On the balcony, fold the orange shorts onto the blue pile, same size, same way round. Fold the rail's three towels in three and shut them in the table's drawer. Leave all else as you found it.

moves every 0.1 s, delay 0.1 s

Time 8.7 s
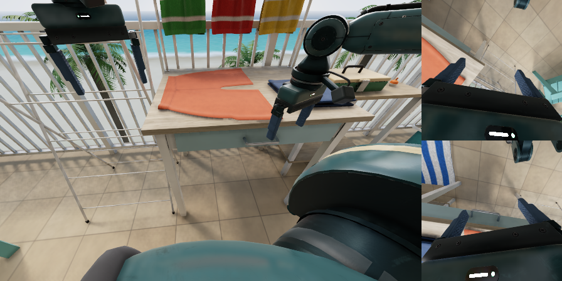C541 R551565331500600499413500450110e609503285 L448531329501600500413500451110e421490260 E470542

hold
E501490
E502465
E504432
E506406
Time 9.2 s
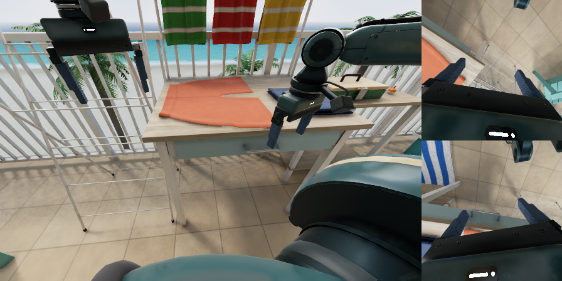C534 R551567330500600499413500451110e609506283 L449534328501600500412500452110e421493260 E470535

E507397
E506410
E504441
hold
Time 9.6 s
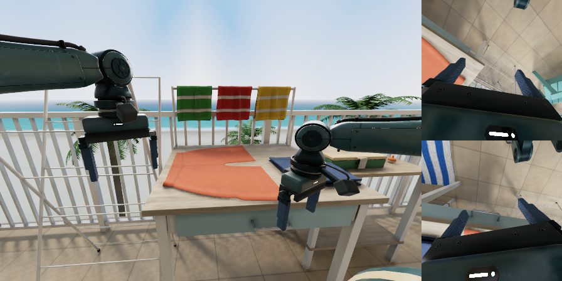C512 R554577327500600499412500453110e611515279 L451543328500600500411500454110e422502260 E472512

hold
hold
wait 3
E500501
E500514
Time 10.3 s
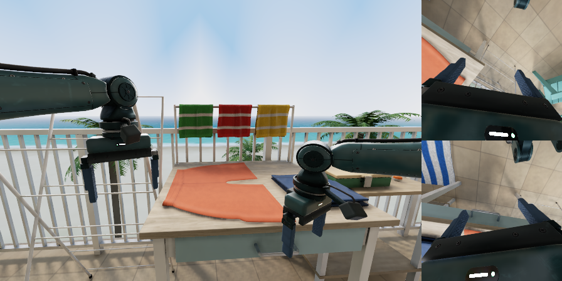C510 R554578327500600499412500453110e611516278 L451544328500600500411500454110e422503260 E472510

E500541
E500575
E500607
E500630
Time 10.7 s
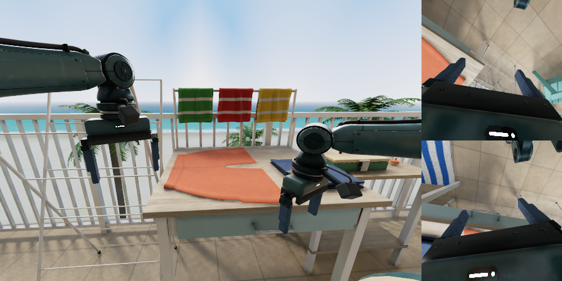C521 R554573327500600499412500453110e611511278 L451539328500600500411500454110e422498261 E472521

E500640
E500636
E500618
E500588
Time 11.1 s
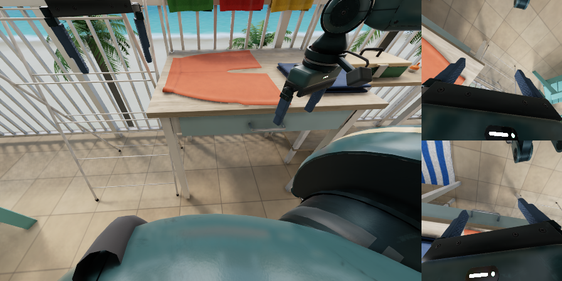C555 R555560332500600499411500454110e611498283 L452527334500600500411500454110e422486266 E472555

E500551
hold
hold
hold
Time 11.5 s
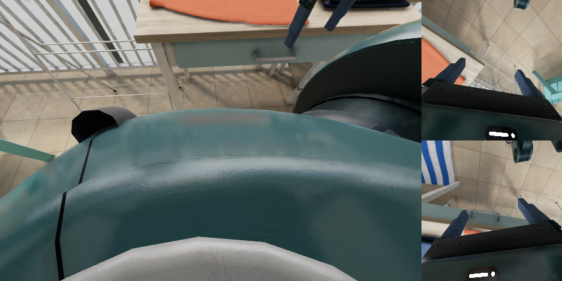C568 R555557337500600499411500454110e611495287 L452523338500600500411500454110e422482270 E472568

hold
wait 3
R500497500 L500497500
R500492500e500492500 L500492500e500492500
R500487500e500486500 L500487500e499486500
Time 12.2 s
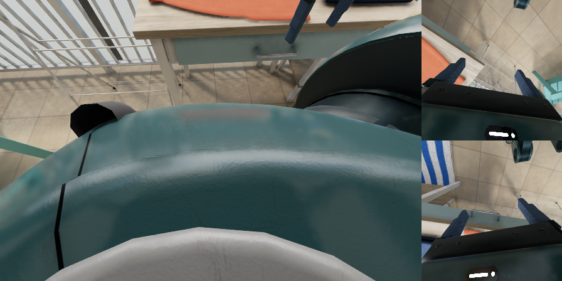C568 R555556337500600499411500454110e611494287 L452522338501600500411500454110e422481270 E472569

R500483500e500482500 L500483500e499481500
R500480500e500480500 L500480500e500480500
R500475500e500478499 L500475500e502478500
R500474500e500478499 L500474500e502479500
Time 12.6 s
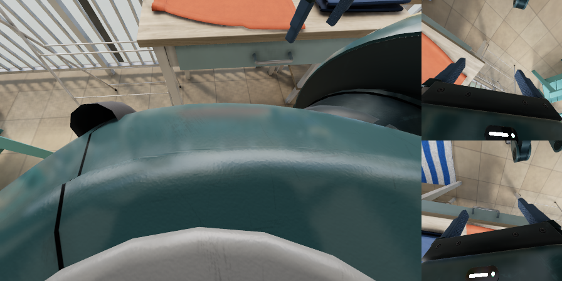C568 R555556337500600499411500454110e611493287 L452522338501600500411500454110e422481270 E472569

R500477500e500479500 L500477500e501479500
R500480500e500479500 L500480500e500479500
R500481500e500480500 L500480500e500480500
R500481500e500480500 L500481500e500480500
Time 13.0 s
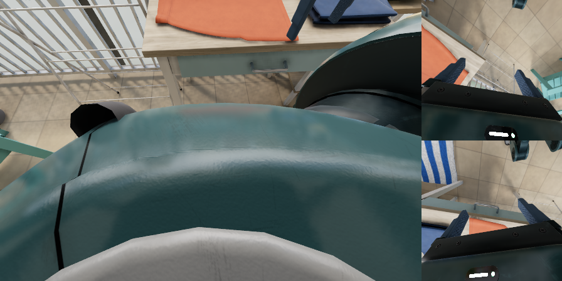C568 R555555337500600499411500454110e611493287 L452521338500600500411500454110e423480270 E472569

R500480500e500480500 L500480500e500480500
R500480500e500480500 L500480500e500480500
R500481500e500481500 L500481500e499481500
R500480500e500481500 L500481500e500481500
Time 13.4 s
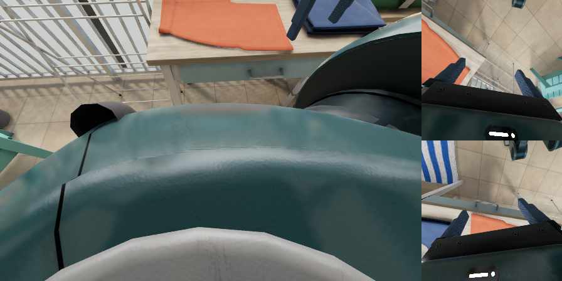C568 R555555337500600499411500454110e611493287 L452521338500600500411500454110e423481270 E472569

R500480500e500481500 L500480500e500480500
R500481500e500481500 L500481500e500480500
R500481500e500480500 L500481500e500480500
R500480500e500480500 L500480500e500481501
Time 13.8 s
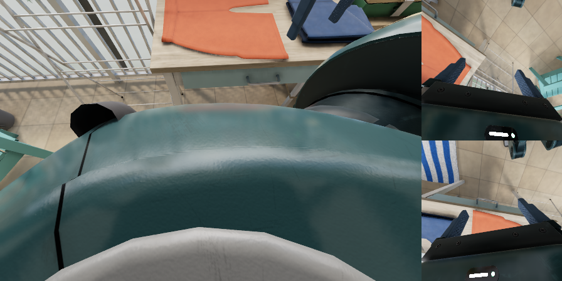C568 R555555337500600499411500454110e611493287 L452521338500600500411500454110e423480270 E472569

R500482500e500481500 L500481500e499481501
R500481500e500480500 L500481500e500480500
R500481500e500480500 L500481500e500479500
R500479500e500480500 L500479500e500480500
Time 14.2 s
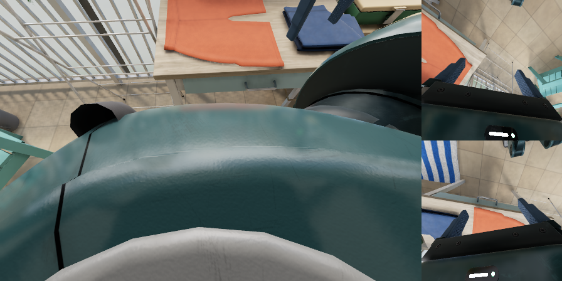C568 R555555337500600499411500454110e611493287 L452521338500600500411500454110e423480270 E472569

R500480500e500480500 L500480500e500480500
R500481500e500480500 L500481500e500480500
R500482500e500480500 L500482500e499480500
R500485500e501481501 L500485500e498481500
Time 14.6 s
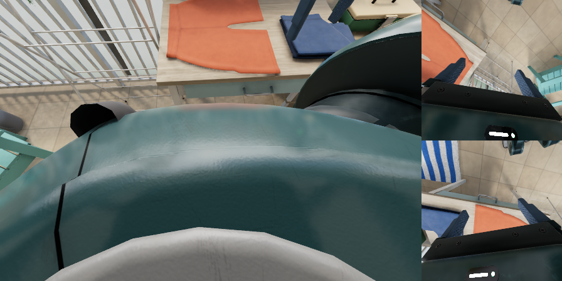C568 R555555337500600499411500454110e611493287 L452521338500600500411500454110e422480270 E472569

R500490500e501486501 L500490500e498485500
R500496500 L500496500
hold
hold
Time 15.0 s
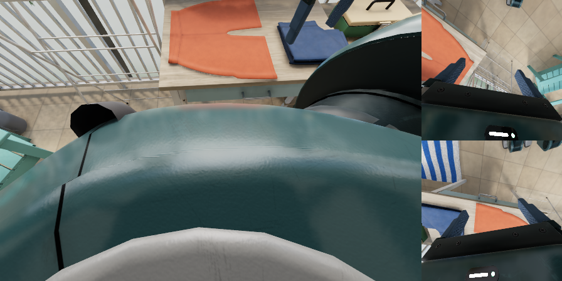C568 R555557337500600499411500454110e611495288 L452523338500600500411500454110e422482270 E472569

hold
hold
R500499500 L500499500
E488488
E462462
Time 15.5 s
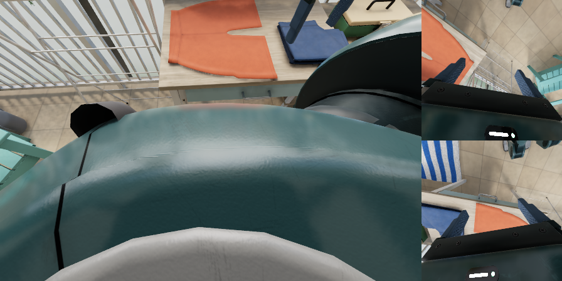C568 R554557337500600499412500453110e611495288 L451523337501600500411500454110e422482269 E471568

E429430
E403404
E394395
E405406
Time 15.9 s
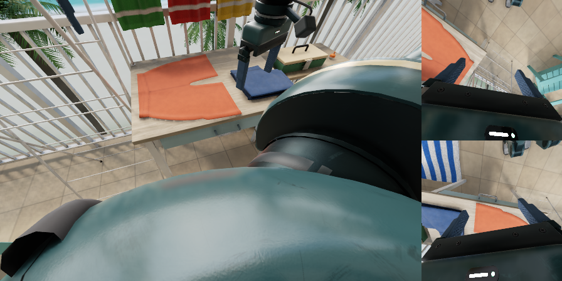C548 R515562345500600499434500425110e585501319 L418529309500600500433500426110e415488235 E451548

E434435
hold
hold
hold
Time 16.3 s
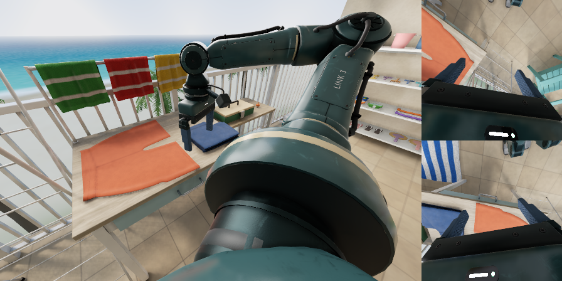C535 R489567343501600500452500412110e563505334 L403534287500600500451500413110e416493214 E438535

hold
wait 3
B501498499
B502495495
B504490490
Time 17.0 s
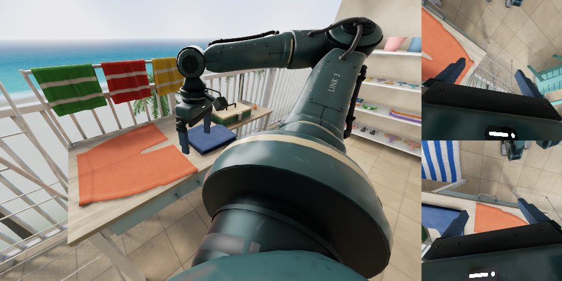C535 R488567343501600500453500412110e563505335 L402534287500600500452501412110e416493215 E438535

B506486486
B508481482
B509477478
L500500501 B511473474
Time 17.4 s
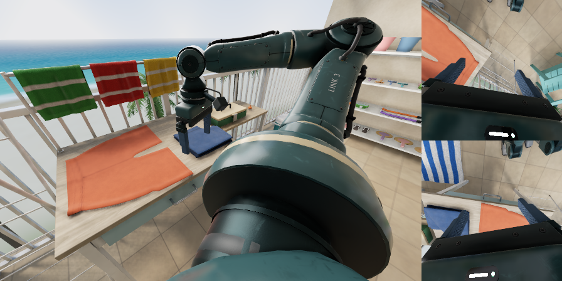C535 R488567343501600500453500412110e564505335 L402534287501600500452501412110e416493217 E438535

B512470472
B513467469
B513466467
B514464465
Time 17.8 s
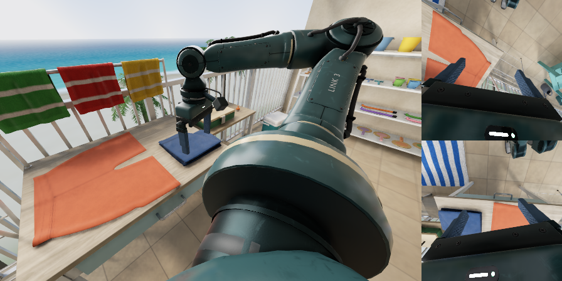C535 R488567343501600500453500412110e564505335 L402534287501600500452500412110e416493217 E438535

B515463464
B515462464
B515462464
B514463465
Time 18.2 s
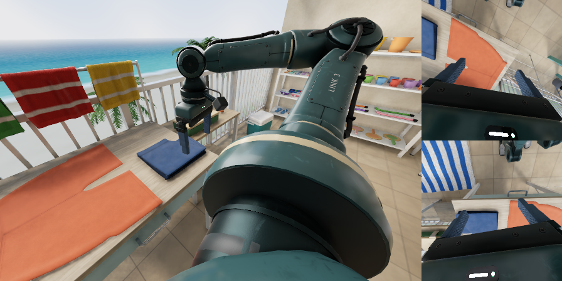C535 R488567343500600500453500412110e565505336 L402534287501600500452500412110e416493218 E438535

B513465467
B513467468
B512470471
B511473473
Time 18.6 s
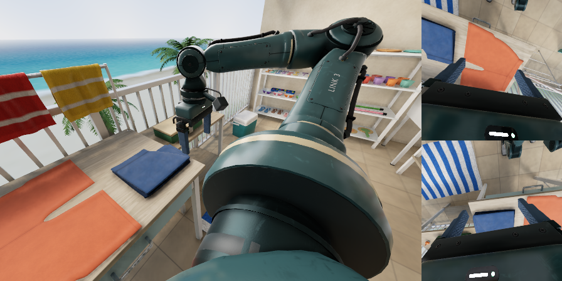C535 R488567343500600499453500412110e564505335 L402534287500600500452500412110e416493217 E438535

B510476477
B508480481
B506484485
B505489489
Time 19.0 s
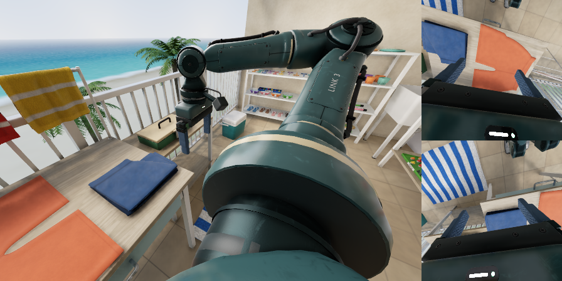C535 R488567343500600499453500412110e563505334 L402534287500600500452500412110e416493215 E438535

B503493493
hold
hold
hold
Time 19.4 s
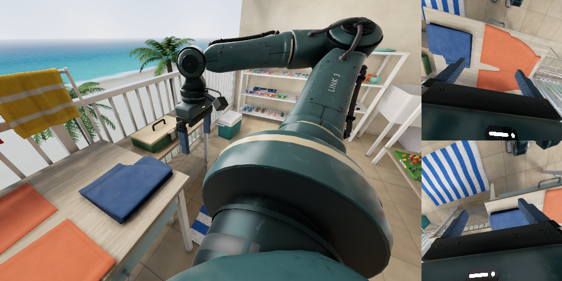C535 R488567343500600499453500412110e563505334 L402534287500600500452500412110e416493214 E438535

hold
hold
hold
hold
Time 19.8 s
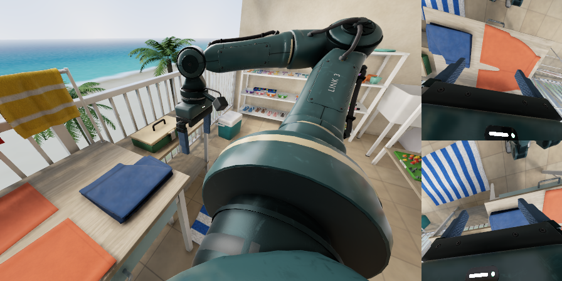C535 R488567343501600500453500412110e563505334 L402534287500600500452500412110e416493214 E438535

hold
E511500
E534500
E567501
E600501
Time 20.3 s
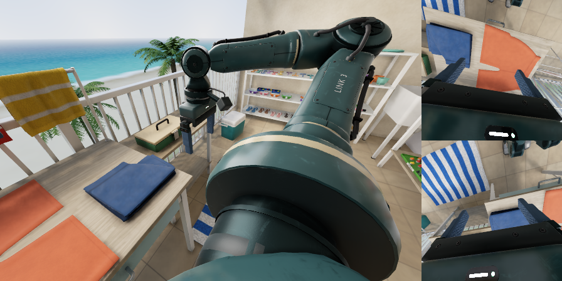C535 R497567344500600500446500416110e571505329 L407534294500600500445500416110e415493220 E442535

E626502
E640502
E642502
E631502
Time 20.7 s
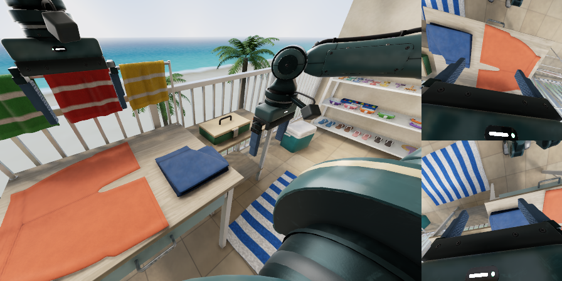C535 R556567328500600499411500455110e612505278 L453534330500600500410500455110e422493263 E473536

E607502
E573501
hold
hold
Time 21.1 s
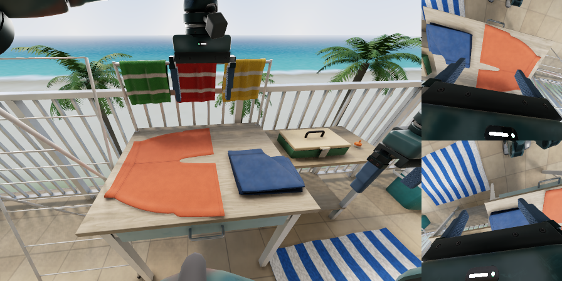C536 R593567293500600499400500497110e622505224 L501533340500600500400500498110e445492292 E498536

hold
hold
hold
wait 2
E500508
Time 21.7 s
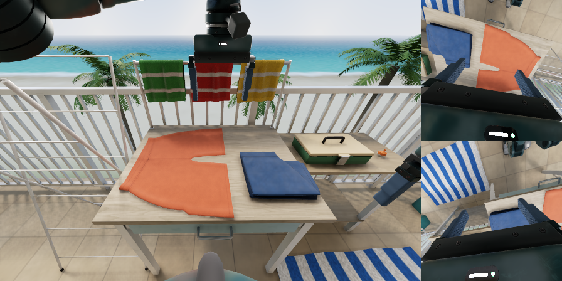C536 R595567290500600499400500500110e622505220 L505533339500600500400500501110e447492293 E500536

E500527
E500547
E500554
E500540
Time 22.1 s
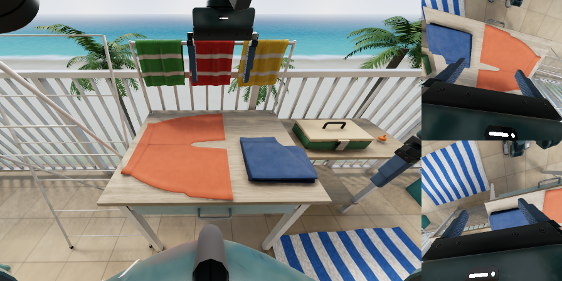C544 R595564291500600499400500501110e622502221 L505530341500600500400500501110e447489295 E500545

hold
hold
hold
hold
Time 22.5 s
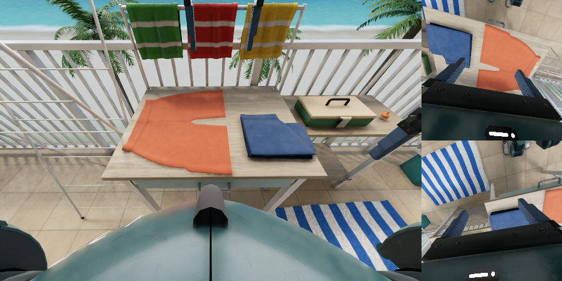C549 R595562292500600499400500501110e622500222 L505529342500600500400500502110e447488296 E500549

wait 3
L500500501
L500502503502499500500
L500504506504498501500
L499504509505498501500
L500505512507498501500e498503503
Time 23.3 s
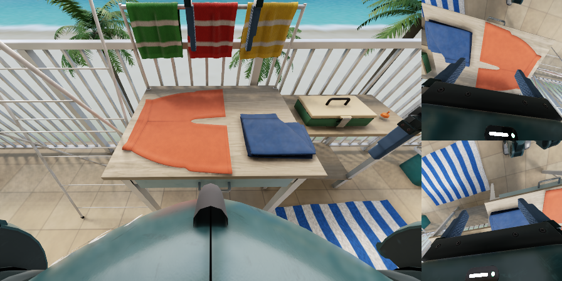C549 R595562292500600499400500501110e622500222 L505530344500600504400500500110e447488296 E500549

L500506515509497501500e496504504
L500507518511496500500e496504503
L501507521512497500500e496504503
L502507523514497500500e497504504
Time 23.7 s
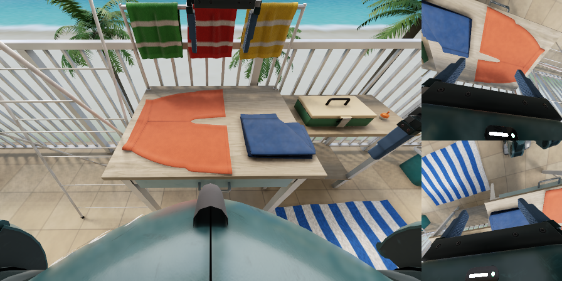C549 R595562292500600499400500501110e622500222 L505532351499598518400499495110e445489298 E500549

L504506525516497499500e496504503
L505504526518498498500e495505504
L507501527519499497500e495506505
L511498527521501496500e494506505
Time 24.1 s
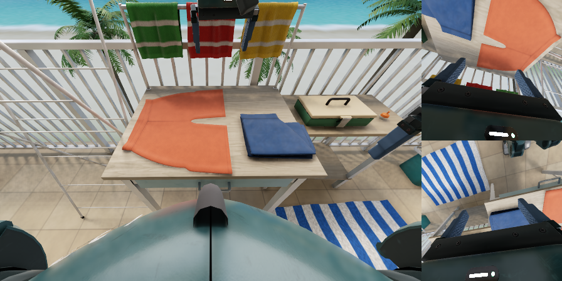C549 R595562292500600499400500501110e622500222 L507535362499591541400503492110e444492299 E500549

L515496526521503495500e495507505
L520493523522505493500e494507505
L524489519522507491500e493507505
L528485515522510490500e492508505
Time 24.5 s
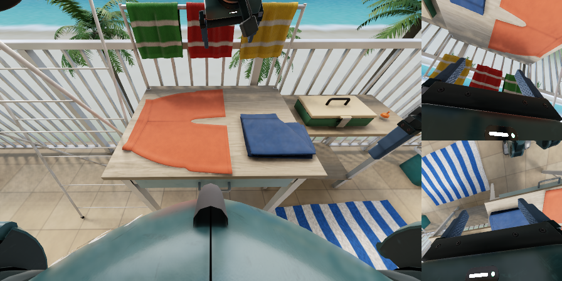C549 R595562292500600499400500501110e622500222 L515532372510573567401514499110e441495302 E500549

L531482510522513490500e492508505
L533477506523516490500e490508504
L530472503524520492500
L523467500526523495500
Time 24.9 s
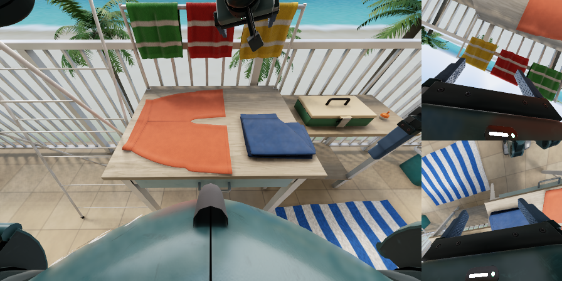C549 R595562292500600499400500501110e622500222 L528523376536545582407525527110e437498304 E500549

L516464498528525500500
L509465495530526506500e475505500
L503470490532526511500e473504498
L498479483534526515500e471506497
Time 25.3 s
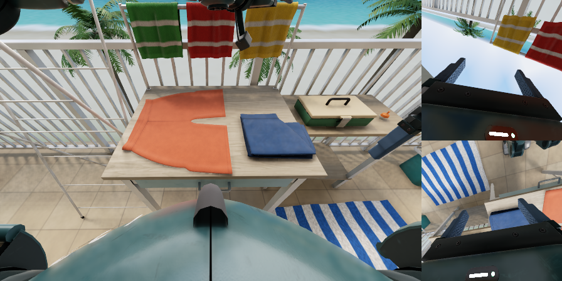C549 R595562292500600499400500501110e622500222 L534509374566512574425502566110e427501304 E500549

L495491478533526518500e472508496
L491503474531525521500
L487515472529524523500
L482526471528524526500e473508494
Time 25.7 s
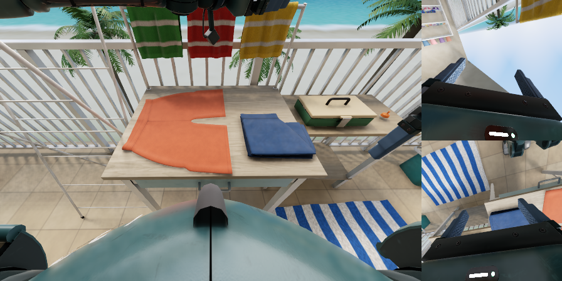C549 R595562292500600499400500501110e622500222 L531506364588504547461450577110e415503302 E500549

L476536473526522527500e475508493
L469545477524521529500e476508492
L463551480521520530500e477508491
L457554484519518531500e478509491
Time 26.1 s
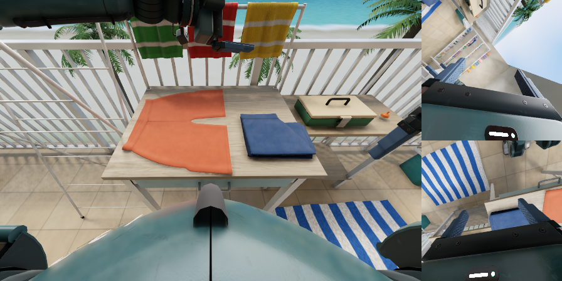C549 R595562292500600499400500501110e622500222 L519523353593528522512417555110e404507298 E500549

L451554487516516531500e480507490
L446553491514515531500e481507490
L442550494512514530500e482507490
L439546496509512530500e484507490
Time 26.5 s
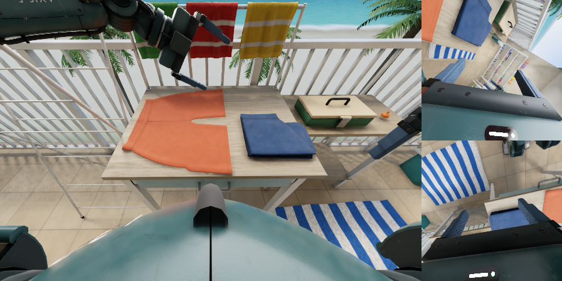C549 R595562292500600499400500501110e622500222 L496547349576563513559423526110e395511294 E500549

L438541497507510529500e485507490
L439535498506508528500e486506490
L441529499504507525500e488505491
L444523499503505523500e490505492
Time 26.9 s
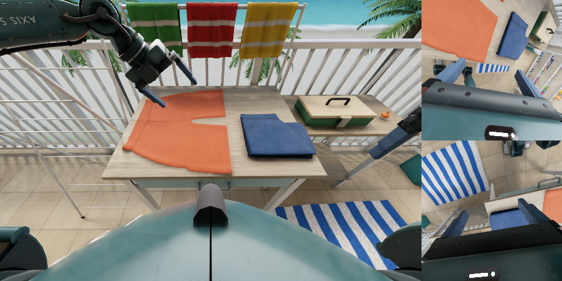C549 R595562292500600499400500501110e622500222 L470564348546588513588453507110e388514289 E500549

L448519499502504522500e490506492
L453515498501503520500e492504493
L458511498501503517500e493504494
L465507498500502514500
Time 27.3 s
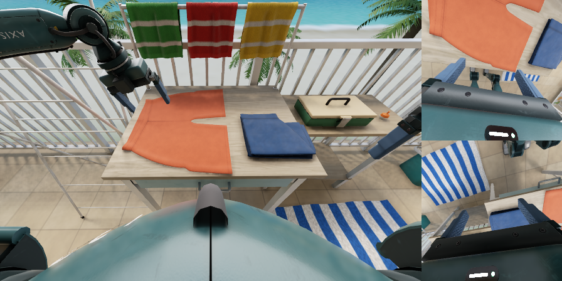C549 R595562292500600499400500501110e622500222 L447571347518597514598482501110e384516286 E500549

L470505498500501512500
L478503499500501509500
L485502499500500506500
L491502499500500504500
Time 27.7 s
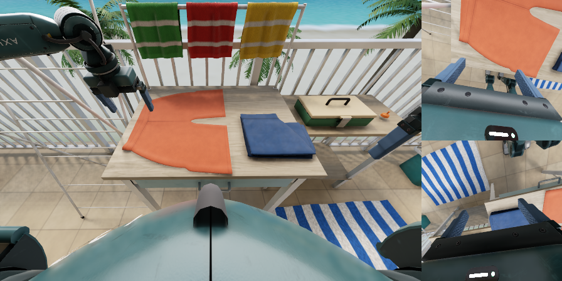C549 R595562292500600499400500501110e622500222 L436573347503599514600498498110e383516284 E500549

hold
L500500500
hold
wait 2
R500501502501500500500 L500500500
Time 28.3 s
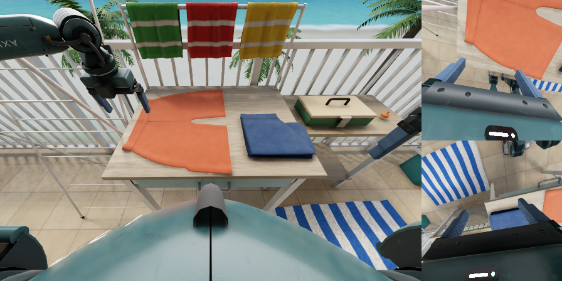C549 R595562292500600499400500501110e622500222 L434574347500599514600500498110e383516284 E500549

R501503505502501500500
R501504508504502501500
R502506511506503502500
R502507514508504502500
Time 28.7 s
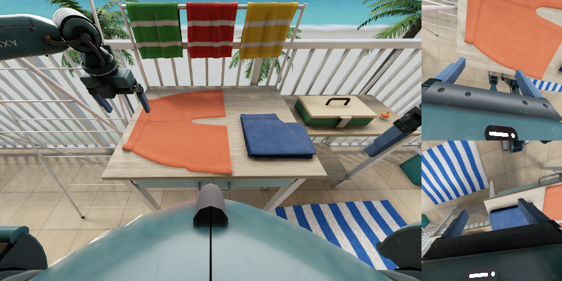C549 R596564296499600505400498503110e623502222 L434574347500599514600500498110e383516284 E500549

R502509518510505502500
R502510522512505502500
R502510524513505503500e506514499
R501510527515505504500e507517499
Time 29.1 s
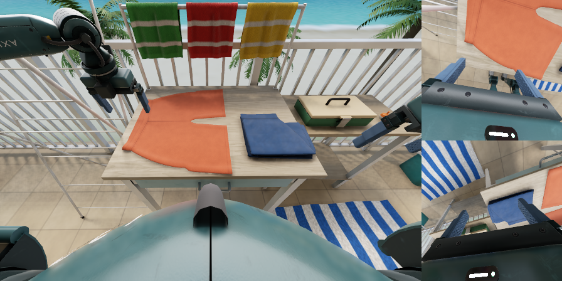C549 R597568305496597522401494510110e625506222 L434574347500599514600500498110e383516284 E500549

R499509530517505505500e507517499
R496508532518504507500e506516501
R493506532519504508500e505517503
R489504533519503509500e506518504
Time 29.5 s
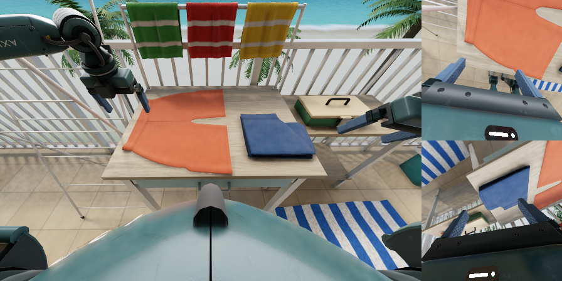C549 R595572318490588547403481514110e627514222 L434574347500599514600500498110e382516284 E500549

R484501533520501510500e506520506
R480498533522499511500e506521505
R475493532523497512500e506521506
R470485532525493511500e505523512
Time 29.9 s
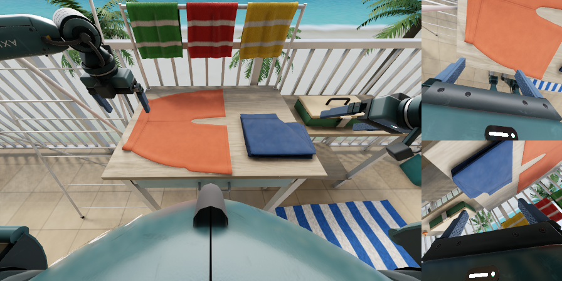C549 R587571333476566572407463504110e630523225 L434574347500599514600500498110e382516284 E500549

R466475532528489508500e505524515
R466466529531486504500e504521516
R466459525533483499500e503521520
R465456519533482495500
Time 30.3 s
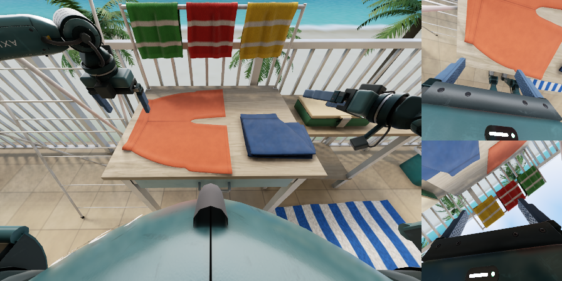C549 R572558345456528586413463467110e632533233 L434574347500599514600500498110e382516284 E500549

R461455512533480493500
R458460504533479491500
R456465496532478490500
R453472487531476488500
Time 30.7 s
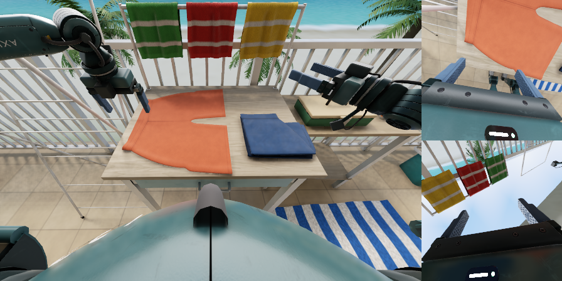C549 R554540348432495573427500432110e631540244 L434574347500599514600500498110e382516284 E500549

R451481480530475486500
R452492476528475484500
R454501472527475482500
R458511471525474480500
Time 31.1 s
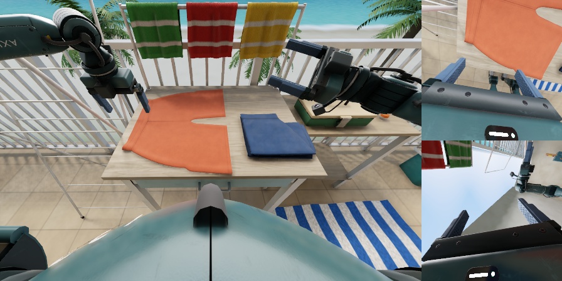C549 R532535338408490537463546420110e629544257 L434574347500599514600500498110e382516284 E500549

R464520472523475478500
R470528475522476476500
R477534478521477475500
R485538483520479473500
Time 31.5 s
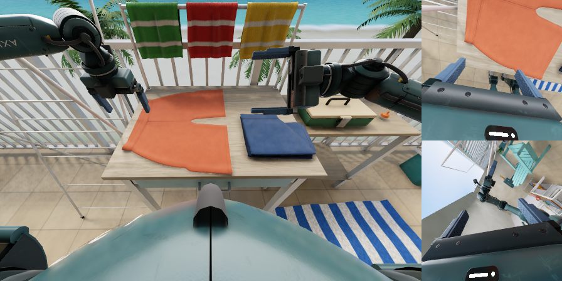C549 R519547327402518502512576436110e623543270 L434574347500599514600500498110e382516284 E500549

R493540489518480472500
R501539496517483472500
R507537503516485471500
R512533508515487471500
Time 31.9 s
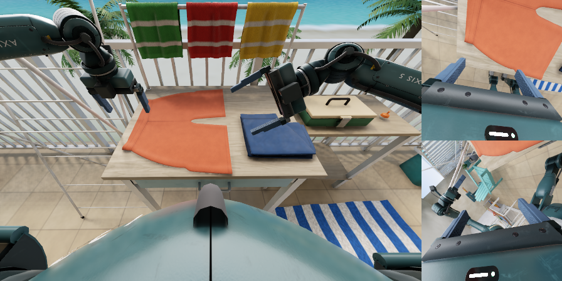C549 R519564324420558487559573465110e617538280 L434574347500599514600500498110e382516284 E500549

R516528512514489472500e486490518
R519524516513491473500 Le499503500
R520518518512493475500
R521512520512495476500
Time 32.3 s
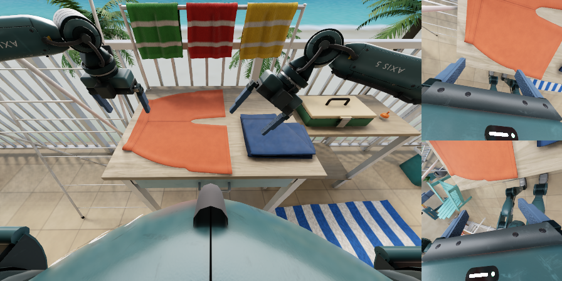C549 R526574331451587491587547488110e611533288 L434574347500599514600500498110e382517284 E500549

R521507520511497478500
R521503520510498480500
R519500518509498482500e490492508
R516498516508499484500e491493507
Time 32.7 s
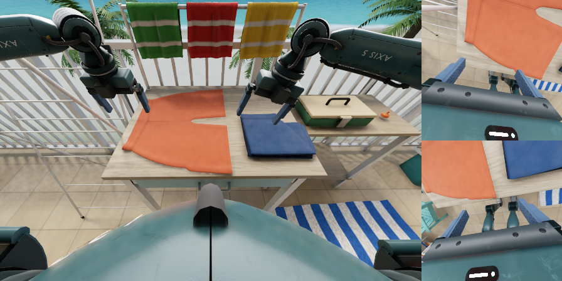C549 R535576339480598504598520497110e606528292 L434574347500599514600500498110e382517284 E500549

R514496514507500487500e493493505
R512495512506500489500e494494504
R509496509504500491500
R506498506503500494500
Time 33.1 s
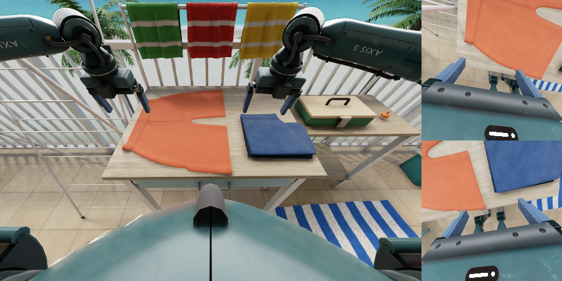C549 R541574344498599512600503498110e603525294 L434574347500599514600500498110e382517284 E500549

R503498503502500497500
R501499501
hold
hold
hold
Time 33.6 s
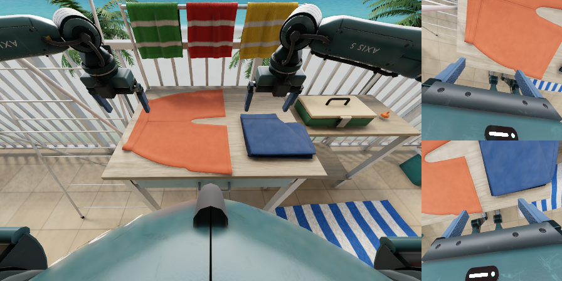C549 R542574345500599514600500498110e603524294 L434574347500599514600500498110e382517284 E500549

L500499496497500500500
L500499492493500500500
L500499488489500500500
L500499485487500500500
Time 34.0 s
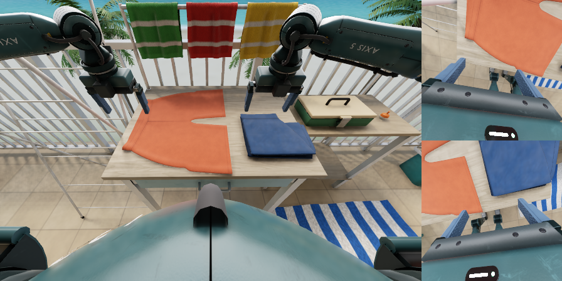C549 R542574345500599514600500498110e603525294 L434573344500600505600500498110e383516285 E500549

L500498484486500500500
L500498484486500500500
L500499485487500500500
L500499488490499500500
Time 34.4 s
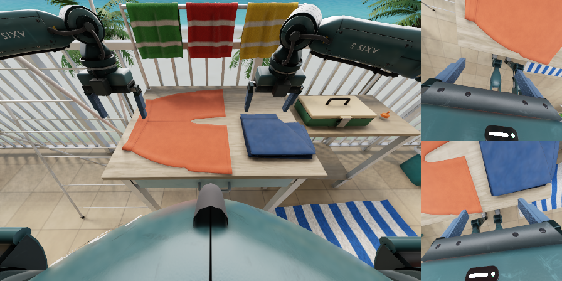C549 R542574345500599514600500498110e603525294 L434573337500599485600500498110e385516288 E500549

L500499491492499500500
L500499493494500500500
hold
L500500499499500500500
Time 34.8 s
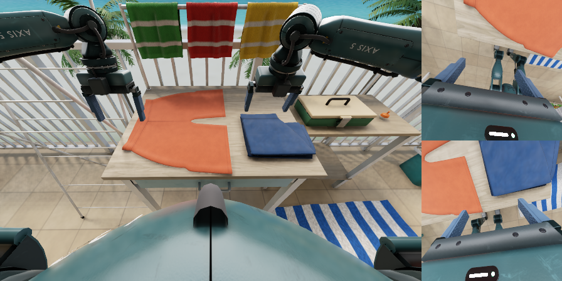C549 R542574345500599514600500498110e603525294 L434572334500597476600500499110e386516289 E500549

hold
hold
R500504507502500500460 L499504509504500500460
R499508516505500500460 L499508518508500500460
R499513524507500500460 L499513527511501500460
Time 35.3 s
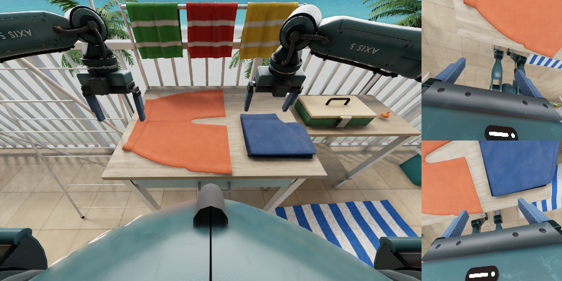C549 R542575347500599516600500498103e602525295 L434573336500598479600500499103e387517289 E500549

R499515529509500500460 L499516533514501500460
R499516532510501500467 L499517536516500500467
R498516532510501500500 L498516536517501500500
R498516531511500499500 L498516535516501500500e501504502
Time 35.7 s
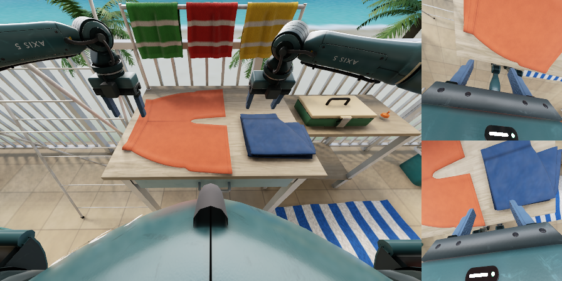C549 R541581360501596529600500498067e599529298 L434580350500600500600500498067e387520291 E500549

R499516531511500499500 L499516536516500500500
R499515531510501500500 L499515536516500500500
R499516531510501500500 L498515535516501499500
R499516532510500500500 L498515536517501499500
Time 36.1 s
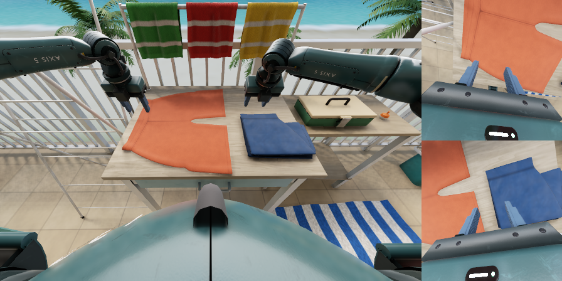C549 R541588374502590543600500497057e595534301 L433587366501597523600500497057e389523293 E500549

R499515532510500500500 L499515536517501500500
R499515531511501500500 L500515535516500500500
R499515531511501500500 L499514535516500500500
R498515531510500500500e484510508 L498514535516501500500
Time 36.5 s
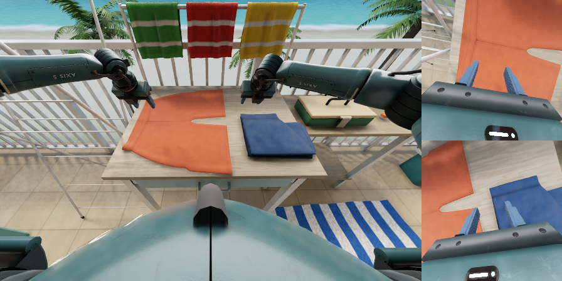C549 R540595387502583556600500496057e590539304 L433593381502589546600500496057e391529296 E500549

R498515530510500500500 L499514534516501500500
R499514528509501500500 L499512531515500499500
R500513524508501500500 L499511527513500499500
R499508518507500500500 L499507521510500500500
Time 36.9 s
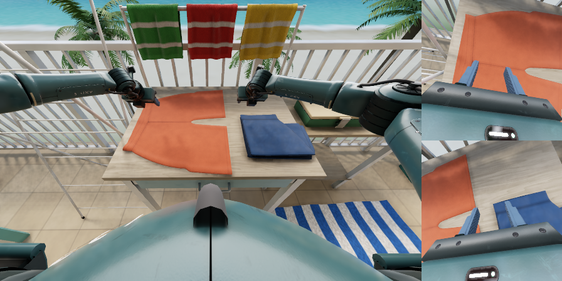C549 R540603400503575567600500495057e583545306 L433600396503577564600500496057e394536299 E500549

R499505512504500500500 L500505513507500500500
R500502506502500500500 L500502507
L499501502
L500500500
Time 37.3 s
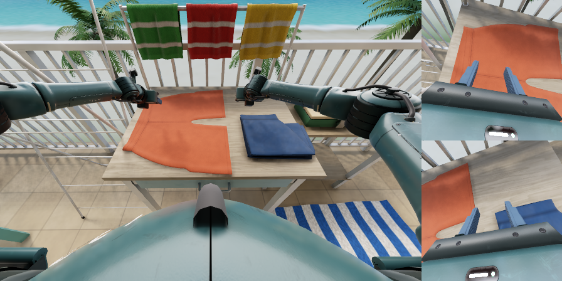C549 R540605405503571570600500495057e581547307 L432602401503571571600500496057e396538300 E500549

hold
hold
Re500501500 Le503492502
Le506485504
Le508482505
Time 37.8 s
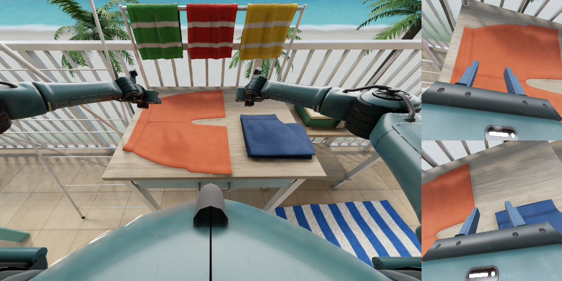C549 R540605404503571571600500496057e582547307 L432602401503571571600500495057e397535301 E500549

Le510480505
Le510481504
Le511482504
Le512484505
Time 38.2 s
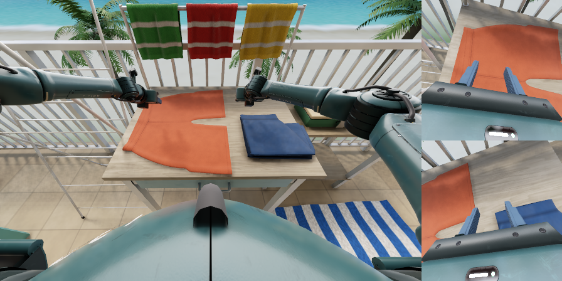C549 R540605404503571571600500496057e582547307 L432602401503571571600500496057e401527303 E500549

hold
hold
hold
hold
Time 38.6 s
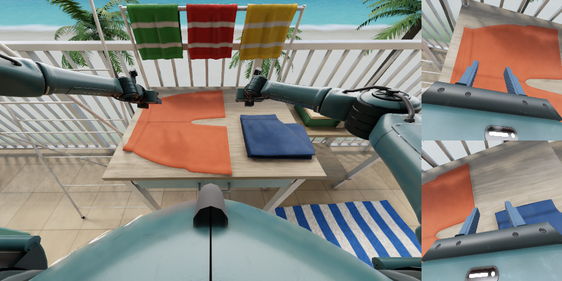C549 R540605404503571571600500495057e582548307 L432603401503571570600500496057e403525304 E500549

hold
B503499501
B513496507
B527492515
B539488520
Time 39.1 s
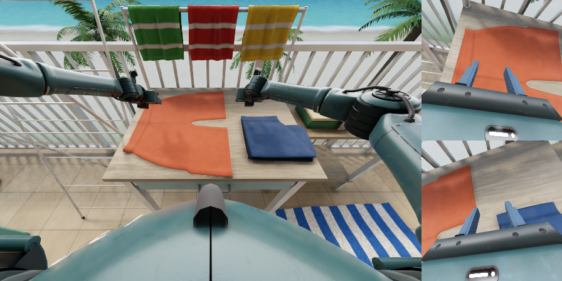C548 R540604405503571571600500496057e582548308 L432602401503571571600500496057e403525305 E500549

B541487521
B533490517
B518495510
hold
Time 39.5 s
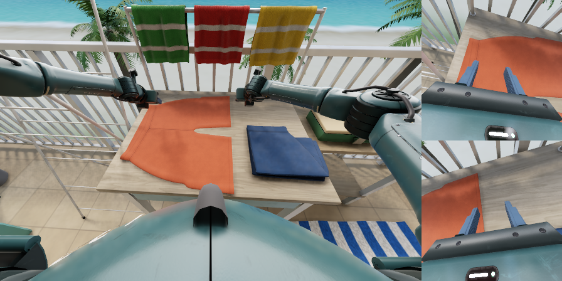C549 R540606404503571570600500495057e581547306 L432603400503571570600500496057e403525303 E500549

hold
B500500500
B503499502
B504498502
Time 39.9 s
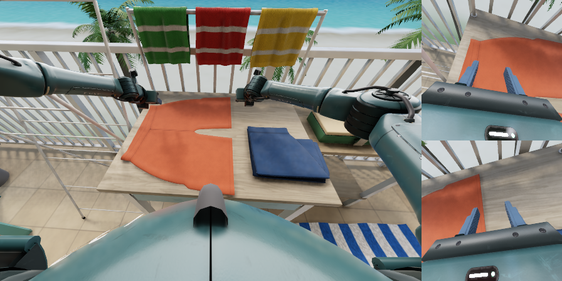C549 R540605404503571571600500496057e582548307 L432603401503571570600500496057e403525304 E500549

B505498503
B506498503
B507498504
B508498504
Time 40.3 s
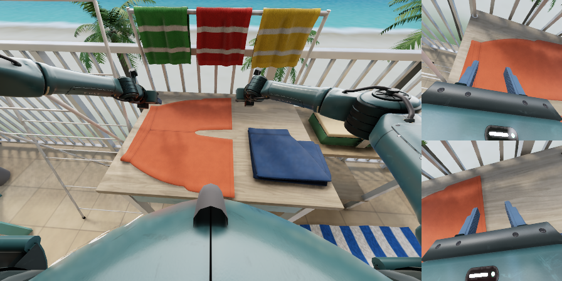C549 R540605404503571571600500496057e582548307 L432603401503571570600500496057e403525304 E500549

B508498504
B509497504
B509497505
B510497505
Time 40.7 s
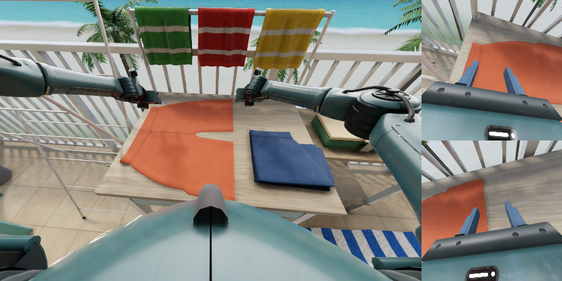C549 R540605404503571571600500495057e581548307 L432603401503571570600500496057e403525304 E500549

B510497505
B510497505
B510497506
B510497506
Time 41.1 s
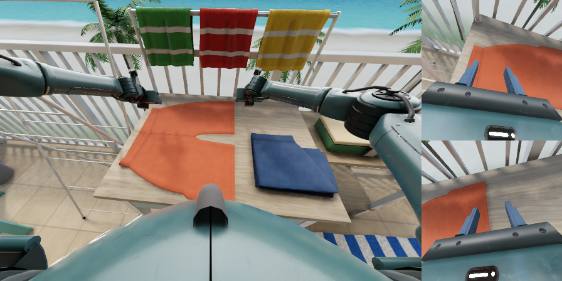C549 R540605404503571571600500495057e581548307 L432603401503571570600500496057e403525304 E500549

B510496505
B510496505
B510497505
B509497505
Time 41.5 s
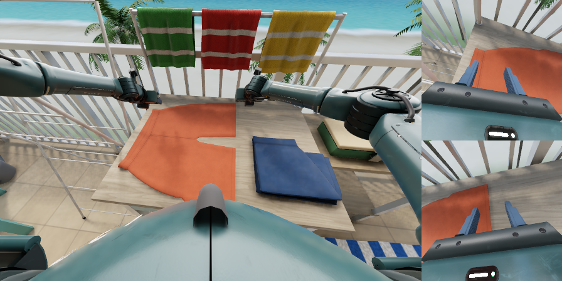C549 R540605404503571571600500496057e581548307 L432602401503571570600500496057e403525304 E500549

B509497505
B508498505
B508498504
B507498503
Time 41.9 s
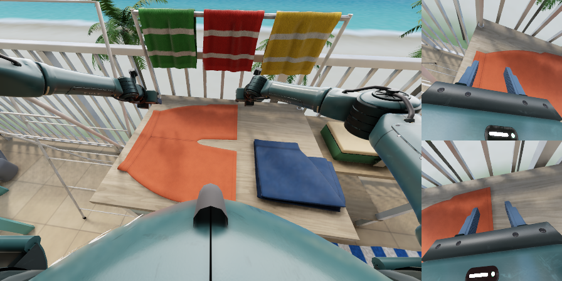C549 R540605404503571571600500496057e582548307 L432603401503571570600500496057e403525304 E500549

B506498503
B505498503
B505498503
B504499502
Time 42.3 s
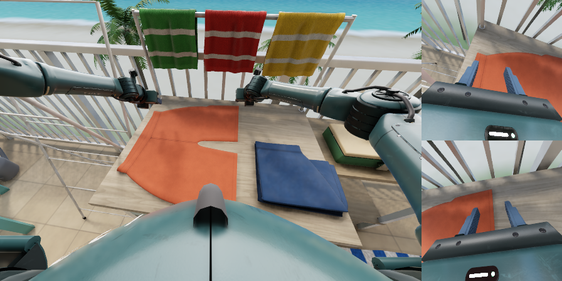C549 R540605404503571571600500496057e582548307 L432603401503571570600500496057e403525304 E500549

B503499501
hold
L500499500
hold
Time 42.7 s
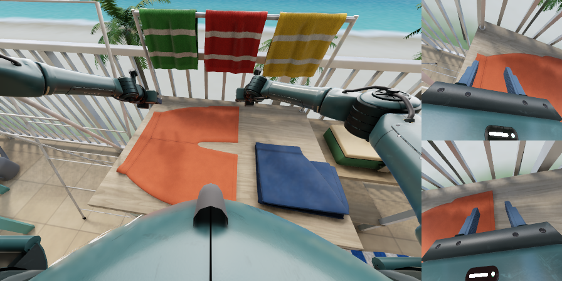C549 R540605404503571570600500496057e581548307 L432603401503571570600500496057e403525304 E500549

B501500501
hold
B501500501
B502499501
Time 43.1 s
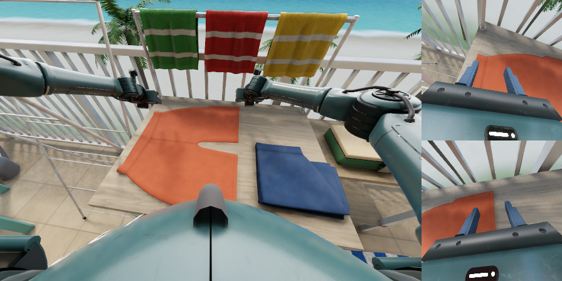C549 R540605404503571570600500496057e582547307 L432602401503571570600500496057e403525304 E500549

hold
B502499501
B503499502
B504499502
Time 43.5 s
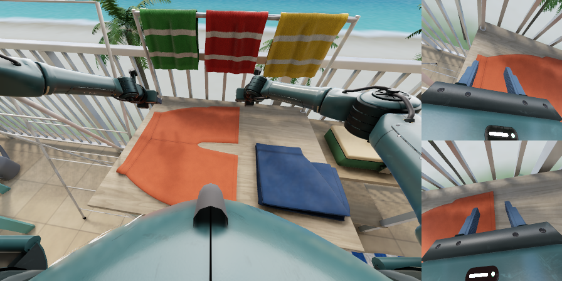C549 R540605404503571571600500496057e582548307 L432602401503571571600500496057e403525304 E500549

B504499502
B503499502
B503499502
B504499502
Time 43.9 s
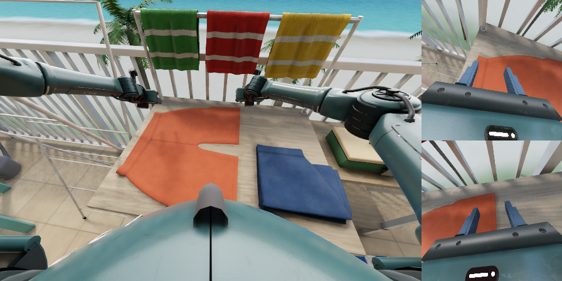C549 R540605404503571571600500495057e582548307 L432602401503571570600500496057e403525304 E500549

B505499502
B505498502
B505498502
B505498503
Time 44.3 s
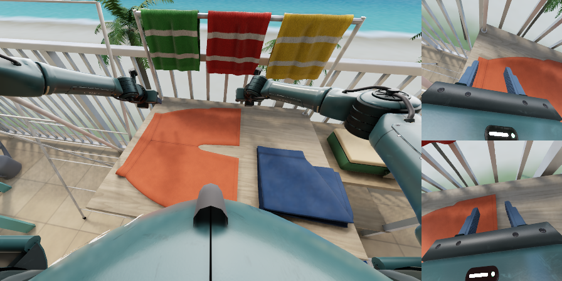C549 R540605405503571571600500495057e582548307 L432602401503571571600500496057e403525304 E500549

B494502497
B489505494
hold
hold
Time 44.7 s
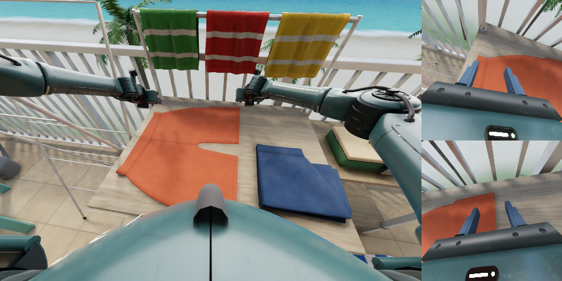C548 R540604405503571571600500496057e582548308 L433602401503571571600500496057e403525305 E500549

hold
hold
R500499499
hold
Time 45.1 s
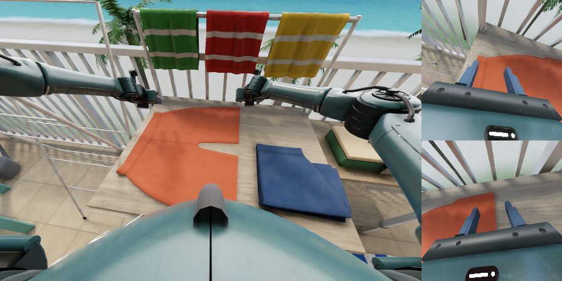C549 R540605405503571571600500495057e582548307 L432602401503571571600500496057e403525304 E500549

hold
hold
hold
hold
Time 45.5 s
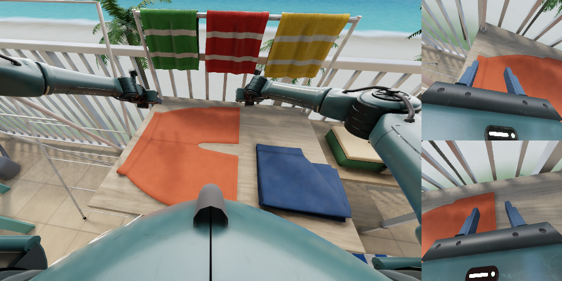C549 R540605404503571571600500496057e582548307 L432602401503571570600500496057e403525304 E500549

hold
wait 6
R500499500e501502500 L500499500500500500500e499502499
Re502504500 Le499503498
Re502506500 Le499504498
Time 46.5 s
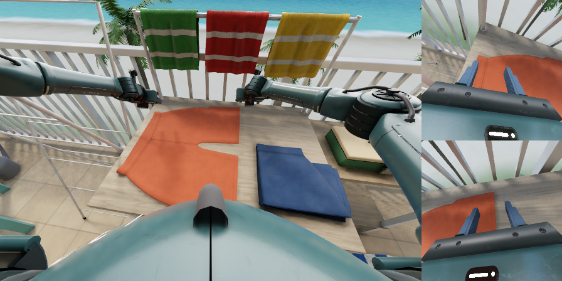C549 R540604404503571571600500496057e582547307 L432601401503571570600500496057e403524303 E500549

Re502506500 Le499504497
Re503507500 Le498506497
Re503508500 Le498507496
Re503509500 Le498508496
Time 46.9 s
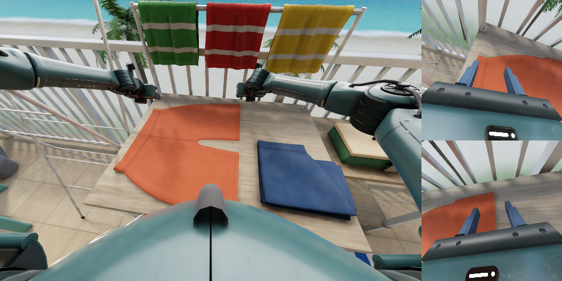C549 R540597404503571571600500496057e583544307 L432595401503571570600500496057e402521302 E500549

Re503510500 Le498509496
R500499500e502510500 Le498510496
Re502511500 Le498511495
Re502512500 Le498512495
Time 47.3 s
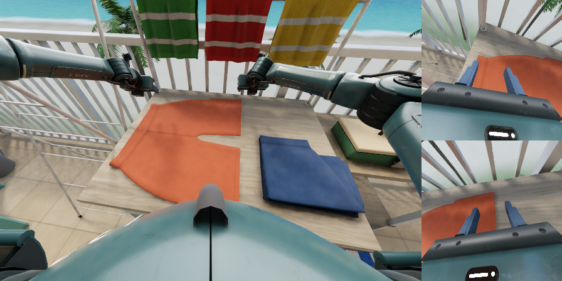C549 R540589404503571571600500495057e584540307 L432586401503571570600500496057e401516300 E500549

Re501512500 Le498513495
R500499500e501511500 Le498513495
Re501511499 Le498513496
Re500511500 Le498512496
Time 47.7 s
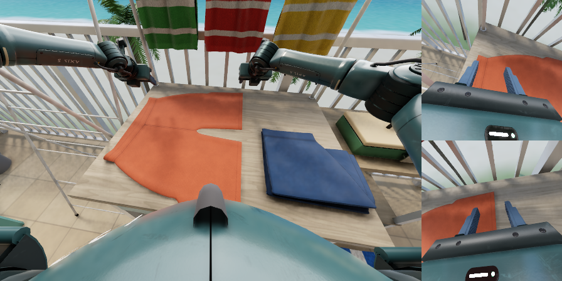C549 R540579404503571571600500496057e585535306 L432576401503571570600500495057e400512298 E500549

Re500511500 Le499512497
R500500500e500510500 Le500511497
Re500509500 Le500511497
Re499507500 L500500501e500509498
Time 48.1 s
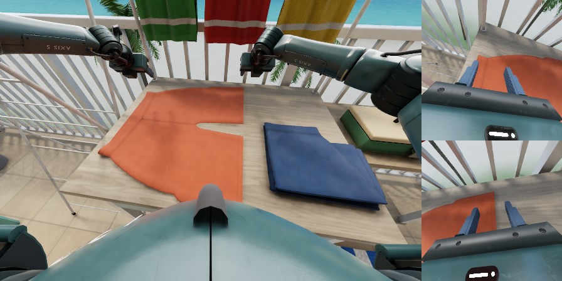C549 R540571404503571571600500496057e585532306 L432568401503571570600500495057e400509296 E500549

Re499506500 Le500508499
R500501500 L500501500
Re500504500 Le500504499
hold
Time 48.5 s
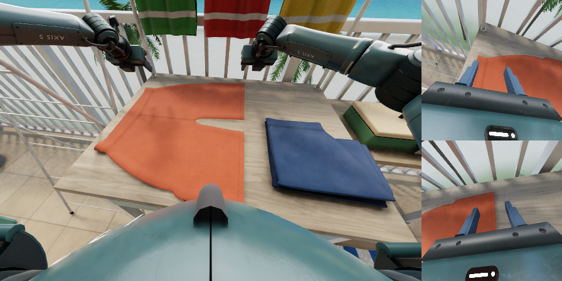C549 R540567404503571571600500496057e584530306 L432564401503571570600500495057e400508296 E500549

R500501500
hold
hold
hold
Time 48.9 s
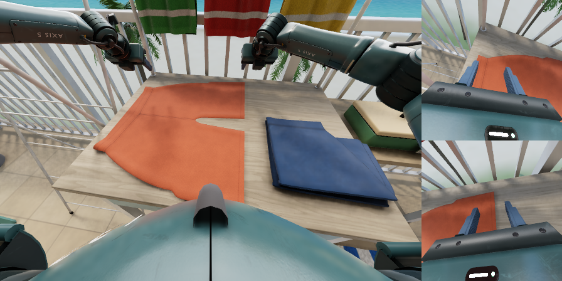C549 R540566404503571571600500495057e584529306 L432564401503571570600500495057e400507296 E500549

R499505505501500500500 L500505503501500500500
R497509511502499500500 L499510506e499511504
R496514517502499500500 L497516510502499500500e498519507
R495516520503499500500 L497519512503499500500e499521508
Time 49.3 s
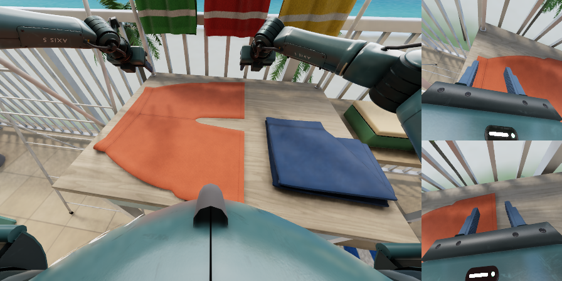C549 R539570409503569572600500496057e581532308 L432567403503570572600500496057e400511298 E500549

R494517520504499500500 L498520513503500500500e500522508
R495519519504499500500 L498520513503500500500e501523508
R495519520503499500500 L497521512503499500500e501523507
R495520520503499500500 L498522512503499500500
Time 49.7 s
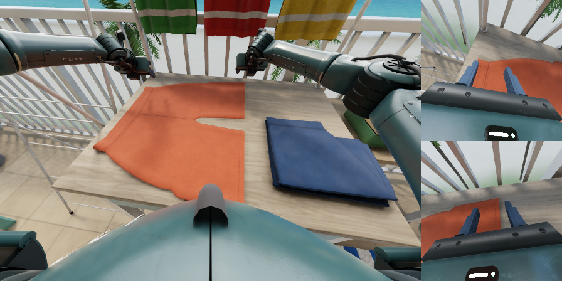C549 R537578417501566575600500498057e573537310 L431576409502567575600500497057e400521301 E500549

R494519519504499500500 L499522512503500500500
R495520518504500500500 L499523512503501500500
R495519515503500500500 L499521511503500500500
R495516512503500500500 L499518509503500500500
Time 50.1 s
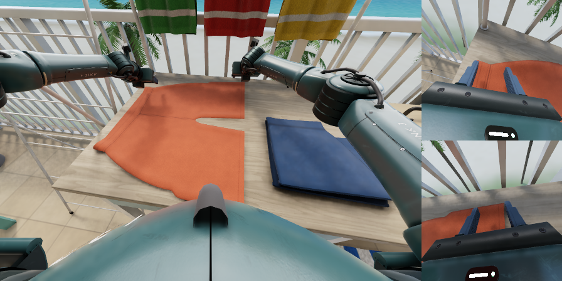C549 R534586425501562578600500499057e561544312 L431586414502563577600500497057e404528304 E500549

R497512510 L500514506502500500500
R498509506 L500510504
R499504503501500499500 L500505503501500500500
L500501501
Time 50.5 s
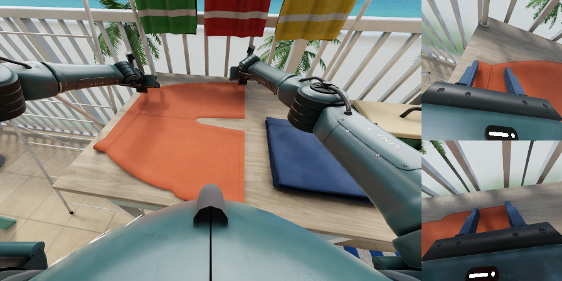C549 R533590428501560580600500499057e551547312 L431590416502562579600500497057e406532306 E500549

hold
hold
R500503500 L500502500
R500505500 L500505501
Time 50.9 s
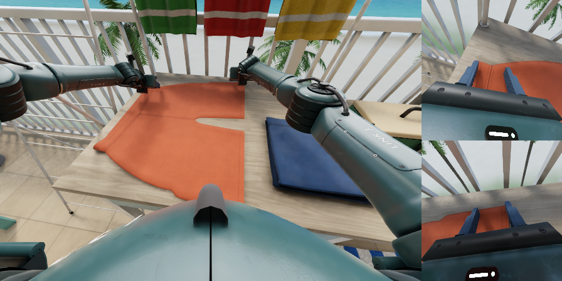C549 R533591428501560580600500499057e550547312 L430591416502561579600500497057e405532306 E500549

R500507500 L500507501
R500506500 L500506501
R500506500 L500506501
R500506500 L500505501
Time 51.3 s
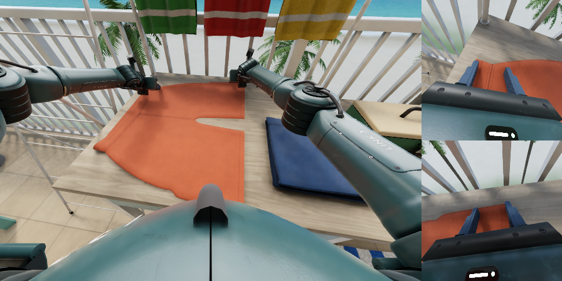C549 R533593428501560580600500499057e548548312 L430593417502561579600500497057e406534306 E500549

L500504500
R500502500
hold
hold
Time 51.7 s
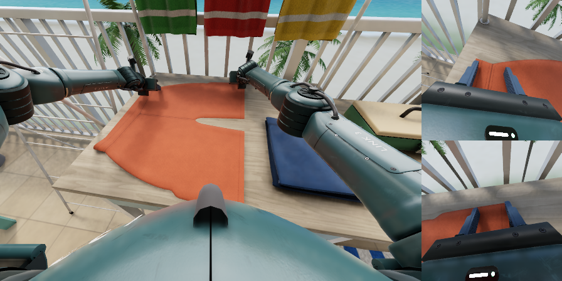C549 R533594428501560580600500499057e546549311 L430594417502561579600500497057e406534307 E500549

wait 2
R500501500
R500502500
R500503501e491500498
R500503501e487501498
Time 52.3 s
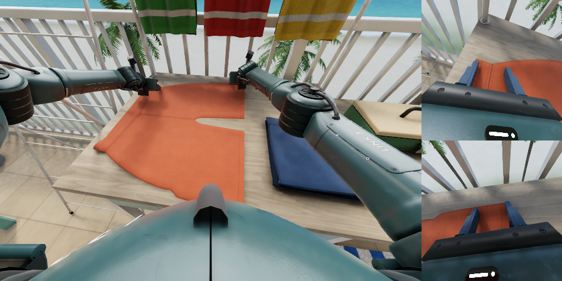C549 R533595428501560580600500499057e545549311 L430594417502561579600500497057e406534307 E500549

R500502500
hold
hold
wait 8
R498503500500500501490e493500499 L502503500499500500490
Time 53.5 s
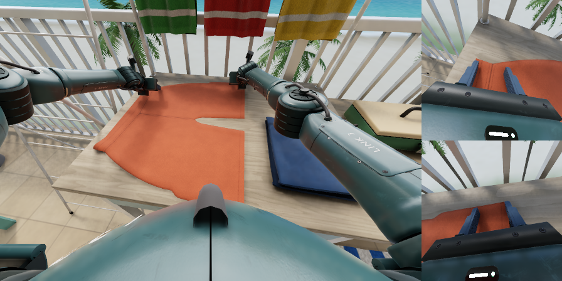C549 R533595428501560580600500499057e544549311 L430593417502561579600500497057e406534307 E500549

R496503499500500501490e488498499 L504503500499500500490
R495502499499500500490e499499500 L506502500499500500490
R496502500499500500493e509502500 L505502500500500500493
R497502500e508503501
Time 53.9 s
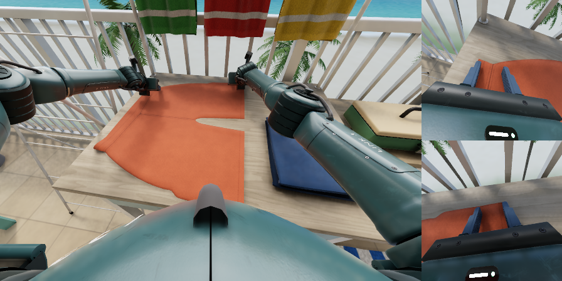C549 R532595428501560580600500499040e543549311 L432593417502561579600500497047e407534307 E500549

Re504501500 L502502500
hold
hold
hold
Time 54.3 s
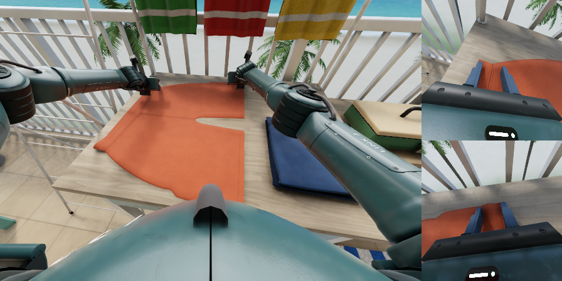C549 R531595428501560580600500499040e544549311 L432593417502561579600500497040e407534307 E500549

hold
R500502500500500500490 L503502500499500499490
R500502500500500500490 L504502500499500499490
R500502500500500500490 L503502500499500500492
hold
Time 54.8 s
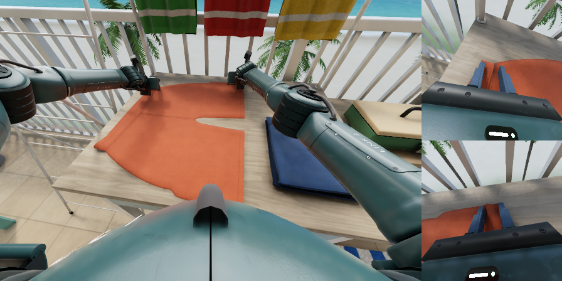C549 R531595428501560580600500499030e544550311 L433593417502561579600500497026e408534307 E500549

hold
R500502500499500500497
hold
hold
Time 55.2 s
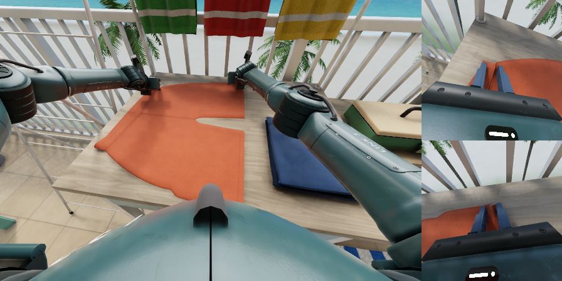C549 R531595428501560580600500499022e544549311 L433593417502562579600500497024e408534307 E500549

R499502500500500500490 L504503500500500500490
R499503499499500500490 L507503500500500500490
R499503499499500500493 L505503500500501500490
R500503500500500500493 L502503500499501500493
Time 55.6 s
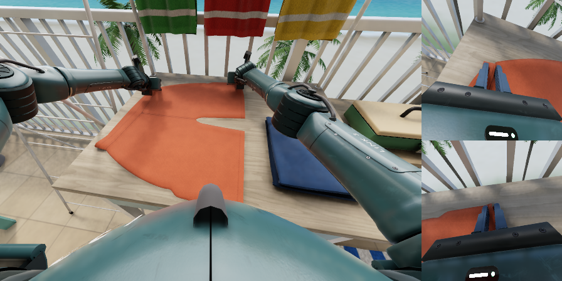C549 R531595428501560580600500499012e544550311 L435593417502561579600500497014e408534307 E500549

R500503500500500500495 L500503500499500500493
R501503500499501501495 L501503501499500500495
R501503500499501500495 L501503500500500500495
R500503500499500500500 L500503500500500500495
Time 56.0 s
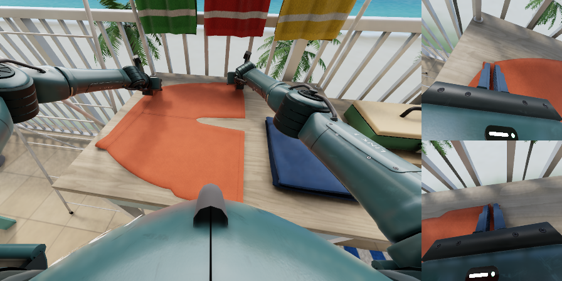C549 R531595428501560580600500498005e544550311 L435593417503561579600500496009e408534308 E500549

hold
hold
hold
R501503500500500500490
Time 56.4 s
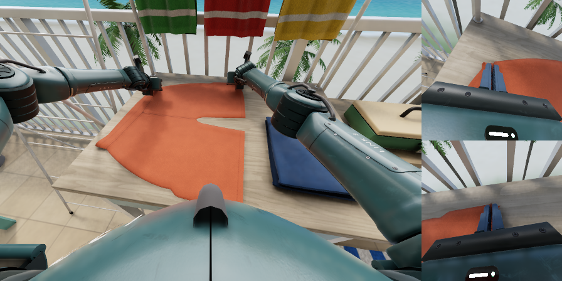C549 R531595428501560580600500498005e543549311 L435593417503561579600500496005e408534308 E500549

L500503500499499500490e495512498
Le493517496
Re496501499 Le494518497
Le495519497
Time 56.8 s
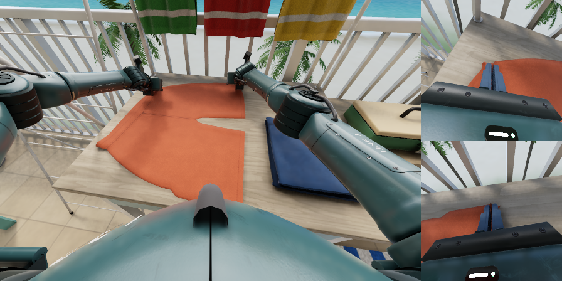C549 R531595428501559580600500499004e545550311 L436593417502561579600500497004e406540307 E500549

Re496499501 Le495518497
R501503500 Le497518497
Re497499500 Le498518498
Le499519496
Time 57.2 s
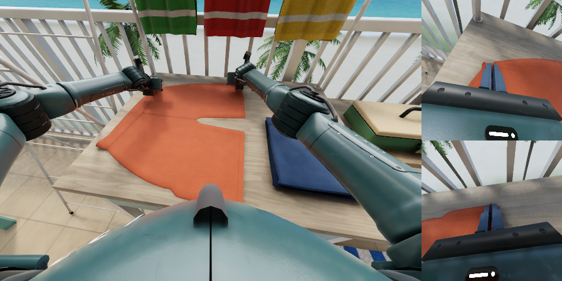C549 R531594428501559580600500499004e545550311 L436593417503561579600500497004e405547305 E500549

Re496498500 L498504501e500518497
R501498500e508498501 L498501500500500500500e499513497
R501492500501500499500e523498503 L498497500501500500500
R501484499503500500500 L499491500503500500500
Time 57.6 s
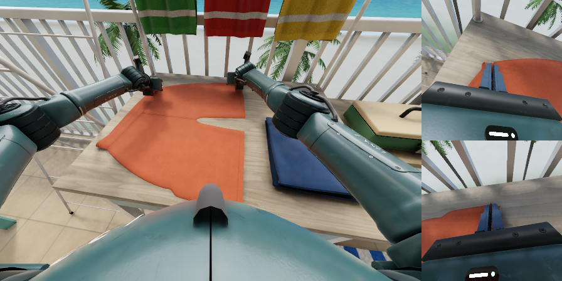C549 R531594428501560580600500498004e549550311 L436593416503561579600500496004e404552304 E500549

R500476497504500500500 L499485499505499500500
R500472496505500500500 L499482498505499500500
R499473495505500500500 L499482497505500500500
R499474495505500500500 L499483497506500500500
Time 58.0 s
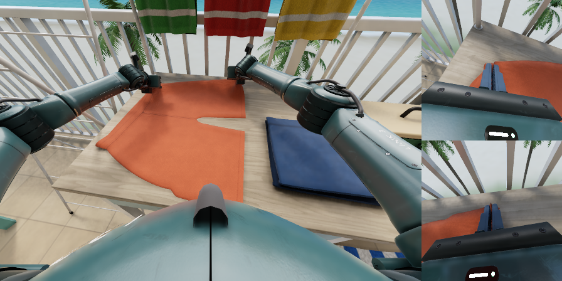C549 R531584426501554584600500498004e562546312 L435587416503556583600500497004e401551302 E500549

R499473494505500499500 L499484497506500500500
R499474493506500499500 L499484496506500500500
R499474492506500500500 L499483495506500499500
R499475490506500500500 L498484494507500499500
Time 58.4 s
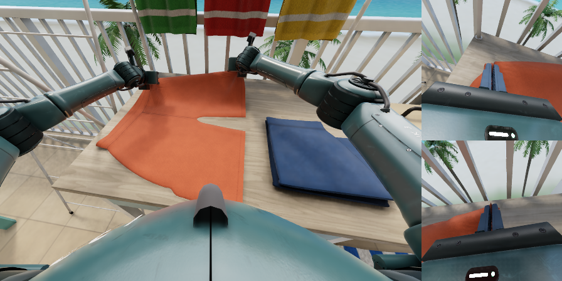C549 R530573423502547588600500498004e570543311 L435580414503548588600500497004e397551299 E500549

R498474489507500500500 L499484494507500500500
R498474488507500500500 L498485493507499500500
R498476487506500500500 L499485492506499500500
R498477486506500500500 L498485491506500500500
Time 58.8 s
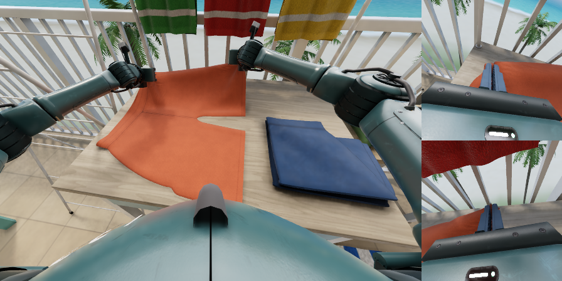C549 R529561418502538592600500498004e577540309 L434573411503539592600499497004e392552296 E500549

R497478485506500500500 L499486491507500500500
R497480485506500500500e513492496 L498488491506500500500
R497483486506500500500e511494496 L500489491505500500500e494509492
R498484486505500500500 L498489491505500500500e498522490
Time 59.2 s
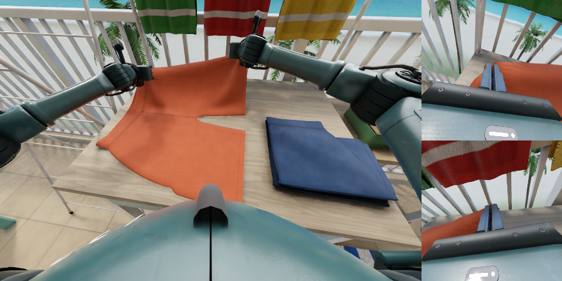C549 R528551412502529596600500498004e582537307 L433566407503530595600500497004e389554292 E500549

R497483484505500500500 L497490492504501500500e500525490
R498485484505500499500 L496495495e500515494
R499491491
R500497498501500500500
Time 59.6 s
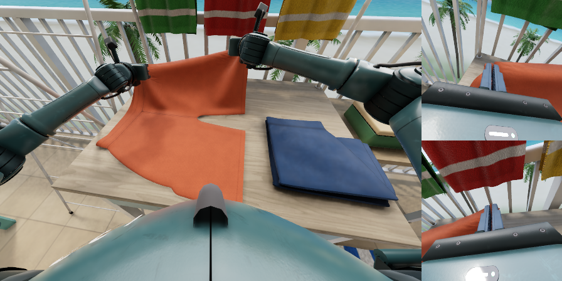C549 R527545405502523597600500498004e586537306 L432563404504526596600500496004e389561290 E500549

hold
L500500500
hold
hold
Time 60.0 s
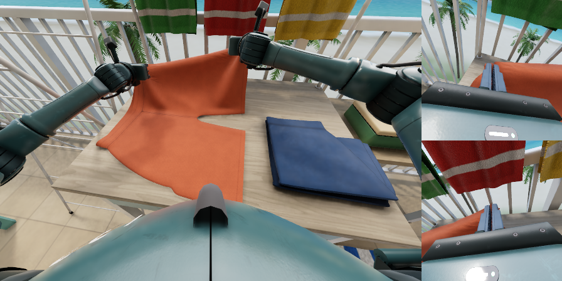C549 R527545405502522597600500498004e586537306 L432563404504526596600500496004e389561290 E500549

hold
hold
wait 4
B495503498
B486508494
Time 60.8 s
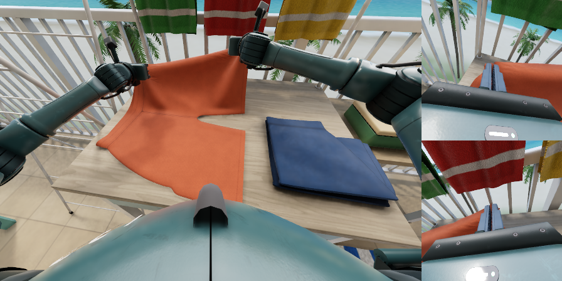C549 R527545405502522597600500498004e585537305 L432563404504526596600500496004e388561289 E500549

B476514490
R500498498 B468519486
B460524483
B453529480
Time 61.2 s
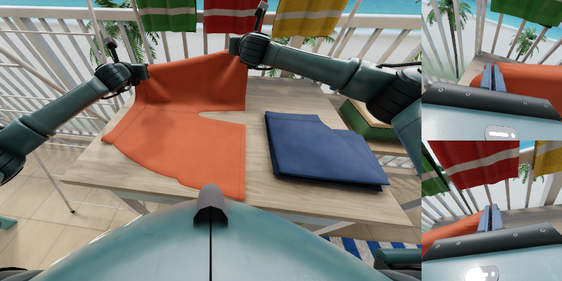C549 R527545405502522597600500498004e585537303 L432563404504526596600500496004e387561287 E500549

B448531478
B445533476
B443535476
B443535476
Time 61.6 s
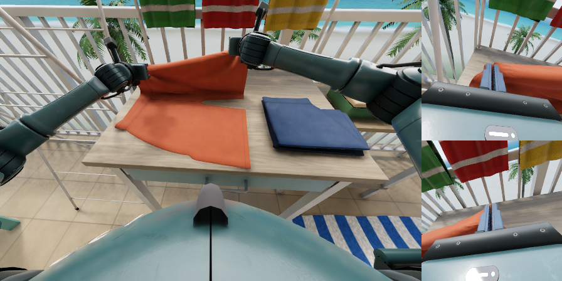C549 R527545405502522597600500498004e584537302 L432563404504526596600500496004e387561287 E500549

B445533477
B449531478
B455528480
B461524483
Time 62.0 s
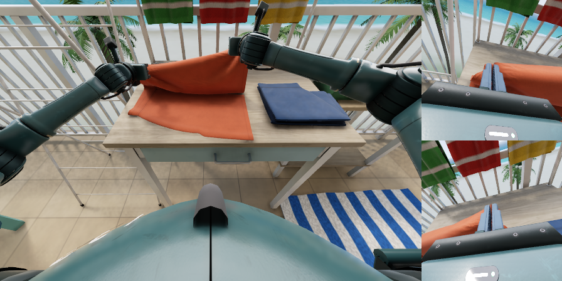C549 R527545405502522598600500498004e585537303 L432563404504526597600500496004e388561288 E500549

B468519486
B476514490
B486508494
hold
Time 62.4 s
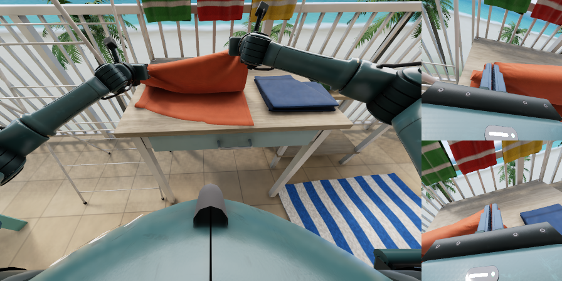C549 R527545405502522597600500498004e586537306 L432563404504526596600500496004e389561290 E500549

hold
hold
hold
hold
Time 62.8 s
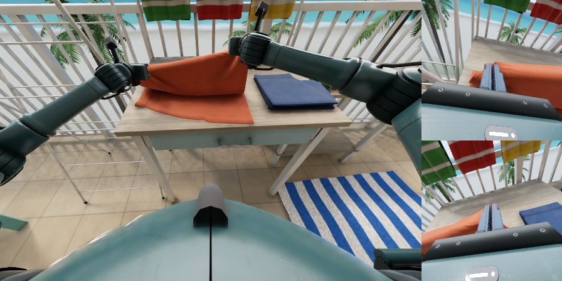C549 R527545405502522597600500498004e586537306 L432563404504526596600500496004e389561290 E500549

hold
hold
hold
hold
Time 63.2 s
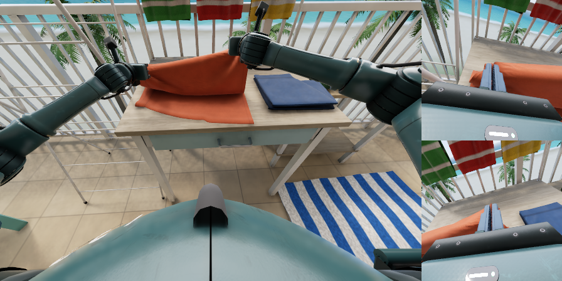C549 R527545405502522597600500498004e586537306 L432563404504526596600500496004e389561290 E500549

hold
hold
hold
hold
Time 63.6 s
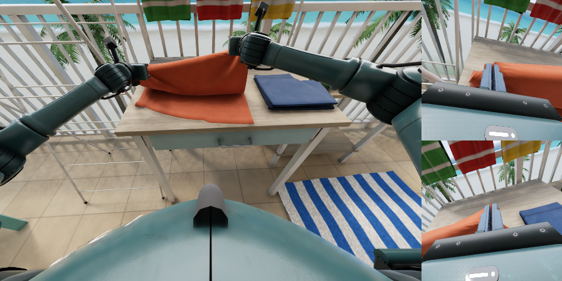C549 R527545405502522597600500498004e586537306 L432563404504526596600500496004e389561290 E500549

hold
hold
hold
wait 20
R500502494 L500502498
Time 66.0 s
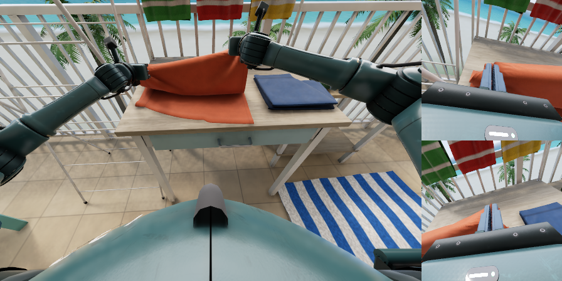C549 R527545405502522597600500498004e586537306 L432563404504526596600500496004e389561290 E500549

R500505487499500500500 L500504496
R501509481498499500500 L501505495499501500500
R501512478497499500500 L501507494498501500500
R500513477497499500500 L501508493
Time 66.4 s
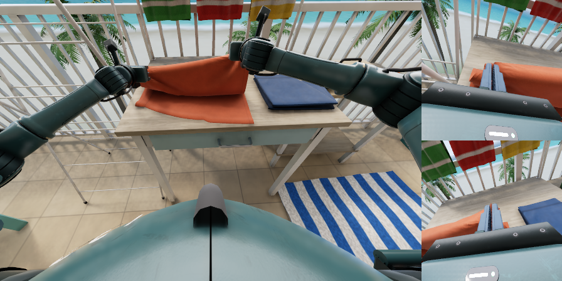C549 R527549398500525597600500500004e590539304 L433565402505527596600500495004e388562288 E500549

R501514477497499500500 L500508493499501500500
R501515477497499500500e511500494 L500508493499501500500
R501515478498499500500e511497494 L502508493498501500500
R501516479498499500500e508498495 L501508494498501501500
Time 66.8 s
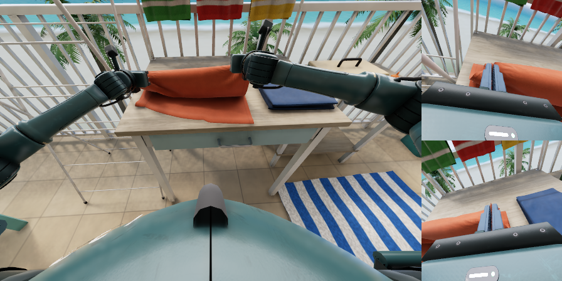C549 R527555388499528596600500501004e595539301 L433569399506529595600500494004e386562286 E500549

R500517481497499500500e508496495 L501508494
R501517481497499500500e507491496 L501508493499501500500
R500519481497499500500e506487496 L501509493e499509495
R500519482498499500500e504481497 L501508494498501500500e502515494
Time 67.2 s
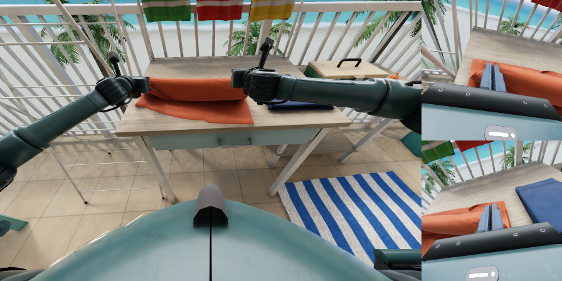C549 R527563379497532595600500503004e598536299 L433573396507531595600500493004e385564284 E500549

R500519482498498499500e500474498 L502508494e505519494
R500520483497498499500e495466500 L501508494499500500500e506519494
R500522484497498500500e486457501 L501509494499500500500e506519493
R500520485497499500500e475450502 L501508494e507518493
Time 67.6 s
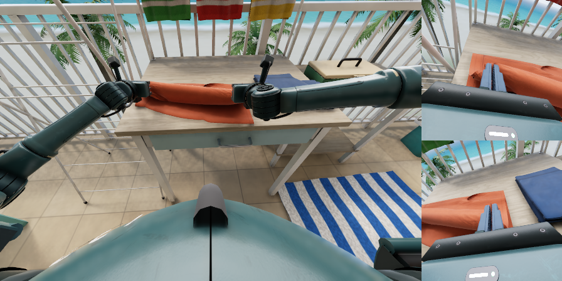C549 R527572372494535594600500506004e596522299 L434576394507533594600500492004e387572281 E500549

R500518487e462445502 L500507495499501500500e507516494
R500515491498500500500e455449501 L500505496e506512496
R502510495e458460498 L500504497e504508497
R503505497e474477498
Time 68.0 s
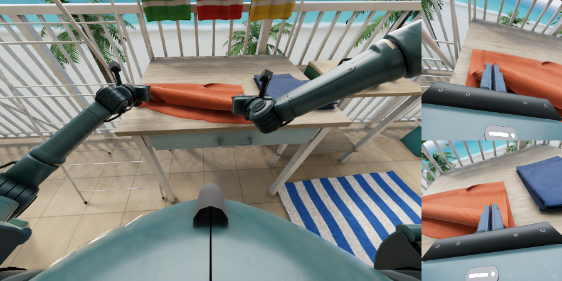C549 R527578368493537593600500507004e579501300 L434579392508534594600500491004e390578279 E500549

hold
R501501500
hold
hold
hold
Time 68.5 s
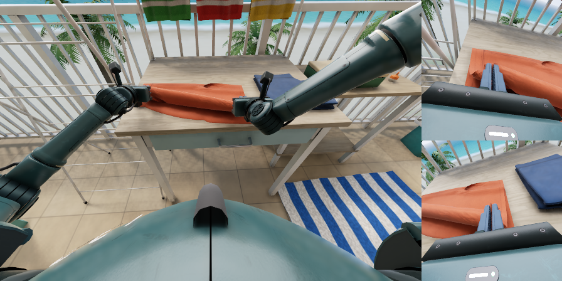C549 R527578367493537593600500507004e576500299 L434579392508534594600500491004e390578279 E500549

hold
R500495504e506501499 L500498502
R500488509e513503497 L499495504
R500483513501501500500e517506497 L499493506500499500500
R499479516e516509498 L500492506
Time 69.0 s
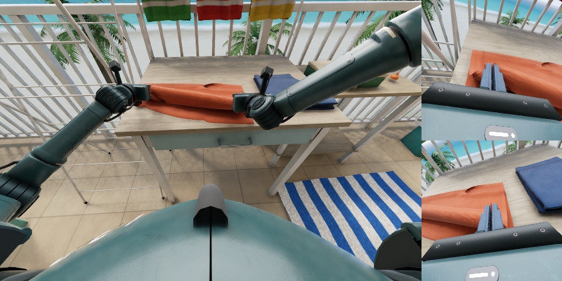C549 R527574371494537593600500506004e581501299 L434577393508534594600500492004e390577280 E500549

R499477519501501500500e516509498 L500491507
R500476519501501500500e514510499 L499491507
R500477518501501500500e512511500 L499491507500499501500
R499477519502501500500e510512501 L500492507
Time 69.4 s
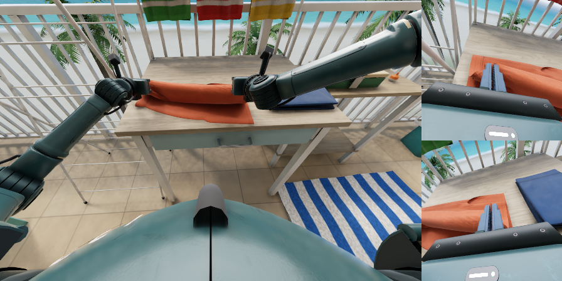C549 R527564379496536593600500505004e587505298 L434574396507534594600500493004e392576283 E500549

R499477519e506510501 L500492507
R499477519501501500500 L499492506
R499476519502501500500 L499492506500499500500
R497474519502500500500 L499492506
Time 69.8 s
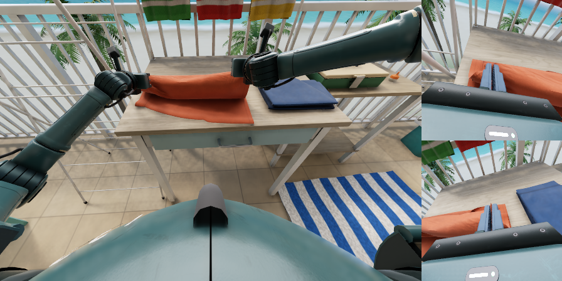C549 R527554388497534594600500503004e587506298 L434570399506534594600500494004e393574286 E500549

R498475518502500500500 L500493506500499500500
R498474518e492490499 L501493506500499500500
R498476519502500500500e490491500 L500494505500499500500
R499478520e490494501 L500493505500499500500
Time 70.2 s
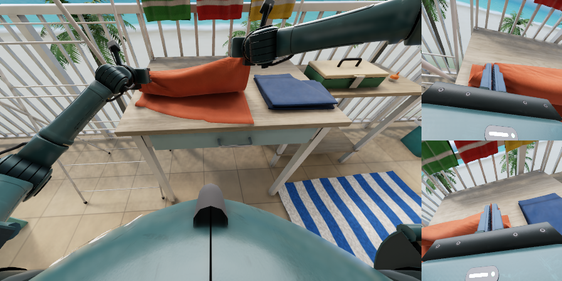C549 R526543396497531595600500503004e584503298 L434567402504534594600500495004e395573289 E500549

R499481521502500500500e489497503 L500493506500499500500
R498484522e488499504 L501495506500499500500
R498488523502500500500e487502506 L501495505
R498489525e486504507 L500495504500499500500
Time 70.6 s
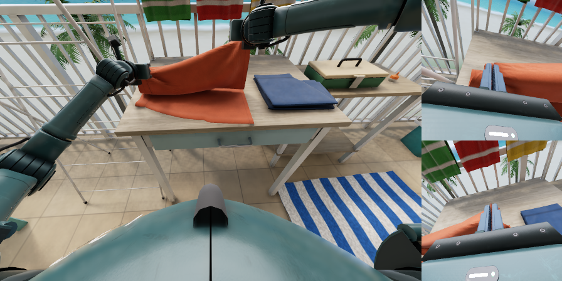C549 R525536406497529596600500503004e578503300 L434565404503534594600500497004e397571291 E500549

R499491526502500500500e484506508 L500496504
R498492527e481507509 L500497504500499500500
R498494526502500500500e481509509 L501497504
R498495523e482509507 L500497503
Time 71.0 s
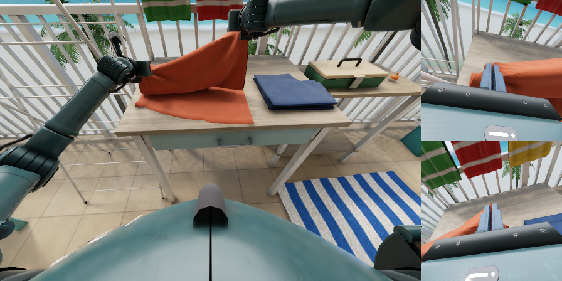C549 R524533417497527596600500503004e570506304 L434563406502534594600500498004e398570293 E500549

R499498517 L500498503
R499498512501500500500
R500499506
hold
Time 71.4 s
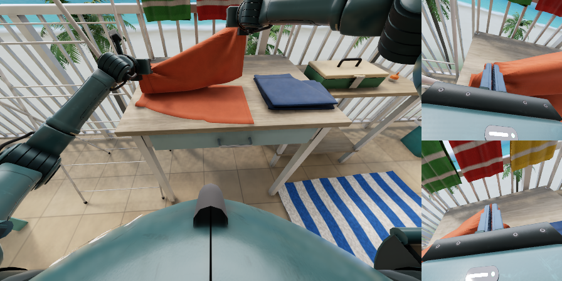C549 R524532423497526597600500504004e566509306 L434563407502534594600500498004e399570293 E500549

hold
hold
hold
hold
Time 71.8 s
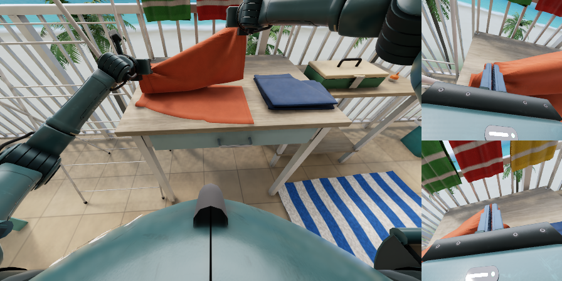C549 R524532423496526597600500504004e566509306 L434563407502534594600500498004e399570293 E500549

hold
hold
hold
hold
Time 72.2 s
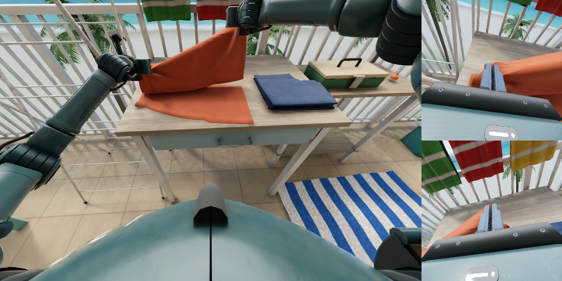C549 R524532423496526597600500504004e566509306 L434563407502534594600500498004e399570293 E500549

hold
hold
hold
hold
R501506501
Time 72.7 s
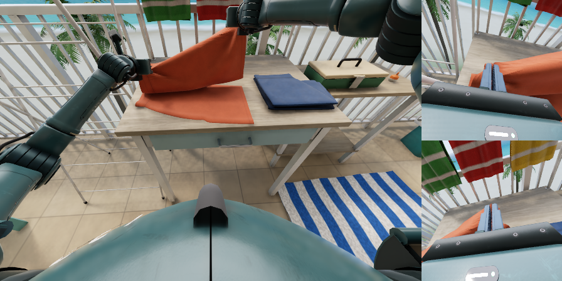C549 R524532423496526597600500504004e566509306 L434563407502534594600500498004e399570293 E500549

R501512502
R501518502 L500501499
R501520500 L499502498
R501521495 L499504497
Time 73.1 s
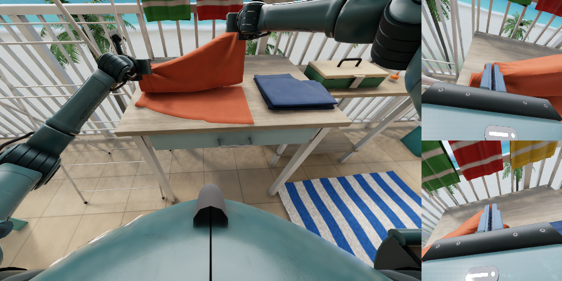C549 R524538424497526597600500504004e566513308 L434563406502534594600500498004e399570293 E500549

R502519490499500500500 L499505495
R503518485498500500500 L500506493500501500500
R502516482e514497496 L500506493
R502516481499500500500e513497496 L500507494500501500500
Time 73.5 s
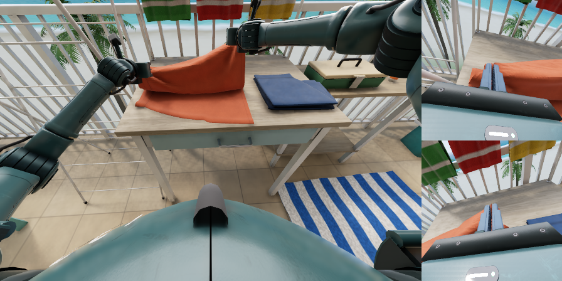C549 R525546419496527596600500504004e572513307 L434565404503534594600500497004e397572291 E500549

R502516482 L499506494500501500500
R501516483498500500500 L500506494500502500500
R501515483 L500507494
R501515482 L500507494500501500500
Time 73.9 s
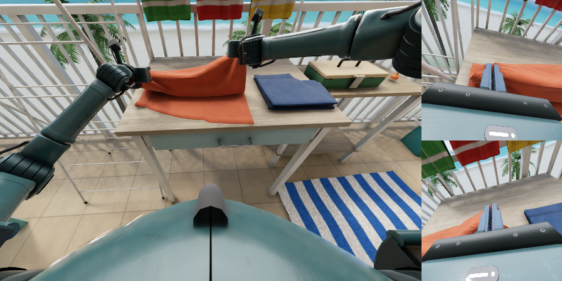C549 R526553411496529596600500504004e577514305 L434568402504535594600500495004e395573288 E500549

R502516482499500500500 L500507494500501500500
R502516482e508501498 L500507494500501500500
R501515482499500500500 L500506495500501500500
R501515482498500500500 L500506495500501500500
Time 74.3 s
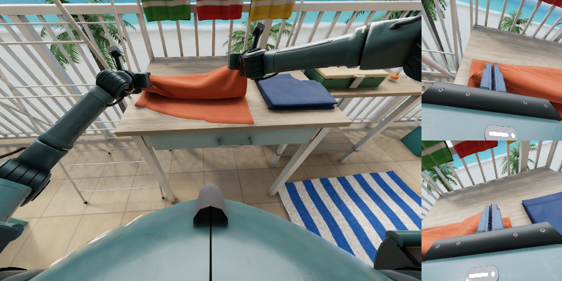C549 R526560403496530595600500504004e582515304 L434571399506534594600500494004e393575286 E500549

R502516482 L501507494500501500500
R501515483499499500500 L500507494
R501515483 L500506495
R501516482499499499500e506503498 L500506495500501500500
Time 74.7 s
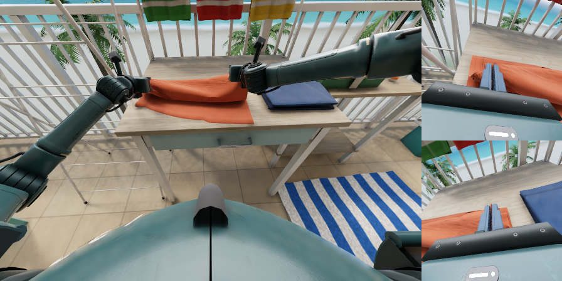C549 R527566395495532595600500505004e586518303 L434574397506534594600500493004e392576283 E500549

R501516482e506503498 L500506495
R500514482499499500500e503498498 L500507495
R498515483e482473499 L501506495
R499514484499499500500e454448498 L501505495
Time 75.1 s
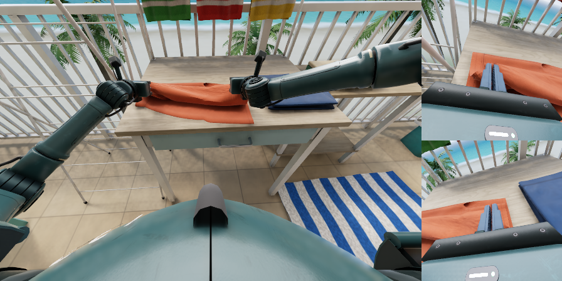C549 R527573387494533594600500506004e584514303 L434577394507535594600500492004e391578281 E500549

R502509487498500499500e458457496 L499505496
R504506490e481482497 L500504497500501500500
R502507492 L501502498
R500504495499501500500
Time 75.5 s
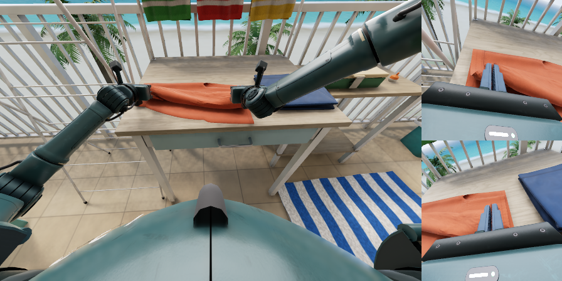C549 R527577382494535594600500507004e573503302 L434579393508534594600500492004e390578280 E500549

hold
hold
hold
hold
R500495504501499500500 L500498502
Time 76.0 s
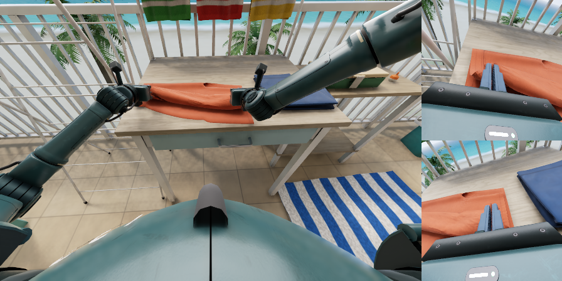C549 R527578381495535593600500506004e573503302 L434579393508534594600500492004e390578280 E500549

R501488508e508501498 L500495504
R500481513e513502497 L500492505500499500500
R499477516500501501500e514504498 L499490506
R499475517e513506499 L499491507
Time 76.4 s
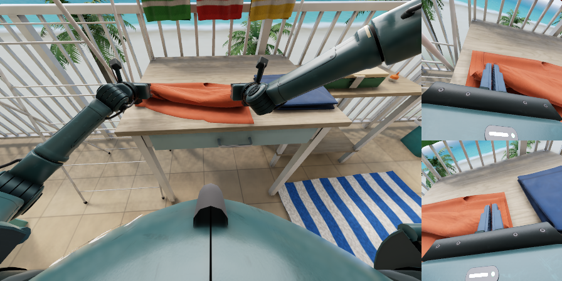C549 R527572385494535594600500506004e578503301 L434576395507534594600500492004e391577282 E500549

R499475518500501500500e511507499 L500491507
R499475518500501500500e508507500 L500491507500499500500
R499475518501502500500e507509502 L499491507
R498475518e505510503 L500491507
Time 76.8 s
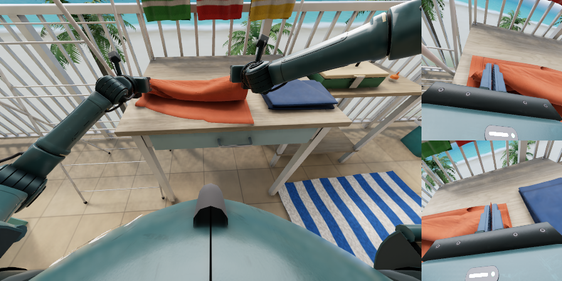C549 R527561393496535594600500504004e582506301 L434572398506534594600500493004e393575285 E500549

R499474519501500500500e501505502 L500492506500499500500
R498472519502500500500e495497500 L500491506
R498471518e490492500 L500491506500499500500
R497472519502500500500e489492500 L500492506500499500500
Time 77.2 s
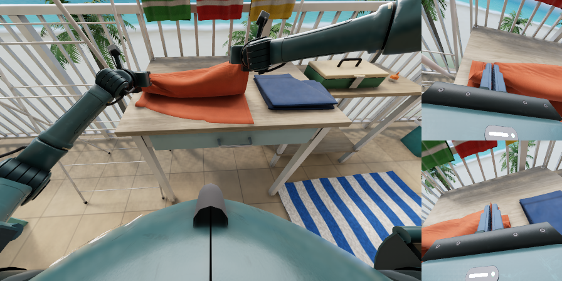C549 R526550401497533594600500504004e580506301 L434569400505534594600500494004e395573288 E500549

R498474520502500500500e488494502 L500492506500499500500
R498478521502500500500e487498503 L500492506500499500500
R498483522502500500500e485501505 L500493506500499500500
R498489526502500500500e482506507 L501495506500499500500
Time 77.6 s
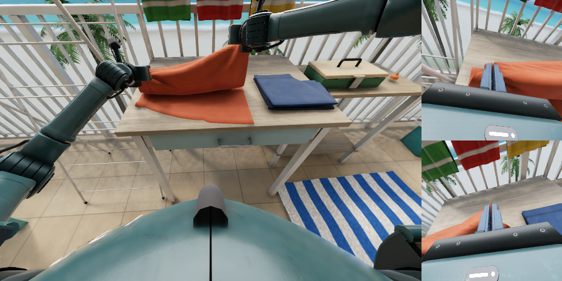C549 R525539410497530595600500504004e574505303 L434565403504535594600500496004e397572291 E500549

R498492529502500500500e478510510 L501494507
R497494532502500500500e476517512 L501496507500499500500
R497495534502500500500e474524512 L501496507
R499497531502500500500 L501497505500499500500
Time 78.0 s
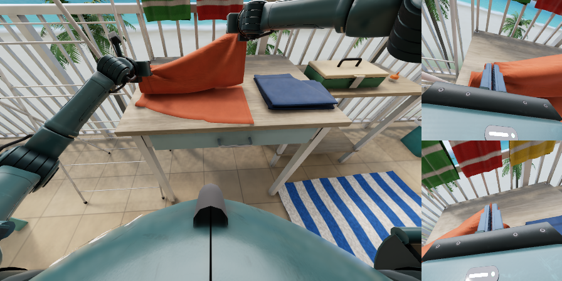C549 R524536424496528596600500504004e564512308 L435564406502535594600500497004e399570293 E500549

R500499526502500500500 L500497504
R500505519 L500499502
R501512512
R502514507 L500502500
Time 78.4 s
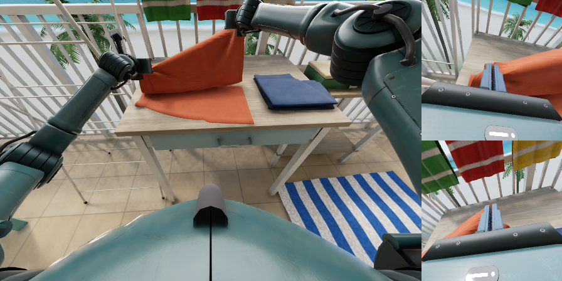C549 R524537434496526596600500504004e554521311 L435563408502535594600500498004e400570294 E500549

R502513504 L499502499
R500508502
L499500500
hold
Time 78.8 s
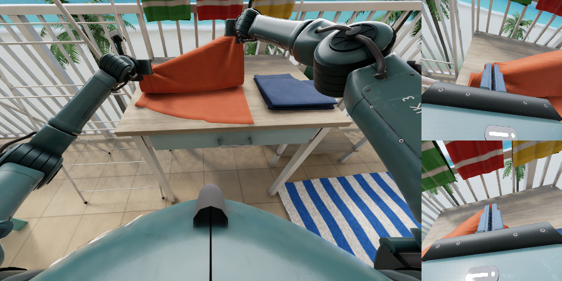C549 R524542435496526596600500504004e552524311 L434563407502535594600500498004e400570294 E500549

R501500500
hold
hold
hold
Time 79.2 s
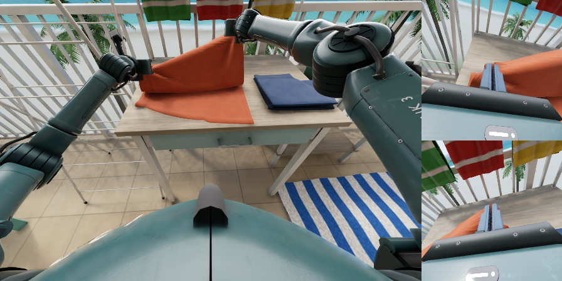C549 R524542435496526596600500504004e552524311 L434563408502535594600500498004e400570294 E500549

hold
hold
R501506500 L500501499
R501512499 L500503498
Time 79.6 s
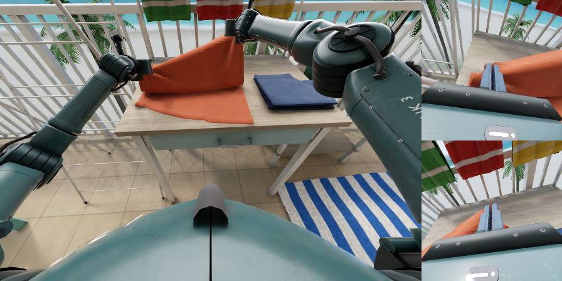C549 R524542435496526596600500504004e552525312 L434563408502535594600500498004e400570294 E500549

R501518497 L499504497
R501519494 L499504496
R501518487 L499504495
R502515481499500500500 L499503494500501500500
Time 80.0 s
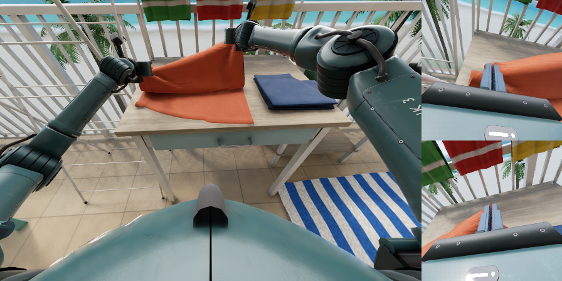C549 R525550433496526596600500504004e558524311 L434565406502535594600500498004e399572292 E500549

R502513478498500500500 L500503493
R501512478 L500504493500501500500
R501512478499500500500e519492496 L500505494
R501511479499500500500 L500505495500501500500
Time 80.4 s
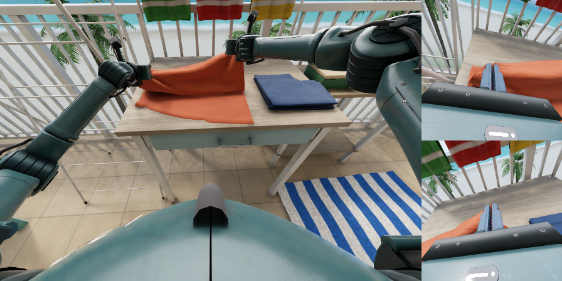C549 R525555424496528596600500504004e568521310 L434567403503535594600500497004e397573290 E500549

R501511479 L500506494500502500500
R501512479498500500500 L500506494
R502512479 L500506495
R502511479 L500506495500501500500
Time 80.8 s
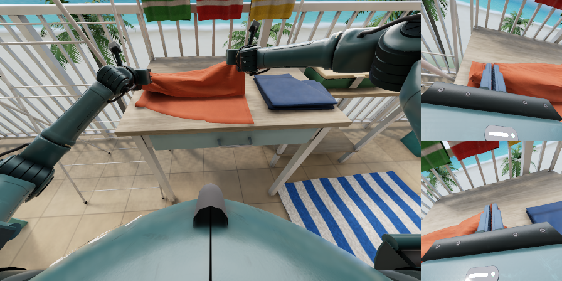C549 R526560414496529595600500504004e576520308 L434569401505535594600500495004e395574288 E500549

R502512479499500500500e512498496 L500506495
R501512479 L500506494500501500500
R501511479499500500500 L500507494
R502512479498500500500 L500506495500501500500
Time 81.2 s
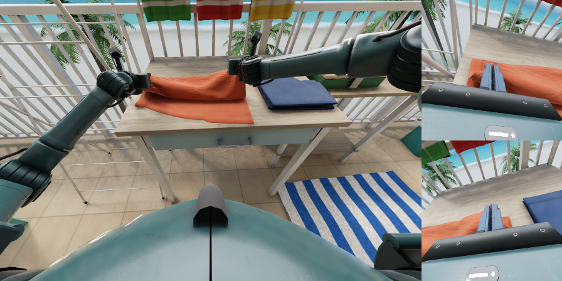C549 R526565405496530595600500504004e581519306 L434572399506535594600500494004e393576285 E500549

R502512480498499500500 L500506495
R501512480e510500496 L500506494500501500500
R501512479499499500500e509500496 L500506494
R501511479e508499496 L500506495
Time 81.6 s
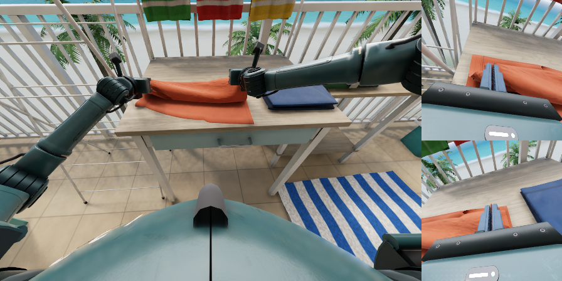C549 R527570396495532595600500505004e586520304 L434575396507534594600500493004e392577283 E500549

R501511480499499500500e500489497 L500507495
R498511481e477463498 L500505495500501500500
R499509482499499499500e457446496 L500504495
R503507484e464459495 L500505496
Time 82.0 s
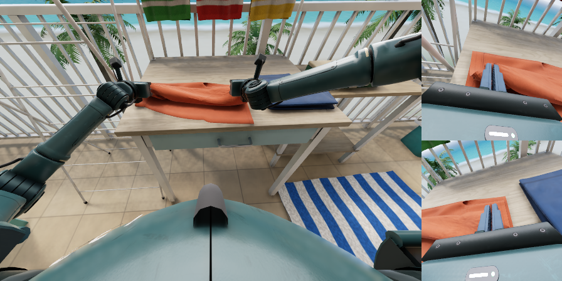C549 R527575387493533594600500507004e577507303 L434577394508535594600500492004e391578281 E500549

R504506488498501500500e485482496 L500504497
R502505491e497497499 L500503498
R500502495
hold
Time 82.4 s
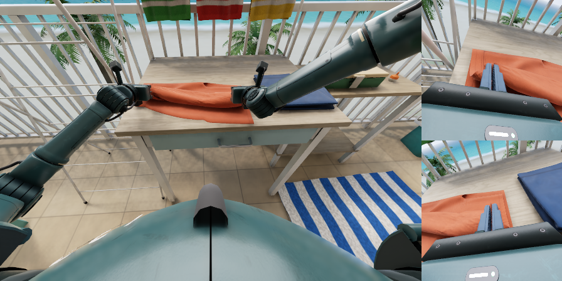C549 R528577382494535594600500507004e574502302 L434579393508535594600500492004e391578280 E500549

hold
hold
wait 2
R501498489498500500540 L500496489498500501540
R503494478496499500540e515491490 L500491478495500501540
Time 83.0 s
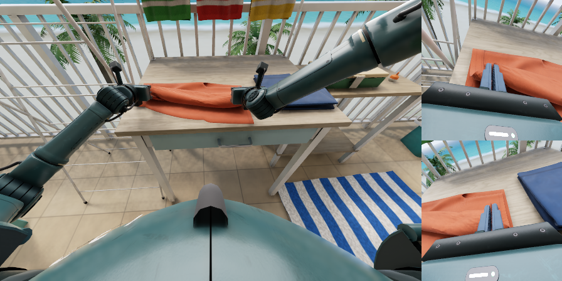C549 R528577380494536593600500507008e575502301 L434578391508536593600500492006e390578279 E500549

R504485471492499499540e524487484 L498484471492500500540
R505479470488500499540e528482478 L498478470489500500540
R507474474486500499534e526479474 L498474473486500501536
R510471479485500499500e524480472 L498472477484500501500
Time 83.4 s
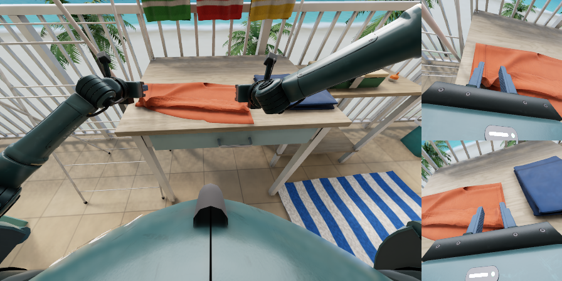C549 R530569368494550586600500507044e586495292 L433570379507549587600500492042e384571278 E500549

R512471487485501499500e521484474 L498472481484499501500
R514474492485501499500e519491478 L498473485484499501500
R518476496484501499500e520499483 L498474488484499501500
R521476497484501499500e522506487 L499474489485498501500
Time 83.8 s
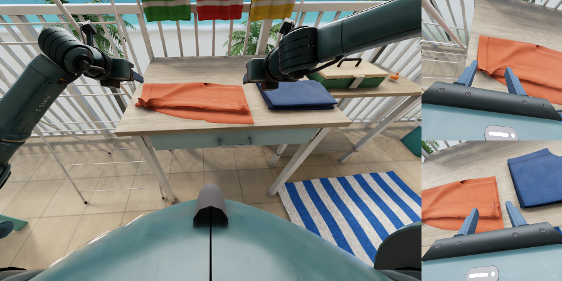C549 R537557364496568573600500505060e595490282 L432558372505569573600500493060e385561286 E500549

R522480496486501499500e520510492 L499477491486498500500
R521484497488501499500e516511496 L499481494488499500500
R517489498491501499500e510509498 L499486496491499501500
R512493499493500499500e506506499 L500491498494499501500
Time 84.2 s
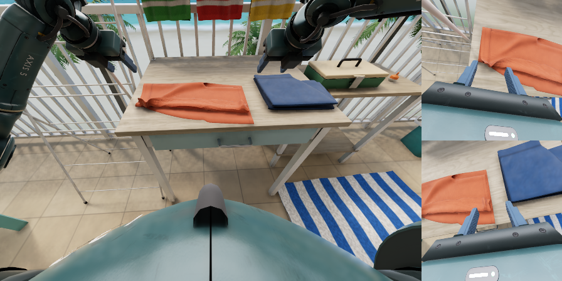C549 R545549363498580560600500504060e602494279 L432549368503580559600500495060e390553294 E500549

R506496500e503503500 L500495499
R502499500
hold
R500500500
hold
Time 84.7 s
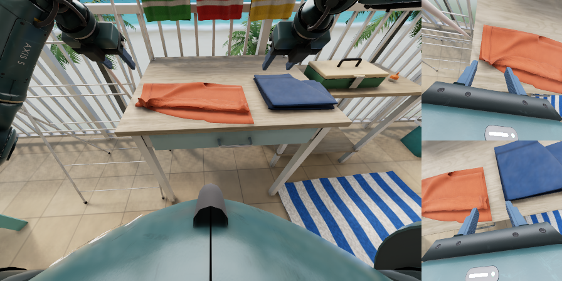C549 R547548363498582557600500504060e603495279 L432548368503582557600500495060e391552295 E500549

hold
R500498500 L500498500
R500493500e500493500 L500493500e499491500
R500485500e500485500 L500485500e499483499
R500478500e500480500 L500478500e500478500
R500474500e500479499 L500474500e501476502
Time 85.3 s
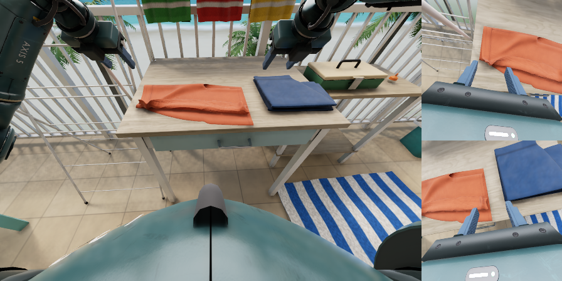C549 R547548363498582557600500504060e603494279 L432547368502582558600500495060e390549295 E500549

R500477500e500479499 L501477500e501478502
R500480500e500480500 L500480500e500480500
R500482500e500481500 L500482500e500481500
R500482500e500482500 L500481500e500481500
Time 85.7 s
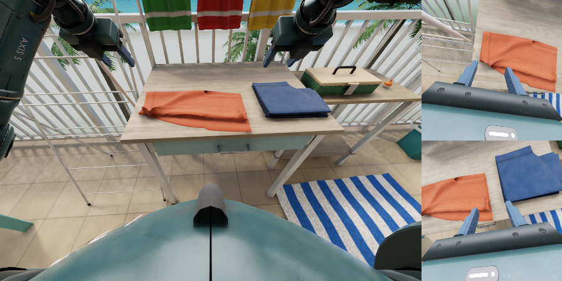C549 R547546363498582557600500504060e602494279 L432546368502582557600500495060e391549295 E500549

R500482500e500481500 L500482500e500481500
R500481500e500481500 L500482500e500481500
R500481500e500481500 L500482500e500481500
R500483500e500482501 L500483500e500482500
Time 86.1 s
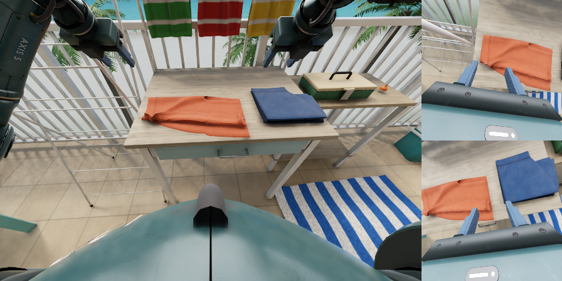C549 R547546363498582557600500504060e602494279 L432546368503582557600500495060e391549295 E500549

R500488500e501483501 L500488500e499485498
hold
hold
R500501500
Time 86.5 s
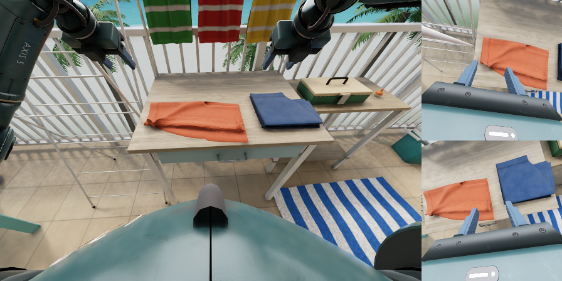C549 R547548363498582557600500504060e603496280 L432548368502582558600500495060e390551295 E500549

hold
hold
R498504499498504501460 L503504499498496499460
R496510497497508503460 L507509498496492498460e503498503
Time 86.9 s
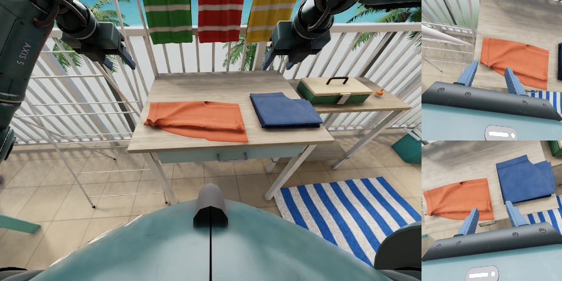C549 R546549362499582557600500502060e602495280 L432549368502582557600500498055e391551295 E500549

R495516496495512503460 L511515497495489497460e503497503
R494518495494515504460 L514518495495486496464e504496504
R493519494494516504468 L515520495494485495500e506495506
R492521493494516504500 L516520495494484495500e507494507
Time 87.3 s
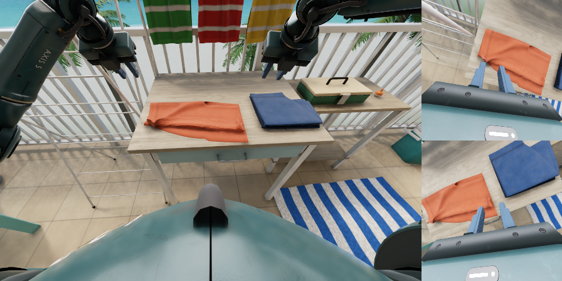C549 R544556360505587550598505481024e597495284 L438557366496587550598495517019e393550297 E500549

R492521494493516505500 L516520494494484496500e509495508
R492520494493516505500 L515520494493484496500e510497508
R492520493494516504500 L516520495493484495500e510496508
R492520493494516504500 L516520495494484495500e509496507
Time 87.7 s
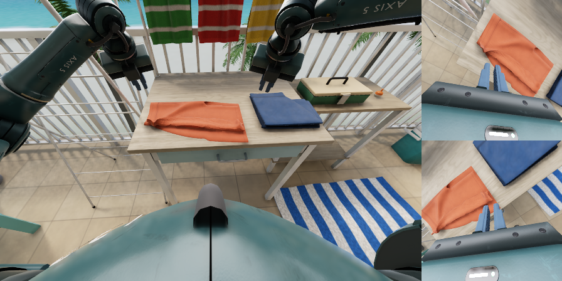C549 R540565357510591539590509457010e591495289 L445565364491592539591492541010e397548300 E500549

R492520494493516505500 L516520494494485496500e508496506
R492519494494515505500 L515519494494485496500e510497507
R492520493494515504500 L516519495494484495500e510496507
R492520494493516504500 L516520494493484495500e511497507
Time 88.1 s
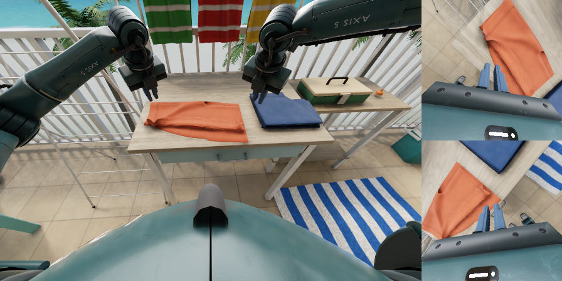C549 R537574354511595528576509436010e586498294 L452574361489595528578491562010e401546303 E500549

R491520494493516505500 L517520494493484496500e512498507
R491519494494516505500 L517520495494485496500e512498507
R491520493494516504500 L517519495494485495500e511500506
R491520493494516504500 L516519494494484495500e511504505
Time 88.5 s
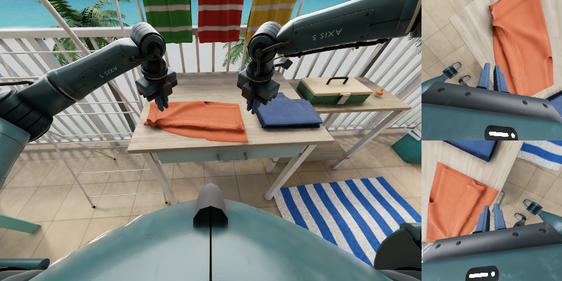C549 R533583352510598515558507419010e582502299 L459583359490598515560494579010e406546306 E500549

R491520494494516505500 L517520494494484496500e513508505
R491519494493515505500 L517520494494485496500
R490519493493515505500 L517519495494485495500
R490519494494516504500 L517519495494484495500
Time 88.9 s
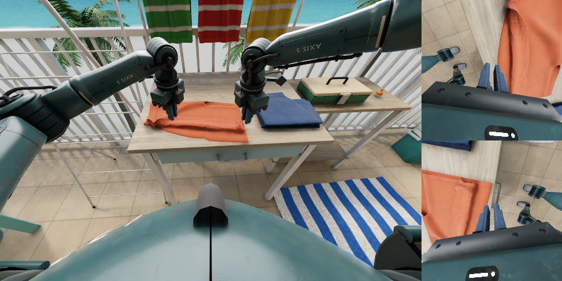C549 R529592349506600503536501407010e579507302 L466591356494600504539499592010e412550308 E500549

R492517495495514504500 L515517495494486496500
R493515495495512504500 L513515496495488497500
R494511496496509503500 L510511497497491498500
R496508497497506501500 L507508498498494498500
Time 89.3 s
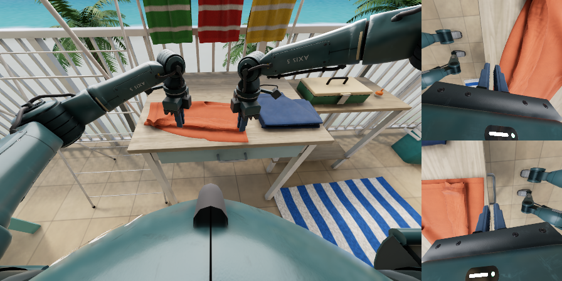C549 R526598347500600496518496402010e578512305 L472598354499600496522505598010e416554308 E500549

R498504499499503501500 L504504499499497499500
R499501500
R500499500500500500500
hold
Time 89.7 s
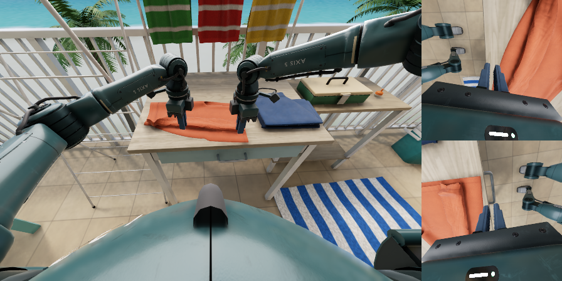C549 R525599346500600495516495401010e578513305 L473599354500600495519505598010e417555308 E500549

B501500500
R500500500 B509500501
B522499504
B537499507
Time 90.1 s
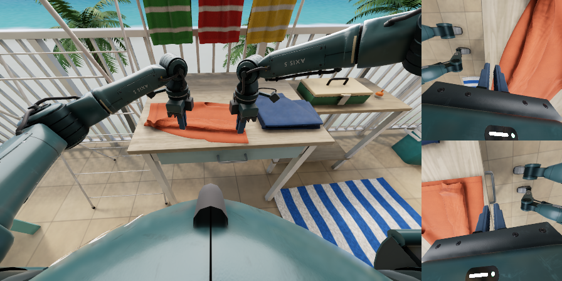C548 R525599347500600495516495401010e578513306 L473599354500600495519505598010e417555309 E500549

B548499508
B556499509
B558499510
B556499510
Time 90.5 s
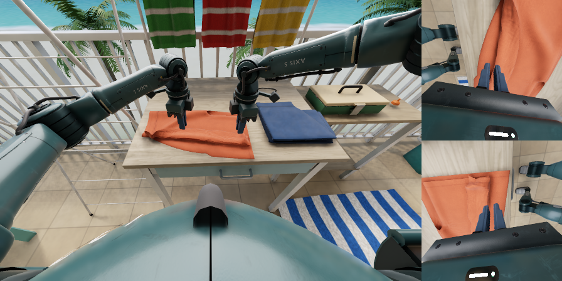C549 R525599346500600495516495401010e578513305 L473599354500600495519505598010e416555308 E500549

B549499508
B537499506
B523499504
hold
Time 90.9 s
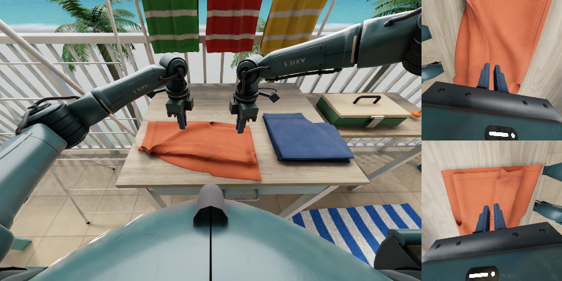C549 R525599346500600494516494401010e578513304 L473599354500600494519506598010e417555308 E500549

hold
R500500499 L500500499 B500500500
R500505501 L500505501
R500512504 L500513504
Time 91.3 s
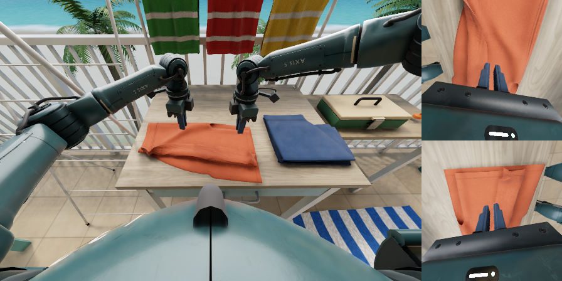C549 R525600347500600495516495401010e577513305 L473600354500600495519505598010e417555308 E500549

R501517504 L499518505
R501520503 L499521504
R501523504 L500523505
R500524504e498518505 L500523505
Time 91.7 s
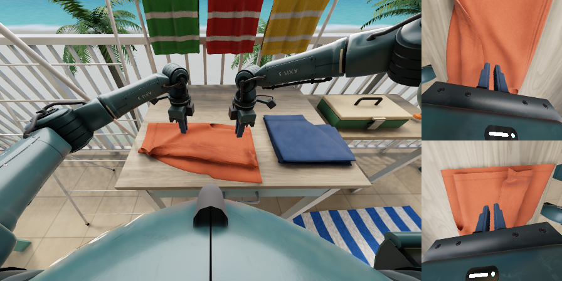C549 R525608348500600494516495401010e576518307 L473608356500600495519505598010e418558308 E500549

R500524502e500522505 L499523503
R500523502501500500500e500520504 L500522502
R500521502 L500520501
R500518502 L500516501
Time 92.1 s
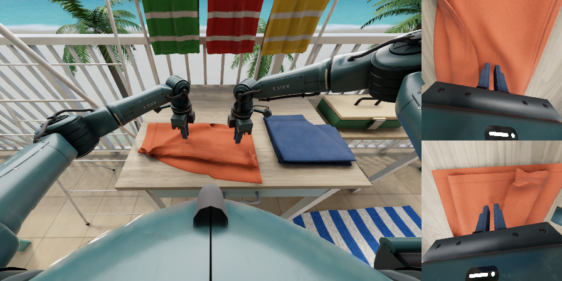C549 R525618349500600495516495401010e576526309 L473618357500600494519505598010e420562307 E500549

R500513501 L500512501
R500509500 L500508500
R500505500 L500504500
hold
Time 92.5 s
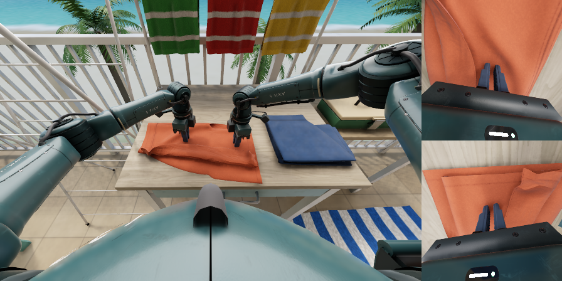C549 R525622349500600495516495401010e575529310 L473621358500600495519505598010e420564307 E500549

hold
R501500497500500500540 L499501496500500500540
R502500493500500500540 L499501493500500500540
R502500492500500500540 L499501491500500500540
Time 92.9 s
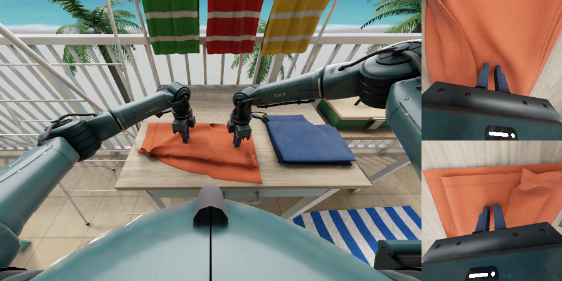C549 R526622348500600495516496401020e576528309 L473621356500600495519505598022e419564306 E500549

R501500492500500500540 L499501492500500500540
R501501492499500500540 L498501492500500500540
R502500492499500500540 L498501492499500500540
R502500492500500500540 L498501492499500500540
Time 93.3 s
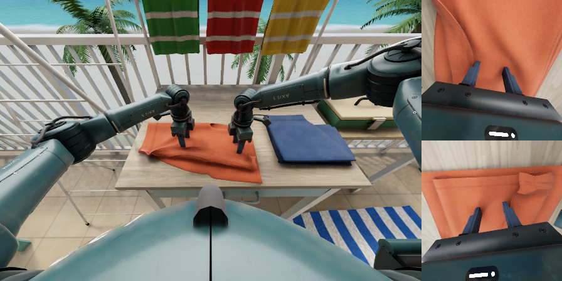C549 R526622344500600495516495401056e577527309 L472621353500600495519505598058e416565305 E500549

R501500493500500500540 L498501492500500500540
R501500493500500500540 L498501492500500500540
R502501492500500500536e506500498 L498501492499500500534
R502501492e508504498 L498501492
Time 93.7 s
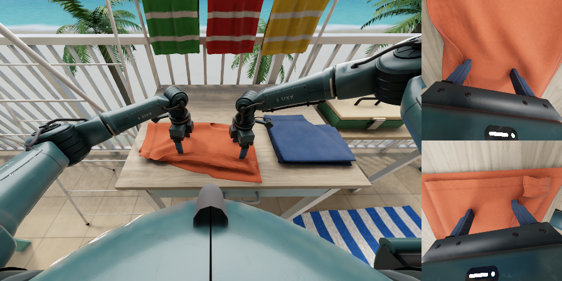C549 R527622341500600496516496401092e580526308 L471621349500600495519504598094e413565304 E500549

R501500492e508505498 L498501492
R501500493 L498501492
R501500493 L498501492
R501500495 L499501494
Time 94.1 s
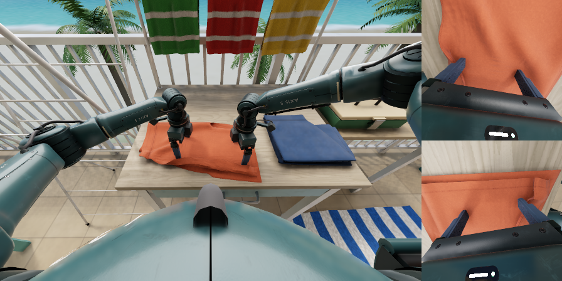C549 R527622338499600496516496401110e582527307 L471621346500600496519504598110e411566303 E500549

hold
hold
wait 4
R500498498
R500496495
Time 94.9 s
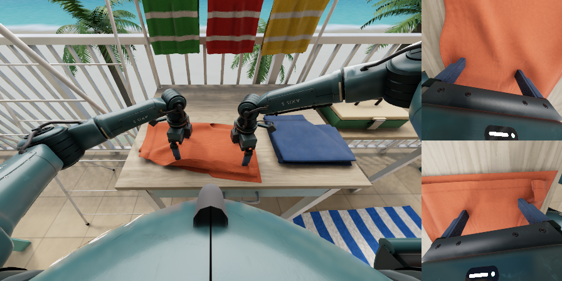C549 R527622337499600495516495401110e583526307 L471621346500600495519504598110e411566302 E500549

R500496490
R501499486
R501500485
R501500484
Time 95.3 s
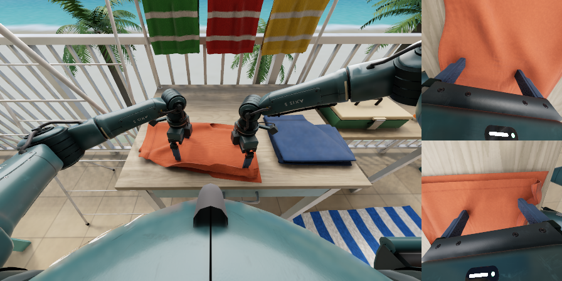C549 R527621332500600495516495401110e584525306 L471621346500600495519504598110e411566302 E500549

R501501482
R502501482
R502500483
R501500484
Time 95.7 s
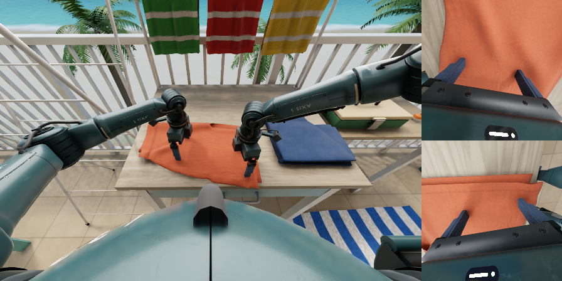C549 R528621325500600495516496401110e587523304 L471621346500600495519504598110e411566302 E500549

R500500484e505502498
R501500484e509507497
R501500485e508505497
R501500487e504502498
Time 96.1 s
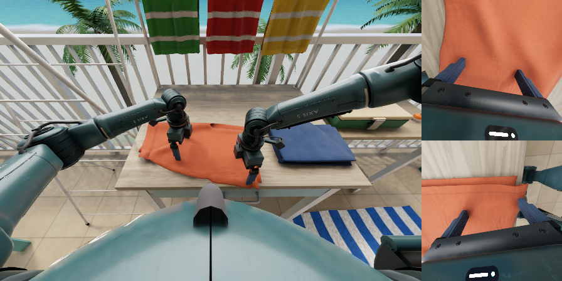C549 R528621318499600495516496401110e590524303 L471621346500600495519504598110e411566302 E500549

R500500491
R500500494
R501500497
hold
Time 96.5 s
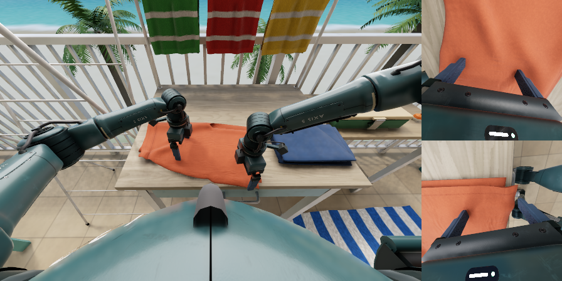C549 R528620314499600495516495401110e590524303 L471621346500600495519504598110e411566302 E500549

hold
hold
R500502499 L500500499
R500504499 L500499499
R500503499 L500499499
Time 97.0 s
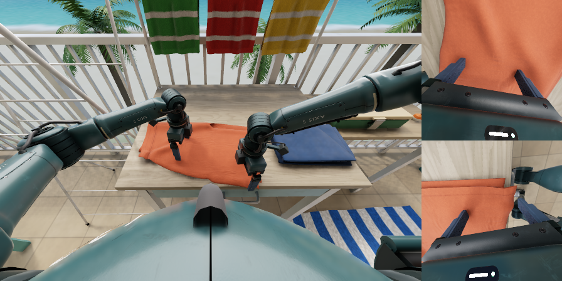C549 R529621314499600495516495401110e590525303 L471620345500600495519505598110e411566302 E500549

hold
hold
hold
R500500502 L500500502
R500500504 L500500504
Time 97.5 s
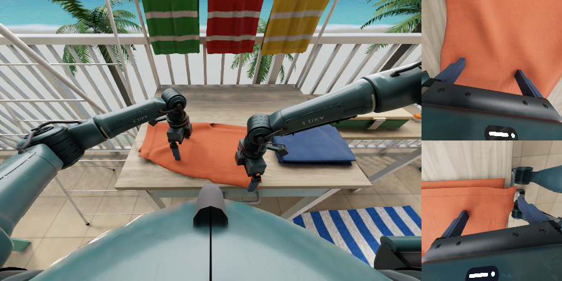C549 R529621314499600495516495401110e590525303 L471620345500600495519505598110e411565303 E500549

R500500505 L500500505
R500500507 L500500507
R500500508 L500500508
R500500508 L500500508
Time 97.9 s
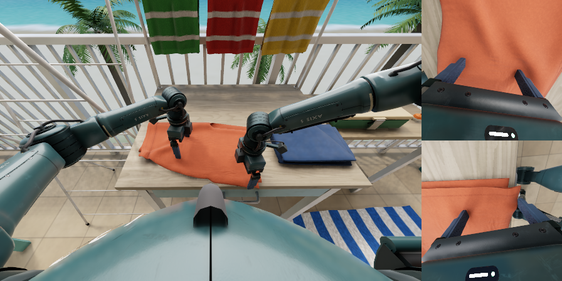C549 R529621316499600495516495401110e590525303 L471620348500600495519505598110e412565303 E500549

R500500507 L500500507
R500500506 L500500506
R500500505 L500500505
L500500504
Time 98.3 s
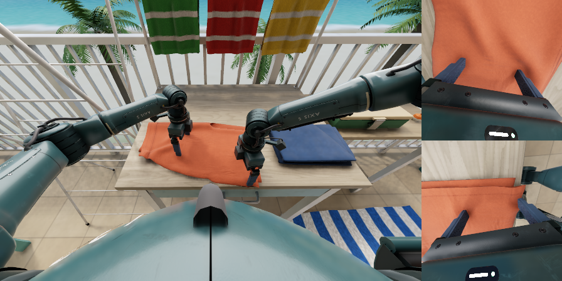C549 R529621319499600495516495401110e590526303 L471620351500600495519505598110e414564304 E500549

R500501502
hold
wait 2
R500500500
R500493500500500500490 L500494500
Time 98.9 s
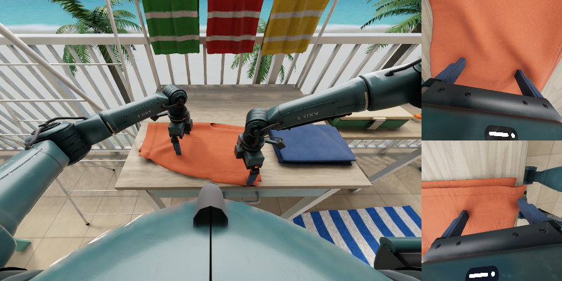C549 R529621319499600495516495401110e590526303 L471620351500600495519505598110e414564304 E500549

R500481499500500500490 L500482500
R500472499500498499490 L499471499501501500500
R500469500501496498464 L498465497501504501500
R497472505502492498500 L493466490501508502500
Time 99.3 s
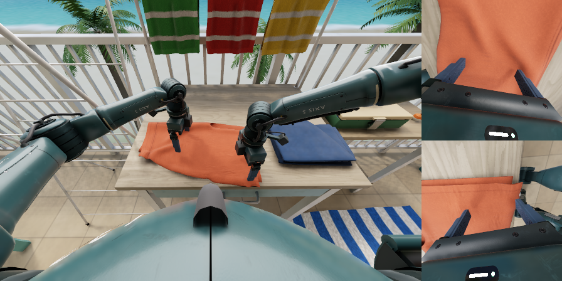C549 R529613319500600496518496402100e591520301 L470611351500600496521504598110e412560305 E500549

R493479512503488497500 L485470481502512502500
R487484518503485496500 L477475472503515502500
R483487522504484495500e474490509 L472477466503516502500e462484483
R481488524504484495500 L470480463502516503500e461478480
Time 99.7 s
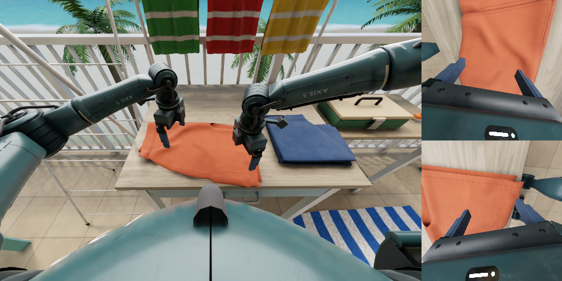C549 R525604325506600500536498407091e584515303 L463599342496600500539501592110e400554301 E500549

R481491523504484495500 L470482464502516503500
R482494520504485496500 L473486470502516502500
R482495518504486496500 L477487477502516502500
R482495515504487496500 L480487482502516502500
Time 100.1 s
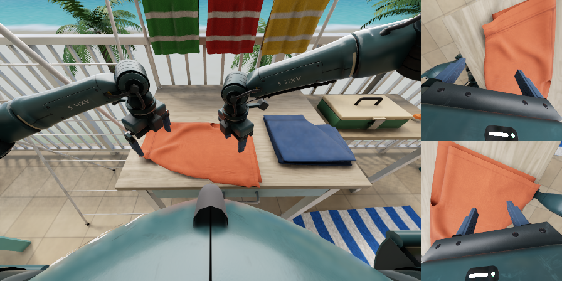C549 R517600335512599508556500417064e574514307 L450591328493600506560499580110e386548291 E500549

R483496514504487496500 L482488484502517502500
R483496514504487496500 L482489484502517502500
R483496513504487496500 L483489485502516501500
R482497512504487496500 L483489486503516501500
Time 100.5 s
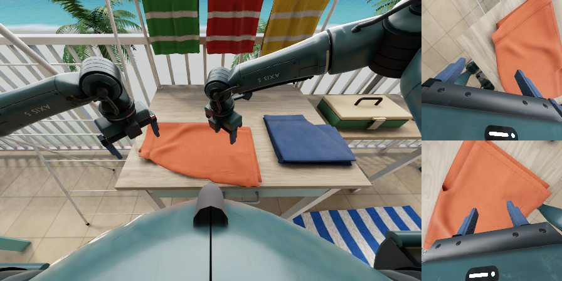C549 R509598341515597516572500430064e565514308 L442586321493599512578498563110e378545282 E500549

R482497512504488497500 L484490487503517502500
R482497512504488497500 L484490488502517502500
R481497511504488496500 L485491488502516501500
R481498510503487496500 L486492489502516501500
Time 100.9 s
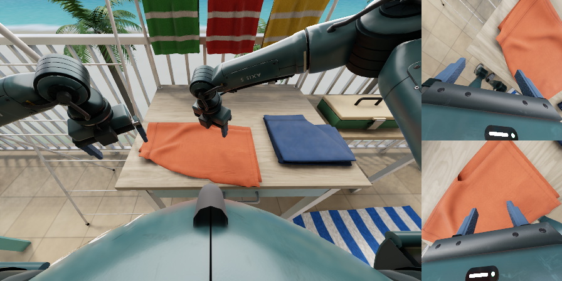C549 R502597346517595525584499445064e556515309 L435582315494598517591498541110e371542272 E500549

R481498510503487496500 L487493491503516502500
R481498510504488497500 L488494493503516502500
R480498508504488497500 L488495494502517501500
R480498507504488496500 L489496495502516501500
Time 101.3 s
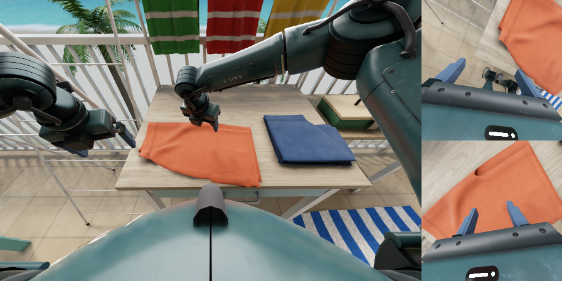C549 R493596351517593533592497462064e548516309 L429579311497597523598499517110e366540261 E500549

R482499505503489496500 L491497497502514501500
R486500504503491498500 L494498499502511501500
R490500503502494499500 L496500500501508501500
R494500502501497499500 L498500500501505501500
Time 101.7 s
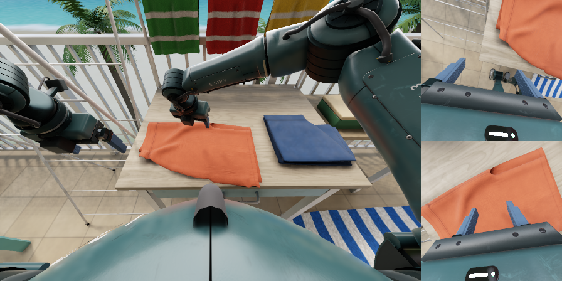C549 R486596353516591539597494476064e543517309 L426578310501597526600500498110e364538254 E500549

hold
hold
R500500500 L500500500
hold
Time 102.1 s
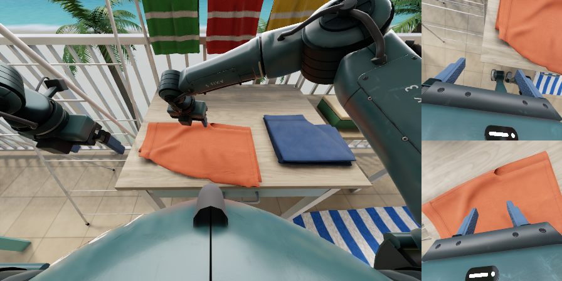C549 R485596353516590540597493477064e542517309 L426578310501596526600500495110e364538254 E500549

B501502503
B502508510
B504516521
B506523531
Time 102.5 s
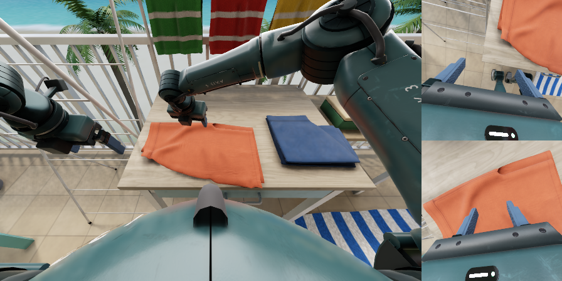C549 R485596353515590540597493477064e542517309 L425577310501596526600501495110e364538254 E500549

B507528538
B508531540
B508530539
B507527536
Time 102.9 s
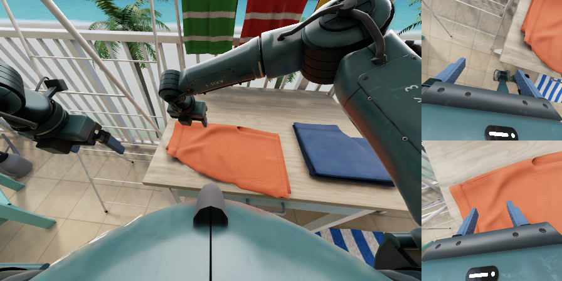C549 R485596353516590540597493477064e542517309 L426578310501596526600500495110e364538254 E500549

B505521528
B503514519
hold
hold
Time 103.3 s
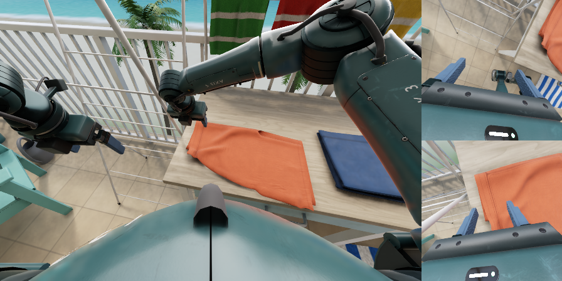C549 R485596353516590540597493477064e543517309 L426578310501596526600500495110e365538254 E500549

hold
R499506502 B500501501
R496512505500500499500
R494519507500500498500
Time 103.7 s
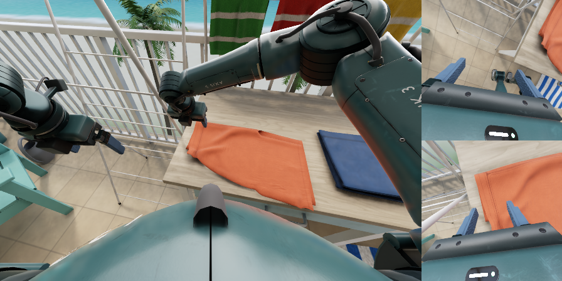C549 R484598354516590540597492477064e541519309 L426578310501596526600500495110e364538254 E500549

R495523508500500498500
R496526507499500498500
R496526506e491523501
R496526505500499499500e493528502
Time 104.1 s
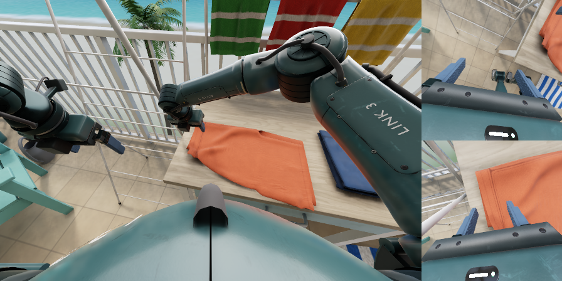C549 R482609357519590539597490477064e535528310 L426578310501596526600500495110e364538254 E500549

R498525505e495525501
R498523504e497523500
R498520503e497524500
R499516501
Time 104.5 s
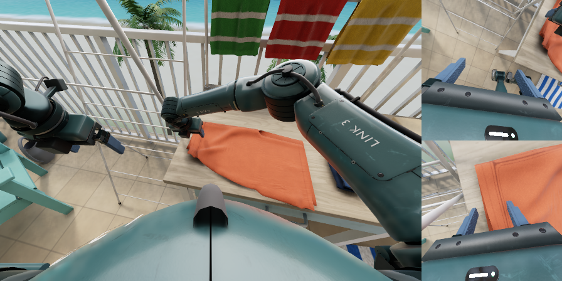C549 R481619359519590539597489478064e534538310 L426577310501596526600501495110e364538254 E500549

R500511501
hold
hold
hold
R502502500500500500483
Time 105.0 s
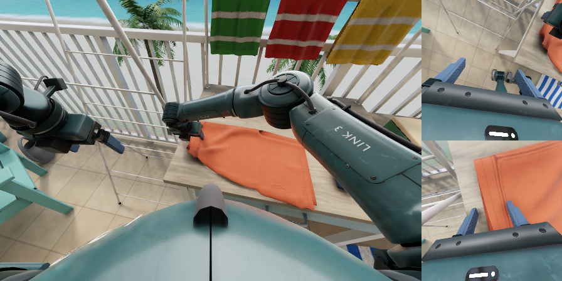C549 R481621359519590539597489478063e533540310 L426577310501596526600500495110e364538254 E500549

R504502500
R506502499
R507501499
hold
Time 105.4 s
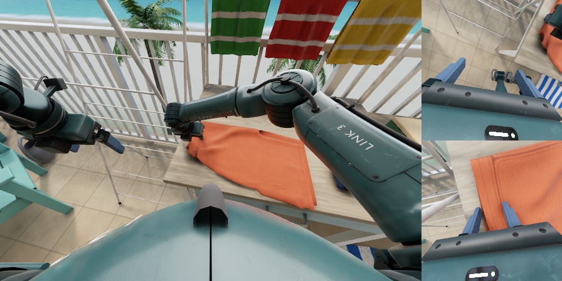C549 R483621359518590539597490478046e535540310 L426577310501596526600500495110e364538254 E500549

R502501500
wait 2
R503501500500501500490
R505500499500501500490
R506500499499500500490
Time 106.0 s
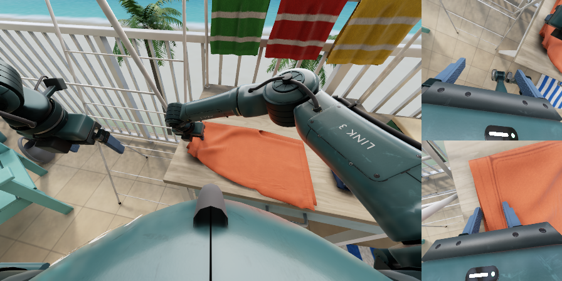C549 R484621359519590539597489477039e536539310 L426577310501596526600500495110e364538254 E500549

R505501499499500500490
R503501499500500500500
hold
R501501500
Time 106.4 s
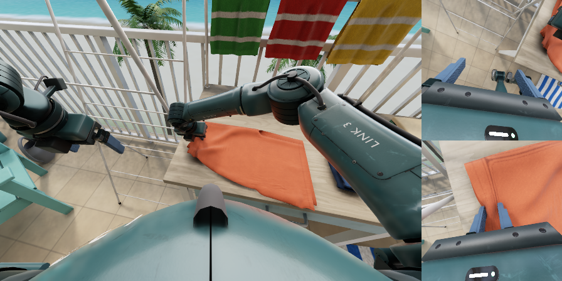C549 R485621358519590539597489478027e538539311 L426577310501596526600500495110e364538254 E500549

hold
R501501500500500500490
R502501500500500500490
R504500499500500500491
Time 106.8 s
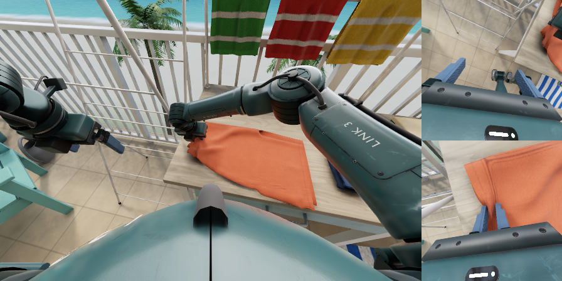C549 R486621358519590539597489478017e538539311 L426577310501596526600500495110e364538254 E500549

R505500499500500500491
R506501499499500500494
R504503499499500500495
hold
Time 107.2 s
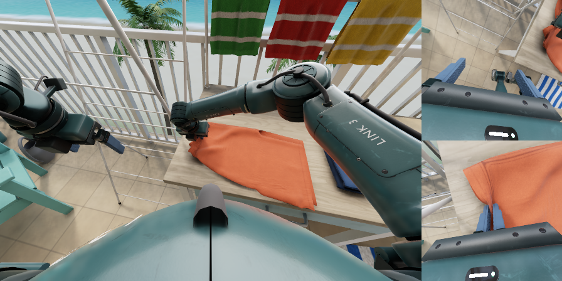C549 R488620358519590539597489478008e540538311 L426577310501596526600500495110e364538254 E500549

hold
hold
hold
R501497499
R501489499
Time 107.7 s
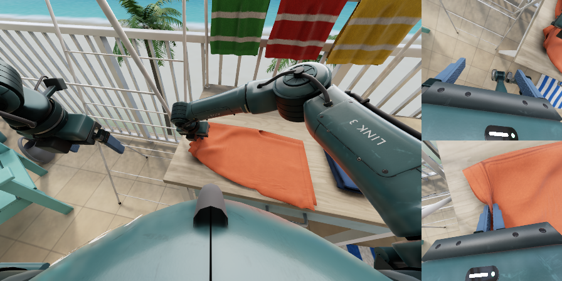C549 R488620358519590539597489478008e540537311 L426577310501596526600500495110e364538254 E500549

R503481499
R504475499500500501500
R505472500
R506473499500500501500
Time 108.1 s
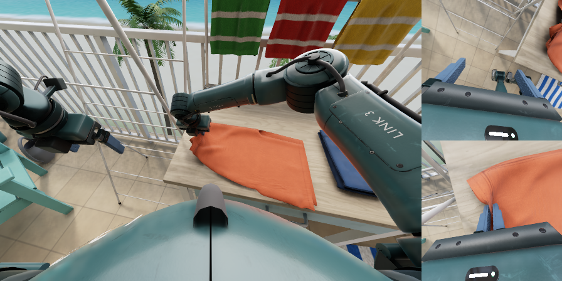C549 R489610358518590539597490478007e544531312 L426577310501596526600500495110e364538254 E500549

R508474498500500502500
R510474498
R512474498501500502500
R513475497501500502500
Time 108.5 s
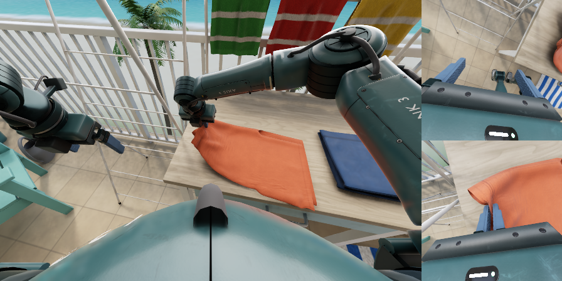C549 R494599357516590540597493478007e552523311 L426577310501596526600500495110e364538254 E500549

R515476497500500502500
R515478496500500502500
R516479496501500503500
R516481496501500504500
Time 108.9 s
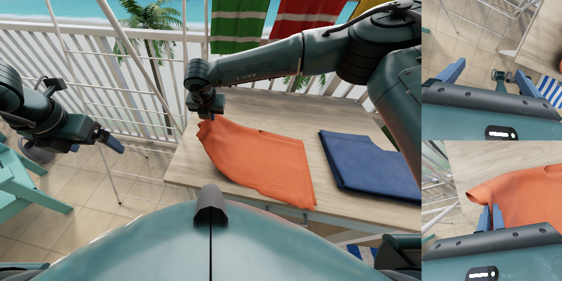C549 R500589355513590541597496478007e562517310 L426577310501596526600500495110e364538254 E500549

R518482496501500504500
R519483496501500504500
R521484496500500504500
R522484495500500505500e529491490
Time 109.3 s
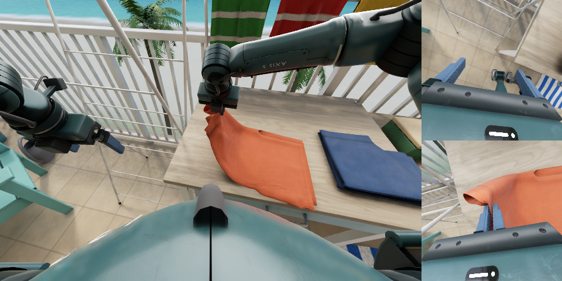C549 R509581353507591542597503478007e574513306 L426577310501596526600500495110e364538254 E500549

R521487495501500504500e527491489
R518490496501500503500
R514493497501500503500
R510494498
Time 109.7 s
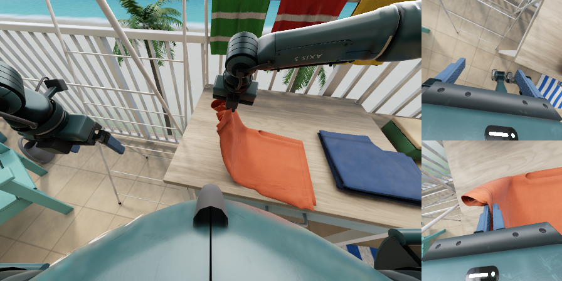C549 R517577351502590543597508478007e584511302 L426578310501596526600500495110e364538254 E500549

R505497499
hold
R500500500
hold
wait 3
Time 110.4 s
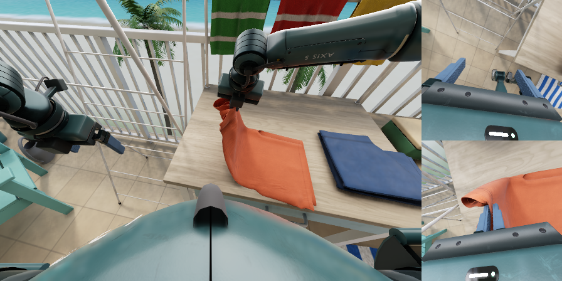C549 R518576351502590543597509478007e586511301 L426577310501596526600500495110e364538254 E500549

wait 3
R505497499500500503500
R512495498501500505500
R519494496502500507500
R522493495502500508500
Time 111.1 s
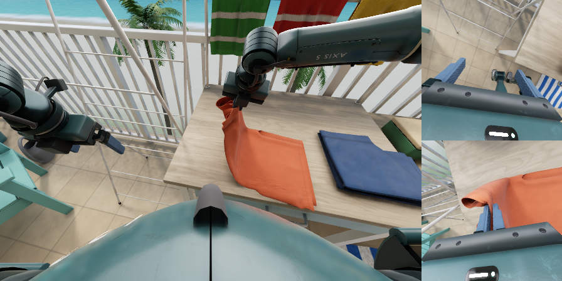C549 R523575350496590544596515478007e593512297 L426577310501596526600500495110e364538254 E500549

R523493494502500508500
R524495495502500509500
R524496495502500509500
R524497495502500509500
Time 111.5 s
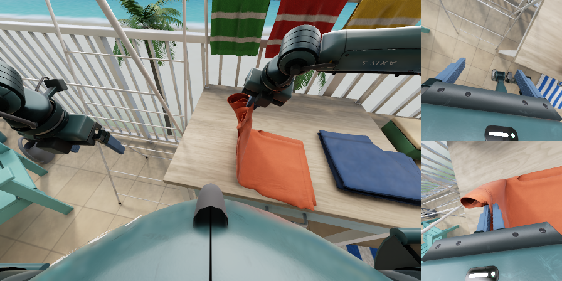C549 R533572348485587547594528479007e608516287 L426577310501596526600500495110e364538254 E500549

R524497494502500509500e528510472
R524498494502500509500
R524499495502500509500
R524502495502500510500
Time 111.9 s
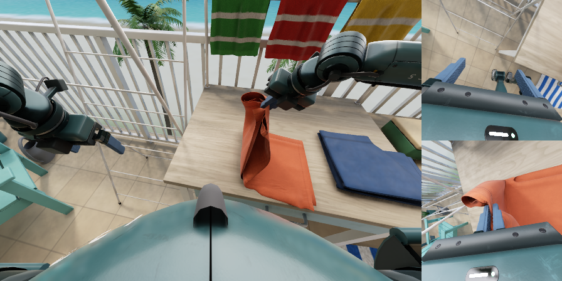C549 R543572345473582550589541480007e620522274 L426578310501596526600500495110e364538254 E500549

R524503495502500511500
R524503495502500511500
R525504495502500511500
R525506495502500511500
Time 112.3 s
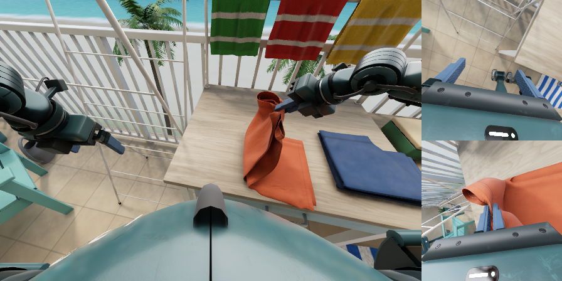C549 R554573343460575552581556481007e628530259 L426578310501596526600500495110e364538254 E500549

R523507495502500510500
R522507495503500510500
R522507495503500511500
R521508495502500510500
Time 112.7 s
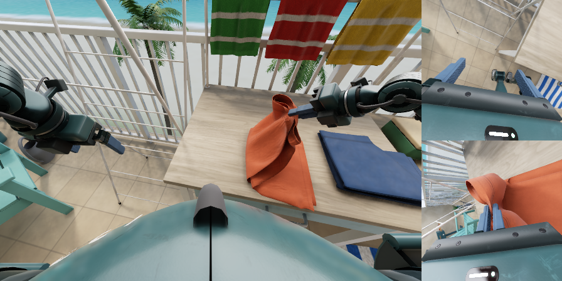C549 R564577341449566555571568484007e631535246 L426578310501596526600500495110e364538254 E500549

R519510496502500509500
R518513497502500508500
R517517496502500508500
R516519496502500508500
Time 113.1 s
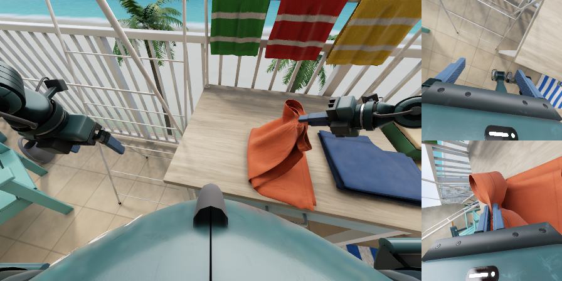C549 R572582339441557557562577486007e632538239 L426578310501596526600500495110e364538254 E500549

R516520497502500508500
R516521497501499507500
R516520496502499507500
R516519496502500508500
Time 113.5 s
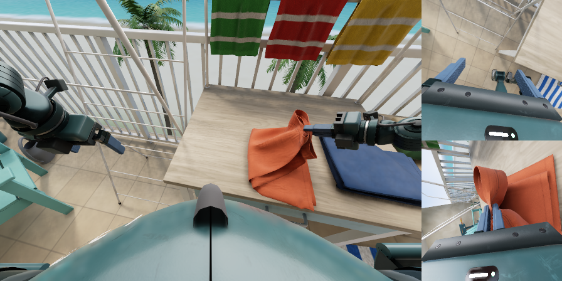C549 R579591337435549558553584488007e632539236 L426578310501596526600500495110e364538254 E500549

R517518496502500508500
R516517496502500507500
R515515497502500506500
R514513498501500505500
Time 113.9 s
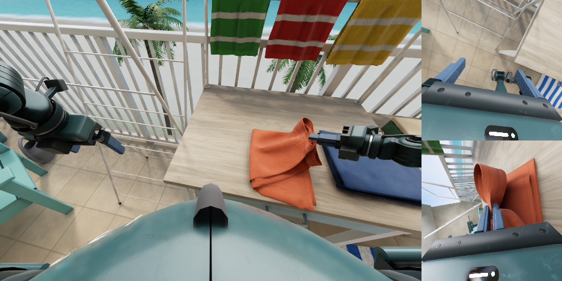C549 R586599335430541559544589490007e632539238 L426578310501596526600500495110e364538254 E500549

R511509498501500504500
R507506498501500503500
R503503499
hold
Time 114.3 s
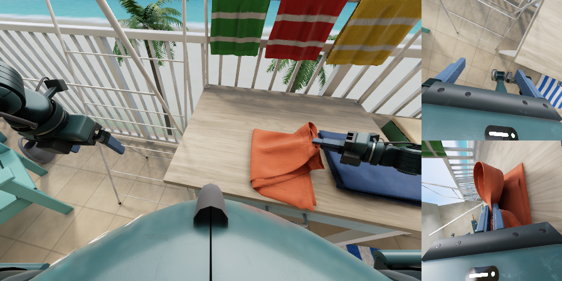C549 R589602335429537560540591491007e632540239 L426578310501596526600500495110e364538254 E500549

hold
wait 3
R500500500500500500540
R500500500500500500540
R500500500500500500540
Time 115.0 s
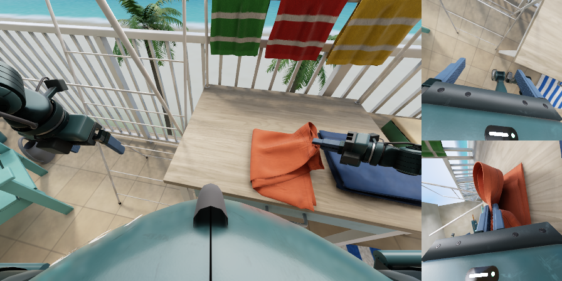C549 R589602335429537560540591491014e632540239 L426578310501596526600500495110e364538254 E500549

R500500500500500500532
hold
hold
hold
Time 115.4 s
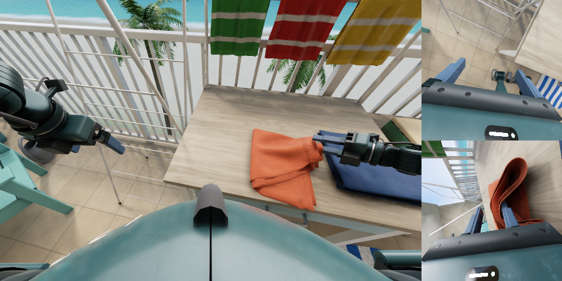C549 R589602335429537560540591491050e632540239 L426578310501596526600500495110e364538254 E500549

hold
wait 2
R504498497
R511495491
R518490486
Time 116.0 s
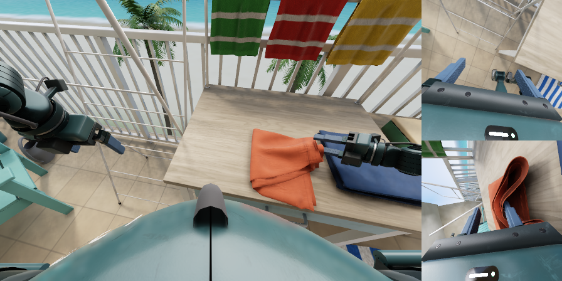C549 R591601333429537560540591491051e632540237 L426578310501596526600500495110e364538254 E500549

R522487482
R521485481499499498500
R516485483497499493500
R511485486496498488500
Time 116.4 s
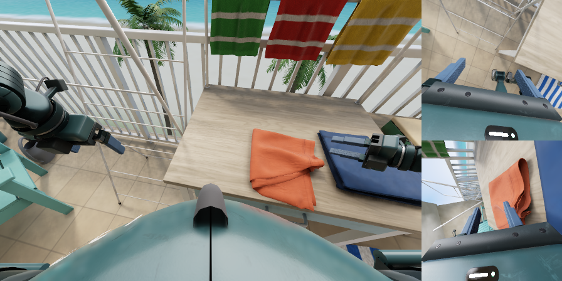C549 R600595325430542558544589489051e631539226 L426578310501596526600500495110e364538254 E500549

R508485488495498486500
R508485490495498485500
R507485490495498484500
R506485491495498485500
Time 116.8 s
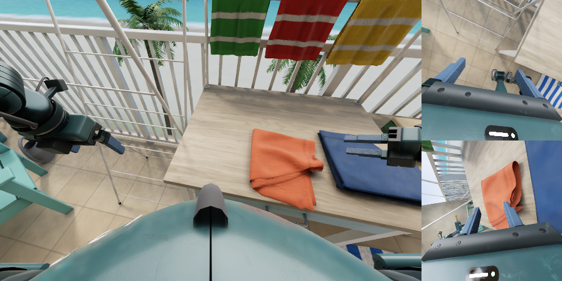C549 R603588321440560553563576485051e630536219 L426578310501596526600501495110e364538254 E500549

R505485491495498485500e499499493
R504485491494498485500
R502485491494498485500
R500486490494498484500
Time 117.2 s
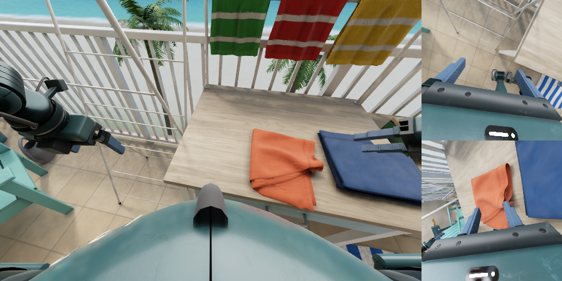C549 R605582317454577545579558481051e630535216 L426578310501596526600501495110e364538254 E500549

R497486490494498484500
R494486491494499485500
R492486492494499486500
R491487492493499486500
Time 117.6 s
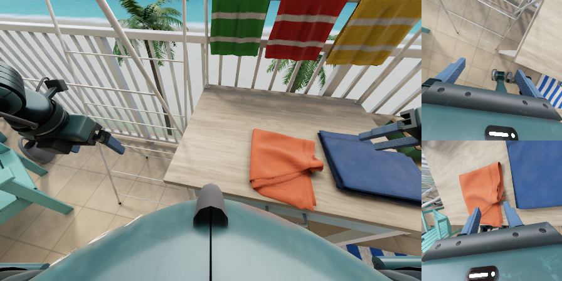C549 R603575313473589537591536479051e630534218 L426578310501596526600501495110e364538254 E500549

R490489493494499487500
R491491494495499489500
R494493496497499492500
R496495497498500496500
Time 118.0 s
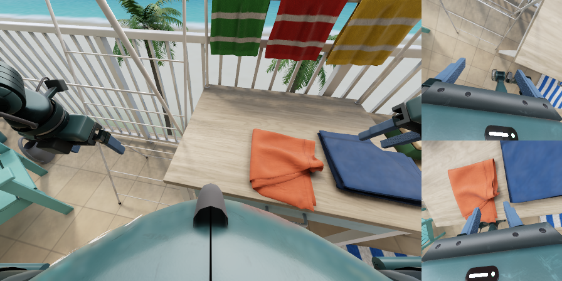C549 R599571310488595530596519478051e631534224 L426578310501596526600500495110e364538254 E500549

R498498499499500498500
R499499500
hold
hold
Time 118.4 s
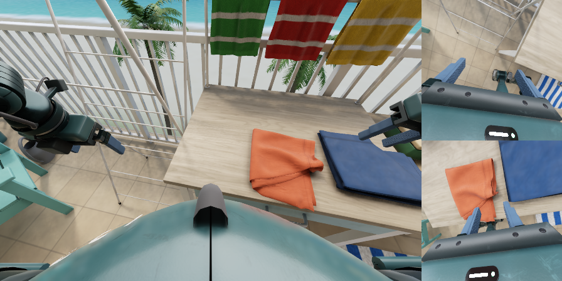C549 R599570310490595529596517478051e631534225 L426578310501596526600500495110e364538254 E500549

B500498496
B499492484
B498484468
B497476454
B497473447
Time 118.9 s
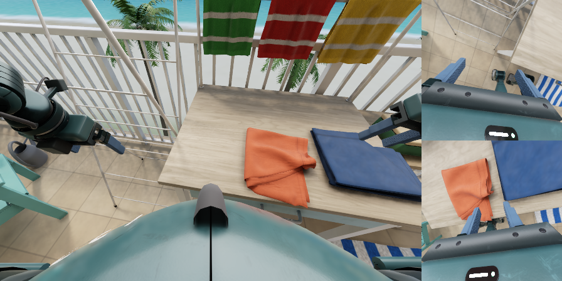C549 R599570310490595529596517478051e633534222 L426578310501596526600500495110e367538256 E500549

B497474448
B497479458
B498486473
hold
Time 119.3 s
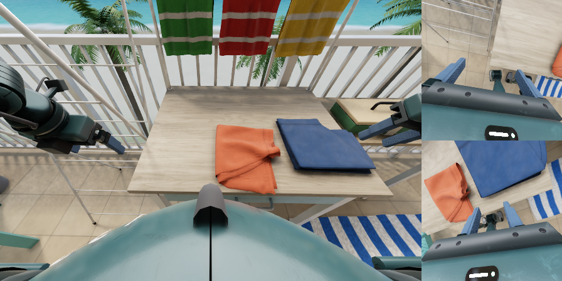C549 R599571310490595529596517478051e631534224 L425578310501596526600501495110e365538255 E500549

R498500500500500500500
hold
R500500500
hold
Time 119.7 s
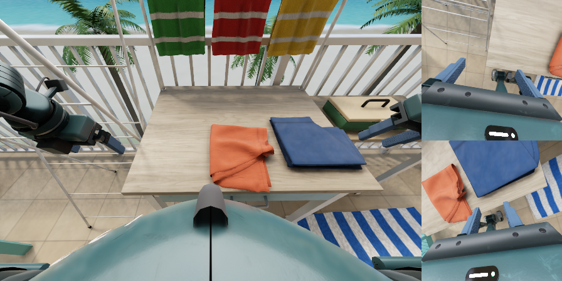C549 R599570310490595529596517478051e632534225 L426578310501596526600500495110e364538254 E500549

hold
hold
R495501500500500499512 L503500502500504500460
R491502501 L507500504499509501460
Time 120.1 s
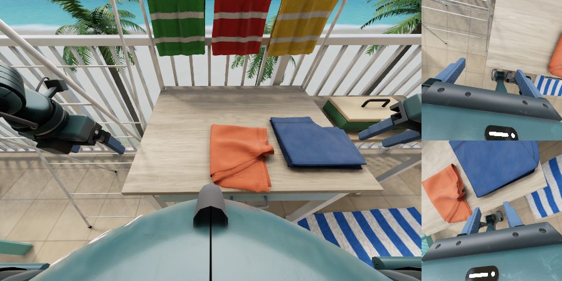C549 R599571310490595529596517478051e631534225 L426578310501596526600501494110e364538254 E500549

R486504502500499498500 L511501506498513501460
R482505502500498497500 L513501507498516501461
R480505502500499497500 L514501508498518501500
R480505501500499497500 L514501509498519501500
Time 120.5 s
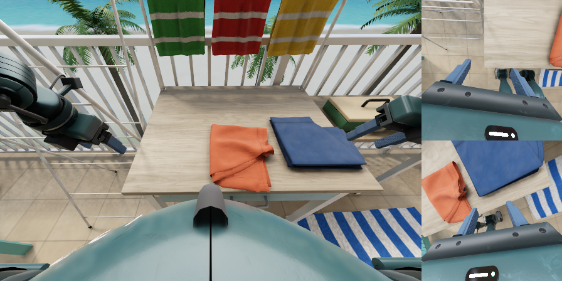C549 R592572310493595529597514479063e632534231 L431578313505597523596502473079e366540261 E500549

R480505501500499497500 L514501509498518501500
R480505502500499497500 L515502509498518501500
R480506502500498497500 L515502509499518501500
R481506502500498497500 L515502510499518501500
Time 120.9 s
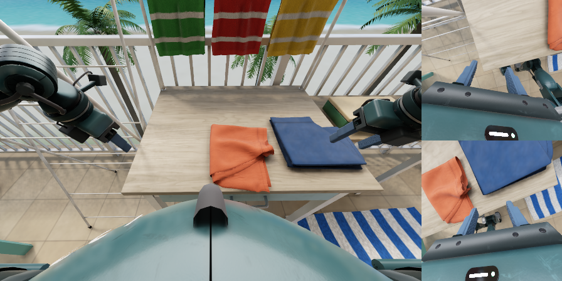C549 R583574311497596529598509481063e632536239 L437579317509598518585502448062e370542270 E500549

R480506502500499498500 L515502510498518501500
R480505502500499498500 L515502510498518501500
R480506502500499497500 L516502510498518501500
R480506502500499497500 L516502510498517501500
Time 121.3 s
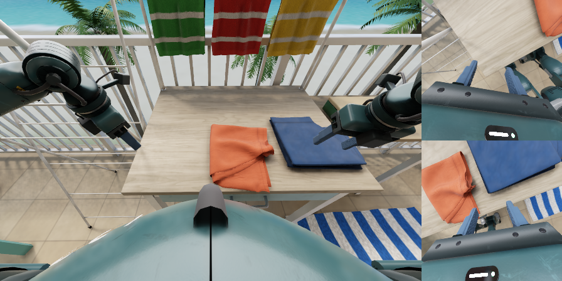C549 R575577312500596529598505483063e631538250 L444579321512598513567502426062e375544278 E500549

R480506502500499497500 L515502511498517501500
R480506502500498497500 L515503511499518501500e512500517
R480506502500498497500 L516503511499518501500
R480506501500499498500e489501526 L517503512499518501500
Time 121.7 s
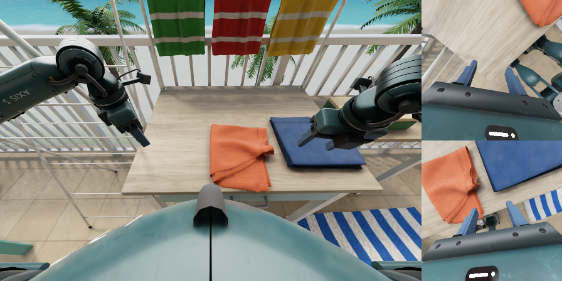C549 R566580313504596529599501485063e627540261 L451581326513599507545500411062e381545286 E500549

R479507502500499498500 L517503513500518502500
R479506502501498497500 L517503514500518502500
R478507502501498497500 L518504514500518501500
R479507502501498498500 L519505514500518501500
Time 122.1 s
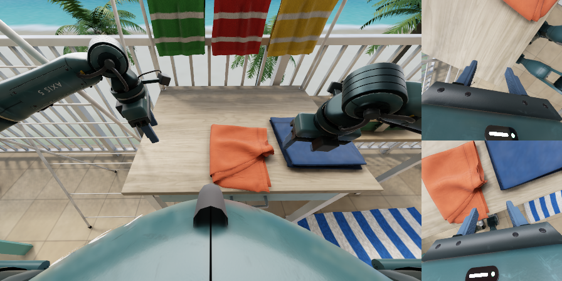C549 R557582314507595530599497487063e622542273 L458582331511599503519500402062e389546295 E500549

R479507502501498498500 L519505515501518502500
R479507502501499498500 L519505515501518502500
R478507503501499498500 L519505516500518501500
R479507503500498497500 L519505516500518501500
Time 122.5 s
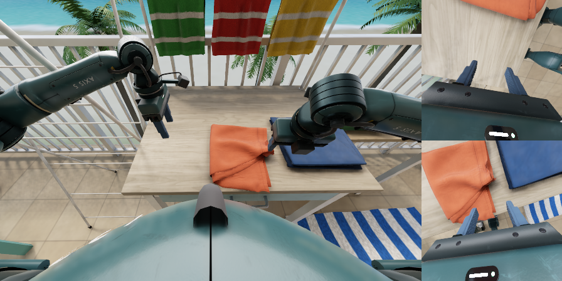C549 R547586315510594531599494489063e614545284 L467584337509600500492501400062e399546302 E500549

R479507502500498497500 L519506516501518501500
R479507502501499498500e480499520 L518506515501518501500
R478508502501499498500e480491520 L518506515501518502500
R479507502501498498500e478487519 L517506515501518502500
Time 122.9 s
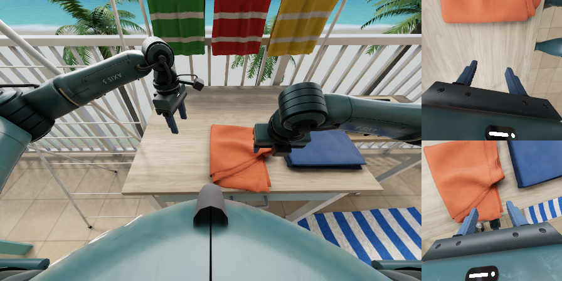C549 R538589316513594532599490491063e605544294 L475587344507600498465501406062e409546307 E500549

R480507502501498498500e478490517 L515507515500518501500
R480507502501498498500e476493516 L514507515500518501500
R479507502501498498500e477493515 L514507515503518500500
R480508502500499498500e477493514 L514508514504517498500
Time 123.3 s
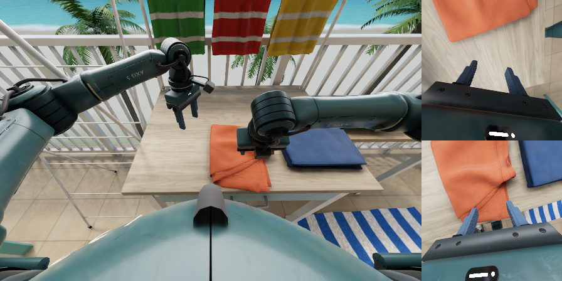C549 R529592317515593534599486494063e595540301 L482589351505600497441500420062e418545311 E500549

R480508502500499498500e476495513 L513507514505517497500
R480509501500499498500 L513509514505517496500
R481507502501499498500 L513507514505517496500
R481508502501499498500 L513509513505518497500
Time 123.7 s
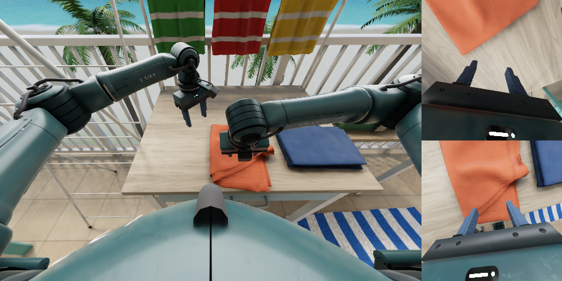C549 R520595318518592535598483495063e584540307 L488593357510600502422509437062e423547311 E500549

R480508502500499498500e475495509 L513510513505517497500
R480508502500499498500e473491508 L512510513505517497500
R481507502501499498500e476493507 L511510513505517497500
R481508501501499498500 L511510513505517497500
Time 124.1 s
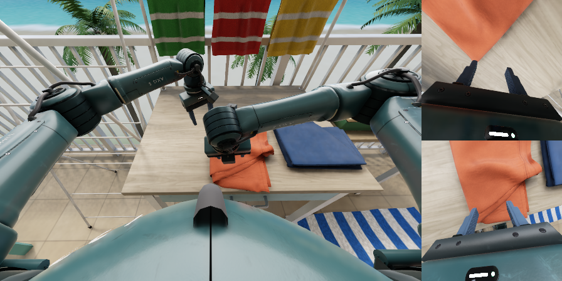C549 R512600319521591536598479497063e573538310 L493598363515599506409516461062e427550312 E500549

R482508502500499498500 L511511512505517496500
R482508502500498498500 L510510512505517496500
R483507502501499498500 L509510510504516497500
R486506502501499498500 L507508509504514498500
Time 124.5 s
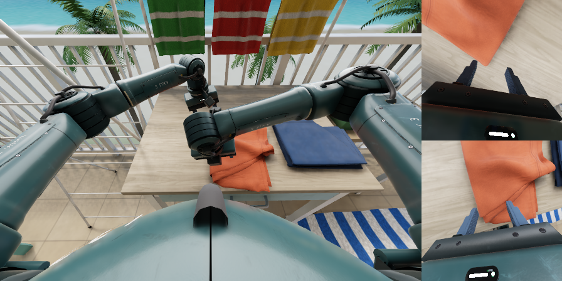C549 R504602320523590537597476498063e563539312 L498601368522597508404523487062e431551312 E500549

R490505501 L505506507503510498500
R493504500 L504505505502506499500
R496502500500500500500 L502503502501503500500
hold
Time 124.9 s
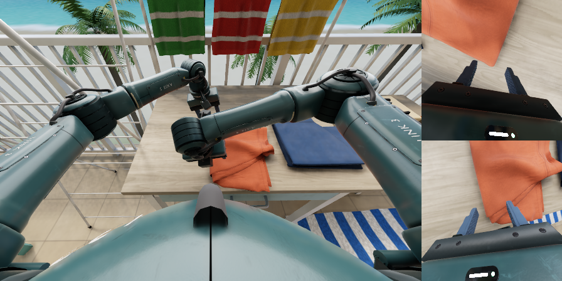C549 R500604320524590537597474499063e559540312 L500604370526596509403526501062e433552312 E500549

L500500500
hold
R500501500500500500494 L501500500500500500494
R502505500 L503504500
R505509500 L506509500
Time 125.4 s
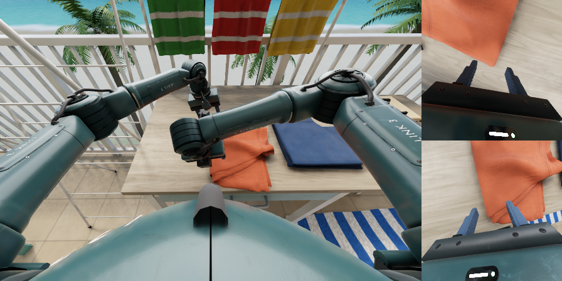C549 R500604320524590537597474499056e559541312 L500604371526596509403526501056e434552312 E500549

R507515501500500501500 L509515500500500501500
R507519501500500502500 L509519500500500502500
R505521501 L506521500
R503521500500500501500 L503521500
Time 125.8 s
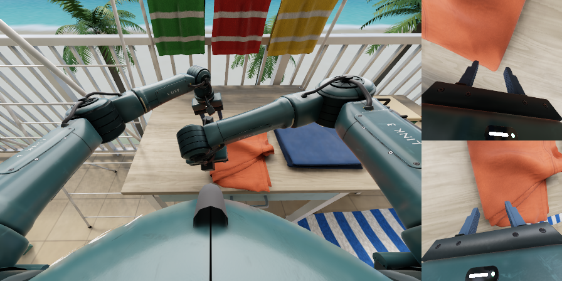C549 R502611320523590537597476499057e562545312 L504611370524597508403524501056e439555312 E500549

R500519500 L501519500
R500517500 L500517500
R500513500 L500513500
R500509500 L500509500
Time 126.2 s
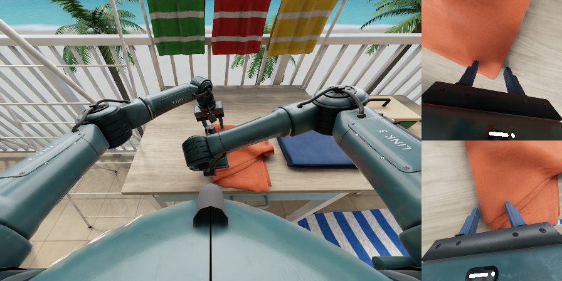C549 R503619320522590537597476499057e562549311 L504619370524597508403524501056e440559311 E500549

R500505500 L500505500
hold
hold
L500505500500500500500
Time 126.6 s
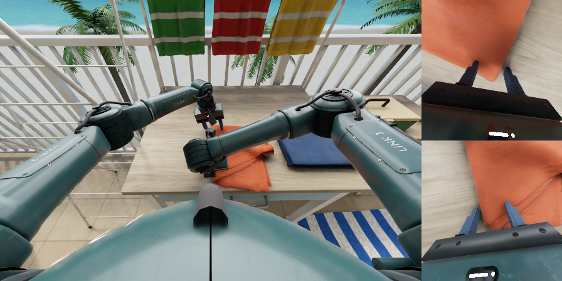C549 R503620321522590538597477498056e562549312 L504620371523597509403523501056e441559311 E500549

hold
hold
R502503500499500497486 L502504500499500497486
R504503500499500494500 L503504500499500495500
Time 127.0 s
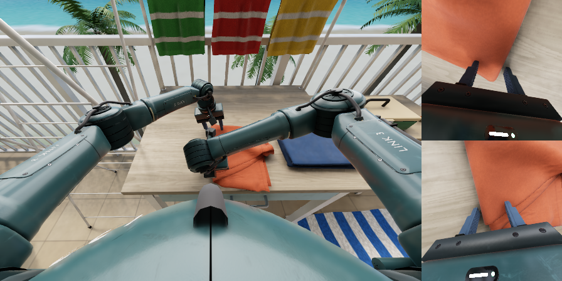C549 R503620321522590538597477499053e562549312 L504620371523597509403523501052e440559311 E500549

R506503500499500493500 L507503500500500493500
R508502501499500493500 L508502500500500493500
R507502501 L507503500500501495500
L505503500
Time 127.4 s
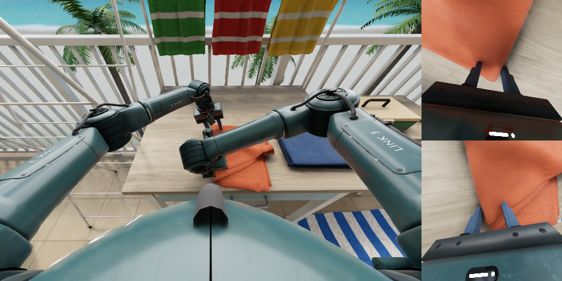C549 R504620321528588537595470499042e560549312 L505620371530595508405530501043e439560311 E500549

hold
hold
R508503501500501494490 L508505500500500494490
R511504501500501489490 L512505499500500489490
R512505502500501488490 L513507499500500487490
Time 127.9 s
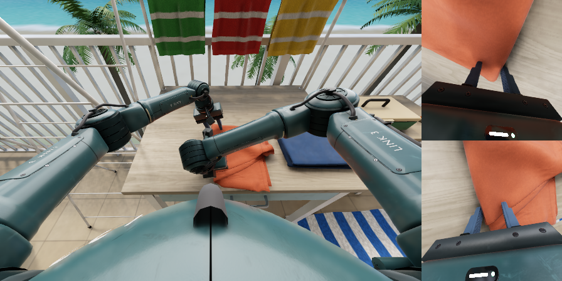C548 R505620321532587538594466499035e557549312 L506620371534594508406534501037e437561311 E500549

R512505502499501489500 L512507499500500489494
R511506503499501492497 L511508500500500492500
hold
L510508500500501497500
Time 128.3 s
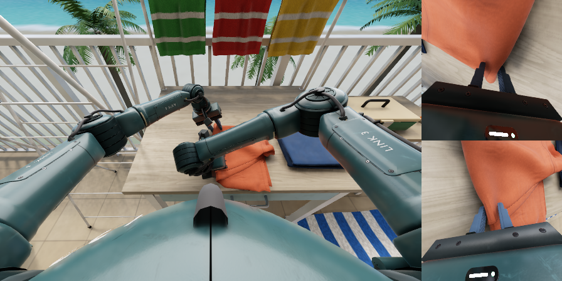C548 R506620321541583537590457499027e555549313 L508619371544590508410544500029e436564310 E500549

hold
hold
R511507503499501492490e490495500 L512510500501500493490
R514508503499501487490e480491500 L514511500501500488490
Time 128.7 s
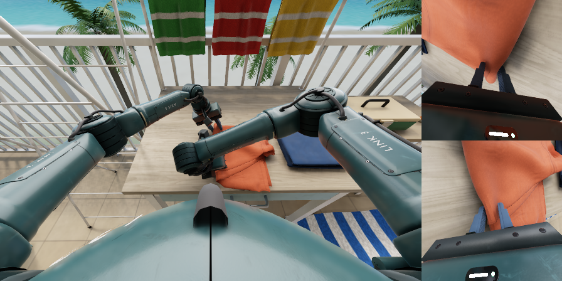C548 R506620321541583537590456499024e553548313 L508619371544589508410544501028e435564310 E500549

R514508504500501485490e479495499 L514512499500501486490
R514510504500501486491 L514513499500501486490
R515510504499501490491 L514514500500500491492
R516511504498501494491 L513514500500500496493
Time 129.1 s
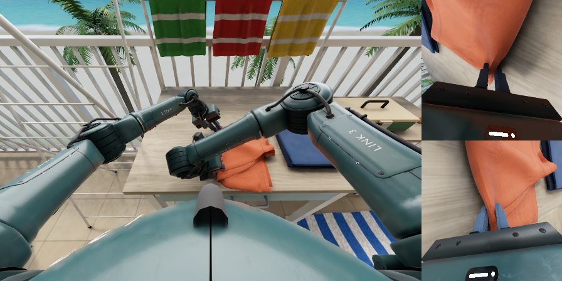C548 R508621321554575538582442499013e546547313 L510620372559581509419559501013e433569308 E500549

R514509504499501497494 L513513500500500498494
R513509504499501497495 L513513499500500498494
hold
L512513499
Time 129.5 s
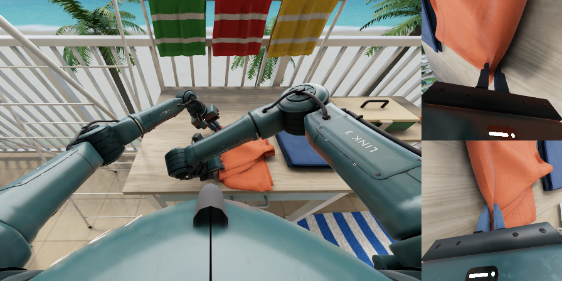C548 R508621321555575537580441499009e546547312 L510620372560580509420560501012e433569308 E500549

hold
hold
R511502504e500492501 L511506499
R512493503500501499500e501482502 L511498499500501500500
R507482502500500501500e502475502 L508487500500500501500
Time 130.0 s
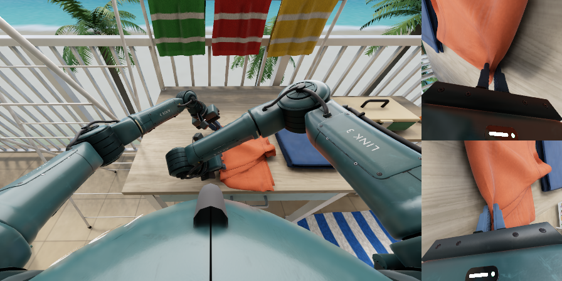C549 R510620321556574536580440499008e545543312 L511619370560580508420560502011e432569307 E500549

R502472499500500502500e503466501 L502475500500500502500e500494502
R501469499500500503500e506467500 L499470500500500503500e497485506
R502469500500500503500e511473500 L500469500500500504495
R504469500500500503500e511469498 L502469501500500504495
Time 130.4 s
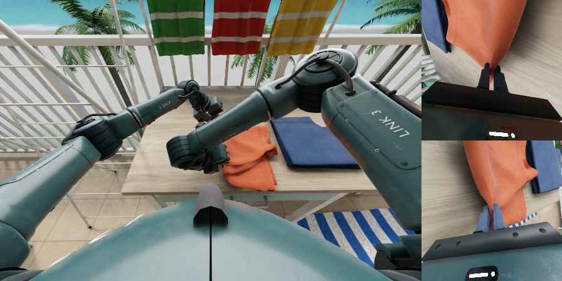C549 R511607321553577537582443499008e548530312 L512608370556582509417556502009e431563309 E500549

R505470500500500504500e511467496 L505470500500500504495
R505470499500500505500e517473496 L507470500500500504500
R506470500500501504500e519478496 L509469500500500505500
R507471500500501504500 L509470500500500505500
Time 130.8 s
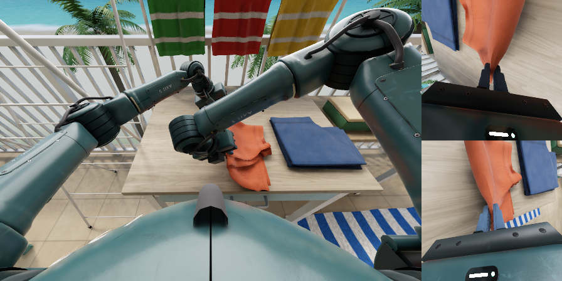C549 R514594321548580536586449499008e555518310 L515595370551586508414551502009e434554312 E500549

R508471500500500504500 L508471500500500505500
R508471500500499505500 L506472500500499505500
R508471500500498505500 L506471500500498505500
R509469499500497506500 L505469500499496506500
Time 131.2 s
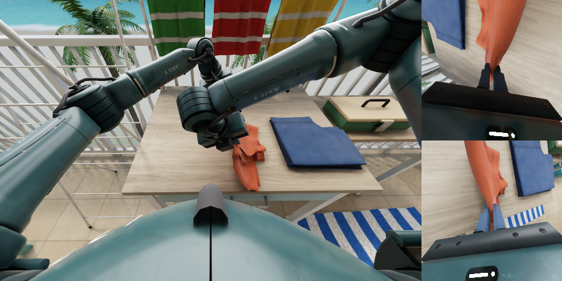C549 R517581321542583537589455500008e565510307 L518582370544589509410544501009e440545314 E500549

R510469499499496507500 L504468499499495507500
R510469499499495507500 L504469499500495507500
R511470499499495507500 L503470499500495507500
R511472499500496507500 L502472499499495507500
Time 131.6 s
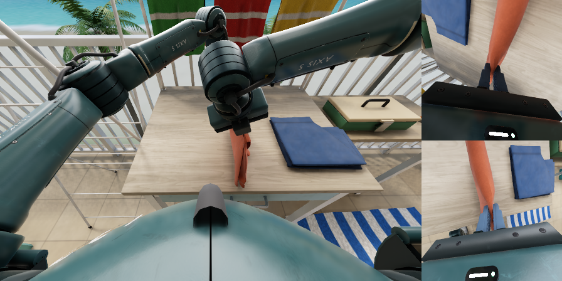C549 R522568321530587539593465507008e579505301 L519569369534594511406534493009e447534314 E500549

R511475499500496506500 L501475498499495506500
R510478500499493505500 L499479498500494506500
R510482501499491505500 L497482498500492505500
R510485501499489504500 L494485498499489503500
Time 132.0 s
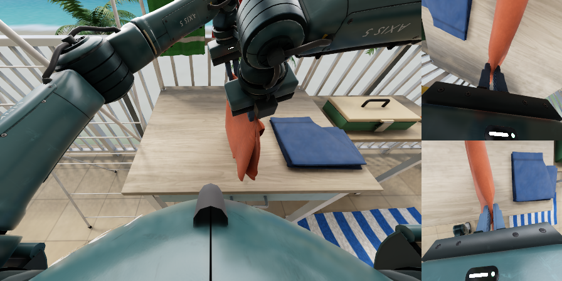C549 R526558321518590540595473516008e591504295 L519559369524596513405526484009e452526312 E500549

R510486503499488503500 L490486498499487502500
R510487504499487502500 L487488498499487502500
R510489505499487502500 L485489497498487503500
R509491506499487502500e520505486 L485491496498487503500
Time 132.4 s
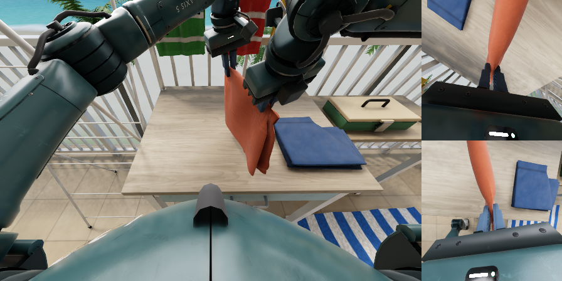C549 R531553322507591541591478535008e601507289 L514554368518597515409522466009e450523312 E500549

R509493506499487502500 L485493496499487502500
R507494506499487502500 L486495497500487501500
R507496507499486501500e514515494 L488497496499486501500
R508498507500486500500 L489498496499486501500
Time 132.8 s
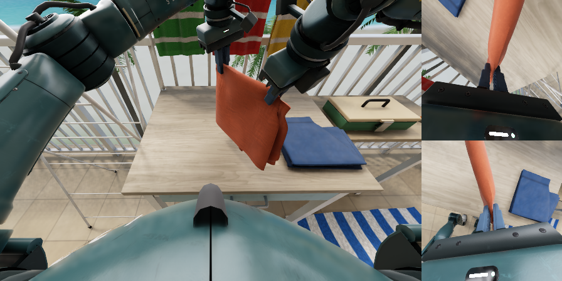C549 R534550325496592540583481552008e608511284 L508551366512598517417520448009e445521312 E500549

R508498508500487500500 L489499496500487500500
R506498509500487500500 L488499495500487500500
R506498510500486500500 L488499494499486500500
R506499510500486500500 L489499494499486500500
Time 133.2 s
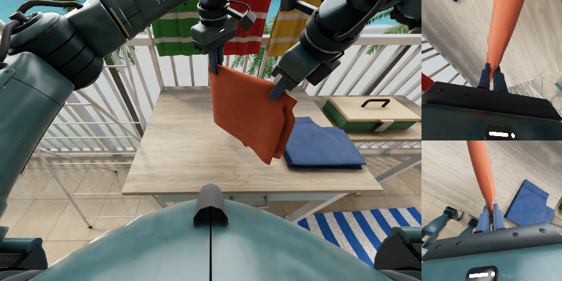C549 R537550329488592538571481568008e612515282 L503551364508598519430519432008e440521312 E500549

R506498511500487500500 L490499494500487500500
R505499511500488500500 L490499494500488500500
R504499509500490500500 L492499495500490500500
R503499507500492500500 L494500496500492500500
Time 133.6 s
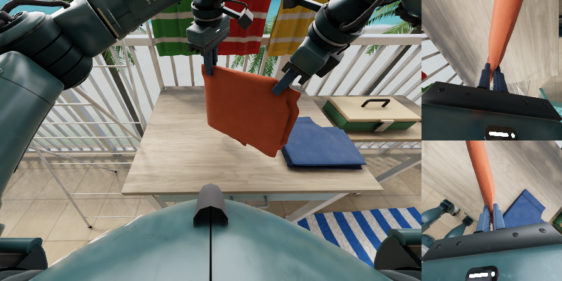C549 R539549334481592535558482580008e614518281 L499551361505598520443519420008e436521312 E500549

R502499505500494499500 L496500497500495500500
L497500499500497500500
R500500500500499500500
hold
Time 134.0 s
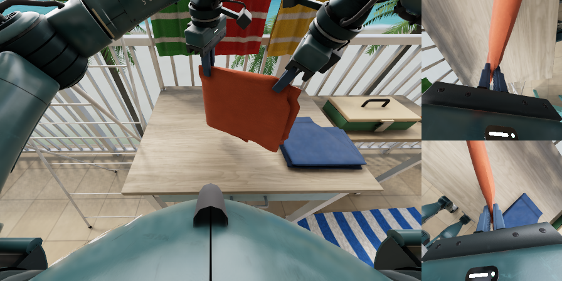C549 R540549335480592534553481583008e614519281 L498551361504598520447519417008e435521312 E500549

hold
hold
hold
hold
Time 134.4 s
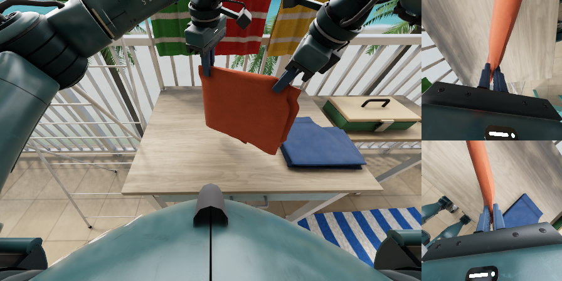C549 R540549335480592534553482583008e614519281 L498551361504598520447519417008e435521312 E500549

hold
R501499502500497500500 L499498498499497500500
R502498505500494500500 L497497497499494501500
R504497508500491501500 L495496495500491501500
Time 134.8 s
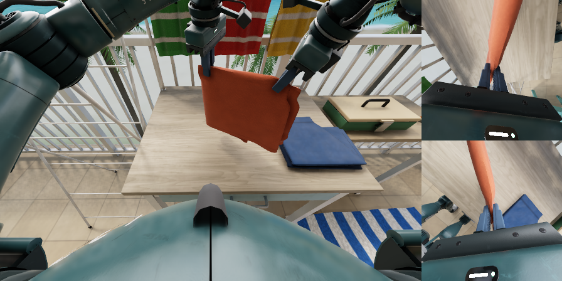C549 R540549336478592533550482585008e614519281 L497550360503598519451518415008e435520312 E500549

R504497509500489501500 L495495494500489501500
R504497508500489501500 L494495494500489501500e497493498
R503498507500490501500 L495495495500491501500e497490497
R503498506500492501500 L496496496499493501500e498492497
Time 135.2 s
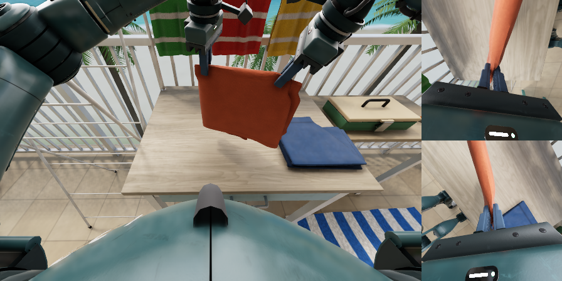C549 R541548340472591529536483592008e615521281 L495548358499598520464518409008e434518311 E500549

R502498504500495500500 L496497498499495501500
R502499502500497500500 L497499499
L498500500500499500500
hold
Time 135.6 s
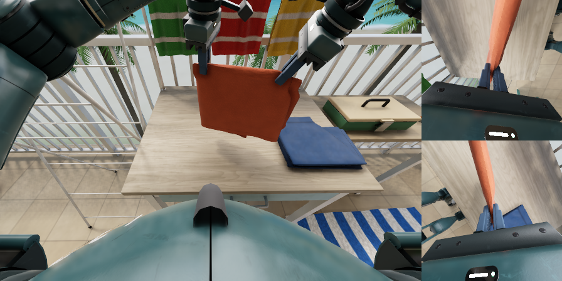C549 R542548341469591527531483593008e614521282 L495548357498598519468517407008e434516311 E500549

hold
hold
hold
B499497500
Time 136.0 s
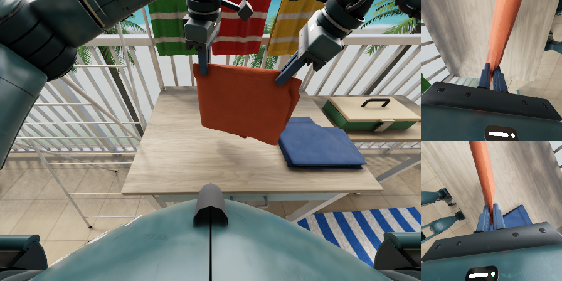C549 R542548341469591527531483593008e615521282 L495548357498598519468517407008e434516311 E500549

B499494501
B498490502
B498486502
B497481502
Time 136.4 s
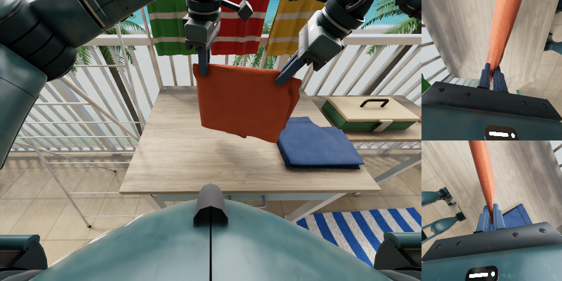C549 R542548341469591527531483593008e615521281 L495548357498598519468517407008e434517311 E500549

B496478502
B495476503
B495473503
B495470504
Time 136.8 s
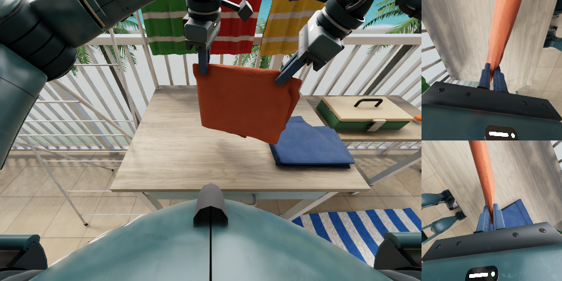C549 R542548341469591527531483593008e615521282 L495548357498598519468517407008e434517311 E500549

B495468504
B494466504
B493464504
B493463504
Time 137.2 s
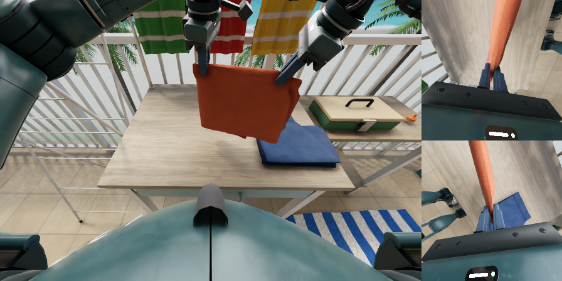C549 R542548341469591527531483593008e615521282 L495548357498598519468517407008e434517311 E500549

B493462504
B494462505
B494461505
B493461505
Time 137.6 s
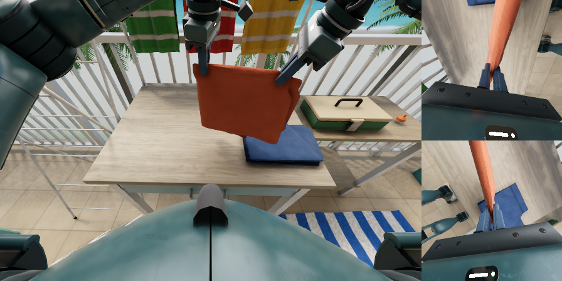C549 R542548341469591527531483593008e615521282 L495548357498598519468517407008e434516311 E500549

B493463504
B493464504
B494465504
B494466504
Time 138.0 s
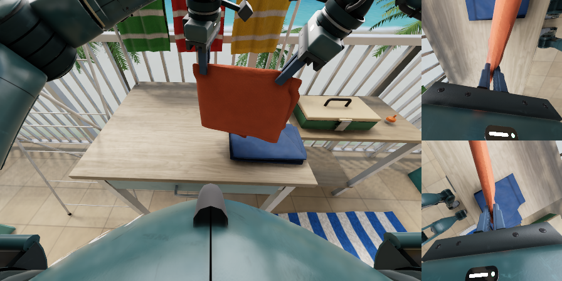C549 R542548341469591527531483593008e615521282 L495548357498598519468517407008e434516311 E500549

B495469504
B495472503
B495475503
B496477503
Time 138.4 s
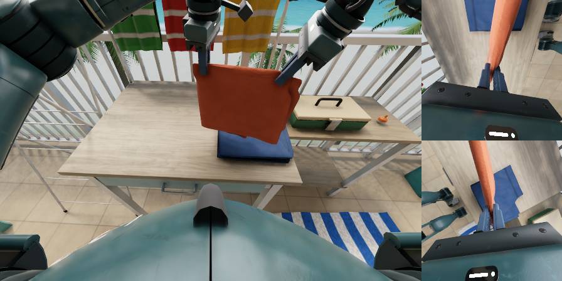C549 R542548341469591527531483593008e614521282 L495548357498598519468517407008e434516311 E500549

B497480502
B497484502
B498488502
B499492501
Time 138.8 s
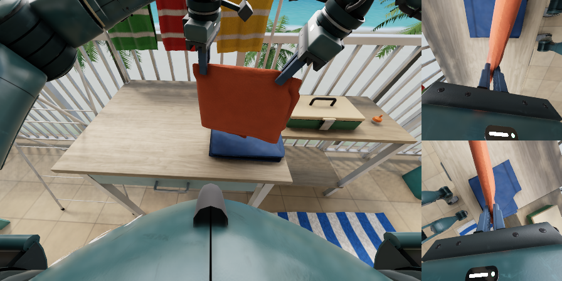C549 R542548341469591527531483593008e614521282 L495548357498598519468517407008e433517311 E500549

B499496500
hold
hold
hold
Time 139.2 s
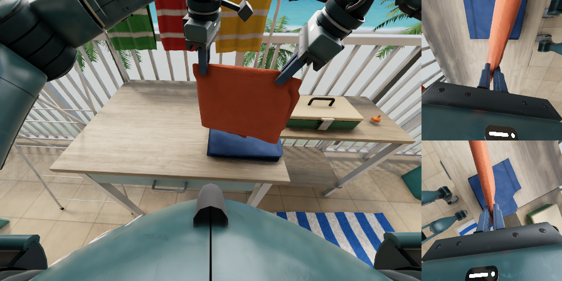C549 R542548341469591527531483593008e615521282 L495548357498598519468517407008e434516311 E500549

hold
hold
hold
R500500500500500500500 L500500500
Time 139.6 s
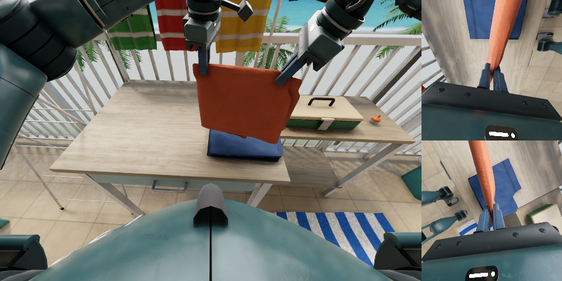C549 R542548341469591527531483593008e615521282 L495548357498598519468517407008e434516311 E500549

hold
hold
hold
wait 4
R503499506502499499500 L501499504501499500500
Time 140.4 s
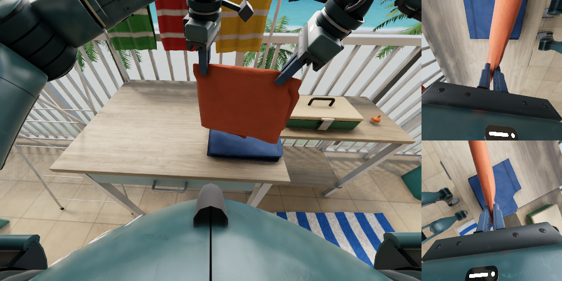C549 R542548341469591527531483593008e614522282 L495548357498598519468517407008e434516311 E500549

R506499513503498499500 L503499509503498499500
R509499521505497499500 L505499515505497499500
R510498526506496498500 L506500519506495499500
R511498528506496498500 L507499521507495499500
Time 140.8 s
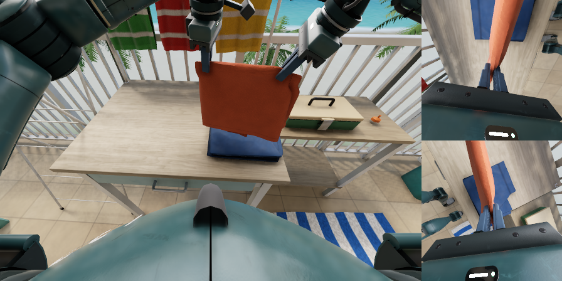C549 R545547349469590531527477593008e614522283 L497547362498597524473523407008e437516311 E500549

R511499528507496498500 L506499521507495499500
R510499528507495498500 L506499521507495499500
R510499529507495498500 L506499522507495499500
R510499529507496498500 L505499523507495499500
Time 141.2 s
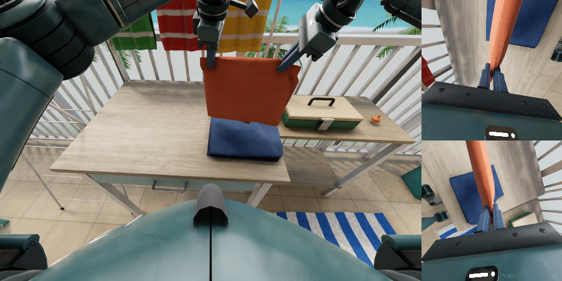C549 R549547362469587537519467593008e611524286 L501547371498594533480532407008e443516311 E500549

R509499528507496498500 L505499523507496499500
R509498529507496498500 L505499523508496499500
R508499529508497498500 L504499523508496499500
R508501529509498498500 L503501524509497499500
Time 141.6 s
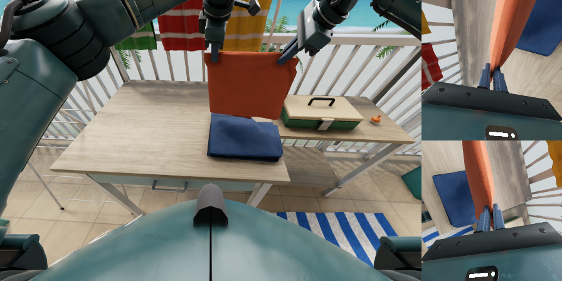C549 R552547374468584544513458590008e608525289 L503547381498590543487542410008e448516311 E500549

R508502530510498499500 L504503525510497499500
R508504530510498499500e496503504 L504505526510497500500
R508505529509498499500 L503506525509497500500
R507505526509498498500 L502505523509498500500
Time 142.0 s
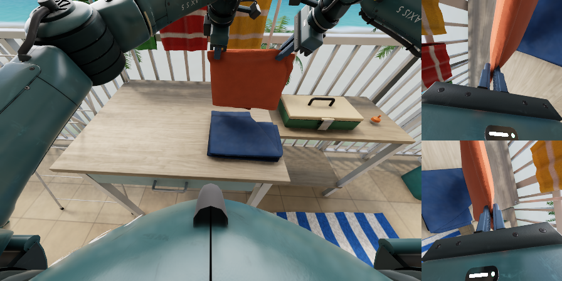C549 R555549386467578553509446584008e606526292 L506549391497584554491554416008e454519310 E500549

R505505523508498498500 L501505521508498500500
R505503517506499499500 L501504516506498500500
R504502512504500500500 L500503511504498500500
R503501506 L499501506
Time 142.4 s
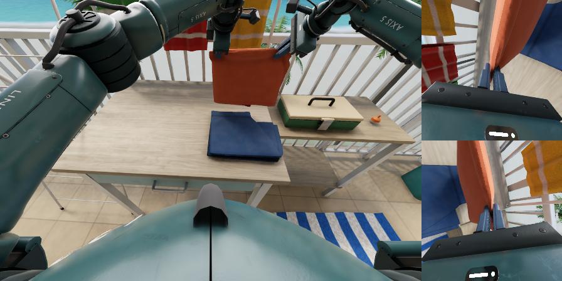C549 R556551394467574559506439579008e603529294 L507551398496579561494561421008e459521310 E500549

L498500503501500500500
R502499500501500499500
R502499500
hold
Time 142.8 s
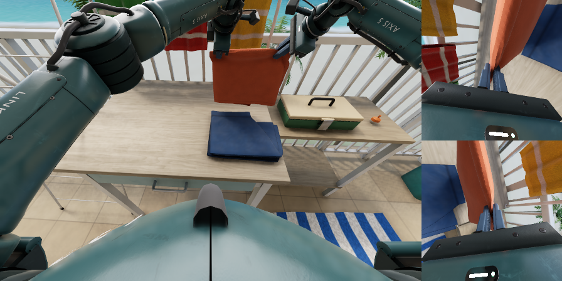C549 R556551395467573559506439579008e603529295 L507551398497579561494561421008e459521310 E500549

hold
hold
hold
hold
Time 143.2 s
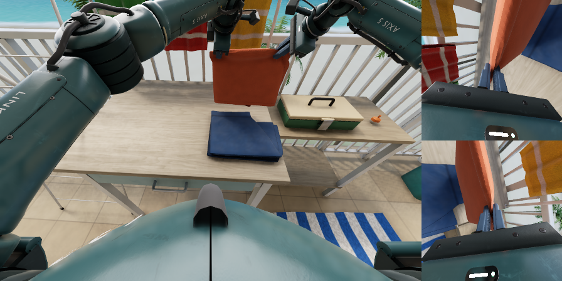C549 R556551395467573559506439579008e603529295 L507551398497579561494561421008e459521310 E500549

hold
hold
hold
hold
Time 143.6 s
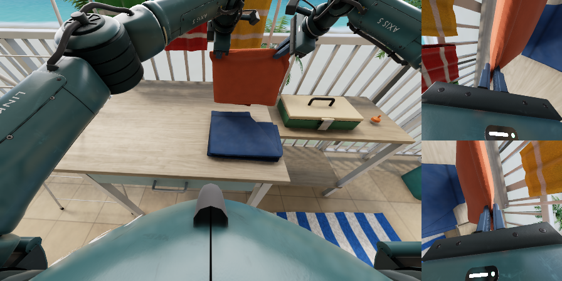C549 R556551395467573559506439579008e603529295 L507551398497579561494561421008e459521310 E500549

hold
hold
hold
hold
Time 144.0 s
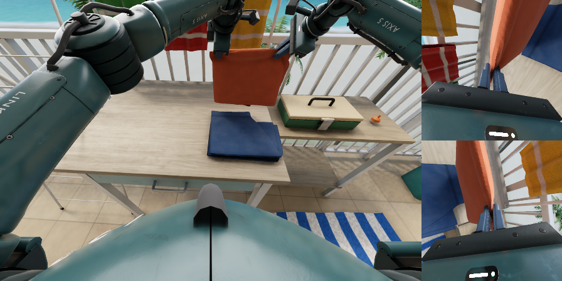C549 R556551395467573559506439579008e603529295 L507551398497579561494561421008e459521310 E500549

hold
hold
hold
hold
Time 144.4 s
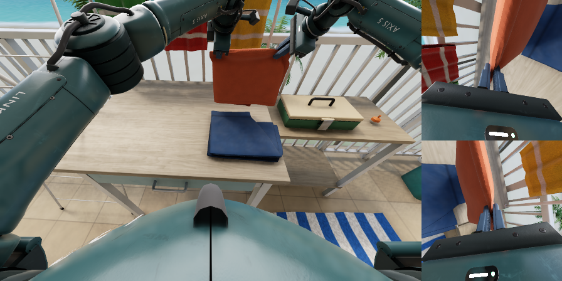C549 R556551395467573559506439579008e603529295 L507551398497579561494561421008e459521310 E500549

hold
hold
hold
hold
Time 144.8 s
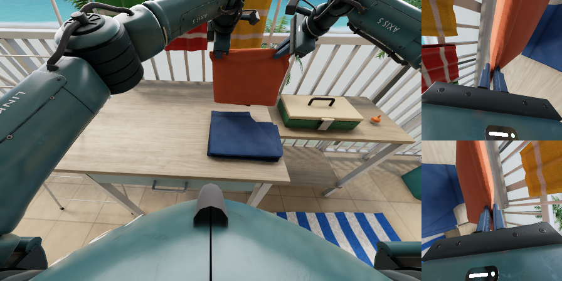C549 R556551395467573559506439579008e603529295 L507551398497579561494561421008e459521310 E500549

hold
hold
hold
hold
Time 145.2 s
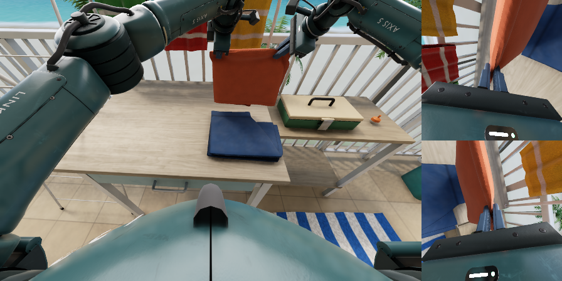C549 R556551395467573559506439579008e603529295 L507551398497579561494561421008e459521310 E500549

hold
R502500500 L498500501
R502505500 L498505500
R501511499 L498512500
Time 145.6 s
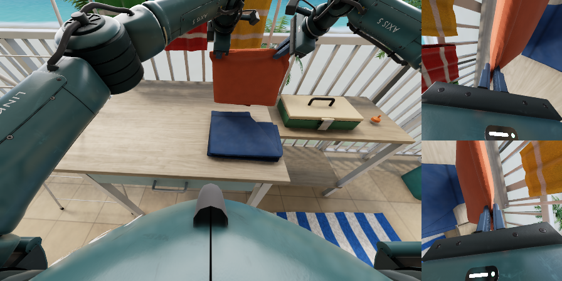C549 R556552395467573559506439579008e603529295 L507552398497579561494561421008e459521310 E500549

R501517498 L498518500
R502521497 L498522498
R502521494 L498521494
R501520491 L497520491
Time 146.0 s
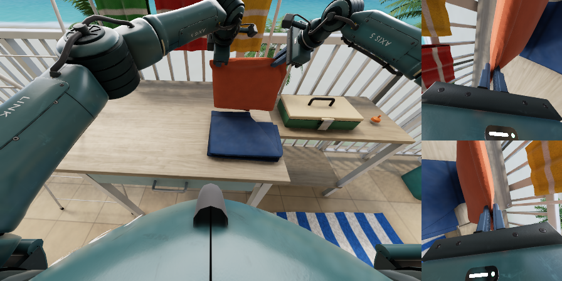C549 R556561393467573559506439579008e606533293 L507560397497579562494561421008e455525312 E500549

R500518487 L497519487
R500517483 L497518484
R501517480 L497517481
R500516479 L497517479
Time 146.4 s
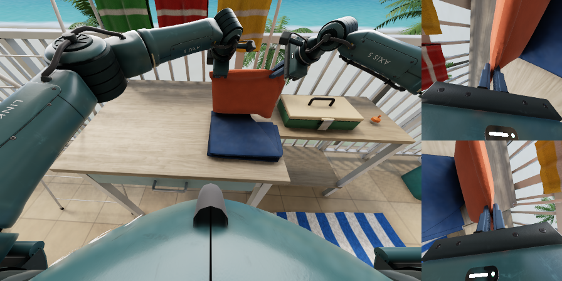C549 R556568387467573560506439579008e611536288 L507568390497579562494562421008e447528313 E500549

R500516479 L497517480
R500516481 L497516482
R500517482501500500500 L497517482501500500500
R500517482 L497517482
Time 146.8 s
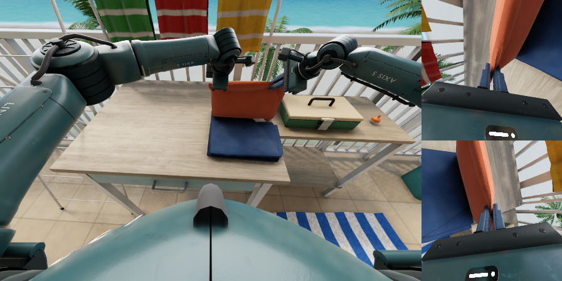C549 R555575378467573560506438578008e615539283 L506575382497578562494562422008e441530314 E500549

R500516481501501500500 L497517482
R500516481 L497517482
R500517482501500500500 L498517482501499501500
R500517482 L497517482
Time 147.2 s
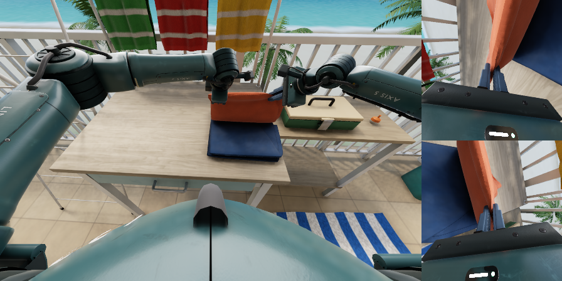C549 R554582371467572561506437577008e619541278 L505582375497577563494563423008e437532314 E500549

R500516481 L497517482501500500500
R500516481501500500500e508501487 L497517482
R500517481 L497517481
R500516482501501499500 L498517482501500501500
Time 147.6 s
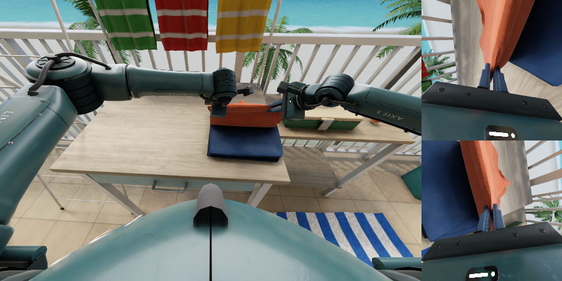C549 R554589363467571562506436577008e622543273 L505589367497577564494564423008e434535314 E500549

R500516482501501499500 L498517482
R500516481501500500500 L497517482501500500500
R499516481501500500500 L497516481
R499516481502500500500 L498516481501499500500
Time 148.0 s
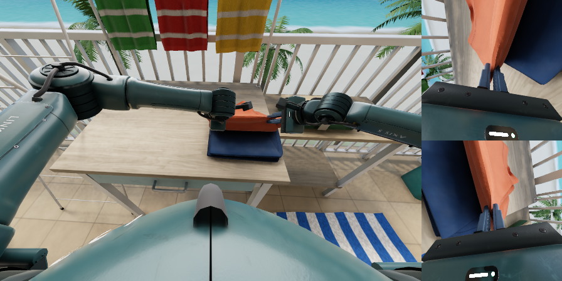C549 R553596355467570563506435576008e624545268 L504596359498576565494565424008e432539314 E500549

R499516481 L498516482501499501500
R500516481501500500500 L498517482501500501500
R500516481501500499500 L498517481502500500500
R499516482 L497516481
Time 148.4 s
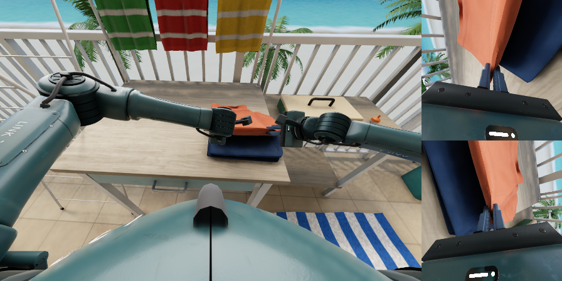C549 R553603347467569564506433574008e626547263 L504603351497574567494567426008e432542313 E500549

R499515483501501500500 L497515483501500501500
R500512485502501500500 L498513486501500501500
R500509488 L499510488
R500506492 L499507491
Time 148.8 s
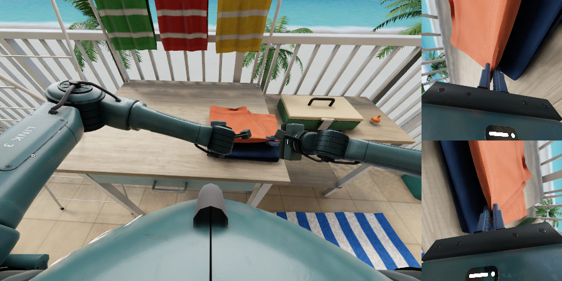C549 R552608341468568566506432573008e627549260 L503608345497573568494568427008e433546313 E500549

R500504495 L499505495
hold
L499501499
R501500500500500500500
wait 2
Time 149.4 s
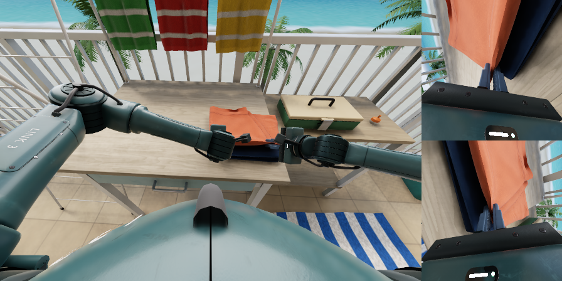C549 R552609340468568566506432573008e627550260 L503609344497573568494568427008e433546313 E500549

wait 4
R500500494 L499500494
R500500488 L498500489
R500500486 L498501486
R500500488 L498501487
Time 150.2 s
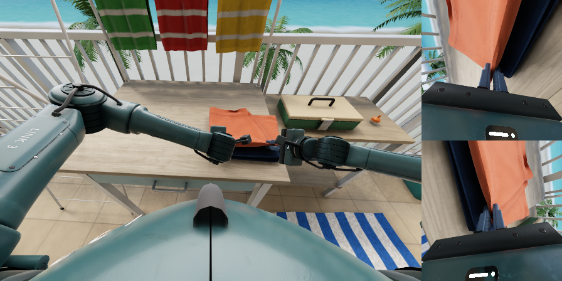C549 R552609337468568566506432573008e628549258 L502609341497573568494568427008e433547313 E500549

R500500492 L499501492
hold
hold
L499501499500500500500
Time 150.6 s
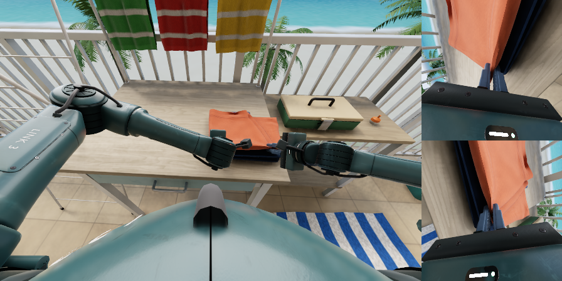C549 R552609335468568566506432573008e628549257 L502609339497573568494568427008e433547313 E500549

hold
hold
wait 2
R500500499500500500527 L499500499500500501526
hold
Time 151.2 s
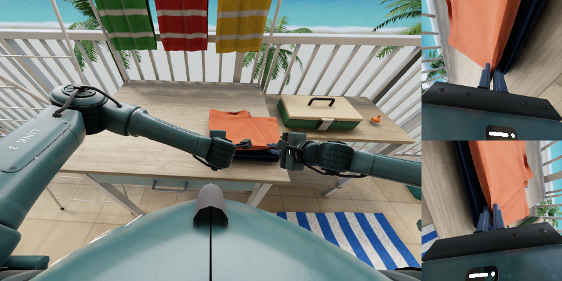C549 R552609335468568566506432573009e628549257 L502609339497573569495568427008e433547313 E500549

hold
hold
hold
R500500500
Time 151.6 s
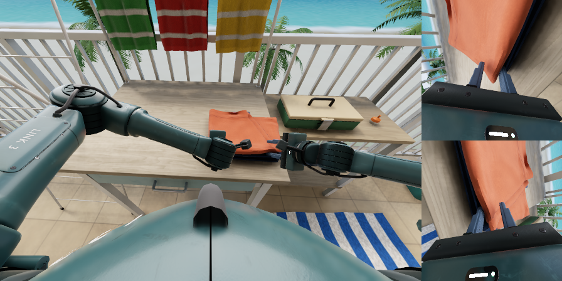C549 R552609335468568566506432573035e628549257 L502609339497573569494568427034e433547313 E500549

hold
R500499500
R500498499 L500499500
R499498492498500500500 L500498493498500500500
R499498484497500500500 L499497484496500500500
R499494477495500501500 L498493476495500500500
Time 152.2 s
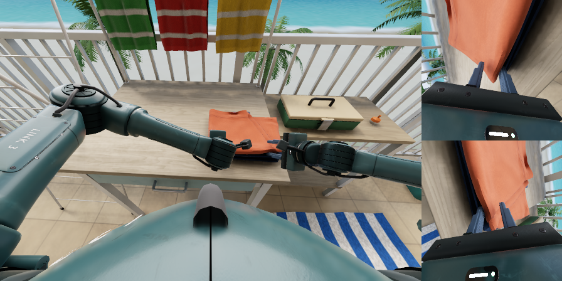C549 R552609332468569565506433574035e629548255 L502609336497574567494567426034e433547313 E500549

R498489473493500501500 L498488473494500500500
R500482475491500500500 L497483476491500501500
R504477480490500500500 L494478480489500501500
R509473484489500501500 L490473484489500501500
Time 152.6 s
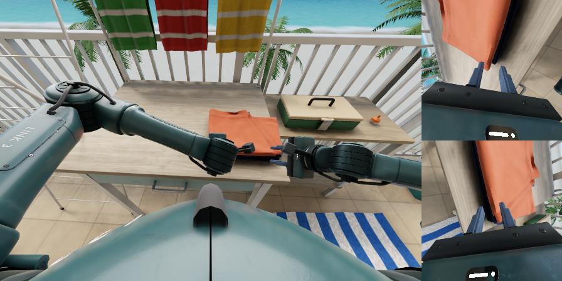C549 R552603322467575557506442581035e631543249 L501603326496581559493558419034e431544313 E500549

R511469486488500501500 L487469487489500501500
R511469488489501501500 L486469492489500501500
R509470491490501502500 L486470496489501501500
R508471494490502502500 L486472499491503501500
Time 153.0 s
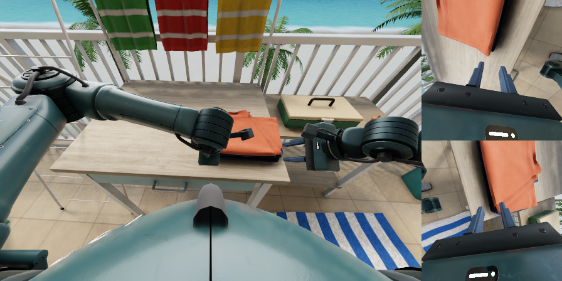C549 R556589316467583545508455589035e632538242 L495590321495589544492544411034e423536312 E500549

R507473496491504501500 L487473503492504501500
R506474497492505501500 L486473507492505502500
R506474497492506502500 L486474510492505502500
R506475497492506502500 L485475514492505501500
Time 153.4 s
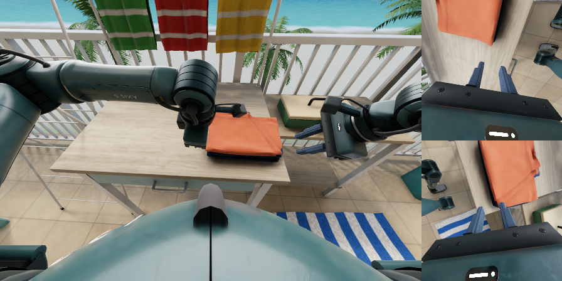C549 R559577314467588535514468594035e632537243 L489577323496594533485532407034e416531310 E500549

R505475498492505501500 L484475517493505501500
R504478498493504501500 L485478518494504501500
R503481498494504501500 L487481518494503501500
R502485499495503501500 L489485516495503501500e494485495
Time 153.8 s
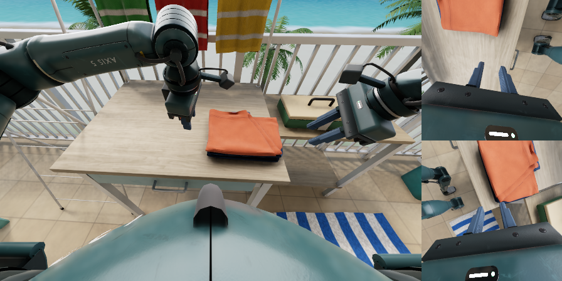C549 R562567313467590528522479595035e631536247 L483567330497597523478522405034e411527308 E500549

R501490500497502500500 L492490512497502501500e497485496
R500495499498501500500 L496495507499501501500e499492498
R500498500e499497499 L499498502
L500500500500500500500
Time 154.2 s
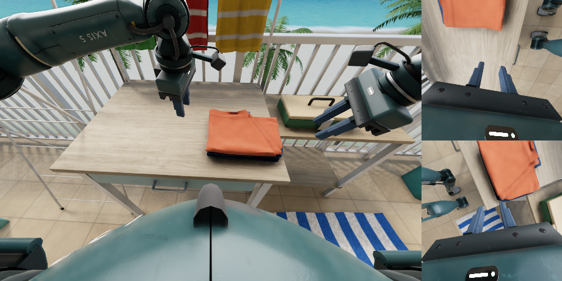C549 R562563313468591525525483595035e631535249 L480563334496598519475518405034e410522307 E500549

hold
hold
R500500500
R500499500 L500499500
R500494500e500493499 L500494500e500495500
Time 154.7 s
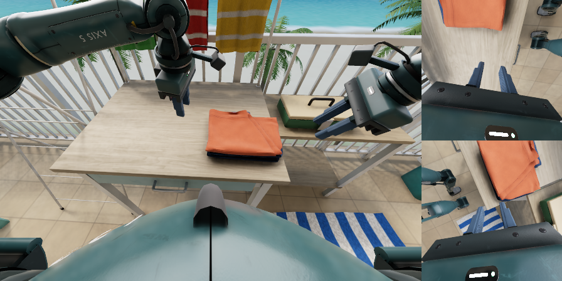C549 R562563313468591525525483595035e631535249 L480563334496598519475517405034e410523307 E500549

R500486500e500485499 L500486500e500487500
R500479500e500481500 L500479500e500480500
R500474500e500478501 L500473500e501476500
R500475500e500478501 L500475500e501477500
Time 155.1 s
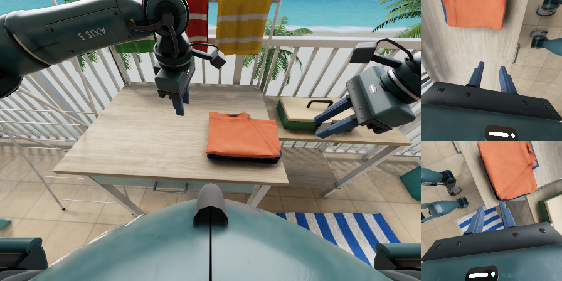C549 R562562313468591525525483595035e631533249 L480562334496598519475518405034e410521307 E500549

R500479500e500480500 L500480500e500480500
R500480500e500480500 L500480500e500480500
R500480500e500480499 L500480500e500480500
R500482500e500481499 L500482500e500481500
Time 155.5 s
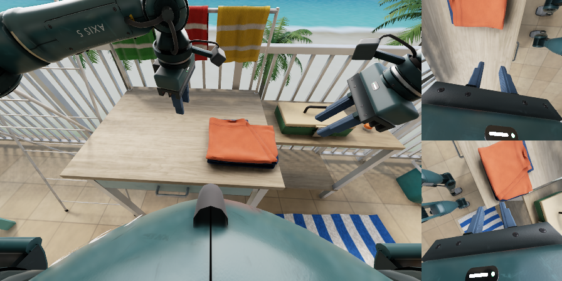C549 R562561313468591525525483595035e631533249 L480561334496598519475518405034e410521306 E500549

R500482500e500482499 L500482500e500481500
R500485500e500482498 L500485500e500483500
R500492500e501487498 L500492500e499489501
hold
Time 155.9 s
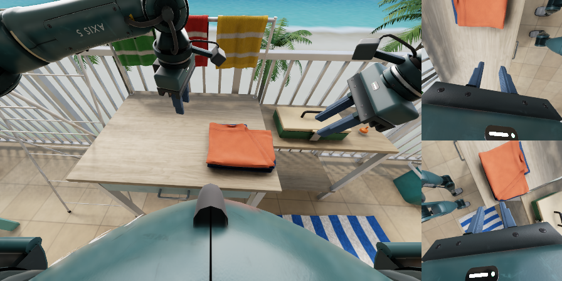C549 R562562313468591525525483595035e631533249 L480562334496598519475518405034e410522307 E500549

hold
hold
R500499500
R500499500500500500513
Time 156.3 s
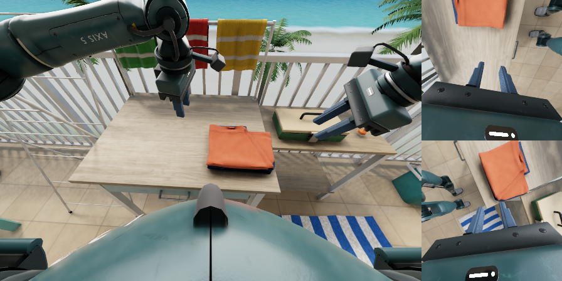C549 R562564313468591525525483595035e631535248 L480564334496598519475517405034e410523307 E500549

R502498508503501499500
R504495519506501497500
R506493531509502495500
R508490542512503494500
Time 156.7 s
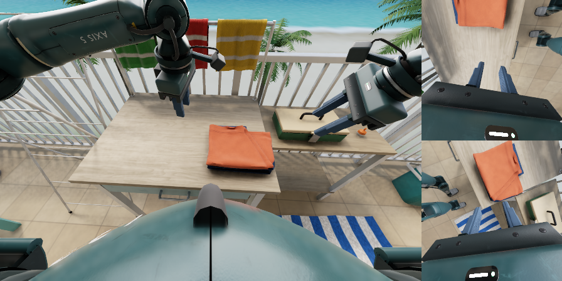C549 R564562321472590533525474593048e630535252 L480564334496598519475518405034e410523307 E500549

R509489546514503493500
R510488547515503493500e493496519
R510488547515503493500
R510487547514503493500
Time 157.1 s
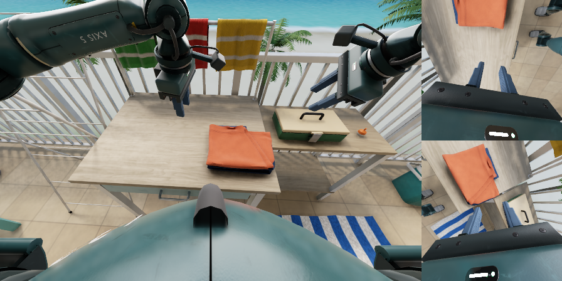C549 R568556341483584552525453584048e627534261 L480563334496598519475518405034e410523307 E500549

R510488547514503493500
R510487548515503493500
R510487548515503492500
R510487547515503492500
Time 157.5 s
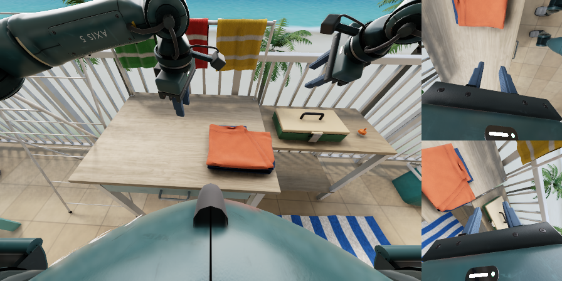C549 R572551362494572569522434572048e624534270 L480563334496598519475518405034e410523307 E500549

R510487546515503493500e490498517
R510486546515503493500
R510485546515503493500
R509486546515502493500
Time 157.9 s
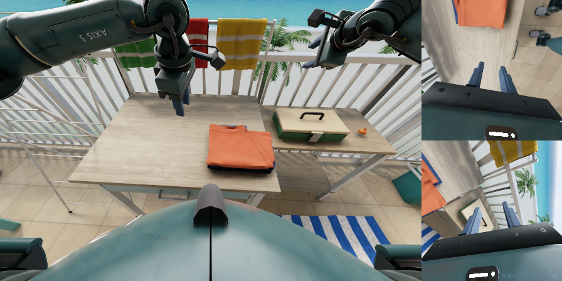C549 R577545382505556583517418555048e619533278 L480563334496598519475518405034e410523307 E500549

R509486546515503493500
R510486546515503493500
R509488542513503493500
R508489536512502494500
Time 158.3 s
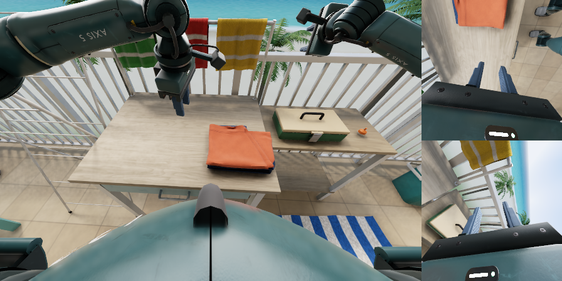C549 R581539401513537592509407536048e612535287 L480563334496598519475518405034e410523307 E500549

R506491529510502495500
R505494521507501497500
R503497512504501498500
R501498504
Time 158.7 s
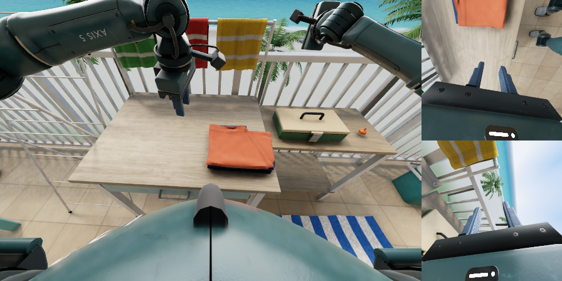C549 R583536411516526595504404526048e607536292 L480563334496598519475518405034e410523307 E500549

hold
hold
hold
E493488
E477464
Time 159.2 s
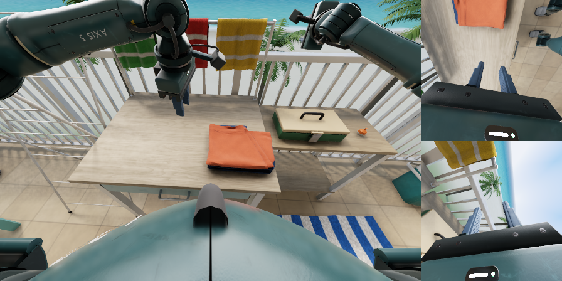C548 R582536411516526595504403526048e606536293 L479563334496598519476518405034e410523306 E500549

E461438
E454427
E462439
hold
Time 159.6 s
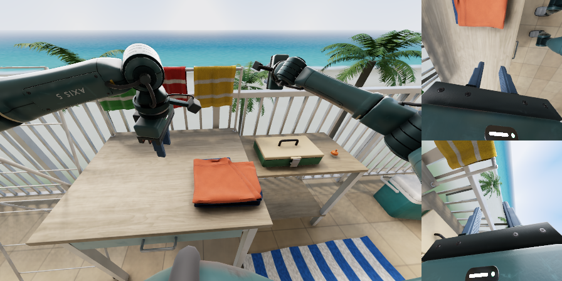C533 R550542420500526597500403526048e594542307 L462569327493598518492518402034e398529288 E490533

hold
hold
hold
hold
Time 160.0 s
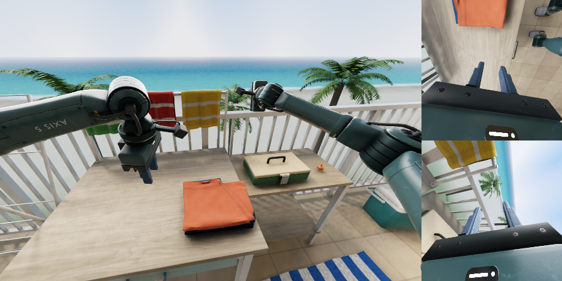C530 R544543421497526597499403526048e592543310 L458570325492598518496518402034e396530284 E488530

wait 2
B503502501
B510507503
B521515507
L498501502 B531523511
B540528513
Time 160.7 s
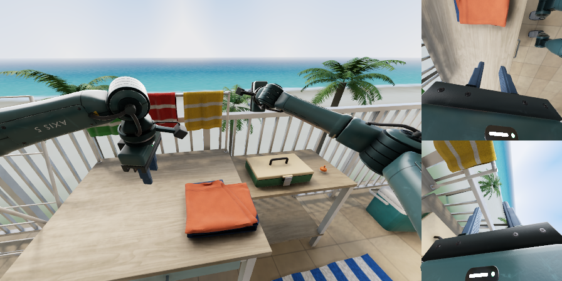C529 R544543421496526597499403526048e588543313 L458570325492598518496518402034e393530285 E488530

B544531514
B545532515
B544532515
B540529514
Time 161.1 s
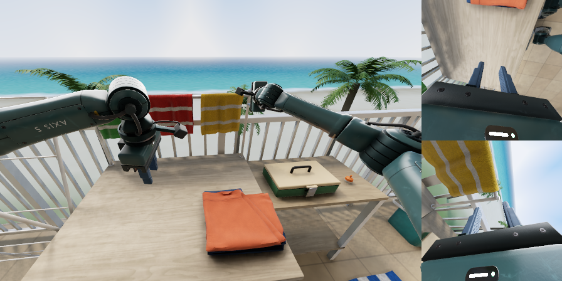C530 R544543421497526597499403526048e589543313 L459570325492598518496518402034e394530285 E488530

B533524511
B524517508
B513509504
hold
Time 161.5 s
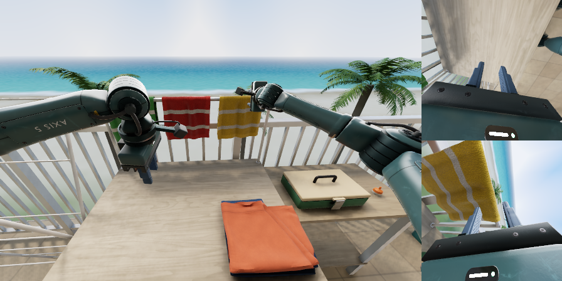C530 R544543421497526596499403526048e592543310 L459570325492598518496517402034e396530283 E488530

hold
hold
hold
hold
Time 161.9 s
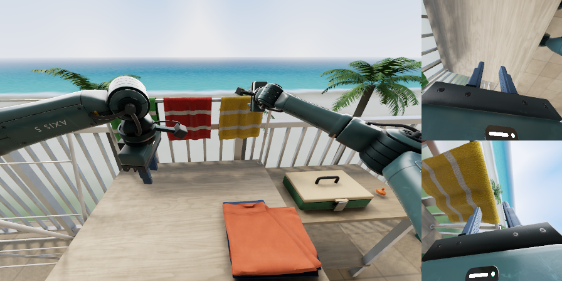C530 R544543421497526597499403526048e591543311 L458570325492598518496518402034e396530284 E488530

hold
hold
R500501504
R499503510
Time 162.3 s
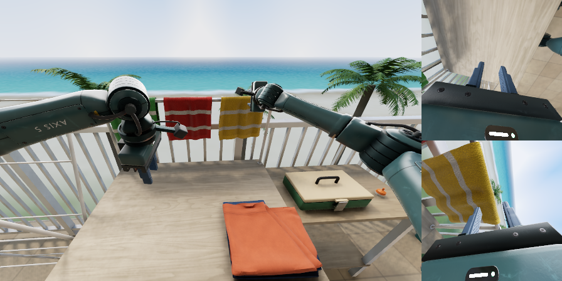C530 R544543422497526597499403526048e591543311 L459570325492598518496518402034e396530284 E488530

R498505515
R498506518
R498506519
R499507519
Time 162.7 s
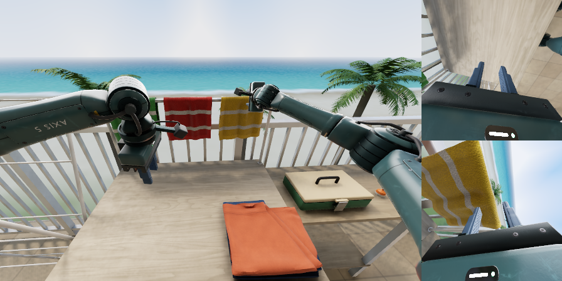C530 R543545428497526597499403526048e585544314 L459570325492598518496518402034e396530284 E488530

R499507519
R499506519
R499505518
R499505515
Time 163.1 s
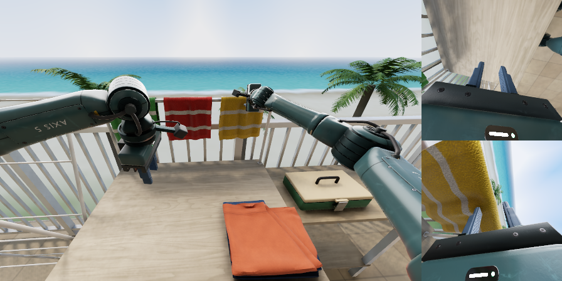C530 R543548437497526596499403526048e577544317 L459570325492598518496518402034e396530284 E488530

R500504511
R500503507
hold
R500500501
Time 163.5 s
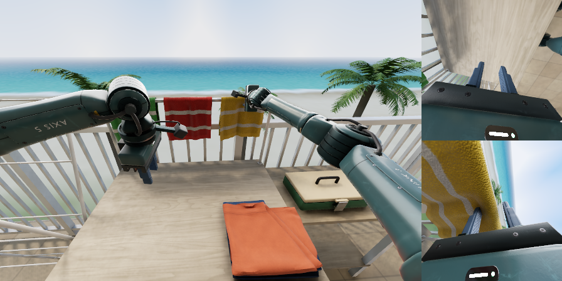C530 R542550441496526597499403526048e572544319 L459570325492598518496518402034e396530284 E488530

hold
hold
hold
hold
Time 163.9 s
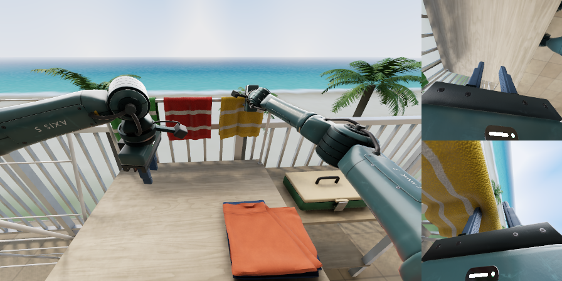C530 R542550441497526597499403526048e572544319 L459570325492598518496518402034e396530284 E488530

hold
hold
hold
hold
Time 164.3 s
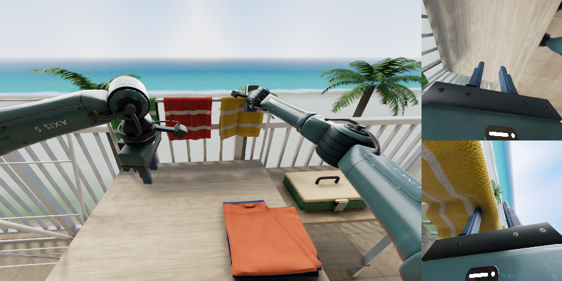C530 R542550441497526597499403526048e572544319 L459570325492598518496518402034e396530284 E488530

hold
hold
hold
hold
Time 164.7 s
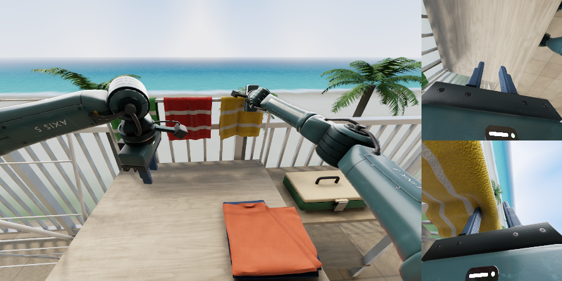C530 R542550441497526597499403526048e572544319 L459570325492598518496518402034e396530284 E488530

hold
R500503500
R500505499
R500506499
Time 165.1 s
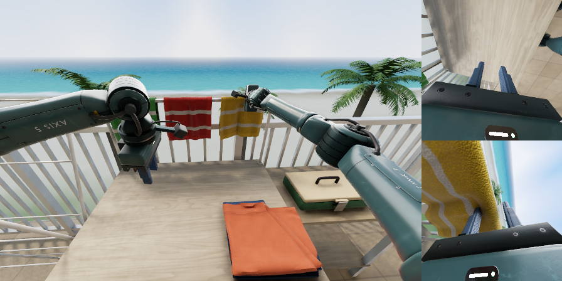C530 R542551441497526597499403526048e572544319 L459570325492598518496518402034e396530284 E488530

R500506500
hold
hold
hold
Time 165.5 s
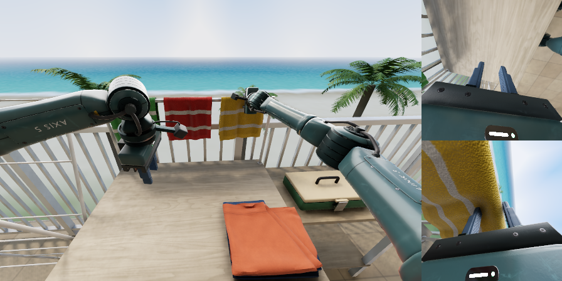C530 R543552441497526597499403526048e573545318 L459570325492598518496518402034e396530284 E488530

hold
hold
hold
hold
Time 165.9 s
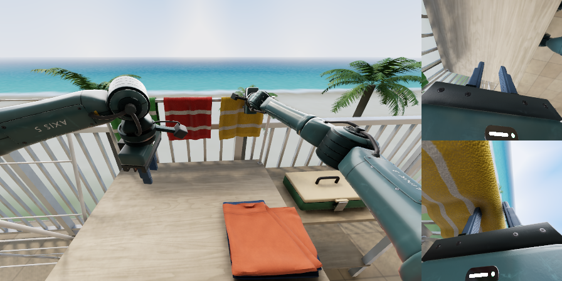C530 R542552441497526597499403526048e573545318 L459570325492598518496518402034e396530284 E488530

hold
hold
hold
hold
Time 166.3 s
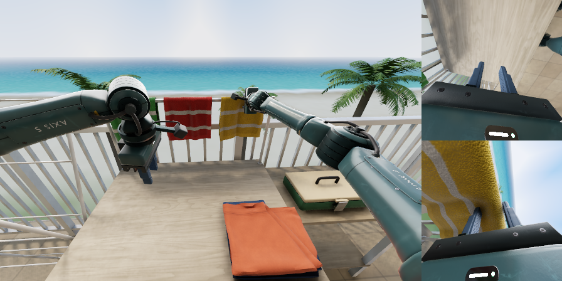C530 R542552441497526597499403526048e572545318 L459570325492598518496518402034e396530284 E488530

hold
hold
hold
hold
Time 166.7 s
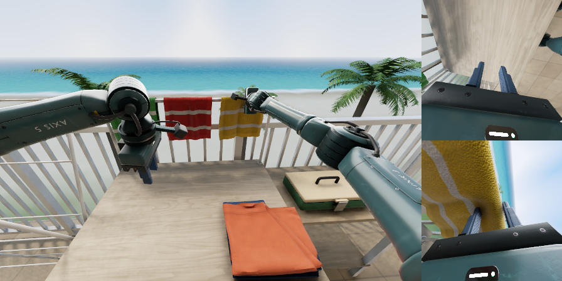C530 R542552441497526597499403526048e572545318 L459570325492598518496518402034e396530284 E488530

hold
hold
hold
hold
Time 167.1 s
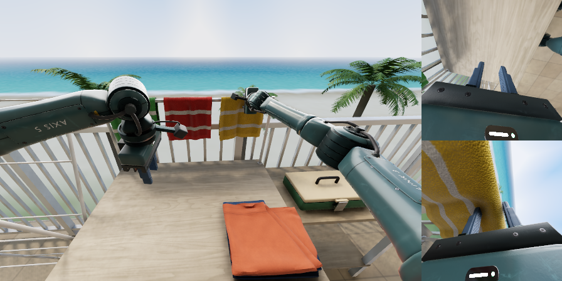C530 R542552441497526597499403526048e572545318 L459570325492598518496518402034e396530284 E488530

hold
hold
hold
hold
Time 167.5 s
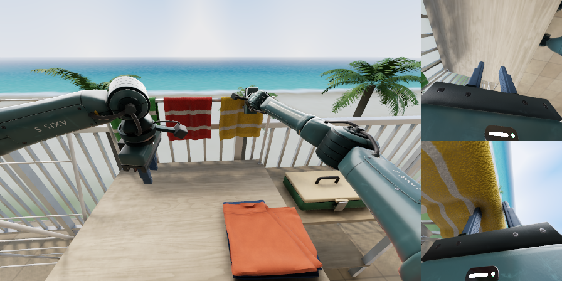C530 R542552441497526597499403526048e572545318 L459570325492598518496518402034e396530284 E488530

hold
hold
hold
hold
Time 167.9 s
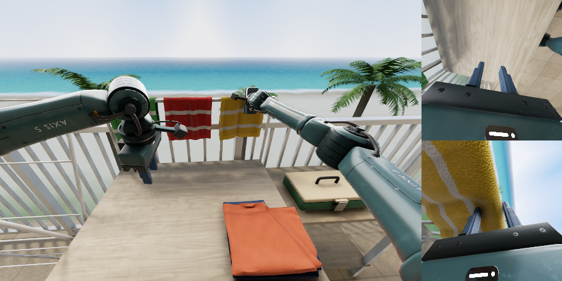C530 R542552441497526597499403526048e572545318 L459570325492598518496518402034e396530284 E488530

hold
hold
hold
R500502499
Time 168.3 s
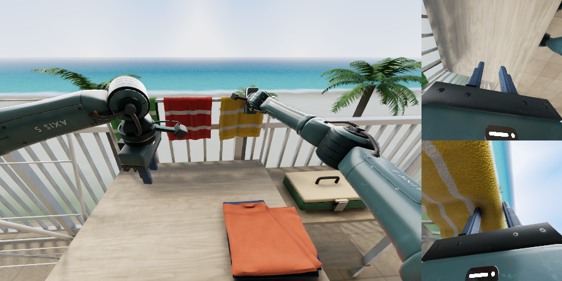C530 R542552441497526597499403526048e572545318 L459570325492598518496518402034e396530284 E488530

R500503499
R500503499
R500503499
hold
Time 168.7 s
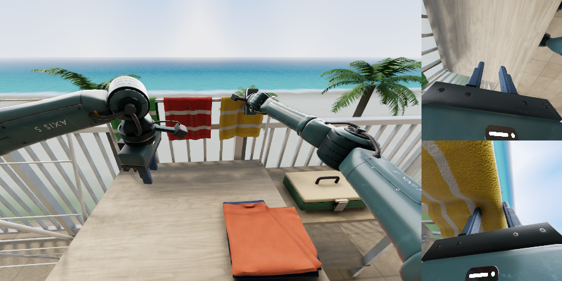C530 R542553441497526597499403526048e573546318 L459570325492598518496518402034e396530284 E488530

hold
hold
hold
hold
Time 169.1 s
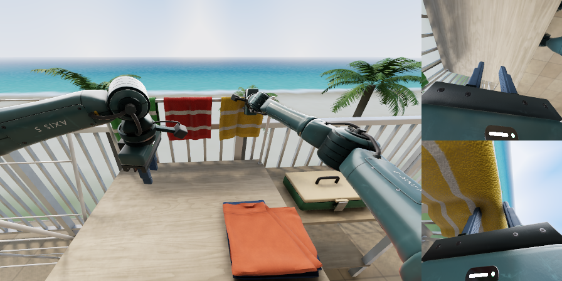C530 R542553441496526597499403525048e573546318 L459570325492598518496518402034e396530284 E488530

hold
hold
hold
hold
hold
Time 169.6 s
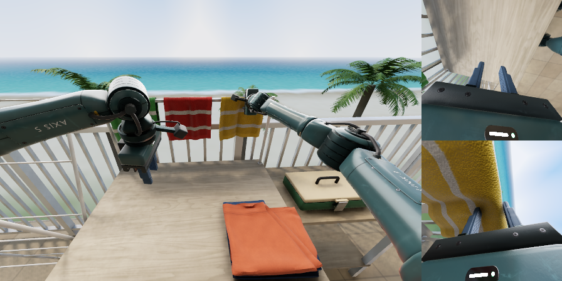C530 R542553441496526597499403525048e573546318 L459570325492598518496518402034e396530284 E488530

R500502503
R500503505
R499504507
R500504510
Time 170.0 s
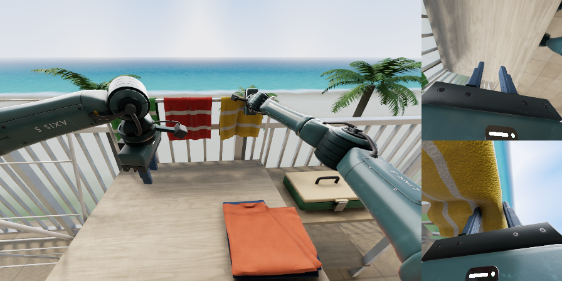C530 R542554442496525597499403525048e571546319 L459570325492598518496518402034e396530284 E488530

R500504511
R500504510
R499504509
R500504508
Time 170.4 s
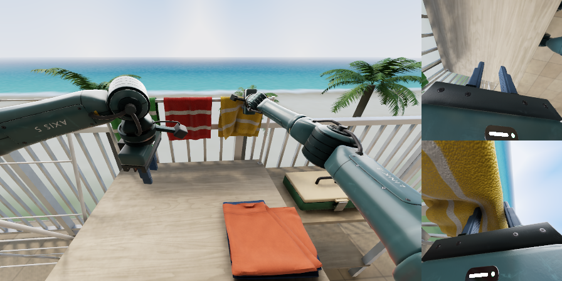C530 R542555446496526597499403526048e563545321 L459570325492598518496518402034e396530284 E488530

R500503506
R500502504
hold
hold
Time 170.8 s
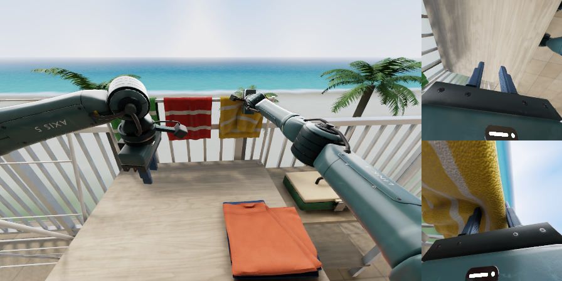C530 R542555448496526597499403526048e558544321 L459570325492598518496518402034e396530284 E488530

hold
hold
hold
hold
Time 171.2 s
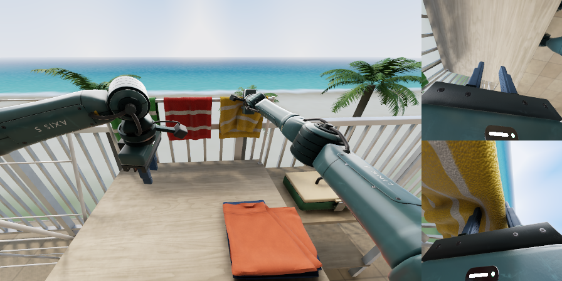C530 R542555448496526597499403526048e558544321 L459570325492598518496518402034e396530284 E488530

hold
hold
hold
hold
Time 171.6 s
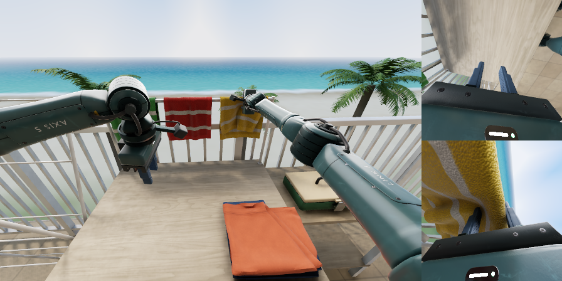C530 R542555448497526597499403526048e558544321 L459570325492598518496518402034e396530284 E488530

hold
hold
hold
hold
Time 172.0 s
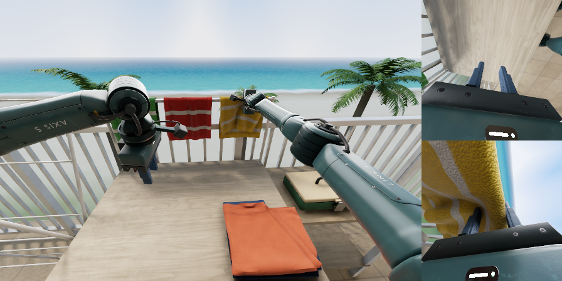C530 R542555448496526597499403526048e558544321 L459570325492598518496518402034e396530284 E488530

hold
hold
hold
hold
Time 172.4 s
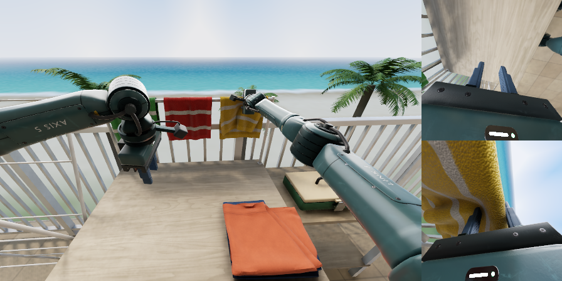C530 R542555448496526597499403526048e558544321 L459570325492598518496518402034e396530284 E488530

hold
hold
hold
hold
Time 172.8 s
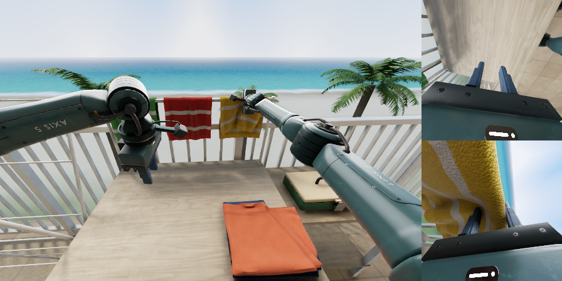C530 R542555448496526597499403526048e558544321 L459570325492598518496518402034e396530284 E488530

hold
hold
hold
hold
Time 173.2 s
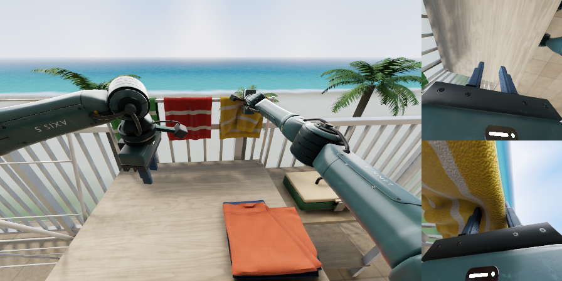C530 R542555448496526597499403526048e558544321 L459570325492598518496518402034e396530284 E488530

hold
hold
hold
R500499501
R500495501
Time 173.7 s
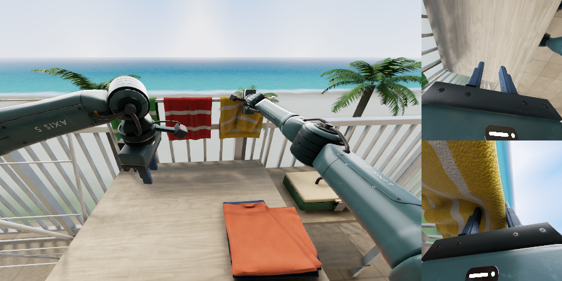C530 R542555448497526597499403526048e557544321 L459570325492598518496518402034e396530284 E488530

R500492495
R501492488
R503495483
R501498482
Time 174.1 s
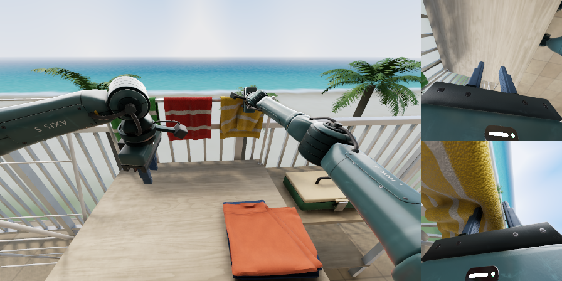C530 R542552445497526597499403526048e568544319 L459570325492598518496518402034e396530284 E488530

R500501487
R500504494
R500505499
R500503500
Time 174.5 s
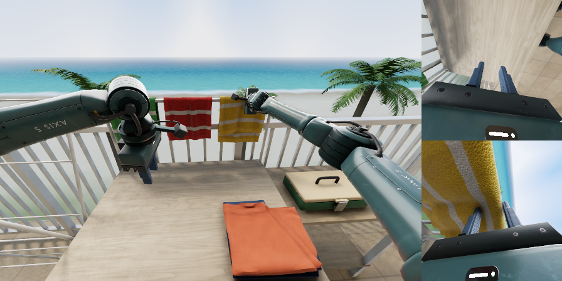C530 R543553440497526597499403526048e574545318 L459570325492598518496518402034e396530284 E488530

hold
hold
hold
hold
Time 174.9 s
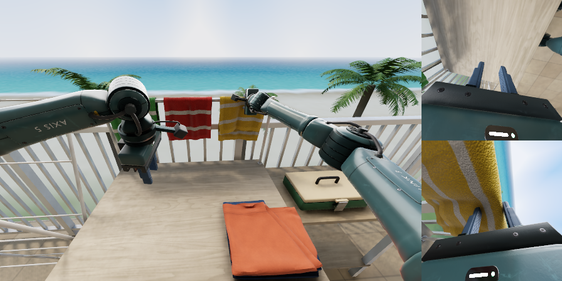C530 R543553440497526597499403526048e574545318 L459570325492598518496518402034e396530284 E488530

hold
hold
R500502502
R500503505
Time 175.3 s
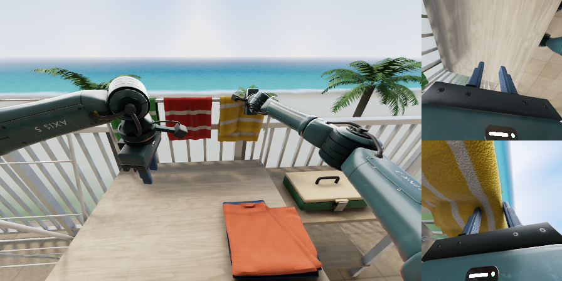C530 R543553440497526597499403526048e574545318 L459570325492598518496518402034e396530284 E488530

R499504508
R499504511
R499504511
R499504511
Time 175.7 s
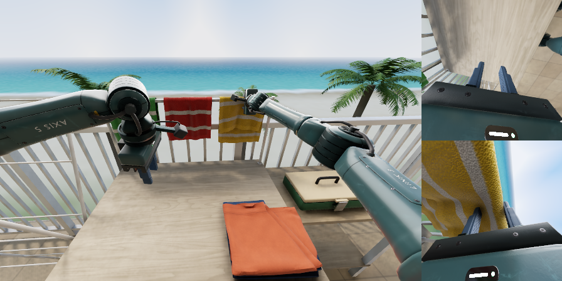C530 R542554444496526597499403526048e567545320 L459570325492598518496518402034e396530284 E488530

R500504510
R500503509
R500503507
hold
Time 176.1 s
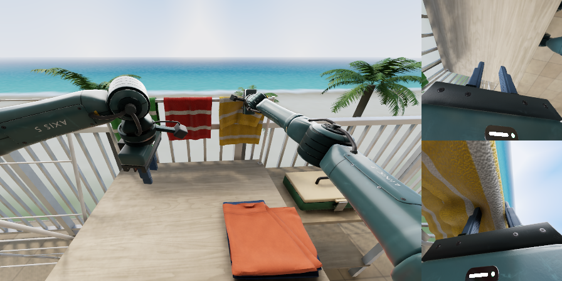C530 R542555448496526597499403526048e559544321 L459570325492598518496518402034e396530284 E488530

R500502503
hold
hold
hold
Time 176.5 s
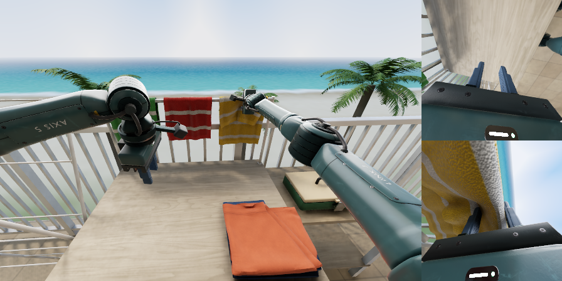C530 R542555448496526597499403526048e557544321 L459570325492598518496518402034e396530284 E488530

hold
hold
hold
hold
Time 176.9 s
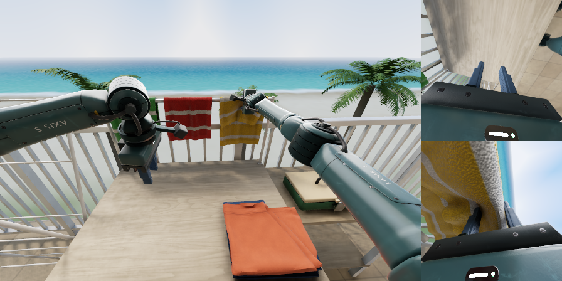C530 R542555448496526597499403526048e556544321 L459570325492598518496518402034e396530284 E488530

hold
R500499501500500500490
R500497502500500500490
R500495502500500500490
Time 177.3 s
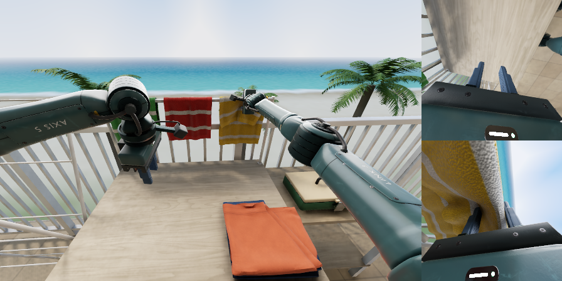C530 R542555448496526597499403526044e555543321 L459570325492598518496518402034e396530284 E488530

R500496502500500500490
R500497502
hold
hold
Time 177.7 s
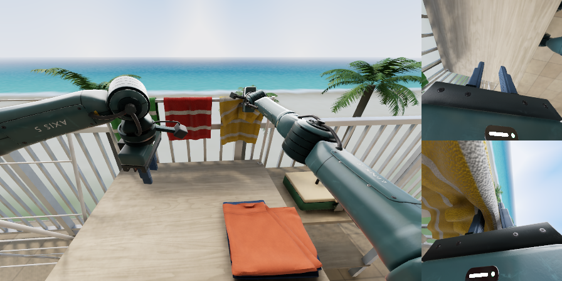C530 R542553449496526597499403526030e552542321 L459570325492598518496518402034e396530284 E488530

hold
hold
R500501500500500500497
R500500500500500500496
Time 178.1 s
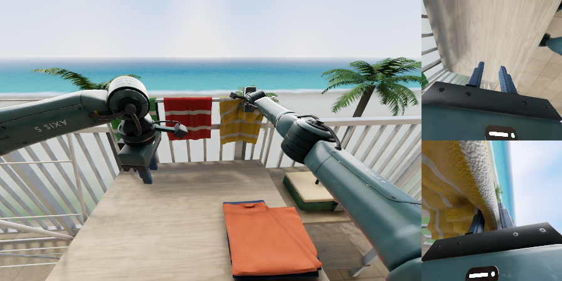C530 R542553449496526597499403525030e552542321 L459570325492598518496518402034e396530284 E488530

hold
R500501501500500500497
hold
hold
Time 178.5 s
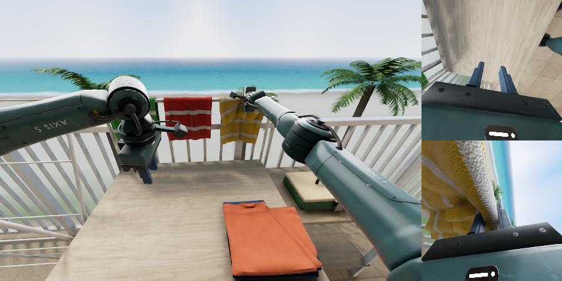C530 R542553449496525597499403525025e551542321 L459570325492598518496518402034e396530284 E488530

hold
hold
R500501500
R500500501e491498500
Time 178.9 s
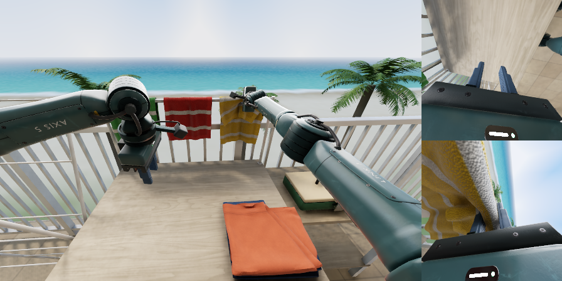C530 R542553449496525597499403525025e552542321 L459570325492598518496518402034e396530284 E488530

Re487497499
R500499500
hold
R500499500500500500500
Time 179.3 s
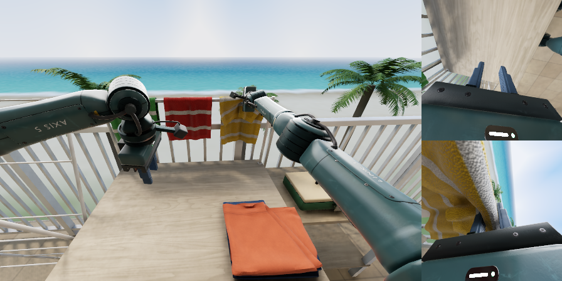C530 R542553449496526597499403526025e549541321 L459570325492598518496518402034e396530284 E488530

hold
hold
hold
hold
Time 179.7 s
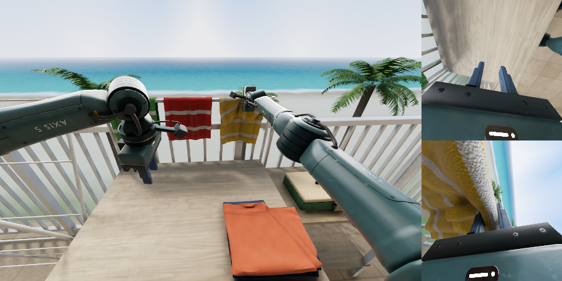C530 R542553449496526596499403526025e549541321 L459570325492598518496518402034e396530284 E488530

hold
hold
R500493499501500500500e518499500
R500496495e538500501
R500497491e540497499
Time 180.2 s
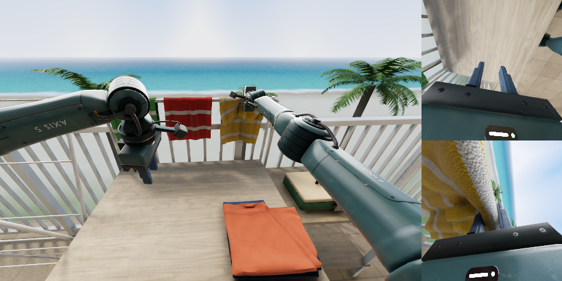C530 R542552449497526597499403526025e557541321 L459570325492598518496517402034e396530283 E488530

R501497489
R500497489499500500500
R500497490
R501497491
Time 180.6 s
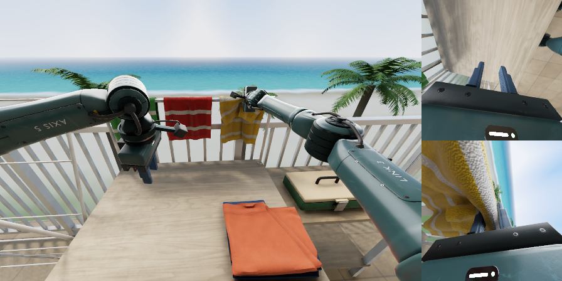C530 R542551445497526597499403526025e567539319 L459570325492598518496517402034e396530283 E488530

R501497490500500501497
R501497491500500501496
R500497492500499500508
R500497492
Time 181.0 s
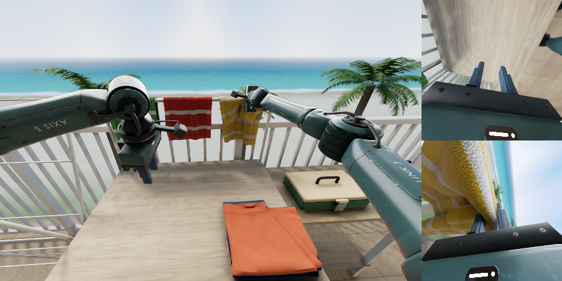C530 R542550441496526596499403526024e573539318 L459570325492598518496517402034e396530283 E488530

R500497492
R500498493
R500498494
R500499495500500500508
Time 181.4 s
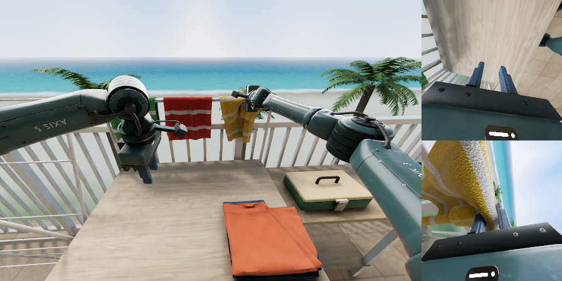C530 R543550439496526596499403526023e576539317 L459570325492598518496518402034e396530284 E488530

R501499496
R501499496500500500497
R500499496
R500499496500500500497
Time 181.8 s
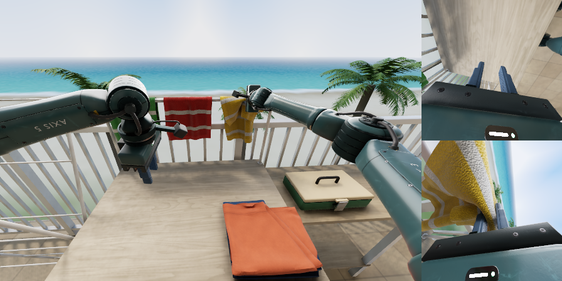C530 R543549437496526596499403526018e579539316 L459570325492598518496518402034e396530284 E488530

R500499497
R500500498500500500497
hold
hold
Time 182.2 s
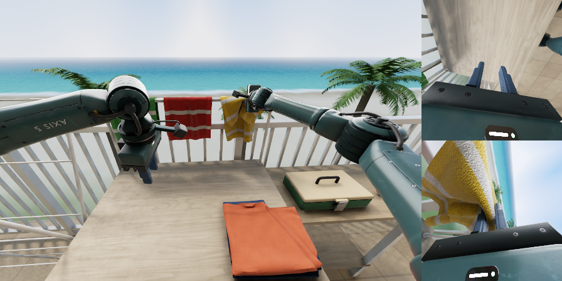C530 R543549436496526596499403526015e580539316 L459570325492598518496518402034e396530284 E488530

R500500500
hold
hold
hold
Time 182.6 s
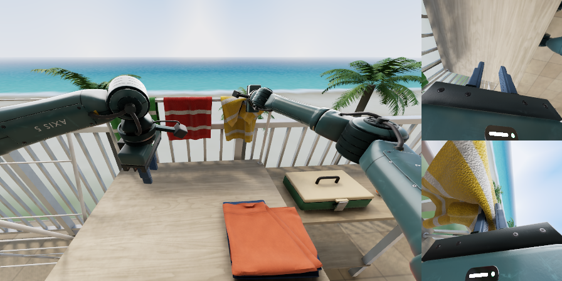C530 R543549436496526596499403526015e580539316 L459570325492598518496518402034e396530284 E488530

hold
hold
hold
hold
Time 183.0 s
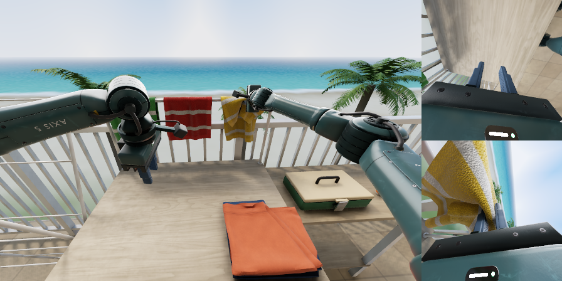C530 R543549436496526596499403526015e580539316 L459570325492598518496518402034e396530284 E488530

hold
hold
hold
hold
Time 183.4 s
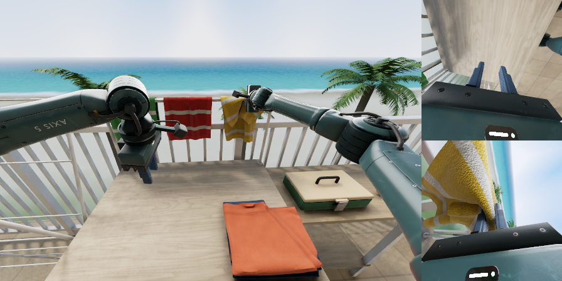C530 R543549436496526596499403526015e580539316 L459570325492598518496518402034e396530284 E488530

hold
hold
hold
hold
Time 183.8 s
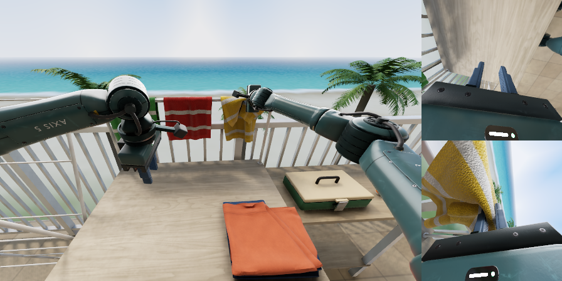C530 R543549436496526596499403526015e580539316 L459570325492598518496518402034e396530284 E488530

hold
hold
hold
hold
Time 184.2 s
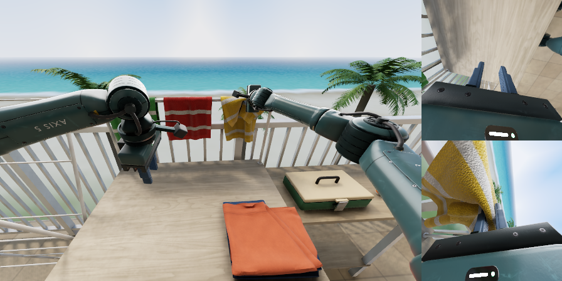C530 R543549436496526596499403526015e580539316 L459570325492598518496518402034e396530284 E488530

hold
hold
hold
hold
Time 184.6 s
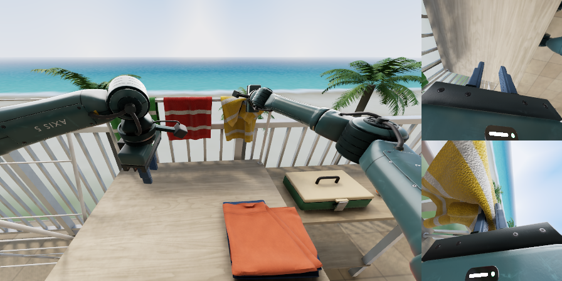C530 R543549436496526596499403526015e580539316 L459570325492598518496518402034e396530284 E488530

hold
hold
hold
R500500500500500500494
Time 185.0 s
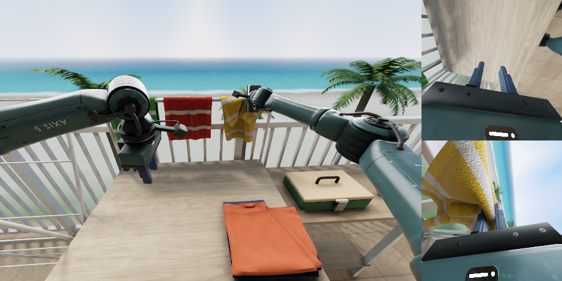C530 R543549436496526596499403526015e580539316 L459570325492598518496518402034e396530284 E488530

hold
R500500500500500500495
hold
hold
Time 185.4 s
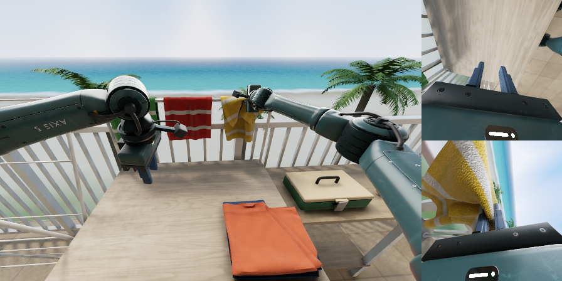C530 R543549436496526596499403526011e580539316 L459570325492598518496518402034e396530284 E488530

hold
R500500500500500500496
hold
hold
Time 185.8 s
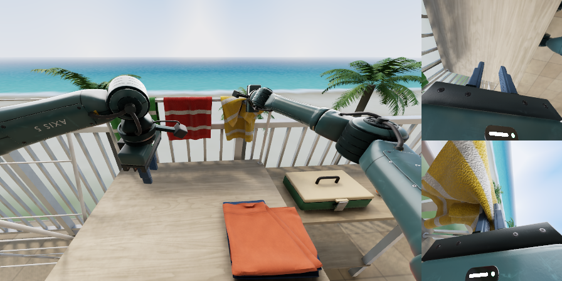C530 R543549436496526596499403526011e580539316 L459570325492598518496518402034e396530284 E488530

hold
hold
R500495494498500500500 L495501496
R500490488496500500500 L489502491
R499485482495500500500 L483503486
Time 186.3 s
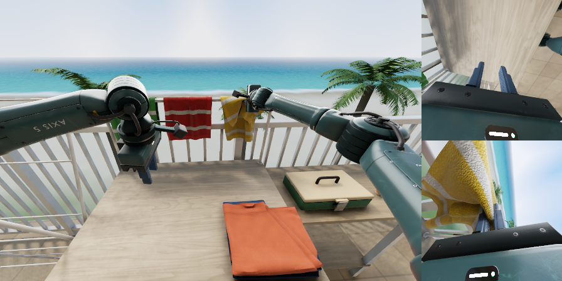C530 R543547434496528596499404528010e581537315 L457570324492598518496517402034e394530282 E488530

R498482479493500500500 L480503484
R497481477492500500500 L479503483
R496481476492500499500 L479503483
R496483476492500499500 L479504483
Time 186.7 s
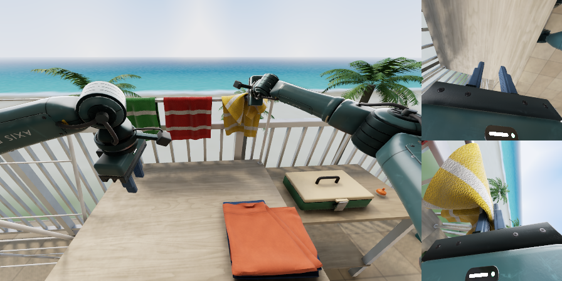C530 R542540425496537593499407537010e586531312 L448571317492598518496518402034e385532275 E488530

R496484476492500500500 L479504483
R495485475491500500500 L480503484
R494485475491500499500 L481503485
R492485474490500499500 L481503485
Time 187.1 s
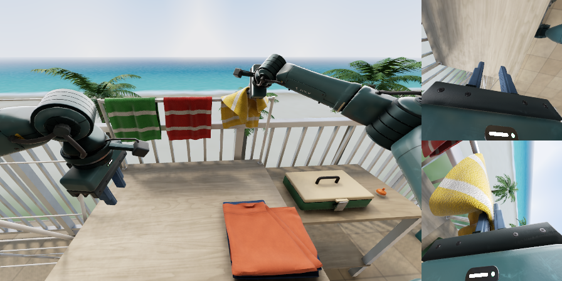C530 R540533414496549587498413549010e588525310 L440573310492598518496518402034e377534266 E488530

R491486473489500500500 L481503485
R490486473489500500497 L482503485
R489487473490500499497 L483503486
R488489473490500499497 L483503486
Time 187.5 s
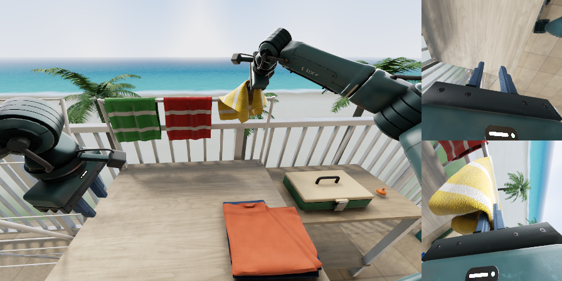C530 R536527403497562579498421562008e586519309 L432574304492598518496518402034e371536256 E488530

R487492473489500500500 L482503486
R487496473489500500500 L482503486
R487499473489500499500 L482503486
R486502473488500499497e490488500 L482503486
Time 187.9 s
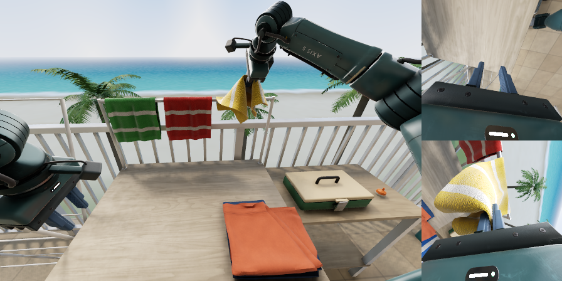C530 R530524391497573568497432573006e583515309 L424576298492598518496518402034e367538246 E488530

R486503474487500500500 L482503486
R485504474487500500500 L482503485
R483506473487500499500 L482503485
R483507473487500499500 L482503486
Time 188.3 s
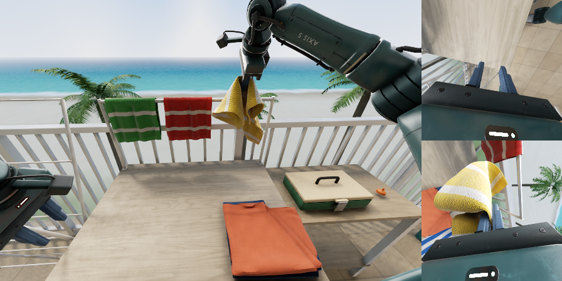C530 R524526379498585553497447585005e578512309 L416577292492598518496518402034e363540233 E488530

R483508474487500499500 L483503486
R484509476488500500500 L484503487
R485510480490500500500 L486503490
R488508485492500500500 L490502492
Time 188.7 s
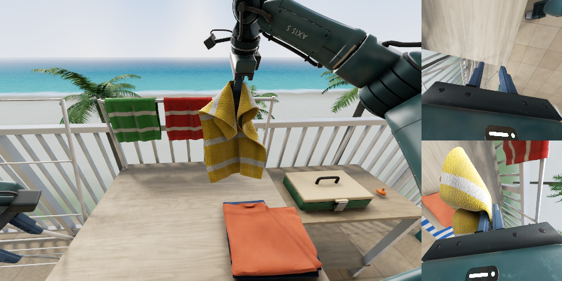C530 R516529369498593537497463593005e573511311 L408579286492598518496518402034e362542222 E488530

R492506489494500500500 L493501494
hold
R499501498
R500500500499500500500
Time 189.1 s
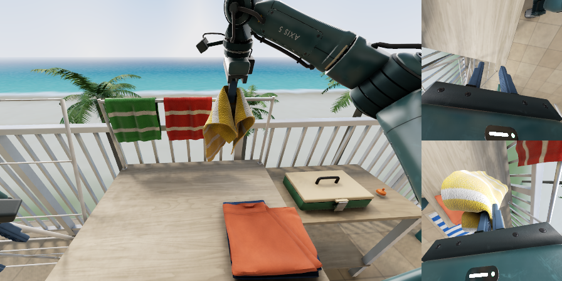C530 R513531365498595531496469595005e572511311 L406579284492598518496518402034e362542219 E488530

hold
hold
hold
hold
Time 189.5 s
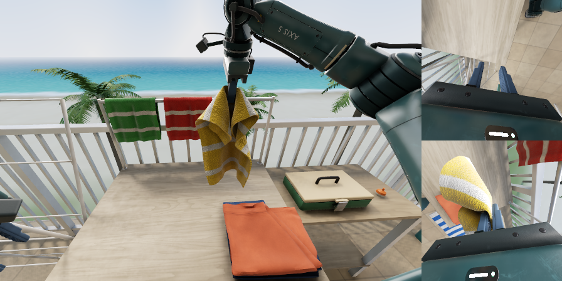C530 R513531365498595531497469595005e571511311 L406579284492598518496518402034e362542219 E488530

hold
hold
B498501499
B494507493
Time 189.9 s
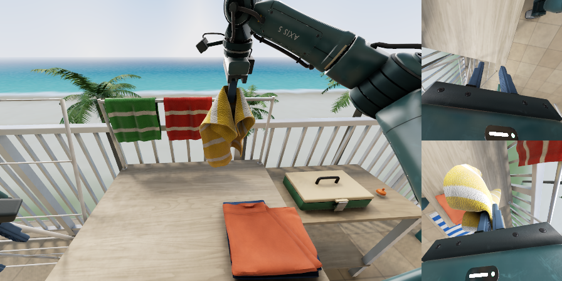C530 R513531365498595531496469595005e572511311 L406579284492598518496518402034e362542219 E488530

B488515486
R499499498 B483522479
B478528474
B476531471
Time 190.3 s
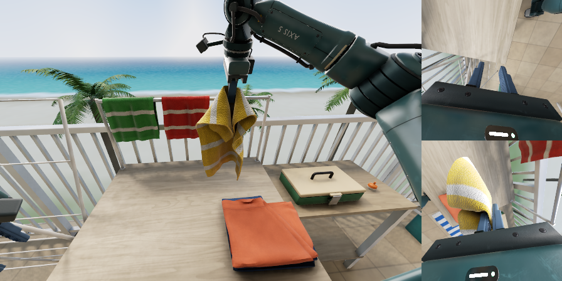C530 R513532365498595531496469595005e571511309 L406579284492598518496518402034e361542219 E488530

B476532470
B477529472
B480525476
B486518483
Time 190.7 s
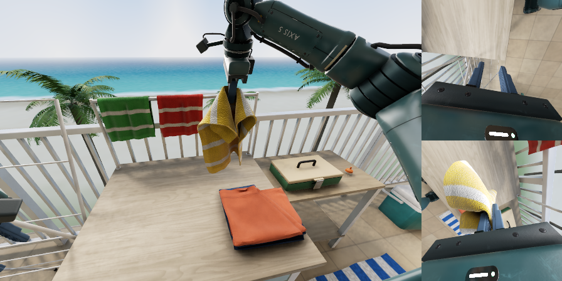C530 R513531365498595531496469595005e572511310 L406579284492598518496518402034e362542219 E488530

B493510490
hold
hold
hold
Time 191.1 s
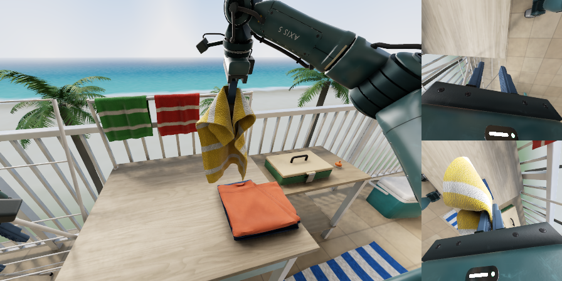C530 R513532365499595531496469595005e572511311 L406579284492598518496518402034e363542219 E488530

hold
L499500499
hold
hold
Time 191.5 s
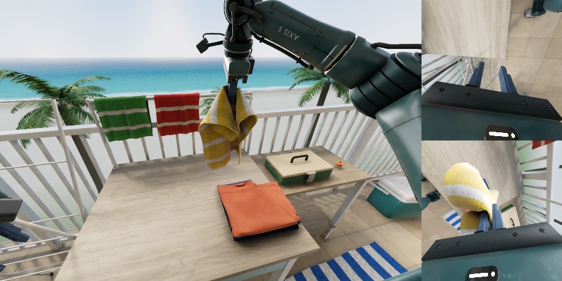C530 R513532365498595531496469595005e572511311 L406579284492598518496518402034e362542219 E488530

hold
E500501
E510513
E527536
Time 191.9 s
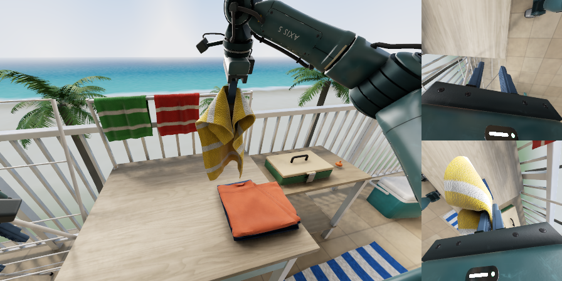C530 R513531365498595531496469595005e572511311 L406579284492598518496518402034e362542219 E488530

E543557
E546562
E534546
hold
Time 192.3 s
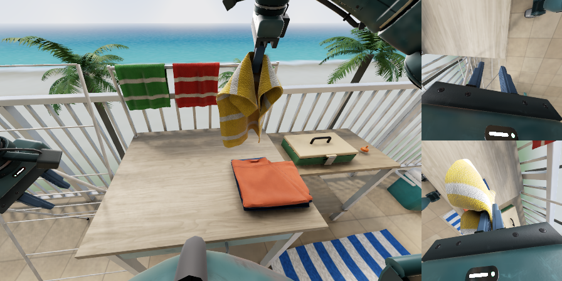C542 R536527362504595530512469594005e584507300 L416574300495598519480518404034e363537243 E498543

hold
hold
hold
hold
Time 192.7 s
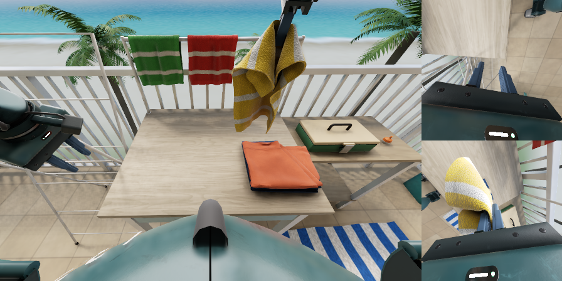C546 R541525361505595530516469594005e587505297 L420573305496598519475518405034e364536249 E500546

hold
hold
hold
hold
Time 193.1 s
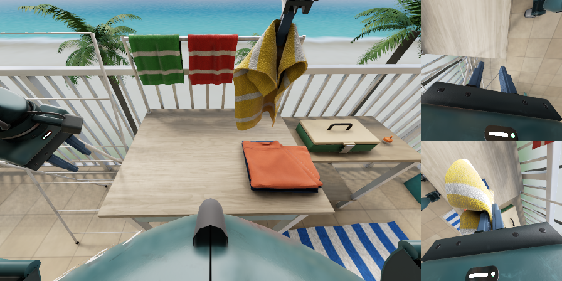C546 R541525361505595530516469594005e587505297 L420573305496598519475518405034e364536250 E500546

hold
hold
hold
hold
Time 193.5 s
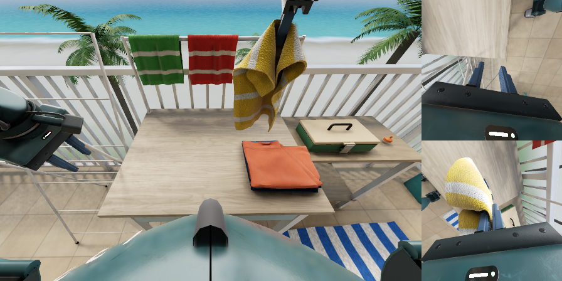C546 R541525361505595530516469594005e587505297 L420573305496598519475518405034e364536250 E500546

hold
hold
hold
hold
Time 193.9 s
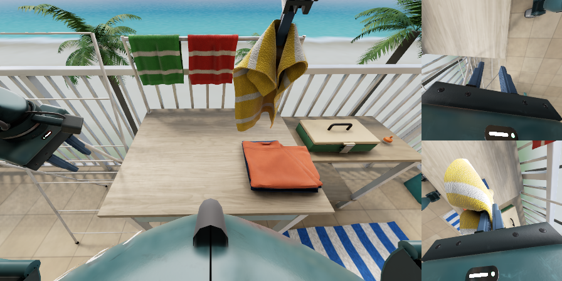C546 R541525361505595530516469594005e587505297 L420573305496598519475518405034e364536250 E500546

hold
hold
hold
hold
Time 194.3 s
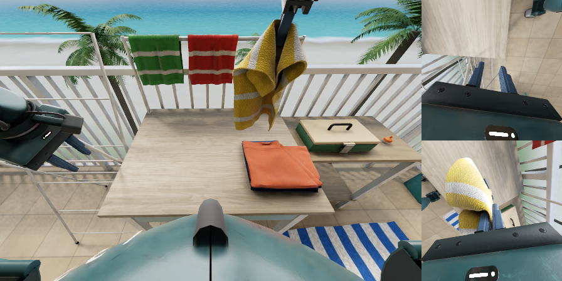C546 R541525361505595530516469594005e587505297 L420573305496598519475518405034e364536250 E500546

hold
hold
hold
hold
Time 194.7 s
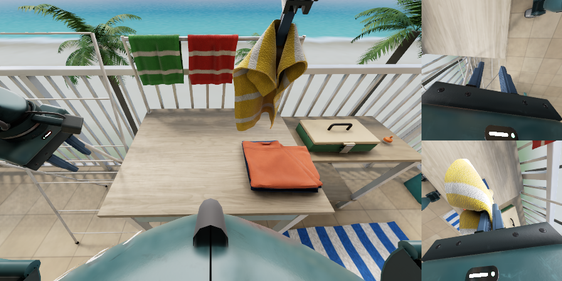C546 R541525361505595530516469594005e587505297 L420573305496598519475518405034e364536250 E500546

hold
hold
hold
hold
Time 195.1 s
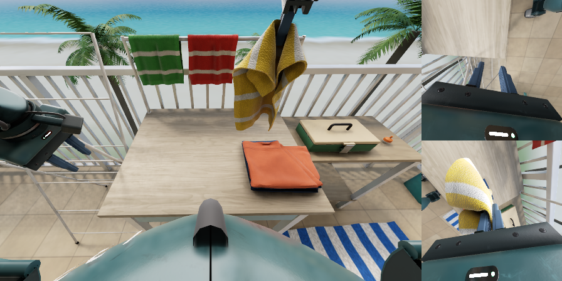C546 R541525361505595530516469594005e587505297 L420573305496598519475518405034e364536250 E500546

hold
hold
hold
hold
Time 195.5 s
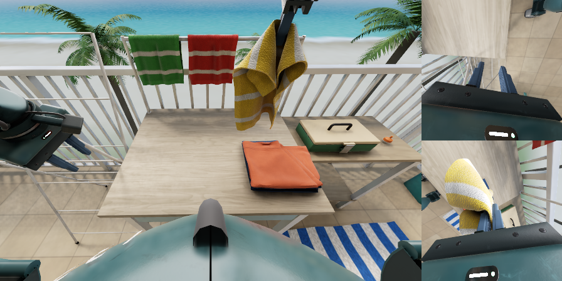C546 R541525361505595530516469594005e587505297 L420573305496598519475518405034e364536250 E500546

hold
R495502496499500500500
R489505491499499500500e500497498
R482509486498498500500e499494497
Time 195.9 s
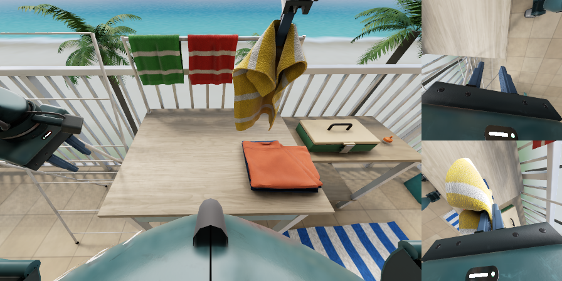C546 R540526360505595530515470594005e587505296 L420573305496598519475518405034e363536250 E500546

R479511483497497501500e498496499
R478512483497497501500
R479514483497497500500
R479515483497497500500
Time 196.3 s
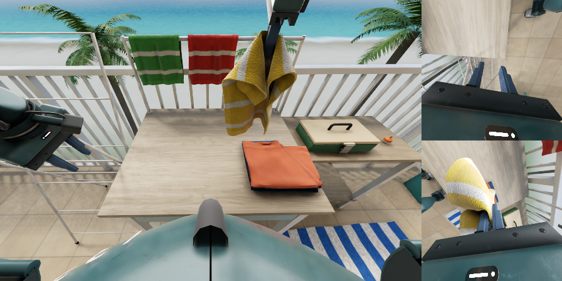C546 R531531353503596527512473596005e586504297 L420573305496598519475518405034e364536250 E500546

R478515483497497500500
R479515484497497501500
R480516485497497501500
R481516485497497500500
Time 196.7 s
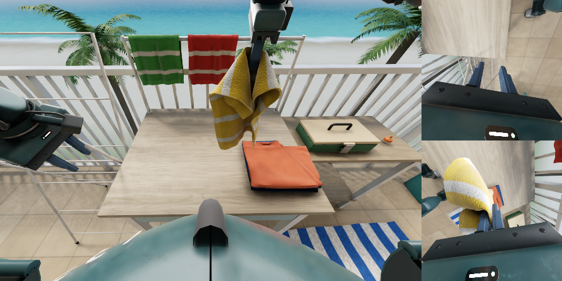C546 R522538346502597523508477597005e584506299 L420573305496598519475518405034e364536250 E500546

R480516485496497500500
R481517486496497500500
R482518486497497500500
R482518486497497500500
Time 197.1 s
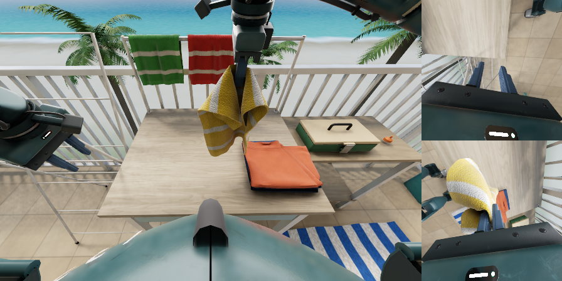C546 R514545340501598519503481598005e580508301 L420573305496598519475518405034e364536250 E500546

R481518486496498500500
R480520485496499501500
R479521485496499501500
R480521485496499500500
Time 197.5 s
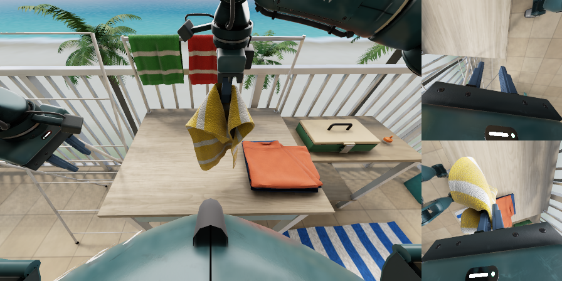C546 R505554334500599514501486599005e576512304 L420573305496598519475518405034e364536250 E500546

R481522486496500500500
R484523488496500500500
R487524490496500500500
R491525493496500500500
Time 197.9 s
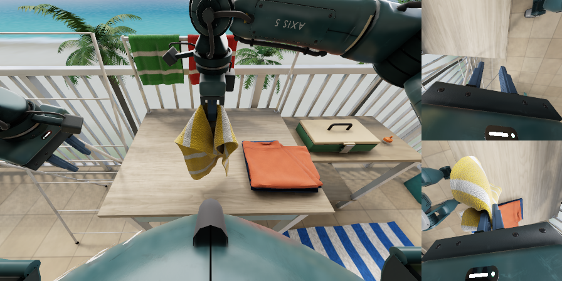C546 R497563328500600509501491600005e570516307 L420573305496598519475518405034e364536250 E500546

R495525498497500500500
R498527503
R500528508
R501526512
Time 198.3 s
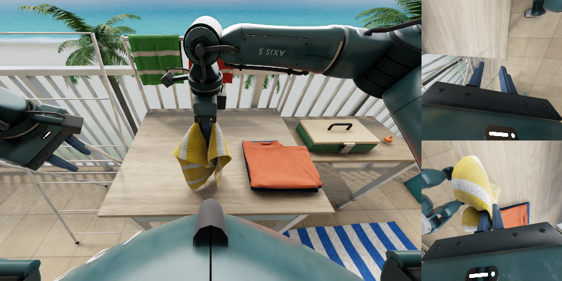C546 R495575328500600505501495600005e569522309 L420573305496598519475518405034e364536250 E500546

R500524514502500500500
R500522517503500500500
R500521520503500500500
R500521522503500500500
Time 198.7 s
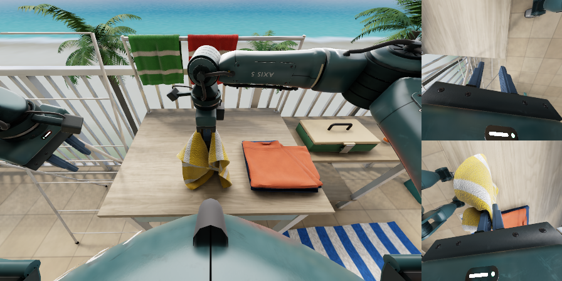C546 R496585335500600508501492600005e568527310 L420573305496598519475518405034e364536250 E500546

R500521522503500500500
R500521522503500500500
R500520522504500500500
R501520522504499500500
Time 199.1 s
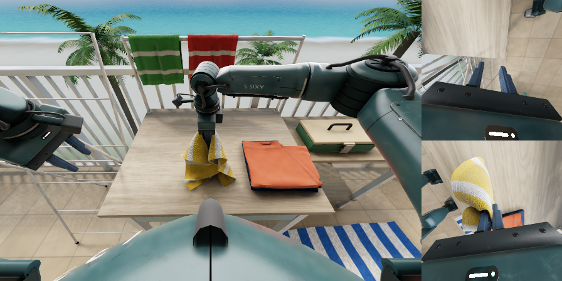C546 R496595344500599513501487599005e565532311 L420573305496598519475518405034e364536250 E500546

R500520522503499500500
R500520521503500500500
R500520521504500500500
R500520521504500501500
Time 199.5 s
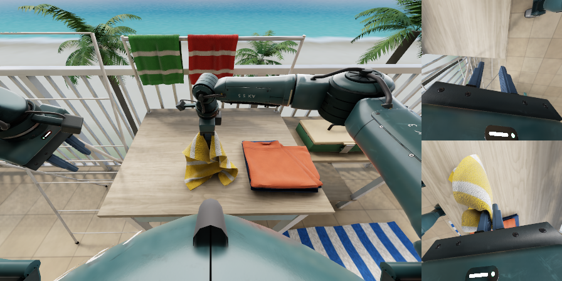C546 R496604353501599517501483599005e562538312 L420573305496598519475518405034e364536250 E500546

R500520522504500501500
R500520522503500500500
R500519521503500500500
R500518520504500500500
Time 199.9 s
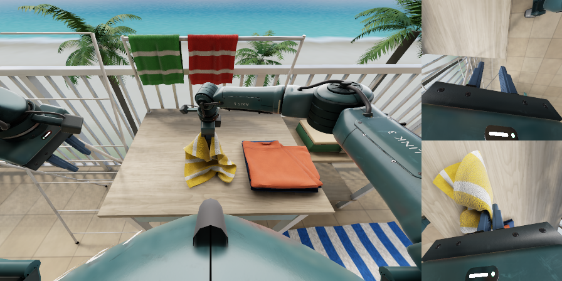C546 R496613363500598521501479598005e557543312 L420573305496598519475518405034e364536250 E500546

R500515518
R500511513503500500500
R500507509
R500504504
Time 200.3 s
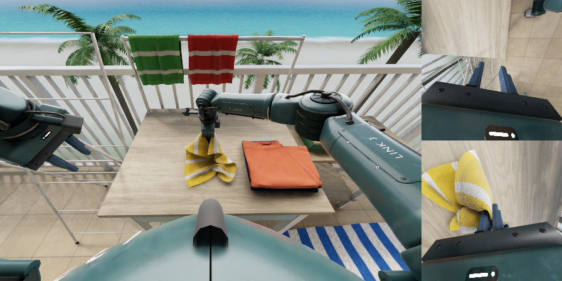C546 R496619369500597525501475597005e554547311 L420573305496598519475518405034e364536250 E500546

hold
R500500500501500500500
hold
hold
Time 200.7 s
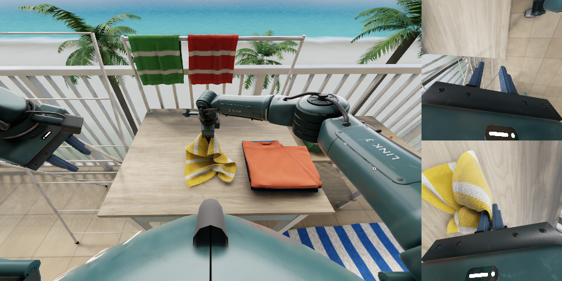C546 R496619370500597525501475597005e554547311 L420573305496598519475518405034e364536250 E500546

hold
R499496505503500500500
R499493511506500500500
R498491516509500500500
R498491519511500500500
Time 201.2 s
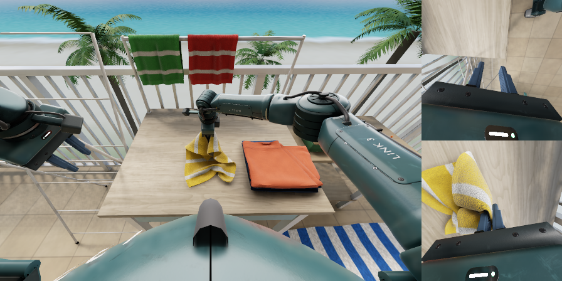C546 R496618373500595531501469595005e553546312 L420573305496598519475518405034e364536250 E500546

R497492521512500500500
R497493521512500500500
R498495521511500500500
R499498522510500500500
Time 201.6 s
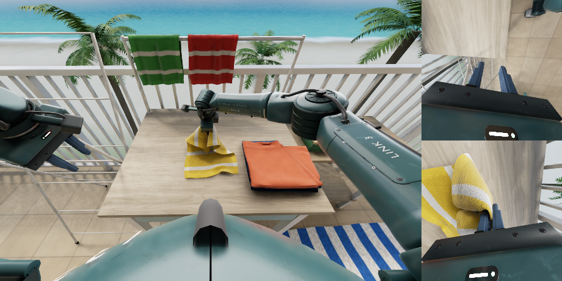C546 R495614382500589546501454589005e551545312 L420573305496598519475518405034e364536250 E500546

R498500521510500500500
R497501521510500500500
R498502520509500500500
R499502517508500500500
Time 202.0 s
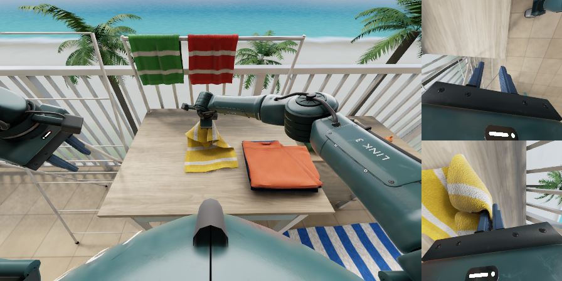C546 R494615391501582558501442582005e546548311 L420573305496598519475518405034e364536250 E500546

R500502513507500500500
R499502509505499500500
hold
R500500501501500500500
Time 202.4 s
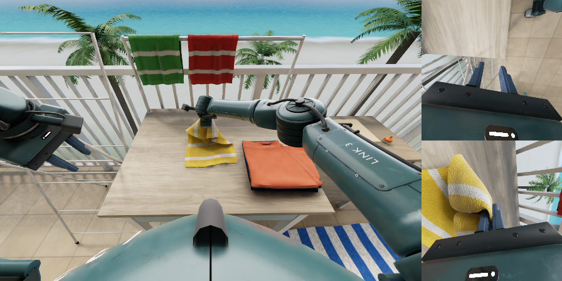C546 R494616396500577564500436577005e544550310 L420573305496598519475518405034e364536250 E500546

hold
hold
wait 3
R500504502
R501508504501500500500
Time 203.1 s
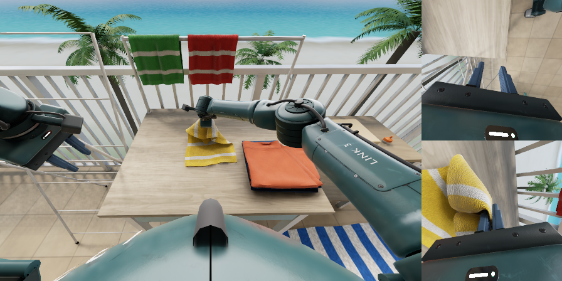C546 R494616397500577564501436577005e544550310 L420573305496598519475518405034e364536250 E500546

R501513505502500500500
R501515506503500500500
R502516506
R502513506502500500500
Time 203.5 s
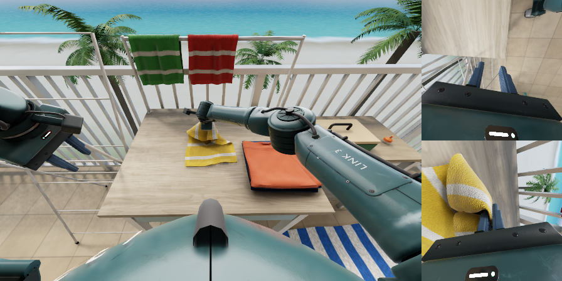C546 R495622399501575566501434575005e540555309 L420573305496598519475518405034e364536250 E500546

R501510504
R501507502
R500503501
hold
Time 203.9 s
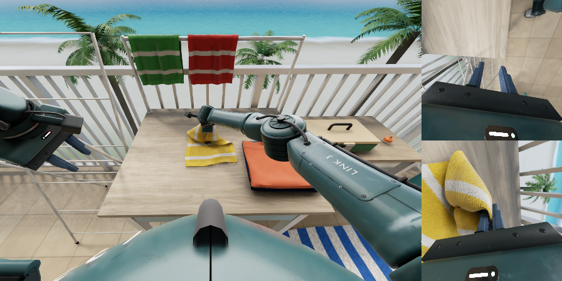C546 R495625400500574567501433574005e538558308 L420573305496598519475518405034e364536250 E500546

hold
hold
R500500501500500500540 L500500500500500500512
R500500501500500500540
R500500500500500500534
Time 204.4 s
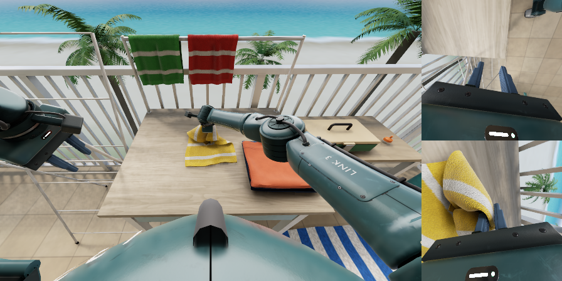C546 R495625400500575567501433575021e537558307 L420573305496598519475518405044e364536250 E500546

hold
hold
hold
hold
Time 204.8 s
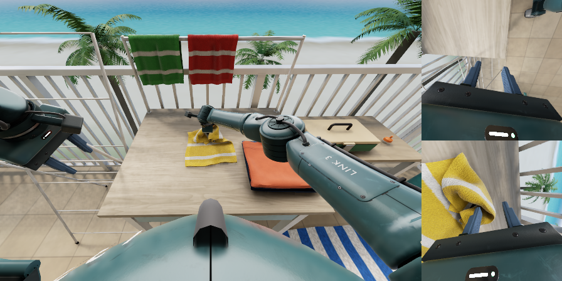C546 R495625400500575567501433575046e537558307 L420573305496598519475518405046e364536250 E500546

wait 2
R500493496 L502502502
R499483491 L505504505
R500472485 L509508508
R500467480 L512512511
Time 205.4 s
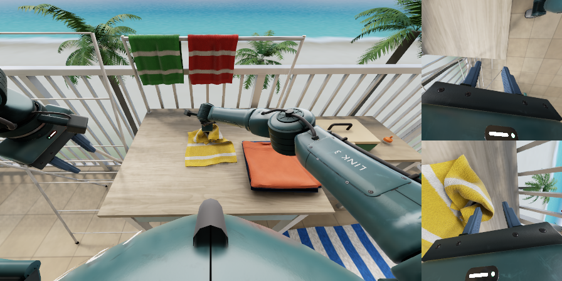C546 R495619396500574567501433574046e545551310 L422575307496598519475518405046e364536253 E500546

R502468478497500500500 L515516514499498497500
R504471477493500500500 L518519517499495493500
R508474477490500500500 L521523520498494491500
R513476476488500500500 L523527522497493489500
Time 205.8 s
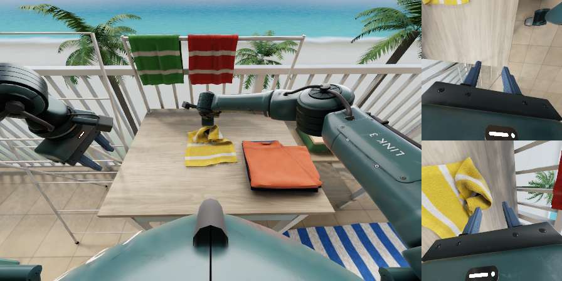C546 R497606387500580561501439580046e556540312 L429583314503599517482517403046e367538262 E500546

R517480476488500500500 L525530524497492488500
R519483477488500500500 L526531524498492489500
R519490478488499500500 L527530524498493491500
R517496480488499501500 L526527524499494492500
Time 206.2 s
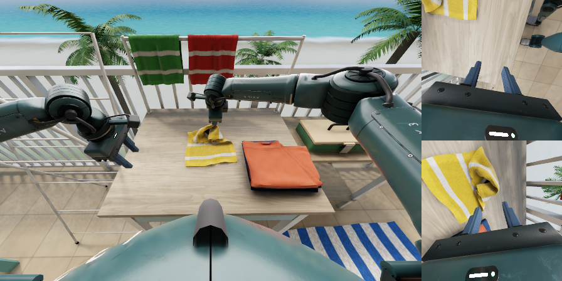C546 R505598377500589546500454589046e567534311 L441596324517598513496514401046e371543272 E500546

R516503482489498503500 L525526523499496495500e515510525
R515506483490497504500 L525526523499497498500
R515511483491496504500 L525525523499498500500
R515515484491496504500 L525525522499498500500
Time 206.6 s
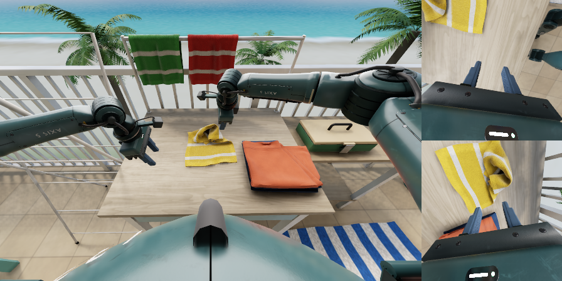C546 R511601369494594532498467595046e576535309 L452607334520597512502512401046e380548284 E500546

R515520485491496505500 L525525522500497500500
R515524486491496505500 L525524523500497500500
R516529486492496504500 L526525523499498500500
R516533487492496504500 L526524522499498500500
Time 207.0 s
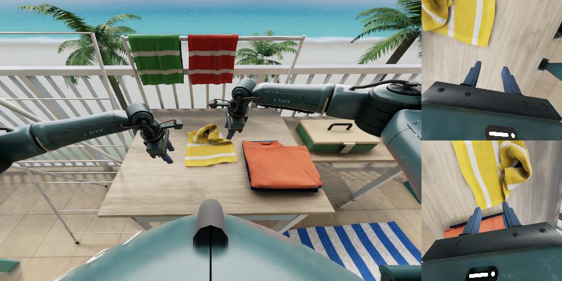C546 R518611362485597520494479598046e584542306 L463618344520597511506510401046e392555294 E500546

R515535489492497504500 L524522520499498500500
R513534491493498504500 L522518518500498500500
R510528493495498503500 L517514514500498500500
R507520496496498502500 L511510510
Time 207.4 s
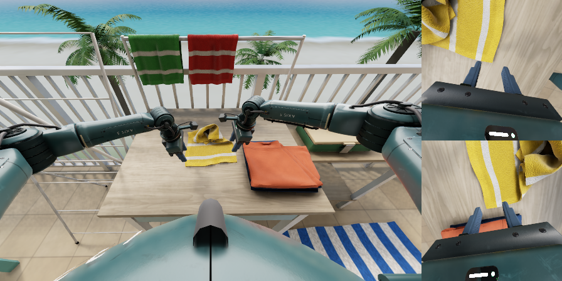C546 R523625358479597509491489599046e587550303 L473627351519598510509509401046e403559301 E500546

R504511498 L506505505
R501504499
hold
hold
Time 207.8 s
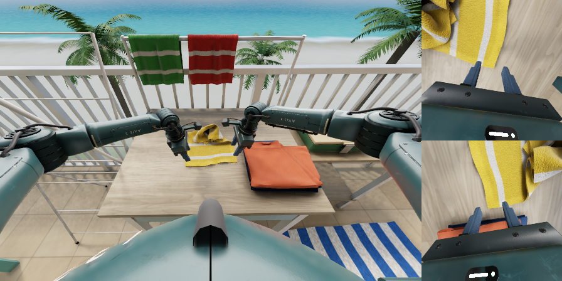C546 R525628357478597507490491599046e588552303 L475628352519598510509509401046e405560302 E500546

R500505500 L501504501
R500510500499500500500 L501509501
R500515499 L502514500499500500500
R499518499499501500500 L502517500498501500500
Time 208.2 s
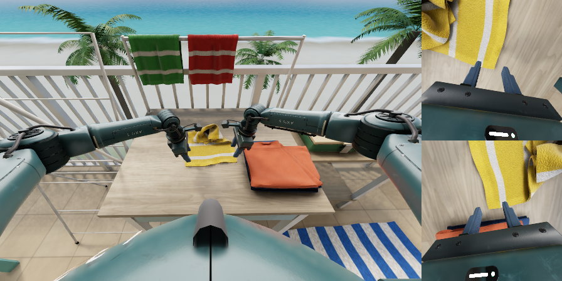C546 R525632357478597506490492599046e587554303 L475631353520598510509508401046e407562302 E500546

R499520500499501499500 L501518500
R500520500499501499500 L501518500499500499500
R500519500499501500500 L501519500499500499500
R501520499 L500519500499501500500
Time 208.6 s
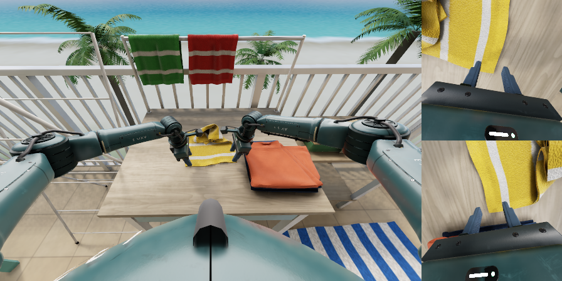C546 R524640357479598504492494599046e584558303 L476639353521598508508506401046e409566302 E500546

R500518500 L500518500
R500515500e494504501 L500515500
R500511500 L500511500
R500508500 L500508500
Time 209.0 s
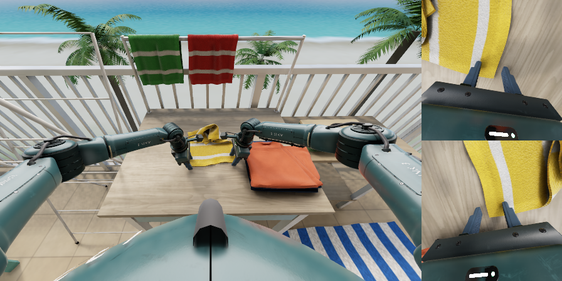C546 R524647357479598504492494600046e581561303 L476646353520598507507506400046e411569301 E500546

L500504500
L500503500
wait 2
R500502502501500500492 L500502502502500500492
R500502504502500500500 L500502504503500500500
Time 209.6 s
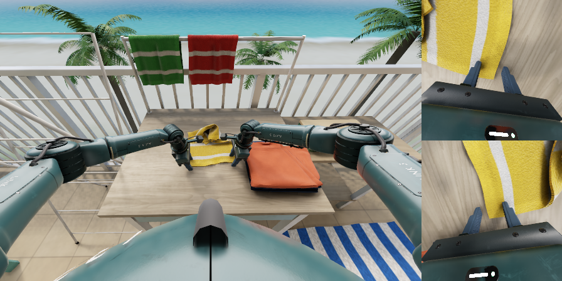C546 R524648357479598505492493599046e581562304 L476647353520598507507506400046e411569301 E500546

R500501505503500500492 L499502506504500500500
R500501505504500500492 L499501506504500500492
R500501503
hold
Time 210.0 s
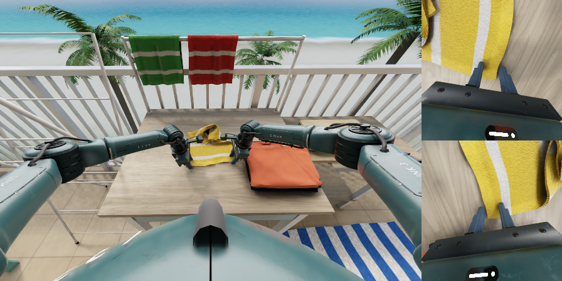C546 R524648359479597509492489599031e582561304 L476646354520597512507510401031e411569301 E500546

hold
hold
R500501503502500501492 L499502504503499501492
R500501505504500501500 L499501506504499501500
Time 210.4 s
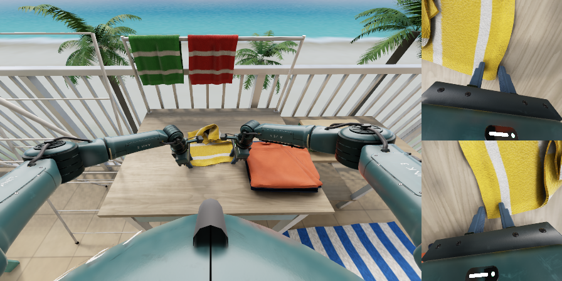C546 R524648359478597511492488599023e582561303 L476646355520597513508512401023e411569301 E500546

R499501504504500500494 L499501506505500500493
R499501505504500500500 L500502505504500500500
hold
R500502502 L500502503501500500500
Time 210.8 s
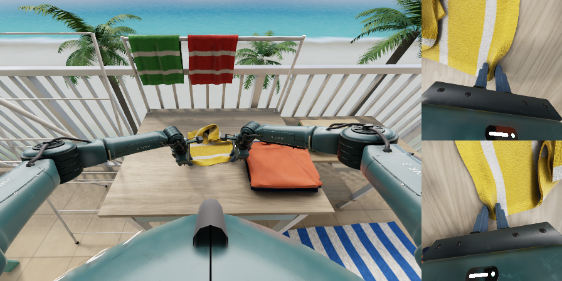C546 R524647361478596515492483598017e582561303 L476646356519597518508516402017e410569301 E500546

hold
hold
R500502503503500500493 L500502503504500501493
R500502505506500501500 L499502505507500501500
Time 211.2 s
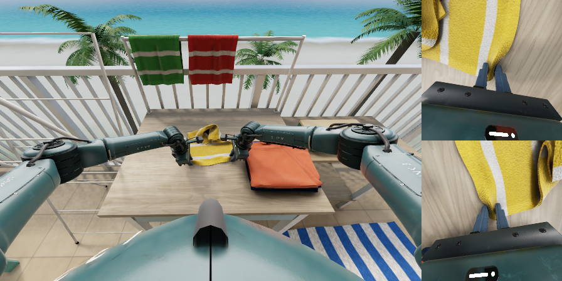C545 R524647361478596516492482598016e583561303 L475646357519596519508518402017e410569301 E500546

R500502506508500501493 L499503506508500500500
R500502504507500501496 L500502505507500500496
L500503504
R500502503501500500497 L500503503501500500497
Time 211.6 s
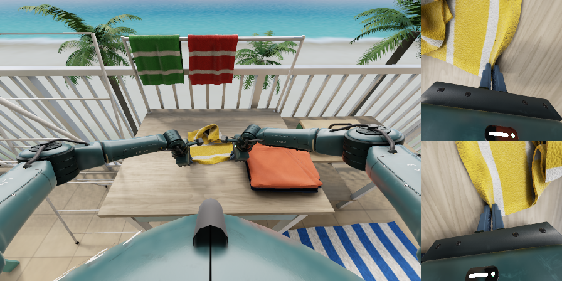C545 R524647362477594525492473596006e585561303 L475646358519594528508527404005e409569300 E500546

hold
hold
R500493502 L500494503
R499483502 L499484504501501500500
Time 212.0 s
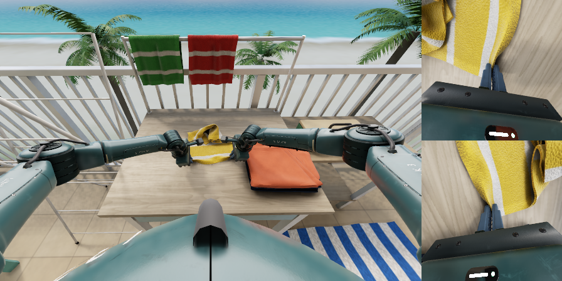C546 R524647362477594525492473596004e585560302 L475645358519594528508527404004e408569300 E500546

R499471502501501500500 L499473504e494484504
R499463502 L498465504
R499460503500501500500 L498462505500501500500
R499462504500501500500 L498463506
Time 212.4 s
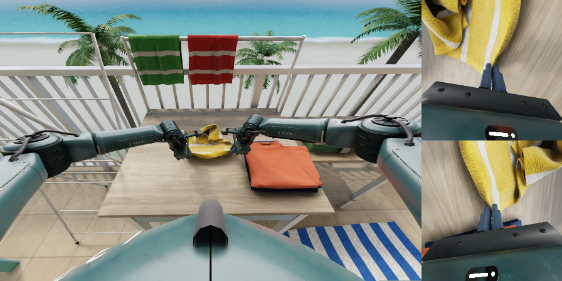C546 R524632363478594526493472596004e588553303 L474632360519594528506528404004e405562301 E500546

R498462505501501501500 L498463507501501500500
R498462506501501501500 L497464508502501500500
R498462507502501500500 L498463509502501500500
R497462508502501500500 L498462510502501501500
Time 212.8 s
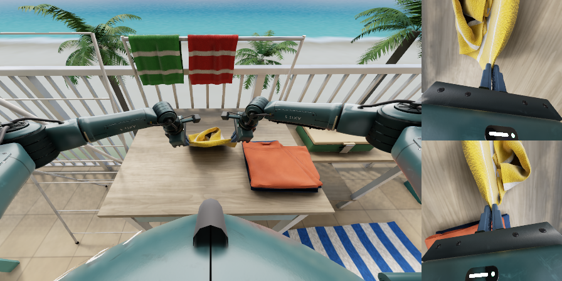C546 R523615366478593528495470595004e590545303 L473616363520593530505530405004e403555302 E500546

R497463509502501500500 L498462511502501501500
R497463510502501500500 L497463512502501500500
R497463510502501500500 L497463512502501500500
R497462510502501500500e495479502 L497462513502501500500
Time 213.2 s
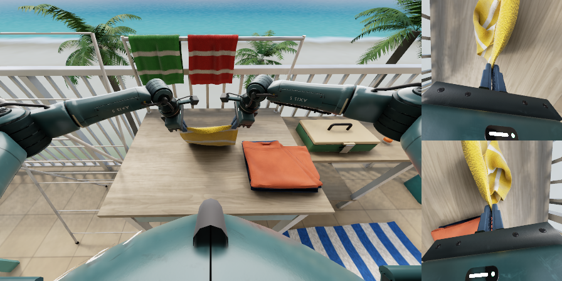C546 R522599370478593531496468595004e590538303 L472599368520593532504532405004e403547303 E500546

R498462511503502500500e495480502 L498462513502501500500e502481503
R498463511503502500500 L498463512503501500500
R498463512503501501500 L499463513504501501500
R498464512504501500500 L498465514504501501500
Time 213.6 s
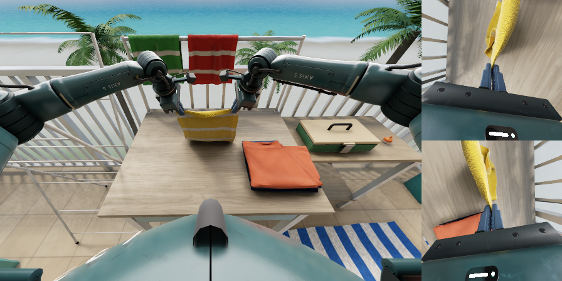C546 R521583375479591534498464593004e588530304 L472583374520591535502536407004e404540305 E500546

R497463513504501500500 L498462516504501500500
R497464513504501500500 L497463515504501500500
R498463513504501500500 L498464515504501500500
R499464513504501500500 L498464515504501500500
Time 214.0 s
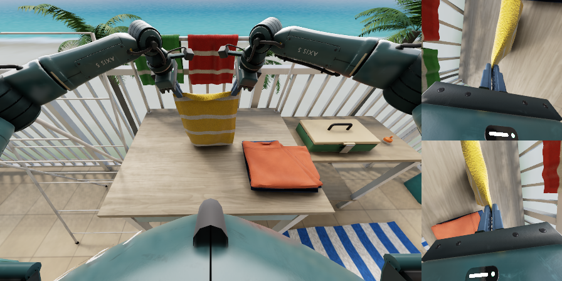C546 R520567381479589540499459591004e584524305 L471567380520589540501541409004e407533306 E500546

R498464513505501501500 L499463516505501500500
R498463513505501500500 L499463515505501500500
R499463513504501500500 L499463514504501500500
R500463513504501500500 L499464513504501500500
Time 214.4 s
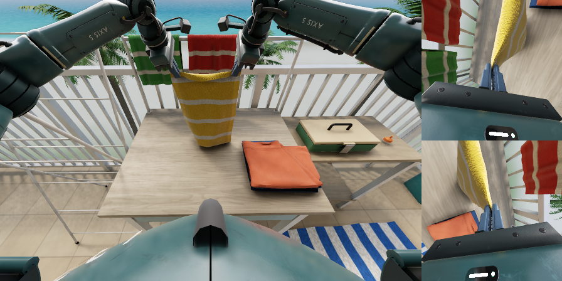C546 R519551386480587545500454589004e579518305 L470551387521587545499546411004e412526307 E500546

R500462513505500500500 L500463513505500501500
R500463511505500500500 L500463512506500501500
R500466510505500500500 L500465511505500500500
R500471509505500500500 L500471509504500500500
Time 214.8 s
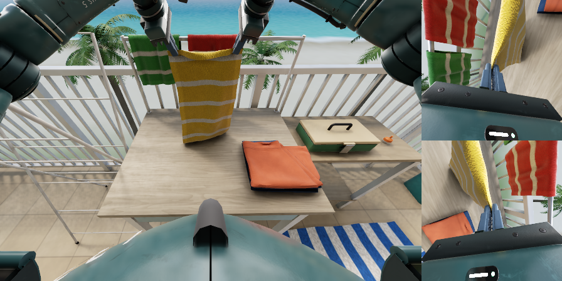C546 R519535391480584551500448586004e572512305 L470535392521584550499552414004e418518308 E500546

R500478507 L500478507504500500500
R500484505502500500500 L500485505
R500492502 L499491503
hold
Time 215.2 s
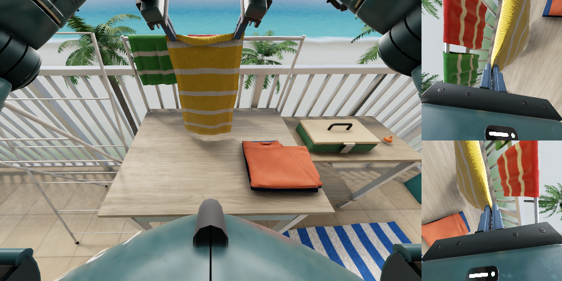C546 R519528393480582553500446584004e569509305 L470528394521582553499554416004e422515308 E500546

L501500500
hold
hold
hold
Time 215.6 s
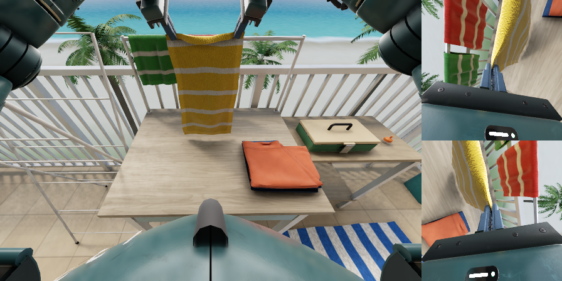C546 R520528393480582553500446584004e569509305 L470528394521582553499554416004e422515308 E500546

hold
hold
hold
R500507502 L500508501
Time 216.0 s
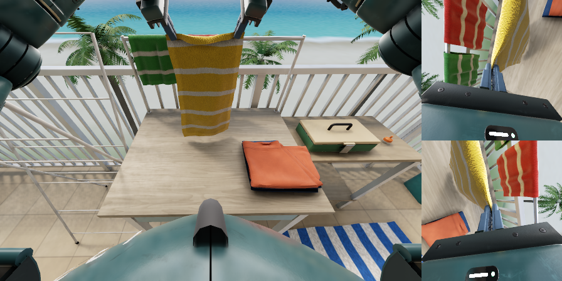C546 R519528393480582553500446584004e569509305 L470528394521582553499554416004e422515308 E500546

R500516503 L500517502
R500524500 L500524499
R500526493 L500526494500500500500
R500525484499500500500 L499526484499500500500
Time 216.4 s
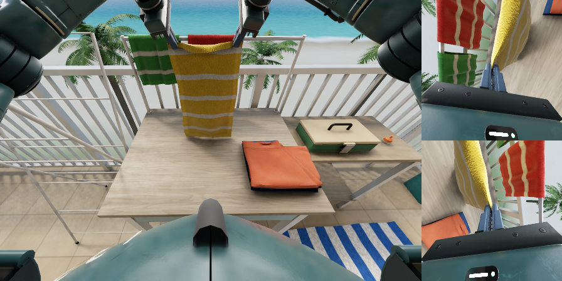C546 R519537393480582553500446584004e574513305 L470537393521582553499554416004e417520308 E500546

R500524476498500500500e523503495 L500524476498500500500
R500523474497500500500 L500523474497500500500
R501523475496500500500 L500522475496501500500
R501523475495500500500 L500523475495501500500
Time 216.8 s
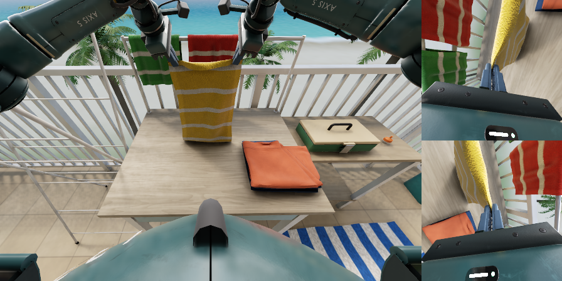C546 R519548382480584550500449586004e583515303 L470548383521584549499551414004e408525305 E500546

R500522475495500500500 L500522475495500500500
R500523474495500500500 L500522474495500500500
R500523475496500500500 L501522474496500500500
R500522476496500500500 L501523475496500500500
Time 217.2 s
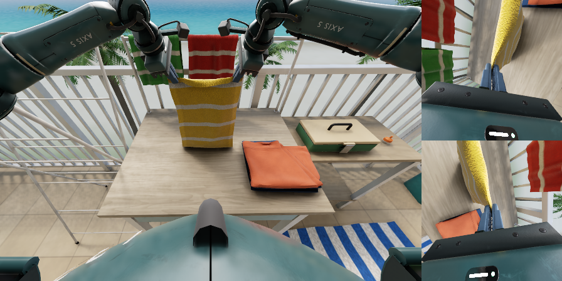C546 R519557371480587544501455589004e590518301 L470557372521587544499545411004e401529303 E500546

R500523476495500500500 L500524476495500500500
R500524476495500500500 L500523476495500500500
R500524476495500500500 L500523476495500500500
R500524475495500500500 L500524475495500500500
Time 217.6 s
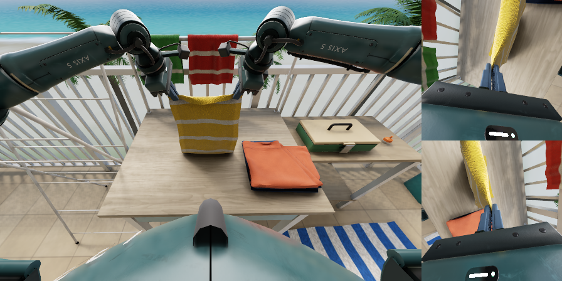C546 R519568360480590539501461592004e594521299 L470568361521590538499539408004e396534300 E500546

R500523476495500500500 L500524476495500500500
R500524476495500500500 L500524476495500500500
R500524477495500500500 L500523476495501500500
R500524477495500500500 L500524476495501500500
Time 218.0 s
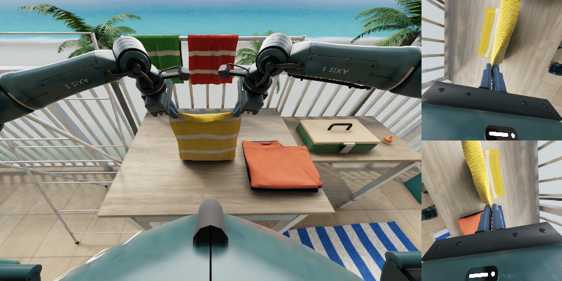C546 R519578350480592532501467594004e597525298 L470578350521592532499533406004e393538297 E500546

R500524477495500500500 L501524476494500500500e494507495
R500524476495500500500 L500524476494500500500e494505495
R500524476494500500500 L500523477495500500500
R500524476494500500500e502507499 L500524476494500500500
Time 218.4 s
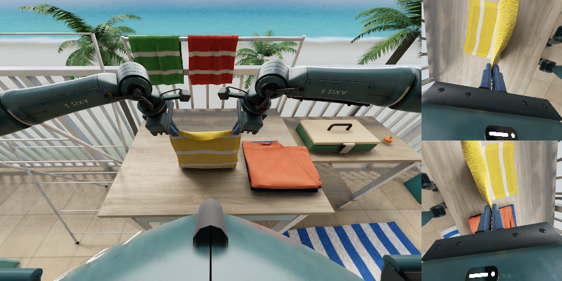C546 R519589339480595525501474597004e600529297 L470588340521594525499526403004e390541295 E500546

R500523477494500500500 L500524476494500500500
R501524476494500500500 L500523476494500500500
R500524476494500500500 L501523476494500500500
R500524476494500500500 L500524476493500500500
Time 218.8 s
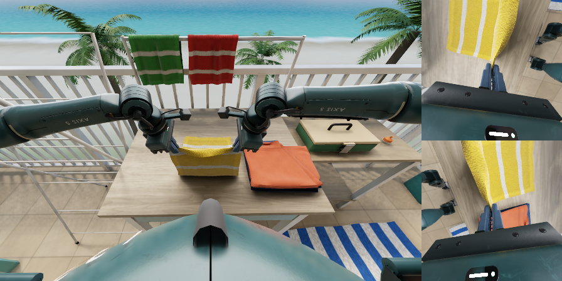C546 R519599329479596518501482598004e601533296 L470599329521596517499518402004e388546293 E500546

R500524476494500500500 L500524476493500500500
R500524476494500500500 L500525475494500500500
R500524477494500500500 L500524476494500500500
R500522479494500500500 L500521479495500500500
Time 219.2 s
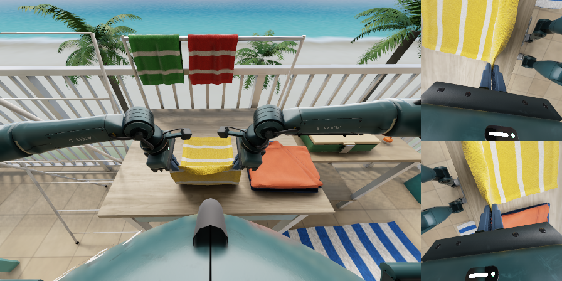C546 R519609319479597509501491600004e601539296 L470609319521597508499509400004e387551291 E500546

R500518482495500500500 L500518482495500500500
R500514486496500500500 L500514486496500500500
R500510490 L500509490
R500505495499500500500 L500505495499500500500
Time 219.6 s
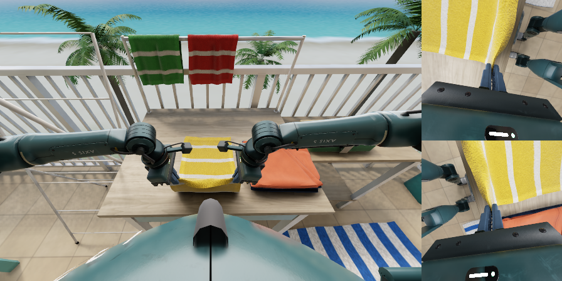C546 R519616312479598504501496600004e602542296 L469616313520598504499504400004e386554290 E500546

hold
hold
hold
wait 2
R500501506499500500500 L500501506499500500500
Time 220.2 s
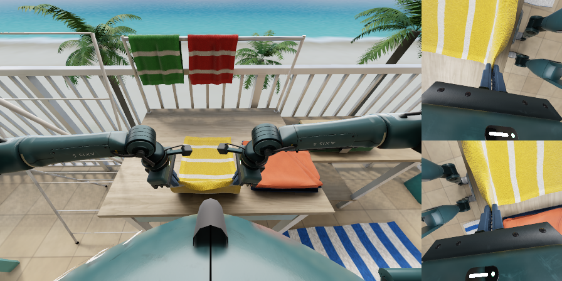C546 R519616312479598504501496600004e602543296 L469616312520598503499504400004e386554290 E500546

R500503514498500500500 L500502514498500500500
R500507520e495500504 L500504520
R500509524498500500500e491501506 L500507524498500500500
R500510525497500500500 L500509525497500499500
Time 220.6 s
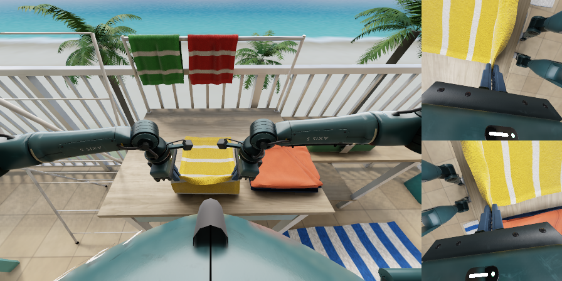C546 R519619320480598501501499600004e599543298 L470618320520598501499501400004e389554292 E500546

R500512524496500500500 L500511524497500500500
R500515524496500500500 L499513523496500500500
R500516523496500500500 L500515523496500500500
R500517522496500500500 L500518522496500500500
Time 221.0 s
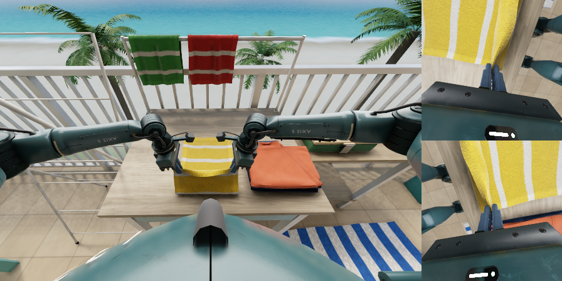C546 R519625330479598495501505600004e594547301 L470624331521598495499495400004e394557296 E500546

R500518521496500500500 L500520521495500500500
R500519520496500500500 L499520520495500500500
R500520519496500500500 L499520519496500500500
R500521518496500500500 L500521517496500500500
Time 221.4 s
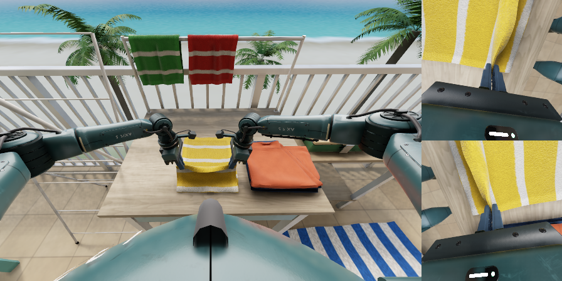C546 R519634339479597489501511599004e587553303 L470633340521597488499488401004e402561299 E500546

R500521516496500500500 L500521516496500500500
R501520514497500500500 L499520513497500500500
R501518511497500500500 L500518510498500500500
R500514507 L500514507498500500500
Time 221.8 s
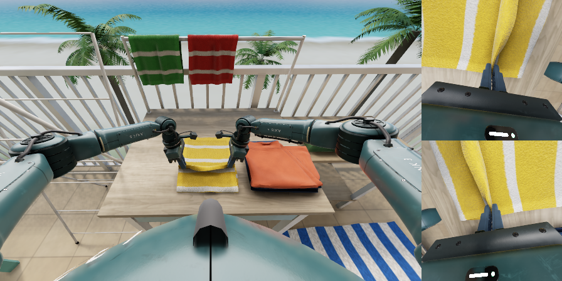C546 R519642346479596484501517599004e579559305 L470641346521596484499484401004e410566302 E500546

R500510504 L500510505
R500506502 L500506502
hold
hold
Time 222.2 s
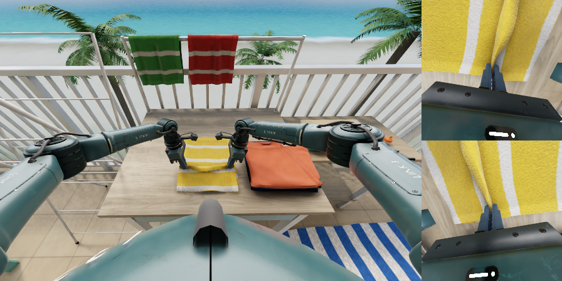C546 R519645347479596484501517599004e577561305 L470644347521596483499483402004e412567302 E500546

hold
R500500504502500500538 L500500504502500501538
R500500508504500500500 L500500508504500501500
R500501512505500500500 L500501512506500500500
R500501515506500500500 L499501515506500500500
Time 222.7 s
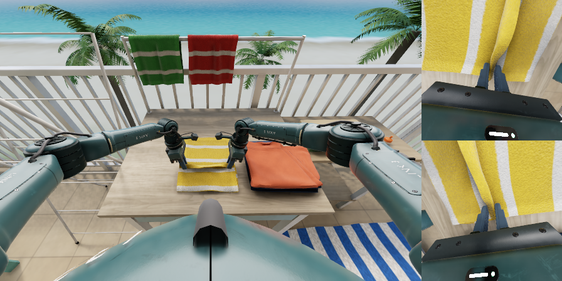C546 R519645349479597487501513599025e577561305 L470644349520597487499487401022e412567302 E500546

R500500516506500500500 L500500516506500500500
R500500516506500500500 L500500516506500500500
R500500516505500500500 L500500515505500500500
R500500516504500500500 L500500516504500500500
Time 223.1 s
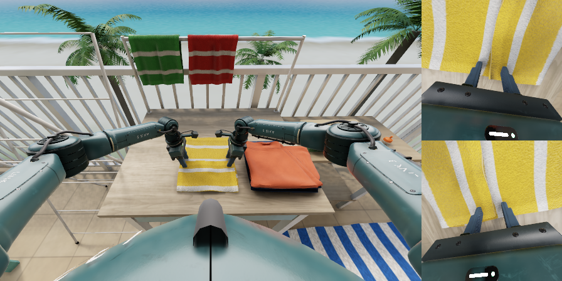C546 R519646356479598496501504600042e575561306 L470645356520598495499496400042e414567303 E500546

R500500515503500500500 L500500515503500500500
R500499513503500500500 L500499514503500500500
R500497510503500500500 L500497511503500500500
R500494508503500500500 L500494508503500500500
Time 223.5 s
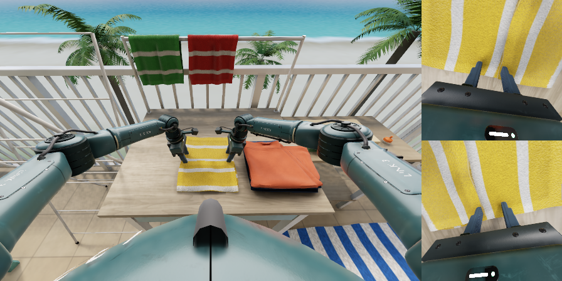C546 R519645362479598500501500600042e572561306 L470644362521598500499500400042e417566304 E500546

R500490506503500500500 L500491505503500500500
R500487505503500500500 L500488505503500500500
R500486503503500500500 L500486504503500500500
R500487502502500500500 L500486502
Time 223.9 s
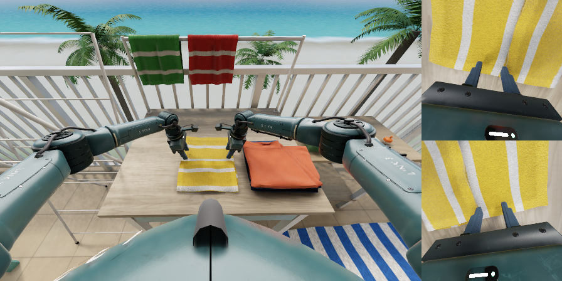C546 R519641364479598505501495600042e574558307 L470640365521598504499505400042e415564305 E500546

R500489502 L499489501501500500500
R500492501501500500500 L500491501501500500500
R500496500
hold
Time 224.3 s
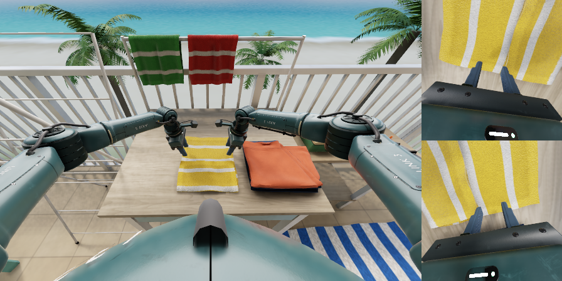C546 R519637365480598507500493600042e575556307 L470635365521598506499507400042e414562305 E500546

hold
L500500500
B493500500
B481500500
B468500500
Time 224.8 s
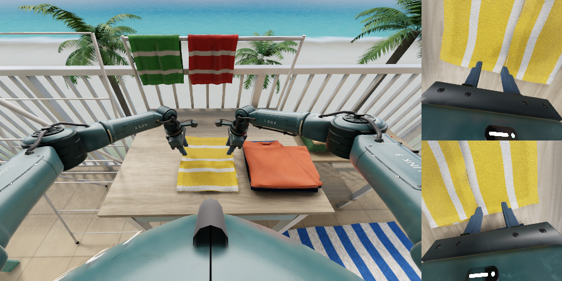C546 R519637365480598506501493600042e575556304 L470636365521598506499506400042e414562302 E500546

B456501500
B447501501
R500499499 B441501501
B437501500
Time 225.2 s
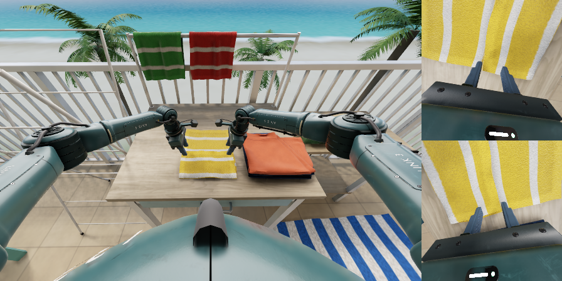C546 R519637365480598507500493600042e575556303 L470635365521598506499506400042e414562301 E500546

B437501500
B441501500
B448501500
B457500500
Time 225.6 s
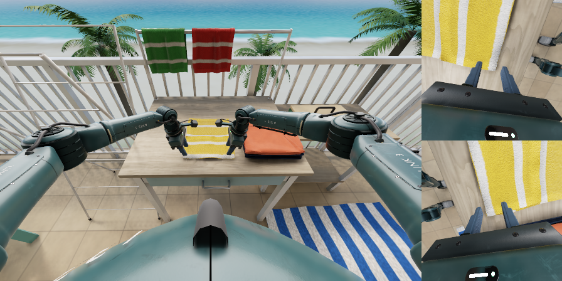C545 R519636365480598507501493600042e575556305 L470635365521598506499507400042e414562303 E500546

B468500501
B482500500
hold
hold
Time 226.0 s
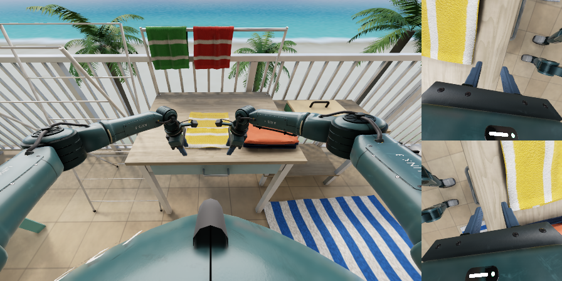C545 R519636365480598507501493600042e576556307 L470635366521598507499507400042e414562305 E500546

hold
hold
hold
hold
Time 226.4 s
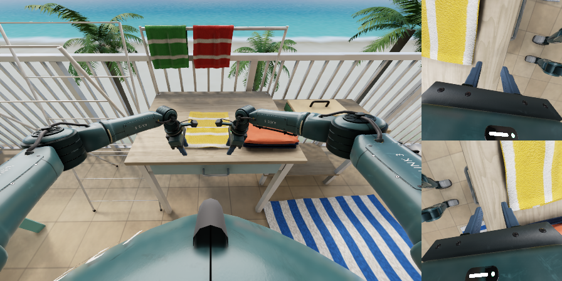C546 R519636365480598507501493600042e576556307 L470635365521598506499507400042e414562305 E500546

hold
R499500490502500498492
R498501480505501496500
R496503471508502493500
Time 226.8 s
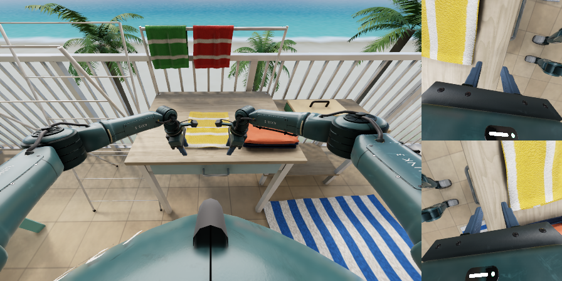C546 R519636362482598509501491600034e579554306 L470635365521598506499507400042e414562305 E500546

R494505466510502492500
R492506467510502492500
R492508470510502492500
R490510476511502493500
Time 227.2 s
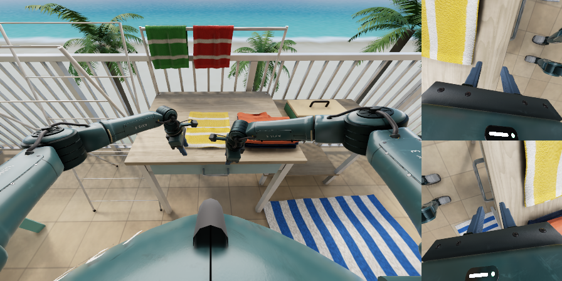C546 R516639349493597524501477597034e580551306 L470635365521598506499507400042e414562305 E500546

R489513481512502494500
R487519485514501497500
R485525489515500499500
R486529494515500500500
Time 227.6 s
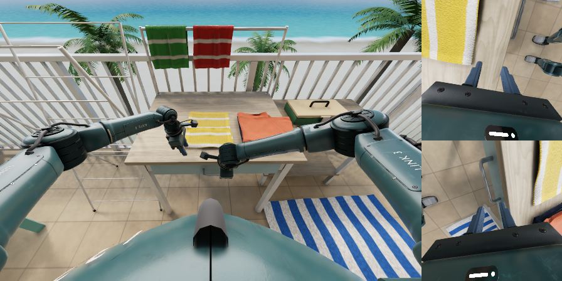C546 R511646341501591542501458591034e574559307 L470635365521598506499507400042e414562305 E500546

R488529499514500500500
R491527505511500500500
R494523511508500500500
R497518512505500500500
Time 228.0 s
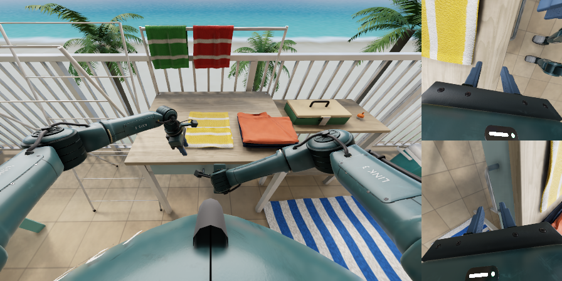C546 R506658341501581558501442581034e566570304 L470635365521598506499507400042e414562305 E500546

R499512510504500500500
R499506506
hold
hold
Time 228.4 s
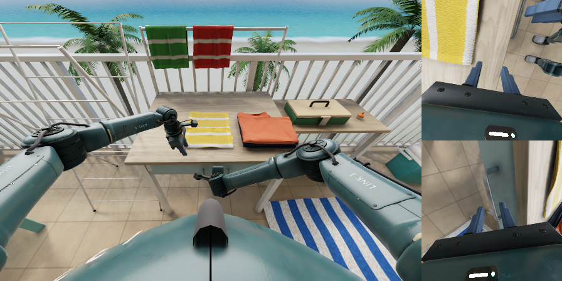C546 R506662345501579562501438579034e564573303 L470635365521598506499507400042e414562305 E500546

hold
R500503503
R500507506
R500512508
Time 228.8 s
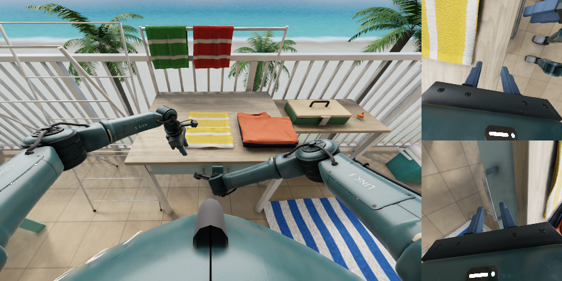C546 R506664346501579562501438579034e563573303 L470635365521598506499507400042e414562305 E500546

R500514510
R500514511
R500512509
R500509507
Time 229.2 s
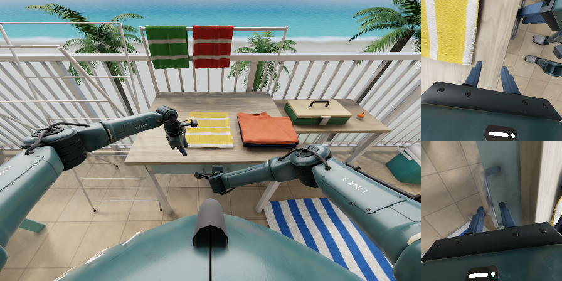C546 R506669350501579562501438579034e560577301 L470635365521598506499507400042e414562305 E500546

R500505505
R500503502
R500501500
hold
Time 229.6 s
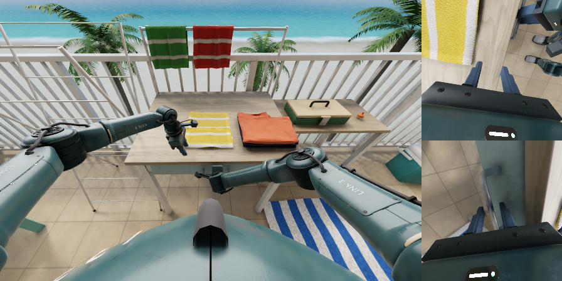C546 R506671352501579562501438579034e559578301 L470635365521598506499507400042e414562305 E500546

hold
hold
hold
R500500500500500500492
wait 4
R500500500500500500492
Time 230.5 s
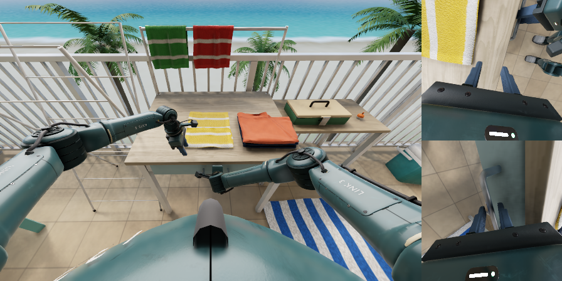C546 R506671352501579562501438579026e559578301 L470635365521598506499507400042e414562305 E500546

hold
R500500500500500500492
hold
R500500500500500500495
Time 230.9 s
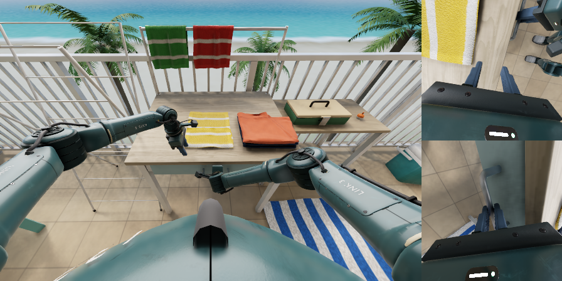C546 R506671352501579562501438579012e559578301 L470635365521598506499507400042e414562305 E500546

hold
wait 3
R500500499
R500500497
R500500493
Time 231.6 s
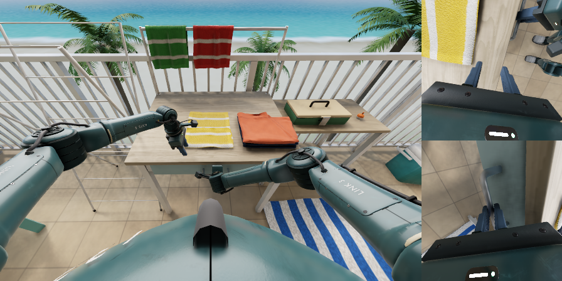C546 R506671351501579562499438579012e559577301 L470635365521598506499507400042e414562305 E500546

R500500490
R500500487e502500500
R500500485e502499501
R500500485e503499500
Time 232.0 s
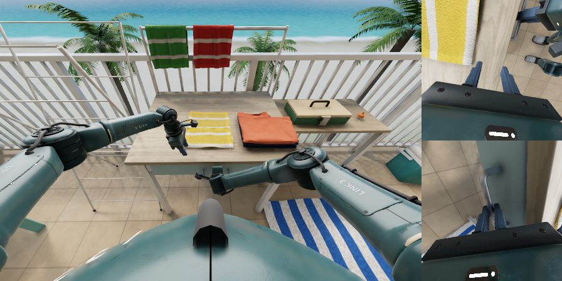C546 R506671350501578562500438578012e560577301 L470635365521598506499506400042e414562304 E500546

R500500487
R500500488
R500501489
hold
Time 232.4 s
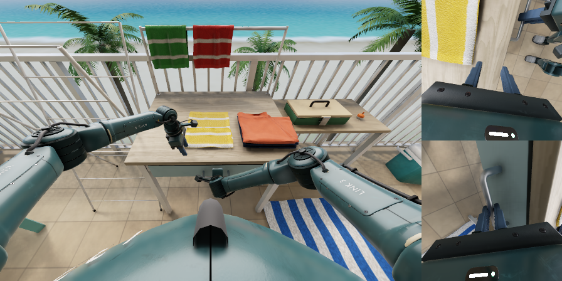C546 R506671347501578562499438578012e560577301 L470635365521598506499506400042e414562304 E500546

hold
hold
R500501486498501501500
R500501480497501501500
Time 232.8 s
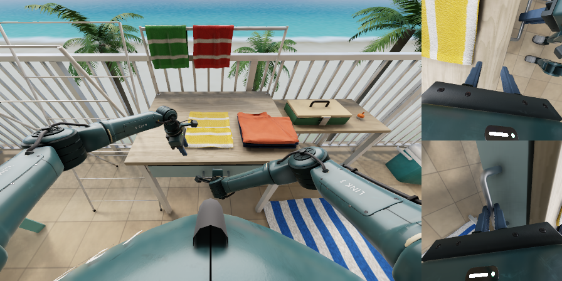C546 R506671346501578562499438578012e561577301 L470635365521598506499506400042e414562304 E500546

R500501473496501501500
R499501469495501501500
R499501466494501501500
R499502466494501501500
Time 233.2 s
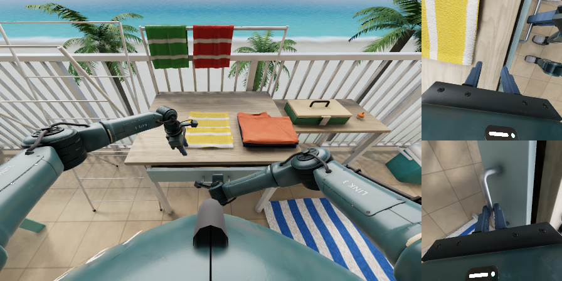C546 R506671337501581559499441581012e563578300 L470635365521598506499506400042e414562304 E500546

R499502466493501501500
R499502465492501501500
R499502465492501501500
R499502466492501502500e503501499
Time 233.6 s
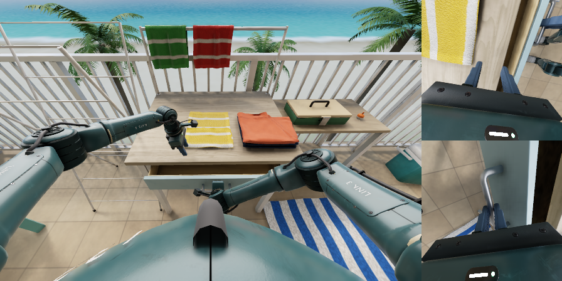C546 R506671326501585553499447585012e565578300 L470635365521598506499506400042e414562304 E500546

R499503465492501502500
R498503465492501501500
R498503464491501501500
R498503464491501502500
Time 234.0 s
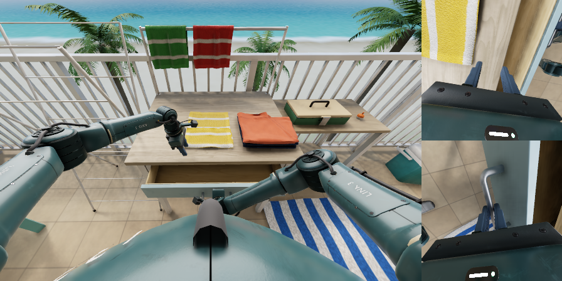C546 R506671315502589546499454589012e566579299 L470635365521598506499506400042e414562304 E500546

R498504464491501502500
R498504463490501502500
R498504463489501502500
R497504464490501502500
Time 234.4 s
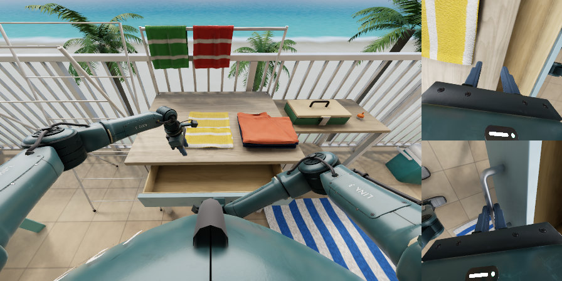C546 R506671304502593537500463593012e567580298 L470635365521598506499507400042e414562305 E500546

R497505466490501502500
R497505469491501502500
R497505474492501502500
R497505478e500503498
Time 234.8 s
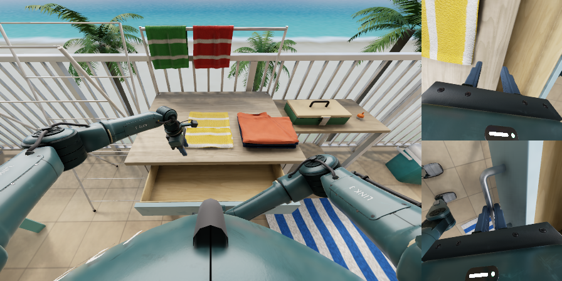C546 R506671295502595530500470595012e567581297 L470635365521598506499507400042e414562305 E500546

R497505484495501503500
hold
R497505490496501502500
hold
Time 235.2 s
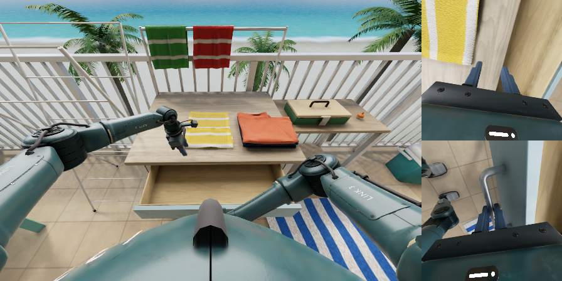C546 R506671294502596529500471596012e567581298 L470636365521598506499507400042e414562305 E500546

hold
R497505488496501502500
R497504485
R497504481495501502500
R497504479495501502500
R497504478495501502500
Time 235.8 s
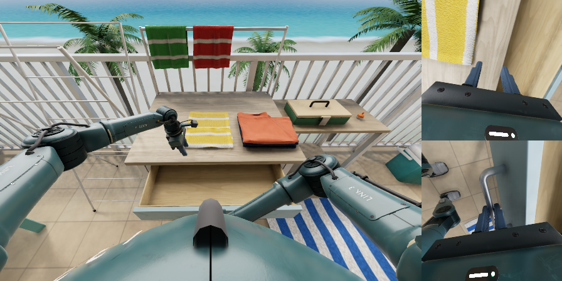C546 R506671291502596527500473596012e567582297 L470636365521598506499506400042e414562305 E500546

R497504478494501502500
R497504479
R497503481495501502500
R497503483
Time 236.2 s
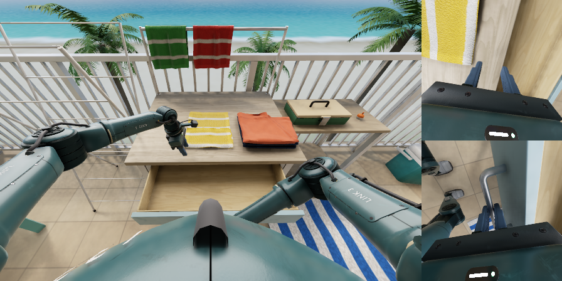C546 R506671286502597525500475597012e567583296 L470635365521598506499507400042e414562305 E500546

R497503485
R496503487496501503500
hold
hold
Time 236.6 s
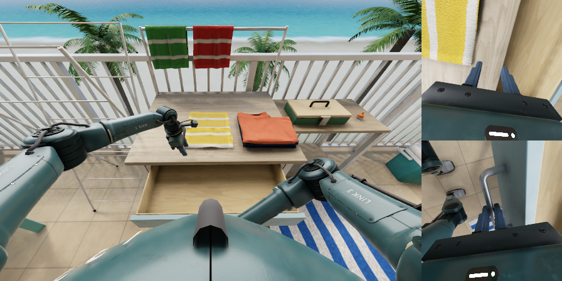C546 R506671285502597524500476597012e567583296 L470635365521598506499507400042e414562305 E500546

R497503488
R497503485496501502500
R497503481495501502500
R497503480495501502500
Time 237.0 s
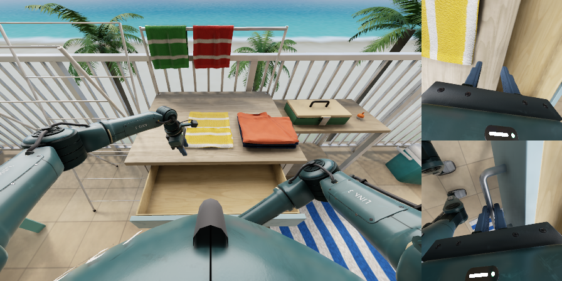C546 R506671283502597523500477597012e567584296 L470635365521598506499507400042e414562304 E500546

R496503479495501502500
R496503479495501502500
R496503479495501502500
R496503481495501502500
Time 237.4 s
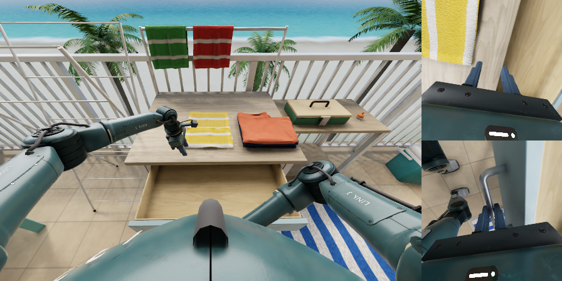C546 R506671278502598520500480598012e567585295 L470635365521598506499507400042e414562305 E500546

R496503483
R496503486
R496503488496501503500
hold
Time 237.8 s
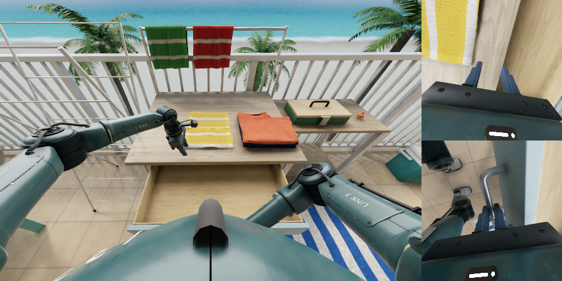C546 R506671276502598519499481598012e567586294 L470635365521598506499507400042e414562305 E500546

hold
R497503493498501502514
R498502495499501501500
R501500501500500500500
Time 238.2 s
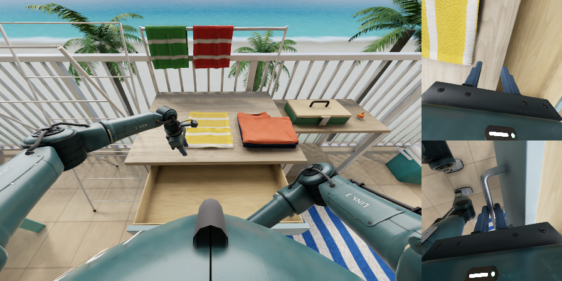C546 R505671274501598518500482598024e567586294 L470635365521598506499507400042e414562305 E500546

R502499505
R502499504500500500500
hold
hold
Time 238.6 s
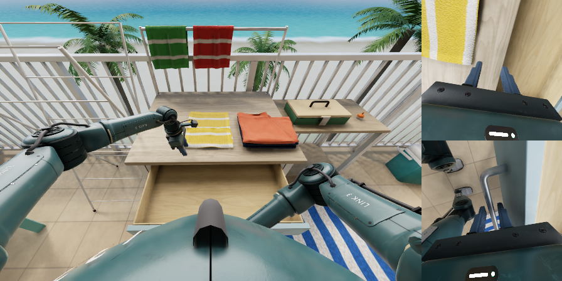C546 R506671276502598518499482598026e568585294 L470635365521598506499507400042e414562305 E500546

hold
R499491496500500500504 L500500500500500500504
R499480493
R500470493e500489509
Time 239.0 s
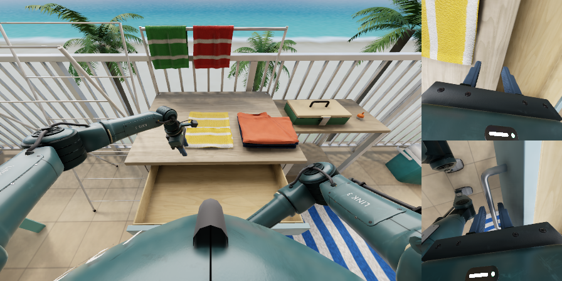C546 R506667274501598518499482598030e568584295 L470635365521598506499507400046e414562305 E500546

R501462495499500500500
R502458499496501500500
R504458504494501501500
R506466510496501502500
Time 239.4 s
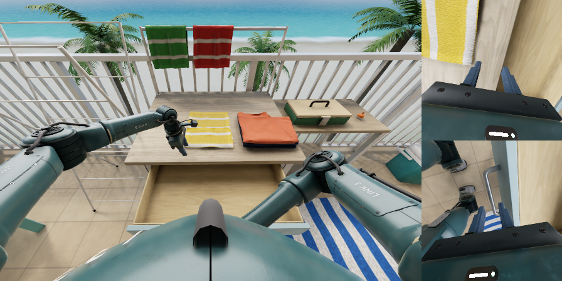C546 R507649274501599513500487599030e571576300 L470635365521598506499507400046e414562305 E500546

R507474515497500504500
R507482522499500505500
R507485530500500506500
R507487538501499506500
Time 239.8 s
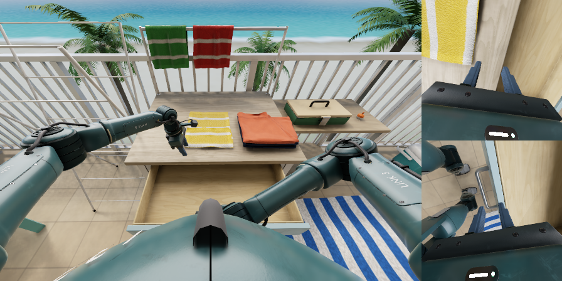C546 R510640283493599511501489599030e582567301 L470635365521598506499507400046e414562305 E500546

R508488544501499506500e527474497
R508490547501499506500e525475496
R508491549501499506500
R507494547501499506500
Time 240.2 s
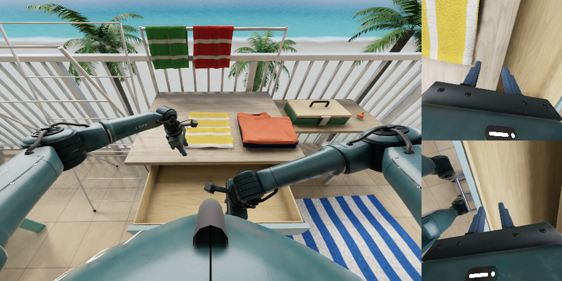C546 R513635303484598513501487599030e593557299 L470635365521598506499507400046e414562305 E500546

R506497544502500505500
R505498543502500503500 L500500501501500500500
R505499542 L500500502502500500500
R505500541e495493505 L500501504502500500500
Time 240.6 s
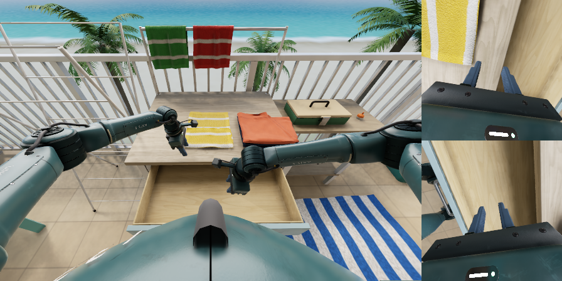C546 R516634322480597514501486599030e596554298 L470635366521598508499508400046e413562305 E500546

R505500540e493493506 L500501505502500500500
R505500541501500500500 L500500506502500500500
R505500541 L500500507502500500500
R505501541501500500500 L500500509502500500500
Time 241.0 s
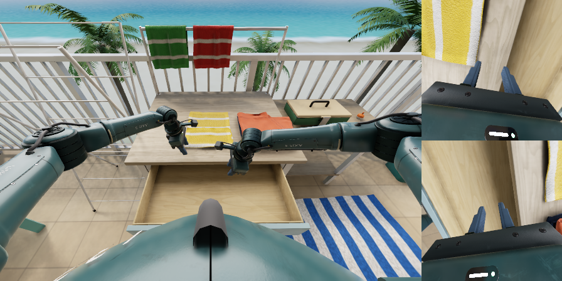C546 R518634340480597515501485599030e592552301 L470635368521597510499511401046e414562305 E500546

R504501541 L501500510502500500500
R504502541501500500500 L501500510502500500500
R504502541 L500501511502500500500
R503502542 L500501512502500500500
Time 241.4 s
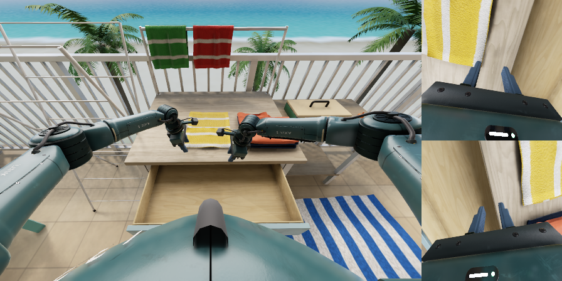C546 R520635358480597515501484599030e585554304 L470635373521597513499514401046e417563306 E500546

R503502541501500500500 L500500512502500500500
R502503538 L500500512502500500500
R502503533502500500500 L501500510502500500500
R502502525 L500501507
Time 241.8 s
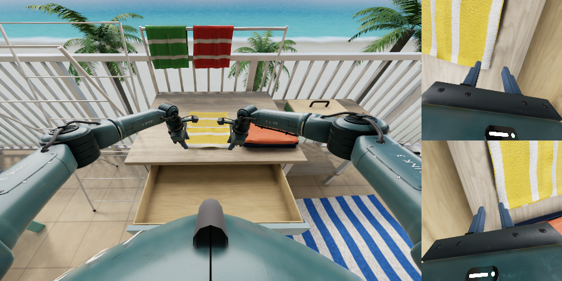C546 R521636374479596516501483599030e573558307 L470636378521596516499517401046e421563307 E500546

R501502517 L500500506501500500500
R500501509
L500500501
hold
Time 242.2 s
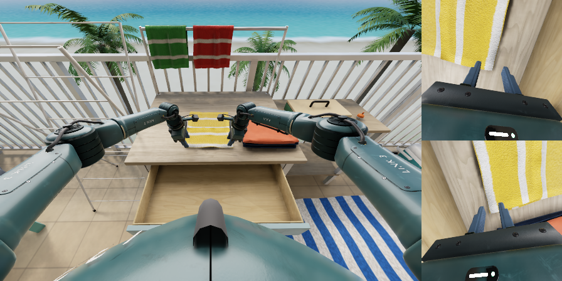C546 R521637379479596517501483599030e568559308 L471636379521596517499517402046e423563307 E500546

hold
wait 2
R501500501
hold
hold
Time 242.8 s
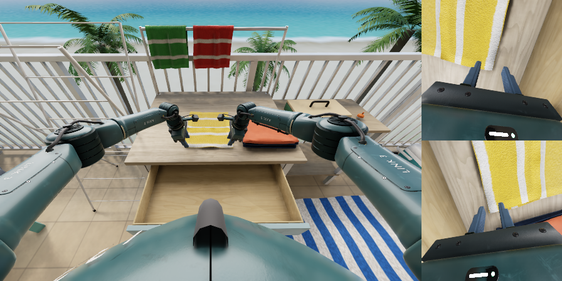C546 R522637379479596517501483598030e569559308 L471636379521596517499517402046e423563307 E500546

hold
R501504502499500500516 L500504503
R502509503 L499509506499500500500
R502514503498500500500 L499514507498500500500
R503517503498500500500 L500516506498500500500
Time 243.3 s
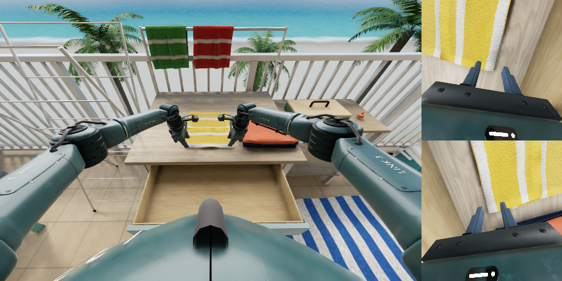C546 R522639380479597516501484599045e565561308 L470638381521597516499516401046e428565308 E500546

R502516502 L500516503
R501515501 L500515501
R500511500 L500511500
R499508500 L500508500
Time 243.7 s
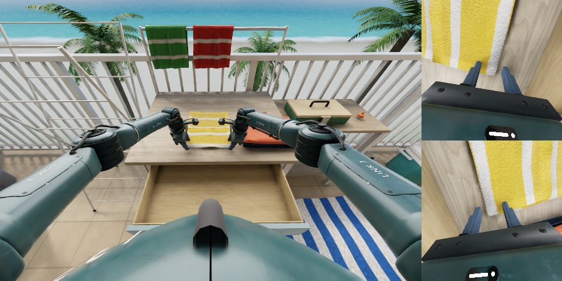C546 R523646380479597515501485599046e559565307 L470645382521597514499515401046e435567307 E500546

R500504500
hold
R500502500 L500502500499500500500
hold
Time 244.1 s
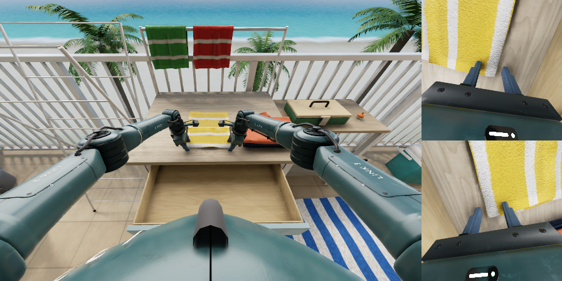C546 R523647381479597515501485599046e558566307 L470646382521597514499515401046e436568308 E500546

hold
R500502502501500500492 L500502502502500500492
R500501504503500500500 L500502503504500500500
R500501506505500500500 L500502505505500500500
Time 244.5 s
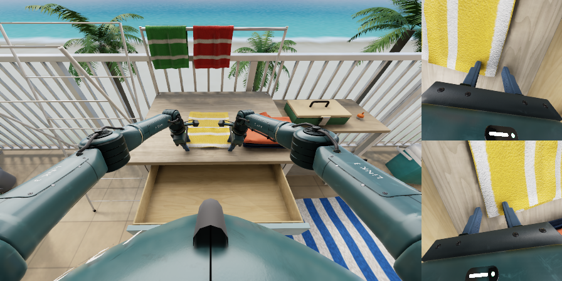C545 R523647381479597516501484599041e558566307 L470646383521597515499516401041e435568308 E500546

R500501505504500500493 L500501505504500500493
R500501504503500500500 L500502504503500500500
hold
hold
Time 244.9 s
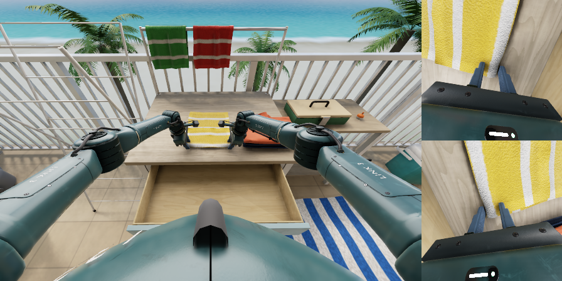C546 R523647382479596520501479598031e560566307 L470646384521596520499521402031e433568307 E500546

hold
hold
R500501503503500500492 L500502503504500500492
R500501504507500500500 L500502505507500500500
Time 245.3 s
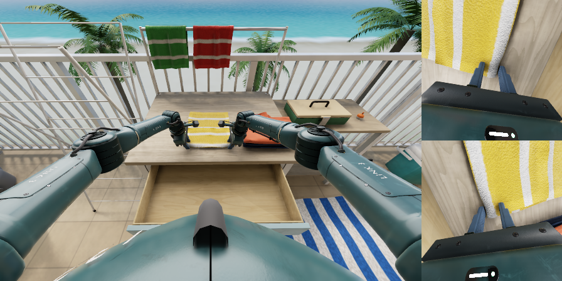C546 R523647383480595522501478597031e561565307 L470646384521595522499523403029e431568307 E500546

R500502505508501500500 L499502505508500500500
R500501505508501500495 L500502505508500500494
hold
hold
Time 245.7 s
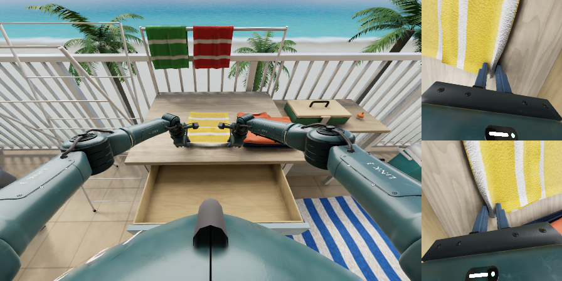C545 R523647384480593532501468595018e566565307 L470646386521593531499532405018e427568306 E500546

L500502502501500500500
hold
hold
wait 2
R501502502505500500492 L500502503505500500492
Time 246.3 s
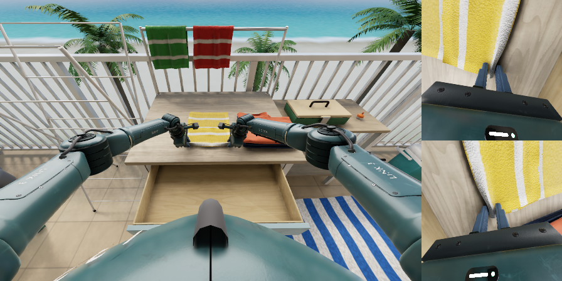C546 R523647384480593532501468595018e566565307 L470646386521593531499532405018e426568306 E500546

R501502503509500500500 L500502504509500500500
R501503505511500500500 L500503504511500500500
R500502505510500500496 L500502505510500499496
R499502503506499500500 L501503503506500499500
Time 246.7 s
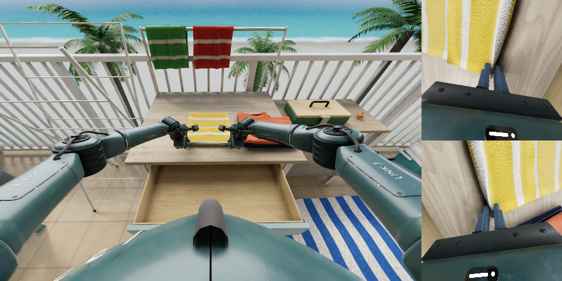C545 R523647385480588543501456590008e571564306 L470646387521588543499544410007e421569305 E500546

R500502501502500500497 L501503501502500500497
hold
R501504499499500500500
hold
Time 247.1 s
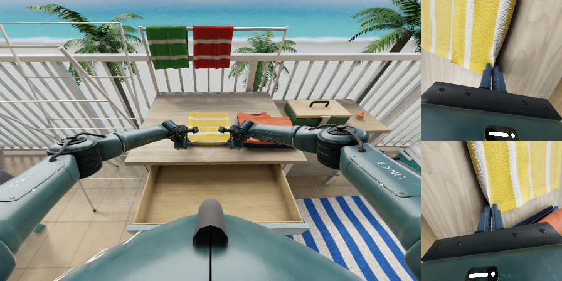C546 R523646386480586547501452588005e572564306 L470646387521586546499547412005e420569304 E500546

hold
R500496499 L500495499
R500487499498500499500 L501486498498500500500
R500477499497500500500e507482504 L500475497498500500500
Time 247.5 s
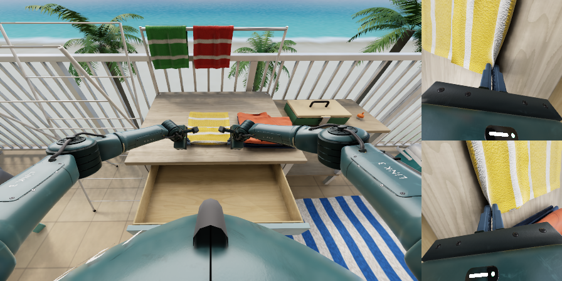C546 R523645385480586546501453588005e574562306 L470644387521586546499547412004e419567304 E500546

R500469498497500500500 L501468496498500500500
R500465497 L500465495497500500500
R499466496498500500500 L500466494497500500500
R499466495497500500500 L499466493498500500500
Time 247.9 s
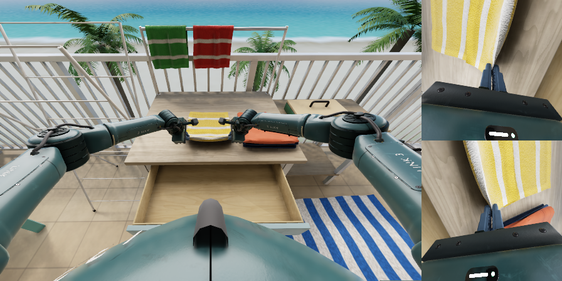C546 R523632384480588543501456590005e578552307 L470631385521588542499544410004e413560305 E500546

R498467493497500500500 L499467492498499500500
R498467491497499500500 L499468491497499500500
R498467489 L498467490497500500500
R498467488498500500500 L498467490497500500500
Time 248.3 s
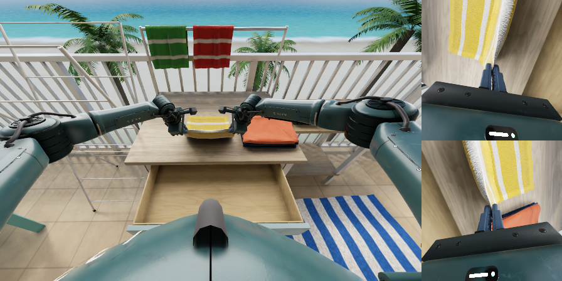C546 R522617381480590540501460591005e583544306 L470616381521590539499540409004e407553305 E500546

R498468487497500500500 L498468489
R497469487497500500500 L497469488497500499500
R496469487497500500500 L497469488497500499500
R496469486497500500500 L496469487497500500500
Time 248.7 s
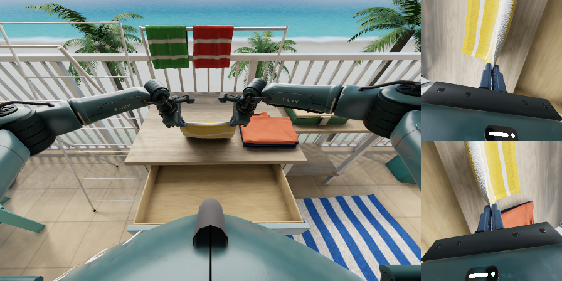C546 R521603376480591537501463593005e587537305 L469602376522591536499537407004e403546303 E500546

R495469485497500500500 L496469485497500500500
R495469484497500500500 L495469484496500500500
R494470482496500500500e502480497 L494470483496500500500
R493472482496500500500 L493471482497500500500
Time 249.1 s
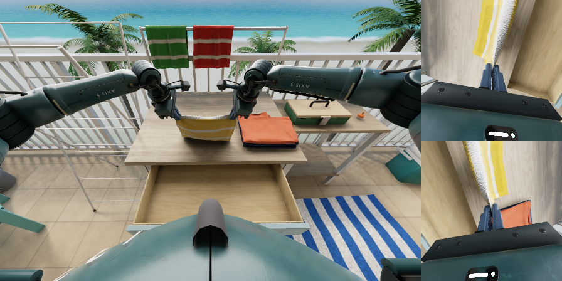C546 R519590369480592533501466594005e589529303 L466588369521592532499533406004e398540301 E500546

R492473481497500500500e500491499 L492472481497500500500e488484492
R490475480497500500500e499486498 L491474480496500500500
R490476479496500500500 L490476479496499500500
R487475478496500500500 L488476478496499500500
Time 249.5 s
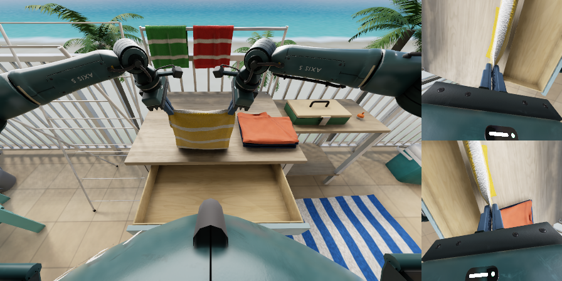C546 R515578361480593529501471596005e589522302 L463577361521594528499529404004e393534297 E500546

R485476476496500500500 L486476476496500500500
R483478475496500500500 L484478476496500500500
R482481474496500500500 L483481475496500500500
R483488474496499500500 L483488475496500500500
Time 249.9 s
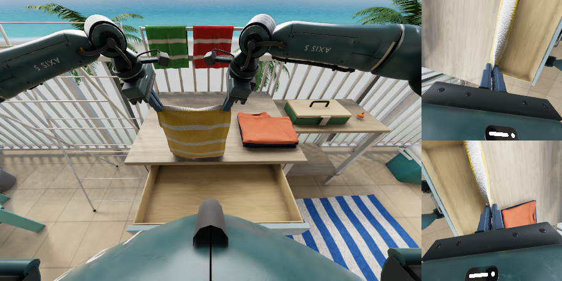C546 R508568350480595524501476597005e586517302 L456567351521595524499524403004e386531291 E500546

R484495476497499500500 L483495475496500500500
R484505477497500500500 L484504476497500500500
R484513478497500500500 L485513478497500500500
R486519480 L487519480
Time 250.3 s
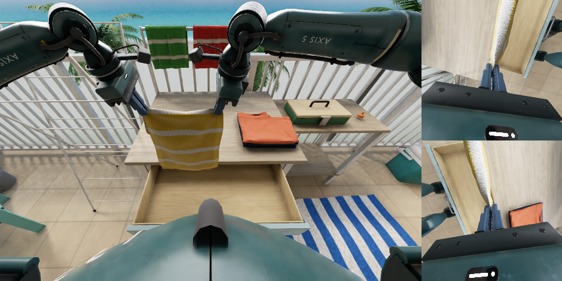C546 R501567340480596520501480598005e583516303 L449566340521596520499520402004e379532283 E500546

R488521483498500500500 L488521483498500500500
R491518487498500501500 L491519487498500500500
R494514491 L494514491
R498508496499500500500 L497507496
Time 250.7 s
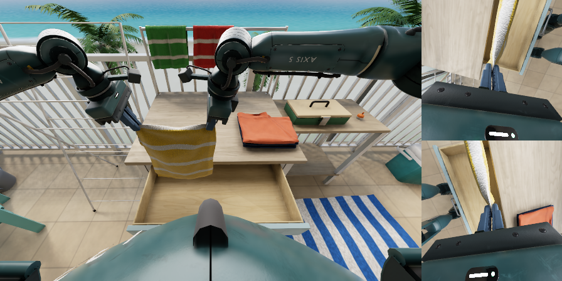C546 R497575333479596517501482598005e581519305 L444574333521596517499518402004e375535277 E500546

hold
R500500500 L500500500499500500500
hold
hold
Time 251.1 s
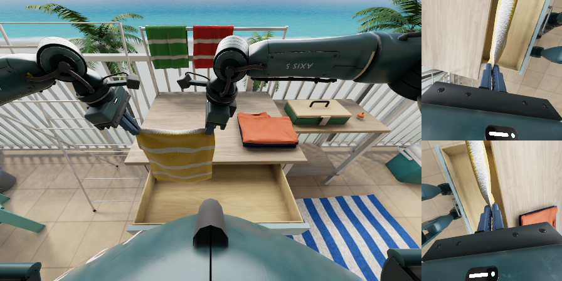C546 R496577332479596517501483599005e581519305 L444575333521596517499517402004e374536277 E500546

hold
hold
hold
hold
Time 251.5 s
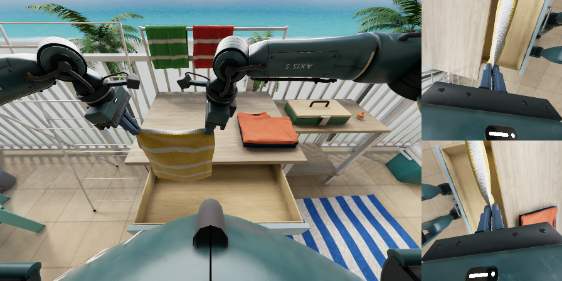C546 R496577332479596517501483599005e581519305 L444575333521596517499517402004e374536277 E500546

hold
hold
hold
hold
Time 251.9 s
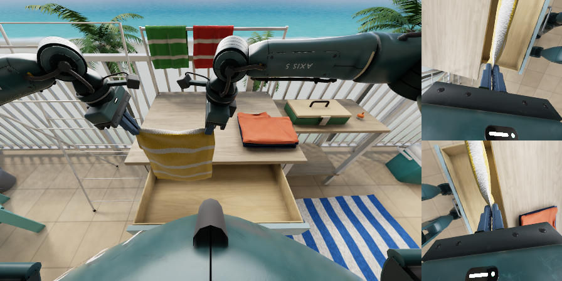C546 R496577332479596517501483599005e581519305 L444575333521596517499517402004e374536277 E500546

hold
hold
hold
hold
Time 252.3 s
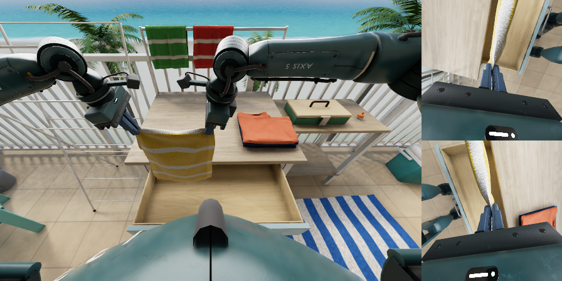C546 R496577332479596517501483599005e581519305 L444575333521596517499517402004e374536277 E500546

hold
hold
hold
hold
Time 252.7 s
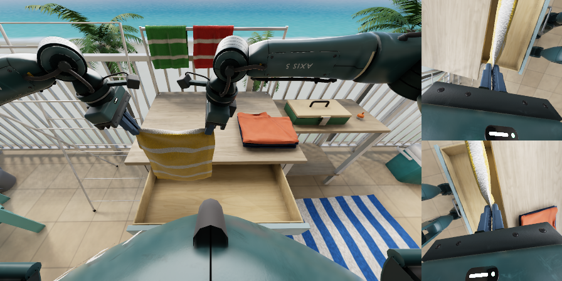C546 R496577332479596517501483599005e581519305 L444575333521596517499517402004e374536277 E500546

R500501500 L500502500
R500507500 L500507500
R500514500 L500514500
R500522500 L500522500
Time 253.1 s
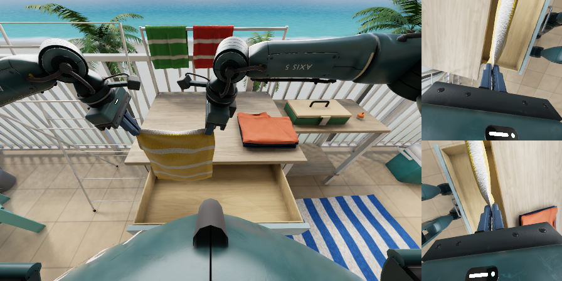C546 R496579333479596517501483599005e581520305 L444577333521596517499517402004e374537277 E500546

R500527500e500508502 L500527499
R500529499e498510503 L500529499e497506498
R500529499 L500529499
R500529497 L500527497
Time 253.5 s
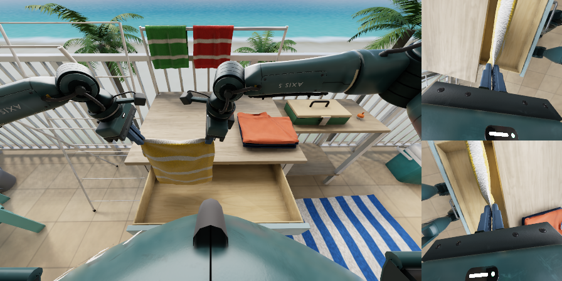C546 R496590332479596517501483599005e580525307 L444589333521596517499517401004e374540276 E500546

R500528495 L500528494
R500527492 L500527491
R500525488 L500525488
R500523484499500500500 L500523485499500500500
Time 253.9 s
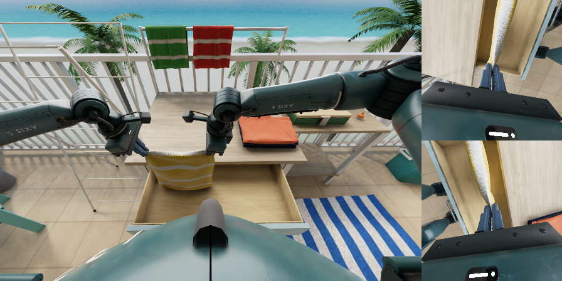C546 R496602330479596517501483599005e580531307 L444601330521596517499517402004e373544274 E500546

R500522482498500500500 L500522481498500500500
R500521479497500500500 L500521479497500500500
R500520477497500500500 L500520477497500500500
R500520477 L500519477497500500500
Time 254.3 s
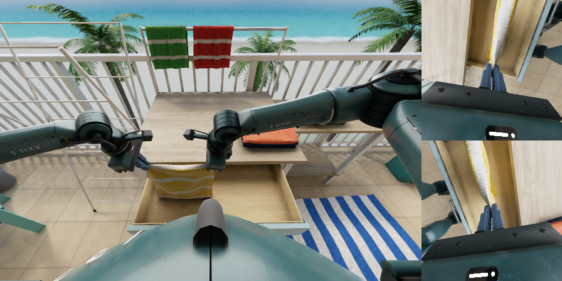C546 R496612321479597514501486599005e579536308 L443611322521597514499515401004e371547270 E500546

R501520477498500500500e496508502 L500520477
R500520478497500500500 L500520478498500500500
R500520480497500500500 L500520479497500500500
R501522480497500500500 L500521479497500500500e499502496
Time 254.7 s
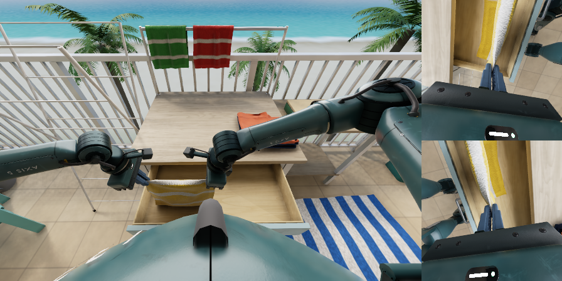C546 R496620311479597511501489599005e578541308 L443619312521597511499512401004e370549267 E500546

R501522479 L500522479497500500500
R500521480498500500500 L500521480497500500500
R500521480497500500500 L500521480497500500500
R500519482497500500500 L500519482
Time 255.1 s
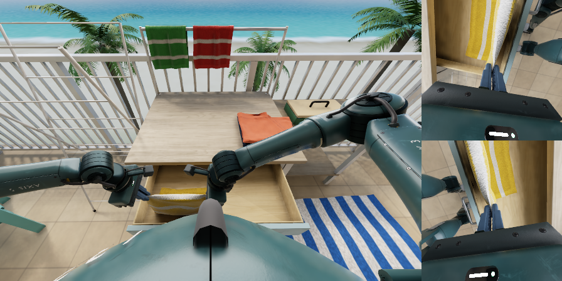C546 R496630303479597508501492600005e576548308 L443629303521598507499508400004e369551265 E500546

R500517485 L500517484498500500500
R500513488499500500500 L500513488
R500508492499500500500 L500508492
R500505496 L500504496499500500500
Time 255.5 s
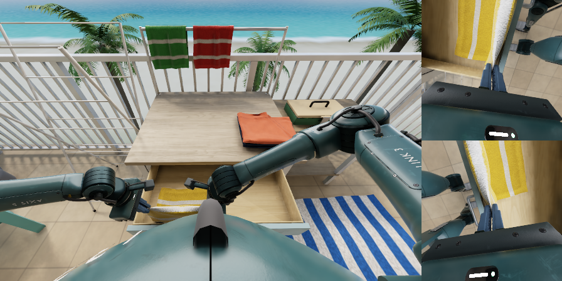C546 R496636297479598506501494600005e575553308 L443635297521598506499506400004e369553264 E500546

hold
R500500500
hold
hold
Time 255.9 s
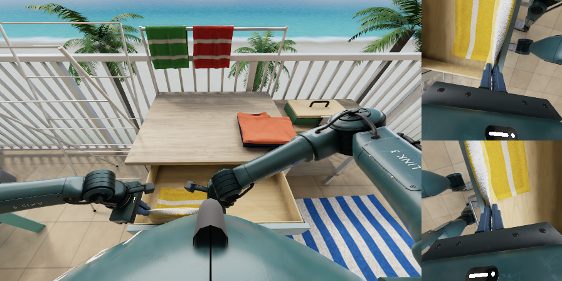C546 R496637296479598506501494600005e575554308 L443636296521598505499505400004e369553264 E500546

hold
hold
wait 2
R499506501499500500500 L499506500499500500500
R498512502498500500500 L498512501498500500500
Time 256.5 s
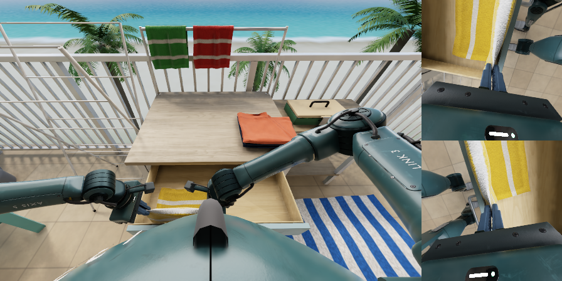C546 R496637296479598506501494600005e575554308 L443636296521598505499505400004e369553264 E500546

R498516504497500500500 L498516505497500500500
R499517508497500500500 L498517508497500500500
R500515514497500500500 L499516513497500500500
R500513519 L500513518
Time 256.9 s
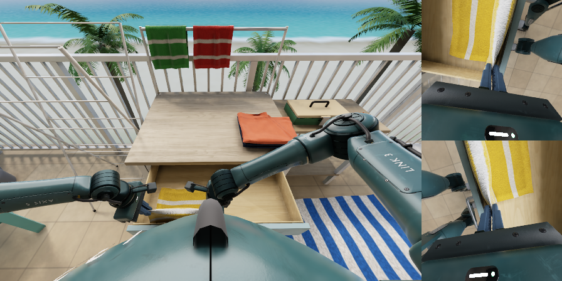C546 R495644299479598502501499600005e574557307 L442643299521598501499502400004e372557268 E500546

R500512522e496500501 L500512522499500500500
R500511521499500500500 L500512522
R500511520 L500512521
R500513520 L500512520
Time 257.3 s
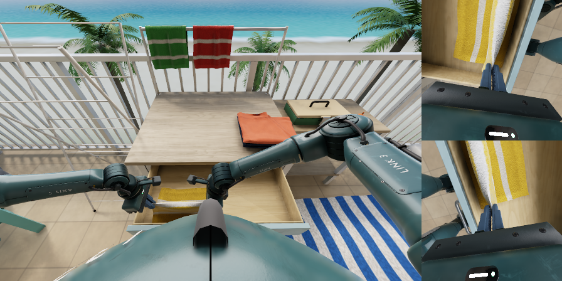C546 R495649308479598500501500600005e572558307 L443649308521598500499500400004e376560273 E500546

R500514520 L500513519e510504514
R500514519 L499514518
R500514518501500500500 L499514519501500500500
R500514518502500500500 L500515517501500500500
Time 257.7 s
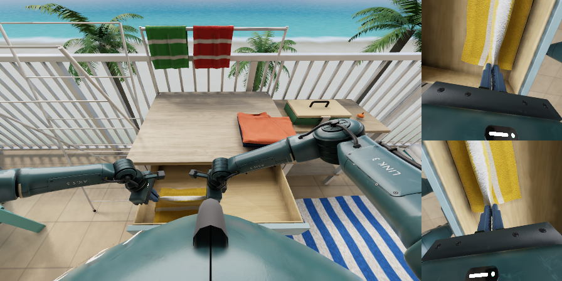C546 R495656316479598500501500600005e569562307 L443655317521598500499500400004e380562279 E500546

R500516518503500500500 L500516517503500500500
R500516518504500500500 L500516517504500500500
R500517517504500500500 L500517517504500500500
R501517516504500500500 L500517516504500500500
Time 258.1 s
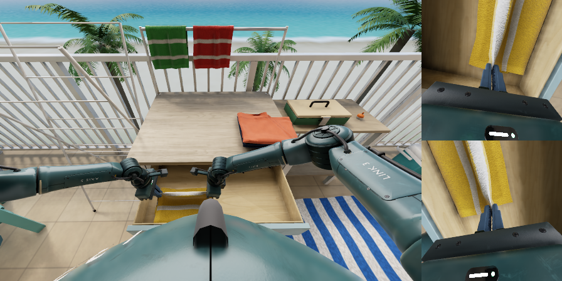C546 R495663324480598505501495600005e566566306 L443662324521598505499505400004e384566282 E500546

R501516513505500500500 L500516514505500500500
R500514511506500500500 L499514512505500501500
R500511509505500500500 L500511508504500500500
R500508506503500500500 L500507506503500500500
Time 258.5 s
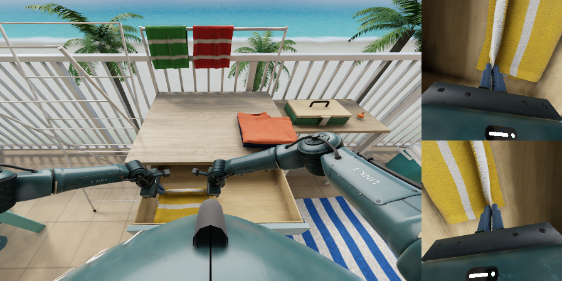C546 R495669329480597512501488599005e563570305 L443668330521597511499511401004e387570283 E500546

L500504503502500500500
R500501501
L500500500501500500500
hold
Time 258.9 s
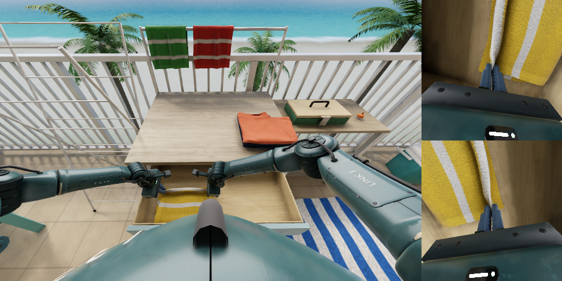C546 R495671331480597513501487599005e563571304 L443670331521597513499513401004e388571283 E500546

R500500500501500500500
hold
hold
R497501502 L496502502
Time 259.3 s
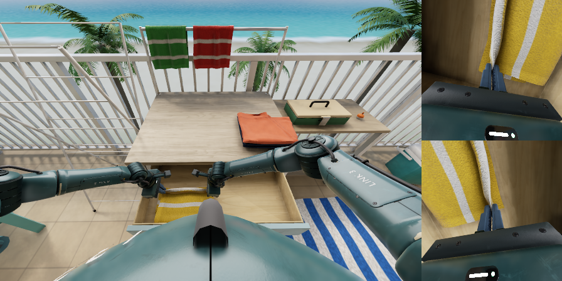C546 R495671331479597514501486599005e563571304 L443670331521597513499514401004e388571283 E500546

R495502503 L494503503
R495502502 L496502502
hold
hold
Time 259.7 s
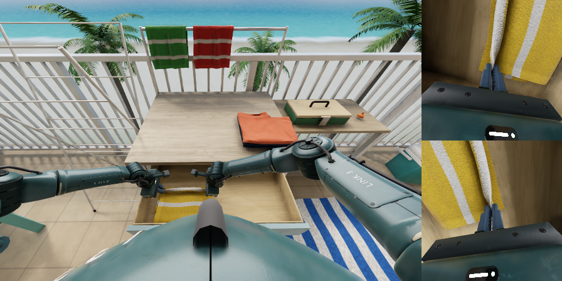C546 R494672331480597514501486599005e561571304 L442671332521597513499514401004e388571283 E500546

hold
R500500504502500500521 L500500504502500500521
R500501509504500500500 L500501509504500500500
R500500514506500500500 L500501515507500500500
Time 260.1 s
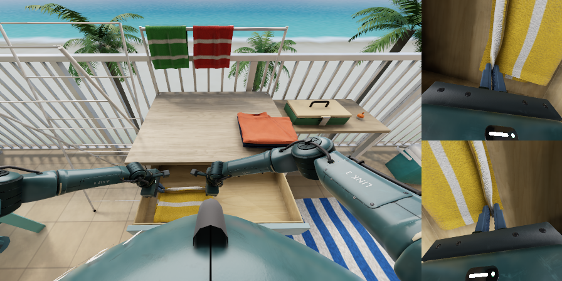C546 R494672333480596517501483599020e561572304 L441671334521596516499516401015e388571283 E500546

R500499517507500500500 L500499517508500500500
R500498515507500500500 L500497514507500500500
R500496509506500500500 L500496509506500500500
R500491502504500500500e504493503 L500492503
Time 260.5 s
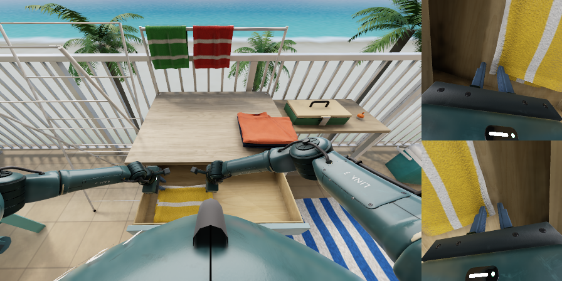C546 R494671339480594526501474596026e560572304 L441670340521594526499527404025e388572283 E500546

R501487499e505489505 L500487498
R500484497 L500483497
R500482496 L500482496
R500482496 L500482496
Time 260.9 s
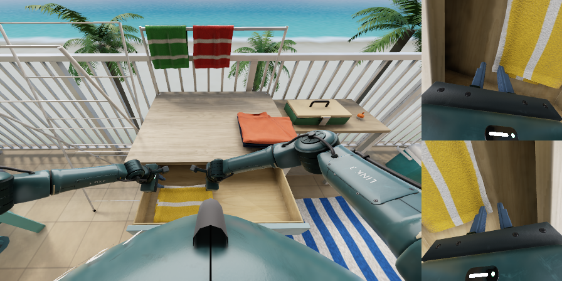C546 R494664338480594527501472596026e563566306 L441663338521594527499528404025e385568281 E500546

R500484497 L500484497
R500485497499500500500 L500485497
R500485497 L500485497499500500500e495489500
R500485497499500500500 L500485497
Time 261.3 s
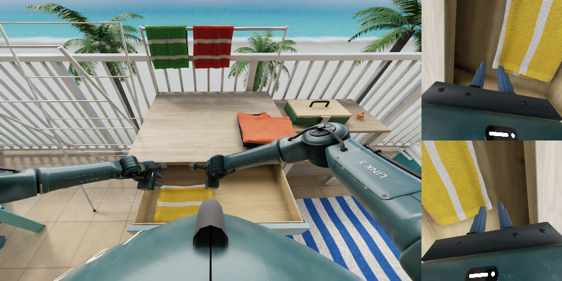C546 R494657337480594527501473596026e566562307 L441656337521594526499527404025e382565280 E500546

R500484497 L500485497499500500500
R500485497499500500500 L500485497
R500485497499500500500 L501484498499500500500
R500485497499500500500 L500485498
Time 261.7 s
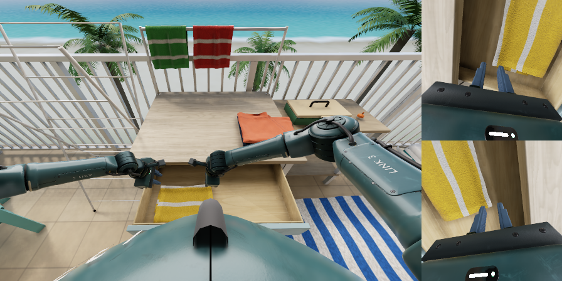C546 R494650335480594526501474597026e568558308 L442649336521594525499526403025e380561279 E500546

R500485498499500500500 L500485498499500500500
R499487498499500500500 L500487498
R499489498499500500500 L500489498499500500500
R500491498 L500491498
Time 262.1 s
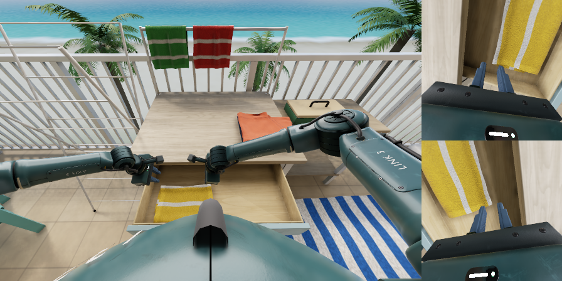C546 R494644334479595524501475597026e569555309 L441643335521595524499525403025e378559278 E500546

R501494499 L500494500
R500497500 L500497500
hold
hold
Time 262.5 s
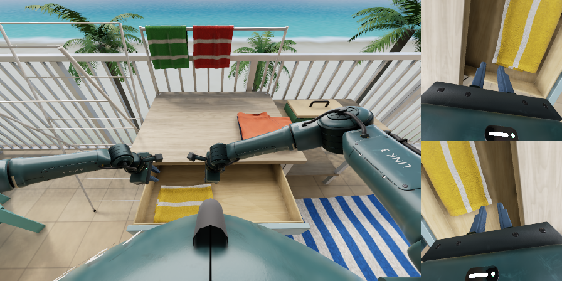C546 R494643334480595524501476597026e570553309 L441642335521595524499524403025e378558278 E500546

hold
R501497492499500500503e501495501 L502490502502500500522
R502493484498500500500 L503478504505500500500
R503489476497500500500 L503466507508500500500
R503488470497500500500 L503459510510500500500
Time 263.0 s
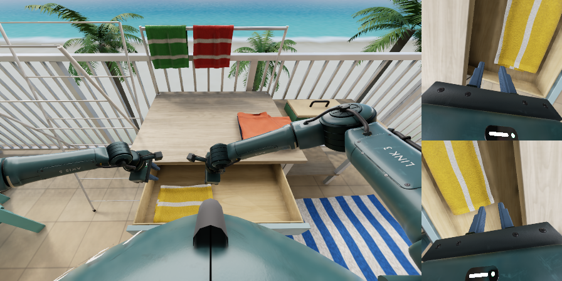C546 R494640330480595522501477597029e572551309 L442635336521594528499529404041e376555276 E500546

R505491467497500500500 L502458513511500500500
R505494465497500500500 L502459515511500500500e495486496
R506497463497501498500 L500460516511498502500
R508500461498501495500 L498461519511496504500
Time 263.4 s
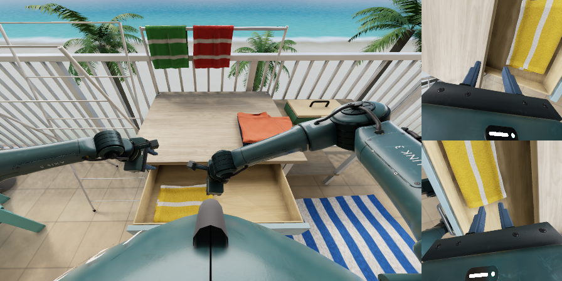C546 R496637315480596518501481598029e575551308 L443617341521588543499544410047e373550274 E500546

R510503458499501494500e493504501 L497463523510494505500
R511505455499501493500e490505502 L496463526510494506500
R512505455499501493500 L495464529511494506500
R511506456499501493500 L494464531511493506500
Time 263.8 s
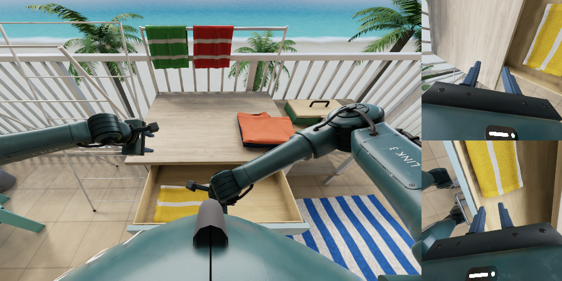C546 R501638296489598517501483599029e571553308 L442601352510581558502558419047e375547278 E500546

R510506463499501493500 L494466531511493506500
R508507469499501493500 L494465532511494506500
R505508477499501495500 L494466532511495505500
R503508483 L496467531510497503500e507490511
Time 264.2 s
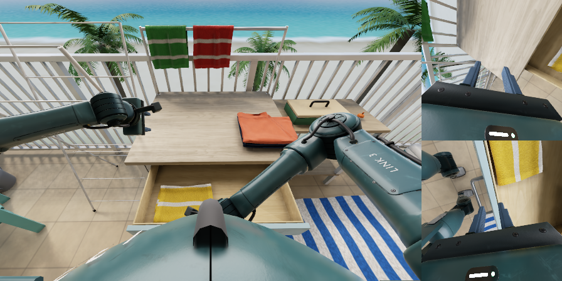C546 R504640281499599516501484599029e565560308 L439585365497570571504571430047e379544284 E500546

R501510487500500499500e492509498 L496467531510498502500
R501512489e492509497 L496466531510498501500
R501514490 L496467531510498501500
R500516491 L496469532510499501500
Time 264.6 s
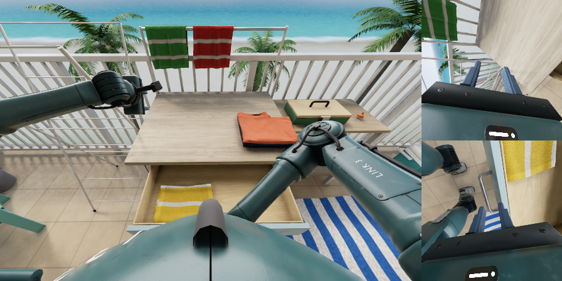C546 R505645276500599516501484599029e562565307 L437571379493559580505581441047e383540288 E500546

R500517494 L497469533511499501500
R501518496 L496468532511498501500
R501520498 L496468531510498501500
R500522500 L496468532509499501500
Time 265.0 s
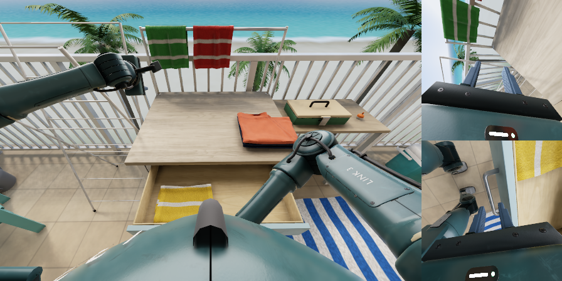C546 R505653273500599516501484599029e561570305 L436557393490546588505589455047e388538293 E500546

R500524502 L497469532509499501500
R500527503 L496469532510498502500
R500526504 L497473528509498502500
R500525505e496509496 L497475525508499501500
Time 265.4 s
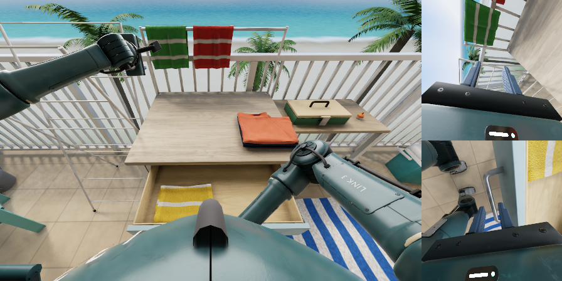C546 R505664274500599516501484599029e561576302 L435544407487533594504594467047e395536299 E500546

R500519505 L498481518506500501500
R500513503 L498488512504500500500
R500507502 L500494506
R500502501 L500498502
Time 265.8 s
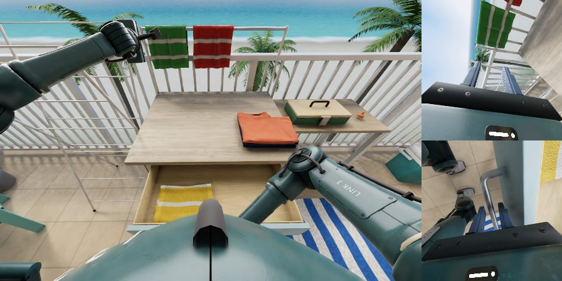C546 R505671275500599516501484599029e560578301 L434537414487526596504597474047e398535301 E500546

hold
hold
R500500500500500500492
hold
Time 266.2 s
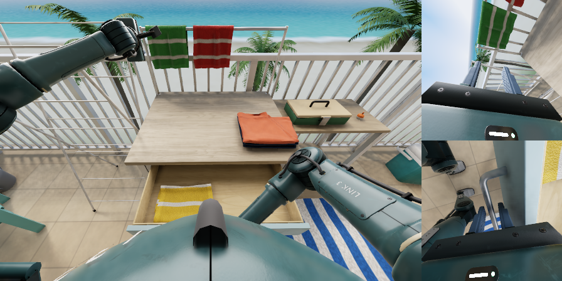C546 R505672276500599516501484599029e560578301 L434536414487526596504597475047e398535301 E500546

hold
R500500500500500500492
hold
R500500500500500500495
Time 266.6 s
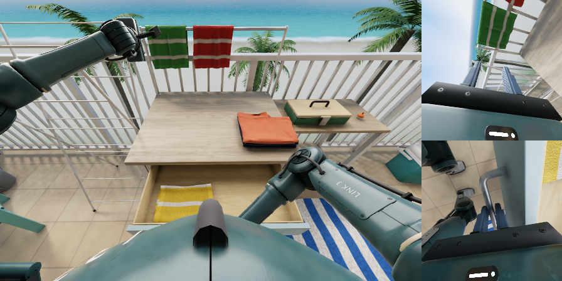C546 R505672276500599516501484599013e560578301 L434536414487526596504597475047e398535301 E500546

hold
hold
hold
hold
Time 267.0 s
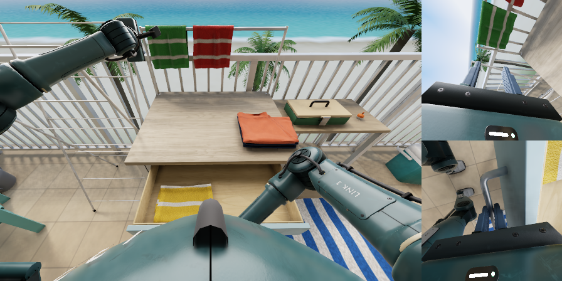C546 R505672276500599516499484599012e560578301 L434536414487526596504597475047e398535301 E500546

R500500507501502500500
R500499515503502500500
R500499528505502500500
R500499539508502500500
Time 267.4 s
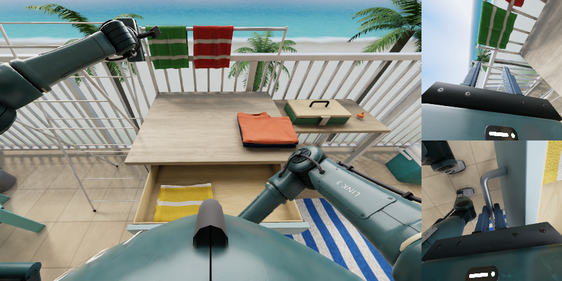C545 R505672279500599517499483599012e560577302 L434536414487526596504597475047e398535302 E500546

R500499542509502500500
R500499541509502500500
R500499542510502500500e499492504
R501499542511502500500e498493504
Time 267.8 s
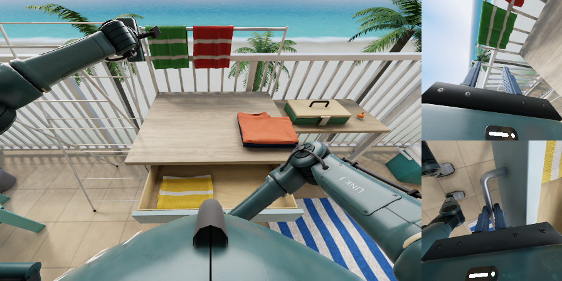C546 R505672293500596526499474596012e560574303 L434536414487526596504597475047e398535302 E500546

R501499542511502500500e498495503
R501499542511503500500
R501498543511503500500
R501498542511502500500
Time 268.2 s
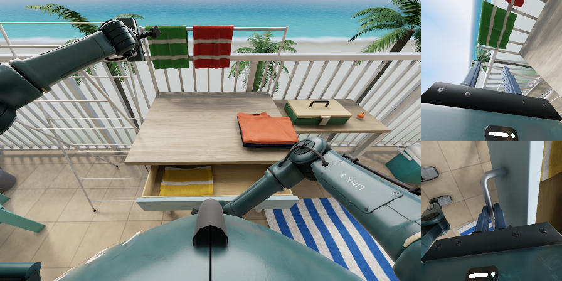C546 R505671306499593538499462593012e560572304 L434536414487526596504597475047e398535301 E500546

R501498542511502500500
R502498541510503500500
R502498541510503500500
R502497542511503500500e494498501
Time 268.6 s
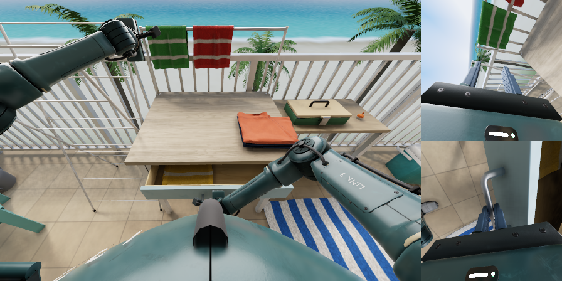C546 R505671320499588548499452588012e560572304 L434536414487526596504597475047e398535301 E500546

R502497542510502500500
R502497542509502500500
R503497541508503500500
R503497540508503500500
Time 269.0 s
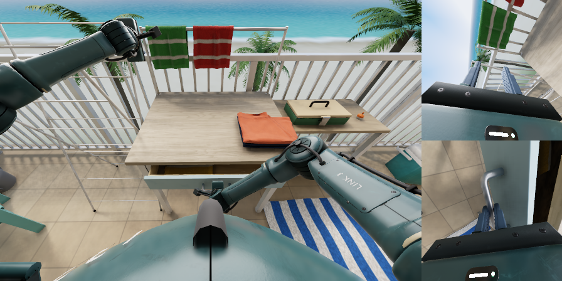C546 R505672333499582557499443582012e557571305 L434536414487526596504597475047e398535301 E500546

R503497540507503500500
R503496540506503500500
R503496537505503500500
R503496533
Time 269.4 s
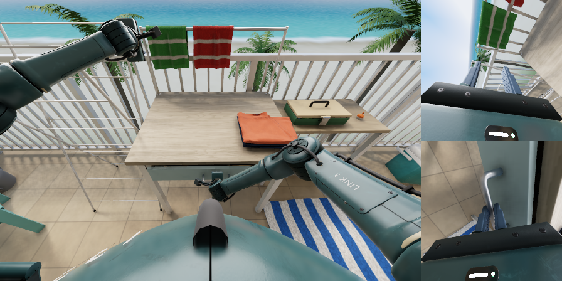C546 R505672346499579561499439579012e555572304 L434536414487526596504597475047e398535301 E500546

R503496526
R504496521503502500500
R504496516
hold
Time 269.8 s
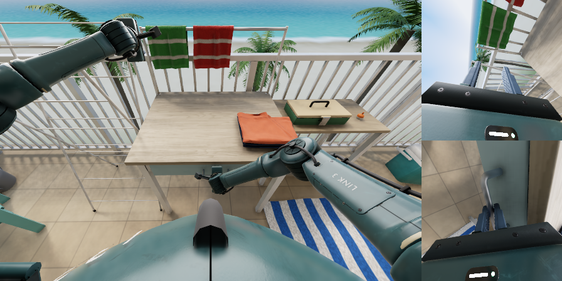C546 R505672351499579561499439579012e554572304 L434536414487526596504597475047e398535301 E500546

hold
hold
R503497507502502500516e497497501
R502498505501501500500
R501500503
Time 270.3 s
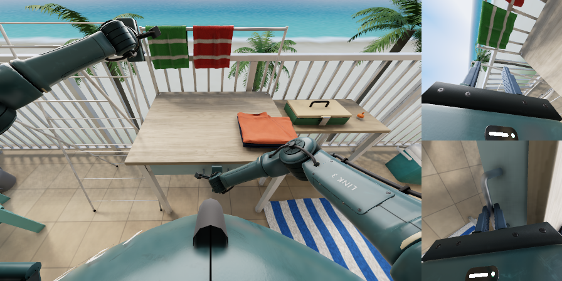C546 R505671352499579562500438579019e554571305 L434537414487526596504597475047e398535301 E500546

R499503497499500500500
hold
hold
hold
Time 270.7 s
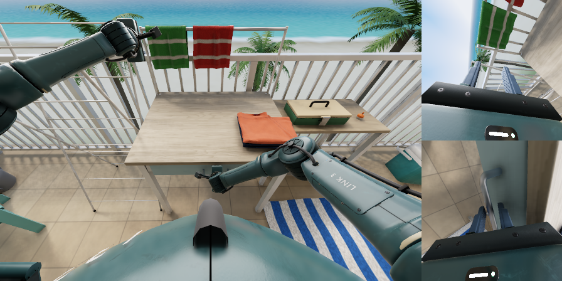C546 R505672352499579561499439579028e553572304 L434537414487526596504597475047e398535301 E500546

R500491493
R500481485
R502473478499500500500
R504469472498500500500
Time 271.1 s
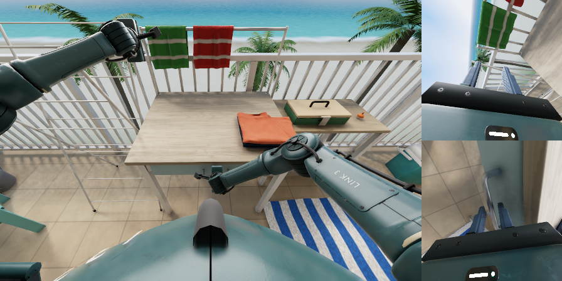C546 R505666347499579561499439579028e558567306 L434537414487526596504597475047e398535301 E500546

R509468467496501500500
R515470466495501500500e521474506
R518470470494501500500
R520469475494500501500
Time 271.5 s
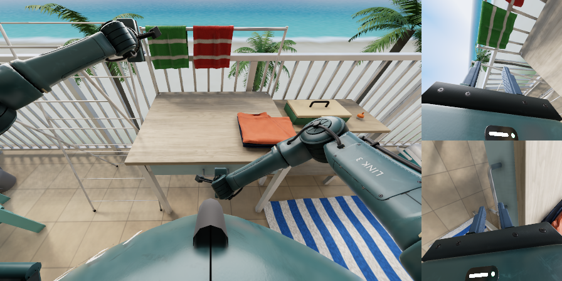C546 R509653333499583556500444583028e567555309 L434537414487526596504597475047e398535301 E500546

R521469480494500503500
R522468482495499503500e539478493
R523468484495498503500e544480488
R525468485494498504500e548484481
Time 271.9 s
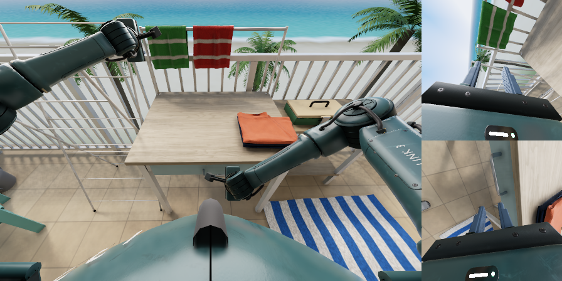C546 R519638324495587549501451587028e584545306 L434537414487526596504597475047e398535301 E500546

R526467486494498504500e549483476
R528467487495498504500e550484470
R530467489495498503500e549485465
R532467490494499503500e546480460 Le500500500
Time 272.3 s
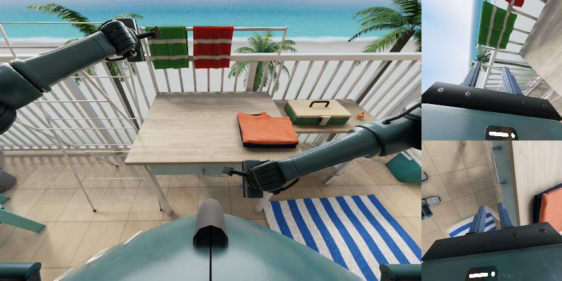C546 R530624318489590542501458591028e606538292 L434537414487526596504597475047e398535301 E500546

R534466491495499504500e544482452
R534467492495498504500e541489446
R533469494495498503500
R530472497496499502500
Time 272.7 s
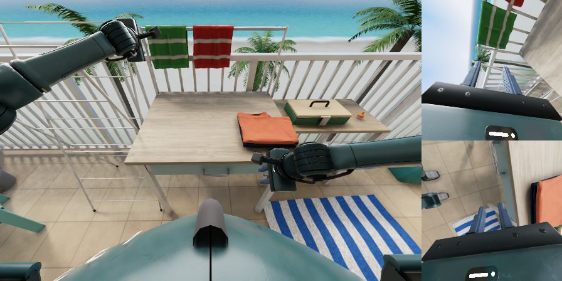C546 R545609315483592535501465594028e623532270 L434536414487526596504597475047e398535301 E500546

R522480498497499502500
R515486499498499502500
R509493500
R503498500499500500500
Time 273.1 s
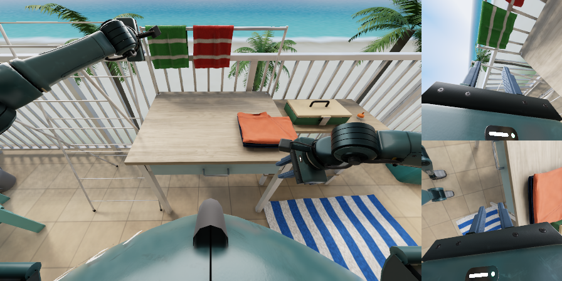C546 R554601314479593531501468595028e628532258 L434536414487526596504597475047e398535301 E500546

hold
R500500501
hold
B501500500
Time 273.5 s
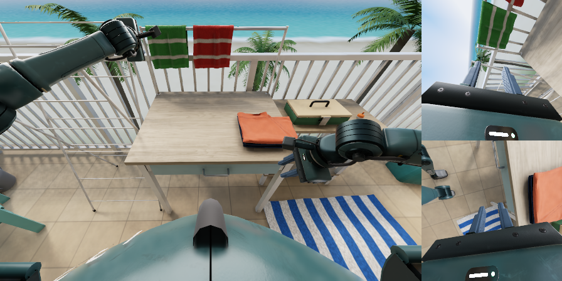C546 R554600314479593530501469595028e628532258 L434536414487526596504597475047e398535301 E500546

B506498499
B514495496
B524490493
B534487491
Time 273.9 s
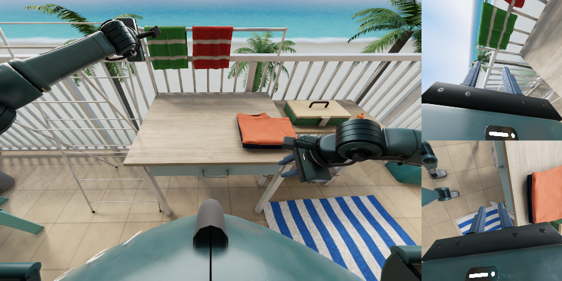C545 R554600314479593531501469595028e629532260 L434536414487526596504597475047e400535304 E500546

B543483489
R500501501 B549480486
B554478485
B558477484
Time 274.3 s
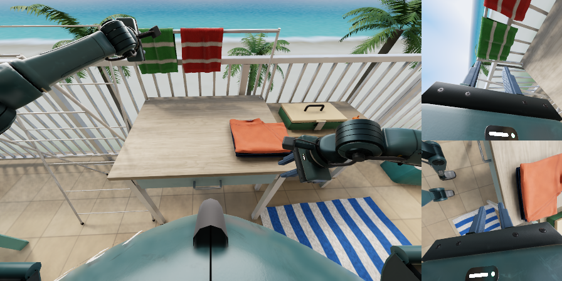C546 R554600314479593530501469595028e630532261 L434536414487526596504597474047e400535305 E500546

B561476483
B562476483
B561476483
B557477484
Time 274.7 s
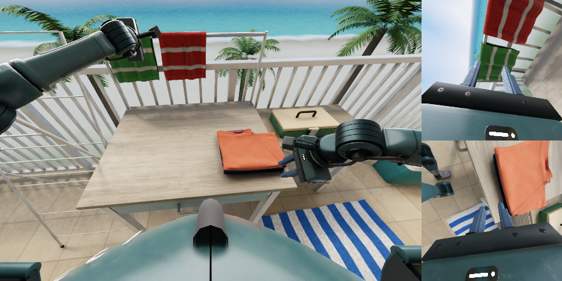C546 R554601314479593530501469595028e629532261 L434536414487526596504597474047e400535305 E500546

B553478485
B548481487
B541484489
B532488491
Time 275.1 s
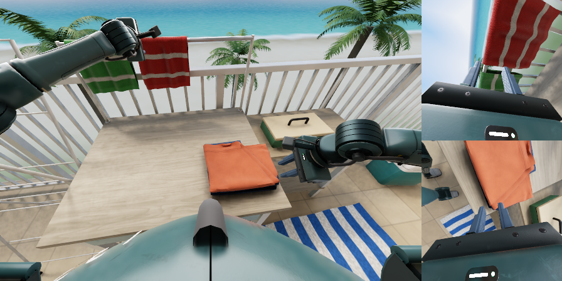C546 R554601313479593530501469595028e629532260 L434536414487526596504597474047e399535303 E500546

B523491494
B513495496
hold
hold
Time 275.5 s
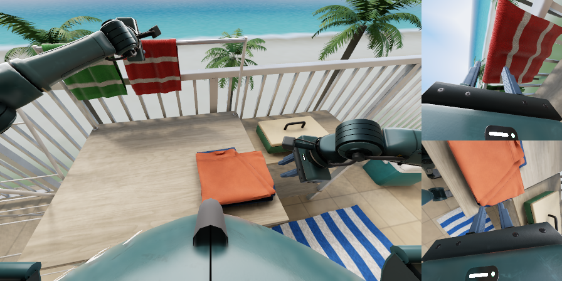C546 R554601313479593530501469595028e628532258 L434537414487526596504597474047e398534301 E500546

hold
hold
hold
hold
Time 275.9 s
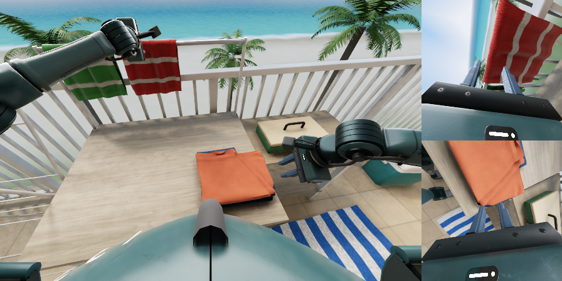C546 R554600314479593530501469595028e628532258 L434536414487526596504597474047e398535301 E500546

B503500500
B505500500
B506500500
B505500500
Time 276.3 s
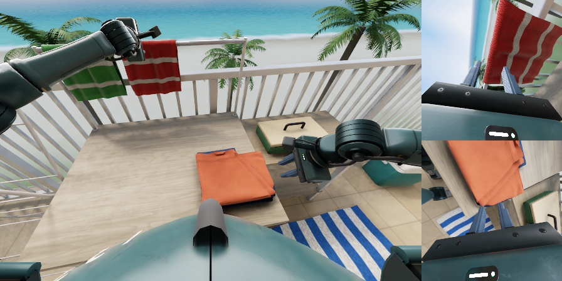C546 R554600314479593530501469595028e628532259 L434536414487526596504597475047e398535302 E500546

hold
B496500500
B494500500
hold
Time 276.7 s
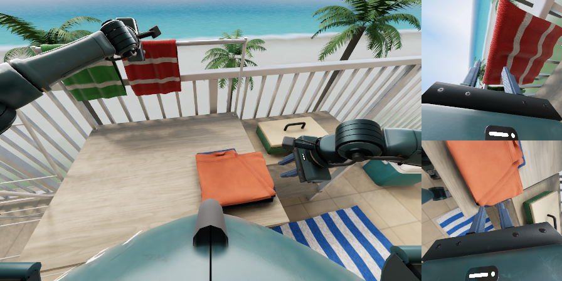C546 R554601313479593530501469595028e628532258 L434537414487526596504597474047e398535300 E500546

hold
hold
hold
hold
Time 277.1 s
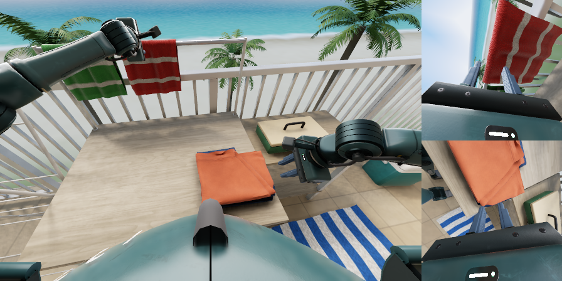C546 R554601314479593530501469595028e628532258 L434536414487526596504597474047e398535301 E500546

hold
hold
hold
hold
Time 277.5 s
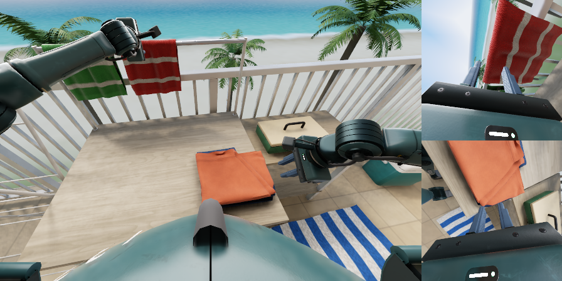C546 R554600314479593530501469595028e628532259 L434536414487526596504597475047e398535301 E500546

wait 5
L500500501
L499502505
L498504510501501500500
L497506516501502500500
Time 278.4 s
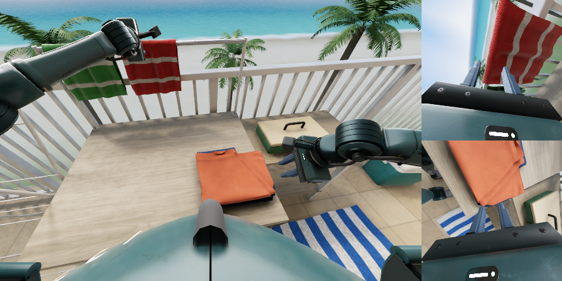C546 R554600314479593530501469595028e628532259 L433537417487525596504597475047e399535302 E500546

L497507520501502501500
L496507522502502501500
L497506522502502501500
L497506522501502500500
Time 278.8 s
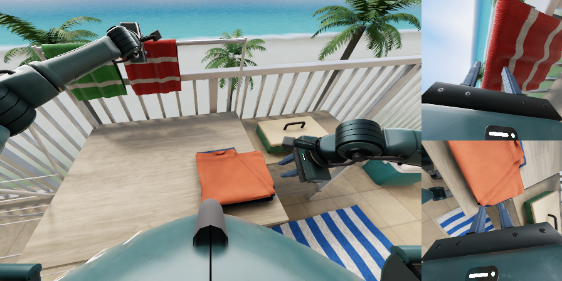C546 R554600314479593530501469595028e628532259 L432540426490523597502597477047e405536305 E500546

L497507522
L497506520
L498505517
L499503513
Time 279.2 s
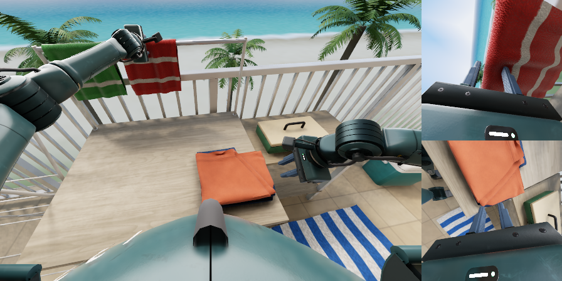C546 R554600314479593530501469595028e628532259 L431543435491523597502597477047e415537309 E500546

L500502509
L500501504
hold
hold
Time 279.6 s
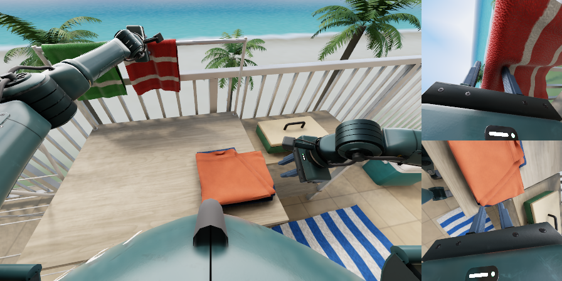C546 R554600314479593530501469595028e628532259 L431543437491523597502597477047e419536311 E500546

hold
hold
hold
hold
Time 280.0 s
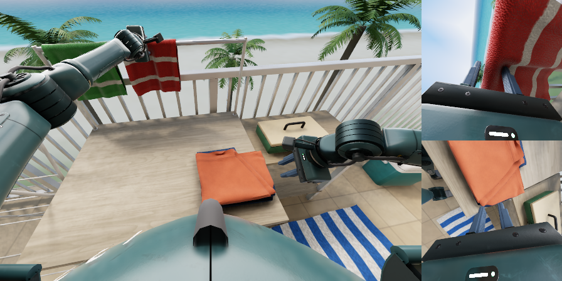C546 R554600314479593530501469595028e628532259 L431543437491523597502597477047e419537311 E500546

L500503499
L500506498
L500508498
L500507498
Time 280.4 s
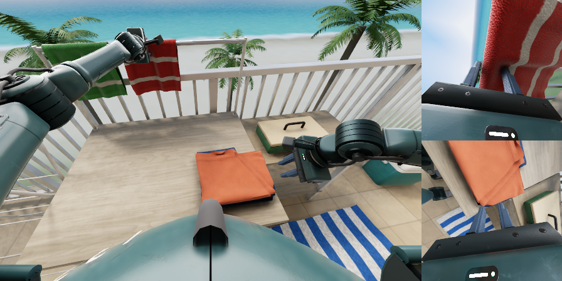C546 R554600314479593530501469595028e628532259 L431545436491523597502597477048e418538310 E500546

L500504499
hold
L500502500500500500500
hold
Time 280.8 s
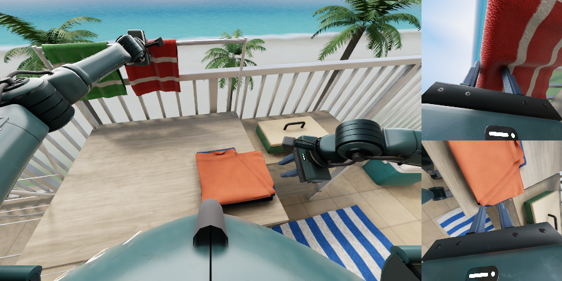C546 R554600314479593530501469595028e628532259 L431546436491522597502597478048e417538310 E500546

hold
hold
hold
hold
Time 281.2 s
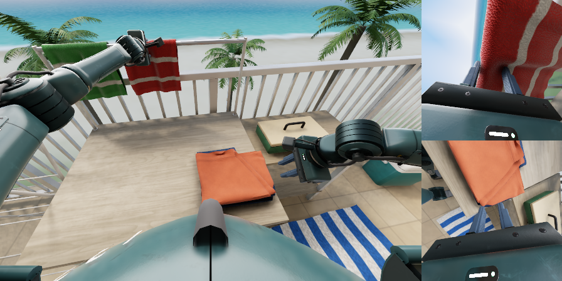C546 R554600314479593530501469595028e628532259 L431546436491522597502598478048e417538310 E500546

hold
hold
hold
hold
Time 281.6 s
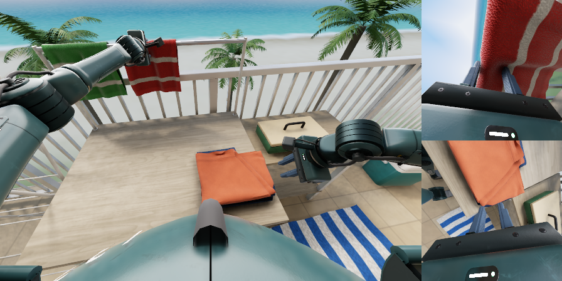C546 R554600314479593530501469595028e628532259 L431546436491522597502598478048e417538310 E500546

hold
hold
hold
hold
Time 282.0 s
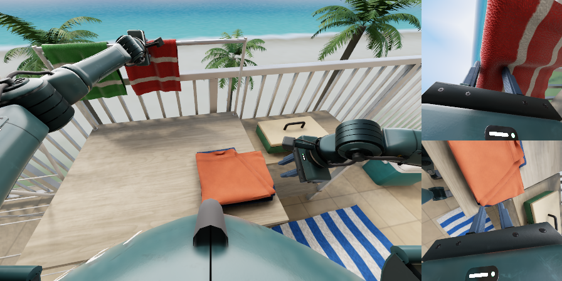C546 R554600314479593530501469595028e628532259 L431546436491522597502598478048e417538310 E500546

hold
hold
hold
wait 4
L500502502
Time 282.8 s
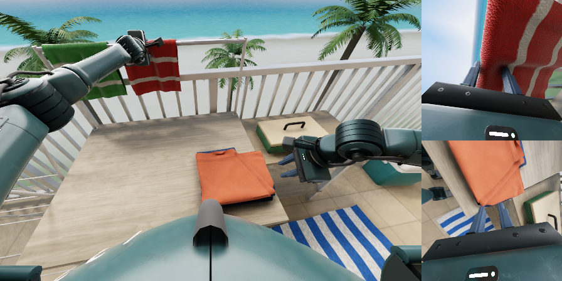C546 R554600314479593530501469595028e628532259 L431546436491522597502598478048e417538310 E500546

L499503504
L499503506
L499504508
L499504508
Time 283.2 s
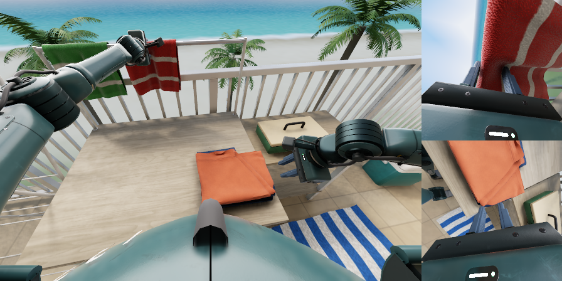C546 R554600314479593530501469595028e628532259 L431546438491522597502598478048e422538311 E500546

L499504508
L500503508
L500503506
L500504504
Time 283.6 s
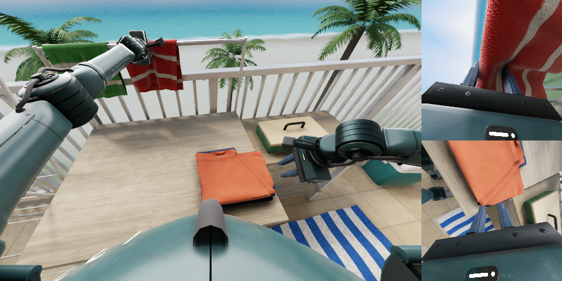C546 R554600314479593530501469595028e628532259 L431547441491522597502598478048e431537313 E500546

L499504503e520499502
Le514499501
hold
hold
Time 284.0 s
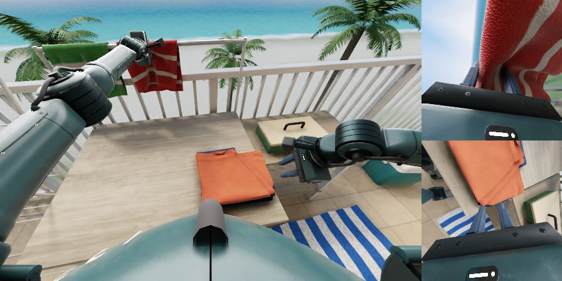C546 R554601314479593530501469595028e628532259 L430547442491522597502598478048e436537314 E500546

hold
hold
hold
hold
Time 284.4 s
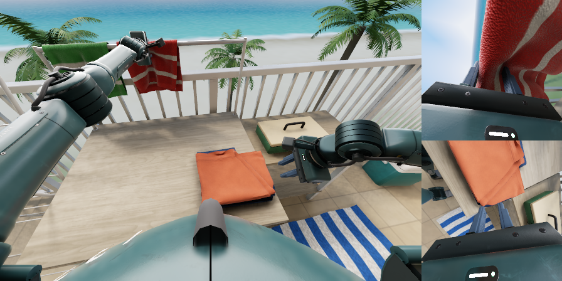C546 R554601314479593530501469595028e628532259 L430547442491522597502598478048e436537314 E500546

hold
hold
hold
hold
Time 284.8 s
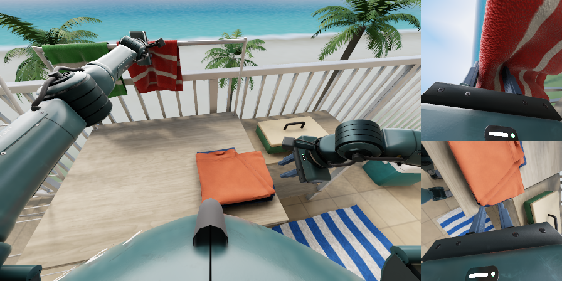C546 R554601314479593530501469595028e628532259 L430547442491522597502598478048e436537314 E500546

hold
hold
hold
hold
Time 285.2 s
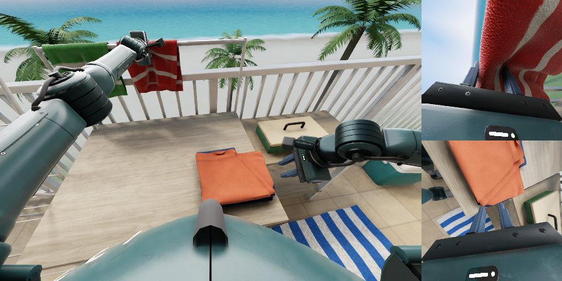C546 R554601314479593530501469595028e628532259 L431547442491522597502598478048e436537314 E500546

hold
hold
hold
hold
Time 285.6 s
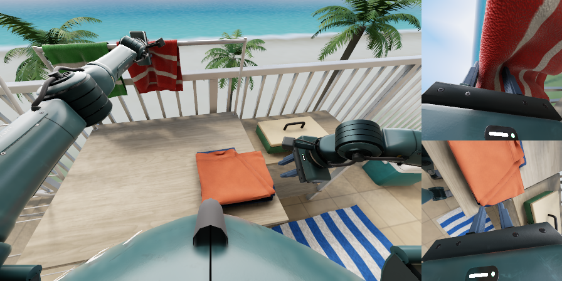C546 R554601314479593530501469595028e628532259 L431547442491522597502598478048e436537314 E500546

hold
hold
hold
hold
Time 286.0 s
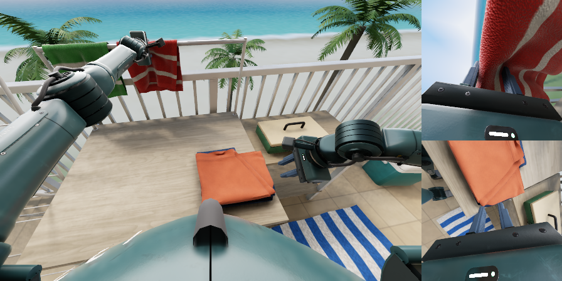C546 R554601314479593530501469595028e628532259 L431547442491522597502598478048e436537314 E500546

hold
hold
hold
hold
hold
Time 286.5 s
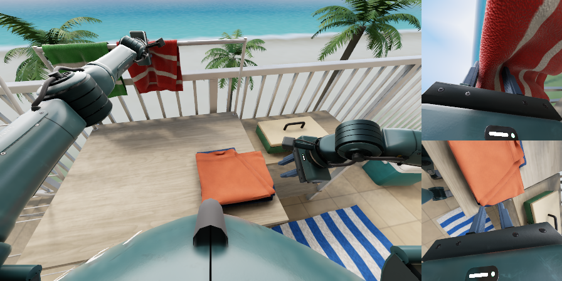C546 R554601314479593530501469595028e628532259 L431547442491522597502598478048e436537314 E500546

hold
L500501501
L500498501
L500494500e491498499
L501494497e475497497
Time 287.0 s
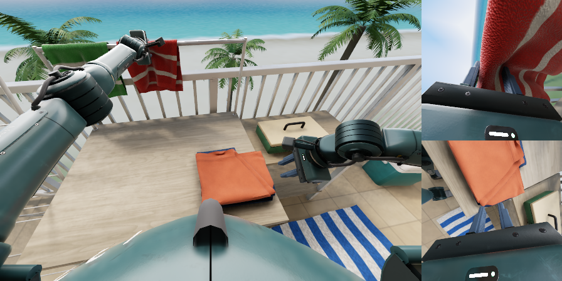C546 R554601314479593530501469595028e628532258 L431546442491522597502597478047e435536313 E500546

L500495494e468495495
L500498492e471495494
L501498492e476496494
L501500492
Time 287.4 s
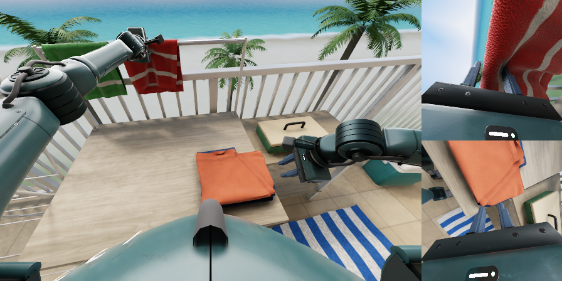C546 R554600314479593530501469595028e628532258 L431545439491523597502597478047e423534311 E500546

L501501493
L501502494
L500504498
L500505501
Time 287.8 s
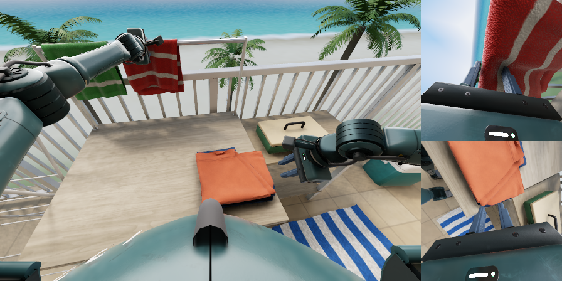C546 R554600314479593530501469595028e628532259 L431545436491522597502597478048e418534310 E500546

L500504505
L499504507
L499505509
L499504508
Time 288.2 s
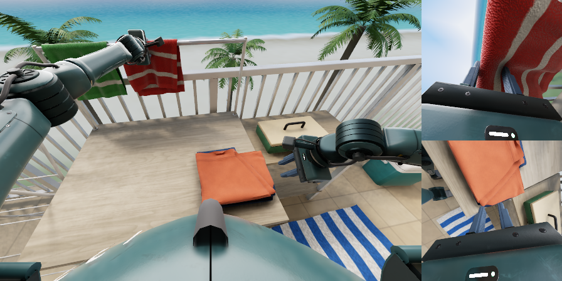C546 R554600314479593530501469595028e628532259 L431546439491522597502598478048e423535312 E500546

L500504507
L499503507
L500502506
L500503503e525502502
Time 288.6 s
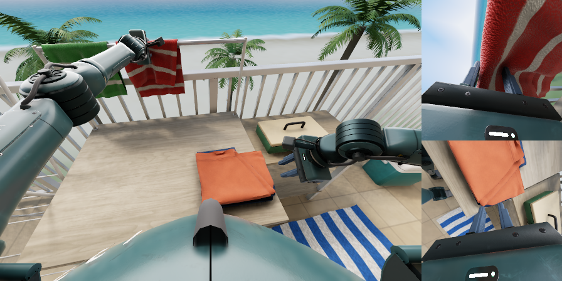C546 R554600314479593530501469595028e628532259 L431547442491522597502597478048e433536313 E500546

Le516501501
hold
hold
hold
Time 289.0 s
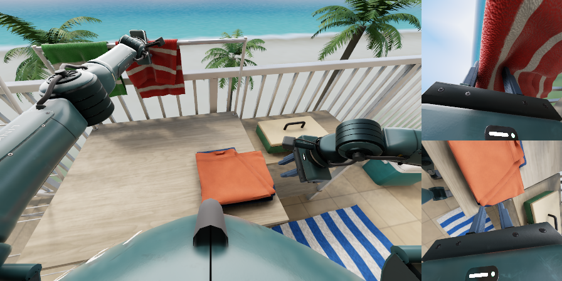C546 R554600314479593530501469595028e628532259 L431547442491522597502597478048e437537313 E500546

hold
hold
hold
hold
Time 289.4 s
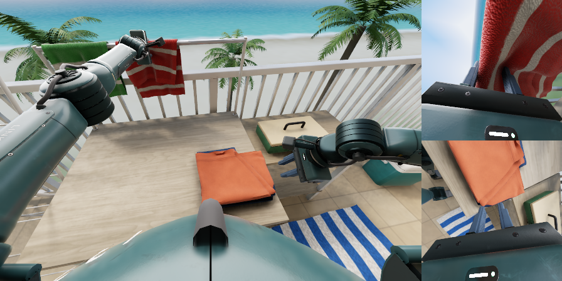C546 R554600314479593530501469595028e628532259 L431547442491522597502597478048e437536313 E500546

hold
hold
hold
hold
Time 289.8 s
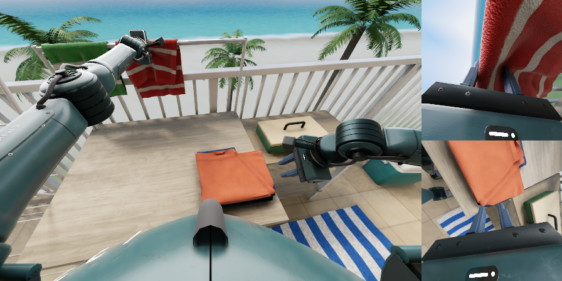C546 R554600314479593530501469595028e628532259 L431547442491522597502597478048e437536313 E500546

hold
hold
L499502500
Le503500500
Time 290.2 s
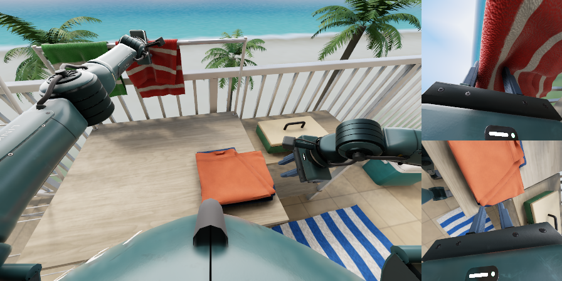C546 R554600314479593530501469595028e628532259 L431547442491522597502597478048e437537313 E500546

hold
L500503500
L500502500500500500492
L500501500
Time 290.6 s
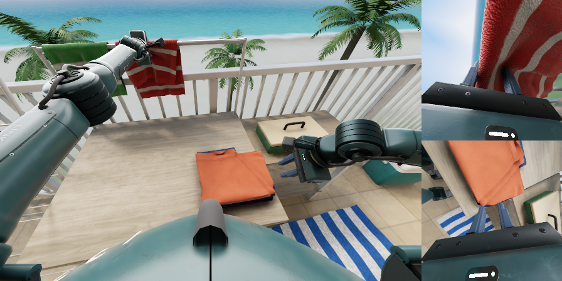C546 R554601314479593530501469595028e628532259 L431547442491522597502598478047e439537313 E500546

L500499500
L499499500499500500492
L499497500
L499500500500500500496
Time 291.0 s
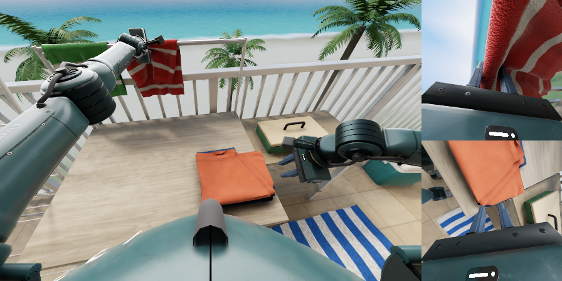C546 R554601314479593530501469595028e628532259 L431545442491523597502597478034e438536313 E500546

hold
hold
hold
hold
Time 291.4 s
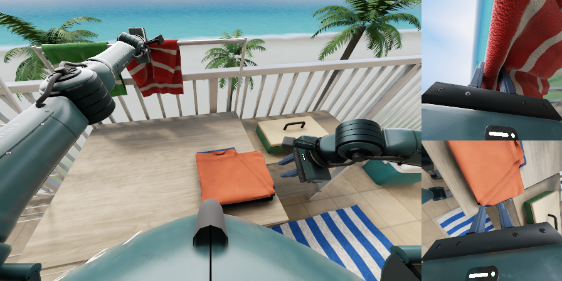C546 R554600314479593530501469595028e628532259 L430545442491522597502598478030e438536313 E500546

hold
hold
hold
hold
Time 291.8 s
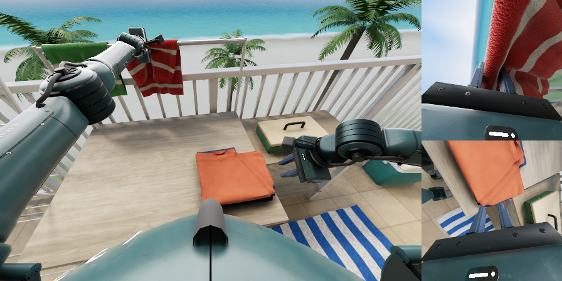C546 R554600314479593530501469595028e628532259 L430545442491522597502598478031e438536313 E500546

hold
hold
hold
hold
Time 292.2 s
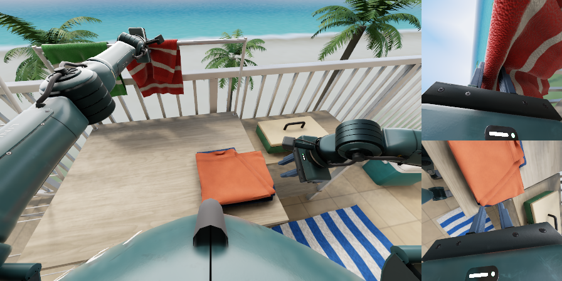C546 R554600314479593530501469595028e628532259 L430545442491522597502598478031e438536313 E500546

hold
hold
hold
L500501500499499501497
L500501500499499501508
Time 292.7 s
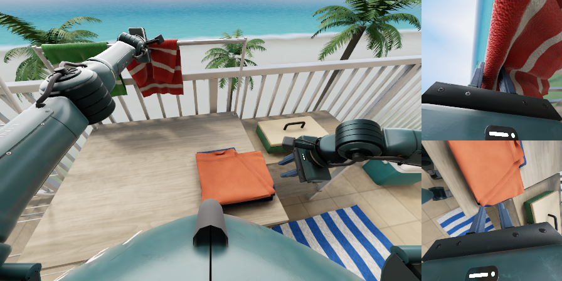C546 R554600314479593530501469595028e628532259 L430545442491522597502598478031e439535313 E500546

L500502500500500500497
hold
hold
L500503500499500500497
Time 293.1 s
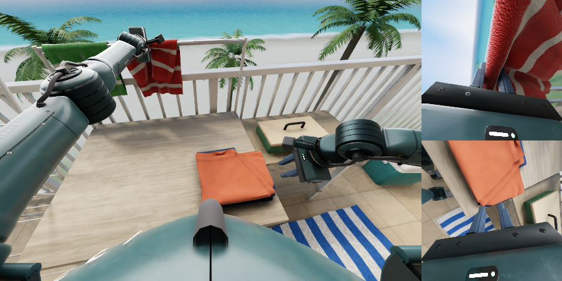C546 R554600314479593530501469595028e628532259 L431545442491522597502598478027e439535313 E500546

hold
L500503500
L500501500
Le494500500
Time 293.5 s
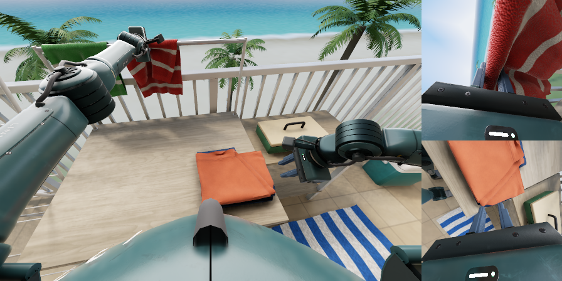C546 R554601314479593530501469595028e628532259 L430544442491522597502598478025e438535313 E500546

hold
L500500500
hold
Le494501500
Le494501500
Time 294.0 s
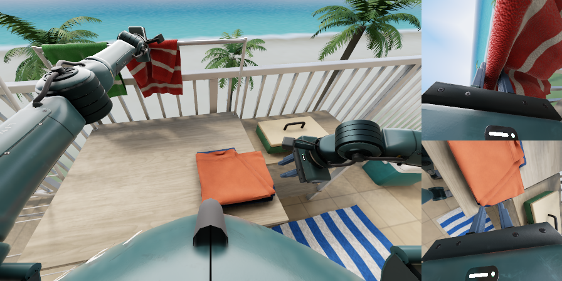C546 R554601314479593530501469595028e628532259 L431545442491522597502597478025e437535313 E500546

Le494501500
Le494501500
Le494501500
Le494501500
Le493501500
L500499499e486501499
L500499498e476499497
L501499496e476497497
L501499494e477497497
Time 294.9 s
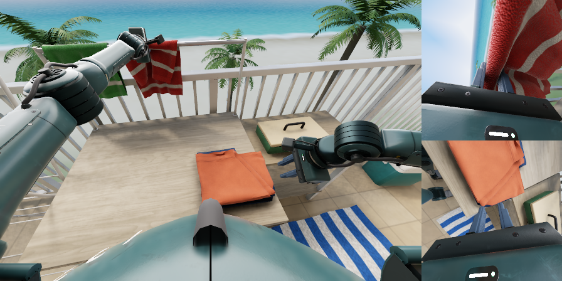C546 R554601314479593530501469595028e628532259 L431545441491522597502597478025e430535313 E500546

L501499493e478496496
L501499494
L500499495500501500497
L500499494500501500508
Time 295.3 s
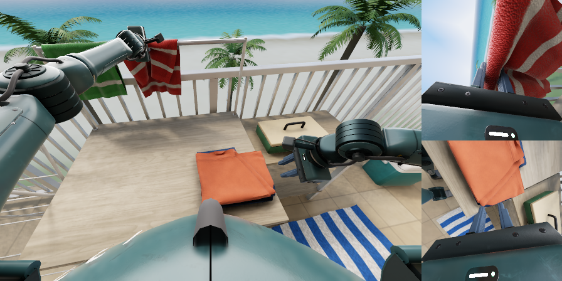C546 R554600314479593530501469595028e628532258 L431543439491522597502597478024e423533311 E500546

L500499493500500500500
L501499493
L501499493
L501499493
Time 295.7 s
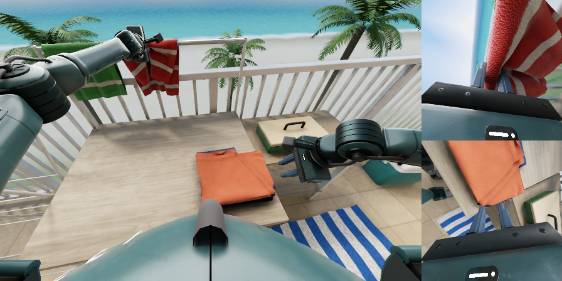C546 R554600314479593530501469595028e628532258 L431543436491522597502598478024e418532310 E500546

L501499493
L501499494
L501499494
L500499494
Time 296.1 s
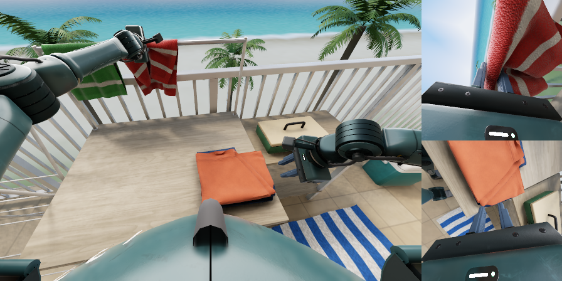C546 R554600314479593530501469595028e628532259 L431542434491522597502598478023e414532309 E500546

L500499494500500500508
L500499496
L500499497500500500497
L501499498
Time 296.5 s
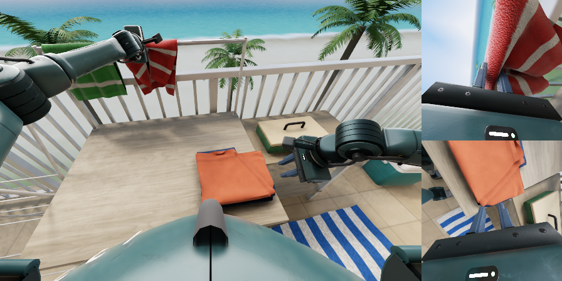C546 R554600314479593530501469595028e628532259 L431542432491522597502598478019e411532308 E500546

L500499499500500500497
hold
L500500500500500500497
hold
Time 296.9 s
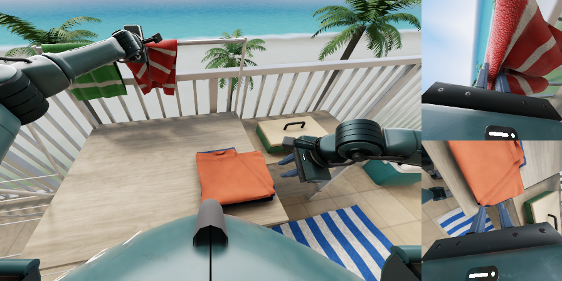C546 R554600314479593530501469595028e628532259 L431542432491522597502597478014e411532308 E500546

L500500500500500500497
hold
L500500500500500500497
hold
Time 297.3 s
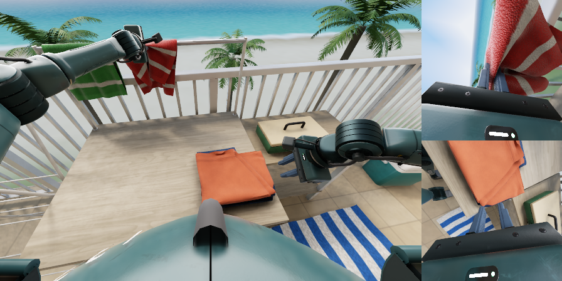C546 R554600314479593530501469595028e628532259 L432542432491522597502597478008e411532308 E500546

hold
hold
hold
hold
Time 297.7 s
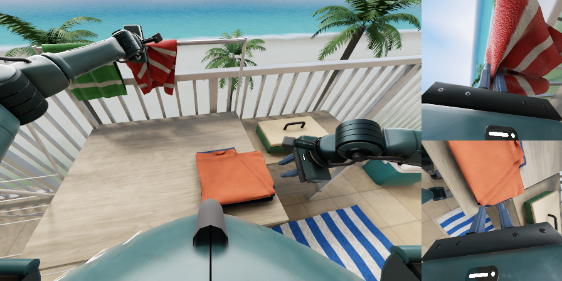C546 R554600314479593530501469595028e628532259 L432542432491522597502597478008e411532308 E500546

hold
hold
hold
hold
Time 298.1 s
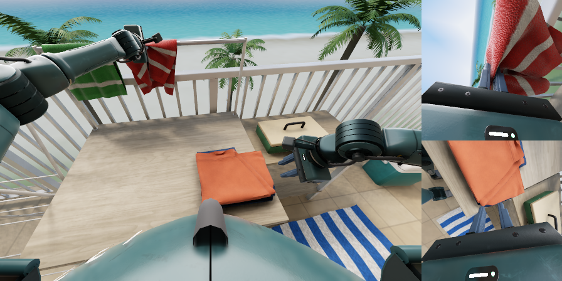C546 R554600314479593530501469595028e628532259 L432542432491522597502597478008e411532308 E500546

hold
hold
hold
hold
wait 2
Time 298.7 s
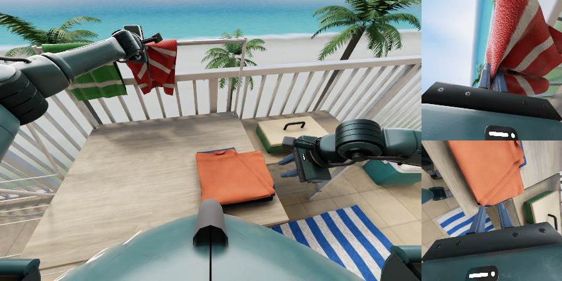C546 R554600314479593530501469595028e628532259 L432542432491522597502597478008e411532308 E500546

L500501501500500500497
hold
hold
hold
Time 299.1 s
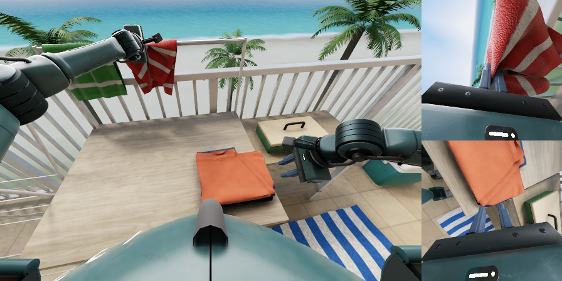C546 R554600314479593530501469595028e628532259 L432542432491522597502598478006e411532308 E500546

L500502501500500500497
hold
hold
hold
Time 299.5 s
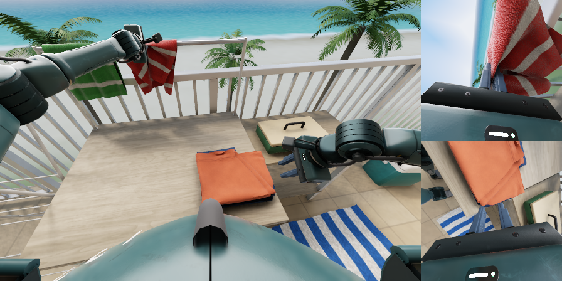C546 R554600314479593530501469595028e628532259 L432542432491522597502598478006e411532308 E500546

hold
L500497496497500500500
L501492489494500499500
L503486482492500499500
L504481477491500499500
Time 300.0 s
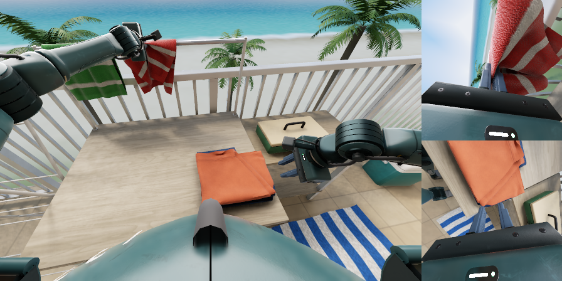C546 R554601314479593530501469595028e628532258 L432539428491527596503596473006e408528305 E500546

L504480475490500499500
L505481474490500499500
L505483473490500499500
L505484473489500499500
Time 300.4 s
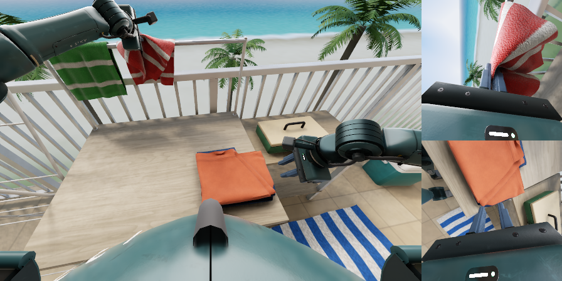C546 R554600314479593530501469595028e628532258 L434531417492540591503591460005e402520301 E500546

L506484473488500498500
L506483472488501498500
L507484471488501499500e499481492
L508484471487501499500
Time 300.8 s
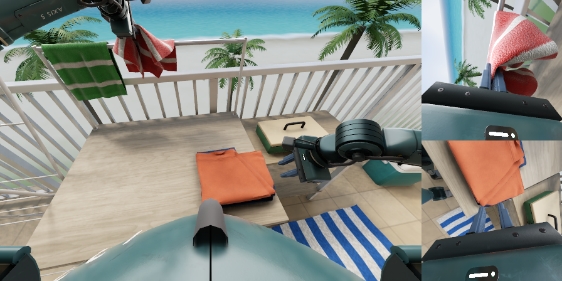C546 R554600314479593530501469595028e628532258 L436524405493555583504583445005e401513298 E500546

L510486470487501499500
L510489470487501499500
L510493471487501499500
L511497470488501499500
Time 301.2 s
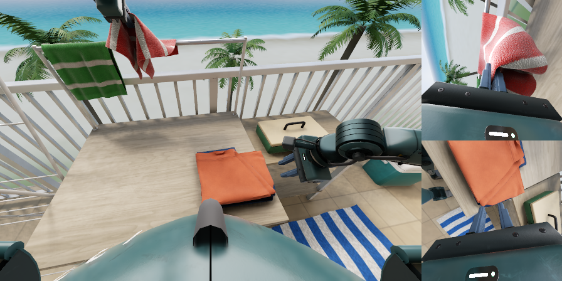C546 R554600314479593530501469595028e628532258 L440518392495570571504571430005e402507296 E500546

L512501470489501499500
L514502470489501499500
L517503471489502499500
L519504471490502499500
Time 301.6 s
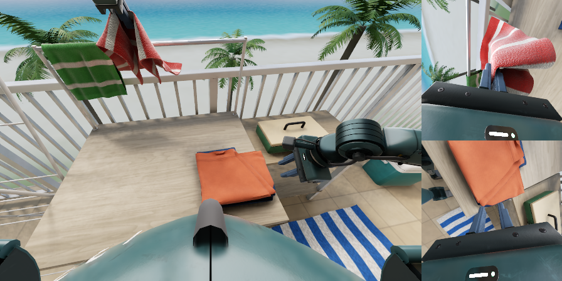C546 R554600314479593530501469595028e628532259 L445519379497581559503559419005e402504294 E500546

L520504471490501499500
L521504471489501500500
L521504471489502500500
L520504472490502499500
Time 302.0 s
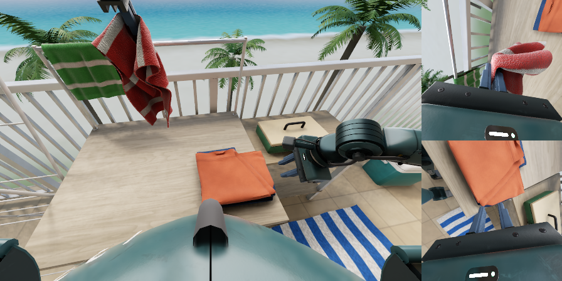C546 R554600314479593530501469595028e628532258 L454520366499589546502546411005e404502295 E500546

L519505472491501499500
L519505472492501500500
L519506473493501500500
L519508474494500500500
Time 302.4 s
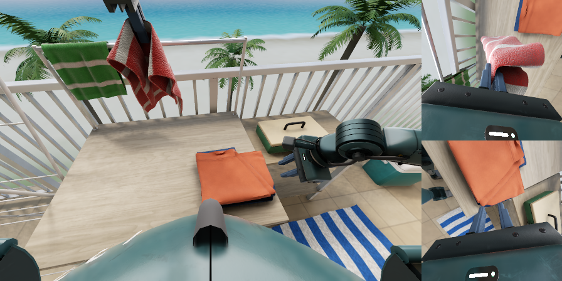C546 R554600314479593530501469595028e628532258 L462522354500593536500536407005e406501295 E500546

L518509474495500500500e503496500
L518510474495501499500e502496500
L518512474495501499500
L519514475494500500500
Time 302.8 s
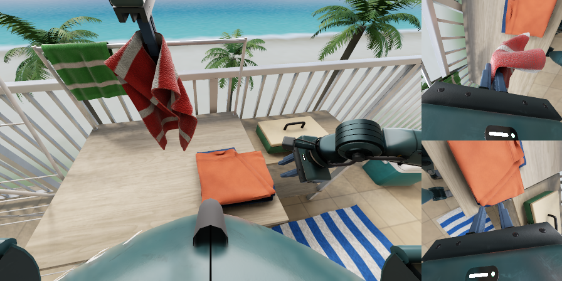C546 R554601314479593530501469595028e628532259 L470527342500596529499529404005e407501295 E500546

L519514475494500500500
L518514476495501500500
L516513478495501500500
L514512481496500499500
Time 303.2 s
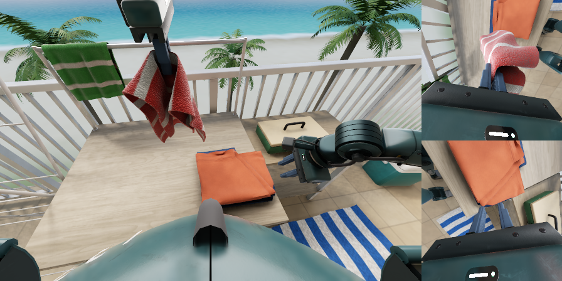C546 R554601314479593530501469595028e628532259 L478533331500598522499522402005e409501297 E500546

L511510486497500499500
L507507490497500500500
L504503495
hold
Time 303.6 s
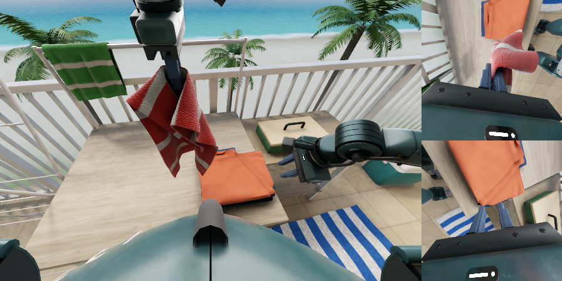C546 R554601314479593530501469595028e628532259 L482537326500598518499518402005e411502298 E500546

hold
hold
hold
hold
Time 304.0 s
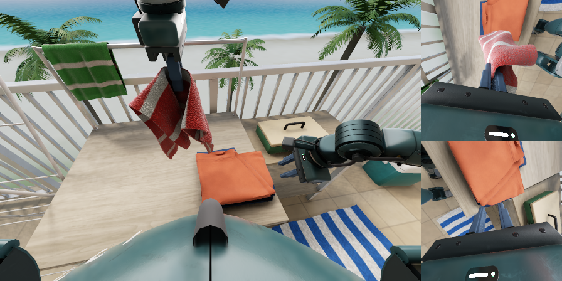C546 R554601314479593530501469595028e628532259 L482537326500598518499518402005e411502298 E500546

hold
hold
B498504503
B494511507
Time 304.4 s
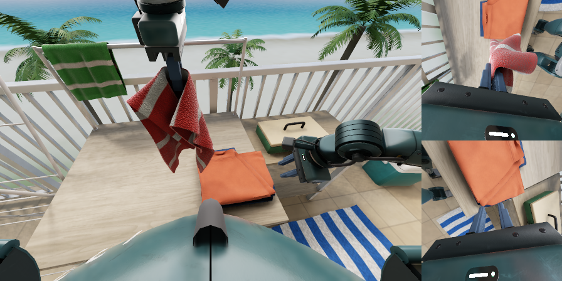C546 R554601314479593530501469595028e627532259 L482537326500598518499518402005e410502298 E500546

B489517511
B486523514
B483527517
B481530520
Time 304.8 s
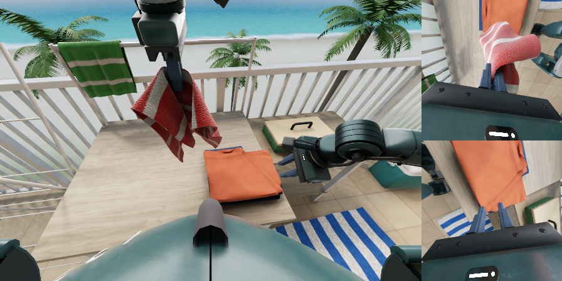C546 R554601314479593530501469595028e626532259 L482537326500598518499518402005e409502296 E500546

B480532521
B480533521
B480531520
B482528519
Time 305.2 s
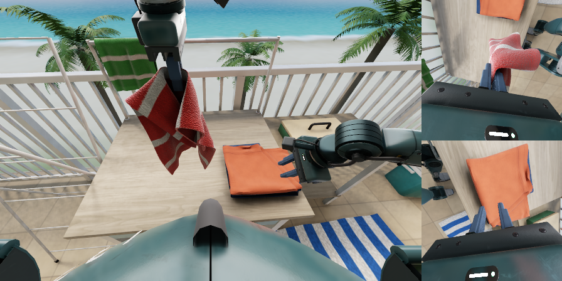C546 R554601314479593530501469595028e626532259 L482537326500598517499517402005e409502296 E500546

B485525516
B488520513
B492513509
B496507505
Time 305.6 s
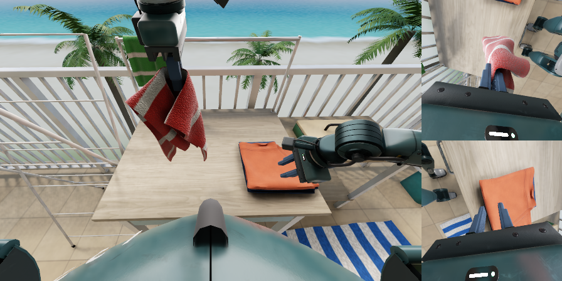C546 R554601314479593530501469595028e628532259 L482537326500598517499517402005e411502298 E500546

hold
hold
hold
hold
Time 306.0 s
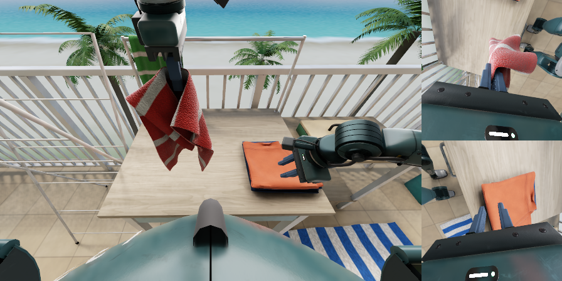C546 R554601314479593530501469595028e628532259 L482537326500598517499517402005e411502298 E500546

hold
hold
hold
hold
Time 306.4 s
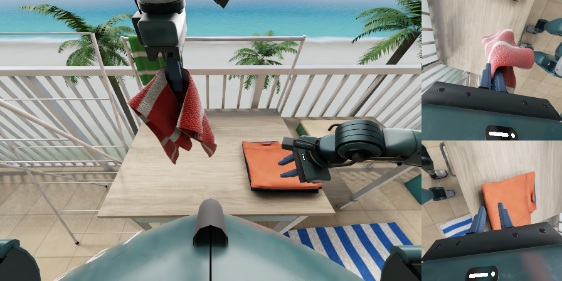C546 R554601314479593530501469595028e628532259 L482537326500598517499517402005e411502298 E500546

hold
L501505494
L503511487
L505517482
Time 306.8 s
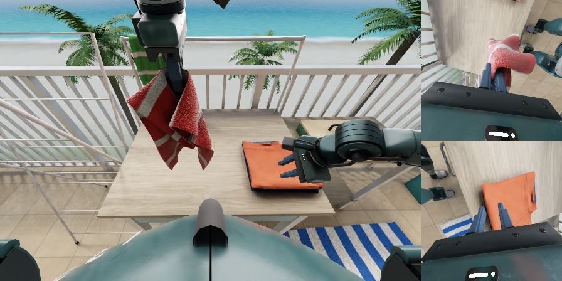C546 R554601314479593530501469595028e628532259 L482539324500598517499517402005e411502298 E500546

L506522480
L507525481
L507524484
L507525488
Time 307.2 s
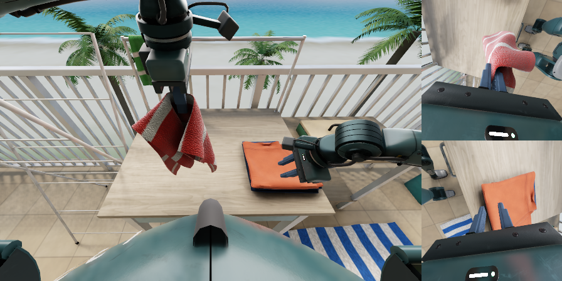C546 R554601314479593530501469595028e628532259 L485548316500598518499518402005e411505300 E500546

L507526493
L507529497
L508530500
L507529500e507510507
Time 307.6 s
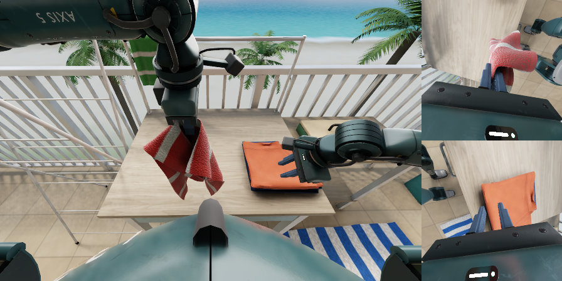C546 R554601314479593530501469595028e628532259 L488560313500598517499517402005e413510303 E500546

L506528501e506509506
L504525506501500499500
L503522512502500500500
L502520519502499500500
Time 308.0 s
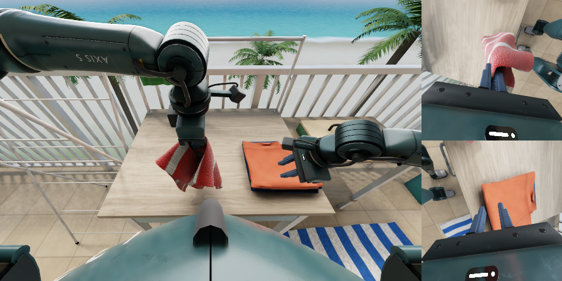C546 R554601314479593530501469595028e628532259 L490572315500598518499518402005e415514305 E500546

L502519526502499500500
L501519529503500500500
L500519529503500500500
L500518526504500500500
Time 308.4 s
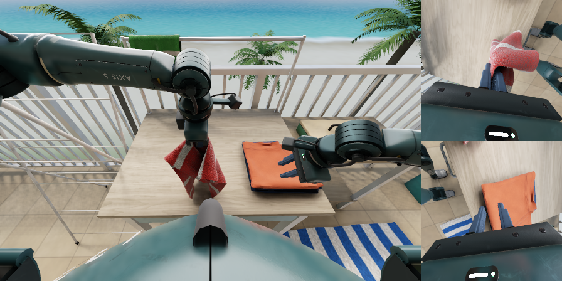C546 R554601314479593530501469595028e628532259 L491581326500598521499521402005e417520307 E500546

L500518524505500500500
L500519524505499500500
L499520524505499499500
L499520524505500499500
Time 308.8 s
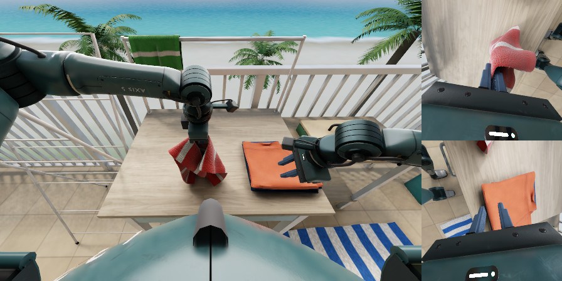C546 R554601314479593530501469595028e628532259 L491589337500596527499527404005e418525309 E500546

L500519524505500500500
L500518524505500500500
L500518524505500500500
L500518525505500500500e508508503
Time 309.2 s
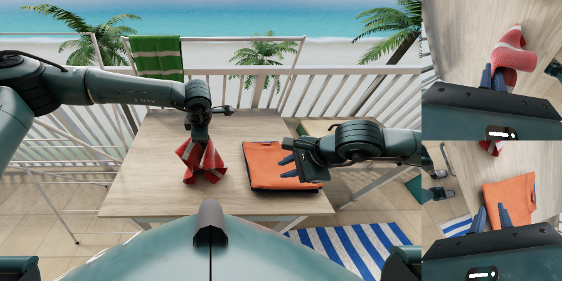C546 R554601314479593530501469595028e628532259 L491598347500594533499533406005e420530310 E500546

L500518525506500500500
L500517525506500500500
L499517525506500500500
L499517526506500500500
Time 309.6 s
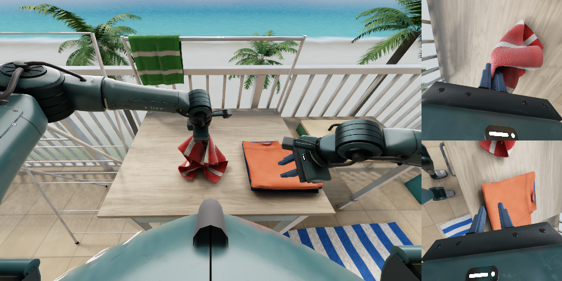C546 R554601314479593530501469595028e628532259 L491605358500592540499540408005e424534312 E500546

L500517526506500500500
L500515527506500500500
L500514527506500500500
L500513527506500500500
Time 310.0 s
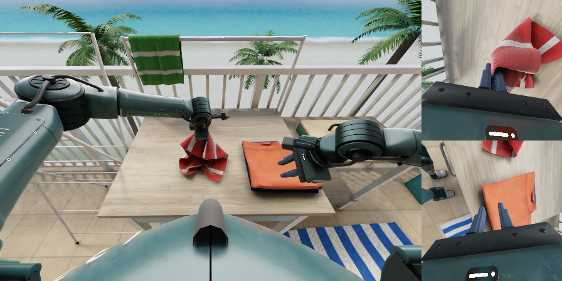C546 R554601314479593530501469595028e628532259 L491613370500588547499547412005e428540312 E500546

L500513527506500500500
L500512528506500500500
L500511528506500500500
L500509526506500500500
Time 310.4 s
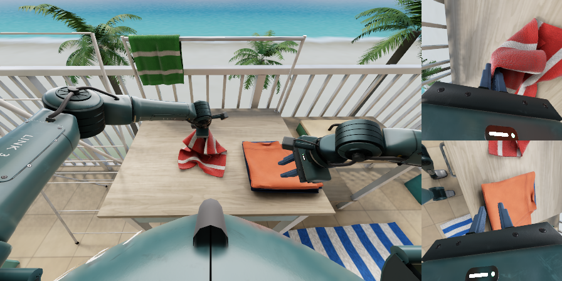C546 R554601314479593530501469595028e628532259 L491618382500584554500554416005e434546313 E500546

L500508522505500500500
L499506517504500500500
L499503512503500500500
L500501506
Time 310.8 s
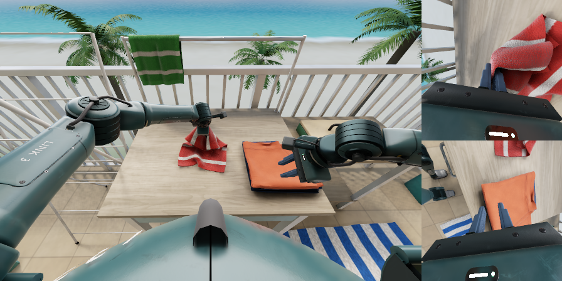C546 R554601314479593530501469595028e628532259 L491621391500581559500559419005e439550312 E500546

L500500502501500500500
hold
L500500500501500500500
hold
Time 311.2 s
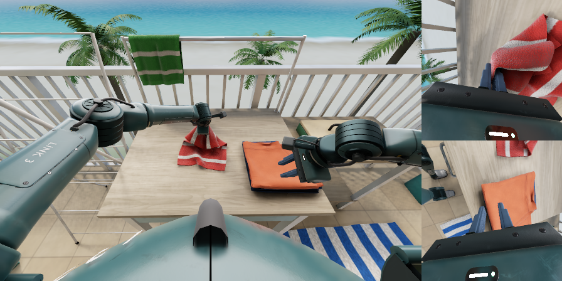C546 R554601314479593530501469595028e628532259 L491622392500580560499560420005e439550312 E500546

hold
hold
L500503503501500500500
L500506506502500500500
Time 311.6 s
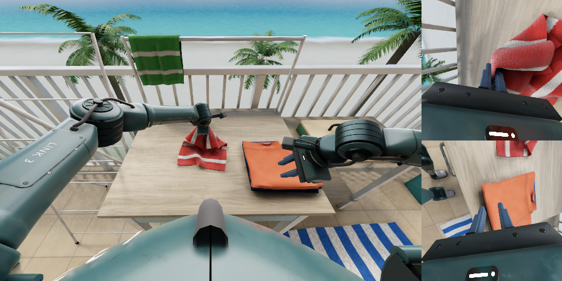C546 R554601314479593530501469595028e628532259 L491622392500580560499560420005e439550312 E500546

L500509509503501500500
L500511510503501500500
L501513510503500500500
L500513510503500500500
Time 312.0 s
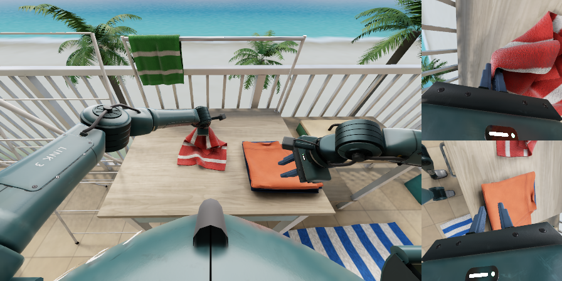C546 R554601314479593530501469595028e628532259 L492627396501578563499563422005e444555312 E500546

L500513509503500500500
L500511508
L501508505502500500500
L500505503502500500500
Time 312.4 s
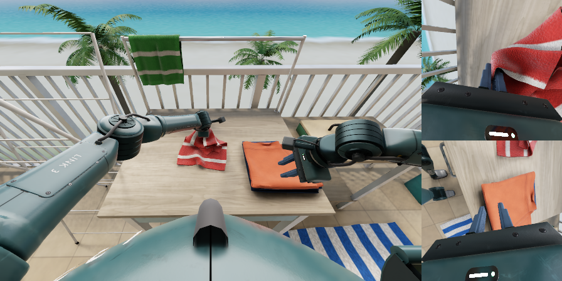C546 R554601314479593530501469595028e628532259 L492632399501576565499565424005e448559310 E500546

L500503501
hold
hold
hold
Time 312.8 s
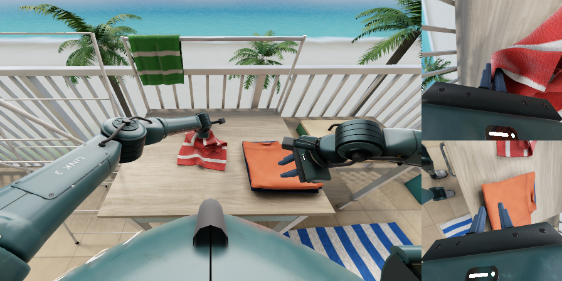C546 R554601314479593530501469595028e628532259 L492633400501575566499566425005e449560310 E500546

hold
L500500501500500500539
hold
L500500500
hold
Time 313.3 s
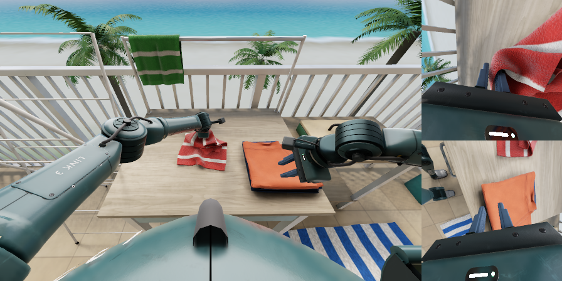C546 R554601314479593530501469595028e628532259 L492633400501576566499566424023e449560310 E500546

hold
hold
hold
hold
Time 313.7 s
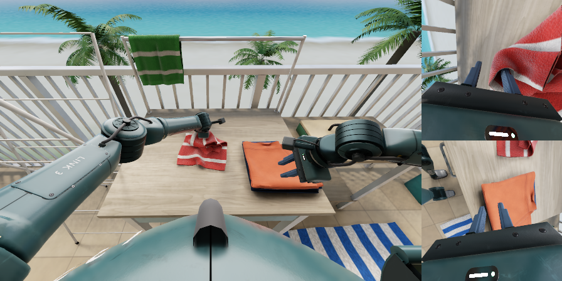C546 R554601314479593530501469595028e628532259 L492633400501575566499566425044e449560310 E500546

hold
L500496498
L500490496
L500483493
L500479490
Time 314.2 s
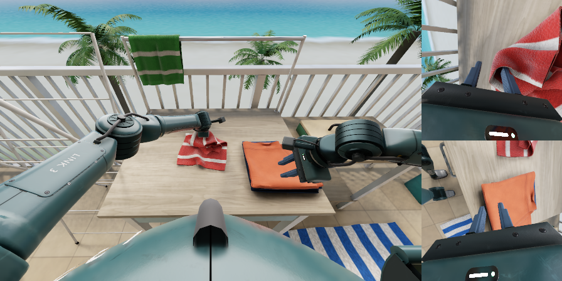C546 R554601314479593530501469595028e628532259 L492629398501575566499566425044e445556311 E500546

L500476489499500500500
L500476488497500500500
L500477487495500500500
L499478487494500500500
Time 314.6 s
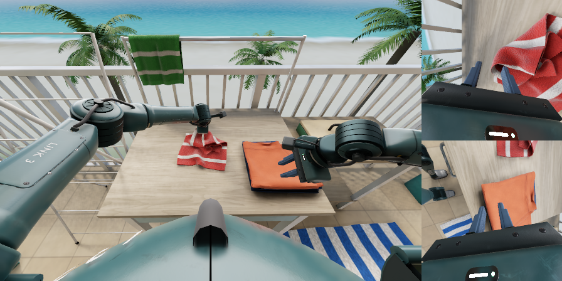C546 R554601314479593530501469595028e628532259 L491618393501578563499563422044e438548313 E500546

L498480488495500500500e491481502
L498482489495500500500
L498485491496500500500
L498490493497500500500
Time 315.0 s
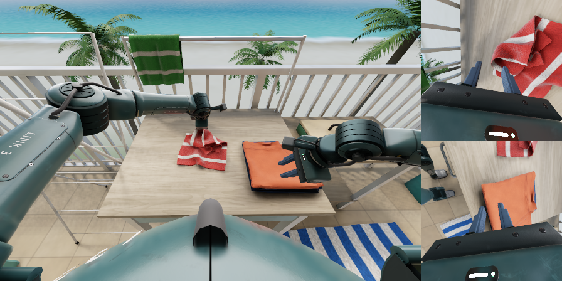C546 R554601314479593530501469595028e628532259 L490610388501582557499557418044e433541313 E500546

L499494496
hold
hold
hold
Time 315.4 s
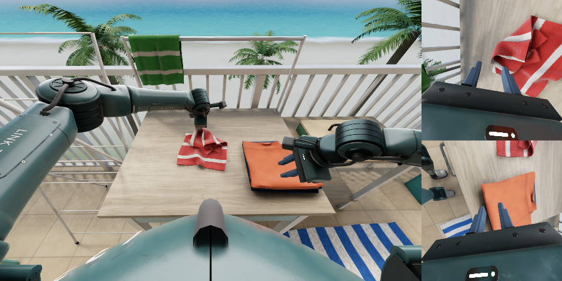C546 R554601314479593530501469595028e628532259 L490608387501583556499556417044e432540313 E500546

hold
R493502505499501500518 L495502495498500499503
R485504511498501500500 L489503489495501497500
R477507517497502500500 L481505484493502496500
R473509520497503500500 L478507480492502495500
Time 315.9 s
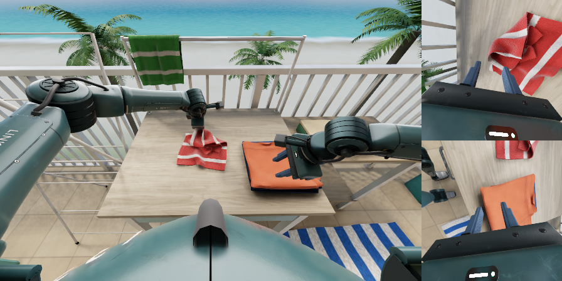C546 R548602318480594528503472596046e624530269 L486610383504586551499551414047e426539312 E500546

R472511521497503500500 L479509479491503495500
R472513521497503500500 L480510479491503495500
R474515520496503500500e473499534 L482511480491503495500
R474515519496502500500e472501531 L483512481491503495500
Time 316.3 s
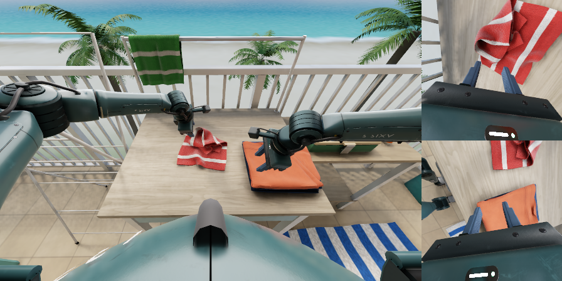C546 R536608327481595524507477597046e612529286 L477614374513591539499539408047e413541308 E500546

R475516519497502500500e471505528 L485512481490503495500
R475517518497503501500e473508524 L487513482490502495500
R477517517497503501500 L490513484492502496500
R477519517497502500500 L490514484492502498500
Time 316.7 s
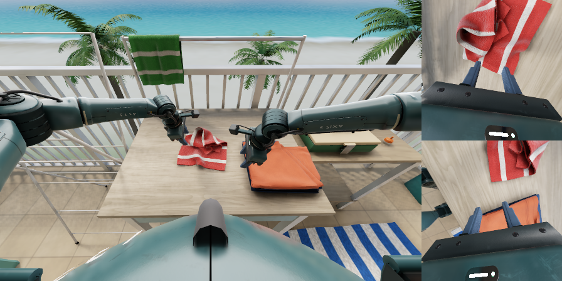C546 R526616335481596519511483598046e600532297 L471619366521594526498527404047e406544305 E500546

R478521516497502500500 L490517485492501499500
R478523516496502501500 L491518486493500500500
R480525515496502501500 L492520486493501500500
R481526514497502501500 L493520487493501500500
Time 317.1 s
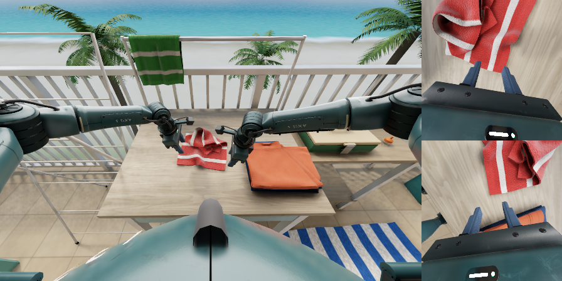C546 R516626342481597514514489598046e588540304 L467627360522597515496516401047e403548304 E500546

R482525512498501501500 L494520489494500500500
R485522511498501500500 L496518492495500501500
R489517508498501500500 L499514493496501500500
R493512505 L499509496
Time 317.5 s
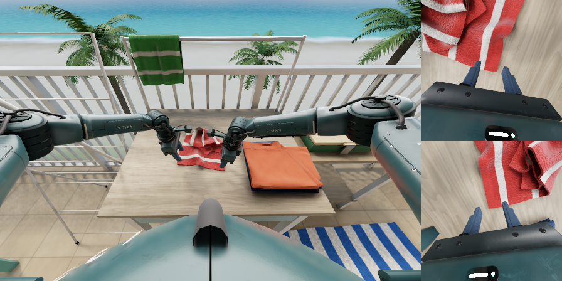C546 R510635347481598510516493598046e578547308 L465635356521597507496508400047e404552303 E500546

R497506502 L499505498499500500500
R499501501500501500500
hold
hold
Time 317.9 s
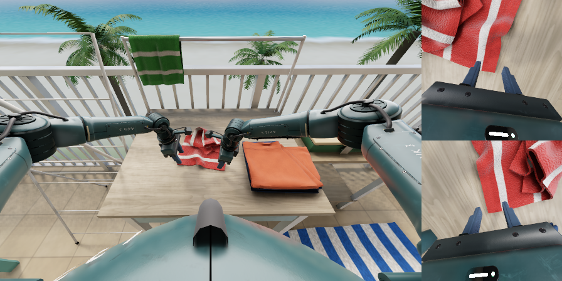C546 R509637347481598510517493598046e577549308 L465636355521598506496507400047e404553303 E500546

hold
hold
hold
R501500499
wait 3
R501504499 L498504499
R502510498 L497509499
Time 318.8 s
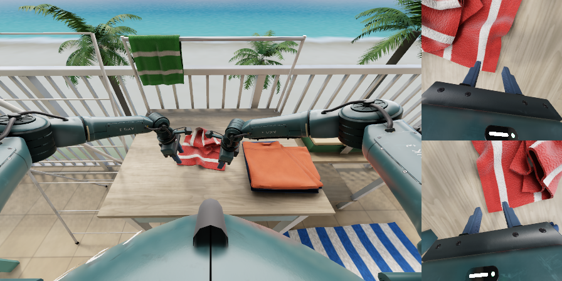C546 R509637347481598510517493598046e577549308 L465636355521597506495507400047e404553303 E500546

R503515497499501500500 L496515499499500500500
R503518497499502501500 L497518499
R502517498 L499518499499500500500
R501516499 L499515500
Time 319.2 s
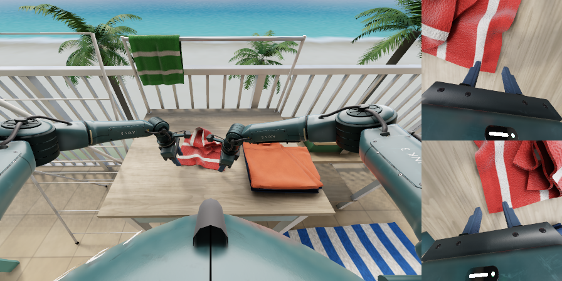C546 R510644346480598510519494598046e577553307 L463643355521598505496506400047e406557303 E500546

R500511501 L500512500
R500508500 L500508500
R500504500
hold
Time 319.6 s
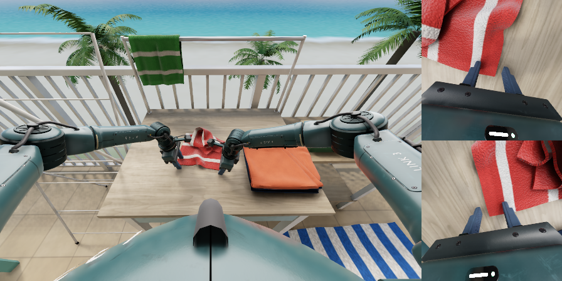C546 R510648346480598510519494598046e576555307 L463647355521598505496506400047e407559303 E500546

L500502500
hold
R500502500500500499492 L500502500500500500492
R500502502501500499500 L500502502501500500500
R501501505503500500500e499497501 L500501503503500500500
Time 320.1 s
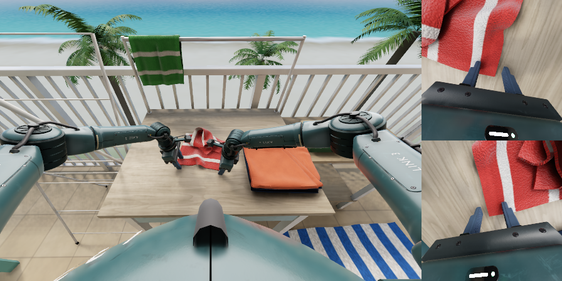C546 R510648346481598510519493598038e576555307 L463647356521598505496506400039e407559303 E500546

R501501505504500500493e498495502 L500501504504500500492
R501501506504500499500e499497501 L500501506504500500500
L500501505502500500497
hold
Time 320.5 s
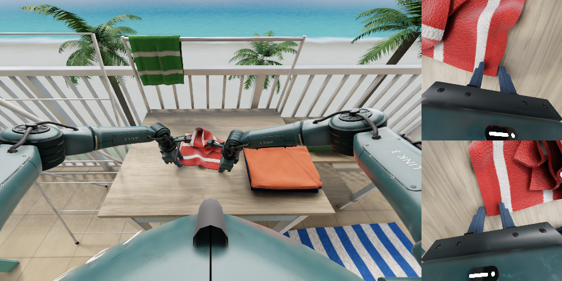C546 R510647348482597514518489598031e575554308 L463646357521597509496510401029e406558303 E500546

L501501501501500500500
hold
hold
R501501504502500500492 L500501503502500499492
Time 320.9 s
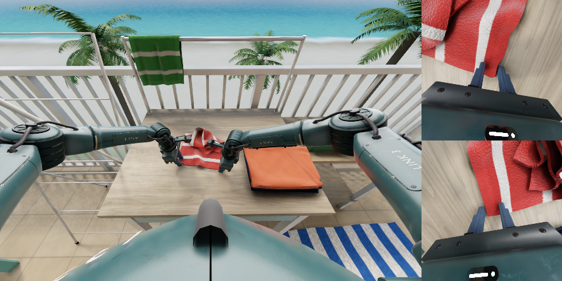C546 R510648347482597514518489598032e576554308 L463646357521597510495511401029e406558303 E500546

R501501505504500500500 L501501504503500499500
R501501506505501499500 L500501504504500500496
R501501505504501499493 L500501505504500500500
R500502505503500500500
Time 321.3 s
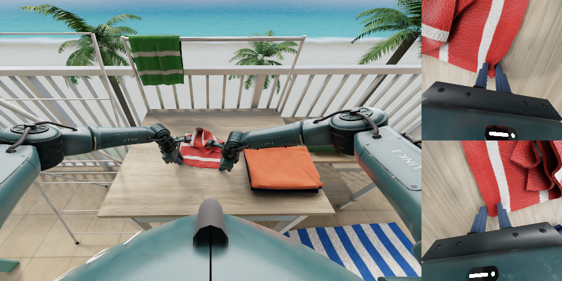C546 R511647349483597520519484597017e575553308 L464646358522597515495516401017e405558303 E500546

hold
L500502501501500500500
hold
hold
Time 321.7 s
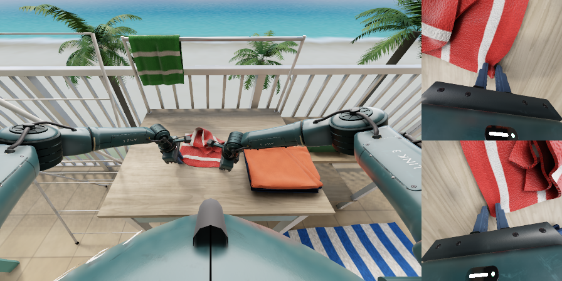C546 R511647349483596520518483597017e576553308 L464646359522596516496517402017e405558303 E500546

R500502503503500499493 L500502503503500500493
R500502505506500499500 L500502504506500500500
R501502506508500499493 L500502505507500500495e498497500
R501502505507500499496 L500502505507500500500
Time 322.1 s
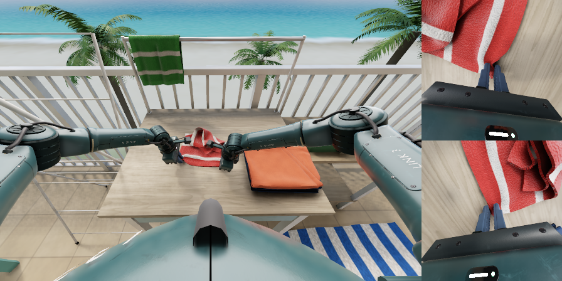C545 R511647350484595527518476595010e576553308 L464646360522595522495524403006e404557303 E500546

L500502505504500499497
R500502501501500500497
hold
hold
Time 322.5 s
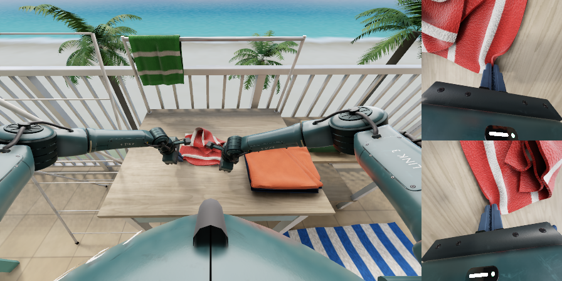C546 R511647351484594531518472594003e576553308 L464646360522594526496527404004e404557302 E500546

R501496502 L501496502501500500497
R501489503500499500500 L501489502501501500500
R501481505501498500500 L500481503501503500500
R502476506502498499500 L500476503501504500500
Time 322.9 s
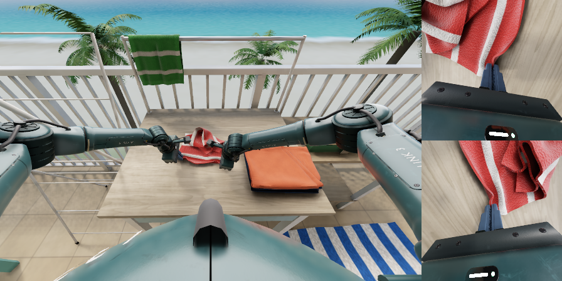C546 R511643352484594531517472594003e577550308 L464642361523594526494528404003e402555301 E500546

R503473508502498499500e505481501 L501474504501503500500
R502474508501498500500e506481500 L501475504501503500500
R503475508501497500500e505484500 L501475505502503500500
R503475508 L501475505
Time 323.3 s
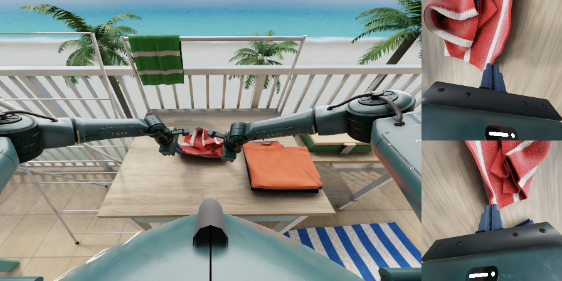C546 R513632356483593532513469594003e580542308 L464631363524593527489531406003e400549301 E500546

R503475509501498499500 L501474506501500500500
R503475509502498499500 L501475506501499500500
R503475509502498500500 L501476506501498500500
R503476509501498500500 L501475506502498500500
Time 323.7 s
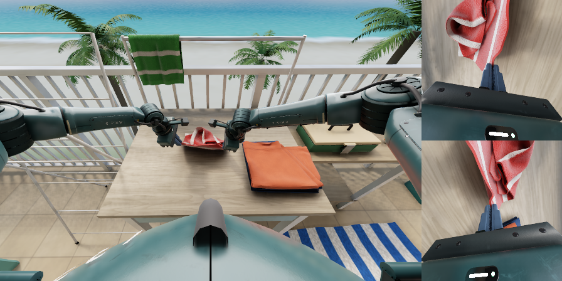C546 R514621360483592534510467594003e582536307 L465620365524593529490532406003e399544301 E500546

R503478509501498500500 L501478506e499486500
R502481508501498500500 L501481505501498500500
R502485506 L501486504
R502490504501499499500 L501490502
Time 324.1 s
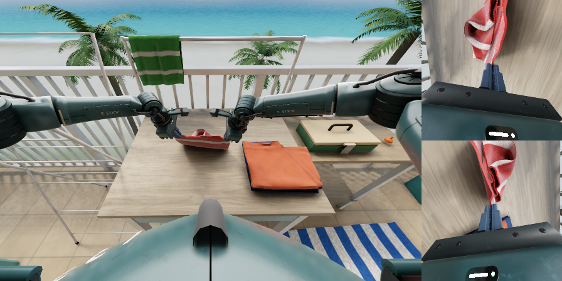C546 R515612363482592534508466594003e583533306 L465612367524592531492534406003e399540302 E500546

L501495502
L500498501
hold
R500500500
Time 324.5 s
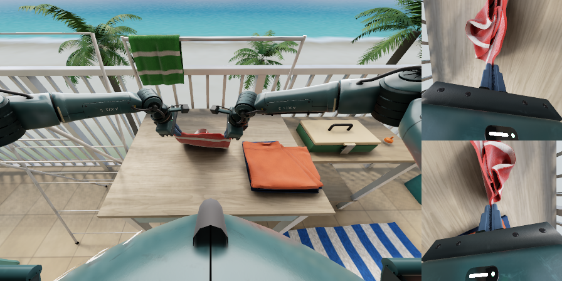C546 R515611363482592535507466594003e584532306 L466610368524592531492534406003e399539302 E500546

hold
hold
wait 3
R501494502 L500494502501499500500
R502486505501499500500 L501487504
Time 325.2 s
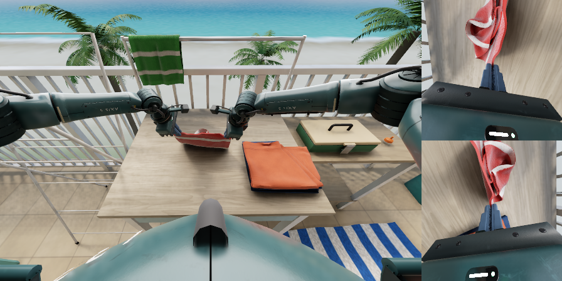C546 R515611364482592535507466594003e584532306 L466609368524592532493534406003e399539302 E500546

R503479508 L501480505501499500500
R503475509501499500500 L502475506502498500500
R503474510502498499500 L502473507
R503472510e500486498 L502473508502499500500
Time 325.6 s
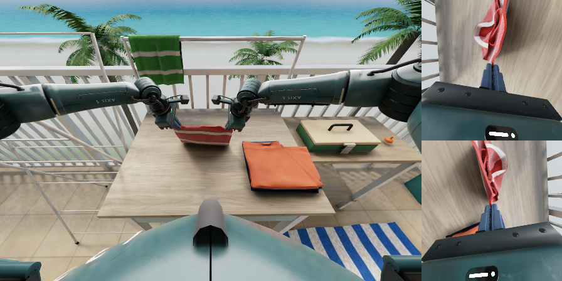C546 R516600368481591536505464593003e585528305 L466599370523591534495536407003e399535302 E500546

R503473510502499500500e501486497 L501472508502498500500
R503473510502498500500 L501472508
R503473509 L501473508501498500500
R503472509502499499500 L501473508502498500500
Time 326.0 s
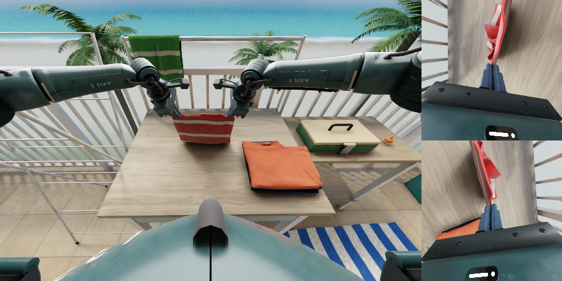C546 R517588372480590538504462592003e585523304 L467587374523591536497538407003e401530302 E500546

R502473509 L501473507503499500500
R503473509502499500500 L502473508503499501500
R503472509503499500500 L502472509503499501500
R503473510503500500500 L502472508503499500500
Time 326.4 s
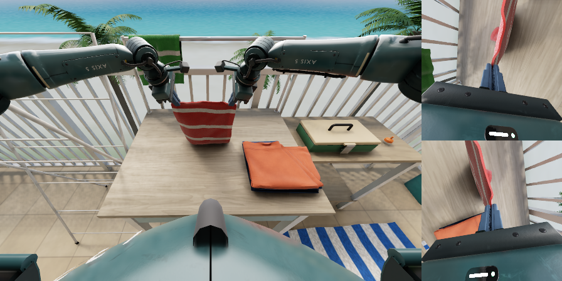C546 R518576376480589541502459591003e585519303 L468575377522589540498541409003e403525303 E500546

R502472509503500500500 L501472508503499500500e505486500
R502472509503499499500 L501472509
R503473509503499499500 L502473509502500500500
R503473509503500500500 L502473509503499500500
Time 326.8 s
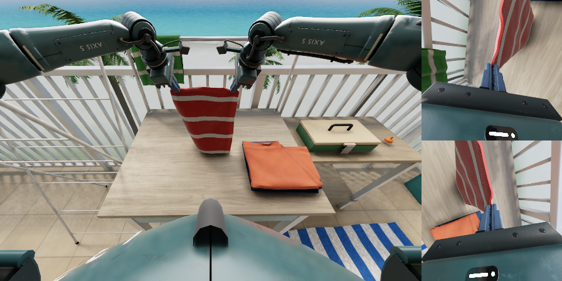C546 R519564380480588544501455589003e584515302 L469563381522588542498544410003e405520303 E500546

R501472508503500500500 L501473508504499500500
R501472508503500499500 L500472508
R501471508503500499500 L499472508503499500500
R501473508503500500500 L500472508503499501500
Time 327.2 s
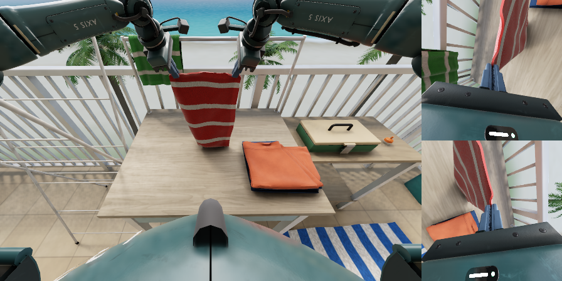C546 R520552383480586547501452588003e582511302 L470551384522586546499548412003e408516303 E500546

R500472508503500500500 L500472508503500501500
R501472508503500500500 L499472508503500500500
R501472508503500500500e490487499 L499472508503500500500
R500472508 L499472509503500500500
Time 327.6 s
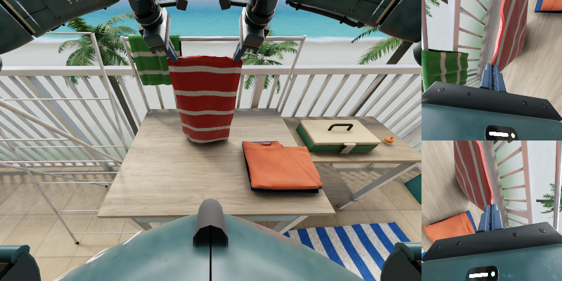C546 R520540387479584550501449586003e578507301 L470539388522584549499551414003e412512303 E500546

R500471508503500499500 L500471508503499500500
R500473508503500499500 L499472508503499500500
R501474507503500500500 L499474507503500501500
R501478506502500500500 L499478506
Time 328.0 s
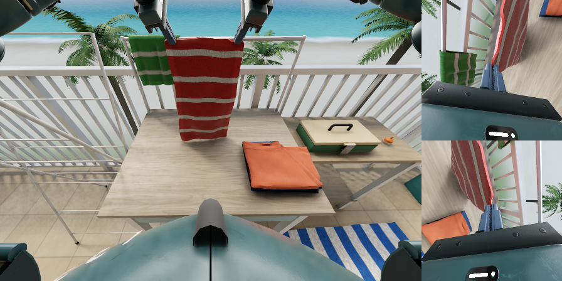C546 R520529390480582553501446584003e573503301 L470527391522582553499554416003e418508304 E500546

R501483505502500500500 L500484505502500500500
R500489503 L500489504
R500494501 L499494502
hold
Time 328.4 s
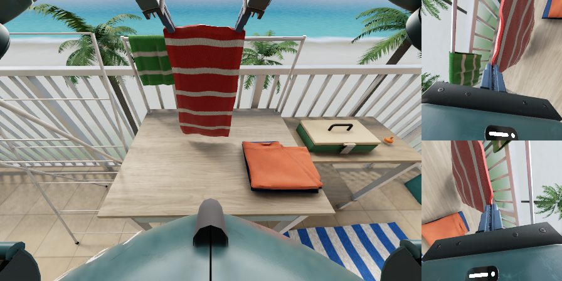C546 R520523392479581554501445583003e570502301 L470522392522581554499555417003e421506304 E500546

hold
R501500501
hold
hold
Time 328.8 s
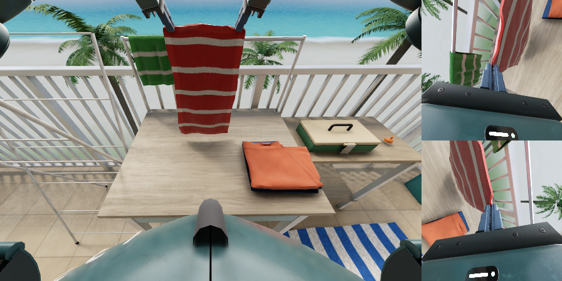C546 R520523392479581554501445583003e569502301 L470522392522581554499555417003e421506304 E500546

hold
hold
hold
hold
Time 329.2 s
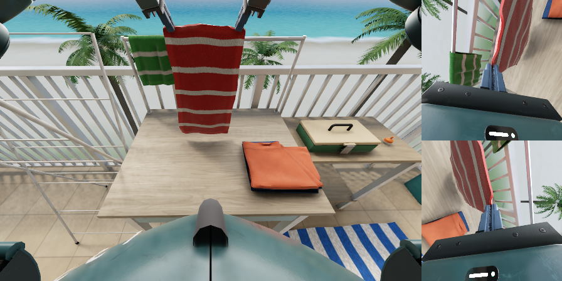C546 R520523392479581554501445583003e569502301 L470522392522581554499555417003e421506304 E500546

hold
R500508501 L499507502
R500516501 L500516502
R501523495499501499500 L500524495
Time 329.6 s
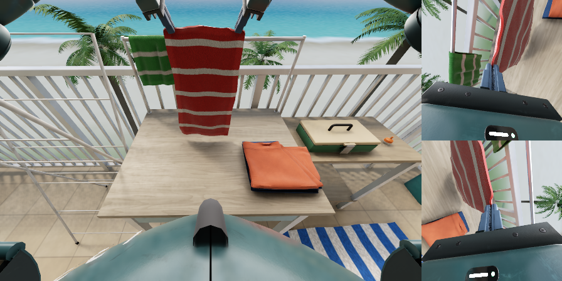C546 R520526392479581554501444583003e571503302 L470525393522581554499555417003e420507304 E500546

R501526487498501499500 L499526486498499500500
R500527479497500500500 L499526478496500500500
R501526475496500500500 L500525475496500500500
R501525474496500500500 L500525474496500500500e480503492
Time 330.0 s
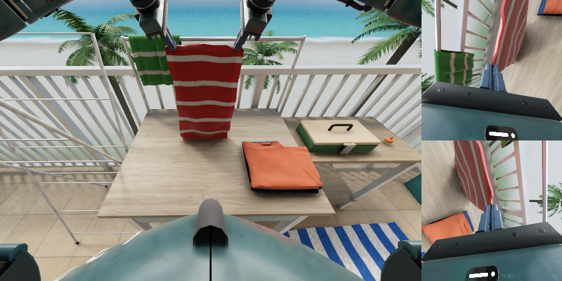C546 R520538384480584551501448585003e580505300 L470536385522583551499552415003e410511302 E500546

R501524473495500500500 L500524473495500500500
R501523473495500500500 L500523473495500500500
R501524473495500499500 L500523472495500501500
R500524473495500499500e513501494 L499524473495500501500
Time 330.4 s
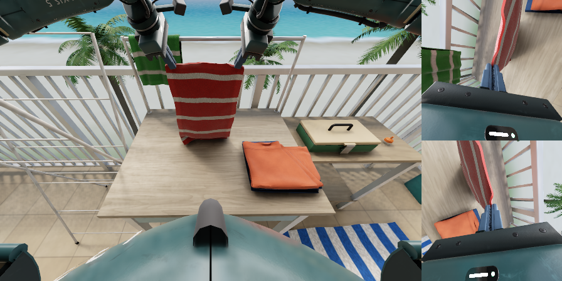C546 R520547373480587546501453588003e587507298 L470546373522587545499546411003e403512299 E500546

R500524474495500500500e512501495 L499525473495500500500
R500524475495500500500 L500525474495500500500
R501526474495500500500 L500525474495499500500
R501525474495500500500 L500525474495499500500
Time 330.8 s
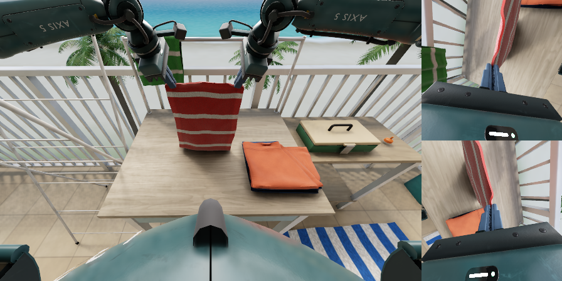C546 R520559362480589540501459591003e592509296 L469557362521589539499540409003e397516297 E500546

R500525475495500500500 L500525474495500500500
R500525475495500499500 L500525475494500500500
R500525475495500499500 L500525475494500500500
R500524476494500500500 L500524475495500500500
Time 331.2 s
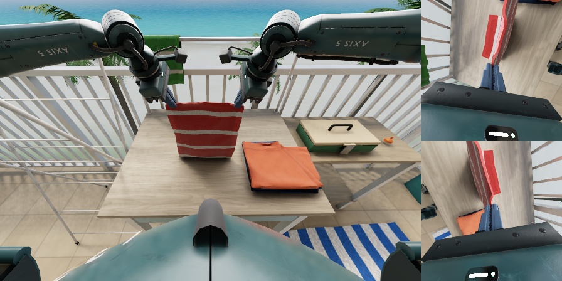C546 R519569351480592534501466594003e596512295 L469568351521592533499534406003e393519295 E500546

R501525475494500500500 L500525474495500500500
R501525475495500500500e505505498 L500525475495500500500
R500525475495500500500 L500525475495500501500e495505497
R500524476495500500500 L500524475495500500500
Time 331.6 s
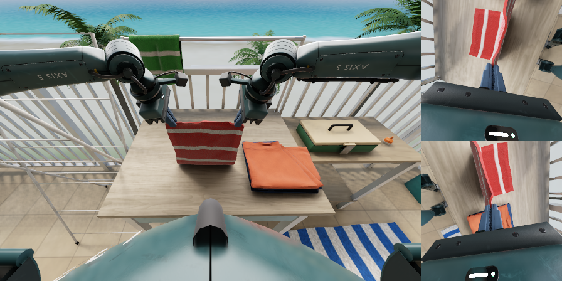C546 R519580340479594527501473596003e598514294 L469579340521594526499527404003e390523293 E500546

R500525475494500500500 L500523475494500500500
R500525475494500500500 L500524475494500500500
R500525475494500499500 L500525475494500500500
R500524475494500499500 L500524475494500500500
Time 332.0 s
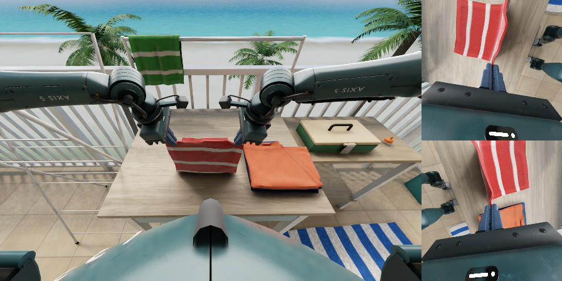C546 R519591329480596519501481598003e599519294 L469590329521596519499519402003e388527292 E500546

R500524475494500500500 L500524475494500500500
R501525475494500500500 L500525475494500500500
R501524476495500500500e500508502 L500524476494500500500
R500522478495500500500 L500522477495500500500e499507500
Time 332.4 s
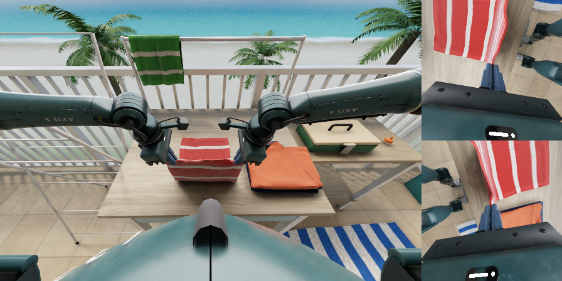C546 R519601318480597511501489599003e600523295 L469600319521597510499510401003e387532292 E500546

R500518482495500500500 L499518481496500501500e501506501
R500514485496500500500 L500514485497500501500e500505501
R500510489 L500510490497500500500e499503500
R500505495499500500500 L500505495
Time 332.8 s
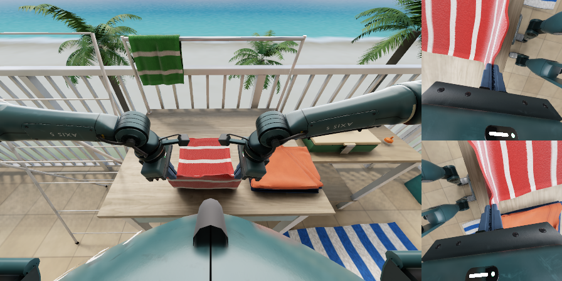C546 R519608311479598506501494600003e600526296 L469607312521598505499506400003e387534292 E500546

hold
hold
hold
hold
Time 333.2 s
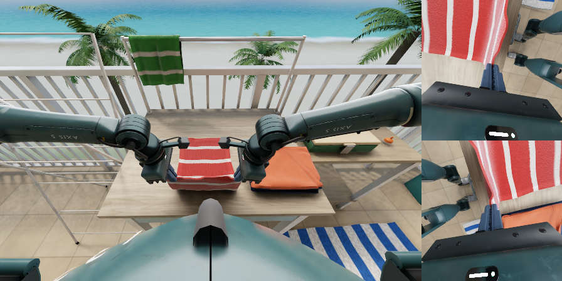C546 R519608311479598506501494600003e600526296 L469607312521598505499505400003e387534292 E500546

hold
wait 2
R500501506499500500500 L499501507499500500500
R500503514498500500500 L499503514498500500500
R499506521497500500500 L499506521497500500500
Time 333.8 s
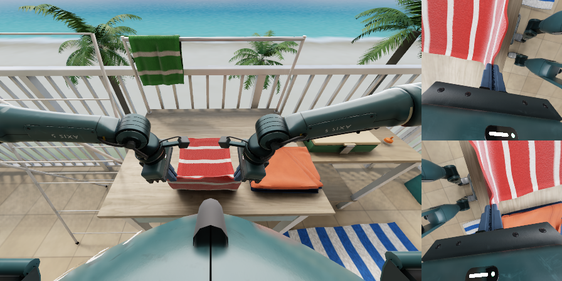C546 R519609313479598505501495600003e599527297 L469608314521598504499504400003e387534293 E500546

R499507526497500499500 L498507526497500500500
R499508527496500499500 L497508527497500500500
R498510526496500500500 L498510526497500501500
R499512526497500500500 L498513525497500501500
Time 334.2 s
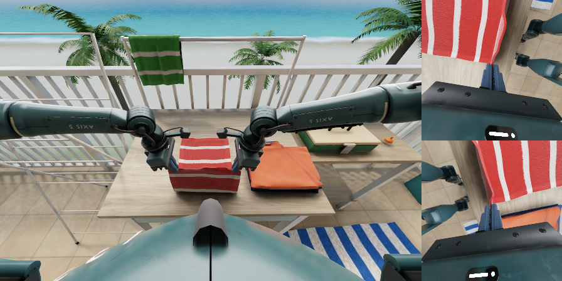C546 R518612324480598500501501600003e595531300 L468611324521598499499499400003e391537296 E500546

R499514525497500500500 L498514525497500500500
R499516524496500500500 L498516524497500500500
R499517523496500500500 L498517523497500500500
R499518523497500500500 L498518523497500500500
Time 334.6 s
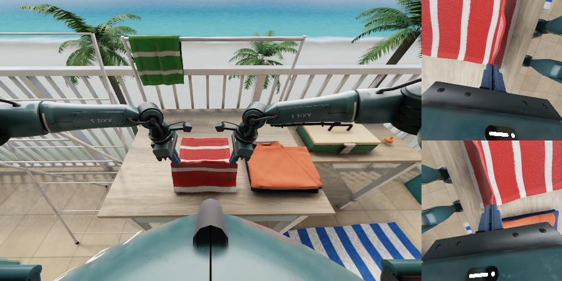C546 R518618335479598494501506600003e589537304 L468617335521598494499494400003e397542300 E500546

R499518522497500500500 L498519522497500500500
R499519522497500500500 L498519521497500500500
R499520521497500500500 L498520521497500501500
R500522520497500499500 L498522520497499501500
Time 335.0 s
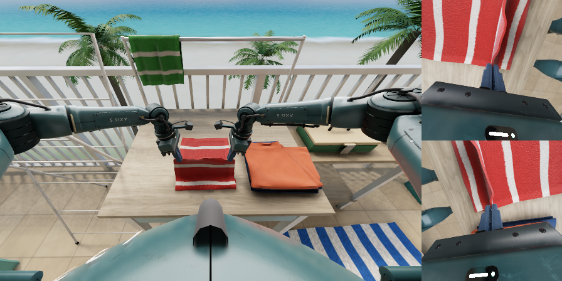C546 R517627344479597489501511599003e582545307 L467626345521597489499489401003e404548304 E500546

R500523519497500499500 L498523519497500500500
R499523517497501500500 L498523517497500500500
R500523516498501500500 L498523515
R500522514499500500500 L498522513499500501500
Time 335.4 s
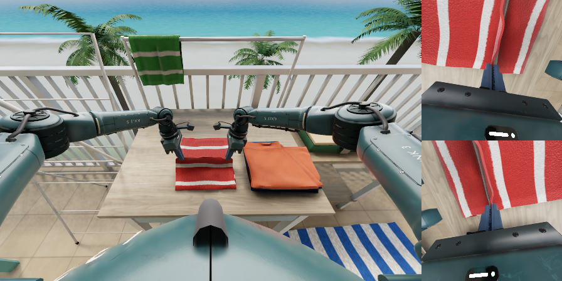C546 R517637352479597485501516599003e572554308 L467636353521596484499484401003e413555307 E500546

R500519511499500499500 L499519511499500501500
R500515508499500499500 L499515508499500500500
R501510505 L499511505499500500500
R501506502
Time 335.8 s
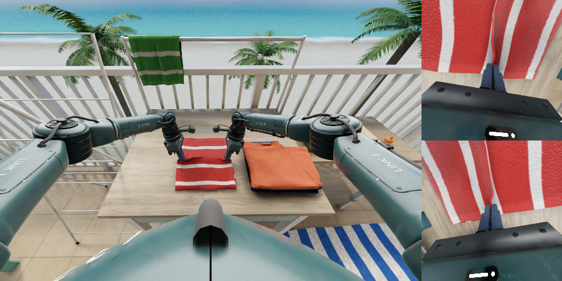C546 R517644356479596483501517598003e565559308 L467643357521596483499483402003e420560307 E500546

hold
hold
L499500500
R501500501500500500532 L499500501500500500531
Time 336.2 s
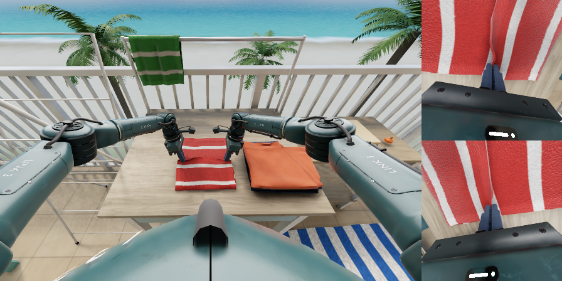C546 R517645357479596483501517599003e565560308 L467644357521596483499483402003e421561308 E500546

R501500504502500500500 L499501504502500500500
R500500507504500500500 L500501508504500500500
R499500512506500500500 L501500511506500500500
R499500515507500500500 L501499514507500500500
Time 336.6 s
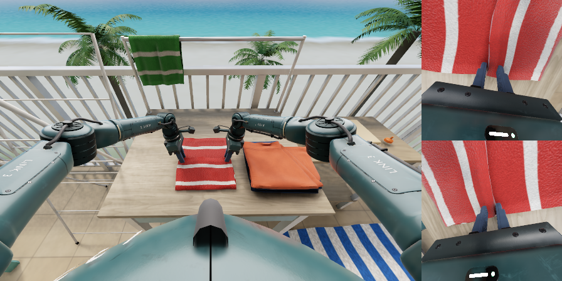C546 R517645359479597487501513599028e565560308 L466645360521597487499486401032e420560308 E500546

R499499515508500500500 L500499515508500500500
R500498513508500500500 L500498514508500500500
R500495508506500500500 L500496509507500500500
R500493504505500500500 L500493504505500500500
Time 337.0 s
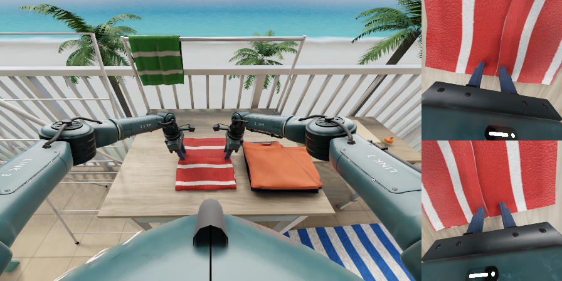C546 R517645365479598498501502600035e566558308 L467644365521598498499498400034e419559307 E500546

R500490502504500500500 L500490502504500500500
R500488502504500500500 L500488501504500500500
R500487501503500500500e508486502 L500487501503500500500e492487501
R500487500502500500500 L500487500502500500500
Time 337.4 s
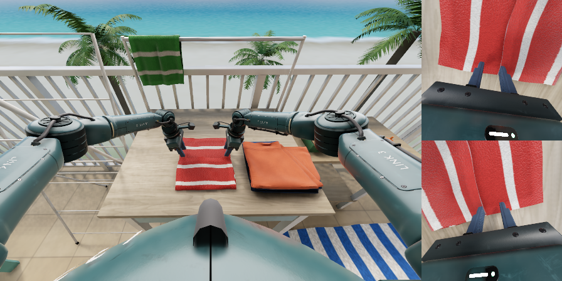C546 R517640366479598504501496600035e570553309 L467639366521598504499504400034e415555307 E500546

R500489500502500500500 L500489501502500500500
R500492500 L500492501
R500496500501500500500 L501496500
hold
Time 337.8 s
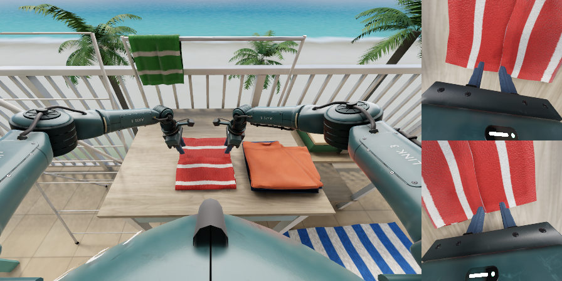C546 R517636366480598507501493600035e572550309 L467635367521598506499507400034e414552308 E500546

hold
hold
B493500500
B481500500
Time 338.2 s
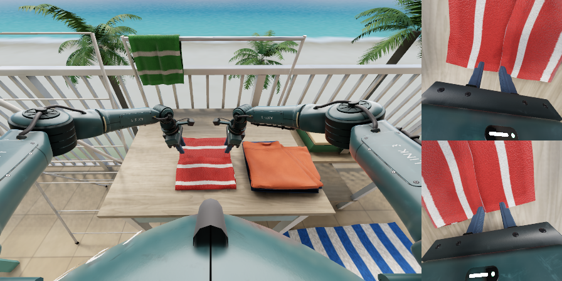C546 R517636366480598507501493600035e572550308 L467635366521598506499506400034e414552307 E500546

L500499498501500500500 B468499500
B456499501
B447499501
B440500501
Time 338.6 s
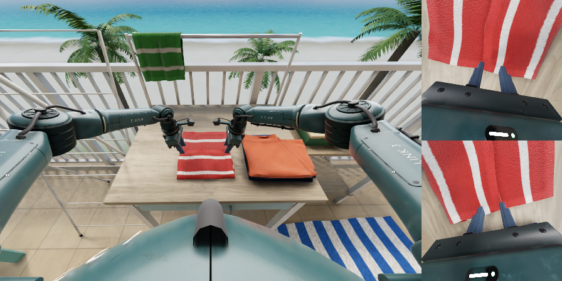C546 R517636366480598507501493600035e572550309 L467635366521598506499507400034e413552307 E500546

B437500500
B438500500
B442499501
B447499501
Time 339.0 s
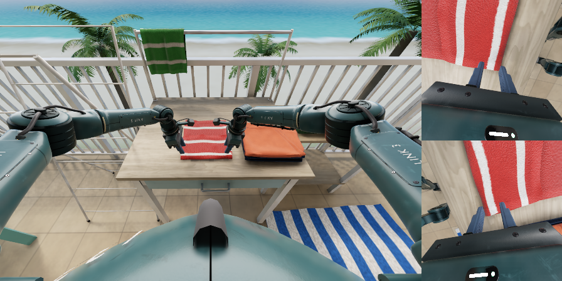C546 R517636366480598507501493600035e572550309 L467635367521598507499507400034e413552308 E500546

B455499500
R500500501 L500500501 B466500500
B479500500
B492500500
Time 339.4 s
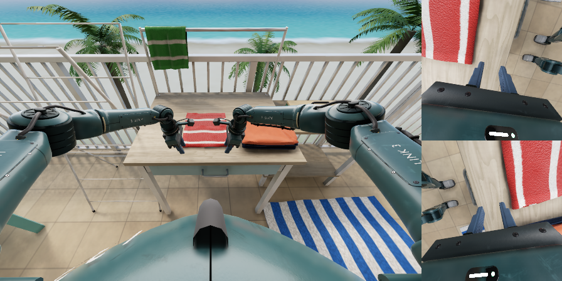C545 R517635366480598508501492600035e572550310 L467634367521598507499507400034e413552308 E500546

hold
hold
hold
hold
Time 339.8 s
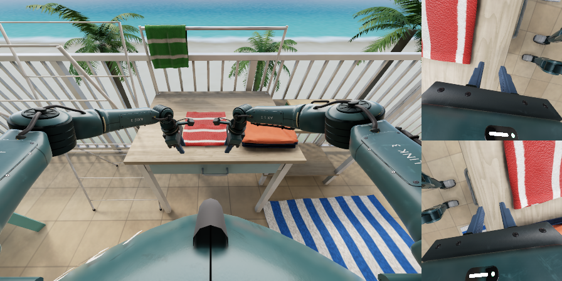C546 R517636366480598507501493600035e572550309 L467635367521598507499507400034e413552307 E500546

hold
hold
R498500490502500498500
R497501479505501496500
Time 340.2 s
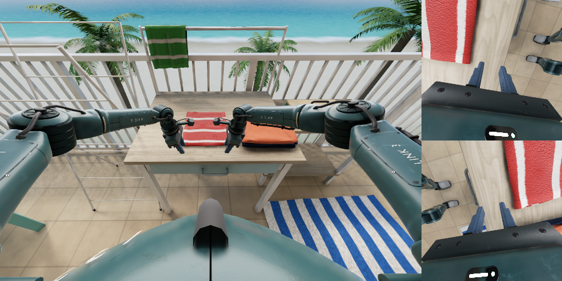C546 R517636364481598508501492600035e572549309 L467635367521598507499507400034e413552307 E500546

R495503470508502493500
R493504465509502492500
R492506466510502492500
R493508471510502492500e492498502
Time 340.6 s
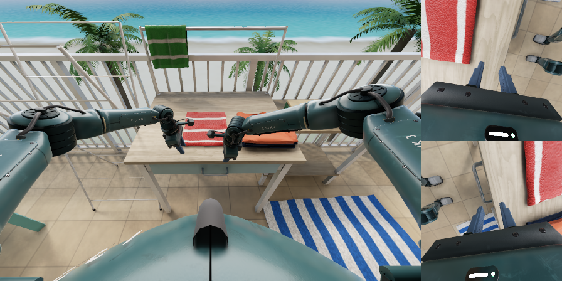C546 R514637351492597522502478598035e573540310 L467635367521598507499507400034e414552307 E500546

R491511476511502493500e489509502
R490514481512502495500e486512502
R489520485514501497500
R488527488515501499500
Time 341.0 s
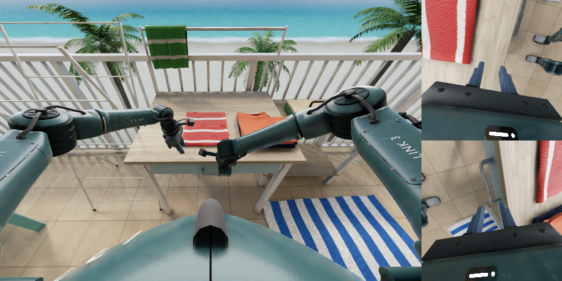C546 R510644342501592539501460592035e568546310 L467635367521598507499507400034e414552307 E500546

R488531494515500500500
R490531500514500500500
R492528507511500500500
R495523512508500500500
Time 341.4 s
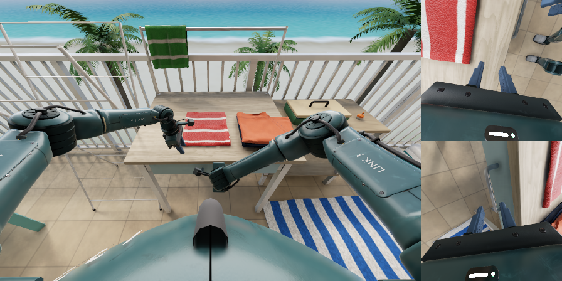C546 R505657341501582557501443582035e560560309 L467635367521598507499507400034e414552307 E500546

R497518513505500500500
R498513511503500500500
R499506506502500500500
hold
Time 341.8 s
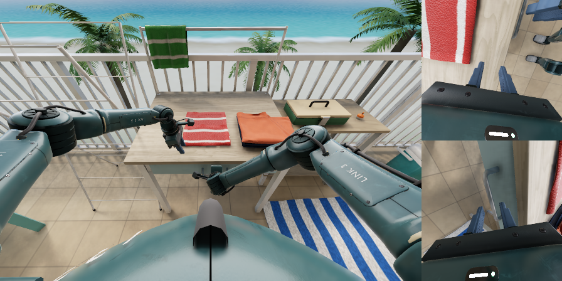C546 R504663345501579561501439579035e557566307 L467635367521598507499507400034e414552307 E500546

hold
R501507507
R501515513
R500520515
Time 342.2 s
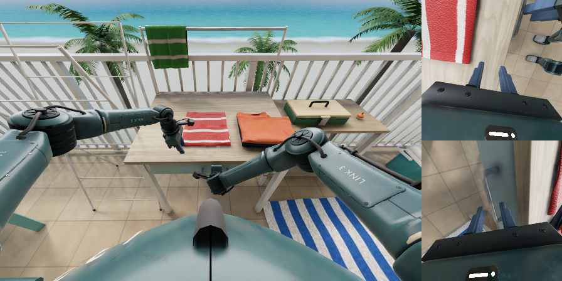C546 R504666348501579562501438579035e556568306 L467635367521598507499507400034e414552307 E500546

R500518513
R500511508
hold
hold
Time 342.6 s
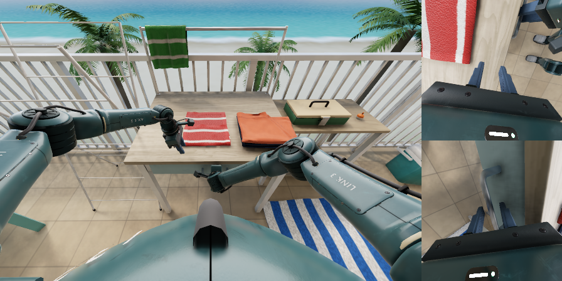C546 R504671352501579561501439579035e553572304 L467635367521598507499507400034e414552307 E500546

hold
R500499500500500500466
hold
R500500500
hold
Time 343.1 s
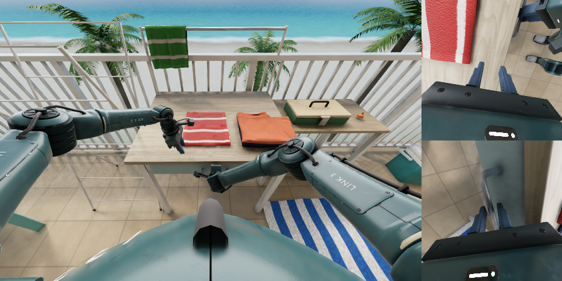C546 R504671352501579561501439579015e553572304 L467635367521598507499507400034e414552307 E500546

hold
hold
hold
hold
hold
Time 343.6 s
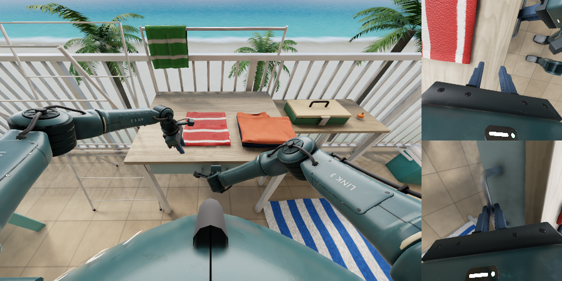C546 R504671352501579561500439579012e553572304 L467635367521598507499507400034e414552308 E500546

hold
R500501501
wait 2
R500501495e499499501
R500501488
R500501477499501501500
R499501467497501501500
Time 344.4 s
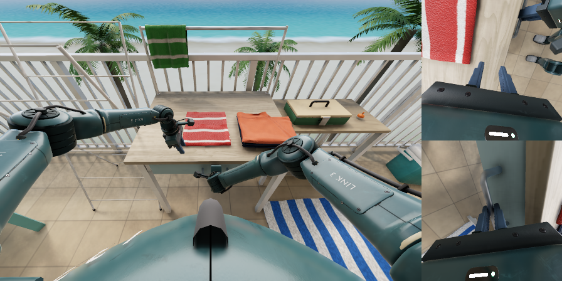C546 R504670350501578562500438578012e554571304 L467635366521598506499507400034e414552307 E500546

R499502463495501501500
R499502463494501501500
R499502464494501501500
R499502463493501501500e504500500
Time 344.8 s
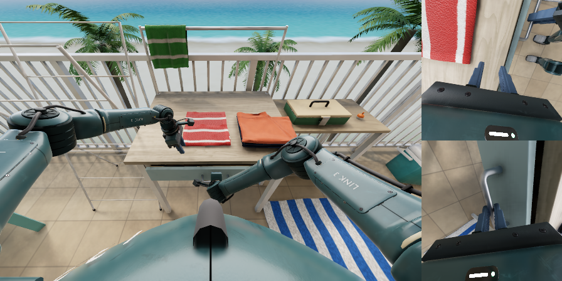C546 R504671338501581559500441581012e556571304 L467635366521598507499507400034e414552307 E500546

R499502462492501501500e504500500
R498503462492501502500e503500500
R498503463491501502500
R498503462490501502500
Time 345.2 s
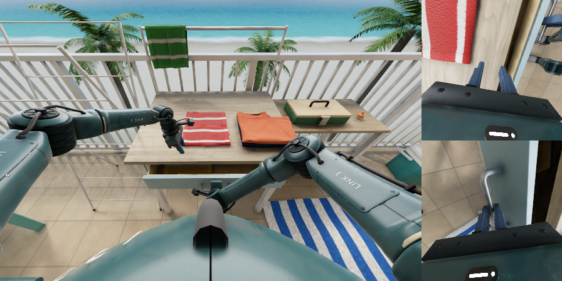C546 R504670326502585553500447585012e557570305 L467635366521598507499507400034e414552307 E500546

R498504461490501502500
R498504461491501502500
R498504460490501502500
R497504460489501502500
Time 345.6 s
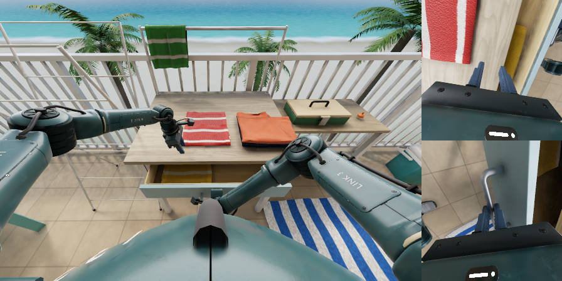C546 R504670314502589545500455589012e558571304 L467635367521598507499507400034e414552307 E500546

R497504460489501502500
R497504460489501502500e501504498
R497504460488501502500e500504498
R497505460488501502500e502506497
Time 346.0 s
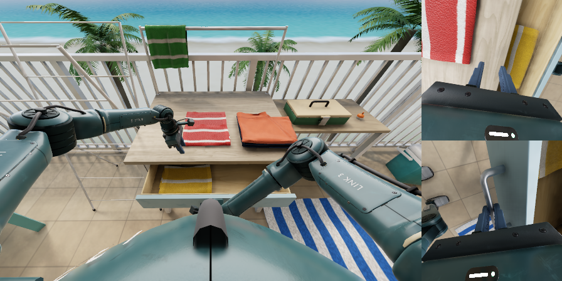C546 R504670302502593535500465593012e558572304 L467635367521598507499507400034e413552307 E500546

R497505459489501503500e502508496
R496505459490501503500
R496504459491502503500
R496504460491502503500
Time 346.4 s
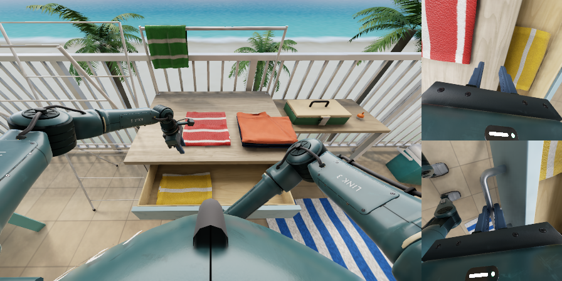C546 R504670289502597526500474597012e558574303 L467635367521598507499507400034e413552307 E500546

R496504463492501503500
R496504468493501503500
R496504473493502502500
R496504477494502502500
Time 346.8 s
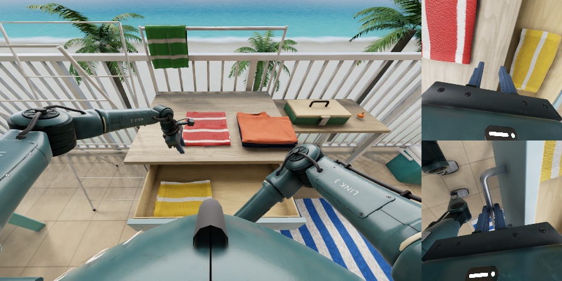C546 R504670279502598520500480598012e557577301 L467635366521598507499507400034e413552307 E500546

hold
hold
hold
R496503493497501502515
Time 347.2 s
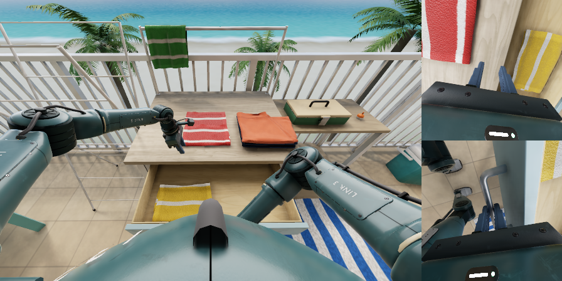C546 R504670276503598519500481598012e557578301 L467635367521598507499507400034e413552307 E500546

R497502495498501502500
R499501498500501501500
R502499504501500499500
hold
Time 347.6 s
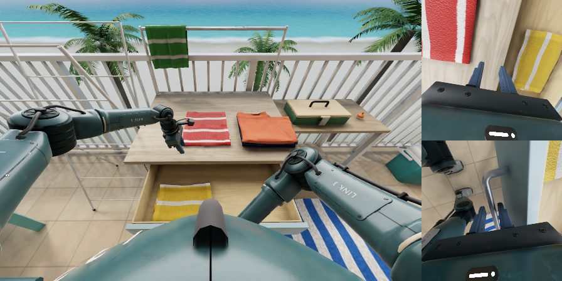C546 R504670276503598519500481598027e557578301 L467634367521598507499507400034e413552307 E500546

hold
hold
R499491497 L500500500500500500513
R499480493
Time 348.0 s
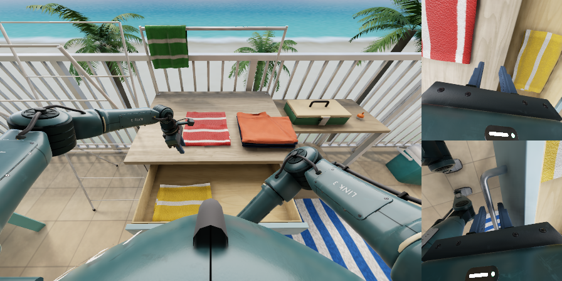C546 R504669276503598519500481598027e557577301 L467635367521598507499507400037e413552307 E500546

R500469493e501485508
R500461495498500501500e504478511
R502457500496501501500
R505458505494501502500
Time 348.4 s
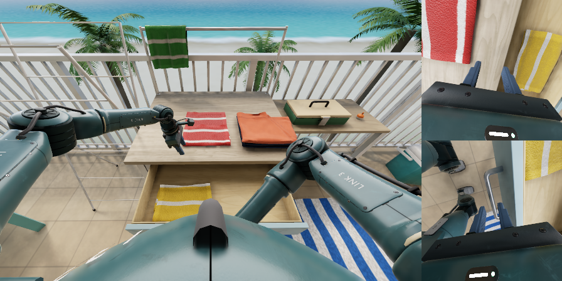C546 R504653274501599516500484599027e560569305 L467635367521598507499507400047e414552307 E500546

R507465510495501503500
R507475515497500504500
R507482524499499505500
R508485533501499506500
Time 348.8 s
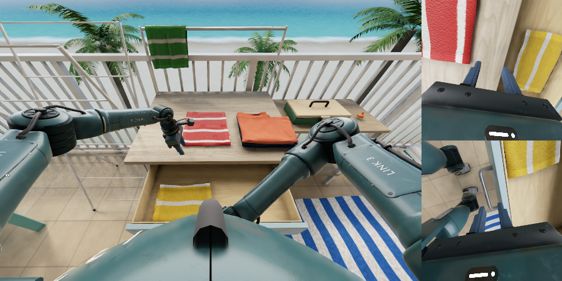C546 R507641281495599511501489599027e572557308 L467635367521598507499507400047e414552307 E500546

R509487539501500506500e531472498
R508488544501500506500
R508490548501499506500
R508492549501499506500
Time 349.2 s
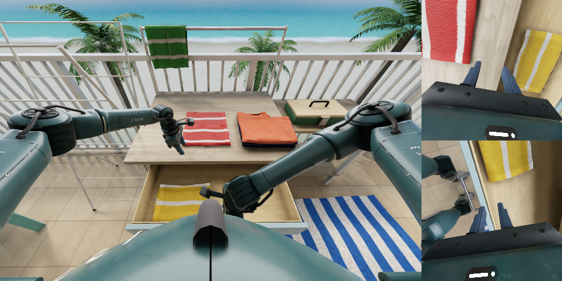C546 R511635300486598513501488599027e585546305 L467634367521598507499507400047e414552307 E500546

R507495546501499506500
R505497545502499505500e510490496
R505499544e501491500 L500500501501500500500
R505500542501500501500 L500500503502500500500
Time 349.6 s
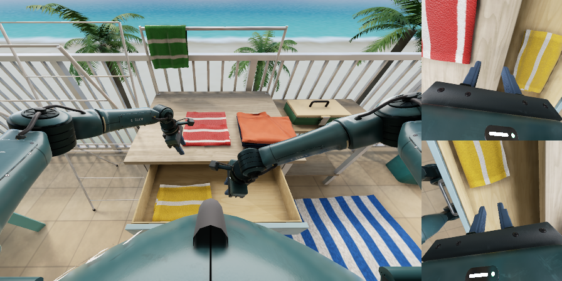C546 R514634319480597514501486599027e589542304 L467634367521597507499508400047e413552307 E500546

R504500541 L500501505503500500500
R504499542501500500500 L500500506
R504500541502500500500 L500501507502500500500
R504501541 L500501508502500500500
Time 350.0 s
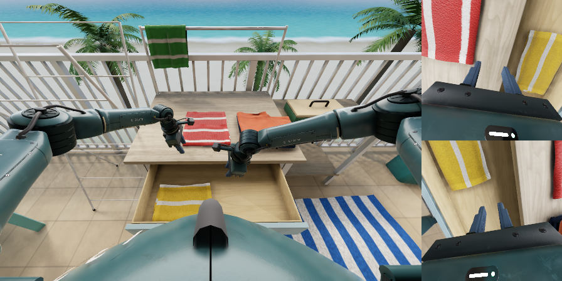C546 R516634337479597515501485599027e587542305 L467634369521597511499511401047e414552308 E500546

R504501542 L501501509502500500500
R503501542501500500500 L501501511502500500500
R503502542e484507505 L500501512502500500500
R503502543502500500500 L500501512503500500500
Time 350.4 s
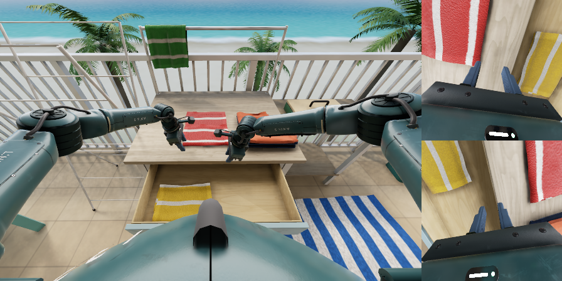C546 R518635356479596516501484599027e582545307 L467635374521597513499514401047e417553308 E500546

R502502543 L501501513
R502503542 L500501514502500500500
R502503538502500499500 L501501514502500500500
R502503534 L500501512502500500500
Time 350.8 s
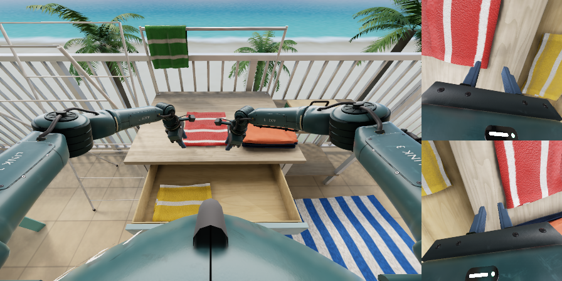C546 R519636374479596518501482598027e571552309 L467636380521596517499517402047e422555309 E500546

R501502526 L501500508
R501502518 L500500506501500501500
R501501510
hold
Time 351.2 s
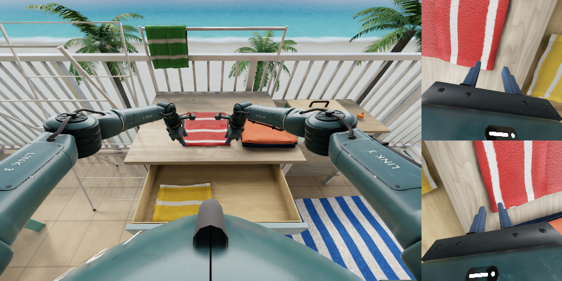C546 R519637382480596518501481598027e562556309 L468636382521596518499519402047e425556310 E500546

L499500501
hold
hold
R501504502500500500517 L500504502500500500497
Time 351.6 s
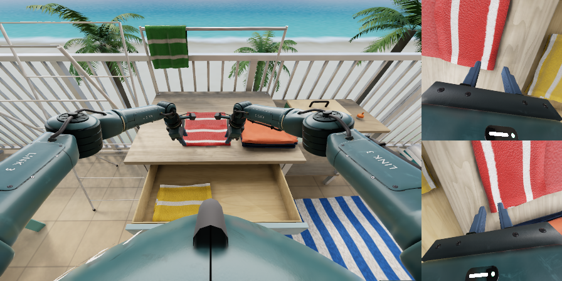C546 R519637382480596519501481598027e562556309 L467636383521596518499519402047e425556310 E500546

R501508504 L500509504
R501513504 L500514505
R501516504 L499516505
R501517503 L499515504
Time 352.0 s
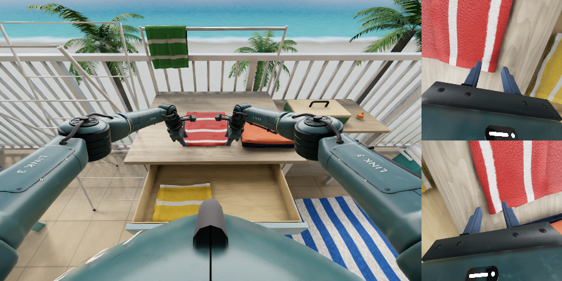C546 R520642384480596518501481598044e556561308 L467641385521596518499519402044e431561309 E500546

R500515501 L500515501
R500511500 L500511500
R501508500 L500508500
R500503500
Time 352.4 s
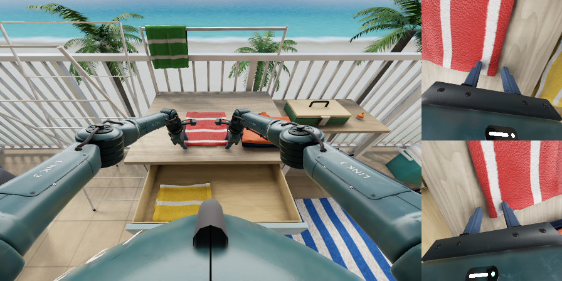C546 R520647384480596519501481598044e549565307 L467646385521596518499519402044e436564309 E500546

L500502500
R500502500
hold
hold
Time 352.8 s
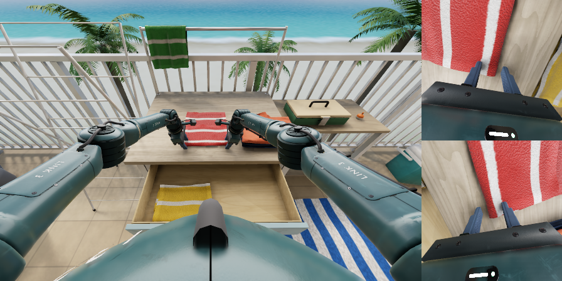C546 R520647384480596519501481598044e549565307 L467646385521596518499519402044e436564309 E500546

R500502501501500500492 L500502502501500500492
R500502503503500500500 L501502503503500500500
R500502505504500501493 L501502505504500500500
R500502505 L500502505503500500495
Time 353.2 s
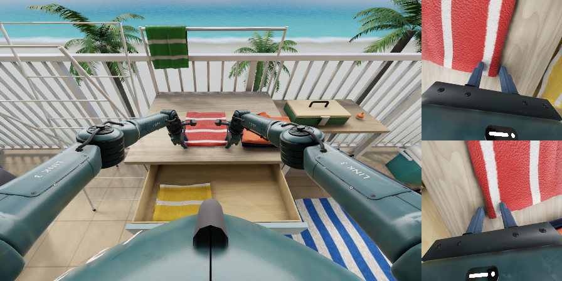C545 R520647385479595522501478598032e552565308 L467646386521596521499521402036e435564309 E500546

R500502504502500500500
R499502502501500500497 L500502502
hold
hold
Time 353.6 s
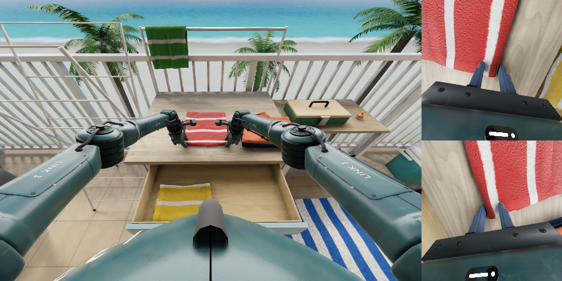C546 R520647386479595523501477597029e551565307 L467646387521595522499522403031e435564309 E500546

R500502503503501500492 L500502503504500500492
R500502505506501500500 L500502505507500500500
R501501506507500500497 L499502506507500499495
R500502505506500500500 L500502506506500499500
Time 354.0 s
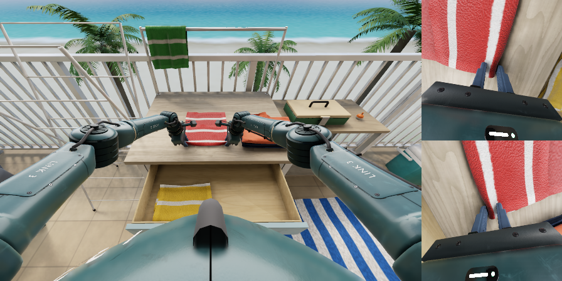C545 R520647387480594529502471596019e556564308 L467646388521594528499529404019e431564309 E500546

R500502504504500500500 L500502504504500500500
L500502503502500500497
hold
hold
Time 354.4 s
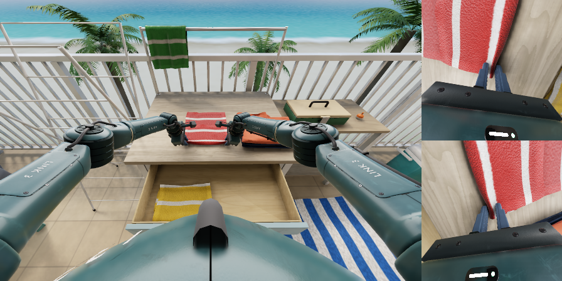C545 R520647387480593532502468595019e558564308 L467646389521593531499532405016e429564309 E500546

hold
R500502503505500500492 L500502502505500500493
R500502504510500500500 L501502504509500500500
R500502504511500500495 L500502504510500500497
R500502504510500500496 L500502503510501500500
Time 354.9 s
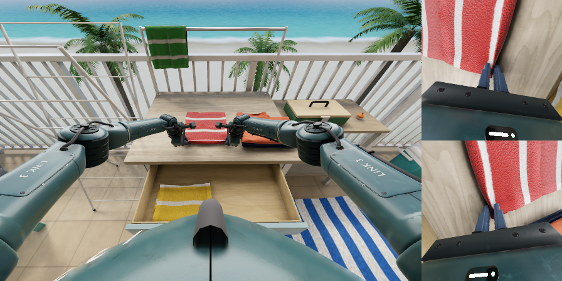C545 R520647388480589540502460591008e563562308 L467646389521590539499540408007e425563308 E500546

R500502503506500500497 L500502502506501500497
hold
hold
R500502501500500500497 L500503500
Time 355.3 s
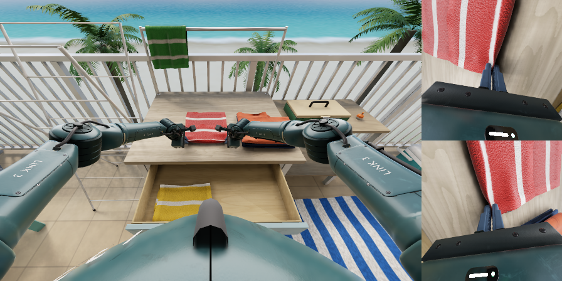C546 R520647389480586546502453588006e564561308 L467646390522586546498547412005e423562308 E500546

hold
R501503500
R501502500 L500501500
R501495499498500499500 L500495499
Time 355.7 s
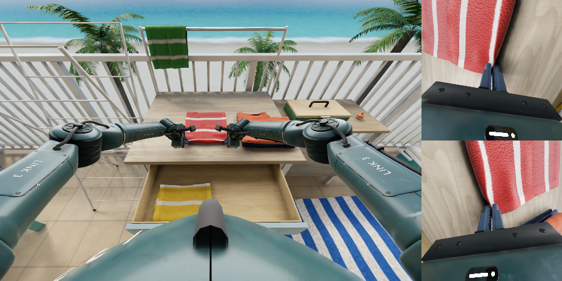C546 R520647389479586547502452588005e565561308 L467646390522586546498547412005e423562308 E500546

R501487499 L500487498498500500500
R500477497498500500500 L500477497497499500500
R499470496497500500500 L501470496
R500466496 L500466495498500500500
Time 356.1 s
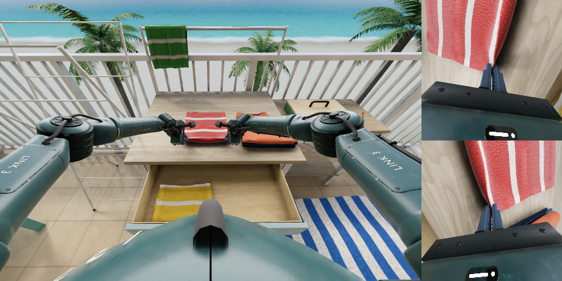C546 R520638387480588544502455589004e569553309 L468637388521587544499545411004e418555308 E500546

R499468494498499500500e512474502 L500468493497500500500
R500467493498500500500 L500467493497500500500
R500467492497500500500 L501468492e489476499
R500468491497500500500 L501468491498500500500
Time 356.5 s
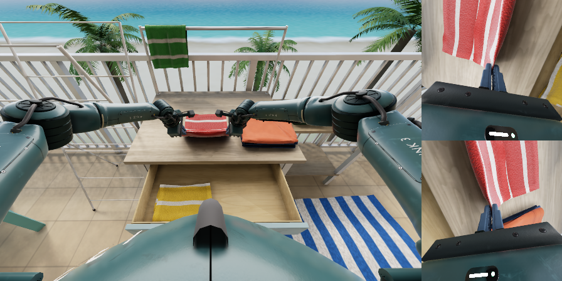C546 R520623385480589541502458591004e574542309 L468622385521589541498542409004e413545308 E500546

R500469490 L500468490497500500500
R500469488498500500500 L500468489497500499500
R500468488497500500500 L500469489
R500469488497499500500 L501470488498500500500
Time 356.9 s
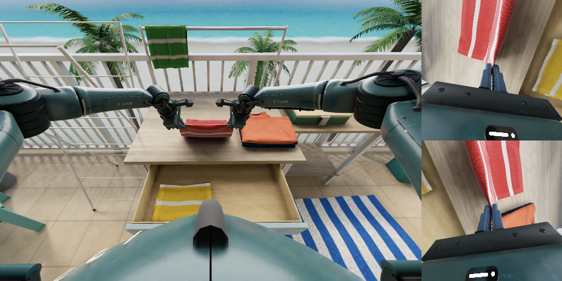C546 R520610380480590538502461592004e579533308 L468609380522590538499539408004e408536306 E500546

R500470487497500500500 L501470488497500500500
R501470485497500500500 L501469486496500500500
R501469484497500500500 L501469485497500500500
R501469484497500500500e510480492 L502469484497500500500
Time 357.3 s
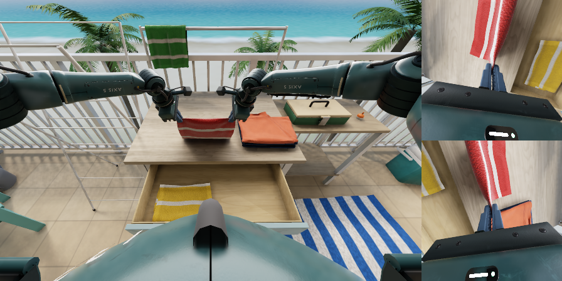C546 R520596374480592535501465594004e584525305 L468595374522592534498535406004e404529304 E500546

R502470483497500501500e509480492 L502470483497500500500
R503472481497500500500 L503472481497500500500
R504473480497500500500 L503473480497500500500
R503475480496500500500 L504475480496500500500e497483494
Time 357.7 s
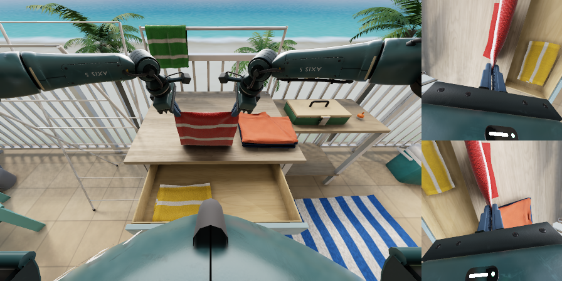C546 R521584366480593531502468595004e589517301 L469582366521593531498532405004e400523301 E500546

R504478480496500500500 L505477480496500500500
R507479478496500500500 L509479478496500500500
R511479475496499500500 L512479476496499500500
R516480474496500500500 L515480475496500500500
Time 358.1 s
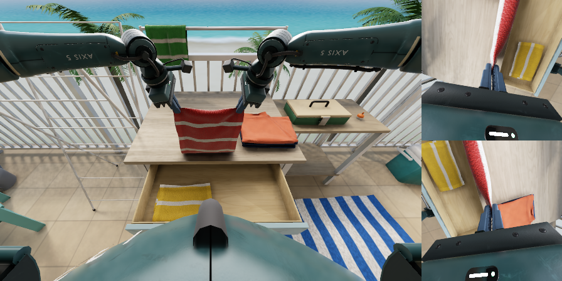C546 R524574356480594526501473596004e595512296 L472573357521594526499527404004e400516298 E500546

R519483474496500500500 L519482474496500500500
R521487475496500500500 L522486475496500500500
R522491477496500500500 L523491477496500500500
R523497480497500500500 L524496480
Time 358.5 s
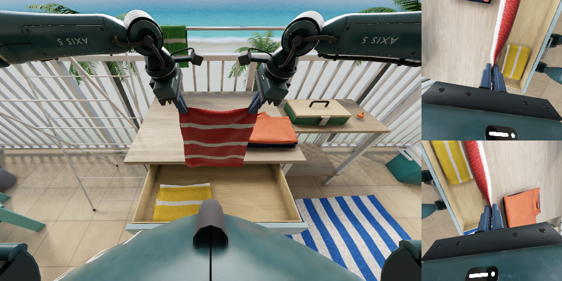C546 R533568345479595522502478598004e604511288 L481567346521596521499522402004e403512299 E500546

R525501482498500500500e520502481 L526501482498500500500
R528505484498500500500 L528505484498500500500
R531507485498500500500 L531507486498500499500
R532509486498500500500 L532509487498500499500e524497509
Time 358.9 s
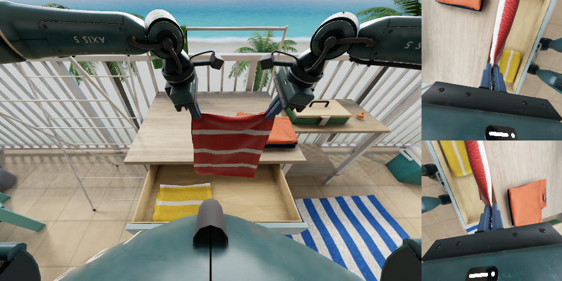C546 R545569338479596520502480598004e614513278 L493568339521596518499519402004e411510302 E500546

R532510488498500500500 L532510488498500500500
R530512490498500499500 L530511490
R527513492 L527513493
R524515495 L523515495
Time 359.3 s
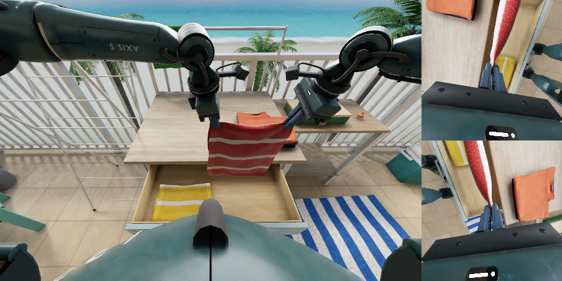C546 R558574333480596518502482598004e621519269 L505573334520596517499518402004e422510306 E500546

R520516496499500500500 L521515495
R515513497 L515512497
R510509498 L510509499
R505505499 L505505500
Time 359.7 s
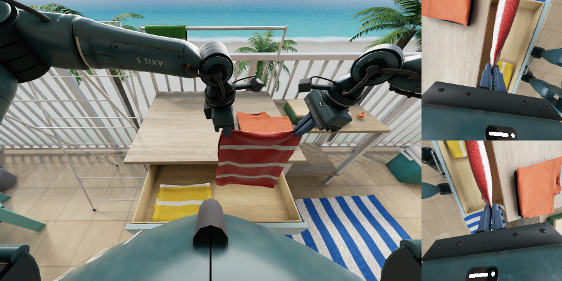C546 R565580332479596517502483599004e624524265 L512578333521596517499518402004e429512308 E500546

hold
hold
hold
hold
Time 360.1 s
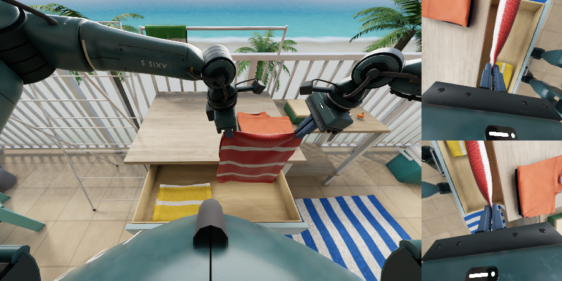C546 R565580332480596517502483599004e625524264 L513579333521596517499518402004e429512308 E500546

hold
R500499500
hold
R500499500
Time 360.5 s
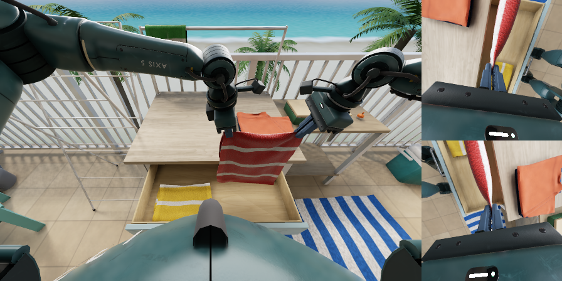C546 R565580332480596517502483598004e625524264 L513579333521596517499518402004e429512308 E500546

hold
hold
hold
hold
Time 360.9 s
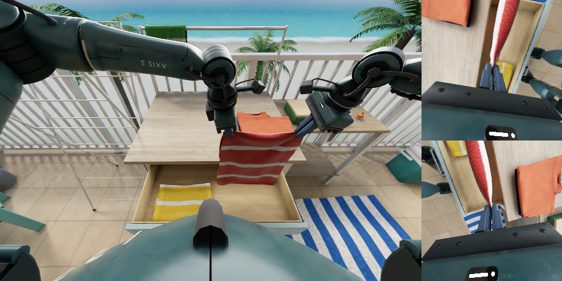C546 R565580332480596517502483598004e625524264 L513579333521596517499518402004e429512308 E500546

hold
hold
hold
R500507500e500498500 L500507500
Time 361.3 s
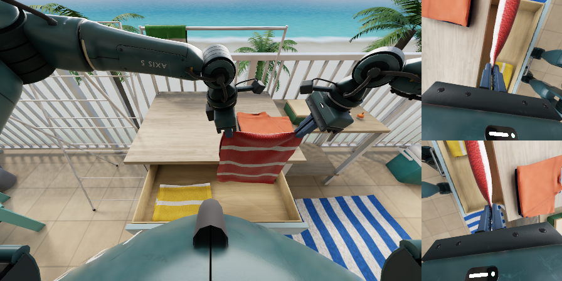C546 R565580332480596517502483598004e625524264 L513579333521596517499518402004e429512308 E500546

R500515500 L500515499
R500523500 L500523499
R500528499 L500528499
R500531498 L500531498
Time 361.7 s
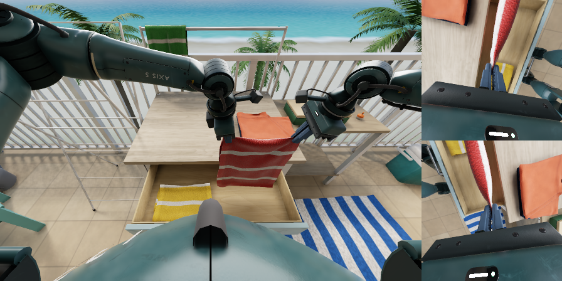C546 R565589332480596517501483599004e625526265 L513588332521596517499517402004e430517310 E500546

R500530497 L500529497
R500529494 L500529494
R500528490 L500528490e504510503
R500526486499500500500 L500526486499501500500e504508502
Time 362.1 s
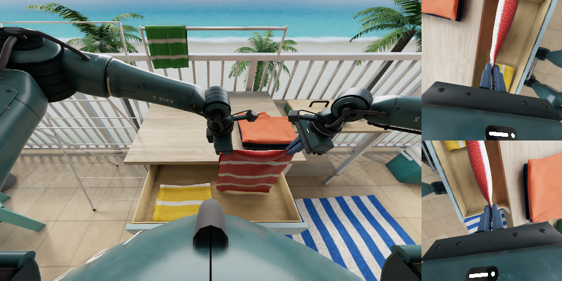C546 R565602329480596517502483599004e625530265 L513601330521596517499518402004e431522311 E500546

R500523484498500500500e502505497 L500523483498500500500
R500522480498500500500e503507494 L500522480497500500500
R500521478498500500500e505511491 L500521477497500500500
R500521476497500500500e506512489 L500521475497500500500
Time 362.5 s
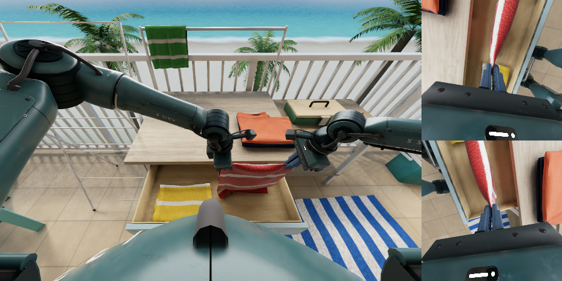C546 R565612321480597515502485599004e627534262 L513611321521597514499514401004e433526312 E500546

R500520476 L500520476
R500522476497500500500 L500521476498500500500
R500522477497500500500e503511492 L500521477497500500500e503507502
R500522479497500500500 L500522479497500500500e505513502
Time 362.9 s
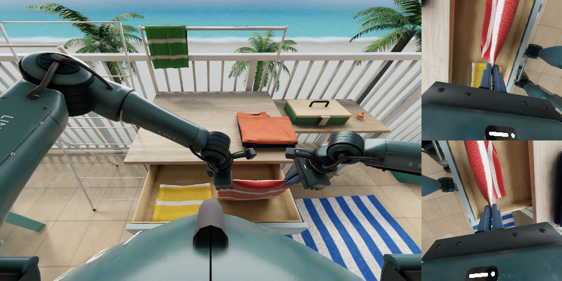C546 R565621310479597511502489599004e628538259 L513620311521597511499511401004e436530313 E500546

R500522479497500500500e501508496 L500523478497500500500
R500522479497500500500 L500522479497500500500
R500522479 L500522479497500500500
R500519481498500500500e500509496 L500519481
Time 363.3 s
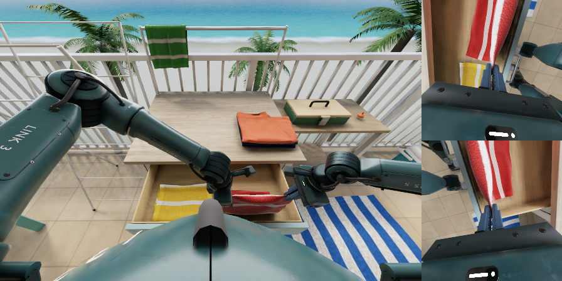C546 R564631301479598508502492600004e629541257 L513630302521598507499507400004e438538313 E500546

R500518483497500500500 L500517483498500500500
R501513488 L500513488
R500509492 L499509492498500500500
R500504496 L500504495
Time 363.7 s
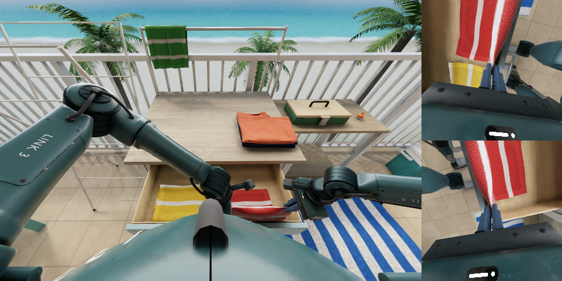C546 R564637296479598506502495600004e629544256 L512636296521598505499505400004e439544313 E500546

L500501499
R500500500 L500500500
hold
hold
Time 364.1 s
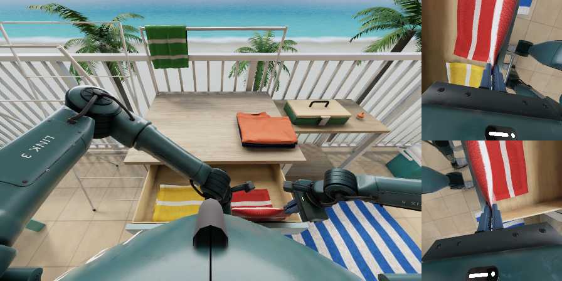C546 R564637295479598506502495600004e629544256 L512636296521598504499505400004e439544313 E500546

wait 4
R499506498498500500500 L499506499499500500500
R499511497497500500500 L498512498498500500500
R499514501497500500500 L498515500497500500500e502508499
R499515507497500500500 L499515506497500500500e502507499
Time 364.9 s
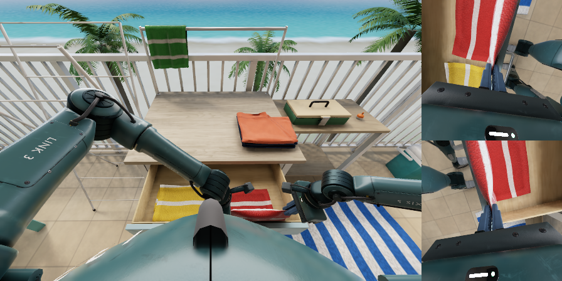C546 R564640295479598503502497600004e628545259 L512640295521598503499503400004e440547313 E500546

R499514514 L499514514e501507499
R499513520499500500500 L499512520498500500500e498504500
R499512522499500500500 L499512522
R500512521 L499512521
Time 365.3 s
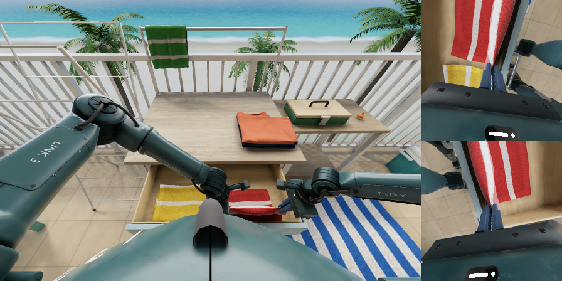C546 R564646301479598501501500600004e624547267 L512645302521598500499500400004e440548313 E500546

R500512520 L499513519
R499513519 L499513519
R499513519 L499514519
R499514518e489506515 L499514518
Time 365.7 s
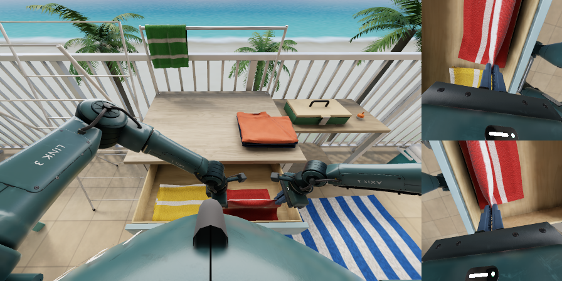C546 R564651310479598500501500600004e620550274 L511650311520598499499500400004e440552312 E500546

R500515518501500500500e489506514 L499515517501500500500
R500516517502500500500e490507512 L500516517503500500500
R500516516503500500500e491510509 L500516517503500500500
R500516516504500500500e491509509 L500516517504500500500e501515495
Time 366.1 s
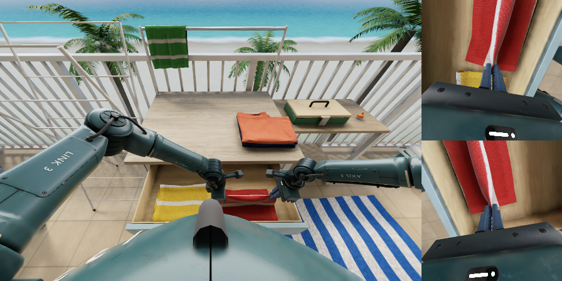C546 R563659317479598502501498600004e615554280 L511658318521598502499502400004e442558311 E500546

R501517516504500500500 L500518515504500500500e501519494
R501518515504500500500 L500518514504500500500e502519494
R500517512505500500500 L500516513505500500500e504513495
R500515510505500500500 L500514511505500500500
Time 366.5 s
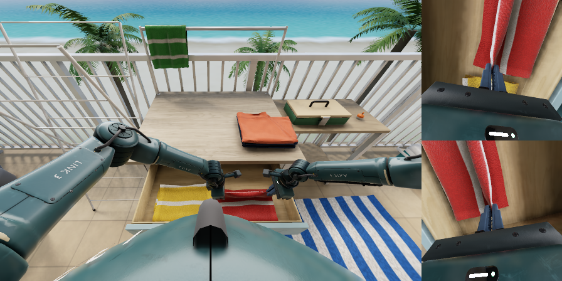C546 R564666324479597508501492600004e611559283 L512665325521598507499508400004e443565308 E500546

R500511507504500500500 L500511507504500500500
R501507505503500500500 L500508504503500500500e500509496
R500504503502500500500 L500505502502500500500
hold
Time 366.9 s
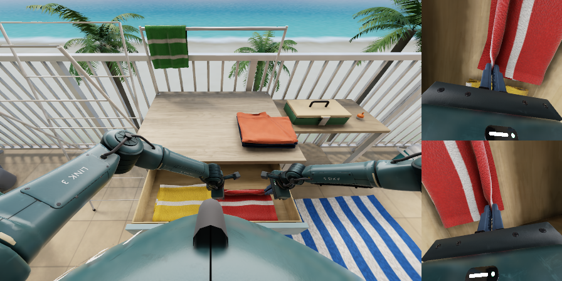C546 R564671327479597513501487599004e610561283 L512670327521597512499513401004e444569307 E500546

L500500501
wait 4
L500500501
hold
hold
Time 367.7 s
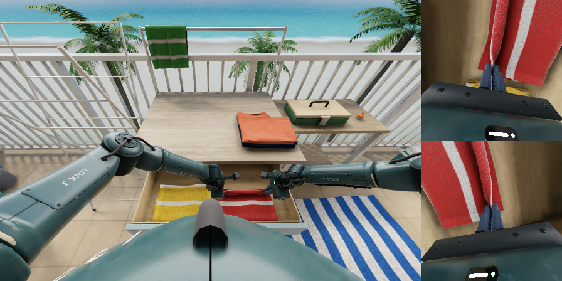C546 R564671327479597513501486599004e610561284 L512670328521597513499513401004e444569307 E500546

hold
R500501504502500500522 L500500504502500500521
R500501510504500500500 L500500510505500500500
R500500516507500500500 L500500516507500500500
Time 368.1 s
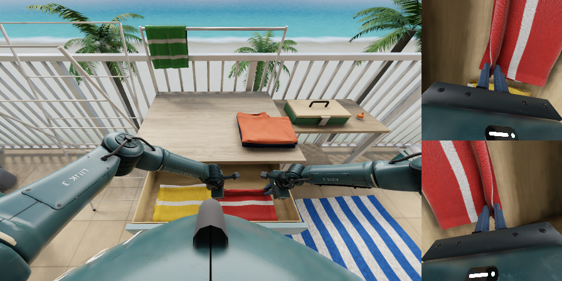C546 R564671329479596516501484599021e609562284 L512670330521596516499517401020e444569307 E500546

R500499518509500500500 L500499518508500500500
R500496514508500500500 L500497513507500500500
R500493507505500500500 L500494506505500500500e495501500
R501488501 L500488502503500500500e488501500
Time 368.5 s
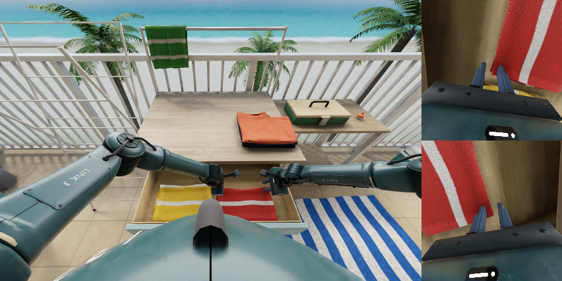C546 R564670335479594526501473596026e610562283 L512669336521594526499526404025e444569307 E500546

R500484498 L500484498e490494503
R500481497 L500481498e490489504
R500481497 L500481497e491488504
R500482497 L500481498e492487504
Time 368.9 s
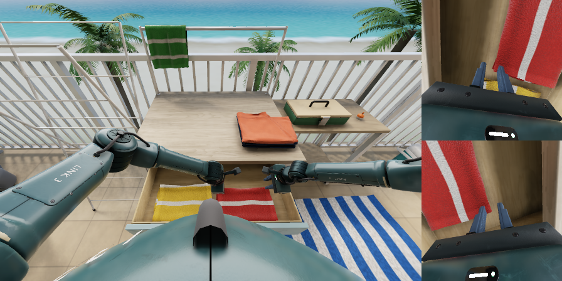C546 R564662334479594527501473596026e614558280 L512661335521594527499527404025e440566308 E500546

R499483498 L500483497499500500500e495488504
R500484498499500500500 L500484498e495488504
R500483498 L500484498499500500500
R500483497499500500500 L500484498499500500500
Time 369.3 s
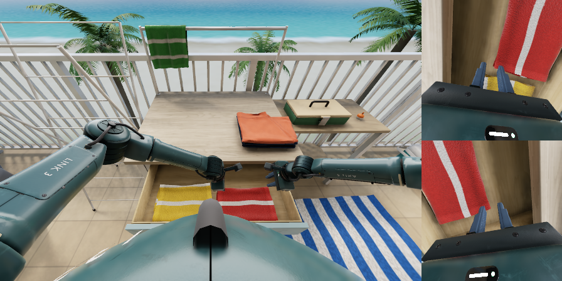C546 R564654333479594526501474596026e617554278 L512653334521594526499526404025e438560310 E500546

R500483498499500500500 L500483498
R500484498 L500483498499500500500
R500484498499500500500 L500484499499500500500
R499485498499500500500 L500485499499500500500
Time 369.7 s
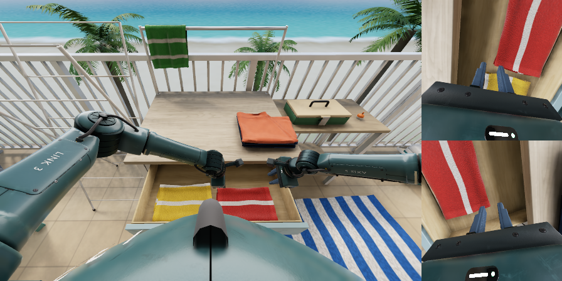C546 R564647332479595525501475597026e619550276 L512646333521595524499525403025e436556311 E500546

R500487499499500500500e502491499 L500487499499500500500
R500491499499500500500 L500490500
R500494500 L501494499
R500497500 L501497500
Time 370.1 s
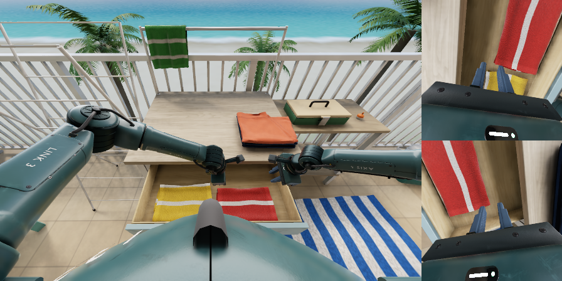C546 R564643332480595524501476597026e620548275 L512642333521595524499524403025e435553312 E500546

hold
hold
L500500500
R499500499500500500503 L499499500500500500522
R496497496 L495491503502500500500
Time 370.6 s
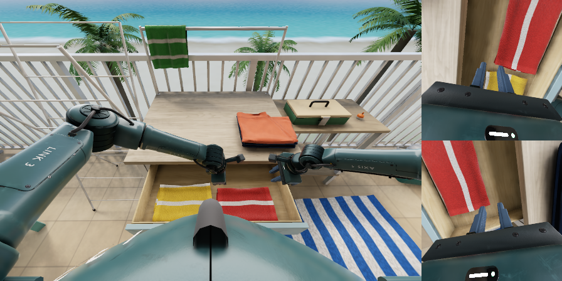C546 R564642332480595524501476597028e620547275 L512641333521595524499524403025e435553312 E500546

R492494491499500500500 L489481506504500500500
R488491485 L483471509506500500500
R484491481499500500500 L480465512508500500500
R481491479498500500500 L478462515509500500500e477472498
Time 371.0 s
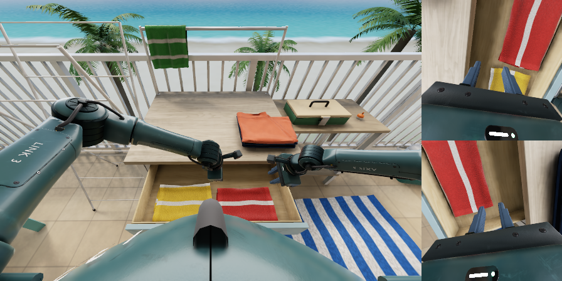C546 R560640327480595523501477597029e621547274 L506632336521593530499531405047e426545312 E500546

R479493478 L477464516509500500500
R478495477499500500500 L477466516509500500500
R476497475498500500500 L477466517509499501500
R473498474498500498500 L476468518509498502500
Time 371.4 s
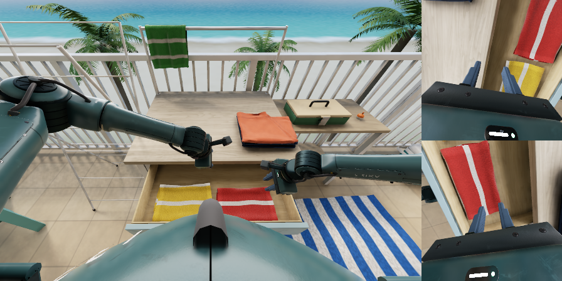C546 R550636317480596521501479598029e620548275 L496616343521588543499544410047e416535310 E500546

R471501472499501495500e485508520 L475469519508496504500
R467502469499501494500 L474470521508495505500
R463502468498501495500 L474472522509495505500
R461502467498501495500 L474473523509495505500e491483493
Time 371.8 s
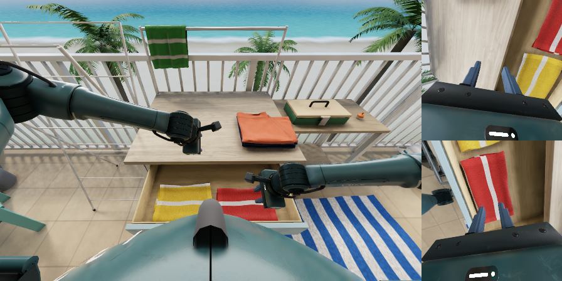C546 R537637305486597519501481598029e611554285 L485603352514582555501555417047e409527306 E500546

R461503466499501495500 L474473524508495505500e492483493
R463503467499501495500 L473473525508494505500e492485493
R466503471498501495500 L473474524508495504500
R470504474498501495500 L473473525509495504500
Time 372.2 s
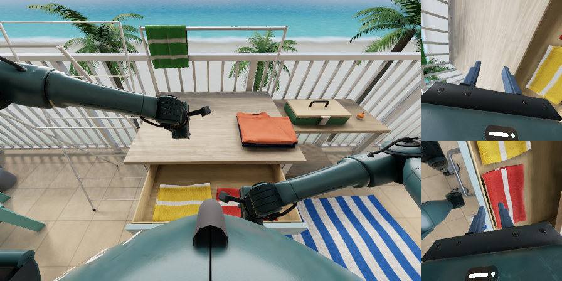C546 R520638291494598517501483598029e592564297 L474591362504575566503566425047e405521303 E500546

R477505478499501495500 L473473526509495505500
R482505481499501497500 L475473526508496504500
R486506484 L475472527509497502500
R488509487500500499500 L476472527509498501500
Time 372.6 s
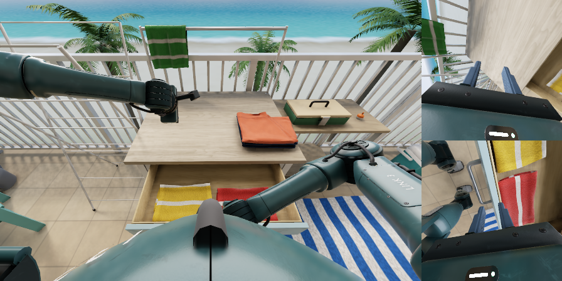C546 R510640281500599516502484599029e579572300 L463579374495566575504575434047e401518300 E500546

R488511487 L476472528509499501500e492492492
R489513488 L476473529509499501500
R491515490 L476473529509499501500
R493517492 L476474529508499501500
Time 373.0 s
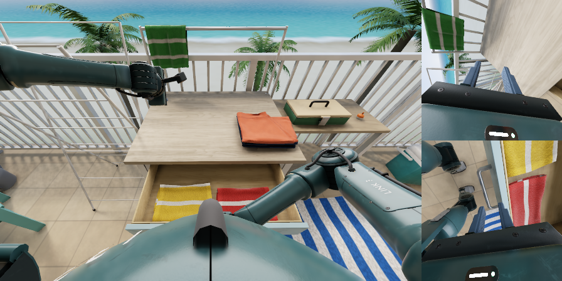C546 R505645276501599516502484599029e572578299 L452567386493555583504583445047e398515297 E500546

R494517493e491508497 L476473530508498501500
R496518495 L475473529509498500500
R498518497 L475474528509499501500
R499520499 L474475529509499501500
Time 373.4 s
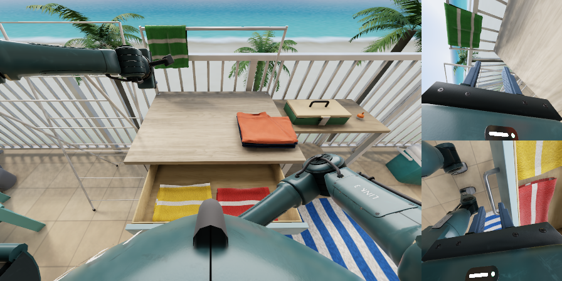C546 R503653273501599516502484599029e569582297 L442555399491544589505590456047e397516296 E500546

R500521501 L475474529509498501500
R500523503 L474475528509498501500
R500524503 L474476527508499502500
R500523504 L475478524507499501500e506500505
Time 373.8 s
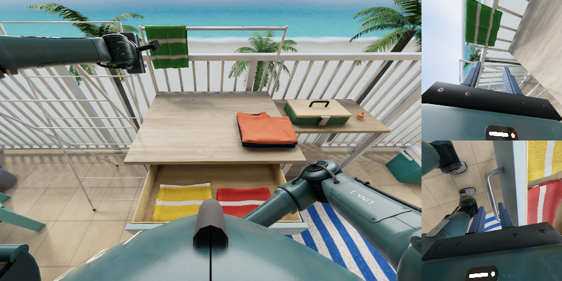C546 R503662274501599516502484599029e568585294 L431544412488532594504595468047e398517297 E500546

R500521504 L479481521507499501500e506500504
R500516505 L485485516506499501500
R500511504 L490490510504499500500
L494494505
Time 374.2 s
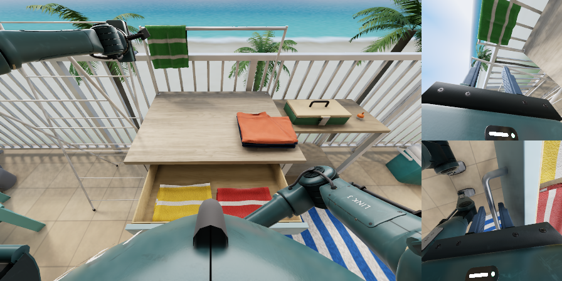C546 R503670276501599516502484599029e568587293 L423537420486524596503597477047e400517299 E500546

R500501500
R500500500
hold
L500501500
hold
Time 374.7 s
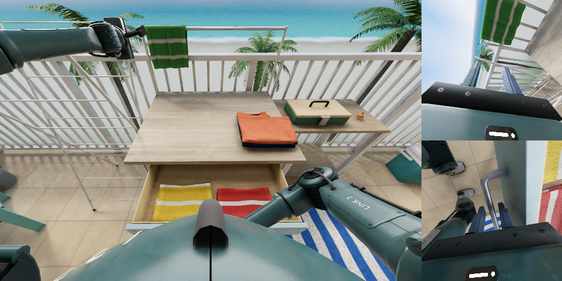C546 R503671276500599516502484599029e568587293 L422536421486523596504597478047e400517299 E500546

hold
L500501500
hold
hold
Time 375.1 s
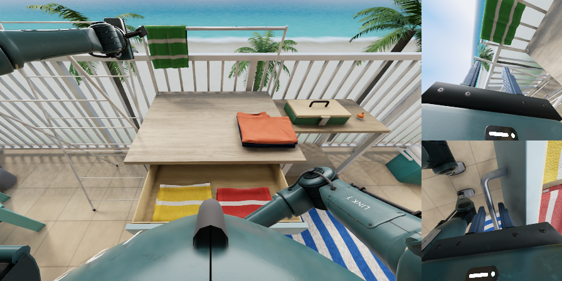C546 R503671276500599516502484599029e568587293 L422536421486523596504597478047e400517299 E500546

hold
R500500500500500500471
hold
hold
hold
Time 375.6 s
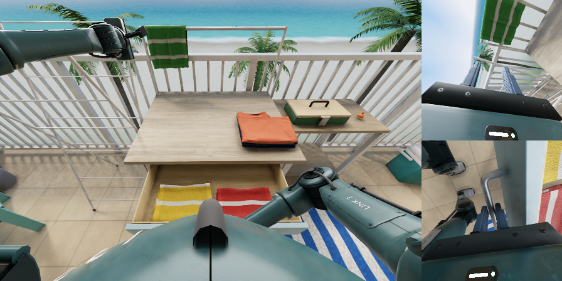C546 R503671276501599516502484599012e568587293 L422536421486523596504597478047e400517299 E500546

hold
hold
hold
hold
R500500505501502501500
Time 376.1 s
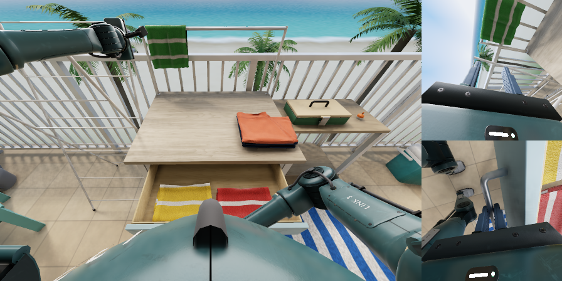C546 R503671276501599516500484599012e567587293 L422536421486523596504597478047e400517299 E500546

R500500514502502501500
R500500526505502501500
R500500538507502501500
R500499542509502500500
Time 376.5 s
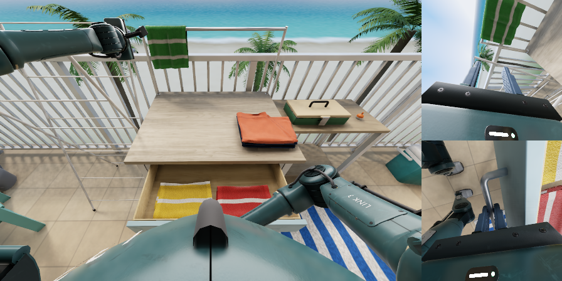C546 R503671283499598519499481598012e568585295 L422536421486523596504597478047e400517300 E500546

R500499542510502499500
R501499541510503499500
R501499542511503500500e497493506
R501499543511503500500
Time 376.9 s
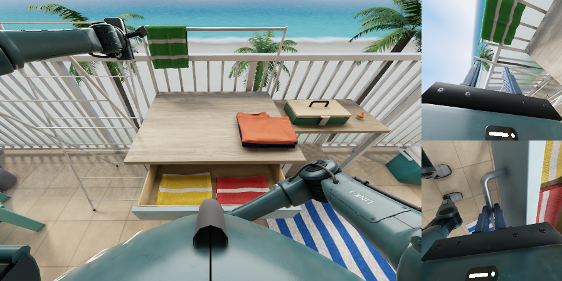C546 R503671296500596529499471596012e568583297 L422536421486523596504597478047e400517300 E500546

R501499542511502500500
R501499542511503500500
R501498541511503500500
R502498542511503500500
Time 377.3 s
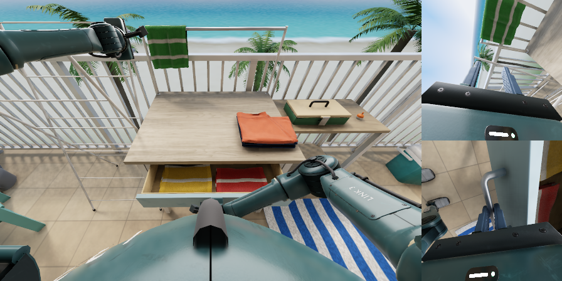C546 R503671310499591540499460591012e567581298 L422536421486523596504597478047e400517299 E500546

R502498542511503500500
R502498541511503500500
R502497541510503500500
R502497541510503500500
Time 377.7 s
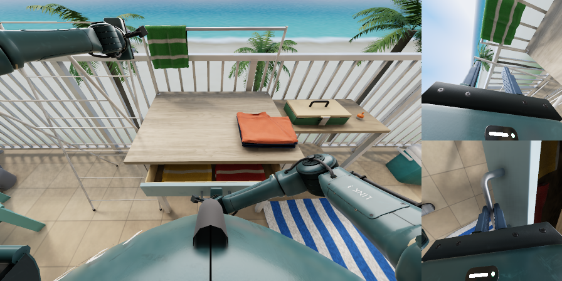C546 R503671323499586551500449586012e565581299 L422536421486523596504597478047e400517299 E500546

R503497542510503500500
R503497541508503500500e492496503
R503497541507503500500e491495504
R503497541507502500500
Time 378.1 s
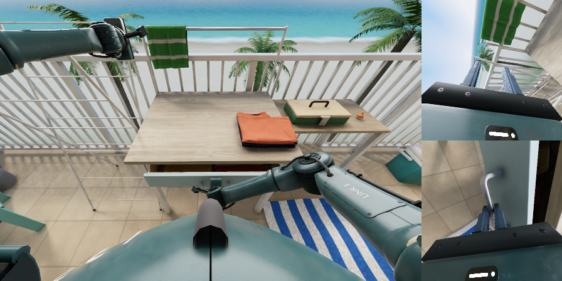C546 R503671337500582558500442582012e562580300 L422536421486523596504597478047e400517299 E500546

R503496539507502500500
R503496536
R504496532
R504496527
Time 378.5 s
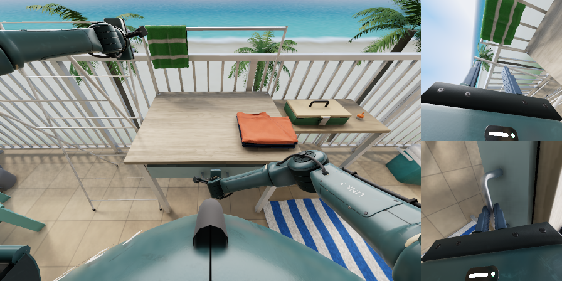C546 R503671348499580561499439580012e559579300 L422536421486523596504597478047e400517299 E500546

R504496522
R504496516
hold
hold
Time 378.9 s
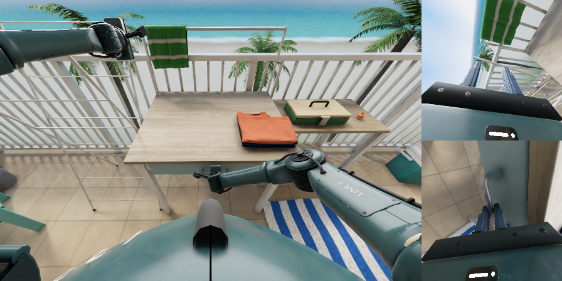C546 R503671351499579561499439579012e558579300 L422536421486523596504597478047e400517299 E500546

R503497507502502500516
R502498505
R500499502501501500500
R498502496499499500500
R498501496
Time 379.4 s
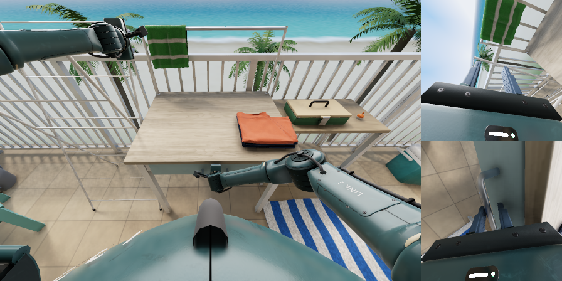C546 R503671352500579561500439579028e558579300 L422536421486523596504597478047e400517299 E500546

hold
hold
R500491493
R500481485
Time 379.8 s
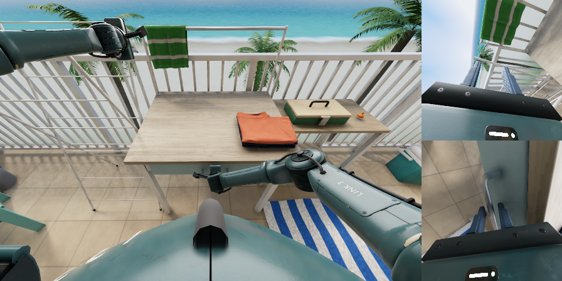C546 R503671351500580561499439580028e559578301 L422536421486523596504597478047e400517299 E500546

R502473478499500500500
R504469472498501500500
R509468468496502500500e522480506
R514469466495501500500e524480505
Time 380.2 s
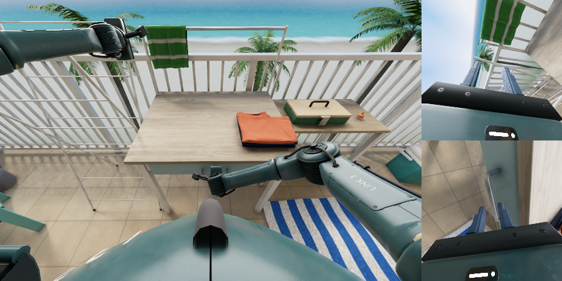C546 R504659340500581559500441581028e568571303 L422536421486523596504597478047e400517299 E500546

R518470470495501500500e527480503
R520470476495500501500
R521469481494499502500
R522468483494499503500
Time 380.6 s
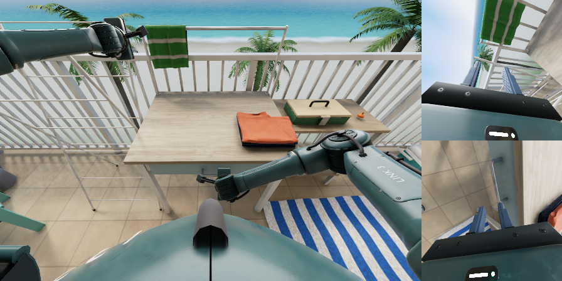C546 R512645328498585553501447585028e581562303 L422536421486523596504597478047e400517299 E500546

R523468484495499504500
R525468485495498504500
R527467486494498504500
R528466487494498504500e538468479
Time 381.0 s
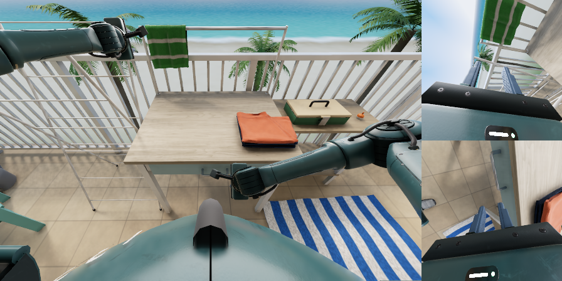C546 R522630321492589546502454589028e599551297 L422536421486523596504597478047e400517299 E500546

R529467488495499503500
R532467490495499503500
R535466491494498504500
R535467493494498504500
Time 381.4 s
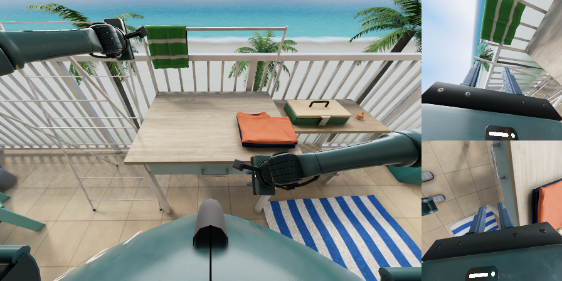C546 R536616316486591538502461592028e616539282 L422537421486523596504597478047e400517299 E500546

R532470495495498503500
R529473496496499502500
R522479498497499502500
R516486499498499502500
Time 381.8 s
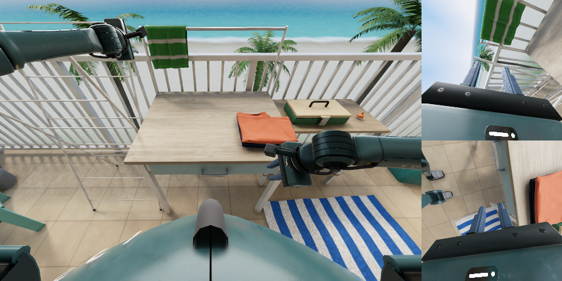C546 R549603314481593532502468595028e626534263 L422537421486523596504597478047e400517299 E500546

R509494500
hold
hold
R500500500
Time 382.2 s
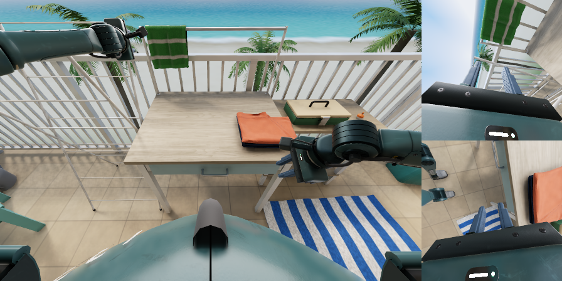C546 R552601314479593531501469595028e628534260 L422537421486523596504597478047e400517299 E500546

B501500500
B506500498
B516500495
B528501492
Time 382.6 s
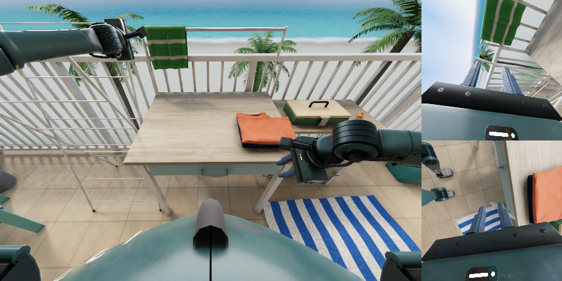C545 R552600314479593531501469595028e628534261 L422536421486522596504597478047e400518300 E500546

B540501489
B549501486
B556501484
B561501483
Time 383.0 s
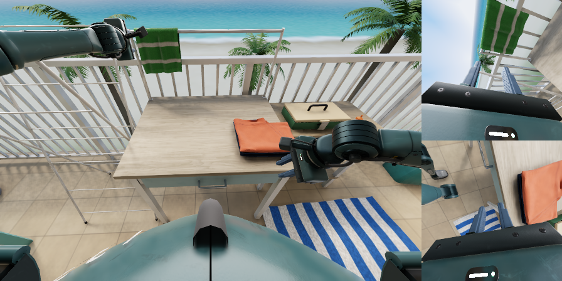C546 R552600314479593531501469595028e628534260 L422536421486523596504597478047e400517300 E500546

B564501482
B565501481
B564501481
B562501482
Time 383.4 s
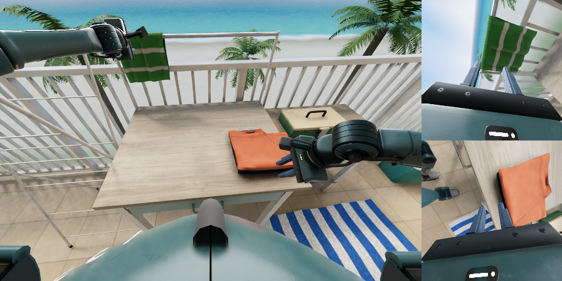C546 R552601314479593531501469595028e628534260 L422537421486523596504597478047e400517299 E500546

B557501484
B550501486
B542501488
B531500490
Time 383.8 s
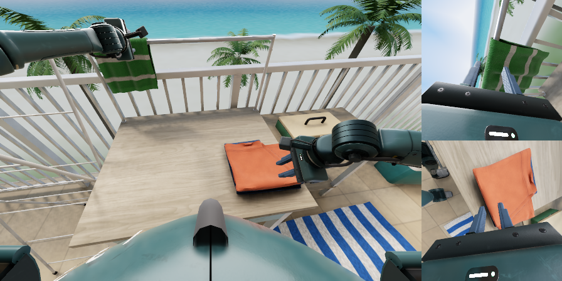C546 R552601313479593530501469595028e628534259 L422537421486523596504597477047e400517299 E500546

B520500494
B509500498
hold
hold
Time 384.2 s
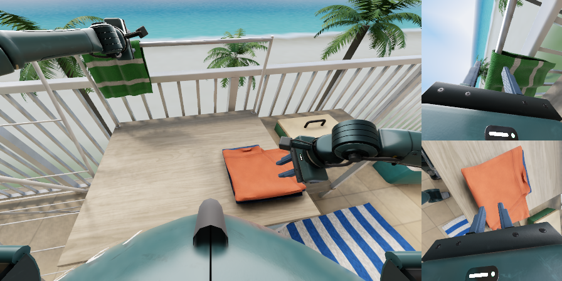C546 R552601314479593531501469595028e628534260 L422537421486523596504597478047e400517299 E500546

hold
hold
hold
hold
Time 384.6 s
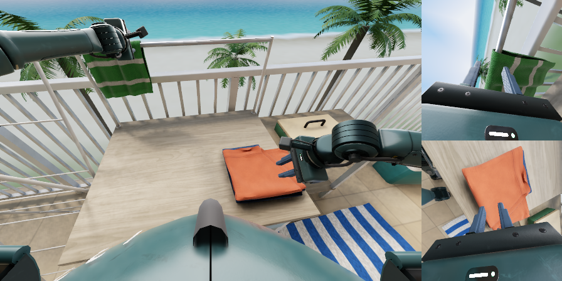C546 R552601314479593531501469595028e628534260 L422537421486523596504597478047e400517299 E500546

hold
L494500500
L488499499500499500500
L482499499
L478499499500498500500
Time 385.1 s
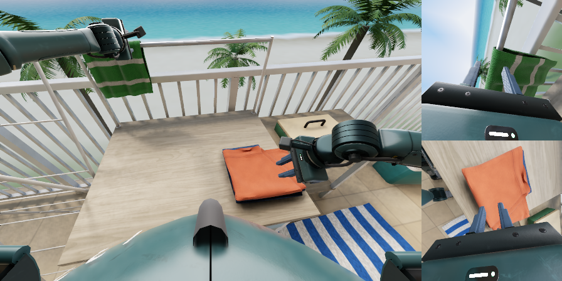C546 R552601314479593531501469595028e628534260 L419536421485523596504597478047e398518298 E500546

L477500500
L477500501500499500500
L476502502500498501500
L477505502
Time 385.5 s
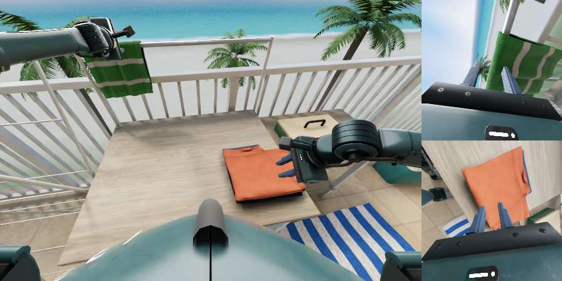C546 R552601314479593531501469595028e628534260 L409536421483523596504597478047e396519297 E500546

L477508504500499500500
L479510506
L485511509500499500500
L492510512
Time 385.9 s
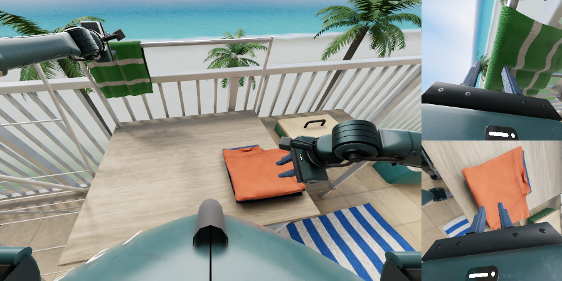C546 R552601314479593531501469595028e628534260 L399540424482523596504597478047e396522298 E500546

L495507515
L496505516
L498504514
L499502510
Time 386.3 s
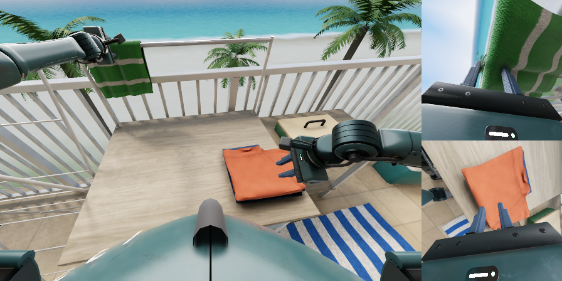C546 R552601314479593531501469595028e628534260 L397543430481523596504597478047e404525303 E500546

L500501505
hold
hold
hold
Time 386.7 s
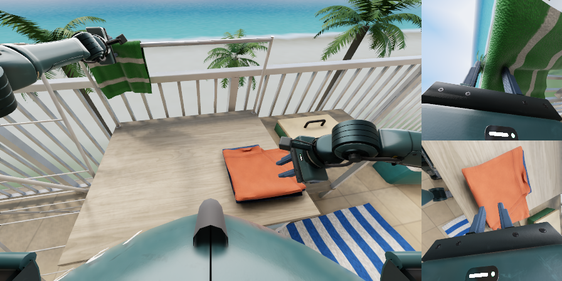C546 R552601314479593531501469595028e628534260 L397543432481523596504597478047e406526304 E500546

hold
hold
L499499499
hold
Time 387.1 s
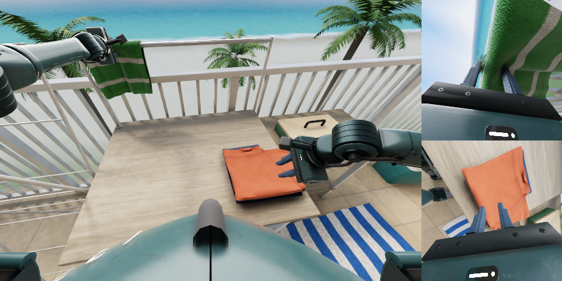C546 R552601314479593531501469595028e628534260 L397543432481523596504597478047e405526304 E500546

L500499500
hold
hold
hold
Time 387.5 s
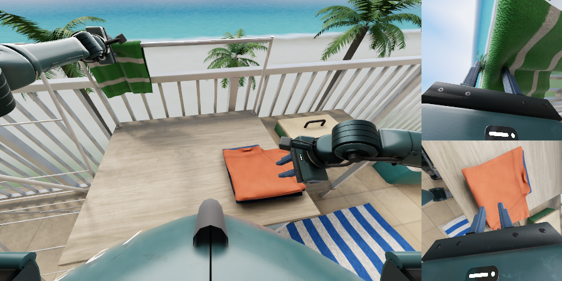C546 R552601314479593531501469595028e628534260 L397543432481523596504597478047e405526304 E500546

hold
L500503499
L501506499
L500507499
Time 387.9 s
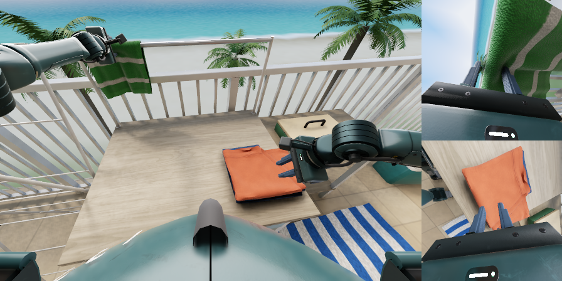C546 R552601314479593531501469595028e628534260 L397544431481523596504597478047e405526304 E500546

L500506499
L500504499
hold
hold
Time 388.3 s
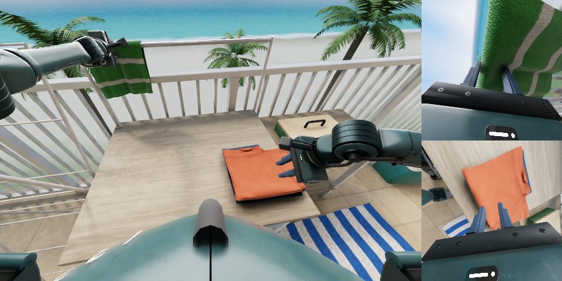C546 R552601314479593531501469595028e628534260 L397546431481522596504597478047e404527304 E500546

hold
hold
L499502500
Le501498500
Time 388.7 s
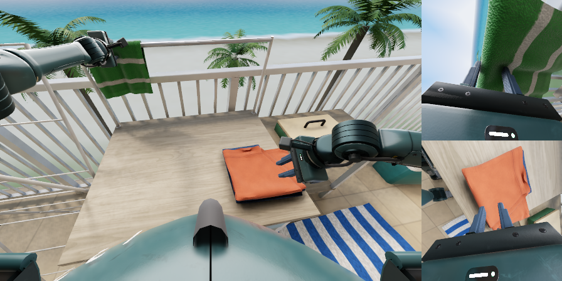C546 R552601314479593531501469595028e628534260 L397546431481522596504597478048e404527304 E500546

hold
L500501500
hold
hold
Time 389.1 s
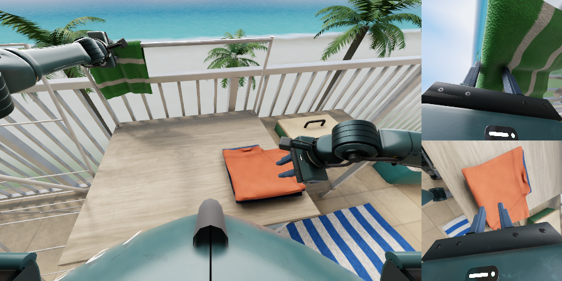C546 R552601314479593531501469595028e628534260 L397546431481522596504597478048e404526304 E500546

hold
hold
hold
hold
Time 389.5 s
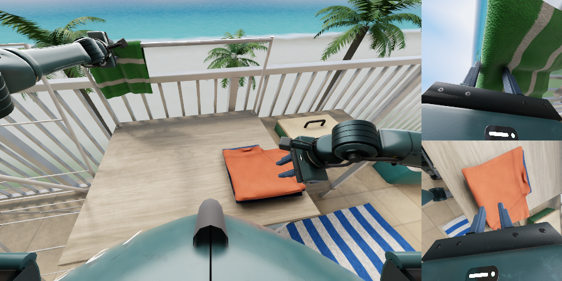C546 R552601314479593531501469595028e628534260 L397546431481522596504597478048e404526304 E500546

hold
L500502501
L499503503
L499504506
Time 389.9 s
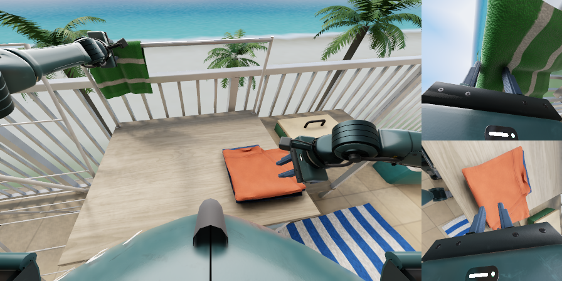C546 R552601314479593531501469595028e628534260 L397546431481522596504597478048e405527304 E500546

L499504507
L499505508
L498504508
L498504508
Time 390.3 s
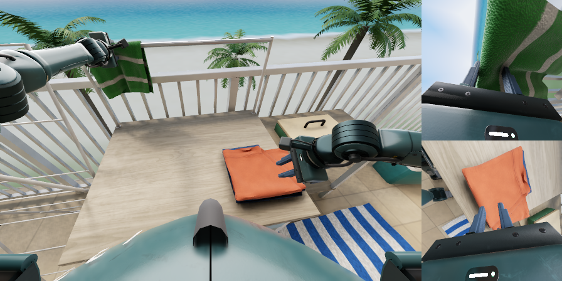C546 R552601314479593531501469595028e628534260 L396547434481522596504598478048e411529307 E500546

L499503507
L500502506
L500503504
hold
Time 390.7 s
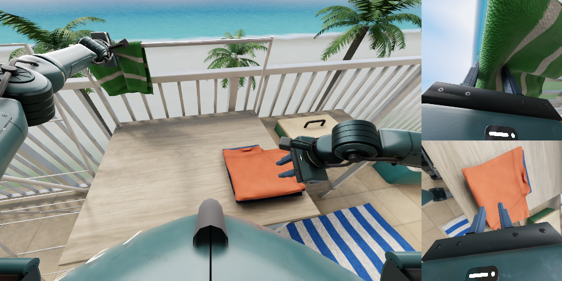C546 R552601314479593531501469595028e628534260 L396547437481522596505597478048e417534310 E500546

hold
hold
hold
L500502501
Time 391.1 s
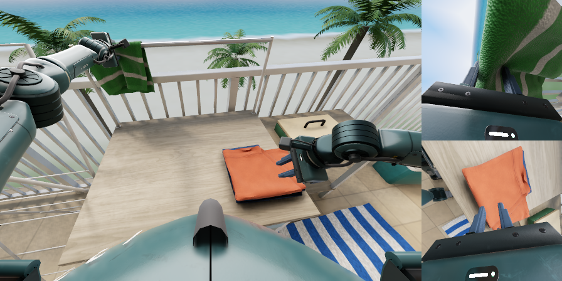C546 R552601314479593531501469595028e628534260 L396548437481522596504597478048e417534310 E500546

hold
hold
L500500501
L500497501
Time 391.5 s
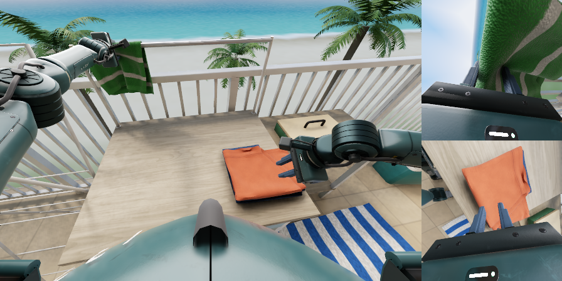C546 R552601314479593531501469595028e628534260 L396548437481522596504597478048e417534310 E500546

L501494499
L501493497
L500494494
L501497492
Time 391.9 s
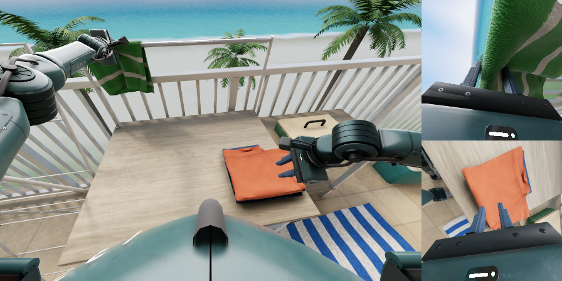C546 R552601314479593531501469595028e628534260 L396545436481523596504597478047e413530308 E500546

L501499491
L502500492
L502501493
L501502494
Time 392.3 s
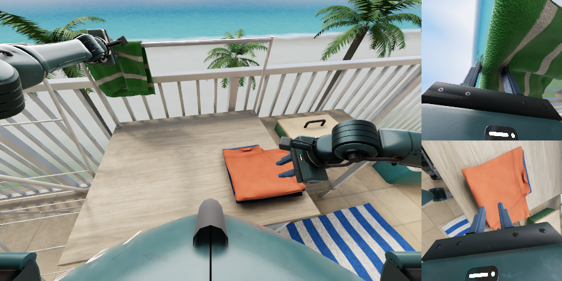C546 R552601314479593531501469595028e628534260 L397545432481523596504597478047e407526305 E500546

L501504498
L500505501
L500505505
L498504507
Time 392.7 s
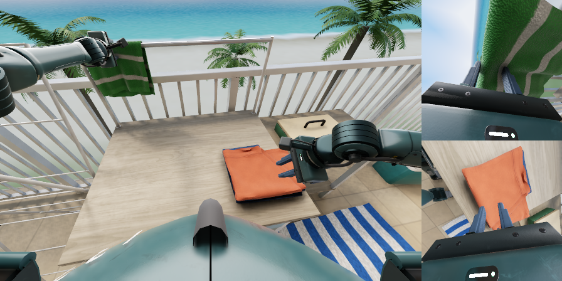C546 R552601314479593531501469595028e628534260 L397546432481522596504597478048e406527305 E500546

L498504508
L498504508e514513509
L499503508
L499503507
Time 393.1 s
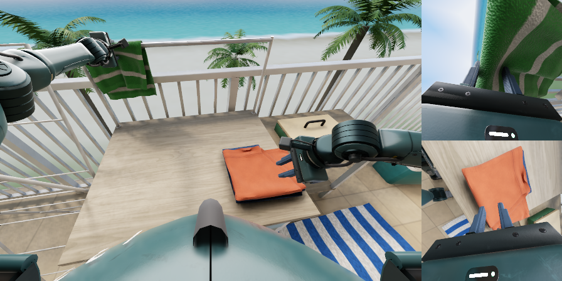C546 R552601314479593531501469595028e628534260 L396547435481522596505597478048e413531308 E500546

L499502505
L499502504
L499503502
hold
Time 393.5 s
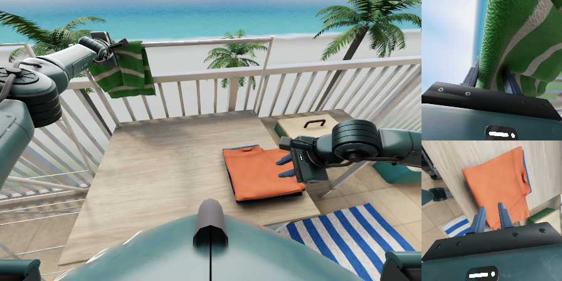C546 R552600314479593531501469595028e628534260 L396547437481522596504597478048e418535310 E500546

hold
hold
hold
hold
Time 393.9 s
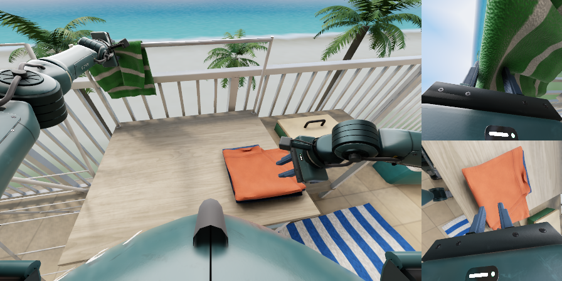C546 R552600314479593531501469595028e628534260 L396547437481522596504597478048e418535310 E500546

hold
hold
hold
L500499501500500500492
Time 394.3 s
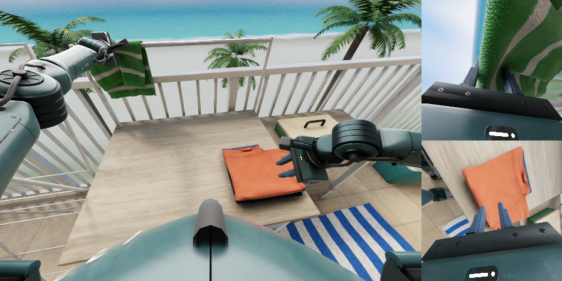C546 R552600314479593531501469595028e628534260 L396547437481522596504597478048e418535310 E500546

L500497501
L500495501
L500496500499500500492
hold
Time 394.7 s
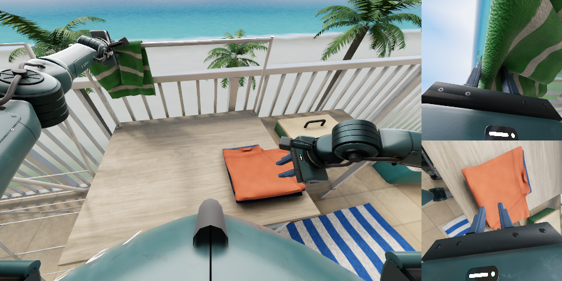C546 R552601314479593531501469595028e628534260 L396546437481522596504597478036e419534310 E500546

L500499500500500500497
hold
hold
hold
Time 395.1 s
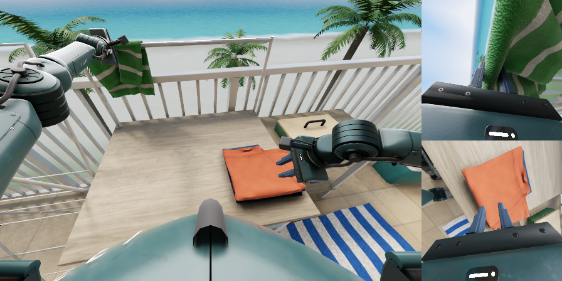C546 R552600314479593531501469595028e628534260 L396545437481523596504597478030e419534310 E500546

hold
hold
hold
L500500500500500500497
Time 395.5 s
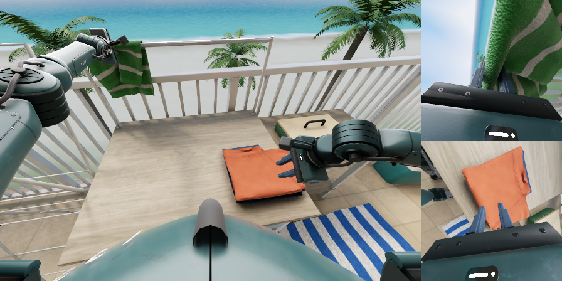C546 R552600314479593531501469595028e628534260 L396545437481522596504597478030e419534310 E500546

L500500501500500500508
L500500501500500500497
hold
L499501500500500500497
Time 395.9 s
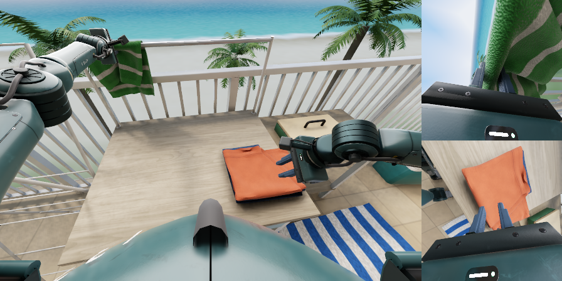C546 R552600314479593531501469595028e628534260 L396545437481522596504598478025e420535311 E500546

hold
hold
hold
hold
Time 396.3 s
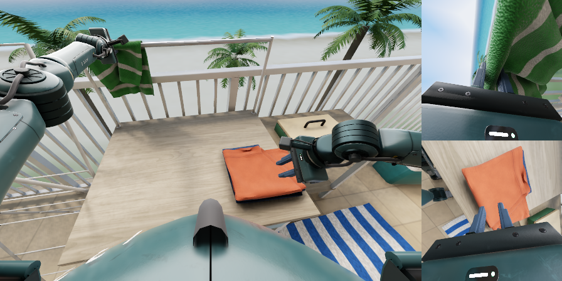C546 R552601314479593531501469595028e628534260 L396545437481522596504598478024e420535311 E500546

hold
L500501500
hold
L499500500
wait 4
L500498499e492494497
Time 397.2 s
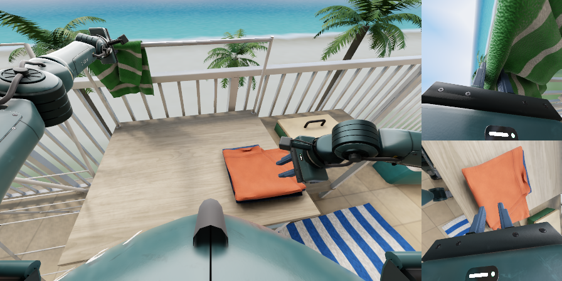C546 R552600314479593531501469595028e628534260 L396545437481522596504597478024e420534311 E500546

L500499498e487490495
L501498496e484487494
L501498495e485488492
L501499494e485490495
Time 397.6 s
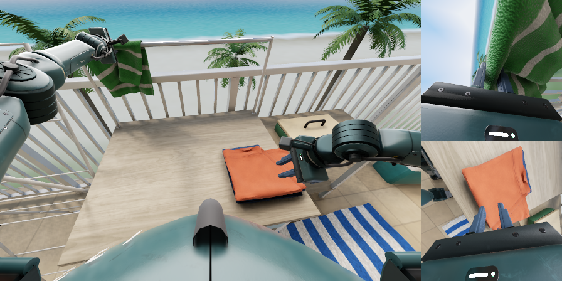C546 R552600314479593531501469595028e628534260 L396544436481522596504597478024e414530308 E500546

L501499494
L501499494
L502499495
L502499494
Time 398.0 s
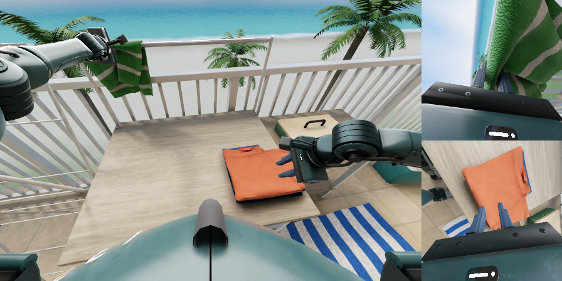C546 R552601314479593531501469595028e628534260 L396544434481522596504598478024e409527306 E500546

L502499494e488500494
L501499494
L501499495
L501499494
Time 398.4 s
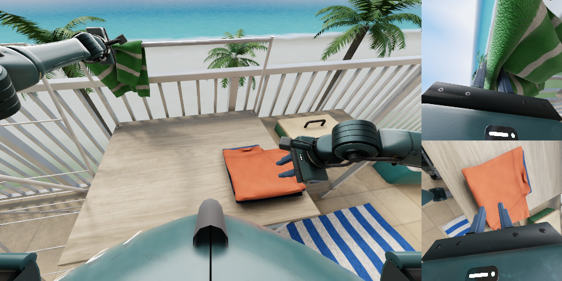C546 R552601314479593531501469595028e628534260 L397543432481522596504598478024e405526304 E500546

L502499494
L502498494
L502498494
L502498493
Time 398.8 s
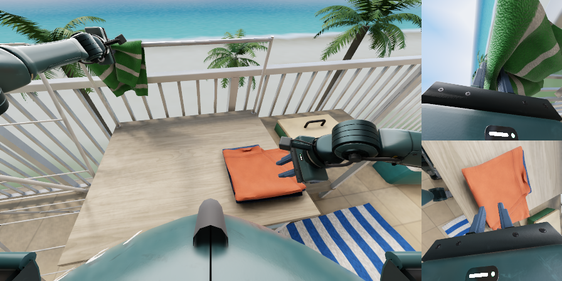C546 R552601313479593531501469595028e628534260 L397543430481522596504598478024e402525302 E500546

L502498493
L502498494
L501499496500500500497
hold
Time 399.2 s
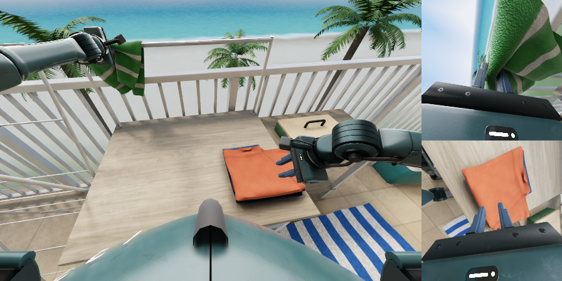C546 R552600314479593531501469595028e628534260 L398542428481522596504598478023e399525300 E500546

L501499498500500499497
hold
L500500500500500500497
hold
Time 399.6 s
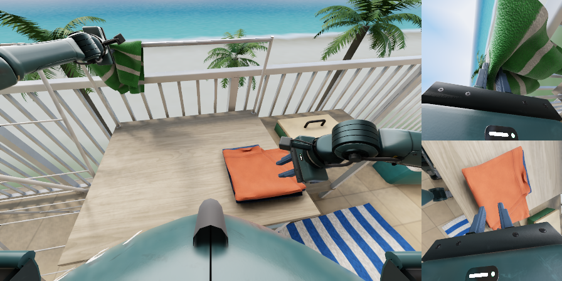C546 R552600314479593531501469595028e628534260 L398542427481522596505598478015e398524300 E500546

L500500500499500500497
hold
L500500500500500500500
hold
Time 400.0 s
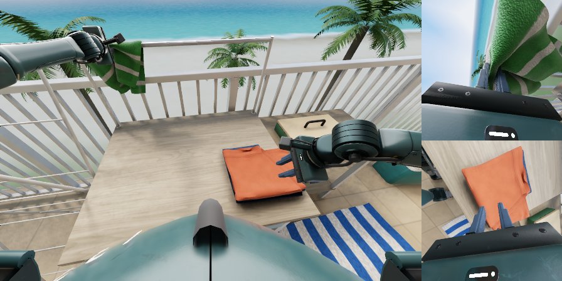C546 R552600314479593531501469595028e628534260 L398542427481523595505597478014e399524300 E500546

hold
hold
hold
hold
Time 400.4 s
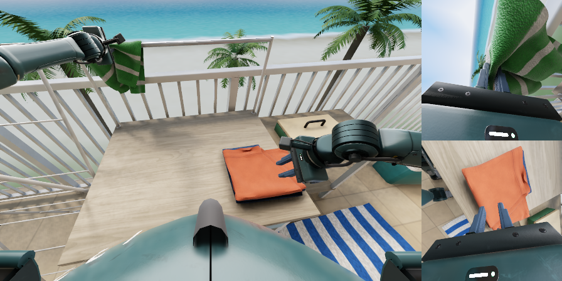C546 R552601314479593531501469595028e628534260 L398542427481523596505597478014e398524300 E500546

L500500500500500500495
hold
L500501500500500500497
hold
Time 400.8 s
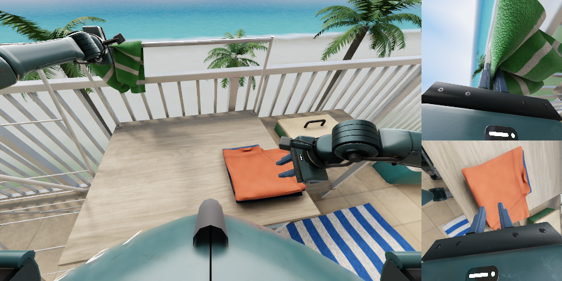C546 R552600314479593531501469595028e628534260 L398542427481522596504597478007e398524300 E500546

hold
L500501501
L500501501500500500497
hold
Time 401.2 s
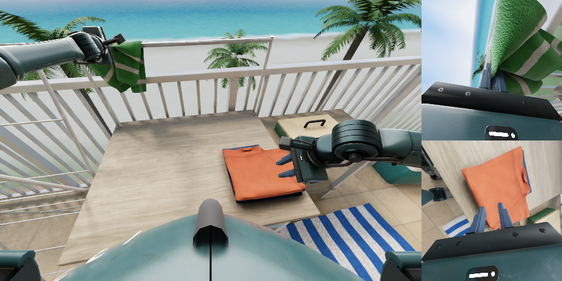C546 R552600314479593531501469595028e628534260 L398542427481522596504598478006e398524300 E500546

hold
hold
hold
hold
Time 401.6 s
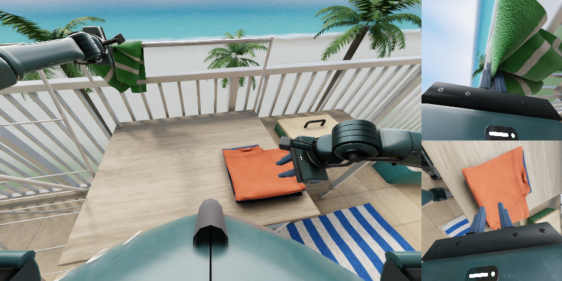C546 R552600314479593531501469595028e628534260 L398542427481522596504598478006e398524300 E500546

hold
hold
hold
L505496497497501499500
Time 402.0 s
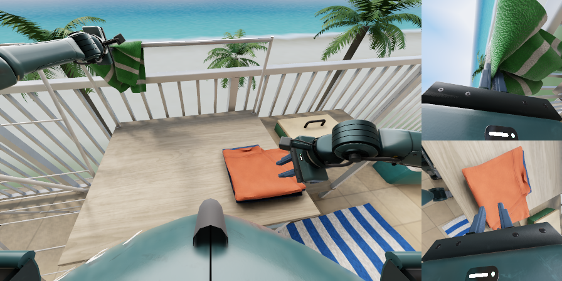C546 R552600314479593531501469595028e628534260 L398542427481522596504598478006e398524300 E500546

L510491492495502499500
L516485487493502499500
L519483483491502498500
L522482482491502498500
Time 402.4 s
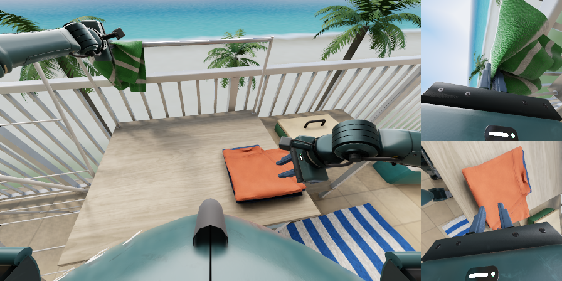C546 R552601314479593531501469595028e628534260 L403537422483530594505595470006e397517297 E500546

L523484482491503498500
L525484483490503498500
L525484483490503499500
L527484484490503499500
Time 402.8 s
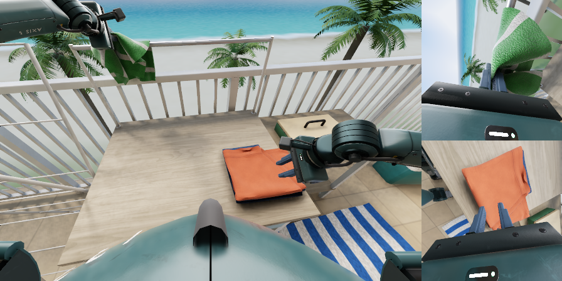C546 R552600314479593531501469595028e628534260 L413530415488543589506590457006e397510294 E500546

L527485484490502499500
L527486484490502499500
L528486483490503499500e512484499
L528489482490503498500
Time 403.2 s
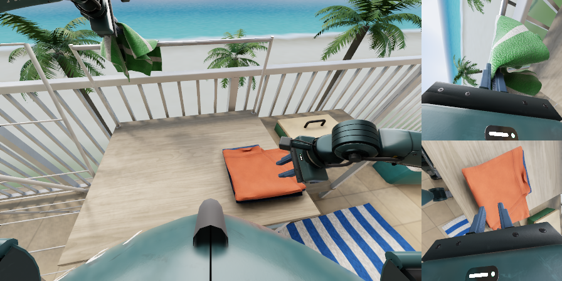C546 R552601314479593531501469595028e628534260 L425524407492556582505583444006e401503293 E500546

L528491482490502498500
L527494481490502499500
L526496480490502499500
L525497478490502499500
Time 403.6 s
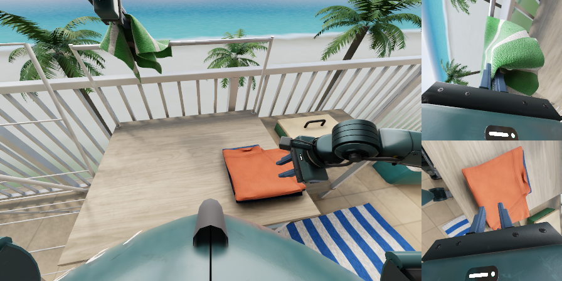C546 R552600314479593531501469595028e628534260 L436520399496568573504574432006e405499293 E500546

L526497477490502500500
L526498476490501500500
L526498475490501500500
L525499474490501499500
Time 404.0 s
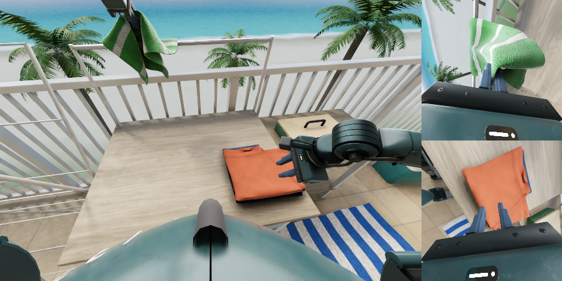C546 R552600314479593531501469595028e628534260 L447519388497578563502563422006e409495293 E500546

L525499474490502499500
L524499473490502499500
L523500473490501500500
L523502473491501500500
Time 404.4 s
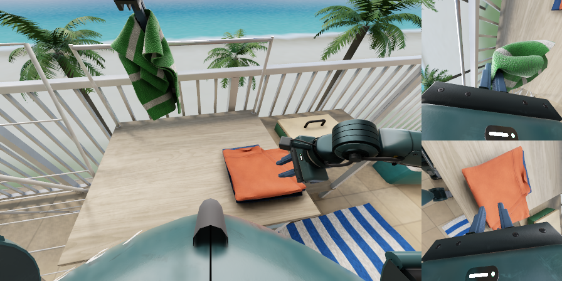C546 R552600314479593531501469595028e628534260 L458519377500586551501551414006e413492292 E500546

L522504473492501500500e506492497
L521506472492501499500e504493496
L520508472493500499500
L519510472493500500500
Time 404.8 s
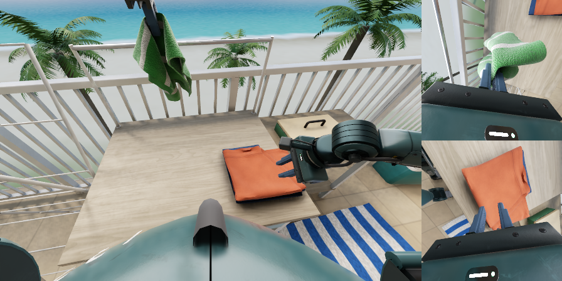C546 R552601314479593531501469595028e628534260 L467521364500591541500541409006e415489291 E500546

L519511472493501500500
L518512472492501500500
L517513471492501500500
L515513471494500500500
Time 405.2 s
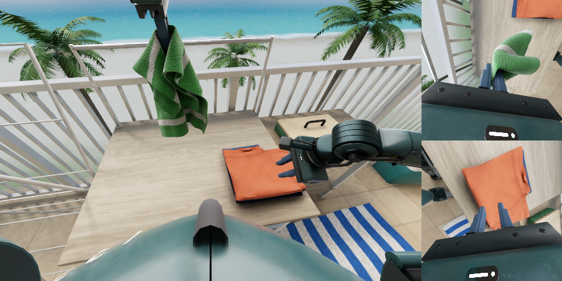C546 R552601314479593531501469595028e628534260 L475526352500595531499531405006e416489291 E500546

L513512471495500499500
L512512471495500499500e498496496
L512513470495500500500
L512514470496500500500
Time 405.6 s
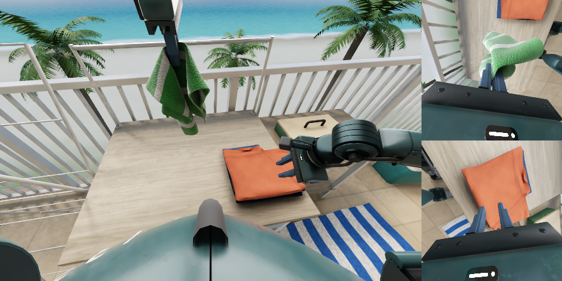C546 R552601314479593531501469595028e628534260 L480532339500597524499524403006e415487289 E500546

L511515471496500500500
L509514474496500500500
L507512477497500500500
L505509482498500499500
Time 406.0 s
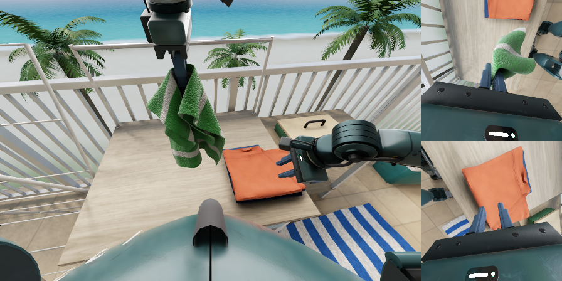C546 R552601314479593531501469595028e628534260 L485538327500598519499519402006e415487289 E500546

L503506488498500499500
L501504494
hold
hold
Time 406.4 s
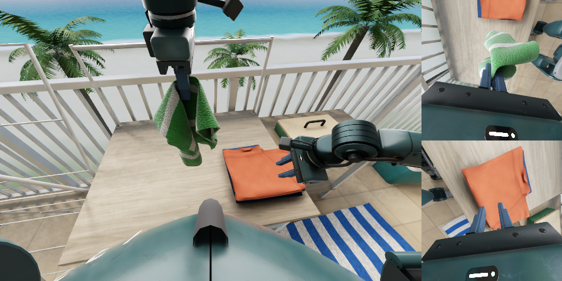C546 R552601314479593531501469595028e628534260 L486541322501598518499518402006e414487289 E500546

hold
hold
hold
L501499500
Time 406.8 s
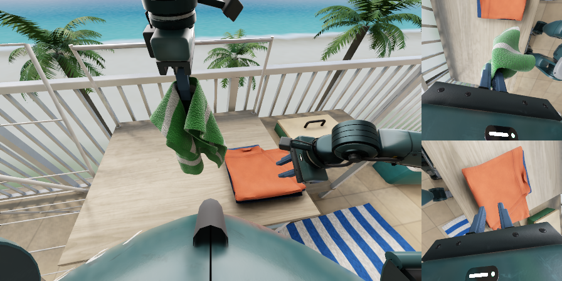C546 R552601314479593531501469595028e628534260 L486541322501598518499518402006e414487289 E500546

hold
hold
L500499500
hold
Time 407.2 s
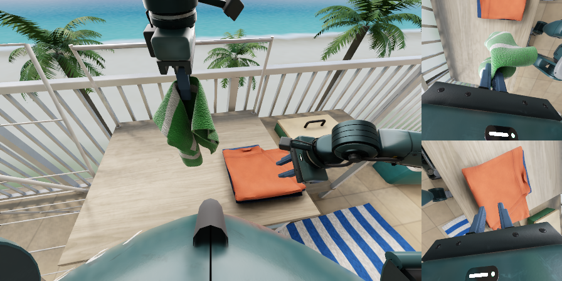C546 R552601314479593531501469595028e628534260 L486541322500598518499518402006e414487289 E500546

hold
B499500501
B492501510
B479503527
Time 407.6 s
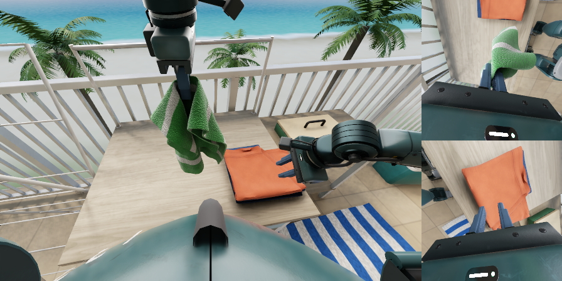C546 R552601313479593531501469595028e627534260 L486540322500598518499518402006e414487287 E500546

B467504542
L498498496500500500500 B461504549
B465504545
B478503529
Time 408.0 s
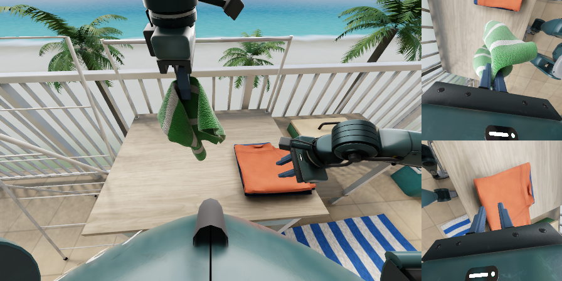C545 R553600314480593531501469595028e627534261 L486540323500598518499518402006e414487287 E500546

hold
hold
hold
hold
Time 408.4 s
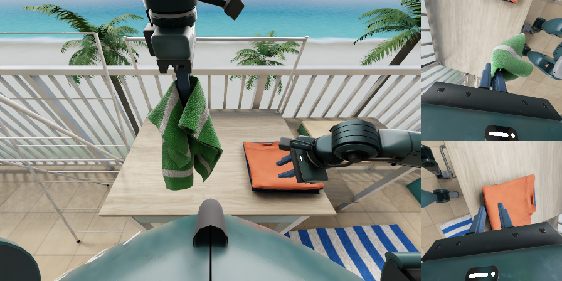C546 R552601313479593531501469595028e628534260 L486540322500599517498517401006e414487289 E500546

hold
hold
hold
hold
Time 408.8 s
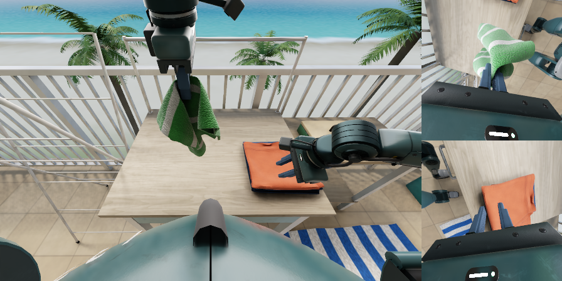C546 R552601314479593531501469595028e628534260 L486540322500598517499517402006e414487289 E500546

L500500499
hold
hold
hold
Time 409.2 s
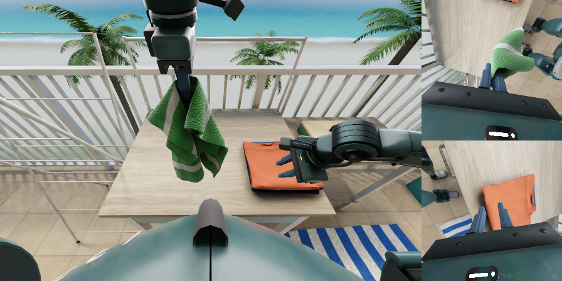C546 R552601314479593531501469595028e628534260 L486540322500598517498517402006e414487289 E500546

hold
hold
hold
hold
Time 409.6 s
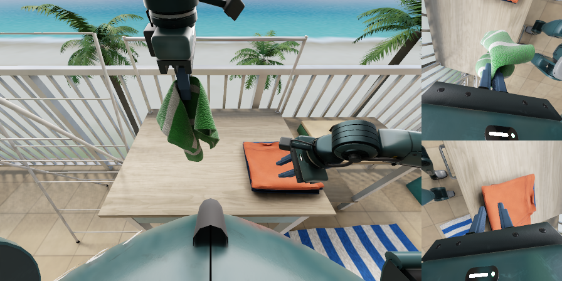C546 R552601314479593531501469595028e628534260 L486540322500598517499517402006e414487289 E500546

hold
hold
hold
hold
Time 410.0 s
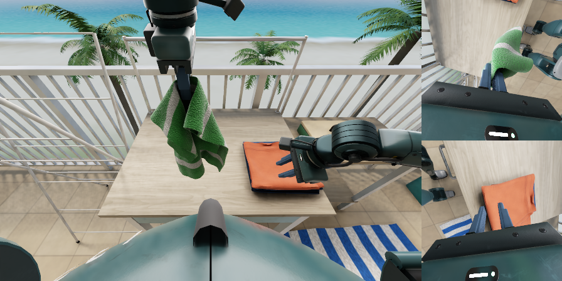C546 R552601314479593531501469595028e628534260 L486540322500598517499517402006e414487289 E500546

hold
hold
hold
hold
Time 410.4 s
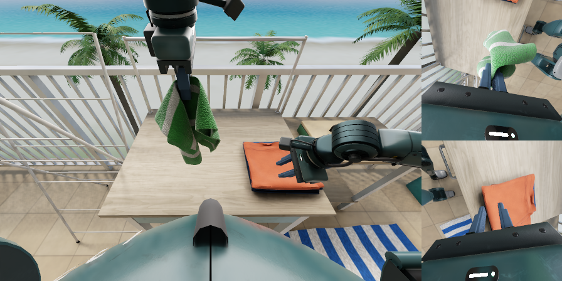C546 R552601314479593531501469595028e628534260 L486540322500598517499517402006e414487289 E500546

hold
hold
hold
hold
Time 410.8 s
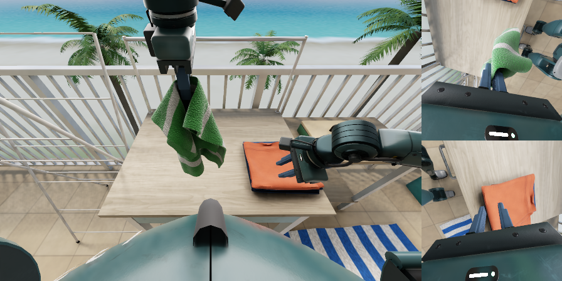C546 R552601314479593531501469595028e628534260 L486540322500598517498517402006e414487289 E500546

hold
hold
hold
hold
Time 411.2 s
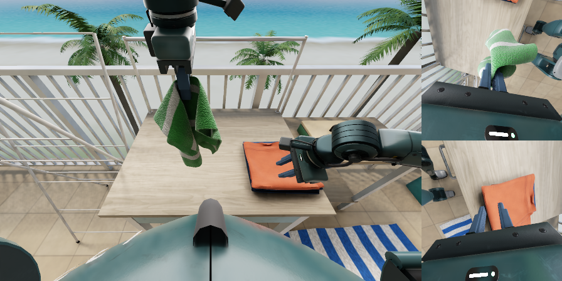C546 R552601314479593531501469595028e628534260 L486540322500598517499517402006e414487289 E500546

hold
hold
hold
hold
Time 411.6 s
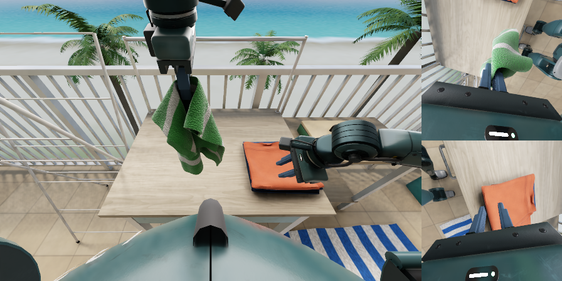C546 R552601314479593531501469595028e628534260 L486540322500598517498517402006e414487289 E500546

hold
hold
hold
hold
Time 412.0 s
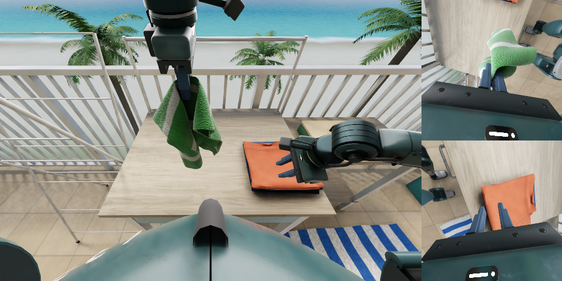C546 R552601314479593531501469595028e628534260 L486540322500598517499517402006e414487289 E500546

hold
hold
hold
hold
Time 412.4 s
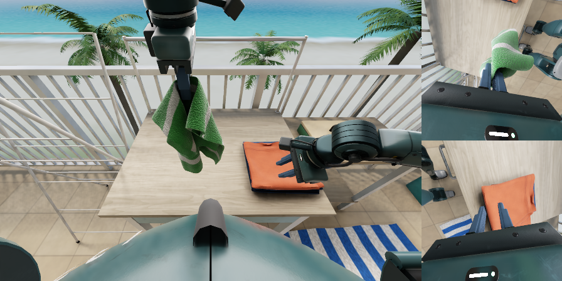C546 R552601314479593531501469595028e628534260 L486540322500598517499517402006e414487289 E500546

L501505495
L502512489
L503519483
L504523481
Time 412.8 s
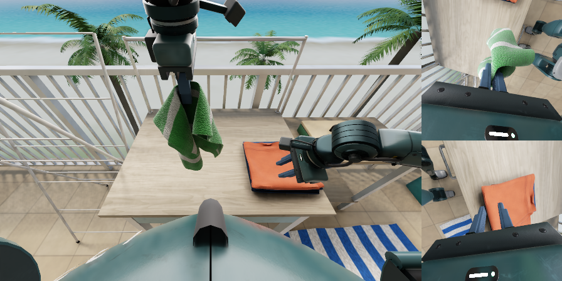C546 R552601314479593531501469595028e628534260 L486544319500598518499518402006e414488289 E500546

L505526483
L506527488
L506528493
L506529497e508505508
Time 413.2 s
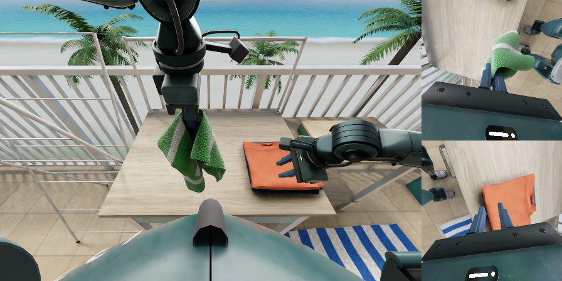C546 R552601314479593531501469595028e628534260 L489555313500598518498518402006e416490292 E500546

L506530499e510506509
L506531500e510507510
L505527504501500499500
L503524509
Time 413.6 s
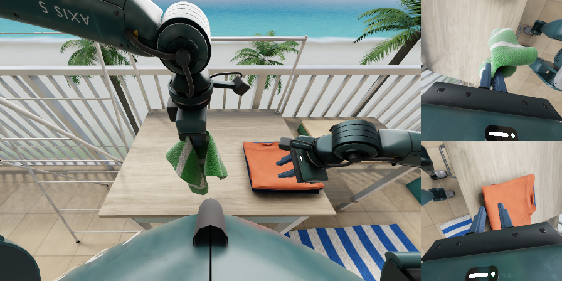C546 R552601314479593531501469595028e628534260 L491569313500598517499517402006e420493296 E500546

L502521517502500500500
L501519525502500500500
L501518529503500500500
L501518530503500500500
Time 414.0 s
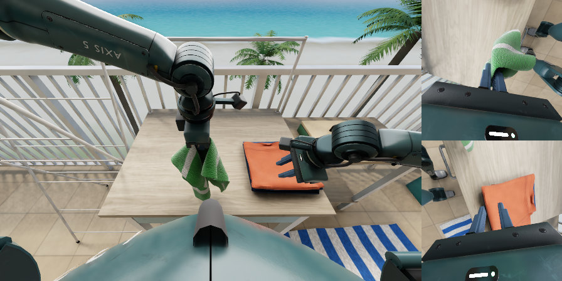C546 R552601314479593531501469595028e628534260 L492578321501598520498520402006e422498300 E500546

L500518528503500500500
L500519527504500500500
L500520525505500500500e508510507
L500520524505499500500e509509506
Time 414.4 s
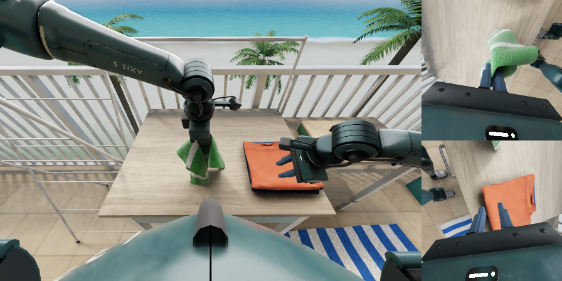C546 R552601314479593531501469595028e628534260 L493586333500597525498525403006e425504304 E500546

L500519524505499500500e507509506
L500519524505500500500
L500520524505500500500
L500519525505500500500
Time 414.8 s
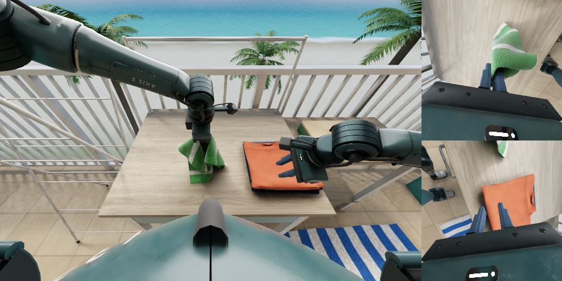C546 R552601314479593531501469595028e628534260 L493595344500595531498531405006e429509307 E500546

L500518526505500499500
L500518525506500499500
L500518525506500500500
L500518526506500500500
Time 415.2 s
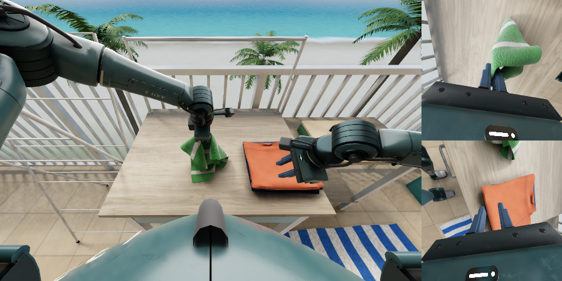C546 R552601314479593531501469595028e628534260 L493603355501593538499538407006e432516310 E500546

L500517527506500500500
L500517526506500500500e504524506
L500516527506500500500e504524505
L500515527506500500500e507521504
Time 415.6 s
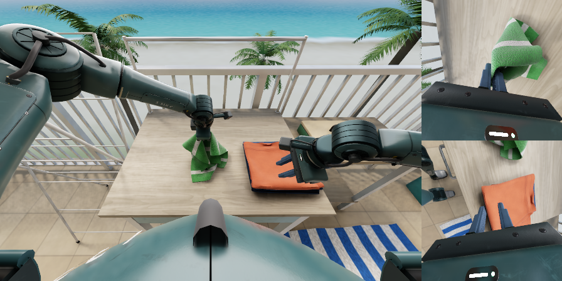C546 R552601314479593531501469595028e628534260 L493611366501589545499545411006e435526312 E500546

L500513528506500500500e510517503
L500513529507500500500e508523503
L500513529507500500500e507525502
L500512528506500500500e509523502
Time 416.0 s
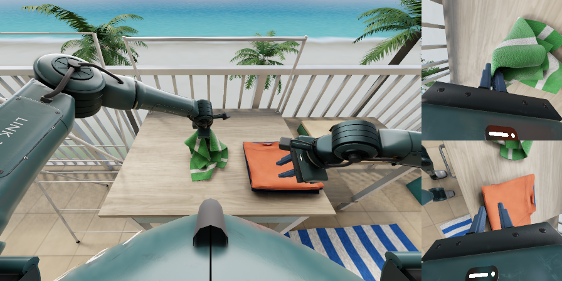C546 R552601314479593531501469595028e628534260 L493617379501585553499553415006e439535313 E500546

L500510526505501500500
L500507523505501500500
L500505518504500500500
L500504512503499500500
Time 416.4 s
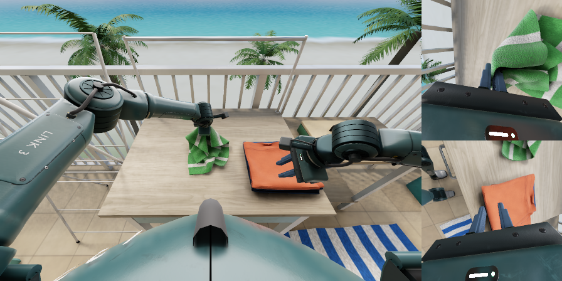C546 R552601314479593531501469595028e628534260 L493621389501581558498558419006e443542313 E500546

L501502506
L500501502501500500500
hold
hold
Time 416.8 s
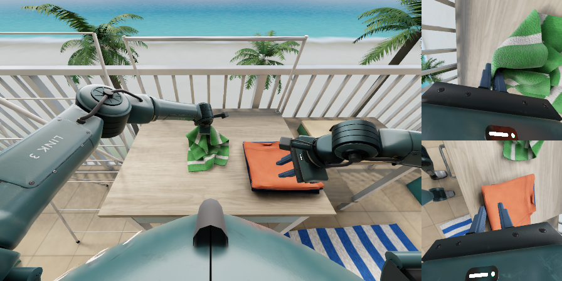C546 R552601314479593531501469595028e628534260 L494622392501580560499560420006e444544313 E500546

hold
L500499500501500500500
hold
hold
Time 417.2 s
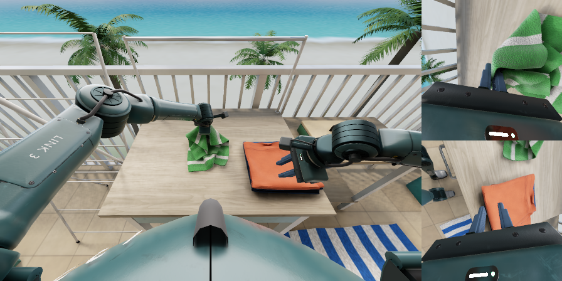C546 R552601314479593531501469595028e628534260 L494622392501580560499560420006e444543313 E500546

hold
hold
hold
L500503504501500500500
L500506508
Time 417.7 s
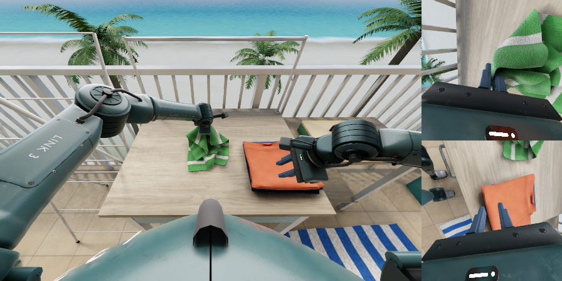C546 R552601314479593531501469595028e628534260 L493622392501580560499560420006e445544313 E500546

L501509511502501500500
L501512513503500500500
L500513514504500500500
L500514513
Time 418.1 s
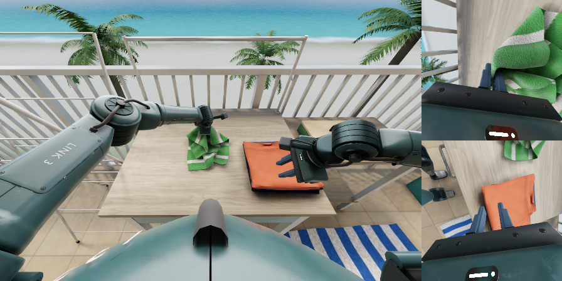C546 R552601314479593531501469595028e628534260 L494627398501578563499563422006e450551312 E500546

L500513511503500500500
L500512509503500500500
L500509507
L500506505
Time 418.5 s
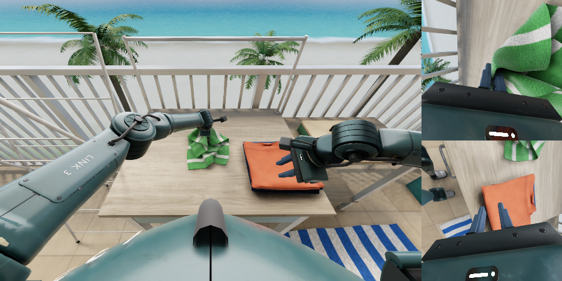C546 R552601314479593531501469595028e628534260 L494632402501576565498565424006e456559309 E500546

L501503502501500500500
hold
hold
L500499501
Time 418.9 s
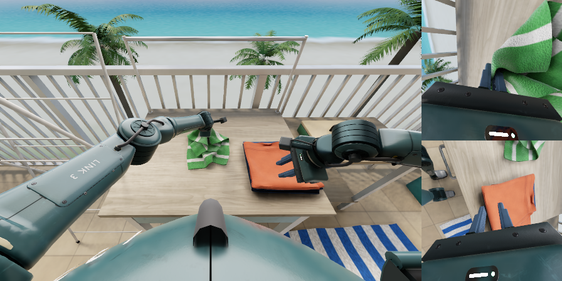C546 R552601314479593531501469595028e628534260 L494633402501576566498566424006e457560308 E500546

hold
hold
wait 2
L500500500500500500538
hold
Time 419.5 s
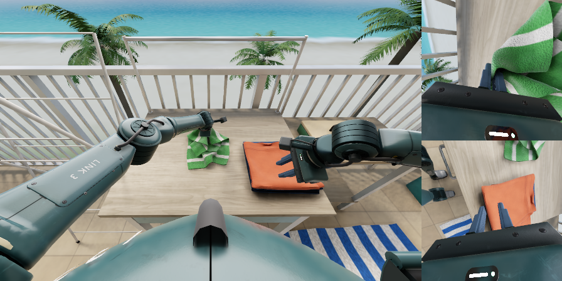C546 R552601314479593531501469595028e628534260 L494633402501576565498565424010e457560308 E500546

hold
hold
hold
hold
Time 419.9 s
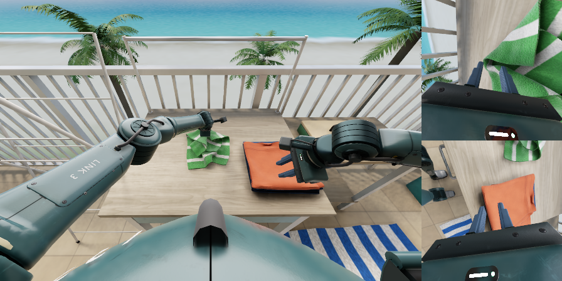C546 R552601314479593531501469595028e628534260 L494633402501576565499566424044e457560308 E500546

hold
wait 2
L500496499
L500490496
L499484493
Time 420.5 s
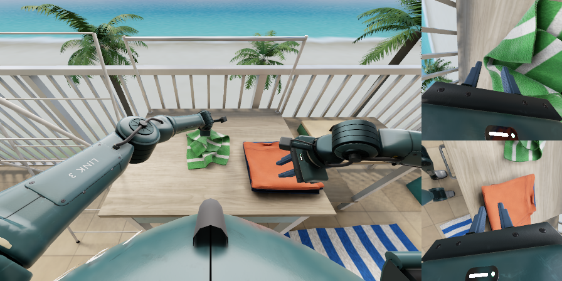C546 R552601314479593531501469595028e628534260 L494631402501575566499566425044e455557310 E500546

L499480490e477478508
L500476488499500500500e477478507
L500475488497500500500
L499476487495500500500
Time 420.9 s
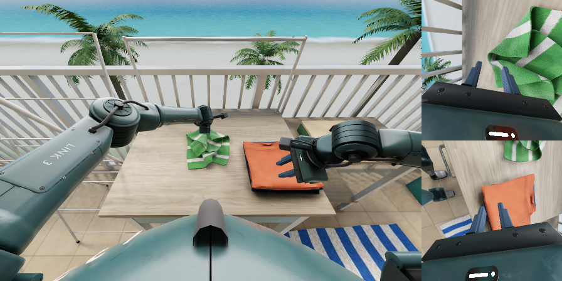C546 R552601314479593531501469595028e628534260 L494621397501577564498564423044e446547313 E500546

L498477487494500500500
L498480488495500500500
L498482489495500500500
L498486491496500500500
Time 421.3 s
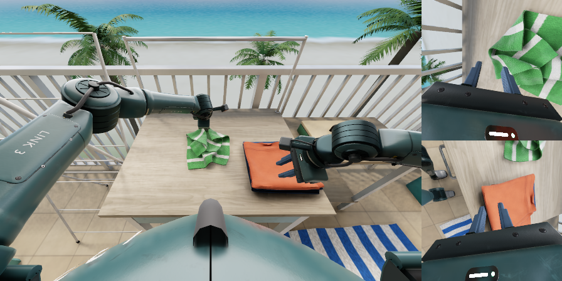C546 R552601314479593531501469595028e628534260 L493612391501581558498558419044e440539313 E500546

L499490493497500500500
L499494496
hold
hold
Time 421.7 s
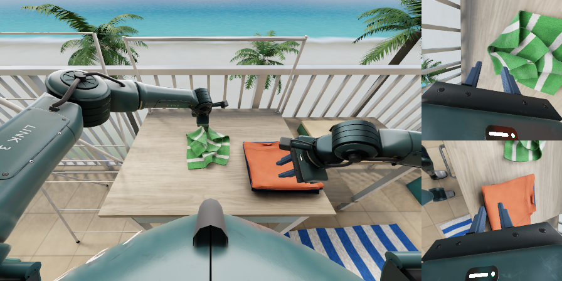C546 R552601314479593531501469595028e628534260 L492609389501583556498556417044e438536313 E500546

hold
hold
R494502506499501501519 L496502494498500498503
R487505513498501501500 L490503487495501496500
R480508520497502502500 L484505480493502494500
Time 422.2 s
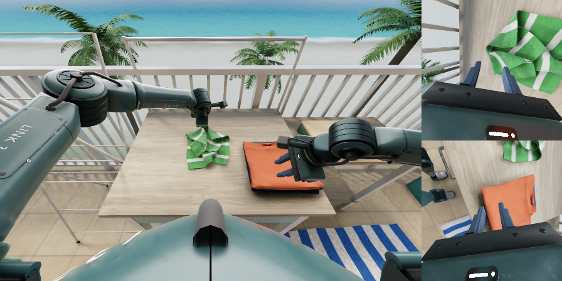C546 R550602316479593529502470595039e626534265 L490610387504585553499553415047e434536313 E500546

R476510524497503502500 L481507476492502493500
R475512524497503502500 L482509474491502493500
R476513524497503503500 L484509474491502492500
R477514523496503503500 L486511475491503492500
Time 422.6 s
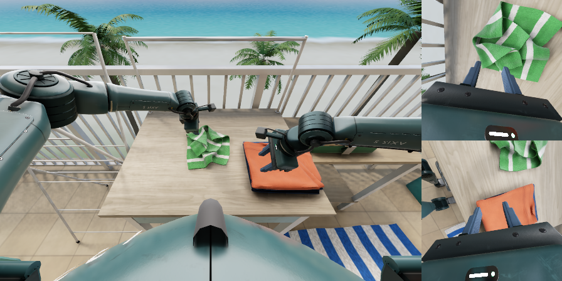C546 R540607327477594526508475597047e617534280 L483613376515590542502542409047e419536310 E500546

R477515523496502503500 L488511476491503493500
R477516523497502502500e476504526 L491512477491502493500
R478517522497503502500 L494513477491502493500
R479518520497503502500 L497513478491501495500
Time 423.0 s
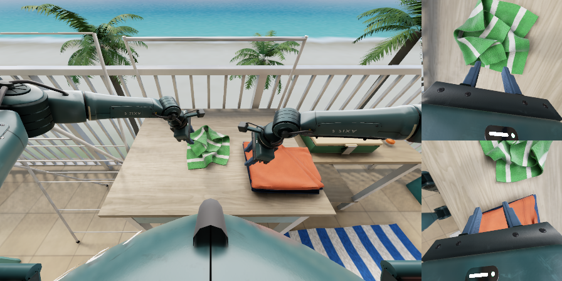C546 R529614337475594521512482598047e606537292 L478618366526592529502530404047e409540307 E500546

R480519520497503502500 L499514480492500497500
R481521520497504501500 L500516481493499498500
R481522520497504501500 L500518481493499499500e499506499
R481523519497504501500 L499519481493498500500e502505501
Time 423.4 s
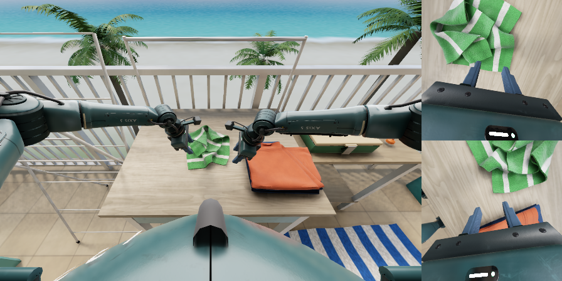C546 R521623346474595517518487598047e596543300 L478625357529594519504518402047e407543306 E500546

R483525518497503501500 L500520482493498500500
R485525515497503501500 L500519484494499499500
R486521513498503501500 L500517487495499499500
R490516509498502500500 L499513491496499500500
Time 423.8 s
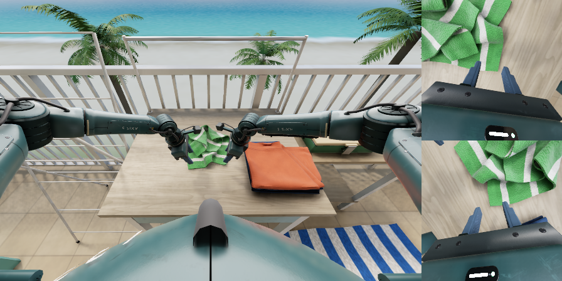C546 R514633352473595514523492597047e585550305 L478633350529595511506510401047e407546305 E500546

R494511507499501500500 L500510494497499500500
R497506504 L500505497
hold
hold
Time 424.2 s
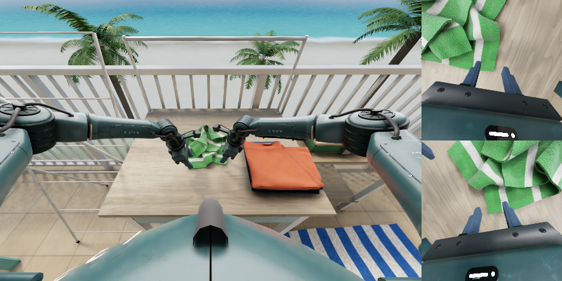C546 R512636354473595513524493597047e582553306 L477636348529595509507507400047e407548305 E500546

R500500499
R500501500
R501505500499501500500 L500504501
R501510499 L499510501499500500500
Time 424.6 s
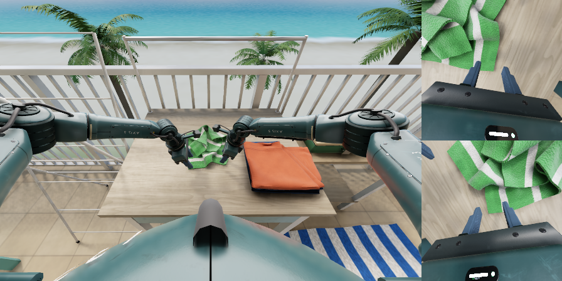C546 R512637354473595513524493597047e582553306 L477636349529595509507507400047e407548306 E500546

R501515498498500501500 L499516501498500500500
R501518499 L499518502498500500500
R501517500499500500500 L499517501498500500500
R500515500499500500500 L500515500
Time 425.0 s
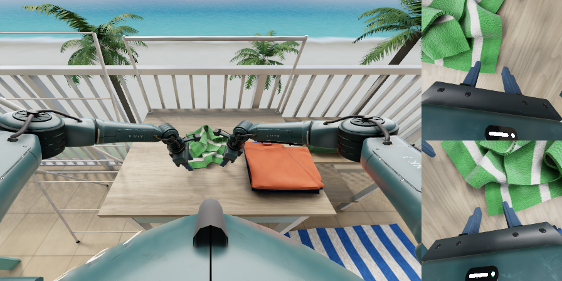C546 R513644354473596511524496597047e580558305 L477643349529596506507504400047e410553306 E500546

R500512499 L500512500
R500508500 L500508500
R500504500 L500504500
hold
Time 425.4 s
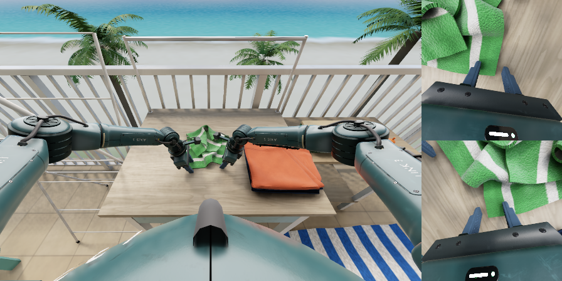C546 R513647354472595511524496597047e579560305 L477646349529595506507504400047e411555306 E500546

hold
hold
R501502502500500500492 L499502502500500500492
R501502503501500499500 L499502503501500500500
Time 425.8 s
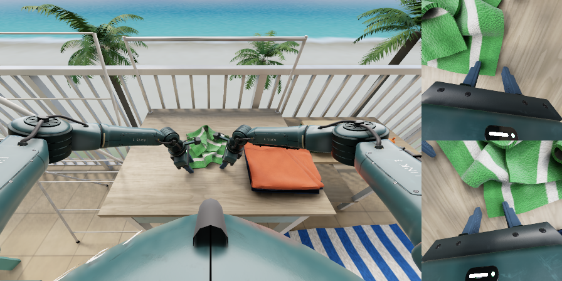C546 R513647354472595511524495597046e579560305 L477646350529595507507505400041e411555306 E500546

R501502504502500499500 L499502504502500500492
R501501503501500500492 L499502504502500501493
R501501503501500500500
L499502501500500500497
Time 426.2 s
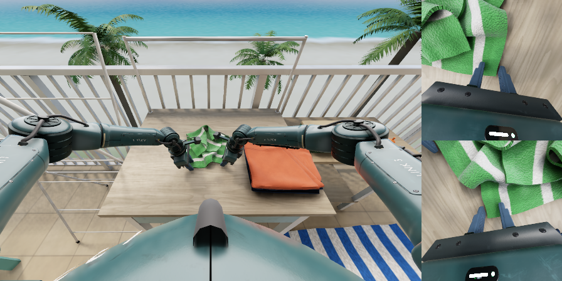C546 R513647356473595514524493597031e578560305 L477646351529595509507507401031e411555306 E500546

L499502500500500500490
hold
L500502499499500500509
hold
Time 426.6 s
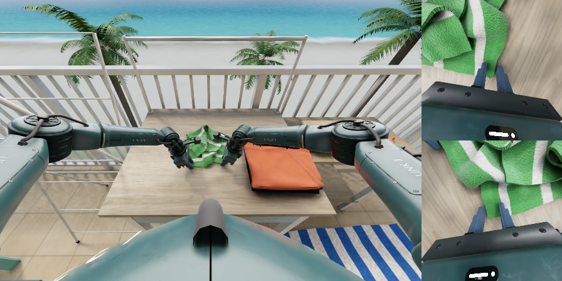C546 R513647356473595514524493597031e578559305 L477646351529595509507508401026e411555306 E500546

hold
hold
R501501502501500500492 L499502502501500500492
R501501504502500499500 L499502503502500500500
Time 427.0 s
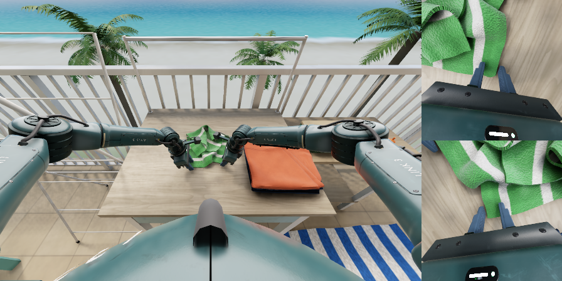C546 R513647356473595515524492597027e579559305 L477646352529595510506508401026e411555306 E500546

R501501504503500499492 L499502503503500501492
R501501504503500499500 L499501503503500501500
R501501502502500500497 L500502502502500500497
hold
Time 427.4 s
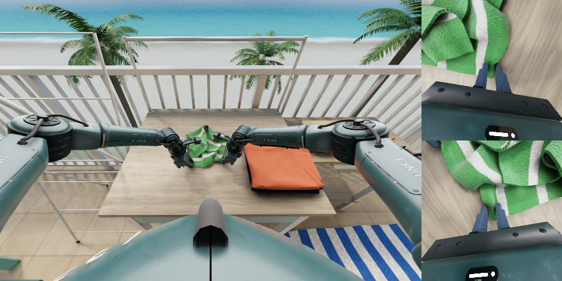C546 R513647357474595518524488596016e579559305 L477646353529595514506512401015e411555306 E500546

hold
R501502502503500499493e498495502 L499502502503499501494
R501502504506500498500e498495502 L499502503506500501500
R501502503507500498497e500496501 L499502503507500501497
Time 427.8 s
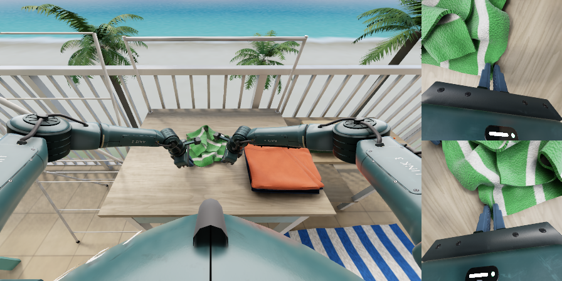C546 R514648358475594523524483596008e578558306 L477647354528594518507517402008e411554306 E500546

R501502504507500498500 L499502504508500501500
R501502503505500499497 L500502502505500500497
hold
R501502502
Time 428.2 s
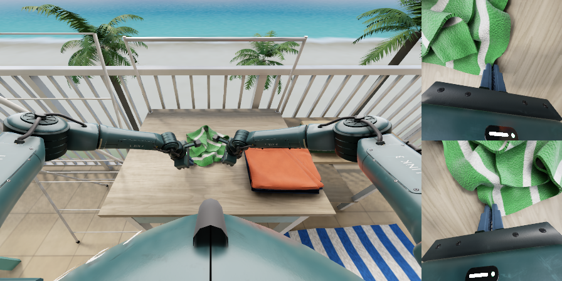C546 R514648359477593529523476594004e579557306 L477646355528593525507524403004e410553306 E500546

hold
R501501502 L499501501
R502498502501499499500 L498497501
R504493502501498499500 L497491502
R505486501501496500500 L496483503501501500500e496486501
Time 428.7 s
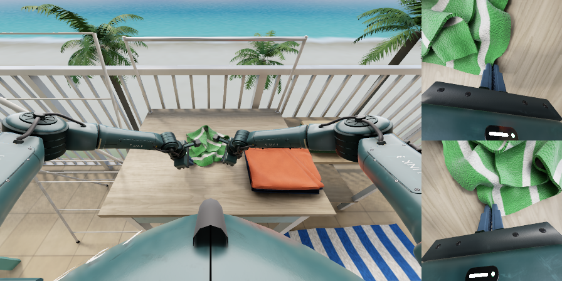C546 R514647359477593529522476594004e580556305 L476645354528593525507524403004e409552305 E500546

R505481501502496500500 L495478504502502500500e492483499
R505480502502495500500 L495476505502502500500
R504481502501495499500 L496477505502502500500
R504480502502496499500 L496477506502501501500
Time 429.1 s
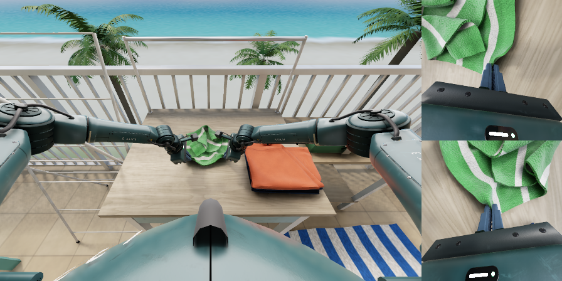C546 R517639359475592530516473595004e584551305 L474636356529592526504526404004e405546305 E500546

R503480501502496499500 L496478506502501502500
R504479503502496498500 L496477507502501502500
R504479504502497497500 L497477507502501502500
R503479504502497497500 L497477507502501503500
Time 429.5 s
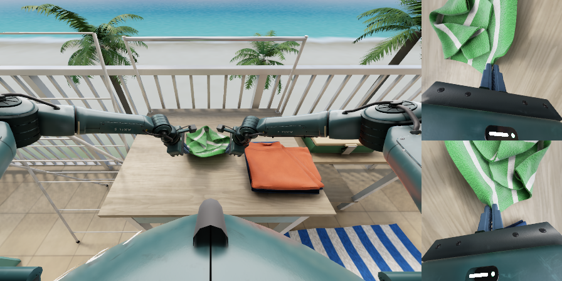C546 R518630360476592531510471595004e587545304 L473626359527592528502529404004e403540304 E500546

R503479505502497497500 L497477508502500503500
R503478505502497498500 L497477509502500502500
R503478505502497498500 L497478509502501502500
R503480506501498498500 L497480508502501502500
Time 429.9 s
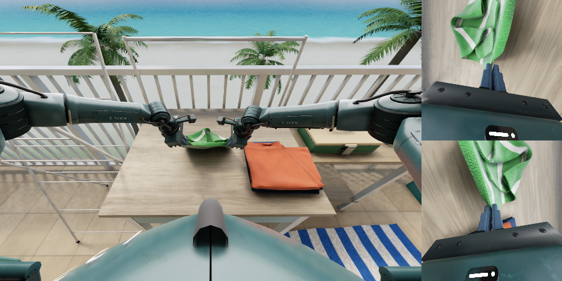C546 R519621362478592533505468594004e589540304 L472616362524592531500532405004e403535304 E500546

R502483506501498498500 L498484507502500502500
R502487504501498498500 L498487506502500502500e503489501
R502491503501499498500 L498491504
R501495502 L498496503
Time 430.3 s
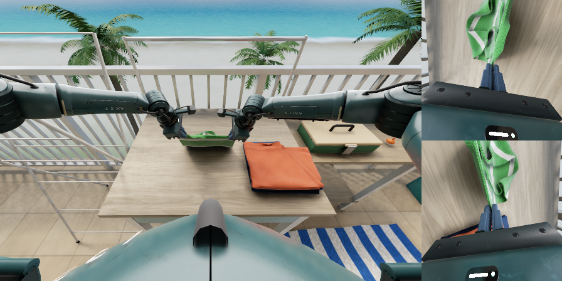C546 R520614364479592533502466594004e589537304 L471609365522592533499534406004e404531304 E500546

L498500501500500501500
hold
hold
hold
hold
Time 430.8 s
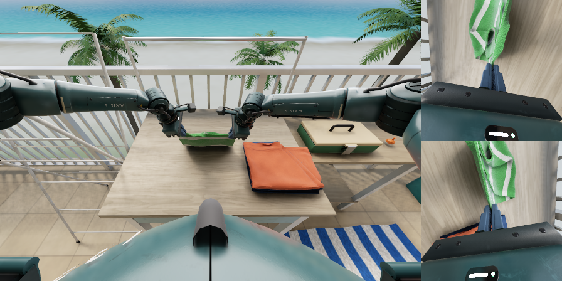C546 R520613365480592534502466594004e588537304 L471609365522592533498534406004e404531304 E500546

hold
R502500500 L498500501
R501495502 L499494503
R501488504501500500500 L499488505501500501500
R501481507e499488500 L499481507502500501500
R500476508502500499500 L499476508
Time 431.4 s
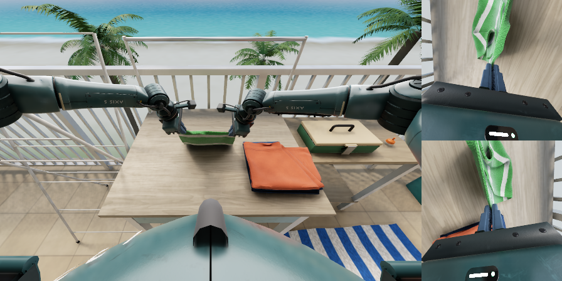C546 R520608366479592534502465594004e588534304 L471604367522592534498535406004e404529304 E500546

R500473509502500499500 L499473509502499500500
R500473509502500500500 L500473510
R500473509 L500473510502500500500
R500474509502500500500 L500474509
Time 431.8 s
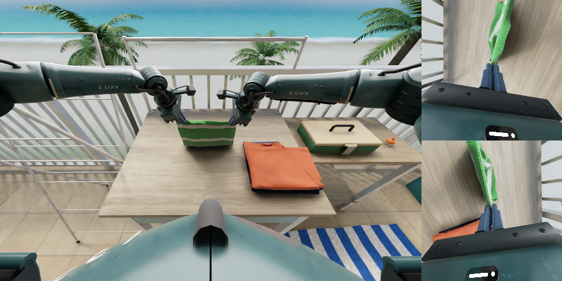C546 R520597370480591536502463593004e588529304 L472592371522591536498537407004e404525303 E500546

R500473509 L500474509502500500500
R500473509502500500500 L500473509502500501500
R500472509502500500500 L500472509503500501500
R500473508503500500500 L500473509503500500500
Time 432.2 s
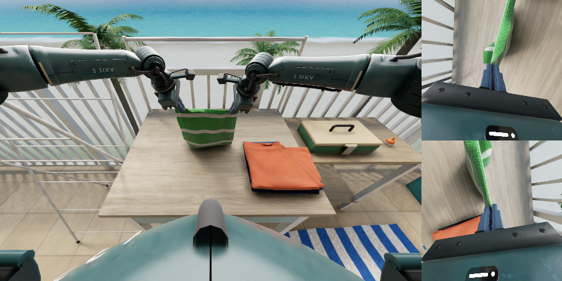C546 R520585374480590539502461592004e587525304 L472580375522590538498539408004e405521303 E500546

R500473509 L500473509503500500500
R500474509503500499500 L500474509503500500500
R500473509503500500500 L500473509503500500500
R500473509503500500500 L500473509503499500500e506487499
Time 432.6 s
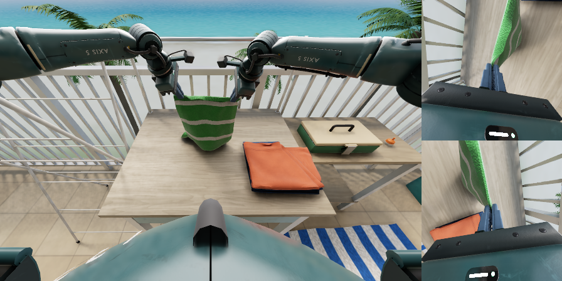C546 R520573378480588542502457590004e586521303 L472569379522588541498543410004e407517303 E500546

R501473508503500500500 L500473509503499500500
R500472508503500500500 L499473509503500501500
R500473508503500500500 L499474508503500500500
R500473509503500500500e493487499 L500472509503500500500
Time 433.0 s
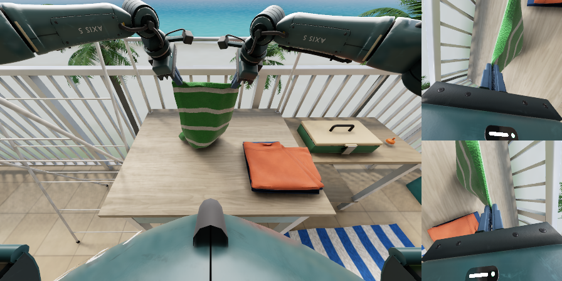C546 R520561382480587546502454589004e584516303 L472557382522587545498546411004e409513302 E500546

R500473508503500500500 L500473509503500500500
R501473508503500499500 L500473509503500500500
R501473508503500500500 L500473508503500500500
R500472509503500500500 L500472508503500501500
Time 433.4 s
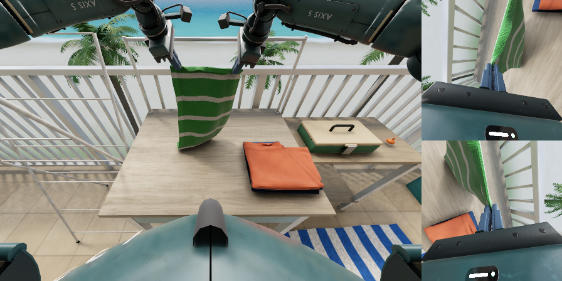C546 R520550385480585549502450587004e581512302 L472545386522585548499550413004e412509302 E500546

R500473508503500500500 L499473508503500501500
R500472508503500500500 L499472509503500500500
R500472508503500500500 L500473508503500500500
R501473508503500500500 L500473508503499500500
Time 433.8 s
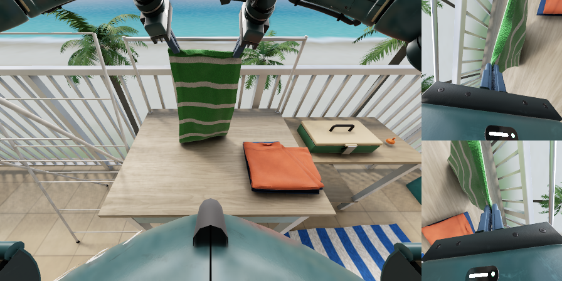C546 R520538389480583552502447585004e576508302 L472533390522583551498553415004e417506302 E500546

R501476507503500500500 L500475507503499500500
R501479506 L499479506
R500484504502500499500 L499484505502500500500
R500489503 L499489503
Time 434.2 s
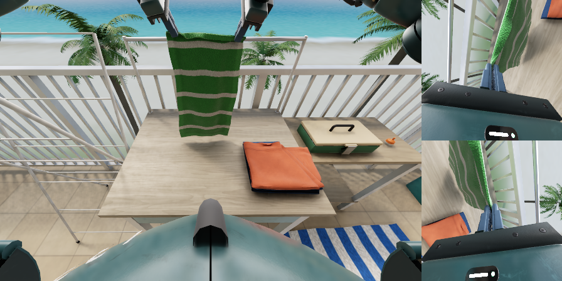C546 R520529391480582554501445583004e572505302 L472524392522582553499555417004e422503303 E500546

R500494502 L500494502
hold
hold
hold
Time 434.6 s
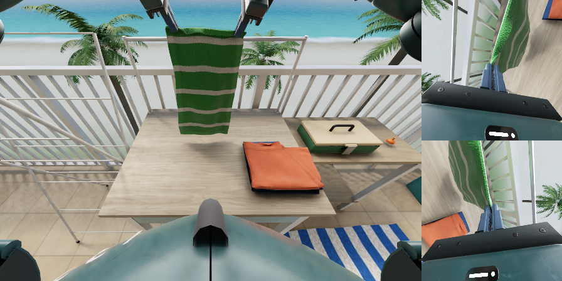C546 R520527392480581555501445583004e571505302 L472522393522581554499556417004e423503303 E500546

hold
hold
R501500499
hold
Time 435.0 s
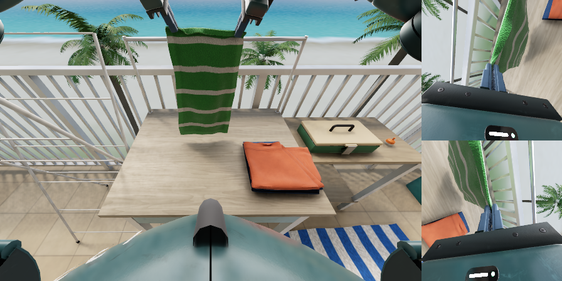C546 R520527392480581555501445583004e571505302 L472523393522581554499556417004e423503303 E500546

hold
hold
hold
hold
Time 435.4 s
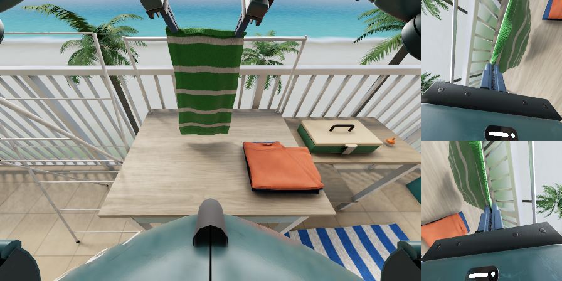C546 R520527392480581555501445583004e572505302 L472523393522581554499555417004e423503303 E500546

hold
hold
R500508499 L499507499
R500516497 L500516497
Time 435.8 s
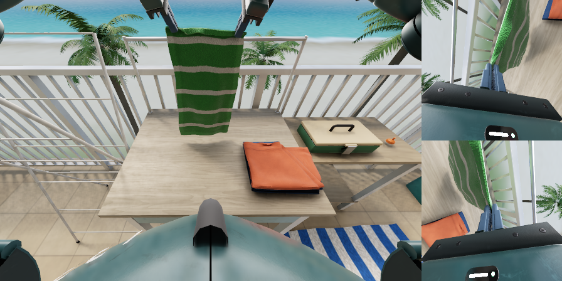C546 R520528392480581555501444583004e572505302 L472524393522581554499556417004e422503303 E500546

R501523491499500500500 L500524491499500501500
R501526484498500500500 L500526484498500501500
R500526478497500500500 L500526478497500500500e478502492
R500525475496500500500 L499525474496500500500
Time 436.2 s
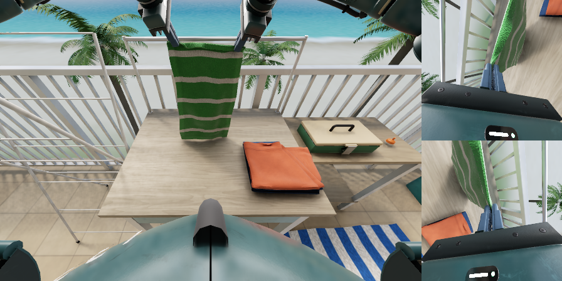C546 R520539385480583553501447585004e580508301 L472534386522583552498553415004e414505301 E500546

R500524474496500500500 L499523474495500500500
R500524475495500500500e515501494 L500523474495500500500
R500523474495500500500 L500524473495500500500
R500522473495500500500 L499523473496500500500
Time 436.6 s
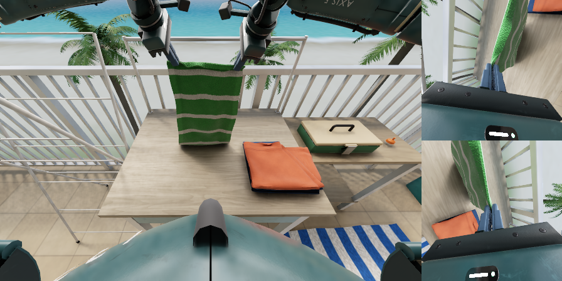C546 R520549374480586547502452588004e587509298 L472545375522586546499547412004e406506298 E500546

R500523474495499500500 L500522474496500500500
R500524475495500500500 L500523474495500500500
R501525475495500500500 L500525474494500500500
R500525474495500500500 L500525475495500500500
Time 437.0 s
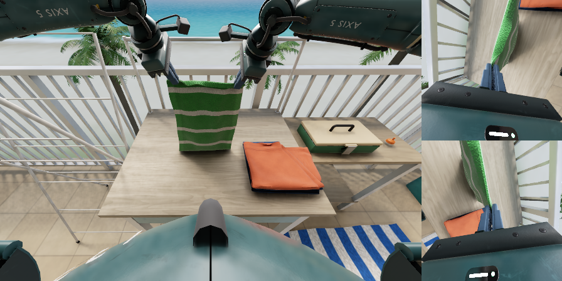C546 R520560363480589541502458591004e592512297 L472555363522589540499542409004e400509295 E500546

R500524475495500500500 L500524475495500500500
R500524475495500500500 L500524475495500500500e492504496
R500524475495500500500 L500524475495500500500e493502496
R500525475495500500500 L500524475495500501500
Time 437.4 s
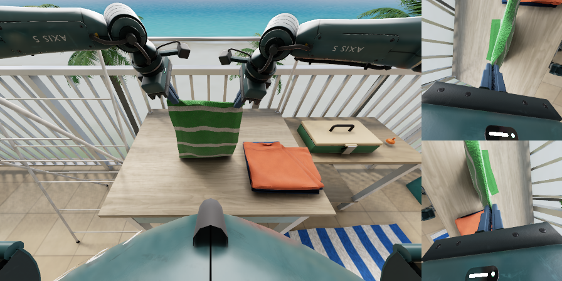C546 R519570352480591535502464593004e596515295 L471566353522591534499536407004e396511294 E500546

R500525476495500500500 L499524475495500501500
R500525476495499500500 L499525476495500500500
R500525475495500500500 L500525475494500500500
R500525475494500500500e503505499 L500525475494500500500
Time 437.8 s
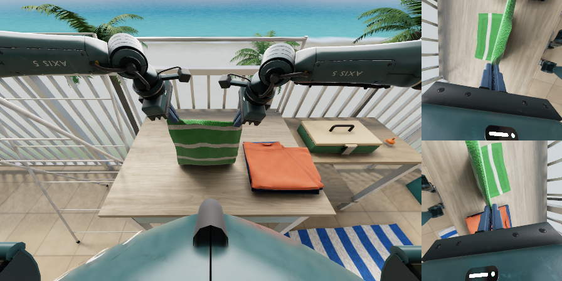C546 R519581341479593529502471596004e599519295 L471577342521594528499529404004e393514293 E500546

R500524476494500500500 L500525475495500500500
R500524476494500500500 L500524475495500500500
R500525475494500499500 L500524475494500500500e497505500
R500525475494500500500 L500524475494500500500
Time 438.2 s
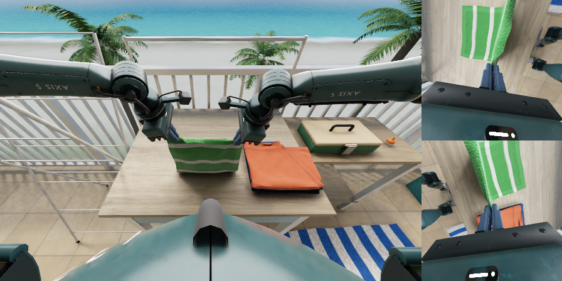C546 R519592330480596521502479598004e600521295 L471587331521596521499521402004e391517293 E500546

R499525474494500500500 L500525474494500500500
R500525474494500500500 L500525475494500500500
R500525475494500500500 L499525475494500500500
R500524476494500500500 L499524475494500500500
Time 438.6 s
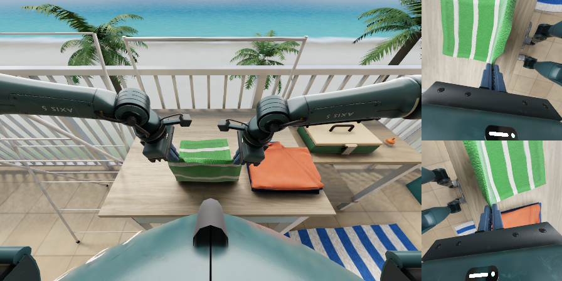C546 R519603319479597513502487599004e600527296 L471598320521597513499513401004e390522293 E500546

R500522478495500500500 L500522477494500500500
R500519481496500500500 L500518481495500500500
R500514486496500500500 L500514486
R500509490 L500510490498500500500
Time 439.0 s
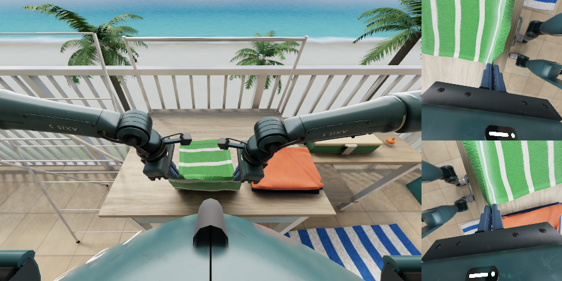C546 R519611311479598507502493600004e600531297 L471606312521598506499507400004e390526294 E500546

R500505494 L500505495e501499501
R500502498499500500500 L500501498
hold
hold
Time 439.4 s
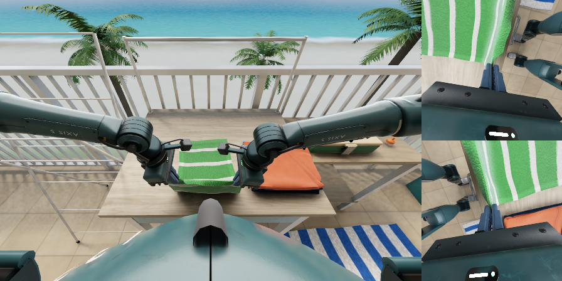C546 R519612309479598506502495600004e600532297 L471608310521598505499506400004e390526294 E500546

hold
hold
L500500501
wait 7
R500501506499500500500 L499502506499500500500
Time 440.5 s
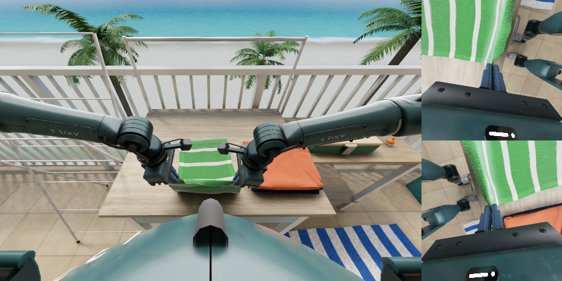C546 R519612309479598506502495600004e600532297 L471608310521598505499506400004e390526294 E500546

R500502513498500500500e497499502 L499504514498500500500
R499505520497500500500e495499504 L499506520497500500500
R499507524497500500500 L499508524496500501500
R499508524496500500500 L499510526496500501500
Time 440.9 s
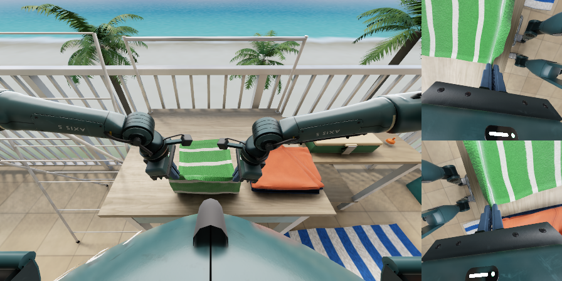C546 R518614316479598503502497600004e598533299 L470609317521598502498503400004e393528296 E500546

R500509524496500500500 L499511525497500500500
R499511524497500500500 L498513524497500500500
R499513522497500500500 L498514523497500500500
R499515522496500500500 L498516522496500500500
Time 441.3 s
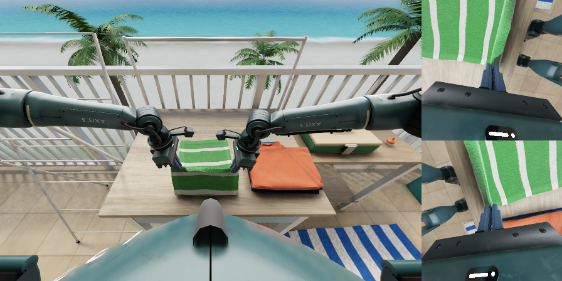C546 R518618326479598498502503600004e594537301 L470615328521598497498497400004e397532300 E500546

R499515522496500500500 L498517522496500500500
R499516520496500500500 L498518521497500500500
R499517519497500500500 L498518520497500500500
R499518519497500500500 L498519520497500500500
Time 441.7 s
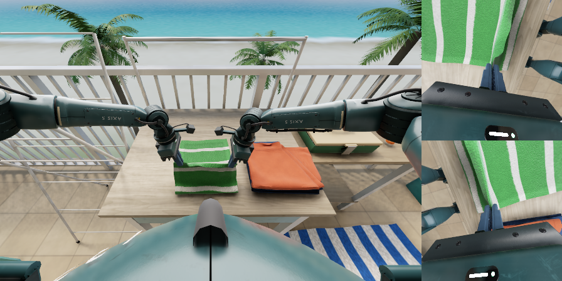C546 R518625335479597492502509600004e588543304 L470622337521597492498492400004e402539303 E500546

R499518519497500500500 L498520520497500501500
R499519519497500500500 L498521518497500501500
R500520517497500500500 L499521517497500500500
R500520516497500500500 L499523516497500500500
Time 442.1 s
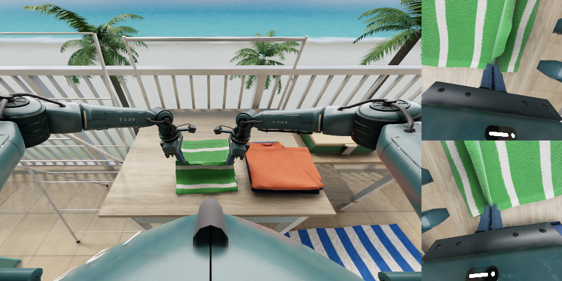C546 R517633344479597487502513599004e580550306 L469631346521597487498487401004e409547307 E500546

R500520515498500500500 L498523515
R499519512498500500500 L498521512498500500500
R500518510 L499519510
R500513507 L499515507499500501500
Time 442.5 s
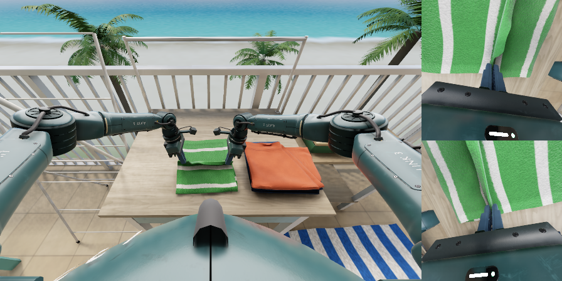C546 R517642349479596484501517599004e573557307 L469640351521596483498483401004e417554308 E500546

R500509505499500500500 L499510504
R500505502 L499505502
hold
hold
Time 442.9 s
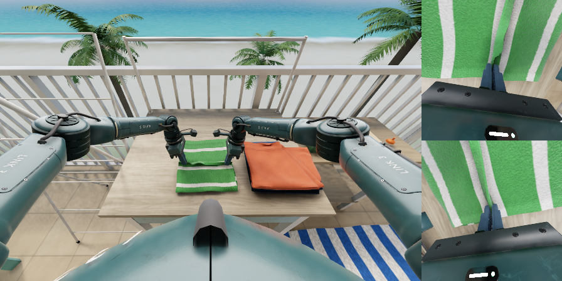C546 R517646351478596483501518598004e570559307 L469644353521596483498483402004e419557308 E500546

hold
R501500504502500499532 L500500504502500500532
R501500508504500499500 L500501508504500500500
R500500512506500500500 L499501511505500500500
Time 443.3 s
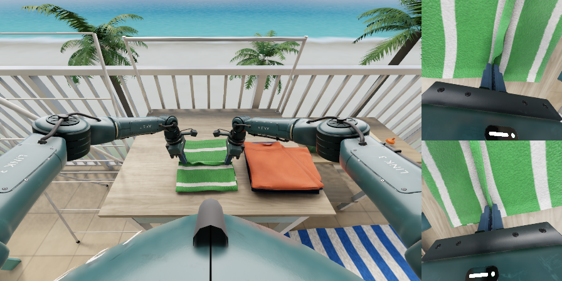C546 R517646353479597486501515599014e570559307 L469644355521597486498486401014e419557308 E500546

R499501514507500500500 L501501513506500500500
R500501515506500500500 L501500513506500500500
R500500515505500500500 L501500513506500500500
R500500515505500500500 L500500515505500500500
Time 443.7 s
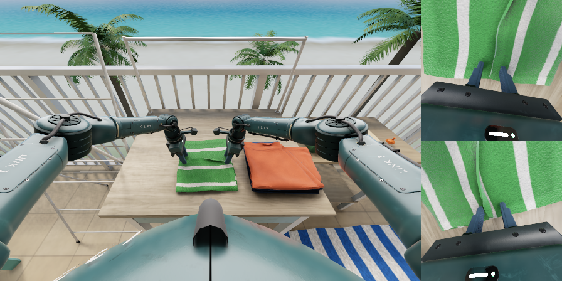C546 R517646359479598495502506600036e569559308 L469645360521598494498494400036e420557308 E500546

R500500516504500500500 L500500515504500500500
R500500514503500500500 L500500513503500500500
R500499511503500500500 L500499511503500500500
R500496508503500500500 L500496507503500500500
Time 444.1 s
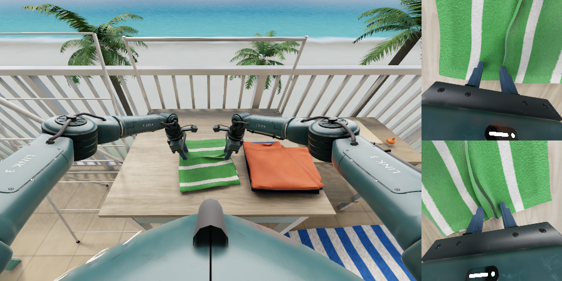C546 R517646365479598500502501600036e566560308 L469644366521598499498500400036e423557309 E500546

R500493505503500500500 L500493504503500500500
R501490503504500500500 L499490503503500500500e493487500
R502487502503500500500 L498487502503500500500
R501486501502500500500 L499486501503500500500
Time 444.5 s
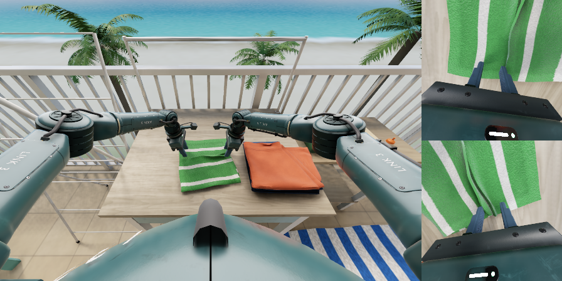C546 R517641367479598504501496600036e569557308 L469640368521598504498504400036e420553309 E500546

R501486501502500500500 L499486501
R501489500502500500500 L499489501501500500500
R501491500e505491501 L500492500501500500500
Re501493501 L499496500
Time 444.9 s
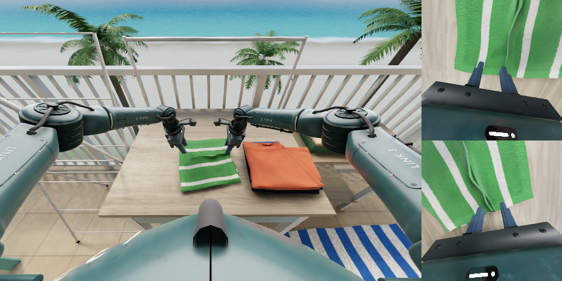C546 R518636367479598507501493600036e572552309 L469635368521598506498507400036e417549309 E500546

hold
R499500500 L500500500
hold
hold
hold
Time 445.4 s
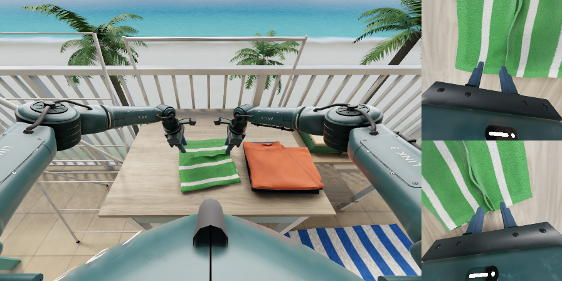C546 R518636367479598507501493600036e572552309 L468635368521598506498507400036e417549309 E500546

B497500500
B487500502
B473501504
B459501507
B449501508
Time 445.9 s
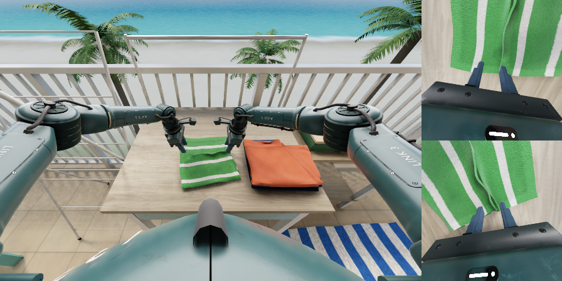C546 R518636366479598507501494600036e571552306 L468635368521598506498506400036e417549306 E500546

B442501509
B439502509
B441502509
B445501509
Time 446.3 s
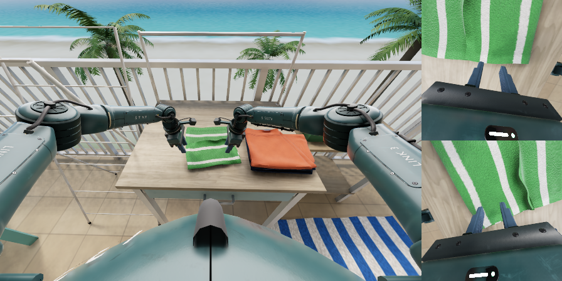C546 R518636367479598507501493600036e571552306 L468635368521598506498507400036e417549306 E500546

B453501508
B465501505
B479501503
hold
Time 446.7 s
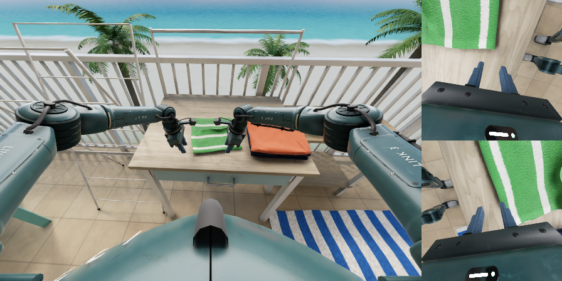C545 R518636367479598507501493600036e572552309 L468635368521598507498507400036e417549309 E500546

hold
hold
hold
hold
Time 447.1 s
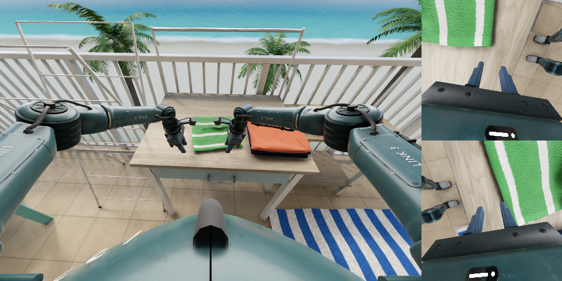C546 R518636367479598507501493600036e572552308 L468635368521598506498507400036e417549309 E500546

hold
hold
R500500490502501498497
R499500477504502497497
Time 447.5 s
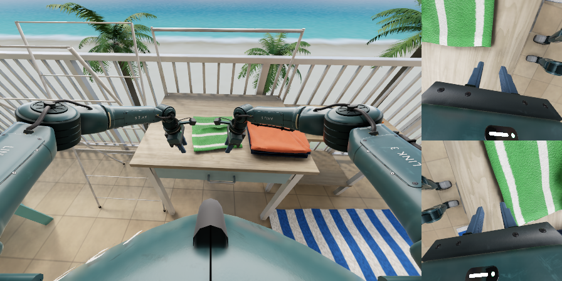C546 R518636366480598507502493600036e573551308 L468635368521598506498507400036e417549309 E500546

R499501466506502495500
R499502462507503494500
R498503461507503494500
R498503463507503494500
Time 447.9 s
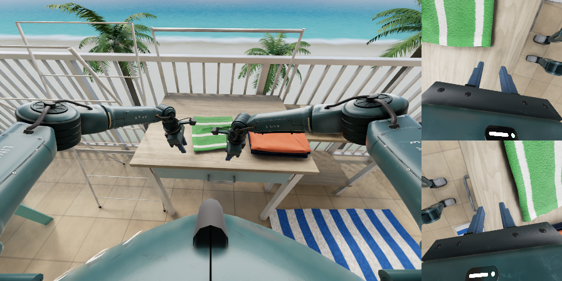C546 R517637352488598517504483598033e579543308 L468635368521598506498507400036e417549309 E500546

R499504468507504493500
R499506471507504493500
R498508475509503494500
R497511478510502495500
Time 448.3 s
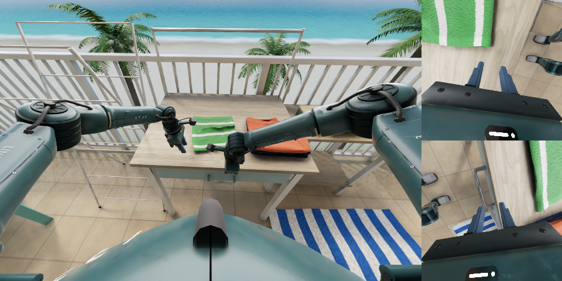C546 R517639338499596529507472596033e576542309 L468635368521598506498507400036e417549309 E500546

R494519482513502496500
R491529485515501498500
R491533492515500499500e478533499
R492533498514500500500
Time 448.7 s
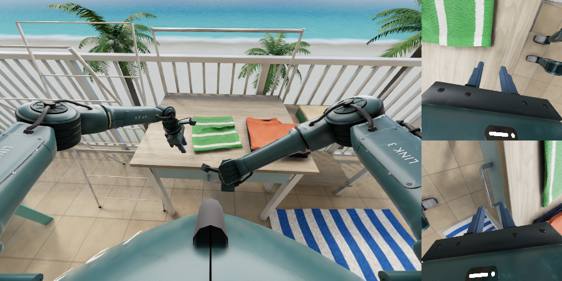C546 R514648331504588547506453588033e568554309 L468635368521598506498507400036e417549309 E500546

R494529505511500500500
R497524511507500499500
R499518513505500499500
R499513510504500500500
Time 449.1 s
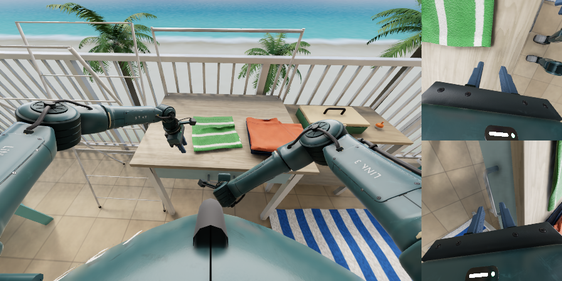C546 R511660333505580559506440580033e562564307 L468635368521598506498507400036e417549309 E500546

R500507506
hold
hold
hold
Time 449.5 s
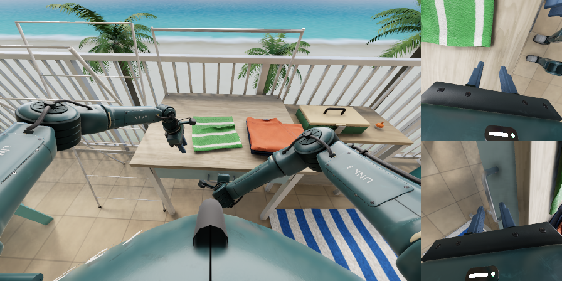C546 R511663335505579561506438578033e562566306 L468635368521598506498507400036e417549309 E500546

hold
R501507506
R501515512
R501520513
R501518512
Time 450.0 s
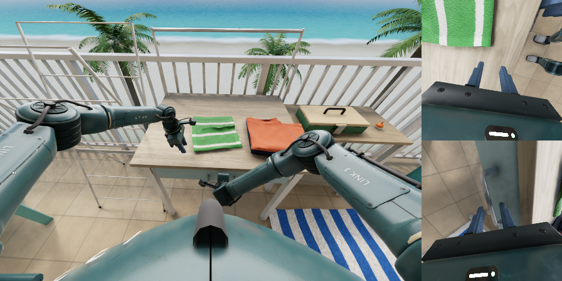C546 R512668339505579561506438578033e560569305 L468635368521598506498507400036e417549309 E500546

R500510507
R500503502
hold
hold
R500500500500500500467
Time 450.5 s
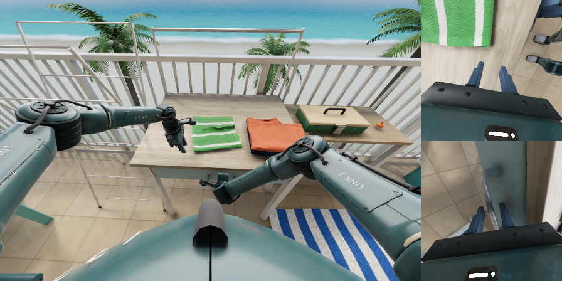C546 R512671341505579561506438578033e559571304 L468635368521598506498507400036e417549309 E500546

hold
hold
hold
hold
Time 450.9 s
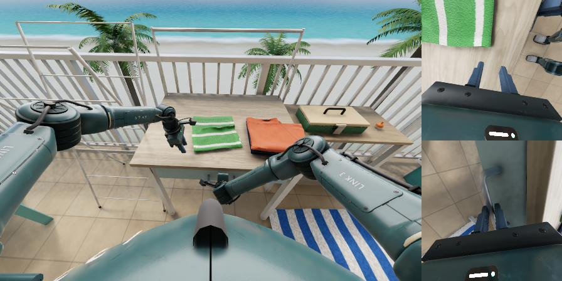C546 R512671341505579561506438579012e559571304 L468635368521598506498507400036e417549309 E500546

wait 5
R499500501
hold
hold
R499500495
R499500488
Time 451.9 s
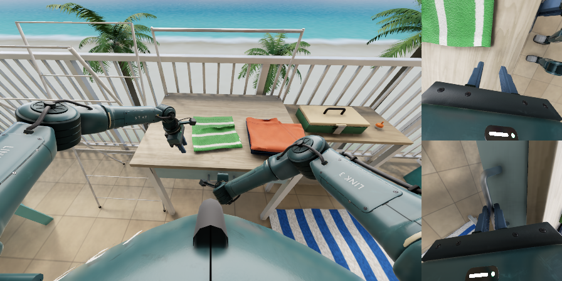C546 R512671341505579562505438579012e559571304 L468635368521598506498507400036e417549309 E500546

R498500478499501501500
R497500467497501501500e500500500
R497501463495501501500
R497501464494501502500
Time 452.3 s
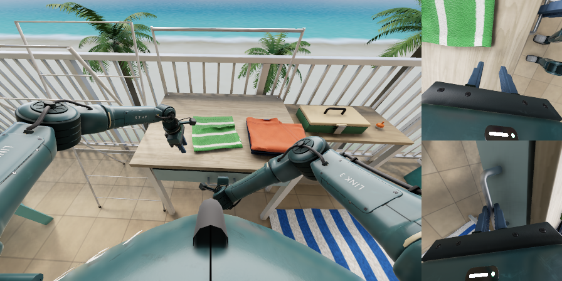C546 R511671334505579561505438579012e559571304 L468635368521598506498507400036e417549309 E500546

R496501464493501502500
R496501463493501502500
R496502462492501502500
R496502462490501502500
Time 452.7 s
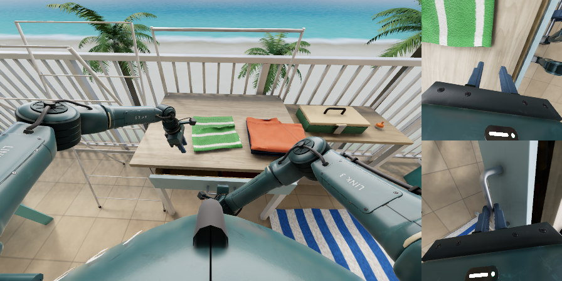C546 R511671323505583556505444582012e560572303 L468635368521598506498507400036e417549309 E500546

R496502461489501502500
R496502461490501503500
R495503461490501503500e501503498
R495503462489501503500
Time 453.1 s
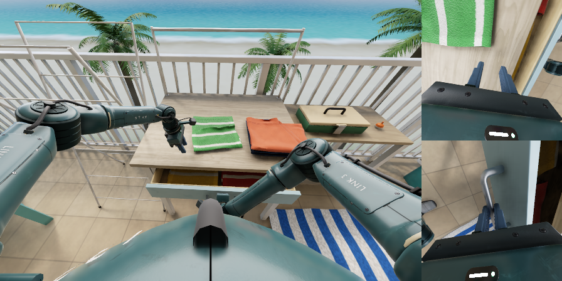C546 R510671310505588547505453588012e561573303 L468635368521598506498507400036e417549309 E500546

R495503461488501503500
R495503460488501503500
R495503460488501503500
R494504460487501503500
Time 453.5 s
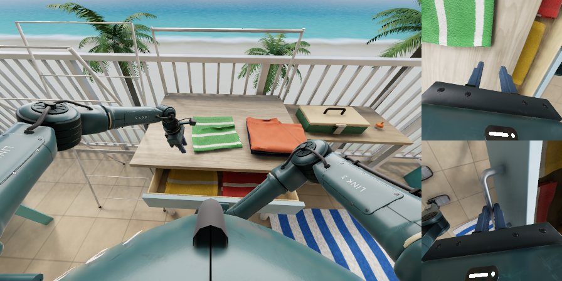C546 R509671298504593536505464593012e562574303 L468635368521598506498507400036e417549309 E500546

R494504460487501503500
R494504460487501504500e501506497
R494504460487501504500
R494503461487502503500
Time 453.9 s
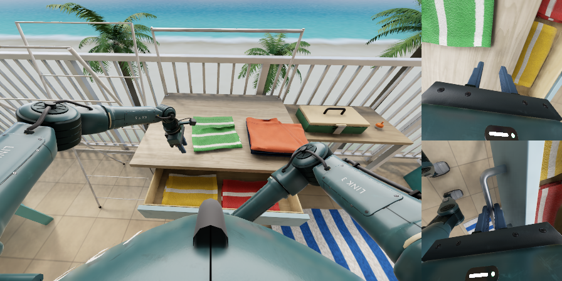C546 R508671286503597523505477597012e562575302 L468635368521598506498507400036e417549309 E500546

R494503463488502503500
R494503467490502503500
R494503472492502504500
R495503478493502503500
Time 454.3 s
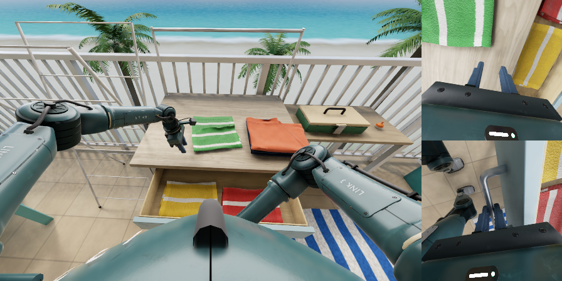C546 R508671275503599512506488599012e562577301 L468635368521598506498507400036e417549309 E500546

R495503484
R495502488496502503500
hold
hold
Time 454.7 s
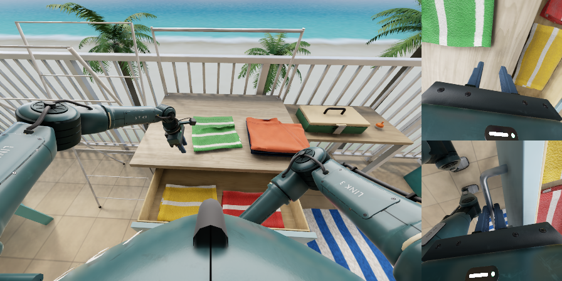C546 R507671273503600510506490599012e562577301 L468635368521598506498507400036e417549309 E500546

R497502493498501502515
R498501496498501501500
R500500499499501500500
R502499504501500500500
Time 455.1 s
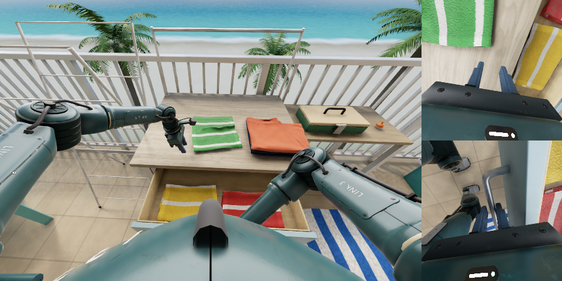C546 R507671272502600509506491599027e562578301 L468635368521598506498507400036e417549309 E500546

hold
hold
hold
R499490499 L500500500500500500508
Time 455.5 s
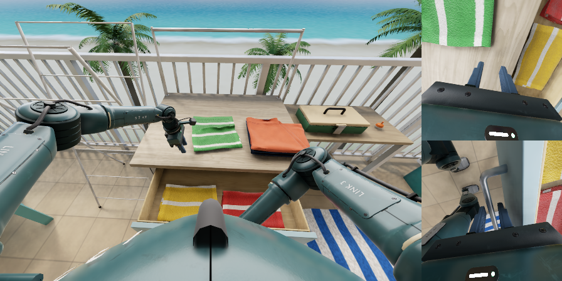C546 R508671273502600510506490599027e562577301 L468635368521598506498507400036e417549309 E500546

R499479498e499489506
R499468498e501482510
R500461498499501500500e504479510
R503457501498501501500e510474510
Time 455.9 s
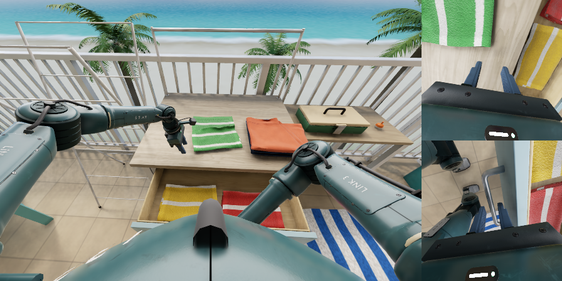C546 R507660272502600509506490599027e563570304 L468635368521598506498507400044e417549309 E500546

R506457504498501502500
R508466509499500502500
R509475514501499503500
R510481523502498504500
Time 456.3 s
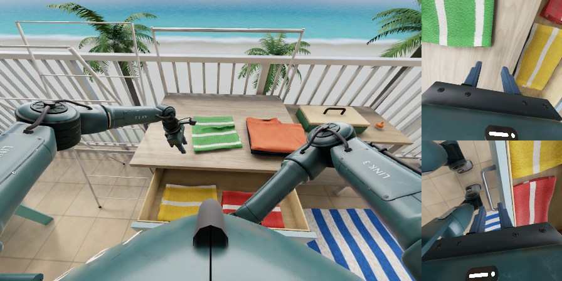C546 R510644275499600508507492599027e572559307 L468635368521598506498507400044e417549309 E500546

R512484532502497504500
R513486541502497504500
R514488545502497504500e532471493
R514491547502498504500e526474492
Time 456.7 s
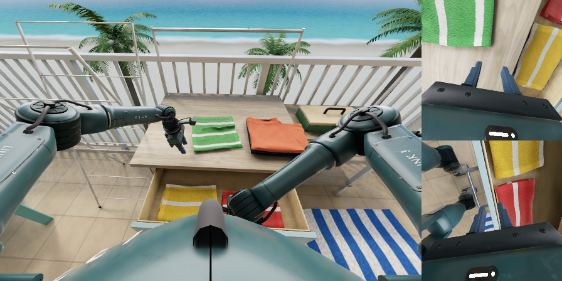C546 R516637290493599511503489599027e585547305 L468635368521598506498507400044e417549309 E500546

R512493547502498504500e521479492
R511496546502498504500e515484493
R510498543502498503500 L501500501501499500500
R509500542502498501500 L502500501502498500500
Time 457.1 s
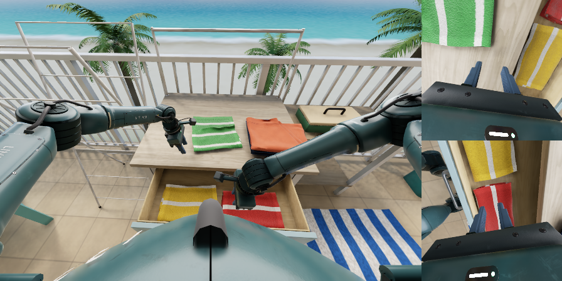C546 R521635310487598513501487599027e593540302 L468635368521598507498507400044e417549309 E500546

R508500541 L503500502502498500500
R508499541501499500500 L503500503502498500500
R508500540501498500500 L505501502502498500500
R508500541 L506501503502498500500
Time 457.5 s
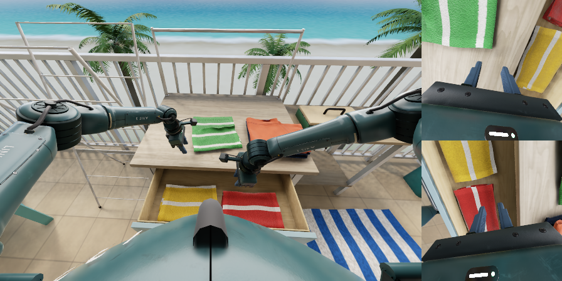C546 R525635328486598515499485599027e592539302 L470636369520597510501510401044e418549309 E500546

R507501541501499500500e493500504 L507500503502498500500
R507501541502499500500 L508501503502498500500
R507501542502499500500 L510501504503498500500
R507501543501499500500 L511500505503498500500
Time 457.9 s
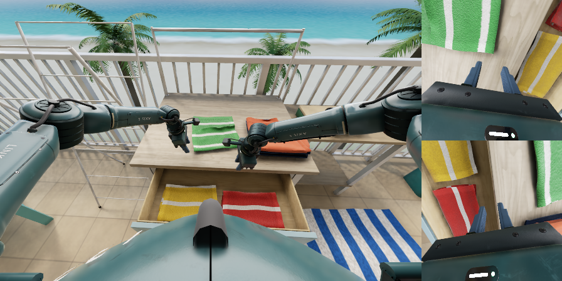C546 R528635346485598516497483599027e589540304 L473635370520597514505513401044e420549310 E500546

R506502543501498500500 L511501505502498500500
R505502542 L511501505502498500500
R505502542502499500500 L511501505502498500500
R504503539502499500500 L511501505502498500500
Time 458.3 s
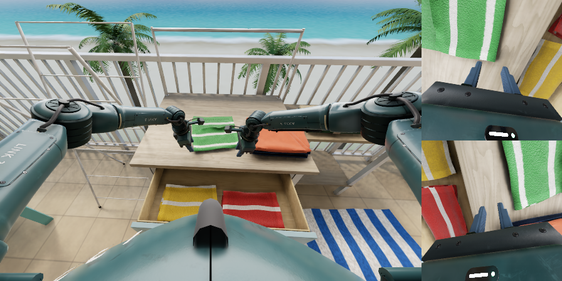C546 R531636365485598516495483598027e582546306 L478636372520596518508517402044e424549311 E500546

R504503534 L511501504
R503502525501499500500 L507501503501499500500
R502501518 L505501502501499500500
R501501509 L502500501
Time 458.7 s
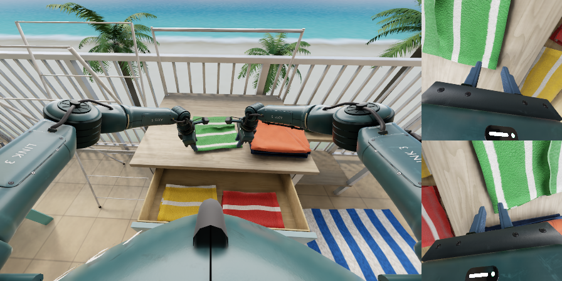C546 R532637377484597517494482598027e573552308 L482636374519596520510518402044e428550311 E500546

R500501503
hold
L500500500
R500501501500500500518 L500502500
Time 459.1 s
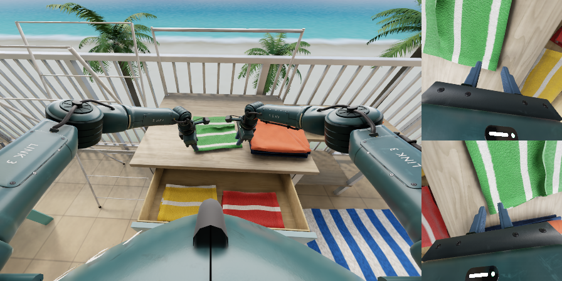C546 R532637379484597518494481598027e573553308 L482636374519596520510519402044e428550312 E500546

R502510502499500499500 L502510501499500500500
R503520503498500499500 L503519502498500500500
R503525502 L502525501
R501523501 L500523501499500500500
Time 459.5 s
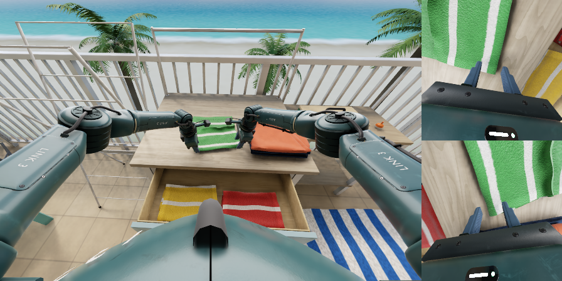C546 R533644380485598516494483598045e567558308 L483643374519596518510517402044e432556311 E500546

R500514500500500500500 L500514500
R500505500
hold
hold
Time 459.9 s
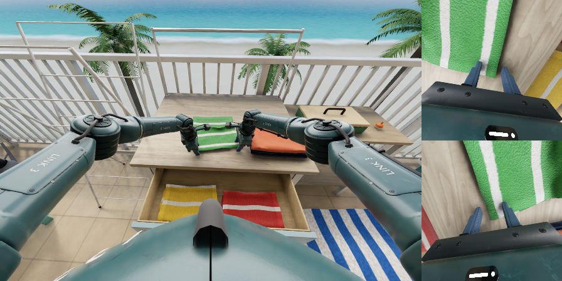C546 R533648380485598516494483598045e565561308 L483646375519596518510516402043e434558311 E500546

R500502502501500500492 L500502501502500500492
R500502503503500501500 L500502503503500500500
R500501505504500501492 L500502506504500500500
R500501505503500500500 L500502505503500500495
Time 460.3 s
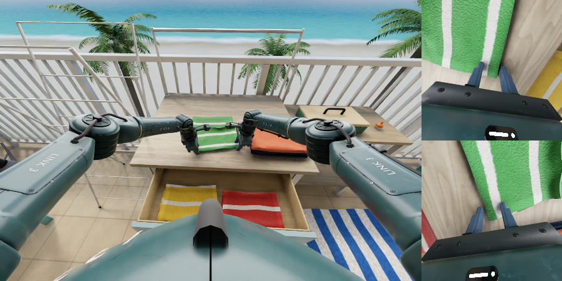C545 R533648381484597519494480598031e566561308 L483646376519596521510519402035e433558311 E500546

L500502505502500500500
R500501502501500500497
R500501501501500500490
R500501501 L500502501501500500500
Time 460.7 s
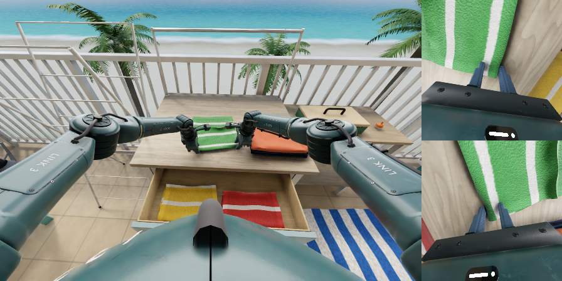C546 R533648382485597521494478597022e566561308 L483646376519596522510521403031e434558311 E500546

R500501501500500500510
hold
hold
hold
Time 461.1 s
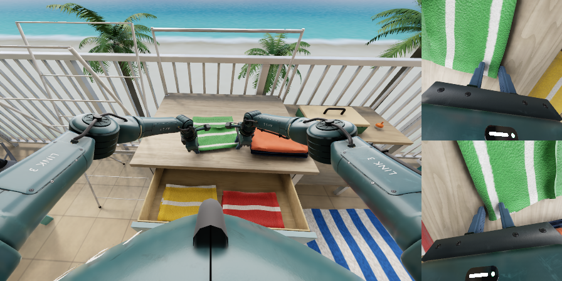C546 R533647382485597521494478597031e566561308 L483646376519596522510521403031e433558311 E500546

hold
R500502502502500500492 L500502503503500500492
R500502503505500500500 L499502504506500501500
R500502505507500501500 L499502505507500501493
R499501505506500501495 L500502506507500501500
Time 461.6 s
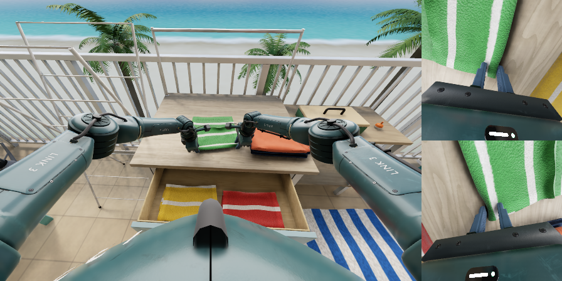C545 R533648383485596525494474596024e569560308 L483646377518594528509526404019e432557311 E500546

R500502505504500501500
hold
hold
hold
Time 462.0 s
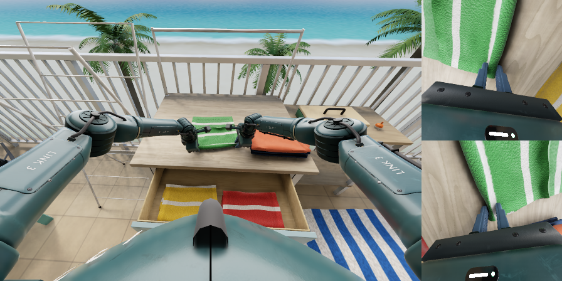C545 R533647383484594529494470595019e570560308 L483646378517593532509530405019e432556311 E500546

hold
R500502504504500500492 L500503503504500500492
R500502505507500500500 L500503504507500500500
R500502505509500500500 L499503505508500501494
R500502504508500501496 L499503506508500501500
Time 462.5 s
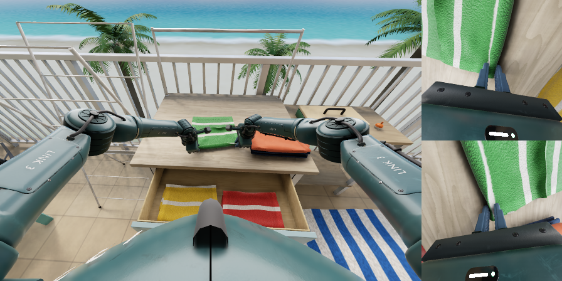C545 R533647384484592535494463593011e572558308 L483646379517591538509536407013e431554312 E500546

R500502503505500501500e503496501 L500503504505500500500
R500502502501500500497
R500502501500500500500 L500504504501500500495
hold
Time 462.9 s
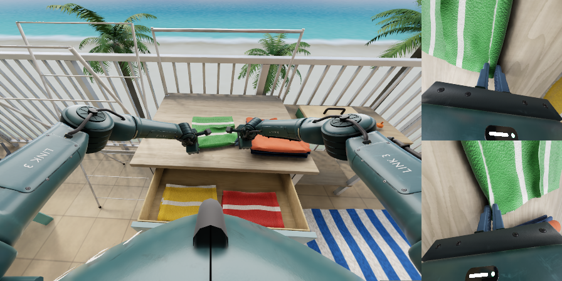C545 R533647385484590541494457590005e574557308 L483646379517589542509541409012e431553312 E500546

hold
R500502500499500500497 L500503503
R500501500 L500501502
R500501500 L500500502
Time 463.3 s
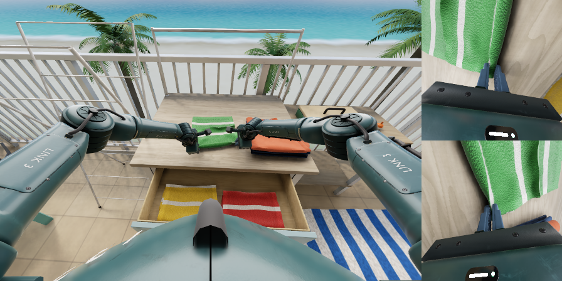C545 R533647385483589542494457590005e574556308 L483646379516589542509542409012e431553312 E500546

R500500499 L499499501
R500499499 L499498500
R500499499 L500498500
hold
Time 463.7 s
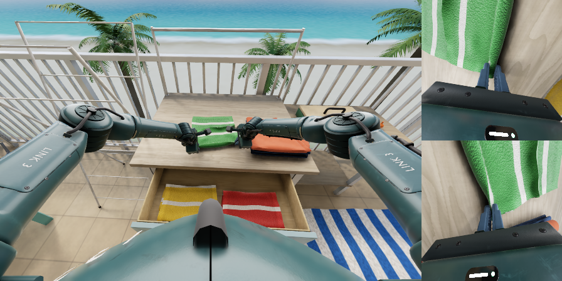C546 R533646385483590541494457590005e574556307 L482645379516589543509542410012e431553312 E500546

hold
hold
R500494499500500501500 L500493499
R500487497500499502500 L500486499500501500500
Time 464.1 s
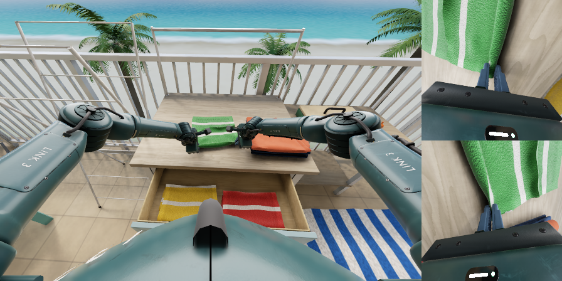C546 R533645384483590541494458590004e575555307 L483644379516589543509542410012e430552311 E500546

R499479495500498503500 L499479499500502500500
R499475494499498503500 L500476498500502500500
R499473494499499503500 L499474498500502500500
R499473493499500503500 L500473498499502499500
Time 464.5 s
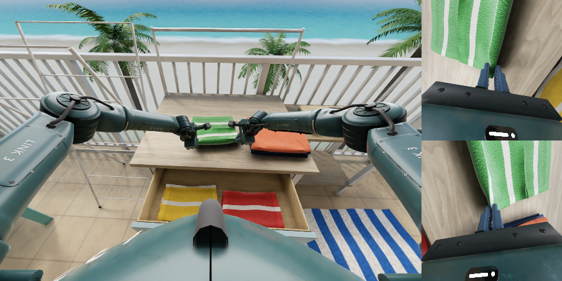C546 R533635382478589540494458591004e582548306 L482634378518589543506542410012e426544312 E500546

R499473492 L499473497498502500500
R499474491499501500500 L499474496499502500500
R499474490498502500500 L498474495499502500500
R498474490498503500500 L498474494498502500500
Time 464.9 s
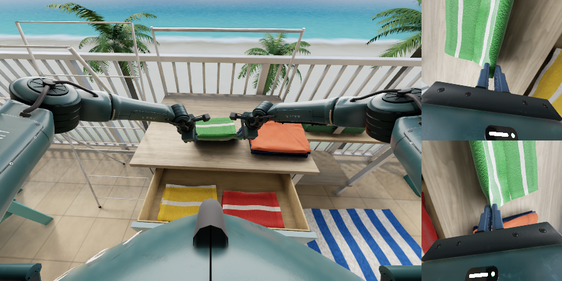C546 R532623378478589539496460591004e587540305 L482622376519589541504541409012e421537311 E500546

R498474490e506478497 L498474493498502500500
R498475490498502500500 L498475493498502500500
R498477490498502500500 L498477494499502500500
R498481491 L498481494499502500500
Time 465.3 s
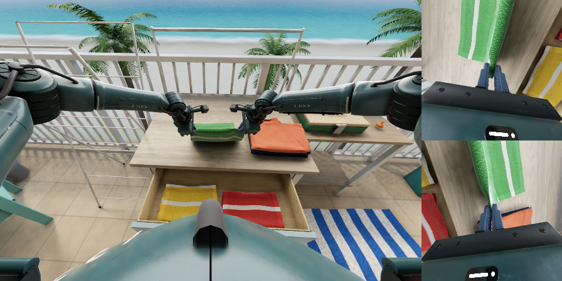C546 R531612374479590537499462592004e590531303 L481611373520590538501539408012e417530309 E500546

R498486493499501500500 L499486494
R498490496 L499490496499501500500
R499495498 L499495498
hold
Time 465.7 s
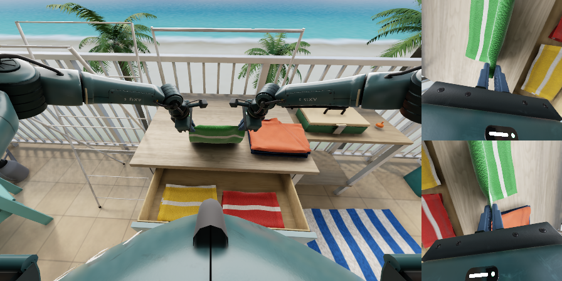C546 R531608372479591537500462593004e591528302 L480607372521591536499537407012e414528308 E500546

R500500500500501500500
hold
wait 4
R500499499 L500499500
R500493496499501501500 L500493498499500500500
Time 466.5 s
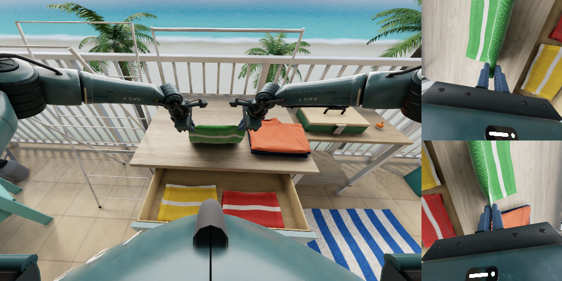C546 R531608372480591537500462593004e591528302 L480607372521591536499537407012e414528308 E500546

R499485493 L500485495
R497478489498501500500 L498478492498501500500e494485495
R496474486497502500500 L496474490498502500500
R495473484497502500500 L494473489498502500500
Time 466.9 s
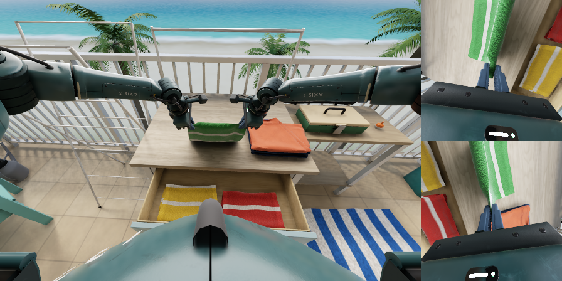C546 R530600368480591535502464593004e593523300 L480599369521591534498536407012e412522306 E500546

R494474483498502500500 L494473488497502500500
R492475484498502500500 L493475487497502500500
R491475484497502500500 L492476486497502500500
R491476483497502500500e499483495 L490477486498502500500
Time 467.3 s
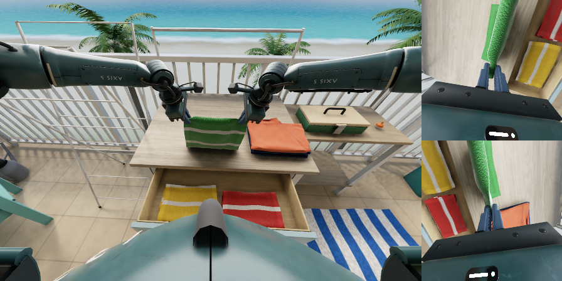C546 R527589361481592533504467594004e594516297 L477588364522593530495532405012e406517302 E500546

R490478482497502500500e498483495 L490477485498501500500
R489479482497502501500 L490478484497501500500
R489480482497501501500 L489479484496501500500
R486478482496501500500 L486479483496501500500
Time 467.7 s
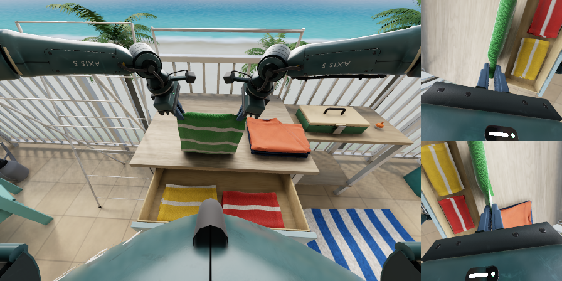C546 R522580353481594530507471595004e594510295 L472579357523594526493529404012e400513297 E500546

R483478481496500500500 L483478481497500501500
R480480480496500500500 L481480481497500501500
R480483480496500500500 L481483480496500500500e483493482
R480488481497500501500 L480488481496500500500
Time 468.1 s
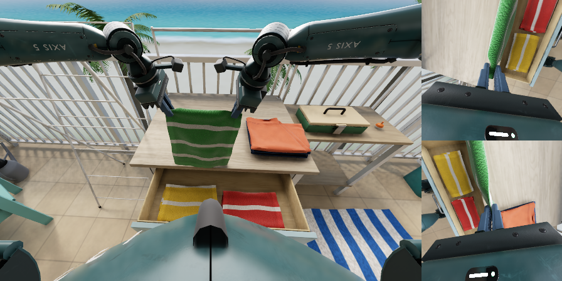C546 R515570345481595525507476597004e589505295 L465569349522595522493524403012e392510290 E500546

R481495482497500501500 L481494482497500500500
R481502483497500500500 L481502482497500500500
R481509484497500500500e485496505 L481510483
R482515485497500500500 L482515485498500501500
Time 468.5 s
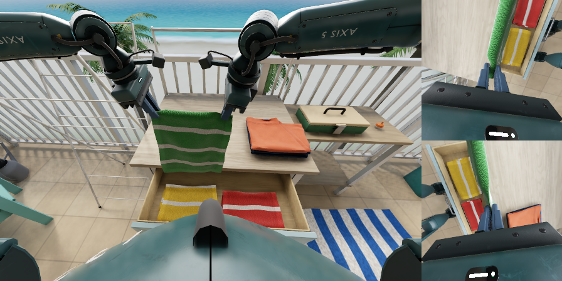C546 R506569337481596521507480598004e584503297 L456568341523596518493520402012e384512283 E500546

R485516488 L485516488498500501500
R489515491499500501500 L489515491498500500500
R492511494499500501500 L492512494
R496506496
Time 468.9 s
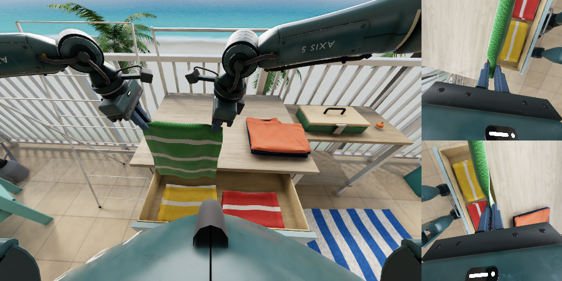C546 R500575333480596519507482598004e580504299 L450575336522596515493517402012e380515279 E500546

L499502499
R500500500
hold
hold
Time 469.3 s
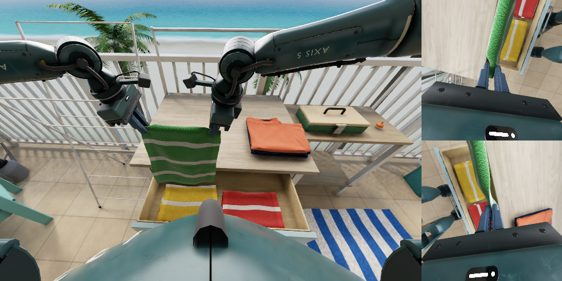C546 R499576332480596519507482598004e580504299 L449576336522596515493517402012e380516279 E500546

hold
hold
hold
hold
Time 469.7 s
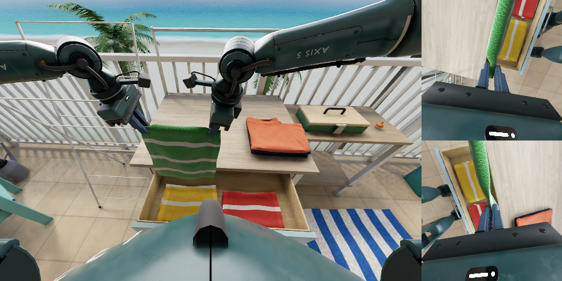C546 R499576332480596519507482598004e580504299 L449576336522596515493517402012e380516279 E500546

R500507500 L500507500
R500516500 L500515500
R500524500 L500523500
R500527500 L500528500e501506504
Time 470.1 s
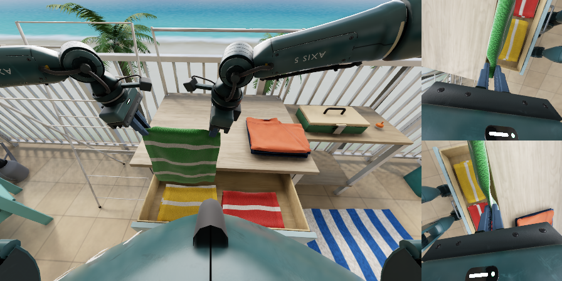C546 R499581332480596519507482598004e579507301 L449580336522596515493517402012e380518280 E500546

R500529500 L500530499
R500529499 L500529498
R500529495 L499528494
R499529490e494507505 L499528490
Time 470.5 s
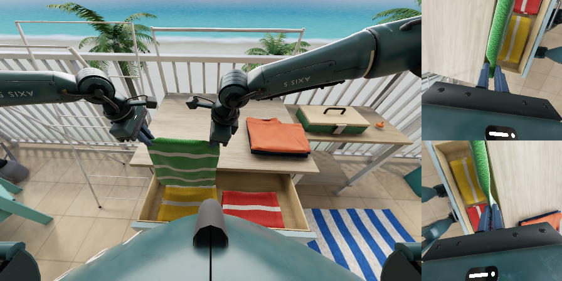C546 R499594332480596519507483598004e577512304 L449593335522596515493517402012e380522282 E500546

R499526486499500500500 L499526486499500500500
R499524483498500500500 L499524482
R499522480497500500500 L499522480498500500500
R499521477 L499521477498500500500
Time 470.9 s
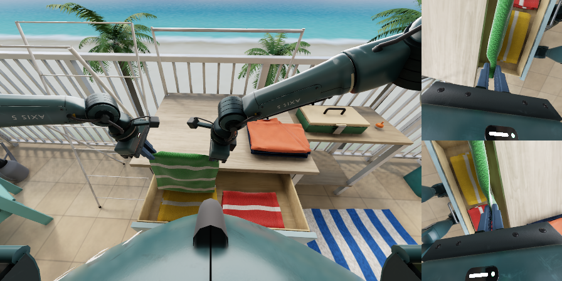C546 R499605325480597517507484598004e575516306 L449604328522597514493516402012e378526281 E500546

R499520476498500500500 L498520476498500500500e492514492
R498520476497500500500 L498520476497500500500e493515493
R498521477497500500500 L498521477
R499522478497500500500 L499522478498500501500e495514495
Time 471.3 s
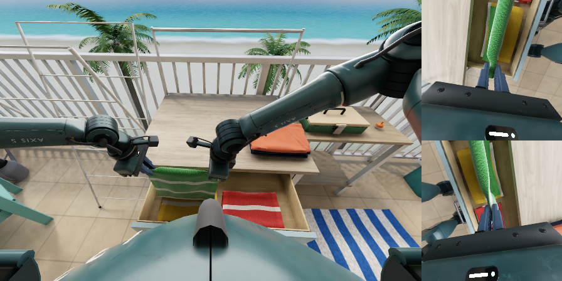C546 R498614315480597514507488599004e572520308 L448613318522597511493512401012e375532278 E500546

R499522479 L499521478497500501500e495516495
R499522478497500500500 L499522479497500500500
R498522479497500501500 L499522479498500500500
R499522480497500501500 L499522479498500500500
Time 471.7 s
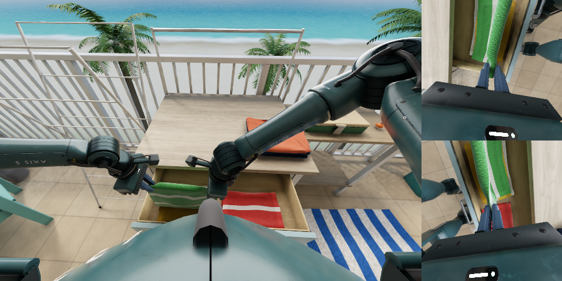C546 R497624305480597510507491599004e569528310 L447623309521597507493509401012e374538276 E500546

R499520481498500500500 L499519481498500500500e496515493
R499517483498500500500 L499517483498500500500
R499513488498500500500e493511501 L499513488498500500500
R500509492 L499509492
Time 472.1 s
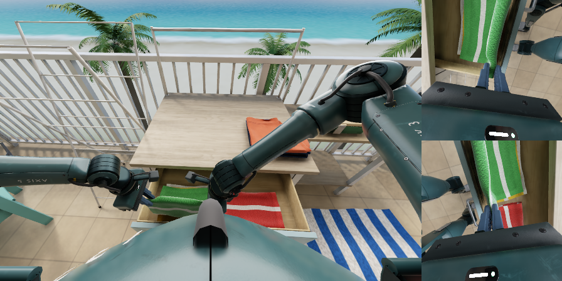C546 R497631298480598507507494600004e567534311 L447631301521598504493506400012e373543275 E500546

hold
R500501499 L500501499
hold
hold
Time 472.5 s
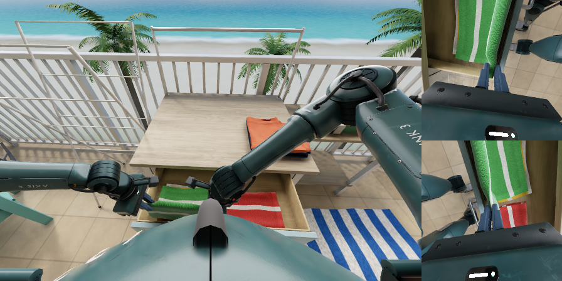C546 R497633296480598507507495600004e566535311 L447632300521598504493505400012e373543274 E500546

hold
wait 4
R499505499498500500500 L499505499499500500500
R498511498497500500500 L498511498497500500500
R497515501497500500500 L497515501497500500500
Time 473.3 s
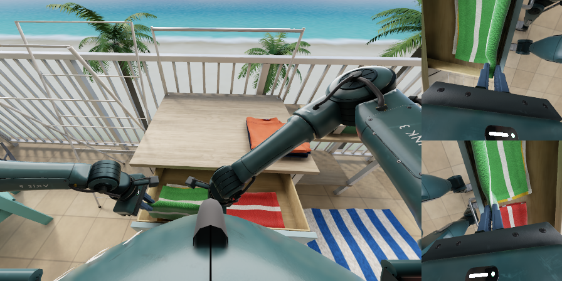C546 R496635296480598505507496600004e566537311 L446634299521598502493504400012e373544275 E500546

R497515506497500501500e501516499 L497515506498500501500
R499514514e506518498 L498514514498500500500
R500513520498500500500e505512499 L499513521
R499512522499500500500 L498512522
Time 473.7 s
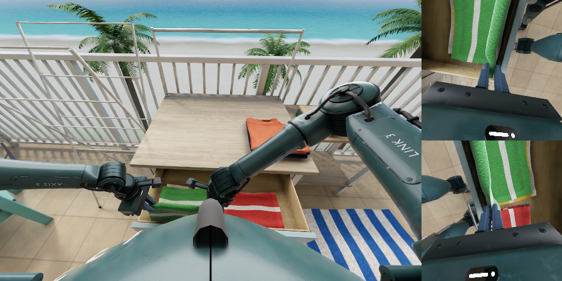C546 R496642300479598502507499600004e567544311 L445641304521598499493500400012e376547280 E500546

R498511521 L497511521
R498512519e501514498 L498512519
R498513519501500500500e502519497 L498513519
R499514519e499515498 L498514519501500501500
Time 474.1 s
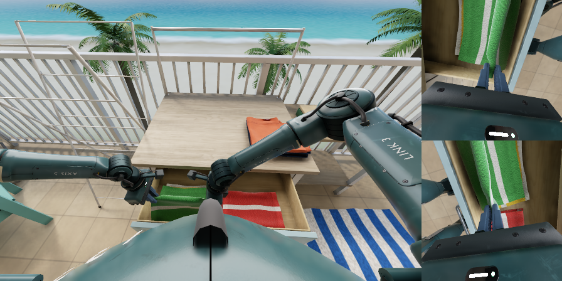C546 R495647309479598502507500600004e567549310 L445646313521598499493500400012e380548284 E500546

R499514518e497511499 L498514517502500500500
R500515517502500500500 L499514518503500500500
R500515516504500500500 L500515517504500500500
R501516517504500500500 L501516517504500500500
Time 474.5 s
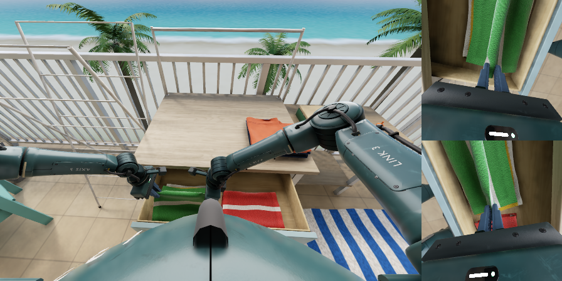C546 R495653317479598505507497600004e565553310 L444652320521598501493503400012e384552288 E500546

R501517517504500500500 L501517516504500500500
R501517516505500500500e498516496 L501518515505500500500
R501517514505500499500e500520494 L501518515506500500500
R502516513506501499500 L501516513506500499500
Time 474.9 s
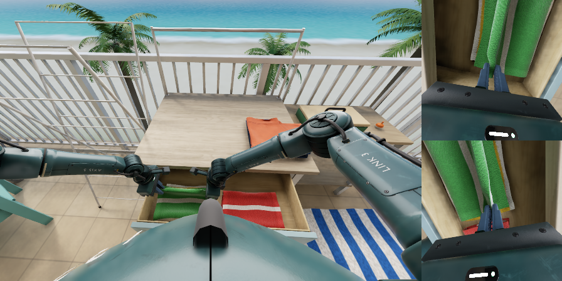C546 R495661324480597511507490599004e564560308 L445660327521597508493510401012e388557290 E500546

R501515511507501500500 L500514510506500499500
R500511508506500500500 L500511507506500500500
R500507505504500500500 L500507505504500500500
R501504502 L500504503
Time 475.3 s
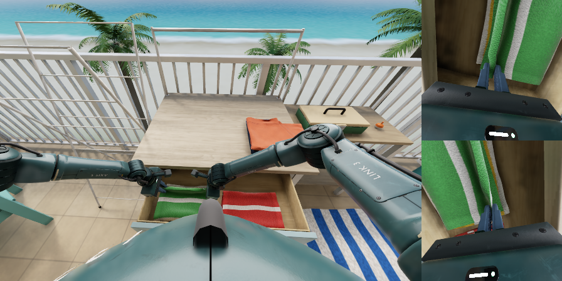C546 R495666328481596519507482598004e563565307 L445666331522596516493518402012e390560291 E500546

R501502501501500500500
L500500500
R500500500
R500500501501500500522 L500500501501500500515
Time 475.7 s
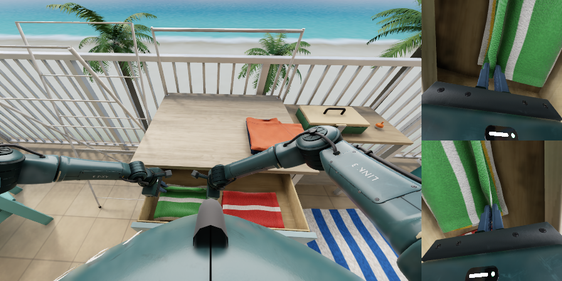C546 R495667328480596520508481598004e563565307 L445666332522596517493519402012e390561291 E500546

R500500504502500500500 L500500504502500500500
R500500509504500499500 L500500508504500500500
R501499514506500499500 L501499514506500500500
R501497516508500500500 L501498516508500499500
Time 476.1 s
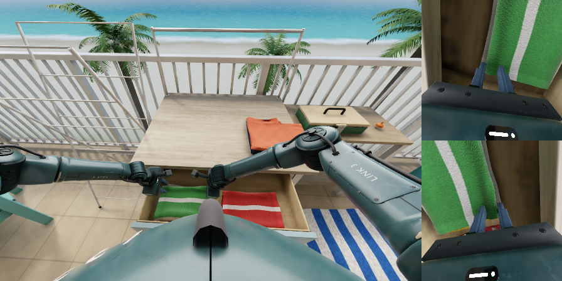C546 R496667332481595525507476597026e562566307 L445666335522595522493524403027e390562290 E500546

R501495512507500500500 L501495512507500499500
R500492505504500500500 L500492504504500500500
R500487500 L500488500
R500484497 L500485498
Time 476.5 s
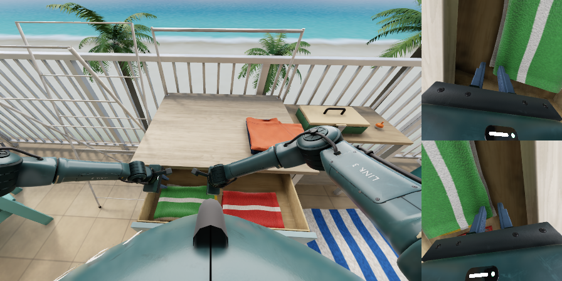C546 R496664335481593532507469595026e564564307 L446663338523593529493531405027e388561289 E500546

R499483495 L500483496e493488498
R499483495 L500483495
R500484496499500500500 L500483496499500500500
R500485496 L500484497
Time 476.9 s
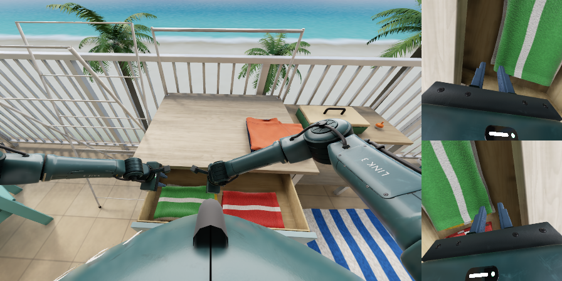C546 R496656333481593531507470595026e566560308 L446655336523593528493531405027e385556288 E500546

R500485497499500500500e500486504 L500485497498500500500
R500485497498500500500e502487503 L500485497
R499485497e503489502 L499486496
R500485496499500500500 L500486497499500500500
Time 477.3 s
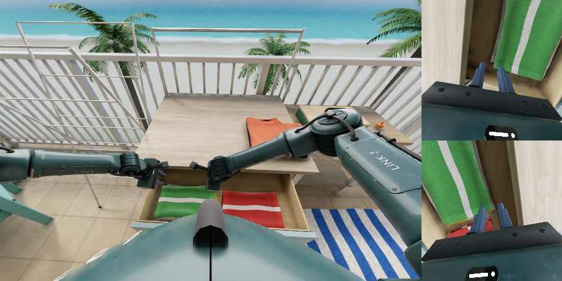C546 R496650331481594529507471596026e568555309 L445649335523594527493529405027e383553286 E500546

R500485497499500500500 L500485497498500500500
R499486497498500500500 L500485498
R499487497 L500486498499500500500
R500488498499500500500 L500488498499500500500
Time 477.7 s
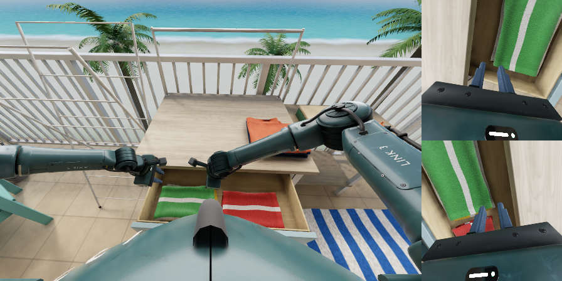C546 R495643330481594528507473596026e569550310 L445642334523594525493527404027e381549285 E500546

R500491499 L500491498499500500500
R500494499499500500500 L500494499
hold
hold
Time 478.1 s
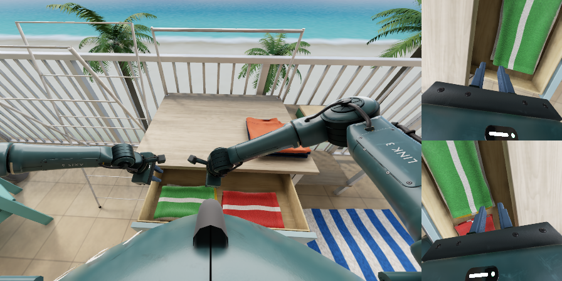C546 R496640330481594527507474596026e570548310 L445639333523594524493526404027e380548284 E500546

hold
R501496491499500500503 L500495499500500500540
R503491480498500500500 L499489497500500500540
R505488470497500500500e509492499 L499482495501500500540
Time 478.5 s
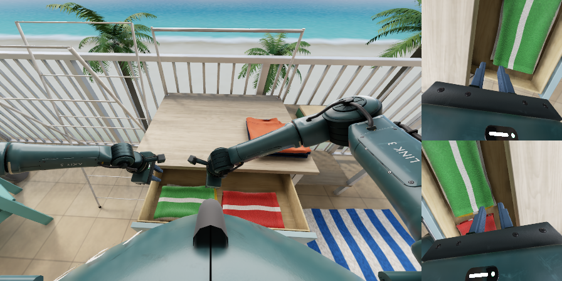C546 R496639326481595525507476597029e571547309 L445637333523594524493526404036e379547283 E500546

R506489464496500500500e509492499 L499479494501500500540
R507492461495500500500e508495499 L499478493501500500540
R507495459495500499500 L499478492500500500540e493489491
R509499458495501496500 L500478492500500500540e493488491
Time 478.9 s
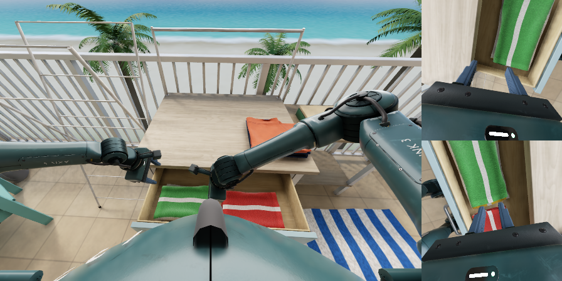C546 R499634309481596519507482598029e575545309 L445627330523594525493527404072e376542279 E500546

R510502456496501494500 L500478491501500500538e494489491
R511506454496501493500 L500479490e493492489
R512507455496501492500 L501478490
R511509458496501492500 L502477489
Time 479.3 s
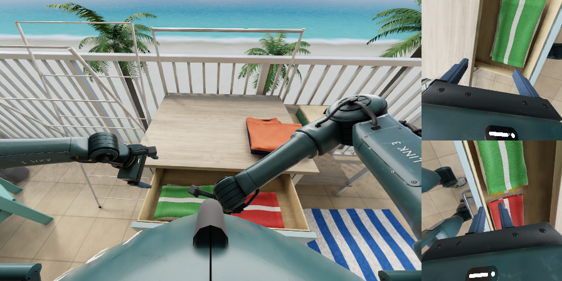C546 R503636290491599514507487599029e571549310 L445618326523594526493528404108e373539274 E500546

R510512462496501493500 L502477487500500500500
R507516468496501494500 L502475485501500500500
R504520474497500495500 L503472482501500500500
R501530481498500498500 L505471480501500500500
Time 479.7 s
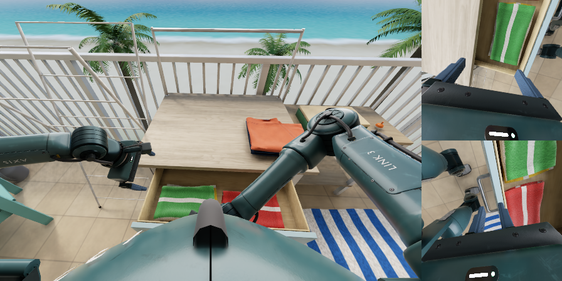C546 R506643275500600508507492599029e564558309 L445607319523593527493530405110e369536268 E500546

R501540487 L506474480501500500500
R501542493499500500500e493526492 L505485487
R500540498e493522492 L502494496
R500536502e496519492
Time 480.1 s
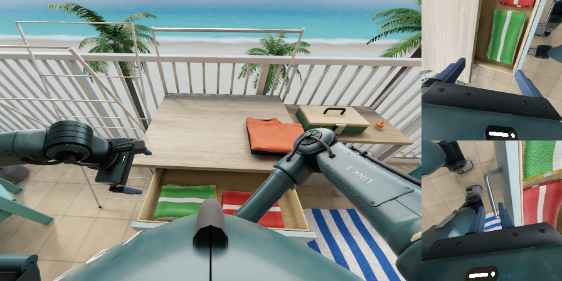C546 R507660272501600507508493599029e561569305 L447599313523593528493530405110e368535265 E500546

R500530503e503520490
R500523503e508521488
R501516503e507515491
R501509502
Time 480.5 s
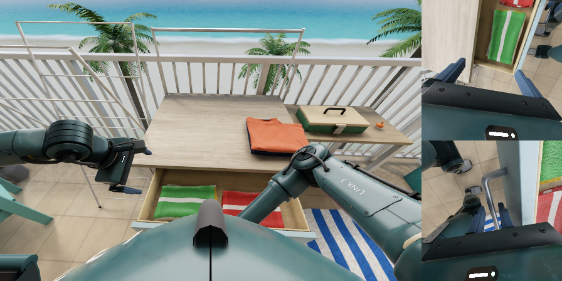C546 R507671273501600507507493599029e562577301 L447600313523593528493530405110e368535265 E500546

hold
L500500500
hold
R500499500500500500471
hold
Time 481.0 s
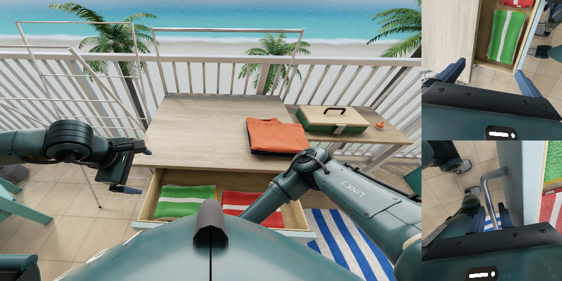C546 R507672273501600507507493599026e563577301 L447600313523593528493530405110e368535265 E500546

R499500500
hold
hold
hold
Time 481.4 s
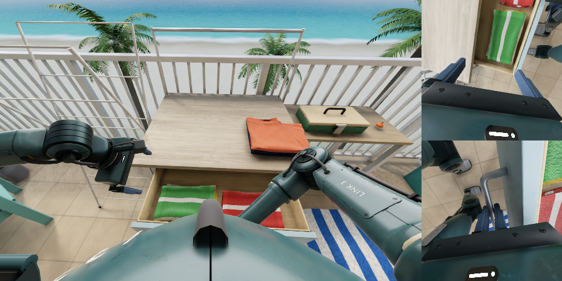C546 R507672273501600507506493600012e562577301 L447600313523593528493530405110e368535265 E500546

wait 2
R500500506502502500500
R500500513504502500500
R501500524508502500500
R502500535511502499500
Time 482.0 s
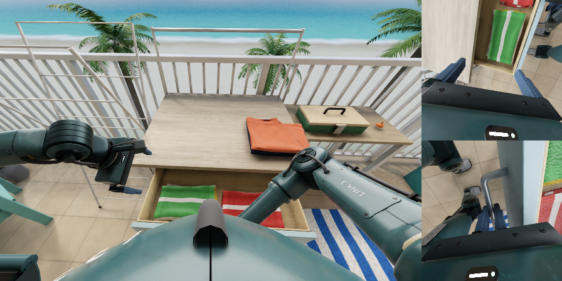C546 R507672274500600509506491599012e563577301 L447599313523593528493530405110e368535266 E500546

R502500539512502499500
R502500538513503499500
R503500538513503499500
R503500538513503499500
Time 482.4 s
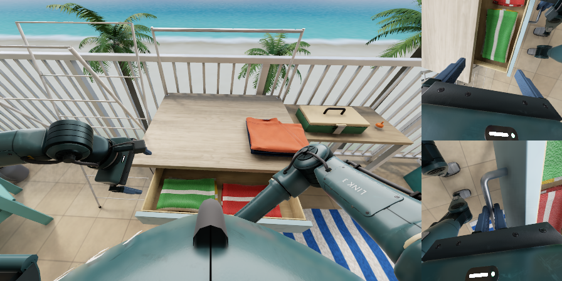C546 R507672286501597522505478597012e563576302 L447600313523593528493530405110e368535265 E500546

R503499538513503499500e496495503
R503499537513503499500
R503499538512503499500
R503499537511503499500
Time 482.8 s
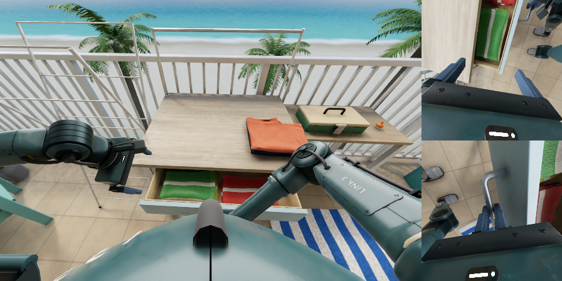C546 R508672298502593536505464593012e562574303 L447600313523593528493530405110e368535265 E500546

R503499537511503499500
R504498537510503499500
R504498537510503499500
R504498537510502499500
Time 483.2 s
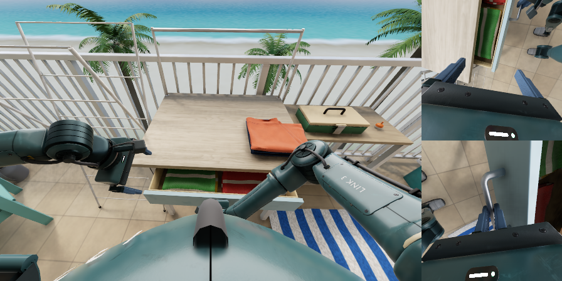C546 R509672309502589546505454589012e562574303 L447600313523593528493530405110e368535265 E500546

R504498537511502500500
R504498536510502500500
R504497536508503499500e496497502
R505497536507503499500e495496503
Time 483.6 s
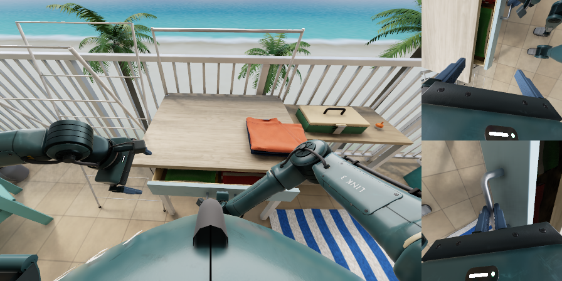C546 R510672320503584555504445583012e561573304 L447600313523593528493530405110e368535266 E500546

R505497536507502500500e497497502
R505497536507502500500
R505497536506502499500
R505497535505503499500
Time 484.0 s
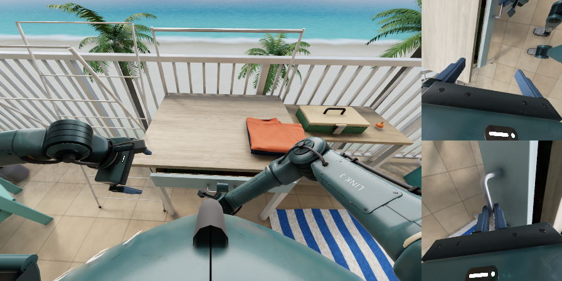C546 R510672332503580559504441580012e560572304 L447599313523593528493531405110e368535265 E500546

R505497532
R505497529504502500500
R505497524
R504497520
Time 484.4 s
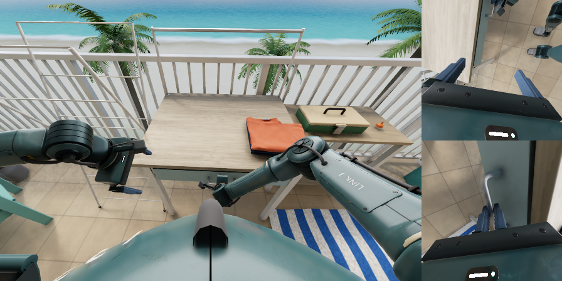C546 R511672341503579561504439579012e559571304 L447600313523593528493530405110e368535265 E500546

R504497515
hold
hold
R504497511
R504497513
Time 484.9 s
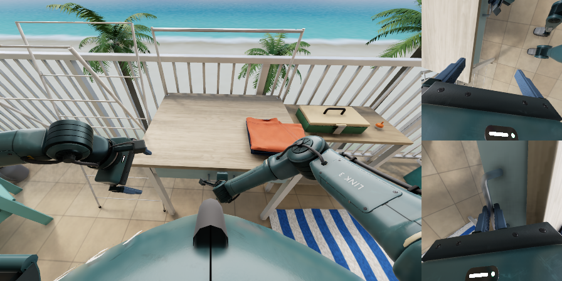C546 R511672343503579561504439579012e559571304 L447600313523593528493530405110e368535265 E500546

hold
hold
R503498508502502500519
R502499506501501500500
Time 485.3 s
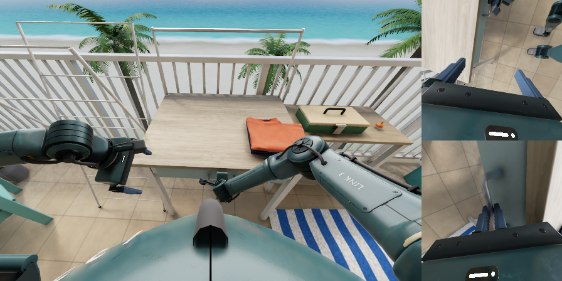C546 R511672343503579561504439579012e559571305 L447600313523593528493530405110e368535265 E500546

R500501500500500500500
R498502494
R498501495
R499500499500500500500
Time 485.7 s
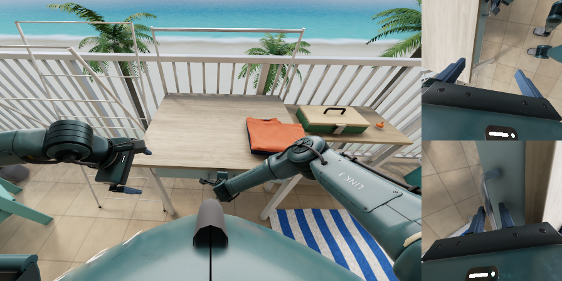C546 R511672343504579561504439579031e559572304 L447600313523593528493530405110e368535265 E500546

hold
hold
R500490492
R499479483e506484507
R499474480
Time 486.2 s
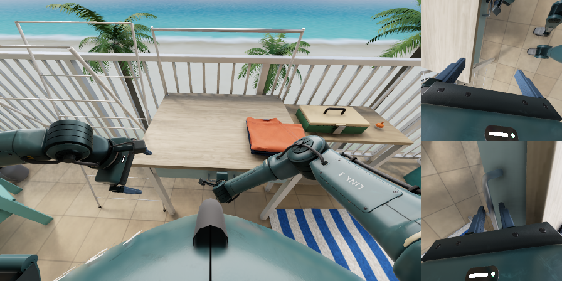C546 R511669340503579561504439579031e560568306 L447600313523593528493530405110e368535265 E500546

R500477482
R500486489
hold
R500500500
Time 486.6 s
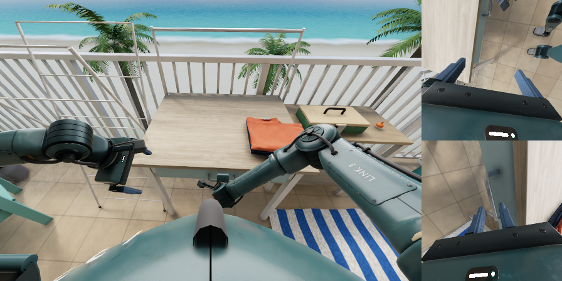C546 R510661334503579561504439579031e562564307 L447599313523593528493530405110e368535265 E500546

hold
R500499499499500500539
R502494491498500500500
R505488481497500500500
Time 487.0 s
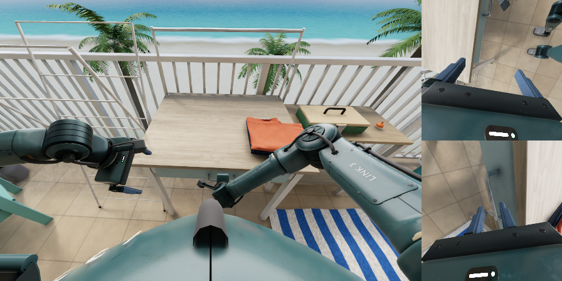C546 R511659333503580560504440580042e563563307 L447599313523593528493530405110e368535265 E500546

R510482472496501500500
R514478467495502501500
R517476470494501502500e524480501
R520476474493499503500e529477499
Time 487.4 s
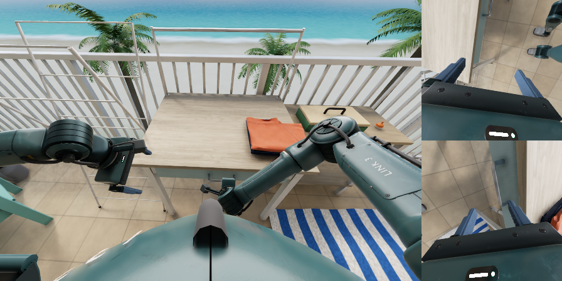C546 R516651320503584554506446584070e571557308 L447600313523593528493530405110e368535265 E500546

R524477477493498505500e539480493
R527478478493498505500e551488484
R530477479493498505500e562494473
R532478481493497506500e567498460
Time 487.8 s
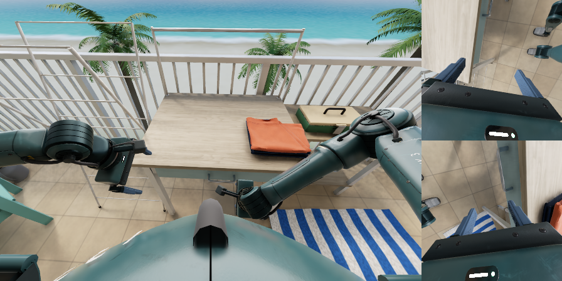C546 R528640310495589545508456589070e593551300 L447600313523593528493530405110e368535265 E500546

R536479483494497506500e567495450
R540479485494498505500e564491441
R539481489494498505500e553490437
R535484492495498504500e540486443
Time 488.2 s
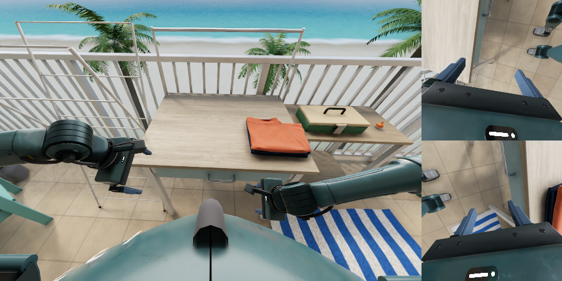C546 R543631303485592536507465593070e619548276 L447599313523593528493530405110e368535265 E500546

R528488495496499503500e526490454
R520492497497499502500e515496466
R510496498
R503499500
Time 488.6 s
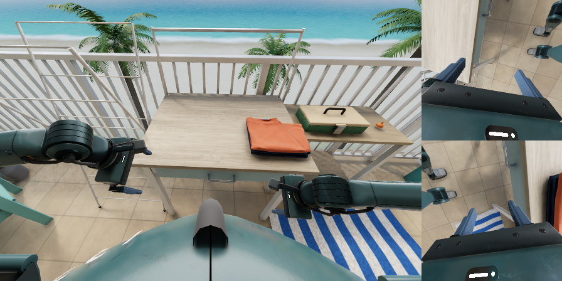C546 R552627302481593532507469595070e627545261 L447600313523593528493530405110e368535265 E500546

hold
hold
hold
hold
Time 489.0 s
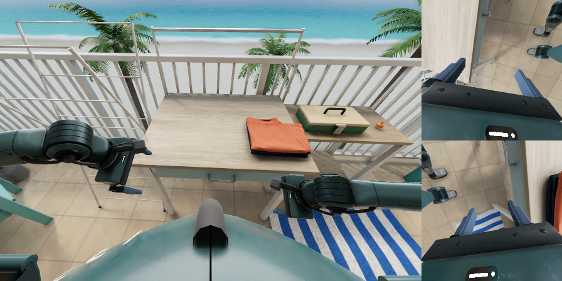C546 R552627302482593532507469595070e627545261 L447600313523593528493530405110e368535265 E500546

hold
hold
hold
hold
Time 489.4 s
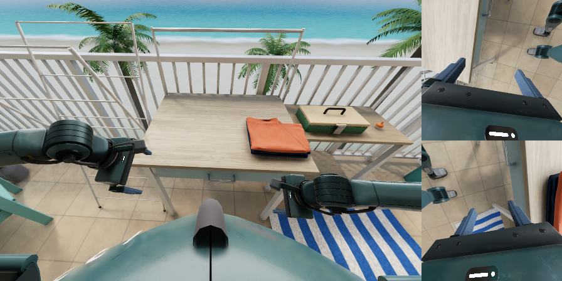C546 R552627302482593532507469595070e627545261 L447600313523593528493530405110e368535265 E500546

hold
hold
hold
hold
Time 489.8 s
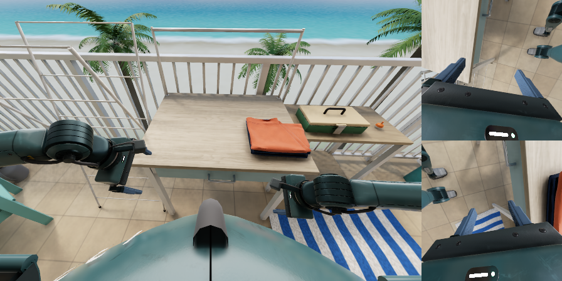C546 R552627302482593532507469595070e627545261 L447600313523593528493530405110e368535265 E500546

done
